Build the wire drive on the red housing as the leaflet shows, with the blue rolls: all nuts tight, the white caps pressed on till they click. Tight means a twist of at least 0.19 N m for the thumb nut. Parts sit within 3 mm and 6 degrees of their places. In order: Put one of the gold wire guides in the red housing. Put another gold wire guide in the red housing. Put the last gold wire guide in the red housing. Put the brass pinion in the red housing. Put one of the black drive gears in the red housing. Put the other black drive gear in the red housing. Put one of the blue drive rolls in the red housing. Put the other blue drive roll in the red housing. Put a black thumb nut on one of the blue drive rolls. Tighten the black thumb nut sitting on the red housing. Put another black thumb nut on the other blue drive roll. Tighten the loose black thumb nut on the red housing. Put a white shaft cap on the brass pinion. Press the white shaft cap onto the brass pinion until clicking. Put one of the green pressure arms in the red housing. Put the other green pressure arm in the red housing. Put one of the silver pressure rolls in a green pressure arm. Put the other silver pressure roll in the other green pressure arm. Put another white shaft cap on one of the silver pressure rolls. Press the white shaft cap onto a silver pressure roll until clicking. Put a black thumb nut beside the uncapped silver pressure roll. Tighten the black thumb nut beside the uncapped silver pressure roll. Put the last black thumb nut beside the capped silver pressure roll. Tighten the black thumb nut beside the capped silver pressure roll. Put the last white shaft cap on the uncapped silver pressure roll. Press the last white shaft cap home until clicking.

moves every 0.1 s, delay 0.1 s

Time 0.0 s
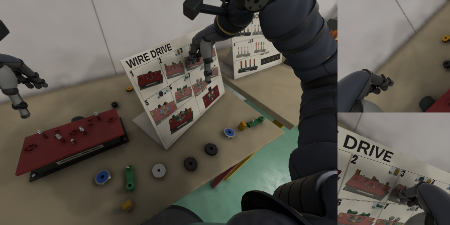C547 R523551343500600500470500595096t515488623i521606624m504606625r487607622l472604602e598546318 L414553314500600500530500405096t515512623i521394624m504394625r487393622l472396602e370557256

hold
Lm500502500
Li498500500m500519499r500511501l500502501
Li496500500m500544485r500542494l502524507
Li495500500m501555462r502563467l506554496
Lm502541456r503551448l507561468
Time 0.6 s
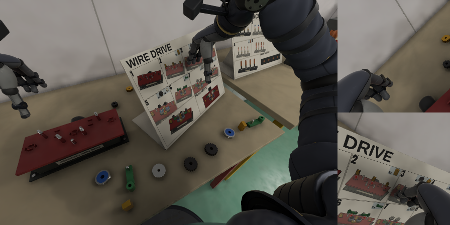C547 R523551343500600500470500595096t515488623i521606624m504606625r487607622l472604602e598546318 L414553314500600500530500405081t515512623i517394624m504439609r488437613l474423609e370557256

Li498500500m502518469l505539455
Lm501504487l501511465
Lm500501494l500499484
Lm500500496r500499495l500499494
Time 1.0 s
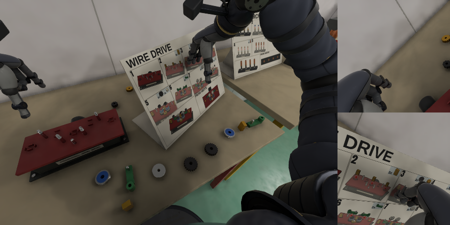C547 R523551343500600500470500595096t515488623i521606624m504606625r487607622l472604602e598546318 L414553314500600500530500405072t515512623i515395624m506456578r490461571l478461563e370557256

Lm500500497e497494495
Le493484487
Re500500500 Le491477481
Le493475481
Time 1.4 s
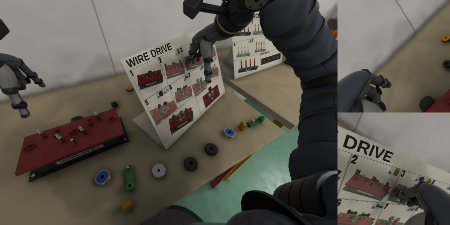C547 R523551343500600500470500595096t515488623i521606624m504606625r487607622l472604602e598546318 L414553314500600500530500405072t515512623i515394624m506456575r490460566l478461560e368550251

Le494476481
Le495478482
Le497478483
Le498479484
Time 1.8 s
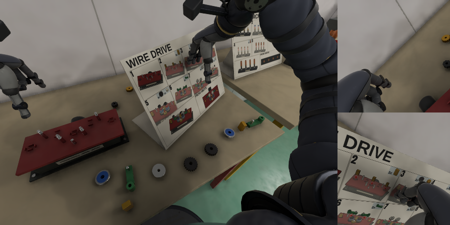C547 R523551343500600500470500595096t515488623i521606624m504606625r487607622l472604602e598546318 L414554314500600500530500405072t515512623i515394624m506456575r490460566l478461560e366540243

Le500479486
Le501480487
Le501480486
Le502480487
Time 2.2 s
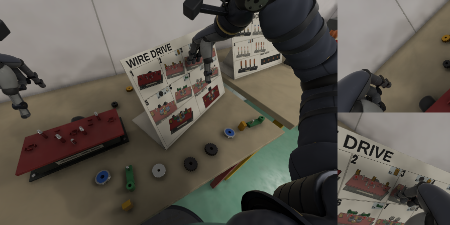C547 R523551343500600500470500595096t515488623i521606624m504606625r487607622l472604602e598546318 L414554314500600500530500405072t515512623i515394624m506456575r490460566l478461560e366531237

Le503480487
Le504483490
hold
hold
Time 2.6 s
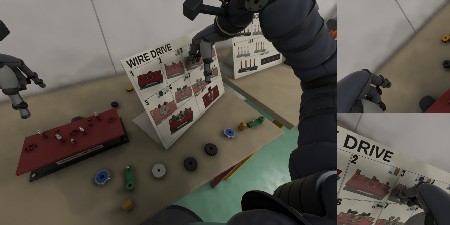C547 R523551343500600500470500595096t515488623i521606624m504606625r487607622l472604602e598546318 L414553314500600500530500405072t515512623i515394624m506456575r490460566l478461560e367524233

L500500500
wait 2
Lt500493502i500507502
Lt500488501i500511501
Lt500489501i500511501
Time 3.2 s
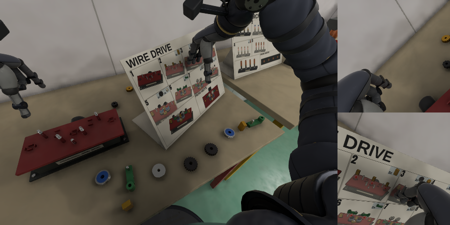C547 R523551343500600500470500595096t515488623i521606624m504606625r487607622l472604602e598546318 L414553314500600500530500405058t515503625i516404626m506456575r490460566l478461560e367525233

Lt500489500i500512500
Lt500490500i500512500
Lt500488500i500512500
Lt500489500i500512500
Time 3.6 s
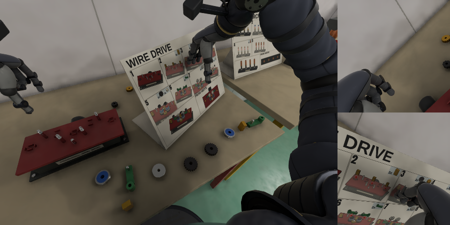C547 R523551343500600500470500595096t515488623i521606624m504606625r487607622l472604602e598546318 L414553314500600500530500405041t515492625i516417625m506456575r490460566l478461560e367525233

Lt500490500i500512500
Lt500490500i500512500
Lt500491500i500505500
Lt500491500i500505500
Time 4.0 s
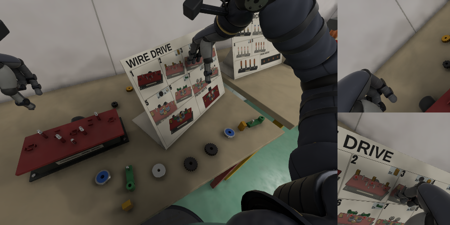C547 R523551343500600500470500595096t515488623i521606624m504606625r487607622l472604602e598546318 L414553314500600500530500405022t515480625i516430626m506457575r490460566l478461560e367525233

Lt500496499i500508499m500500499r500500499l500500499
Lt500499500i500503500m500500499
Lt500494499i500505499
Lt501485497i501512497m500500497r500500497l501499498
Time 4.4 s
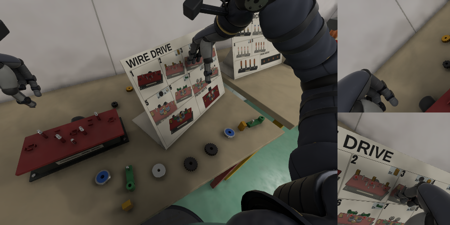C547 R523551343500600500470500595096t515488623i521606624m504606625r487607622l472604602e598546318 L414553314500600500530500405014t515475624i516435625m506457574r490460566l478461559e367525233

Lt500499500i499498500m500500501r500500501l501500500
Lr500500501
hold
hold
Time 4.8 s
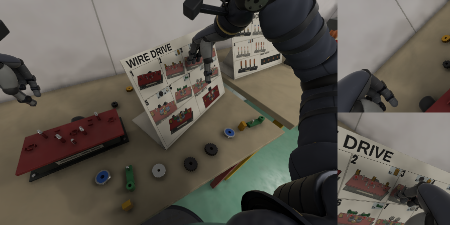C547 R523551343500600500470500595096t515488623i521606624m504606625r487607622l472604602e598546318 L414553314500600500530500405013t515473624i515434625m506457575r490460566l479461559e367525233

R500499500 L500499500
R500497500e500497500 L500497500e500496499
R500493500e500493500 L500493500e500492499
R500490499e500489500 L500490500e500489500
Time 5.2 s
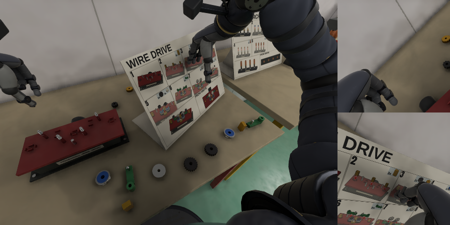C547 R523551343500600500470500595096t515488623i521606624m504606625r487607622l472604602e598546318 L414553314500600500530500405014t515474624i515433625m506457575r490460566l479461559e367524233

R500486499e500486500 L500486500e500487500
R500483500e500483500 L500483499e500484500
R500480500e500481500 L500480499e500481500
R500477500e499479500 L500477500e500479500
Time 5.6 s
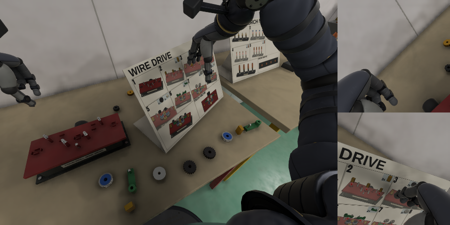C547 R523550343500600500470500595096t515488623i521606624m504606625r487607622l472604602e598546318 L414553314500600500530500405014t515474624i515433625m506457575r490460566l479461559e367524233

R500476500e498478501 L500475500e501478501
R500477500e499479501 L500477500e500479500
R500480500e500480500 L500480500e500480500
R500481500e501481500 L500482500e500481500
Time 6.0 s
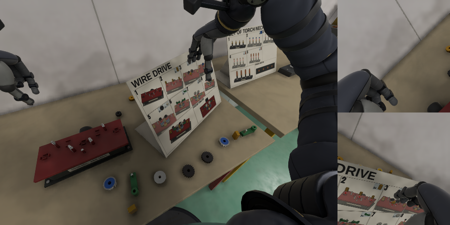C547 R523549343500600500470500595096t515488623i521606624m504606625r487607622l472604602e598546319 L414552314500600500530500405014t515474624i515433625m506457575r490460566l479461559e367525233

R500481500e500481500 L500481500e500481500
R500480500e500481500 L500480500e500480500
R500479499e500480500 L500479499e500480500
R500480499e501480500 L501480499e500480500
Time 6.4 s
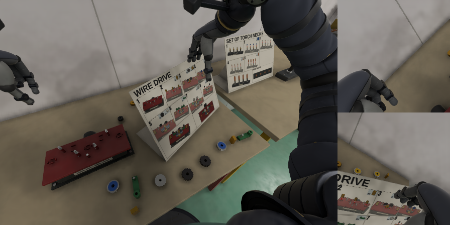C547 R523549343500600500470500595096t515488623i521606624m504606625r487607622l472604602e598545319 L414551314500600500530500405014t515474624i515433625m506457575r490460566l479461559e367524233

R500480500e500480500 L500480500e500480500
R500481500e500480500 L500480500e500480500
R500481500e501481500 L500481500e500480500
R501480500e500480500 L500480500e500480500
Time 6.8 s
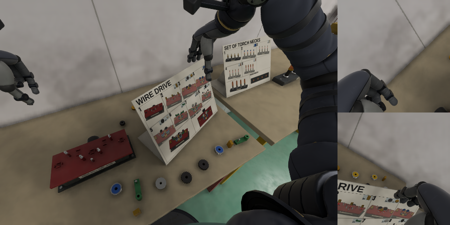C547 R523549343500600500470500595096t515488623i521606624m504606625r487607622l472604602e598546319 L414552314500600500530500405014t515474624i515433625m506457575r490460566l479461559e367525233

R501479500e500480500 L500480500e500480500
R500480500e500480500 L500481500e500480500
R500480500e500479500 L500479500e500480500
R500480500e500480500 L500479500e500480500
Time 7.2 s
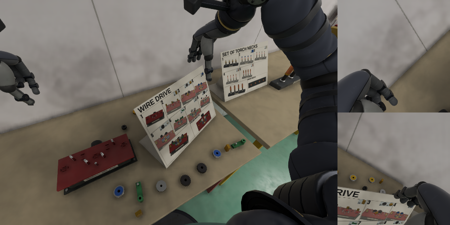C547 R523549343500600500470500595096t515488623i521606624m504606625r487607622l472604602e598546319 L414551314500600500530500405014t515474624i515433625m506457575r490460566l479461559e367525233

R500480500e500480500 L500481500e500480500
R500480500e500480500 L500480499e500480500
R500480499e500480500 L500480499e500480500
R500480499e500479500 L500480500e500479500
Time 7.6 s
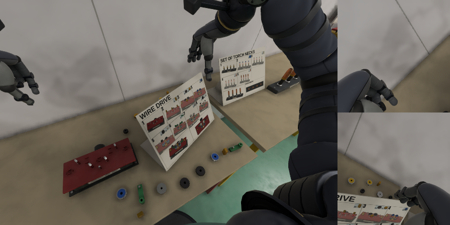C547 R523549343500600500470500595096t515488623i521606624m504606625r487607622l472604602e598545319 L414552314500600500530500405014t515474624i515433625m506457575r490460566l479461559e367524233

R500479500e500479500 L500479500e500479500
R500479500e500479500 L500478500e500479500
R500479500e500479500 L500479500e500479500
R500479500e500479500 L501479500e500479500
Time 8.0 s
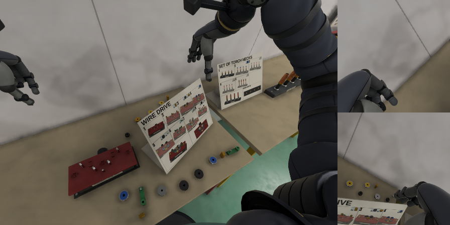C547 R523549343500600500470500595096t515488623i521606624m504606625r487607622l472604602e598545319 L414552314500600500530500405014t515474624i515433625m506457575r490460566l479461559e367524233

R500480500e500480500 L500480500e500480500
R500480500e500480500 L500480500e500480500
R500480500e500480500 L500480500e500480500
R500481500e500480500 L500481500e500480500
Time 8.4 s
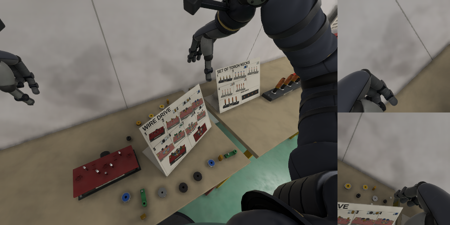C547 R523549343500600500470500595096t515488623i521606624m504606625r487607622l472604602e598545319 L414552314500600500530500405014t515474624i515433625m506457575r490460566l479461559e367524233

R500480500e500480500 L500480499e500480500
R500479500e500479500 L500479499e500480500
R500480499e501480500 L500480500e500480500
R500484499e502482499 L500484500e500481500
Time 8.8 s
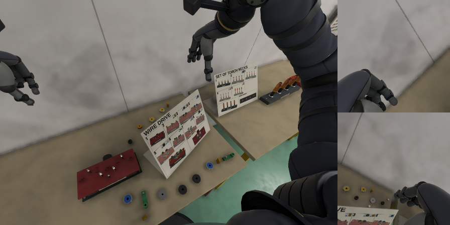C547 R523549343500600500470500595096t515488623i521606624m504606625r487607622l472604602e598545319 L414552314500600500530500405014t515474624i515433625m506457575r490460566l479461559e367524233

R500487500e502484499 L500488500e499483499
R500491500e501489499 L500491500e499488499
R500494500e500494500 L500494500
hold
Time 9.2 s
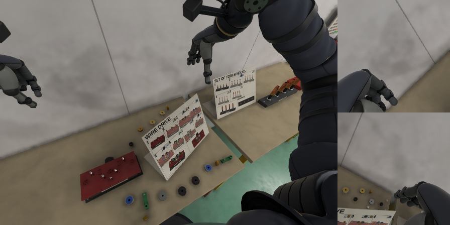C547 R523551343500600500470500595096t515488623i521606624m504606625r487607622l472604602e598546318 L414554314500600500530500405014t515474624i515433625m506457575r490460566l479461559e367525233

hold
hold
B500500496
B500500487
B500500473
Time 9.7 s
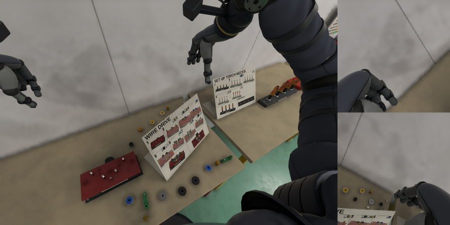C547 R523551343500600500470500595096t515488623i521606624m504606625r487607622l472604602e599546318 L414554314500600500530500405014t515474624i515433625m506457575r490460566l479461559e367524234

R503500500 L502499501 B500500460
B500500450
L503499501 B500500441
L502499501 B500500434
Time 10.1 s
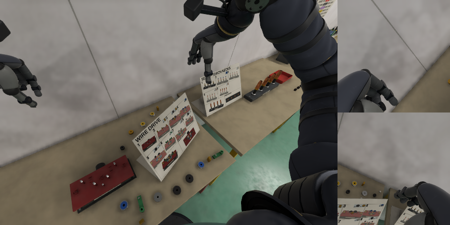C547 R523551343500600500470500595096t515488623i521606624m504606625r487607622l472604602e601546315 L414554314500600500530500405014t515474624i515433625m506457575r490460566l479461559e368524236

B500500429
B500500427
R501499499 B500500427
B500500430
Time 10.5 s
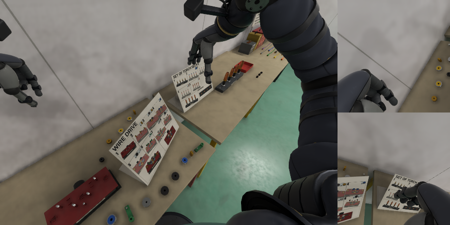C547 R523551343500600500470500595096t515488623i521606624m504606625r487607622l472604602e602546315 L414554314500600500530500405014t515474624i515433625m506457575r490460566l479461559e368524237

B500500435
B500500442
B500500451
R498500499 B500500462
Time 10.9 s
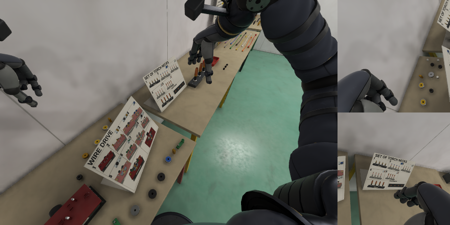C547 R523551343500600500470500595096t515488623i521606624m504606625r487607622l472604602e599546318 L414554314500600500530500405014t515474624i515433625m506457575r490460566l479461559e367524233

B500500474
R497499500 L498500498 B500500487
R497499500 B504500496
B515500500
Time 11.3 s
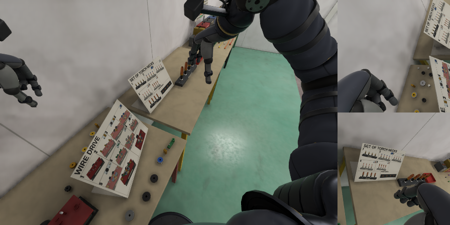C547 R523551343500600500470500595096t515488623i521606624m504606625r487607622l472604602e598546319 L414554314500600500530500405014t515474624i515433625m506457575r490460566l479461559e366524233

B529500501
B541500501
B550500500
B555500500
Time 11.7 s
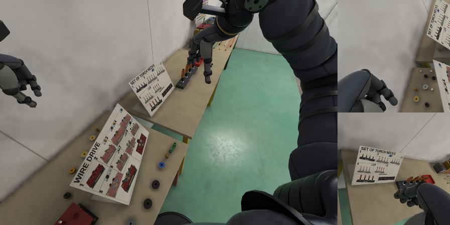C547 R523551343500600501470499595096t515488623i521606624m504606625r487607622l472604602e597546323 L414553314500600501530501405014t515474624i515433625m506457575r490460566l479461559e366525237

B556500500
B553500500
B546500500
B536500500
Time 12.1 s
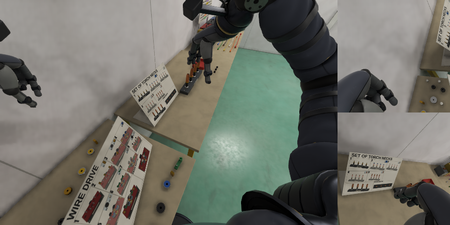C547 R523551343500600500470500595096t515488623i521606624m504606625r487607622l472604602e598546319 L414554314500600500530500405014t515474624i515433625m506457575r490460566l479461559e367524234

B524500500
hold
hold
hold
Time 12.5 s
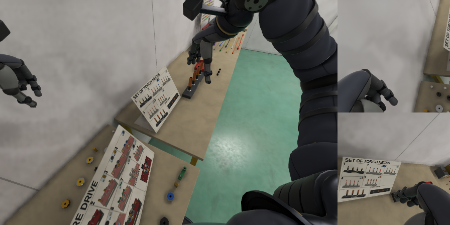C547 R523552343500600499470501595096t515488623i521606624m504606625r487607622l472604602e599546316 L414554314500600499530499405014t515474624i515433625m506456575r490460566l479461559e368524231

L501498495
hold
hold
hold
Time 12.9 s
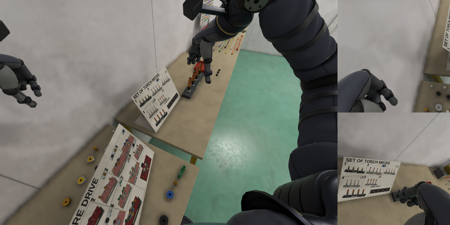C547 R523551343500600500470500595096t515488623i521606624m504606625r487607622l472604602e598546319 L414553314500600500530500405014t515474624i515433625m506456575r490460566l479461559e367524233

hold
hold
hold
L492497509500502500500
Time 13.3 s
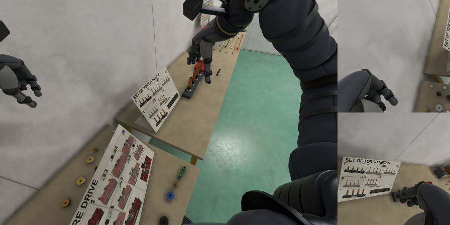C547 R523551343500600500470500595096t515488623i521606624m504606625r487607622l472604602e598546319 L414554314500600500530500405014t515474624i515433625m506457575r490460566l479461559e367524233

L483497521500504500500
L477506529500506500500
L474518531500508500500
L476532527500508500500
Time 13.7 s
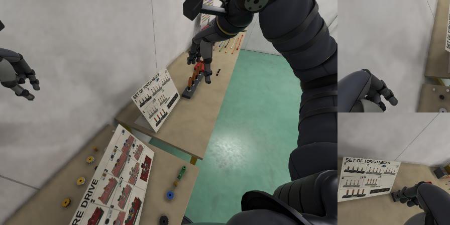C547 R523551343500600500470500595096t515488623i521606624m504606625r487607622l472604602e598546318 L406555323500600500523500403014t515474624i515433625m506457575r490460566l479461559e366528236

L480542523501508500500e496517503
L484547518501509500500e496518502
L486550515501509500500e496520502
L489553513501509500500e496521501
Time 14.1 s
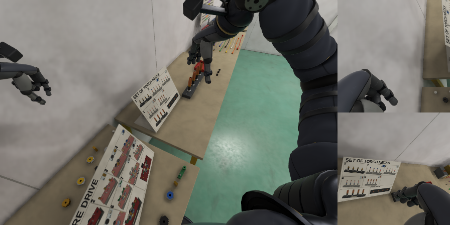C547 R523551343500600500470500595096t515488623i521606624m504606625r487607622l472604602e598546318 L397576334500600499508499400014t515474624i515433625m506456575r490460566l479461559e365536238

L490553512501509500500e497520502
L491553510501509500500e499518506
L493553508500508500500e499518505
L493554508500508500500e500520507
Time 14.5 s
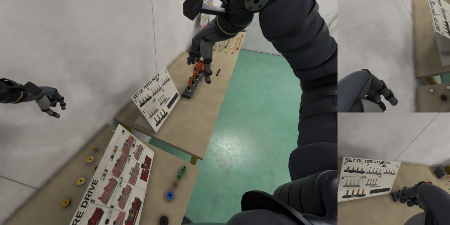C547 R523551343500600500470500595096t515488623i521606624m504606625r487607622l472604602e598546318 L394597339500600499496499400014t515474624i515433625m506456575r490460566l479461559e364544240

L494554508501509500500e501520508
L495554507501509500500e503518512
L495553506501509500500
L495553506500509500500
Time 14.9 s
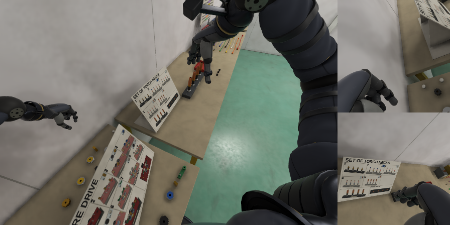C547 R523551343500600500470500595096t515488623i521606624m504606625r487607622l472604602e598546318 L391624342500600500480500402014t515474624i515433625m506456575r490460566l479461559e366553245

L495554505500508500500
L495554505501508500500
L495553505501509500500
L496551505501508500500
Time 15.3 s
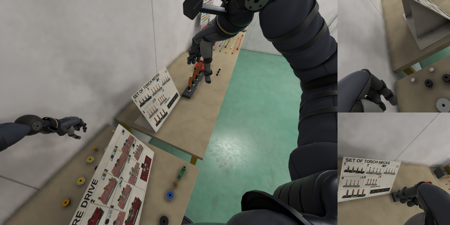C547 R523551343500600500470500595096t515488623i521606624m504606625r487607622l472604602e598546318 L388648345500600500467500406014t515474624i515433625m506456575r490460566l479461559e370567252

L497548504500508500500e516534513
L497540503500507501500e516530512
L498530502501505501500e513523508
L500517500
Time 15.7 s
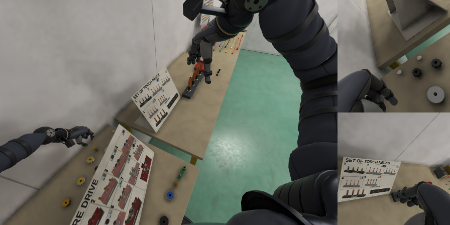C547 R523551343500600500470500595096t515488623i521606624m504606625r487607622l472604602e599546318 L387665346500600499459499409014t515474624i515433625m506456575r490460566l479461559e376580256

hold
hold
hold
hold
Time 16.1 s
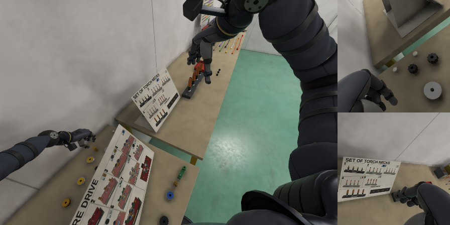C547 R523551343500600500470500595096t515488623i521606624m504606625r487607622l472604602e598546318 L387668346500600500458500409014t515474624i515433625m506456575r490460566l479461559e377581257

hold
L497511502500508500500
L496523503500514500500
L499527501500510500500
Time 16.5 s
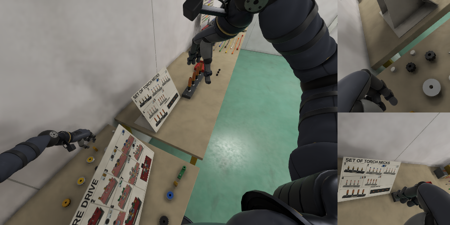C547 R523551343500600500470500595096t515488623i521606624m504606625r487607622l472604602e598546318 L386673347500600500448500415014t515474624i515433625m506456575r490460566l479461559e381587260

L500523500
L500518500
L500512500500500500500
hold
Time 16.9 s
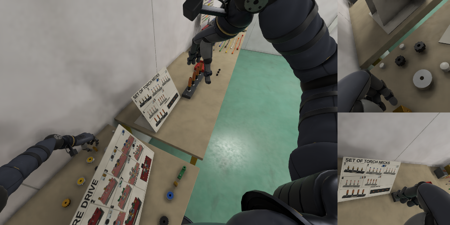C547 R523551343500600500470500595096t515488623i521606624m504606625r487607622l472604602e598546318 L386681347500600500445500416014t515474624i515433625m506456575r490460566l479461559e388593263

L500501500
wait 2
L500501500500499500500t500495500i500503500
L501501499500498500500t500494500i500504500
L501501499500498500500i500504500
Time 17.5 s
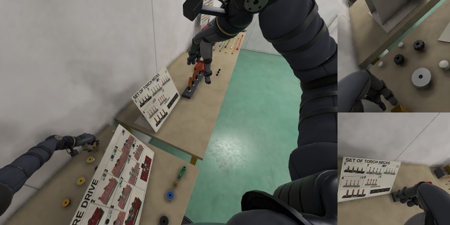C547 R523551343500600500470500595096t515488623i521606624m504606625r487607622l472604602e598546318 L387682347500600500447500415010t515470624i515435625m506457575r490460566l479461559e388593263

Lt500496500i501504500
Lt500496500i501504500
Lt500496500i501504500
Lt500496500i500504500
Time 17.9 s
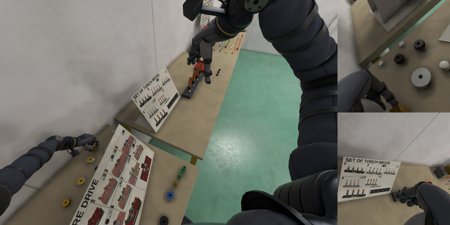C547 R523551343500600500470500595096t515488623i521606624m504606625r487607622l472604602e598546318 L387682347500600500447500415003t515466624i516440625m506457575r490460566l479461559e388593263

Lt499500500i500505500
Lt500497499i500503499m500500499
L500499500t501491497i501508497m500500497r500500498l500499498
L500493500500501500500t502484495i502512495r500500497l500500497
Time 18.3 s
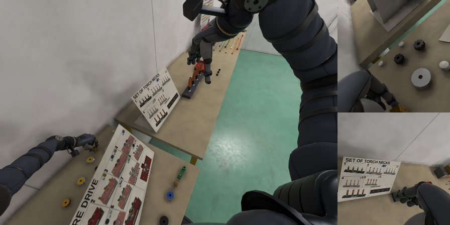C547 R523551343500600500470500595096t515488623i521606624m504606625r487607622l472604602e598546318 L387682347500600500447500415002t515466625i516442626m506456574r490460566l479461559e388593263

L500484500500502500500m500500497
L500469500t501485495i502513495m500500497r500500497l501500497e480479492
L500456500500501500500m500500497r500500497e474470489
L500451499m500500497l501499498e476468488
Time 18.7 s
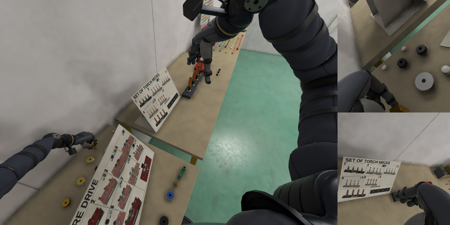C547 R523551343500600500470500595096t515488623i521606624m504606625r487607622l472604602e598546318 L387672347500600500446500416000t515464624i516442625m506456570r490460562l479461556e380585259

L500451499m500500497r500500497l500500498e480469489
L500451500e484471491
L500455500m500500497r500499497l500500498e488475492
L500472500
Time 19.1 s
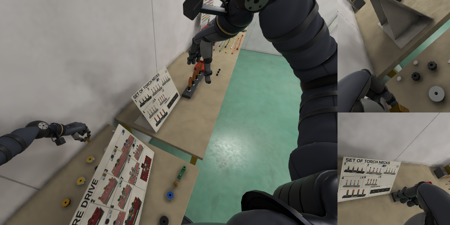C547 R523551343500600500470500595096t515488623i521606624m504606625r487607622l472604602e598546318 L387650347500600500446500416000t515464624i516442625m506456567r491460559l479461553e372572254

Lm500500497l500499499
Lr499499499l500499499
L500500501
Lm500499499r499499499l500499499
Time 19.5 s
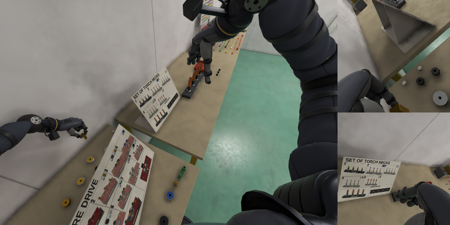C547 R523551343500600500470500595096t515488623i521606624m504606625r487607622l472604602e598546318 L386646347500600500445500416000t515464624i516442625m507456564r490459557l479460552e372571254

hold
B498500503
B493500510
B486500522
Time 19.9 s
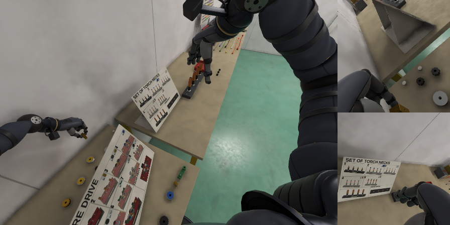C547 R523552343500600500470500595096t515488623i521606624m504606625r487607622l472604602e598546317 L387646347500600499445500416000t515464624i516442625m507455563r490458556l478459551e372571253

L499498497 B479499534
R499498495 B472499545
R498498495 L498498495 B465498553
B460498560
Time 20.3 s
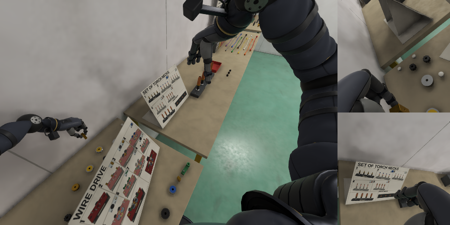C547 R523551343500600500470500595096t515488623i521606624m504606625r487607622l472604602e597546318 L386646347500600500445500416000t515464624i516442625m507455563r490458556l478459551e372571248

B457497566
B454497571
R501500499 L500499499 B451497574
B450497575
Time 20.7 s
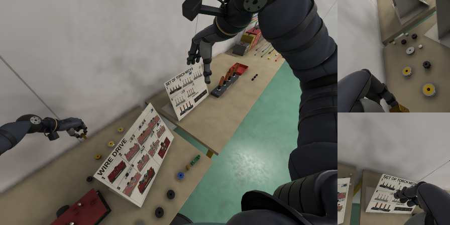C547 R523551343500600500470500595096t515488623i521606624m504606625r487607622l472604602e596546318 L386646346500600500445500416000t515464624i516442625m507455563r490458556l478459551e372571247

B451496576
R501499499 L501499499500499500500 B453497573
B455497567
B459497562
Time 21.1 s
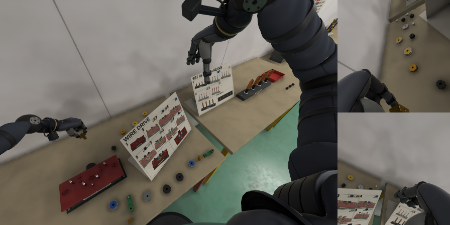C547 R522551343500600500470500595096t515488623i521606624m504606625r487607622l472604602e597546319 L386646347500600500446500416000t515464624i516442625m507455563r490458556l478459551e372571248

R503501502 B464498555
L501500502 B470498544
L502500503 B476499536
R501501503 B483499526
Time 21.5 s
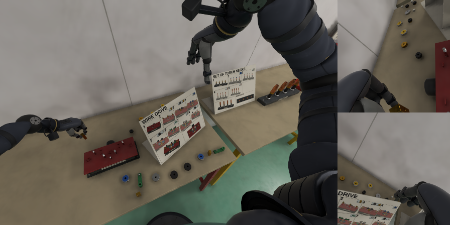C547 R522551343500600500470500595096t515488623i521606624m504606625r487607622l472604602e598546319 L386646347500600500446500416000t515464624i516442625m507455563r490458556l478459551e372571255

B490499514
R502501503 L502501503500501500500
hold
hold
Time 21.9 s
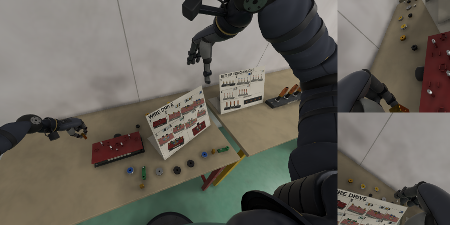C547 R523551343500600500470500595096t515488623i521606624m504606625r487607622l472604602e599546319 L387646347500600500445501416000t515464624i516442625m507455563r490458556l478459551e372571255

hold
hold
hold
hold
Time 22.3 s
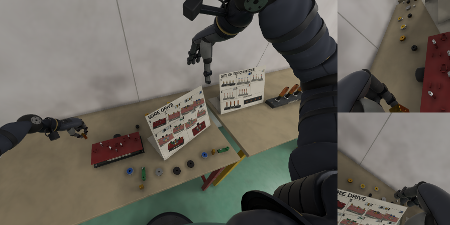C547 R523551343500600500470500595096t515488623i521606624m504606625r487607622l472604602e598546318 L387646347500600500445500416000t515464624i516442625m507455563r490458556l478459551e372571254

hold
hold
L510492502500495500500 B500500500
L521484503500490500500
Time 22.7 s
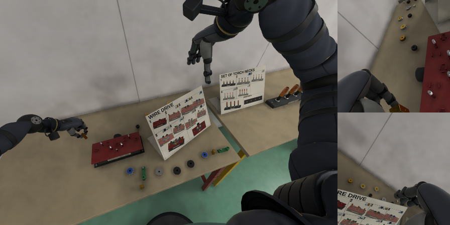C547 R523551343500600500470500595096t515488623i521606624m504606625r487607622l472604602e598546318 L387646347500600500446500416000t515464624i516442625m507455563r490458556l478459551e371570253

L532483504500487500500
L540487506500485500500
L545491507500484500500
L545495508499484500500e508502514
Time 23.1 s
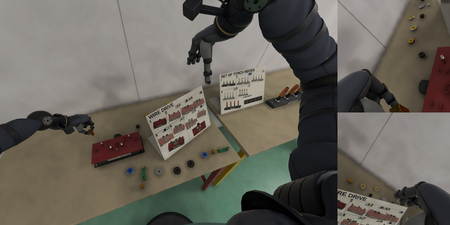C547 R523551343500600500470500595096t515488623i521606624m504606625r487607622l472604602e598546319 L402639350500600500465500406000t515464624i516442625m507455563r490458556l478459551e372562257

L546499508499483500500e512517516
L549504508500481500500
L551506509501480500500
L552511510501479500500
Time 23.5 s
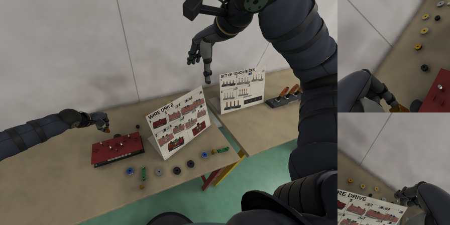C547 R523551343500600500470500595096t515488623i521606624m504606625r487607622l472604602e599546318 L424640352500600499491499400000t515464624i516442625m507455563r490458556l478459551e379570266

L549517509501480500500
L544524508500481500500e537524528
L535527506500483500500e536521524
L524526504500486500500
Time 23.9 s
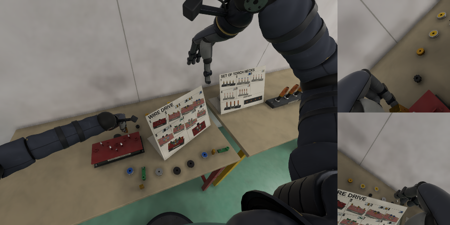C547 R523551343500600500470500595096t515488623i521606624m504606625r487607622l472604602e598546318 L446650356500600500523500403000t515464624i516442625m507455563r490458556l478459551e394580278

L514524501500490500500
L506520500
L501517499
L499516500
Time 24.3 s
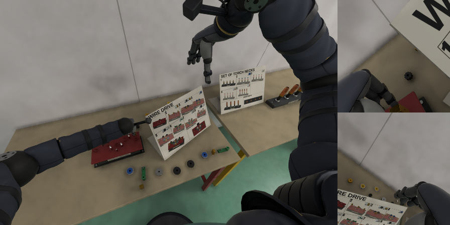C547 R523551343500600500470500595096t515488623i521606624m504606625r487607622l472604602e598546318 L450659357500600500532500405000t515464624i516442625m507455563r490458556l478459551e401586280

L500514500
hold
L500501499
hold
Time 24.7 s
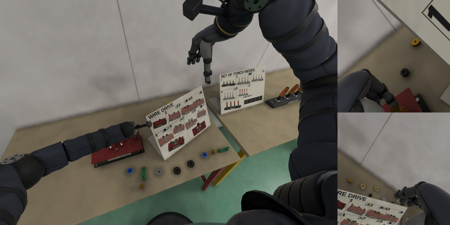C547 R523551343500600500470500595096t515488623i521606624m504606625r487607622l472604602e598546318 L450663357500600500532500405000t515464624i516442625m507455563r490458556l478459551e402588279

hold
L500500498502498499500
L500500497504496497500
L501501498
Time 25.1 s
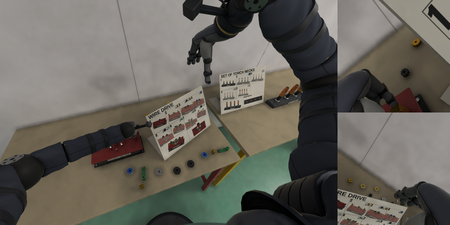C547 R523551343500600500470500595096t515488623i521606624m504606625r487607622l472604602e598546318 L450663356502600502534501406000t515464624i516442625m507455563r490458556l478459551e401589278

L500502499
L500503500
L500504500e501499501
L500504500e501499501
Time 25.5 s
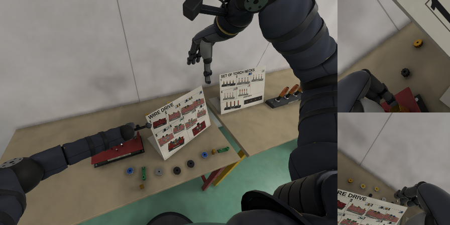C547 R523551343500600500470500595096t515488623i521606624m504606625r487607622l472604602e598546318 L450664356503600503535502406000t515464624i516442625m507455563r490458556l478459551e402590278

L500503500e501500501
hold
hold
hold
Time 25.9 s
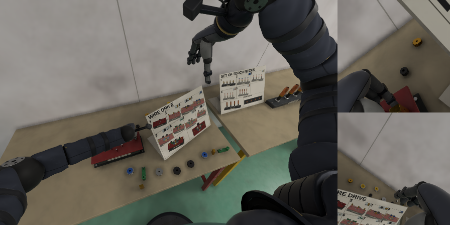C547 R523551343500600500470500595096t515488623i521606624m504606625r487607622l472604602e598546318 L450666356503600503535502406000t515464624i516442625m507455563r490458556l478459551e402590278

hold
L500500500t503486495r500499499
L500502500
L500504499
hold
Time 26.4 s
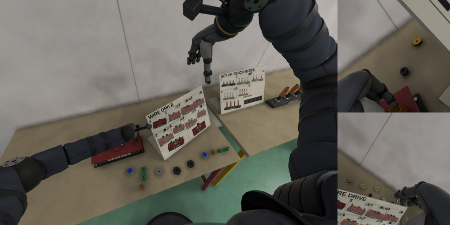C547 R523551343500600500470500595096t515488623i521606624m504606625r487607622l472604602e598546318 L450666356503600503535502406000t515464624i516442625m507455563r490457556l478459551e402590278

hold
hold
L500499500t501493498i501507498
Lt499500500i500501500
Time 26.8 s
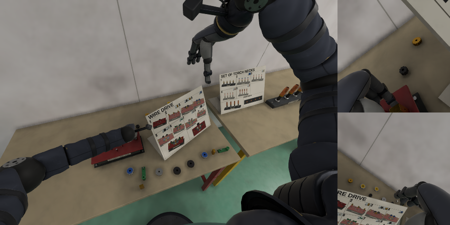C547 R523551343500600500470500595096t515488623i521606624m504606625r487607622l472604602e598546318 L450667356503600503535502406000t516464624i516442625m507455563r490457556l478459551e402590278

L500498500t500502500i500499500
Lt500503500i500497500
Lt501503500i500496500
L500499500t500507500i499493500m500500502r500501502l500501501
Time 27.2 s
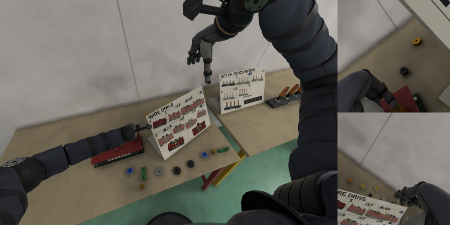C547 R523551343500600500470500595096t515488623i521606624m504606625r487607622l472604602e598546318 L450666356503600503535502406005t515467624i516439625m507455563r490457556l478459551e402590278

L500494500m500499504r500502506l501503503
L500488500m500500505r500501504l501502505
L500484500t500502500m500502507r500501503
L500483498r500501505
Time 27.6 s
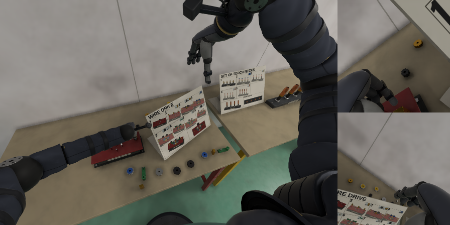C547 R523551343500600500470500595096t515488623i521606624m504606625r487607622l472604602e598546318 L450662356503600504535502406014t515473624i515433626m507456569r490459561l479461555e401588278

L502483490498500502500l500500502
L506483480496500503500m500500502r500500504
L509484468m500500502l500500502e489492496
L510487458e486495491
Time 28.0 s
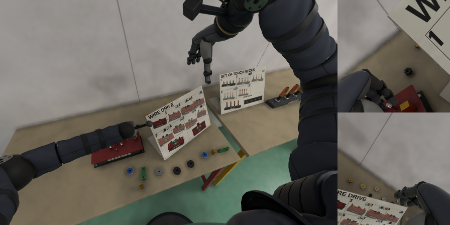C547 R523551343500600500470500595096t515488623i521606624m504606625r487607622l472604602e598546318 L452654345500600500535500406014t515473624i515433626m507457573r490460566l478461558e397585277

L512492451m499499502l501500502e487502488
L513496448e490507487
L513501447499499500500e493510488
L513505448e497513488
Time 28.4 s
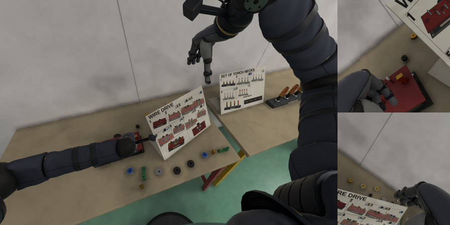C547 R523551343500600500470500595096t515488623i521606624m504606625r487607622l472604602e598546318 L457652326500600501536500407014t515473624i515433626m506456574r490460566l479461559e392587272

L513511449e500516488
L513515450e503518488
L512521454e505521488
L511525460e507522488
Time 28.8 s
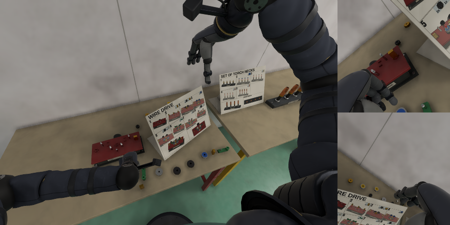C547 R523551343500600500470500595096t515488623i521606624m504606625r487607622l472604602e598546318 L463660301500600500536500407014t515473624i515433626m506456574r490460566l479461559e393595266

L508526470e507519490
L505523481e506514492
L503514491e504507495
Le501502499
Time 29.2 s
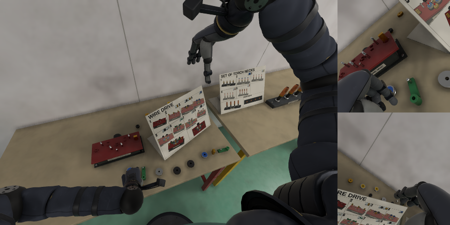C547 R523551343500600500470500595096t515488623i521606624m504606625r487607622l472604602e598546318 L465668294500600500536500407014t515473624i515433626m506456574r490460566l479461559e395602263

L499501500
L499500500
hold
hold
L500511500500498500500
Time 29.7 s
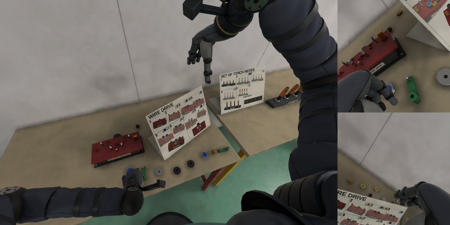C547 R523551343500600500470500595096t515488623i521606624m504606625r487607622l472604602e598546318 L465668294500600500536500407014t515473624i515433626m506456574r490460566l479461559e395602263

L499522499500497500500
L499525499
L500523499e505506498
L500518499
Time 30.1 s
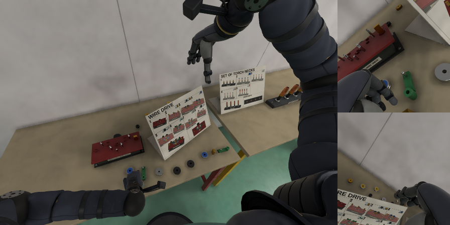C547 R523551343500600500470500595096t515488623i521606624m504606625r487607622l472604602e598546318 L465678294500600500538500408014t515473624i515433626m506456574r490460566l479461559e397606261

L500512500
L500506500
hold
hold
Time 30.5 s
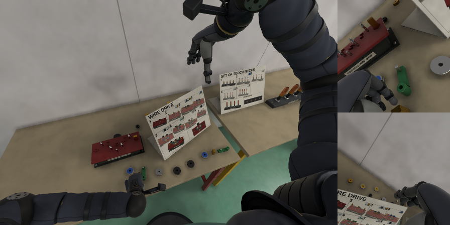C547 R523551343500600500470500595096t515488623i521606624m504606625r487607622l472604602e598546318 L465681294500600500538500408014t515473624i515433626m506456574r490460566l479461559e398607260

L500500500t500496500i500505500
L501501500t500495500i500506500
Lt500495500i501506500
Lt500496500i501506500
Lt500496500i501506500
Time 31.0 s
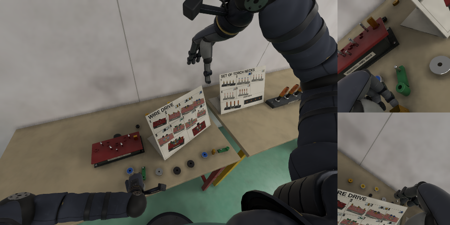C547 R523551343500600500470500595096t515488623i521606624m504606625r487607622l472604602e598546318 L465681294500600500538500408006t515469624i516439626m506456575r490460566l479461559e399607260

Lt500496500i501506500
Lt500495500i500503500
Lt500496499i500506498m500500499
Lt501491497i502511496m501500497r500500497l500499498
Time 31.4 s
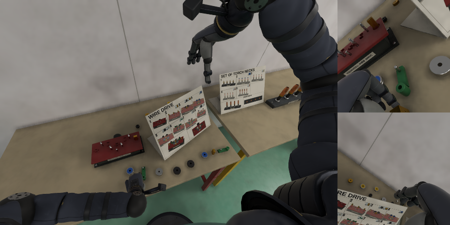C547 R523551343500600500470500595096t515488623i521606624m504606625r487607622l472604602e598546318 L465681294500600500538500408002t515466625i516442626m506456575r490460566l479461559e399607260

Lt502486495i503516494l500500497
L500494500i502514495m500500497r500500497
L499486500t501485495i502515494m500500497r500500497l501500498
L495478503m500500497r500500497l501499498
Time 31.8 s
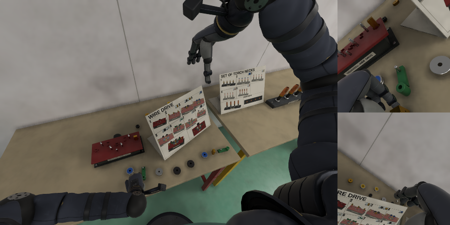C547 R523551343500600500470500595096t515488623i521606624m504606625r487607622l472604602e598546318 L465679294500600500538500408001t515465624i516444626m506456571r490460563l479461556e398606260

L491473506m500500497l501499498e488484505
L484468510500501500500t502485495m500500497r500500497l500500498e482477505
L477465515e476473501
L469466519500501500500m500500497r500499497l500500498e472469496
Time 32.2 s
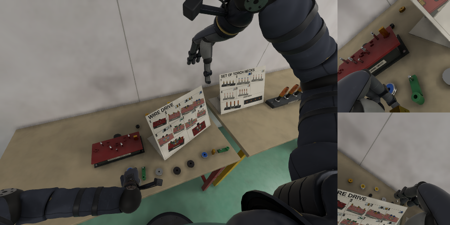C547 R523551343500600500470500595096t515488623i521606624m504606625r487607622l472604602e598546318 L459667298500600500538500407001t515465624i516444626m506456567r490460559l479460554e390597261

L464468522500501500500e470466492
L460473524500501500500m500500497l500499498e471467487
L458479526500501500500e474469484
L457484527500501500500m500499498r500499499l500499499e478471484
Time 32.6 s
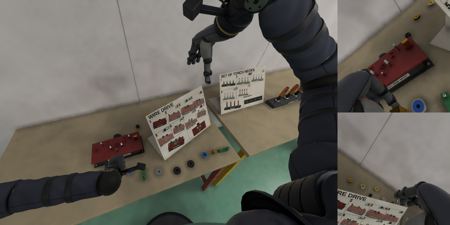C547 R523551343500600500470500595096t515488623i521606624m504606625r487607622l472604602e598546318 L443654308500600500536500407001t515465624i516444626m506456564r490459557l479460552e377582256

L456487528500501500500e481474484
L455491528500502500500e485479484
L454494529r499499499l500499500e488483486
L454498529e492486491
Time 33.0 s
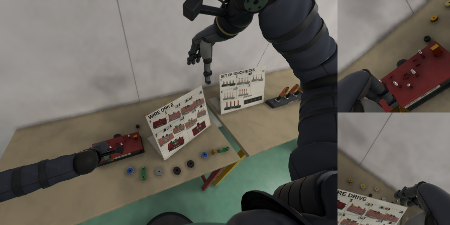C547 R523551343500600500470500595096t515488623i521606624m504606625r487607622l472604602e598546318 L421649322500600500534500406001t515465624i516444626m506455563r490458556l478459551e370573250

L455502528501501500500
L457506526
L460509524500501500500
L468512520
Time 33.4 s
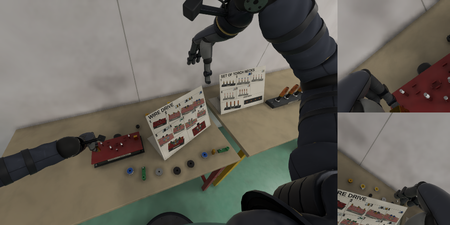C547 R523551343500600500470500595096t515488623i521606624m504606625r487607622l472604602e598546318 L404651333500600500533500405001t515465624i516444626m506455563r490458556l478458551e369570249

L477515514
L488517507
L498516502e504506505
L501516499e504507505
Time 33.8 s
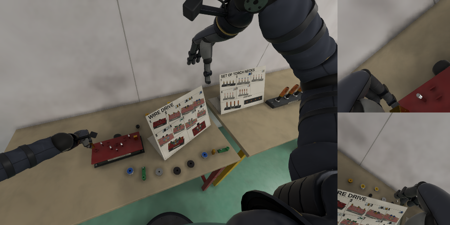C547 R523551343500600500470500595096t515488623i521606624m504606625r487607622l472604602e599546318 L395659338500600499532499405001t515465624i516444626m506455563r490458556l478458551e371573251

L500515499e503507503
L500509500
L500503500
hold
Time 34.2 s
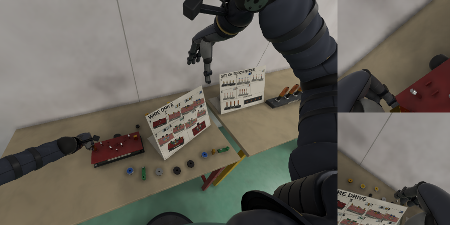C547 R523551343500600500470500595096t515488623i521606624m504606625r487607622l472604602e598546318 L395663338500600500532500405001t515465624i516444626m506455563r490458556l478458551e372574252

hold
hold
hold
L501501500501498501500
L501503500502497501500
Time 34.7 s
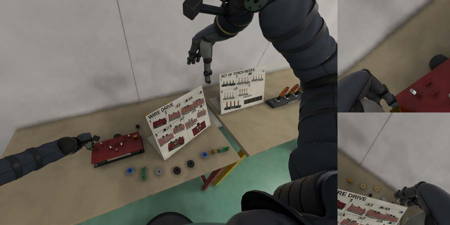C547 R523551343500600500470500595096t515488623i521606624m504606625r487607622l472604602e598546318 L395663338500600500533500406001t515465624i516444626m506455563r490458556l478458551e372575252

L500503500502498500500t503485495r500499500
L500503500501499500500
L500504500
L500503500
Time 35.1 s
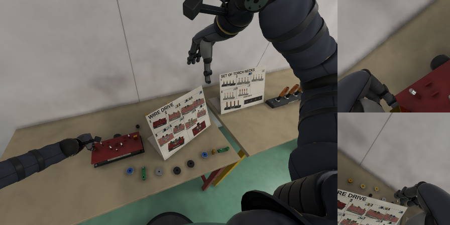C547 R523551343500600500470500595096t515488623i521606624m504606625r487607622l472604602e598546318 L396665338500600502535502406001t516465624i516444626m506455563r490457556l478458551e372577252

hold
L500500500
hold
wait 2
L500500500500501500500
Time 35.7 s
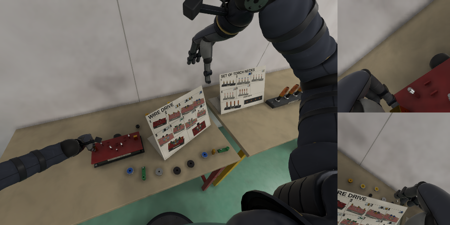C547 R523551343500600500470500595096t515488623i521606624m504606625r487607622l472604602e598546318 L395665338500600502535502406001t516465624i516444626m506455563r490457556l478458551e373577252

L500502500
L500503500
hold
hold
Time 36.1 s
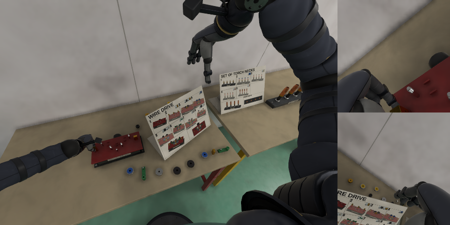C547 R523551343500600500470500595096t515488623i521606624m504606625r487607622l472604602e598546318 L395666338499600502534502406001t516465624i516444626m506455563r490457556l478458551e373577252

L500500499
hold
hold
hold
Lt501492498i501507498
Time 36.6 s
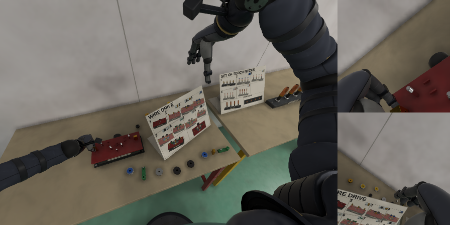C547 R523551343500600500470500595096t515488623i521606624m504606625r487607622l472604602e598546318 L395666338500600502534502406001t516465624i516444626m506455563r490457556l478458551e373577252

L500499500t500501500i500501500
Lt500502500i500499500
Lt500503500i500498500
Lt500503500i499496500
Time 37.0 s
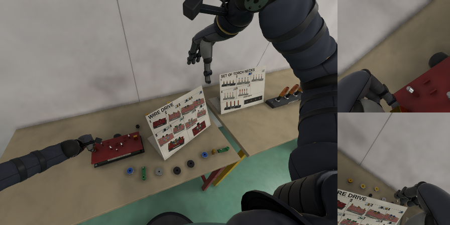C547 R523551343500600500470500595096t515488623i521606624m504606625r487607622l472604602e598546318 L395666338500600502534502406005t515468625i516441626m506455563r490457556l478458551e373577252

L500498500t500507500i499491500m500500502r500501502l500501501
L500493500t500505500m500502506r500500504l501502505
L500488500m500501504r500501504l500501503
L500485500m500501507l501501505
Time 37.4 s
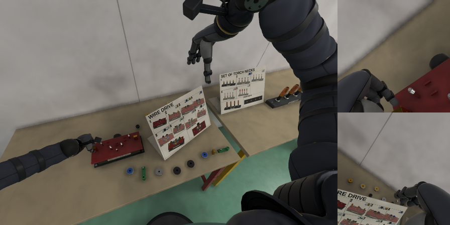C547 R523551343500600500470500595096t515488623i521606624m504606625r487607622l472604602e598546318 L395663339499600502534502406014t515473625i516433626m507456567r490457560l478460555e372576251

L501484499500501500500r500503504l501501504
L505480500499504500500i500500499m500500505r500502504
L511476500498508499500r500501504l500501502
L521473500498512499500m500500502l500500501e496481501
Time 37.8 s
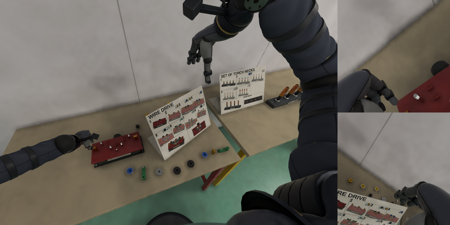C547 R523551343500600500470500595096t515488623i521606624m504606625r487607622l472604602e598546318 L398654338500600501528501404014t515474625i516433625m507456573r490460564l479461559e370571250

L531471500499514500500r500500502l500500501e498483504
L540473501500515500500e501485509
L545478500500516500500
L548483500500517500500
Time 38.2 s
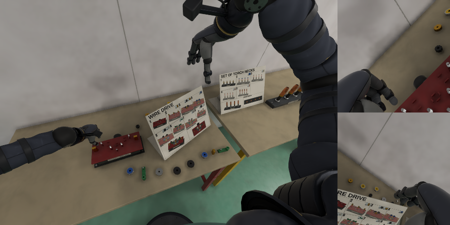C547 R523551343500600500470500595096t515488623i521606624m504606625r487607622l472604602e598546318 L414643338500600501506501400014t515474625i516433625m507457574r490460566l478461560e370565254

L549487500499517500500
L549489501500517500500
L550491501500517500500e513496523
L551494500500517499500e516494526
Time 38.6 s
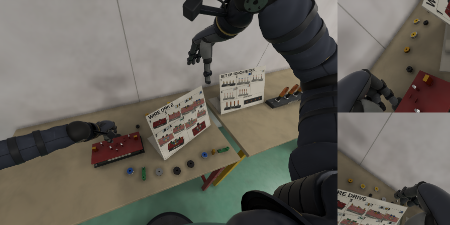C547 R523551343500600500470500595096t515488623i521606624m504606625r487607622l472604602e598546318 L439638338500600500476500403014t515474625i516433625m507457574r490460566l478461560e375563263

L551496500500516499500e517496525
L550499500500516500500
L550500501500517500500
L550502500500517500500
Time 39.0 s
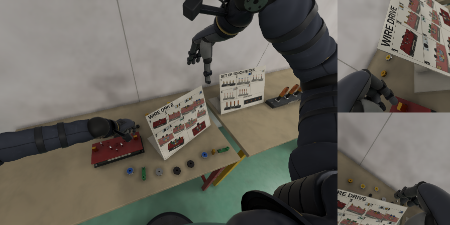C547 R523551343500600500470500595096t515488623i521606624m504606625r487607622l472604602e598546318 L459637338500600500455500411014t515474625i516433625m507457574r490460566l478461560e384563274

L550504500500516500500
L550506500500516499500e531502526
L550508500500517499500e533500525
L549512500500517500500
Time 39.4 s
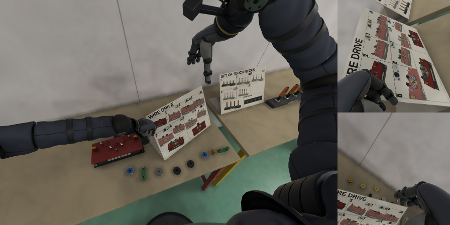C547 R523551343500600500470500595096t515488623i521606624m504606625r487607622l472604602e598546318 L484641338500600500431500428014t515474625i516433625m507457574r490460566l478461560e398564286

L548516500500516500500
L543520500500515499500
L537523500501514499500
L526525500501512500500
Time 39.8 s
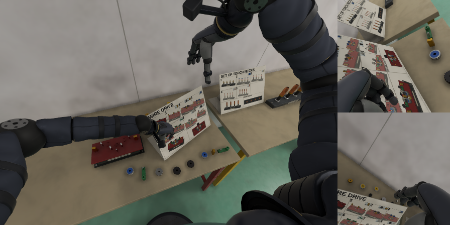C547 R523551343500600500470500595096t515488623i521606624m504606625r487607622l472604602e598546318 L501649338500600500418500443014t515474625i516433625m507457574r490460566l478461560e414569293

L516523500500510500500e521510505
L507513500e512505503
hold
L499500499501500499500
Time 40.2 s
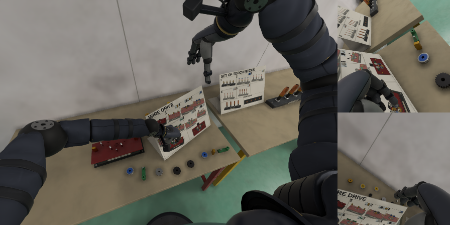C547 R523551343500600500470500595096t515488623i521606624m504606625r487607622l472604602e598546318 L505655338500600500413500451014t515474625i516433625m507457574r490460566l478461560e420571294

hold
L500500500500500500500
hold
hold
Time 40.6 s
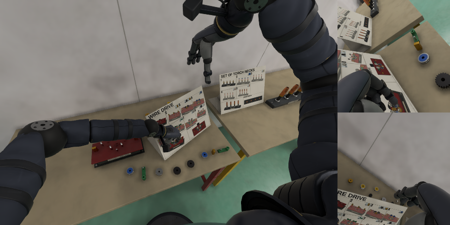C547 R523551343500600500470500595096t515488623i521606624m504606625r487607622l472604602e598546318 L505655338500600500413500451014t515474625i516433625m507457574r490460566l478461560e420572294

B500500499
B500500492
B500500479
B500500464
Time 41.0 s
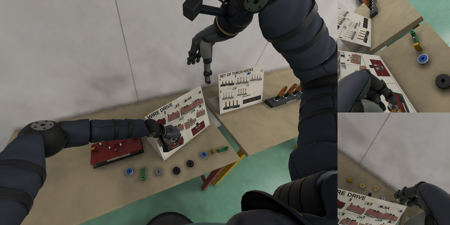C547 R523551343500600500470500595096t515488623i521606624m504606625r487607622l472604602e599546318 L506655338500600500413501451014t515474625i516433625m507457574r490460566l478461560e421572294

R504500500 B500500452
L503500500 B500500442
L503499499 B500500434
B500500430
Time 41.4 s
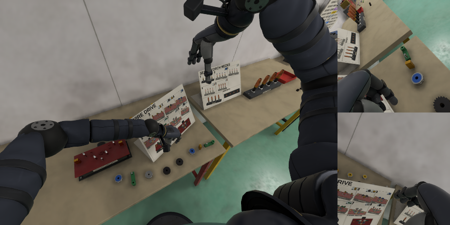C547 R523551343500600500470500595096t515488623i521606624m504606625r487607622l472604602e599546318 L506655338500600500413500451014t515474625i516433625m507457574r490460566l478461560e420572294

B500500430
B500500432
B500500437
B500500446
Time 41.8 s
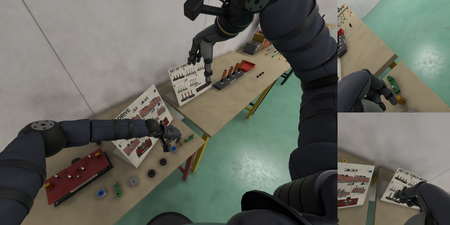C547 R523551343500600500470500595096t515488623i521606624m504606625r487607622l472604602e599546318 L506655338500600500413500451014t515474625i516433625m507457574r490460566l478461560e420571294

B500500458
L498500500 B500500471
R497499499 B500500485
R496500499 L497500500 B505500496
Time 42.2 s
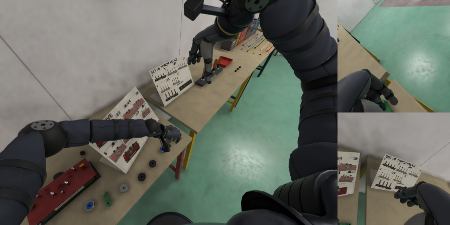C547 R523551343500600500470500595096t515488623i521606624m504606625r487607622l472604602e598546318 L505655338500600500413500451014t515474625i516433625m507457574r490460566l478461560e420571294

B518500501
B532500501
B539500501
B537500501
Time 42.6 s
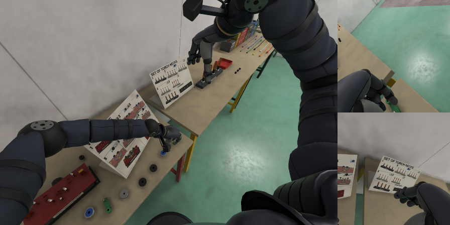C547 R523551343500600500470500595096t515488623i521606624m504606625r487607622l472604602e598546319 L505655338500600501413500451014t515474625i516433625m507457574r490460566l478461560e420572295

B527500500
hold
hold
hold
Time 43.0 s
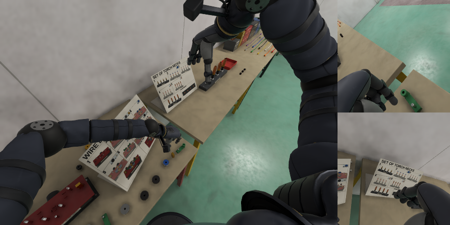C548 R524552340500600499470501595096t515488623i521606624m504606625r487607622l472604602e601546311 L507656334501600499413500451014t515474625i516433625m507457574r490460566l478461560e422571288

hold
hold
hold
hold
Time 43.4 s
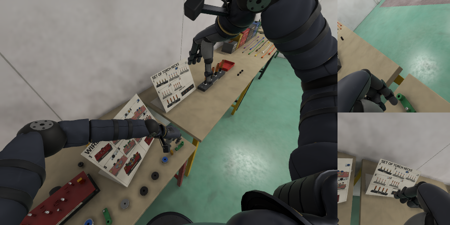C547 R523551343500600501470499595096t515488623i521606624m504606625r487607622l472604602e598546320 L505655339500600501413500451014t515474625i516433625m507457574r490460566l478461560e420572296

R496504512
hold
hold
R502497492 L501508493
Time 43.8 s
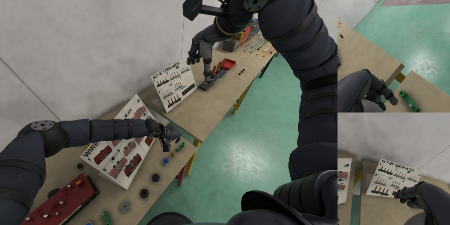C547 R523551343500600500470500595096t515488623i521606624m504606625r487607622l472604602e598546318 L505655338500600500413500451014t515474625i516433625m507457574r490460566l478461560e420571294

L500522496
L498529499
L498527500
L499516498
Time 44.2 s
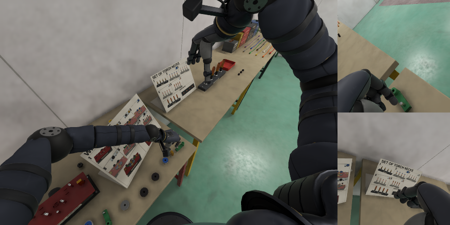C547 R523552343500600500470500595096t515488623i521606624m504606625r487607622l472604602e599546317 L505667336500600500413500451014t515474625i516433625m507457574r490460566l478461560e422579292

hold
hold
hold
hold
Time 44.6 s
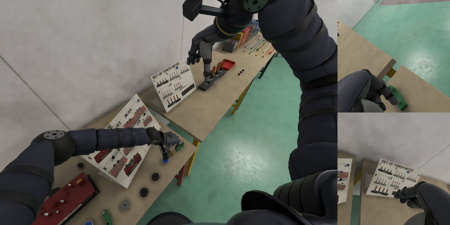C547 R523551343500600500470500595096t515488623i521606624m504606625r487607622l472604602e598546319 L505667337500600500413500451014t515474625i516433625m507457574r490460566l478461560e422580293

hold
L500500502
L500500502
hold
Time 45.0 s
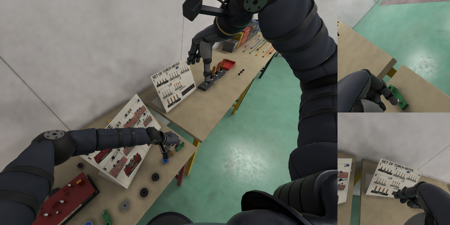C547 R523551343500600500470500595096t515488623i521606624m504606625r487607622l472604602e598546318 L505667337500600500413500451014t515474625i516433625m507457574r490460566l478461560e423580292

hold
hold
hold
L499513503500497500500
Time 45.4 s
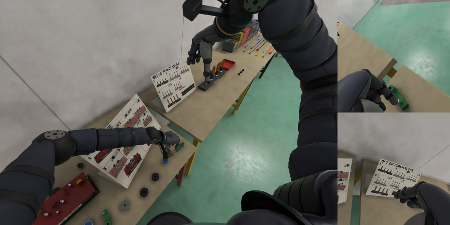C547 R523551343500600500470500595096t515488623i521606624m504606625r487607622l472604602e598546318 L505667337500600500413500451014t515474625i516433625m507457574r490460566l478461560e423580292

L498525506500495500500e511514498
L498527504e512515497
L500523502e509518494
L500518500e506518493
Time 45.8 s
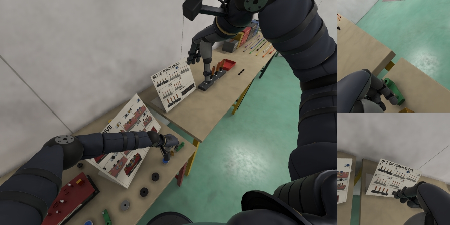C547 R523551343500600500470500595096t515488623i521606624m504606625r487607622l472604602e598546318 L504679339500600500415500447014t515474625i516433625m507457574r490460566l478461560e427587291

L499512500e503514494
Le501509496
L500502500
hold
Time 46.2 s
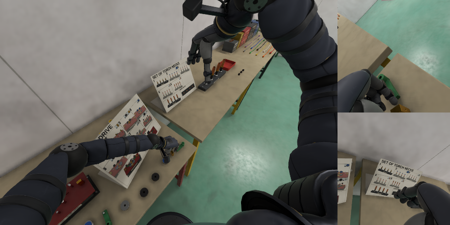C547 R523551343500600500470500595096t515488623i521606624m504606625r487607622l472604602e598546318 L505682339500600500415500447014t515474625i516433625m507457574r490460566l478461560e428591289

hold
L500499500
hold
Lt500494500i500504500
L500501500500501500500
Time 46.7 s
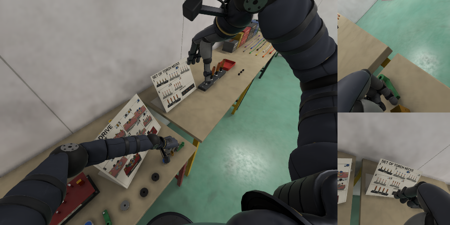C547 R523551343500600500470500595096t515488623i521606624m504606625r487607622l472604602e598546318 L504681339500600500415500447014t515474625i516433625m507457574r490460566l478461560e428591289

Lt500494500
L501501500500501500500t500495500i500504500
Lt500495500i500504500
Lt500495500i500504500
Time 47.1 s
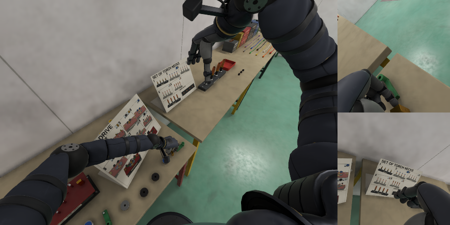C547 R523551343500600500470500595096t515488623i521606624m504606625r487607622l472604602e598546318 L505682339500600500414500448004t515466625i516438625m507457574r490460566l478461560e428591289

L500499499t499495499i500504500
Lt500497499i500502500
Lt501493497i501507497m500500499r500500499l501500499
Lt501488495i502512495m500500497r500500497l501500497
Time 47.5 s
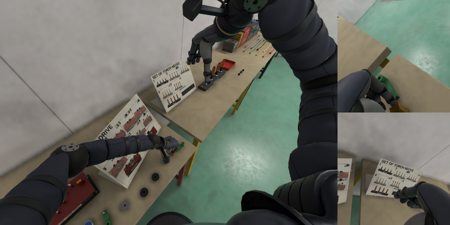C547 R523551343500600500470500595096t515488623i521606624m504606625r487607622l472604602e598546318 L505682339500600500414500448001t515464625i515439626m507456574r490460566l478461560e428591289

L500496500500499500500t501486495i502514495
L500490500i502512496m500500497r500500497l501500497
L498485495500501500500m500500497r500500497l501500497
L497482486500505500500t502487496i502512496m500500497
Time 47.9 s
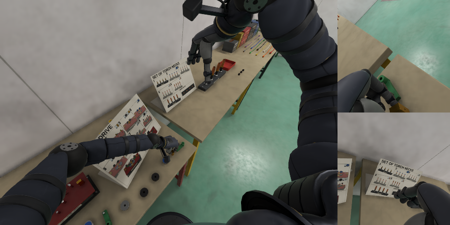C547 R523551343500600500470500595096t515488623i521606624m504606625r487607622l472604602e598546318 L505679338500600500415500448000t515463624i516441625m507456571r490460562l479461556e426589289

L493479476500508500500m500500497r500500497l500500498e477482502
L488475468500510500500m500500497r500499497l500500498
L483474463500511500500
L477475460499511500500m500500497r500499498l500499498
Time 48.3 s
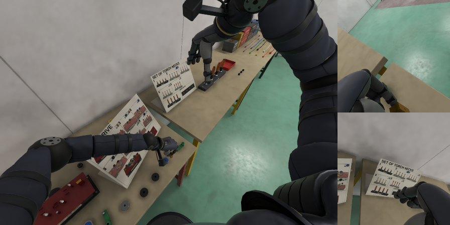C547 R523551343500600500470500595096t515488623i521606624m504606625r487607622l472604602e598546318 L501669327500600501409501459000t515463624i516441625m507456567r490460559l479461553e413581289

L472477460499512500500
L469479462499512500500e465472489
L466481463499512500500m500499498r500499499l500499499e467471487
L464483464499512501500e468472484
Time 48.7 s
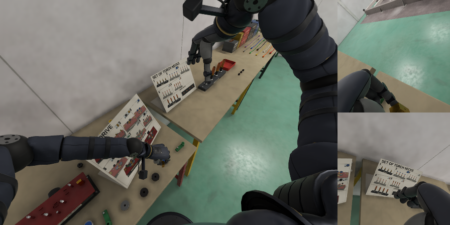C547 R523551343500600500470500595096t515488623i521606624m504606625r487607622l472604602e598546318 L488659311500600501403501476000t515463624i516441625m507456564r490459557l479460552e397570283

L462486466499512500500
L459488467499513500500r499499499l500499500
L457489469499513500500
L456491470499512500500
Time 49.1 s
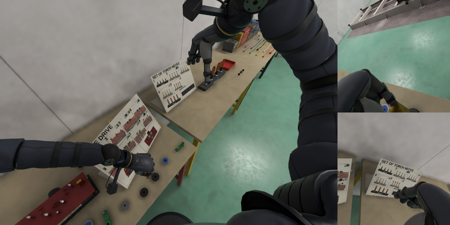C547 R523552343500600500470500595096t515488623i521606624m504606625r487607622l472604602e598546318 L470653296500600501400500494000t515463624i516441625m507455563r490458556l478458551e381561271

L455493472499512500500
L454494473499512501500e472496456
L453495474499512501500e477494457
L452496477499513500500e480495456
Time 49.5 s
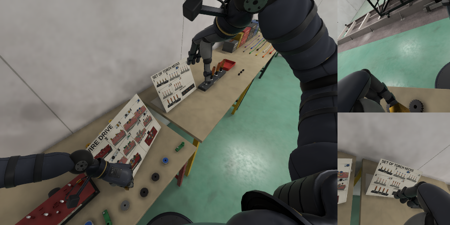C547 R523551343500600500470500595096t515488623i521606624m504606625r487607622l472604602e598546318 L450649284500600501401500512000t515463624i516441625m507455563r490458556l478458551e369559252

L451498479499513500500e484496458
L450499480499512500500e488495462
L448500482499512501500
L448501484500512501500
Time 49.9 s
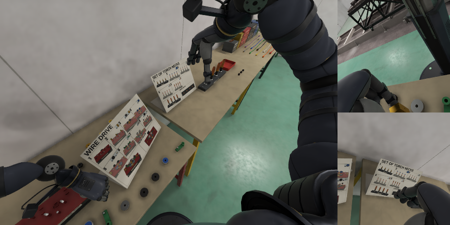C547 R523552343500600500470500595096t515488623i521606624m504606625r487607622l472604602e598547318 L428648275500600501405500531000t515463624i516441625m507455563r490458556l478458551e363557234

L448503487500512500500
L447504489499512500500
L446505493499512501500e499497492
L446507496499512501500
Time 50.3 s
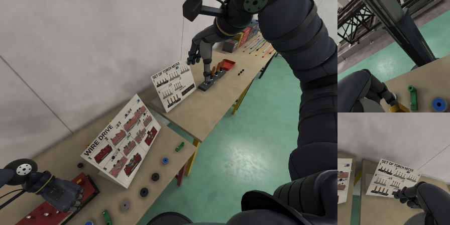C547 R523551343500600500470500595096t515488623i521606624m504606625r487607622l472604602e598547318 L405650269501600501412500547000t515463624i516441625m507455563r490458556l478458551e361556225

L448508501499512501500
L450509505499512501500
L457509509500511500500
L466508510500508500500
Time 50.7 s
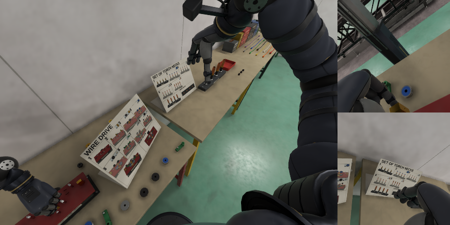C547 R523551343500600500470500595096t515488623i521606624m504606625r487607622l472604602e598546318 L383653271500600500422500562000t515463624i516441625m507455563r490458556l478458551e362558228

L478510508500505501500
L491514504500503501500
L498516501
L500516501
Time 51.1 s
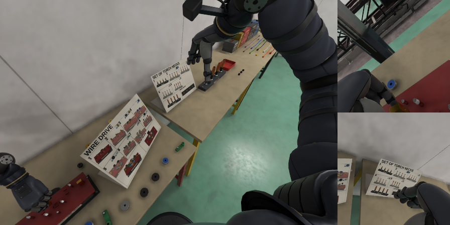C547 R523551343500600500470500595096t515488623i521606624m504606625r487607622l472604602e598546318 L376658273500600500426500568000t515463624i516441625m507455563r490458556l478458551e363561234

L500513500
hold
hold
hold
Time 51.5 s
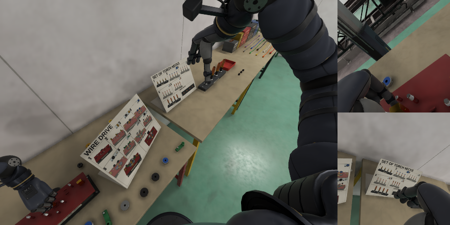C547 R523551343500600500470500595096t515488623i521606624m504606625r487607622l472604602e598546318 L376663273500600500426500567000t515463624i516441625m507455563r490458556l478458551e364563235

hold
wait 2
L500499498
hold
hold
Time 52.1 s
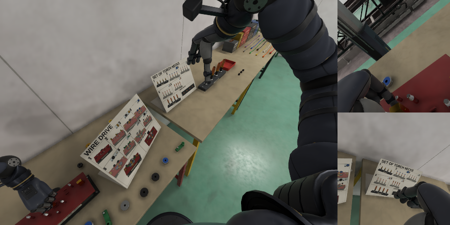C547 R523551343500600500470500595096t515488623i521606624m504606625r487607622l472604602e598546318 L375663273500600500426500567000t515463624i516441625m507455563r490458556l478458551e363563235

L501500500
hold
L501500500499500500500
L500500504496500499500
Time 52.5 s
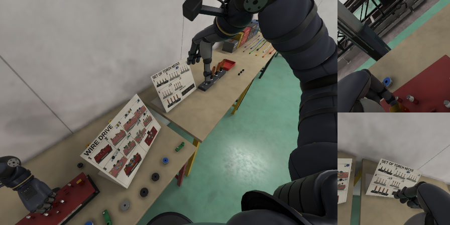C547 R523551343500600500470500595096t515488623i521606624m504606625r487607622l472604602e598546318 L376663273500600500426500567000t515463624i516441625m507455563r490458556l478458551e363563235

L499501509492499498500
L499503508493499498500
L500505503
L500505500
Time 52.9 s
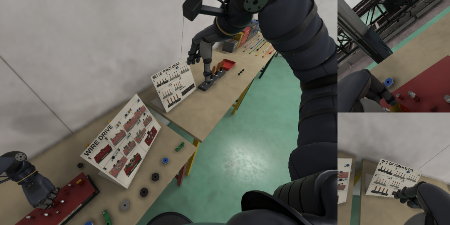C547 R523551343500600500470500595096t515488623i521606624m504606625r487607622l472604602e598546318 L375664275503600491426508566000t515463624i516441625m507455563r490458556l478458551e366566241

L500504499
L500504499
L500503500t502488496i502513495r500499500
hold
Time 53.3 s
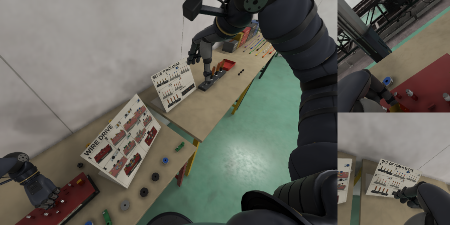C547 R523551343500600500470500595096t515488623i521606624m504606625r487607622l472604602e598546318 L375666275502600492426507566000t516463624i516441625m507455563r490457556l478458551e366567243

hold
L500500500
L500500499
hold
hold
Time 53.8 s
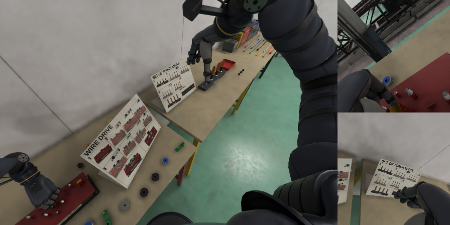C547 R523551343500600500470500595096t515488623i521606624m504606625r487607622l472604602e598546318 L375666275502600492426507566000t516463624i516441625m507455563r490457556l478458551e366567243

L500500500500499500500
hold
L500502500500499500500
L500503500
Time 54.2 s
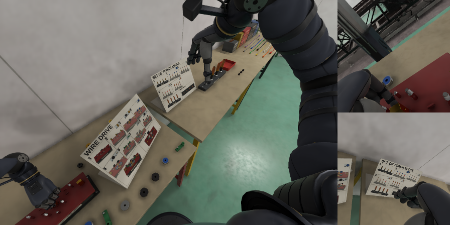C547 R523551343500600500470500595096t515488623i521606624m504606625r487607622l472604602e598546318 L375666275503600492425507566000t516463624i516441625m507455563r490457556l478458551e366568242

L500502500
hold
L501500500
hold
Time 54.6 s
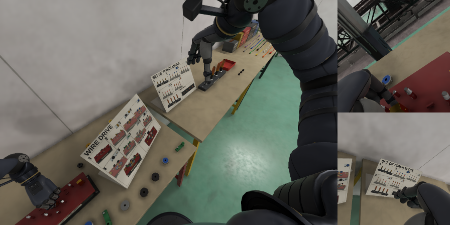C547 R523551343500600500470500595096t515488623i521606624m504606625r487607622l472604602e598546318 L375667275503600492425507565000t516463624i516441625m507455563r490457556l478458551e366568243

hold
hold
Lt500494498i501507498
L500499500t500501500i500501500
Lt500501500i500498500
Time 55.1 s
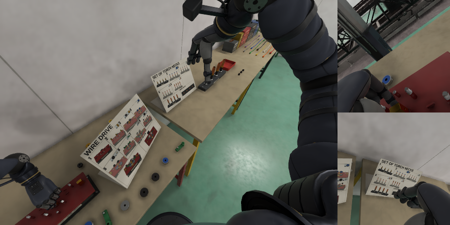C547 R523551343500600500470500595096t515488623i521606624m504606625r487607622l472604602e598546318 L375667275503600492425507565002t516465624i516440625m507455563r490457556l478458551e366568243

Lt500502500i500497500
Lt500503500i500496500
L500498500t500510500i499492500m500500502r500501502l500501501
L500492500t500517500i499485500m500500504r500500504l501502505
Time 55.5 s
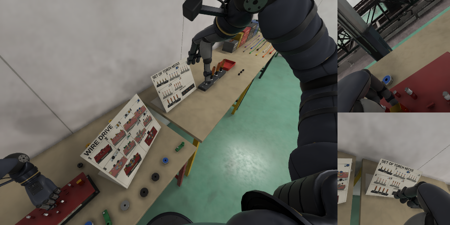C547 R523551343500600500470500595096t515488623i521606624m504606625r487607622l472604602e598546318 L375666275503600492425507565012t516471624i515434625m507455564r490458557l478459552e366568243

L500486499i500488500m500501504r500501504l500501503
L500483499i500493500m499500506l501502503
L500482500501499500500m499500506r500503504l501502503
L500478500505492502500i500499500m500500506r500502504
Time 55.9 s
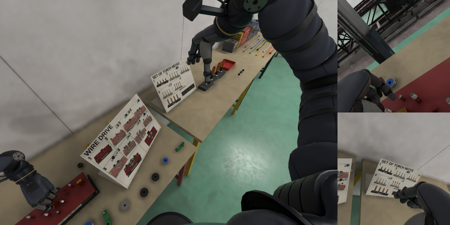C547 R523551343500600500470500595096t515488623i521606624m504606625r487607622l472604602e598546318 L375660275502600493424507565028t515482624i515424625m506456570r490459561l479461556e364564239

L501474501508483503500m500501504r500501504l500500502
L500467507505475502500l500500501
L499462513501470501500r500500502l500500501e496484475
L499461523500468500500l500500501e498486482
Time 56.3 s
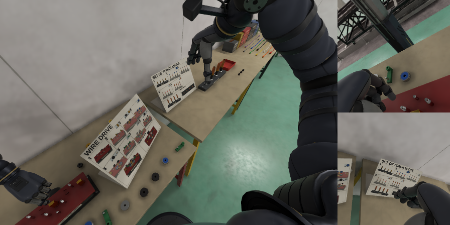C547 R523551343500600500470500595096t515488623i521606624m504606625r487607622l472604602e598547319 L375645279499600500406499535028t515483624i515423625m506457574r490460565l479462558e361557226

L499464531500466499500e498490490
L499470538500465499500
L499476543500465500500l501499501
L498483546500465500500
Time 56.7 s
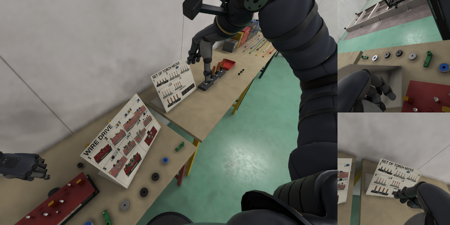C547 R523551343500600500470500595096t515488623i521606624m504606625r487607622l472604602e598546318 L375631295500600500402500482028t516483624i515423625m506457574r490460566l478461559e361553223

L498490547501465500500
L498497548501465500500e501496515
L498502549501465500500e502495520
L498508548500465501500
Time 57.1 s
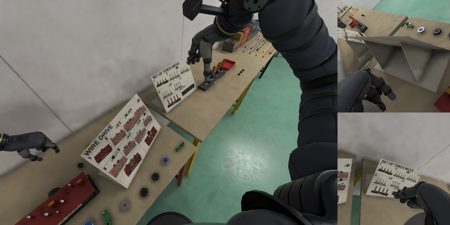C547 R523551343500600500470500595096t515488623i521606624m504606625r487607622l472604602e598547318 L374629316501600500425500434028t516483624i515423625m506457574r490460566l479461560e362552231

L499514547500465501500
L499520545501465501500
L499525541501466501500
L499527534501469501500
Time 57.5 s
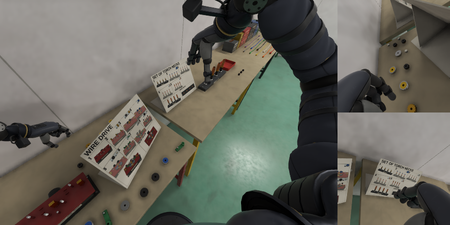C547 R523552343500600500470500595096t515488623i521606624m504606625r487607622l472604602e598547318 L374637336501600499469499405028t516483624i515423625m506457574r490460566l479461560e365552245

L500527527501473501500
L499526522500476501500e523487546
L499521515500482501500e522489537
L499517509500486501500e516498526
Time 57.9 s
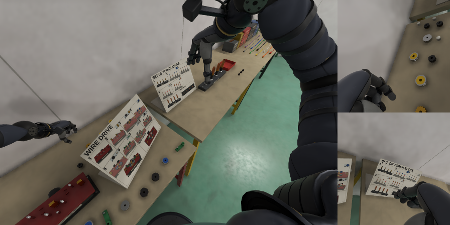C547 R523551343500600500470500595096t515488623i521606624m504606625r487607622l472604602e598546318 L374647346501600500505500400028t516483624i515423625m506457574r490460566l479461560e374547262

L499517507500488501500e510507515
L499516508501488501500
L499516508500487501500
L498523509500482500500
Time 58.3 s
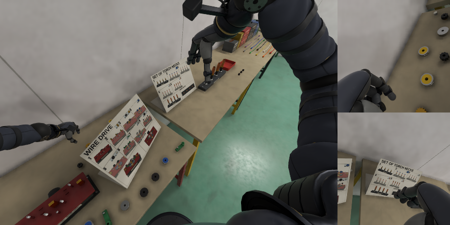C547 R523551343500600500470500595096t515488623i521606624m504606625r487607622l472604602e598546318 L374655350500600500523500403028t516483624i515423625m506457574r490460566l479461560e377553266

L499535510501474500500e507549502
L499538508501472501500e511553502
L499533503500476501500e515540506
L500521500500485500500
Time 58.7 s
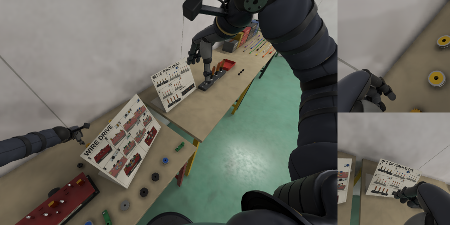C547 R523551343500600500470500595096t515488623i521606624m504606625r487607622l472604602e598546318 L373669353500600500558500418028t516483624i515423625m506457574r490460566l479461560e382572268

L500508499500494500500
hold
L500500500
hold
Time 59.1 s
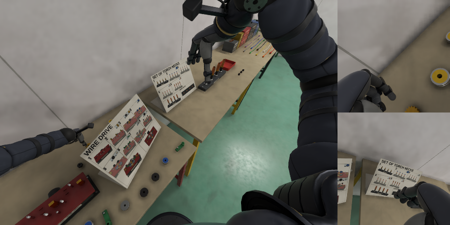C547 R523551343500600500470500595096t515488623i521606624m504606625r487607622l472604602e598546318 L373672353500600500562500421028t516483624i515423625m506457574r490460566l479461560e383574269

hold
hold
L499512502
L497524503
L498527502
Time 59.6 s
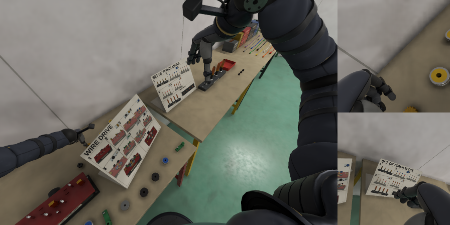C547 R523551343500600500470500595096t515488623i521606624m504606625r487607622l472604602e598546318 L372677353500600500562500421028t516483624i515423625m506457574r490460566l479461560e386579271

L499523501
L500518500
L500512500
L500505500
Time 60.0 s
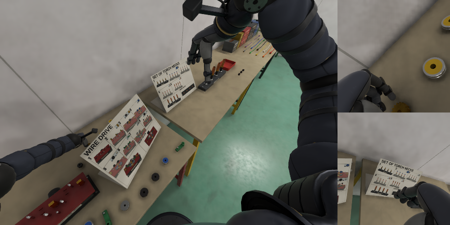C547 R523551343500600500470500595096t515488623i521606624m504606625r487607622l472604602e598546318 L372685354500600500562500421028t516483624i515423625m506457574r490460566l479461560e392586272

hold
hold
hold
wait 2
L500488499
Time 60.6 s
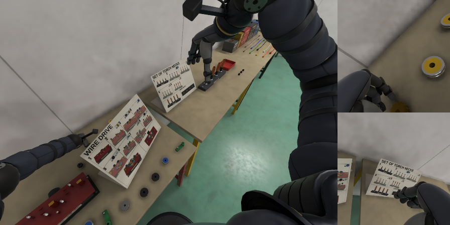C547 R523551343500600500470500595096t515488623i521606624m504606625r487607622l472604602e598546318 L373685354500600500562500421028t516483624i515423625m506457574r490460566l479461560e392586272

L500476500e484478496
L499469500e482474496
L500470499e484476494
L500480499
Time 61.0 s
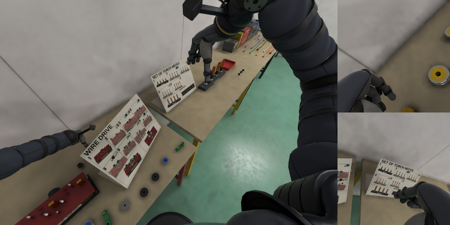C547 R523551343500600500470500595096t515488623i521606624m504606625r487607622l472604602e598546318 L372673354500600500562500421028t516483624i515423625m506457574r490460566l479461560e385576270

hold
hold
hold
hold
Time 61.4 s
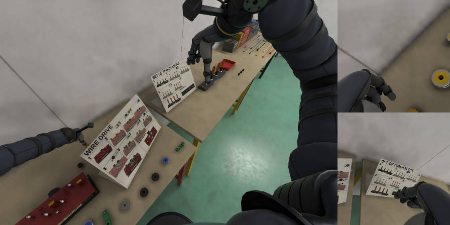C547 R523551343500600500470500595096t515488623i521606624m504606625r487607622l472604602e598546318 L372672353500600500562500421028t516483624i515423625m506457574r490460566l479461560e384575270

L501487499500507500500
L501474497500515500500
L502464490500522500500
L505462482500526500500
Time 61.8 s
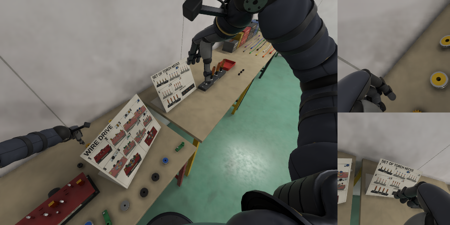C547 R523551343500600500470500595096t515488623i521606624m504606625r487607622l472604602e598546318 L373662352499600500544500410028t516483624i515423625m506457574r490460566l479461560e377567264

L509475471500529499500e475477465
L512493463500530499500e480487467
L509508471500524499500e490495481
L505517485500517499500e499501497
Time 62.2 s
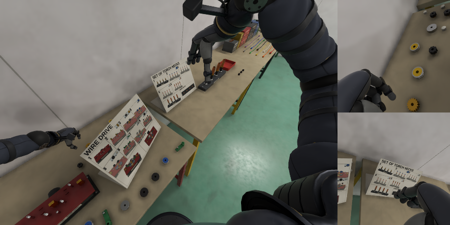C547 R523551343500600500470500595096t515488623i521606624m504606625r487607622l472604602e598546319 L377657339500600500505500400028t516483624i515423625m506457574r490460566l479461560e369560253

L503522491499514500500e503506505
L503521493500513500500e501517497
L502521495500513500500e500533486
L501523495500515500500
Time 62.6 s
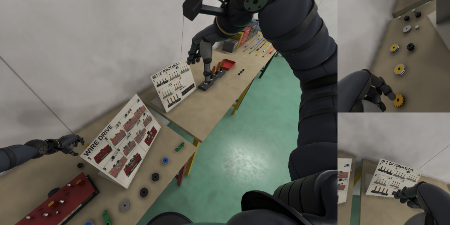C547 R523551343500600500470500595096t515488623i521606624m504606625r487607622l472604602e598546318 L378666336500600500484500401028t516483624i515423625m506457574r490460566l479461560e369568250

L500520495500513500500
hold
L501502500
hold
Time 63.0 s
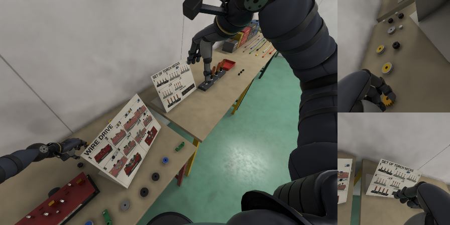C547 R523551343500600500470500595096t515488623i521606624m504606625r487607622l472604602e599546318 L378672335500600500473500404028t516483624i515423625m506457574r490460566l479461560e371577248

L500500500
hold
hold
B504500500
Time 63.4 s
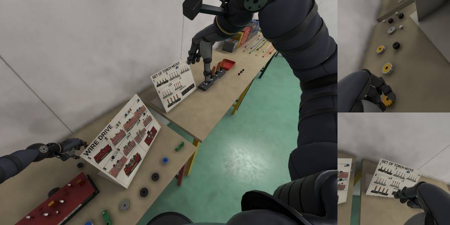C547 R523551343500600500470500595096t515488623i521606624m504606625r487607622l472604602e598546318 L378672335500600500473500404028t516483624i515423625m506457574r490460566l479461560e371577248

B515500500
B529500500
B539500500
B539500500
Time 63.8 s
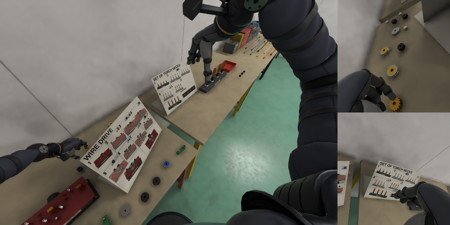C547 R523551343500600501470499595096t515488623i521606624m504606625r487607622l472604602e598546320 L378671336500600500473500404028t516483624i515423625m506457574r490460566l479461560e370577250

B530500500
B514500500
hold
hold
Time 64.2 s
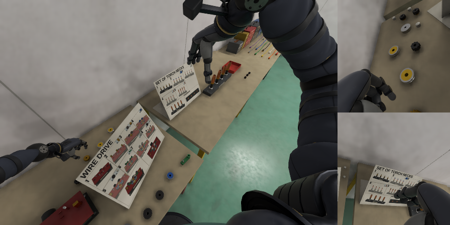C548 R523552341500600499470501595096t515488623i521606624m504606625r487607622l472604602e601546311 L379673331500600499473499404028t516483624i515423625m506457574r490460566l479461560e372576241

hold
hold
L500501504500500500500
hold
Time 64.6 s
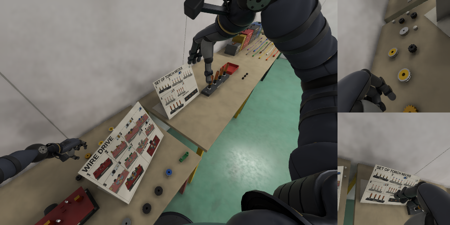C547 R523550343500600501470499595096t515488623i521606624m504606625r487607622l472604602e597546322 L377670336500600501473501404028t516483624i515423625m506457574r490460566l479461560e370577251

hold
hold
hold
R503497492 L502506495
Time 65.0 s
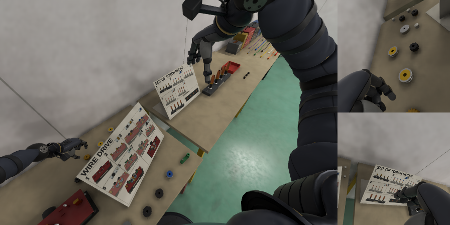C547 R523551343500600500470500595096t515488623i521606624m504606625r487607622l472604602e598546318 L378672335500600500473500404028t516483624i515423625m506457574r490460566l479461560e371577248

L501520499
L500526503
L499525504
L500519501
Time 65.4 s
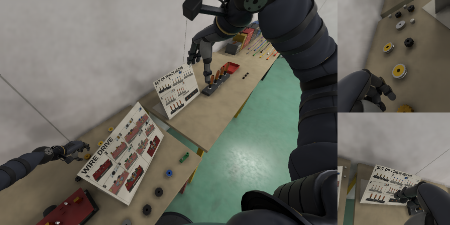C547 R523551343500600500470500595096t515488623i521606624m504606625r487607622l472604602e598546318 L378681335500600500473500404028t516483624i515423625m506457574r490460566l479461560e375585249

L501511498
L501504497
hold
hold
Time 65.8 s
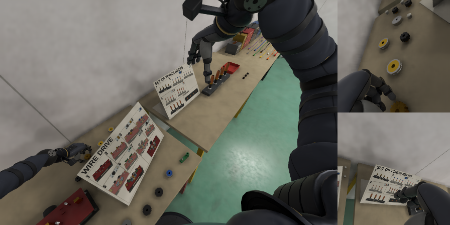C547 R523551343500600500470500595096t515488623i521606624m504606625r487607622l472604602e598546319 L378684335500600500473500404028t516483624i515423625m506457574r490460566l479461560e376588251

L499501501
hold
hold
hold
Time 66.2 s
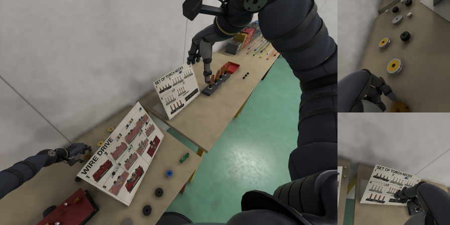C547 R523551343500600500470500595096t515488623i521606624m504606625r487607622l472604602e598546318 L378685335500600500473500404028t516483624i515423625m506457574r490460566l479461560e377588250

hold
hold
hold
hold
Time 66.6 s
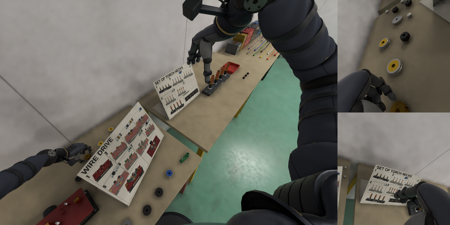C547 R523551343500600500470500595096t515488623i521606624m504606625r487607622l472604602e598546318 L378685335500600500473500404028t516483624i515423625m506457574r490460566l479461560e377588250

L500487500
L500475500
L500469500e486472496
L501470499e487472497
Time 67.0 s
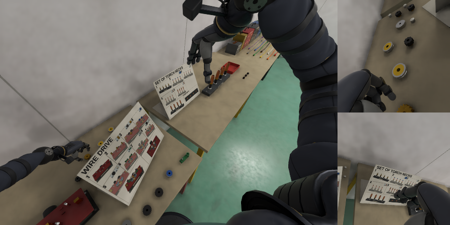C547 R523551343500600500470500595096t515488623i521606624m504606625r487607622l472604602e598546318 L378674335500600500473500404028t516483624i515423625m506457574r490460566l479461560e372580249

L500481500
L500494500
hold
hold
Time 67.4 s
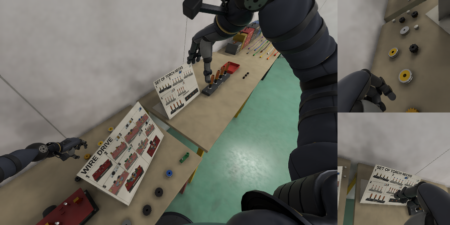C547 R523551343500600500470500595096t515488623i521606624m504606625r487607622l472604602e598546318 L378670335500600500473500404028t516483624i515423625m506457574r490460566l479461560e370576248

L500495500500494500500
L501491500500488500500
L500490500500487500500
L500492500500489500500
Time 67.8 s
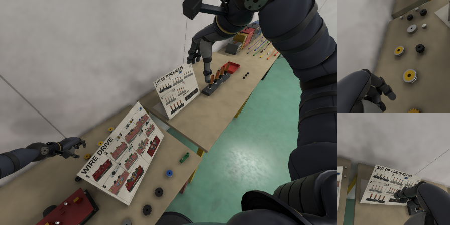C547 R523551343500600500470500595096t515488623i521606624m504606625r487607622l472604602e598546319 L378668335500600500487500401028t516483624i515423625m506457574r490460566l479461560e370567252

L501493500500490499500
L502494500500491499500
L500494499500491500500
L498493499500491500500
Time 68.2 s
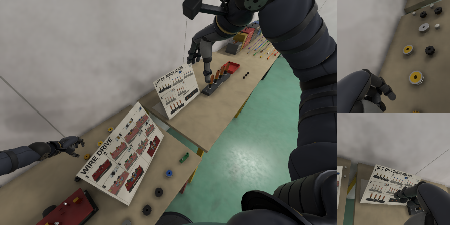C547 R523551343500600500470500595096t515488623i521606624m504606625r487607622l472604602e598546318 L378664335500600500502500400028t516483624i515423625m506457574r490460566l479461560e369566250

L499493500500491500500
L501491500500487500500
L501484500500477500500e498506491
L499481500500468500500e499503494
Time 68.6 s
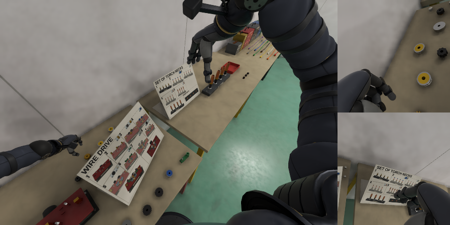C547 R523551343500600500470500595096t515488623i521606624m504606625r487607622l472604602e598546318 L378660335500600500524500403028t516483624i515423625m506457574r490460566l479461560e367569245

L500488499500466500500
L501502498500466500500
L501515500500465500500
L500523500499466500500e517521525
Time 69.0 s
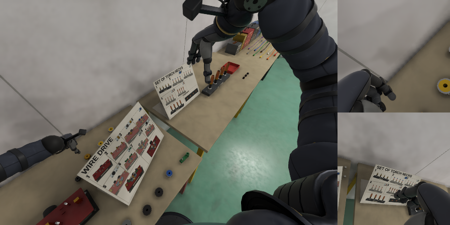C547 R523551343500600500470500595096t515488623i521606624m504606625r487607622l472604602e598546319 L378660335500600501570500429028t516483624i515423625m506457574r490460566l479461560e370574249

L500525500499467500500e519519526
L501522500500470500500
L501518499500476500500
L501512499500483501500
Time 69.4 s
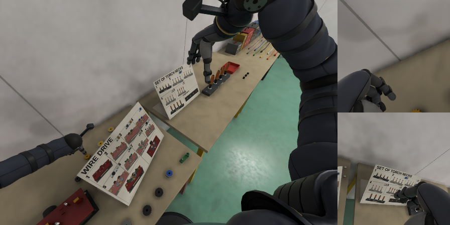C547 R523551343500600500470500595096t515488623i521606624m504606625r487607622l472604602e598546318 L378669334500600501594500466028t516483624i515423625m506457574r490460566l479461560e378582258

L501506499499492501500
L500501500499498500500
hold
hold
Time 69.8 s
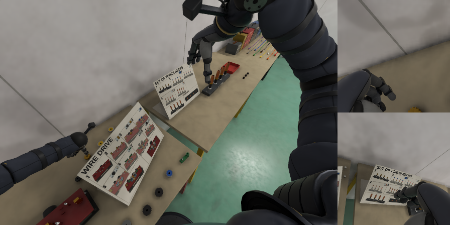C547 R523551343500600500470500595096t515488623i521606624m504606625r487607622l472604602e598546318 L378671334500600500596500473028t516483624i515423625m506457574r490460566l479461560e380584260

L499513502
L499526503
L500528502
L500524501e511510506
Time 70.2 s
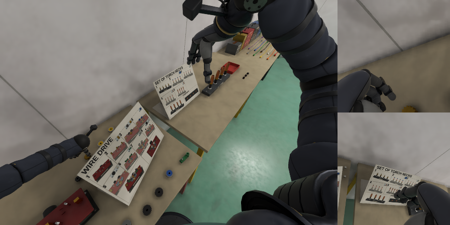C547 R523551343500600500470500595096t515488623i521606624m504606625r487607622l472604602e598546318 L378681335500600500596500473028t516483624i515423625m506457574r490460566l479461560e384589262

L500518500501500500500
L500511500
L500505499
hold
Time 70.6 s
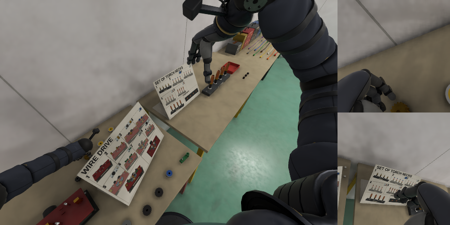C547 R523551343500600500470500595096t515488623i521606624m504606625r487607622l472604602e598546318 L378685335500600500596500473028t516483624i515423625m506457574r490460566l479461560e387591263

L500500500
hold
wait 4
L500488500
L500475500
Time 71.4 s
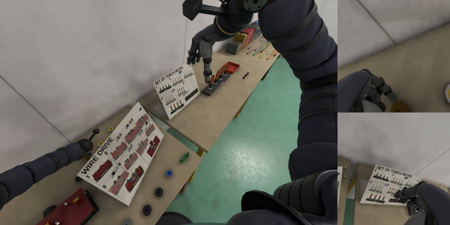C547 R523551343500600500470500595096t515488623i521606624m504606625r487607622l472604602e598546318 L378683335500600500596500473028t516483624i515423625m506457574r490460566l479461560e386590263

L500469500
L500470499
L500481499
L500494500
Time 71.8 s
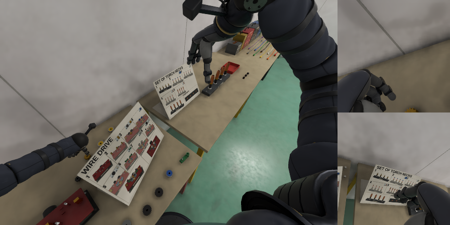C547 R523551343500600500470500595096t515488623i521606624m504606625r487607622l472604602e598546319 L378671335500600501596500473028t516483624i515423625m506457574r490460566l479461560e381585260

hold
hold
L500500500
hold
L500497500500505500500e496494499
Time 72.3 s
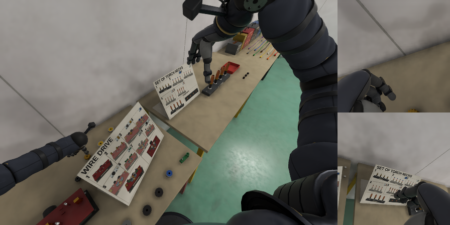C547 R523551343500600500470500595096t515488623i521606624m504606625r487607622l472604602e598546318 L378672335500600500596500473028t516483624i515423625m506457574r490460566l479461560e381585260

L500491499500513500500
L500484498500521500500
L501480497500527500500
L501478496500532500500
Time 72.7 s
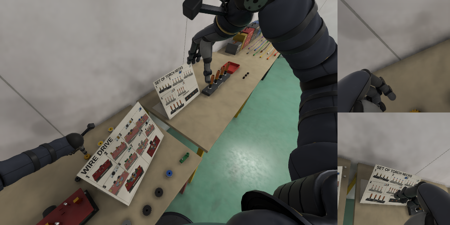C547 R523551343500600500470500595096t515488623i521606624m504606625r487607622l472604602e598546318 L378665334500600500584500446028t516483624i515423625m506457574r490460566l479461560e374579254

L501476494500535500500e480476473
L502477491500536500500e482474473
R500500500 L504478488500536499500
L506484485500536499500
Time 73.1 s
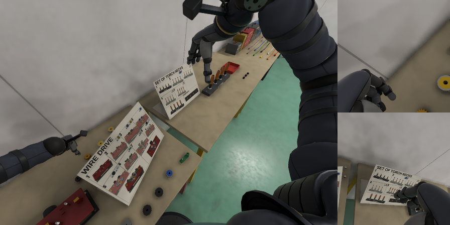C547 R523551343500600500470500595096t515488623i521606624m504606625r487607622l472604602e598546318 L379655331500600500544500410028t516483624i515423625m506457574r490460566l479461560e366568242

L507492481500536500500
L506500481500531499500
L503506487500524499500e498487499
L502509492500519499500
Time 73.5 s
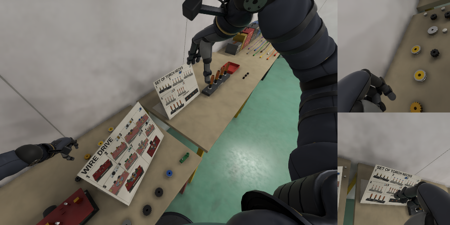C547 R523551343500600500470500595096t515488623i521606624m504606625r487607622l472604602e598546319 L382654324500600500502500400028t516483624i515423625m506457574r490460566l479461560e363562235

L503509494500517499500
L501509494500516500500e501493509
L500509496500514501500
L501509497500513501500
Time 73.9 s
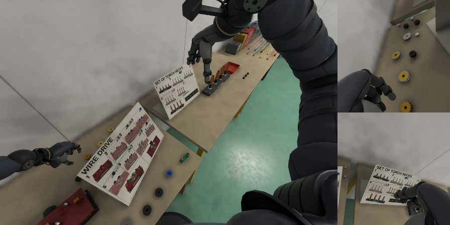C547 R523551343500600500470500595096t515488623i521606624m504606625r487607622l472604602e598546318 L382657321500600500476500403028t516483624i515423625m506457574r490460566l479461560e364558238

L501508497500513500500
L501508496500513500500
L501508497500513500500
L501512498500517500500e505525497
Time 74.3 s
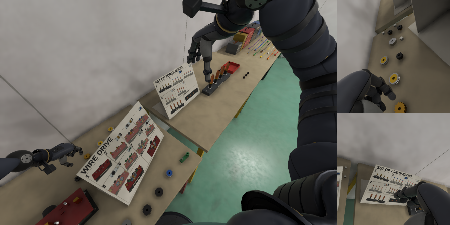C547 R523550343500600500470500595096t515488623i521606624m504606625r487607622l472604602e598546319 L383662320500600500456500410028t516483624i515423625m506457574r490460566l479461560e364567236

L502518497500525500500
L501520497500528500500
L501517499500525500500
L501511499500517500500
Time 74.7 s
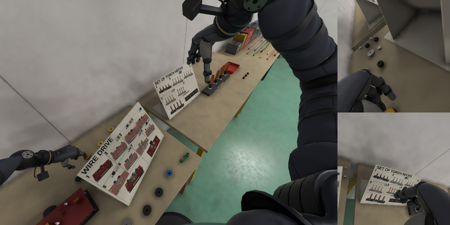C547 R523551343500600500470500595096t515488623i521606624m504606625r487607622l472604602e598546319 L383669319500600500429500430028t516483624i515423625m506457574r490460566l479461560e368579240

hold
L500500500
hold
hold
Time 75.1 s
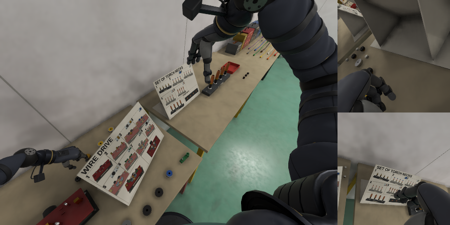C547 R523551343500600500470500595096t515488623i521606624m504606625r487607622l472604602e598546318 L383671319500600500422500438028t516483624i515423625m506457574r490460566l479461560e369580241

B505500500
B517500500
B530500499
B537500499
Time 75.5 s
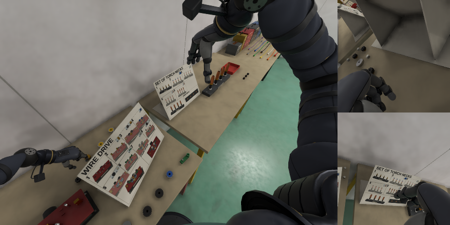C547 R522551344500600501470499595096t515488623i521606624m504606625r487607622l472604602e597546323 L383670320500600501422500438028t516483624i515423625m506457574r490460566l479461560e368580245

B533500500
B521500500
hold
hold
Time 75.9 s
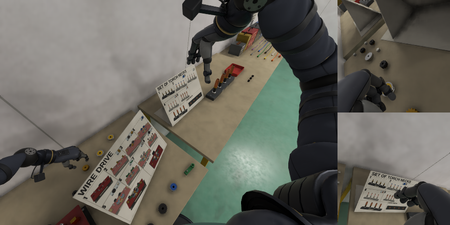C548 R523552342500600499470501595096t515488623i521606624m504606625r487607622l472604602e600546313 L384672316501600499422500438028t516483624i515423625m506457574r490460566l479461560e371580235

hold
hold
hold
hold
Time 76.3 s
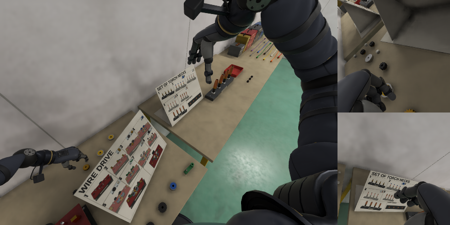C547 R523550343500600501470499595096t515488623i521606624m504606625r487607622l472604602e597547322 L383670320500600501422500438028t516483624i515423625m506457574r490460566l479461560e368580244

hold
L499501502500501500500
hold
hold
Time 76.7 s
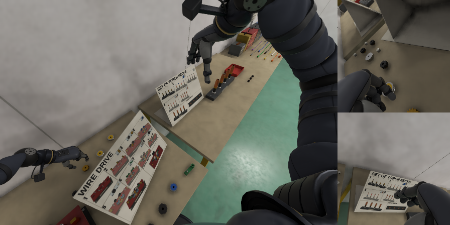C547 R523552343500600499470501595096t515488623i521606624m504606625r487607622l472604602e599546317 L383671318500600500421500438028t516483624i515423625m506457574r490460566l479461560e370580239

R501499497 L501510498
L499524502
L499528504
L499524502
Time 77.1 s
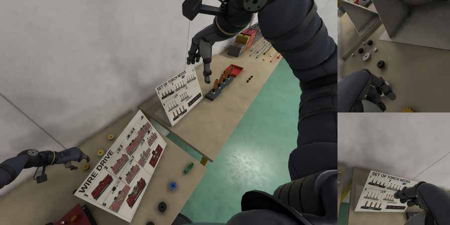C547 R522551343500600500470500595096t515488623i521606624m504606625r487607622l472604602e598546319 L383677319500600500421500438028t516483624i515423625m506457574r490460566l479461560e372586244

L500517499
L501510498
L500505499
hold
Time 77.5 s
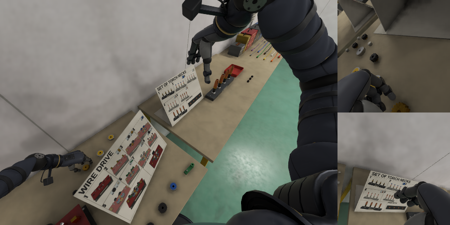C547 R522551343500600500470500595096t515488623i521606624m504606625r487607622l472604602e598546319 L383684320500600501421500438028t516483624i515423625m506457574r490460566l479461560e375590246

hold
hold
hold
hold
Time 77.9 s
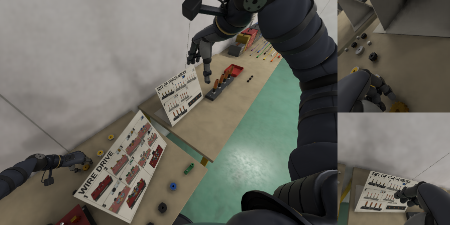C547 R523551343500600500470500595096t515488623i521606624m504606625r487607622l472604602e598546318 L383685319500600500421500438028t516483624i515423625m506457574r490460566l479461560e375590245

hold
hold
L500500500
hold
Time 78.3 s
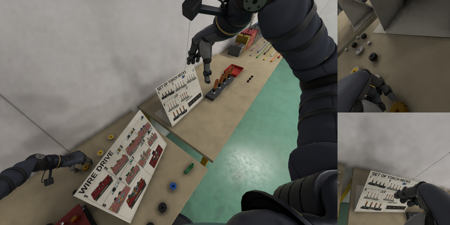C547 R523551343500600500470500595096t515488623i521606624m504606625r487607622l472604602e598546318 L383685319500600500421500438028t516483624i515423625m506457574r490460566l479461560e375590245

L500498500
L500488500
L500476499
L500469499e486477491
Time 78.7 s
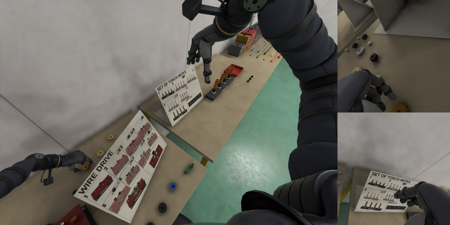C547 R523551343500600500470500595096t515488623i521606624m504606625r487607622l472604602e598546318 L383681319500600500421500438028t516483624i515423625m506457574r490460566l479461560e373586243

L500469500
L500481500
hold
hold
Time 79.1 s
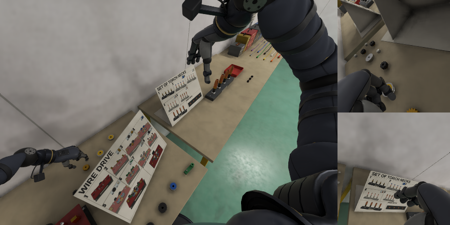C547 R522551343500600500470500595096t515488623i521606624m504606625r487607622l472604602e598546319 L383671319500600501421500438028t516483624i515423625m506457574r490460566l479461560e369580241

hold
hold
L501501501
L501503503
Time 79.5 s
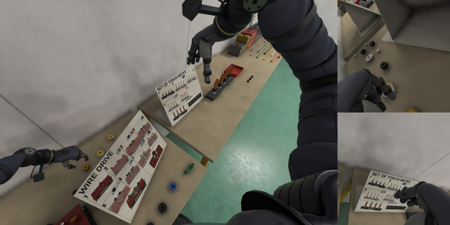C547 R523551343500600500470500595096t515488623i521606624m504606625r487607622l472604602e598546318 L383671319500600500421500438028t516483624i515423625m506457574r490460566l479461560e370581241

L500503503499499500500
L499501501
L500500500500500500500
hold
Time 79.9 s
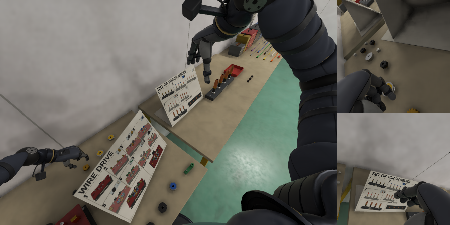C547 R523551343500600500470500595096t515488623i521606624m504606625r487607622l472604602e598546318 L383672320500600500422500438028t516483624i515423625m506457574r490460566l479461560e370581242

L500501499
L500510499
L500521500
L500525500
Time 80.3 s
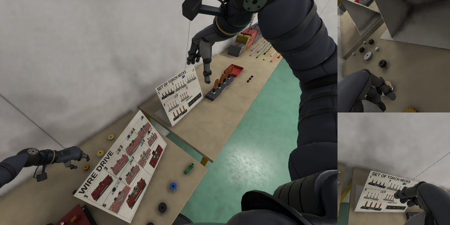C547 R523551343500600500470500595096t515488623i521606624m504606625r487607622l472604602e598546319 L383677320500600500422500438028t516483624i515423625m506457574r490460566l479461560e372584244

L499523500
L500518500
L500512500
L500506499
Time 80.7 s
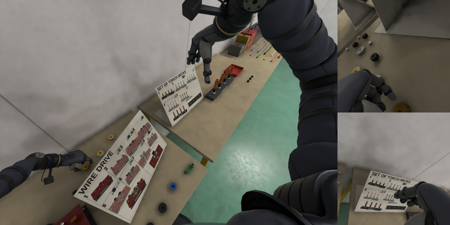C547 R523551343500600500470500595096t515488623i521606624m504606625r487607622l472604602e598546318 L383685320500600500422500438028t516483624i515423625m506457574r490460566l479461560e376590246

hold
hold
hold
Lt500492500i500508500
L500501500t500488500i500511500
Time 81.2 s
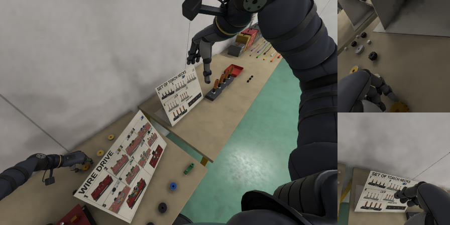C547 R523551343500600500470500595096t515488623i521606624m504606625r487607622l472604602e598546318 L383685320500600500422500438026t516481624i515425625m506457574r490460566l479461560e376590246

Li500511500
Lt500497500i500503500
Lt500493498i501507498m500500498r500499498l500500498
Lt501486496i502514496m500500497r500500497
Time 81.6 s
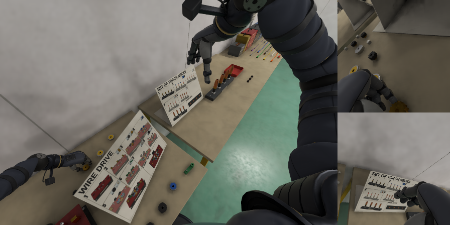C547 R523551343500600500470500595096t515488623i521606624m504606625r487607622l472604602e598546319 L383686320500600500422500438015t515475625i515432625m506457574r490460566l479461559e376591246

Lt501483495i502516495m500500497r500500497l501500497
Lt501482495i502518495m500500497r500500497
Lm500500497r500500497l501500497
L500498500m500500497r500500497
L500493500t502482495i503517495m500500497r500500497l500500498
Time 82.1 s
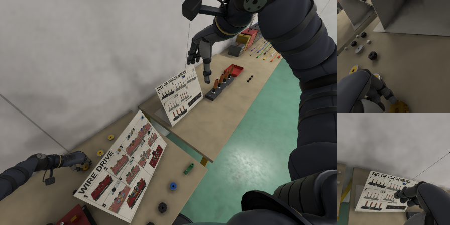C547 R523551343500600500470500595096t515488623i521606624m504606625r487607622l472604602e598546318 L383686320500600500422500438014t515473624i515433625m506456569r490460562l479461556e376591246

L499485500m500500497r500499497l500500498e492487495
L500470500e485477492
L500456500m500500497r500499498l500499498e482471487
L500451499e483470485
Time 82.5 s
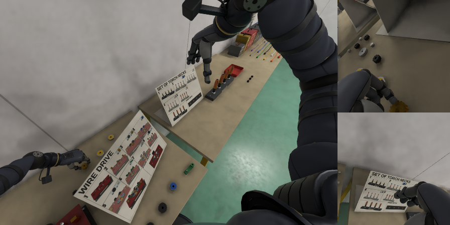C547 R523551343500600500470500595096t515488623i521606624m504606625r487607622l472604602e598546318 L383676320500600500422500438014t515473624i516433625m506456566r490459558l479460553e370581242

L501451499e486472486
L501451500m500499498r500499499l500499499e489474487
L500455500e491476489
L500473500e495486494
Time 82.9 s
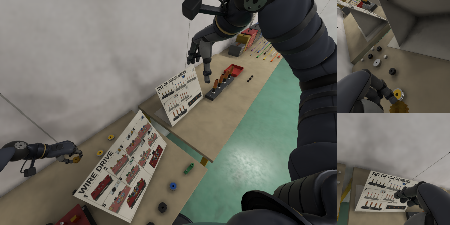C547 R522551343500600500470500595096t515488623i521606624m504606625r487607622l472604602e598547319 L383654320500600500422500438014t515473624i516433625m506456563r490459557l478459552e365570236

L500491500r499499499l500499499e499497498
hold
hold
L500500501
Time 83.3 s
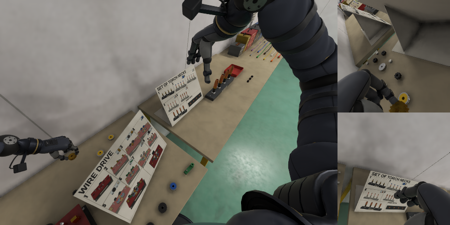C547 R522551343500600500470500595096t515488623i521606624m504606625r487607622l472604602e598546318 L383650320500600500422500438014t515473624i516433625m506455562r490458556l478458551e365569236

hold
B497500500
B488500500
B475500500
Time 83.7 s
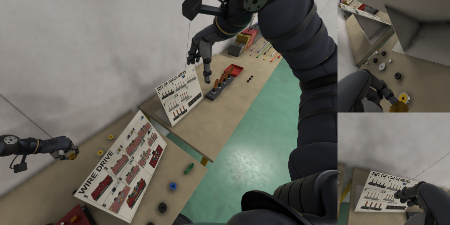C547 R523551343500600500470500595096t515488623i521606624m504606625r487607622l472604602e599546316 L383650319500600499422500438014t515473624i516433625m506455562r490458556l478458551e365569234

B462500499
B452500499
B445500499
Lt503482495r500499500 B441500500
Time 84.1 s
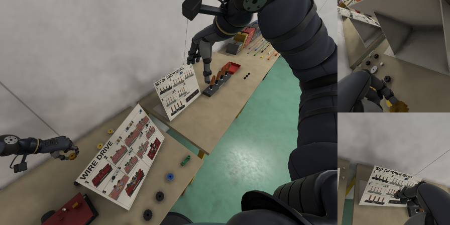C547 R523551343500600500470500595096t515488623i521606624m504606625r487607622l472604602e598546319 L383650320500600500422500438014t515473624i516433625m506455562r490458556l478458551e365569236

B440500500
B442500499
B447500499
B456500499
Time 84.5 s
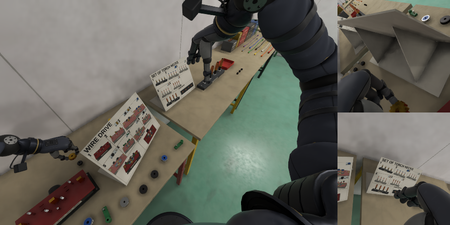C547 R523551343500600500470500595096t515488623i521606624m504606625r487607622l472604602e599546316 L383649320500600500422500438014t516473624i516433625m506455562r490457556l478458551e365569234

B467500500
B480500500
B492500500
hold
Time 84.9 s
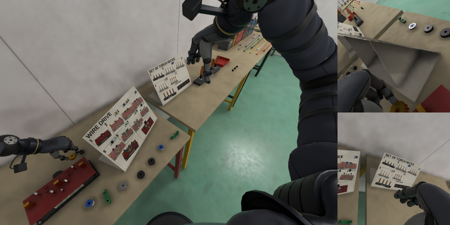C547 R522551344500600501470499595096t515488623i521606624m504606625r487607622l472604602e598547320 L383649321500600500422500438014t516473624i516433625m506455562r490457556l478458551e364569238

hold
hold
hold
hold
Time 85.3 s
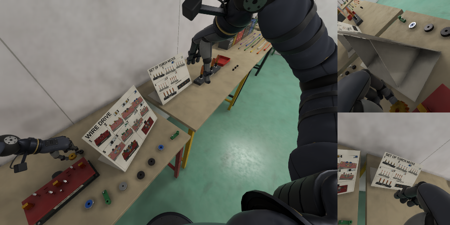C547 R523551343500600500470500595096t515488623i521606624m504606625r487607622l472604602e598546318 L383650320500600499422500438014t516473624i516433625m506455562r490457556l478458551e365569235

hold
hold
L499499500
L499491493500499500500
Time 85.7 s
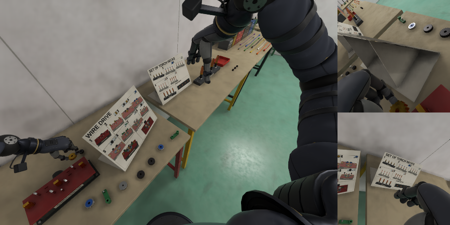C547 R523551343500600500470500595096t515488623i521606624m504606625r487607622l472604602e598546318 L383649319500600500422500438014t516473624i516433625m506455562r490457556l478458551e365569235

L498482484500497500500
L495481471500496500500
L493487460500495500500
L492500456500495500500
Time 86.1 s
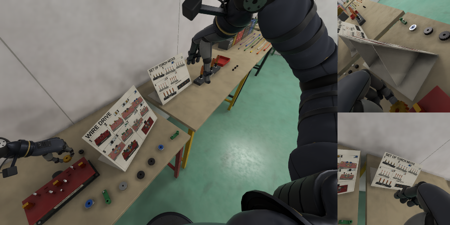C547 R522551343500600500470500595096t515488623i521606624m504606625r487607622l472604602e598546318 L381643310500600500425500434014t516473624i516433625m506455562r490457556l478458551e362563222

L491513456500495499500
L492524462500495499500
L495531471500495500500
L497531481499496500500
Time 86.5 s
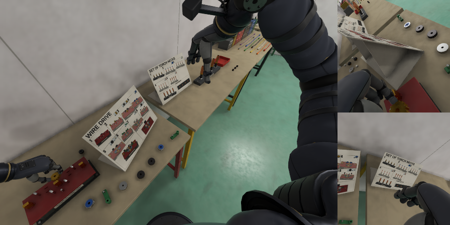C547 R523551343500600500470500595096t515488623i521606624m504606625r487607622l472604602e598546319 L377650293500600500430500428014t516473624i516433625m506455562r490457556l478458551e362562210

L498528489499497500500
L499523495500498500500
L500519499
L500510500
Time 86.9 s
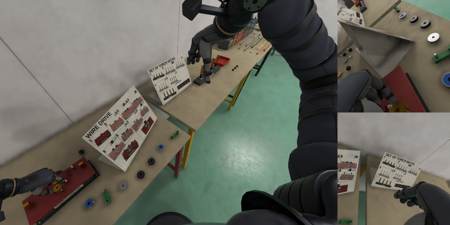C547 R523551343500600500470500595096t515488623i521606624m504606625r487607622l472604602e598546318 L377662288500600500433500425014t516473624i516433625m506455562r490457556l478458551e362566211

hold
L500499500
hold
hold
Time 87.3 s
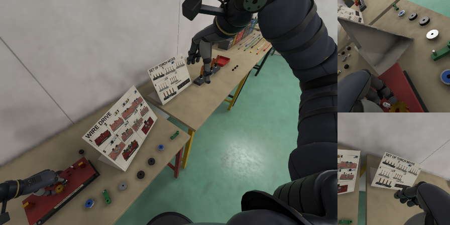C547 R523551343500600500470500595096t515488623i521606624m504606625r487607622l472604602e598546319 L377664288500600500433500425014t516473624i516433625m506455562r490457556l478458551e362566211

L499500500500500501500
L497501500
L498502500e499497504
L500502500e499497505
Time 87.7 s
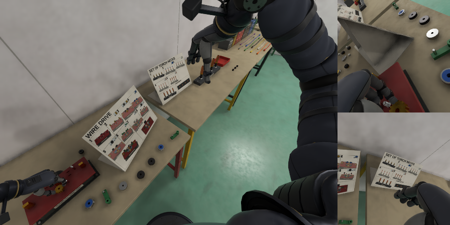C547 R523551343500600500470500595096t515488623i521606624m504606625r487607622l472604602e598546319 L376664288499600500433499425014t516473624i516433625m506455562r490457556l478458551e362565212

L500502500e500500502
L500504499e501504500
L500504499e500503502
L500503499e500501502
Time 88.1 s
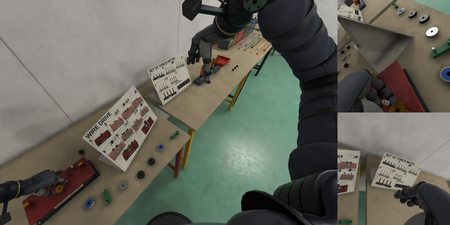C547 R522551343500600500470500595096t515488623i521606624m504606625r487607622l472604602e598547318 L376666288499600500433499425014t516473624i516433625m506455562r490457556l478458551e362566213

Le500501501
hold
hold
hold
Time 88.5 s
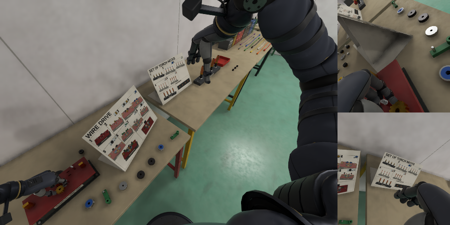C547 R523551343500600500470500595096t515488623i521606624m504606625r487607622l472604602e598546318 L376666288499600500433499425014t516473624i516433625m506455562r490457556l478458551e362566213

L500507500
L500513500
L500509500
L500503500
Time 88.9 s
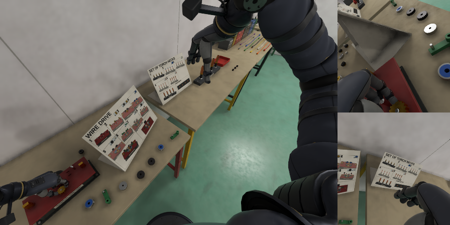C547 R523551343500600500470500595096t515488623i521606624m504606625r487607622l472604602e598546318 L376670288499600500433499425014t516473624i516433625m506455562r490457556l478458551e363568215

L500502500
L500502500
L500501500
hold
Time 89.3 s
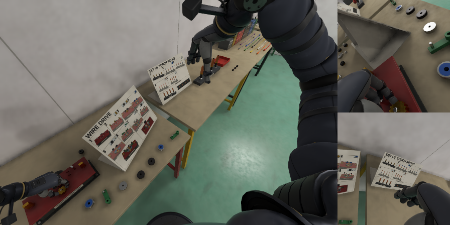C547 R522551343500600500470500595096t515488623i521606624m504606625r487607622l472604602e598546319 L376671288499600500433499425014t516473624i516433625m506455562r490457556l478458551e363569215

hold
Lt501491498i501509498
L500499500t500499500i500500501
Lt500501500i500498500
Lt500503500i500498500
Lt500504500i500497500
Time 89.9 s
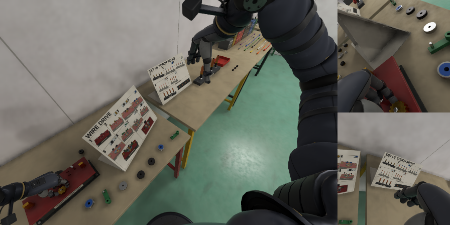C547 R523551343500600500470500595096t515488623i521606624m504606625r487607622l472604602e598546319 L376670288499600500433499425018t516475624i515430626m506455562r490457556l478458551e362569215

L500498500t500508500i500493500m500501503r500501502l500501501
L501489500t500511500i500490500m500501507r500500504l501503503
L501479499t499509500m500501509r500501505l500502504
L500475499r500501503l501501506
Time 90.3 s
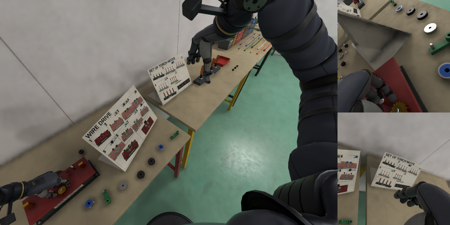C547 R523551343500600500470500595096t515488623i521606624m504606625r487607622l472604602e598546318 L376667288499600500433499425030t516484625i515422626m506457567r490457559l478460553e362566213

L502475500m500500505r500503504l501501505
L512483503r500502503
L523491506500499499500r500501503l500500502
L534495510500498499500r500500502
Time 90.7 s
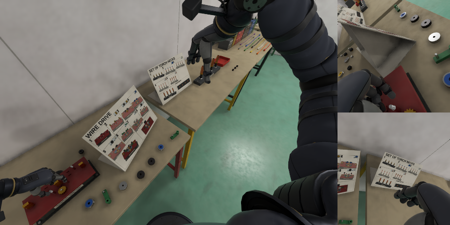C547 R523551343500600500470500595096t515488623i521606624m504606625r487607622l472604602e598546319 L381658290500600500434500425034t515488624i515420626m506457574r490460564l479461559e362563210

L542495511500498500500r500500502l500500501
L547496512500498500500
L549497513500497500500e499501519
L550499514500497500500
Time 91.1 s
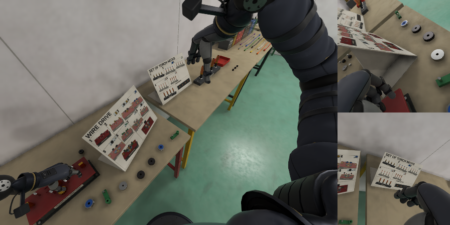C547 R522551343500600500470500595096t515488623i521606624m504606625r487607622l472604602e598546319 L401656295500600500437499423034t515488624i515420626m506457574r490460566l479461560e362564216

L550500514
L550503513500498499500
L549506513500497499500
L549508513501497500500
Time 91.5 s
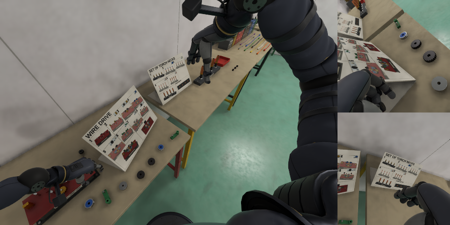C547 R523551343500600500470500595096t515488623i521606624m504606625r487607622l472604602e598546318 L421657300500600499439500421034t515488624i515420626m506457574r490460566l479461560e364571228

L549510513501497500500
L548512513500497500500
L547515512500497500500
L544518512501497500500e524533526
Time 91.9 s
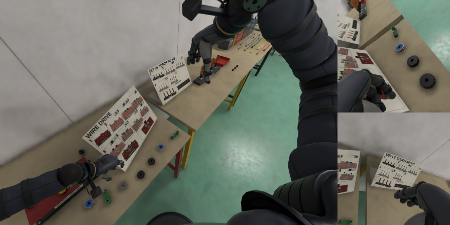C547 R523551343500600500470500595096t515488623i521606624m504606625r487607622l472604602e598546319 L442662305500600499442500419034t515488624i515420626m506457574r490460566l479461560e372586240

L540519511
L533518508500498500500
L524515505
L512508503
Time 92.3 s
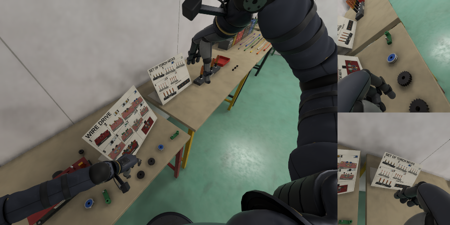C547 R522551343500600500470500595096t515488623i521606624m504606625r487607622l472604602e598546318 L459670309500600499445500417034t515488624i515420626m506457574r490460566l479461560e382598248

L503502501
hold
hold
L501511498
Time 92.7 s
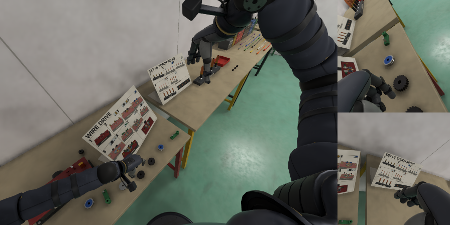C547 R522551343500600500470500595096t515488623i521606624m504606625r487607622l472604602e598546319 L461672310500600500445500417034t515488624i515420626m506457574r490460566l479461560e383598249

L502523497
L501526498
L500523500
L500518500
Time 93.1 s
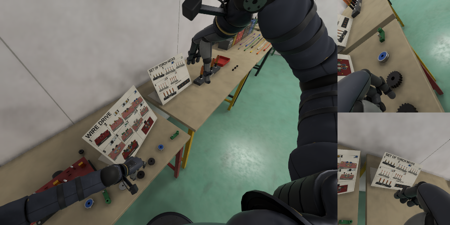C547 R522551343500600500470500595096t515488623i521606624m504606625r487607622l472604602e598546318 L461681309500600500445500417034t515488624i515420626m506457574r490460566l479461560e386603247

L500512499
L499506500
hold
hold
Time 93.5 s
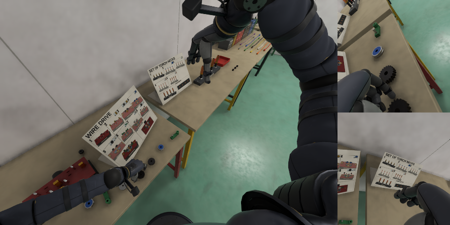C547 R523551343500600500470500595096t515488623i521606624m504606625r487607622l472604602e598546318 L461685310500600500445500417034t515488624i515420626m506457574r490460566l479461560e387605247

hold
L500500500t500491500i500508500
L500501500t500488500i500512500
Lt500488500
Lt500496499i500505499
Lt501490498i501511497m500500498r500499498l500499498
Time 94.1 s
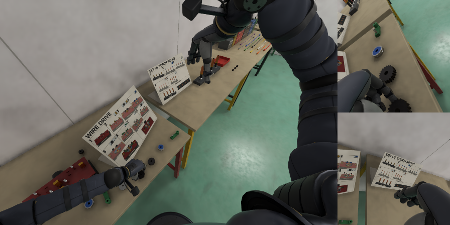C547 R523551343500600500470500595096t515488623i521606624m504606625r487607622l472604602e598546318 L461686310500600500445500417021t515478625i515429626m506457574r490460566l479461560e387605247

Lt501483496i502518495m500500497r500500497l501500497
Lt501481495i502518495m500500497r500500497l501499497
Lt501479495i502519495m500500497r500500497l501499497
Lm500500497r500500497
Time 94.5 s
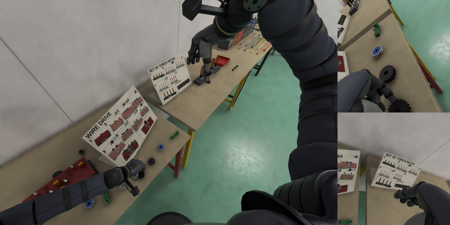C547 R523551343500600500470500595096t515488623i521606624m504606625r487607622l472604602e598546318 L461686309500600500445500417019t515477624i515430625m507457571r490460563l479460557e387605247

L501498500t502480495i503520495m500500497r500500497l500500498
L500493500m500500497r500500497l500500498
L499486500500499500500
L492481499500494500500t501481495i502519494m500500497r500499498l500499498e491492495
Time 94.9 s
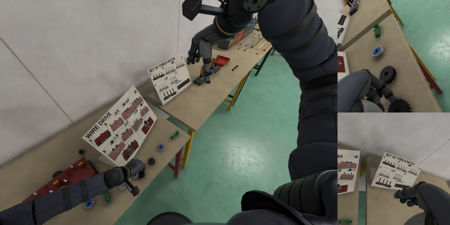C547 R523551343500600500470500595096t515488623i521606624m504606625r487607622l472604602e598546318 L461684309500600500445500416019t515477624i515430625m507457567r490460559l479460554e386604247

L482478497500489500500
L474474496500484500500t501482496i502518495m500499497r500499498l500499498
L467471494500480500500
L461470493500478500500t501481495r500499499
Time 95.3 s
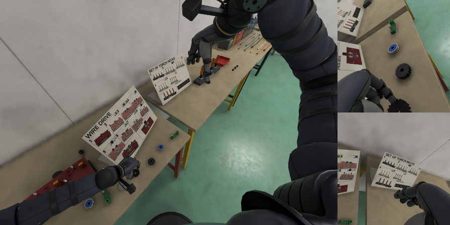C547 R522551343500600500470500595096t515488623i521606624m504606625r487607622l472604602e598546318 L452673308500600500463500407020t515478624i514430625m507456564r490459557l478459552e379600238

L457472493500478501500t501482495m500499499
L454476493500477501500e482481476
L453479493500477500500t501482496r499498499e484480477
L451483492500477500500e486480477
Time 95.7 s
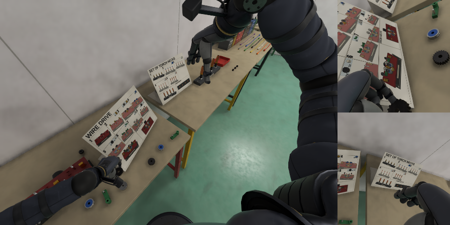C547 R523551343500600500470500595096t515488623i521606624m504606625r487607622l472604602e598546318 L432661305500600500497500400020t515478624i515430625m507455562r490458556l478459551e372592227

L450487491499477500500
L449490492500477500500
L449493492500477500500
L448497492499477501500
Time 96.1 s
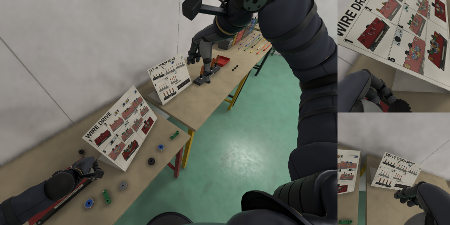C547 R523551343500600500470500595096t515488623i521606624m504606625r487607622l472604602e598546319 L410656302501600500532500405020t515478624i515430625m507455562r490457556l478458551e367583217

L449500492500477501500
L451503492500478500500
L454504492500479500500e497489494
L461504494500482501500
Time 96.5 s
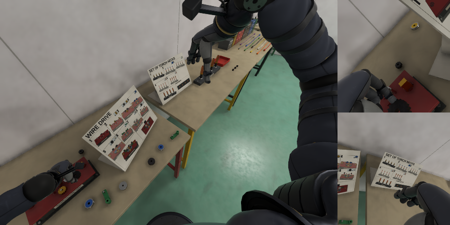C547 R523551343500600500470500595096t515488623i521606624m504606625r487607622l472604602e598546318 L385657298501600500566500425020t515478624i515430625m507455562r490457556l478458551e365578213

L471504496500487501500
L484506497500493500500
L495505499
L501503500
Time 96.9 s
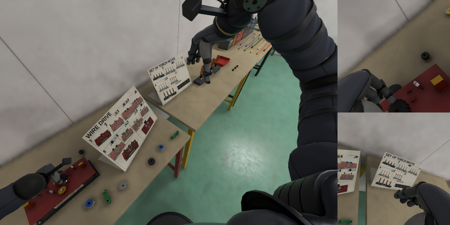C547 R523551343500600500470500595096t515488623i521606624m504606625r487607622l472604602e598546318 L377659297500600500575500434020t515478624i515430625m507455562r490457556l478458551e365578212

L501501500
hold
hold
L500500500500492499500
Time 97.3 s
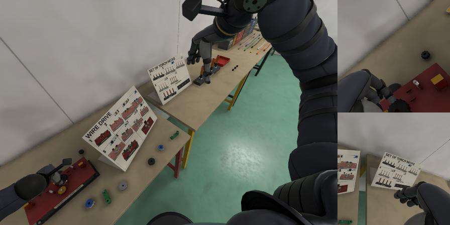C547 R523551343500600500470500595096t515488623i521606624m504606625r487607622l472604602e598546318 L377660297500600500576500435020t515478624i515430625m507455562r490457556l478458551e365578212

L500501499500485499500
L500502499500489499500
L500503500
L500505500
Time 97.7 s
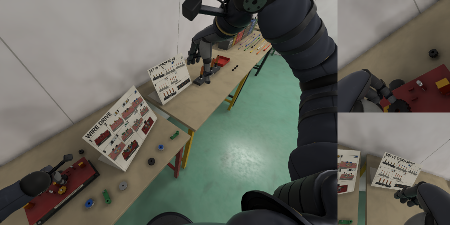C547 R523551343500600500470500595096t515488623i521606624m504606625r487607622l472604602e598546318 L377661297502600501584499445020t515478624i515430625m507455562r490457556l478458551e366581214

L500507500
L500509500
L500510500t500482496i503517496
L501511500
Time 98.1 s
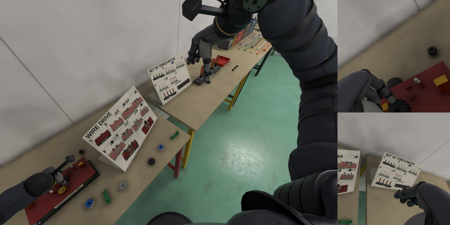C547 R523551343500600500470500595096t515488623i521606624m504606625r487607622l472604602e598546318 L377665297502600501584499445020t514477624i515430625m507455562r490457556l478458551e367583215

L500511500
L500511499
L500511499
L500508500t502484496i502516496
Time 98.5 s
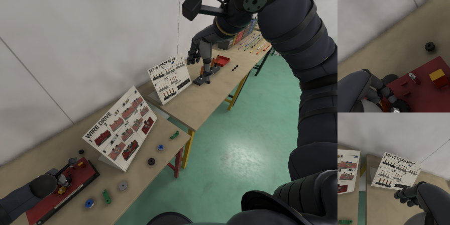C547 R522551343500600500470500595096t515488623i521606624m504606625r487607622l472604602e598546318 L377670297502600501584499445020t514477624i516430626m507455562r490457556l478458551e368586215

L500504500
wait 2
Lt501492498i501508498
Lt500501500i500501500
Lt500502500i500499500
Lt500502500i500497500
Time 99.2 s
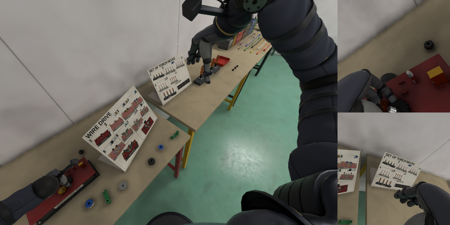C547 R523551343500600500470500595096t515488623i521606624m504606625r487607622l472604602e598546318 L377671297501600501584499445023t514480624i516429626m507455562r490457556l478458551e368586216

L500499500t500503500i500496500
L500498500t500507500i500492500m500500502r500501502l500501502
L500489500t501507500i500492500m500502507r501504503l501502503
L500479500m500501508r500501505l501502505
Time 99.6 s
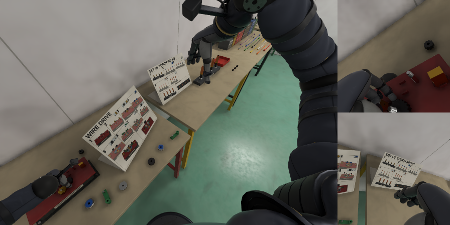C547 R523551343500600500470500595096t515488623i521606624m504606625r487607622l472604602e598546318 L377669297502600500584499445032t514486624i516422626m507456565r490458558l478460553e368585215

L500474500t501502500m500501508r500501503
L501474500500501500500i499499500m500500505r500499505
L506474502500505501500l500500502
L513474504499510502500m500500502e495487500
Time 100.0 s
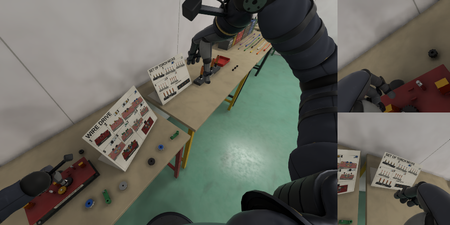C547 R523551343500600500470500595096t515488623i521606624m504606625r487607622l472604602e598546319 L378657297501600501582500442035t515488624i515419626m507457573r490459563l479461557e366580213

L524473508499514501500r500500502l500500502
L535474512500517500500
L543478514500519500500l500500502
L548483516500520500500r500501501
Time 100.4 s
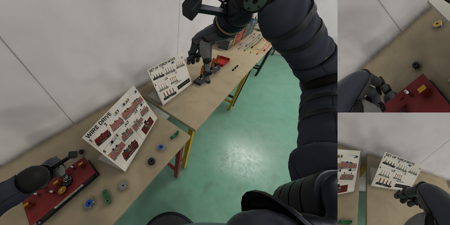C547 R523551343500600500470500595096t515488623i521606624m504606625r487607622l472604602e598546319 L392646302499600500565500424035t515488624i515419626m507457574r490459565l478461559e365578216

L550488517500521499500
L551492517500521499500
L551495517500520500500e509515529
L552498516500520500500e511515531
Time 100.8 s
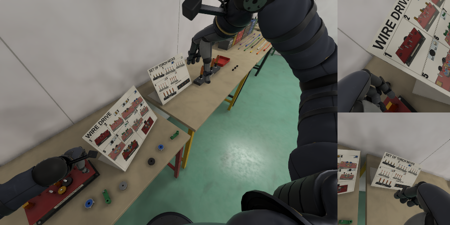C547 R522551343500600500470500595096t515488623i521606624m504606625r487607622l472604602e598546319 L415642309500600500538500407035t515488624i515419626m507457574r490460566l478461560e369585227

L552502517500520500500e513517531
L552505517500520500500
L551507517500520499500
L550511516500521499500
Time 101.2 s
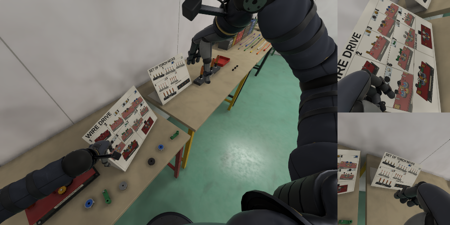C547 R523551343500600500470500595096t515488623i521606624m504606625r487607622l472604602e598546318 L438644316500600500507500400035t515488624i515419626m507457574r490460566l478461560e376593241

L549515516500521500500
L548519515500520500500e522512529
L545524514501520499500e522509527
L542528514501520499500
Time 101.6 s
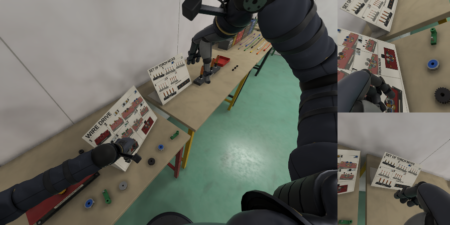C547 R523551343500600500470500595096t515488623i521606624m504606625r487607622l472604602e598546318 L460652323500600500475500403035t515488624i515419626m507457574r490460566l478461560e386599254

L536534511500519499500
L528537509500518500500
L518535506501515500500
L509529503501511499500
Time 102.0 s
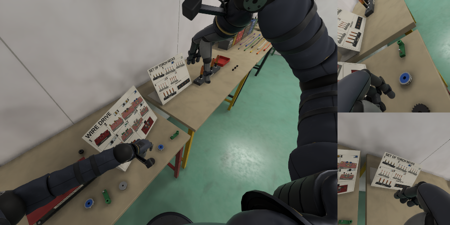C547 R522551343500600500470500595096t515488623i521606624m504606625r487607622l472604602e598546318 L473667327499600500450500414035t515488624i515419626m507457574r490460566l478461560e395603261

L503517500500506499500
hold
hold
hold
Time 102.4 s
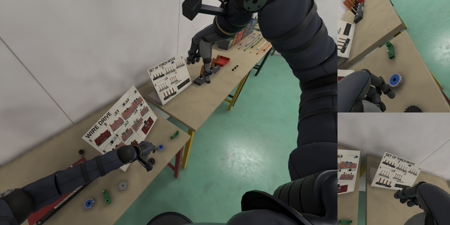C547 R522551343500600500470500595096t515488623i521606624m504606625r487607622l472604602e598546319 L474672327500600500445500416035t515488624i515419626m507457574r490460566l478461560e397603262

L500511500
L501523501
L501526500
L500522500
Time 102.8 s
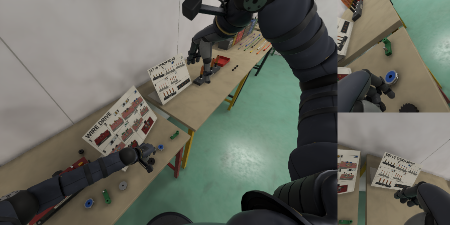C547 R523551343500600500470500595096t515488623i521606624m504606625r487607622l472604602e598546318 L474679328500600500445500416035t515488624i515419626m507457574r490460566l478461560e399607261

L500517500
L500512500
L500506499
hold
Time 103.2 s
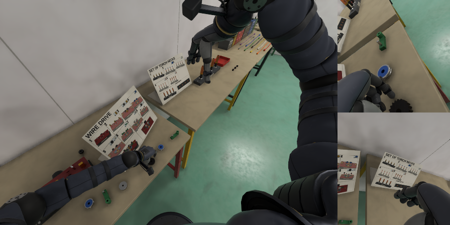C547 R523551343500600500470500595096t515488623i521606624m504606625r487607622l472604602e598546318 L474685328500600500445500416035t515488624i515419626m507457574r490460566l478461560e401609260

L500500500
hold
Lt500496500i500504500
L500500500t500488500i500512500
L501501500t500488500i500512500
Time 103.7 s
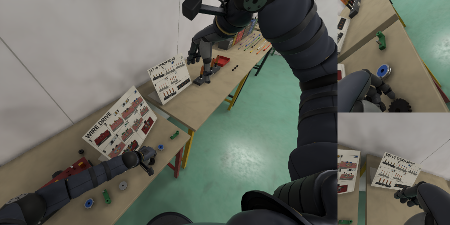C547 R523551343500600500470500595096t515488623i521606624m504606625r487607622l472604602e598546318 L474685328500600500445500416029t515484624i515423626m507457574r490460566l478461560e402609260

Lt500499500i500502500
L500500500t501493499i501508498m500500499r500500499l501500499
Lt501485497i502515496m500500497r500500497l501500497
Lt502479495i503521494
Li503519495m500500497r500500497l501500497
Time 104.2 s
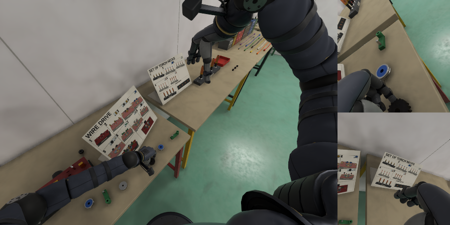C547 R523551343500600500470500595096t515488623i521606624m504606625r487607622l472604602e598546318 L474686328500600500445500416019t515478624i515430625m507456572r490460563l479461557e402609260

Li503519495m500500497r500500497l501500498
Lm500500497l501500498
L500499500m500500497r500500497l500500498e499496503
L500493500m500500497l500500498
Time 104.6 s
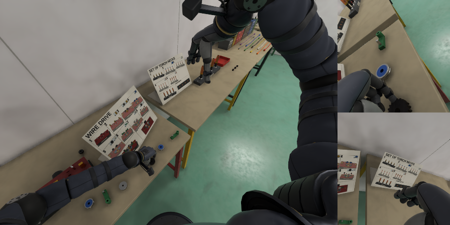C547 R523551343500600500470500595096t515488623i521606624m504606625r487607622l472604602e598546318 L474686328500600500445500416019t515477624i516430625m507456569r490460561l480461555e402608261

L499486500m500500497r500499497l500500498
L495480498500496500500
L489475496500492500500m500500497l500499498
L480471491500489500500r499499498
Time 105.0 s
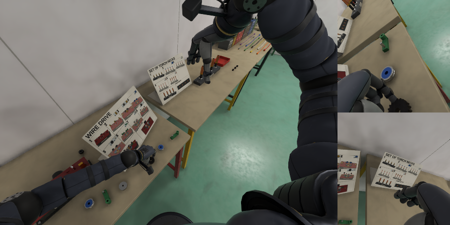C547 R522551343500600500470500595096t515488623i521606624m504606625r487607622l472604602e598546318 L472679327500600500449500414019t515477624i516430625m507456565r491459558l479461553e397607259

L472467489500486500500
L466469486500484500500m500499499r499499499l500499499
L461472484500483500500e473488475
L458476483499483500500
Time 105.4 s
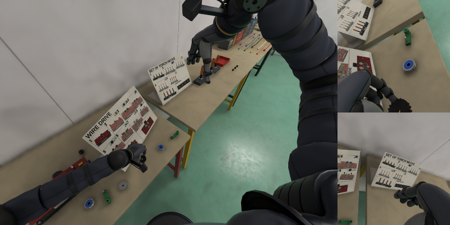C547 R523551343500600500470500595096t515488623i521606624m504606625r487607622l472604602e598547318 L459665322500600501469501405019t515477624i516430625m507456563r490458556l478459551e386603249

L456479482499484500500
L455483481499484500500
L454485482500483500500
L453488481500483500500
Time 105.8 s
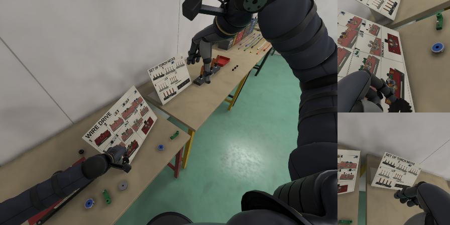C547 R523551343500600500470500595096t515488623i521606624m504606625r487607622l472604602e598546318 L439656314501600500495500400020t515477624i516430625m507455563r490458556l478459551e376596235

L453490481500483501500e482478471
L453492481499483501500
L453494481499484500500
L453496481500484500500
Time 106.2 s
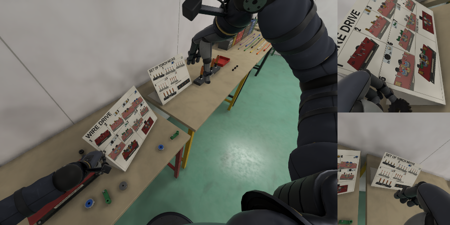C547 R523551343500600500470500595096t515488623i521606624m504606625r487607622l472604602e598546318 L418652306500600500521500402020t515477624i516430625m507455563r490458556l478459551e368586221

L452497480500483500500
L452499480500483500500
L452501481500483500500
L452503481499483501500t503480495r500499500l500499500
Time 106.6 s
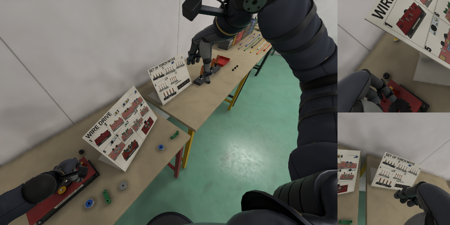C547 R523551343500600500470500595096t515488623i521606624m504606625r487607622l472604602e598546318 L397652297501600500545500411020t515477624i516430625m507455563r490458556l478459551e365576210

L453504481499484501500
L456507482500484500500
L458509483500485500500
L466511486500487501500
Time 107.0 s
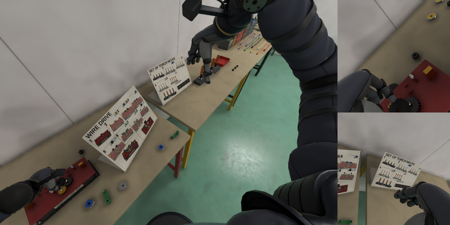C547 R523551343500600500470500595096t515488623i521606624m504606625r487607622l472604602e598546318 L376654289501600500566500425020t516477624i516430625m507455563r490457556l478458551e364569203

L475512490500490501500
L487510495
L497507498
L501503499500500500500
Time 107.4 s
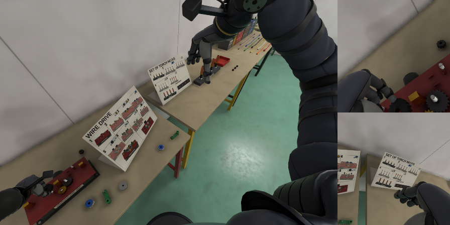C547 R523551343500600500470500595096t515488623i521606624m504606625r487607622l472604602e598546318 L367659286500600500574500433020t516477624i516430625m507455563r490457556l478458551e364569203

hold
hold
L500500500500494500500
L500501500500489500500
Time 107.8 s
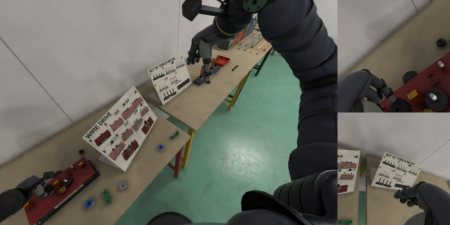C547 R523551343500600500470500595096t515488623i521606624m504606625r487607622l472604602e598546318 L367660285500600500575500434020t516477624i516430625m507455563r490457556l478458551e364570203

L500502500500493500500e500504506
L500503500500498500500
L500505499
L501508499
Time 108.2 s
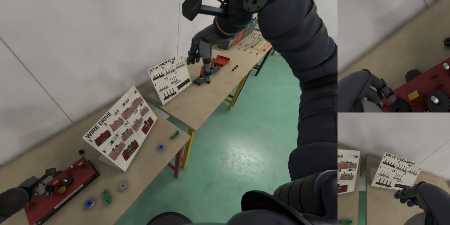C547 R523551343500600500470500595096t515488623i521606624m504606625r487607622l472604602e598546318 L367661285500600500581500441020t516477624i516430625m507455563r490457556l478458551e364571205

L500509500
L500510500
L500511499
L501512500
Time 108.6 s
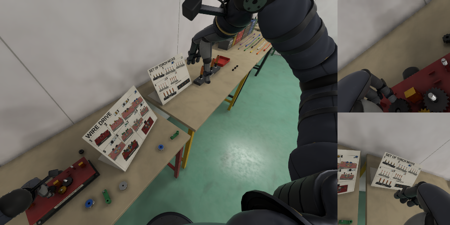C547 R523551343500600500470500595096t515488623i521606624m504606625r487607622l472604602e598546318 L367665285500600500581500441020t516477624i516430625m507455563r490457556l478458551e365574206

L501512500
L500511499
L500507500
L501504500
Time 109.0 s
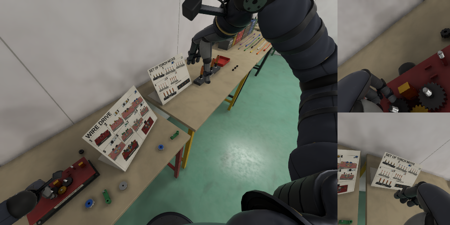C547 R523551343500600500470500595096t515488623i521606624m504606625r487607622l472604602e598546318 L367671285500600500581500441019t516477624i516430625m507455563r490457556l478458551e366577207

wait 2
L500501500
hold
Lt501485497i501515497
Lt500495499i500505499
L500500500t500501500i500499500
Lt500502500i500498500
Lt500503500i500497500
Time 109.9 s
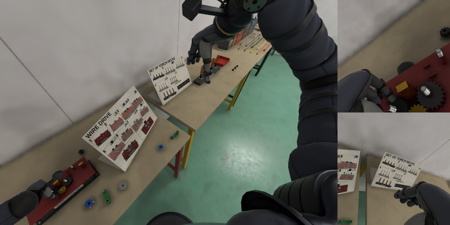C547 R523551343500600500470500595096t515488623i521606624m504606625r487607622l472604602e598546318 L367671285500600500581500441023t516479624i515428625m507455563r490457556l478458551e365577207

Lt500504500i500496500
L500498500i501496500
L500489500
L500479500i500499500m500501503r500501502l500501502
L500474500m500501507r500503504l500501503
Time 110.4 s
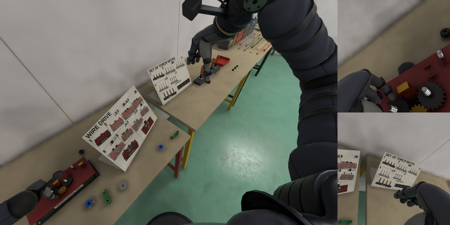C547 R523551343500600500470500595096t515488623i521606624m504606625r487607622l472604602e598546318 L367667285500600500581500441028t516482624i516424625m507455563r490457556l478458551e365574206

L502475499t499501500i499500500m500501508r500502506l501502505
L511481498m500500506r500501504l501501503
L522488496500499500500m500500504l501502503
L533493493m500500503r500500502l501501503
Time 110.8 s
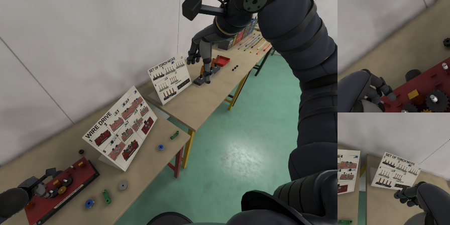C547 R523551343500600500470500595096t515488623i521606624m504606625r487607622l472604602e598546319 L370658285500600500581500441028t515483624i515424625m507457571r490460562l478460556e364570204

L542498491500499500500r500500502
L546506490500498500500r500500502
L546514491r500500502l500500502e507528513
L542522492499499500500r500500502l500500501
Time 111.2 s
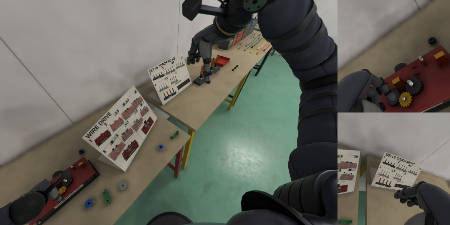C547 R522551343500600500470500595096t515488623i521606624m504606625r487607622l472604602e598546319 L389659281500600501582500443028t515483624i515424625m507457574r490460564l479461559e366579207

L535527494499498500500
L526528494
L518523496
L510513498
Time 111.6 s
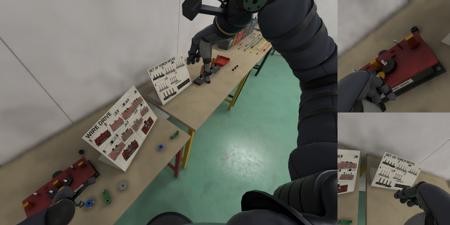C547 R523551343500600500470500595096t515488623i521606624m504606625r487607622l472604602e598546318 L404671277500600500584500445028t515483624i515424625m507457574r490460566l479461559e371592211

L503504499
hold
hold
L500511499t500504500i500495500
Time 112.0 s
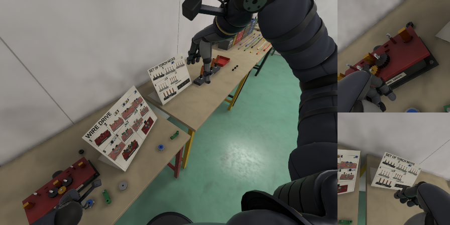C547 R522551343500600500470500595096t515488623i521606624m504606625r487607622l472604602e598546318 L404672277500600500583500445028t515483624i515424625m507457574r490460566l479461559e372593211

L500522498
L500525499
L500522500
L500517500t500501500
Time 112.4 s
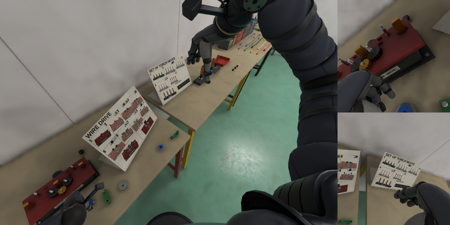C547 R523551343500600500470500595096t515488623i521606624m504606625r487607622l472604602e598546319 L404682277500600500583500445034t515487624i515419625m507457574r490460566l479461559e375598211

L500512500
L500506500
hold
hold
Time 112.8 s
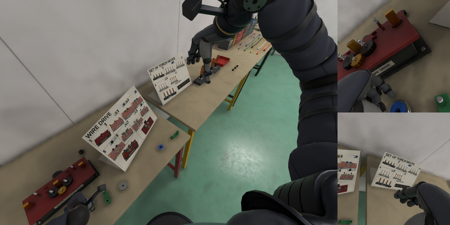C547 R523551343500600500470500595096t515488623i521606624m504606625r487607622l472604602e598546319 L404685277500600500583500445035t515487624i515419625m507457574r490460566l479461559e376599212

L500501500t500491500i500508500
Lt500488500i500512500
L501501500t500492500i500509500
Lt500495499i500504499
Lt501490498i501510498m500500497r500500497l500500498
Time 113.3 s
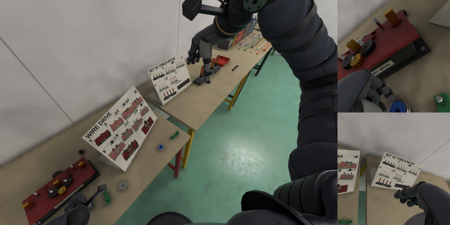C547 R523551343500600500470500595096t515488623i521606624m504606625r487607622l472604602e598546318 L404686277500600500583500445022t515479624i515427625m507457574r490460566l479461559e376599212

Lt502483496i502516496l501500497
Li502517496m500500497r500500497
Lt501482496i502518496m500500497r500500497l501499497
Lm500500497r500500497
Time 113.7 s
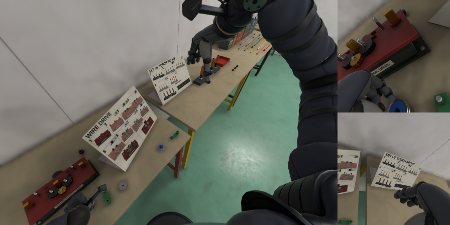C547 R523551343500600500470500595096t515488623i521606624m504606625r487607622l472604602e598546318 L405686277500600500583500445020t515477624i515429625m507457569r490460562l479460556e376599212

L500499500m500500497r500500497l500500498
L500493500m500500497r500499497l500500498e496495502
L499486500
L498479502m500500497r500499497l500499498
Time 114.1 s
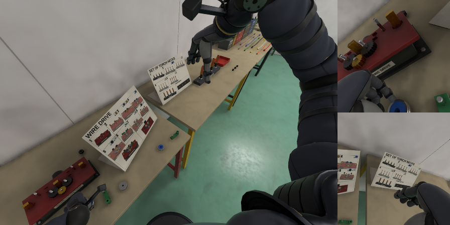C547 R523551343500600500470500595096t515488623i521606624m504606625r487607622l472604602e598546318 L404683277500600500583500445020t515477624i515429625m507457566r490459559l479460553e375598212

L497473503500502500500
L493465505500503500500
L489459507500503500500m500499498r500499499l500499499
L484457511500504500500
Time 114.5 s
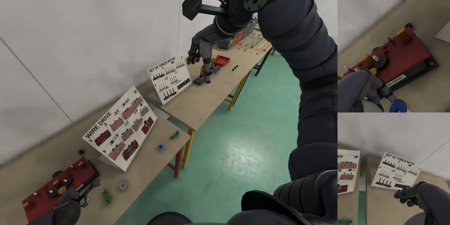C547 R522551343500600500470500595096t515488623i521606624m504606625r487607622l472604602e598546319 L401668279500600500581500442020t515477624i515429625m507456564r490459557l478459552e370589210

L478459515500504499500
L472466520500504499500m500499500r499499499
L467475524500504500500
L464489525500503500500
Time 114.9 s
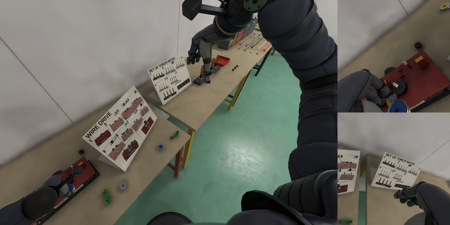C547 R522551343500600500470500595096t515488623i521606624m504606625r487607622l472604602e598546319 L389653288500600500578500437020t515477624i515429625m507455563r490458556l478459551e365577209

L465502524500503500500e497493505
L473512518501503500500
L483517512501502500500
L492515505
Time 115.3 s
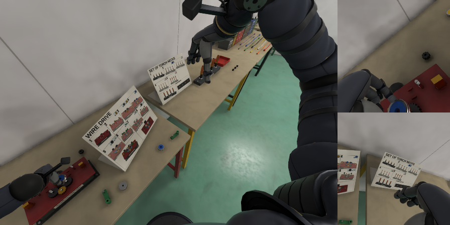C547 R523551343500600500470500595096t515488623i521606624m504606625r487607622l472604602e598546318 L378657296501600500575499434020t515477624i515429625m507455563r490458556l478459551e365577211

L498509501
hold
hold
hold
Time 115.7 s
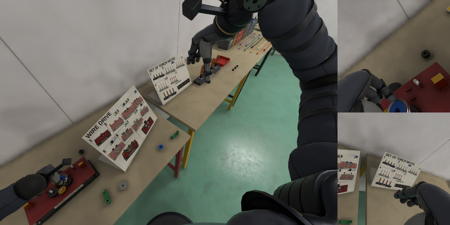C547 R523551343500600500470500595096t515488623i521606624m504606625r487607622l472604602e598546319 L377659297500600500575500434020t515477624i515429625m507455563r490458556l478459551e365578212

hold
L501502500501500501500
L501504500
L501506500
L500507500
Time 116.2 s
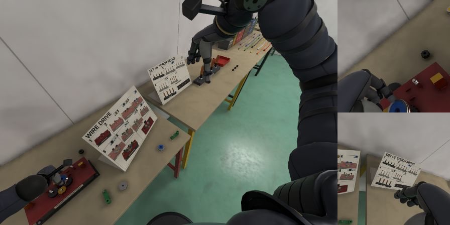C547 R523551343500600500470500595096t515488623i521606624m504606625r487607622l472604602e598546318 L377661297500600501575501434020t515477624i515429625m507455563r490458556l478459551e366580212

L500509500
L500510499
L500510499
L501509500
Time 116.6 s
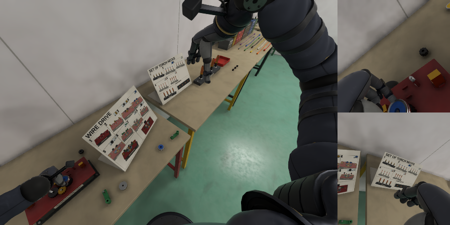C547 R523551343500600500470500595096t515488623i521606624m504606625r487607622l472604602e598546318 L377665297500600501575501434020t515477624i515429625m507455563r490458556l478459551e367582213

L501507500
L500504500
L500502500
hold
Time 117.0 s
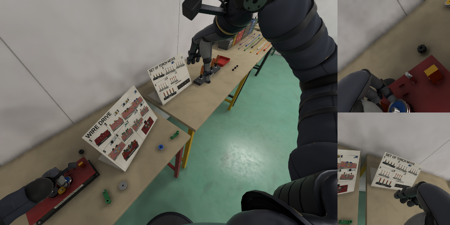C547 R523551343500600500470500595096t515488623i521606624m504606625r487607622l472604602e598546318 L377668297500600501575501434020t515477624i515429625m507455563r490458556l478459551e367583213

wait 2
Lt500491498i501509498
L500499500t501500500i500500501
Lt500502500i500498500
Lt500503500i500498500
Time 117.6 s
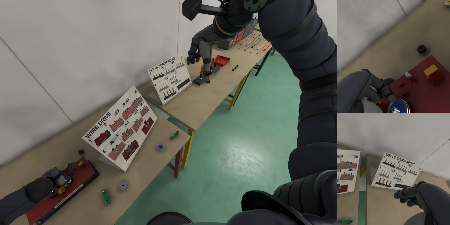C547 R523551343500600500470500595096t515488623i521606624m504606625r487607622l472604602e598546318 L377667297500600501575501434024t515479624i515427626m507455563r490458556l478459551e367583213

Lt500503500i500497499
L500498500t500507500i500493500m500501503r500501502l500500502
L500492500t500507500i500493500m500501507r501503503l500501504
L500485500m500502507r500502506l500501503
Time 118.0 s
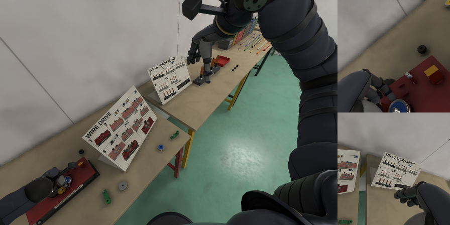C547 R523551343500600500470500595096t515488623i521606624m504606625r487607622l472604602e598546318 L377666297500600501575501434032t515485624i515421625m507456566r490459558l478459553e367582213

L500481499m499501507r500501504l501503504
L502481499500501500500r500500503l501502503
L510485495500505500500m500500503r500500502l501501504
L522490489499509500500r500500502
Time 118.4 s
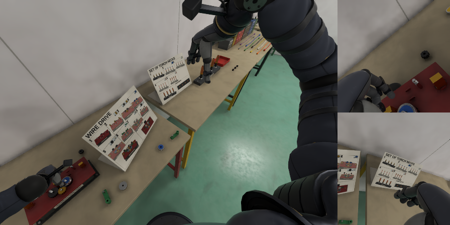C547 R523551343500600500470500595096t515488623i521606624m504606625r487607622l472604602e598546318 L379658296500600501573501431034t515487624i514419625m506457573r490460563l479461558e365578210

L533491487499513500500r500500502
L542490489499516500500r500500502
L548491493500518500500r500500502
L551493497500518499500e502507507
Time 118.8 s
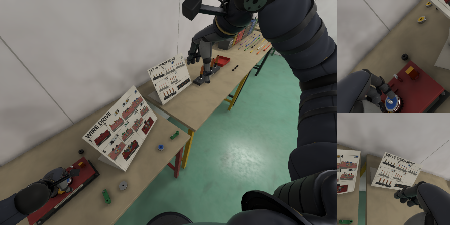C547 R522551343500600500470500595096t515488623i521606624m504606625r487607622l472604602e598546319 L399654291499600500552501414034t515487624i515419625m507457574r490460565l479461559e365577209

L553494502499519499500e503513514
L553495507500519500500e506520518
L552497510500519500500
L551498513500519500500
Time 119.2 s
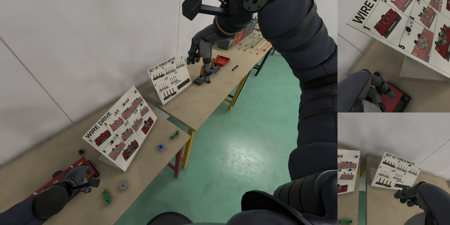C547 R522551343500600500470500595096t515488623i521606624m504606625r487607622l472604602e598546318 L420652293499600500528500404034t515487624i515419625m507457574r490460566l479461559e368586216

L550500516500519499500
L549501519500518499500
L548502521500518500500e517520538
L547503523500519500500
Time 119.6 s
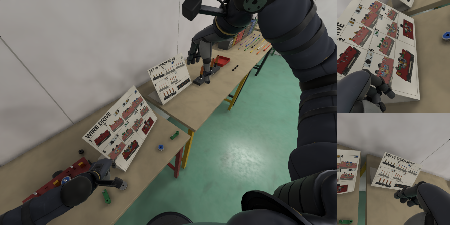C547 R523551343500600500470500595096t515488623i521606624m504606625r487607622l472604602e598546319 L445653302499600500496500400034t515487624i515419625m507457574r490460566l479461559e375596231

L546504526500519500500
L545506528500519499500
L543507530500519499500
L541509531500519500500e524503540
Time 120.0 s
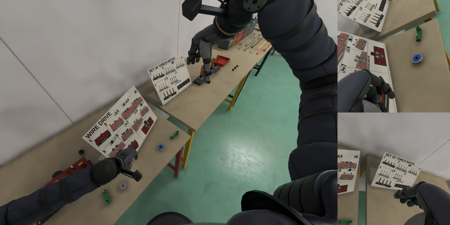C547 R523551343500600500470500595096t515488623i521606624m504606625r487607622l472604602e598546318 L462655313500600500470500404034t515487624i515419625m507457574r490460566l479461559e386602248

L538511534500518500500e525499540
L535513537500518499500e526497538
L531516539501519499500e527494537
L527518540501519499500
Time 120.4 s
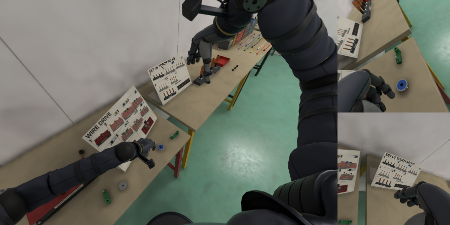C547 R522551343500600500470500595096t515488623i521606624m504606625r487607622l472604602e598546318 L479661329499600500444499417035t515487624i515419625m507457574r490460566l479461559e398601266

L522519540500518499500
L516520539500516499500
L509518534501513499500
L504514526501510500500
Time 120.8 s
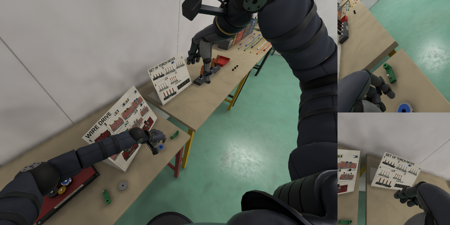C547 R522551343500600500470500595096t515488623i521606624m504606625r487607622l472604602e598546318 L487670346500600499425500434035t515487624i515419625m507457574r490460566l479461559e412596280

L500508514501505500500
hold
hold
L499500500
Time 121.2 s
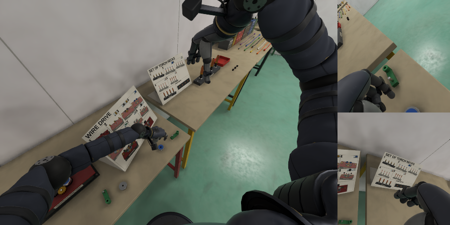C547 R522551343500600500470500595096t515488623i521606624m504606625r487607622l472604602e598546319 L487672349500600500422500437035t515487624i515419625m507457574r490460566l479461559e416596282

hold
L500502500
L500512501
L500522501
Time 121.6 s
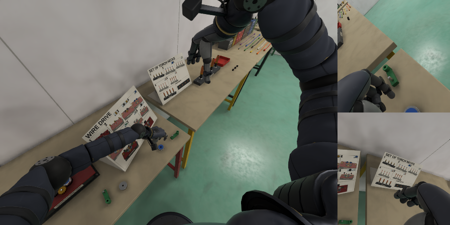C547 R522551343500600500470500595096t515488623i521606624m504606625r487607622l472604602e598546318 L487675350500600500422500437035t515487624i515419625m507457574r490460566l479461559e417597281

L500525501
L500523500
L500517500
L501512500
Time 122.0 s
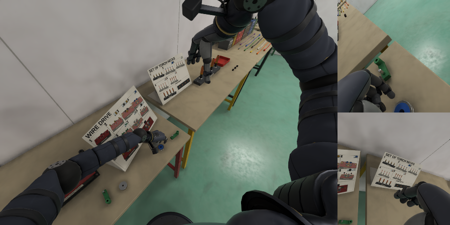C547 R523551343500600500470500595096t515488623i521606624m504606625r487607622l472604602e598546318 L487684350500600500422500437035t515487624i515419625m507457574r490460566l479461559e423602280

L500506500500500500500
hold
hold
L500500500t500496500i500504500
L500501500t500488500i500512500
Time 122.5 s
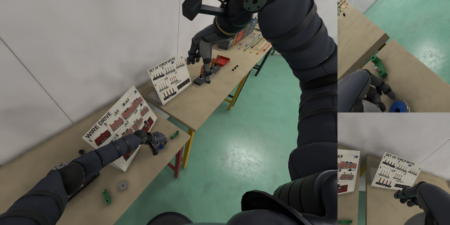C547 R522551343500600500470500595096t515488623i521606624m504606625r487607622l472604602e598546318 L487685350500600500422500437034t515487624i515420625m507457574r490460566l479461559e424603280

L501501499t500488500i500512500
Lt501495500i501505500
Lt501491498i502510498m500500498r500499498l500499498
Lt502484496i503516496m500500497r500500497l501500497
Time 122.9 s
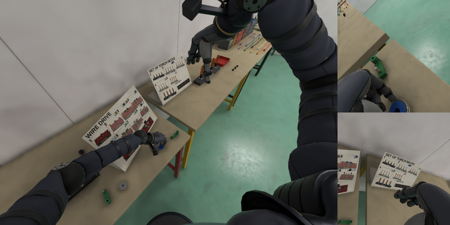C547 R522551343500600500470500595096t515488623i521606624m504606625r487607622l472604602e598546318 L487686350500600500422500437020t515478624i515428625m507457573r490460565l479461558e424603280

Lt501483496i502517496m500500497r500500497l501500497
Lt501482496i502519495m500500497r500500497l501499498
Lm500500497r500500497l501500498
L500499500m500500497r500500497l500500498
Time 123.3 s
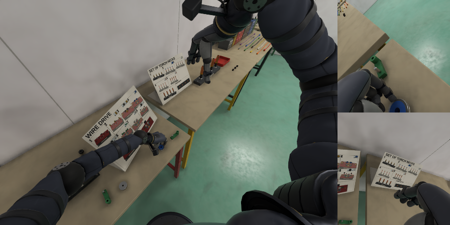C547 R522551343500600500470500595096t515488623i521606624m504606625r487607622l472604602e598546318 L487686350500600500422500437019t515477624i515429625m507457569r490460561l479460556e424603280

L499493500m500500497r500500497l500500498
L499484500
L500470501m500500497r500499498l500499498e483484506
L500457500e479478508
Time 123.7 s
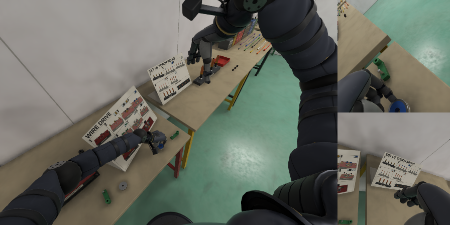C547 R523551343500600500470500595096t515488623i521606624m504606625r487607622l472604602e598546318 L487679350500600500422500437020t515477624i515429625m507457566r490460559l479460553e419599281

L500451500e479477507
L500451500m500499498r500499498l500499499e481478506
L500452500e484478506
L500452500e487478506
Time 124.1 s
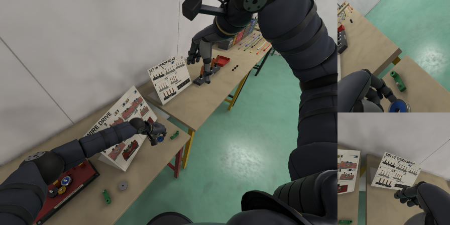C547 R523551343500600500470500595096t515488623i521606624m504606625r487607622l472604602e598546318 L487657350500600500422500437020t515477624i515429625m507456563r490459557l478459552e411589284

L501451500m500499499r499498499l500499499e488477505
L500452499e490477506
L500452499e492477506
L500452500e493477505
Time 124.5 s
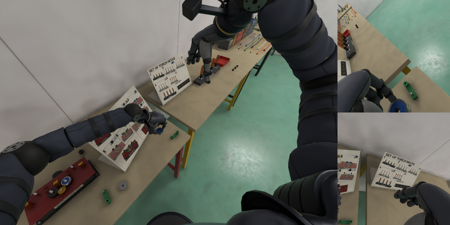C547 R523551343500600500470500595096t515488623i521606624m504606625r487607622l472604602e598546318 L487633350500600500422500437020t515477624i515429625m507455562r490457556l478458551e406579286

L500452500e495475506
L500452500
L500451500
L500455500
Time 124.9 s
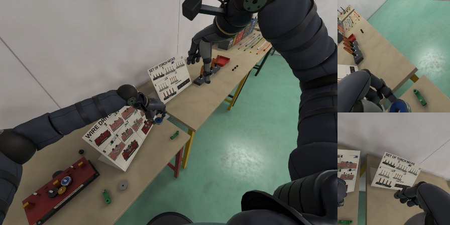C547 R523551343500600500470500595096t515488623i521606624m504606625r487607622l472604602e598546318 L487614350500600500422500437020t515477624i515429625m507455562r490457556l478458551e404569288

L500472500
hold
L500500500
hold
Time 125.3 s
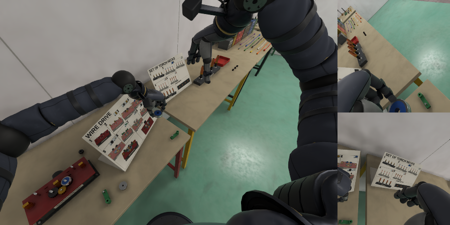C547 R523551343500600500470500595096t515488623i521606624m504606625r487607622l472604602e598546318 L487607350500600500422500437020t515477624i515429625m507455562r490457556l478458551e404565289

hold
hold
B502500503
B508500511
B516500523
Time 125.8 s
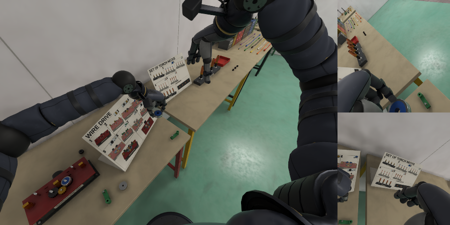C547 R522551343500600500470500595096t515488623i521606624m504606625r487607622l472604602e597546320 L487607350500600500422500437020t515477624i515429625m507455562r490457556l478458551e402565289

L497501503 B524501535
R495502505 B531501545
L495501503 B538502553
R496500502 B544502562
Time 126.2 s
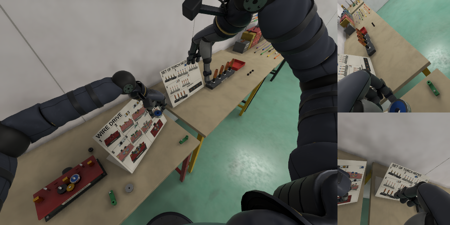C547 R522551343500600500470500595096t515488623i521606624m504606625r487607622l472604602e594546323 L487607350500600500422500437020t515477624i515429625m507455562r490457556l478458551e401565289

B548503568
L498500500 B551503572
B553504574
B553504575
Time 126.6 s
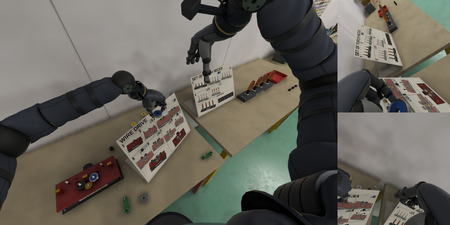C547 R522551343500600500470500595096t515488623i521606624m504606625r487607622l472604602e597546319 L487607350500600500422500437020t515477624i515429625m507455562r490457556l478458551e403565288

B552504573
B549503569
B546503564
B541503557
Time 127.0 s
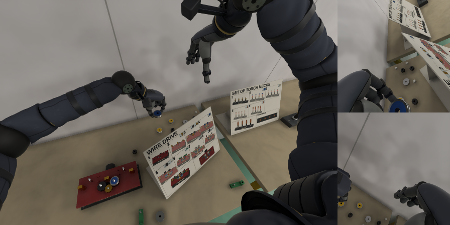C547 R522551343500600500470500595096t515488623i521606624m504606625r487607622l472604602e595546323 L487608350500600500422500437020t515477624i515429625m507455562r490457556l478458551e401565287

B535502549
R501499497 B527502538
L502498497 B520501527
B512501515
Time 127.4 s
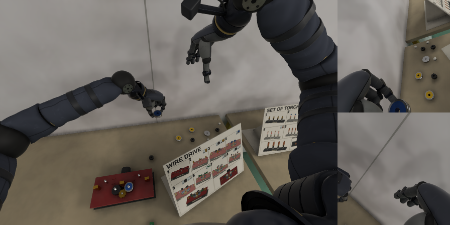C547 R522551343500600500470500595096t515488623i521606624m504606625r487607622l472604602e599546318 L487608349500600500422500437020t515477624i515429625m507455562r490457556l478458551e404565287

R505499496 L504498497 B504501507
R505499496 L504498497 B500501513
B499501529
R497499499 L498499499 B499501547
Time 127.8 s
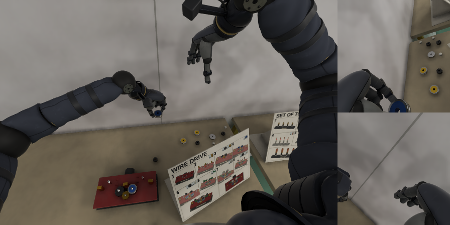C547 R522551343500600500470500595096t515488623i521606624m504606625r487607622l472604602e596546320 L487607350500600500422500437020t515477624i515429625m507455562r490457556l478458551e402565287

L494500501 B500501558
B500501564
L497500500 B500501564
R501500498 L501499498 B500501560
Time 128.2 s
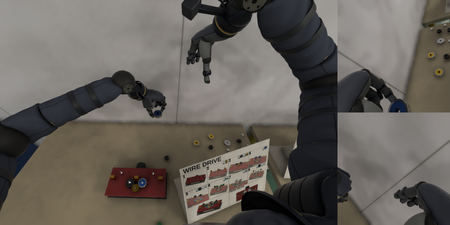C547 R522551343500600500470500595096t515488623i521606624m504606625r487607622l472604602e599546318 L487608350500600500422500437020t515477624i515429625m507455562r490457556l478458551e404565288

R503499497 B500501550
B499501536
R502500500 B499501520
L502500501
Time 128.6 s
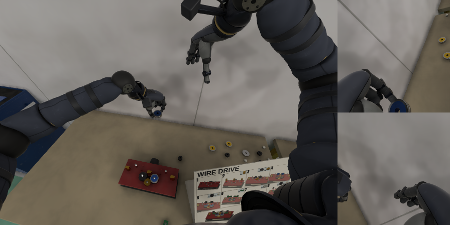C547 R522551343500600500470500595096t515488623i521606624m504606625r487607622l472604602e598546319 L487607350500600500422500437020t515477624i515429625m507455562r490457556l478458551e404565289

R503500500
hold
hold
L500499499
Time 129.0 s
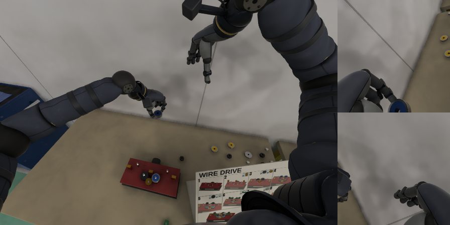C547 R522551343500600500470500595096t515488623i521606624m504606625r487607622l472604602e598546318 L487607350500600500422500437020t515477624i515429625m507455562r490457556l478458551e403565288

hold
hold
hold
hold
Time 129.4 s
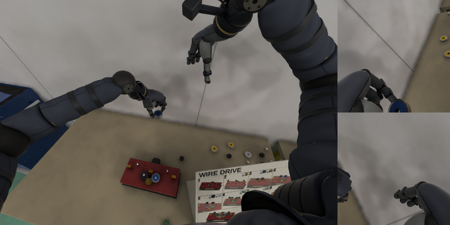C547 R523551343500600500470500595096t515488623i521606624m504606625r487607622l472604602e598546318 L487607350500600500422500437020t515477624i515429625m507455562r490457556l478458551e404565289

hold
L496492491500497500500 B500500500
L492485481500494500500
L488485471500493500500
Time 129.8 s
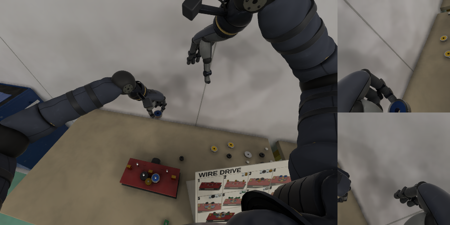C547 R522551343500600500470500595096t515488623i521606624m504606625r487607622l472604602e598546318 L486605347500600500424500435020t515477624i515429625m507455562r490457556l478458551e400564287

L484491462500491500500
L483501457500490500500
L483512456500489500500
L483522459499489500500
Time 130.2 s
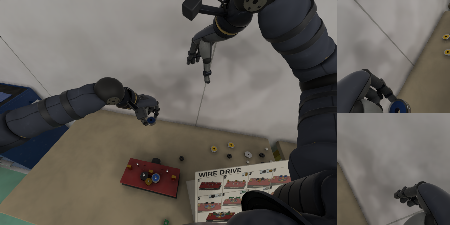C547 R522551343500600500470500595096t515488623i521606624m504606625r487607622l472604602e598546319 L479603331500600501434501425020t515477624i515429625m507455562r490457556l478458551e389565278

L485529463499489500500
L487535468499489500500
L489539472499490500500e490523480
L490543476500490501500e494526481
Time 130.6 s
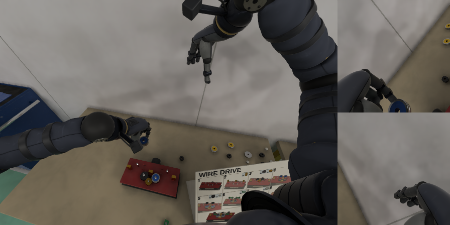C547 R523551343500600500470500595096t515488623i521606624m504606625r487607622l472604602e598546318 L473617315501600500448500414020t515477624i515429625m507455562r490457556l478458551e382574268

L492545479500489501500e498529482
L494546482500489500500e501530482
L494547486500489500500e503530482
L495546489500490500500e506529484
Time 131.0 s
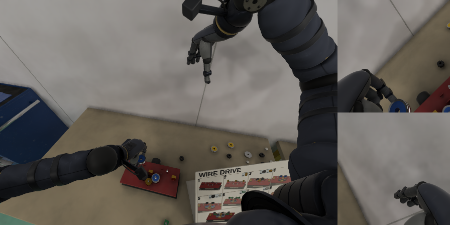C547 R522551343500600500470500595096t515488623i521606624m504606625r487607622l472604602e598546318 L469638306500600500463500407020t515477624i515429625m507455562r490457556l478458551e382587260

L497543491500491500500e508526486
L498537494500492501500
L498529496500493501500
L499518498500496500500
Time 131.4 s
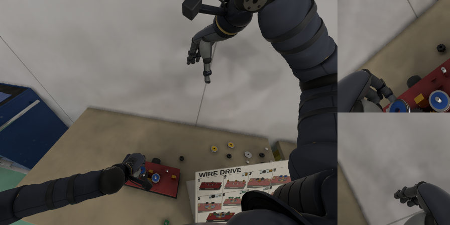C547 R522551343500600500470500595096t515488623i521606624m504606625r487607622l472604602e598546318 L468656303500600500476500403020t515477624i515429625m507455562r490457556l478458551e385597254

L500509500
hold
hold
hold
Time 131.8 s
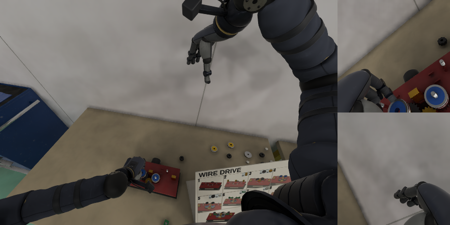C547 R522551343500600500470500595096t515488623i521606624m504606625r487607622l472604602e598546318 L468659303500600500478500402020t515477624i515429625m507455562r490457556l478458551e386599254

L502500501500500499500
L503501502
L502503501
L501505500
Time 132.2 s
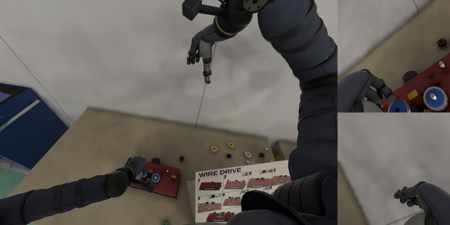C547 R522551343500600500470500595096t515488623i521606624m504606625r487607622l472604602e598546318 L468661303501600500478500402020t515477624i515429625m507455562r490457556l478458551e386599254

L500506500
L499507500
L500509499
L500510499
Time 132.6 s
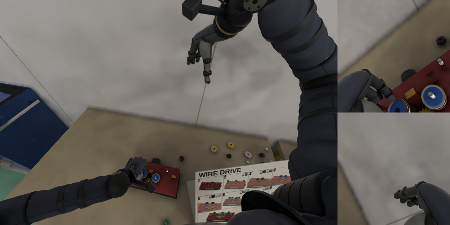C547 R523551343500600500470500595096t515488623i521606624m504606625r487607622l472604602e598546318 L468664303501600500478500402020t515477624i515429625m507455562r490457556l478458551e387601253

L500510500
L500510500
L500508500e501500501
L500504500
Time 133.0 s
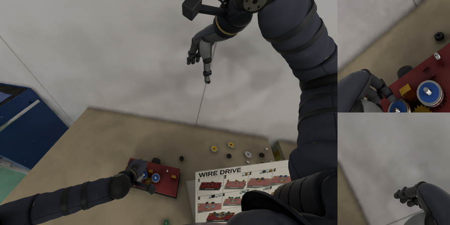C547 R522551343500600500470500595096t515488623i521606624m504606625r487607622l472604602e598547319 L468668303501600500478500402020t515477624i515429625m507455562r490457556l478458551e388602253

L500502500
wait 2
Lt500491498i501509498
L500501500t501500500i500501500
Lt500501500i500499500
Lt500502500i500497500
Lt500503500i500496500
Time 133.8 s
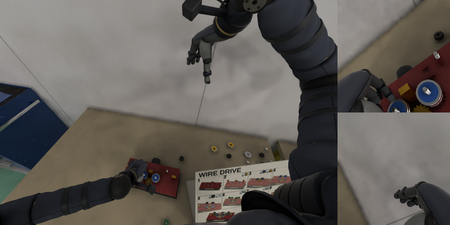C547 R523551343500600500470500595096t515488623i521606624m504606625r487607622l472604602e598546318 L468668303501600500478500402024t515480624i515426625m507455562r490457556l478458551e388602253

L500498500t500504500i500496500
L500491500i500498500m500500501r500501501l500501501
L499484500i500499500m500501505r500502504l501502503
L500480500m500501508l501502506
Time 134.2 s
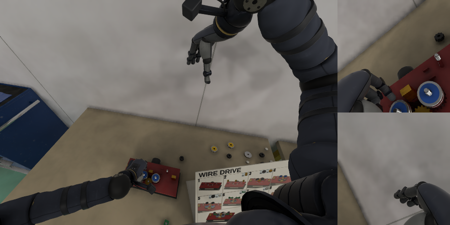C547 R523551343500600500470500595096t515488623i521606624m504606625r487607622l472604602e598546318 L468665303501600500478500402029t515483624i514424625m507455564r490458557l478459552e387601253

L501480500500501500500m500501508r500501507l500501503
L508481504500506500500m500500506l501502503
L517482509500511501500m500500504r500500504l501501503
L527484515500517501500i500499500r500500502l501501503e511487530
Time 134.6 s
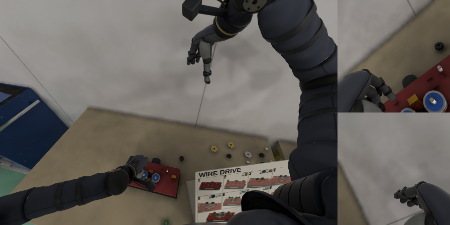C547 R523551343500600500470500595096t515488623i521606624m504606625r487607622l472604602e598546319 L474655306500600500467500406029t515484624i514424625m507456573r490459564l479461558e388597258

L535487521500521500500r500500502e517484536
L540492524500523500500l500500502e523485538
L543497524500524500500e528486537
L544501524500524500500e532487535
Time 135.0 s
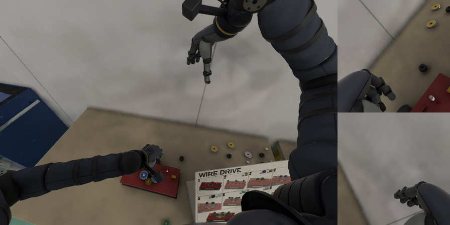C547 R522551343500600500470500595096t515488623i521606624m504606625r487607622l472604602e598546318 L489652315499600500439500421029t515484624i514423625m507456574r490459566l479461560e397591274

L543506524500524499500e536485534
L542514523500524499500
L540519523500524499500
L535525520500523499500
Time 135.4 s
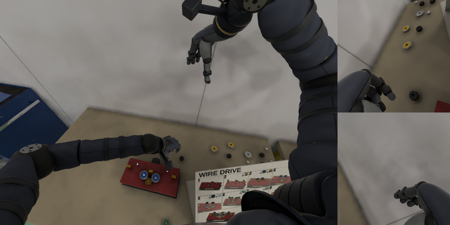C547 R522551343500600500470500595096t515488623i521606624m504606625r487607622l472604602e598546319 L508658325500600499414499448029t515484624i514423625m507456574r490459566l479461560e416584288

L529529517500521500500
L520528513501518500500e535517501
L512524508501514499500e524527492
L505515502500508499500
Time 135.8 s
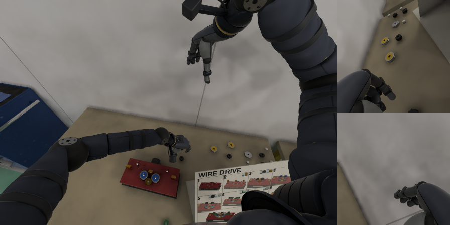C547 R522551343500600500470500595096t515488623i521606624m504606625r487607622l472604602e598546318 L518670331499600500403499474029t515484624i514423625m507456574r490459566l479461560e431590290

hold
hold
hold
L500511500t500497500i500503500e503512494
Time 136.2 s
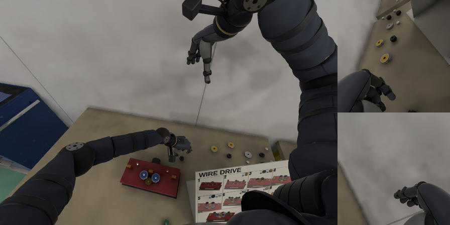C547 R522551343500600500470500595096t515488623i521606624m504606625r487607622l472604602e598546319 L519671331500600500403500476029t515484624i514423625m507456574r490459566l479461560e433591289

L500522501t500494500i501505500l500500499e508523487
L499526500t500498500i500503500l501500500e511525485
L499523500501500500500t500494499i501506499l500500499e511521487
L500518499t500501500i500499500l501500500e509516489
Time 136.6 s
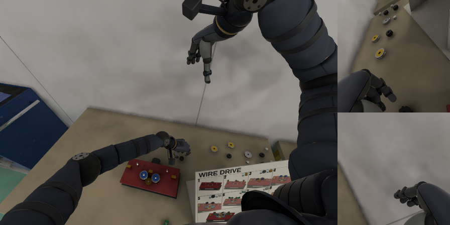C547 R522551343500600500470500595096t515488623i521606624m504606625r487607622l472604602e598546318 L518681331500600500403500476023t515479624i515427625m507456574r490459566l479461559e437601284

L500512499e507510493
L500507500e504505496
hold
hold
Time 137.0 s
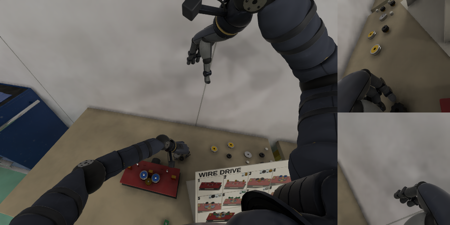C547 R522551343500600500470500595096t515488623i521606624m504606625r487607622l472604602e598546318 L518684331500600500403500476024t515480624i515426625m507456574r490459566l479461559e439604281

hold
L500500500t500492500i500508500
L501501500t500488500i500511500e502504497
Lt500489500i500511500
Lt500497499i500504499
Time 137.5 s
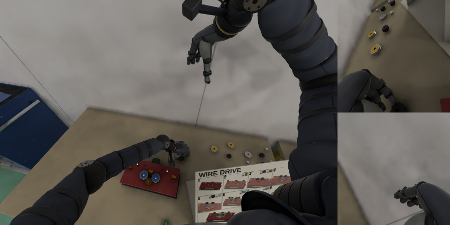C547 R523551343500600500470500595096t515488623i521606624m504606625r487607622l472604602e598546318 L519685331500600500403500476013t515472624i515433625m507456574r490459566l479461559e440605281

Lt501492497i502508497m500500498r500500498l500499498
Lt502486495i503514495m500500497r500500497l500500497
Lt501484496i502514496m500500497
Lm500500497r500500497l501500497
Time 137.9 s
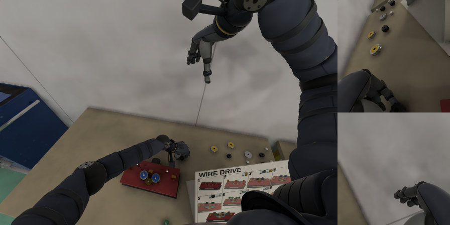C547 R522551343500600500470500595096t515488623i521606624m504606625r487607622l472604602e598546318 L519685331500600500403500476010t515471623i516435625m507456571r490460563l479461557e440605281

Lm500500497r500500497
L500498499i502515496m500500497l501499498
L500493499m500500497r500500497l500500498
L499486500500499500500e492498501
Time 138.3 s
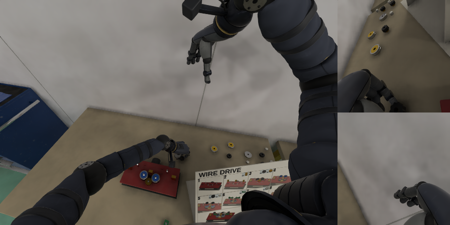C547 R522551343500600500470500595096t515488623i521606624m504606625r487607622l472604602e598546318 L519684331500600500403500476010t515470624i515435625m507456568r490460561l479460554e438604281

L499479500500495500500m500500497r500499497l500500498
L497473498500490500500
L494465494500486500500m500500497r500499498l500499499
L489460489499483500500
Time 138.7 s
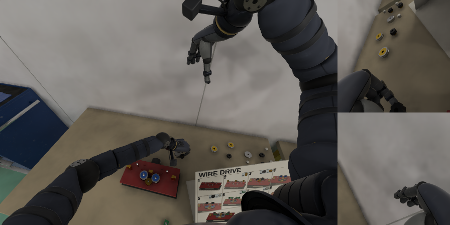C547 R522551343500600500470500595096t515488623i521606624m504606625r487607622l472604602e598546318 L518674331500600501406500466010t515470624i515435625m507456565r490459558l479460552e429601282

L482460483499481500500
L476463478500480500500m500499499r499499499l500499499
L471470473500480499500
L467477470499480500500
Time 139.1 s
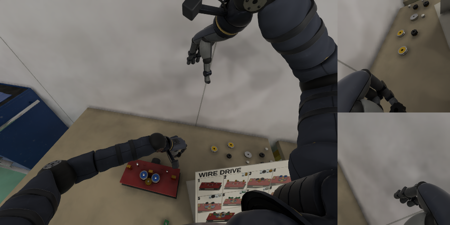C547 R522551343500600500470500595096t515488623i521606624m504606625r487607622l472604602e598546318 L509656323500600501420501440010t515470624i515435625m507455563r490458557l478459551e413602276

L464485467499479500500
L464492466499480500500
L465501467499481501500
L467508469499482501500
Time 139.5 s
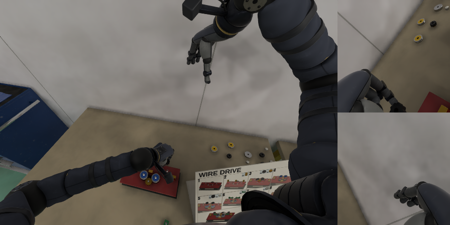C547 R523551343500600500470500595096t515488623i521606624m504606625r487607622l472604602e598546318 L493650309501600501442501419010t515470624i515435625m507455562r490458556l478459551e400607261

L475515477499485500500
L485520485499488501500e495509479
L494517492499493501500
L498510498
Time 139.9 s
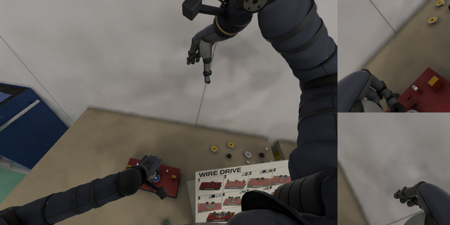C547 R523551343500600500470500595096t515488623i521606624m504606625r487607622l472604602e598546319 L484657300500600501460501408010t515470624i515435625m507455562r490458556l478459551e397611251

L500505500
hold
hold
Lt502486495r500499499
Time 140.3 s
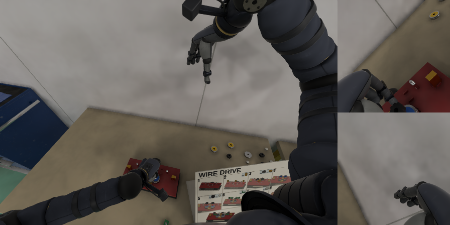C547 R522551343500600500470500595096t515488623i521606624m504606625r487607622l472604602e598546318 L483659300500600500461500408010t515470624i515435625m507455562r490458556l478459551e397611251

L500500500
L499502500501500498500
L499505499501500497500
L499507498501500498500
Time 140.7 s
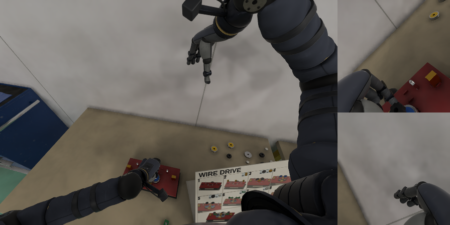C547 R522551343500600500470500595096t515488623i521606624m504606625r487607622l472604602e598546318 L483659300502600501461501408010t515470623i515435625m507455562r490457556l478459551e395611249

L499507499
L499506500
L500504500
L500503500
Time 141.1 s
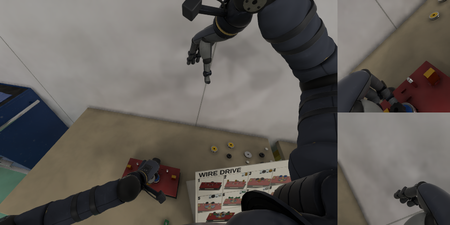C547 R523551343500600500470500595096t515488623i521606624m504606625r487607622l472604602e598546319 L483662300503600502461503408010t515470623i515435625m507455562r490457556l478459551e396612248

L500503500
hold
hold
hold
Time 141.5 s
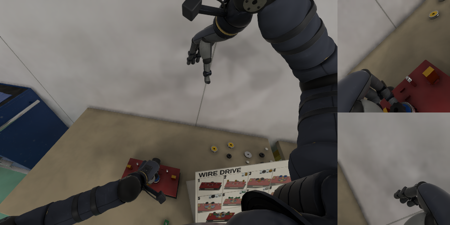C547 R522551343500600500470500595096t515488623i521606624m504606625r487607622l472604602e598546319 L483663300503600502461503408010t515470623i515435625m507455562r490457556l478459551e396612248

hold
L500501499500518500500
L500501499500536500500
L500501499499542500500e480458534
L501501499499541500500
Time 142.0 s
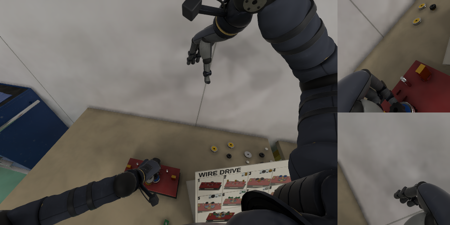C547 R522551343500600500470500595096t515488623i521606624m504606625r487607622l472604602e598547319 L483663300503600501432503427010t515470623i515435625m507455562r490457556l478459551e389601256

L501501499499537500500t502487497
L500501499499533499500
L500500499499526499500
L500498499499513500500
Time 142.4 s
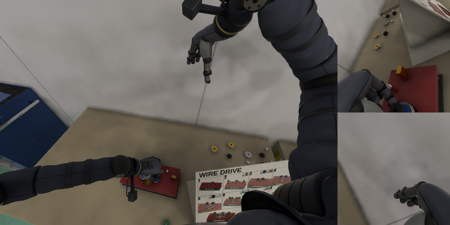C547 R522551343500600500470500595096t515488623i521606624m504606625r487607622l472604602e598546318 L483663300503600499403503476010t515470624i515435625m507455562r490457556l478459551e389582272

L500497499e503490508
L499497498500501500500
hold
L500498499
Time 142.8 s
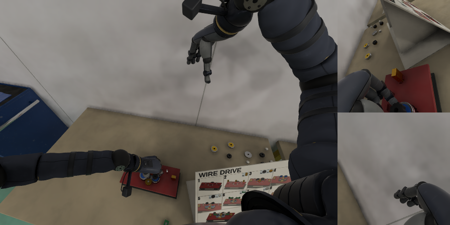C547 R522551343500600500470500595096t515488623i521606624m504606625r487607622l472604602e598546318 L483662299503600499402502480010t515470624i515434625m507455562r490457556l478459551e390579274

hold
L501498499500500501500t501492498i502510497
L501497499501500502500t500499500i500502500
L502496499502500502500t500501500i500499500
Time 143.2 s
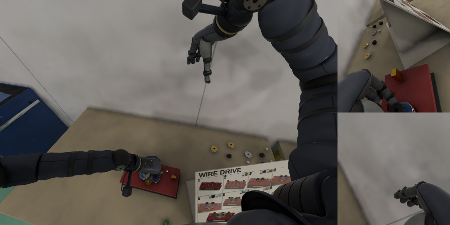C547 R522551343500600500470500595096t515488623i521606624m504606625r487607622l472604602e598546318 L483662300501600499402501480011t515471624i515434625m507455562r490457556l478459551e390579274

Lt500502500i500497500
L500498500t500503500i500496500
L498499500t500506500i500494500m500501502r500501501l500501501
L497500500t500514500i500487500m500501506r500501502l501502503
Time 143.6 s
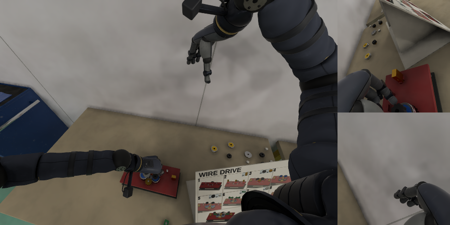C547 R522551343500600500470500595096t515488623i521606624m504606625r487607622l472604602e598546319 L483661300500600500402501480017t515474624i515430626m507455563r490457556l478459551e390579275

L497500499t500521500i500481500m499501508r500502506l501502505
L497500499t500518500i500484500m499501507r500501504
L496500499m500500506
L495500499r500502503l500500502
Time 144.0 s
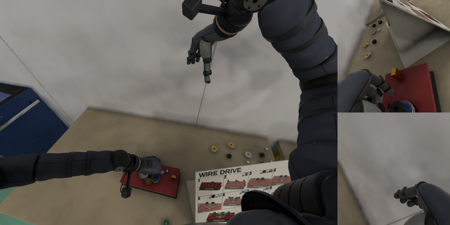C547 R522551343500600500470500595096t515488623i521606624m504606625r487607622l472604602e598546319 L482661299500600500402500480046t515495624i515411626m506457572r490459561l479461556e389579274

L491500498r500502503
L488500495m500500501r500501503l500500502
L488500489l501500502
L488500486r500499502
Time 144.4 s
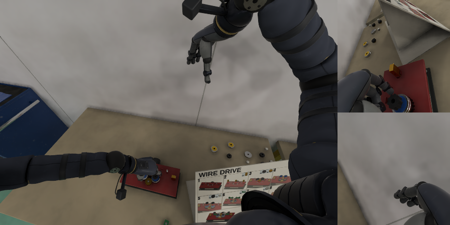C547 R522551343500600500470500595096t515488623i521606624m504606625r487607622l472604602e598546318 L477661297501600500402501479049t515497624i514408625m507457574r490461564l478461558e385578270

L485501489l501500502
L482501496l500500501
L481500505500499501500i500509501
L484500514i498511501
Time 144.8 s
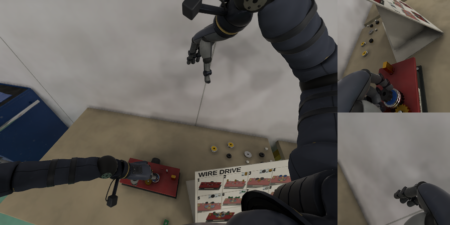C547 R522551343500600500470500595096t515488623i521606624m504606625r487607622l472604602e597546319 L471661294501600500402500480052t515497624i519403625m507457574r490460566l479461560e381576267

L491501521i496511500
L501501524i494507500e509495513
L512501516i497501499
L516500505i498497500
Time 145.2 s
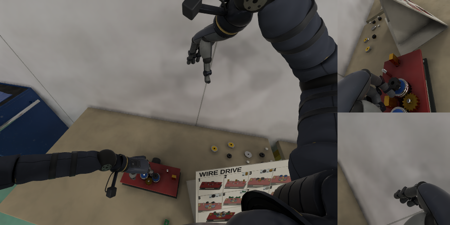C547 R523551343500600500470500595096t515488623i521606624m504606625r487607622l472604602e598546318 L472662301500600500402500479045t515497624i515417625m507457574r490460566l479461560e385573270

L515499493500500500500i499495500
L511499485i500493500
L504500479i501493500
L496501478i503499500
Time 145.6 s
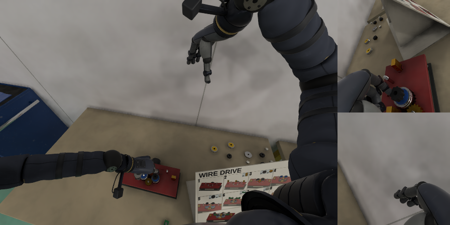C547 R522551343500600500470500595096t515488623i521606624m504606625r487607622l472604602e598546318 L475661296500600500402500479053t515497624i511402624m507457574r490460566l479461560e385577270

L488500485i504506501
L483500494i504511502
L482501506i502513502
L485501515i499513502
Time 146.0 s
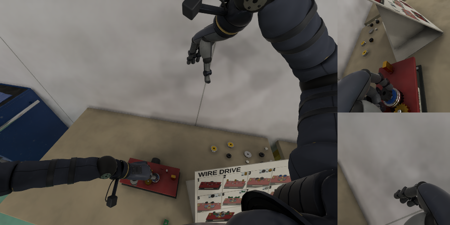C547 R522551343500600500470500595096t515488623i521606624m504606625r487607622l472604602e598546319 L471661295501600500402501480051t515497624i519405625m507457574r490460566l479461560e381575268

L493501521i497511501
L502501522i495505500
L512501512i497500500
L515500503i498496499
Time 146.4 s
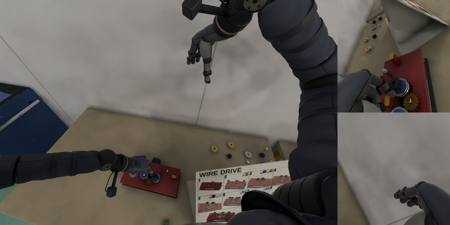C547 R523551343500600500470500595096t515488623i521606624m504606625r487607622l472604602e598546318 L472662301500600500402500479044t515497624i515419626m507457574r490460566l479461560e384574270

L515499492i499493499e507505505
L511500485i500491499
L505500479i502490500
L498500476i503496500
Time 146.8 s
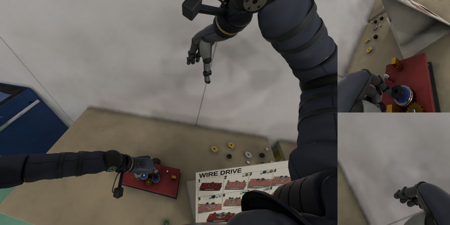C547 R522551343500600500470500595096t515488623i521606624m504606625r487607622l472604602e598546317 L475662296500600500402500478053t515497624i512402624m507457574r490460566l479461560e385576270

L489500483i505504501
L483501493i504509502
L481501505i502511502
L485501514i500513502
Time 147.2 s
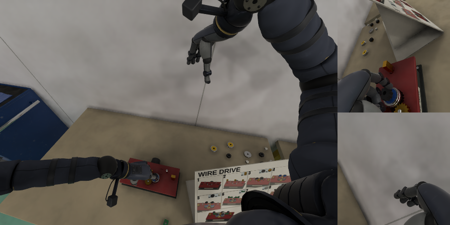C547 R522551343500600500470500595096t515488623i521606624m504606625r487607622l472604602e598546319 L470662295501600500402501480051t515497624i521404625m507457574r490460566l479461560e382574269

L493501520i497513502
L502501522i494509501
L511501517i495501500
L515501505i497496499
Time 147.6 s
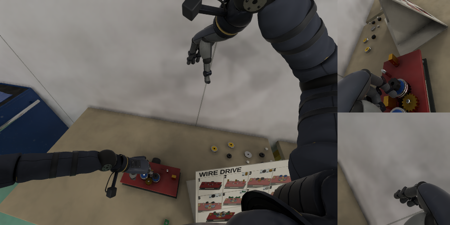C547 R523551343500600500470500595096t515488623i521606624m504606625r487607622l472604602e598546318 L472662301500600500402500479042t515497624i516422626m507457574r490460566l479461560e385573271

L515500494i497492499
L512499485i498488499e502506500
L506499479i500486499
L501500474i500487499
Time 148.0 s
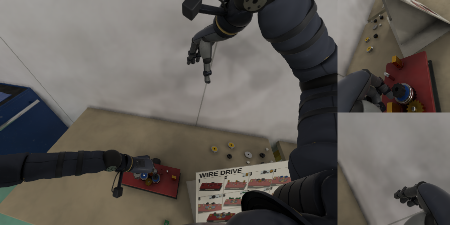C547 R523551343500600500470500595096t515488623i521606624m504606625r487607622l472604602e599546317 L474662299500600501403500477048t515496624i512410625m507457574r490460566l479461560e386575270

L495500475i502495500
L486499487i504507502
L483500500i504513503
L485503511i503517503
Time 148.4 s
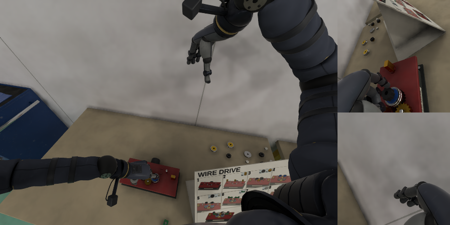C547 R522551343500600500470500595096t515488623i521606624m504606625r487607622l472604602e597546320 L470661296501600501402501479055t515497624i515396623m507457574r490460566l479461560e381573270

L492504518i501519503
L500505518i500520503
L507506512i499518502
L510507506i498514501
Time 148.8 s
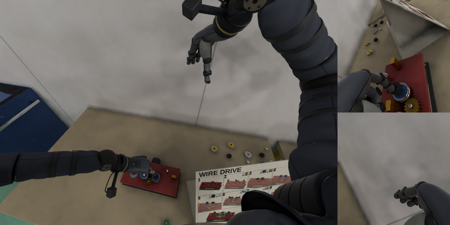C547 R522551343500600500470500595096t515488623i521606624m504606625r487607622l472604602e598546319 L473660301503600500402503480047t515497624i519412626m507457574r490460566l479461560e384571273

L509508498i497508501
L505509491i497501501
L499510485i497496501
L493510482i499491501e495505492
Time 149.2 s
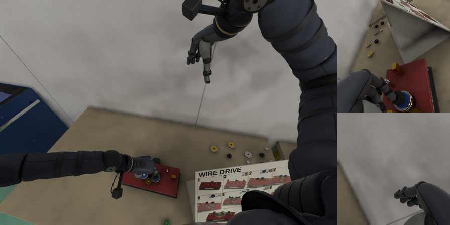C547 R523551343500600500470500595096t515488623i521606624m504606625r487607622l472604602e598546318 L476660298503600501402503479042t515497624i514422626m507457574r490460566l479461560e385574271

L487509484i500490500
L485509490i501493500
L486508498i503498500
L489507506
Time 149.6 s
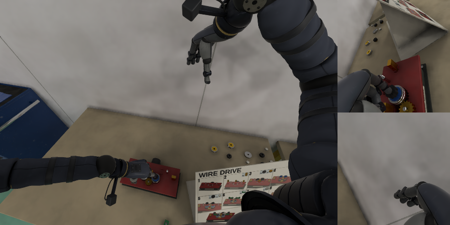C547 R522551343500600500470500595096t515488623i521606624m504606625r487607622l472604602e598547319 L471661296503600501402503478052t515497624i512403624m507457574r490460566l479461560e382572269

L494506513i504508501
L497505515i502510501
L495501514i499510501
L504498509i499510501
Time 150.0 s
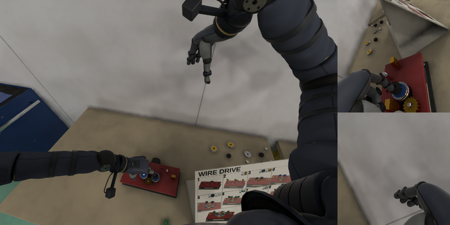C547 R522551343500600500470500595096t515488623i521606624m504606625r487607622l472604602e598546319 L470660301502600500402502479049t515497624i517408625m507457574r490460566l479461560e384569272

L532495501i498509501
L546494495
L530496496i498498500
L509498498i499495500
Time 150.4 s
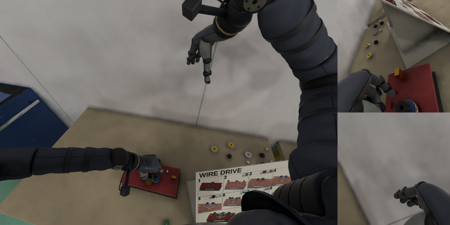C547 R522551343500600500470500595096t515488623i521606624m504606625r487607622l472604602e598546318 L483659300500600500402500479046t515497624i515415626m507457574r490460566l479461560e391574277

hold
hold
hold
hold
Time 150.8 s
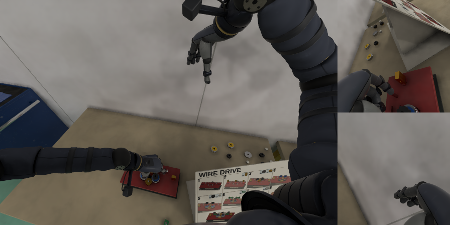C547 R523551343500600500470500595096t515488623i521606624m504606625r487607622l472604602e599546318 L484659300500600500402500479048t515497624i515410626m507457574r490460566l479461560e392574277

L501501499
hold
hold
hold
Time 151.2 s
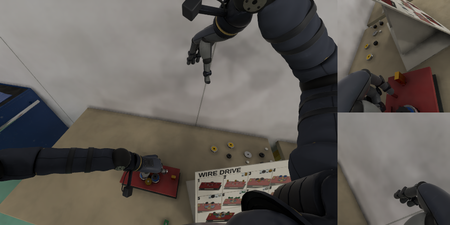C547 R522551343500600500470500595096t515488623i521606624m504606625r487607622l472604602e598546319 L483659300500600500402500479048t515497624i515410626m507457574r490460566l479461560e391575277

L489501498
L482502497
L487507498
L494511498
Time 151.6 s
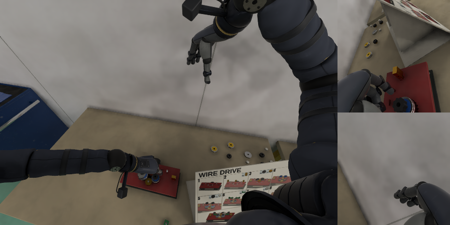C547 R523551343500600500470500595096t515488623i521606624m504606625r487607622l472604602e598546319 L478661299500600500402500479048t515497624i515410626m507457574r490460566l479461560e388574275

L495508498e500500500
L492503498
L492501493
L492501487i500504500
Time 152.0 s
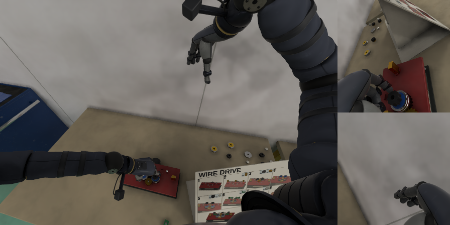C547 R522551343500600500470500595096t515488623i521606624m504606625r487607622l472604602e598546318 L476662297500600500402500479051t515497624i514405625m507457574r490460566l479461560e386573273

L488501487
L483501493i501510501
L482500503i500513501
L484500513i498514501
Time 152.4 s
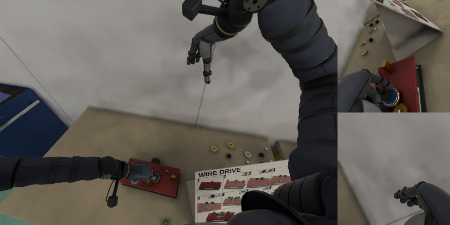C547 R522551343500600500470500595096t515488623i521606624m504606625r487607622l472604602e598546319 L471662294501600500402500480050t515497624i518406625m507457574r490460566l479461560e383571271

L492501520i498511500
L502501521i497503500
L510500513i499496500
L514499505i499494500
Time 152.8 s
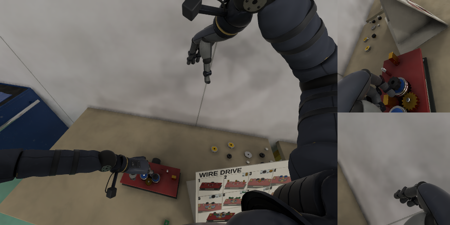C547 R523551343500600500470500595096t515488623i521606624m504606625r487607622l472604602e598546318 L471663300500600500402500479046t515497624i515415625m507457574r490460566l479461560e386569274

L515499495
L513499487i501493500
L506500482i502494500
L499500479
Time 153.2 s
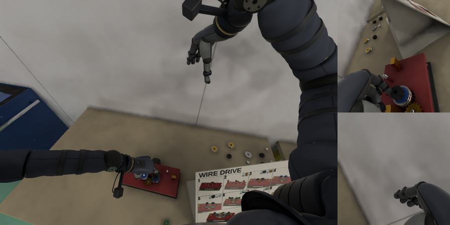C547 R522551343500600500470500595096t515488623i521606624m504606625r487607622l472604602e598546318 L475662298500600500402500479052t515497624i512403624m507457574r490460566l479461560e387573273

L490500483i504505501
L484501491i503509502e492492494
L482501502i502512502
L484501512i500514502e498490501
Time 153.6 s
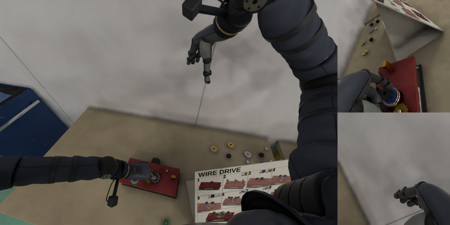C547 R522551343500600500470500595096t515488623i521606624m504606625r487607622l472604602e598546319 L471662295501600500402501480052t515497624i520402625m507457574r490460566l479461560e383571272

L491501519i498513501e500498501
L500501522i496508500
L510501514i497502500
L515500506i497498500
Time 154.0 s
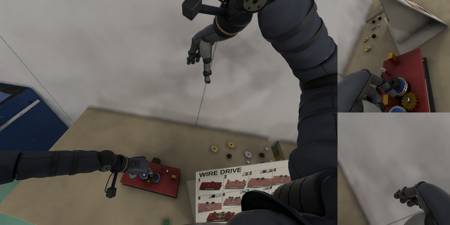C547 R523551343500600500470500595096t515488623i521606624m504606625r487607622l472604602e598546318 L471663301500600500402500479044t515497624i517418626m507457574r490460566l479461560e386570273

L515499495i497495500
L513500486i498490499
L507500481i500489499
L501500476i501490499
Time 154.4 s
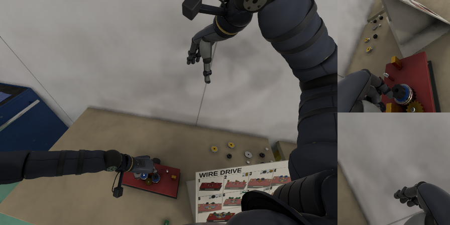C547 R523551343500600500470500595096t515488623i521606624m504606625r487607622l472604602e598546318 L475662299500600501402500478050t515496624i511407624m507457574r490460566l479461560e386574272

L493500479i503500500
L485500487i504507502
L482502499i504512503
L484504508i504514503
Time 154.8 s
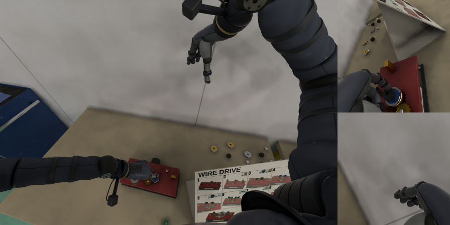C547 R522551343500600500470500595096t515488623i521606624m504606625r487607622l472604602e598546319 L471662296502600501402502479055t515496624i516397623m507457574r490460566l479461560e382572271

L490504515i502518503
L498505517i500519502
L505506514i499519502e512499513
L509507508i499515501
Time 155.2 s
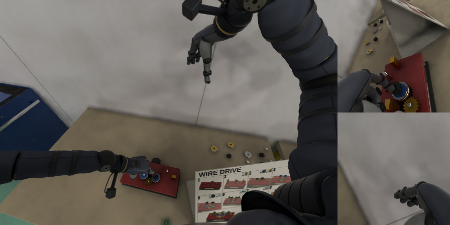C547 R522551343500600500470500595096t515488623i521606624m504606625r487607622l472604602e598547319 L472661300503600500402503480047t515496624i519412625m507457574r490460566l479461560e385569274

L509508501i497510501
L507508495i497503500
L505504495i497497501
L506500497i498491501
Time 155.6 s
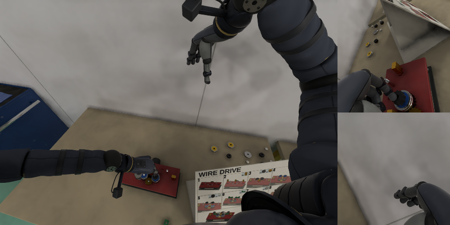C547 R523552343500600500470500595096t515488623i521606624m504606625r487607622l472604602e598547318 L476661299502600501402502479041t515497624i516425625m507457574r490460566l479461560e387572274

L516497500i498488501
L523494503i498485500
L517495503i500492499
hold
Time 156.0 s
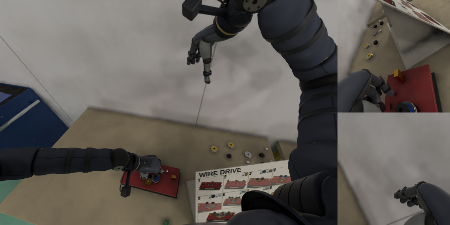C547 R522551343500600500470500595096t515488623i521606624m504606625r487607622l472604602e598546319 L483659300500600500402500479048t515496624i514411626m507457574r490460566l479461560e391574278

hold
hold
hold
hold
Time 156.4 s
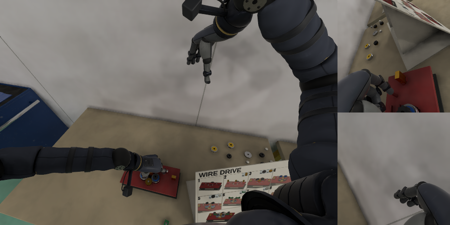C547 R523551343500600500470500595096t515488623i521606624m504606625r487607622l472604602e598546319 L483659300500600500402500479048t515497624i514410626m507457574r490460566l479461560e392574278

Lt500501500i501499500m500500501
Lt500504500i503495500m499499511
Lt500509500i505492500m498490532
Lt500513499i506490500m499462546
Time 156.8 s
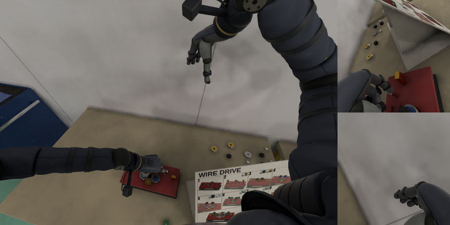C547 R522551343500600500470500595096t515488623i521606624m504606625r487607622l472604602e598546318 L483659300500600500402500479056t515501624i517405626m506456588r490460566l479461560e391574278

Lt500511499i506490499m501441537
Li504493499m502456519
Lm501475502
Lt500501500m500489500
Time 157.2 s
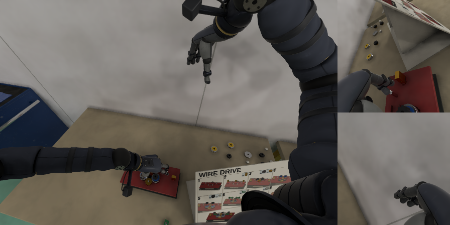C547 R522551343500600500470500595096t515488623i521606624m504606625r487607622l472604602e598546318 L483659300500600500402500479096t515512623i523396625m506401626r490460566l479461560e391574278

Lm500492499
hold
hold
L500500500500496500500t500492502i500508501m500508500
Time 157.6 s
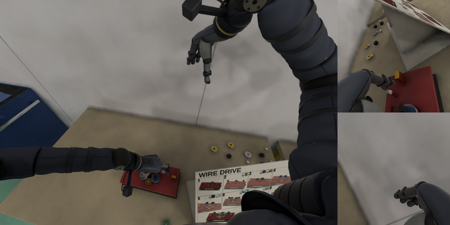C547 R523551343500600500470500595096t515488623i521606624m504606625r487607622l472604602e598546318 L483659300500600500402500479096t515512623i523396625m506394625r490460566l479461560e391574278

L500501499500491500500t500487501i500512500m500512500
L500501499500486500500t500485501m500512500
L500500500500483500500t500489500i501504498m500512500
L499500499500480500500t500489500i501508499m500512500
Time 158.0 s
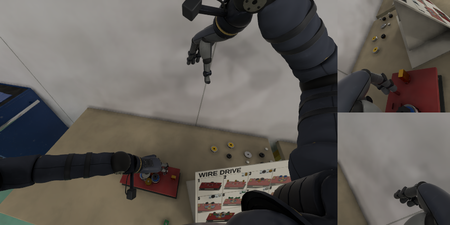C547 R522551343500600500470500595096t515488623i521606624m504606625r487607622l472604602e598546318 L483659300500600500408500460074t515497625i523408625m506408625r490460566l479461560e389583271

L500501500500478500500t500488500i500513500m500512500
L500501500501478500500t500489500i500513500m500512500
L500500500501478500500t500490500i500512500m500512500e504525484
L500501500500477500500t500491500i500507500m500510500
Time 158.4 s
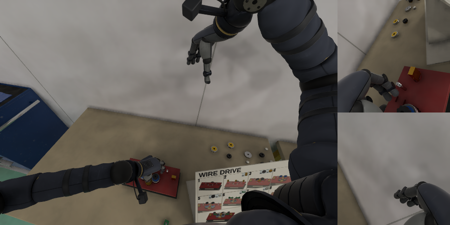C547 R523551343500600500470500595096t515488623i521606624m504606625r487607622l472604602e598546319 L483659300500600500427500432046t515484625i524423625m506423625r490460566l479461560e389595262

L501501500500477500500t500497500i500505500m500505500
L500501499500478501500t500497500i500504500m500503500
L500501499500478501500i500502500
L501500500500478500500t500491498i499504499m500505498r500500498l500500498
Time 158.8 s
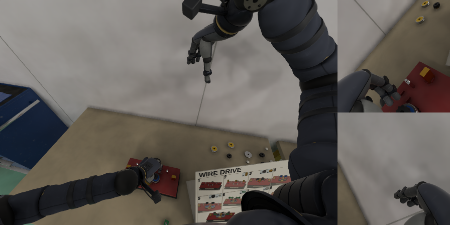C547 R523551343500600500470500595096t515488623i521606624m504606625r487607622l472604602e598546319 L483659300500600500459500409034t515478625i524429625m506430625r490460566l479461560e393605257

L501500500501478500500t500497500i500501500m500501500r500500501l501500500e516517495
L500501499501480500500t499500500m500499500r500500501
L500501499500482500500t500503501l500500501
L500501500500485501500
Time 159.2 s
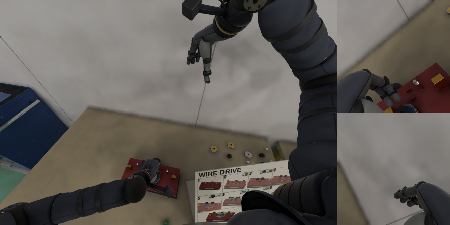C547 R522551343500600500470500595096t515488623i521606624m504606625r487607622l472604602e598546319 L483659300501600500485500401031t515476624i524430625m506430625r490460566l479461559e400612254

L500501500500490501500
L500505500500495500500
L500509500500498500500
L500509499
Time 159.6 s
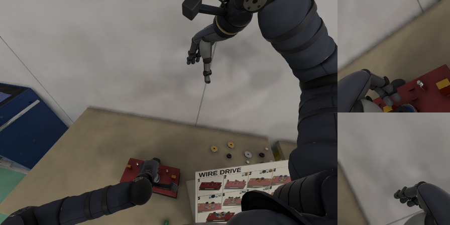C547 R522551343500600500470500595096t515488623i521606624m504606625r487607622l472604602e598546319 L483662300500600500495500400032t515477625i524430625m506430625r490460566l478461560e403615253

L500507499
L500505500
hold
hold
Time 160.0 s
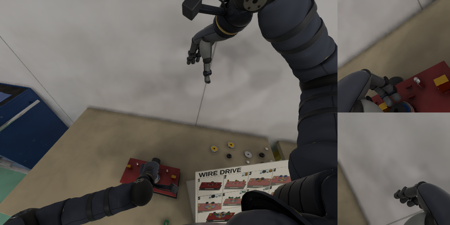C547 R522551343500600500470500595096t515488623i521606624m504606625r487607622l472604602e598546319 L483664300500600500495500400032t515477625i524430625m506430625r490460566l478461560e403615252

Lm500500501
hold
hold
L500499500500502500500t500494500i500508500m500506500
L500499500500503500500i500510500
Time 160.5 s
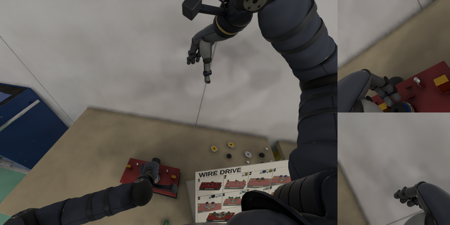C547 R522551343500600500470500595096t515488623i521606624m504606625r487607622l472604602e598546319 L483664300500600500494500400030t515476625i524432625m506431626r490460566l478461560e403615252

L500500500500503500500t500494500i500505500m500506500
L500500500500503500500t500498500
L500500500500504500500t501487496i499505498m500505497r500500499l501500499
L500501500500507500500t502477492i498511496m500509495r500500497l501500497e493493504
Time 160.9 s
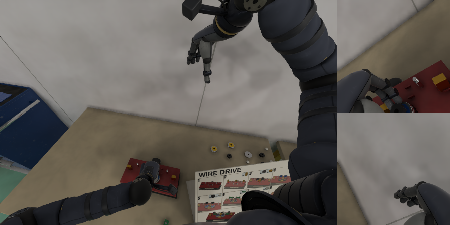C547 R522551343500600500470500595096t515488623i521606624m504606625r487607622l472604602e598546319 L483664300500600500488500401020t515472625i524437625m506437625r490460566l478461559e402614253

L500500500500518500500t502475491i498512496m500509495
L500500501500530500500t501480494i498510497m500507498r500500497l501500497
L500500501500535500500t501477492i498512496m499508497r500500497l501499497e476469514
L500499500500535500500t500475490i498513495m499509496
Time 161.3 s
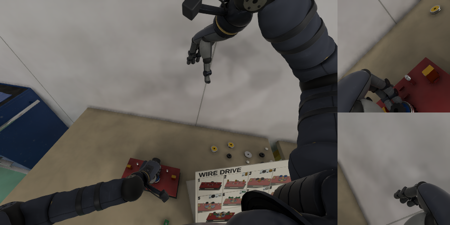C547 R523551343500600500470500595096t515488623i521606624m504606625r487607622l472604602e598546319 L483664300500600501451500413018t518471624i523437625m506438624r490460562l479461556e394605257

L500500500500526500500t499474490i498514495r500500497l500500498
L500499500499516499500r500500497l500500498
L501499500m500508497l500500498
L501499500500502500500
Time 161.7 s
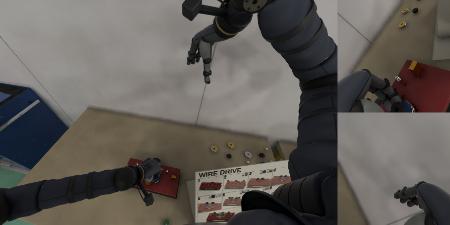C547 R523551343500600500470500595096t515488623i521606624m504606625r487607622l472604602e598546318 L483664300500600500430500429017t518470624i523436625m505440624r490460559l479460553e390597261

Lt497476491i499516495m500507497r500499498l500499499
hold
Lt496477491i499515495m501506497l500499499
Lr499499499l500499499
L502500500500507500500t496478492i497514495m501505498
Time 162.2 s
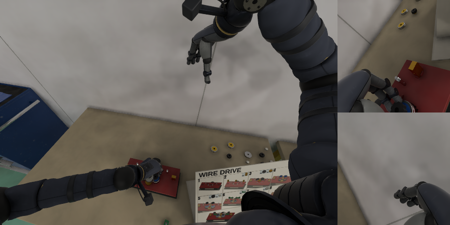C547 R523551343500600500470500595096t515488623i521606624m504606625r487607622l472604602e598546318 L483664300500600500430500429017t517470624i525436625m506439624r490459557l478459551e390597261

L503500500500519500500t497479493m500505498r500498499
L503499499500527500500i498513496e499466528
L503500499499529500500t498478492
L502500499499525500500
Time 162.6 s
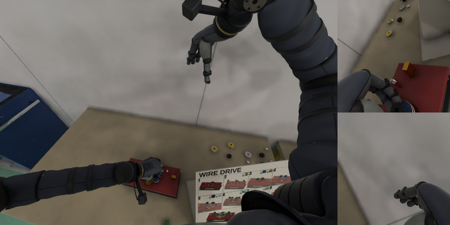C547 R523551343500600500470500595096t515488623i521606624m504606625r487607622l472604602e598546319 L484664300499600501412500452018t516470624i524436625m506439624r490458556l478458551e391584272

L502499499500518499500
L502499499500511499500
hold
Lt494478492r499499500
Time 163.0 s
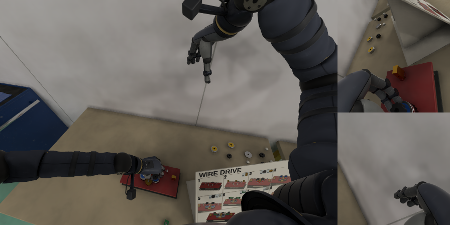C547 R523551343500600500470500595096t515488623i521606624m504606625r487607622l472604602e598546319 L483664300500600500404500473017t518471624i524437625m506440624r490458556l478458551e393576278

hold
hold
L502499498500507500500
L502499498500513500500
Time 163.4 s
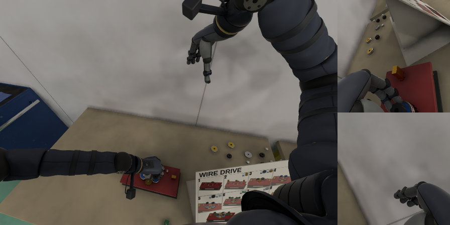C547 R523551343500600500470500595096t515488623i521606624m504606625r487607622l472604602e598546319 L484664300500600500402500480017t517470624i524437625m506440624r490457556l478459551e394574280

L502500498499514500500
L502500498500514500500e524468523
L501500499501515501500t493478492m500504499e512492509
L501499499500517501500
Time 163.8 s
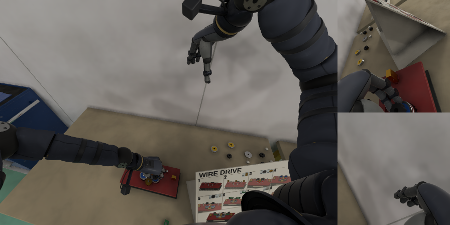C547 R522551343500600500470500595096t515488623i521606624m504606625r487607622l472604602e598546318 L483664300500600501400500497017t518471624i524437625m506440624r490457556l478459551e401563287

L501499499499518500500e491528488
L501500498499518499500
L501500498500515499500t491479492m501502499
L501500497500511500500
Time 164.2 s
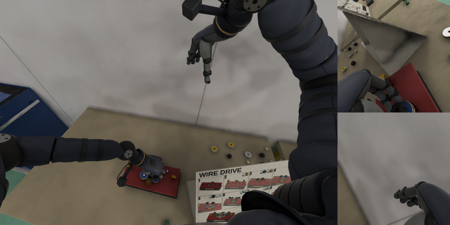C547 R523551343500600500470500595096t515488623i521606624m504606625r487607622l472604602e599546318 L484664300501600501402501521016t513470624i524436625m505441624r490457556l478459551e399573283

Lt498481494
Lt505487496i498514495
Lm500499500
Lt506487496
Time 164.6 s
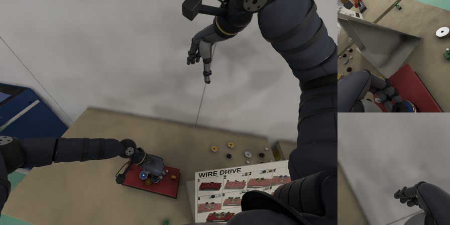C547 R522551343500600500470500595096t515488623i521606624m504606625r487607622l472604602e598546318 L484664300501600501403500525013t508467623i524437625m506442624r490457556l478459551e399573284

hold
L499500495499505501500
L499500495499512501500t507484495i497515495m500502500
L499500495499513500500t508483495
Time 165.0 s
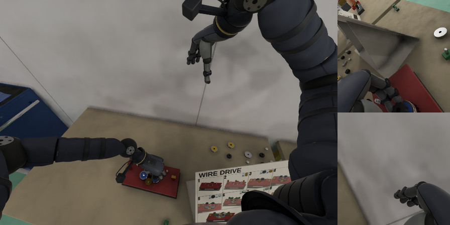C547 R522551343500600500470500595096t515488623i521606624m504606625r487607622l472604602e598546318 L484664300500600501406500533014t509468623i524437625m506441624r490457556l478459551e400575284

hold
hold
hold
Lt507483495m500500501
Lt503491498i499508498m500500501
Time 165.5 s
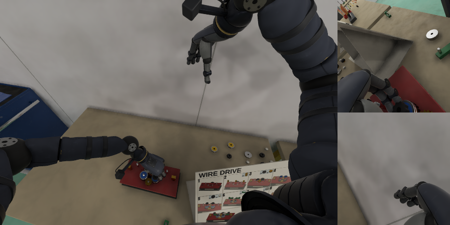C547 R522551343500600500470500595096t515488623i521606624m504606625r487607622l472604602e598546318 L484664300501600501408500538014t511468623i523436625m506442624r490457556l478459551e401576284

L498500495499499501500t500499500i500499500m500500499
L498500495499498501500t500501500i500498500m500498499
L498501495499497501500t500502500i500497500m500497500
L498501496499496500500t501503500i500497500m500496500
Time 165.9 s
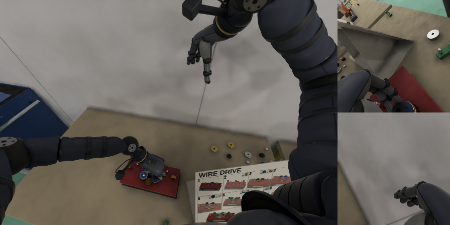C547 R522551343500600500470500595096t515488623i521606624m504606625r487607622l472604602e598546318 L484664300500600500406500535020t509472624i523434626m506439624r490457556l478459551e400575284

L497501498500496500500t503506500i500495500m500491500r500501502l500501501
L497500499500493500500t505506501m500490501r500500504l501503503
L498500500500488500500t506506501i500498500m500492501r500501504l501502505e496492500
L499500500500484500500t504502501m500497501r501503504
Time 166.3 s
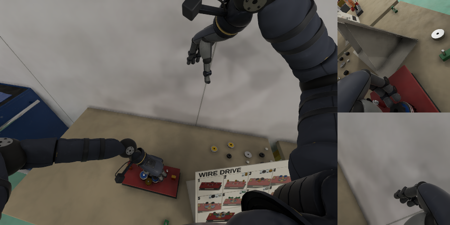C547 R522551343500600500470500595096t515488623i521606624m504606625r487607622l472604602e598546318 L483664300500600500403500524033t514477624i524430626m506430625r490457560l479461554e399573284

L500500500500483500500t501500500r500503504l500500502e502480507
L500500500500484500500m500501500r500501504l500500502
L500500501500484501500t500499500r500499503e511476512
L500500499500485500500t500499500r500500502l501500502e507485507
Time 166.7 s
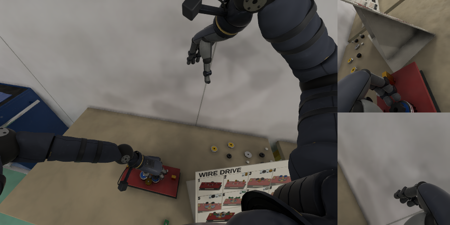C547 R522551343500600500470500595096t515488623i521606624m504606625r487607622l472604602e598546319 L483664300499600500400499499033t515477624i523430626m506429625r490460564l478461557e401564287

L501499498499486499500r500500502
L500499499499486500500l500500502
L499500500500486500500
L498500500501486500500l500500501
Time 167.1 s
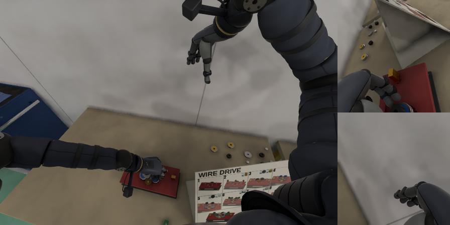C547 R522551343500600500470500595096t515488623i521606624m504606625r487607622l472604602e598546318 L483664299500600499403500478032t515477624i523430626m506430625r490460566l478461559e395572281

L499500500501486500500
L500500501500486500500
L501501500500480500500
L501501500500466501500
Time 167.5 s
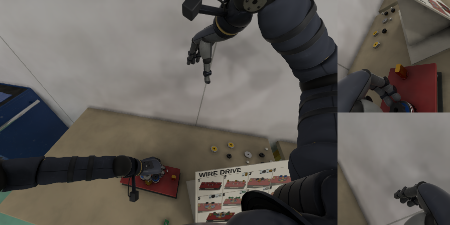C547 R522551343500600500470500595096t515488623i521606624m504606625r487607622l472604602e598546318 L483664299500600500411500454032t515477624i523430626m506430625r490460566l479461559e389586270

L499500500501464500500
L498499500501480500500
hold
hold
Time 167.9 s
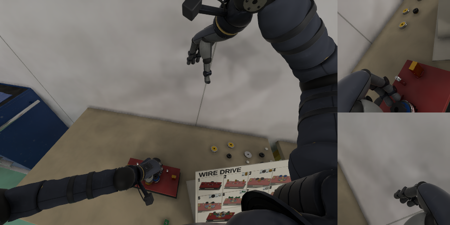C547 R523551343500600500470500595096t515488623i521606624m504606625r487607622l472604602e598546319 L483664300500600500431500427032t515477624i523430626m506430625r490460566l479461559e390598261

hold
hold
hold
L501499498e500498502
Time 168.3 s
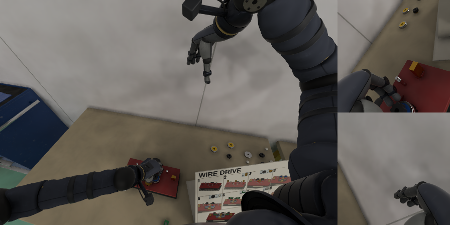C547 R522551343500600500470500595096t515488623i521606624m504606625r487607622l472604602e598546319 L483664300500600500431500428032t515477624i523430626m506430625r490460566l479461559e390598261

Le500498502
hold
hold
hold
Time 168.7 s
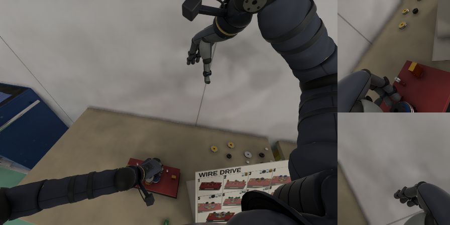C547 R522551343500600500470500595096t515488623i521606624m504606625r487607622l472604602e598546318 L483664300500600500431500428032t515477624i523430626m506430625r490460566l479461559e390598261

L500500500500501500500t500497500i500504500m500503500
L500500501500503500500t500495500i500506500m500510500
L500500501500504500500t500495500i500506500m500505500
L500500501500503500500t500495500i500506500m500505500
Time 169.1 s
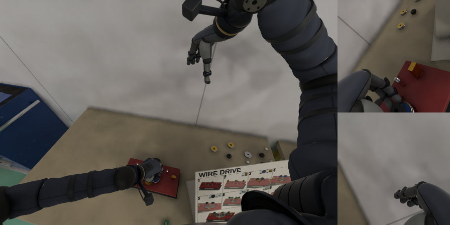C547 R523551343500600500470500595096t515488623i521606624m504606625r487607622l472604602e598547319 L483664300500600500428500430023t515473625i524435626m506437625r490460566l479461559e390597262

L500500500500503500500t500499500i500501500m500501500
L500500500500507500500t501488497i499506498m500506498r500500498l500500499
L501500500500522500500t502477492i498511496m500510495r500500497l501500497
L502500500500536500500t502473490i498513495m500512494e505451541
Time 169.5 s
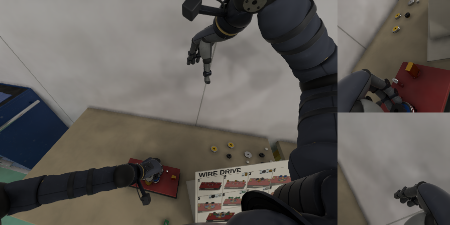C547 R523551343500600500470500595096t515488623i521606624m504606625r487607622l472604602e598546319 L484664300499600500413500450018t517471624i523437625m506439624r490460564l479461558e390591267

L502499501500532499500t500481494i499509497m500508497r500500497l501499497
L502499500500520499500t497479493i499510496m500507497r500500497l501499497
L502499499500510500500t494477491i499512496m500507497
Lt493475491i499513496r500500497l500500498
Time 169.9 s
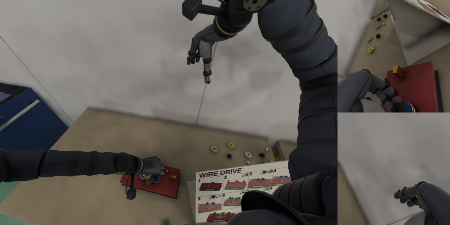C547 R523551343500600500470500595096t515488623i521606624m504606625r487607622l472604602e598546318 L483664300500600501403500474017t522471624i523436625m506441624r490460561l479460555e393575279

Lt492476491m500506498l500500498
Lr500499497l500500498
Lt494478492i498513496m500505498l500499498
L503499497499505500500t495480493i498512496r500499498
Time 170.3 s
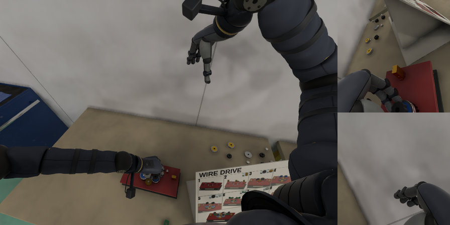C547 R523551343500600500470500595096t515488623i521606624m504606625r487607622l472604602e598546318 L483664300500600500403500475017t517470624i524436625m506441624r490459558l479460552e394575279

L504499497499512500500
L503499496499515500500t495481493m500504498r499499499l500499499e525465526
L503499497500513499500m500503498
L503499497
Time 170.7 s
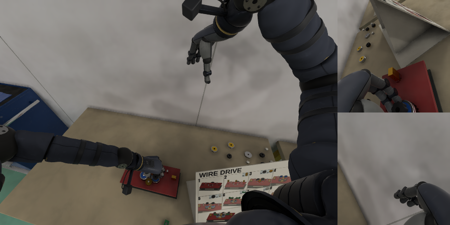C547 R522551343500600500470500595096t515488623i521606624m504606625r487607622l472604602e598546318 L483664301500600500400500492016t514470624i523436625m506443624r490458557l478458551e402562287

Lt499480494i499515496m500504499r500499499
Lt502479493
hold
Lt501488497i499509498m500502499
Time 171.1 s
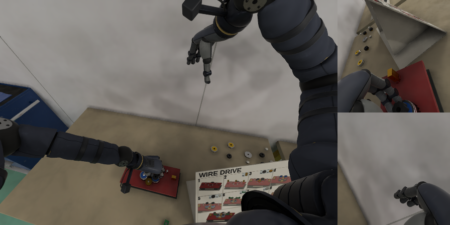C547 R523551343500600500470500595096t515488623i521606624m504606625r487607622l472604602e598546318 L484664301501600501400501493014t512468623i524436626m506443624r490458556l478458551e403562288

L502499496499499500500t500499499i499501499m500500499e498505498
L502499495499497500500t500501500i499499500m500498500e494508495
L502500495500497500500t500502500i499497500m500497500e492512493
L501500496500497500500t500502500i500496500m500496500e492511493
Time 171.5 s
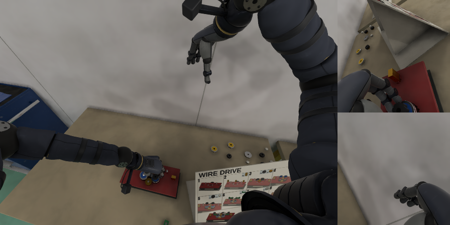C547 R522551343500600500470500595096t515488623i521606624m504606625r487607622l472604602e598546318 L484664300500600501401500490019t511472624i523434626m506441624r490458556l478458551e400564287

L499500497499496500500t501505500i500495500m500491500r500501502l500501501e491511492
L500500497499491500500t503505500m500489501r500501504l500501504e484523483
L501500498500482500500t503504500m501490501l501502506e475546466
L499500500500475501500t503501500m500496501r500501506
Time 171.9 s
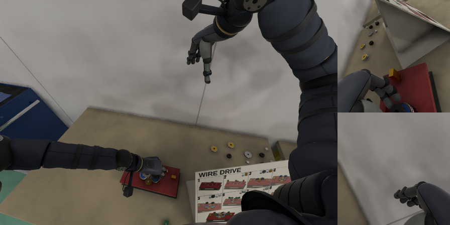C547 R522551343500600500470500595096t515488623i521606624m504606625r487607622l472604602e598546318 L484664299500600499403500475032t513477624i523430626m506430625r490459559l478460554e393576278

L497500501500472501500l500500502
L499500500501465500500r500501505l500500502
L500501500501458500500m500501500r500500502
L500500501501468500500r500500502l501501503
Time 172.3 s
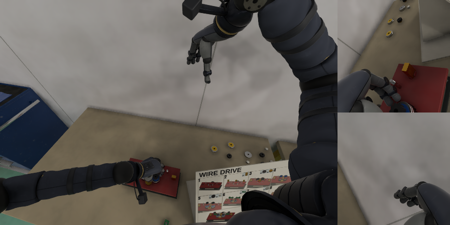C547 R523551343500600500470500595096t515488623i521606624m504606625r487607622l472604602e598546319 L483664300500600499429500429033t515477624i523430626m506429625r490460565l478460558e390598261

L500499501501487500500
hold
hold
L500500499500500500500
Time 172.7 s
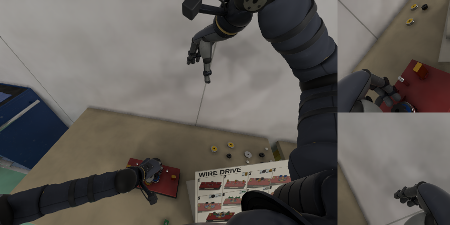C547 R522551343500600500470500595096t515488623i521606624m504606625r487607622l472604602e598546318 L483664300500600500438500421032t515477624i523430626m506430625r490460566l479461560e391601258

L501500499
Lt500495500i500507499m500506500
L501500499500502500500t500490500m500510500
L500500499500503500500m500505500
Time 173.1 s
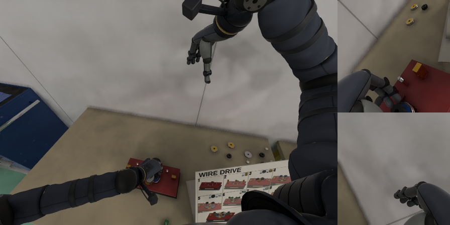C547 R522551343500600500470500595096t515488623i521606624m504606625r487607622l472604602e598546319 L483664300500600500437500422023t515473624i523435625m506435625r490460566l479461560e391601258

L500500500500504500500t500502500i500504500m500505500
L500500500500504500500t500497499i500501500m500502499
L500500500500504500500t501485496i499506498m500508497r500500498l500499498
L500501499500512500500t503473491i498511496m500511495r500500497l500500497
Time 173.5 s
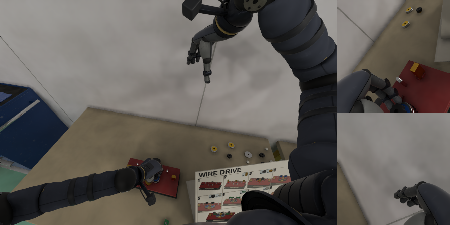C547 R522551343500600500470500595096t515488623i521606624m504606625r487607622l472604602e598546318 L483664300500600500433500426020t515472624i523436625m506438625r490460566l479461559e390600259

L502501499500530500500t503470488i498514495m500514493l501500497e496464529
L502500500500538500500t503470488r500500497l501500497
L502499500499527500500t500471488i499514495r500500497
L503499499499514500500t496472489m499511495l500500498
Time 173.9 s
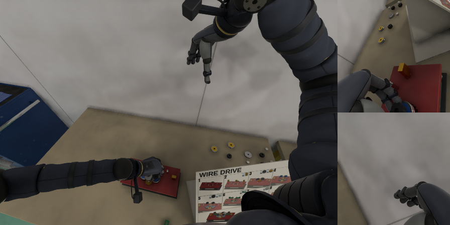C547 R523551343500600500470500595096t515488623i521606624m504606625r487607622l472604602e599546318 L484664300500600500408500461016t522470624i523437625m506441624r490460562l479461555e391584272

L503499498500506500500t493473489m499510496r500500497l500500498
Lt491474490i498513496m499508497l500499498
L502499498500501499500t491475491i498512496m500507497r500499497l500499498
Lt490477491l500499498
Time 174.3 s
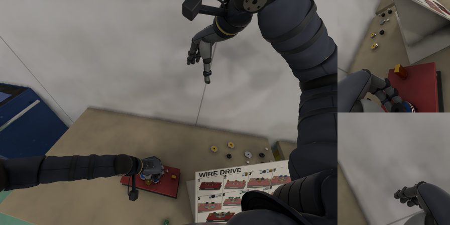C547 R523551343500600500470500595096t515488623i521606624m504606625r487607622l472604602e598546319 L484664300500600500406500466016t522470624i523437625m505441624r490460559l479460553e391581274

Lt490478492i499512496m501506497r500499498
Lt495487496i499507498m501504498r500500499
Lt499497500i500501500m500501500r500500501l500500501
L502498498t500501500i500499500m499499500
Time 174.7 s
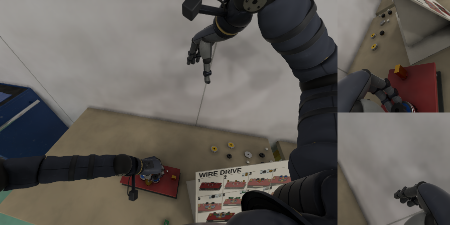C547 R523551343500600500470500595096t515488623i521606624m504606625r487607622l472604602e598546318 L483664300500600500406500466018t522471624i523436625m505441624r490459557l478459552e391581274

L502498498t499502500i500497500m499497500
Lt499503500i500496500m500496500
Lt498504500i500494500m500492500r500501501l500501501
L500496500t495504499i500497500m501492500r500502503l501502503
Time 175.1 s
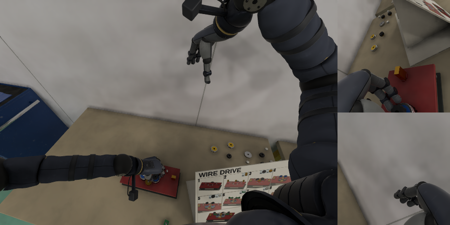C547 R522551343500600500470500595096t515488623i521606624m504606625r487607622l472604602e598546319 L484663300500600500406500466026t522475624i524432625m505436625r490459559l478460553e391581274

L500487500t495502500i500498500r500502503
L499484500t496501500r499499504l501501503
L500490500t497500500r500499504
L500497500l500500502
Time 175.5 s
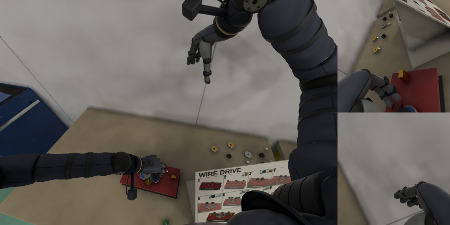C547 R522551343500600500470500595096t515488623i521606624m504606625r487607622l472604602e598546318 L484658300500600500406500466032t516477624i524430625m505430625r490460563l479462557e390578275

Lr500500502l500500502
Lr500500502
hold
Lm501499500l500499501
L500500501
hold
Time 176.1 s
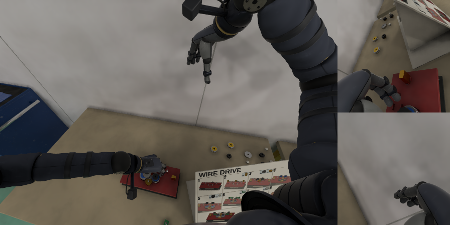C547 R523551343500600500470500595096t515488623i521606624m504606625r487607622l472604602e598546318 L484658300500600500406500466032t515477624i524430625m506429625r490460566l479461559e390578275

hold
Lm500500501
Lt500502501i500496501m500503499
Lt499512502i498485502m499515490
Lt500523501i496475501m499524473
Lt501526499i495471498m499521462
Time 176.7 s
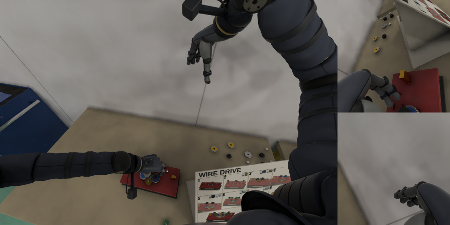C547 R522551343500600500470500595096t515488623i521606624m504606625r487607622l472604602e598546318 L484658300500600500406500466043t515488626i522415627m505445613r490460566l479461559e390578275

Lt500524497i494479496m501512465
Li495490497
L499500500m501502492
Lm500500495
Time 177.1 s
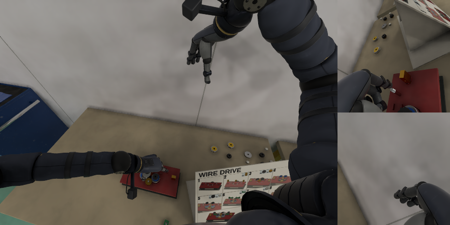C547 R522551343500600500470500595096t515488623i521606624m504606625r487607622l472604602e598546318 L484658300500600500406500466070t515511623i516397625m506457579r490460566l479461559e390578275

hold
Lm500499497
hold
L499499502500499500500t500490501i500505501
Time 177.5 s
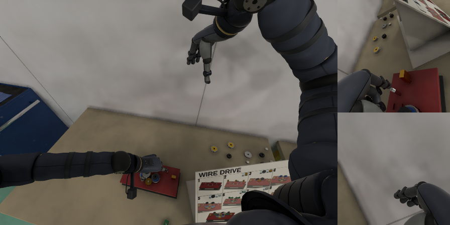C547 R522551343500600500470500595096t515488623i521606624m504606625r487607622l472604602e598546318 L484658300500600500406500466071t515512623i515396624m506456574r490460566l479461559e390578275

L492497510500497500500t500483502i500512501
L483495519500494500500t500485501i500512500
L476494527500491500500t500488500i500507499
L472495533500490500500t500489500i500508499
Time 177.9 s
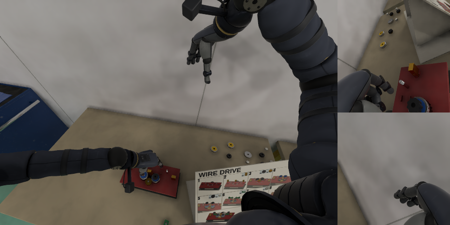C547 R522551343500600500470500595096t515488623i521606624m504606625r487607622l472604602e598546318 L477657308500600500409500458047t515495625i515410625m506456574r490460566l479461559e387575273

L469496537500489500500t500487500i500512500
L468499538500488500500t500489500i500512500
L467501539500488500500t500498500i500503500e498491501
L467503539500488500500t501488498i501512499m500500498r500499498l500500499e500492503
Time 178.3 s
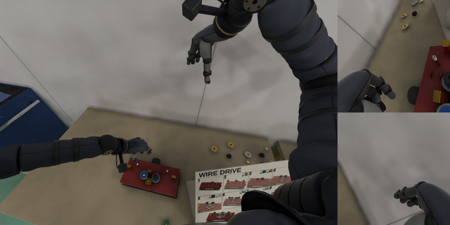C547 R523551343500600500470500595096t515488623i521606624m504606625r487607622l472604602e598546318 L463656325500600500418500443029t515483625i515422625m506456574r490460566l479461559e385570273

L467506539501488500500t500498500i500504500m500501500r499500500l500500501e502497503
L467510537500488501500i500503500
L468513537500488501500m500500501r500500501l500500501
L470516536501488500500
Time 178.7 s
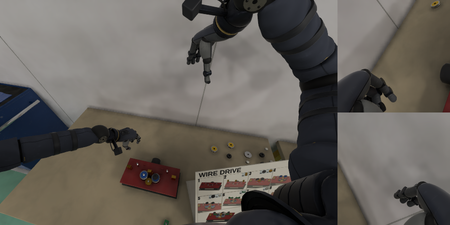C547 R522551343500600500470500595096t515488623i521606624m504606625r487607622l472604602e598546319 L449660342500600499430500428024t515480624i515426625m506457574r490460566l478461560e387570275

L471519534501489500500
L474521530500489500500
L479520524500491500500
L485516518501494501500
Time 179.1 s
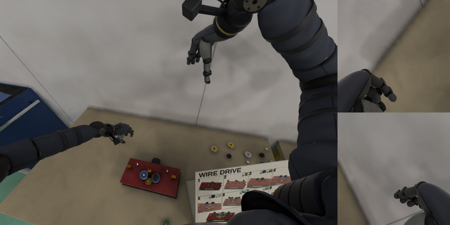C547 R523551343500600500470500595096t515488623i521606624m504606625r487607622l472604602e598546318 L438669356501600499442500418024t515481625i515426625m506457574r490460566l478461560e392579276

L493509509501496501500
L499502502
hold
hold
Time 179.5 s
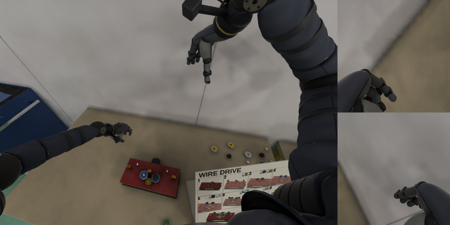C547 R522551343500600500470500595096t515488623i521606624m504606625r487607622l472604602e598546318 L436671358500600500445500416024t515481625i515426625m506457574r490460566l478461560e394581277

hold
B500500495
B499500486
B498500476
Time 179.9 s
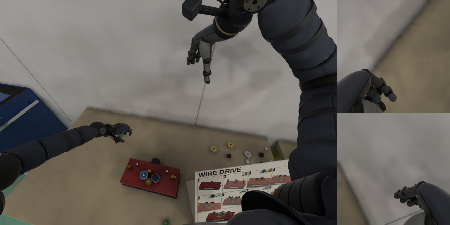C547 R523551343500600500470500595096t515488623i521606624m504606625r487607622l472604602e599546318 L436671358500600500445500416024t515481625i515426625m506457574r490460566l478461560e394581277

R503500499 L502499500 B498500467
B497500459
L502500500500501500500 B497500452
L501500500 B496500445
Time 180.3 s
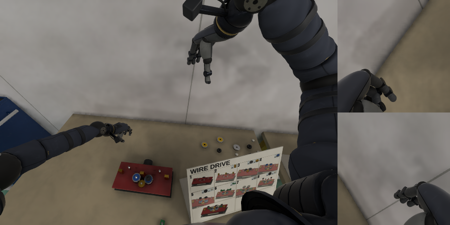C547 R523551343500600500470500595096t515488623i521606624m504606625r487607622l472604602e596546321 L436671358500600500445500417024t515481625i515426625m506457574r490460566l478461560e393581275

B496500438
R501499499 B495500433
L501499500 B495500428
B495500425
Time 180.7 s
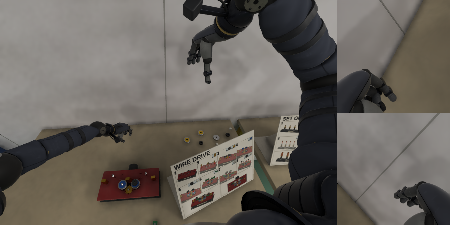C547 R523551343500600500470500595096t515488623i521606624m504606625r487607622l472604602e599546318 L436671358500600500445500417024t515481625i515426625m506457574r490460566l478461560e394582277

R501500499 B495500422
B495500421
L500500499 B494500420
B494500421
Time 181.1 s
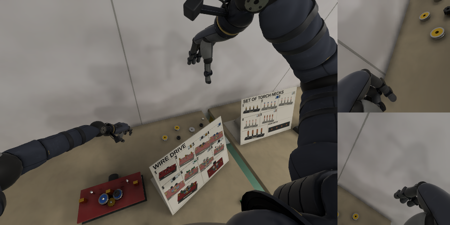C547 R523551343500600500470500595096t515488623i521606624m504606625r487607622l472604602e595546321 L436671358500600500445500417024t515481625i515426625m506457574r490460566l478461560e392581274

B495500422
B495500425
B495500429
B495500434
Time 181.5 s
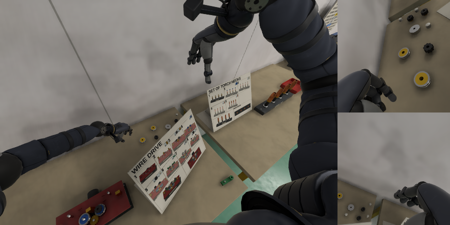C547 R523551343500600500470500595096t515488623i521606624m504606625r487607622l472604602e596547321 L436671358500600500445500417024t515481625i515426625m506457574r490460566l478461560e392581274

B496500440
B496500447
L499500500 B497500454
R498500500 B497500461
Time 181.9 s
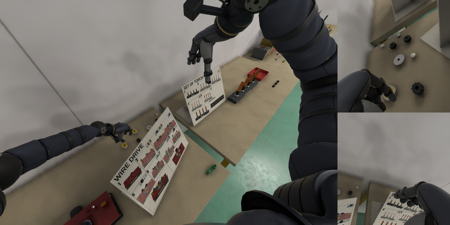C547 R523551343500600500470500595096t515488623i521606624m504606625r487607622l472604602e598547318 L436671358500600500445500417024t515481625i515426625m506457574r490460566l478461560e394581277

B498500470
L498500499 B499500480
L498500499 B499500489
R498500500 L498500499
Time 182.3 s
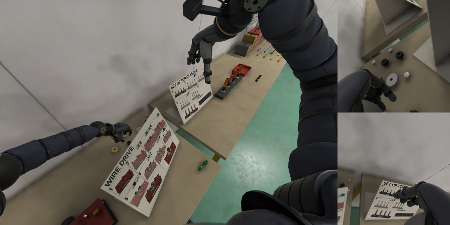C547 R523551343500600500470500595096t515488623i521606624m504606625r487607622l472604602e598547318 L436671358500600500445500417024t515481625i515426625m506457574r490460566l478461560e394581277

hold
L499500500
hold
hold
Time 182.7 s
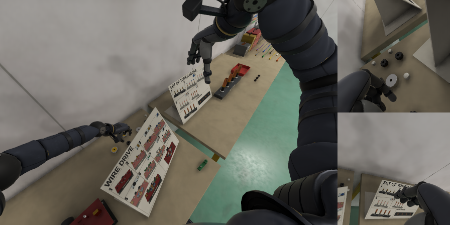C547 R523551343500600500470500595096t515488623i521606624m504606625r487607622l472604602e598547318 L436671358500600500445500417024t515481625i515426625m506457574r490460566l478461560e394582277

R500499500
hold
hold
hold
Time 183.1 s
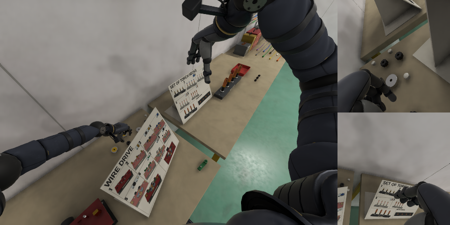C547 R522551343500600500470500595096t515488623i521606624m504606625r487607622l472604602e598546319 L436671358500600500445500417024t515481625i515426625m506457574r490460566l478461560e394582277

hold
hold
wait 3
Le500505498
Le499512493
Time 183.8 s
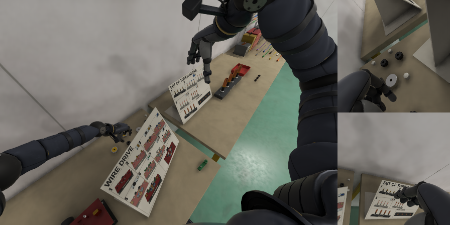C547 R522551343500600500470500595096t515488623i521606624m504606625r487607622l472604602e598546319 L436671358500600500445500417024t515481625i515426625m506457574r490460566l478461560e394582276

Le499516490
Le501517490
Le502517490
Le503517491
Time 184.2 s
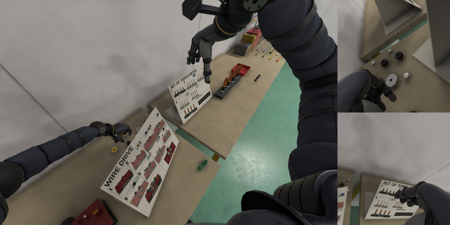C547 R522551343500600500470500595096t515488623i521606624m504606625r487607622l472604602e598546318 L436671358500600500445500417024t515481625i515426625m506457574r490460566l478461560e394590272

Le504518491
Le505517491
hold
hold
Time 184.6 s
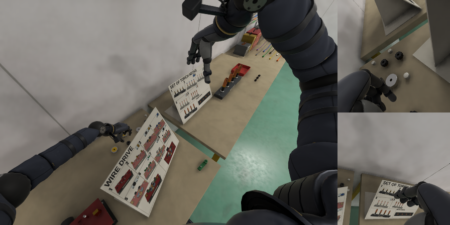C547 R522551343500600500470500595096t515488623i521606624m504606625r487607622l472604602e598546318 L436671358500600500445500417024t515481625i515426625m506457574r490460566l478461560e396596269

hold
L500511499
L500522498
L500526498
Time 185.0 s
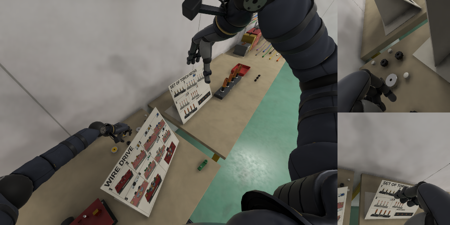C547 R522551343500600500470500595096t515488623i521606624m504606625r487607622l472604602e598546319 L436674358500600500445500417024t515481625i515426625m506457574r490460566l478461560e398598269

L500523499
L500518499
L500512500
L500506500
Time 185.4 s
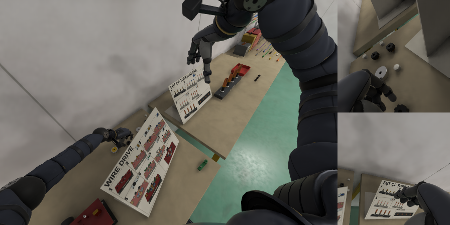C547 R522551343500600500470500595096t515488623i521606624m504606625r487607622l472604602e598546318 L435684357500600500445500417024t515481625i515426625m506457574r490460566l478461560e403602269

hold
hold
L500500500t501495500i500504500
L500501500t501487500i500511500
Lt500488500i500511500
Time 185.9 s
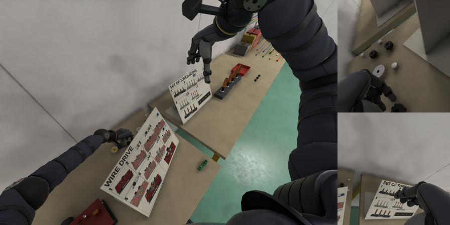C547 R522551343500600500470500595096t515488623i521606624m504606625r487607622l472604602e598546319 L436684357500600500445500417021t515478625i515428625m506457574r490460566l478461560e403602269

Lt500497499i500502499
Lt501493498i501507498m500500498r500500498l501500498
Lt501486496i502513496m500500497r500500497
Lt501483495i502516496m500500497l501500497
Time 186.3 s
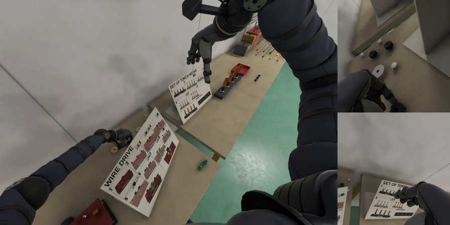C547 R522551343500600500470500595096t515488623i521606624m504606625r487607622l472604602e598546319 L436685357500600500445500417011t515471624i516434625m506456573r490460565l479461559e403602269

Lm500500497r500500497
Lt502484495i502515495m500500497r500500497l501500497
L500498500i502516495m500500497r500500497
L500493500m500500497r500500497l500500498
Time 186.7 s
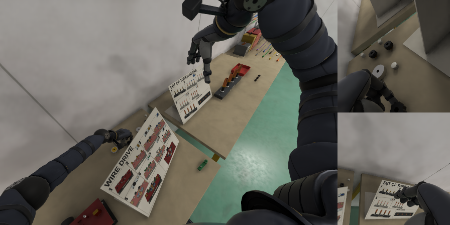C547 R522551343500600500470500595096t515488623i521606624m504606625r487607622l472604602e598546319 L436685357500600500445500417009t515470624i515435625m506456569r490460562l479461556e403602269

L500485500m500500497r500500497l500500498
L500470500
L500457499m500500497r500499497l500499498
L500452499
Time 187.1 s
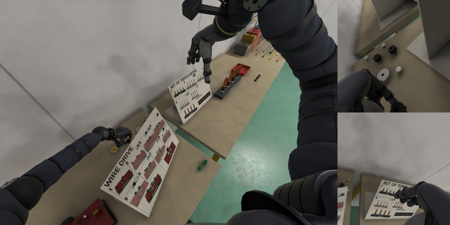C547 R522551343500600500470500595096t515488623i521606624m504606625r487607622l472604602e598546318 L436672357500600500445500417009t516470624i515435625m507456565r491460558l479460553e396597268

L500452499
L500451500m500499498r499499499l500499499e483477500
L500454501
L500473500
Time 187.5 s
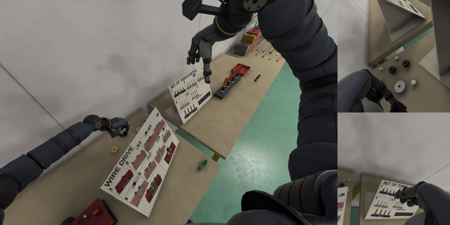C547 R522551343500600500470500595096t515488623i521606624m504606625r487607622l472604602e598546319 L436653357500600501445501417010t516470624i515435625m507456563r490459557l479459552e388588267

L500492500t501484495r500498499l500499499
hold
hold
B499500500
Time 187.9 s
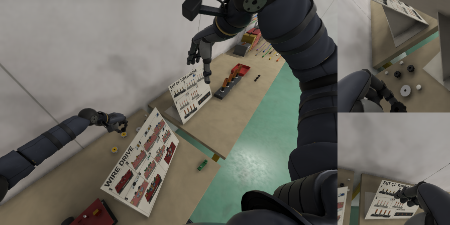C547 R522551343500600500470500595096t515488623i521606624m504606625r487607622l472604602e598546318 L436649357500600500445500417010t516470624i515435625m507455562r490457556l478458551e388587267

B491500500
B476500500
B462500499
B454500498
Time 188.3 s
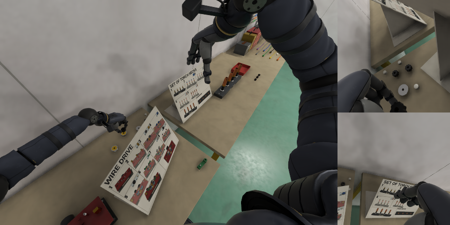C548 R523552343500600499470501595096t515488623i521606624m504606625r487607622l472604602e599546315 L436650356500600499445499417010t515470624i515435625m507455562r490457556l478458551e389587264

B452500498
B458500499
L500500501 B472500499
B488500500
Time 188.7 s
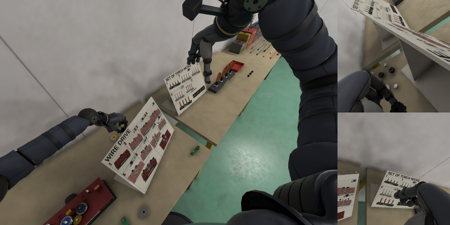C547 R522550344499600501470499595096t515488623i521606624m504606625r487607622l472604602e597547323 L435647359500600501445501417010t515470624i515435625m507455562r490457556l478458551e386588272

hold
hold
hold
hold
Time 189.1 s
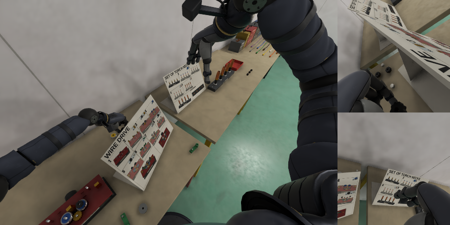C548 R523552343500600499470501595096t515488623i521606624m504606625r487607622l472604602e599546316 L436650356500600499445500417010t515470624i515435625m507455562r490457556l478458551e388587265

hold
hold
hold
hold
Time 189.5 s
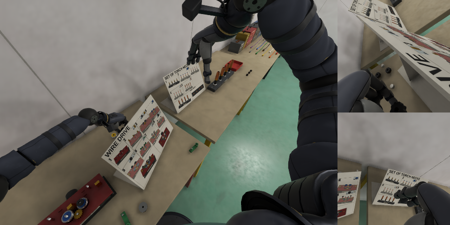C547 R522551343500600500470500595096t515488623i521606624m504606625r487607622l472604602e598547319 L436648358500600500445500417010t515470624i515435625m507455562r490457556l478458551e387587268

hold
L496493488500504500500
L492486476500508500500
L486486466500510500500
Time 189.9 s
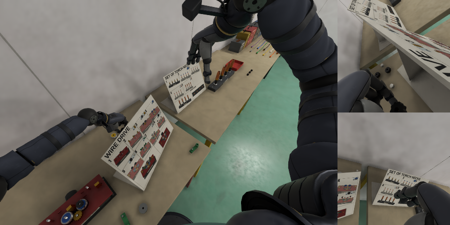C547 R522551343500600500470500595096t515488623i521606624m504606625r487607622l472604602e598546318 L434646353500600500440500420010t515470624i515435625m507455562r490457556l478458551e384586264

L482489460500512500500
L479492455500514500500
L479493452499515500500t500485495
L480495450499516500500
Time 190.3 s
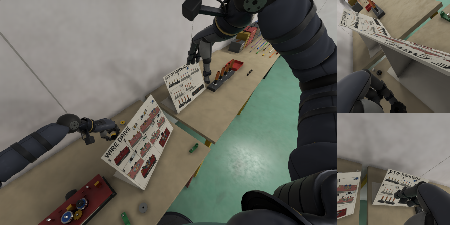C547 R523551343500600500470500595096t515488623i521606624m504606625r487607622l472604602e598547318 L426642336499600501427500432010t515470624i515435625m507455562r490457556l478458551e373582248

L480498449499516499500
L479499450499515499500
L478501451499515500500
L478504451499516500500e489484464
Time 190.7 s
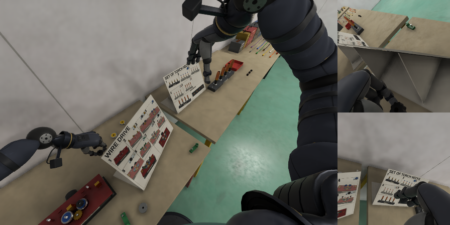C547 R522551343500600500470500595096t515488623i521606624m504606625r487607622l472604602e598547319 L417641314500600501413500451010t514470624i515435625m507455562r490457556l478458551e366577231

L479506450499516500500
L479506451499515500500
L479508451499515500500
L479512451500515499500
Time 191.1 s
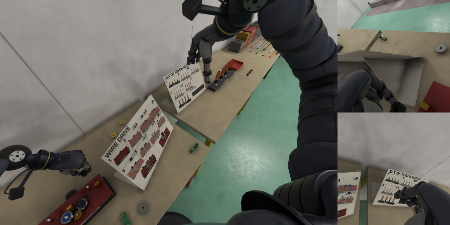C547 R523551343500600500470500595096t515488623i521606624m504606625r487607622l472604602e598546318 L407643293499600500404500472010t514470624i515435625m507455562r490457556l478458551e363570215

L480515452499515499500
L481518456499515500500
L483520461499514500500
L487521470499511500500
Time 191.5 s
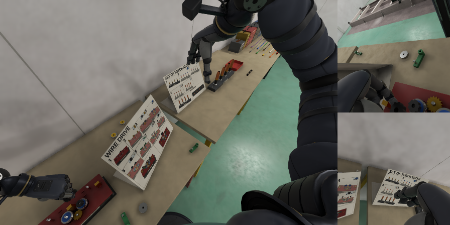C547 R522551343500600500470500595096t515488623i521606624m504606625r487607622l472604602e598546319 L399650272500600500400500495010t514470624i515435625m507455562r490457556l478458551e363565206

L491521479500509500500
L496515489
L499508497t503485496
L500504500
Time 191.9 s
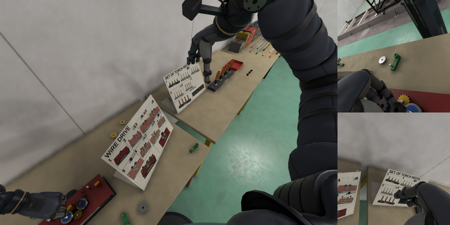C547 R522551343500600500470500595096t515488623i521606624m504606625r487607622l472604602e598546319 L395658265501600501400501505010t514470624i515435625m507455562r490457556l478458551e363566205

hold
hold
hold
hold
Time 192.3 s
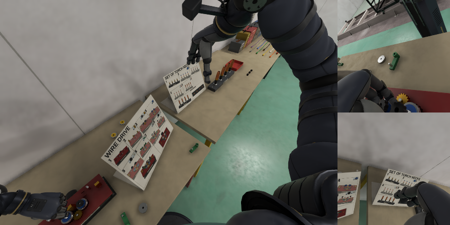C547 R522551343500600500470500595096t515488623i521606624m504606625r487607622l472604602e598546319 L395659265500600500400500505010t516470624i515435625m507455562r490457556l478458551e363566205

L501500499498500501500
L501501497497500501500
L501502498
L501503499
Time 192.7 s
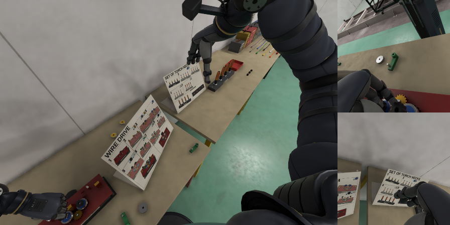C547 R522551343500600500470500595096t515488623i521606624m504606625r487607622l472604602e598546318 L396659264500600498400500505010t516470624i515435625m507455562r490457556l478458551e363567206

L500504500
L500504500t501484495
L500504500
L500503500
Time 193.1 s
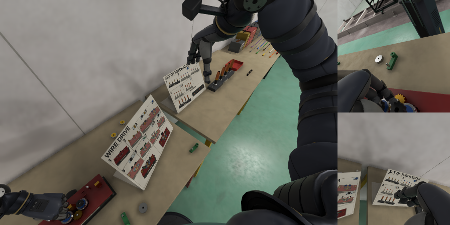C547 R522551343500600500470500595096t515488623i521606624m504606625r487607622l472604602e598546319 L396661264500600498400500505010t516470624i515435625m507455562r490457556l478458551e363568207

hold
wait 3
L500501500
L500502500
L500502500
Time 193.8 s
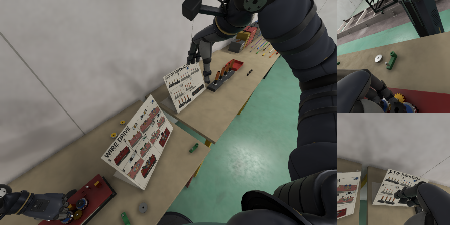C547 R522551343500600500470500595096t515488623i521606624m504606625r487607622l472604602e598546319 L396662264500600498400500505010t516470624i515435625m507455562r490457556l478458551e363568207

L500501500
L500502499
L500503499
Lt500485495
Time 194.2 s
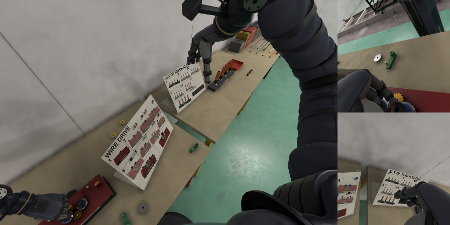C547 R522551343500600500470500595096t515488623i521606624m504606625r487607622l472604602e598546319 L396663264500600498400500505010t515470624i515435625m507455562r490457556l478458551e363569207

L500500500
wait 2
L500500500500518501500
L500501500500536501500e501514523
L500501500500541500500
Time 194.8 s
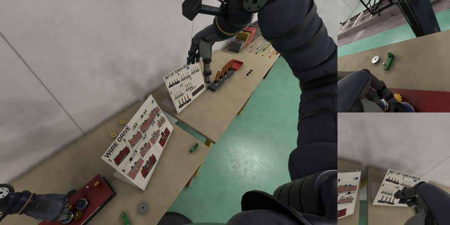C547 R522551343500600500470500595096t515488623i521606624m504606625r487607622l472604602e598546319 L396663264499600498403499524010t514470624i515435625m507455562r490457556l478458551e363572212

L500500500499542500500
L499500500499542501500
L499500500500538501500
L499498500500523500500
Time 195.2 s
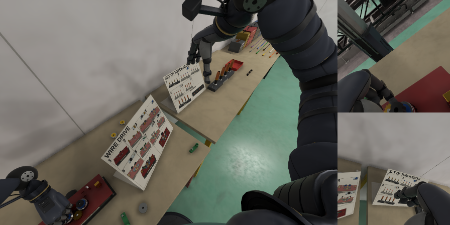C547 R522551343500600500470500595096t515488623i521606624m504606625r487607622l472604602e598546318 L396663263498600499442499581010t514470624i515434625m507455562r490457556l478458551e365578221

L499497500500508500500
L499497500
hold
Lt503486496i503517495
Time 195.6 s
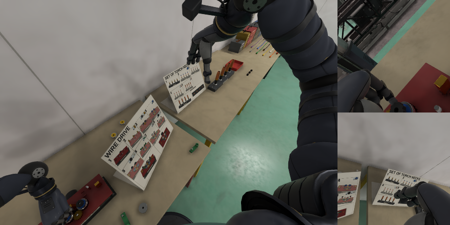C547 R523551343500600500470500595096t515488623i521606624m504606625r487607622l472604602e598546318 L396663263498600499448500585010t514469624i515434625m507455562r490457556l478458551e365578222

hold
Lt502489497i502513496
L499497499500499499500t500496499i500504499
L500496499501499498500t500501500i500499500
Lt500502500i500498500
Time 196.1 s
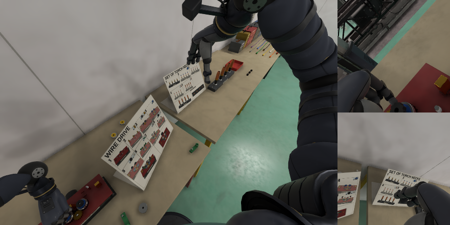C547 R522551343500600500470500595096t515488623i521606624m504606625r487607622l472604602e598546318 L396662263499600500448500585012t514471624i515433625m507455562r490457556l478458551e365578222

L500498500t500503500i500497500
L500499501t500504500i500496500
L499500502t500513500i500489500m500501505r500502504l500502503
L498501503t501520500i500481500m500501506
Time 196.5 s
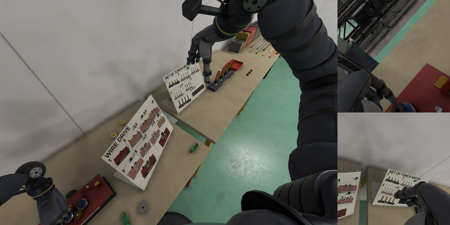C547 R522551343500600500470500595096t515488623i521606624m504606625r487607622l472604602e598546319 L395662264500600500447500585020t514476624i515427625m507456563r490457556l478458551e365578222

L498500503t501520500i500483500m500499507r500502507l501502506
L498500503t501513500i500489500m500500506r500500504l501500504
L498500503m500500505r500500502l500500502
L497500507m500501504r500500502l500500502
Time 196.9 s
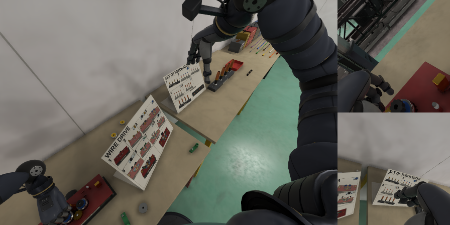C547 R522551343500600500470500595096t515488623i521606624m504606625r487607622l472604602e598546319 L394662266500600500447500585048t515496624i515410626m507456573r490459563l478460557e365578223

L493500510
L487500508r500500502
L484500505r500500502l500500501
L484500508
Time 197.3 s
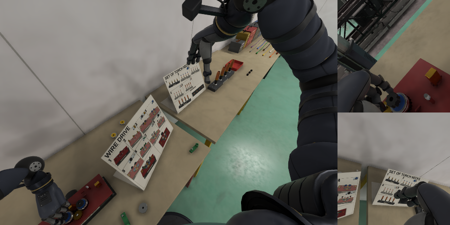C547 R522551343500600500470500595096t515488623i521606624m504606625r487607622l472604602e598546318 L390662268500600500447500585051t515497624i514405625m507456574r490459565l478460558e365579224

L488500514i501505500r500501501
L496500519i501509501l501501501e503503516
L505500521i499512501e503503517
L514500517i496512501
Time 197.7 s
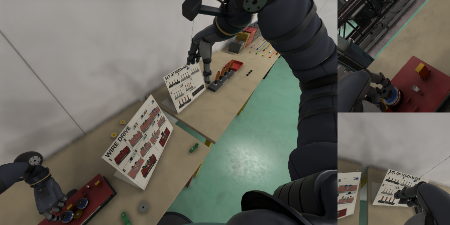C547 R523551343500600500470500595096t515488623i521606624m504606625r487607622l472604602e599546319 L388662275499600500448500586048t515497624i521411626m507456574r490460566l479461560e367579230

L522500509i494509500
L520499496i496501500
L512499487i498497500
L501500483i500495500
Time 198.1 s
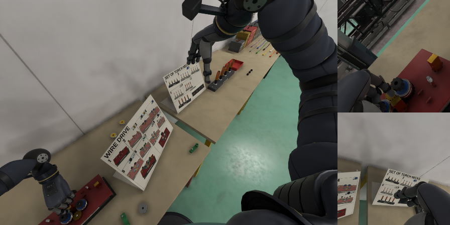C547 R522551343500600500470500595096t515488623i521606624m504606625r487607622l472604602e597546318 L393661274499600500448500585046t515497624i514415626m507456574r490460566l479461560e366580229

L492501484i501495500
L485501489i503495500
L480501495i504499500
L482500505i504505501
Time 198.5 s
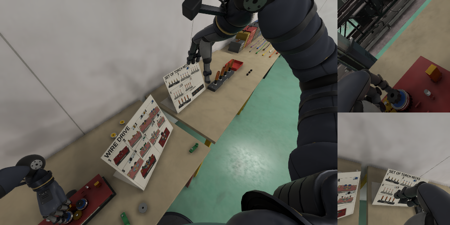C547 R522551343500600500470500595096t515488623i521606624m504606625r487607622l472604602e598546319 L389662269500600500447500585053t515497624i514402624m507456574r490460566l479461560e365578226

L487500513i503509501
L497500518i501511501
L506500519i499512501
L515500515i496511501
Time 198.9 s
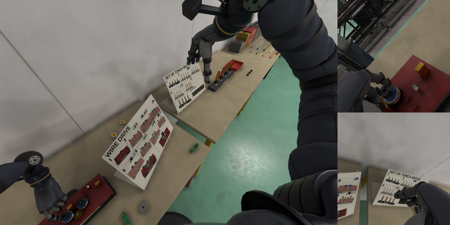C547 R523551343500600500470500595096t515488623i521606624m504606625r487607622l472604602e599546319 L387662275499600499448500585049t515497624i522408625m507456574r490460566l479461560e367580230

L521500508i494508501
L518499496i496500500
L511499488i498498500
L500500484i499495500
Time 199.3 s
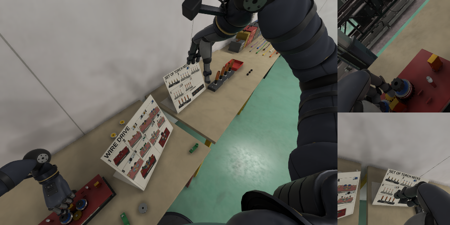C547 R522551343500600500470500595096t515488623i521606624m504606625r487607622l472604602e597546318 L393662274499600500447500585046t515497624i515416626m507456574r490460566l479461560e366581229

L492501484i500494500
L485501489i502493499
L480501495i504497500
L482501505i504504501
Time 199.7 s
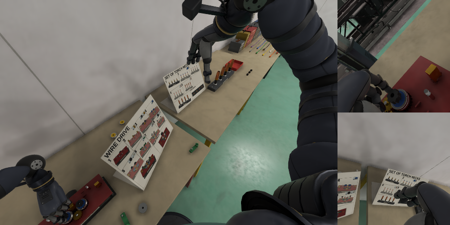C547 R522551343500600500470500595096t515488623i521606624m504606625r487607622l472604602e598546319 L389662269500600500447500585053t515497624i514402624m507456574r490460566l479461560e365579225

L487500513i503508502
L496500518i501511502
L506500519i499513501
L515500515i498513501e503502512
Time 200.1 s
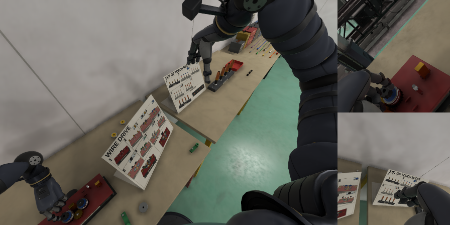C547 R523551343500600500470500595096t515488623i521606624m504606625r487607622l472604602e599546319 L387662274499600499448500585050t515497624i522407626m507456574r490460566l479461560e367580230

L521500509i495510500
L519500498i496501500
L512500488i497498500
L501500483i497495500
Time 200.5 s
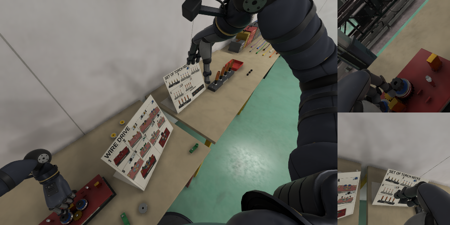C547 R522552343500600500470500595096t515488623i521606624m504606625r487607622l472604602e597547318 L394662273499600500447500585044t515497624i515418626m507456574r490460566l479461560e366581229

L492501483i498493500
L484501488i500491499
L478501493i502495499
R497499499 L480500503
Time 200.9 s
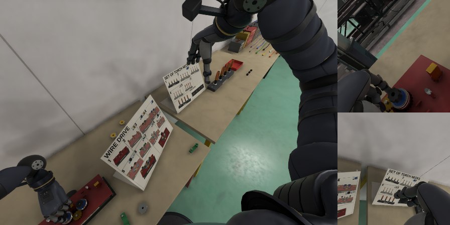C547 R522552343500600500470500595096t515488623i521606624m504606625r487607622l472604602e597547318 L389663269500600500447500585053t515497624i512401623m507456574r490460566l479461560e365579226

R498500500 L486500512i504508502
L496500519i503511502
L506499521i501514502
L514499517i499516502
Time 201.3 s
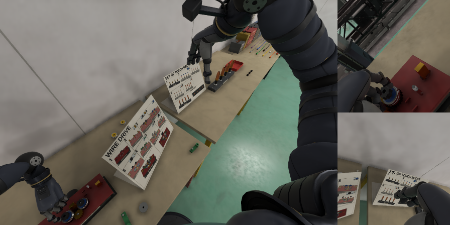C547 R523551343500600500470500595096t515488623i521606624m504606625r487607622l472604602e599547319 L387663274499600499448501585052t515497624i522403625m507456574r490460566l479461560e367580230

L521500510i495514502
L522501501i492507501
R504500500 L514500490i495498500
R501499498 L503500484i496495499
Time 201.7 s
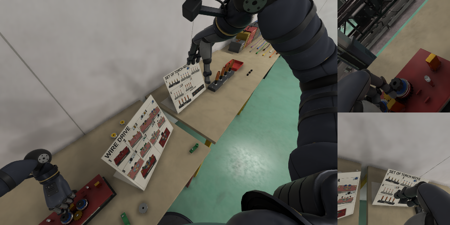C547 R523552343500600500470500595096t515488623i521606624m504606625r487607622l472604602e598547318 L394663273500600500448500585043t515497624i515421626m507456574r490460566l479461560e366581229

L492500482i496492499
L484501487i498489499
R497499499 L479501492i500491499
L478500501i501500500
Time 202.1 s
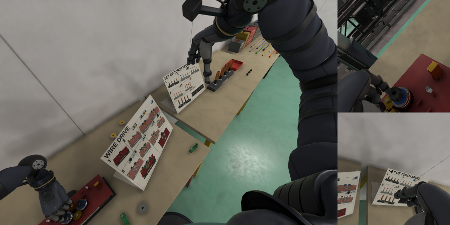C547 R522552343500600500470500595096t515488623i521606624m504606625r487607622l472604602e597547318 L390663269500600500447500585052t515496624i511403624m507456574r490460566l479461560e365579225

L484500512i503506501
L495500519i503511502
L506500521i501515503
L514500518i498517503
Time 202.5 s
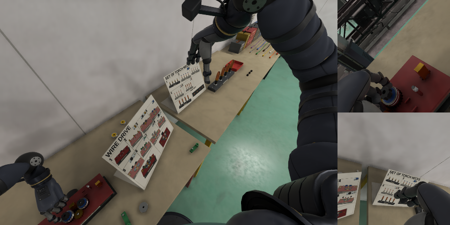C547 R522551343500600500470500595096t515488623i521606624m504606625r487607622l472604602e599547319 L387663274499600499448501585053t515497624i521401624m507456574r490460566l479461560e368581230

R504501502 L521499514i495517502e502502510
L520496513i491516501
L519492509i487514500
L522489483i487505499
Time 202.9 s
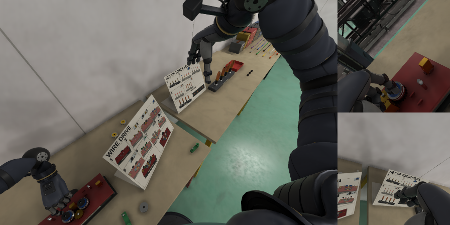C547 R523551343500600500470500595096t515488623i521606624m504606625r487607622l472604602e599546319 L393661277500600499449500586044t515497624i517418626m507456574r490460566l479461560e368581232

L515488454i497495499
R498499497 L507492462i500491499
L500498484i501491500
L497501498
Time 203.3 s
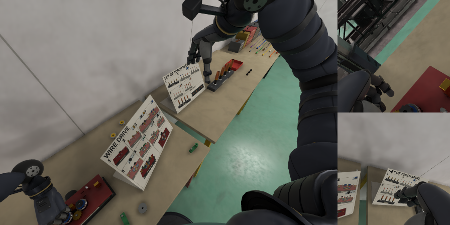C547 R522551343500600500470500595096t515488623i521606624m504606625r487607622l472604602e598547320 L396658263499600500447499585048t515497624i514412625m507456574r490460566l479461560e364576222

hold
hold
L502499501
L502499499
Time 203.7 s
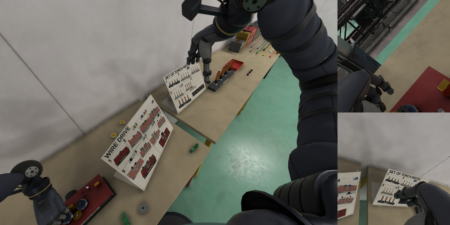C547 R522551343500600500470500595096t515488623i521606624m504606625r487607622l472604602e598546318 L396658263500600500447500585049t515497624i515410626m507456574r490460566l479461560e364576220

L501499499
hold
L500500501
hold
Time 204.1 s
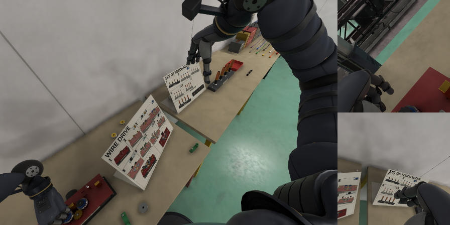C547 R522551343500600500470500595096t515488623i521606624m504606625r487607622l472604602e598546319 L397658263500600500447500585049t515497624i515410626m507456574r490460566l479461560e365576221

hold
Li501499500
Lt500503500i502496500m499499509
Lt500509500i505491500m498488532
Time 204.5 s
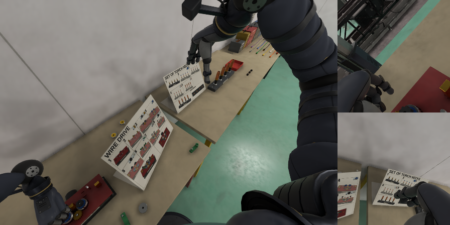C547 R522551343500600500470500595096t515488623i521606624m504606625r487607622l472604602e598546319 L396658263500600500447500585051t515498624i516407626m506457580r490460566l479461560e364576221

Lt500513499i506490499m499467546
Lt500512499i506490499m500446539
R501500500 Li504494499m502451519
Li502496499m501471503
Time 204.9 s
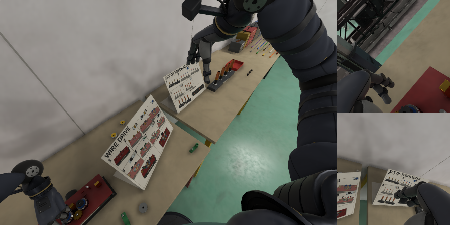C547 R522551343500600500470500595096t515488623i521606624m504606625r487607622l472604602e598546318 L396658263500600500447500585096t515512623i523395625m506407626r490460566l479461560e364576220

Lm501487499
hold
L500500500500498500500t500493501i501506500m500509500
L500500500500495500500t500485501i501511500m500512500
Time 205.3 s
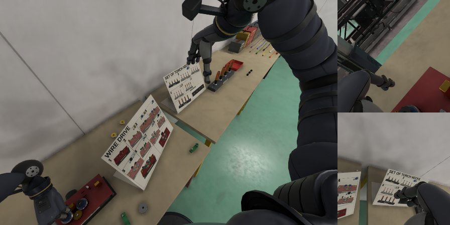C547 R522551343500600500470500595096t515488623i521606624m504606625r487607622l472604602e598546319 L397658263500600500446500584096t515510624i523398626m506397625r490460566l479461560e364576220

L500500500500491500500t500485501m500512500
L500500500500488500500t500488500i500510499m500512500
L500501500500485500500t500488500i500512500m500512500
L500501499500483500500t500487500i500513500m500512500
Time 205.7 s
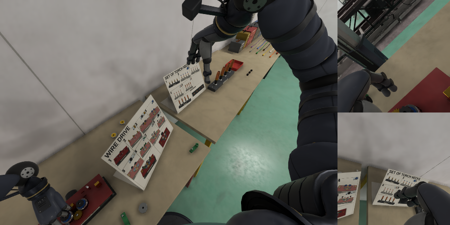C547 R522551343500600500470500595096t515488623i521606624m504606625r487607622l472604602e598546319 L396658263500600500432500573064t515493624i524414625m506414625r490460566l479461560e364575218

L500500499500482500500t500488500i500513500m500512500
L500500500500482500500t500490500i500511500m500512500
L500501500500482500500t500492500i500505500m500505500
L500500500501482500500t500498500i500504500m500504500
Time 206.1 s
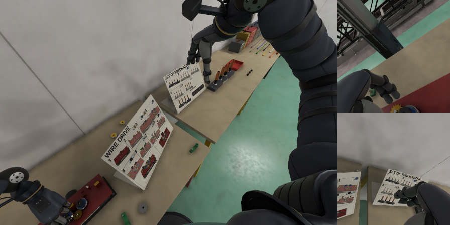C547 R522551343500600500470500595096t515488623i521606624m504606625r487607622l472604602e598546319 L397658263499600499414500552037t515479625i524428625m506428625r490460566l479461560e363572213

L500500500501481500500t500501500i499500500m500501500
L500500500500481499500t500497499i500503499m500504499
L500500499500482499500t500498500i500501500m500501500
L500501499500482500500t500495499i500502500m500502499
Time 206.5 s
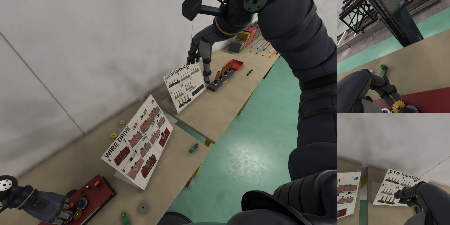C547 R522551343500600500470500595096t515488623i521606624m504606625r487607622l472604602e598546319 L396658263500600500403500525032t515477624i524430625m506430625r490460566l479461560e363569208

L500501500500482500500t501491498i500504499m500504499r500500497l500500498
L500500500501482500500t500501500i500500501m500499500r500499500l500499500
L500500500501482500500t500503501i500498501m500498501r500500501l500500501
L500500500500484500500l500500501
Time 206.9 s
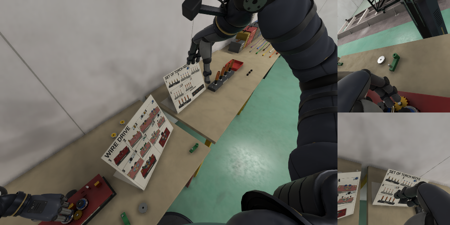C547 R522551343500600500470500595096t515488623i521606624m504606625r487607622l472604602e598546319 L396658263500600500400500494031t515476624i524430626m506430625r490460566l479461560e363565203

L500500500500486500500
L500501500500489500500
L500503500500493500500
L500508499
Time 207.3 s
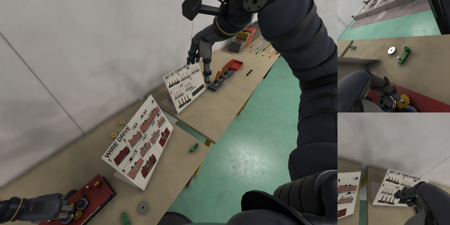C547 R522551343500600500470500595096t515488623i521606624m504606625r487607622l472604602e598546319 L396660263500600499402500479032t515477624i523429626m506430625r490460566l479461560e363563201

L500511499
L500510500
L500507500
hold
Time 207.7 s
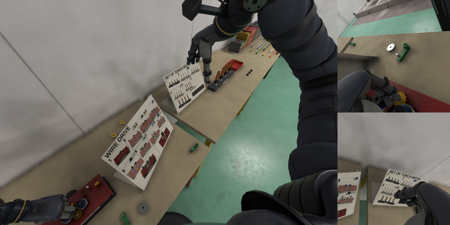C547 R522551343500600500470500595096t515488623i521606624m504606625r487607622l472604602e598546319 L396663263500600499402500480032t515477624i523429626m506430625r490460566l479461560e363565202

hold
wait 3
L498500500
hold
hold
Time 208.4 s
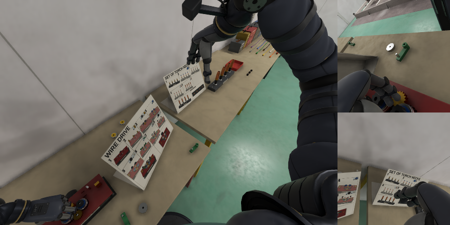C547 R522551343500600500470500595096t515488623i521606624m504606625r487607622l472604602e598546319 L396663263500600500402500480032t515477624i523429626m506430625r490460566l479461560e363565202

hold
L500500500500501500500t500494500i500506500m500507500
L500500500500503500500m500510500
L500500500500503500500i500507500m500505500
L500500500500503500500t500499500m500502500
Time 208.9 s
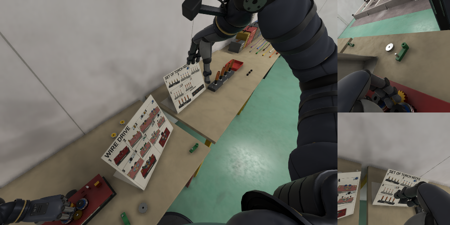C547 R522551343500600500470500595096t515488623i521606624m504606625r487607622l472604602e598546319 L396663263500600500402500482022t515473625i524435626m506437626r490460566l479461560e363565203

L500500500500504500500t501488497i499506498m500504498r500500499l500500499
L501500500500507500500t502478492i499510496m499510495r500500497l501500497
L501500500500521500500t501480493e499507514
L501500500500535500500t501480494i499510497r500500497l501499497
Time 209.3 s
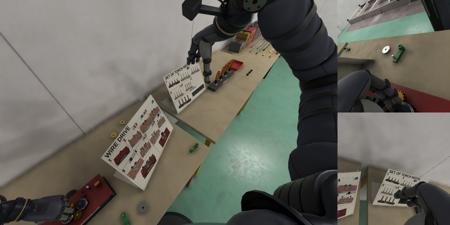C547 R522551343500600500470500595096t515488623i521606624m504606625r487607622l472604602e598546319 L396664263500600500400500493018t516471624i524437625m506438624r490460564l479461558e363567206

L501500501500541500500t501476492i498511496m500510496r500500497l501500497
L501499500500543500500t502473490i498513495m500512495r500500497
L501499500499543500500t502472489i498514495m500513495r500500497l500500498
L501500500499543500500r500500497l500500498
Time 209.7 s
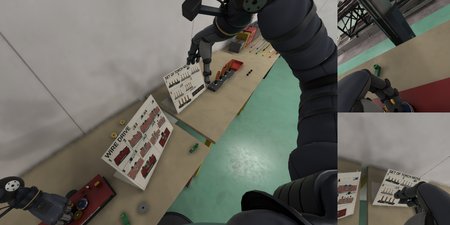C547 R522551343500600500470500595096t515488623i521606624m504606625r487607622l472604602e598546318 L396664263500600501415500553017t516470624i524438625m506438624r491460561l480461554e364575216

L501499500500543500500t501473490m500512495
L501499500500541500500t501474490i497513496m500511495r499499498l500499498
L501500500499530501500t501475491i497512496
L501499500499517501500t500477492m500510496
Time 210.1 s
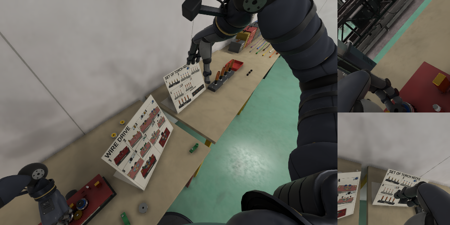C547 R522551343500600500470500595096t515488623i521606624m504606625r487607622l472604602e598546318 L396664263500600500461500592017t516470624i524437625m506438625r490460558l479460552e366579224

L500499500500508500500t500481494i498510497m500508497r500499499l500499499
Lt500480493m500509496
Lt499482494m500508496r500499499l500499499
Lt499486496i499508498m500506498r500499499
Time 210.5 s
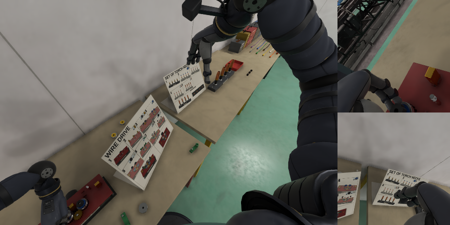C547 R522551343500600500470500595096t515488623i521606624m504606625r487607622l472604602e598546319 L396664263500600500471500596018t516470624i523437625m506438625r490459557l478459551e366580225

Lt499490497i499506498m500505498
L501500500500498500500t500496499i500502499m500502499
L500500500500497500500t500501500i500499500m500499500r500501501
L500500500500497500500t500502500i500498500m500498500
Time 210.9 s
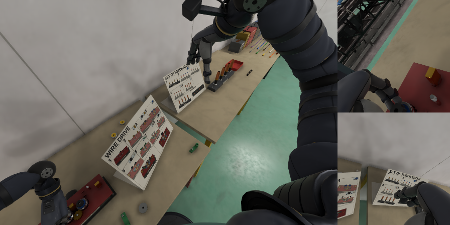C547 R522551343500600500470500595096t515488623i521606624m504606625r487607622l472604602e598547319 L396664263500600500469500595020t516471624i524436625m506437625r490458556l478458551e366580225

L500500500500497500500t500503500i499497500m500497500
L500500500500496500500t500504500i499496500m500496500
L500500500500492500500t500504500i500495500m500494500r500500503l500501501
L500500500500478500500t499503500i500497500m500496500r500501504l501502505
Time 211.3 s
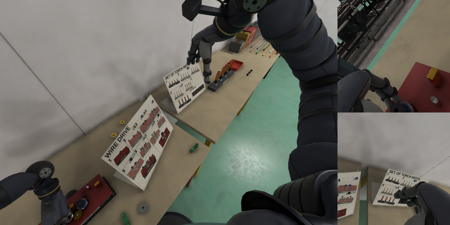C547 R522551343500600500470500595096t515488623i521606624m504606625r487607622l472604602e598547318 L396664263500600500463500593028t516475624i523432625m506433625r490459557l478458551e366579224

L500500499500463500500r500500507l500502504e496490484
L500500499500456500500r500500505l501502504
L500499500501455500500l500501505
L500499500501455500500r500500502
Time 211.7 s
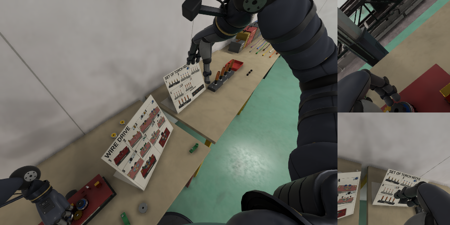C547 R522551343500600500470500595096t515488623i521606624m504606625r487607622l472604602e598547318 L396664263499600499420500560032t515477624i523430625m506430625r490460564l479461556e364574215

L500500499500454499500r500500502
L500500499501454499500
L500500500501458500500
L500499500501474500500
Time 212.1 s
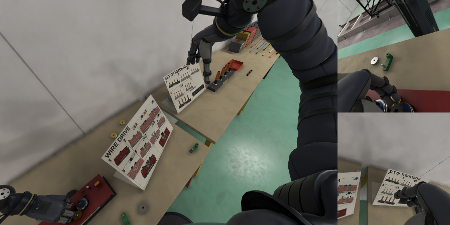C547 R522551343500600500470500595096t515488623i521606624m504606625r487607622l472604602e598547319 L396664263500600500400500494032t515477624i523430625m506430625r490460566l478461559e363566204

hold
L500500500500499500500
hold
hold
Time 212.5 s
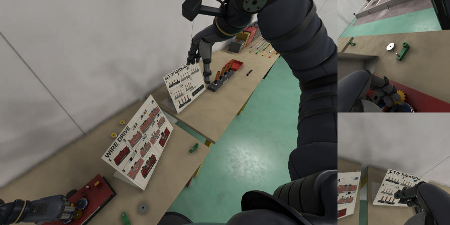C547 R522551343500600500470500595096t515488623i521606624m504606625r487607622l472604602e598547318 L396664263500600500402500479032t515477624i523430625m506430625r490460566l478461559e363565202

L500500500500502500500t500496500i501504500m500504500
L500500500500503500500t500490500i501505500m500510500
L500500500500503500500i500505500m500505500
L500500501500503500500t500496500i500505500m500505500
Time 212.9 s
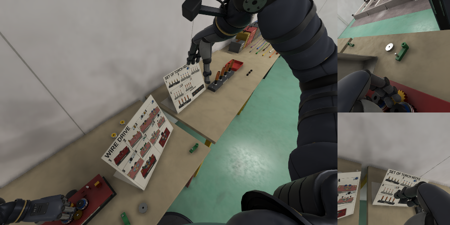C547 R522551343500600500470500595096t515488623i521606624m504606625r487607622l472604602e598547319 L396664263500600500402500482022t515472624i524434625m506436626r490460566l478461559e363566203

L500500501500504500500t500502500i500505500m500500499
L500500500500507500500t500489497i499505499m500506498r500500499l501499499
L500500500500518500500t501478493i498509497m499510496r500500497l501499497
L500500500500530500500
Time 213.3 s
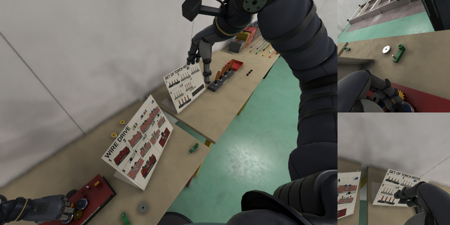C547 R522551343500600500470500595096t515488623i521606624m504606625r487607622l472604602e598547319 L395664263500600500400500493020t516471624i524436626m506437625r490460565l479461559e363568205

L500500500500535500500r500500497l500500497e500514522
L500500501500535500500t501478492i499510496m500510496r500500497l500500498
L500500501500526500500t501477491i499511496l500500498
L501500500499516500500t501477491i498512496m500511495r500500497l501499498
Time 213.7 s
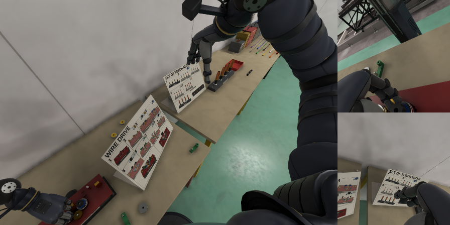C547 R522551343500600500470500595096t515488623i521606624m504606625r487607622l472604602e598546318 L396664263500600500409500542018t516469624i524436625m506437625r490460561l479460555e364573213

Ll501499498
L500500500500502500500t501476491i498512496m500512495r500500497l500499498
Ll500500498
hold
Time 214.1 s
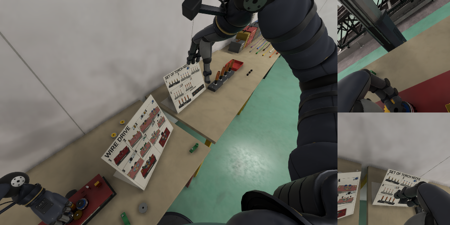C547 R522551343500600500470500595096t515488623i521606624m504606625r487607622l472604602e598546319 L396664263500600500414500550018t516469624i524436625m506437625r491460558l479459553e364574215

L500499500500503501500r499499499l500499499
L500500499500518500500t500477492m499511495
L500500499500535500500
L500500500500542500500t500478492i498511496r500499499l500499499
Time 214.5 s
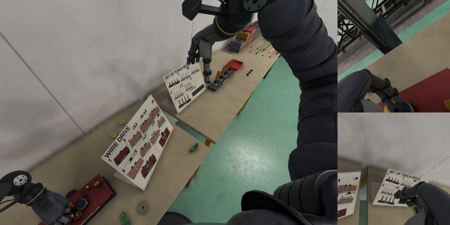C547 R522551343500600500470500595096t515488623i521606624m504606625r487607622l472604602e598546319 L396664263500600500425500566018t515469624i524436625m506437625r490459557l479459552e365577219

L500500500500540500500
L500499500500529501500
L500499500499517501500r500498499
Lt501477491
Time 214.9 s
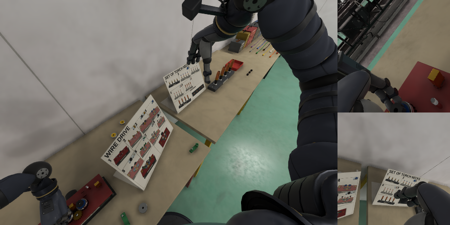C547 R522551343500600500470500595096t515488623i521606624m504606625r487607622l472604602e598546318 L396664263500600500467500595018t515469624i524436625m506437625r490458556l478458551e366580225

L500499500500502500500
hold
hold
Lt500476491i498513496m500512495
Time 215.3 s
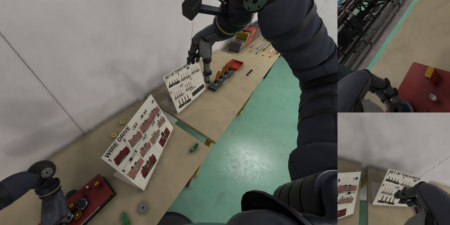C547 R522551343500600500470500595096t515488623i521606624m504606625r487607622l472604602e598546319 L396664263500600500471500596018t516469624i524436625m506437625r490457556l478458551e366580225

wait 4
L500499499500499500500t499488497i499506499m500506498
L500499499500497500500t501500500i500501500m500501500
L500499499500497500500t500501500i500498500m500499500
L500499500500497500500t500502500i500497500m500497500
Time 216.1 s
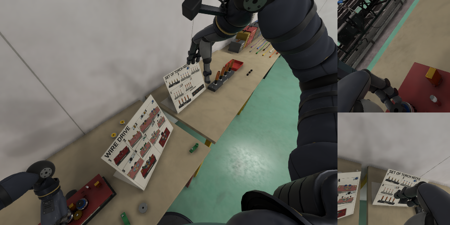C547 R522551343500600500470500595096t515488623i521606624m504606625r487607622l472604602e598546319 L396663263500600500468500595021t516472624i524435625m506436626r490457556l478458551e366580224

L499500500500496500500t500503500i500496500m500496500
L500500500500493500500t500505500i500495500m500494500r500501502l500501501
L500500500500478500500i500497500r500504504l501503503e497492492
L500500500500463500500r500501505l501503504
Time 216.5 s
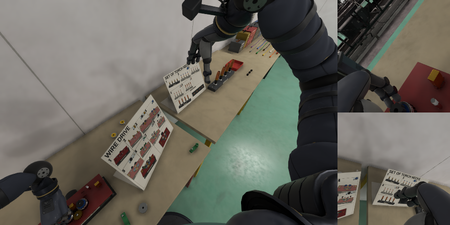C547 R522551343500600500470500595096t515488623i521606624m504606625r487607622l472604602e598546318 L396664263500600500451500587031t516476624i524430625m506430625r490458557l478459552e365578223

L500500499500456500500t499501500m501499500r500501503l501502506
L500500499501454500500r500499505
L500499500501454500500l500500503
L500499500501455499500l500500502
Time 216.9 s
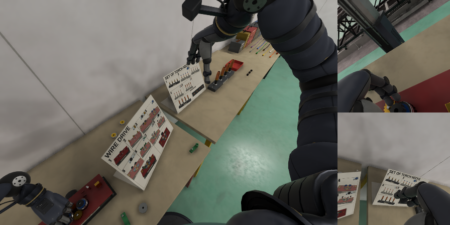C547 R522551343500600500470500595096t515488623i521606624m504606625r487607622l472604602e598547319 L396664263499600500407500536032t515477624i524430625m506429625r490459563l479461558e364573212

L500500500501455499500r500500502
L500500500500458500500l500500501
L500499500500474500500r500501501l500500501
L500500499501491500500r500501501
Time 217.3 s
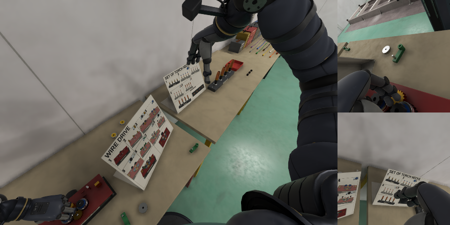C547 R522551343500600500470500595096t515488623i521606624m504606625r487607622l472604602e598547319 L395663263500600499402500481033t515477624i524430625m507429625r490459565l479461559e363565203

hold
L500500500
hold
hold
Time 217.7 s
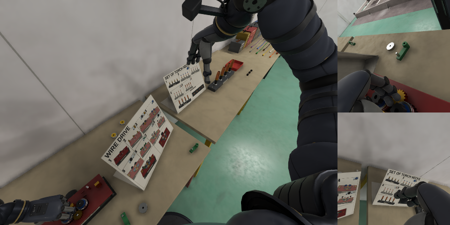C547 R522551343500600500470500595096t515488623i521606624m504606625r487607622l472604602e598547319 L396664263500600500402500480033t515477624i524430625m507429625r490460566l479461560e363565202

L501500500
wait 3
L500500500500501500500t500492500i500505500m500505500
L500500500500503500500t500490500
L500500500500504500500t500495500i500505500m500506500
L500500500500504500500t500501500i500506500m500506500
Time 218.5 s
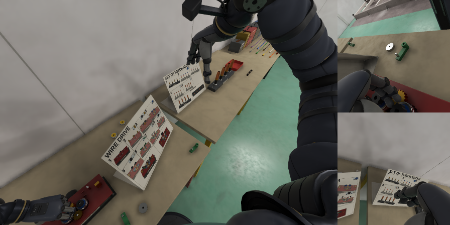C547 R522551343500600500470500595096t515488623i521606624m504606625r487607622l472604602e598546319 L396664263500600500402500482023t515472625i524434625m507434626r490460566l479461560e363565203

L501500500500504500500t500499500i500503500m500503500
L501500500500506500500t501487496i499505498m500504497r500500499l500500499
L500500500500518500500t502475491i498509496m499508495r500500497l501500497
L500500500500530500500t503470489i498512496m499511495
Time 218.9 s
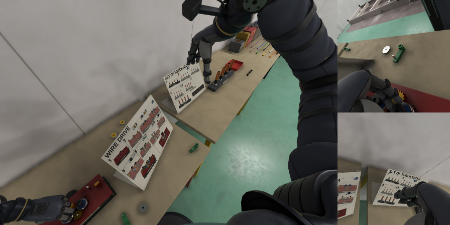C547 R522551343500600500470500595096t515488623i521606624m504606625r487607622l472604602e598547319 L396664263500600500400500493020t515471624i524436625m507437625r490460565l478461559e363568205

L501500500499535500500i498513496r500500497l501499497e500514523
L501500500499535500500t501471488i498515495m500511495r500500497l501499497
L501500499499526500500t499472489
L501500499500516500500t497474490i498515495m500510496r500500497l500500498
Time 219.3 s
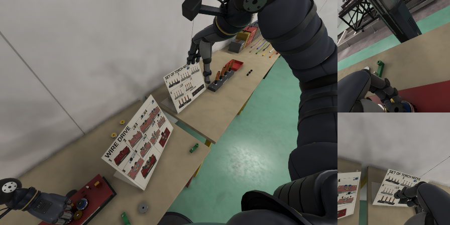C547 R522551343500600500470500595096t515488623i521606624m504606625r487607622l472604602e598546318 L396664263500600500409500541017t519468624i523435625m506438624r491460561l479460555e364573213

L501500498500508500500t496475490m500509496r500500497l500500498
Lt495476491i499514496m500508497l500500498
L500500499t494477491i499513496m500507497r499499498l500499498
Lt494478492i499512496
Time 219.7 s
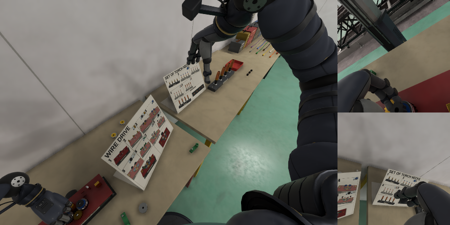C547 R522551343500600500470500595096t515488623i521606624m504606625r487607622l472604602e598546319 L396664264500600500414500550017t519469624i524435625m505438624r491460558l479460553e364574215

L501500499500502500500t494479492m501506497
L501500498500512500500t493480492r500499499l500499499
L502500498500523500500i499511497
L502500498500528500500r500499499
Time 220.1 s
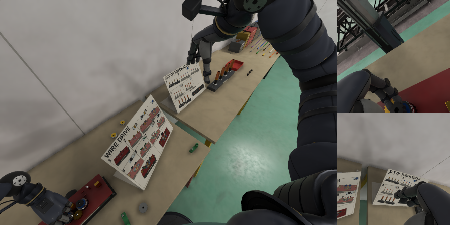C547 R522551343500600500470500595096t515488623i521606624m504606625r487607622l472604602e598546318 L396664263500600500420500560018t518469624i524436625m506438624r490459557l478459551e364576217

L501500498500528500500t494476491i498511496m500507497r500498499
L501499498499522501500i498512496
L500499498499515501500t493476491
L500500498500508500500t493475490
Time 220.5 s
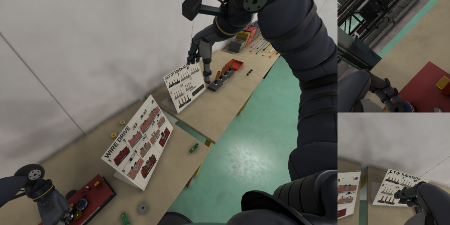C547 R522551343500600500470500595096t515488623i521606624m504606625r487607622l472604602e598546318 L396664263500600500446500584018t519470624i524436625m506439624r490457556l478458551e365578222

Lt492475490i498513496
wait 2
L500499497t495487496i500507498m500504499
L500498497t501500500i501500500m500501500
Lt500501500i500499500m500498500
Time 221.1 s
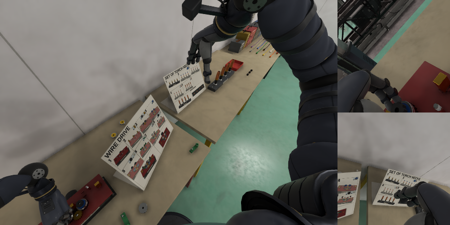C547 R522551343500600500470500595096t515488623i521606624m504606625r487607622l472604602e598546318 L396664263500600500449500586019t519471624i524435625m505439624r490457556l478458551e365578222

Lt499502500i500497500m500496500
L500499499500501500500t498503500i500496500m500495500
L500498500t498504499i500496500m500494500r500501502l500501501
L500490501t496504499m501495500r500503503l501503503
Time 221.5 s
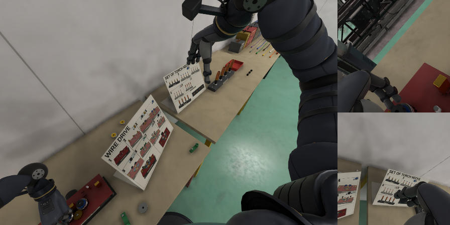C547 R522551343500600500470500595096t515488623i521606624m504606625r487607622l472604602e598546319 L396663263500600500450500587028t519475624i524431625m505433624r490457556l478459551e365578222

L500483500t497502500m501497501r500501505l500502505
L501488500i500499500m501498501r500501503
L500496500r500500502l500500502
Lr500500504l501500502
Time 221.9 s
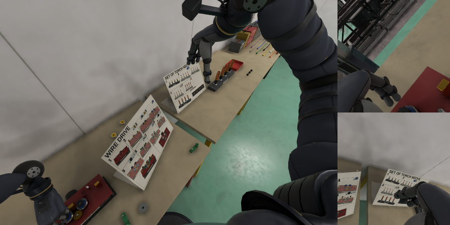C547 R522551343500600500470500595096t515488623i521606624m504606625r487607622l472604602e598546319 L396658263500600500450500587032t516477624i524430625m506430625r490459561l478461556e364576221

hold
hold
Lr500500502l500500502
Lt499501500i500498500m500501500
Lt499508501i499490502m499509494
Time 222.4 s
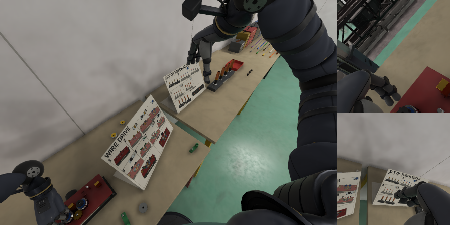C547 R522551343500600500470500595096t515488623i521606624m504606625r487607622l472604602e598546319 L396658263500600500450500587033t516477624i524429625m506430625r490459565l479461559e364576221

Lt499520502i496480502m499522478
Lt500528500i493472499m500525459r500501501
Lt500527497i493476497m499516461l500500501
Li495485496m501505474
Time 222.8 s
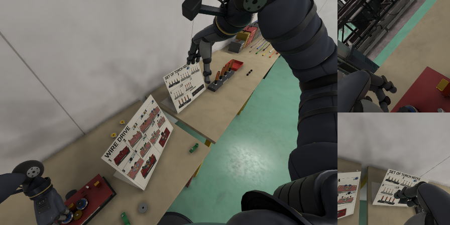C547 R522551343500600500470500595096t515488623i521606624m504606625r487607622l472604602e598546319 L396658263500600500450500587061t515505625i518400626m505457586r490460566l479461559e364576221

Li497494498m501501491
Li499498499m501500495
hold
L500493500t500492501i500510501m500499498
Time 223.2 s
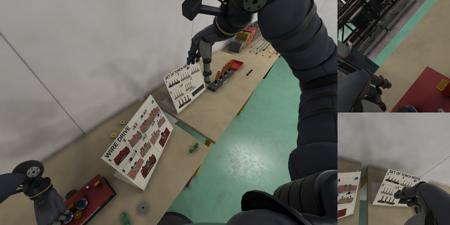C547 R522551343500600500470500595096t515488623i521606624m504606625r487607622l472604602e598546319 L396658263500600500450500587071t515512623i515395624m507457575r490460566l478461560e364576221

L500482500t501488501i500517501
L500474500t500485501i500516501
L501472500t500487500i500513500
L500478499t500487500i500513500
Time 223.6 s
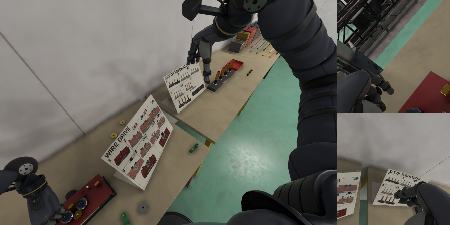C547 R522551343500600500470500595096t515488623i521606624m504606625r487607622l472604602e598546319 L396648263500600500450500587047t515497624i515414625m506456574r490460566l478461560e363572218

Lt500487500i500512500
L500499500t500488500i500512500
Lt500490500i500505500
Lt500491500i500505500
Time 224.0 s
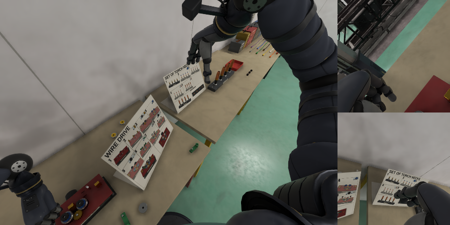C547 R522551343500600500470500595096t515488623i521606624m504606625r487607622l472604602e598546318 L396646263500600500450500587024t515481624i515428625m506456574r490460566l478461560e363571218

Lt500499500i500504500r500500499
Lt501490498i502516497m500500497r500500497l501500498
Lt500499500i500502500m500500499r499500500l501500500
Lt501489498i501509498m500500499r500500499l500500499 B500500499
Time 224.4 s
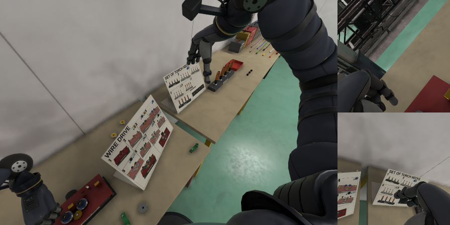C547 R522551343500600500470500595096t515488623i521606624m504606625r487607622l472604602e598546319 L396646263500600500450500587012t516474623i516438624m506456573r490460565l479461559e363571218

Lt499502501i498492501m500500502r500500501l500500501 B500500490
Li499494501r500500501 B500500473
R502500500 L501499501 B500500455
B500500444
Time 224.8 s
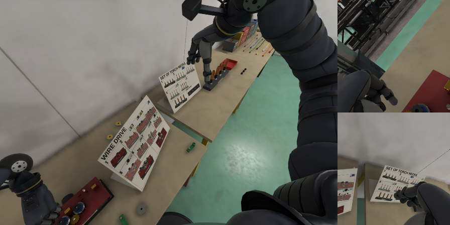C547 R523551343500600500470500595096t515488623i521606624m504606625r487607622l472604602e596546321 L396646263500600500450500587017t515476624i515431625m506456574r490460566l479461560e364571215

R504500501 B500500441
B500500444
L500500500 B500500454
L499501499 B500500471
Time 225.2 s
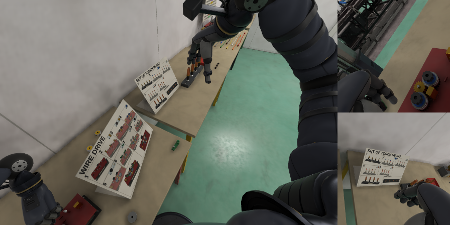C547 R523551343500600500470500595096t515488623i521606624m504606625r487607622l472604602e598546318 L396646263500600500450500587017t515476624i515431625m506456574r490460566l479461560e362571218

B501500489
R497500499 L498500498 B510500499
L498500499 B525500502
B540500501
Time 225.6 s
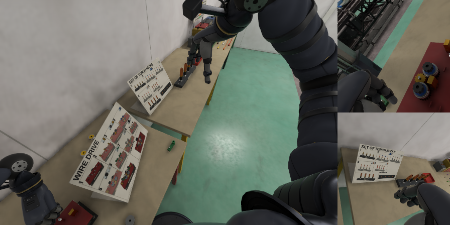C547 R522551344500600501470499595096t515488623i521606624m504606625r487607622l472604602e598547319 L396645264500600501450499587017t515476624i515431625m506456574r490460566l479461560e363571219

B549500500
B550500500
B545500500
B535500500
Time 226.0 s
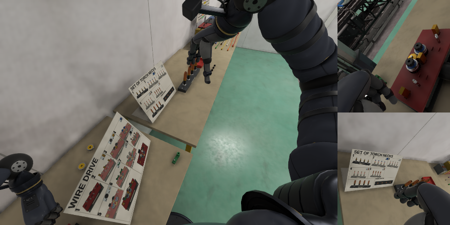C548 R523552343500600499470501595096t515488623i521606624m504606625r487607622l472604602e599546314 L396646262500600499450501587017t515476624i515431625m506456574r490460566l479461560e364571213

B520500500
hold
hold
hold
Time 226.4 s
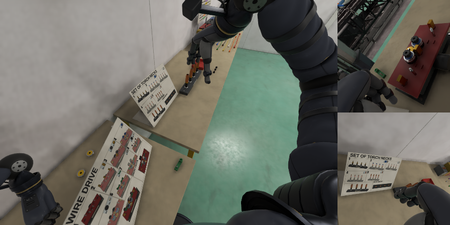C547 R523551343500600500470500595096t515488623i521606624m504606625r487607622l472604602e598546319 L396646263500600500450500587017t515476624i515431625m506456574r490460566l479461560e363571218

hold
hold
hold
hold
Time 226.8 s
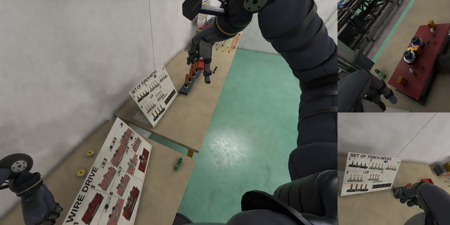C547 R523551343500600500470500595096t515488623i521606624m504606625r487607622l472604602e598546318 L396646263500600500450500587017t515476624i515431625m506456574r490460566l479461560e363571217

hold
L503497510500493500500
L504496524500486500500
L505496535500480500500
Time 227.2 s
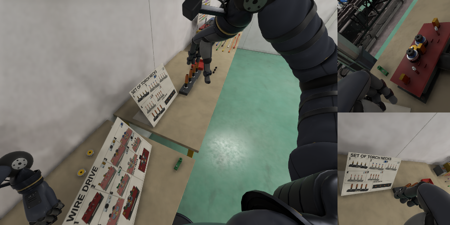C547 R523551343500600500470500595096t515488623i521606624m504606625r487607622l472604602e598547319 L397645268500600500441500581017t515476624i515431625m506456574r490460566l479461560e363572221

L507496542500476500500
L508496545500473500500
L508498547501472500500
L508500548501472500500
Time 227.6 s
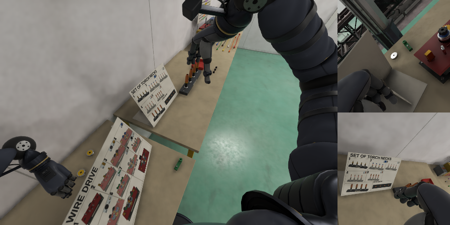C547 R523551343500600500470500595096t515488623i521606624m504606625r487607622l472604602e598546319 L401644290500600500412500547017t515476624i515431625m506456574r490460566l479461560e366577230

L509503547500471500500
L508506548501471500500e507507521
L508509548501472500500
L508512547501471500500
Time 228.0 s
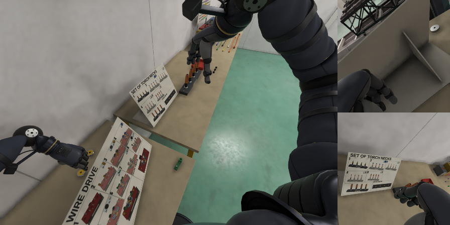C547 R523551343500600500470500595096t515488623i521606624m504606625r487607622l472604602e598546318 L404646309500600499401501510017t515476624i515431625m506456574r490460566l479461560e369581240

L508515545501471501500
L507518543501471501500
L507521543501471501500
L507525542501472500500
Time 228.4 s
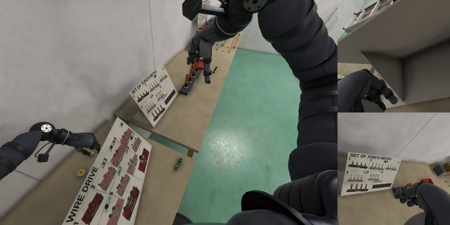C547 R523551343500600500470500595096t515488623i521606624m504606625r487607622l472604602e598546319 L408654329500600499406500466017t515476624i515431625m506456574r490460566l479461560e375587249

L507527540501472500500e515512517
L506529536501472501500e515511516
L505529531501474501500e516512515
L504527524501479501500
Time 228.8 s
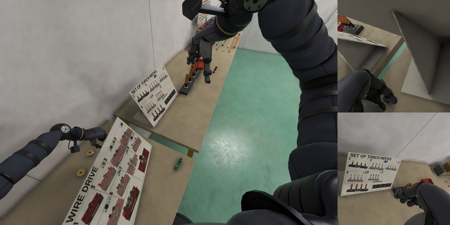C547 R523551343500600500470500595096t515488623i521606624m504606625r487607622l472604602e598546318 L411666345501600499428500430017t515476624i515431625m506456574r490460566l479461560e383592257

L503522518501484501500
L502512509502491501500
L501504502501497501500
hold
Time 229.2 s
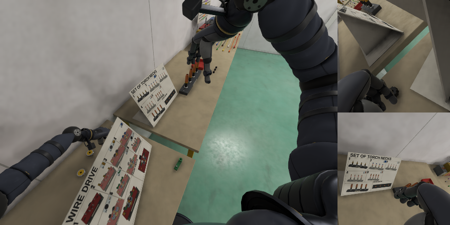C547 R523551343500600500470500595096t515488623i521606624m504606625r487607622l472604602e598546318 L411672350501600500440500420017t515476624i515431625m506456574r490460566l479461560e387595259

hold
hold
hold
L499501500
hold
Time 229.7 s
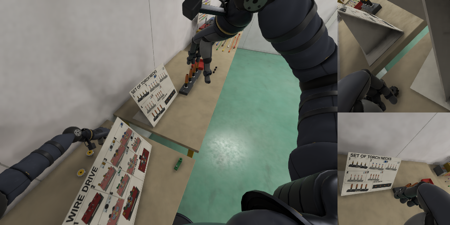C547 R523551343500600500470500595096t515488623i521606624m504606625r487607622l472604602e598546318 L411672350500600500440500420017t515476624i515431625m506456574r490460566l479461560e387595259

hold
L500500500
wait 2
L498511500
L496522499
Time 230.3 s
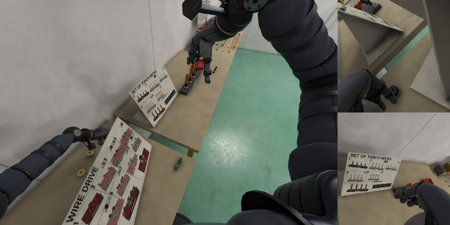C547 R523551343500600500470500595096t515488623i521606624m504606625r487607622l472604602e598546319 L411672350500600500440500420017t515476624i515431625m506456574r490460566l479461560e388596260

L497525499
L498523500
L500518500
L500512500
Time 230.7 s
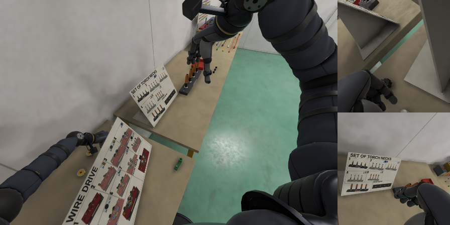C547 R523551343500600500470500595096t515488623i521606624m504606625r487607622l472604602e598546318 L410683350500600500440500420017t515476624i515431625m506456574r490460566l479461560e394601262

L500505500
hold
L500500499
hold
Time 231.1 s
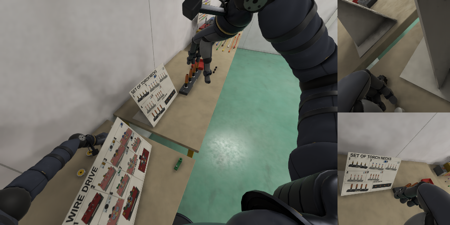C547 R523551343500600500470500595096t515488623i521606624m504606625r487607622l472604602e598546319 L410685350500600500440500420017t515476624i515431625m506456574r490460566l479461560e395602262

Lt500495500i499504500
L500501500t500494500i500505500
Lt500494500i500506500
Lt500495500i500506500
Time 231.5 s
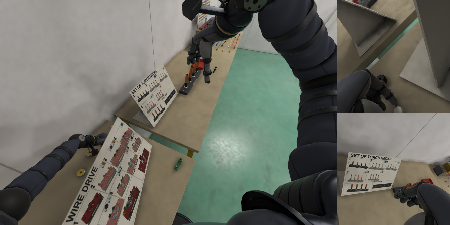C547 R523551343500600500470500595096t515488623i521606624m504606625r487607622l472604602e598546319 L410686350500600500440500420011t515471624i515434626m506456574r490460566l479461560e395602262

Lt500496500i500506500
Lt500496500i501506500
Lt500495500i501505500
Lt501497499i501505499
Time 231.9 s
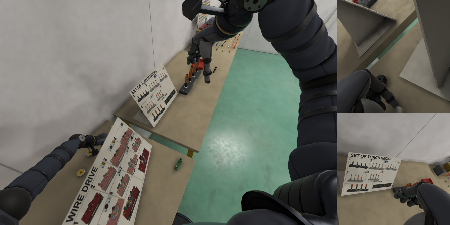C547 R523551343500600500470500595096t515488623i521606624m504606625r487607622l472604602e598546319 L410685350500600500440500420005t515468625i515440626m506456574r490460566l479461560e395602262

Lt501492497i501508497m500500498r500500498l500500498
Lt501489496i502512495m500500497r500500497l501500497
Lm500500497
L500494500m500500497r500500497l501499497
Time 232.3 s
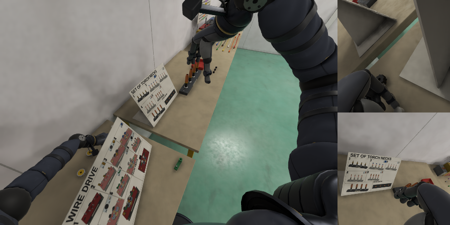C547 R523551343500600500470500595096t515488623i521606624m504606625r487607622l472604602e598546318 L410686350500600500440500420003t515467624i516441625m506456572r490460564l479461558e395602262

L500486500m500500497r500500497
L500478500m500500497l500500498
L500473499m500500497r500500497l500500498e483485494
L500472500e483483495
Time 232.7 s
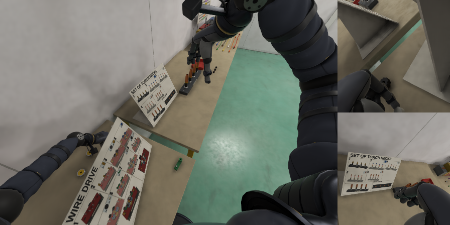C547 R523551343500600500470500595096t515488623i521606624m504606625r487607622l472604602e598546318 L410677350500600500440500420003t515467624i516442625m506456568r490460560l479460555e389598260

L500474500i501510497m500500497r500499497l500499498
L500484500
Lm500500497r500499498l500499498
hold
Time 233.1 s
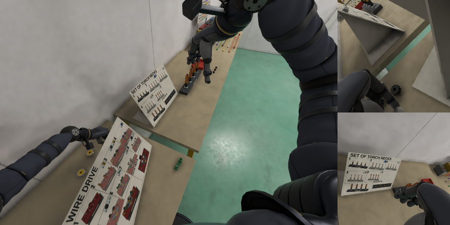C547 R523551343500600500470500595096t515488623i521606624m504606625r487607622l472604602e598546319 L410670350500600500440500420003t515467624i516441625m507456565r490459557l478459552e385594259

Lm500499498r500499499l500499499
B500500501
B500500508
Lm500500499r499499499 B500500520
L499500499 B500500535
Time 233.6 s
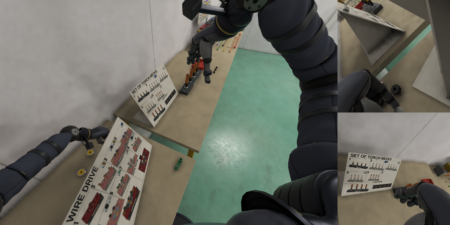C547 R522551343500600500470500595096t515488623i521606624m504606625r487607622l472604602e596546320 L410670350500600500440500420004t515467624i516441625m507455563r490458557l478458551e384594258

R497500500 B500500548
L497501498 B500500558
B500500565
R499499499 L499500499 B500500570
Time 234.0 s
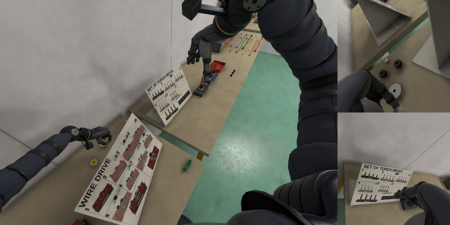C547 R522551343500600500470500595096t515488623i521606624m504606625r487607622l472604602e598546318 L410670349500600500440500420004t515467624i516441625m507455563r490458556l478458551e385594258

B500500571
R500500499 L500499499500499500500 B500500570
B500500565
B500500558
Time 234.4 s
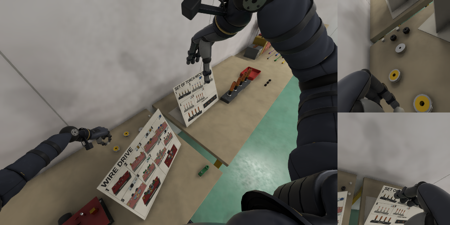C547 R522551343500600500470500595096t515488623i521606624m504606625r487607622l472604602e598546319 L409670349500600500440500420004t515467624i516441625m507455563r490458556l478458551e385594258

B500500547
L502499501 B500500535
R503500500 B500500522
B498500509
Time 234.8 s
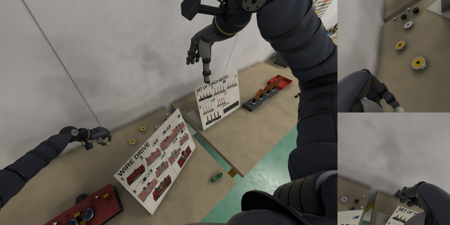C547 R522551343500600500470500595096t515488623i521606624m504606625r487607622l472604602e598546319 L410670350500600500440500420004t515467624i516441625m507455563r490458556l478458551e385594258

R503500500 L502500501500501501500 B489500500
B475500498
B462500499
B456500500
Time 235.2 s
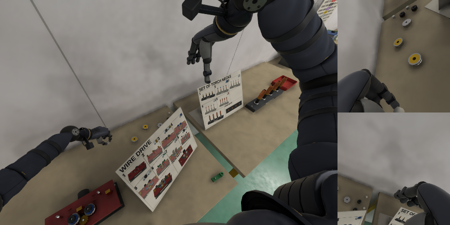C548 R523552343500600499470501595096t515488623i521606624m504606625r487607622l472604602e599546313 L410671349500600499440499420004t515467624i516441625m507455563r490458556l478458551e387593253

B459500500
B471500500
B487500500
hold
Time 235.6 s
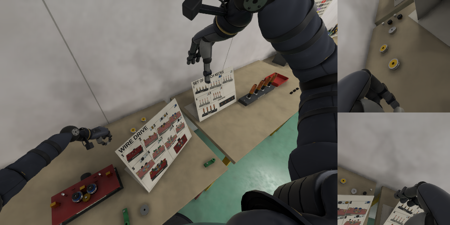C547 R522550344500600501470499595096t515488623i521606624m504606625r487607622l472604602e597547323 L409668352499600501440500420004t515467624i516441625m507455563r490458556l478458551e384594263

hold
hold
hold
hold
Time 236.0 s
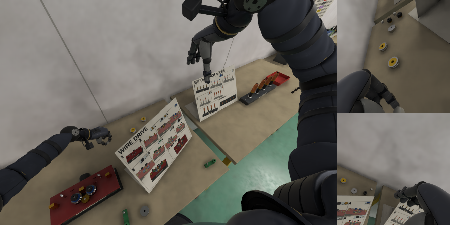C547 R523552343500600499470501595096t515488623i521606624m504606625r487607622l472604602e599546317 L410670349500600499440499420004t515467624i516441625m507455563r490458556l478458551e386593257

hold
hold
hold
hold
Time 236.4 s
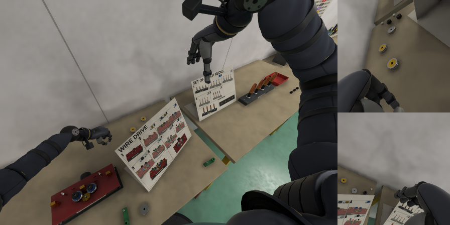C547 R522551343500600500470500595096t515488623i521606624m504606625r487607622l472604602e598546319 L410670350500600500440500420004t515467624i516441625m507455563r490458556l478458551e385594259

L500489493500495500500
L500477484500489500500
L499472475501484500500
L499473467500481500500
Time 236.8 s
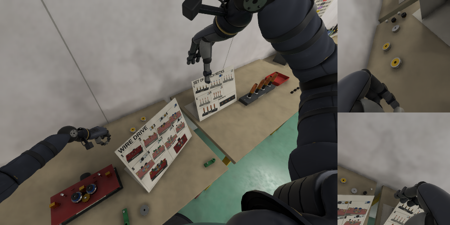C547 R522551343500600500470500595096t515488623i521606624m504606625r487607622l472604602e598546319 L410664346499600500449499414004t515467624i516441625m507455563r490458556l478458551e377589251

L499477460499479499500
L499482455500477499500
L499486452500477500500
L499489450500477500500
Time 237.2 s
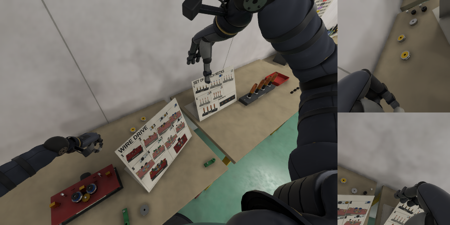C547 R523551343500600500470500595096t515488623i521606624m504606625r487607622l472604602e598546318 L409654327499600500480500402004t515467624i516441625m507455563r490458556l478458551e369584231

L499493450500477499500
L499497450499477499500
L498502450499477500500
L498505451499477500500
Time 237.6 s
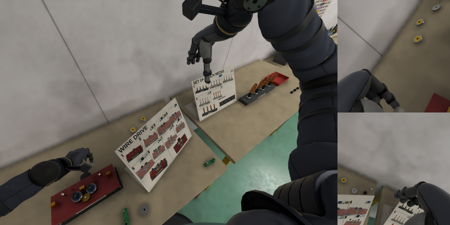C547 R523551343500600500470500595096t515488623i521606624m504606625r487607622l472604602e598546319 L408651305500600501515501401004t515467624i516441625m507455563r490458556l478458551e366581215

L499508453499478500500
L499512456499480500500
L499516465499483500500t502489496r500499500
L499518475500487500500
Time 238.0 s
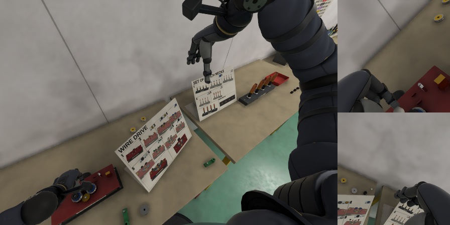C547 R523551343500600500470500595096t515488623i521606624m504606625r487607622l472604602e598546319 L407655285500600500545500411004t515467624i516441626m507455563r490458556l478458551e366579206

L500520487499493500500e503508500
L499521496499497500500e503509504
L499513500
hold
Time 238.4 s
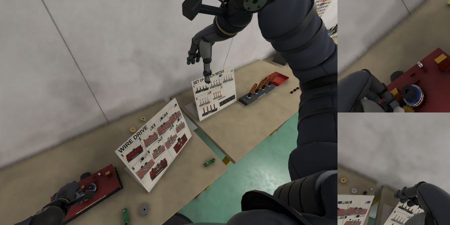C547 R523551343500600500470500595096t515488623i521606624m504606625r487607622l472604602e598546318 L407663280500600500554500416003t516466624i516441626m507455563r490457556l478458551e368583206

hold
hold
L500500500
hold
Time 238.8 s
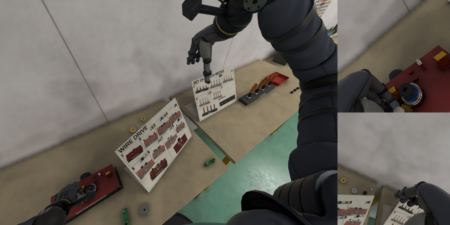C547 R522551343500600500470500595096t515488623i521606624m504606625r487607622l472604602e598546319 L407664280500600500554500416003t516466624i516441626m507455563r490457556l478458551e368583206

L500501501
L499503501499500500500
L498506501t501490497i502511496
L499507501
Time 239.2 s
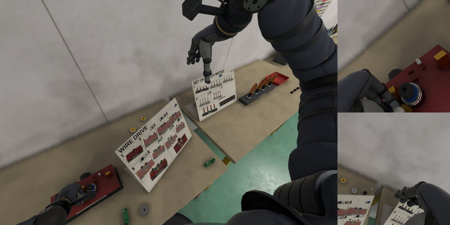C547 R523551343500600500470500595096t515488623i521606624m504606625r487607622l472604602e598546319 L406666280500600499554499416003t516466624i516441625m507455563r490457556l478458551e368584206

L500506500
L500504499
L501503499
L501503500
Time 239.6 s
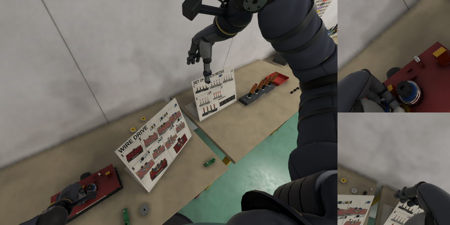C547 R523551343500600500470500595096t515488623i521606624m504606625r487607622l472604602e598546319 L406667280500600499554499416003t516466624i516441625m507455563r490457556l478458551e368585206

L500502500
hold
hold
L500500500t500495499i501506499
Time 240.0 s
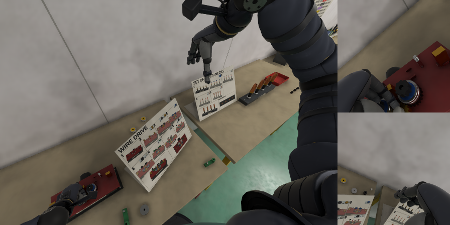C547 R522551343500600500470500595096t515488623i521606624m504606625r487607622l472604602e598546319 L406668280500600499554499416003t516466624i516441625m507455563r490457556l478458551e368585206

L500499500t499500500i500501500
Lt500501500i500499500
Lt500503500i499497500
Lt501503500i500497500
L500498500
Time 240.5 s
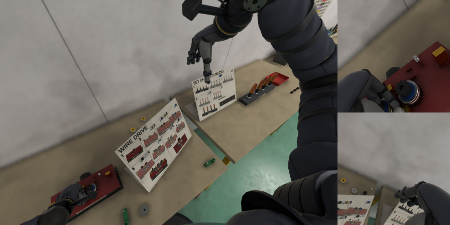C547 R523551343500600500470500595096t515488623i521606624m504606625r487607622l472604602e598546319 L406667280500600499554499416007t515469624i516439626m507455563r490457556l478458551e368585206

L500492500t500501500i500497500m500500502r500502502l500501501
L501487499m500501507r500501504l500500503
L505491493t499501500m500501505r500503505l500501503
L508497488m500503505r500501506l501503504
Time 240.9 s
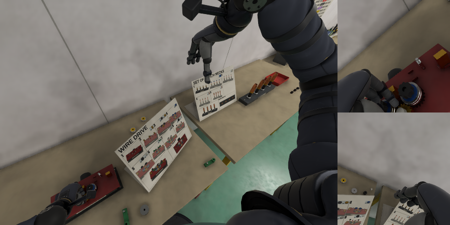C547 R523551343500600500470500595096t515488623i521606624m504606625r487607622l472604602e598546319 L407664280500600499554499416010t516471624i516435626m507456567r490459559l478459553e368583206

L506503490m500501504l501502505
L502507496m500501504r500499503
L500509500r500500502
L500511499m500499502r500500502l500500501
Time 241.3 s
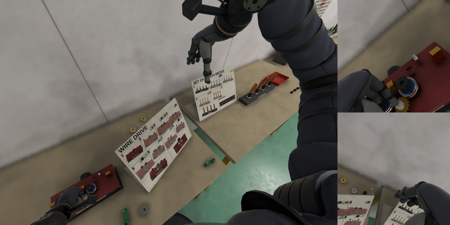C547 R522551343500600500470500595096t515488623i521606624m504606625r487607622l472604602e598546319 L408664277500600500554501416010t515471624i516436625m507458572r490459564l478461558e368584205

L501511497498500499500i499498500
L501510497
L500503497m499499501
L499497498i499497501
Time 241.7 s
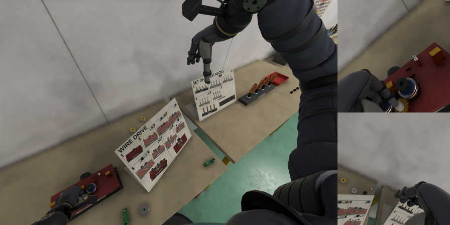C547 R522551343500600500470500595096t515488623i521606624m504606625r487607622l472604602e598547319 L408665277499600501554501416010t515471624i515435625m507457573r490460566l478461559e368584205

L495495506
L492496513
L495498510i500501500
L498499503
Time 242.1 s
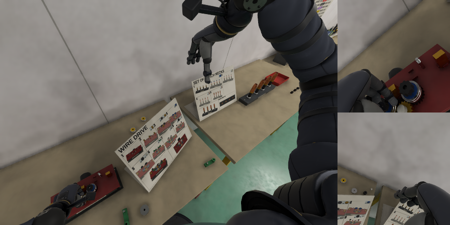C547 R523551343500600500470500595096t515488623i521606624m504606625r487607622l472604602e598546319 L407663280500600499554499416012t515472624i515433625m506456574r490460566l478461559e368583206

Ll501500501
hold
L501500498
L505502492
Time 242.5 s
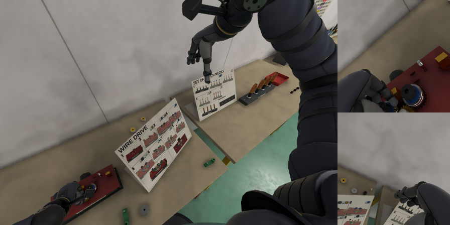C547 R522551343500600500470500595096t515488623i521606624m504606625r487607622l472604602e598546319 L406663280500600499554499416012t515472624i515434625m506456574r490460566l479461560e368583206

L508503487
L506505491
L503507497
L501509499
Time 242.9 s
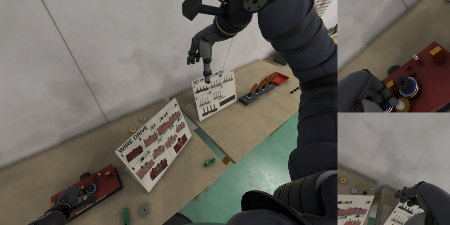C547 R522551343500600500470500595096t515488623i521606624m504606625r487607622l472604602e598546319 L409664277500600499554500416012t515472624i515434625m506456574r490460566l479461560e368584205

L500512499
L501513498
L501511497
L501504497
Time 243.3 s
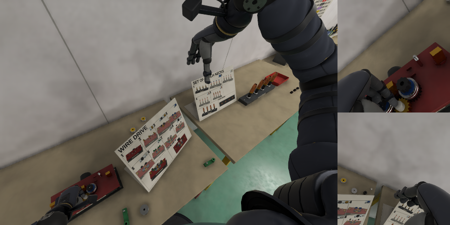C547 R522551343500600500470500595096t515488623i521606624m504606625r487607622l472604602e598547319 L408665278499600501554502416011t515472624i515436624m506456574r490460566l479461560e368584205

L501497499
L496495506i500500501
L492496512
L494498509i500501500
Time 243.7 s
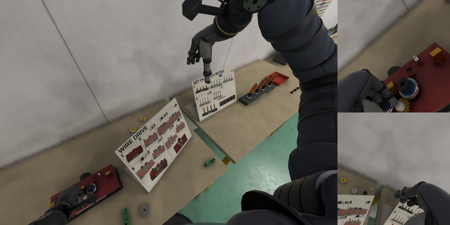C547 R523551343500600500470500595096t515488623i521606624m504606625r487607622l472604602e598546318 L408663278500600499554499416012t515472624i515434626m506456574r490460566l479461560e368583205

hold
hold
hold
L504501493e499498499
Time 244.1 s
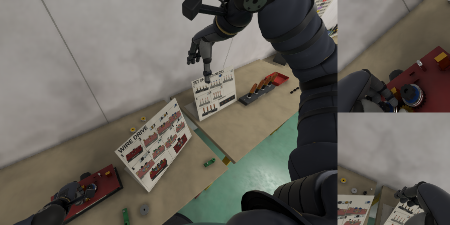C547 R522551343500600500470500595096t515488623i521606624m504606625r487607622l472604602e598546319 L407663280500600499554499416011t515472624i515435626m506456574r490460566l479461560e368583206

L508503487e499498498
L506505490
L503507496
L501510499
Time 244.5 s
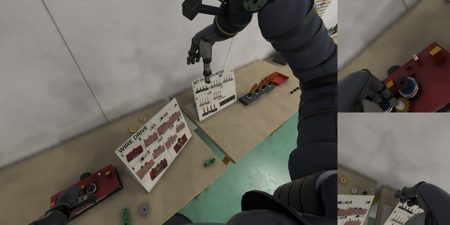C547 R522551343500600500470500595096t515488623i521606624m504606625r487607622l472604602e598546319 L409664277500600500554500416011t515472624i515434626m506456574r490460566l479461560e368583205

L500514498
L501514497i500499500
L501512497
L501504497i500498501
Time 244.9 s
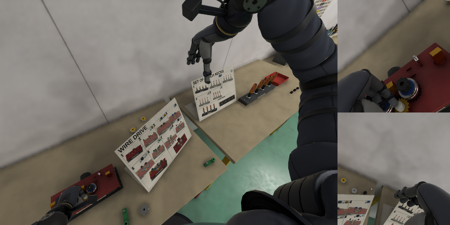C547 R522551343500600500470500595096t515488623i521606624m504606625r487607622l472604602e597547319 L408665278499600502554502416011t515472624i515436624m506456574r490460566l479461560e368584206

L500497498i500498501
L496495506
L492496512
L494498509
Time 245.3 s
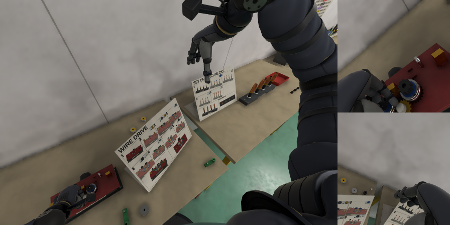C547 R523551343500600500470500595096t515488623i521606624m504606625r487607622l472604602e598546319 L407663280500600499554499416012t515472624i515434625m506456574r490460566l479461560e368583206

hold
hold
hold
L503496495t500509500i500491500
L507492490t500511500i500489500
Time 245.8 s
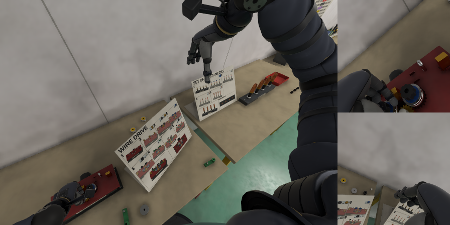C547 R522551343500600500470500595096t515488623i521606624m504606625r487607622l472604602e598546319 L407663280500600499554499416012t515472624i515434625m506456574r490460566l479461560e367582206

L508491488
L507492489
L505494492
L504496495
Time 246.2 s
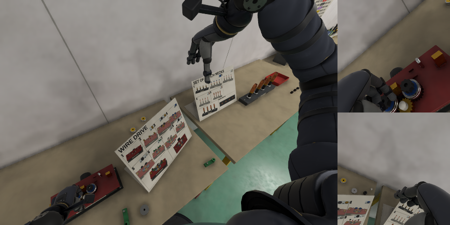C547 R522551343500600500470500595096t515488623i521606624m504606625r487607622l472604602e598546319 L410659275500600499554499416027t515482624i515424625m506456574r490460566l479461560e367580204

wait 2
L500500500
hold
L500501500
L500506500
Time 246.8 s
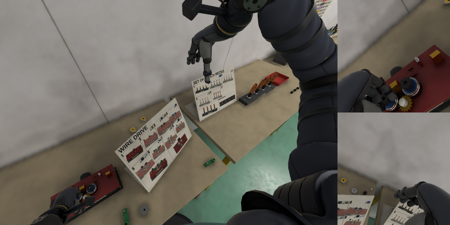C547 R523551343500600500470500595096t515488623i521606624m504606625r487607622l472604602e598546319 L410658274500600499554499416028t515483624i515423625m506456574r490460566l479461560e367580204

L501512499
L501513499
L500511499
L500509499
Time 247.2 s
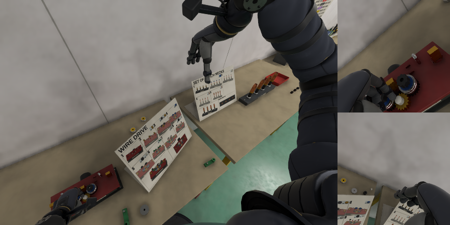C547 R523551343500600500470500595096t515488623i521606624m504606625r487607622l472604602e598546319 L411663274500600499554499416028t515483624i515423625m506456574r490460566l479461560e368583204

L500508500
L500508499
L500509499
L500510498
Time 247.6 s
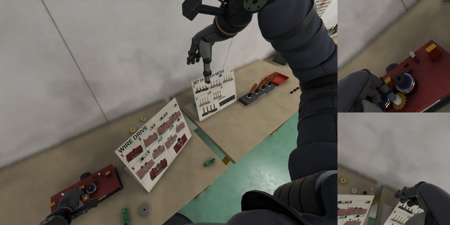C547 R522551343500600500470500595096t515488623i521606624m504606625r487607622l472604602e597547319 L410665275499600501554501416027t515483624i515425625m506456574r490460566l479461560e368584204

L500511498i500499501
hold
Li500498501
hold
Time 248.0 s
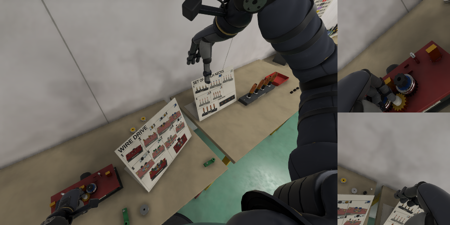C547 R522551343500600500470500595096t515488623i521606624m504606625r487607622l472604602e597547319 L410665275499600502554502416027t515483624i514425625m506456574r490460566l479461560e368584204

Li501497501
Li501496502
L499512497
L499513497
hold
L500513498i501495501
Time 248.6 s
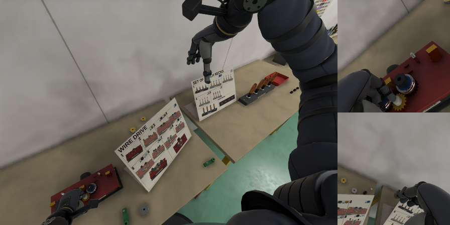C547 R522551343500600500470500595096t515488623i521606624m504606625r487607622l472604602e597547319 L410665276499600503554503416027t515483624i515425625m506456574r490460566l479461560e368584204

L499508498
L499502498
L499495499i501496501
L500488500
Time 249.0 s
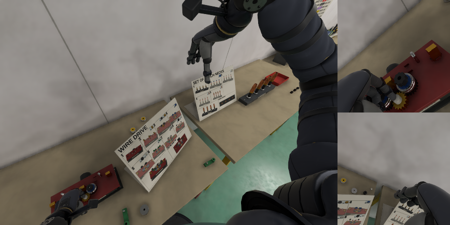C547 R523551343500600500470500595096t515488623i521606624m504606625r487607622l472604602e598546319 L410664274500600500554500416029t515483624i516421626m506456574r490460566l479461560e368583203

L500485500i499500500
L500486499i499503499
L500491499
hold
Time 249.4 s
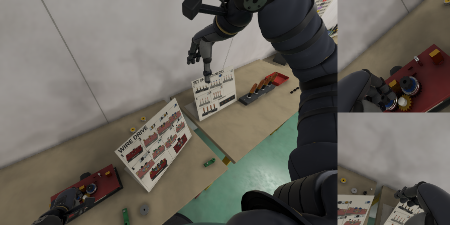C547 R522551343500600500470500595096t515488623i521606624m504606625r487607622l472604602e598546319 L410658274500600499554499416028t515483624i515423625m506456574r490460566l479461560e367580203

Li500501500
hold
L501502500
L501509500
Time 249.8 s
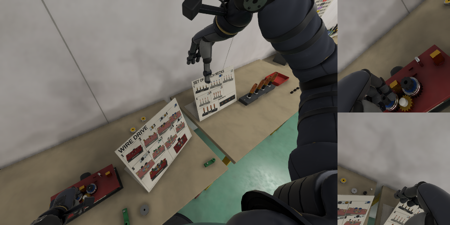C547 R523551343500600500470500595096t515488623i521606624m504606625r487607622l472604602e598546318 L410658274500600499554499416028t515483624i515423625m506456574r490460566l479461560e367580203

L500515500
L499514500e501505503
L499511500
L500509501
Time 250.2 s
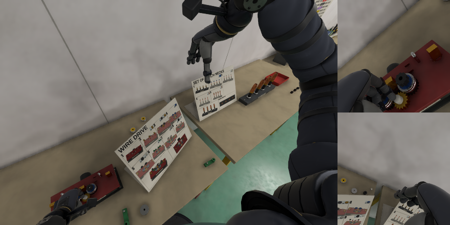C547 R523551343500600500470500595096t515488623i521606624m504606625r487607622l472604602e598546319 L410664274500600499554499416028t515483624i515423625m506456574r490460566l479461560e368583204

L501509499
L500512498
L500515498
L500516497
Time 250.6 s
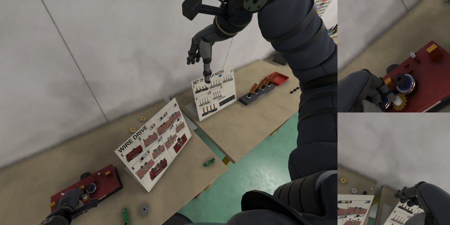C547 R522551343500600500470500595096t515488623i521606624m504606625r487607622l472604602e597547319 L409665276498600502554503416027t515483624i514425624m506456574r490460566l479461560e367584205

L500517497i501498501
L500517497
Li501497502
Li502496502
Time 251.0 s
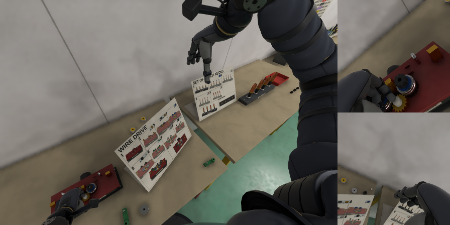C547 R522551343500600500470500595096t515488623i521606624m504606625r487607622l472604602e597547319 L409665276498600503554504416027t515483624i514426624m506456574r490460566l479461560e368584205

Li502495503
L501517496
L501519496i502494503
L500521497
Li502493502
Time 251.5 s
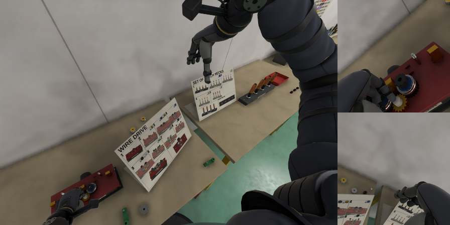C547 R522551343500600500470500595096t515488623i521606624m504606625r487607622l472604602e597547320 L409665277497600504554505416026t515483624i515427625m506456574r490460566l479461560e367585205

Li502492503
hold
Li502491503
L501521496i502490502
L500516497i503489502
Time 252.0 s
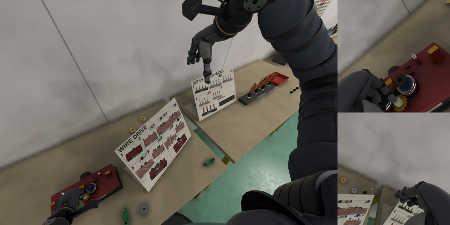C547 R522551344500600500470500595096t515488623i521606624m504606625r487607622l472604602e597547320 L409665276497600505554505416027t515483624i515426626m506456574r490460566l479461560e367585205

L500511497
L499505499i503491501
L499499500
L500493501
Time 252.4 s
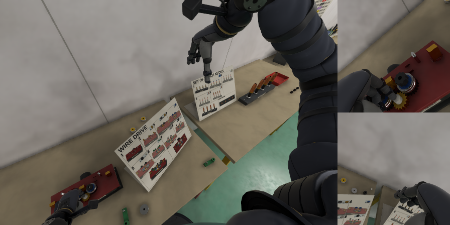C547 R522551343500600500470500595096t515488623i521606624m504606625r487607622l472604602e598546319 L410664274499600501554501416030t515483624i517419627m506456574r490460566l479461560e368583204

L500487501i501498499
L501487499i498505499
L501488498i497507498
Li498506499
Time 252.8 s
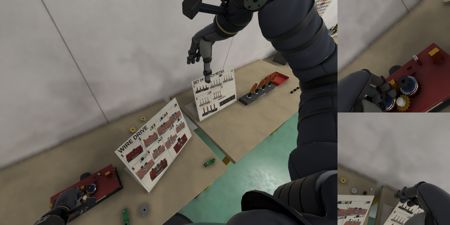C547 R522551343500600500470500595096t515488623i521606624m504606625r487607622l472604602e598546319 L410659274500600499554499416030t515483624i516420626m506456574r490460566l479461560e367580204

L499499501
hold
L500500500
Lt500497500i500504500
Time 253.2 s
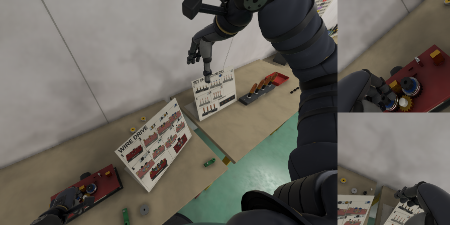C547 R523551343500600500470500595096t515488623i521606624m504606625r487607622l472604602e598546318 L410658274500600499554499416028t515483624i515423625m506456574r490460566l479461560e367580203

L500501501501500500500t500489500i500512500
L498501503t500498500i500502500
L497502505t501488498i501512498m500500498r500500498l500500498
L496502506t500497500i500504500m501500500r500501500l500500499
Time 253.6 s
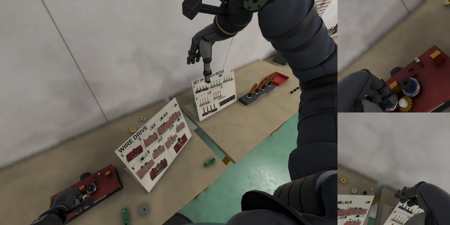C547 R522551343500600500470500595096t515488623i521606624m504606625r487607622l472604602e598546319 L409659275500600500554500416018t515476624i516431625m506456574r490460566l479461559e367580204

L495503507m500500501r500500501l500500501
L495503508i499498501r500500501l500500501
L496502508t501490498i501511497m500500499r500499499l500500499
L496502506t500499500i500501500m500501500r500500499l501500500
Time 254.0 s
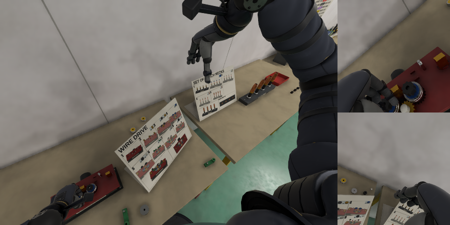C547 R523551343500600500470500595096t515488623i521606624m504606625r487607622l472604602e598546319 L408660278500600500554500416013t515473624i516434626m506456574r490460566l479461560e367581205

L496502505t500495499i500506499m500500499l500500499
L497503504t499504501i499495501m500500501r500500501l500500501
L499510502
L500516500
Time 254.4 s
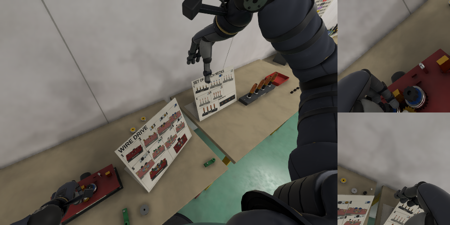C547 R523551343500600500470500595096t515488623i521606624m504606625r487607622l472604602e598546319 L406662281500600500554500416009t515470624i516437625m506456574r490460566l478461560e367582205

L500516499
L500512499
L500506500
hold
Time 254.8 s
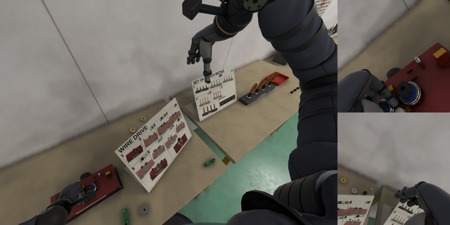C547 R523551343500600500470500595096t515488623i521606624m504606625r487607622l472604602e598546319 L406667280500600500554500416011t515471624i515436625m506456574r490460566l478461560e369585206

hold
Lt500496500i500503500
L501500500t500495500
Li500504500
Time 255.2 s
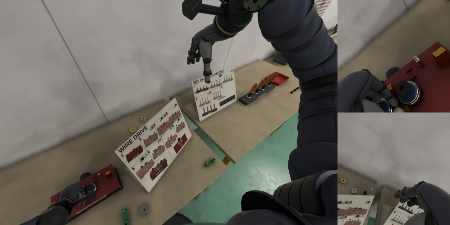C547 R523551343500600500470500595096t515488623i521606624m504606625r487607622l472604602e598546319 L406667280500600500554500416008t515470624i515437625m506456574r490460566l478461560e369585206

Lt500496500i500504500
Lt500501500i500504500
Lt500499500i500501500
L500499500t501494498i501504498m500500499r500500499l500500499
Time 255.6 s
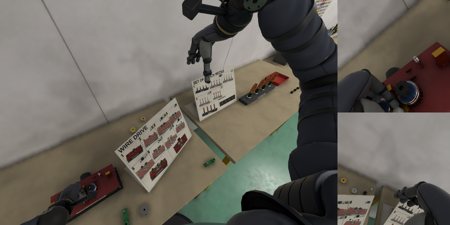C547 R523551343500600500470500595096t515488623i521606624m504606625r487607622l472604602e598546319 L407667280500600500554500416005t515468625i516440626m506456574r490460566l478461560e369585206

L500498499t501489497i501507497m500500497r500500497l501500497e498496502
L500498500t501488497i501510497
L500498500m500500497r500500497l501499497
Lt501490497m500500497r500500497l501499497
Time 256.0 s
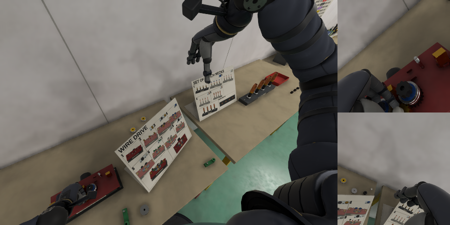C547 R522551343500600500470500595096t515488623i521606624m504606625r487607622l472604602e598546319 L407667280500600500554500416003t515466624i516441625m506456572r490460564l479461557e368584206

L500499500i502510497m500500497
Lm500500497r500500497l500500498
hold
Lm500500497r500499497l500500498
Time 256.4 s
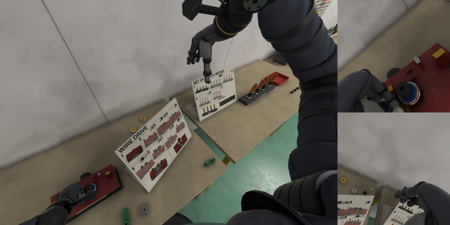C547 R523551343500600500470500595096t515488623i521606624m504606625r487607622l472604602e598546319 L407666280500600500554500416003t515466624i516440625m506456568r490460560l479460554e368584206

L500497500
L500493500m500500497r500499498l500499498
L500491500
L500492500m500500497r500499498
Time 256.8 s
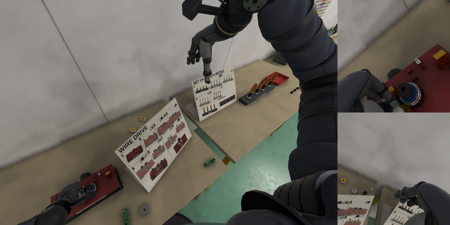C547 R523551343500600500470500595096t515488623i521606624m504606625r487607622l472604602e598546319 L407664280500600500554500416003t515466624i516440625m507456565r490459558l479460552e368583206

L500495500
Lm500499498r499499499l500499499
hold
hold
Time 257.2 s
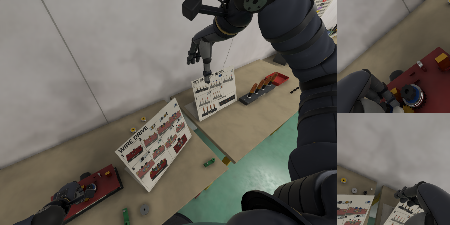C547 R523551343500600500470500595096t515488623i521606624m504606625r487607622l472604602e598546319 L407663280500600500554500416003t515466624i516440625m507455562r490458556l478458551e367582206

L500504500498500501500
L501508500497500501500
L501509500
L500508500
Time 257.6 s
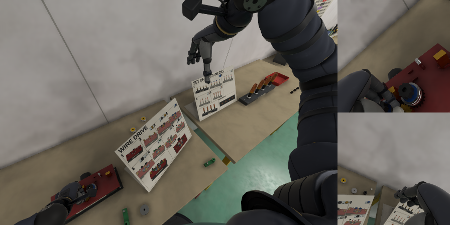C547 R523551343500600500470500595096t515488623i521606624m504606625r487607622l472604602e598546319 L407665280499600497554498416003t515466624i516440625m507455562r490458556l478458551e368585207

L500506500
L500503500
L500502499
L500503499
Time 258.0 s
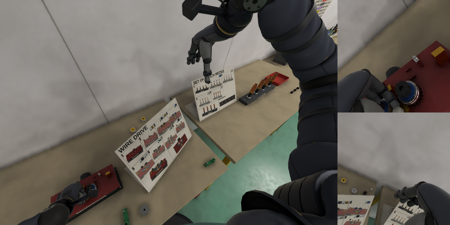C547 R523551343500600500470500595096t515488623i521606624m504606625r487607622l472604602e598546319 L407667280499600497554498416003t515466624i516440625m507455562r490458556l478458551e369586207

L500502500
hold
hold
Lt501495499i501505499
L500500500t500499500i500500501
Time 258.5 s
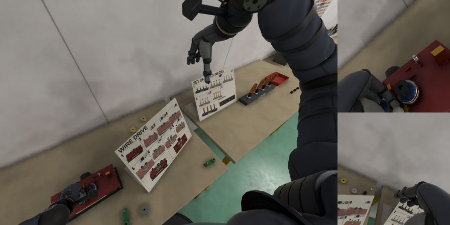C547 R522551343500600500470500595096t515488623i521606624m504606625r487607622l472604602e598546319 L407668280499600497554498416003t515466624i516441625m507455562r490458556l478458551e369586207

Lt500501500i500498500
L500500500t500502500i500497500
Lt500504500i500496499
L500498500
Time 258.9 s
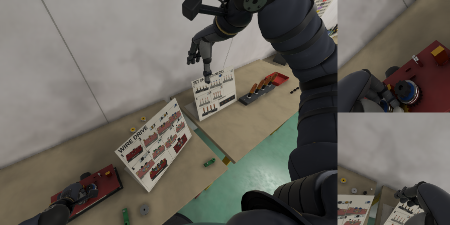C547 R523551343500600500470500595096t515488623i521606624m504606625r487607622l472604602e598546319 L407668280499600497554498416008t515469624i516437626m507455562r490458556l478458551e369586207

L500492500i499498500m500501504r500502502l500501501
L501487499i499499500m500501506r500502506l501502505
L504490493t500501500m500500507l500501504
L508497488m500500507l500501503
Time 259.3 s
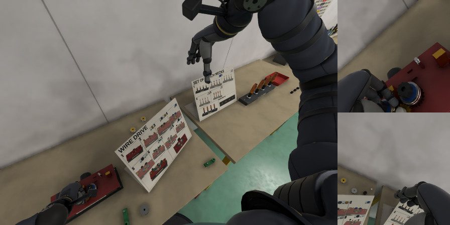C547 R523551343500600500470500595096t515488623i521606624m504606625r487607622l472604602e598546318 L407664279499600497554498416010t515471624i515435625m507456568r490460561l478460555e368584206

L506503491r500500502l501502503
L502507496m500501504r500500502l501501503
L500511499m500500502
L500514499r500500502
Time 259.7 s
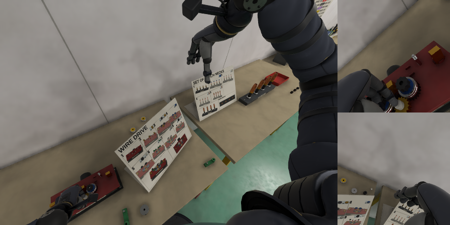C547 R522551343500600500470500595096t515488623i521606624m504606625r487607622l472604602e598546319 L409665277499600498554499416010t515471624i516436625m507457573r490460563l479461557e368584206

L501513497i499497501r500500502l500500502
L501511496
L501504497i499495502
L500496498
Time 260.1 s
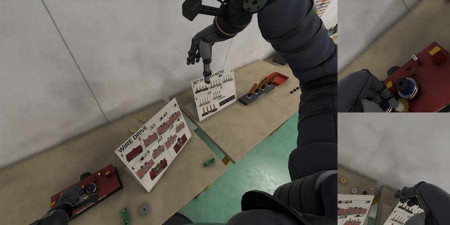C547 R522551343500600500470500595096t515488623i521606624m504606625r487607622l472604602e598547319 L408665278498600499554500416010t515471624i515437624m507456574r490460565l478461559e368584206

L495494506i499496502
L491496513i500499501
L494498509i500501500
Li500503499
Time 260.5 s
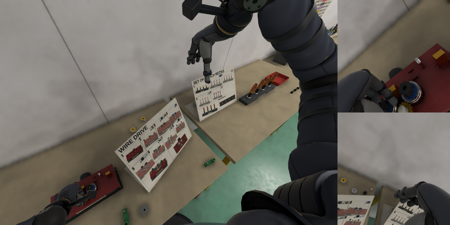C547 R523551343500600500470500595096t515488623i521606624m504606625r487607622l472604602e598546319 L407663280499600497554498416012t515472624i515433626m507456574r490460566l478461560e368583206

Li500502499
hold
Le499498503
Le497494508
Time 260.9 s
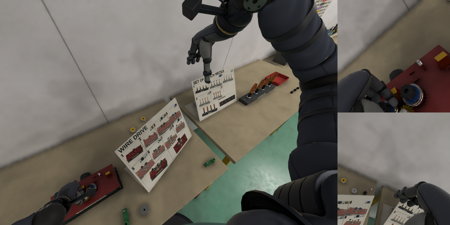C547 R522551343500600500470500595096t515488623i521606624m504606625r487607622l472604602e598546319 L406663280499600497554498416011t515472624i515435625m507456574r490460566l478461560e368583207

Lr500500501e496492511
Le495491511
Le496491512
Le496490512
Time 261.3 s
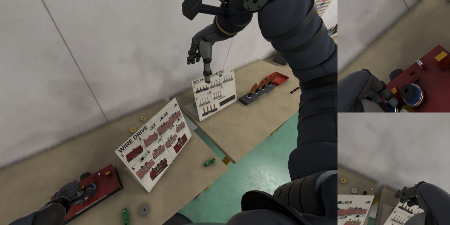C547 R523551343500600500470500595096t515488623i521606624m504606625r487607622l472604602e598546319 L406663280499600497554498416011t515472624i515435625m507456574r490460566l478461560e365579212

Le497491512
Le497492511
Le497492512
Le497491512
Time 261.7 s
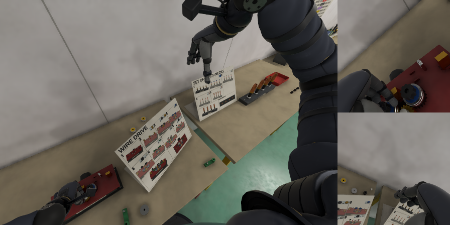C547 R523551343500600500470500595096t515488623i521606624m504606625r487607622l472604602e598546319 L406663280499600497554498416011t515472624i515435625m507456574r490460566l478461560e364575217

Le498491513
Le498491513
L500500500
hold
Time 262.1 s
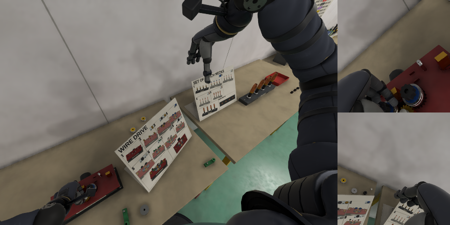C547 R523551343500600500470500595096t515488623i521606624m504606625r487607622l472604602e598546318 L406663280499600497554498416011t515472624i515435625m507456574r490460566l478461560e363572221

hold
L500491500t500506500i500495500
L500482501500501500500
L502477506501506500500
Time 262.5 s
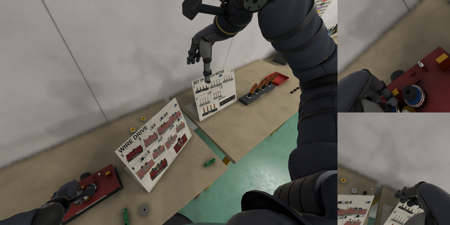C547 R523551343500600500470500595096t515488623i521606624m504606625r487607622l472604602e598546319 L406659280499600497553498415017t515476624i515431625m507456574r490460566l478461560e363570220

L504474512503511499500i500498500
L506468518502516499500
L509462522501520500500e498481496
L514459526500522500500
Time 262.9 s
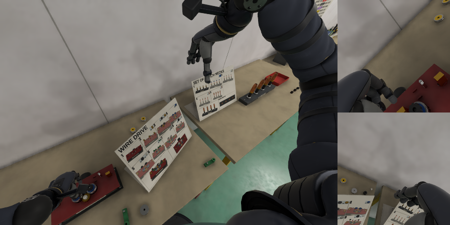C547 R522551343500600500470500595096t515488623i521606624m504606625r487607622l472604602e598546319 L409645288500600500532500405020t515477624i515429625m507456574r490460566l478461560e362563216

L518458528500523500500
L522460528500524500500
L525462528500524500500
L529465528500524500500
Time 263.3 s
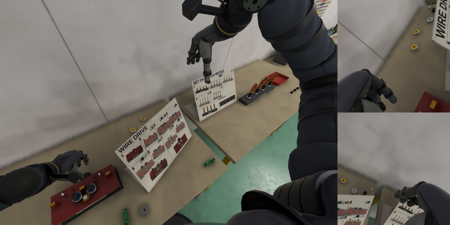C547 R522551343500600500470500595096t515488623i521606624m504606625r487607622l472604602e598546319 L419627300499600500496500400020t515477624i515429625m507456574r490460566l478461560e361557222

L533468527500523499500e503486535
L537473526500523499500e505484541
L540478526500524500500
L544483524500524500500
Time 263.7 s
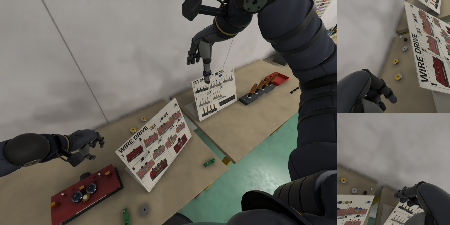C547 R523551343500600500470500595096t515488623i521606624m504606625r487607622l472604602e598546319 L435615312499600500461500408020t515477624i515429625m507456574r490460566l478461560e364551240

L547488522500523500500
L549495519500523499500e523493549
L550500517500523499500
L550507514501523500500
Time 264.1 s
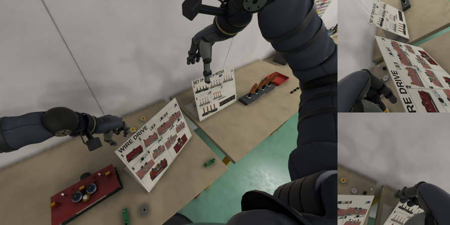C547 R523551343500600500470500595096t515488623i521606624m504606625r487607622l472604602e598546319 L457612321499600499431499428020t515477624i515429625m507456574r490460566l478461560e374548262

L550513511500523500500
L549519508500523499500
L547523505501524499500e533516534
L544528502501524499500e534520530
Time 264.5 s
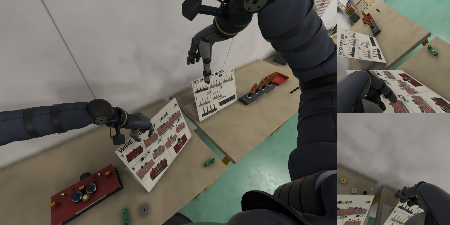C547 R522551343500600500470500595096t515488623i521606624m504606625r487607622l472604602e598546318 L479620324499600500409499458020t515477624i515429625m507456574r490460566l478461560e388553279

L542532500500523500500
L539536497500523500500
L536538495501523500500
L533540493501523499500
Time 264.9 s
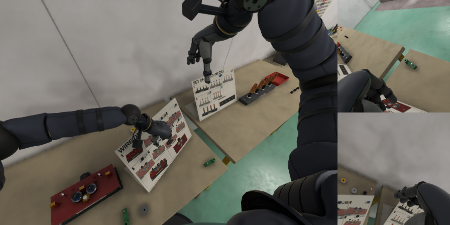C547 R522551343500600500470500595096t515488623i521606624m504606625r487607622l472604602e598546318 L499638323499600500400499497020t515477624i515429625m507456574r490460566l478461560e405567289

L531542491500524499500
L528544489500524500500e541534506
L525545488501523500500e541530503
L522544488501522500500e539535496
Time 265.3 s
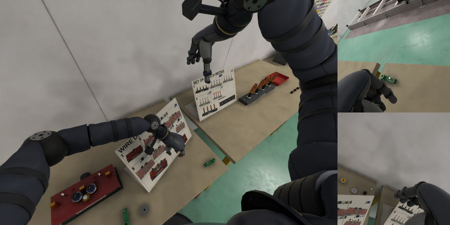C547 R522551343500600500470500595096t515488623i521606624m504606625r487607622l472604602e598546318 L511658318499600499405500533020t515477624i515429625m507456574r490460566l478461560e423583291

L519542488501521500500e539540489
L514535489501518500500e534536486
L509527491501514500500e527527487
L505515494500508500500e516514492
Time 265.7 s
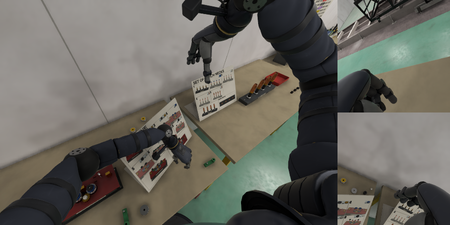C547 R522551343500600500470500595096t515488623i521606624m504606625r487607622l472604602e598546319 L516671314500600500416500554020t515477624i515429625m507456574r490460566l478461560e438598286

hold
hold
hold
B501500497
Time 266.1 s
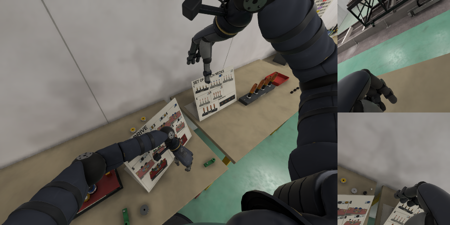C547 R522551343500600500470500595096t515488623i521606624m504606625r487607622l472604602e598546319 L517672314500600500417500555020t515477624i515429625m507456574r490460566l478461560e440599285

L500500500 B505500487
B512500472
B518499458
R502501504 B523499447
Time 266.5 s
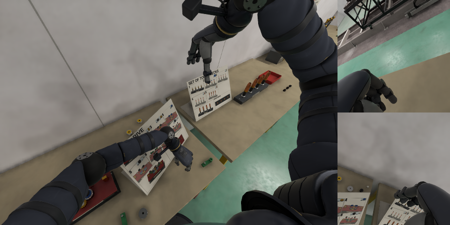C547 R523551343500600500470500595096t515488623i521606624m504606625r487607622l472604602e597546320 L517672314500600500417500555020t515477624i515429625m507456574r490460566l478461560e439599284

R503501503 L502501502500500500500 B526499439
B529498433
B530498428
B530498430
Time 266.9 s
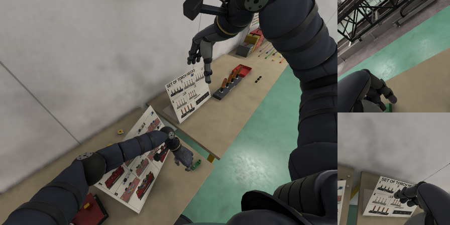C547 R523551343500600500470500595096t515488623i521606624m504606625r487607622l472604602e599546318 L517672314500600500417500555020t515477624i515429625m507456574r490460566l478461560e440599285

B529498434
B526498440
B522499448
B518499460
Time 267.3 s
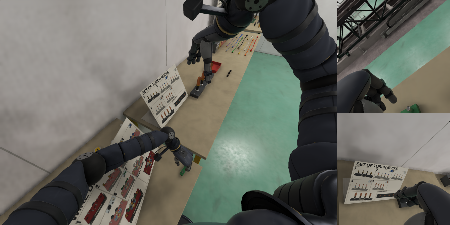C547 R523551343500600500470500595096t515488623i521606624m504606625r487607622l472604602e598546317 L517672313500600500417500555020t515477624i515429625m507456574r490460566l478461560e440599285

R499499497 L499499498 B512499473
B506500487
R497499498
R497499498 L498499499
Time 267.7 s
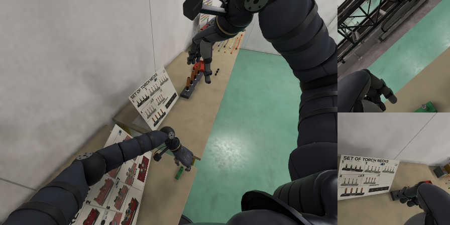C547 R522551343500600500470500595096t515488623i521606624m504606625r487607622l472604602e598546318 L517672313500600500417500555020t515477624i515429625m507456574r490460566l478461560e439599285

hold
L500500500
hold
hold
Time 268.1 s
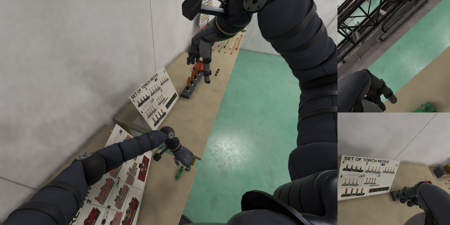C547 R522551343500600500470500595096t515488623i521606624m504606625r487607622l472604602e598546318 L517672314500600500417500555020t515477624i515429625m507456574r490460566l478461560e439599285

hold
hold
hold
hold
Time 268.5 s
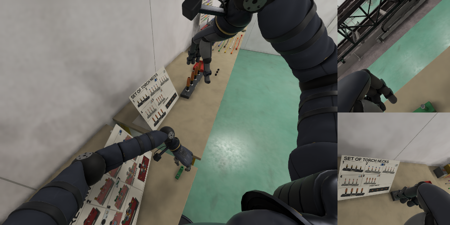C547 R522551343500600500470500595096t515488623i521606624m504606625r487607622l472604602e598546319 L517672314500600500417500555020t515477624i515429625m507456574r490460566l478461560e440599285

hold
hold
hold
L499510501
L499520502500499500500
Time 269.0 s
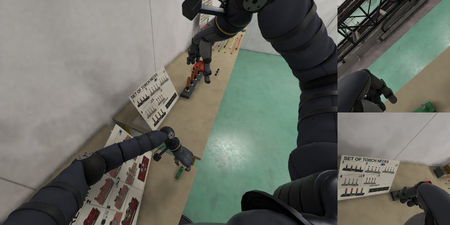C547 R522551343500600500470500595096t515488623i521606624m504606625r487607622l472604602e598546319 L517673314500600500417500555020t515477624i515429625m507456574r490460566l478461560e440600285

L500523502
L500522501
L500518500
L500512500
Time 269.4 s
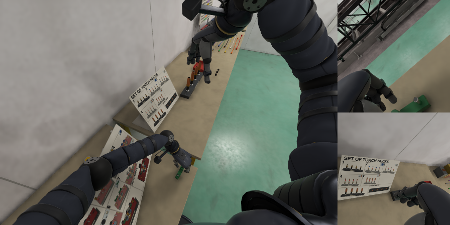C547 R522551343500600500470500595096t515488623i521606624m504606625r487607622l472604602e598546318 L516683314500600500416500555020t515477624i515429625m507456574r490460566l478461560e446603282

L499506500
hold
hold
L500501500t500491500i500509500
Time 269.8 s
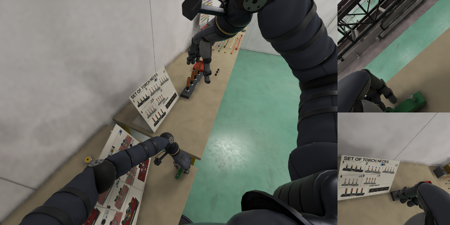C547 R522551343500600500470500595096t515488623i521606624m504606625r487607622l472604602e598546319 L516685314500600500416500555020t515477624i515429625m507456574r490460566l478461560e447604282

L500502500t500487500i500512500
L500501499t500490500i500509500
Lt501492498i501508498r500500499l501500499
Lt502484494i503516493m500500497r500500497l501499498
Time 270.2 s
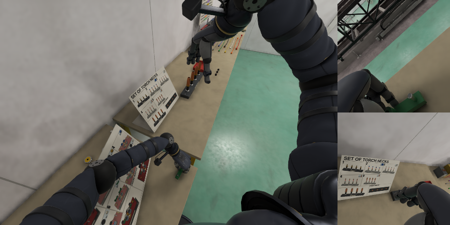C547 R522551343500600500470500595096t515488623i521606624m504606625r487607622l472604602e598546319 L516685314500600500416500555006t515468624i515438626m507456574r490460566l479461559e447604282

Lt503476490i505524489l501500497
Lt503475490i505524489m500500497r500500497l501500497
Lt503475490i501525489m500500497r500500497l501500497
Lt507476490i498525488m500500497r500500497
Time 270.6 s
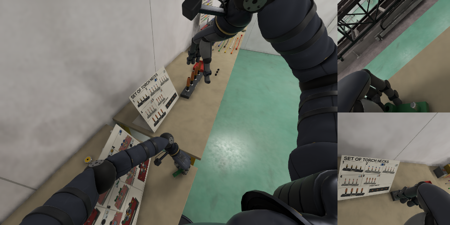C547 R522551343500600500470500595096t515488623i521606624m504606625r487607622l472604602e598546319 L516685314500600500416500555004t512467624i516440625m507456569r490460562l479461555e447604282

L500499500i505525489m500500497r500500497l500500498
L500493500t507474489m500500497r500499497l500500498
L500488500m500500497l500500498
L500491500m500500497r500499497l500499498
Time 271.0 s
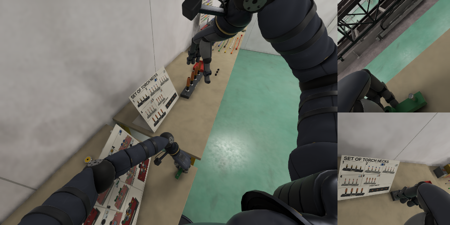C547 R522551343500600500470500595096t515488623i521606624m504606625r487607622l472604602e598546319 L517682314500600500416500555004t516467624i516439625m507456566r490459559l479461553e445603282

L499496500
Lm500499498r500499498l500499499
hold
B499500501
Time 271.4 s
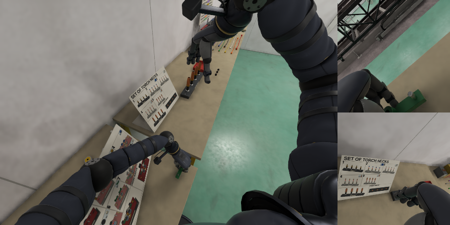C547 R522551343500600500470500595096t515488623i521606624m504606625r487607622l472604602e598546319 L516682314500600500416500555005t517467624i516439625m507455564r490458557l478460552e445603282

Lt502475490r500499499l500499499 B495500508
B487500521
B477499535
R498498495 B469499548
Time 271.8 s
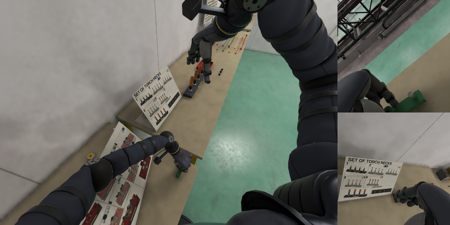C547 R522552343500600499470500595096t515488623i521606624m504606625r487607622l472604602e598546317 L516682314500600499416500555005t516467624i516439625m507455563r490458556l478459551e444603281

B462498558
L499499497 B457497566
R499499498 L499500499 B454497570
R500500500 B453497570
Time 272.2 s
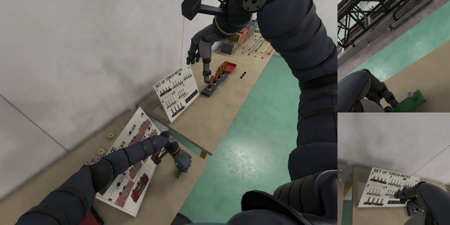C547 R522551343500600500470500595096t515488623i521606624m504606625r487607622l472604602e598546319 L516682314500600500416500555005t516467624i516439625m507455563r490458556l478459551e445603283

B455497568
B458497563
B463498554
R501500501 B470499543
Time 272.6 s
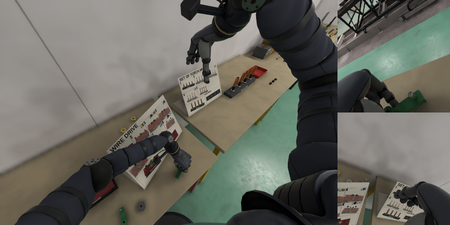C547 R522551344500600500470500595096t515488623i521606624m504606625r487607622l472604602e598546320 L516682315500600500416500555005t516467624i516439625m507455563r490458556l478459551e445603283

L501500501 B479499531
R502501503 B489499518
L501501503
R501502504 L501501503
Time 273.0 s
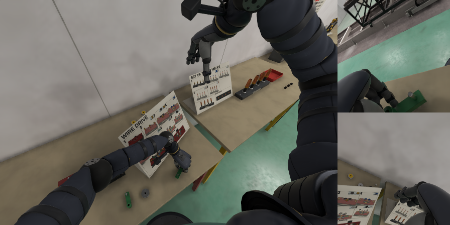C547 R522551343500600500470500595096t515488623i521606624m504606625r487607622l472604602e598546320 L516682315500600500416500555005t516467624i516439625m507455563r490458556l478459551e445603283

hold
hold
hold
hold
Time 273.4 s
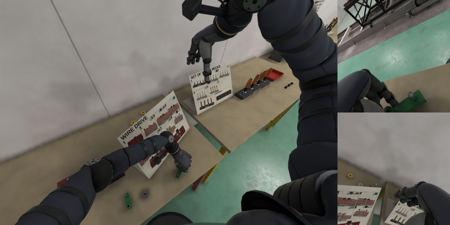C547 R522551343500600500470500595096t515488623i521606624m504606625r487607622l472604602e598547319 L516682315500600500416500555005t516467624i516439625m507455563r490458556l478459551e445603283

hold
hold
Lt501474490
hold
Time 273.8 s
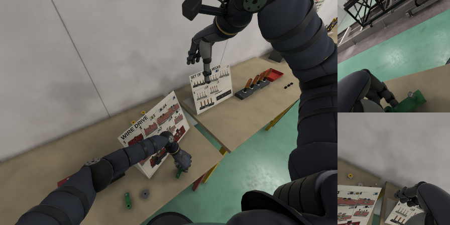C547 R522551343500600500470500595096t515488623i521606624m504606625r487607622l472604602e598546318 L516682314500600500416500555005t516467624i516439625m507455563r490458556l478459551e445603282

L499494499500497500500 B500500500
L499482499500492500500
L496470500500487500500
L491461499500482500500
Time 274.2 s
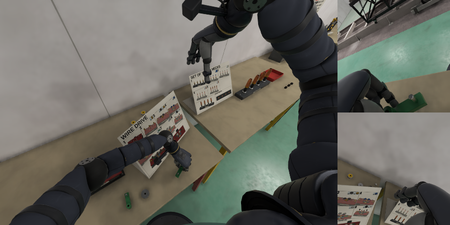C547 R522551343500600500470500595096t515488623i521606624m504606625r487607622l472604602e598547319 L515672314499600500409499541005t514467624i516439625m507455563r490458556l478459551e436602283

L486455498500479499500t504475490i504524490e452484502
L479454497500478499500e450479500
L473456496499477500500
L468459495499476500500
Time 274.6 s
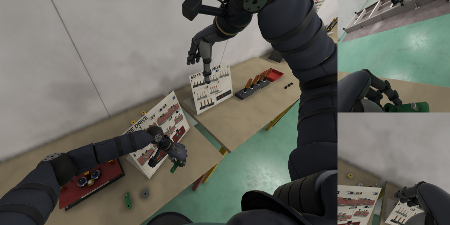C547 R522551343500600500470500595096t515488623i521606624m504606625r487607622l472604602e598547318 L505653313500600500400500508002t510465623i524441625m507455563r490458556l478459551e414593283

L464463495499476500500t510477491
L460467495499476500500
L457471494500477500500t513479491i496523489
L455475494500477500500t513479491
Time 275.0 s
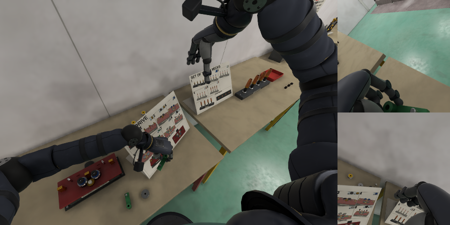C547 R522551343500600500470500595096t515488623i521606624m504606625r487607622l472604602e598547318 L489640311500600501403500476003t510465623i523440625m507455563r490458556l478459551e393586274

L453479494499476500500t513478491i497523489
L451482493499476500500i501521491
L451485493499477500500t504474490i502522490
L450488494499477500500i500523489
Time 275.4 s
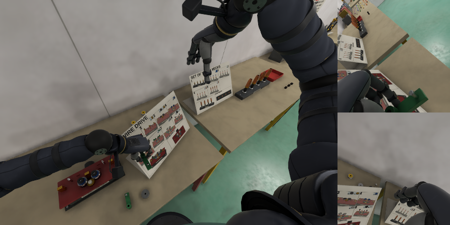C547 R522551343500600500470500595096t515488623i521606624m504606625r487607622l472604602e598547319 L467631309500600500418501443005t522467624i519440625m507455563r490458556l478459551e377581257

L449491494500477501500
L449493494500477501500t504474489i492527486
L449495494500477500500t508475489i493528485e481483458
L448498494500476500500t510475489i496527486
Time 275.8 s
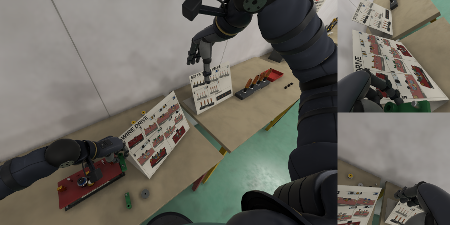C547 R522551343500600500470500595096t515488623i521606624m504606625r487607622l472604602e598547319 L444628306500600500444501417005t517467624i518440625m507455563r490458556l478459551e367575237

L448500493499476501500i502524489
L448503493499477501500t502474489i504522491
L449505494500477500500
L449508494500477500500t495476490i504523490
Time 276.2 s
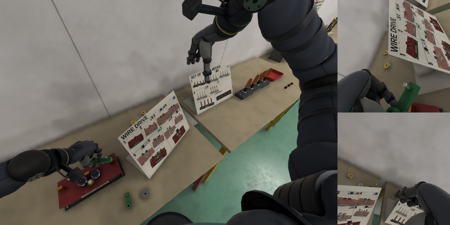C547 R522551343500600500470500595096t515488623i521606624m504606625r487607622l472604602e598546319 L418629303500600500482500402003t526465623i516439625m507455563r490458556l478459551e363569220

L450512494500477500500
L451516494500476501500t494477491i502525489
L452520494500476501500t497477491i499527487
L454524495500477500500t502476490
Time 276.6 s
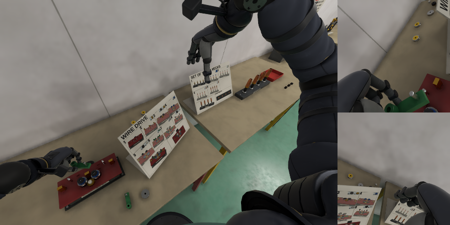C547 R522551343500600500470500595096t515488623i521606624m504606625r487607622l472604602e598546319 L399636301500600500514500401005t517466624i518439625m507455563r490458556l478459551e362565210

L460530495500477500500i502526488
L468535496500478501500t503476490i504524490
L477536497500480501500e502514510
L488532499500484500500i501526488
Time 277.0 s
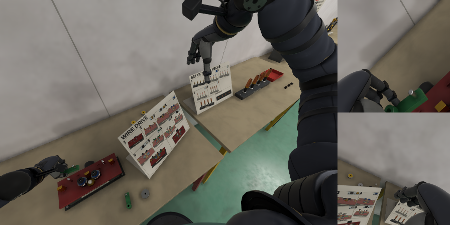C547 R522551343500600500470500595096t515488623i521606624m504606625r487607622l472604602e598547319 L384651299500600500546500411003t517466623i528441625m507455563r490458556l478459551e363569211

L495524500500489501500t505475490i493527486
L499515499t510476490i494527486
L500507500500499500500t511475490i502525489
Lt505475490i504522491
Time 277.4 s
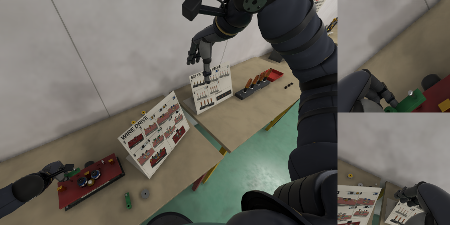C547 R522551343500600500470500595096t515488623i521606624m504606625r487607622l472604602e598547319 L382659300500600500555500416004t524467624i516440625m507455563r490458556l478459551e364574214

hold
Lt496477491
hold
hold
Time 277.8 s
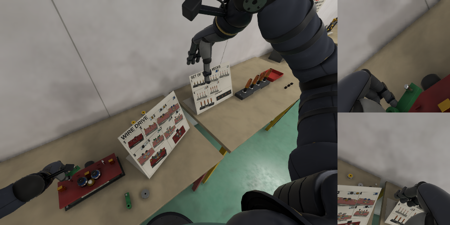C547 R522551343500600500470500595096t515488623i521606624m504606625r487607622l472604602e598547319 L383659300500600500554500416004t523466624i516439625m507455563r490458556l478459551e364574214

Lt496478492
L501499499t496479492
Li504522491
hold
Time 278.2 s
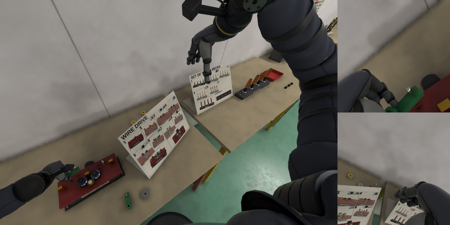C547 R522551343500600500470500595096t515488623i521606624m504606625r487607622l472604602e598547319 L383658299500600500554500416005t520467624i515439625m507455563r490458556l478459551e364574214

hold
L500500500500512502500
L500501499499523504500
L500502498500517503500t498479492
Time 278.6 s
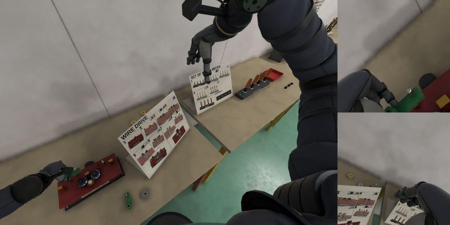C547 R522551343500600500470500595096t515488623i521606624m504606625r487607622l472604602e598547318 L383659299497600499539501408005t519467624i515439625m507455563r490458556l478459551e363572212

L500504499
L500506500
L500506500
L501505500
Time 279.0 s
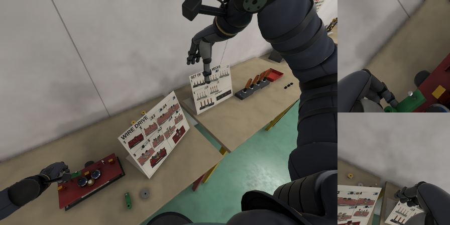C547 R522551343500600500470500595096t515488623i521606624m504606625r487607622l472604602e598547319 L383661299496600500534501406005t516467624i516439625m507455563r490458556l478459551e364573212

L501504500
hold
Lt501478491
hold
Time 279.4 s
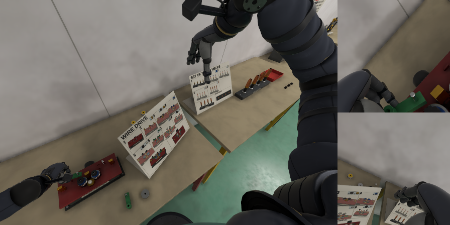C547 R522551343500600500470500595096t515488623i521606624m504606625r487607622l472604602e598547319 L383662299496600500534502406005t516467624i516439625m507455563r490458556l478459551e363573212

hold
L500498500t501476490i504524489
L500494500501499500500t502475490i505525489
L500494500503494497500i503526488
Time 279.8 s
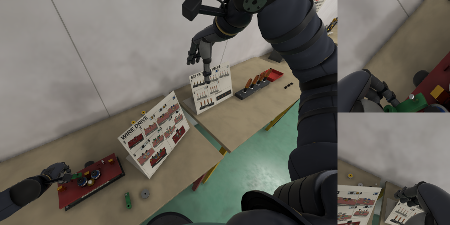C547 R522551343500600500470500595096t515488623i521606624m504606625r487607622l472604602e598547318 L383660299496600501535502406005t514467623i519439625m507455563r490458556l478459551e364573212

L500497499504489493500
L499498500505487492500t505475490i505525489
L499499500505488492500
L499500500503493495500
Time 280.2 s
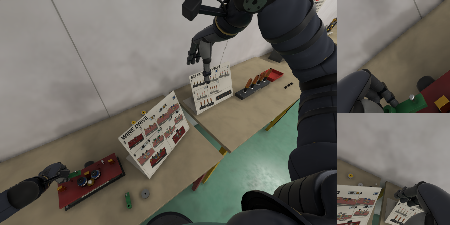C547 R522551343500600500470500595096t515488623i521606624m504606625r487607622l472604602e598547319 L383660300507599509552503415005t514467624i516439625m507455563r490458556l478459551e364573210

hold
Lt504476491i504524490
hold
L501499499500499501500
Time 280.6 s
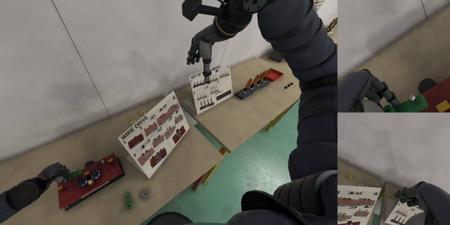C547 R522551343500600500470500595096t515488623i521606624m504606625r487607622l472604602e598547319 L383660300508599509553503415004t513466623i523440625m507455563r490458556l478459551e364573210

L502500499499494503500
L502501500497491504500t510479492i495522489
L501501501497494503500t512480492
L500502501t513480493i496521490
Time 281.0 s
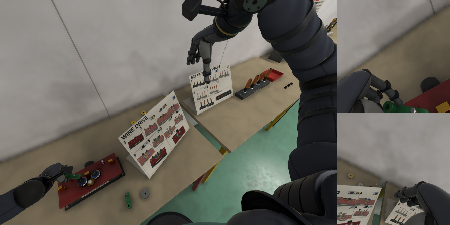C547 R522551343500600500470500595096t515488623i521606624m504606625r487607622l472604602e598547319 L383660299503600506560503420004t512466623i518440625m507455563r490458556l478459551e364575212

L500504500t511479492i501521491
L501505499t505477491i503520492
L500505499
L500504500t499476490i504521491
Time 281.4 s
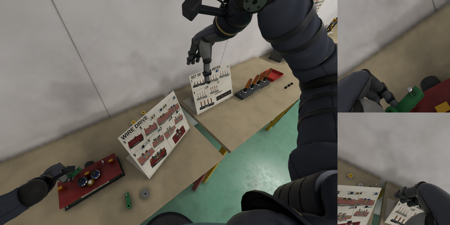C547 R522551343500600500470500595096t515488623i521606624m504606625r487607622l472604602e598547319 L383662300502600506560504420005t521467624i515440625m507455563r490458556l478459551e365577213

Lt499475490i505523490
Lt498474490
L499502499
Li505524489
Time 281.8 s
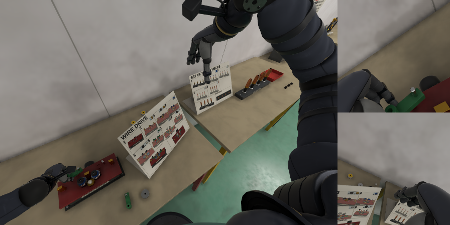C547 R522551343500600500470500595096t515488623i521606624m504606625r487607622l472604602e598547319 L383662300502600506560504420005t521467624i515440625m507455563r490458556l478459551e365577213

Lt498475490
L500498499
L500494499500501500500
L499495500502506498500
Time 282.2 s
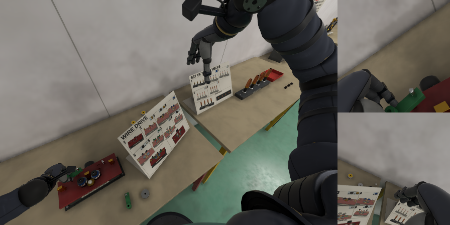C547 R522551343500600500470500595096t515488623i521606624m504606625r487607622l472604602e598547318 L384661299502600506560504420005t519467624i516440625m507455563r490458556l478459551e364576212

L498497500504511495500t498475490
L498499498505514494500
L497499498505515494500
L497499498504514493500
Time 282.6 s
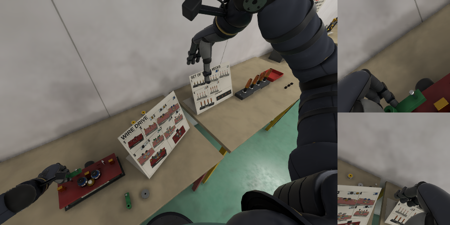C547 R522551343500600500470500595096t515488623i521606624m504606625r487607622l472604602e598547319 L383660299512599511543505410005t517467624i515439625m507455563r490458556l478459551e364571208

L497499499504513494500
L497499500503508496500
hold
hold
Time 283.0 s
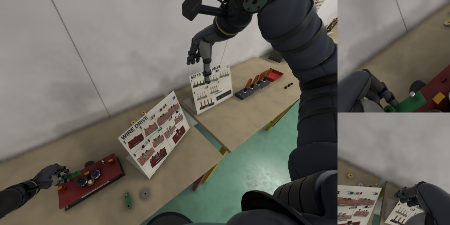C547 R522551343500600500470500595096t515488623i521606624m504606625r487607622l472604602e598547319 L382660299520597513532506405005t516467624i515439625m507455563r490458556l478459551e363568206

hold
L503500500496489505500
L504500501493479509500e501511511
L503500502495484506500
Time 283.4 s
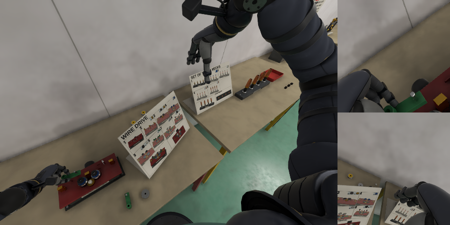C547 R522551343500600500470500595096t515488623i521606624m504606625r487607622l472604602e598547319 L383660299512599510546504411005t516467624i515439625m507455563r490458556l478459551e364571209

L501500502
L500503500
L500505499
L500505499
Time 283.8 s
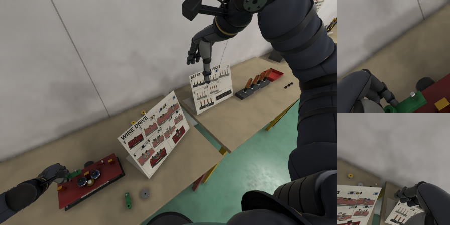C547 R522551343500600500470500595096t515488623i521606624m504606625r487607622l472604602e598546319 L383661299510599509551503414005t516467624i515439625m507455563r490458556l478459551e364572210

L500504500t501476490
hold
hold
hold
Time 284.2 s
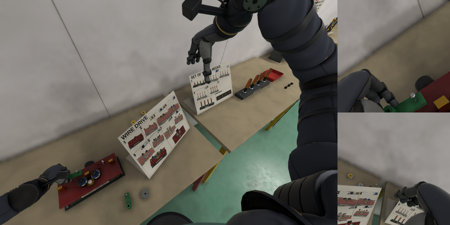C547 R522551343500600500470500595096t515488623i521606624m504606625r487607622l472604602e598546318 L383663299509599509550503414005t515467624i516440625m507455563r490458556l478459551e364573210

hold
L500503500500497501500
L500505500499494501500
L500505500
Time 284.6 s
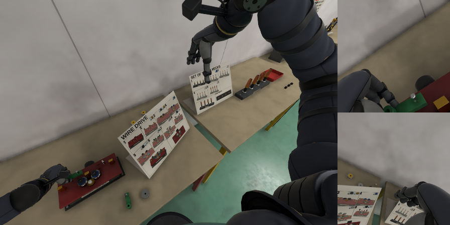C547 R522551343500600500470500595096t515488623i521606624m504606625r487607622l472604602e598546319 L383664299508599509554503416005t515467624i516440625m507455563r490458556l478459551e364574211

L500504501
L501502501
hold
L499501499t503474489
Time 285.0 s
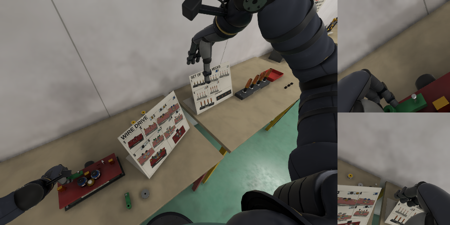C547 R522551343500600500470500595096t515488623i521606624m504606625r487607622l472604602e598547319 L383665300508599509555503416005t514467624i516440625m507455563r490458556l478459551e364575212

L498501499
L498500500
L499500501
L500500500
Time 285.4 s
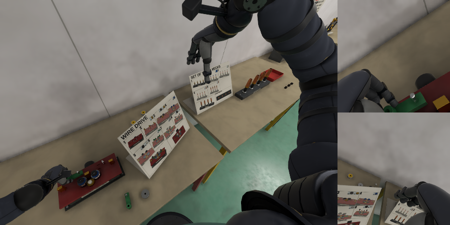C547 R522551343500600500470500595096t515488623i521606624m504606625r487607622l472604602e598546319 L383665299508599508555503416005t515467624i516440625m507455563r490458556l478459551e364575212

L501500498
L501501499
L500501501
hold
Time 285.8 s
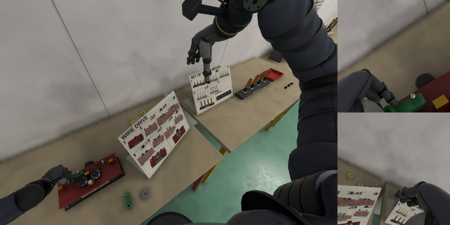C547 R522551343500600500470500595096t515488623i521606624m504606625r487607622l472604602e598546318 L383665299508599509555503416005t515467624i516440625m507455563r490458556l478459551e365576212

L500500500
hold
hold
L500503500501497500500
L500507500501495501500
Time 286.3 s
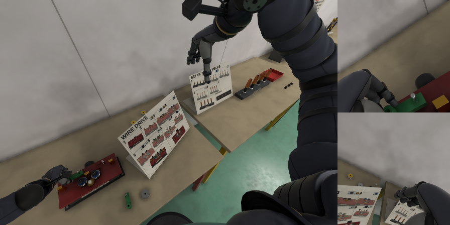C547 R522551343500600500470500595096t515488623i521606624m504606625r487607622l472604602e598547319 L383666299508599509555503417005t515467624i516440625m507455563r490458556l478459551e365576212

L500508500501494501500
L499507500500494500500
L500505500500496500500
L500503500500500500500
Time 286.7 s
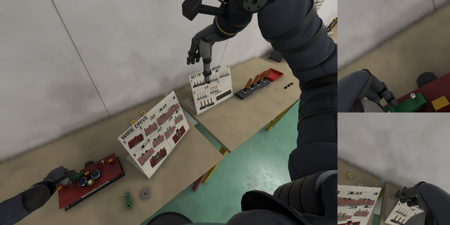C547 R522551343500600500470500595096t515488623i521606624m504606625r487607622l472604602e598546319 L383669300507599510562504422005t515467624i516440625m507455563r490458556l478459551e366579213

L500502499500511500500
L500501499500518500500
L500502500500503500500
L500502501500485500500
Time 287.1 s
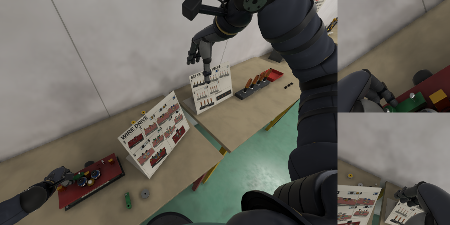C547 R522551343500600500470500595096t515488623i521606624m504606625r487607622l472604602e598547319 L383670299508599509551504414005t516467624i516440625m507455563r490458556l478459551e365578212

L500501500500490500500
L500501500500502500500
L499502500500505500500
L499502500
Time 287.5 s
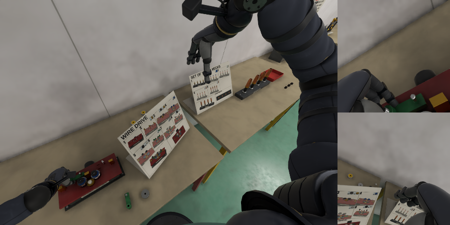C547 R522551343500600500470500595096t515488623i521606624m504606625r487607622l472604602e598546318 L383671299507599510558504419005t514467624i516440625m507455563r490458556l478459551e365580212

hold
L500501500
hold
hold
Lt503480493i504519493
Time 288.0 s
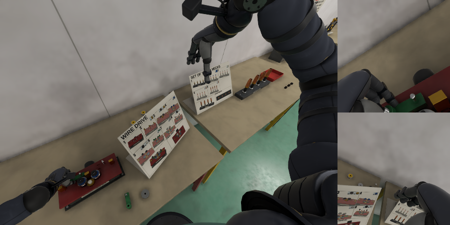C547 R522551343500600500470500595096t515488623i521606624m504606625r487607622l472604602e598547319 L383671299507599510557504418005t514467624i516439625m507455563r490458556l478459551e366580213

L500500500t501493498i501507498
Lt500501500i499499500
Lt499502500i499498500
L500500500t499503500i499497500
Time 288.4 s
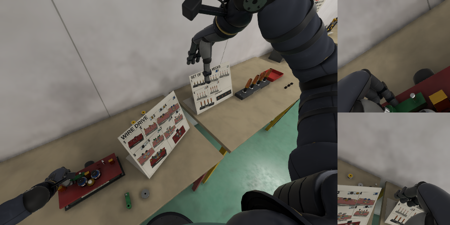C547 R522551343500600500470500595096t515488623i521606624m504606625r487607622l472604602e598547319 L383671299507599510557504418008t515469624i516437625m507455563r490458556l478459551e366580213

L500498500t500503500
L500488500t500503500
L500477500m500501503r500501502l500501502
L500472500i500499500m500502504r500501504l500501503
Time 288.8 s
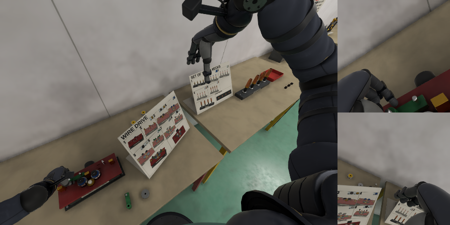C547 R522551343500600500470500595096t515488623i521606624m504606625r487607622l472604602e598546319 L383665299507599510557504418012t514472624i515435625m507455564r490458556l478459551e365577211

L502473499499501501500t501501501i500499500m500503505r500503505l501503504
L512481497495508504500i500499500m499500506r500501506l501501505
L523490495491515508500
L533494491493522506500m499499504r500499503l500500503
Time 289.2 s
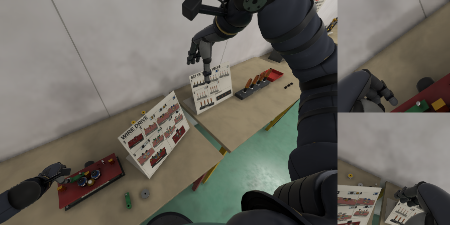C547 R522551343500600500470500595096t515488623i521606624m504606625r487607622l472604602e598547319 L388657298501600503547502412013t515473625i515433625m506457571r490460563l479461557e364573211

L540495488497528502500m500500502r500500502e498492498
L544496486500531500500m500500502r500500502l500500502
L546499484500532500500m500500502
L547502483500533500500
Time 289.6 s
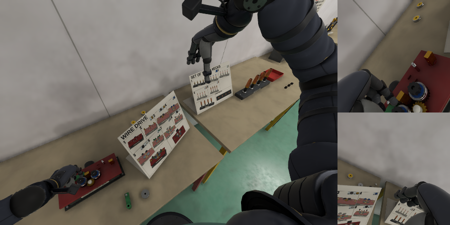C547 R522551343500600500470500595096t515488623i521606624m504606625r487607622l472604602e598546319 L409655291499600500496500400013t515473625i515433625m506457573r490460566l478461559e363571210

L547504485500533499500
L547507486500533499500
L546511486500532500500
L545514486500532500500
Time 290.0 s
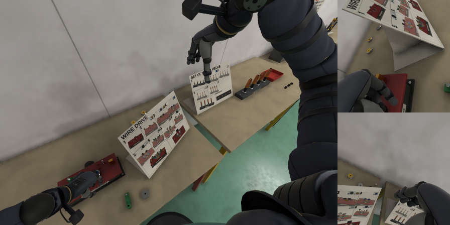C547 R522551343500600500470500595096t515488623i521606624m504606625r487607622l472604602e598546319 L428658285499600501454500411013t515473625i515433625m506457574r490459566l478461559e364574214

L543517486499533499500e503510531
L540520487499532500500e505511537
L536521489500529500500e507511539
L529520490500525499500
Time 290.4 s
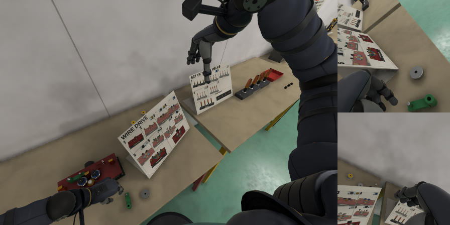C547 R522551343500600500470500595096t515488623i521606624m504606625r487607622l472604602e598546319 L446667279499600500418500443013t515473625i515433625m506457574r490459566l478461559e366580229

L521517493500519500500
L511510496500510500500
hold
hold
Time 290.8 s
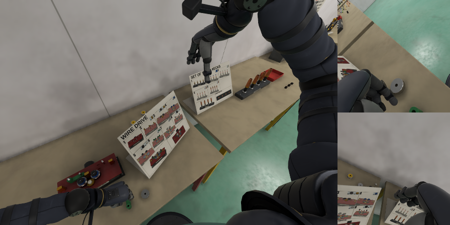C547 R522551343500600500470500595096t515488623i521606624m504606625r487607622l472604602e598546319 L451672277500600500409500459013t515473625i515433625m506457574r490459566l478461559e369581237

hold
hold
L501511500500501500500t500504500i500496500
L502522500
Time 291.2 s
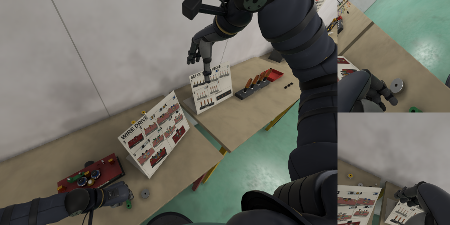C547 R522551343500600500470500595096t515488623i521606624m504606625r487607622l472604602e598546319 L451675277500600500409500459016t515475625i515431625m506457574r490459566l478461559e369582238

L501525500
L500522500
L499518499
L500512500
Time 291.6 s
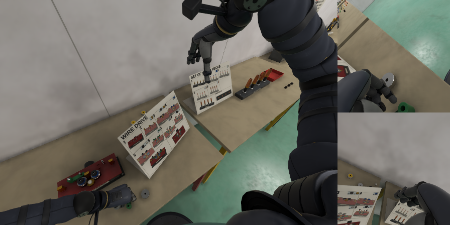C547 R522551343500600500470500595096t515488623i521606624m504606625r487607622l472604602e598546319 L452684277500600500409500459019t515477625i515429626m506457574r490459566l478461559e372587240

L500506500
hold
hold
L500500500t500494500i500504500
L500501500t500487500i500512500
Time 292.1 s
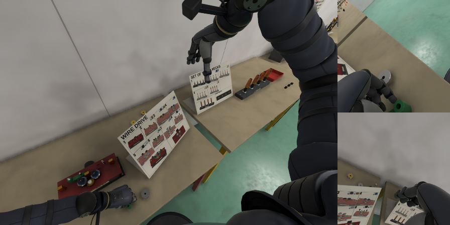C547 R522551343500600500470500595096t515488623i521606624m504606625r487607622l472604602e598546319 L452685277500600500409500459019t515477625i515429626m506457574r490459566l478461559e373588240

L500501500499501500500i501512500
Lt501493498i501506498
L500500501500500500500t501487495i502512495m500500497r500500498l501500498
Lt502480492i503518492r500500497
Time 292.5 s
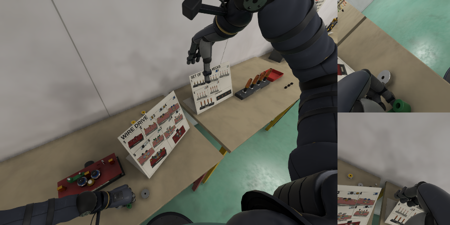C547 R522551343500600500470500595096t515488623i521606624m504606625r487607622l472604602e598546319 L452685277500600500408500460006t515468625i516437625m506457574r490459566l478461559e373588241

Lt502479492i503520492m500500497l501500497
Lm500500497r500500497
Lm500500497r500500497l501500498
L500499500m500500497l500500498
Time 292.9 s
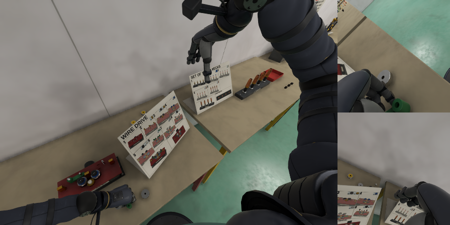C547 R522551343500600500470500595096t515488623i521606624m504606625r487607622l472604602e598546319 L452685277500600500408500460004t515466624i516438625m506457570r490460562l479461556e373588241

L500493500m500500497r500500497l500500498
L500486500500498500500
L496480504500491500500m500500497r500499497l500499498
L491476509500482500500
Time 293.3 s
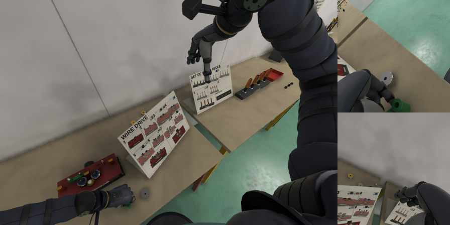C547 R522551343500600500470500595096t515488623i521606624m504606625r487607622l472604602e598546318 L451681277500600500410500457004t515466624i516438625m506457567r491460559l479461554e371587237

L485470514500474500500
L480466519500469500500m500499498r499499498l500499498
L475466524501465501500
L473468528501463501500
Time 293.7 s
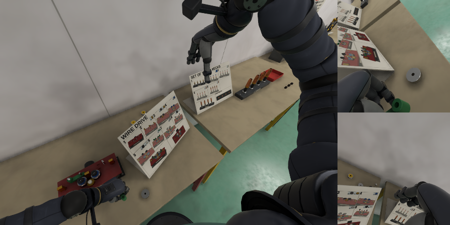C547 R522551343500600500470500595096t515488623i521606624m504606625r487607622l472604602e598546319 L444667285500600499435500424004t515466624i515438625m506456564r490458557l479459552e369586223

L470473532500462500500
L467478534500462500500e502503503
L466485535500462500500e504507510
L465491536500462500500e507512516
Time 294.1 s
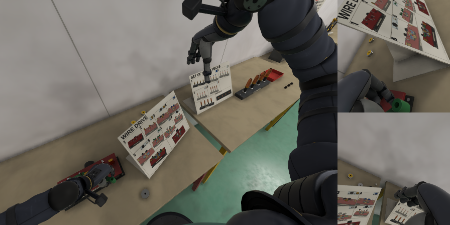C547 R522551343500600500470500595096t515488623i521606624m504606625r487607622l472604602e598546319 L428656301500600500495500400004t515466624i515438625m506456563r490458556l478459551e369588222

L466498535500463501500e510516519
L468503534500466501500e513518522
L474506528500472501500e513516521
L480507521500478501500
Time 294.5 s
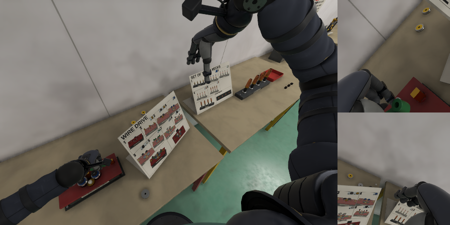C547 R522551343500600500470500595096t515488623i521606624m504606625r487607622l472604602e598547318 L414656315500600500545500411004t515466624i515438625m506456563r490458556l478459551e374595230

L489507512500488501500
L497506504
L501504500
hold
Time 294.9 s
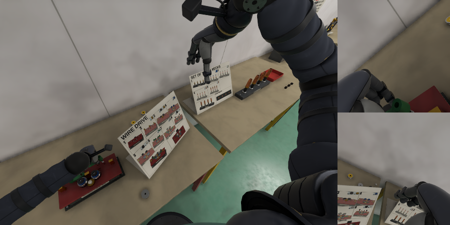C547 R522551343500600500470500595096t515488623i521606624m504606625r487607622l472604602e598547318 L411659318500600500554500416004t515466624i515438625m506456563r490458556l478459551e376597233

L501500499500500500500
L500500500
L500500500
L501500499500500502500
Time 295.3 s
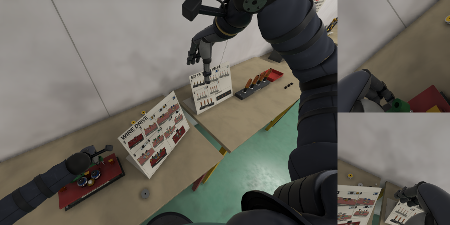C547 R522551343500600500470500595096t515488623i521606624m504606625r487607622l472604602e598547318 L411659318500600500554500416004t515466624i515438625m506456563r490458556l478459551e376598233

L503500498500501504500
L502502498500501503500
L501503499
L500504500
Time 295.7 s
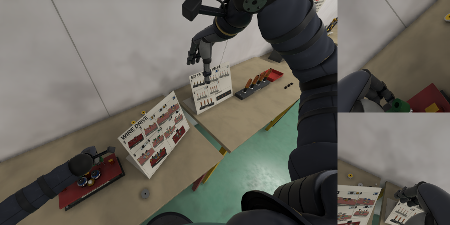C547 R522551343500600500470500595096t515488623i521606624m504606625r487607622l472604602e598547319 L412660317496600500553502416004t515466624i515438625m506456563r490458556l478459551e377599233

L500505500
L500505500
L500504500
hold
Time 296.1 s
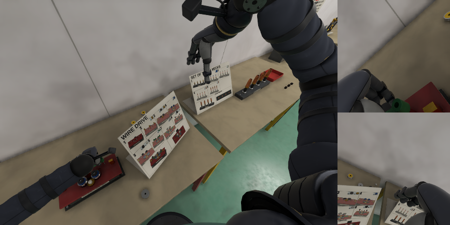C547 R522551343500600500470500595096t515488623i521606624m504606625r487607622l472604602e598547319 L412662318496600500553502416004t515466624i515438625m506456563r490458556l478459551e378599233

hold
hold
L501504500499498502500
L502507499498496503500
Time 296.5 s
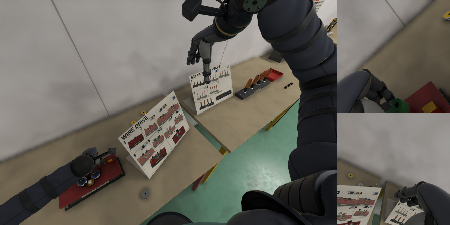C547 R522551343500600500470500595096t515488623i521606624m504606625r487607622l472604602e598547319 L412663317495600499555502416004t515466624i515438625m506456563r490458556l478459551e378600234

L502506500499497502500
L502504500
L502502500
hold
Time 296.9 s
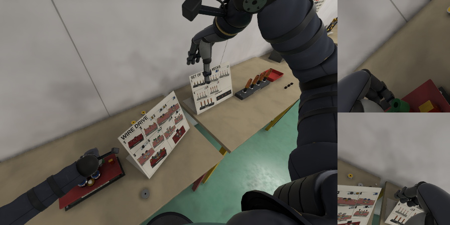C547 R522551343500600500470500595096t515488623i521606624m504606625r487607622l472604602e598547319 L412665317493600498557502418004t515466624i515438625m506456563r490458556l478459551e380602235

L501500500
L500501499
L500501500
L500501501
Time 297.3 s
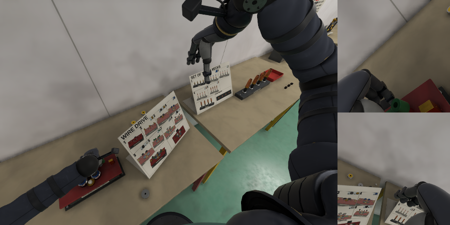C547 R522551343500600500470500595096t515488623i521606624m504606625r487607622l472604602e598547319 L412665317493600498557502418004t515466624i515438625m506456563r490458556l478459551e380602235

L501501500
L502501498
L502502499
L501502500
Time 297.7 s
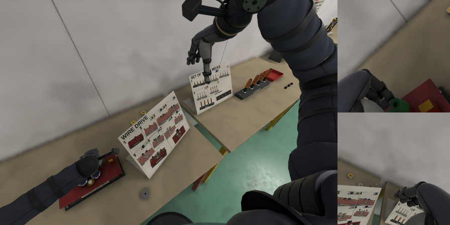C547 R522551343500600500470500595096t515488623i521606624m504606625r487607622l472604602e598547318 L412665317493600498557503418004t515465623i515437625m506456563r490458556l478459551e380602235

hold
hold
hold
L501500500
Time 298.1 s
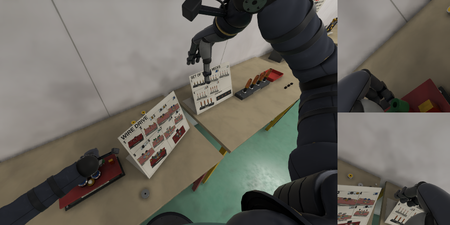C547 R522551343500600500470500595096t515488623i521606624m504606625r487607622l472604602e598547319 L412665317493600498557503418004t515465623i515437625m506456563r490458556l478459551e380602235

L500498500
L500498500498502503500
L500498501496504505500
L500500501497503504500
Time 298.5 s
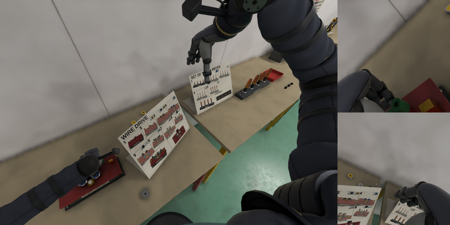C547 R522551343500600500470500595096t515488623i521606624m504606625r487607622l472604602e598547319 L412664317489599495554502416004t515465623i515437625m506456563r490458556l478459551e380602236

L500503500
L500503500
hold
L499500500
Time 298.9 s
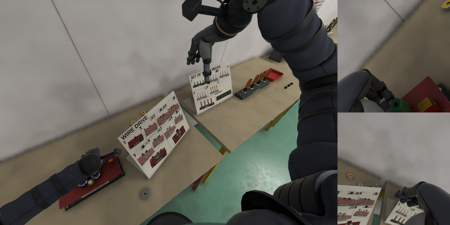C547 R522551343500600500470500595096t515488623i521606624m504606625r487607622l472604602e598547319 L412665317488599495553502415004t515465623i515437625m506456563r490458556l478459551e381602237

L498500499
L498500500
L499500501
L500500500
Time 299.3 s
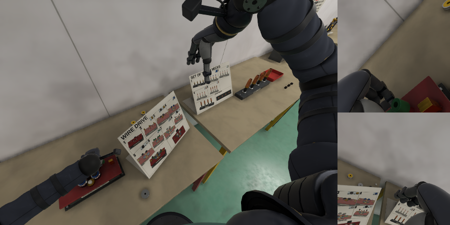C547 R522551343500600500470500595096t515488623i521606624m504606625r487607622l472604602e598547318 L411666317488599495553502415004t515466623i515438625m506456563r490458556l478459551e380602236

L501500498
hold
L500501500
L500501500499500500500
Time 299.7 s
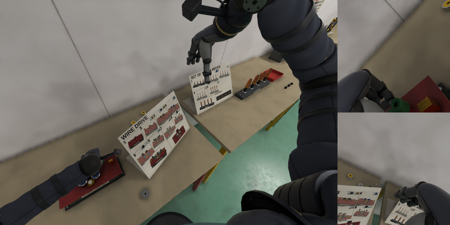C547 R522551343500600500470500595096t515488623i521606624m504606625r487607622l472604602e598547318 L412666317488599495553502416004t515466623i515437625m506456563r490458556l478459551e381602236

hold
hold
hold
L499503500502502499500
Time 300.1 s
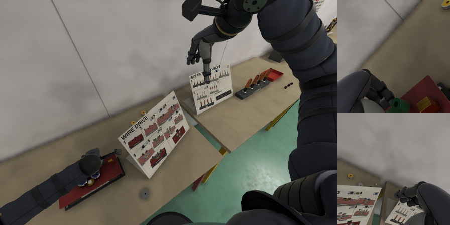C547 R522551343500600500470500595096t515488623i521606624m504606625r487607622l472604602e598547318 L412666317488599494553502416004t516466623i515437625m506456563r490458556l478459551e381602237

L499507499503504497500
L499508499502505498500e495496495
L499506500501505500500
L499505500500504500500
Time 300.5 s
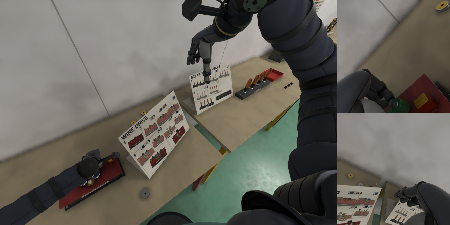C547 R522551343500600500470500595096t515488623i521606624m504606625r487607622l472604602e598547319 L411669317490599498547503412004t515466623i515437625m506456563r490458556l478459551e379601235

L500503499500501500500
L501502499500489500500
L501502499500481500500
L500502499500497500500
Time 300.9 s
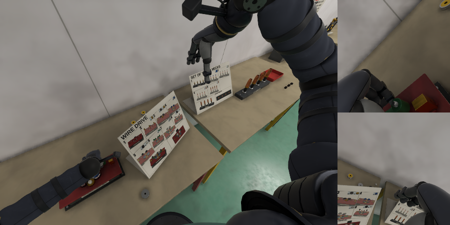C547 R522551343500600500470500595096t515488623i521606624m504606625r487607622l472604602e598547318 L412670317490599497559503419004t514465623i515437625m506456563r490458556l478459551e382604236

L499502500500516500500
L499501500500511500500
L500501499500497500500
L500502500
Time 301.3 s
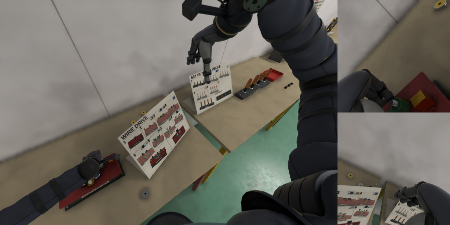C547 R522551343500600500470500595096t515488623i521606624m504606625r487607622l472604602e598547319 L412671317490599497551503414004t516466623i515437625m506456563r490458556l478459551e381603235

L500503500500498500500
hold
hold
hold
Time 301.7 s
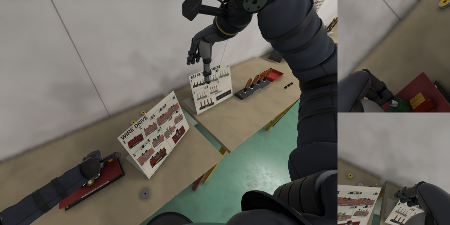C547 R522551343500600500470500595096t515488623i521606624m504606625r487607622l472604602e598547319 L411671317490599497552503415004t515465623i515437625m506456563r490458556l478459551e381603235

hold
Lt502486495i503516494r500499500
L500501499t501495499i501506499
Lt500501500i500499500r500501500
Lt500502500i500498500r500501500
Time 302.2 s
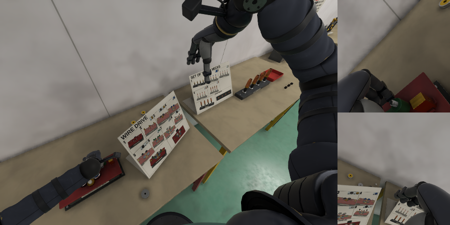C547 R522551343500600500470500595096t515488623i521606624m504606625r487607622l472604602e598547319 L411671317490599497552503415005t516466624i516436625m506456563r490458556l478459551e381603235

L500501500t500503500i500498500
L500499500
L500489500e495493502
L500477500
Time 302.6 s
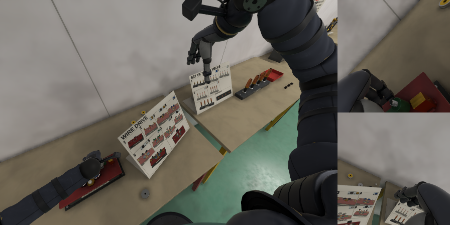C547 R522551343500600500470500595096t515488623i521606624m504606625r487607622l472604602e598547319 L411670317490599497552503415009t515468623i516434625m506456563r490459556l478459551e380602235

L500471500t500503500m500500502r500500502l500501501
L502472499500501499500t500503501m500501506r500501505l501503503
L510480494501507494500t500503501m500500506l500501505
L520489489502514491500t500502501m500502505l500501504
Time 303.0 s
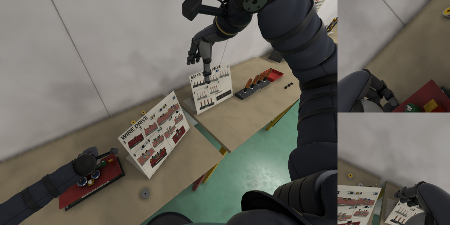C547 R522551343500600500470500595096t515488623i521606624m504606625r487607622l472604602e598547319 L413658317492600498550502414011t515471624i516434625m506456567r490459559l479461553e376598233

L531494483501521493500m500500505r500500502l500500502
L539495479500526497500t500501500m500500505r500500502l501500502
L544498477500529499500m500500502r500500502
L547501476500530500500m500500502r500500502e498497500
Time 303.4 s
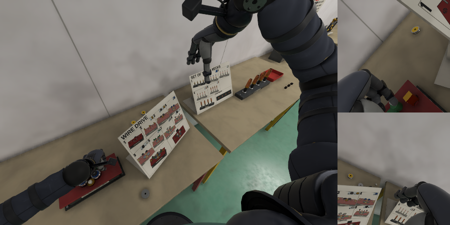C547 R522551343500600500470500595096t515488623i521606624m504606625r487607622l472604602e598547319 L428656309500600500518500402013t515473625i516434625m507457573r490460562l479461557e374595229

L547504476500530500500i499499500r500500502l500500502
L546508477500530499500r500500502
L546513477500530499500r500500502l500500502
L544517478500530500500
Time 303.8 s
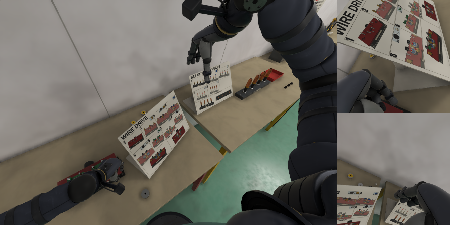C547 R522551343500600500470500595096t515488623i521606624m504606625r487607622l472604602e598546319 L451659297500600500466500406013t515473624i515433625m507457574r490460565l479461559e375597231

L540521479499529500500
L537524482499527499500
L529523486500523499500
L520519490500517500500e507502516
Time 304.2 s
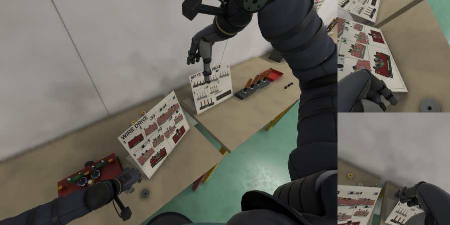C547 R522551343500600500470500595096t515488623i521606624m504606625r487607622l472604602e598546319 L467669288500600500431500427013t515473624i515433625m507457574r490460566l479461560e379601237

L510511494500509500500
hold
hold
hold
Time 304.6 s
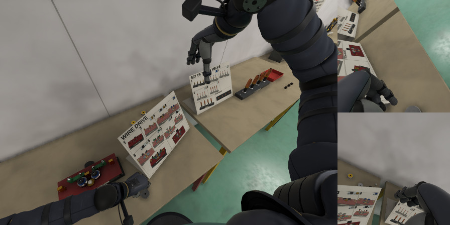C547 R522551343500600500470500595096t515488623i521606624m504606625r487607622l472604602e598547318 L469672287500600500426500433013t515473624i515433625m507457574r490460566l479461560e381601240

Lt500509500i500492500
Lt500515500i500486500
Lt500513500
hold
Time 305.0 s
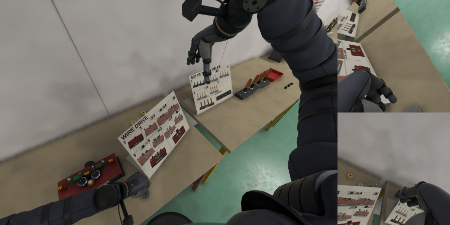C547 R522551343500600500470500595096t515488623i521606624m504606625r487607622l472604602e598547318 L469672287500600500426500433028t515483625i515423625m507457574r490460566l479461560e381601240

L500500500
hold
hold
hold
L501506500
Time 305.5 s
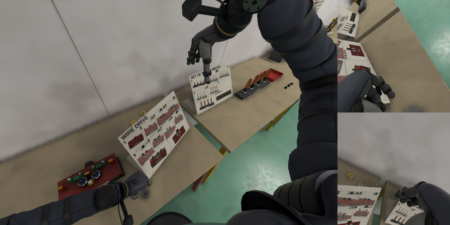C547 R522551343500600500470500595096t515488623i521606624m504606625r487607622l472604602e598547319 L469672287500600500426500433035t515488625i515419625m507457574r490460566l479461560e381601240

L502517499
L502523499
L501524499
L500520500
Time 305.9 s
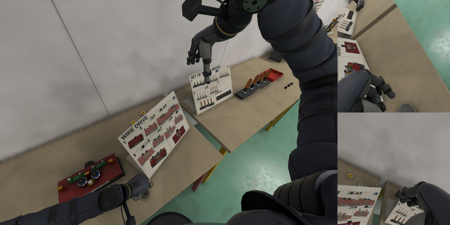C547 R522551343500600500470500595096t515488623i521606624m504606625r487607622l472604602e598547319 L470681287500600500426500433035t515488625i515419625m507457574r490460566l479461560e384605239

L500515500
L499509500
hold
hold
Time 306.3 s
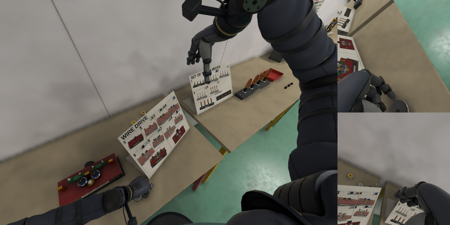C547 R522551343500600500470500595096t515488623i521606624m504606625r487607622l472604602e598547319 L470685287500600500426500433035t515488625i515419625m507457574r490460566l479461560e385606238

hold
L500501499t500491500i500508500
L500502499t500487500i500512500
Lt500495500i500506500
Lt501494499i501505499m500500499l500500499
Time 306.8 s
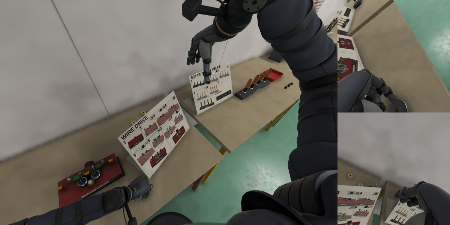C547 R522551343500600500470500595096t515488623i521606624m504606625r487607622l472604602e598547319 L470686286500600500426500433021t515479625i515428625m507457574r490460566l479461560e385607238

Lt501488497i502511497m500500497r500500497l500500498
Lt501481495i502519495l501500497
Lm500500497r500500497
Li502517496m500500497r500500497l501499497
Lm500500497r500500497
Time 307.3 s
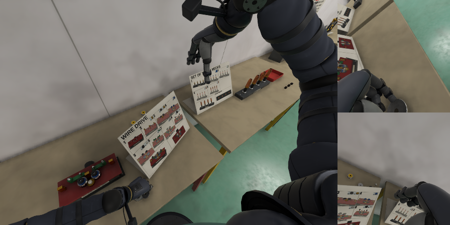C547 R522551343500600500470500595096t515488623i521606624m504606625r487607622l472604602e598547318 L470686286500600500426500433018t515476624i515430625m507457571r490460563l479461557e385607238

L501498500t501484496m500500497r500500497l500500498
L500493500m500500497r500500497l500500498
L499486500
L495479501500499500500m500500497r500499498l500499498
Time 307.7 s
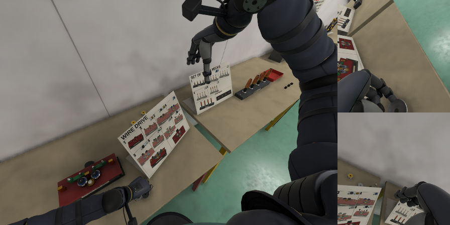C547 R522551343500600500470500595096t515488623i521606624m504606625r487607622l472604602e598547318 L470684286500600500426500433018t515476624i515429625m507457567r490460559l479460554e384606238

L490473503500498500500
L482467504500496500500
L474464505499495500500m500499498r499499499l500499499e478473495
L466465507499494500500e476467492
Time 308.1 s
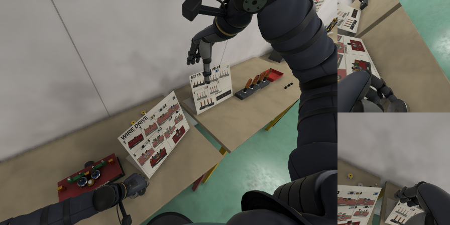C547 R522551343500600500470500595096t515488623i521606624m504606625r487607622l472604602e598547318 L464671288500600500429500430018t515476624i515429625m507457564r490459558l479459552e376597236

L460468509500494500500e476464486
L456472510500494500500m500499499r500499499
L452478510500494500500
L450483511500494500500
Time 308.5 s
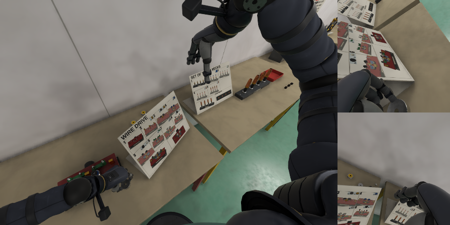C547 R522551343500600500470500595096t515488623i521606624m504606625r487607622l472604602e598547318 L446657292500600500436500423019t515476624i515429625m507455563r490458556l478458551e367581229

L449487512500494500500
L449491512500494500500
L448495511500494500500
L448498511500494500500
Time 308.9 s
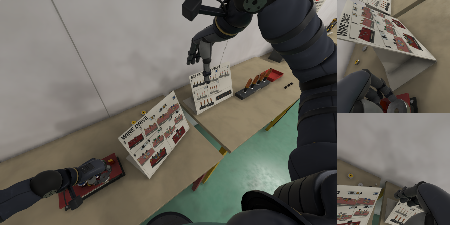C547 R522551343500600500470500595096t515488623i521606624m504606625r487607622l472604602e598547319 L423652297500600500443500418019t515476624i515430625m507455562r490458556l478458551e363570221

L448502511500494500500
L450506511500494500500
L455510510500495500500
L464513508500496501500
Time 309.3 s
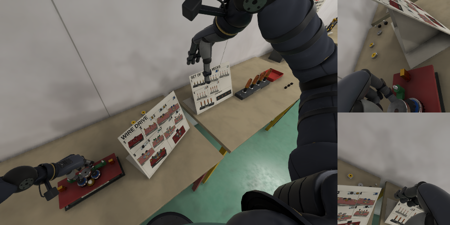C547 R522551343500600500470500595096t515488623i521606624m504606625r487607622l472604602e598547319 L400654303500600500451501413019t515476624i515430625m507455562r490458556l478458551e362567218

L474514505500497501500
L486512503500498500500
L496509501e500500506
L501505500e500499505
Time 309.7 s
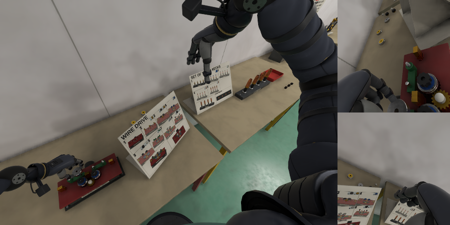C547 R522551343500600500470500595096t515488623i521606624m504606625r487607622l472604602e598547318 L391660305500600500455500411019t515476624i515430625m507455562r490458556l478458551e363568220

hold
hold
hold
L500501499499500500500
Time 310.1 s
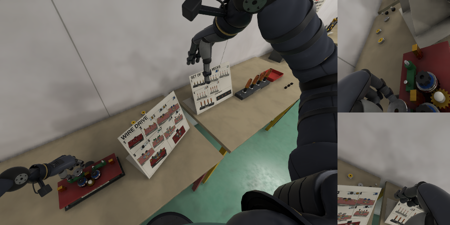C547 R522551343500600500470500595096t515488623i521606624m504606625r487607622l472604602e598547319 L391661305500600500455500411019t515476624i515430625m507455562r490458556l478458551e362568221

L500503499498500500500
L501504500
L501504500
L500504500
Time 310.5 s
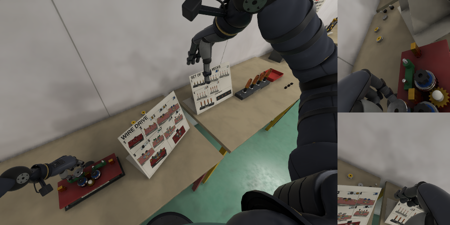C547 R522551343500600500470500595096t515488623i521606624m504606625r487607622l472604602e598547318 L391663305500600498455499411019t515476624i515430625m507455562r490458556l478458551e363569221

L500503500
hold
hold
hold
L500506500t503484496r500499499
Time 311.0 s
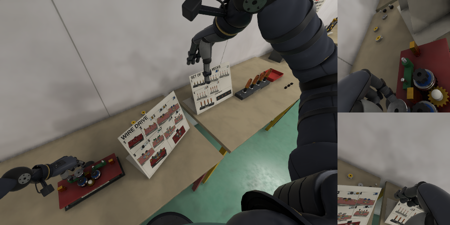C547 R522551343500600500470500595096t515488623i521606624m504606625r487607622l472604602e598547319 L391664305500600498455499411019t515476624i515430625m507455562r490458556l478458551e363569222

L500512499
L500510499
L500504500
L500502500
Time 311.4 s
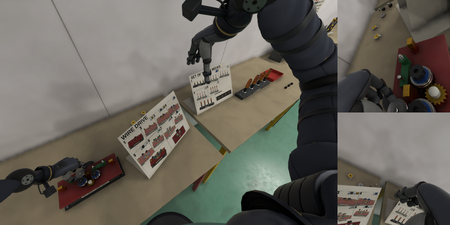C547 R522551343500600500470500595096t515488623i521606624m504606625r487607622l472604602e598547318 L391667304500600498455499411019t517476624i515430625m507455562r490457556l478458551e363571223

L500502500t500484496
hold
hold
hold
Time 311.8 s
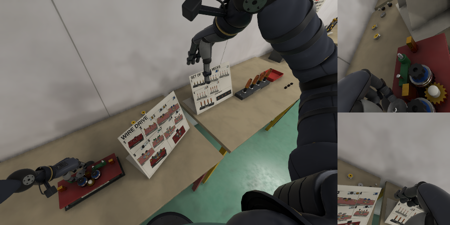C547 R522551343500600500470500595096t515488623i521606624m504606625r487607622l472604602e598547319 L391668305500600499455499411019t516476624i515430625m507455562r490457556l478458551e363572224

Lt500488497i501513497
L500499500t500496499i500504499
Lt500501500i500499500
Lt500502500i500498500
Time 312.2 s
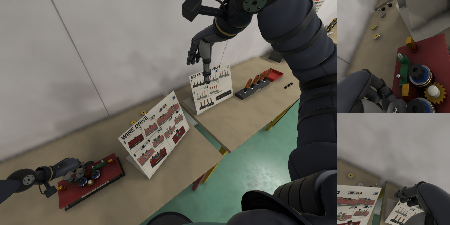C547 R522551343500600500470500595096t515488623i521606624m504606625r487607622l472604602e598547319 L391668305500600498455499411021t516477624i515429625m507455562r490457556l478458551e363572223

Lt500503500i500497500
L500498500t500504500i500496500
L500491500t499508500i500492500m500501505r500502504l500501502
L500483500m500502507l501502505
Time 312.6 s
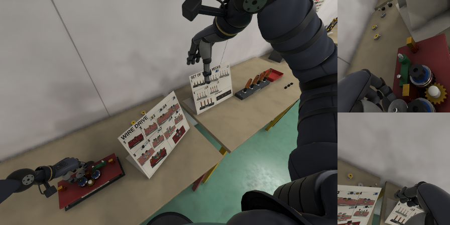C547 R522551343500600500470500595096t515488623i521606624m504606625r487607622l472604602e598547318 L391666305500600498455499411028t516482624i515424625m507455563r490457556l478459552e363571223

L500479500t499505500m500501508r500502507l500501504
L501478500m500500506r500500504
L503479507501501500500m500500505r500500502l500500502
L505481517501502500500t500501500r500500502
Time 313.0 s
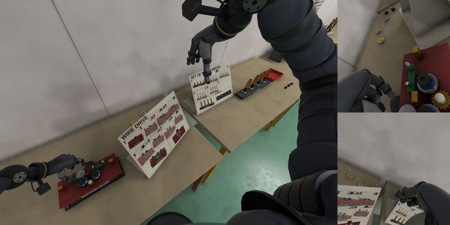C547 R522551343500600500470500595096t515488623i521606624m504606625r487607622l472604602e598547319 L391657306500600499454499411034t515487624i515419625m507457572r490459562l478460556e362567220

L508484530501503500500
L510488539500504500500r500500502l500500502
L512495545500504500500r500500502e507508541
L513504547500504500500
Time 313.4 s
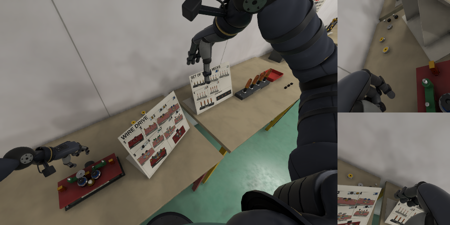C547 R522551343500600500470500595096t515488623i521606624m504606625r487607622l472604602e598547319 L396652322500600500449500414035t515488624i515419625m507457574r490459565l478460558e364569233

L512513546500505500500l501500501
L512522543500505500500
L510529535501504500500l501501501
L507534527501504501500
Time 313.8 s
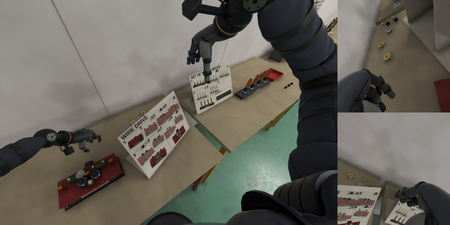C547 R522551343500600500470500595096t515488623i521606624m504606625r487607622l472604602e598546318 L401660341501600499443500418035t515488624i515419625m507457574r490459566l479460559e373579251

L504532518501503501500
L503527510501502500500
L501516504
hold
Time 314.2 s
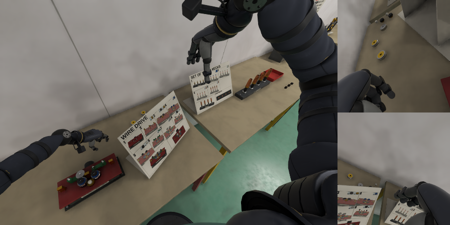C547 R522551343500600500470500595096t515488623i521606624m504606625r487607622l472604602e598546318 L403672346501600500440500420035t515488624i515419625m507457574r490459566l479461560e381588258

hold
hold
B501500499
B505500492
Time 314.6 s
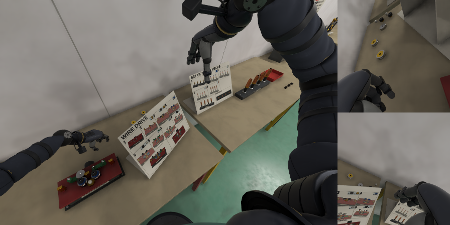C547 R522551343500600500470500595096t515488623i521606624m504606625r487607622l472604602e598546319 L403672346500600500440500420035t515488624i515419625m507457574r490459566l479461560e381588258

B513500479
R501501502 B523499465
L501501504 B532499452
L502502505 B539498442
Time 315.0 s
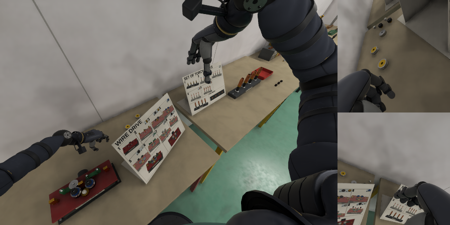C547 R523551343500600501470500595096t515488623i521606624m504606625r487607622l472604602e598547320 L403671347500600501440501420035t515488624i515419625m507457574r490459566l479461560e381588260

B543497434
R502500502 B546497430
R503499499 L502499500 B547497431
B545497433
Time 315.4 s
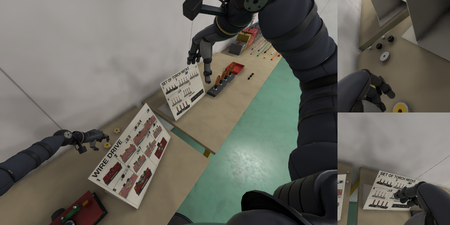C547 R523551343500600500470500595096t515488623i521606624m504606625r487607622l472604602e598547318 L403672347500600500440500420035t515488624i515419625m507457574r490459566l479461560e382588258

R501500499 B541497438
B536498446
L500499498 B529499458
L499499497 B521499470
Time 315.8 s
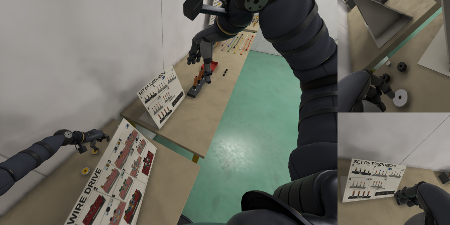C547 R523552343500600500470500595096t515488623i521606624m504606625r487607622l472604602e597546317 L403672346500600500440500420035t515488624i515419625m507457574r490459566l479461560e381588255

R499498495 B511499483
R498498495 L498498496500500500500
hold
hold
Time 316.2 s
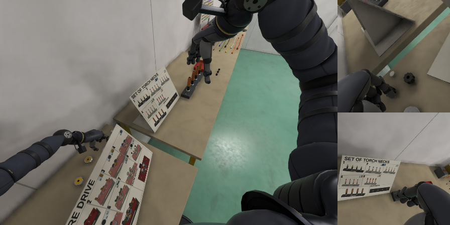C547 R522551343500600500470500595096t515488623i521606624m504606625r487607622l472604602e598547319 L402672347500600500440500420035t515488624i515419625m507457574r490459566l479461560e381588259

hold
hold
hold
hold
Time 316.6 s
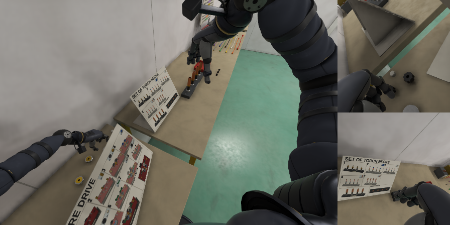C547 R522551343500600500470500595096t515488623i521606624m504606625r487607622l472604602e598546318 L402672346500600500440500420035t515488624i515419625m507457574r490459566l479461560e381588258

hold
hold
hold
L501511502
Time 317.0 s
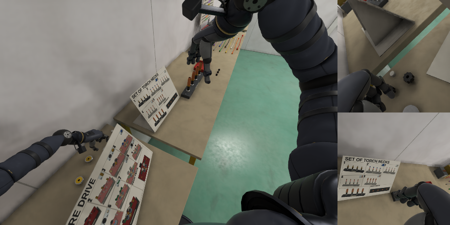C547 R522551343500600500470500595096t515488623i521606624m504606625r487607622l472604602e598547319 L402672347500600500440500420035t515488624i515419625m507457574r490459566l479461560e381588259

L501522503
L502526502
L501523501
L500518499
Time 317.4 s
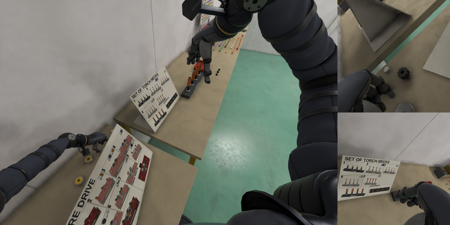C547 R522551343500600500470500595096t515488623i521606624m504606625r487607622l472604602e598546318 L403682347500600499440500420035t515488624i515419625m507457574r490459566l479461560e388595261

L499511499
L500506500
hold
hold
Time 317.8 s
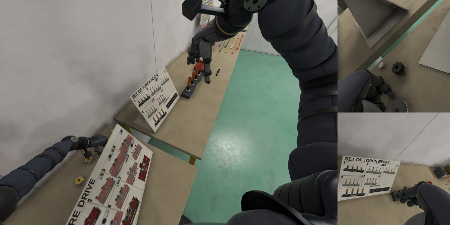C547 R522551343500600500470500595096t515488623i521606624m504606625r487607622l472604602e598546319 L403685347500600500440500420035t515488624i515419625m507457574r490459566l479461560e390597262

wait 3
L499499500
hold
L499500500
hold
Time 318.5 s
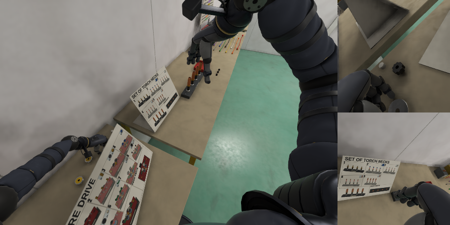C547 R522551343500600500470500595096t515488623i521606624m504606625r487607622l472604602e598546319 L402685347500600500440500420035t515488624i515419625m507457574r490459566l479461560e390597262

hold
hold
L501500500t500491500i500509500
L501501501t500488500i500512500
L501501501t500492500i500508500
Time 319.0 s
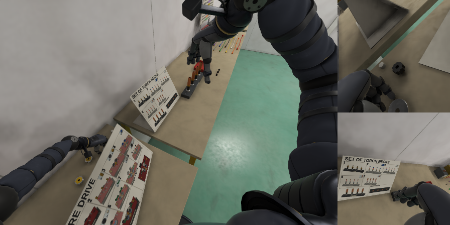C547 R522551343500600500470500595096t515488623i521606624m504606625r487607622l472604602e598546319 L403685347500600500440500420024t515481624i515427625m507457574r490459566l479461560e391597262

Lt500496500i501503500l500500499
Lt501490498i502509498m500500497r500500497l500500498
Lt501483496i502516496l501500497
Lm500500497r500500497
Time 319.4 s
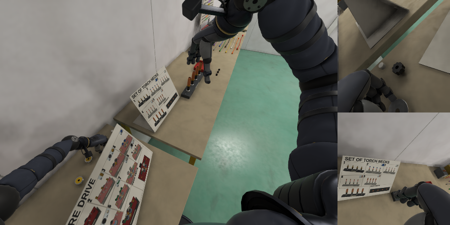C547 R522551343500600500470500595096t515488623i521606624m504606625r487607622l472604602e598546319 L403685347500600500440500420020t515478624i516429625m507457572r490459564l479461558e391597262

Lt501483496i501517496m500500497r500500497l501499497
Lt502483496i502518496m500500497r500500497
L500499500m500500497r500500497l500500498
L500493499m500500497r500500497l500500498
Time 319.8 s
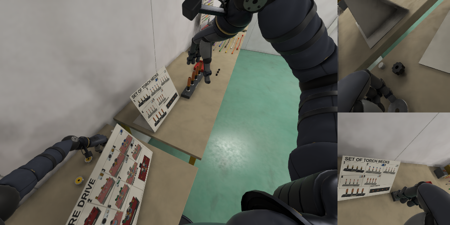C547 R522551343500600500470500595096t515488623i521606624m504606625r487607622l472604602e598546319 L403685347500600500440500420020t515478624i515430625m507457568r490460560l479461554e391597262

L500486499
L500478500m500500497r500499497l500499498
L500473500e484481496
L500471500e484479496
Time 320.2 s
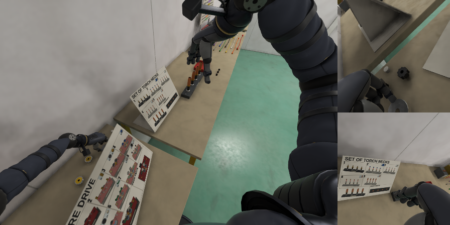C547 R522551343500600500470500595096t515488623i521606624m504606625r487607622l472604602e598547319 L403677347500600500440500420020t515478624i515430625m507457565r490459557l479460552e385591260

L500473500m500499498r499499499l500499499
L501484500
L500495500
hold
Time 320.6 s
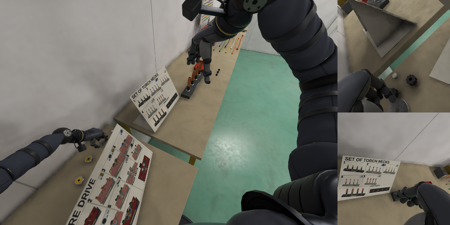C547 R522551343500600500470500595096t515488623i521606624m504606625r487607622l472604602e598547319 L403670347500600500440500420020t515478624i515430625m507456563r490458556l478459551e381587259

hold
B500500501
B500500505
B500500513
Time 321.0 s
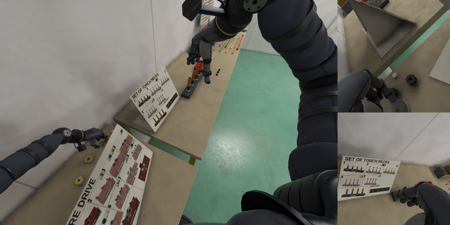C547 R522551343500600500470500595096t515488623i521606624m504606625r487607622l472604602e598547318 L403670347500600500440500420020t515478624i515430625m507456563r490458556l478459551e381587259

B500500523
B500500533
R497500499 L498499499 B500500541
B500500548
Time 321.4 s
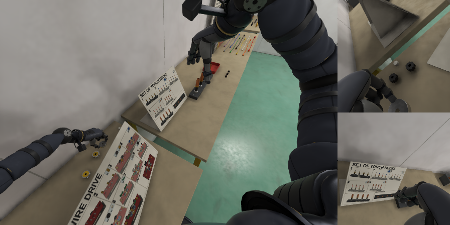C547 R522551343500600500470500595096t515488623i521606624m504606625r487607622l472604602e598547318 L403670347500600500440500420020t515478624i515430625m507456563r490458556l478459551e381587259

L499499499 B501500555
B501500562
R500499500 L500500499 B501500568
R499499500 B500500572
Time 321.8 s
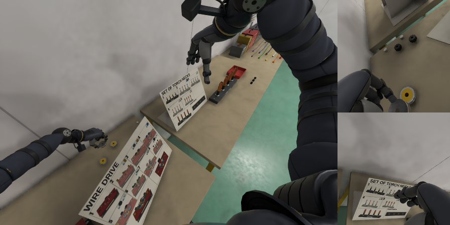C547 R522551343500600500470500595096t515488623i521606624m504606625r487607622l472604602e600546316 L402670347500600500440500420020t515478624i515430625m507456563r490458556l478459551e382587262

B501500576
L499499499 B501500578
B501500579
B501500579
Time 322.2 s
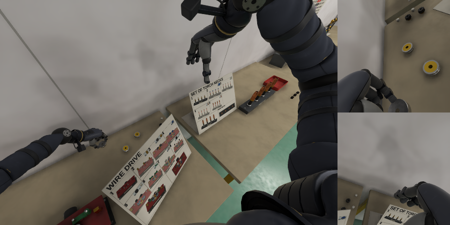C547 R522551343500600500470500595096t515488623i521606624m504606625r487607622l472604602e598546319 L402670347500600500440500420020t515478624i515430625m507456563r490458556l478459551e381587258

B501500578
B501500576
B501499573
B501499569
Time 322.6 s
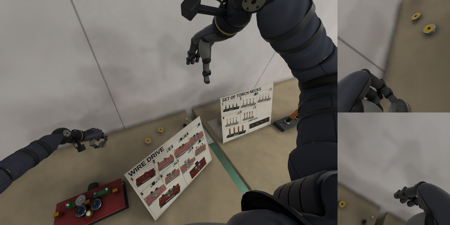C547 R522551343500600500470500595096t515488623i521606624m504606625r487607622l472604602e601546316 L402670347500600500440500420020t515478624i515430625m507456563r490458556l478459551e382587262

B501499563
B501499557
B501499550
B501499542
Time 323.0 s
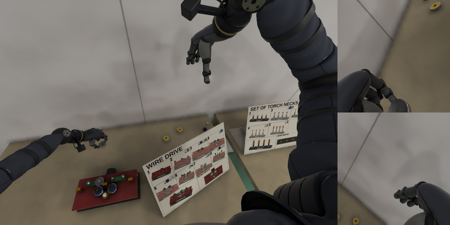C547 R522551343500600500470500595096t515488623i521606624m504606625r487607622l472604602e599546317 L402670347500600500440500420020t515478624i515430625m507456563r490458556l478459551e382587261

L501499500 B501499534
R502500499 B501499525
L502499501 B501499516
R503500500
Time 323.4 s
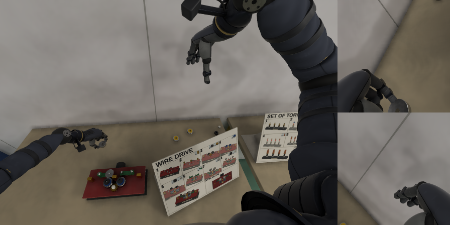C547 R522551343500600500470500595096t515488623i521606624m504606625r487607622l472604602e598546319 L403670347500600500440500420020t515478624i515430625m507456563r490458556l478459551e381587259

hold
hold
hold
R499500499 L500500500
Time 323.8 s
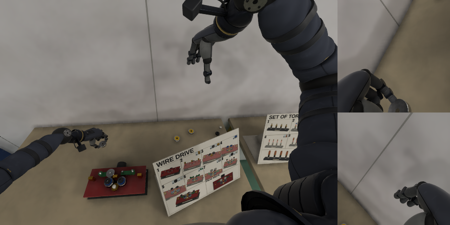C547 R523551343500600500470500595096t515488623i521606624m504606625r487607622l472604602e598547318 L403670347500600500440500420020t515478624i515430625m507456563r490458556l478459551e381587259

hold
hold
hold
hold
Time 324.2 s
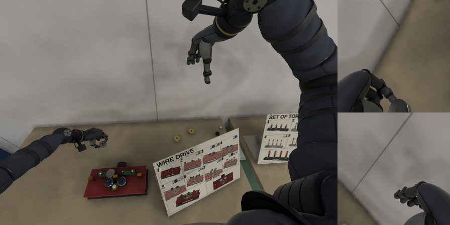C547 R522551343500600500470500595096t515488623i521606624m504606625r487607622l472604602e598547319 L403670347500600500440500420020t515478624i515430625m507456563r490458556l478459551e381587259

L504489496500507500500 B500500500
L508478491500515500500
L514471485500521500500
L521471478500526500500
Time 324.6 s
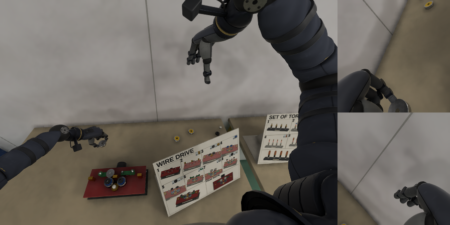C547 R522551343500600500470500595096t515488623i521606624m504606625r487607622l472604602e598547318 L408660342500600500422500437020t515478624i515430625m507456563r490458556l478459551e378584257

L528474472500529500500
L532479468500530500500e493490495
L534485465499531499500e495491497
L535491464499531499500t503482496m500499500r500499499
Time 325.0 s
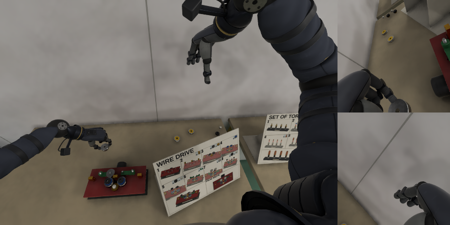C547 R522551343500600500470500595096t515488623i521606624m504606625r487607622l472604602e598547319 L422652328500600501402500479020t515478624i515430625m507456563r490458556l478459551e375580255

L535496464499531500500
L535501463499531500500
L534507465499530500500
L531512469499527500500
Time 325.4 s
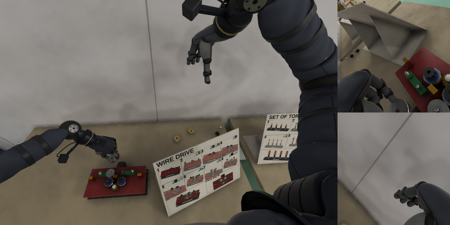C547 R522551343500600500470500595096t515488623i521606624m504606625r487607622l472604602e598547319 L435653314500600501402499520021t516478624i515430625m507455563r490457556l478459551e377581256

L525515476499523499500e510507511
L517516483499518499500
L508513491499510500500
L503510496
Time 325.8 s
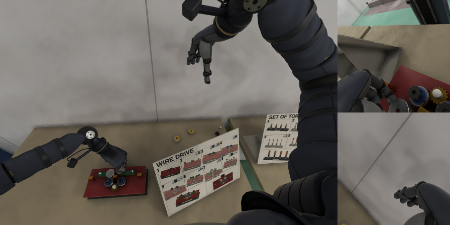C547 R522551343500600500470500595096t515488623i521606624m504606625r487607622l472604602e598547318 L442660306500600500411500545021t516478624i515430625m507455563r490457556l478459551e380585260

L500505499500500500500
hold
hold
hold
hold
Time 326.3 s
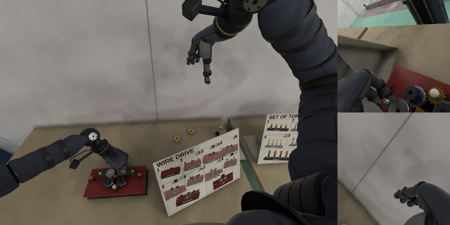C547 R522551343500600500470500595096t515488623i521606624m504606625r487607622l472604602e598547319 L442661306500600500411500545021t516478624i515430625m507455563r490457556l478459551e381585260

hold
L500500500
L501500500
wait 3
L500500501502500499500
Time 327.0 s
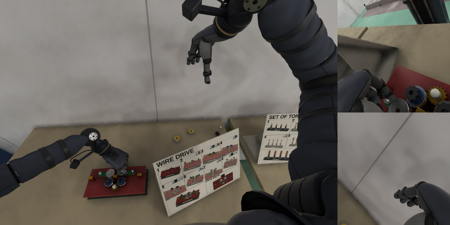C547 R522551343500600500470500595096t515488623i521606624m504606625r487607622l472604602e598547319 L443661306500600500411500545021t516478624i515430625m507455563r490457556l478459551e381586260

L501501502504500498500t501483496
L500502502
L500503501
L500504500
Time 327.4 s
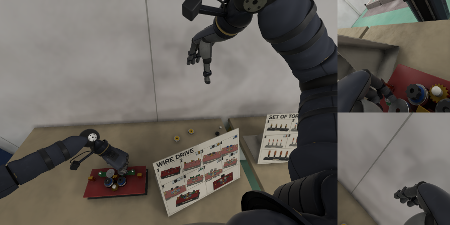C547 R522551343500600500470500595096t515488623i521606624m504606625r487607622l472604602e598547319 L443662307502600503411500545021t516478624i515430625m507455563r490457556l478459551e381586259

L500504500
L500503500
L500503499
L500503499
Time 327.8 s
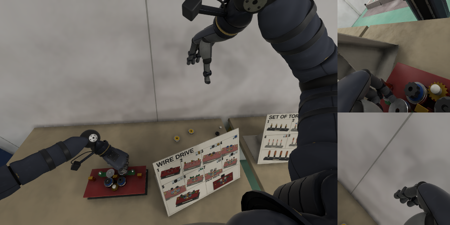C547 R522551343500600500470500595096t515488623i521606624m504606625r487607622l472604602e598547319 L443663307502600503411500545021t515478624i515430625m507455563r490457556l478459551e381587259

hold
hold
L500500499
L500496500501500500500
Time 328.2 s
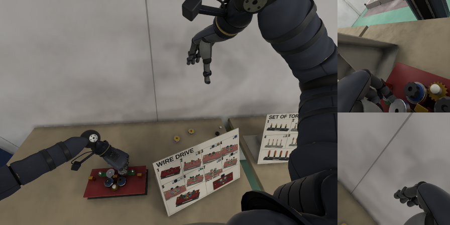C547 R522551343500600500470500595096t515488623i521606624m504606625r487607622l472604602e598547319 L443663307502600503411500545020t515478624i515430625m507455563r490457556l478459551e381587259

L500495499504500498500
L499498498506500497500
L499502498505500498500
L500504499
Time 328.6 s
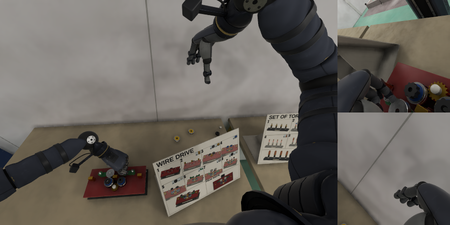C547 R522551343500600500470500595096t515488623i521606624m504606625r487607622l472604602e598547319 L443662307504599509411500545020t515478624i515430625m507455563r490457556l478459551e379587256

L500503500
L500501500
hold
hold
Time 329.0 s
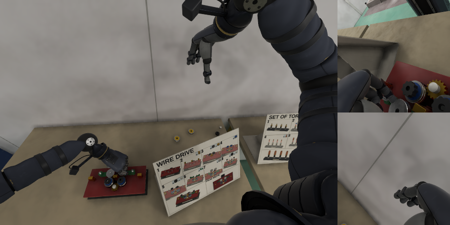C547 R522551343500600500470500595096t515488623i521606624m504606625r487607622l472604602e598547318 L443664307505599510411500545020t515478624i515430625m507455563r490457556l478459551e379587256

L500506500
L500512500
L500510500
L500504500
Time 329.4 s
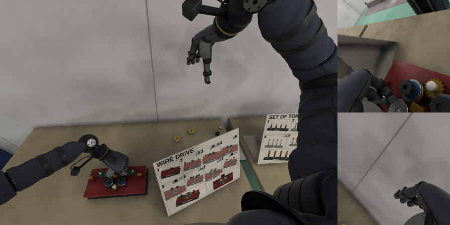C547 R522551343500600500470500595096t515488623i521606624m504606625r487607622l472604602e598547319 L443667307505599510411500545020t515478624i515430625m507455563r490457556l478459551e381589256

L500502500
L500502500
hold
hold
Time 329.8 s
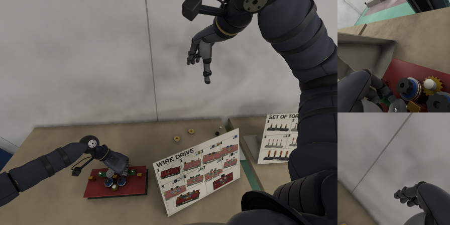C547 R522551343500600500470500595096t515488623i521606624m504606625r487607622l472604602e598547319 L443668307505599510411500545020t515478624i515430625m507455563r490457556l478459551e381590256

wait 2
Ri499500500m500493500r500499500
Ri497500500m500467494r500480501l501492504
Ri495500500m501445473r501448487l503463506
Ri495500500m502449457r502437457l507439486
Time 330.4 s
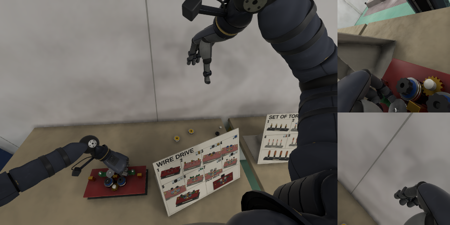C547 R522551343500600500470500595086t515488623i518605624m504571617r488582621l473591608e598547319 L443668307505599510411500545020t515478624i515430625m507455563r490457556l478459551e381590256

Rm502472461r502458447l506447460
Rr502486461l505473456
Rm500497492r501499487l501496474
Rm500500494r500500498l500500491
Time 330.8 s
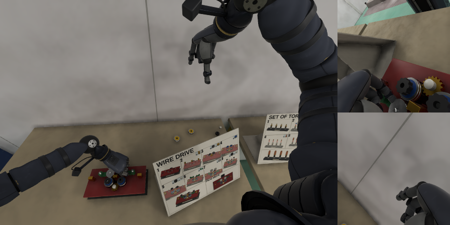C547 R522551343500600500470500595072t515488623i515605624m506544579r490540569l479538567e598547319 L443668307505599510411500545020t515478624i515430625m507455563r490457556l478459551e381590256

Rr500500498
Rr500501497l500500498
Rr500500498l500500498
R500499504t500505502i500489502r500500499l500501497 Lt501489498i501511498
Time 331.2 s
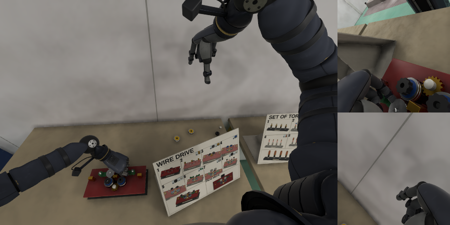C547 R522551343500600500470500595072t515488623i515605624m506544574r490540567l479538562e598547319 L443668307505599510411500545020t515478624i515430625m507455563r490457556l478459551e381590256

R501496514500498500500t500512502i500483502r500500499e503493497 Lt500497500i500503500
R504492526500496500500t500511501i500484501e505493496 Lt500501500i500499500
R510490536500495500500t500512500i500489500e504497497 L500500500t500502500i500498500
R516492542500493500500t500510500i500489500 Lt500503500i500497500
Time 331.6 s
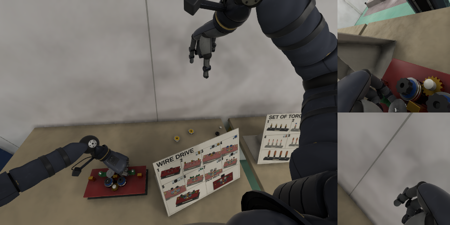C547 R524549351500600500466500594052t515499625i515588626m506544574r490540566l479539560e599545318 L443668307505599510411500545023t515479624i515428625m507455563r490457556l478459551e381590256

R524496543501493500500t500511500i500488500 Lt500504500i500496500
R531502541501493500500t500511500i500489500 L500497500
R537510535501493501500t500510500i500493500 L501489499m500501505r500500503l500501502
R539518528501493501500t500510500i500494500 L501482499i500499500m500502507r500501504l500502505e494489501
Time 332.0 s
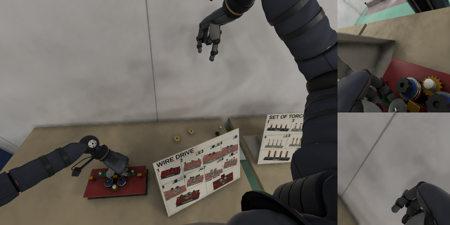C547 R536548370500600500456501590032t515512625i515575626m506544574r490540566l479539560e604548314 L443667307505599510411500545029t515483624i515424625m507455563r490457556l478459551e380589256

R539525522500493500500t500509500i500495500 L500478499i500499500m500502507r500502507l500501504
R538531517500492500500t500500499i500496499 L497477501498497501500m500500506r500501504
R535536512501492500500t500508498i501488497m500500499r500500498l500500499 L490479502493489502500m499500504r500499503l501500502
R533540508501493500500t500504500i500499500m500500501r500501500l501500500 L482481503490480503500m499500503r500500502
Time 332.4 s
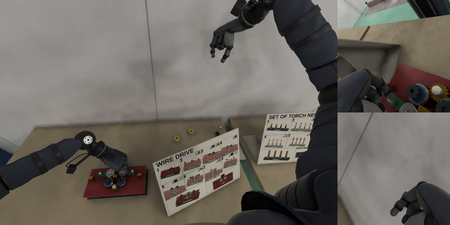C547 R553560379500600500446500584022t515520624i515569625m506544574r490540566l479539560e612554306 L442657307503600508409500541029t515484624i515423625m507457572r490459562l478460556e377583255

R531542505500493500500t500508499i500494499m500500499r500500499l500500499 L470482502493473502500r500500502
R529543502500493500500t500498501i499505501m500500501r500500501l501500500 L460484501498468500500l500500502
R526544499500493500500t499499501l500500501 L454488501500464499500r500500502e478482458
R523545497501493500500t500498501l500500501 L451492502500463500500
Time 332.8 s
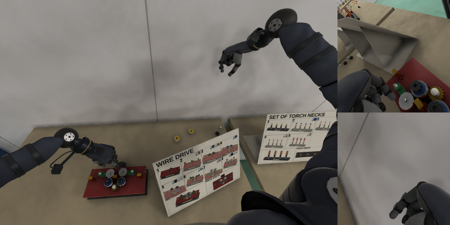C547 R566580381500600500437500577015t515525624i515566625m506543574r490540565l479539559e619557296 L427650308500600500400500498029t515484624i515423625m506457574r490459564l478460558e368576241

R522547497501493500500 L450495503500462500500r500501501l500500501
R522549497500493500500 L451499503500462500500
R520550496500493500500 L451503503500463500500
R518550495500492500500 L451506503500463500500
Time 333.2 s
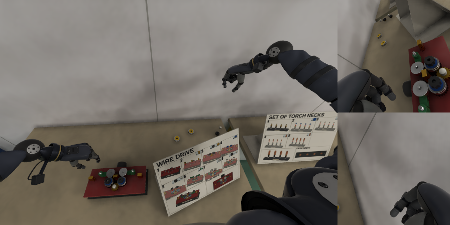C547 R576601380500600500429500570017t515524625i515569625m506544574r490540566l479539560e623559290 L405648309500600499418500443029t515484624i515423625m506457574r490460566l478460559e363571226

R517549494500492500500 L453510502501464501500
R516549493500493500500 L459513501501468501500
R515550492500493500500 L469515501500473500500e499496495
R514551492500493500500 L480515501500480500500
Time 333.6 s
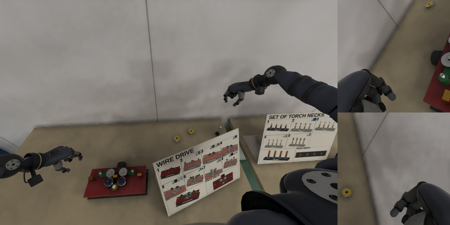C547 R584623377500600500421500561017t515524625i515569625m506544574r490540566l479539560e624562289 L386653310500600500457500410029t515484624i515423625m506457574r490460566l478460559e363569220

R513551492500493500500 L491509502500490501500
R512551491500492500500
R511550491500492500500 L500500500
R511549491500493499500e490521508
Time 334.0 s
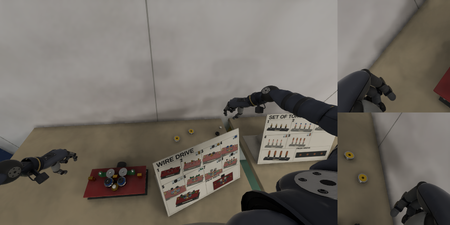C547 R589646373499600500414500552017t515524625i515569625m506544574r490540566l479539560e621571291 L382656311500600500470500405029t515484624i515423625m506457574r490460566l478460559e362569220

R510548490500493499500e489521507
R508544491501494500500
R506537492500495500500
R504526495500496500500
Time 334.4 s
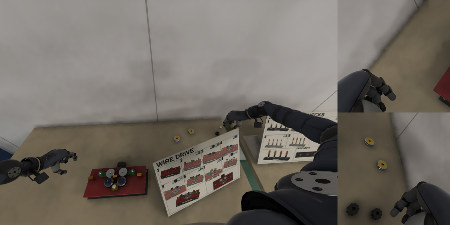C547 R593665369500600500410500544017t515524625i515569625m506544574r490540566l479539560e617579293 L382656311500600500470500405029t515484624i515423625m506457574r490460566l478460559e363569220

R501499503501500501500
hold
R501501500
hold
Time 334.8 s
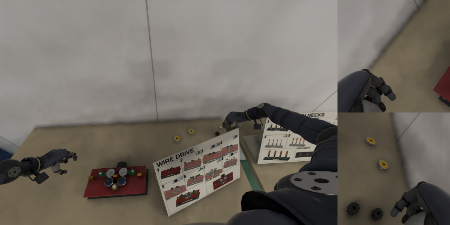C547 R593665370499600501410498543017t515524625i515569625m506544574r490540566l479539560e617579293 L382656311500600500470500405029t515484624i515423625m506457574r490460566l478460559e363569220

hold
R498489502499501499500
R495476504498503499500
R492464507499504499500
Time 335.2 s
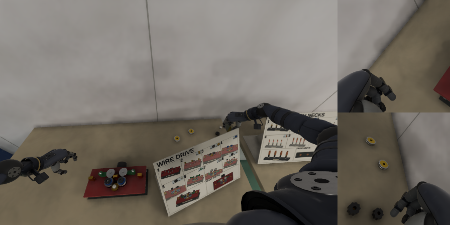C547 R592661370500600500411500545017t515524625i515569625m506544574r490540566l479539560e618576293 L382656311500600500470500405029t515484624i515423625m506457574r490460566l478460559e362569220

R490463506500505499500
R493476503
R498492501
hold
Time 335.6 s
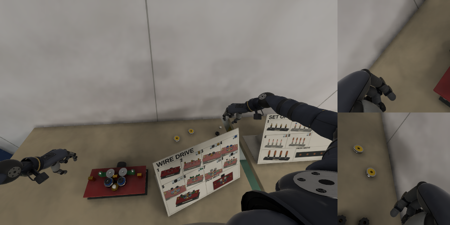C547 R589649372501600500413501549017t515524625i515569625m506544574r490540566l479539560e621570292 L382656311500600500470500405029t515484624i515423625m506457574r490460566l478460559e363569220

hold
hold
hold
R500493506500506501500
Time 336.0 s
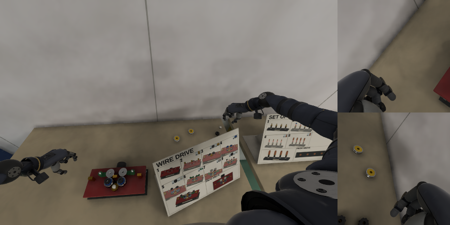C547 R589650372501600500413501549017t515524625i515569625m506544574r490540566l479539560e620570291 L382656311500600500470500405029t515484624i515423625m506457574r490460566l478460559e362569220

R501489513500511501500
R503499521500516501500
R504514527500519500500
R503526525500521500500
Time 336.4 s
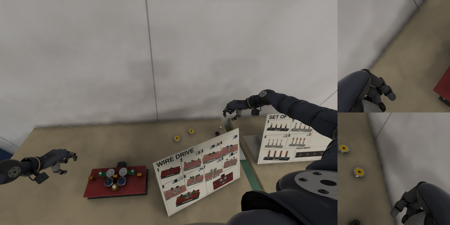C547 R590649380499600500424500565017t515524625i515569625m506544574r490540566l479539560e618573295 L382656311500600500470500405029t515484624i515423625m506457574r490460566l478460559e363569220

R502534519500522500500
R501537512500522499500e489512508
R501536507501521499500
R501530503501517500500
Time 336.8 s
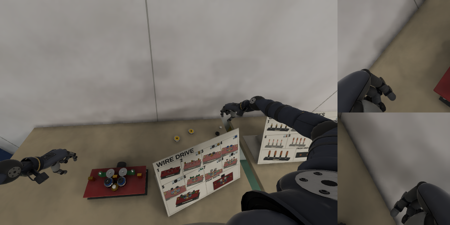C547 R591663387499600499449500586017t515524625i515569625m506544574r490540566l479539560e613579298 L382656311500600500470500405029t515484624i515423625m506457574r490460566l478460559e363569220

R500524500501513500500
R500514500500507499500
hold
hold
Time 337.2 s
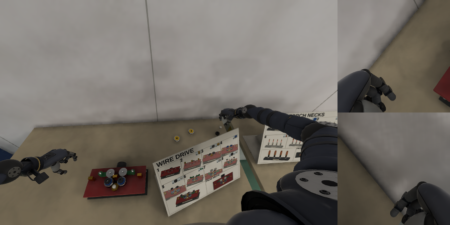C547 R591672388499600500464500593017t515524625i515569625m506544574r490540566l479539560e611581299 L382656311500600500470500405029t515484624i515423625m506457574r490460566l478460559e362569220

hold
R502512500
R503523500
R501526499
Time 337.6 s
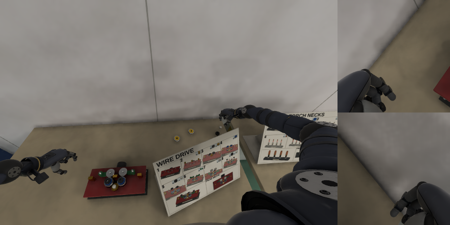C547 R592675388500600500464500593017t515524625i515569625m506544574r490540566l479539560e608585300 L382656311500600500470500405029t515484624i515423625m506457574r490460566l478460559e363569220

R500523500
R500518500
R500512499
R500506500
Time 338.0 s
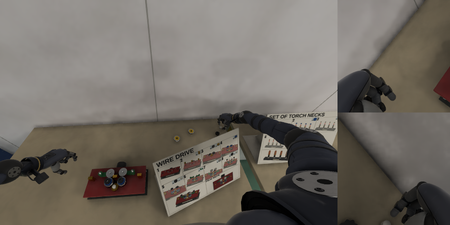C547 R592684387499600499464500593017t515524625i515569625m506544574r490540566l479539560e603592301 L382656311500600500470500405029t515484624i515423625m506457574r490460566l478460559e363569220

R500502500
hold
hold
R500500500t500507500i500496501
R500501500
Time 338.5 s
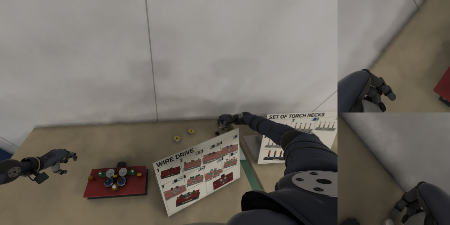C547 R592685387500600500464500593017t515524625i515569625m506544574r490540566l479539560e603592301 L382656311500600500470500405029t515484624i515423625m506457574r490460566l478460559e362569220

Rt500507500i500495500
Rt500506500i501492500
Rt500505500
Rt500505500i501493500
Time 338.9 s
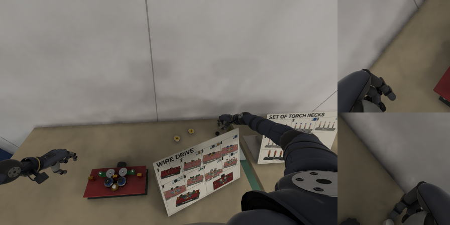C547 R592685388500600500464500593005t515533625i516562626m506544574r490540566l479539560e603593301 L382656311500600500470500405029t515484624i515423625m506457574r490460566l478460559e363569220

Rt500504498i500495498m500500499
Rt501508497i501491496m500500497r500500498l500500498
Rt501510496i502490496r500500497l501500497
R500499500t501511496m500500497
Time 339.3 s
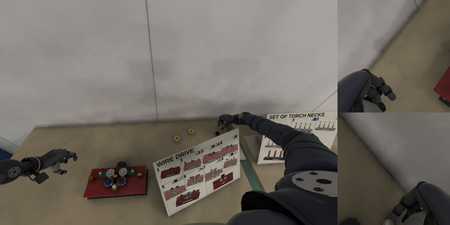C547 R592685388500600500464500593004t515533624i516560625m506544573r490540565l478539559e603593301 L382656311500600500470500405029t515484624i515423625m506457574r490460566l478460559e363569220

R500493500t501512497i502490497m500500497r500500497l501501497
R498487501t500507498i500493498m500500497r500500497
R490483503500498500500t501504499i500496499m500500497l500500498
R480481505500495500500m500500497r500501497l500500498
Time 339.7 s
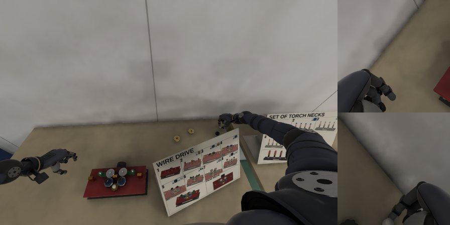C547 R591682388500600500463500593003t515534624i516560626m506544569r490540561l479540555e605589301 L382656311500600500470500405029t515484624i515423625m506457574r490460566l478460559e362569220

R471479506500492500500r500501498e502485508
R462477506500490500500
R457476503500489500500
R453477499500489500500
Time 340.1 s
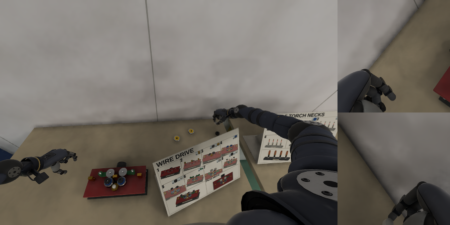C547 R577672390500600500451500587004t515534624i516560626m506544567r491541559l479540554e606583304 L382656311500600500470500405029t515484624i515423625m506457574r490460566l478460559e362569220

R451479496500488501500
R450481494500488501500
R450483491500489500500e493493510
R451485489500489500500e492494510
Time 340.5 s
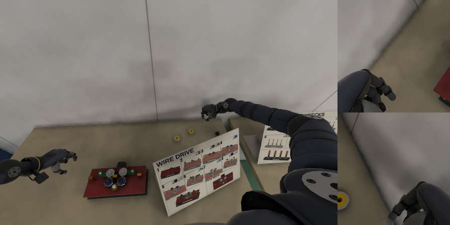C547 R552662388500600500435500576004t515534624i516560626m506544567r491541559l479540554e604580308 L382656311500600500470500405029t515484624i515423625m506457574r490460566l478460559e362569220

R451487487500488500500e491498508
R450489484499488500500e488500510
R450489484499488501500e487500510
R451490483500488501500
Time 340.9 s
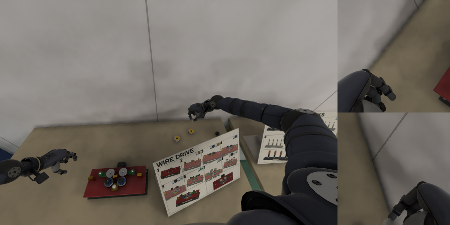C547 R530657382500600500422500563004t515534624i516560626m506544567r491541559l479540554e598579313 L382656311500600500470500405029t515484624i515423625m506457574r490460566l478460559e363569220

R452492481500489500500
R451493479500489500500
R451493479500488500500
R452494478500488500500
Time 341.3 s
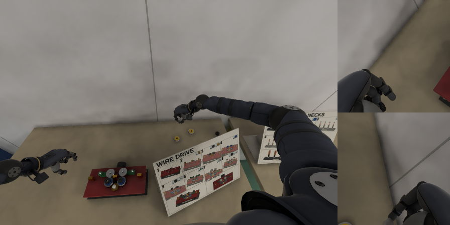C547 R511654374500600500413500550004t515534624i516560626m506544567r491541559l479540554e590581317 L382656311500600500470500405029t515484624i515423625m506457574r490460566l478460559e362569220

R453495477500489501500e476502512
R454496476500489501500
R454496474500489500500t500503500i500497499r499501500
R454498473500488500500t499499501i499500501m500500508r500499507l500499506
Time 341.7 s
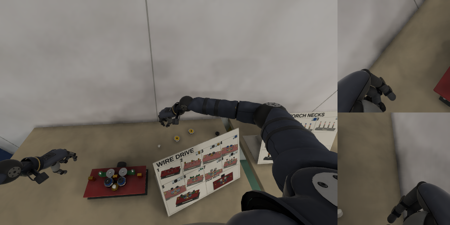C547 R490652364499600500406499534000t516538623i517556625m506544567r490541559l479540554e579583322 L382656311500600500470500405029t515484624i515423625m506457574r490460566l478460559e363569220

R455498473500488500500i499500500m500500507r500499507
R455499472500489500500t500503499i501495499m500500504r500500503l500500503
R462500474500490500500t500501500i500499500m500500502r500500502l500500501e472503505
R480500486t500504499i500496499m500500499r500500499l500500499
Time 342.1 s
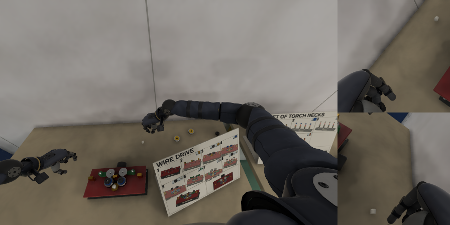C547 R468652350500600500401500515000t516540623i517553624m506544573r490540565l478539559e566586325 L382656311500600500470500405029t515484624i515423625m506457574r490460566l478460559e363569220

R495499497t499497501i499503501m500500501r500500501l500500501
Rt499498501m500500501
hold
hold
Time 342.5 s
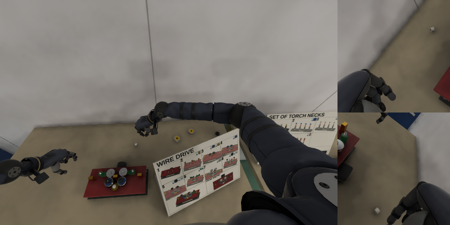C547 R466652350500600500401500514000t515538624i516556625m506543574r490540565l478539559e564586325 L382656311500600500470500405029t515484624i515423625m506457574r490460566l478460559e362569220

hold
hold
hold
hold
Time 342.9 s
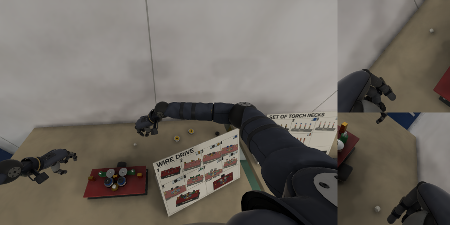C547 R467652350500600500401500514000t515538624i516556625m506543574r490540566l478539559e565586325 L382656311500600500470500405029t515484624i515423625m506457574r490460566l478460559e363569220

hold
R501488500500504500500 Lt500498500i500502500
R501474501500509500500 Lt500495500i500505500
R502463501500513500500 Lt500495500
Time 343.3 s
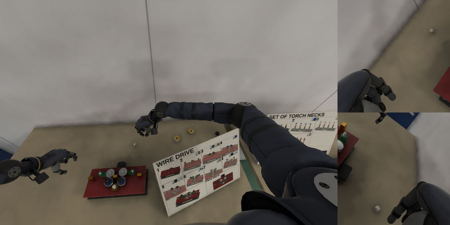C547 R467648350500600500402500519000t515538624i516556625m506543574r490540566l478539559e566584326 L382656311500600500470500405028t515483624i515424625m506457574r490460566l478460559e363569220

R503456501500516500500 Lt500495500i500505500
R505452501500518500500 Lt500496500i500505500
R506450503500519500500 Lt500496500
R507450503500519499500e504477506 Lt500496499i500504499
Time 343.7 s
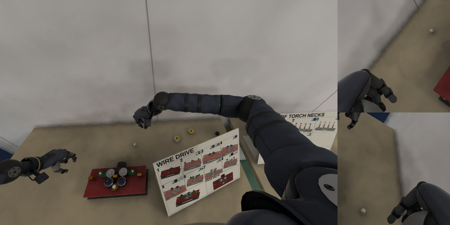C547 R469625351499600500411499546000t515538624i516556625m506543574r490540566l478539559e570576327 L382656311500600500470500405018t515476624i515430625m506457574r490460566l478460559e362569220

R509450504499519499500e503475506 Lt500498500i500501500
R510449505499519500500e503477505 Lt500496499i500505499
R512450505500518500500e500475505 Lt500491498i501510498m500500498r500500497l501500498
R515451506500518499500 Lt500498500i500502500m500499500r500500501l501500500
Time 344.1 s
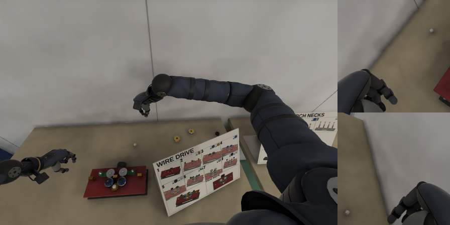C547 R473606352499600500426499567000t515538624i516556625m506543574r490540566l478539559e572566330 L382656311500600500470500405013t515473624i515433625m506457574r490460566l478460559e363569220

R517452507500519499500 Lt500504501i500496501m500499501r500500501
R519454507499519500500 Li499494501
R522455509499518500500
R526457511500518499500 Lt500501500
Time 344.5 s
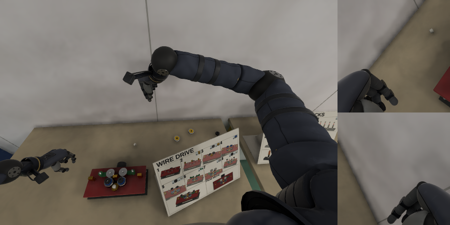C547 R481584356499600500448500586000t515538624i516556625m506543574r490540566l478539559e573555330 L382656311500600500470500405015t515474624i516432625m506456574r490460566l479460559e363569220

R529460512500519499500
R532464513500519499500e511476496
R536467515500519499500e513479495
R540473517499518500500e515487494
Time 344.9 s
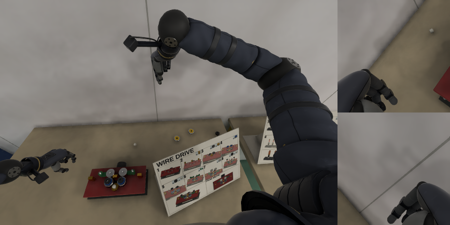C547 R494567361500600500475499597000t515538624i516556625m506543574r490540566l478539559e578545329 L382656311500600500470500405015t515474624i515432625m506456574r490460566l479460559e363568220

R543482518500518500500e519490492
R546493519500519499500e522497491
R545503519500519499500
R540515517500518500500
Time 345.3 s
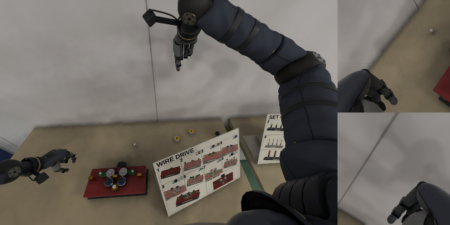C547 R516561370499600500508500600000t515538624i516556625m506543574r490540566l478539559e587544325 L382656311500600500470500405015t515474624i515432625m506456574r490460566l479460559e362569220

R533525514500516500500
R521528509500514499500
R511525505500511499500
R504515502
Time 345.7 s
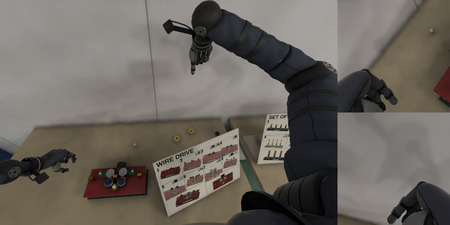C547 R526573374500600500529500596000t515538624i516556625m506543574r490540566l478539559e591550323 L382656311500600500470500405015t515474624i515432625m506456574r490460566l479460559e362569220

R501505500500502500500
hold
hold
B500500499
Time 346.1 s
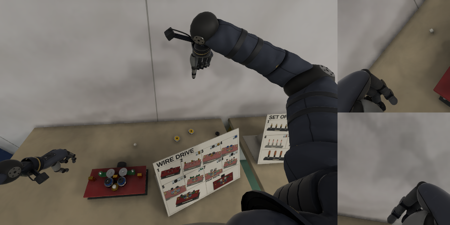C547 R527574374499600500531500595000t515538624i516556625m506543574r490540566l478539559e592550323 L382656311500600500470500405015t515474624i515432625m506456574r490460566l479460559e363569220

B501500492
B504500479
L501500501 B506500464
R502501502 B508500452
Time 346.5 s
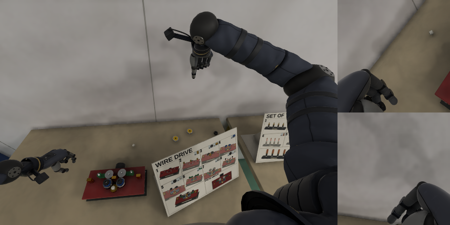C547 R527574375500600500531500595000t515538624i516556625m506543574r490540566l478539559e594550322 L382656311500600500470500405015t515474624i515432625m506456574r490460566l479460559e363569224

R504501502 B510499442
L502499502 B512499434
B512499430
B512499430
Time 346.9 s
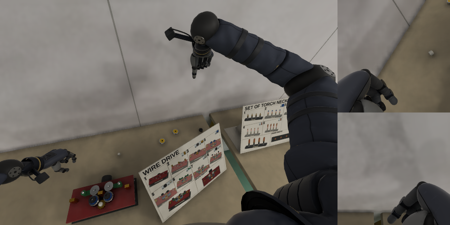C547 R527574374500600500531500595000t515538624i516556625m506543574r490540566l478539559e595550320 L382656311500600500470500405015t515474624i515432625m506456574r490460566l479460559e363569225

B512499433
L500500499 B511499438
B509499446
B507500458
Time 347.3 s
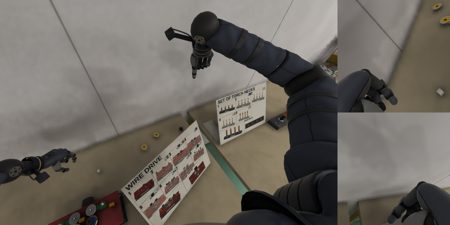C547 R527574374499600500531500595000t515538624i516556625m506543574r490540566l478539559e594550321 L382656311500600500470500405015t515474624i515432625m506456574r490460566l479460559e363569223

B505500471
R498499498 L499500497 B503500485
R497499498 L498500497
hold
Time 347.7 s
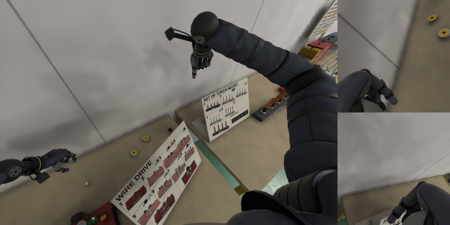C547 R527574374499600500531500595000t515538624i516556625m506543574r490540566l478539559e591550322 L382656311500600500470500405015t515474624i515432625m506456574r490460566l479460559e362569220

hold
hold
hold
L507495494500496500500
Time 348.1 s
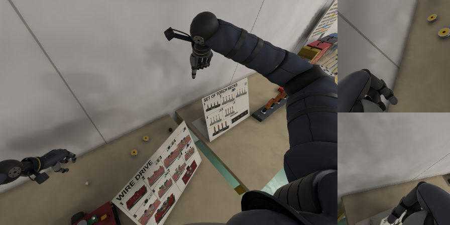C547 R527574374500600500531500595000t515538624i516556625m506543574r490540566l478539559e592550323 L382656311500600500470500405015t515474624i515432625m506456574r490460566l479460559e363569220

L513492488500492500500
L518501483500489500500
L521515481500486500500
L518526485500485500500
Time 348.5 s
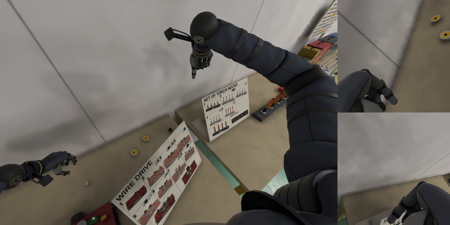C547 R527574374500600500531500595000t515538624i516556625m506543574r490540566l478539559e592550323 L388656305500600500483499402015t515474624i515432625m506456574r490460566l479460559e363569215

L513532490501485500500
L508530494501487500500
L505524496500490500500
L502513497
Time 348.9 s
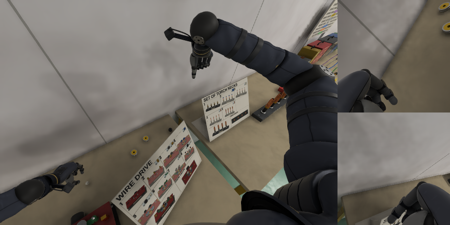C547 R527574374500600500531500595000t515538624i516556625m506543574r490540566l478539559e592550323 L393669300500600500503500400015t515474624i515432625m506456574r490460566l479460559e365578215

L501504499
hold
hold
L506507499499500512500
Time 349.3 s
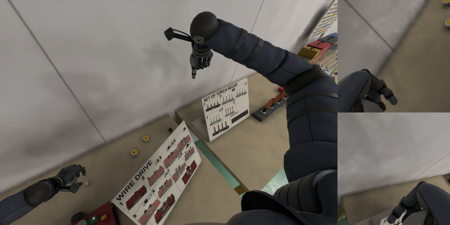C547 R527574374500600500531500595000t515538624i516556625m506543574r490540566l478539559e592550323 L394671300500600500506500400015t515474624i515432625m506456574r490460566l479460559e365579215

L512514499498501525500
L515516500498501530500
L513515500499501528500e518534521
L505516500500501517500
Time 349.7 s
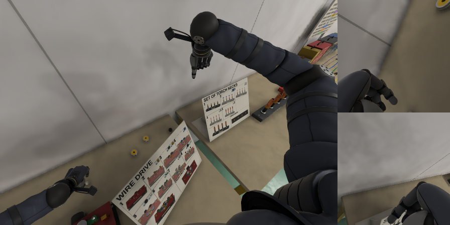C547 R527574374500600500531500595000t515538624i516556625m506543574r490540566l478539559e592550323 L397677300466594498505500400015t515474624i515432625m506456574r490460566l479460559e372593222

L496517500500500506500
L491517498
L491514499
L495511499
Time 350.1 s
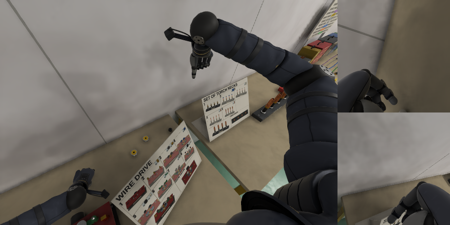C547 R527574374500600500531500595000t515538624i516556625m506543574r490540566l478539559e592550323 L395684300456590498505500400015t515474624i515432625m506456574r490460566l479460559e374596223

L499508499
L501504500
hold
Li500499501
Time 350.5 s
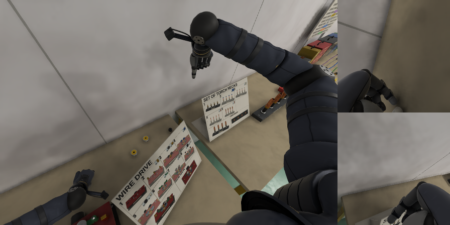C547 R527574374499600500531500595000t515538624i516556625m506543574r490540566l478539559e591550323 L394686300456590498505500400016t514475624i515432625m506456574r490460566l479460559e374597223

hold
Lt501496501i500502501
L500502499i500504500
L499501499t501495500i500505500
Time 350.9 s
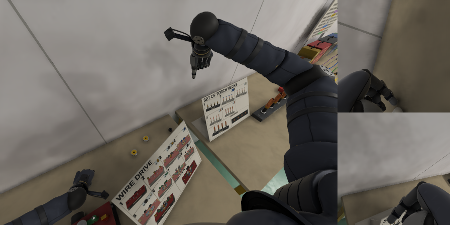C547 R527574374499600500531500595000t515538624i516556625m506543574r490540566l478539559e591550323 L394686300456590499505501400014t514474625i515433626m506456574r490460566l479460559e374597223

Lt502493500i501507500
L499501500t502493500i501506500
Lt501494500i501507500
Lt501498499i501504499
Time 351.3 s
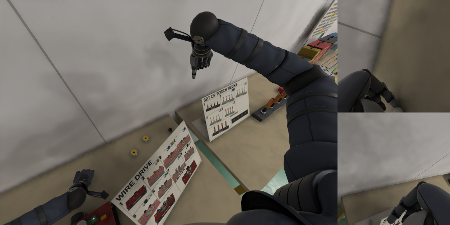C547 R527574374500600500531500595000t515538624i516556625m506543574r490540566l478539559e592550323 L394686300456590499504501400006t515468625i515438626m506456574r490460566l479460559e374597223

Lt501493498i501508498m500500499r500500499
Lt501490497i502512496m500500497r500500497l500500497
Lt501487496i502513495
L500500499t501487496i502513496m500500497r500500497
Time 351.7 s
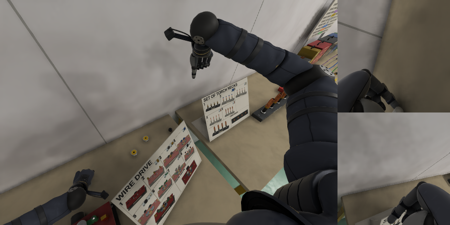C547 R527574374500600500531500595000t515538624i516556625m506543574r490540566l478539559e592550323 L394686300456590499505501400003t515466625i516441626m506456572r490460564l479460558e374597223

L500496499m500500497r500500497l501499498
L500490499t501489497i502510497m500500497l501499498
L500487500t500493498i501507498m500500497r500500497l500499498
L500488500500500499500t501494498i501506498m500500497l500500498
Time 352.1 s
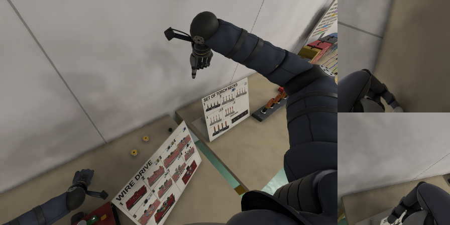C547 R527574374500600500531500595000t515538624i516556625m506543574r490540566l478539559e592550323 L394683299456590498504500400003t515466625i516441626m506456569r490460561l479459555e373595222

L498491500501497490500m500500497r500499498
L496494500502495481500t501493498
L496496500502494477500t501492498
L495497500502493477500t500492498m500500501
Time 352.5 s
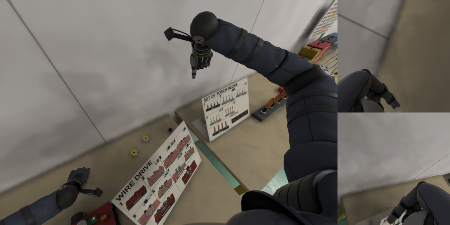C547 R527574374500600500531500595000t515538624i516556625m506543574r490540566l478539559e592550323 L394680299479598498511500401004t515467624i516441626m506456566r490459559l479460553e370589218

L495498499504493477500t500493498e493484492
L496499499505493477500r499499500l500500501
L496500499505493477500
L496501499505494477500
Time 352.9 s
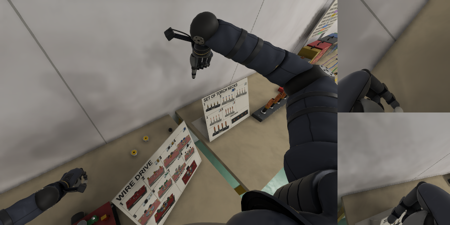C547 R527574374500600500531500595000t515538624i516556625m506543574r490540566l478539559e592550323 L393680299514599504522500402004t515467624i516441626m506455567r490458559l478459554e367584214

L495502499505495477500
L496503498506496477500
L496504499507497478500
L496505499507497480500
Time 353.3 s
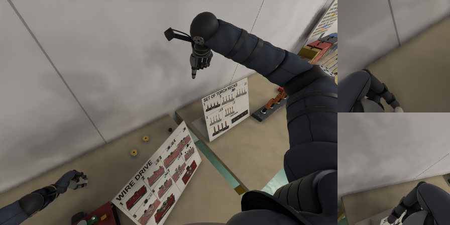C547 R527574374500600500531500595000t515538624i516556625m506543574r490540566l478539559e592550323 L393680299543589512528500404004t515467624i516441626m506455567r490458559l478459554e366582216

L498509500504498487500
L501514499
L501512500
L501507500
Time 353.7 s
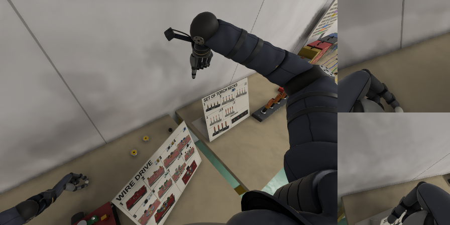C547 R527574374500600500531500595000t515538624i516556625m506543574r490540566l478539559e592550323 L393685299556581517530500405004t515467624i516441626m506455567r490458559l478459554e368585219

L500503499
hold
L500500500
hold
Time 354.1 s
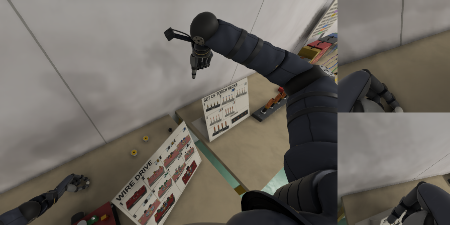C547 R527574374500600500531500595000t515538624i516556625m506543574r490540566l478539559e592550323 L393686299556581517530500405004t515467624i516441626m506455567r490458559l478459554e368586219

Lt501495499i501505499
Lt500498500i500502500
L500499500t500501500i500499500
Lt500502500i500498500
L500499500t500503499i500497499
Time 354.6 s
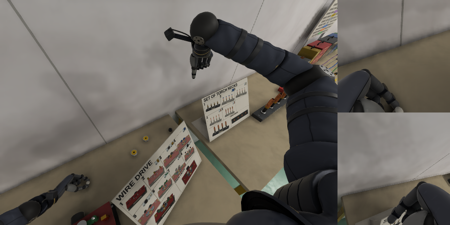C547 R527574374500600500531500595000t515538624i516556625m506543574r490540566l478539559e592550323 L393686299556581517530500405006t515468625i516439626m506455567r490458559l478459554e368586219

Lt500504500i499496500
Lt500506500i499492500m500501503r500501503l500500502
Li499494500m500502504r500502503l500500503
L499498499m500501505r500502504
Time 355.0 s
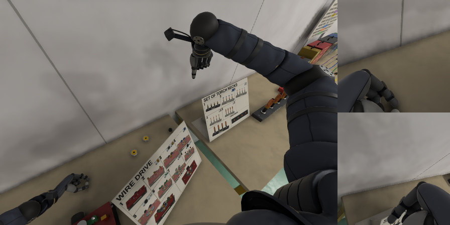C547 R527574374500600500531500595000t515538624i516556625m506543574r490540566l478539559e592550323 L393685299556581517530500405014t515474624i515433626m506457570r490459561l478460556e368585219

L495493498r500501503
L491488497m500500502l500500501
L489485496m500499502r500500502l500500501
L491484497500500501500
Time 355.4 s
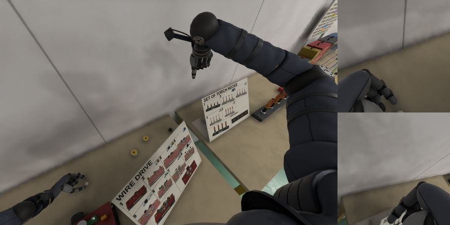C547 R527574374500600500531500595000t515538624i516556625m506543574r490540566l478539559e592550323 L389681298556581517530500405016t515475624i515431626m506457573r490461564l478460558e366581218

L499484500497500511500r500499502
L508485502493500521500m500500501l501501501
L513485503491500525500e502503482
L513484503491500526500e502505493
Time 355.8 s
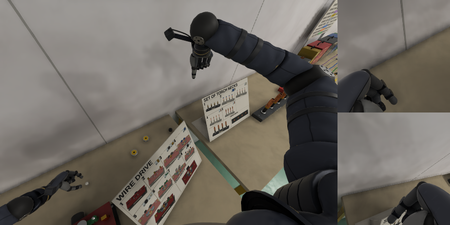C547 R527574374500600500531500595000t515538624i516556625m506543574r490540566l478539559e592550323 L391674299528596508530500405016t515475624i515431626m506457574r490460566l478460559e365579211

L512484505492500526500l500501501
L510487505493500524500
L506493503495500515500
hold
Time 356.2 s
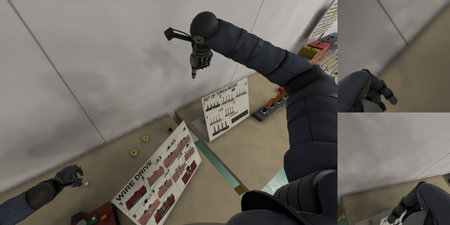C547 R527574374500600500531500595000t515538624i516556625m506543574r490540566l478539559e592550322 L393669300500600500530500405016t515475624i515431626m506457574r490460566l478461560e366582213

L500500499l501500500
hold
hold
hold
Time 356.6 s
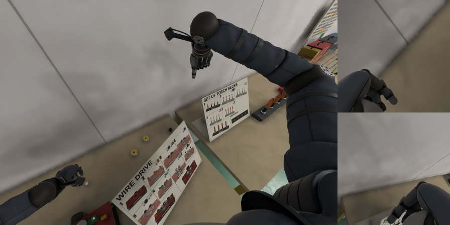C547 R527574374500600500531500595000t515538624i516556625m506543574r490540566l478539559e592550323 L394669300500600500530500405016t515475624i515431626m506457574r490460566l479461560e366582214

L497495509500494500500t500501500i500499500
L493491518500487500500
L490492527500482500500
L487496533500479500500
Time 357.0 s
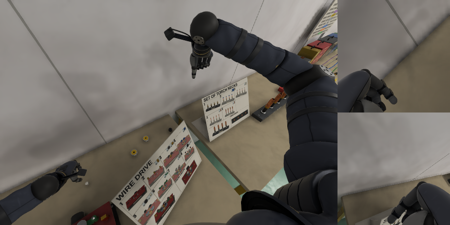C547 R527574374500600500531500595000t515538624i516556625m506543574r490540566l478539559e592550323 L391666307500600500546500411017t514476624i515430626m506456574r490460566l479461560e368585219

L486503535500478500500
L487510534500478501500e515522535
L490514527500481501500
L493513519500485501500
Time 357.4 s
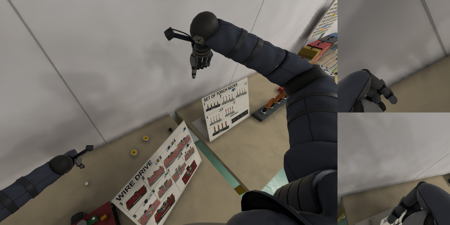C547 R527574374500600500531500595000t515538624i516556625m506543574r490540566l478539559e592550323 L385670321500600500572500430018t514476624i515430626m506456574r490460566l479461560e374594232

L496508509500492500500
hold
hold
L501500499500500501500
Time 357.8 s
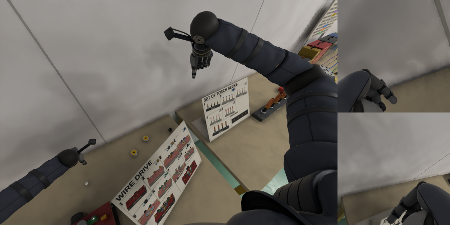C547 R527574374500600500531500595000t515538624i516556625m506543574r490540566l478539559e592550323 L384672324501600500576500436018t514476624i515430626m506456574r490460566l479461560e376597235

hold
hold
B499500500
L500500500 B490500500
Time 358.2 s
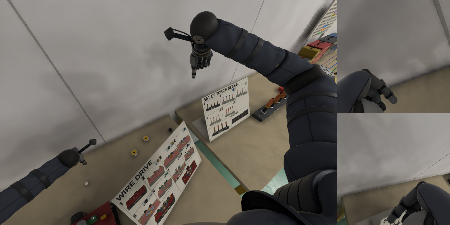C547 R527574374500600500531500595000t515538624i516556625m506543574r490540566l478539559e592550322 L384672323500600500577500436018t514476624i515430626m506456574r490460566l479461560e376597235

B475500500
B462500500
B455500500
B454500500
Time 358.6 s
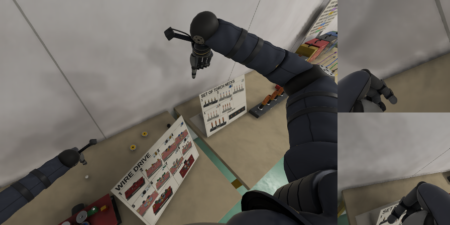C547 R527574374500600499531501595000t515538624i516556625m506543574r490540566l478539559e592550321 L385672323500600499577500436018t514476624i515430626m506456574r490460566l479461560e377597234

B462500501
B478500501
hold
hold
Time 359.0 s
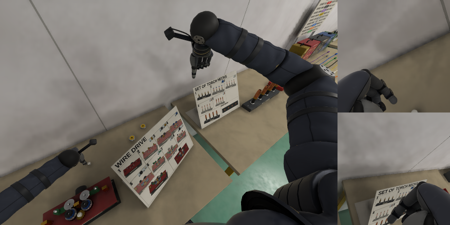C547 R527573375499600501531500595000t515538624i516556625m506543574r490540566l478539559e591550325 L384671324499600501577501436018t514476624i515430626m506456574r490460566l479461560e376597237

hold
hold
hold
hold
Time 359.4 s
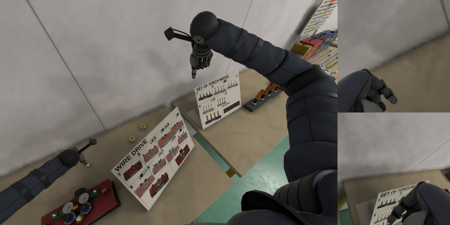C547 R527574374500600500531500595000t515538624i516556625m506543574r490540566l478539559e591550323 L384672324500600500577500436018t514476624i515430626m506456574r490460566l479461560e376597236

hold
hold
hold
hold
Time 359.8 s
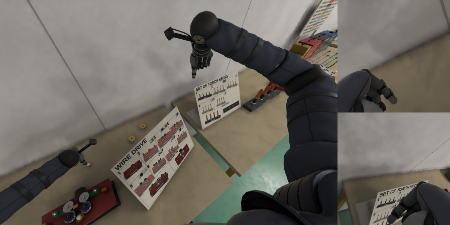C547 R527574374500600500531500595000t515538624i516556625m506543574r490540566l478539559e592550322 L385672323500600500577500436018t514476624i515430626m506456574r490460566l479461560e377597235

hold
hold
hold
hold
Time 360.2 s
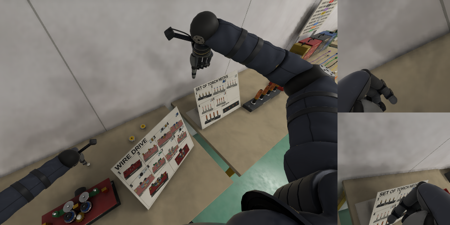C547 R527574374500600500531500595000t515538624i516556625m506543574r490540566l478539559e592550323 L384672324500600500577500436018t514476624i515430626m506456574r490460566l479461560e376597236

hold
L501511500
L501522499
L501525499
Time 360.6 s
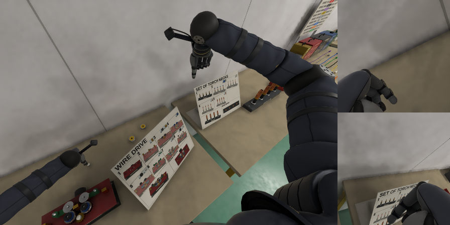C547 R527574374500600500531500595000t515538624i516556625m506543574r490540566l478539559e592550323 L385677324500600500577500436018t514476624i515430626m506456574r490460566l479461560e378599236

L501523500
L500518500
L500512500
L500506499
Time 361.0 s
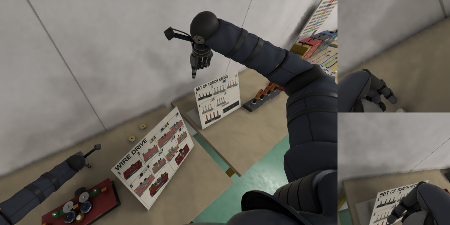C547 R527574374500600500531500595000t515538624i516556625m506543574r490540566l478539559e592550323 L385685323500600500576500436018t514476624i515430626m506456574r490460566l479461560e381603237

L500502499
hold
hold
Lt501495500i500505500
L501501500t501494500i500506500
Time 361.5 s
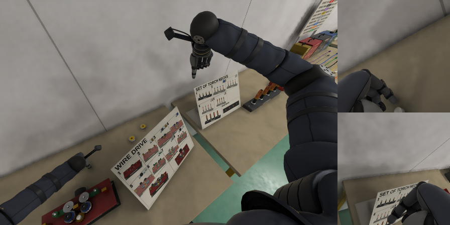C547 R527574374500600500531500595000t515538624i516556625m506543574r490540566l478539559e592550323 L385685323500600500577500436016t515475624i515431626m506456574r490460566l479461560e381603237

Li500506500
Lt500495500i500506500
Lt500496500i501507500
Lt500496500i501507500
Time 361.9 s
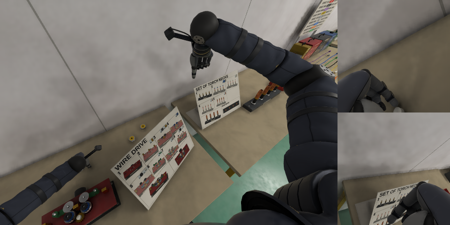C547 R527574374500600500531500595000t515538624i516556625m506543574r490540566l478539559e592550323 L385686324500600500577500436006t515468625i515439626m506456574r490460566l479461560e381603237

Lt500495500
Lt500497499i501505498r500500499
Lt500492497i501509496m500500498r500500498l500500498
L500500500t501490496i502512495m500500497r500500497
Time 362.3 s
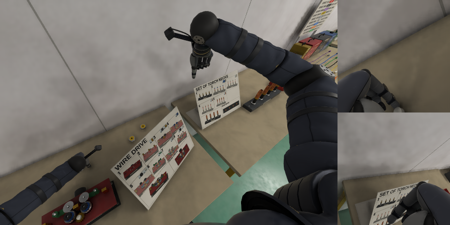C547 R527574374500600500531500595000t515538624i516556625m506543574r490540566l478539559e592550323 L385685323500600500577500436004t515468625i516441626m506456574r490460566l479461559e381603237

L500493500t501488496m500500497r500500497l501500497
L500485499m500500497r500500497l501499497
L500479497500499500500m500500497r500500497
L501473494500498500500m500500497r500500497l500500498e489487494
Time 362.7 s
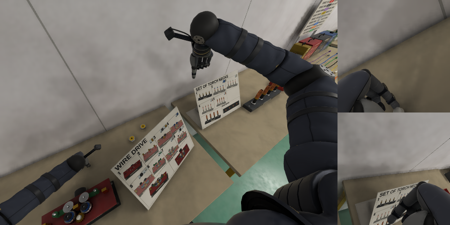C547 R527574374500600500531500595000t515538624i516556625m506543574r490540566l478539559e592550323 L385680323500600500577500436003t515467624i516442625m506456570r490460562l479460555e379601236

L502466488500497500500m500500497r500500497l500500498e485483490
L503461481500496500500e484482484
L505461473500495500500m500500497r500499497l500499498e484481479
L506463465499495499500
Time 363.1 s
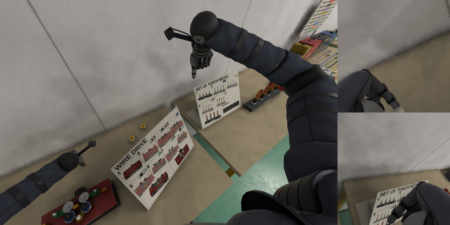C547 R527574374500600500531500595000t515538624i516556625m506543574r490540566l478539559e592550323 L386665316499600501580501440003t515467624i516442625m507456567r490460559l479460553e373593229

L507470459499496499500m500500497r500499498l500499498
L508477455500496500500
L509485451500495500500i501510497m500499498r500499499l500499499
L508492450499495500500
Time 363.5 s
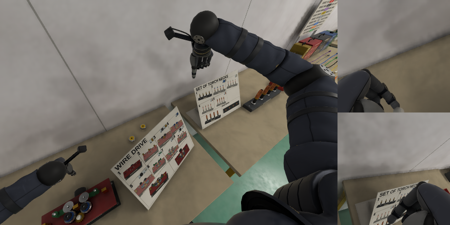C547 R527574374500600500531500595000t515538624i516556625m506543574r490540566l478539559e592550323 L389653298500600501584501446003t515467624i516442625m507456564r490459557l478459551e367584216

L508502452499496500500
L508510455499496499500t502489497m500500499r499499499
L506515465499496499500
L504517476
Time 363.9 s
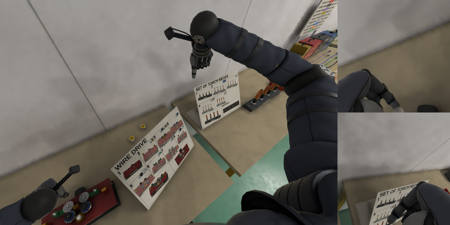C547 R527573374499600500531500595000t515538624i516556625m506543574r490540566l478539559e592550323 L392655277500600500587500451004t516467624i516441625m507455563r490458556l478458551e366578206

L502515488500499500500
L500510496
L500505500
hold
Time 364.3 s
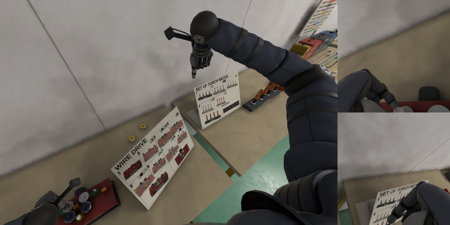C547 R527574374500600500531500595000t515538624i516556625m506543574r490540566l478539559e592550323 L393660273500600500588500453004t516467624i516441626m507455563r489458556l478458551e367580205

hold
hold
L500501498498500499500
L500501497497500499500
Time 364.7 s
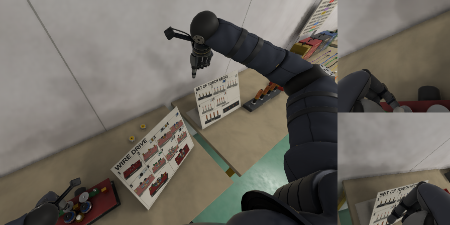C547 R527574374500600500531500595000t515538624i516556625m506543574r490540566l478539559e592550323 L393661272501600499588499453004t516467624i516441626m507455563r489458556l478458551e366580205

L499502498
L499504499e499498503
L500505499e500500503
L500504500
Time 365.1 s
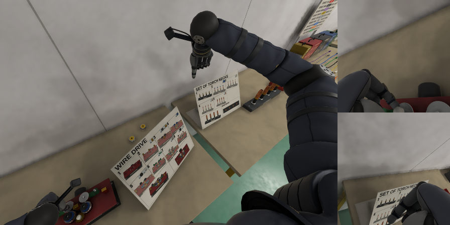C547 R527574374500600500531500595000t515538624i516556625m506543574r490540566l478539559e592550323 L393662272501600498588498453004t516467624i516441626m507455563r489458556l478458551e366579206

L501504500
L500503500
hold
hold
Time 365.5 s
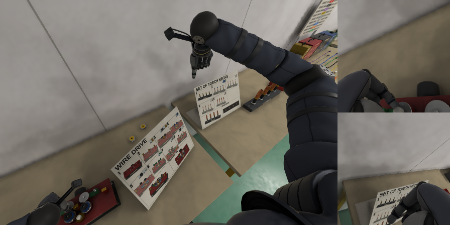C547 R527574374500600500531500595000t515538624i516556625m506543574r490540566l478539559e592550323 L393664272501600497588498453004t516467624i516441626m507455563r489458556l478458551e367580206

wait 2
L500501500
L500503500
L501504500t500489497i502511496
hold
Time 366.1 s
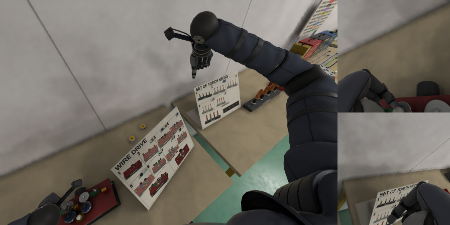C547 R527574374500600500531500595000t515538624i516556625m506543574r490540566l478539559e592550323 L393665272501600497588498453004t516467624i516441626m507455563r489458556l478458551e367581206

hold
Lt500492498i501508498
L500500500t500497499i500503499
Lt501501500i500499500
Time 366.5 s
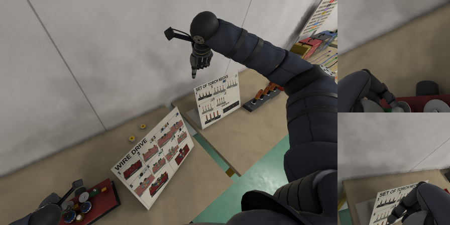C547 R527574374500600500531500595000t515538624i516556625m506543574r490540566l478539559e592550323 L393665272501600498588498453004t515467624i516441626m507455563r489458556l478458551e367581206

Lt501502500i500498500
Lt501503500i500497500
L500498500t500504500i499496500
L500492500t500503500
L499487500t500501500i500497500m500501503r500501502l500501502
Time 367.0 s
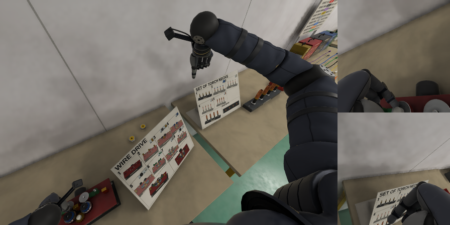C547 R527574374500600500531500595000t515538624i516556625m506543574r490540566l478539559e592550323 L393663272501600497588498453011t516472624i515437625m507455563r489458556l478458551e367580206

L492490504i500498500m500500504r500501504l500501503
L487497507m500503506r501503505l501502506
L490504505m500501507r500501506
L496508502m500500504l500500503
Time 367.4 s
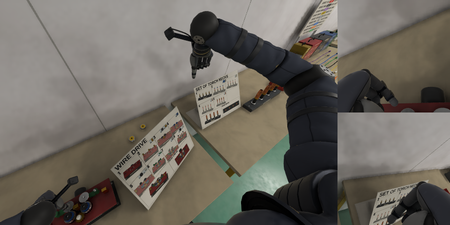C547 R527574374500600500531500595000t515538624i516556625m506543574r490540566l478539559e592550323 L389661274501600498588498453011t516471624i515434626m507457568r490460561l478460555e366578206

L500510500t499500500m499499504r500499503l500500502
L500513498r500500502
L499514498r500500502
L498512498m500500502l501500501
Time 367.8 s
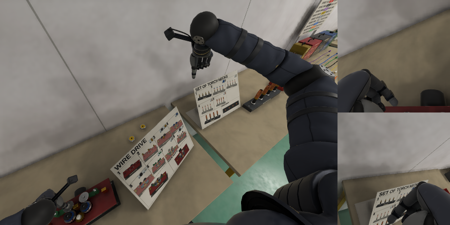C547 R527574375499600500531500595000t515538624i516556625m506543574r490540566l478539559e590550323 L388662275501600498588498452010t514470623i515434626m506457573r490460565l478461558e365579206

L497504498t502502502
L498496498
L506494495
L514495492
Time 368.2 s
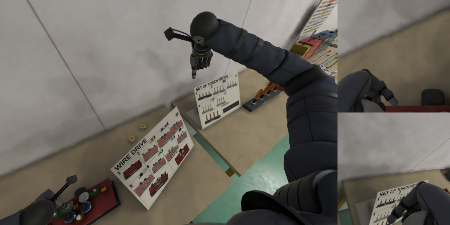C547 R527574374500600500531500595000t515538624i516556625m506543574r490540566l478539559e592550322 L390661273502600497588497453011t515472625i515434626m506457574r490460566l479460559e366578205

L512497494
L505498498t500500499
hold
hold
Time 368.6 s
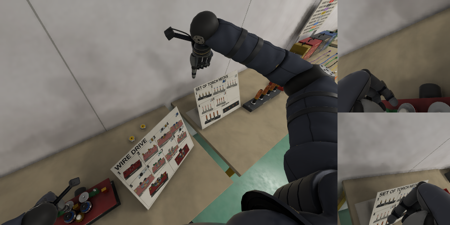C547 R527574374499600500531500595000t515538624i516556625m506543574r490540566l478539559e591550323 L393660272501600498588498453012t515472625i515434626m506457574r490460566l479460559e366579205

hold
hold
hold
L501500499
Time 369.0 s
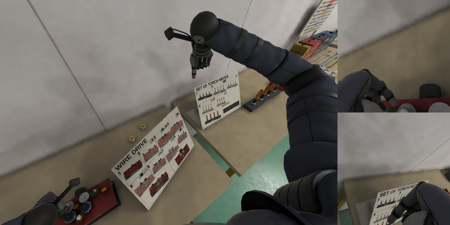C547 R527574374500600500531500595000t515538624i516556625m506543574r490540566l478539559e592550323 L393660272501600497588498453012t515472624i515434626m506457574r490460566l479460559e366579205

hold
hold
hold
hold
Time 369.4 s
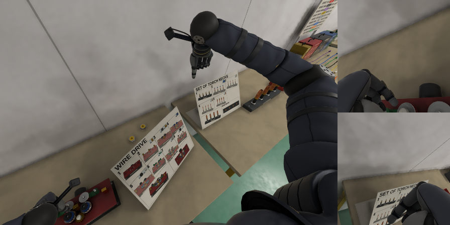C547 R527574374500600500531500595000t515538624i516556625m506543574r490540566l478539559e592550323 L393660272501600497588498453012t515472624i515434626m506457574r490460566l479460559e366579205

L500496500t500508500i500492500
L501493502500501500500
L504492510501505500500t500507500i500493500
L506492520503511501500
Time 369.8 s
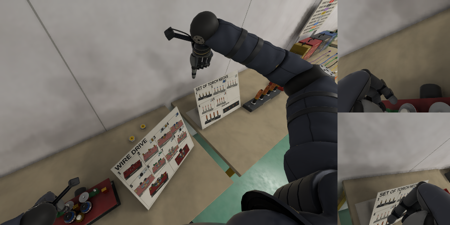C547 R527574374500600500531500595000t515538624i516556625m506543574r490540566l478539559e592550323 L394658272501600497587498451022t515479624i515427626m506457574r490460566l479460559e366578205

L506490531502517501500
L504489539500521500500
L499489543500523500500
L493490544501524500500e497494513
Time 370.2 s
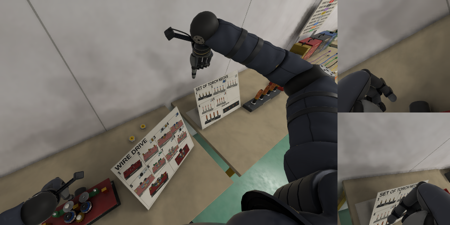C547 R527574374500600500531500595000t515538624i516556625m506543574r490540566l478539559e592550323 L395653290500600499567500426024t515480624i515426626m506457574r490460566l479460559e366579210

L484493543500525500500
L475498539500525499500
L467503532501525499500
L462507525501524500500
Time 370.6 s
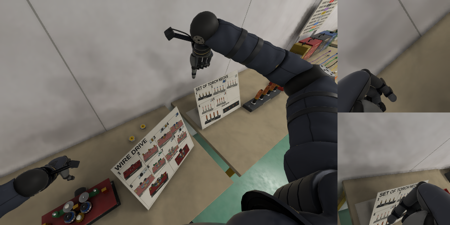C547 R527574374500600500531500595000t515538624i516556625m506543574r490540566l478539559e592550323 L388652305500600499539499408024t515480624i515426626m506457574r490460566l479460559e364576214

L462510515501522500500
L465512507500520499500
L467513502500518500500e497490509
L471512499501516500500e498493508
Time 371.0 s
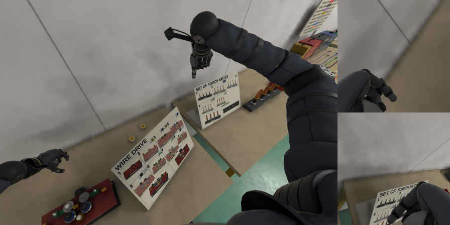C547 R527574374500600500531500595000t515538624i516556625m506543574r490540566l478539559e592550323 L371657312500600499503499400024t515480624i515426626m506457574r490460566l479460559e363572218

L474512496501514500500
L476514494500514500500
L476515492500515501500
L476517489500517500500e507523501
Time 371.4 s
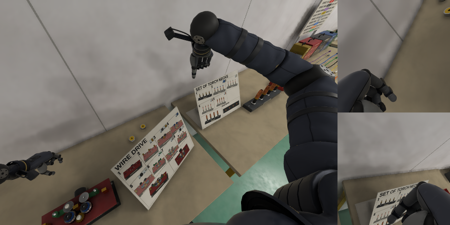C547 R527574374500600500531500595000t515538624i516556625m506543574r490540566l478539559e592550323 L360662310500600499485499401024t515480624i515426626m506457574r490460566l479460559e364575220

L477518487500517500500
L480517486501516500500
L484513489501513500500
L493507493500507500500
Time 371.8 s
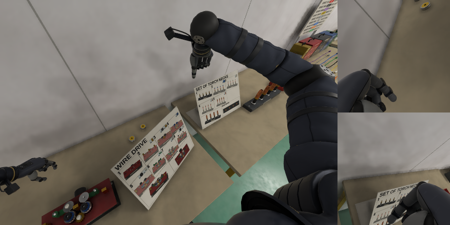C547 R527574374500600500531500595000t515538624i516556625m506543574r490540566l478539559e592550323 L351670305500600500461500408024t515480624i515426626m506457574r490460566l479460559e367584222

hold
L500500500
hold
hold
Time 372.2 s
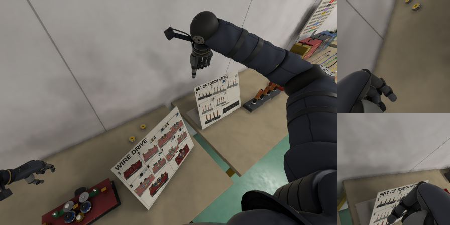C547 R527574374500600500531500595000t515538624i516556625m506543574r490540566l478539559e592550323 L349671304500600500458500409024t515480624i515426626m506457574r490460566l479460559e367584222

B500500499
B500500494
B500500485
B500500476
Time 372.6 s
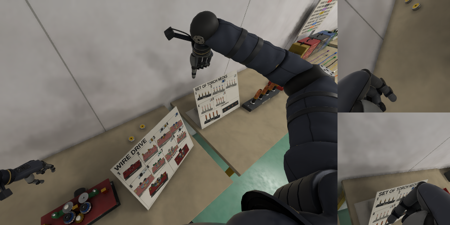C547 R527574374500600500531500595000t515538624i516556625m506543574r490540566l478539559e592550323 L350671304500600500458500409024t515481624i515426626m506457574r490460566l479460559e368584222

R503500500 L502499501 B500500467
B500500459
B500500451
R501500500 B500500444
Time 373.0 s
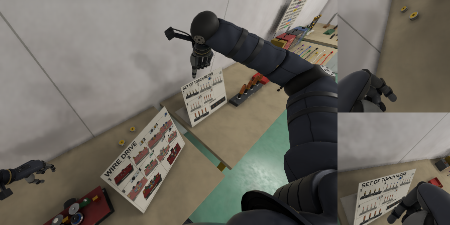C547 R527574374500600500531500595000t515538624i516556625m506543574r490540566l478539559e592550323 L350671304500600500458500409024t515481624i515426626m506457574r490460566l479460559e368584222

L501500501 B500500438
B500500433
B500500429
R502500500 B500500425
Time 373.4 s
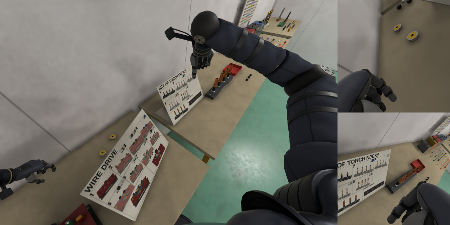C547 R527574374500600500531500595000t515538624i516556625m506543574r490540566l478539559e592550322 L350671304500600500458500409024t515480624i515426626m506457574r490460566l479460559e368584222

B500500423
B500500421
B500500420
B500500421
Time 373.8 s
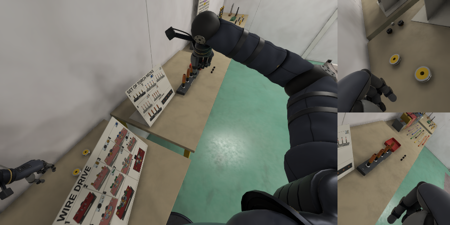C547 R528574374500600500531500595000t515538624i516556625m506543574r490540566l478539559e592550322 L350671304500600500458500409024t515480624i515426626m506457574r490460566l479460559e368584222

B500500423
R500500499 B500500425
B500500429
B500500434
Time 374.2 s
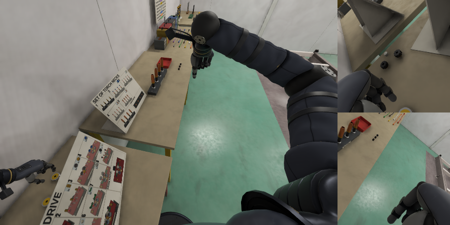C547 R528574374499600500531500595000t515538624i516556625m506543574r490540566l478539559e589550324 L350671304500600500458500409024t515480624i515426626m506457574r490460566l479460559e367584219

B500500440
B500500446
L499500499 B500500453
R499499500 B500500460
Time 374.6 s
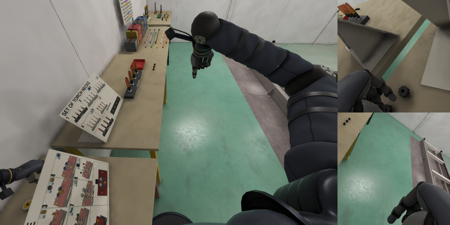C547 R528574374499600500531500595000t515538624i516556625m506543574r490540566l478539559e592550322 L350671304500600500458500409024t515480624i515426626m506457574r490460566l479460559e367584222

R498499500 B500500469
L499500499 B500500478
B500500487
R498500499 L499500498
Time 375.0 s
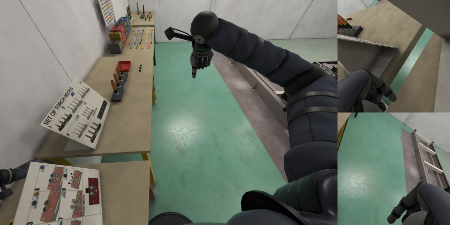C547 R527574374499600500531500595000t515538624i516556625m506543574r490540566l478539559e591550323 L349671304500600500458500409024t515480624i515426626m506457574r490460566l479460559e367584222

hold
hold
hold
hold
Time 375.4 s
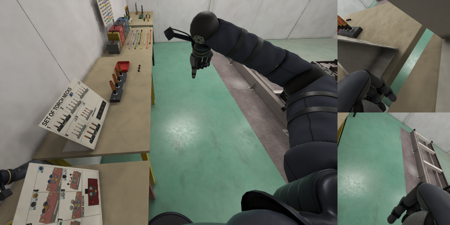C547 R527574374500600500531500595000t515538624i516556625m506543574r490540566l478539559e592550323 L350671304500600500458500409024t515481624i515426626m506457574r490460566l479460559e368584222

L500500499
L497499494500499500500
L494499490500498500500
L496500493
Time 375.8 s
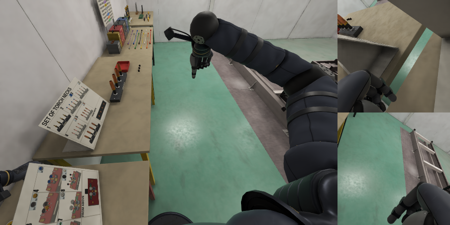C547 R527574374500600500531500595000t515538624i516556625m506543574r490540566l478539559e592550323 L348671301500600500460500409024t515481624i515426626m506457574r490460566l479460559e367583220

hold
hold
hold
hold
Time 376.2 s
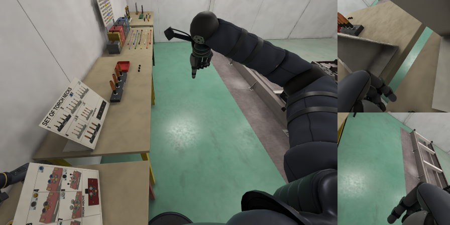C547 R527574374500600500531500595000t515538624i516556625m506543574r490540566l478539559e592550323 L348671301500600500460500409024t515480624i515426626m506457574r490460566l479460559e367583220

hold
L500499500
hold
hold
hold
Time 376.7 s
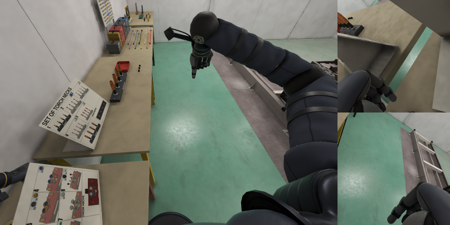C547 R527574374500600500531500595000t515538624i516556625m506543574r490540566l478539559e592550323 L348671301500600500459500409024t515480624i515426626m506457574r490460566l479460559e367583220

hold
L500500500e503507497
Le505512495
Le506513496
Le507513496
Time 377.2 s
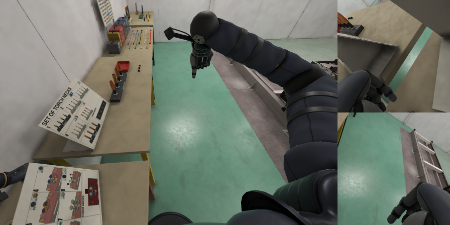C547 R527573374500600500531500595000t515538624i516556625m506543574r490540566l478539559e592550323 L348670301500600500459500409024t515480624i515426626m506457574r490460566l479460559e369587219

Le507513497
Le507513497
Le508514498
Le509515499
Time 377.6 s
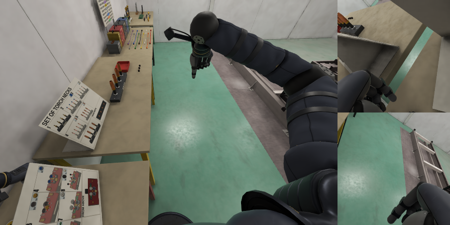C547 R527574374500600500531500595000t515538624i516556625m506543574r490540566l478539559e592550323 L348671301500600500459500409024t515480624i515426626m506457574r490460566l479460559e372594217

Le508513499
hold
hold
hold
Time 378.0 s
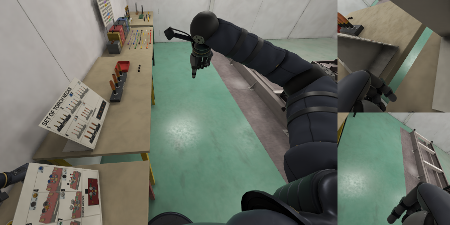C547 R527574374500600500531500595000t515538624i516556625m506543574r490540566l478539559e592550323 L348671301500600500460500409024t515480624i515426626m506457574r490460566l479460559e374597217

L500501500
L499511500
L498521499
L499525499
L500523500
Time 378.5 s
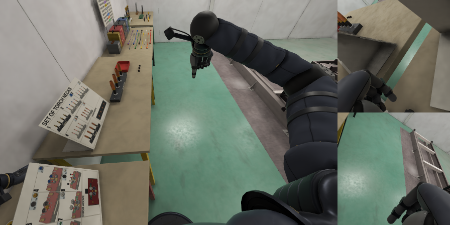C547 R527573374500600500531500595000t515538624i516556625m506543574r490540566l478539559e592550323 L347677301500600500459500409024t515481624i515426626m506457574r490460566l479460559e377600221

L500518500
L500511500
L500506500
hold
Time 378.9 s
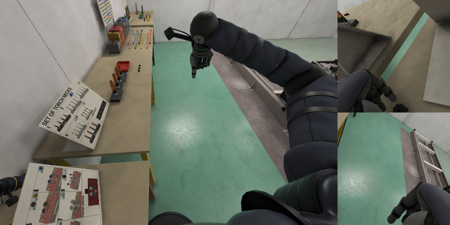C547 R527574374500600500531500595000t515538624i516556625m506543574r490540566l478539559e592550323 L347684301500600500459500409024t515480624i515426626m506457574r490460566l479460559e379603225

hold
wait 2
L500500499t500495500i500505500
L501501499t500488500i500513500
Lt500491500i500510500
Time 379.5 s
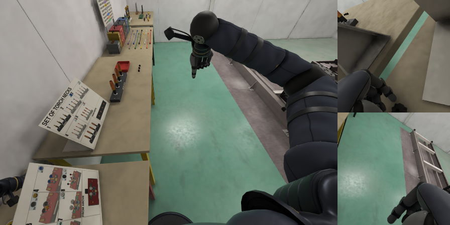C547 R527574374500600500531500595000t515538624i516556625m506543574r490540566l478539559e592550323 L347684301500600500459500409021t515478624i515428626m506457574r490460566l479460559e379603224

Lt500495499i500506498m500500499
Lt500489497i501510496m500500497r500500497l500500498
Lt501483495i502516495
Lm500500497r500500497l501500497
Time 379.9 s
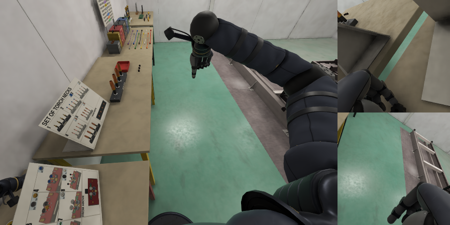C547 R527574374500600500531500595000t515538624i516556625m506543574r490540566l478539559e592550323 L347684301500600500459500409011t515472624i515436625m506457572r490460564l479460558e379603224

Lm500500497r500500497
Lt502484495m500500497l501499498
L500499500m500500497r500500497l500500498
L500493500m500500497l500500498
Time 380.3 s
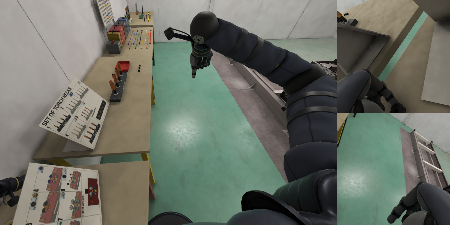C547 R527574374500600500531500595000t515538624i516556625m506543574r490540566l478539559e592550323 L348684301500600500459500409010t515471624i515436625m506457569r490460561l479460555e379603224

L500486500i503515495m500500497r500499497l500500498
L500479500
L500474500t502485496m500500497r500499498l500499498
L500471499
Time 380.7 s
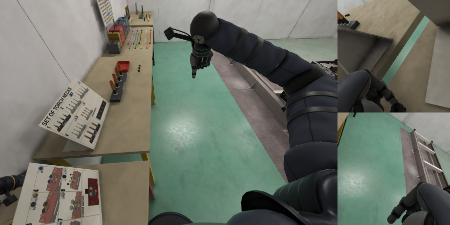C547 R527574374500600500531500595000t515538624i516556625m506543574r490540566l478539559e592550323 L347677301500600500460500409010t515471624i516436625m506457565r490459558l479460553e376599219

L500474499m500499498r500499498
L500484500
hold
hold
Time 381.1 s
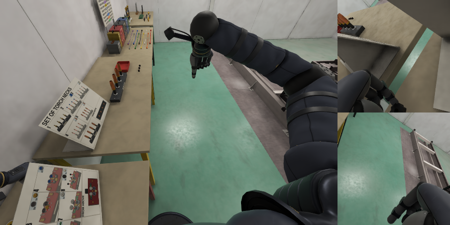C547 R527574374500600500531500595000t515538624i516556625m506543574r490540566l478539559e592550323 L347668301500600500459500409010t515471624i516436625m506456563r490458556l478459551e373596216

hold
B499500501
B492500510
Lt503484495m500499500r499499499l500499499 B479500526
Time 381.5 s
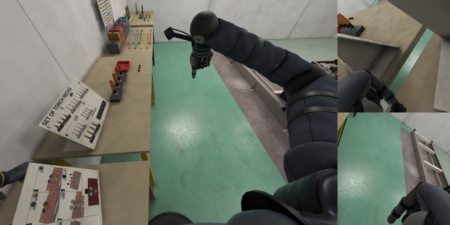C547 R527574374500600500531501595000t515538624i516556625m506543574r490540566l478539559e592550322 L347668300500600499459500409010t515471624i516436625m506456563r490458556l478459551e374596215

R499498496 L500499496 B466499543
B457498556
L499497492501499500500 B452497561
B453497559
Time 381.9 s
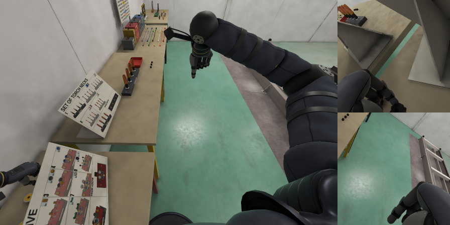C547 R527574374500600500531501595000t515538624i516556625m506543574r490540566l478539559e590550322 L347668300500600499460500409011t516471624i516436625m506455563r489457556l478458551e375596210

B460498549
B471499535
L502501507 B485499518
L501502506
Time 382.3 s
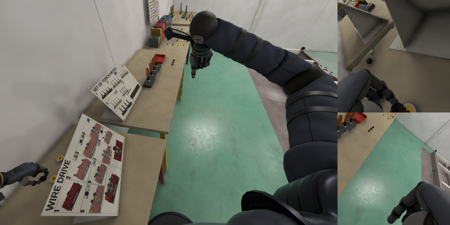C547 R527573375500600500531500595000t515538624i516556625m506543574r490540566l478539559e591550325 L347668301500600500460500408011t516471624i516436625m506455563r489457556l478458551e373596217

R500503505 L500502505
hold
R500499499
hold
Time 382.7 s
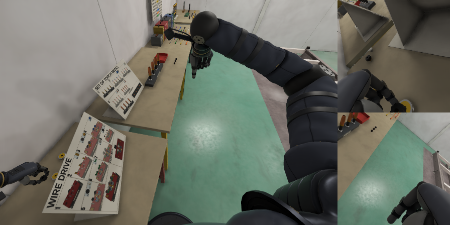C547 R527574374500600500531501595000t515538624i516556625m506543574r490540566l478539559e592550322 L348669300500600500460500408011t516471624i516436625m506455563r489457556l478458551e374596215

hold
hold
hold
L496490495500501500500
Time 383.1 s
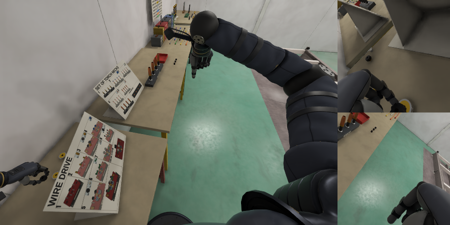C547 R527573374500600500531500595000t515538624i516556625m506543574r490540566l478539559e591550323 L347668301500600500460500408011t516471624i516436625m506455563r489457556l478458551e374596216

L491478486500502500500
L488469478500503500500
L488465473500504500500
L489462469500504500500
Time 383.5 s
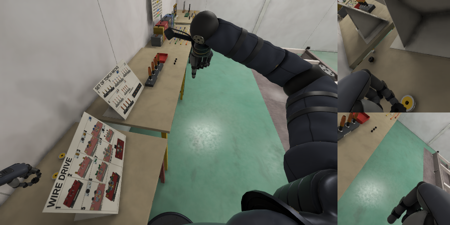C547 R527573374500600500531500595000t515538624i516556625m506543574r490540566l478539559e592550323 L343658294500600500457500410011t516471624i516436625m506455563r489457556l478458551e370588208

L492464467500504499500
L496473474500503499500
L499483481500502500500e494473486
L500488484500502500500e494470490
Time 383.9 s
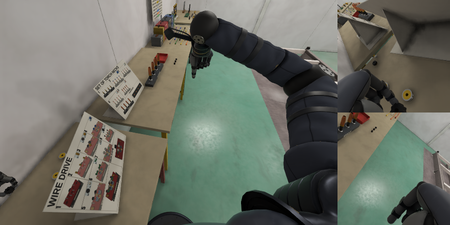C547 R527573374500600500531500595000t515538624i516556625m506543574r490540566l478539559e592550323 L340644281500600500452500412011t516471624i516436625m506455563r489457556l478458551e366574197

L500488485e495472492
L500488485499501499500e497476493
L502490485499502499500e500485491
L505490485500502500500e505498484
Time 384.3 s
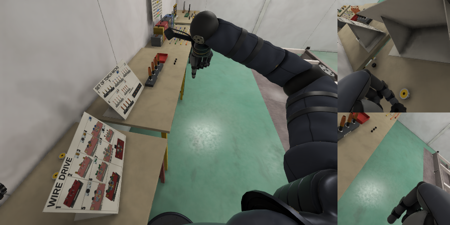C547 R527574374500600500531500595000t515538624i516556625m506543574r490540566l478539559e592550323 L340639275500600500450500413011t516471624i516436625m506455563r489457556l478458551e365563193

L506491482500502500500e509512480
L504490481500502500500e511520481
L504490482e512520482
L507491478500502500500t503484495i501515495e515520480
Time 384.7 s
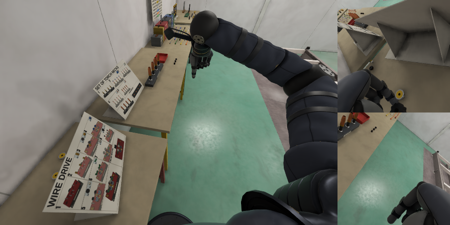C547 R527573374500600500531500595000t515538624i516556625m506543574r490540566l478539559e591550323 L342635267500600500448500415011t516471624i516436625m506455563r489457556l478458551e370571184

L516491468500503499500
L524493459499504499500
L531499457499504500500e534525466
L536506461499504500500e538529470
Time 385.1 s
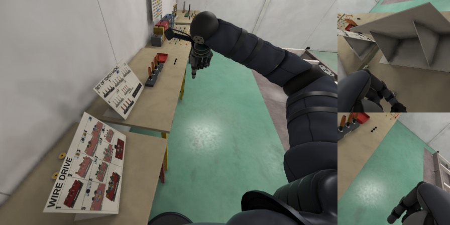C547 R527574374500600500531500595000t515538624i516556625m506543574r490540566l478539559e592550323 L350632252500600500444500417011t517471624i515436625m506455563r489457556l478458551e383581169

L540515469499505500500e540531477
L542522476500505499500e538524480
L542526483500505499500e536518483
L541529488499505500500e536522490
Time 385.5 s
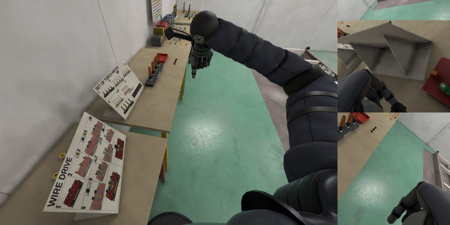C547 R527573374500600500531500595000t515538624i516556625m506543574r490540566l478539559e591550323 L367639239500600500438500421011t517471624i515436625m506455563r489457556l478458551e400592160

L539531495500504500500e531521495
L535530499500503499500t500484495
L528526501500503499500
L520520503500503500500
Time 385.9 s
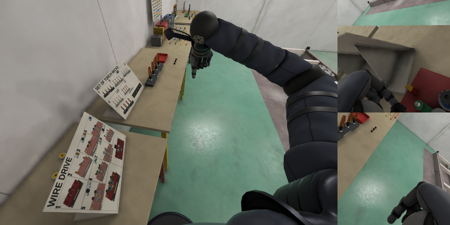C547 R527573374500600500531500595000t515538624i516556625m506543574r490540566l478539559e591550323 L384652236500600500434500425011t517471624i515436625m506455563r489457556l478458551e411599158

L510514502
L502508501
L500503500
hold
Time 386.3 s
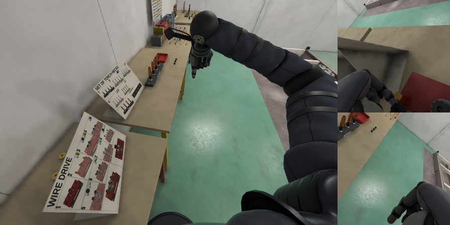C547 R527573374500600500531500595000t515538624i516556625m506543574r490540566l478539559e592550323 L388658237500600500432500426011t516471624i515436625m506455563r489457556l478458551e413600158

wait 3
L500500499
hold
hold
L499502499501500499500
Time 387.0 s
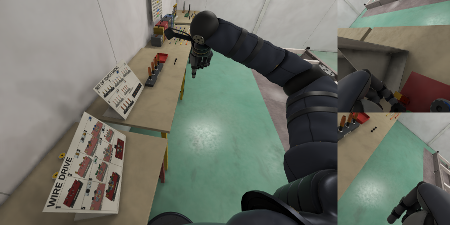C547 R527573374500600500531500595000t515538624i516556625m506543574r490540566l478539559e592550323 L388658237500600500432500426011t516471624i515436625m506455563r489457556l478458551e413600158

L498505499
L498507499
L499507500
L500505500
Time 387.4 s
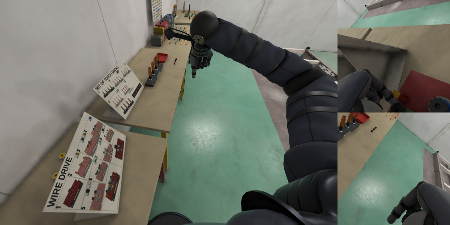C547 R527573374500600500531500595000t515538624i516556625m506543574r490540566l478539559e592550323 L387660237501600501432501426011t516471624i515435625m506455563r489457556l478458551e413601158

L501504500
L500504500
L500503500t500484495
hold
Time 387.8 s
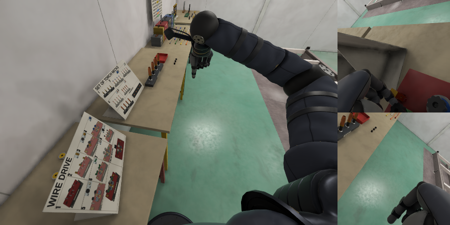C547 R527573374500600500531500595000t515538624i516556625m506543574r490540566l478539559e591550323 L387662237501600501432501426010t516470624i515435625m506455563r489457556l478458551e413602159

hold
L499501500500518500500
L499501500500535500500
L499501500500541500500
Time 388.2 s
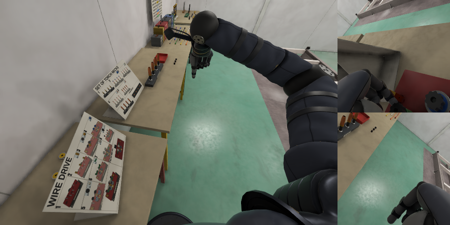C547 R527573374499600500531500595000t515538624i516556625m506543574r490540566l478539559e591550323 L387662237500600501416501446010t515470624i515435625m506455563r489457556l478458551e405600162

L499501500500542499500
L499501500500542499500
L499500500500538500500
L499498500499523500500
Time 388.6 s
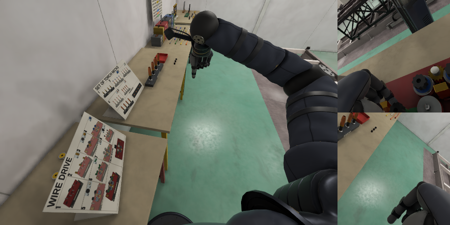C547 R527573374500600500531500595000t515538624i516556625m506543574r490540566l478539559e591550323 L387662237501600501400501506010t515470623i515435625m506455563r489457556l478458551e389594172

L499497500499508500500t501486496
hold
L500498499
hold
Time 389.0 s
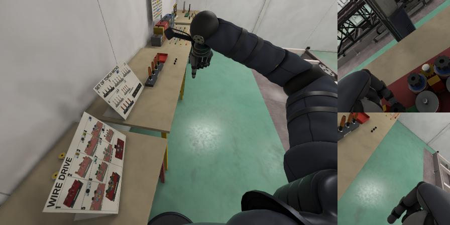C547 R527573374500600500531500595000t515538624i516556625m506543574r490540566l478539559e592550323 L387661237502600500401502513010t515470623i515434625m506455563r489457556l478458551e387594173

hold
L501497500500500501500t501489497i502513496
Lt500496499i501505499
Lt500501500i500499500
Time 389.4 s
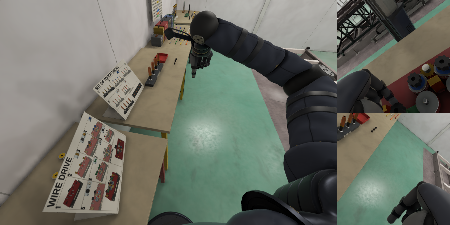C547 R527573374500600500531500595000t515538624i516556625m506543574r490540566l478539559e592550323 L388661236501600500401501513011t515470624i515434625m506455563r489457556l478458551e388593173

Lt500502500i500498500
L499498500t500503500i500497500
L497499500t500504500i500496500
L496500501t500512500i500489500m500501505r500501504l501502504
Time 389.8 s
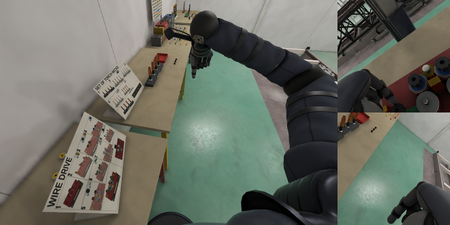C547 R527573374500600500531500595000t515538624i516556625m506543574r490540566l478539559e591550323 L387661237501600500401501513016t515474624i515430626m506455563r489457556l478458551e387593173

L496500501t500520501i500482500m500500506r500501503l500501503
L497500500t500520501i500482500m500500506r500502507l501502506
L496500500m500500506r500501504l500501503
L492500501m500501505l500500503
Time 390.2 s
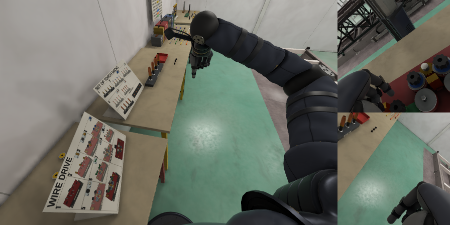C547 R527573374500600500531500595000t515538624i516556625m506543574r490540566l478539559e592550323 L385661237501600500401501513047t515495625i515411626m506455570r490459562l478460556e387593174

L488500501r500500502l500500502
L486500496
L486501490m500500501r500500502
L484500492500500501500r500500502l501500501
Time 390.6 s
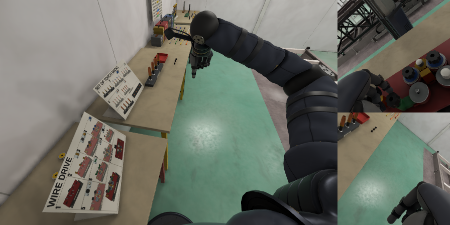C547 R527574374500600500531500595000t515538624i516556625m506543574r490540566l478539559e591550323 L379661235501600500401501513051t515497625i514405625m506456574r490459564l478460558e385592174

L482500500i501505500l501500501
L483500509i500508501
L487500517i499510501
L497500521i498510501
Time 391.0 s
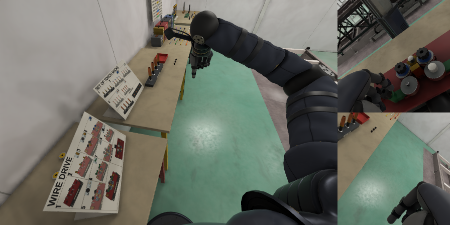C547 R527573375499600500531500595000t515538624i516556625m506543574r490540566l478539559e591550324 L373661237500600499401501514050t515497625i521407626m506456574r490459565l479461559e382592179

L507500521i495508500
L515500511i497501500
L517500501i496498499
L513500490i498495500
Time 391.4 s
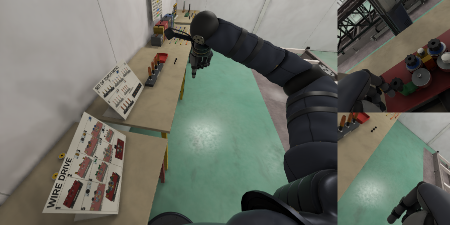C547 R527574374500600500531501595000t515538624i516556625m506543574r490540566l478539559e591550322 L378661241500600500401500513044t515497625i513419625m506456574r490459565l479461559e382593179

L508500483i499491500
L501501480i501490500
L494501479i502494499
L486500488i504503500
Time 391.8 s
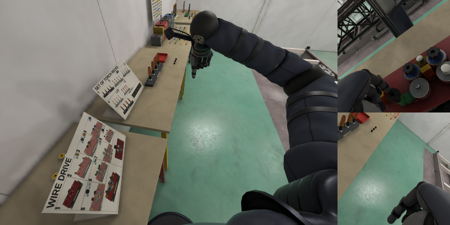C547 R527574374499600500531500595000t515538624i516556625m506543574r490540566l478539559e591550322 L378661235500600500401500512053t515497625i512401624m506456574r490459565l479461559e385592174

L482501498i504508501
L484501508i502511502
L489500516i500514502
L497500520i497514502
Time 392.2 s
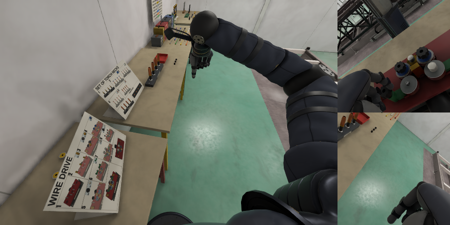C547 R527573375500600500531500595000t515538624i516556625m506543574r490540566l478539559e592550324 L373661238500600499401501514049t515497625i522410626m506456574r490459565l479461559e383592179

L506500521i494510501
L514500512i495502500
L517499500i497499500
L513499490i499495499
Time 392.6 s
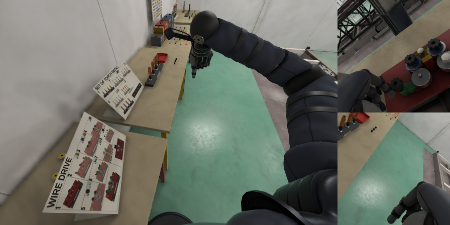C547 R527574374500600500531501595000t515538624i516556625m506543574r490540566l478539559e591550322 L378661241500600499401500513045t515497625i514418626m506456574r490459565l479461559e382593179

L507500484i500493499
L500501480i501490499
L495502477i502490500
R500497495 L487501482i504501501
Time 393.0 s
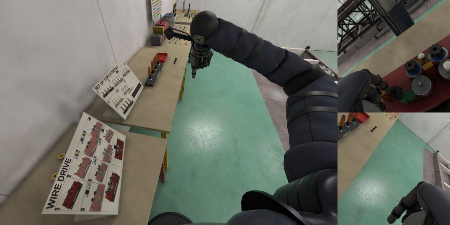C547 R527574374499600499531501595000t515538624i516556625m506543574r490540566l478539559e591550321 L379661235500600500401500512054t515497625i511400623m506456574r490459565l479461559e385592173

L482500493i505508502
R498499499 L483500507i504512502
L488501517i501513502
L497500521i500512502
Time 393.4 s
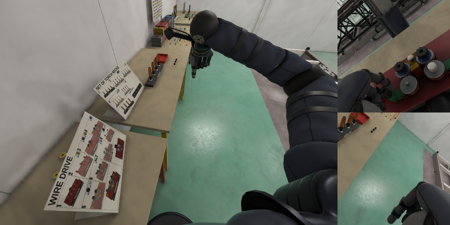C547 R527573374500600500531500595000t515538624i516556625m506543574r490540566l478539559e592550323 L373662238501600499401501514050t515497625i523408626m506456574r490459565l479461559e383592179

L507500521i495511501
L515500513i494502500
L517500501i496498499
L513500489i497495499
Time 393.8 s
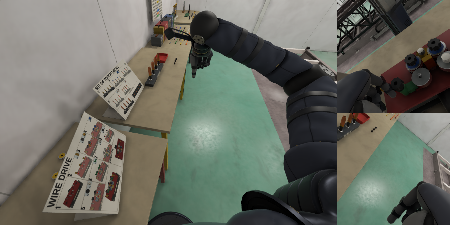C547 R527574374500600500531500595000t515538624i516556625m506543574r490540566l478539559e592550322 L378661242500600500401500513044t515497625i515420626m506456574r490459565l479461559e382593179

R500499498 L508500482i498491499
L500501480i500488500
L494501478i501491500
R499498496 L486500484i503502501
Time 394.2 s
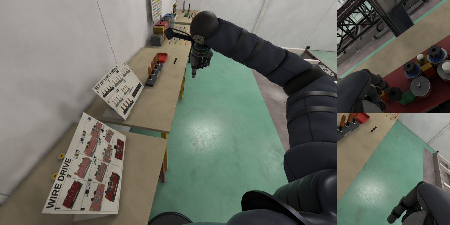C547 R527574374499600500531501595000t515538624i516556625m506543574r490540566l478539559e591550322 L378661235500600500401500512053t515497625i512400624m506456574r490459565l479461559e384592174

R498498496 L481500496i504508502
L482501509i503510502
L488501517i501513502
L497500520i499513501
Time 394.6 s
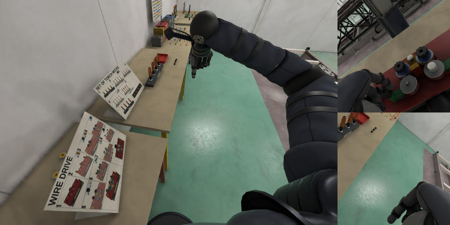C547 R527573374500600500531500595000t515538624i516556625m506543574r490540566l478539559e592550324 L374662237501600499401501514051t515497625i522405625m506456574r490459565l479461559e382592180

R502502503 L506500521i495511500
L514500515i494503499
L517500502i497498500
R500499499 L513500490i496495500
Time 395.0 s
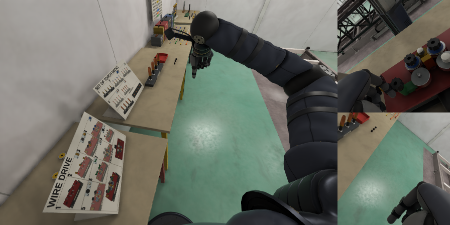C547 R527574374500600500531501595000t515538624i516556625m506543574r490540566l478539559e592550322 L378662241500600500401500513043t515497625i515421625m506456574r490459565l479461559e382593179

L508500482i497491500
L501501479i499489500
L495502477i500488499
R501497495 L490502477i501489499
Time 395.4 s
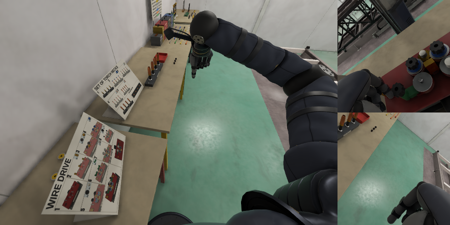C548 R527574374500600499531501595000t515538624i516556625m506543574r490540566l478539559e592550320 L377661237499600502400499509048t515497625i511411625m506456574r490459565l479461559e385592173

R500495492 L487502479i502492499
L488502486i503497500
L492502493i504500500
R500497493 L499501499i505503501
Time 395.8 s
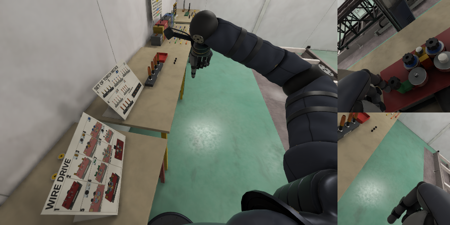C547 R527574374500600500531500595000t515538624i516556625m506543574r490540566l478539559e591550322 L373661240500600501400500509051t515497625i511405624m506456574r490459565l479461559e383592178

L506501504i506504501
R502500498 L505497506i506503501
R503500500 L505493505i506500501
L525490492
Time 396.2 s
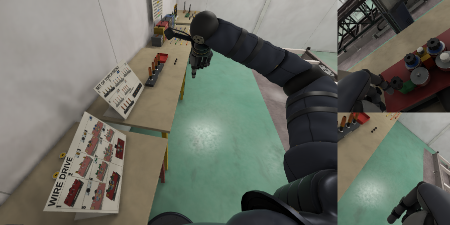C547 R527573374500600500531500595000t515538624i516556625m506543574r490540566l478539559e592550323 L375660243500600500401500512049t515497625i517410625m506456574r490459565l479461559e381593181

L545490479
L535494480i500497500
L512497492i497500500
hold
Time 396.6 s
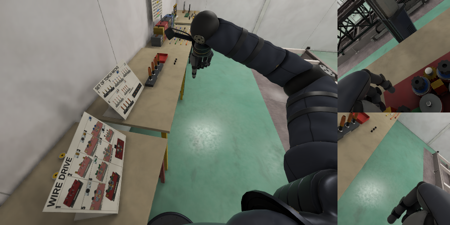C547 R527573374499600500531500595000t515538624i516556625m506543574r490540566l478539559e591550324 L387657237499600500401499513049t515497625i517409626m506456574r490459565l479461559e386591173

R496501503 L498501501i498501500
hold
R500500500 L498500500
L491501501
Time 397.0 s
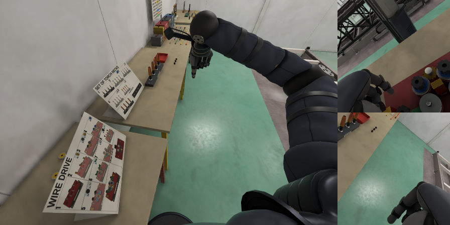C547 R527573374500600500531500595000t515538624i516556625m506543574r490540566l478539559e591550323 L387658237500600500401500513049t515497625i515410626m506456574r490459565l479461559e387591172

L483503502
L486508502
L493513502
L494509502
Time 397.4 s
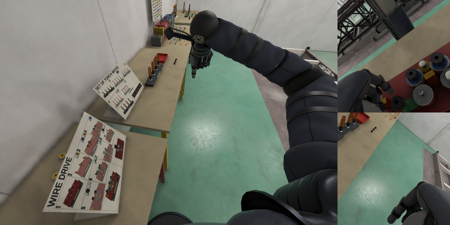C547 R527573374500600500531500595000t515538624i516556625m506543574r490540566l478539559e592550323 L382661237500600500401500513049t515497625i515410626m506456574r490459565l479461559e385592175

L492502500
L490500494
L488500490
L484500492i501508501
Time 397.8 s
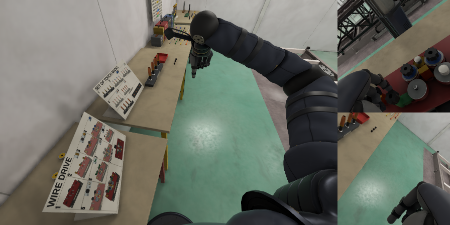C547 R527573374499600500531500595000t515538624i516556625m506543574r490540566l478539559e591550323 L377662235500600500401500513053t515497625i515401624m506456574r490459565l479461559e384591175

L482500499i501511501
L484500509i499514501
L490500517i498514501
L499500520
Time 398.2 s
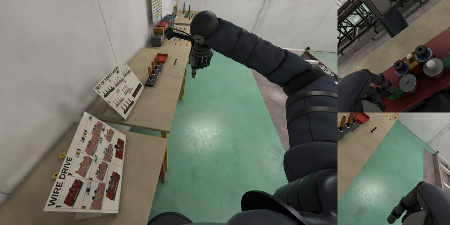C547 R527573375500600500531500595000t515538624i516556625m506543574r490540566l478539559e592550324 L373662238500600500401500514047t515497625i516414625m506456574r490459565l479461559e382591180

L508500517i498500500
L514500508i499495500
L516500498
L513500490i500496500
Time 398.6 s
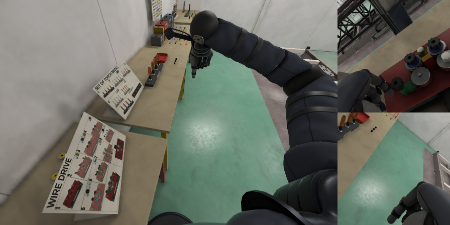C547 R527574374500600500531500595000t515538624i516556625m506543574r490540566l478539559e591550323 L377662242500600500401500513046t515497625i514415626m506456574r490459565l479461559e382593180

L508500484i501494500
L500500481i503494500
L493500481
L486500488i505506501
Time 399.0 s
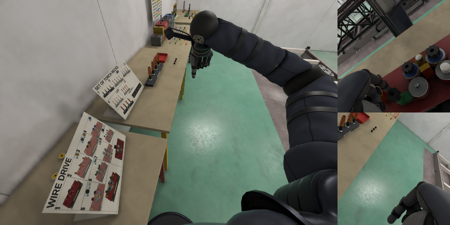C547 R527574374499600500531501595000t515538624i516556625m506543574r490540566l478539559e591550322 L378662236500600500401500512054t515497625i514400624m506456574r490459565l479461559e384591175

L482501497i503510502
L483501509i501512501
L487499516i500513501
L491495514i496513501
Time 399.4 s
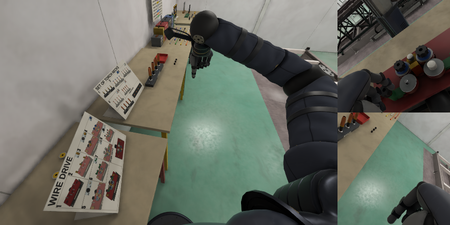C547 R527573375500600500531500595000t515538624i516556625m506543574r490540566l478539559e592550324 L373662237501600499401501514052t515497625i523403625m506456574r490459565l479461559e382591180

L498491509i493514501
R502501501 L528490501i495504500
R501500499 L554490493i498496500
L541493492i499494500
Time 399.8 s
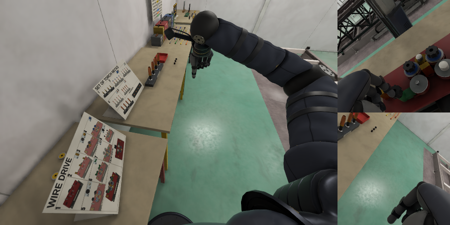C547 R527574374500600500531500595000t515538624i516556625m506543574r490540566l478539559e592550322 L384658237500600499401500513046t515497625i515414626m506456574r490459565l479461559e385591173

L514497496
R499500501 L501500500
hold
hold
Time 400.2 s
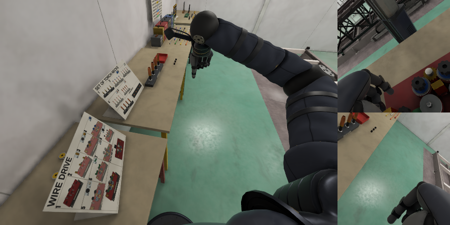C547 R527573374500600500531500595000t515538624i516556625m506543574r490540566l478539559e592550323 L388657237500600500401500513049t515497625i515410626m506456574r490459565l479461559e387591172

Lt500502500i501497500m500500504
Lt500507500i504492500m499498521
Lt500512499i506487499m498477542
Lt501513498i506488498m499445544
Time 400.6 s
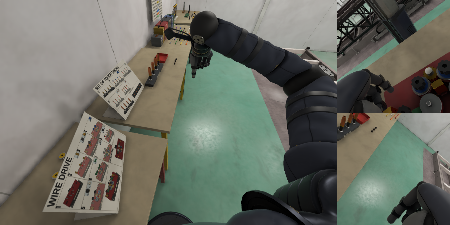C547 R527573374499600500531500595000t515538624i516556625m506543574r490540566l478539559e591550323 L387657237500600500401500513061t514503625i518402626m505453598r490459565l479461559e386591173

Li505493499m501447528
Li503497499m502465509
Li502499500m501483500
hold
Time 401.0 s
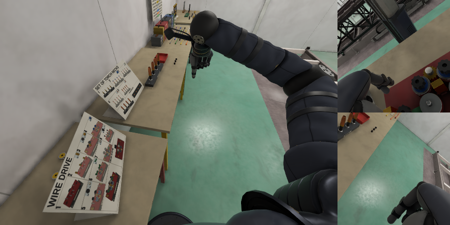C547 R527573374500600500531500595000t515538624i516556625m506543574r490540566l478539559e592550323 L387657237500600500401500513096t515512623i523396625m506397626r490459565l479461559e386591172

hold
hold
hold
L500500500500494500500t500496501i500502501m500501500
L500500500500486500500t500485501i500510501m500510500
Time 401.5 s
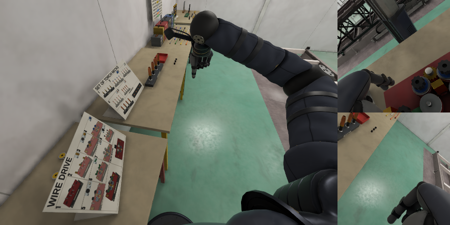C547 R527573374500600500531500595000t515538624i516556625m506543574r490540566l478539559e592550323 L387657237500600500401500512096t515512623i524394624m506394625r490459565l479461559e387592172

L500501499500480500500t500484501i500511501m500512500
L500501499500475500500t499487500i500512500m500512500
L500500500500471500500t499487500i500510500m500512500
L500500500500469500500t500485500i500511500m500512500
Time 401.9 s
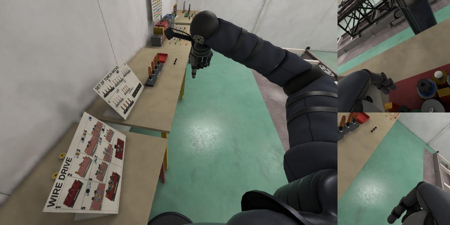C547 R527573374500600500531500595000t515538624i516556625m506543574r490540566l478539559e591550323 L387658237500600500402500478072t515495624i524408626m506407625r490459565l479461559e396595165

L501501500500468500500t500485500i500511500m500512500
L501501500500467501500t500489500i500511500m500512500
L500500500500467501500t500498500i500512500m500512500
L500500500501467500500t500499500i500505500m500505500
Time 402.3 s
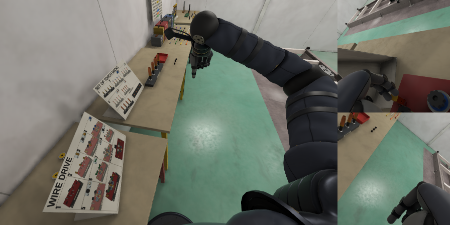C547 R527573374500600500531500595000t515538624i516556625m506543574r490540566l478539559e592550323 L387658237500600499425500433041t515479624i524422626m506423626r490459565l479461559e411599158

L500501500501467500500t500498500i500505500m500505500
L500501500500467500500t500494499i500503499m500503499
L500500500500468501500t500499500i500503500m500503500
L501500500500468501500t501495499i500504499m500503499
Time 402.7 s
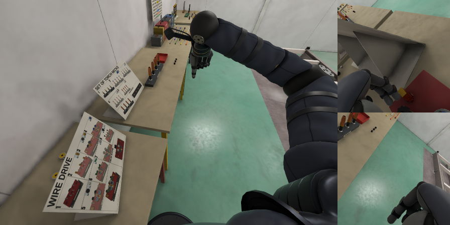C547 R527573374500600500531500595000t515538624i516556625m506543574r490540566l478539559e591550323 L387658237501600500468500405032t515476624i524429625m506429625r490459565l479461559e427603154

L501501500500470500500t501489498i499507499m500506499r500500497l500500498
L500501500500473500500t500501500i500499500m500499500r500500501l500500501
L500500500500479500500
L500501500500485500500r500500502l500500501
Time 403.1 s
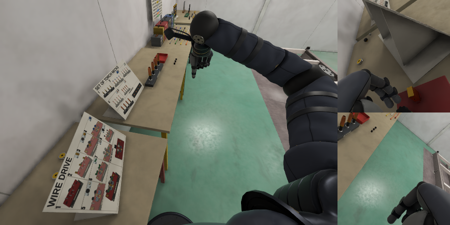C547 R527573374500600500531500595000t515538624i516556625m506543574r490540566l478539559e591550323 L387658237501600500511500401025t515472623i523432625m506432625r490460565l478461559e442607156

L500505500500492501500
L500510500500497500500
L500511500
L500508500
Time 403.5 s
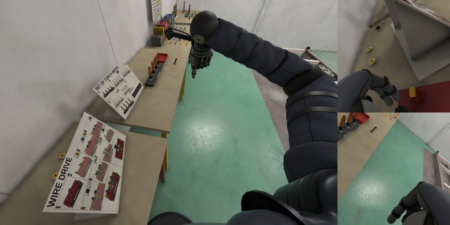C547 R527573374500600500531500595000t515538624i516556625m506543574r490540566l478539559e591550323 L387661237500600500522500402032t515476624i524430625m506429625r490459566l478461559e445609157

L500504500
hold
hold
L500500500500502500500t500497500i500504500m500504500
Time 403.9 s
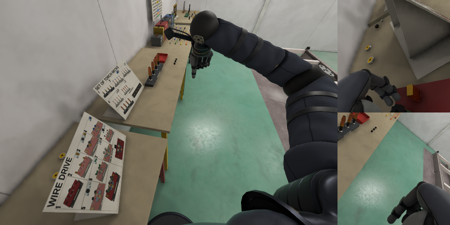C547 R527573374500600500531500595000t515538624i516556625m506543574r490540566l478539559e591550323 L387663237500600500522500402032t515476624i524430625m506429625r490459566l478461559e446609157

L500500500500503500500t500493500i500508500m500508500
L500500499500503500500t501492499i500503499m500503499r500500499
L500500500500504500500t502483495i499506498m500506497r500500497l501500498
L500500501500504500500t503474490i498509496m500509495
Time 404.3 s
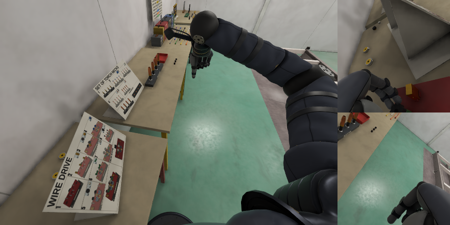C547 R527573374500600500531500595000t515538624i516556625m506543574r490540566l478539559e591550323 L387663237500600500517500401021t516471624i523435624m506435624r490459565l478461559e444608157

L500500501500506500500t503473490i498511497m500510496r500500497l501499497
L500499502500518500500t502473490i499512497m500510497r500500497e476493495
L500499502500531500500i499513496l501500498
L500500502500536500500r500500497l500500498
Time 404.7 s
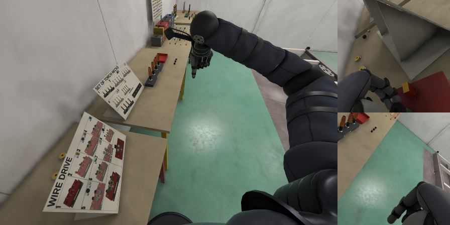C547 R527573374500600500531500595000t515538624i516556625m506543574r490540566l478539559e591550323 L387663237500600500490500400018t518470624i523436625m506438624r490459562l479460556e433605155

L501500502500535500500t499473489l500500498
L502499501500526499500r500499497l500500498
L503499501500516499500
L503499501500508500500t496474489i498515495m500506497r500499497l500499498
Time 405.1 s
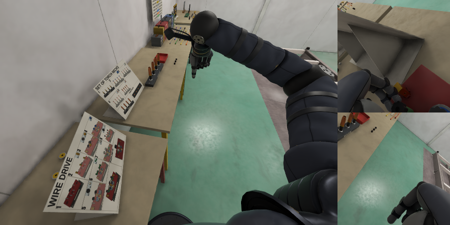C547 R527573374500600500531500595000t515538624i516556625m506543574r490540566l478539559e592550323 L387663237500600500453500412017t521469623i524435625m506440623r490459558l479460553e419601155

hold
Lt494474489r500499498l500499498
hold
L503499501500504499500
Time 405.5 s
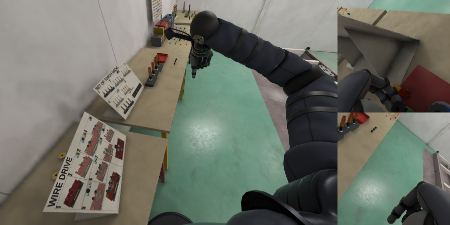C547 R527573374500600500531500595000t515538624i516556625m506543574r490540566l478539559e592550323 L387663237500600500451500413017t520469623i523434625m505440623r490458556l478459551e418601156

L504500501500522499500t493474489r500499499
L505499502500539500500e460494515
L503499502500533500500
L503499501500519499500t492474489i499513496
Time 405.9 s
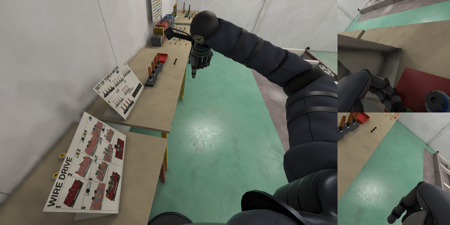C547 R527573374500600500531500595000t515538624i516556625m506543574r490540566l478539559e592550323 L388663237500600500421500438017t521469623i523436625m505439623r490457556l478459551e407598160

L503499501500509499500
Lt489474489
hold
hold
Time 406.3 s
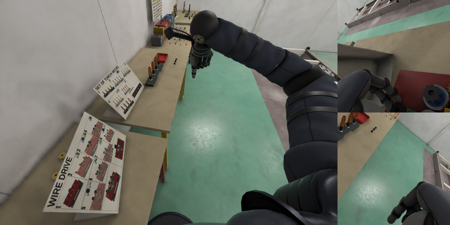C547 R527573374500600500531500595000t515538624i516556625m506543574r490540566l478539559e592550323 L387663237500600500417500444017t521469623i524435625m505440623r490457555l478459551e404598161

L503499501500511500500t488474489
L503499500500519500500
L503499500499514500500t487474489
L503499500499506500500
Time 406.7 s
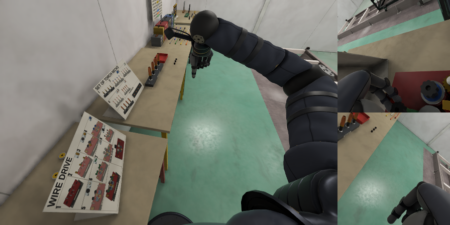C547 R527573374500600500531500595000t515538624i516556625m506543574r490540566l478539559e592550323 L388663237500600500409500459017t521469623i524435625m505440623r490457555l478459551e400597164

Lt485474488
hold
L503500499500503500500t499476491i498517495m501507498
L502500497500514500500t515485496i498514496m500507498
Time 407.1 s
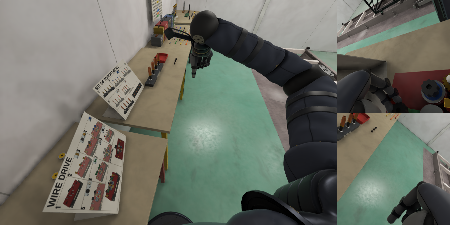C547 R527573374500600500531500595000t515538624i516556625m506543574r490540566l478539559e591550322 L388663237500600500408500461000t503451615i524439624m506442622r490457555l478459551e399597164

L500500497500523500500t514493500
L497501496499521500500t512496500i498510497
L497501495499515500500t510499502i499508498m499506498
L497501495499508500500t510503503i499507498m500505499
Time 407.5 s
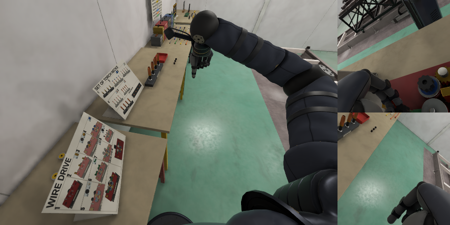C547 R527574374499600500531500595000t515538624i516556625m506543574r490540566l478539559e591550322 L388662237500600501401500489000t506450617i524439625m506441624r490457555l478459551e391594168

Lt509506504i499506498m500503499
Lt509508505i499504499m500502500
Lt510510505i499503499m500501500r500500501l500500501
Lt508510505m499500500
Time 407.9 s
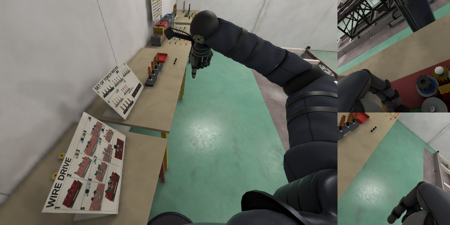C547 R527574374499600500531500595000t515538624i516556625m506543574r490540566l478539559e591550322 L388662238500600501400501491000t506452619i523439625m507441625r490457556l478459551e390594169

L496503495499498500500t509513505i500500499m500498500r500502502l501501503
L497503495499497500500t508519505i500495500m500493500r500502506l501501503
L497504495499496501500t507524505i500491500m500490500r500503506l501502506
L496504495499496501500t508525505r500501507l500501503
L495505494499496500500t510528506m500495500
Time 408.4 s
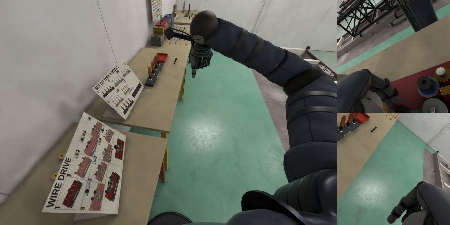C547 R527574374499600500531500595000t515538624i516556625m506543574r490540566l478539559e591550323 L388661238500600501401500487014t506461619i523432625m506431625r490460563l479461557e391594168

L495506493499493500500t511526505r500499503l500500502
L496506495499480500500t513522504l501501502
L499501499500467500500t504503501l500500502
L502499499500462500500t499493500l500500501
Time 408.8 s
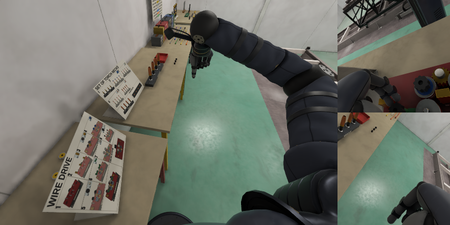C547 R527573374500600500531500595000t515538624i516556625m506543574r490540566l478539559e592550323 L388663236500600500406500466042t519487625i523430625m506430625r490460566l479461558e400597163

L502499499500465500500t496490499l500500501
R502500500 L500499500500479500500
L499500500500493500500
hold
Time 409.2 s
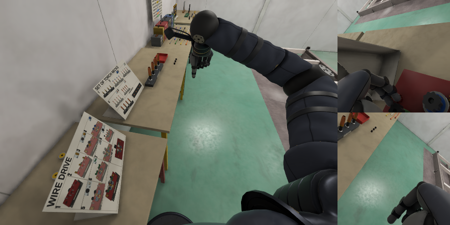C547 R527573374499600500531500595000t515538624i516556625m506543574r490540566l478539559e591550323 L387662236501600500428500431033t515478624i523430625m506430625r490460566l479461559e409599159

hold
L500500500500502501500t500497500i500503500m500504500
L501499500500503501500t500490500i500510500m500510500
R501500500 L501499500500503500500t500494499i500503499m500503499r500500499
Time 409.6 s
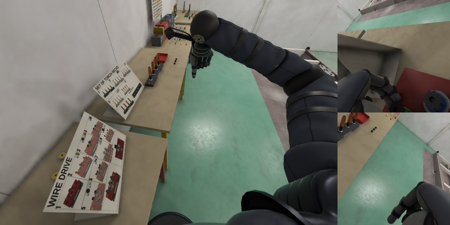C547 R527573374500600500531500595000t515538624i516556625m506543574r490540566l478539559e592550323 L387663236500600500427500432029t515476624i523432625m506432625r490460566l479461559e409599159

L500500500500503500500t501485496i499507498m500507497r500500497l500499498
L499501500500504500500t502477491i498510496m499510494l501500497
L500500500500508500500t502476491i498512496m499512495r500500497l501499497
L501499500500524500500t502479493i499513497m499512496r500500497l501499497
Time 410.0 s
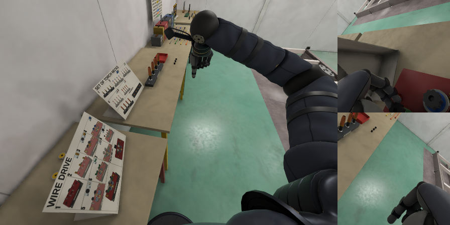C547 R527573374500600500531500595000t515538624i516556625m506543574r490540566l478539559e592550323 L387663236500600500421500438018t516468623i523435625m506435624r491460563l479461557e407598160

L502499501500539500500t501484495i499511497m500510497
L502500500500532499500t499480493i499513497r499500497l500500498
L501500500500518499500t496476490i498511496m501509496l500500498
Lt494474490i498513496m501509496r500499497l500500498
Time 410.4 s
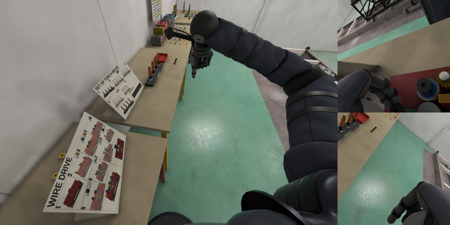C547 R527573374500600500531500595000t515538624i516556625m506543574r490540566l478539559e592550322 L388663236500600500403500475017t521469623i523436625m505438624r490460560l479460554e395595166

L502500498500502500500r500499497l500499498
L502500498t493475490l500499498
Li499513495r500499498
L502500499499502500500
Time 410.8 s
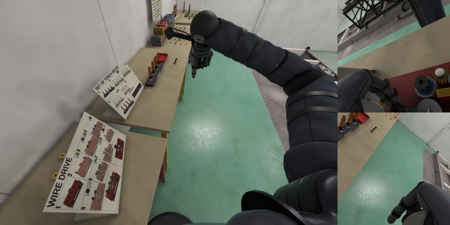C547 R527573374500600500531500595000t515538624i516556625m506543574r490540566l478539559e592550323 L388663237500600500402500479017t521469623i523436625m505438624r490459557l478459552e394595167

L502500498500511500500t492475489r500499499l500499499
L502500498500518500500
L502500498499514499500
hold
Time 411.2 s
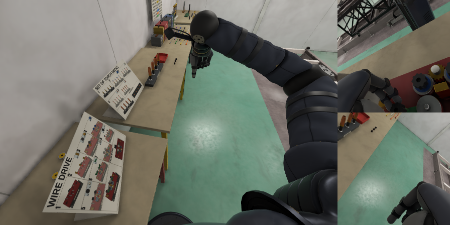C547 R527573374500600500531500595000t515538624i516556625m506543574r490540566l478539559e592550323 L388663237500600500400500496017t520469623i524436625m505439624r490458556l478458551e390593170

Lt490475490m501508497r499499500
hold
Lt496482494i499510497m500506498
L502499497t497493498i500503499m500502499r501500500
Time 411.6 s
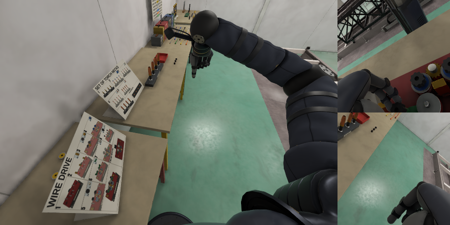C547 R527573374500600500531500595000t515538624i516556625m506543574r490540566l478539559e592550323 L388663237500600500400501498017t521469623i524436625m505439624r490457556l478458551e390593170

Lt500501500i500499500m500499500r501501500
L502498497t500502500i500498500m500497500
Lt500503500i500496500m500496500
Lt500502499m500496499
L500498500i500498500m500497500
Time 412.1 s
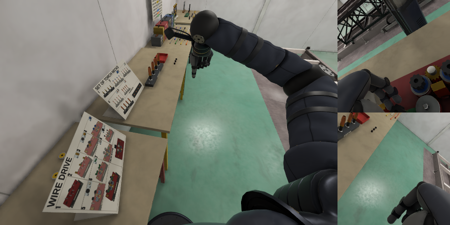C547 R527573374500600500531500595000t515538624i516556625m506543574r490540566l478539559e591550323 L388662236501600500400501498024t521473624i524433625m505435624r491458556l478458551e390593170

L500490501
L500484500t498502501m501498501r500501502l500502502
L500488500t497502501i500499500r500501503l500501503
Lt496502501m501498501r499501507l501502506
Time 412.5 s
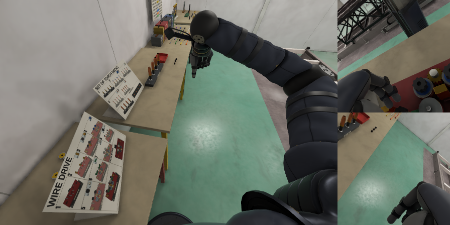C547 R527573374500600500531500595000t515538624i516556625m506543574r490540566l478539559e592550323 L388658236501600500400501498028t520475623i524431625m505432624r491459557l478459552e389591169

Li500499501m501498501l500500504
Lt498501500l500501502
Li500499500m500499500r500500501l500500502
Lt499504501i499494501m499503498
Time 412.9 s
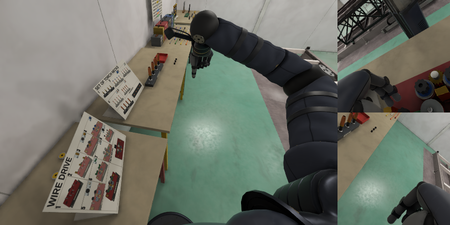C547 R527573374500600500531500595000t515538624i516556625m506543574r490540566l478539559e592550323 L388657236501600500400501498031t516476624i524430626m506430625r490459563l478460557e389591169

Lt499515502i497483502m499517486
Lt499524502i494473501m499523470r500500501l501500501
Lt500530498i495472497m500521456r500500502
Lt500522497i494482496m501510468r500500502l500500501
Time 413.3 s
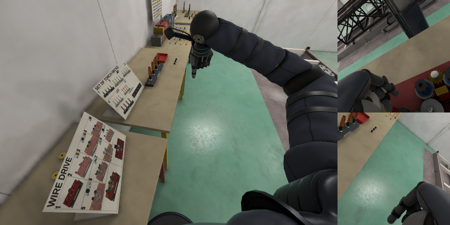C547 R527573374500600500531500595000t515538624i516556625m506543574r490540566l478539559e591550323 L388657236501600500400501498057t515500626i519402627m505454594r490459564l479460558e389591169

Lr500500502l500501501
Lm501501494
Lm500499496
L499498499t500497501i500504501
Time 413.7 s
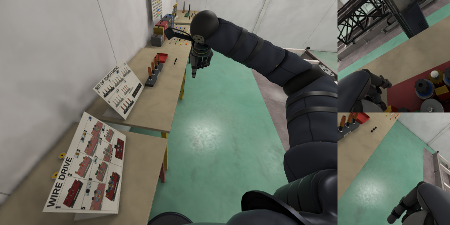C547 R527573374500600500531500595000t515538624i516556625m506543574r490540566l478539559e591550323 L388657236501600500400501498071t515512623i515395624m506457577r490460566l478461559e389591169

L495488499500496501500t500488501i500511501
L490476499500492501500t500484501i500512501
L484467501500488500500i500513500
L479461503500486500500t500489500i500513500
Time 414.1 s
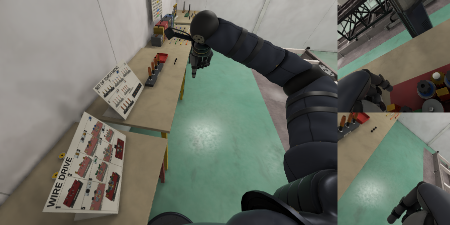C547 R527573374500600500531500595000t515538624i516556625m506543574r490540566l478539559e591550323 L385650236500600500401500490052t515499625i515407625m506456575r490460566l478461559e390590167

L473459509500484500500t500487500i500513500
L469461515500483500500t500486500i500513500
L466465522500483500500t500492500i500506500m500500499r500500499
L464471527500483500500t500501500r500501500e477487519
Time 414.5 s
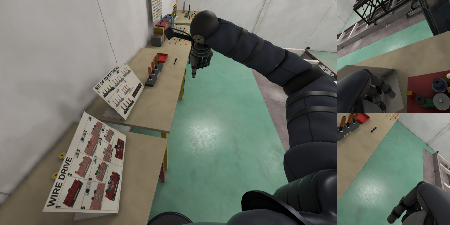C547 R527573374499600500531500595000t515538624i516556625m506543574r490540566l478539559e591550323 L372632241500600500406500465030t515484624i515423625m506456575r490460566l478461559e385587170

L463478532500483500500t500498500i500502500r500500501
L464485536500483500500i500504500r500500501
L465493539500483500500t501485498i501515498m500500498r500499498l501500498
L467501541500484500500t500497500i500503500m500500501r500500499l501500500
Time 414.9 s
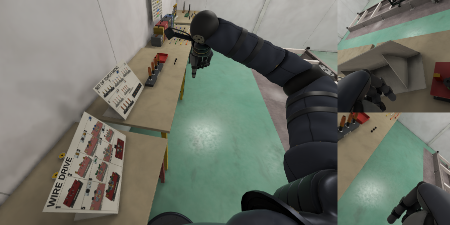C547 R527573374500600500531500595000t515538624i516556625m506543574r490540566l478539559e592550323 L356624256501600500418500442025t515482624i515427625m506456574r490460566l478461559e374580182

L471508539500485501500t500501500i500496500e480477526
L475513537501485501500i499492501r500500501e483477525
L480517533501486501500t500503500l500500501
L483520528501487501500
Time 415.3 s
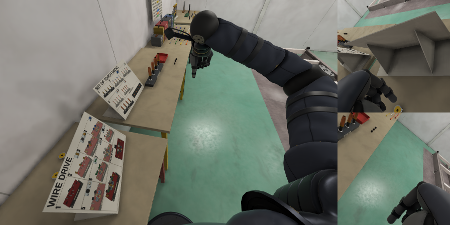C547 R527574374500600500531500595000t515538624i516556625m506543574r490540566l478539559e592550323 L343629275501600499436500423024t515480624i515426625m506456575r490460566l479461559e367570193

L484522527501488501500e500524523
L486529530501487501500e505538526
L489538533501485501500
L493544532500484501500
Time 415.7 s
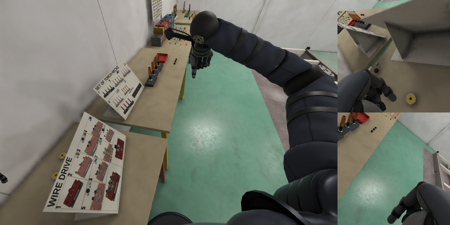C547 R527573374500600500531500595000t515538624i516556625m506543574r490540566l478539559e592550323 L337638286501600500451500413025t515480624i515426625m506456575r490460566l479461560e368583205

L497547530500483501500
L500547526500483501500
L503547521500485501500
L504542516501487501500
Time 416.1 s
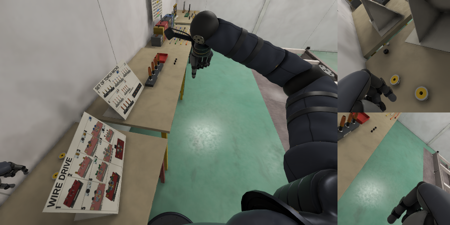C547 R527574374500600500531500595000t515538624i516556625m506543574r490540566l478539559e592550323 L335658298501600499475500403025t515480624i515426625m506456575r490460566l479461560e373595215

L505534511501489501500
L505522506500494501500
L503509502500498501500
hold
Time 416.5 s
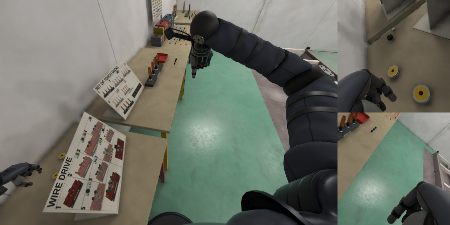C547 R527573374500600500531500595000t515538624i516556625m506543574r490540566l478539559e592550323 L337671302501600500488500401025t515480624i515426625m506456575r490460566l479461560e376600218

hold
B502500498
B510500489
B524500476
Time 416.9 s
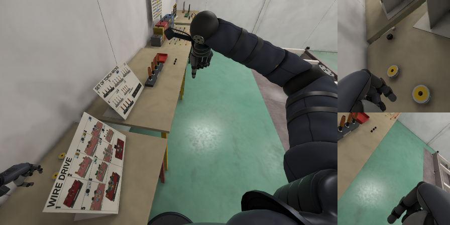C547 R527573375500600500531500595000t515538624i516556625m506543574r490540566l478539559e593550323 L337671302500600500488500401025t515480624i515426625m506456575r490460566l479461560e376600221

L502501505 B539499468
R501505509 B549499463
L500503507 B552499458
B551499457
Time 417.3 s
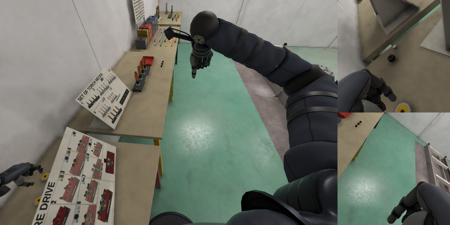C547 R527574374500600500531500595000t515538624i516556625m506543574r490540566l478539559e592550322 L337671302500600500488500401025t515480624i515426625m506456575r490460566l479461560e376600217

B544500461
B533500471
L501497495 B519501484
R500497495 L500498495
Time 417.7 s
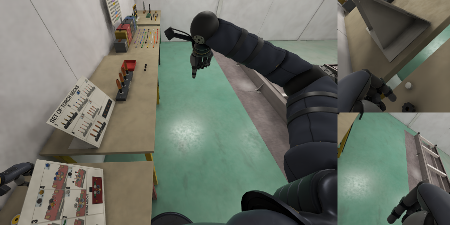C547 R527574374499600499531501595000t515538624i516556625m506543574r490540566l478539559e591550321 L337671302500600499488499401025t515480624i515426625m506456575r490460566l479461560e376600217

hold
hold
hold
hold
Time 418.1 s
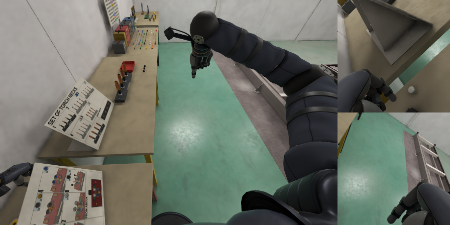C547 R527573375500600500531500595000t515538624i516556625m506543574r490540566l478539559e592550324 L337671302500600500488500401025t515480624i515426625m506456575r490460566l479461560e376600219

hold
hold
hold
hold
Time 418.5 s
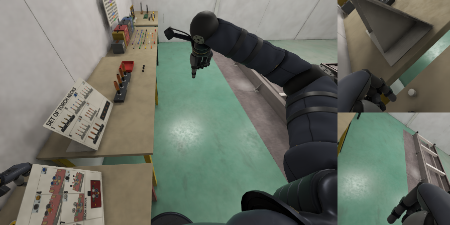C547 R527574374499600500531500595000t515538624i516556625m506543574r490540566l478539559e591550322 L337671302500600500488500401025t515480624i515426625m506456575r490460566l479461560e376600217

hold
B500500500
hold
hold
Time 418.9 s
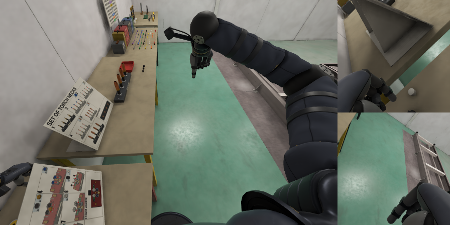C547 R527574374500600500531500595000t515538624i516556625m506543574r490540566l478539559e591550323 L337671302500600500488500401025t515480624i515426625m506456575r490460566l479461560e376600218

hold
hold
L499511499
L499522500
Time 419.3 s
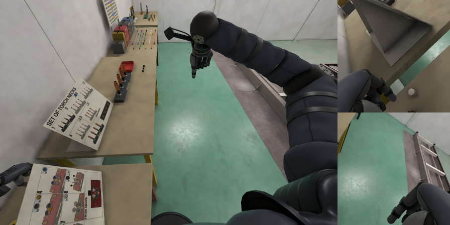C547 R527573374500600500531500595000t515538624i516556625m506543574r490540566l478539559e592550323 L337671302500600500488500401025t515480624i515426625m506456575r490460566l479461560e377601219

L500525501
L500523500
L500518499
L500512500
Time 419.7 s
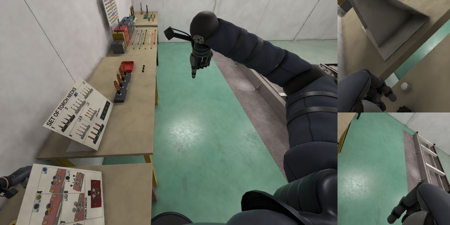C547 R527574374500600500531500595000t515538624i516556625m506543574r490540566l478539559e592550323 L337683302500600500488500401025t515480624i515426625m506456575r490460566l479461560e380604225

L500505500
hold
hold
L501501499t500491500i500509500
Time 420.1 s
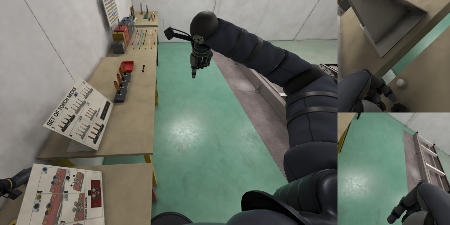C547 R527574374500600500531500595000t515538624i516556625m506543574r490540566l478539559e591550323 L337684302500600500488500401025t515480624i515426625m506456575r490460566l479461560e380605226

L501502499t500488500i500512500
Lt500494500i500507500
Lt500495499i500506499m500500499r500500499l500500499
Lt501489497i502510497m500500497r500500497l500500498
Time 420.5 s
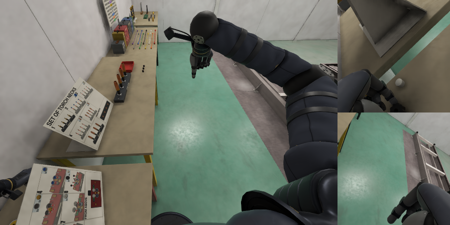C547 R527574374500600500531500595000t515538624i516556625m506543574r490540566l478539559e591550323 L337684302500600500488500401013t515473624i515434626m506456575r490460566l479461560e381605226

Lt502483495i503516495l501500497
Li502515495m500500497r500500497
Lt502483496i502516495m500500497r500500497l501499497
Lm500500497r500500497
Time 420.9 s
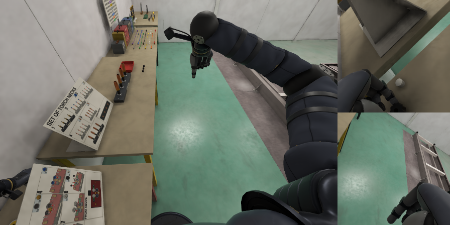C547 R527574374500600500531500595000t515538624i516556625m506543574r490540566l478539559e591550323 L337684302500600500488500401010t515471624i516435625m506456571r490460563l479461557e381605226

L500499500m500500497r500500497l500500498
L500493500t502484495m500500497r500500497l500500498
L500486500
L500479500m500500497r500499497l500499498
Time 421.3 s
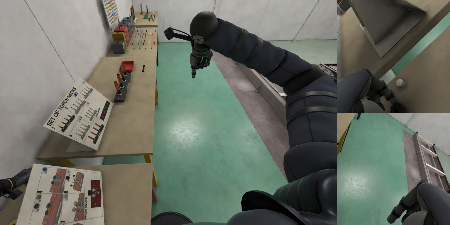C547 R527574374500600500531500595000t515538624i516556625m506543574r490540566l478539559e592550323 L337682302500600500488500401010t515471624i516435625m506456567r490460559l479460554e380604224

L500474500
L500472499m500500497
L500473500r499499499l500499499
L500484500
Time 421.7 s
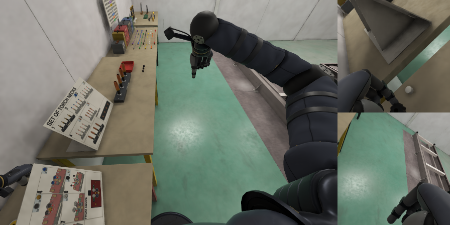C547 R527574374500600500531500595000t515538624i516556625m506543574r490540566l478539559e591550323 L337671302500600500488500401010t515471624i516435625m506456564r490459557l479460552e376600217

hold
L501500500m500499499r500498499
hold
B500500501
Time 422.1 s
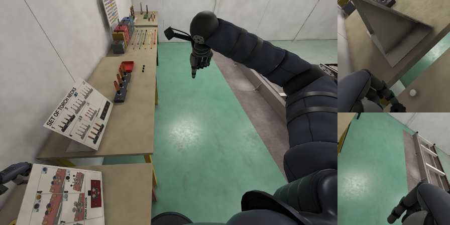C547 R527574374500600500531500595000t515538624i516556625m506543574r490540566l478539559e592550323 L337669302500600500488500401011t515471624i516435625m506455563r490457556l478459551e376599217

B497500508
B491500521
R499499498 L499500498 B485500535
R498498496 L499499496 B480499548
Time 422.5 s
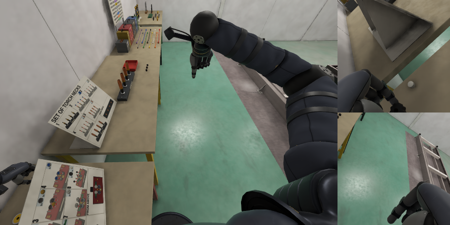C547 R527574374499600499531501595000t515538624i516556625m506543574r490540566l478539559e591550322 L337669301500600499488499401011t515471624i516435625m506455563r490457556l478459551e375599216

L499499496 B476499559
B472498566
R500499499 L500500498 B470498571
B470498572
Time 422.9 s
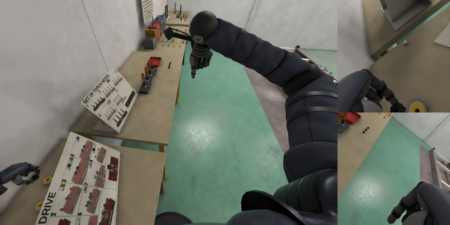C547 R526574374500600500531500595000t515538624i516556625m506543574r490540566l478539559e591550323 L337669301500600500488500401011t515471624i516435625m506455563r490457556l478459551e376599216

B471498569
B473498564
L501499501 B476499556
B480499544
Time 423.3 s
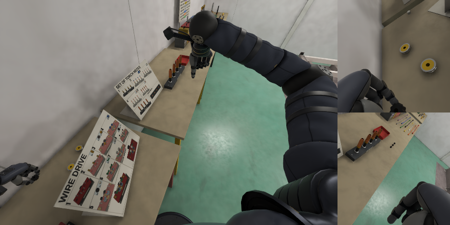C547 R526573375500600500531500595000t515538624i516556625m506543574r490540566l478539559e593550323 L337669302500600500488500401011t515471624i516435625m506455563r490457556l478459551e376599220

R502501502 B486499533
L501500503 B492500519
R502502503 Lt503484495
R502502503 L502501504
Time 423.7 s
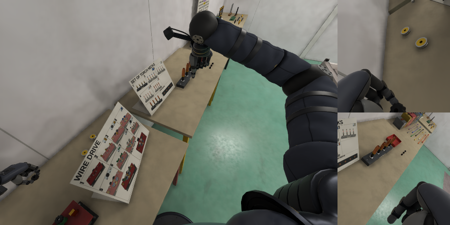C547 R527573375500600500531500595000t515538624i516556625m506543574r490540566l478539559e591550324 L337669302500600500488501401011t515471624i516435625m506455563r490457556l478459551e376599218

hold
hold
hold
R500499498
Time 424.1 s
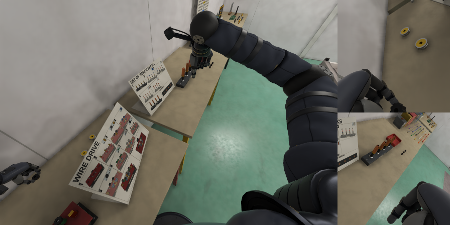C547 R527574374500600500531500595000t515538624i516556625m506543574r490540566l478539559e591550323 L337669302500600500488500401011t516471624i516435625m506455563r490457556l478459551e376599217

hold
hold
L502488498500502500500
L504474493500505500500
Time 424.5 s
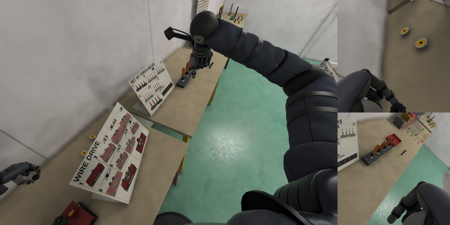C547 R527574374500600500531500595000t515538624i516556625m506543574r490540566l478539559e592550323 L337667301500600500487500401011t516471624i516435625m506455563r490457556l478459551e375598215

L506465485500507500500
L510462478500509500500
L513464470500510500500
L517468464500510499500
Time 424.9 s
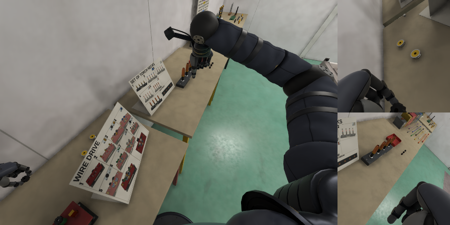C547 R527574375500600500531500595000t515538624i516556625m506543574r490540566l478539559e592550323 L341651292499600500474500403011t516471624i516435625m506455563r490457556l478459551e371588202

L520474462500510499500e501478461
L521479462500510499500e512498463
L522485458500510499500e519508463
L522489453499510499500
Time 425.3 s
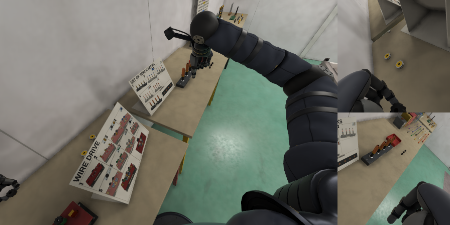C547 R527574374500600500531500595000t515538624i516556625m506543574r490540566l478539559e591550323 L350641275500600501460501408011t516471624i516435625m506455563r490457556l478459551e375584185

L522492451499510500500
L522496451499511500500
L523501451499511499500
L523505452499510499500
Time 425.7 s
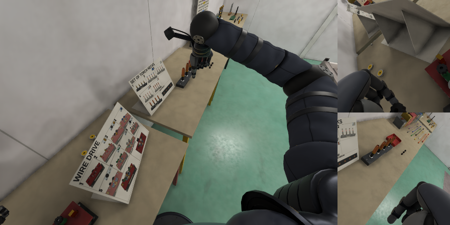C547 R527574375500600500531500595000t515538624i516556625m506543574r490540566l478539559e591550323 L360639254499600501446500416011t516471624i516435625m506455563r490457556l478459551e387588169

L522510453499510499500
L522515453499510499500e535513478
L520522457500510499500e534514483
L517527464500510500500e531516490
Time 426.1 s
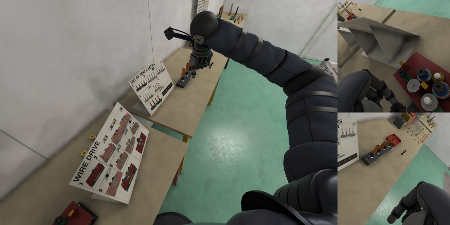C547 R527574374500600500531500595000t515538624i516556625m506543574r490540566l478539559e591550323 L370645234500600501433501425011t516471624i516435625m506455563r490457556l478459551e402593159

L513529474499508500500e523516497
L508527484499506499500
L503520493499504500500
L501512498
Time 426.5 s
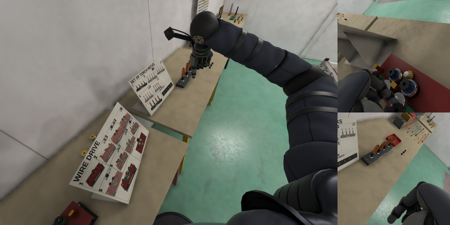C547 R527574374500600500531500595000t515538624i516556625m506543574r490540566l478539559e591550323 L374657225500600500426500432011t516471624i516435625m506455563r490457556l478459551e408597158

L500505500500500500500
hold
hold
hold
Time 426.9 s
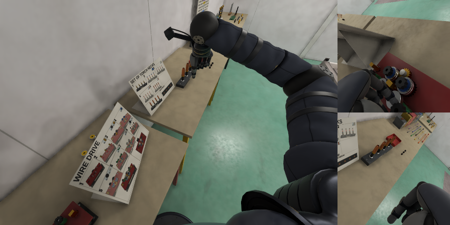C547 R527574374500600500531500595000t515538624i516556625m506543574r490540566l478539559e591550323 L374658225500600500426500432011t516471624i516435625m506455563r490457556l478459551e408598158

hold
L499501501501500500500
L499502501
L500502500
L500503500
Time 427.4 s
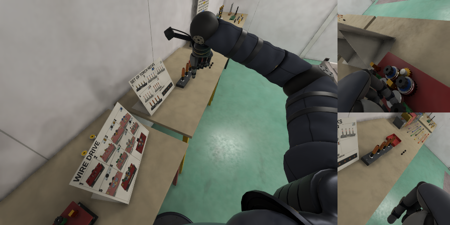C547 R527574374500600500531500595000t515538624i516556625m506543574r490540566l478539559e592550323 L373659226500600501426501432011t516471624i516435625m506455563r490457556l478459551e408598159

L500504500
L500503500
L500503500
hold
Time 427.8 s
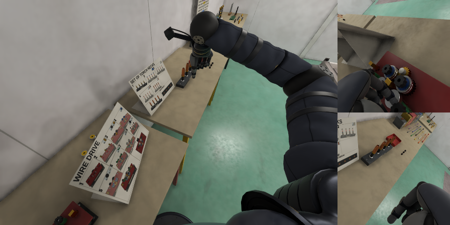C547 R527574374500600500531500595000t515538624i516556625m506543574r490540566l478539559e591550323 L373660226500600501426501432011t516471624i516435625m506455563r490457556l478459551e408599159

hold
hold
L500501500
L500502500
hold
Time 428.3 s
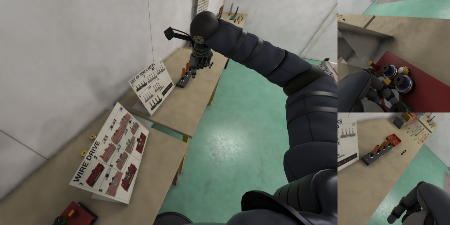C547 R527574374500600500531500595000t515538624i516556625m506543574r490540566l478539559e591550323 L373661226500600501426501432011t516471624i516435625m506455563r490457556l478459551e408599159

L500501500
L500502500
L500503500
hold
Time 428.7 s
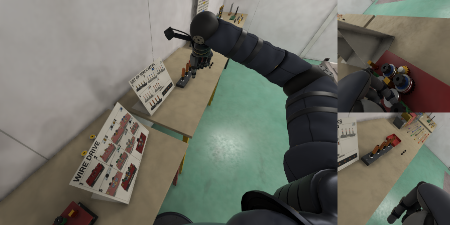C547 R527574374500600500531500595000t515538624i516556625m506543574r490540566l478539559e591550323 L373662226500600501426501432011t516470624i516435625m506455563r490457556l478459551e408599159

hold
hold
L500500499
L500501499500503500500
L500501499500518500500
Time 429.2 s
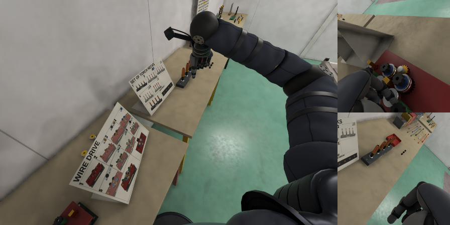C547 R527574374500600500531500595000t515538624i516556625m506543574r490540566l478539559e591550323 L373662226500600501426501433010t516470624i516435625m506455563r490457556l478459551e408599160

L500501500500533500500
L500501500500540500500
L500500499500542500500
L500500499500541500500
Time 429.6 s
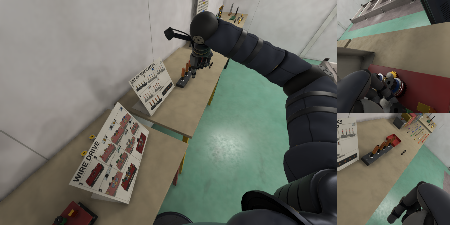C547 R527574374500600500531500595000t515538624i516556625m506543574r490540566l478539559e592550323 L373662226500600502403501477011t516470624i516435625m506455563r490457556l478459551e394594166

L500500499499538500500
L499498499499524500500
L499497499
L500497499
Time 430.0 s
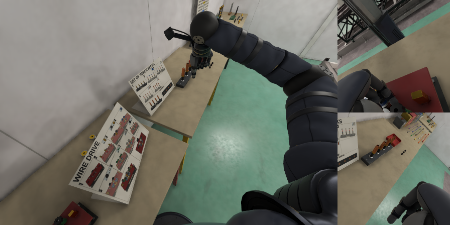C547 R527574374500600500531500595000t515538624i516556625m506543574r490540566l478539559e591550322 L373662226501600500402501522011t516470624i516435625m506455563r490457556l478459551e387590171

hold
hold
hold
Lt502488497i501512497
L501498499t500496499i500504499
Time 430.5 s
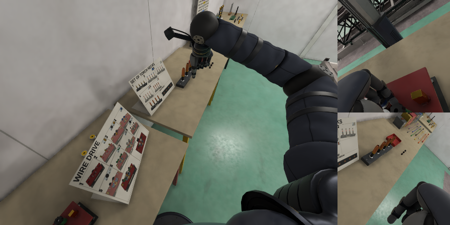C547 R527574374500600500531500595000t515538624i516556625m506543574r490540566l478539559e592550323 L374662226501600500402501522011t515470624i515434626m506455563r490457556l478459551e387590171

L502498499499499501500t500501500i500499500
L501498499t500502500i500498500
L499498500500500500500t501502500i501496500
L498499501t501503500i501496500
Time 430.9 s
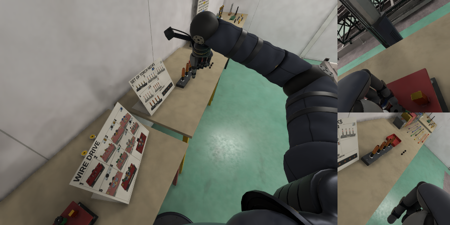C547 R527574375500600500531500595000t515538624i516556625m506543574r490540566l478539559e591550323 L373661226500600500402500522015t515473624i515432626m506455563r490457556l478459551e387590171

L497500501t500512500i500489500m500501505r500502503l500501502
L497500501t499519500i499482500m500502507r500501503l501502505
L497500501t499520500i499482500m500501508r500502506l500501504
L496500501m500500506r500501503
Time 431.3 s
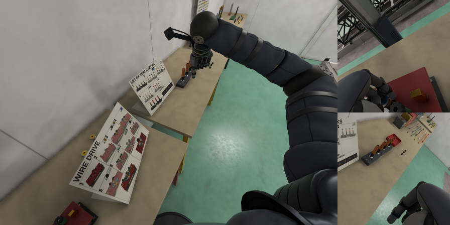C547 R527574374500600500531500595000t515538624i516556625m506543574r490540566l478539559e592550323 L372661226500600500402500522043t515493625i515412626m506457570r490459561l478460555e386590172

L492500502m500500504l500500502
L488500502m500500503r500500502
L486500497
L485500491r500500502l501500502
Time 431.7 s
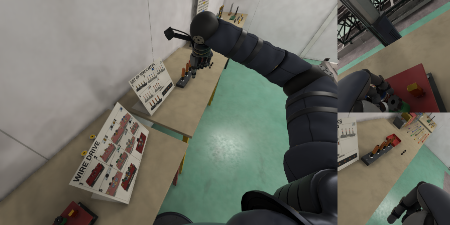C547 R527574374500600500531500595000t515538624i516556625m506543574r490540566l478539559e591550323 L367661226500600500402500522049t515497624i515410626m506457574r490459563l478460557e384590174

L483500494r500500502e491489503
L482500502r500500502e484485510
L484500511i500504500r500500502l500500501e485490514
L489500518i499507500
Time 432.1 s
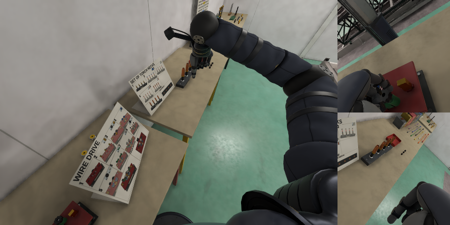C547 R527573375499600500531500595000t515538624i516556625m506543574r490540566l478539559e591550324 L360661226501600499403501522052t515497624i518404625m506456574r490459565l479460559e379585178

L498500520i498509500r500501501
L508500520i493510500
R502502503 L516500516i491505500
L519500504i494496500
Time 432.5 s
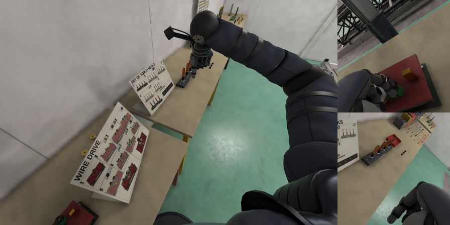C547 R527574374500600500531500595000t515538624i516556625m506543574r490540566l478539559e592550322 L363661232500600500403500523044t515497624i515418625m506456574r490460566l478460559e378586180

R502500500 L516500490i496493500
L509500482i498491500
L499501479i499492499
R498498497 L491502479i501497499
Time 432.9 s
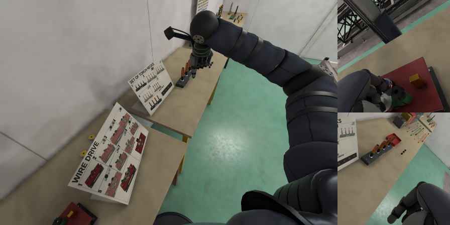C547 R527574374499600500531500595000t515538624i516556625m506543574r490540566l478539559e591550323 L365661226500600500402500521053t515497624i511402624m506456574r490460566l478460559e380585175

L485501489i502504501
L483501500i503508502
R500501502 L486501512i503510502
L492500518i501513502
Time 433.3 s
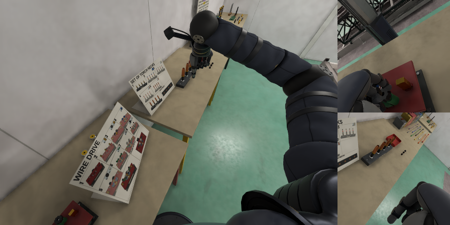C547 R527573375500600500531500595000t515538624i516556625m506543574r490540566l478539559e591550323 L360661227501600499403501523052t515497624i519404625m506456574r490460566l478460559e379585178

L501500520i498513501
L509500520i495510500
R502501502 L516500513i495501499
L518500501i497497499
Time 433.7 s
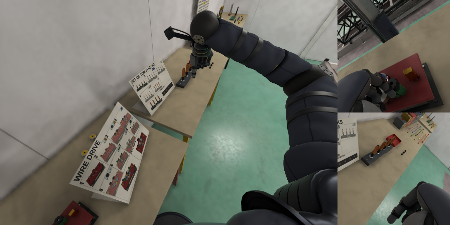C547 R527574374500600500531500595000t515538624i516556625m506543574r490540566l478539559e592550322 L364661232500600500402500522044t515497624i515419625m506456574r490460566l478460559e378586180

R501499499 L513500489i498495500
L507501482i499491500
L499501479i500490500
R498499498 L491502479i501494500
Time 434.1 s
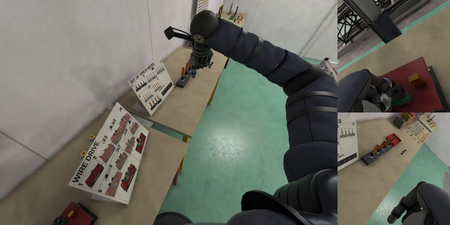C547 R527574374499600500531501595000t515538624i516556625m506543574r490540566l478539559e591550322 L366661227500600500402500521051t515497624i511406624m506456574r490460566l478460559e381586175

L485501489i503502501
L482501500i504507501
R499501501 L485500511i503509501
R500501502 L491500518i501511501
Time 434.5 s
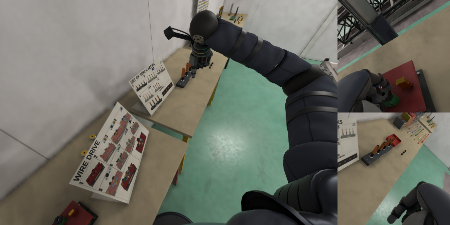C547 R527573375500600500531500595000t515538624i516556625m506543574r490540566l478539559e591550324 L360662226501600499402501522052t515497624i518404625m506456574r490460566l478460559e379585179

L500500520i499510501
R502501502 L509500519i494508501
L516500513e502501498
L518500501i495495500e505499492
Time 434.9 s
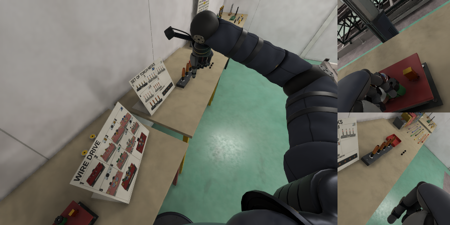C547 R527573374500600500531500595000t515538624i516556625m506543574r490540566l478539559e592550323 L363662232500600500403500522044t515497624i516419626m506456574r490460566l478460559e378586180

R501500499 L514500489i497492499e507498487
L508501482i498489499
R499498497 L499501480i500489499
L491501480i502495500
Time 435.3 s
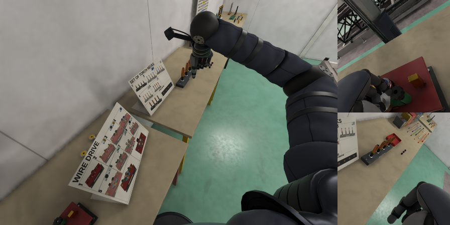C547 R527574374499600500531500595000t515538624i516556625m506543574r490540566l478539559e591550323 L365662226500600500402500521052t515497624i511403624m506456574r490460566l478460559e380585175

L485500489i503502501
L482501500i504507502
L485501511i502509501
L492500518i500511501
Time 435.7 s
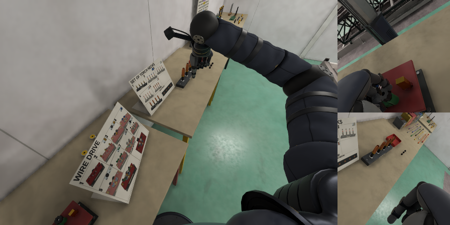C547 R527573375500600500531500595000t515538624i516556625m506543574r490540566l478539559e591551323 L360662227501600499403501522052t515497624i520403625m506456574r490460566l478460559e379585179

L501500520i499511501
R502501502 L508500520i494509501
L515501515i491505500
L518500503i494496499
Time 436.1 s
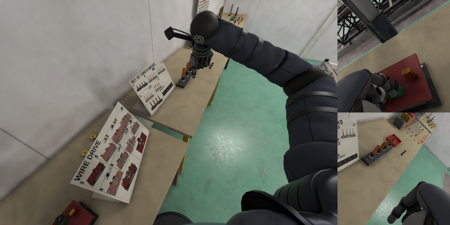C547 R527573375500600500531500595000t515538624i516556625m506543574r490540566l478539559e592551323 L363662232500600500403500523043t515497624i517420626m506456574r490460566l478460559e378586181

L515500491i496492499
R500499497 L509500482i498489499
L500501479i499488500
R498498497 L492502478i500491500
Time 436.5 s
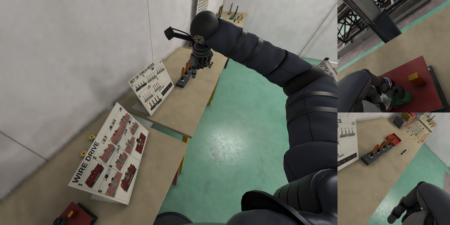C547 R527574374499600500531501595000t515538624i516556625m506543574r490540566l478539559e591550322 L365662226500600500402500521052t515497624i511403624m506456574r490460566l478460559e380585175

L484501488i502501501
L482501499i503506501
R499501501 L485500511i503509501
R500501502 L491500518i501512501
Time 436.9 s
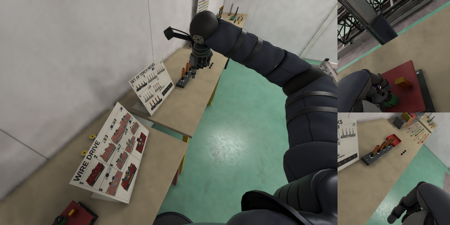C547 R527573375500600500531500595000t515538624i516556625m506543574r490540566l478539559e591551324 L360662226501600499402501522053t515497624i517402624m506456574r490460566l478460559e379585179

L500500520i498512501
R502501502 L507499521i494511501
L507496520
L508492511i495498500
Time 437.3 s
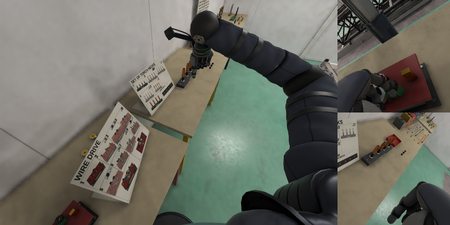C547 R527573374500600500531500595000t515538624i516556625m506543574r490540566l478539559e592551323 L361661233500600500403501523046t515497624i516416626m506456574r490460566l478460559e378586182

L523490492i498496500
R499499498 L541489474i500495500
L533492476
L513497490i501497500
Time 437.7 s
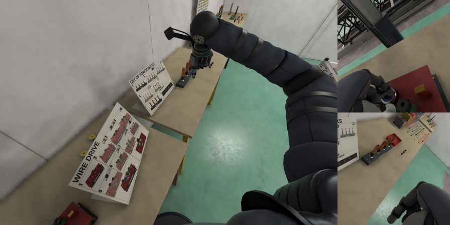C547 R527573374499600500531500595000t515538624i516556625m506543574r490540566l478539559e591551323 L373657226500600500402500522048t515497624i514411626m506456574r490460566l478460559e384584171

hold
hold
hold
hold
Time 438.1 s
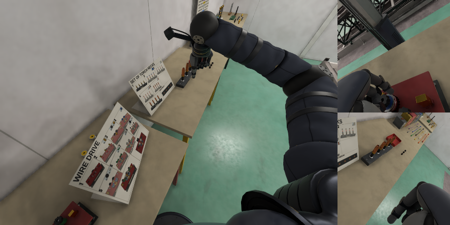C547 R527574374500600500531500595000t515538624i516556625m506543574r490540566l478539559e592551322 L374657225500600500402500522049t515497624i515410626m506456574r490460566l478460559e384584169

hold
L501499498
L500500499
hold
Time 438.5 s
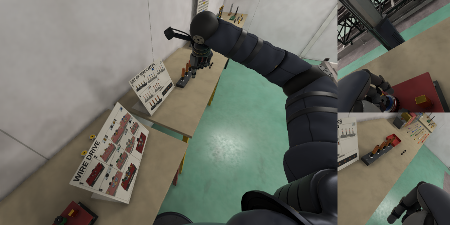C547 R527573374500600500531500595000t515538624i516556625m506543574r490540566l478539559e591551323 L374657226500600500402500522049t515497624i515410626m506456574r490460566l478460559e384584170

hold
hold
L490502502
L482505504
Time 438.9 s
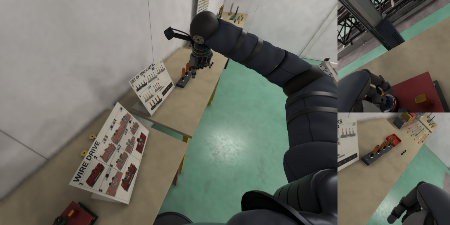C547 R527574374500600500531500595000t515538624i516556625m506543574r490540566l478539559e591551323 L372658226500600500402500522049t515497624i515410626m506456574r490460566l478460559e383584171

L486510504
L494513502
L495509502
L492502501
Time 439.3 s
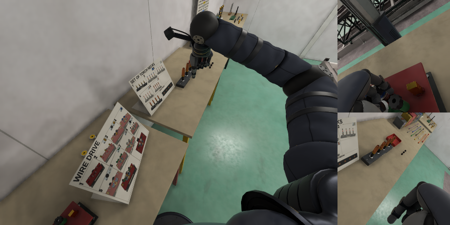C547 R527574374500600500531500595000t515538624i516556625m506543574r490540566l478539559e592551323 L368662227500600500402500522049t515497624i515409626m506456574r490460566l478460559e381586175

L490499495
L488500490i500503500
L484500493i501507500e495494503
L482500501i501509501
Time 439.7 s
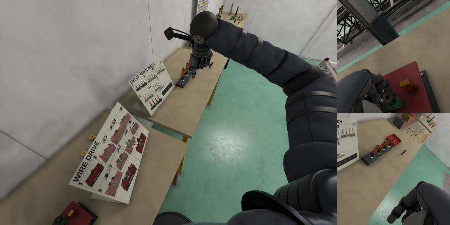C547 R527574374499600500531500595000t515538624i516556625m506543574r490540566l478539559e591551323 L363662225501600500402501522052t515497624i515402624m506456574r490460566l478460559e379584176

L486500510i500511501
L492500517i499512501
L501499520i498509500
L510499519i495505500
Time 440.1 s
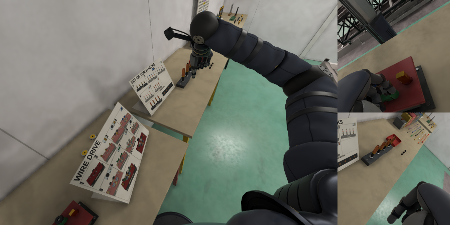C547 R527574374500600500531500595000t515538624i516556625m506543574r490540566l478539559e592551323 L361662231500600500403500522045t515497624i516416625m506456574r490460566l478460559e377585181

L515500509i498498500
L516500498i498495500
L512500489i500494500
L506500483i501493500
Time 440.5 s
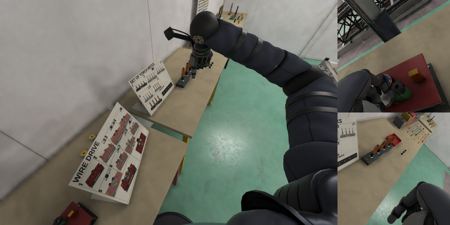C547 R527574374500600500531500595000t515538624i516556625m506543574r490540566l478539559e591551323 L365662231500600501402499521044t515497624i513419626m506456574r490460566l478460559e379585178

R500499499 L500501479i502489500
L495502476i502487499
R500497495 L490502477i503487499
L487503480i504489499
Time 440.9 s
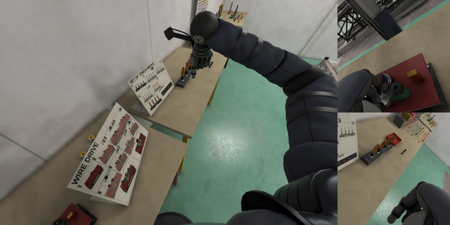C548 R527575374499600499531501595000t515538624i516556625m506543574r490540566l478539559e591550320 L362661227500600503402499518049t515497624i511409625m506456574r490460566l478460559e379585173

L488502486497504499500i506494499
R498495491 L492502493i507499500
L500501498i508504501
R500498496 L508500502i509506502
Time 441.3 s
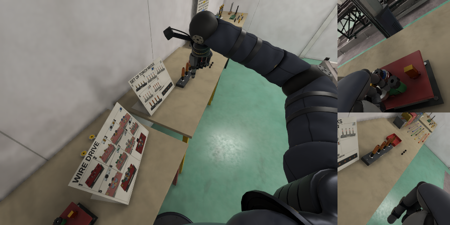C547 R526574374500600500531500595000t515538624i516556625m506543574r490540566l478539559e591550322 L360662231500600501401500517053t515497624i511402623m506456574r490460566l478460559e378586180

R503499498 L513500501i509507502
L515500498i508504502
R502500499 L513497498
R502499498 L510493497i504495501
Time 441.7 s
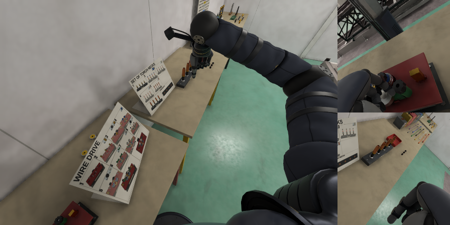C547 R527574374500600500531500595000t515538624i516556625m506543574r490540566l478539559e592551322 L366661233500600500402500520045t515497624i519416626m506456574r490460566l478460559e379586179

L519489486500502500500i503491500
R501499498 L529489475i502492500
L521492481i496498499
R500500499 Li495501499
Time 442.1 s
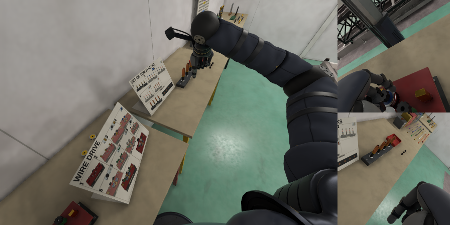C547 R527573375499600500531500595000t515538624i516556625m506543574r490540566l478539559e591551323 L374657226500600501402500521050t515497624i520408626m506456574r490460566l478460559e384584171

Li495502499
L498501502
R498500501 L499501500
hold
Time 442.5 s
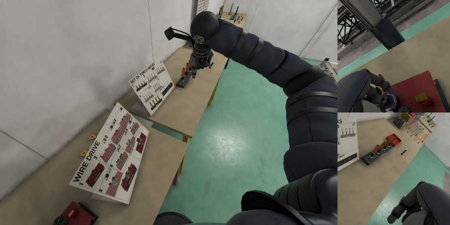C547 R527574374500600500531500595000t515538624i516556625m506543574r490540566l478539559e592551322 L374657226500600500402500522049t515497624i515410625m506456574r490460566l478460559e384584170

R501499499 L496500499
L486503502
L483508504
L490513503e493500509
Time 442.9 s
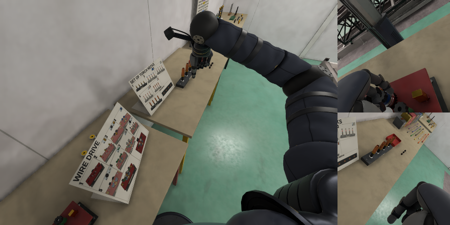C547 R527574375499600500531500595000t515538624i516556625m506543574r490540566l478539559e591551323 L369659227500600500402500522049t515497624i515410625m506456574r490460566l478460559e381584173

L495512502
L494505501
L492500498
L489499491
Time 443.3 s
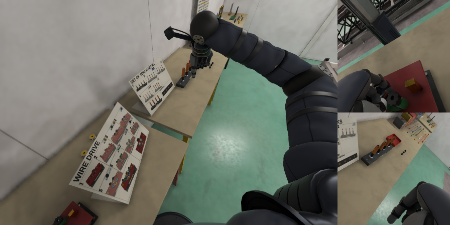C547 R527573375500600500531500595000t515538624i516556625m506543574r490540566l478539559e591551323 L366662227500600500402500522051t515497624i515406625m506456574r490460566l478460559e380584175

L485500491i500505501
L482501497i500507501
L483501506i500509501
L487500515i499511502
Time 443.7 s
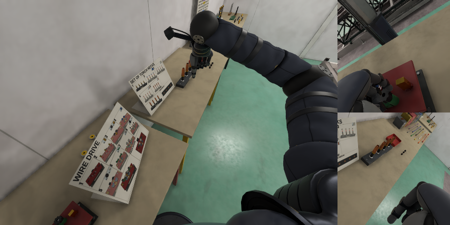C547 R527573375499600500531500595000t515538624i516556625m506543574r490540566l478539559e591551324 L360662225501600500402501522051t515497624i517406625m506456574r490460566l478460559e378584178

L496499520i498509501
L507499519
L514499511i500498500
L517500502i500496499
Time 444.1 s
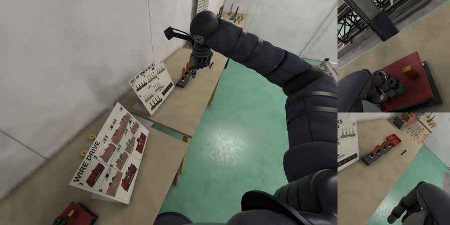C547 R527574374500600500531500595000t515538624i516556625m506543574r490540566l478539559e591551322 L362662232500600500402500522047t515497624i515414626m506456574r490460566l478460559e377585180

L515500493i500496499
L511501485i500493499
L504501480i501490500
L497501476i502487500
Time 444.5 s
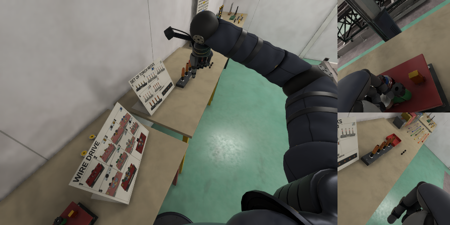C547 R527574374500600499531501595000t515538624i516556625m506543574r490540566l478539559e592550321 L365661229499600503402499520045t515497624i512416626m506456574r490460566l478460559e380584174

R501498496 L491502475i503487499
L487503477i504489499
R498495490 L486503482i505493499
L489504490i507499501
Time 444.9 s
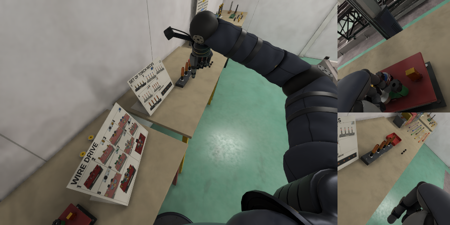C547 R526574374499600499531501595000t515538624i516556625m506543574r490540566l478539559e590550321 L360661227500600502401500517055t515497624i510397622m506456574r490460566l478460559e378584175

L490501496497505500500i508508503
L490496496i509513504
R500498498 L507492493i510518505
L539490490i506517503
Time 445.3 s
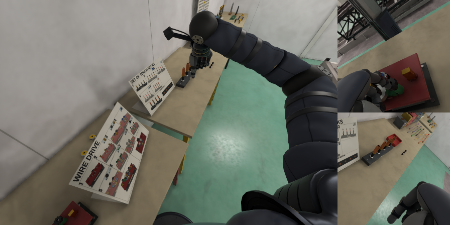C547 R527574374500600500531500595000t515538624i516556625m506543574r490540566l478539559e591551323 L360660229500600500402501519050t515497624i519406625m506456574r490460566l478460559e378584178

R503499499 L551490489i499506500e519496469
R505500499 L531492494500502501500i496500500
R504501501 L509497500i495497499
R499501502 Li497498500
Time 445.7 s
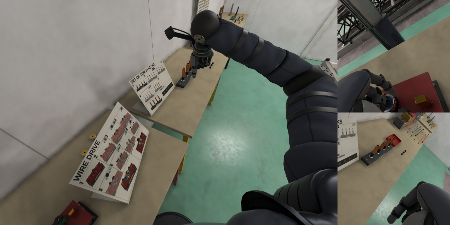C547 R527573375499600500531500595000t515538624i516556625m506543574r490540566l478539559e591551323 L373657226499600500402499522048t515497624i516410625m506456574r490460566l478460559e382582170

hold
L498501499
R499499499 L500500498
L494501500
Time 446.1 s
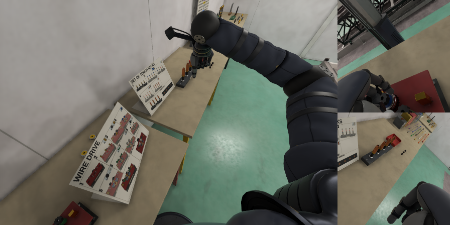C547 R527573374500600500531500595000t515538624i516556625m506543574r490540566l478539559e592551323 L374657226500600500402500522049t515497624i515410626m506456574r490460566l478460559e383582170

L484504503
L485510503
L492514502
L495510501
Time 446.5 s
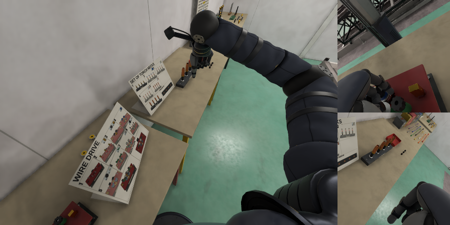C547 R527573374500600500531500595000t515538624i516556625m506543574r490540566l478539559e592551323 L368662227500600500402500522049t515497624i515410626m506456574r490460566l478460559e381583174

L493503501
L491500496
L488500490
L484500492i501507501
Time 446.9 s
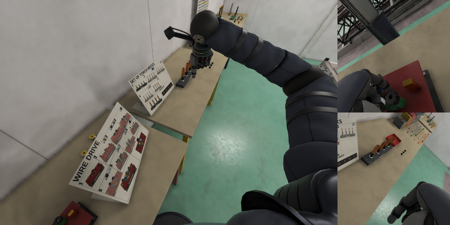C547 R527573375499600500531500595000t515538624i516556625m506543574r490540566l478539559e591551323 L364662225500600500402500522052t515497624i514403625m506456574r490460566l478460559e379583175

L481501499i501509501
L484501509i500510501
L490500517i499509500
L500499519500499500500i499504500
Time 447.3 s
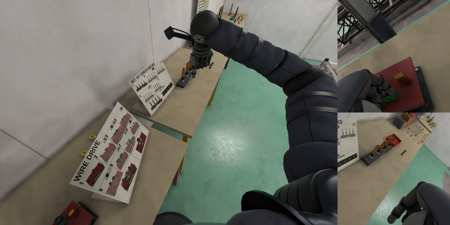C547 R527573375500600500531500595000t515538624i516556625m506543574r490540566l478539559e592551323 L359662228500600500402500522047t515497624i516413626m506456574r490460566l478460559e377583180

L509499516i499498500
L515499508i500496500
L517500499
L513500490i500497500
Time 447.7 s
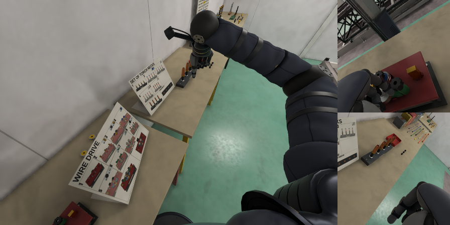C547 R527573374500600500531500595000t515538624i516556625m506543574r490540566l478539559e591551323 L363662232500600500402500521046t515497624i515415626m506456574r490460566l478460559e377584180

L509501482i500494500
L503501478i502489499
L497502474i502485499
R500497494 L491502475i503483499
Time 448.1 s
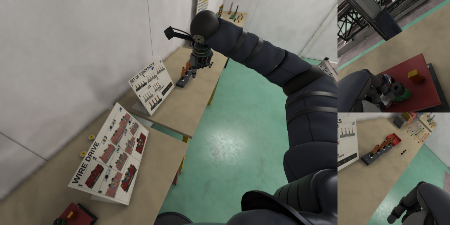C548 R527574374500600499531501595000t515538624i516556625m506543574r490540566l478539559e592550320 L364661228499600503402499519045t515497624i512417625m506457574r490460566l478460559e380584173

L487502477i504485499
R498495490 L488498476i505489499e494491503
L494493475i507494499
L522490482i507490499
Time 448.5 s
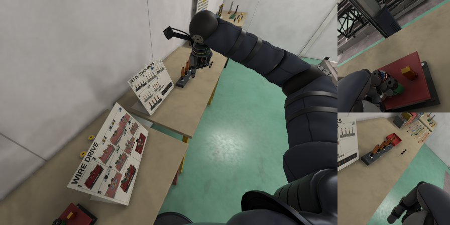C547 R526574374500600499531501595000t515538624i516556625m506543574r490540566l478539559e591551322 L359660224500600500402500518050t515497624i516407625m506456574r490460566l478460559e379582175

R503498496 L550488501i502497500
R507502503 L543490509i498506501
R507503506 L518495509499502500500i497507501
hold
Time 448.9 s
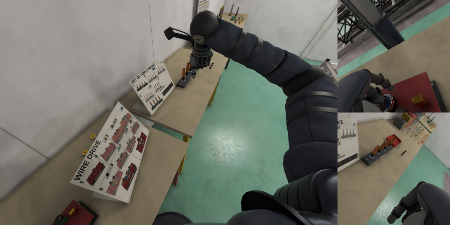C547 R527574374499600500531500595000t515538624i516556625m506543574r490540566l478539559e591551322 L373657226499600500402499522050t515497624i516407625m506456574r490460566l478460559e382582170

Li499502500
hold
R499498497 L500500497i500501500
R501500500
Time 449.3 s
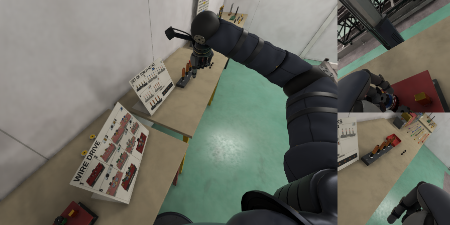C547 R527573375500600500531500595000t515538624i516556625m506543574r490540566l478539559e592551323 L374657226500600500402500522049t515497624i515409625m506456574r490460566l478460559e383582171

R501501502 L501499500t500503500i501497500m499500508
L500500500t500508500i504491500m498491529
R498500500 Lt500513499i506488499m499463546
Lt500512499i506489499m500440540
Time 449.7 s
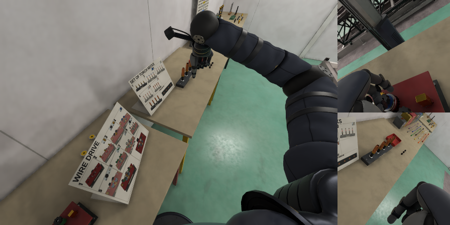C547 R527574374500600500531500595000t515538624i516556625m506543574r490540566l478539559e591551323 L373657225500600500402500522066t515505624i519401625m505447605r490460566l478460559e383582170

Li505493499m502455522
Lm502474503
Lm501489499
hold
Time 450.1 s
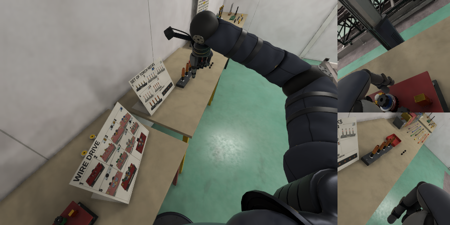C547 R527573374500600500531500595000t515538624i516556625m506543574r490540566l478539559e591551323 L373657226500600500402500522096t515512623i524394624m506398625r490460566l478460559e382582170

hold
hold
L500500500500492500500t500489501i500506501m500507500
L500500500500483500500t500484501i500512501m500512500
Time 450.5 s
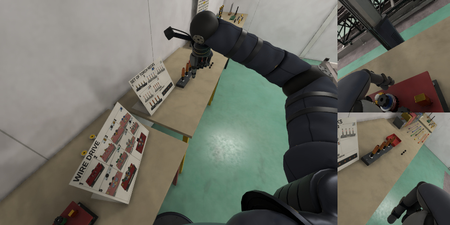C547 R527573374500600500531500595000t515538624i516556625m506543574r490540566l478539559e591551323 L373657226500600500401500517096t515509624i524396625m506395625r490460566l478460559e384583170

R501500500 L500500500500476500500t500485501i500514501m500512500
L501501499500471500500t500488500i500512500m500512500
L500501499501466500500t500487500i500511500m500512500e525510482
L500500500501463501500t500486500i500511500m500512500e534518482
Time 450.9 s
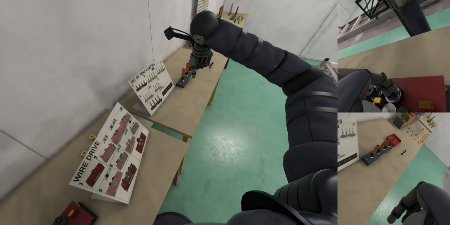C547 R527574374500600500531500595000t515538624i516556625m506543574r490540566l478539559e591551323 L373657226500600500406500466059t515488624i524415626m506414625r490460566l478460559e392588163

L500500499500462500500t500487500i500511500m500512500e541525484
L500501500500461500500t500491500i500512500m500512500
L501501500500461500500t501500500i500501500m500501500
L501501500500461500500t501490498i499506499m500505499r500500498l501500499
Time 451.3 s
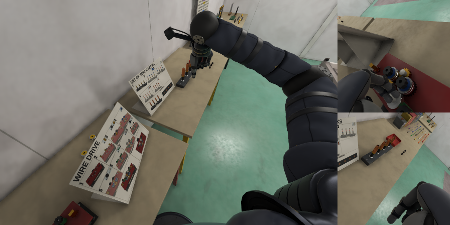C547 R527574374500600500531500595000t515538624i516556625m506543574r490540566l478539559e591551323 L373658226501600500436500423039t515479624i524425626m506425625r490460566l478460559e410596156

L500501499500461501500t500501500i500502500m500502500r500499500l500500501
L500500499500461501500t500490498i500508499m500507499r500500499l500500499
L500500500500462500500t500502501i501502501m500502501r500500501l500500501
L500500500500462500500t500495499i500503499m500502499
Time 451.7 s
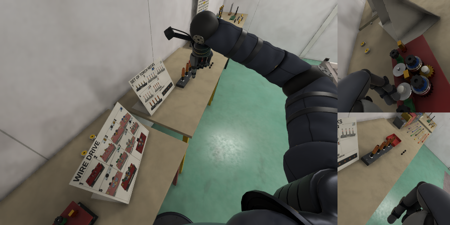C547 R527573375500600500531500595000t515538624i516556625m506543574r490540566l478539559e591551323 L373658225500600500490500400028t515473623i524430625m506429625r490460565l478461559e428601153

L500500500500464500500t500504501i500499500m500500501
L501501500500468500500
L501501500500475500500e526508505
L500501500500482500500
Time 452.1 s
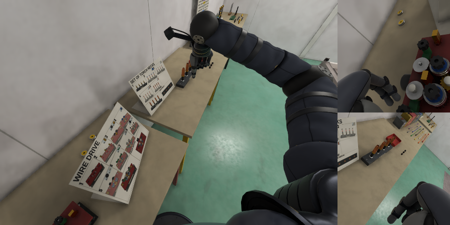C547 R527574374500600500531500595000t515538624i516556625m506543574r490540566l478539559e591551323 L373658225501600500538500408032t515476624i524430625m506429626r490460566l479461560e442605154

L500506500500490501500
L500511501
L500512500
L500509500
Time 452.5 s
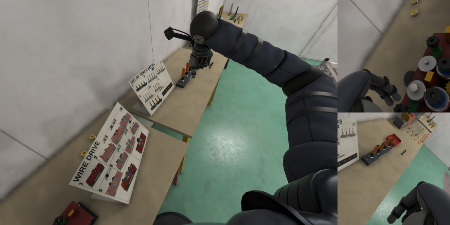C547 R527574374500600500531500595000t515538624i516556625m506543574r490540566l478539559e591551323 L373662225500600500546500411032t515476624i524430625m506429626r490460566l479461560e445607156

hold
hold
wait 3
L499500500
hold
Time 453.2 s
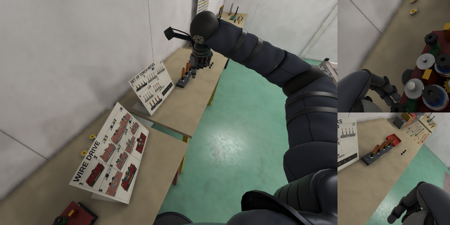C547 R527574374500600500531500595000t515538624i516556625m506543574r490540566l478539559e591551323 L373663225500600500546500411032t515476624i524430625m506429626r490460566l479461560e445607156

L500500501
hold
hold
L500500500500501500500t500496500i500503500m500505499
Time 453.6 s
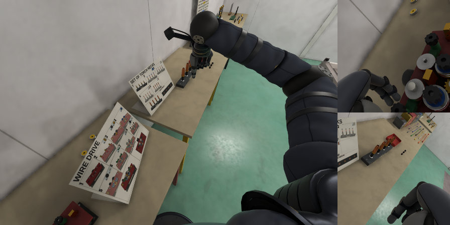C547 R527574374500600500531500595000t515538624i516556625m506543574r490540566l478539559e591551323 L373663226500600500546500411032t515476624i524430625m506429626r490460566l479461560e445608156

L500500500500503500500t500495500i500510500m500506499
L500500499500503500500t500495500
L500500499500503500500t500496500i500505500m500504500
L500500500500504500500t500501500i500499500m500504501
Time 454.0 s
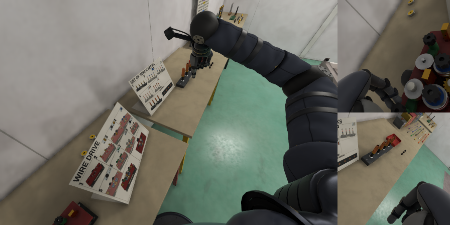C547 R527574374500600500531500595000t515538624i516556625m506543574r490540566l478539559e591551323 L373663226500600500543500410022t515473625i524436626m506435625r490460566l479461560e444607155

L500500500500508500500m500504501
L500500499500523499500t500493498i499505499m500501499
L500501499499538499500t501481495i498511497m500506496r500500497l500500498e460489494
L500501500500545500500t502476492i498514496m500509495l501500497e459497504
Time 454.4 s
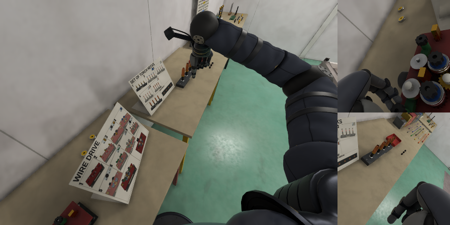C547 R527574374499600500531500595000t515538624i516556625m506543574r490540566l478539559e591551323 L373663225500600499518499402020t516471624i524435626m506437625r490460566l479461560e433603153

L500500500501547500500t502477492i498515495m499510495r500500497
L500500500500547499500t503475490i498517494m499511495r500500497l501499498
L501500500500547500500t502483495i498513496m500507497r500500497l500500498
L501500500500547500500r500500497l500500498
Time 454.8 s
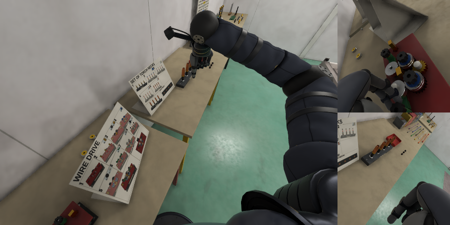C547 R527573374500600500531500595000t515538624i516556625m506543574r490540566l478539559e591551323 L373663226500600500449500414017t515469624i525436626m506438624r490460562l479460556e412598157

L500500499500546500500r500500497l500500498
L500500499500546500500t503484495i498512496m500506498l500499498
L500500498499547500500t502482494i498513496m500507497r500499497l500499498
L500500498499547500500t501480493i497514495m500507497l500499498e461480522
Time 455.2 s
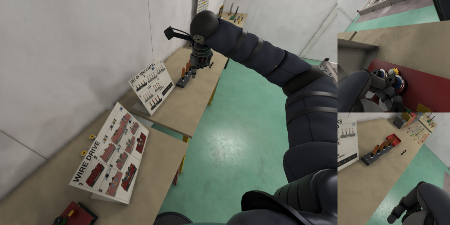C547 R527573374500600500531500595000t515538624i516556625m506543574r490540566l478539559e591551323 L373663226500600501405500469018t517470624i525436626m506438624r490460559l479460553e394593165

L500500498500546500500t499478492i497515495m500509496l500499498
L500500498500547500500m500508497r499499499
L499500497500547500500t496478492i498516495
L499500497500547501500t494478492r500498499
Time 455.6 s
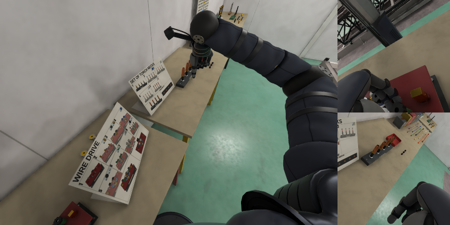C547 R527574374500600500531500595000t515538624i516556625m506543574r490540566l478539559e591551322 L373663226501600501408500539017t522469624i523436626m506439624r490459557l478458551e380585175

L498500497499545501500
L497500497499533501500t490479492m501505497e483481516
L496500496500518501500t486480492m501503498
L496500496500508501500t484482493
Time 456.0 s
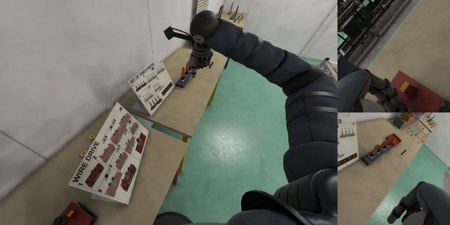C547 R527574374499600500531501595000t515538624i516556625m506543574r490540566l478539559e591551322 L374663226501600500444500583015t526468623i524435626m504442624r490457556l478458551e373578181

Lt482482494m502502499
L496500496500502501500i498516495
Lt486482493i498515495m502501499
Lt494483494i498514496m502500500
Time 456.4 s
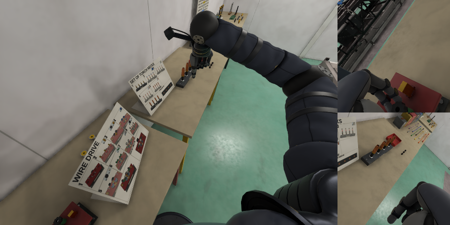C547 R527574374499600500531501595000t515538624i516556625m506543574r490540566l478539559e591551322 L374663226502600500446501584014t510468623i524436626m505442624r490457556l478458551e373578181

Lt508488497i499510498m500503499
L495500499500499501500t508498501i500502500m499502500
L496500499500497501500t506502501i500497500m499501499
L496501499500497502500t505503501i500496500m500499500
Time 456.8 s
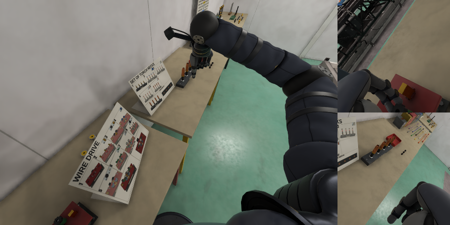C547 R527574374499600500531500595000t515538624i516556625m506543574r490540566l478539559e591551323 L374663226501600500445501584014t505468623i524437626m505441625r490457556l478458551e373578182

L496501499501496501500t505504501i500495500m500497500
L497501499501495501500t505504500i500494500m500496500
L498501500500492501500t506506500i500495500m501492500r500500503l501502502
L499501501500475501500t507506500m501491500r500501504l501503503
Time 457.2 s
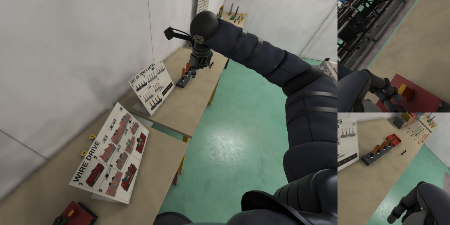C547 R527574374500600500531500595000t515538624i516556625m506543574r490540566l478539559e591551323 L373663225500600499438501579027t510475624i524430626m505435625r490457556l478459552e374579181

L500501501501458501500t506503500m501492500r500502507l500502505
L501501500501451500500t502500500i500500499m501498500r499501504
L501500500501449500500r499499503l500500502
L500500500500449500500t500499501r500500502l501500502
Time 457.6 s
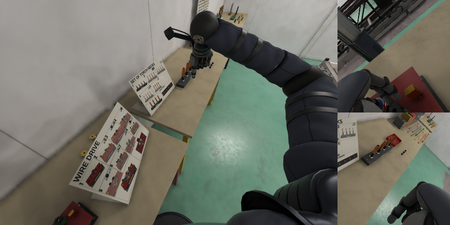C547 R527574374500600500531500595000t515538624i516556625m506543574r490540566l478539559e591551323 L373663226500600500404500529034t515477624i524429625m506428625r490459562l478461556e384586171

L500500500500450500500r500500502e532514474
L500500500500450501500l500500502
L500500500500454501500r500501501l500500502
L501500499500472500500r500501501
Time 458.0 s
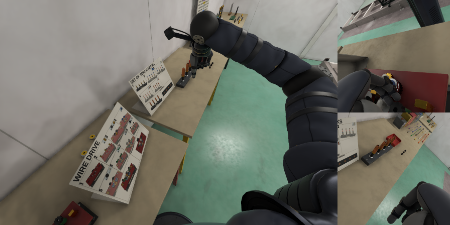C547 R527573374500600500531500595000t515538624i516556625m506543574r490540566l478539559e591551323 L373663226500600500415500447033t515477625i524429625m507429625r490459565l478461559e399592160

L501500499500491500500r500501501
hold
Lr500500501
hold
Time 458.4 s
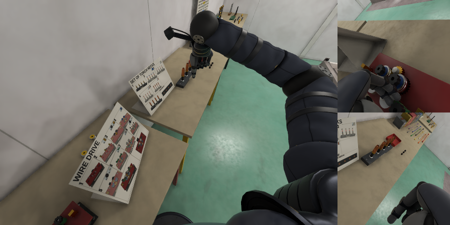C547 R527573374500600500531500595000t515538624i516556625m506543574r490540566l478539559e591551323 L373663225500600500420500440032t515477625i524429625m507429625r490460565l479461559e401593159

hold
L501500501500501500500t500494500i500507501m500507501
L501500502500503500500i500510501m500510501
L500500502500504500500t500494500i500505500m500505500
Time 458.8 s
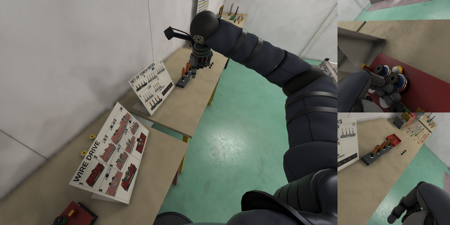C547 R527573375500600500531500595000t515538624i516556625m506543574r490540566l478539559e591551323 L373663226500600500419500442023t515473625i524435626m507435626r490460566l479461560e401593160

L500500501500504500500t500495500i499505500m500505500
L500500500500504500500t500490497i499507498m499505498r500500499l500500499
L500500500500507500500t501481493i498512496m499509496r500500497l501500497
L501500500500524500500t501477491i498513495m499510495
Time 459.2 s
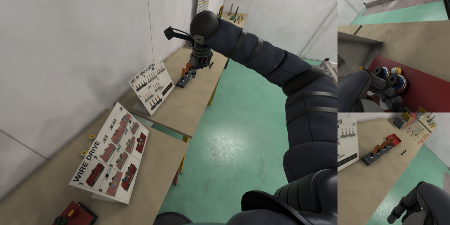C547 R527573375500600500531500595000t515538624i516556625m506543574r490540566l478539559e591551323 L373663226500600500414500449019t516471624i524437626m506438625r490460565l479461558e399592161

L501500501500538500500t501480493i498511496m500508496r500500497l501499497
L501500500500532499500t499479493i498512496r500500497l501500497
L501499499500518500500t497478492i498514495l500500498
L501499499500508500500r500500497l500500498
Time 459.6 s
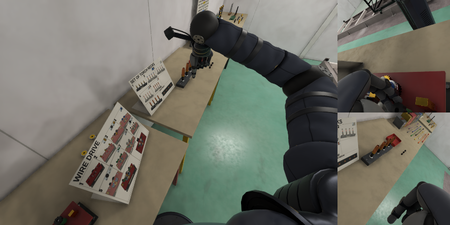C547 R527574374500600500531500595000t515538624i516556625m506543574r490540566l478539559e592551322 L374663226500600500401500488017t520470624i524436626m506440624r490460561l479461555e390589166

hold
Lt494479493r500499497l500499498
L501499499
L501499499500502500500t493479493i498513496r500499498l500499498
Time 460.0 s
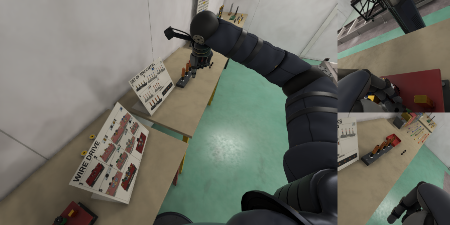C547 R527573374500600500531500595000t515538624i516556625m506543574r490540566l478539559e591551323 L374663226500600500400500492017t520470624i524437626m506440624r490459558l479460553e389589167

L501499499500511500500
L501499498500519500500t492479493m500505498r500499498l500499499e486490509
L501499499500514500500
Lt490480493r499499499
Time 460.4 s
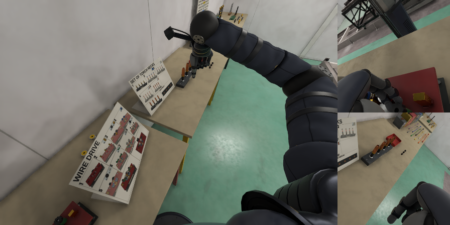C547 R527573374500600500531500595000t515538624i516556625m506543574r490540566l478539559e591551323 L374663226500600500400500509017t520470624i524436626m505440624r490458556l478459551e385586170

hold
L501499498500501500500t489481493i498512496m501504499r500499500
Lt493486495i498509497m501503499
L501499499t497495499i500503500m500501500
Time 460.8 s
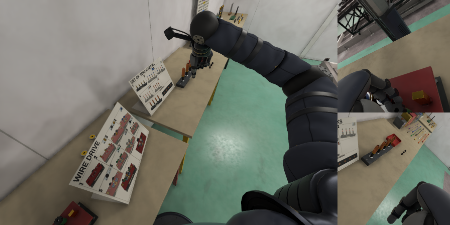C547 R527574374500600500531500595000t515538624i516556625m506543574r490540566l478539559e591551323 L374663226500600500401500510017t519470624i524436626m506440625r490457556l478459551e385586170

Lt500501500i500499500m500499500r500501500
L501498499t500502500i500498500m500498500
Lt499503500i500497500m500496500
Lt499503500i500495500m500496500
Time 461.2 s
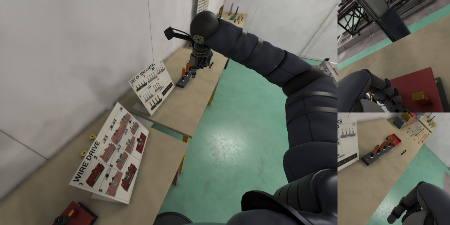C547 R527574374500600500531500595000t515538624i516556625m506543574r490540566l478539559e591551323 L374663226500600500401500511023t520474625i524434626m505437625r490458556l478459551e385586170

L500498500t497505500i500495500m500492500r500500503l500501501
L500490500t496503500m501494500r500501504l501502505
L500483500t496501500r500501507l500501504
L500487500l500501503
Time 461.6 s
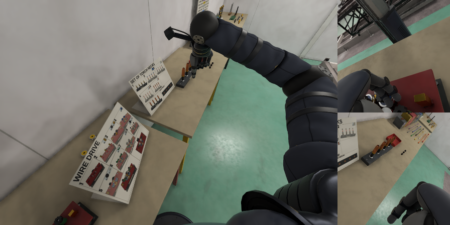C547 R527574374500600500531500595000t515538624i516556625m506543574r490540566l478539559e591551323 L374659226500600500401500511033t516477625i524429626m506430625r490459561l478460555e385585169

Lr500500504l500500502
hold
Lr500500502l501500502
hold
Ll500500502
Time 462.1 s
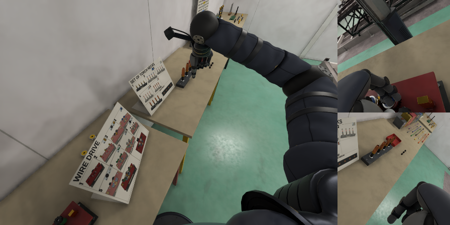C547 R527574374500600500531500595000t515538624i516556625m506543574r490540566l478539559e591551323 L374658226500600500401500511032t515477625i524429626m506430625r490460566l479461558e385584169

Lt499501500i499498500
Lt499508501i498490501m499508496
Lt499521501i496478501m499519479
Lt500528500i496471499m500525461
Lt501526498i495479498m500516459
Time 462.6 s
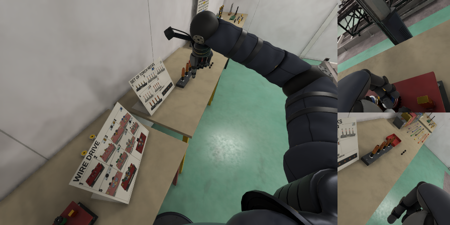C547 R527574374500600500531500595000t515538624i516556625m506543574r490540566l478539559e591551323 L374657226500600500401500511046t514490626i521413628m506445611r490460566l478461559e385584169

Lt501517497i495487496m501505476
Li496495498m501502491
Lt500503499m500501495
hold
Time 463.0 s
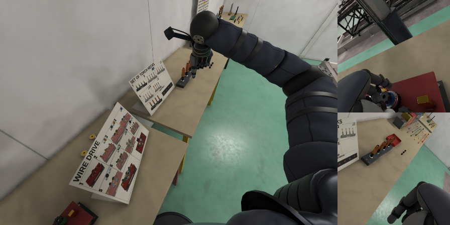C547 R527574374500600500531500595000t515538624i516556625m506543574r490540566l478539559e591551323 L374657226500600500401500511071t515512623i516395624m506457578r490460566l478461559e385584169

hold
L496494509500495500500t500492502i500508502
L491487519500489500500t500484502i500511502
L486486530500484500500t500485501i500512501
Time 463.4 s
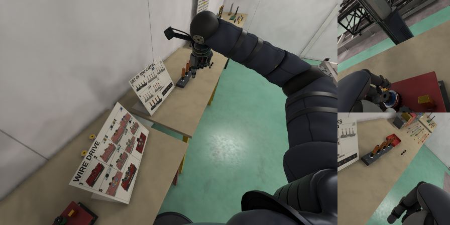C547 R527573375500600500531500595000t515538624i516556625m506543574r490540566l478539559e591551323 L372655230500600500400500503061t515505625i515402626m506457575r490460566l478461559e384585171

L483488537500480500500t500489500i500511500
L481490542500478500500t500491499i500510499
L480493545500478500500t500488500i500511500e486501523
L480496545501477501500t500488500i500512500
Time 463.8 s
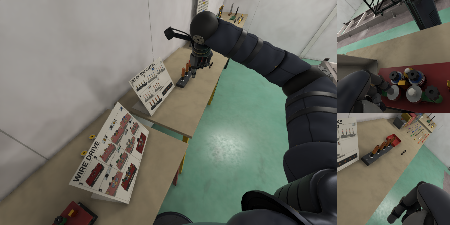C547 R527573374500600500531500595000t515538624i516556625m506543574r490540566l478539559e591551323 L365651246500600499403500475042t516492624i515414625m506457575r490460566l478461559e378586180

L479497545501477501500t500489500i500512500
L479499546501477500500t500491500i500511500
L480502546501477500500t500493500i500505500
L480505546501477501500t500498500i500504500
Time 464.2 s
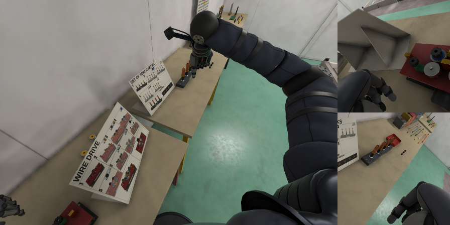C547 R527573374500600500531500595000t515538624i516556625m506543574r490540566l478539559e591551323 L355650269501600499421500439020t515478625i515429626m506457574r490460566l478461559e374589192

L480506546500477501500
L480509545500477501500t500496499i500507499m500500499r500500499l501500500
L480512544501477501500t499500500i499500500m500499500r500500501l501500501
L482516542501478501500t500495499i500504499m500499499r499500500l501500500
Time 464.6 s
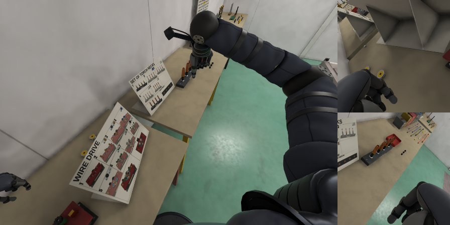C547 R527573374500600500531500595000t515538624i516556625m506543574r490540566l478539559e591551323 L346654289501600499447500415016t515475624i515433625m506457574r490460565l479461559e374596207

L484519538501480501500t500501500i500498500m500500501r500500501
L488520529501483501500i500499500
L492519520500487501500m500500501
L496513510500493501500
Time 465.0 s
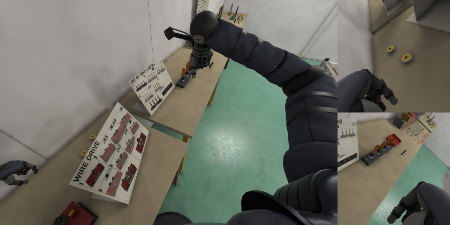C547 R527574374500600500531500595000t515538624i516556625m506543574r490540566l478539559e591551323 L341661301501600500468500405017t515475624i515431625m506457574r490460566l479461559e377601219

hold
hold
hold
hold
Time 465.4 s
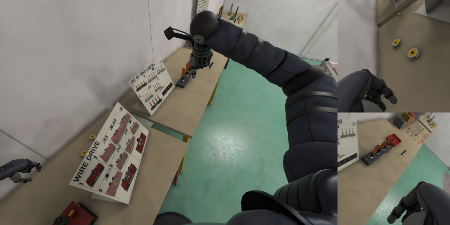C547 R527573374500600500531500595000t515538624i516556625m506543574r490540566l478539559e591551323 L340663303500600500472500404018t515476624i515431625m506457574r490460566l479461559e377601220

hold
B500500497
B501500486
B503500472
R503500501 L502499502 B504500458
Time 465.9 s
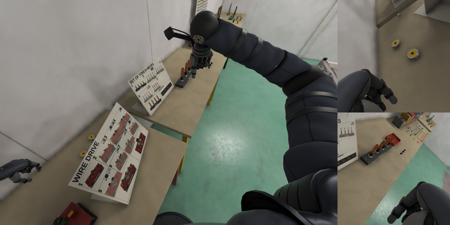C547 R527573375500600500531500595000t515538624i516556625m506543574r490540566l478539559e593551322 L340663303500600500472500404018t515476624i515431625m506457574r490460566l479461559e378601222

B505500446
R503501501 B506500436
L502499501 B507500431
B507500429
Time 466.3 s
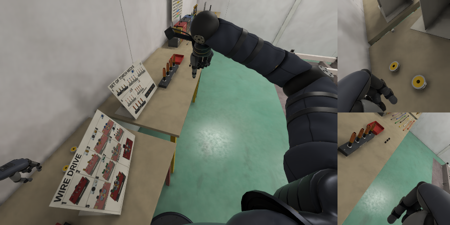C547 R527574374500600500531500595000t515538624i516556625m506543574r490540566l478539559e594551320 L340663303500600500472500404018t515476624i515431625m506457574r490460566l479461559e377601223

L500500500 B507500429
B507500432
B507500438
L500500499 B506500448
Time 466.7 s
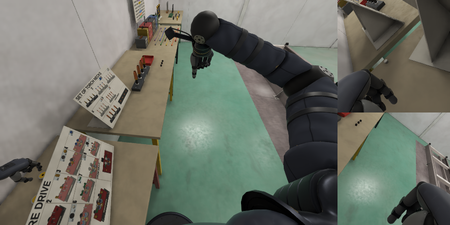C547 R527574374499600500531500595000t515538624i516556625m506543574r490540566l478539559e594551321 L340663303500600500472500404018t515476624i515431625m506457574r490460566l479461559e377601223

B504500460
L499500498 B502500475
R498499498 L498500497 B502500490
R497499498 L498500497501499500500 B509500499
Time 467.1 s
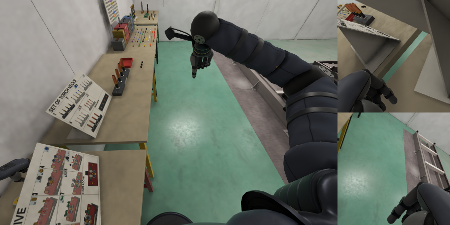C547 R527574374499600500531500595000t515538624i516556625m506543574r490540566l478539559e591551323 L340663303500600500472500404018t515476624i515431625m506457574r490460566l479461559e377601219

B522500501
B536500499
B546500496
B551500495
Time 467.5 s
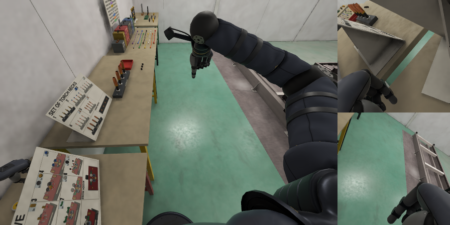C547 R527573375499600501531500595000t515538624i516556625m506543574r490540566l478539559e591551328 L340663304500600501473501404018t515476624i515431625m506457574r490460566l479461559e376602224

B549499496
R501498498 B541499497
B528500499
L501497494 B513500500
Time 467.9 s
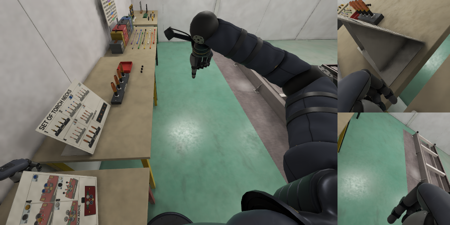C547 R527574374500600499531501595000t515538624i516556625m506543574r490540566l478539559e592551321 L340663302500600500473500404018t515476624i515431625m506457574r490460566l479461559e378601217

hold
hold
hold
hold
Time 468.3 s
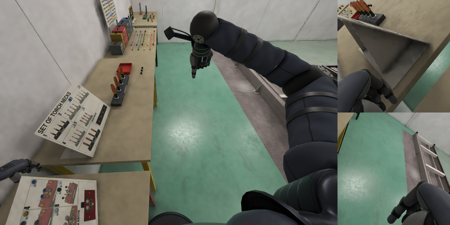C547 R527573375499600500531500595000t515538624i516556625m506543574r490540566l478539559e591551324 L340663303500600500473500404018t515476624i515431625m506457574r490460566l479461559e377601220

hold
hold
hold
hold
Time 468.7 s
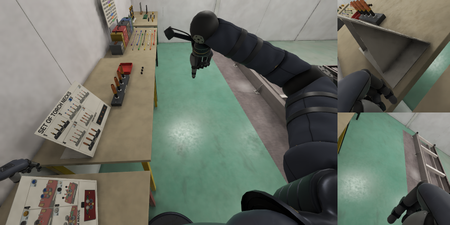C547 R527574374500600500531500595000t515538624i516556625m506543574r490540566l478539559e592551323 L340663303500600500473500404018t515476624i515431625m506457574r490460566l479461559e377601219

hold
hold
hold
hold
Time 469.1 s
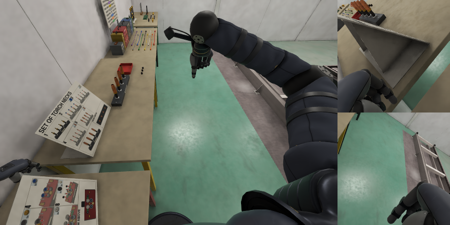C547 R527573375500600500531500595000t515538624i516556625m506543574r490540566l478539559e591551323 L340663303500600500473500404018t515476624i515431625m506457574r490460566l479461559e377601219

hold
hold
hold
Le496495498
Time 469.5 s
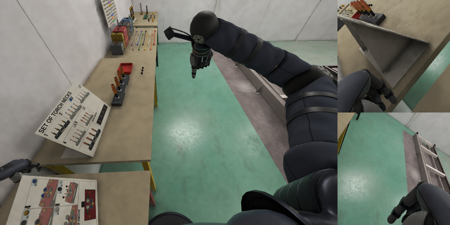C547 R527573375500600500531500595000t515538624i516556625m506543574r490540566l478539559e591551323 L340663303500600500473500404018t515476624i515431625m506457574r490460566l479461559e377601219

Le492488496
Le490485496
Le490485497
Le490485498
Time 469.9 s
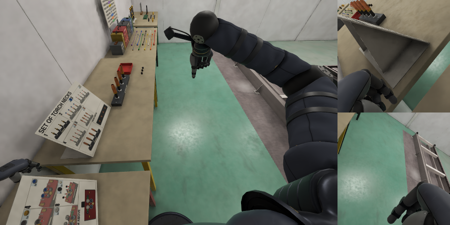C547 R527573374500600500531500595000t515538624i516556625m506543574r490540566l478539559e591551323 L340663303500600500473500404018t515476624i515431625m506457574r490460566l479461559e373596217

Le491485499
Le492486499
hold
hold
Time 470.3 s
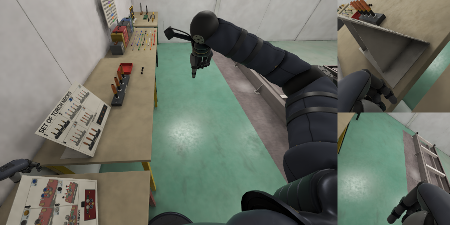C547 R527573374500600500531500595000t515538624i516556625m506543574r490540566l478539559e591551323 L340663303500600500473500404018t515476624i515431625m506457574r490460566l479461559e370590217

hold
L503528500
L505553501
L504549502
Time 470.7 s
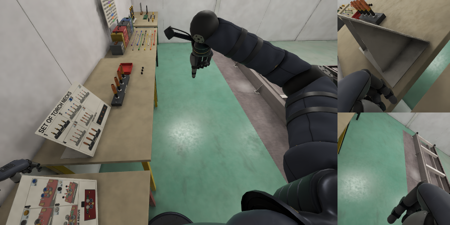C547 R527573375500600500531500595000t515538624i516556625m506543574r490540566l478539559e591551323 L341674303500600500473500404018t515476624i515431625m506457574r490460566l479461559e374596222

L501531501
L500519500
L501512499
L501505499
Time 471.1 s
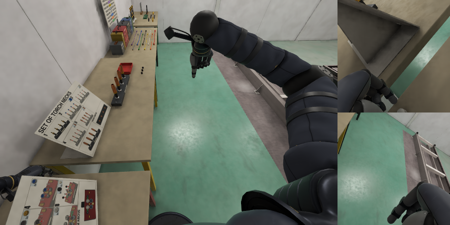C547 R527573374500600500531500595000t515538624i516556625m506543574r490540566l478539559e591551323 L341684303501600500473500404018t515476624i515431625m506457574r490460566l479461559e378601228

hold
hold
hold
L499501500t500495500i500504500
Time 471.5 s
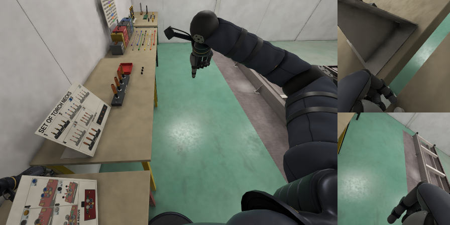C547 R527573374500600500531500595000t515538624i516556625m506543574r490540566l478539559e591551323 L341685303500600500473500404018t515476624i515431625m506457574r490460566l479461559e378602228

L499502500
Li500504500
Lt500496500i500504500
Li500504500
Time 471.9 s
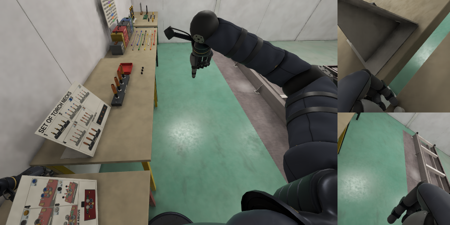C547 R527573375500600500531500595000t515538624i516556625m506543574r490540566l478539559e591551323 L341685303500600500473500404011t515471624i516434625m506457574r490460566l479461559e378602229

Lt500497500i500505500
Lt500497500i500505500
Lt499496500i500505500
Li501505500
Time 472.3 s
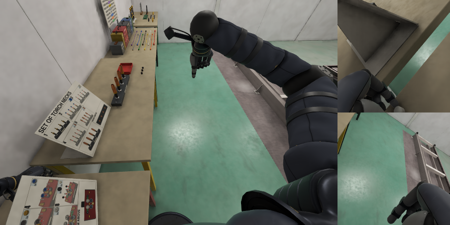C547 R527573375500600500531500595000t515538624i516556625m506543574r490540566l478539559e591551323 L341685303500600500473500404006t515468624i516439626m506456574r490460566l479461559e378602229

L500500500t500498499i500504499
L500494500t501494498i501508497m500500498r500500498l500500499
L500487500t502489497i502511496m500500497r500500497l500500497
L499478500t502492498i501506498m500500497e490487486
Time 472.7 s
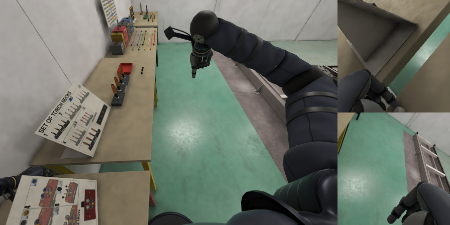C547 R527573374500600500531500595000t515538624i516556625m506543574r490540566l478539559e591551323 L341683303500600500473500404004t515468624i516442625m506456574r490460565l479461559e377601226

L500473500t501495498i500502499m500500497r500500497e488484484
L500472499t501496499m500500497r500500497l500500498
L501474500m500500497
L501484500m500500497r500499498l500499498
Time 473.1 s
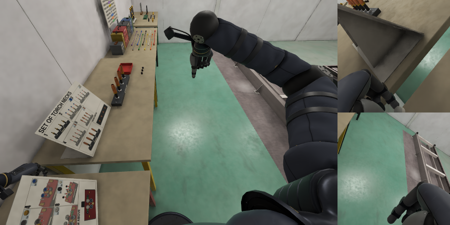C547 R527573375500600500531500595000t515538624i516556625m506543574r490540566l478539559e591551323 L341672303500600500473500404004t515467624i516441625m506456570r490460562l479460555e372594220

L500495500
hold
hold
hold
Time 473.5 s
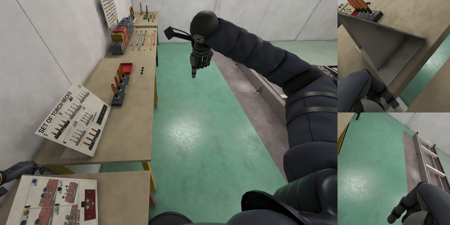C547 R527573374500600500531500595000t515538624i516556625m506543574r490540566l478539559e591551323 L341669303500600500473500404004t515467624i516441625m506456568r491459560l479460554e372593219

B497500506
B492500516
B486500529
R499498496 L500499496 B480499540
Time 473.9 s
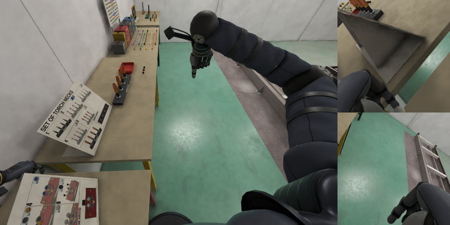C547 R527574374499600499531501595000t515538624i516556625m506543574r490540566l478539559e590551322 L341669303500600500473500404004t515467624i516441625m506456568r491459560l479460554e372593216

R498498496 L499499495 B474499550
B470498558
R500499498 B467498565
B464498570
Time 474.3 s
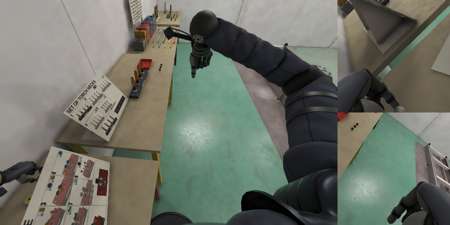C547 R526573375500600500531500595000t515538624i516556625m506543574r490540566l478539559e591551323 L341669303500600500473500404004t515467624i516441625m506456568r491459560l479460554e372593219

L501500500 B462497573
R501499499 B461497576
L500499498 B461497575
B461497573
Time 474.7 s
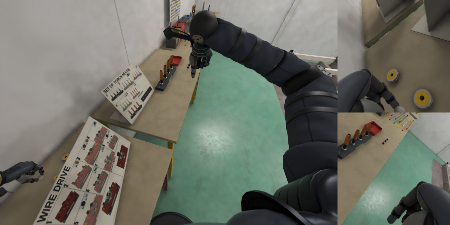C547 R526573375500600500531500595000t515538624i516556625m506543574r490540566l478539559e589551324 L341670303500600500473500404004t515467624i516441625m506456568r491459560l479460554e373593213

B463497571
B466498565
B469498558
R502501502 B473498551
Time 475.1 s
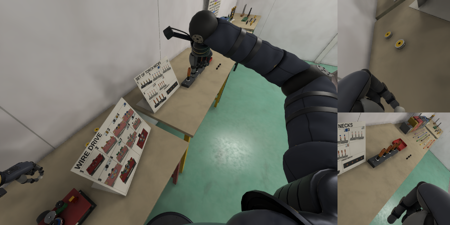C547 R526573375500600500531500595000t515538624i516556625m506543574r490540566l478539559e589551324 L341669303500600501473501404004t515467624i516441625m506456568r491459560l479460554e373593215

L501500502 B479499542
R501501501 B484499530
L501500503 B489499520
R502502503 L501500503 B495499510
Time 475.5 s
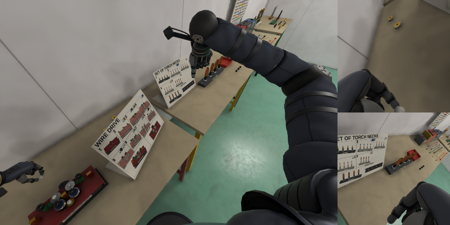C547 R527573375500600500531500595000t515538624i516556625m506543574r490540566l478539559e591551324 L341670303500600501473501404004t515467624i516441625m506456568r491459560l479460554e372593219

R503501502 L501500503
hold
hold
hold
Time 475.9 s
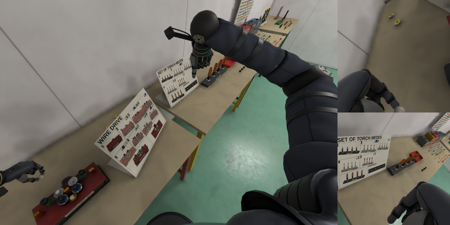C547 R527573374500600500531500595000t515538624i516556625m506543574r490540566l478539559e591551322 L341669303500600500473500404004t515467624i516441625m506456568r491459560l479460554e372593219

hold
hold
hold
hold
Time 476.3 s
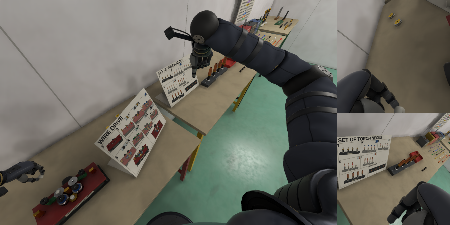C547 R527573374500600500531500595000t515538624i516556625m506543574r490540566l478539559e591551323 L341669303500600500473500404004t515467624i516441625m506456568r491459560l479460554e372593220

L505489500500504500500 B500500500
L510477498500509500500
L519469496500513500500
L528467495500516500500t501494498m500500499r499500499
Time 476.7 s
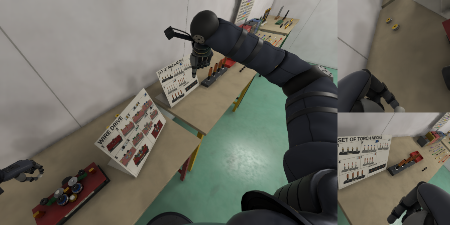C547 R527573374500600500531500595000t515538624i516556625m506543574r490540566l478539559e591551323 L344663303500600500464500407004t515467624i516441625m506456568r491459560l479460554e370589215

L537472495500518500500
L545479494500519499500i501505499r500499499l500500499
L549487494499519499500t501493498i501507498m500500498r500499498
L549494493499519499500i501508498m500500497l500499498
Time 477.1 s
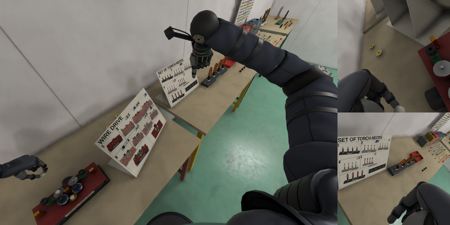C547 R527573374500600500531500595000t515538624i516556625m506543574r490540566l478539559e591551323 L362652300500600500440500420003t516466624i516440625m506456567r490458559l478459554e367584210

L548503493500518499500t501491497i501509497r500499498e500500498
L544511494500517499500t501490497i501510497m500499498r500499498
L533515496500514499500t501492498i501508498l500500499
L522518497500511499500t501493498i501507498
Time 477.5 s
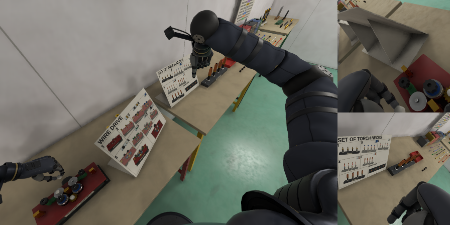C547 R527573374500600500531500595000t515538624i516556625m506543574r490540566l478539559e591551323 L382654297500600500421500439003t516466624i516441625m506455564r490457557l478459552e368586210

L511516498500506500500t500497499i500503499
L504512500m500501502r500501501l501500501
L500506500r500501502l501501502
Lm500501502
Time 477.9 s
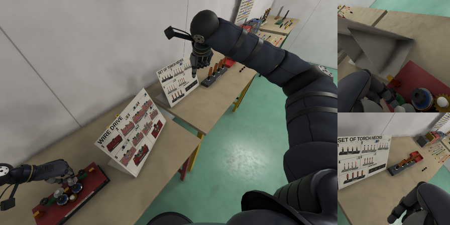C547 R527573374500600500531500595000t515538624i516556625m506543574r490540566l478539559e591551323 L386660296500600500416500445004t516467624i516440625m506455564r490458557l478459552e370589211

L500500500
hold
hold
L500502501500500501500
L500504502501500503500
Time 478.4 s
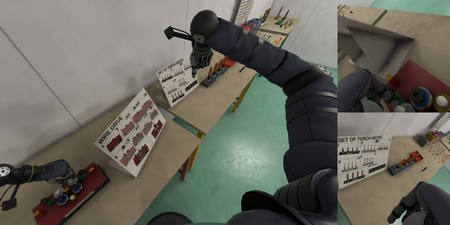C547 R527573374500600500531500595000t515538624i516556625m506543574r490540566l478539559e591551323 L386661297499600500416500445004t516467624i516440625m506456566r490458558l479460553e370589211

L500506501
L500506500
L500505500
L500503500
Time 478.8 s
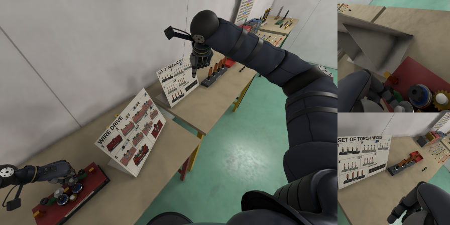C547 R527573374500600500531500595000t515538624i516556625m506543574r490540566l478539559e591551323 L386663297497600501416498445004t516467624i516440625m506456566r490458558l479460553e370590212

L500503499
L500503499
hold
hold
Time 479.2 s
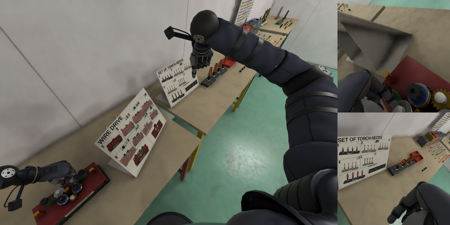C547 R527573374500600500531500595000t515538624i516556625m506543574r490540566l478539559e591551323 L386664297497600501416498445004t515467624i516440625m506456566r490458558l479460553e371591212

L500500500m500500501r500500501l500500501
L500499500t500499500i500501500r500500501l500500501
Lt500501500i500499500m500500499r500500499l500500499
Lt500502500i500498500m500500499r500500499l500500499
Lt500503500i500497500
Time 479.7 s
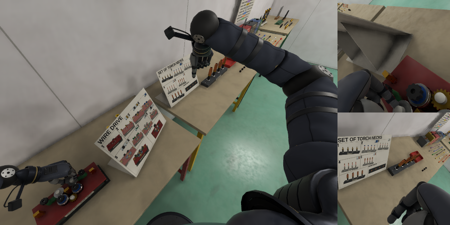C547 R527573374500600500531500595000t515538624i516556625m506543574r490540566l478539559e591551323 L386664297497600501416498445006t515468624i516439626m506456565r490458558l478460553e371591212

L500498500
L500492500i499497500m500500502r500500502l500500502
L499487499m500500505r500502503l501502503
L494491494t500501501r500503504l501502503
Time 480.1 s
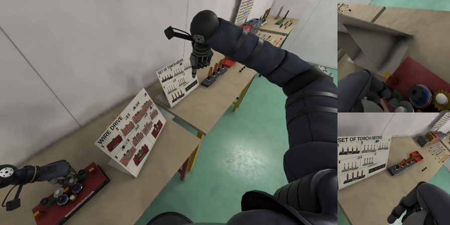C547 R527573374500600500531500595000t515538624i516556625m506543574r490540566l478539559e591551323 L386661297497600501416498445009t515470624i515435626m507456567r490459560l478460554e370589211

L489498490t500502501m500499504r500502503l501501503
L492504493m500500502r500500502
L497508498m500500502r500500502l500500502
L500511499m500500502r500500502
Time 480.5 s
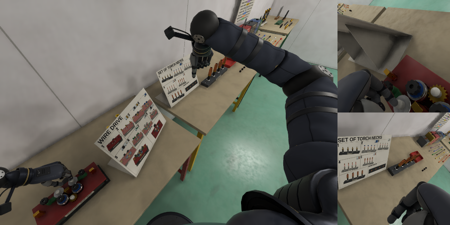C547 R527573374499600500531500595000t515538624i516556625m506543574r490540566l478539559e591551323 L382661295498600502417499445011t515472625i515435625m507456571r490460563l479461557e369588210

L499514499m500500502r500500502l500500501
L499514498l500499501
L498512497i500497501m500500502r500499501
L497505497i500496501
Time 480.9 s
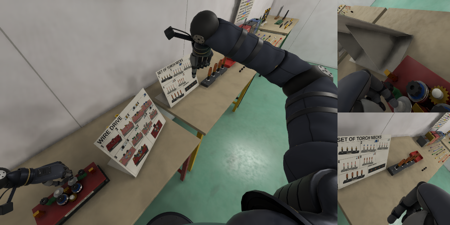C547 R527573375499600500531500595000t515538624i516556625m506543574r490540566l478539559e590551323 L382661295498600503417500445010t515472625i515438624m507456573r490460565l479461559e369589210

L499497498i500495502
L506495503
L513495508
L511497506i500501499
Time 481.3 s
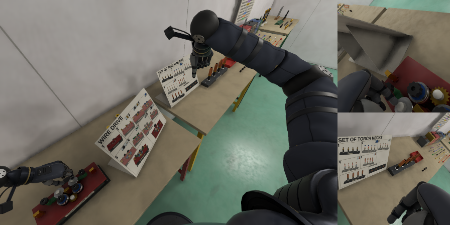C547 R527573374500600500531500595000t515538624i516556625m506543574r490540566l478539559e592551323 L386660296498600501416499445012t515472625i515433626m507456574r490460566l479461559e370588210

Li500502499l500500501
hold
hold
hold
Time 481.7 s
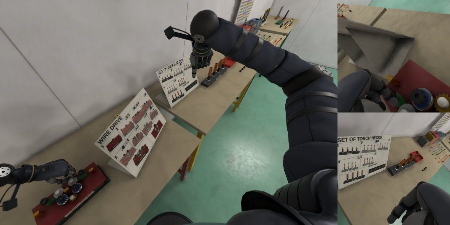C547 R527573374500600500531500595000t515538624i516556625m506543574r490540566l478539559e591551323 L386659297497600501416498445012t515472625i516434625m507456574r490460566l478461560e370589211

hold
L501495500
L500490500500499500500
L495484502500493498500
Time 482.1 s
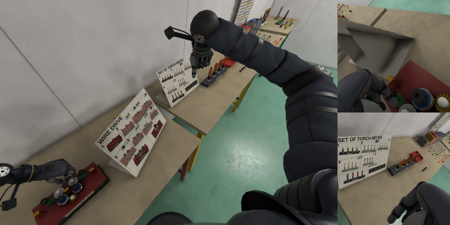C547 R527573374500600500531500595000t515538624i516556625m506543574r490540566l478539559e591551323 L386657297497600501417498445012t515472625i516434625m507456574r490460566l478461560e369587210

L489480504499486497500
L479482508499479498500
L468486513500474500500e495486496
L464496515500473500500e497492500
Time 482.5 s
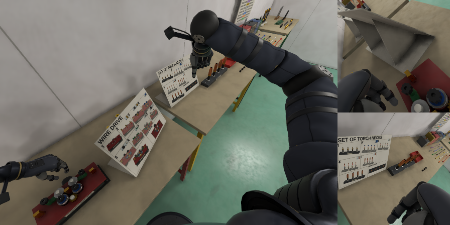C547 R527573374500600500531500595000t515538624i516556625m506543574r490540566l478539559e591551323 L377650300500600500437500422012t515472625i516434625m507456574r490460566l478461560e367582208

L465505516501474500500
L474514512501477500500
L484518507500483500500
L493513502500491501500
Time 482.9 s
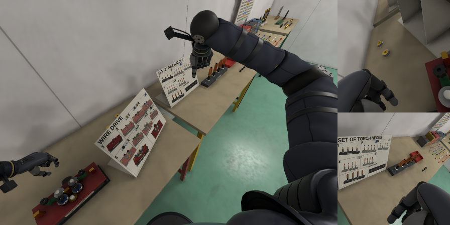C547 R527573374500600500531500595000t515538624i516556625m506543574r490540566l478539559e592551323 L365655306501600500468500405012t515472625i516434625m507456574r490460566l478461560e368584209

hold
hold
L500500500500500500500
hold
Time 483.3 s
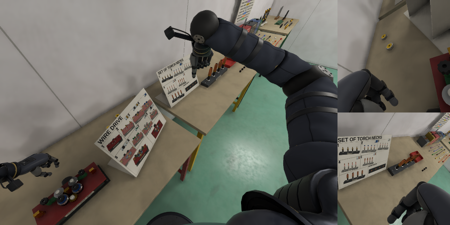C547 R527573374500600500531500595000t515538624i516556625m506543574r490540566l478539559e591551323 L365656306500600500469500405012t515472625i516434625m507456574r490460566l478461560e368584209

hold
hold
hold
hold
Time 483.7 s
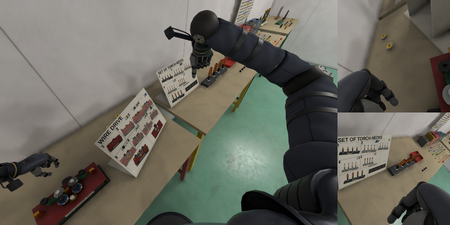C547 R527573374500600500531500595000t515538624i516556625m506543574r490540566l478539559e591551323 L365656306500600500469500405012t515472625i516434625m507456574r490460566l478461560e368584209

hold
hold
hold
hold
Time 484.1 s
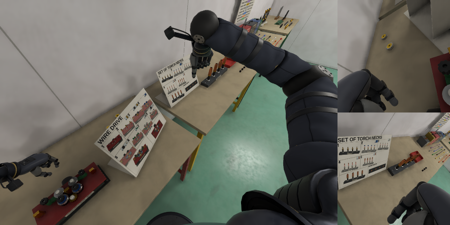C547 R527573374500600500531500595000t515538624i516556625m506543574r490540566l478539559e591551323 L365656306500600500469500405012t515472625i516434625m507456574r490460566l478461560e368584209

hold
hold
hold
hold
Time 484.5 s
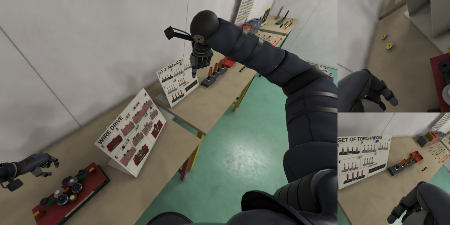C547 R527573374500600500531500595000t515538624i516556625m506543574r490540566l478539559e591551323 L365656306500600500469500405012t515472625i516434625m507456574r490460566l478461560e368584209

done
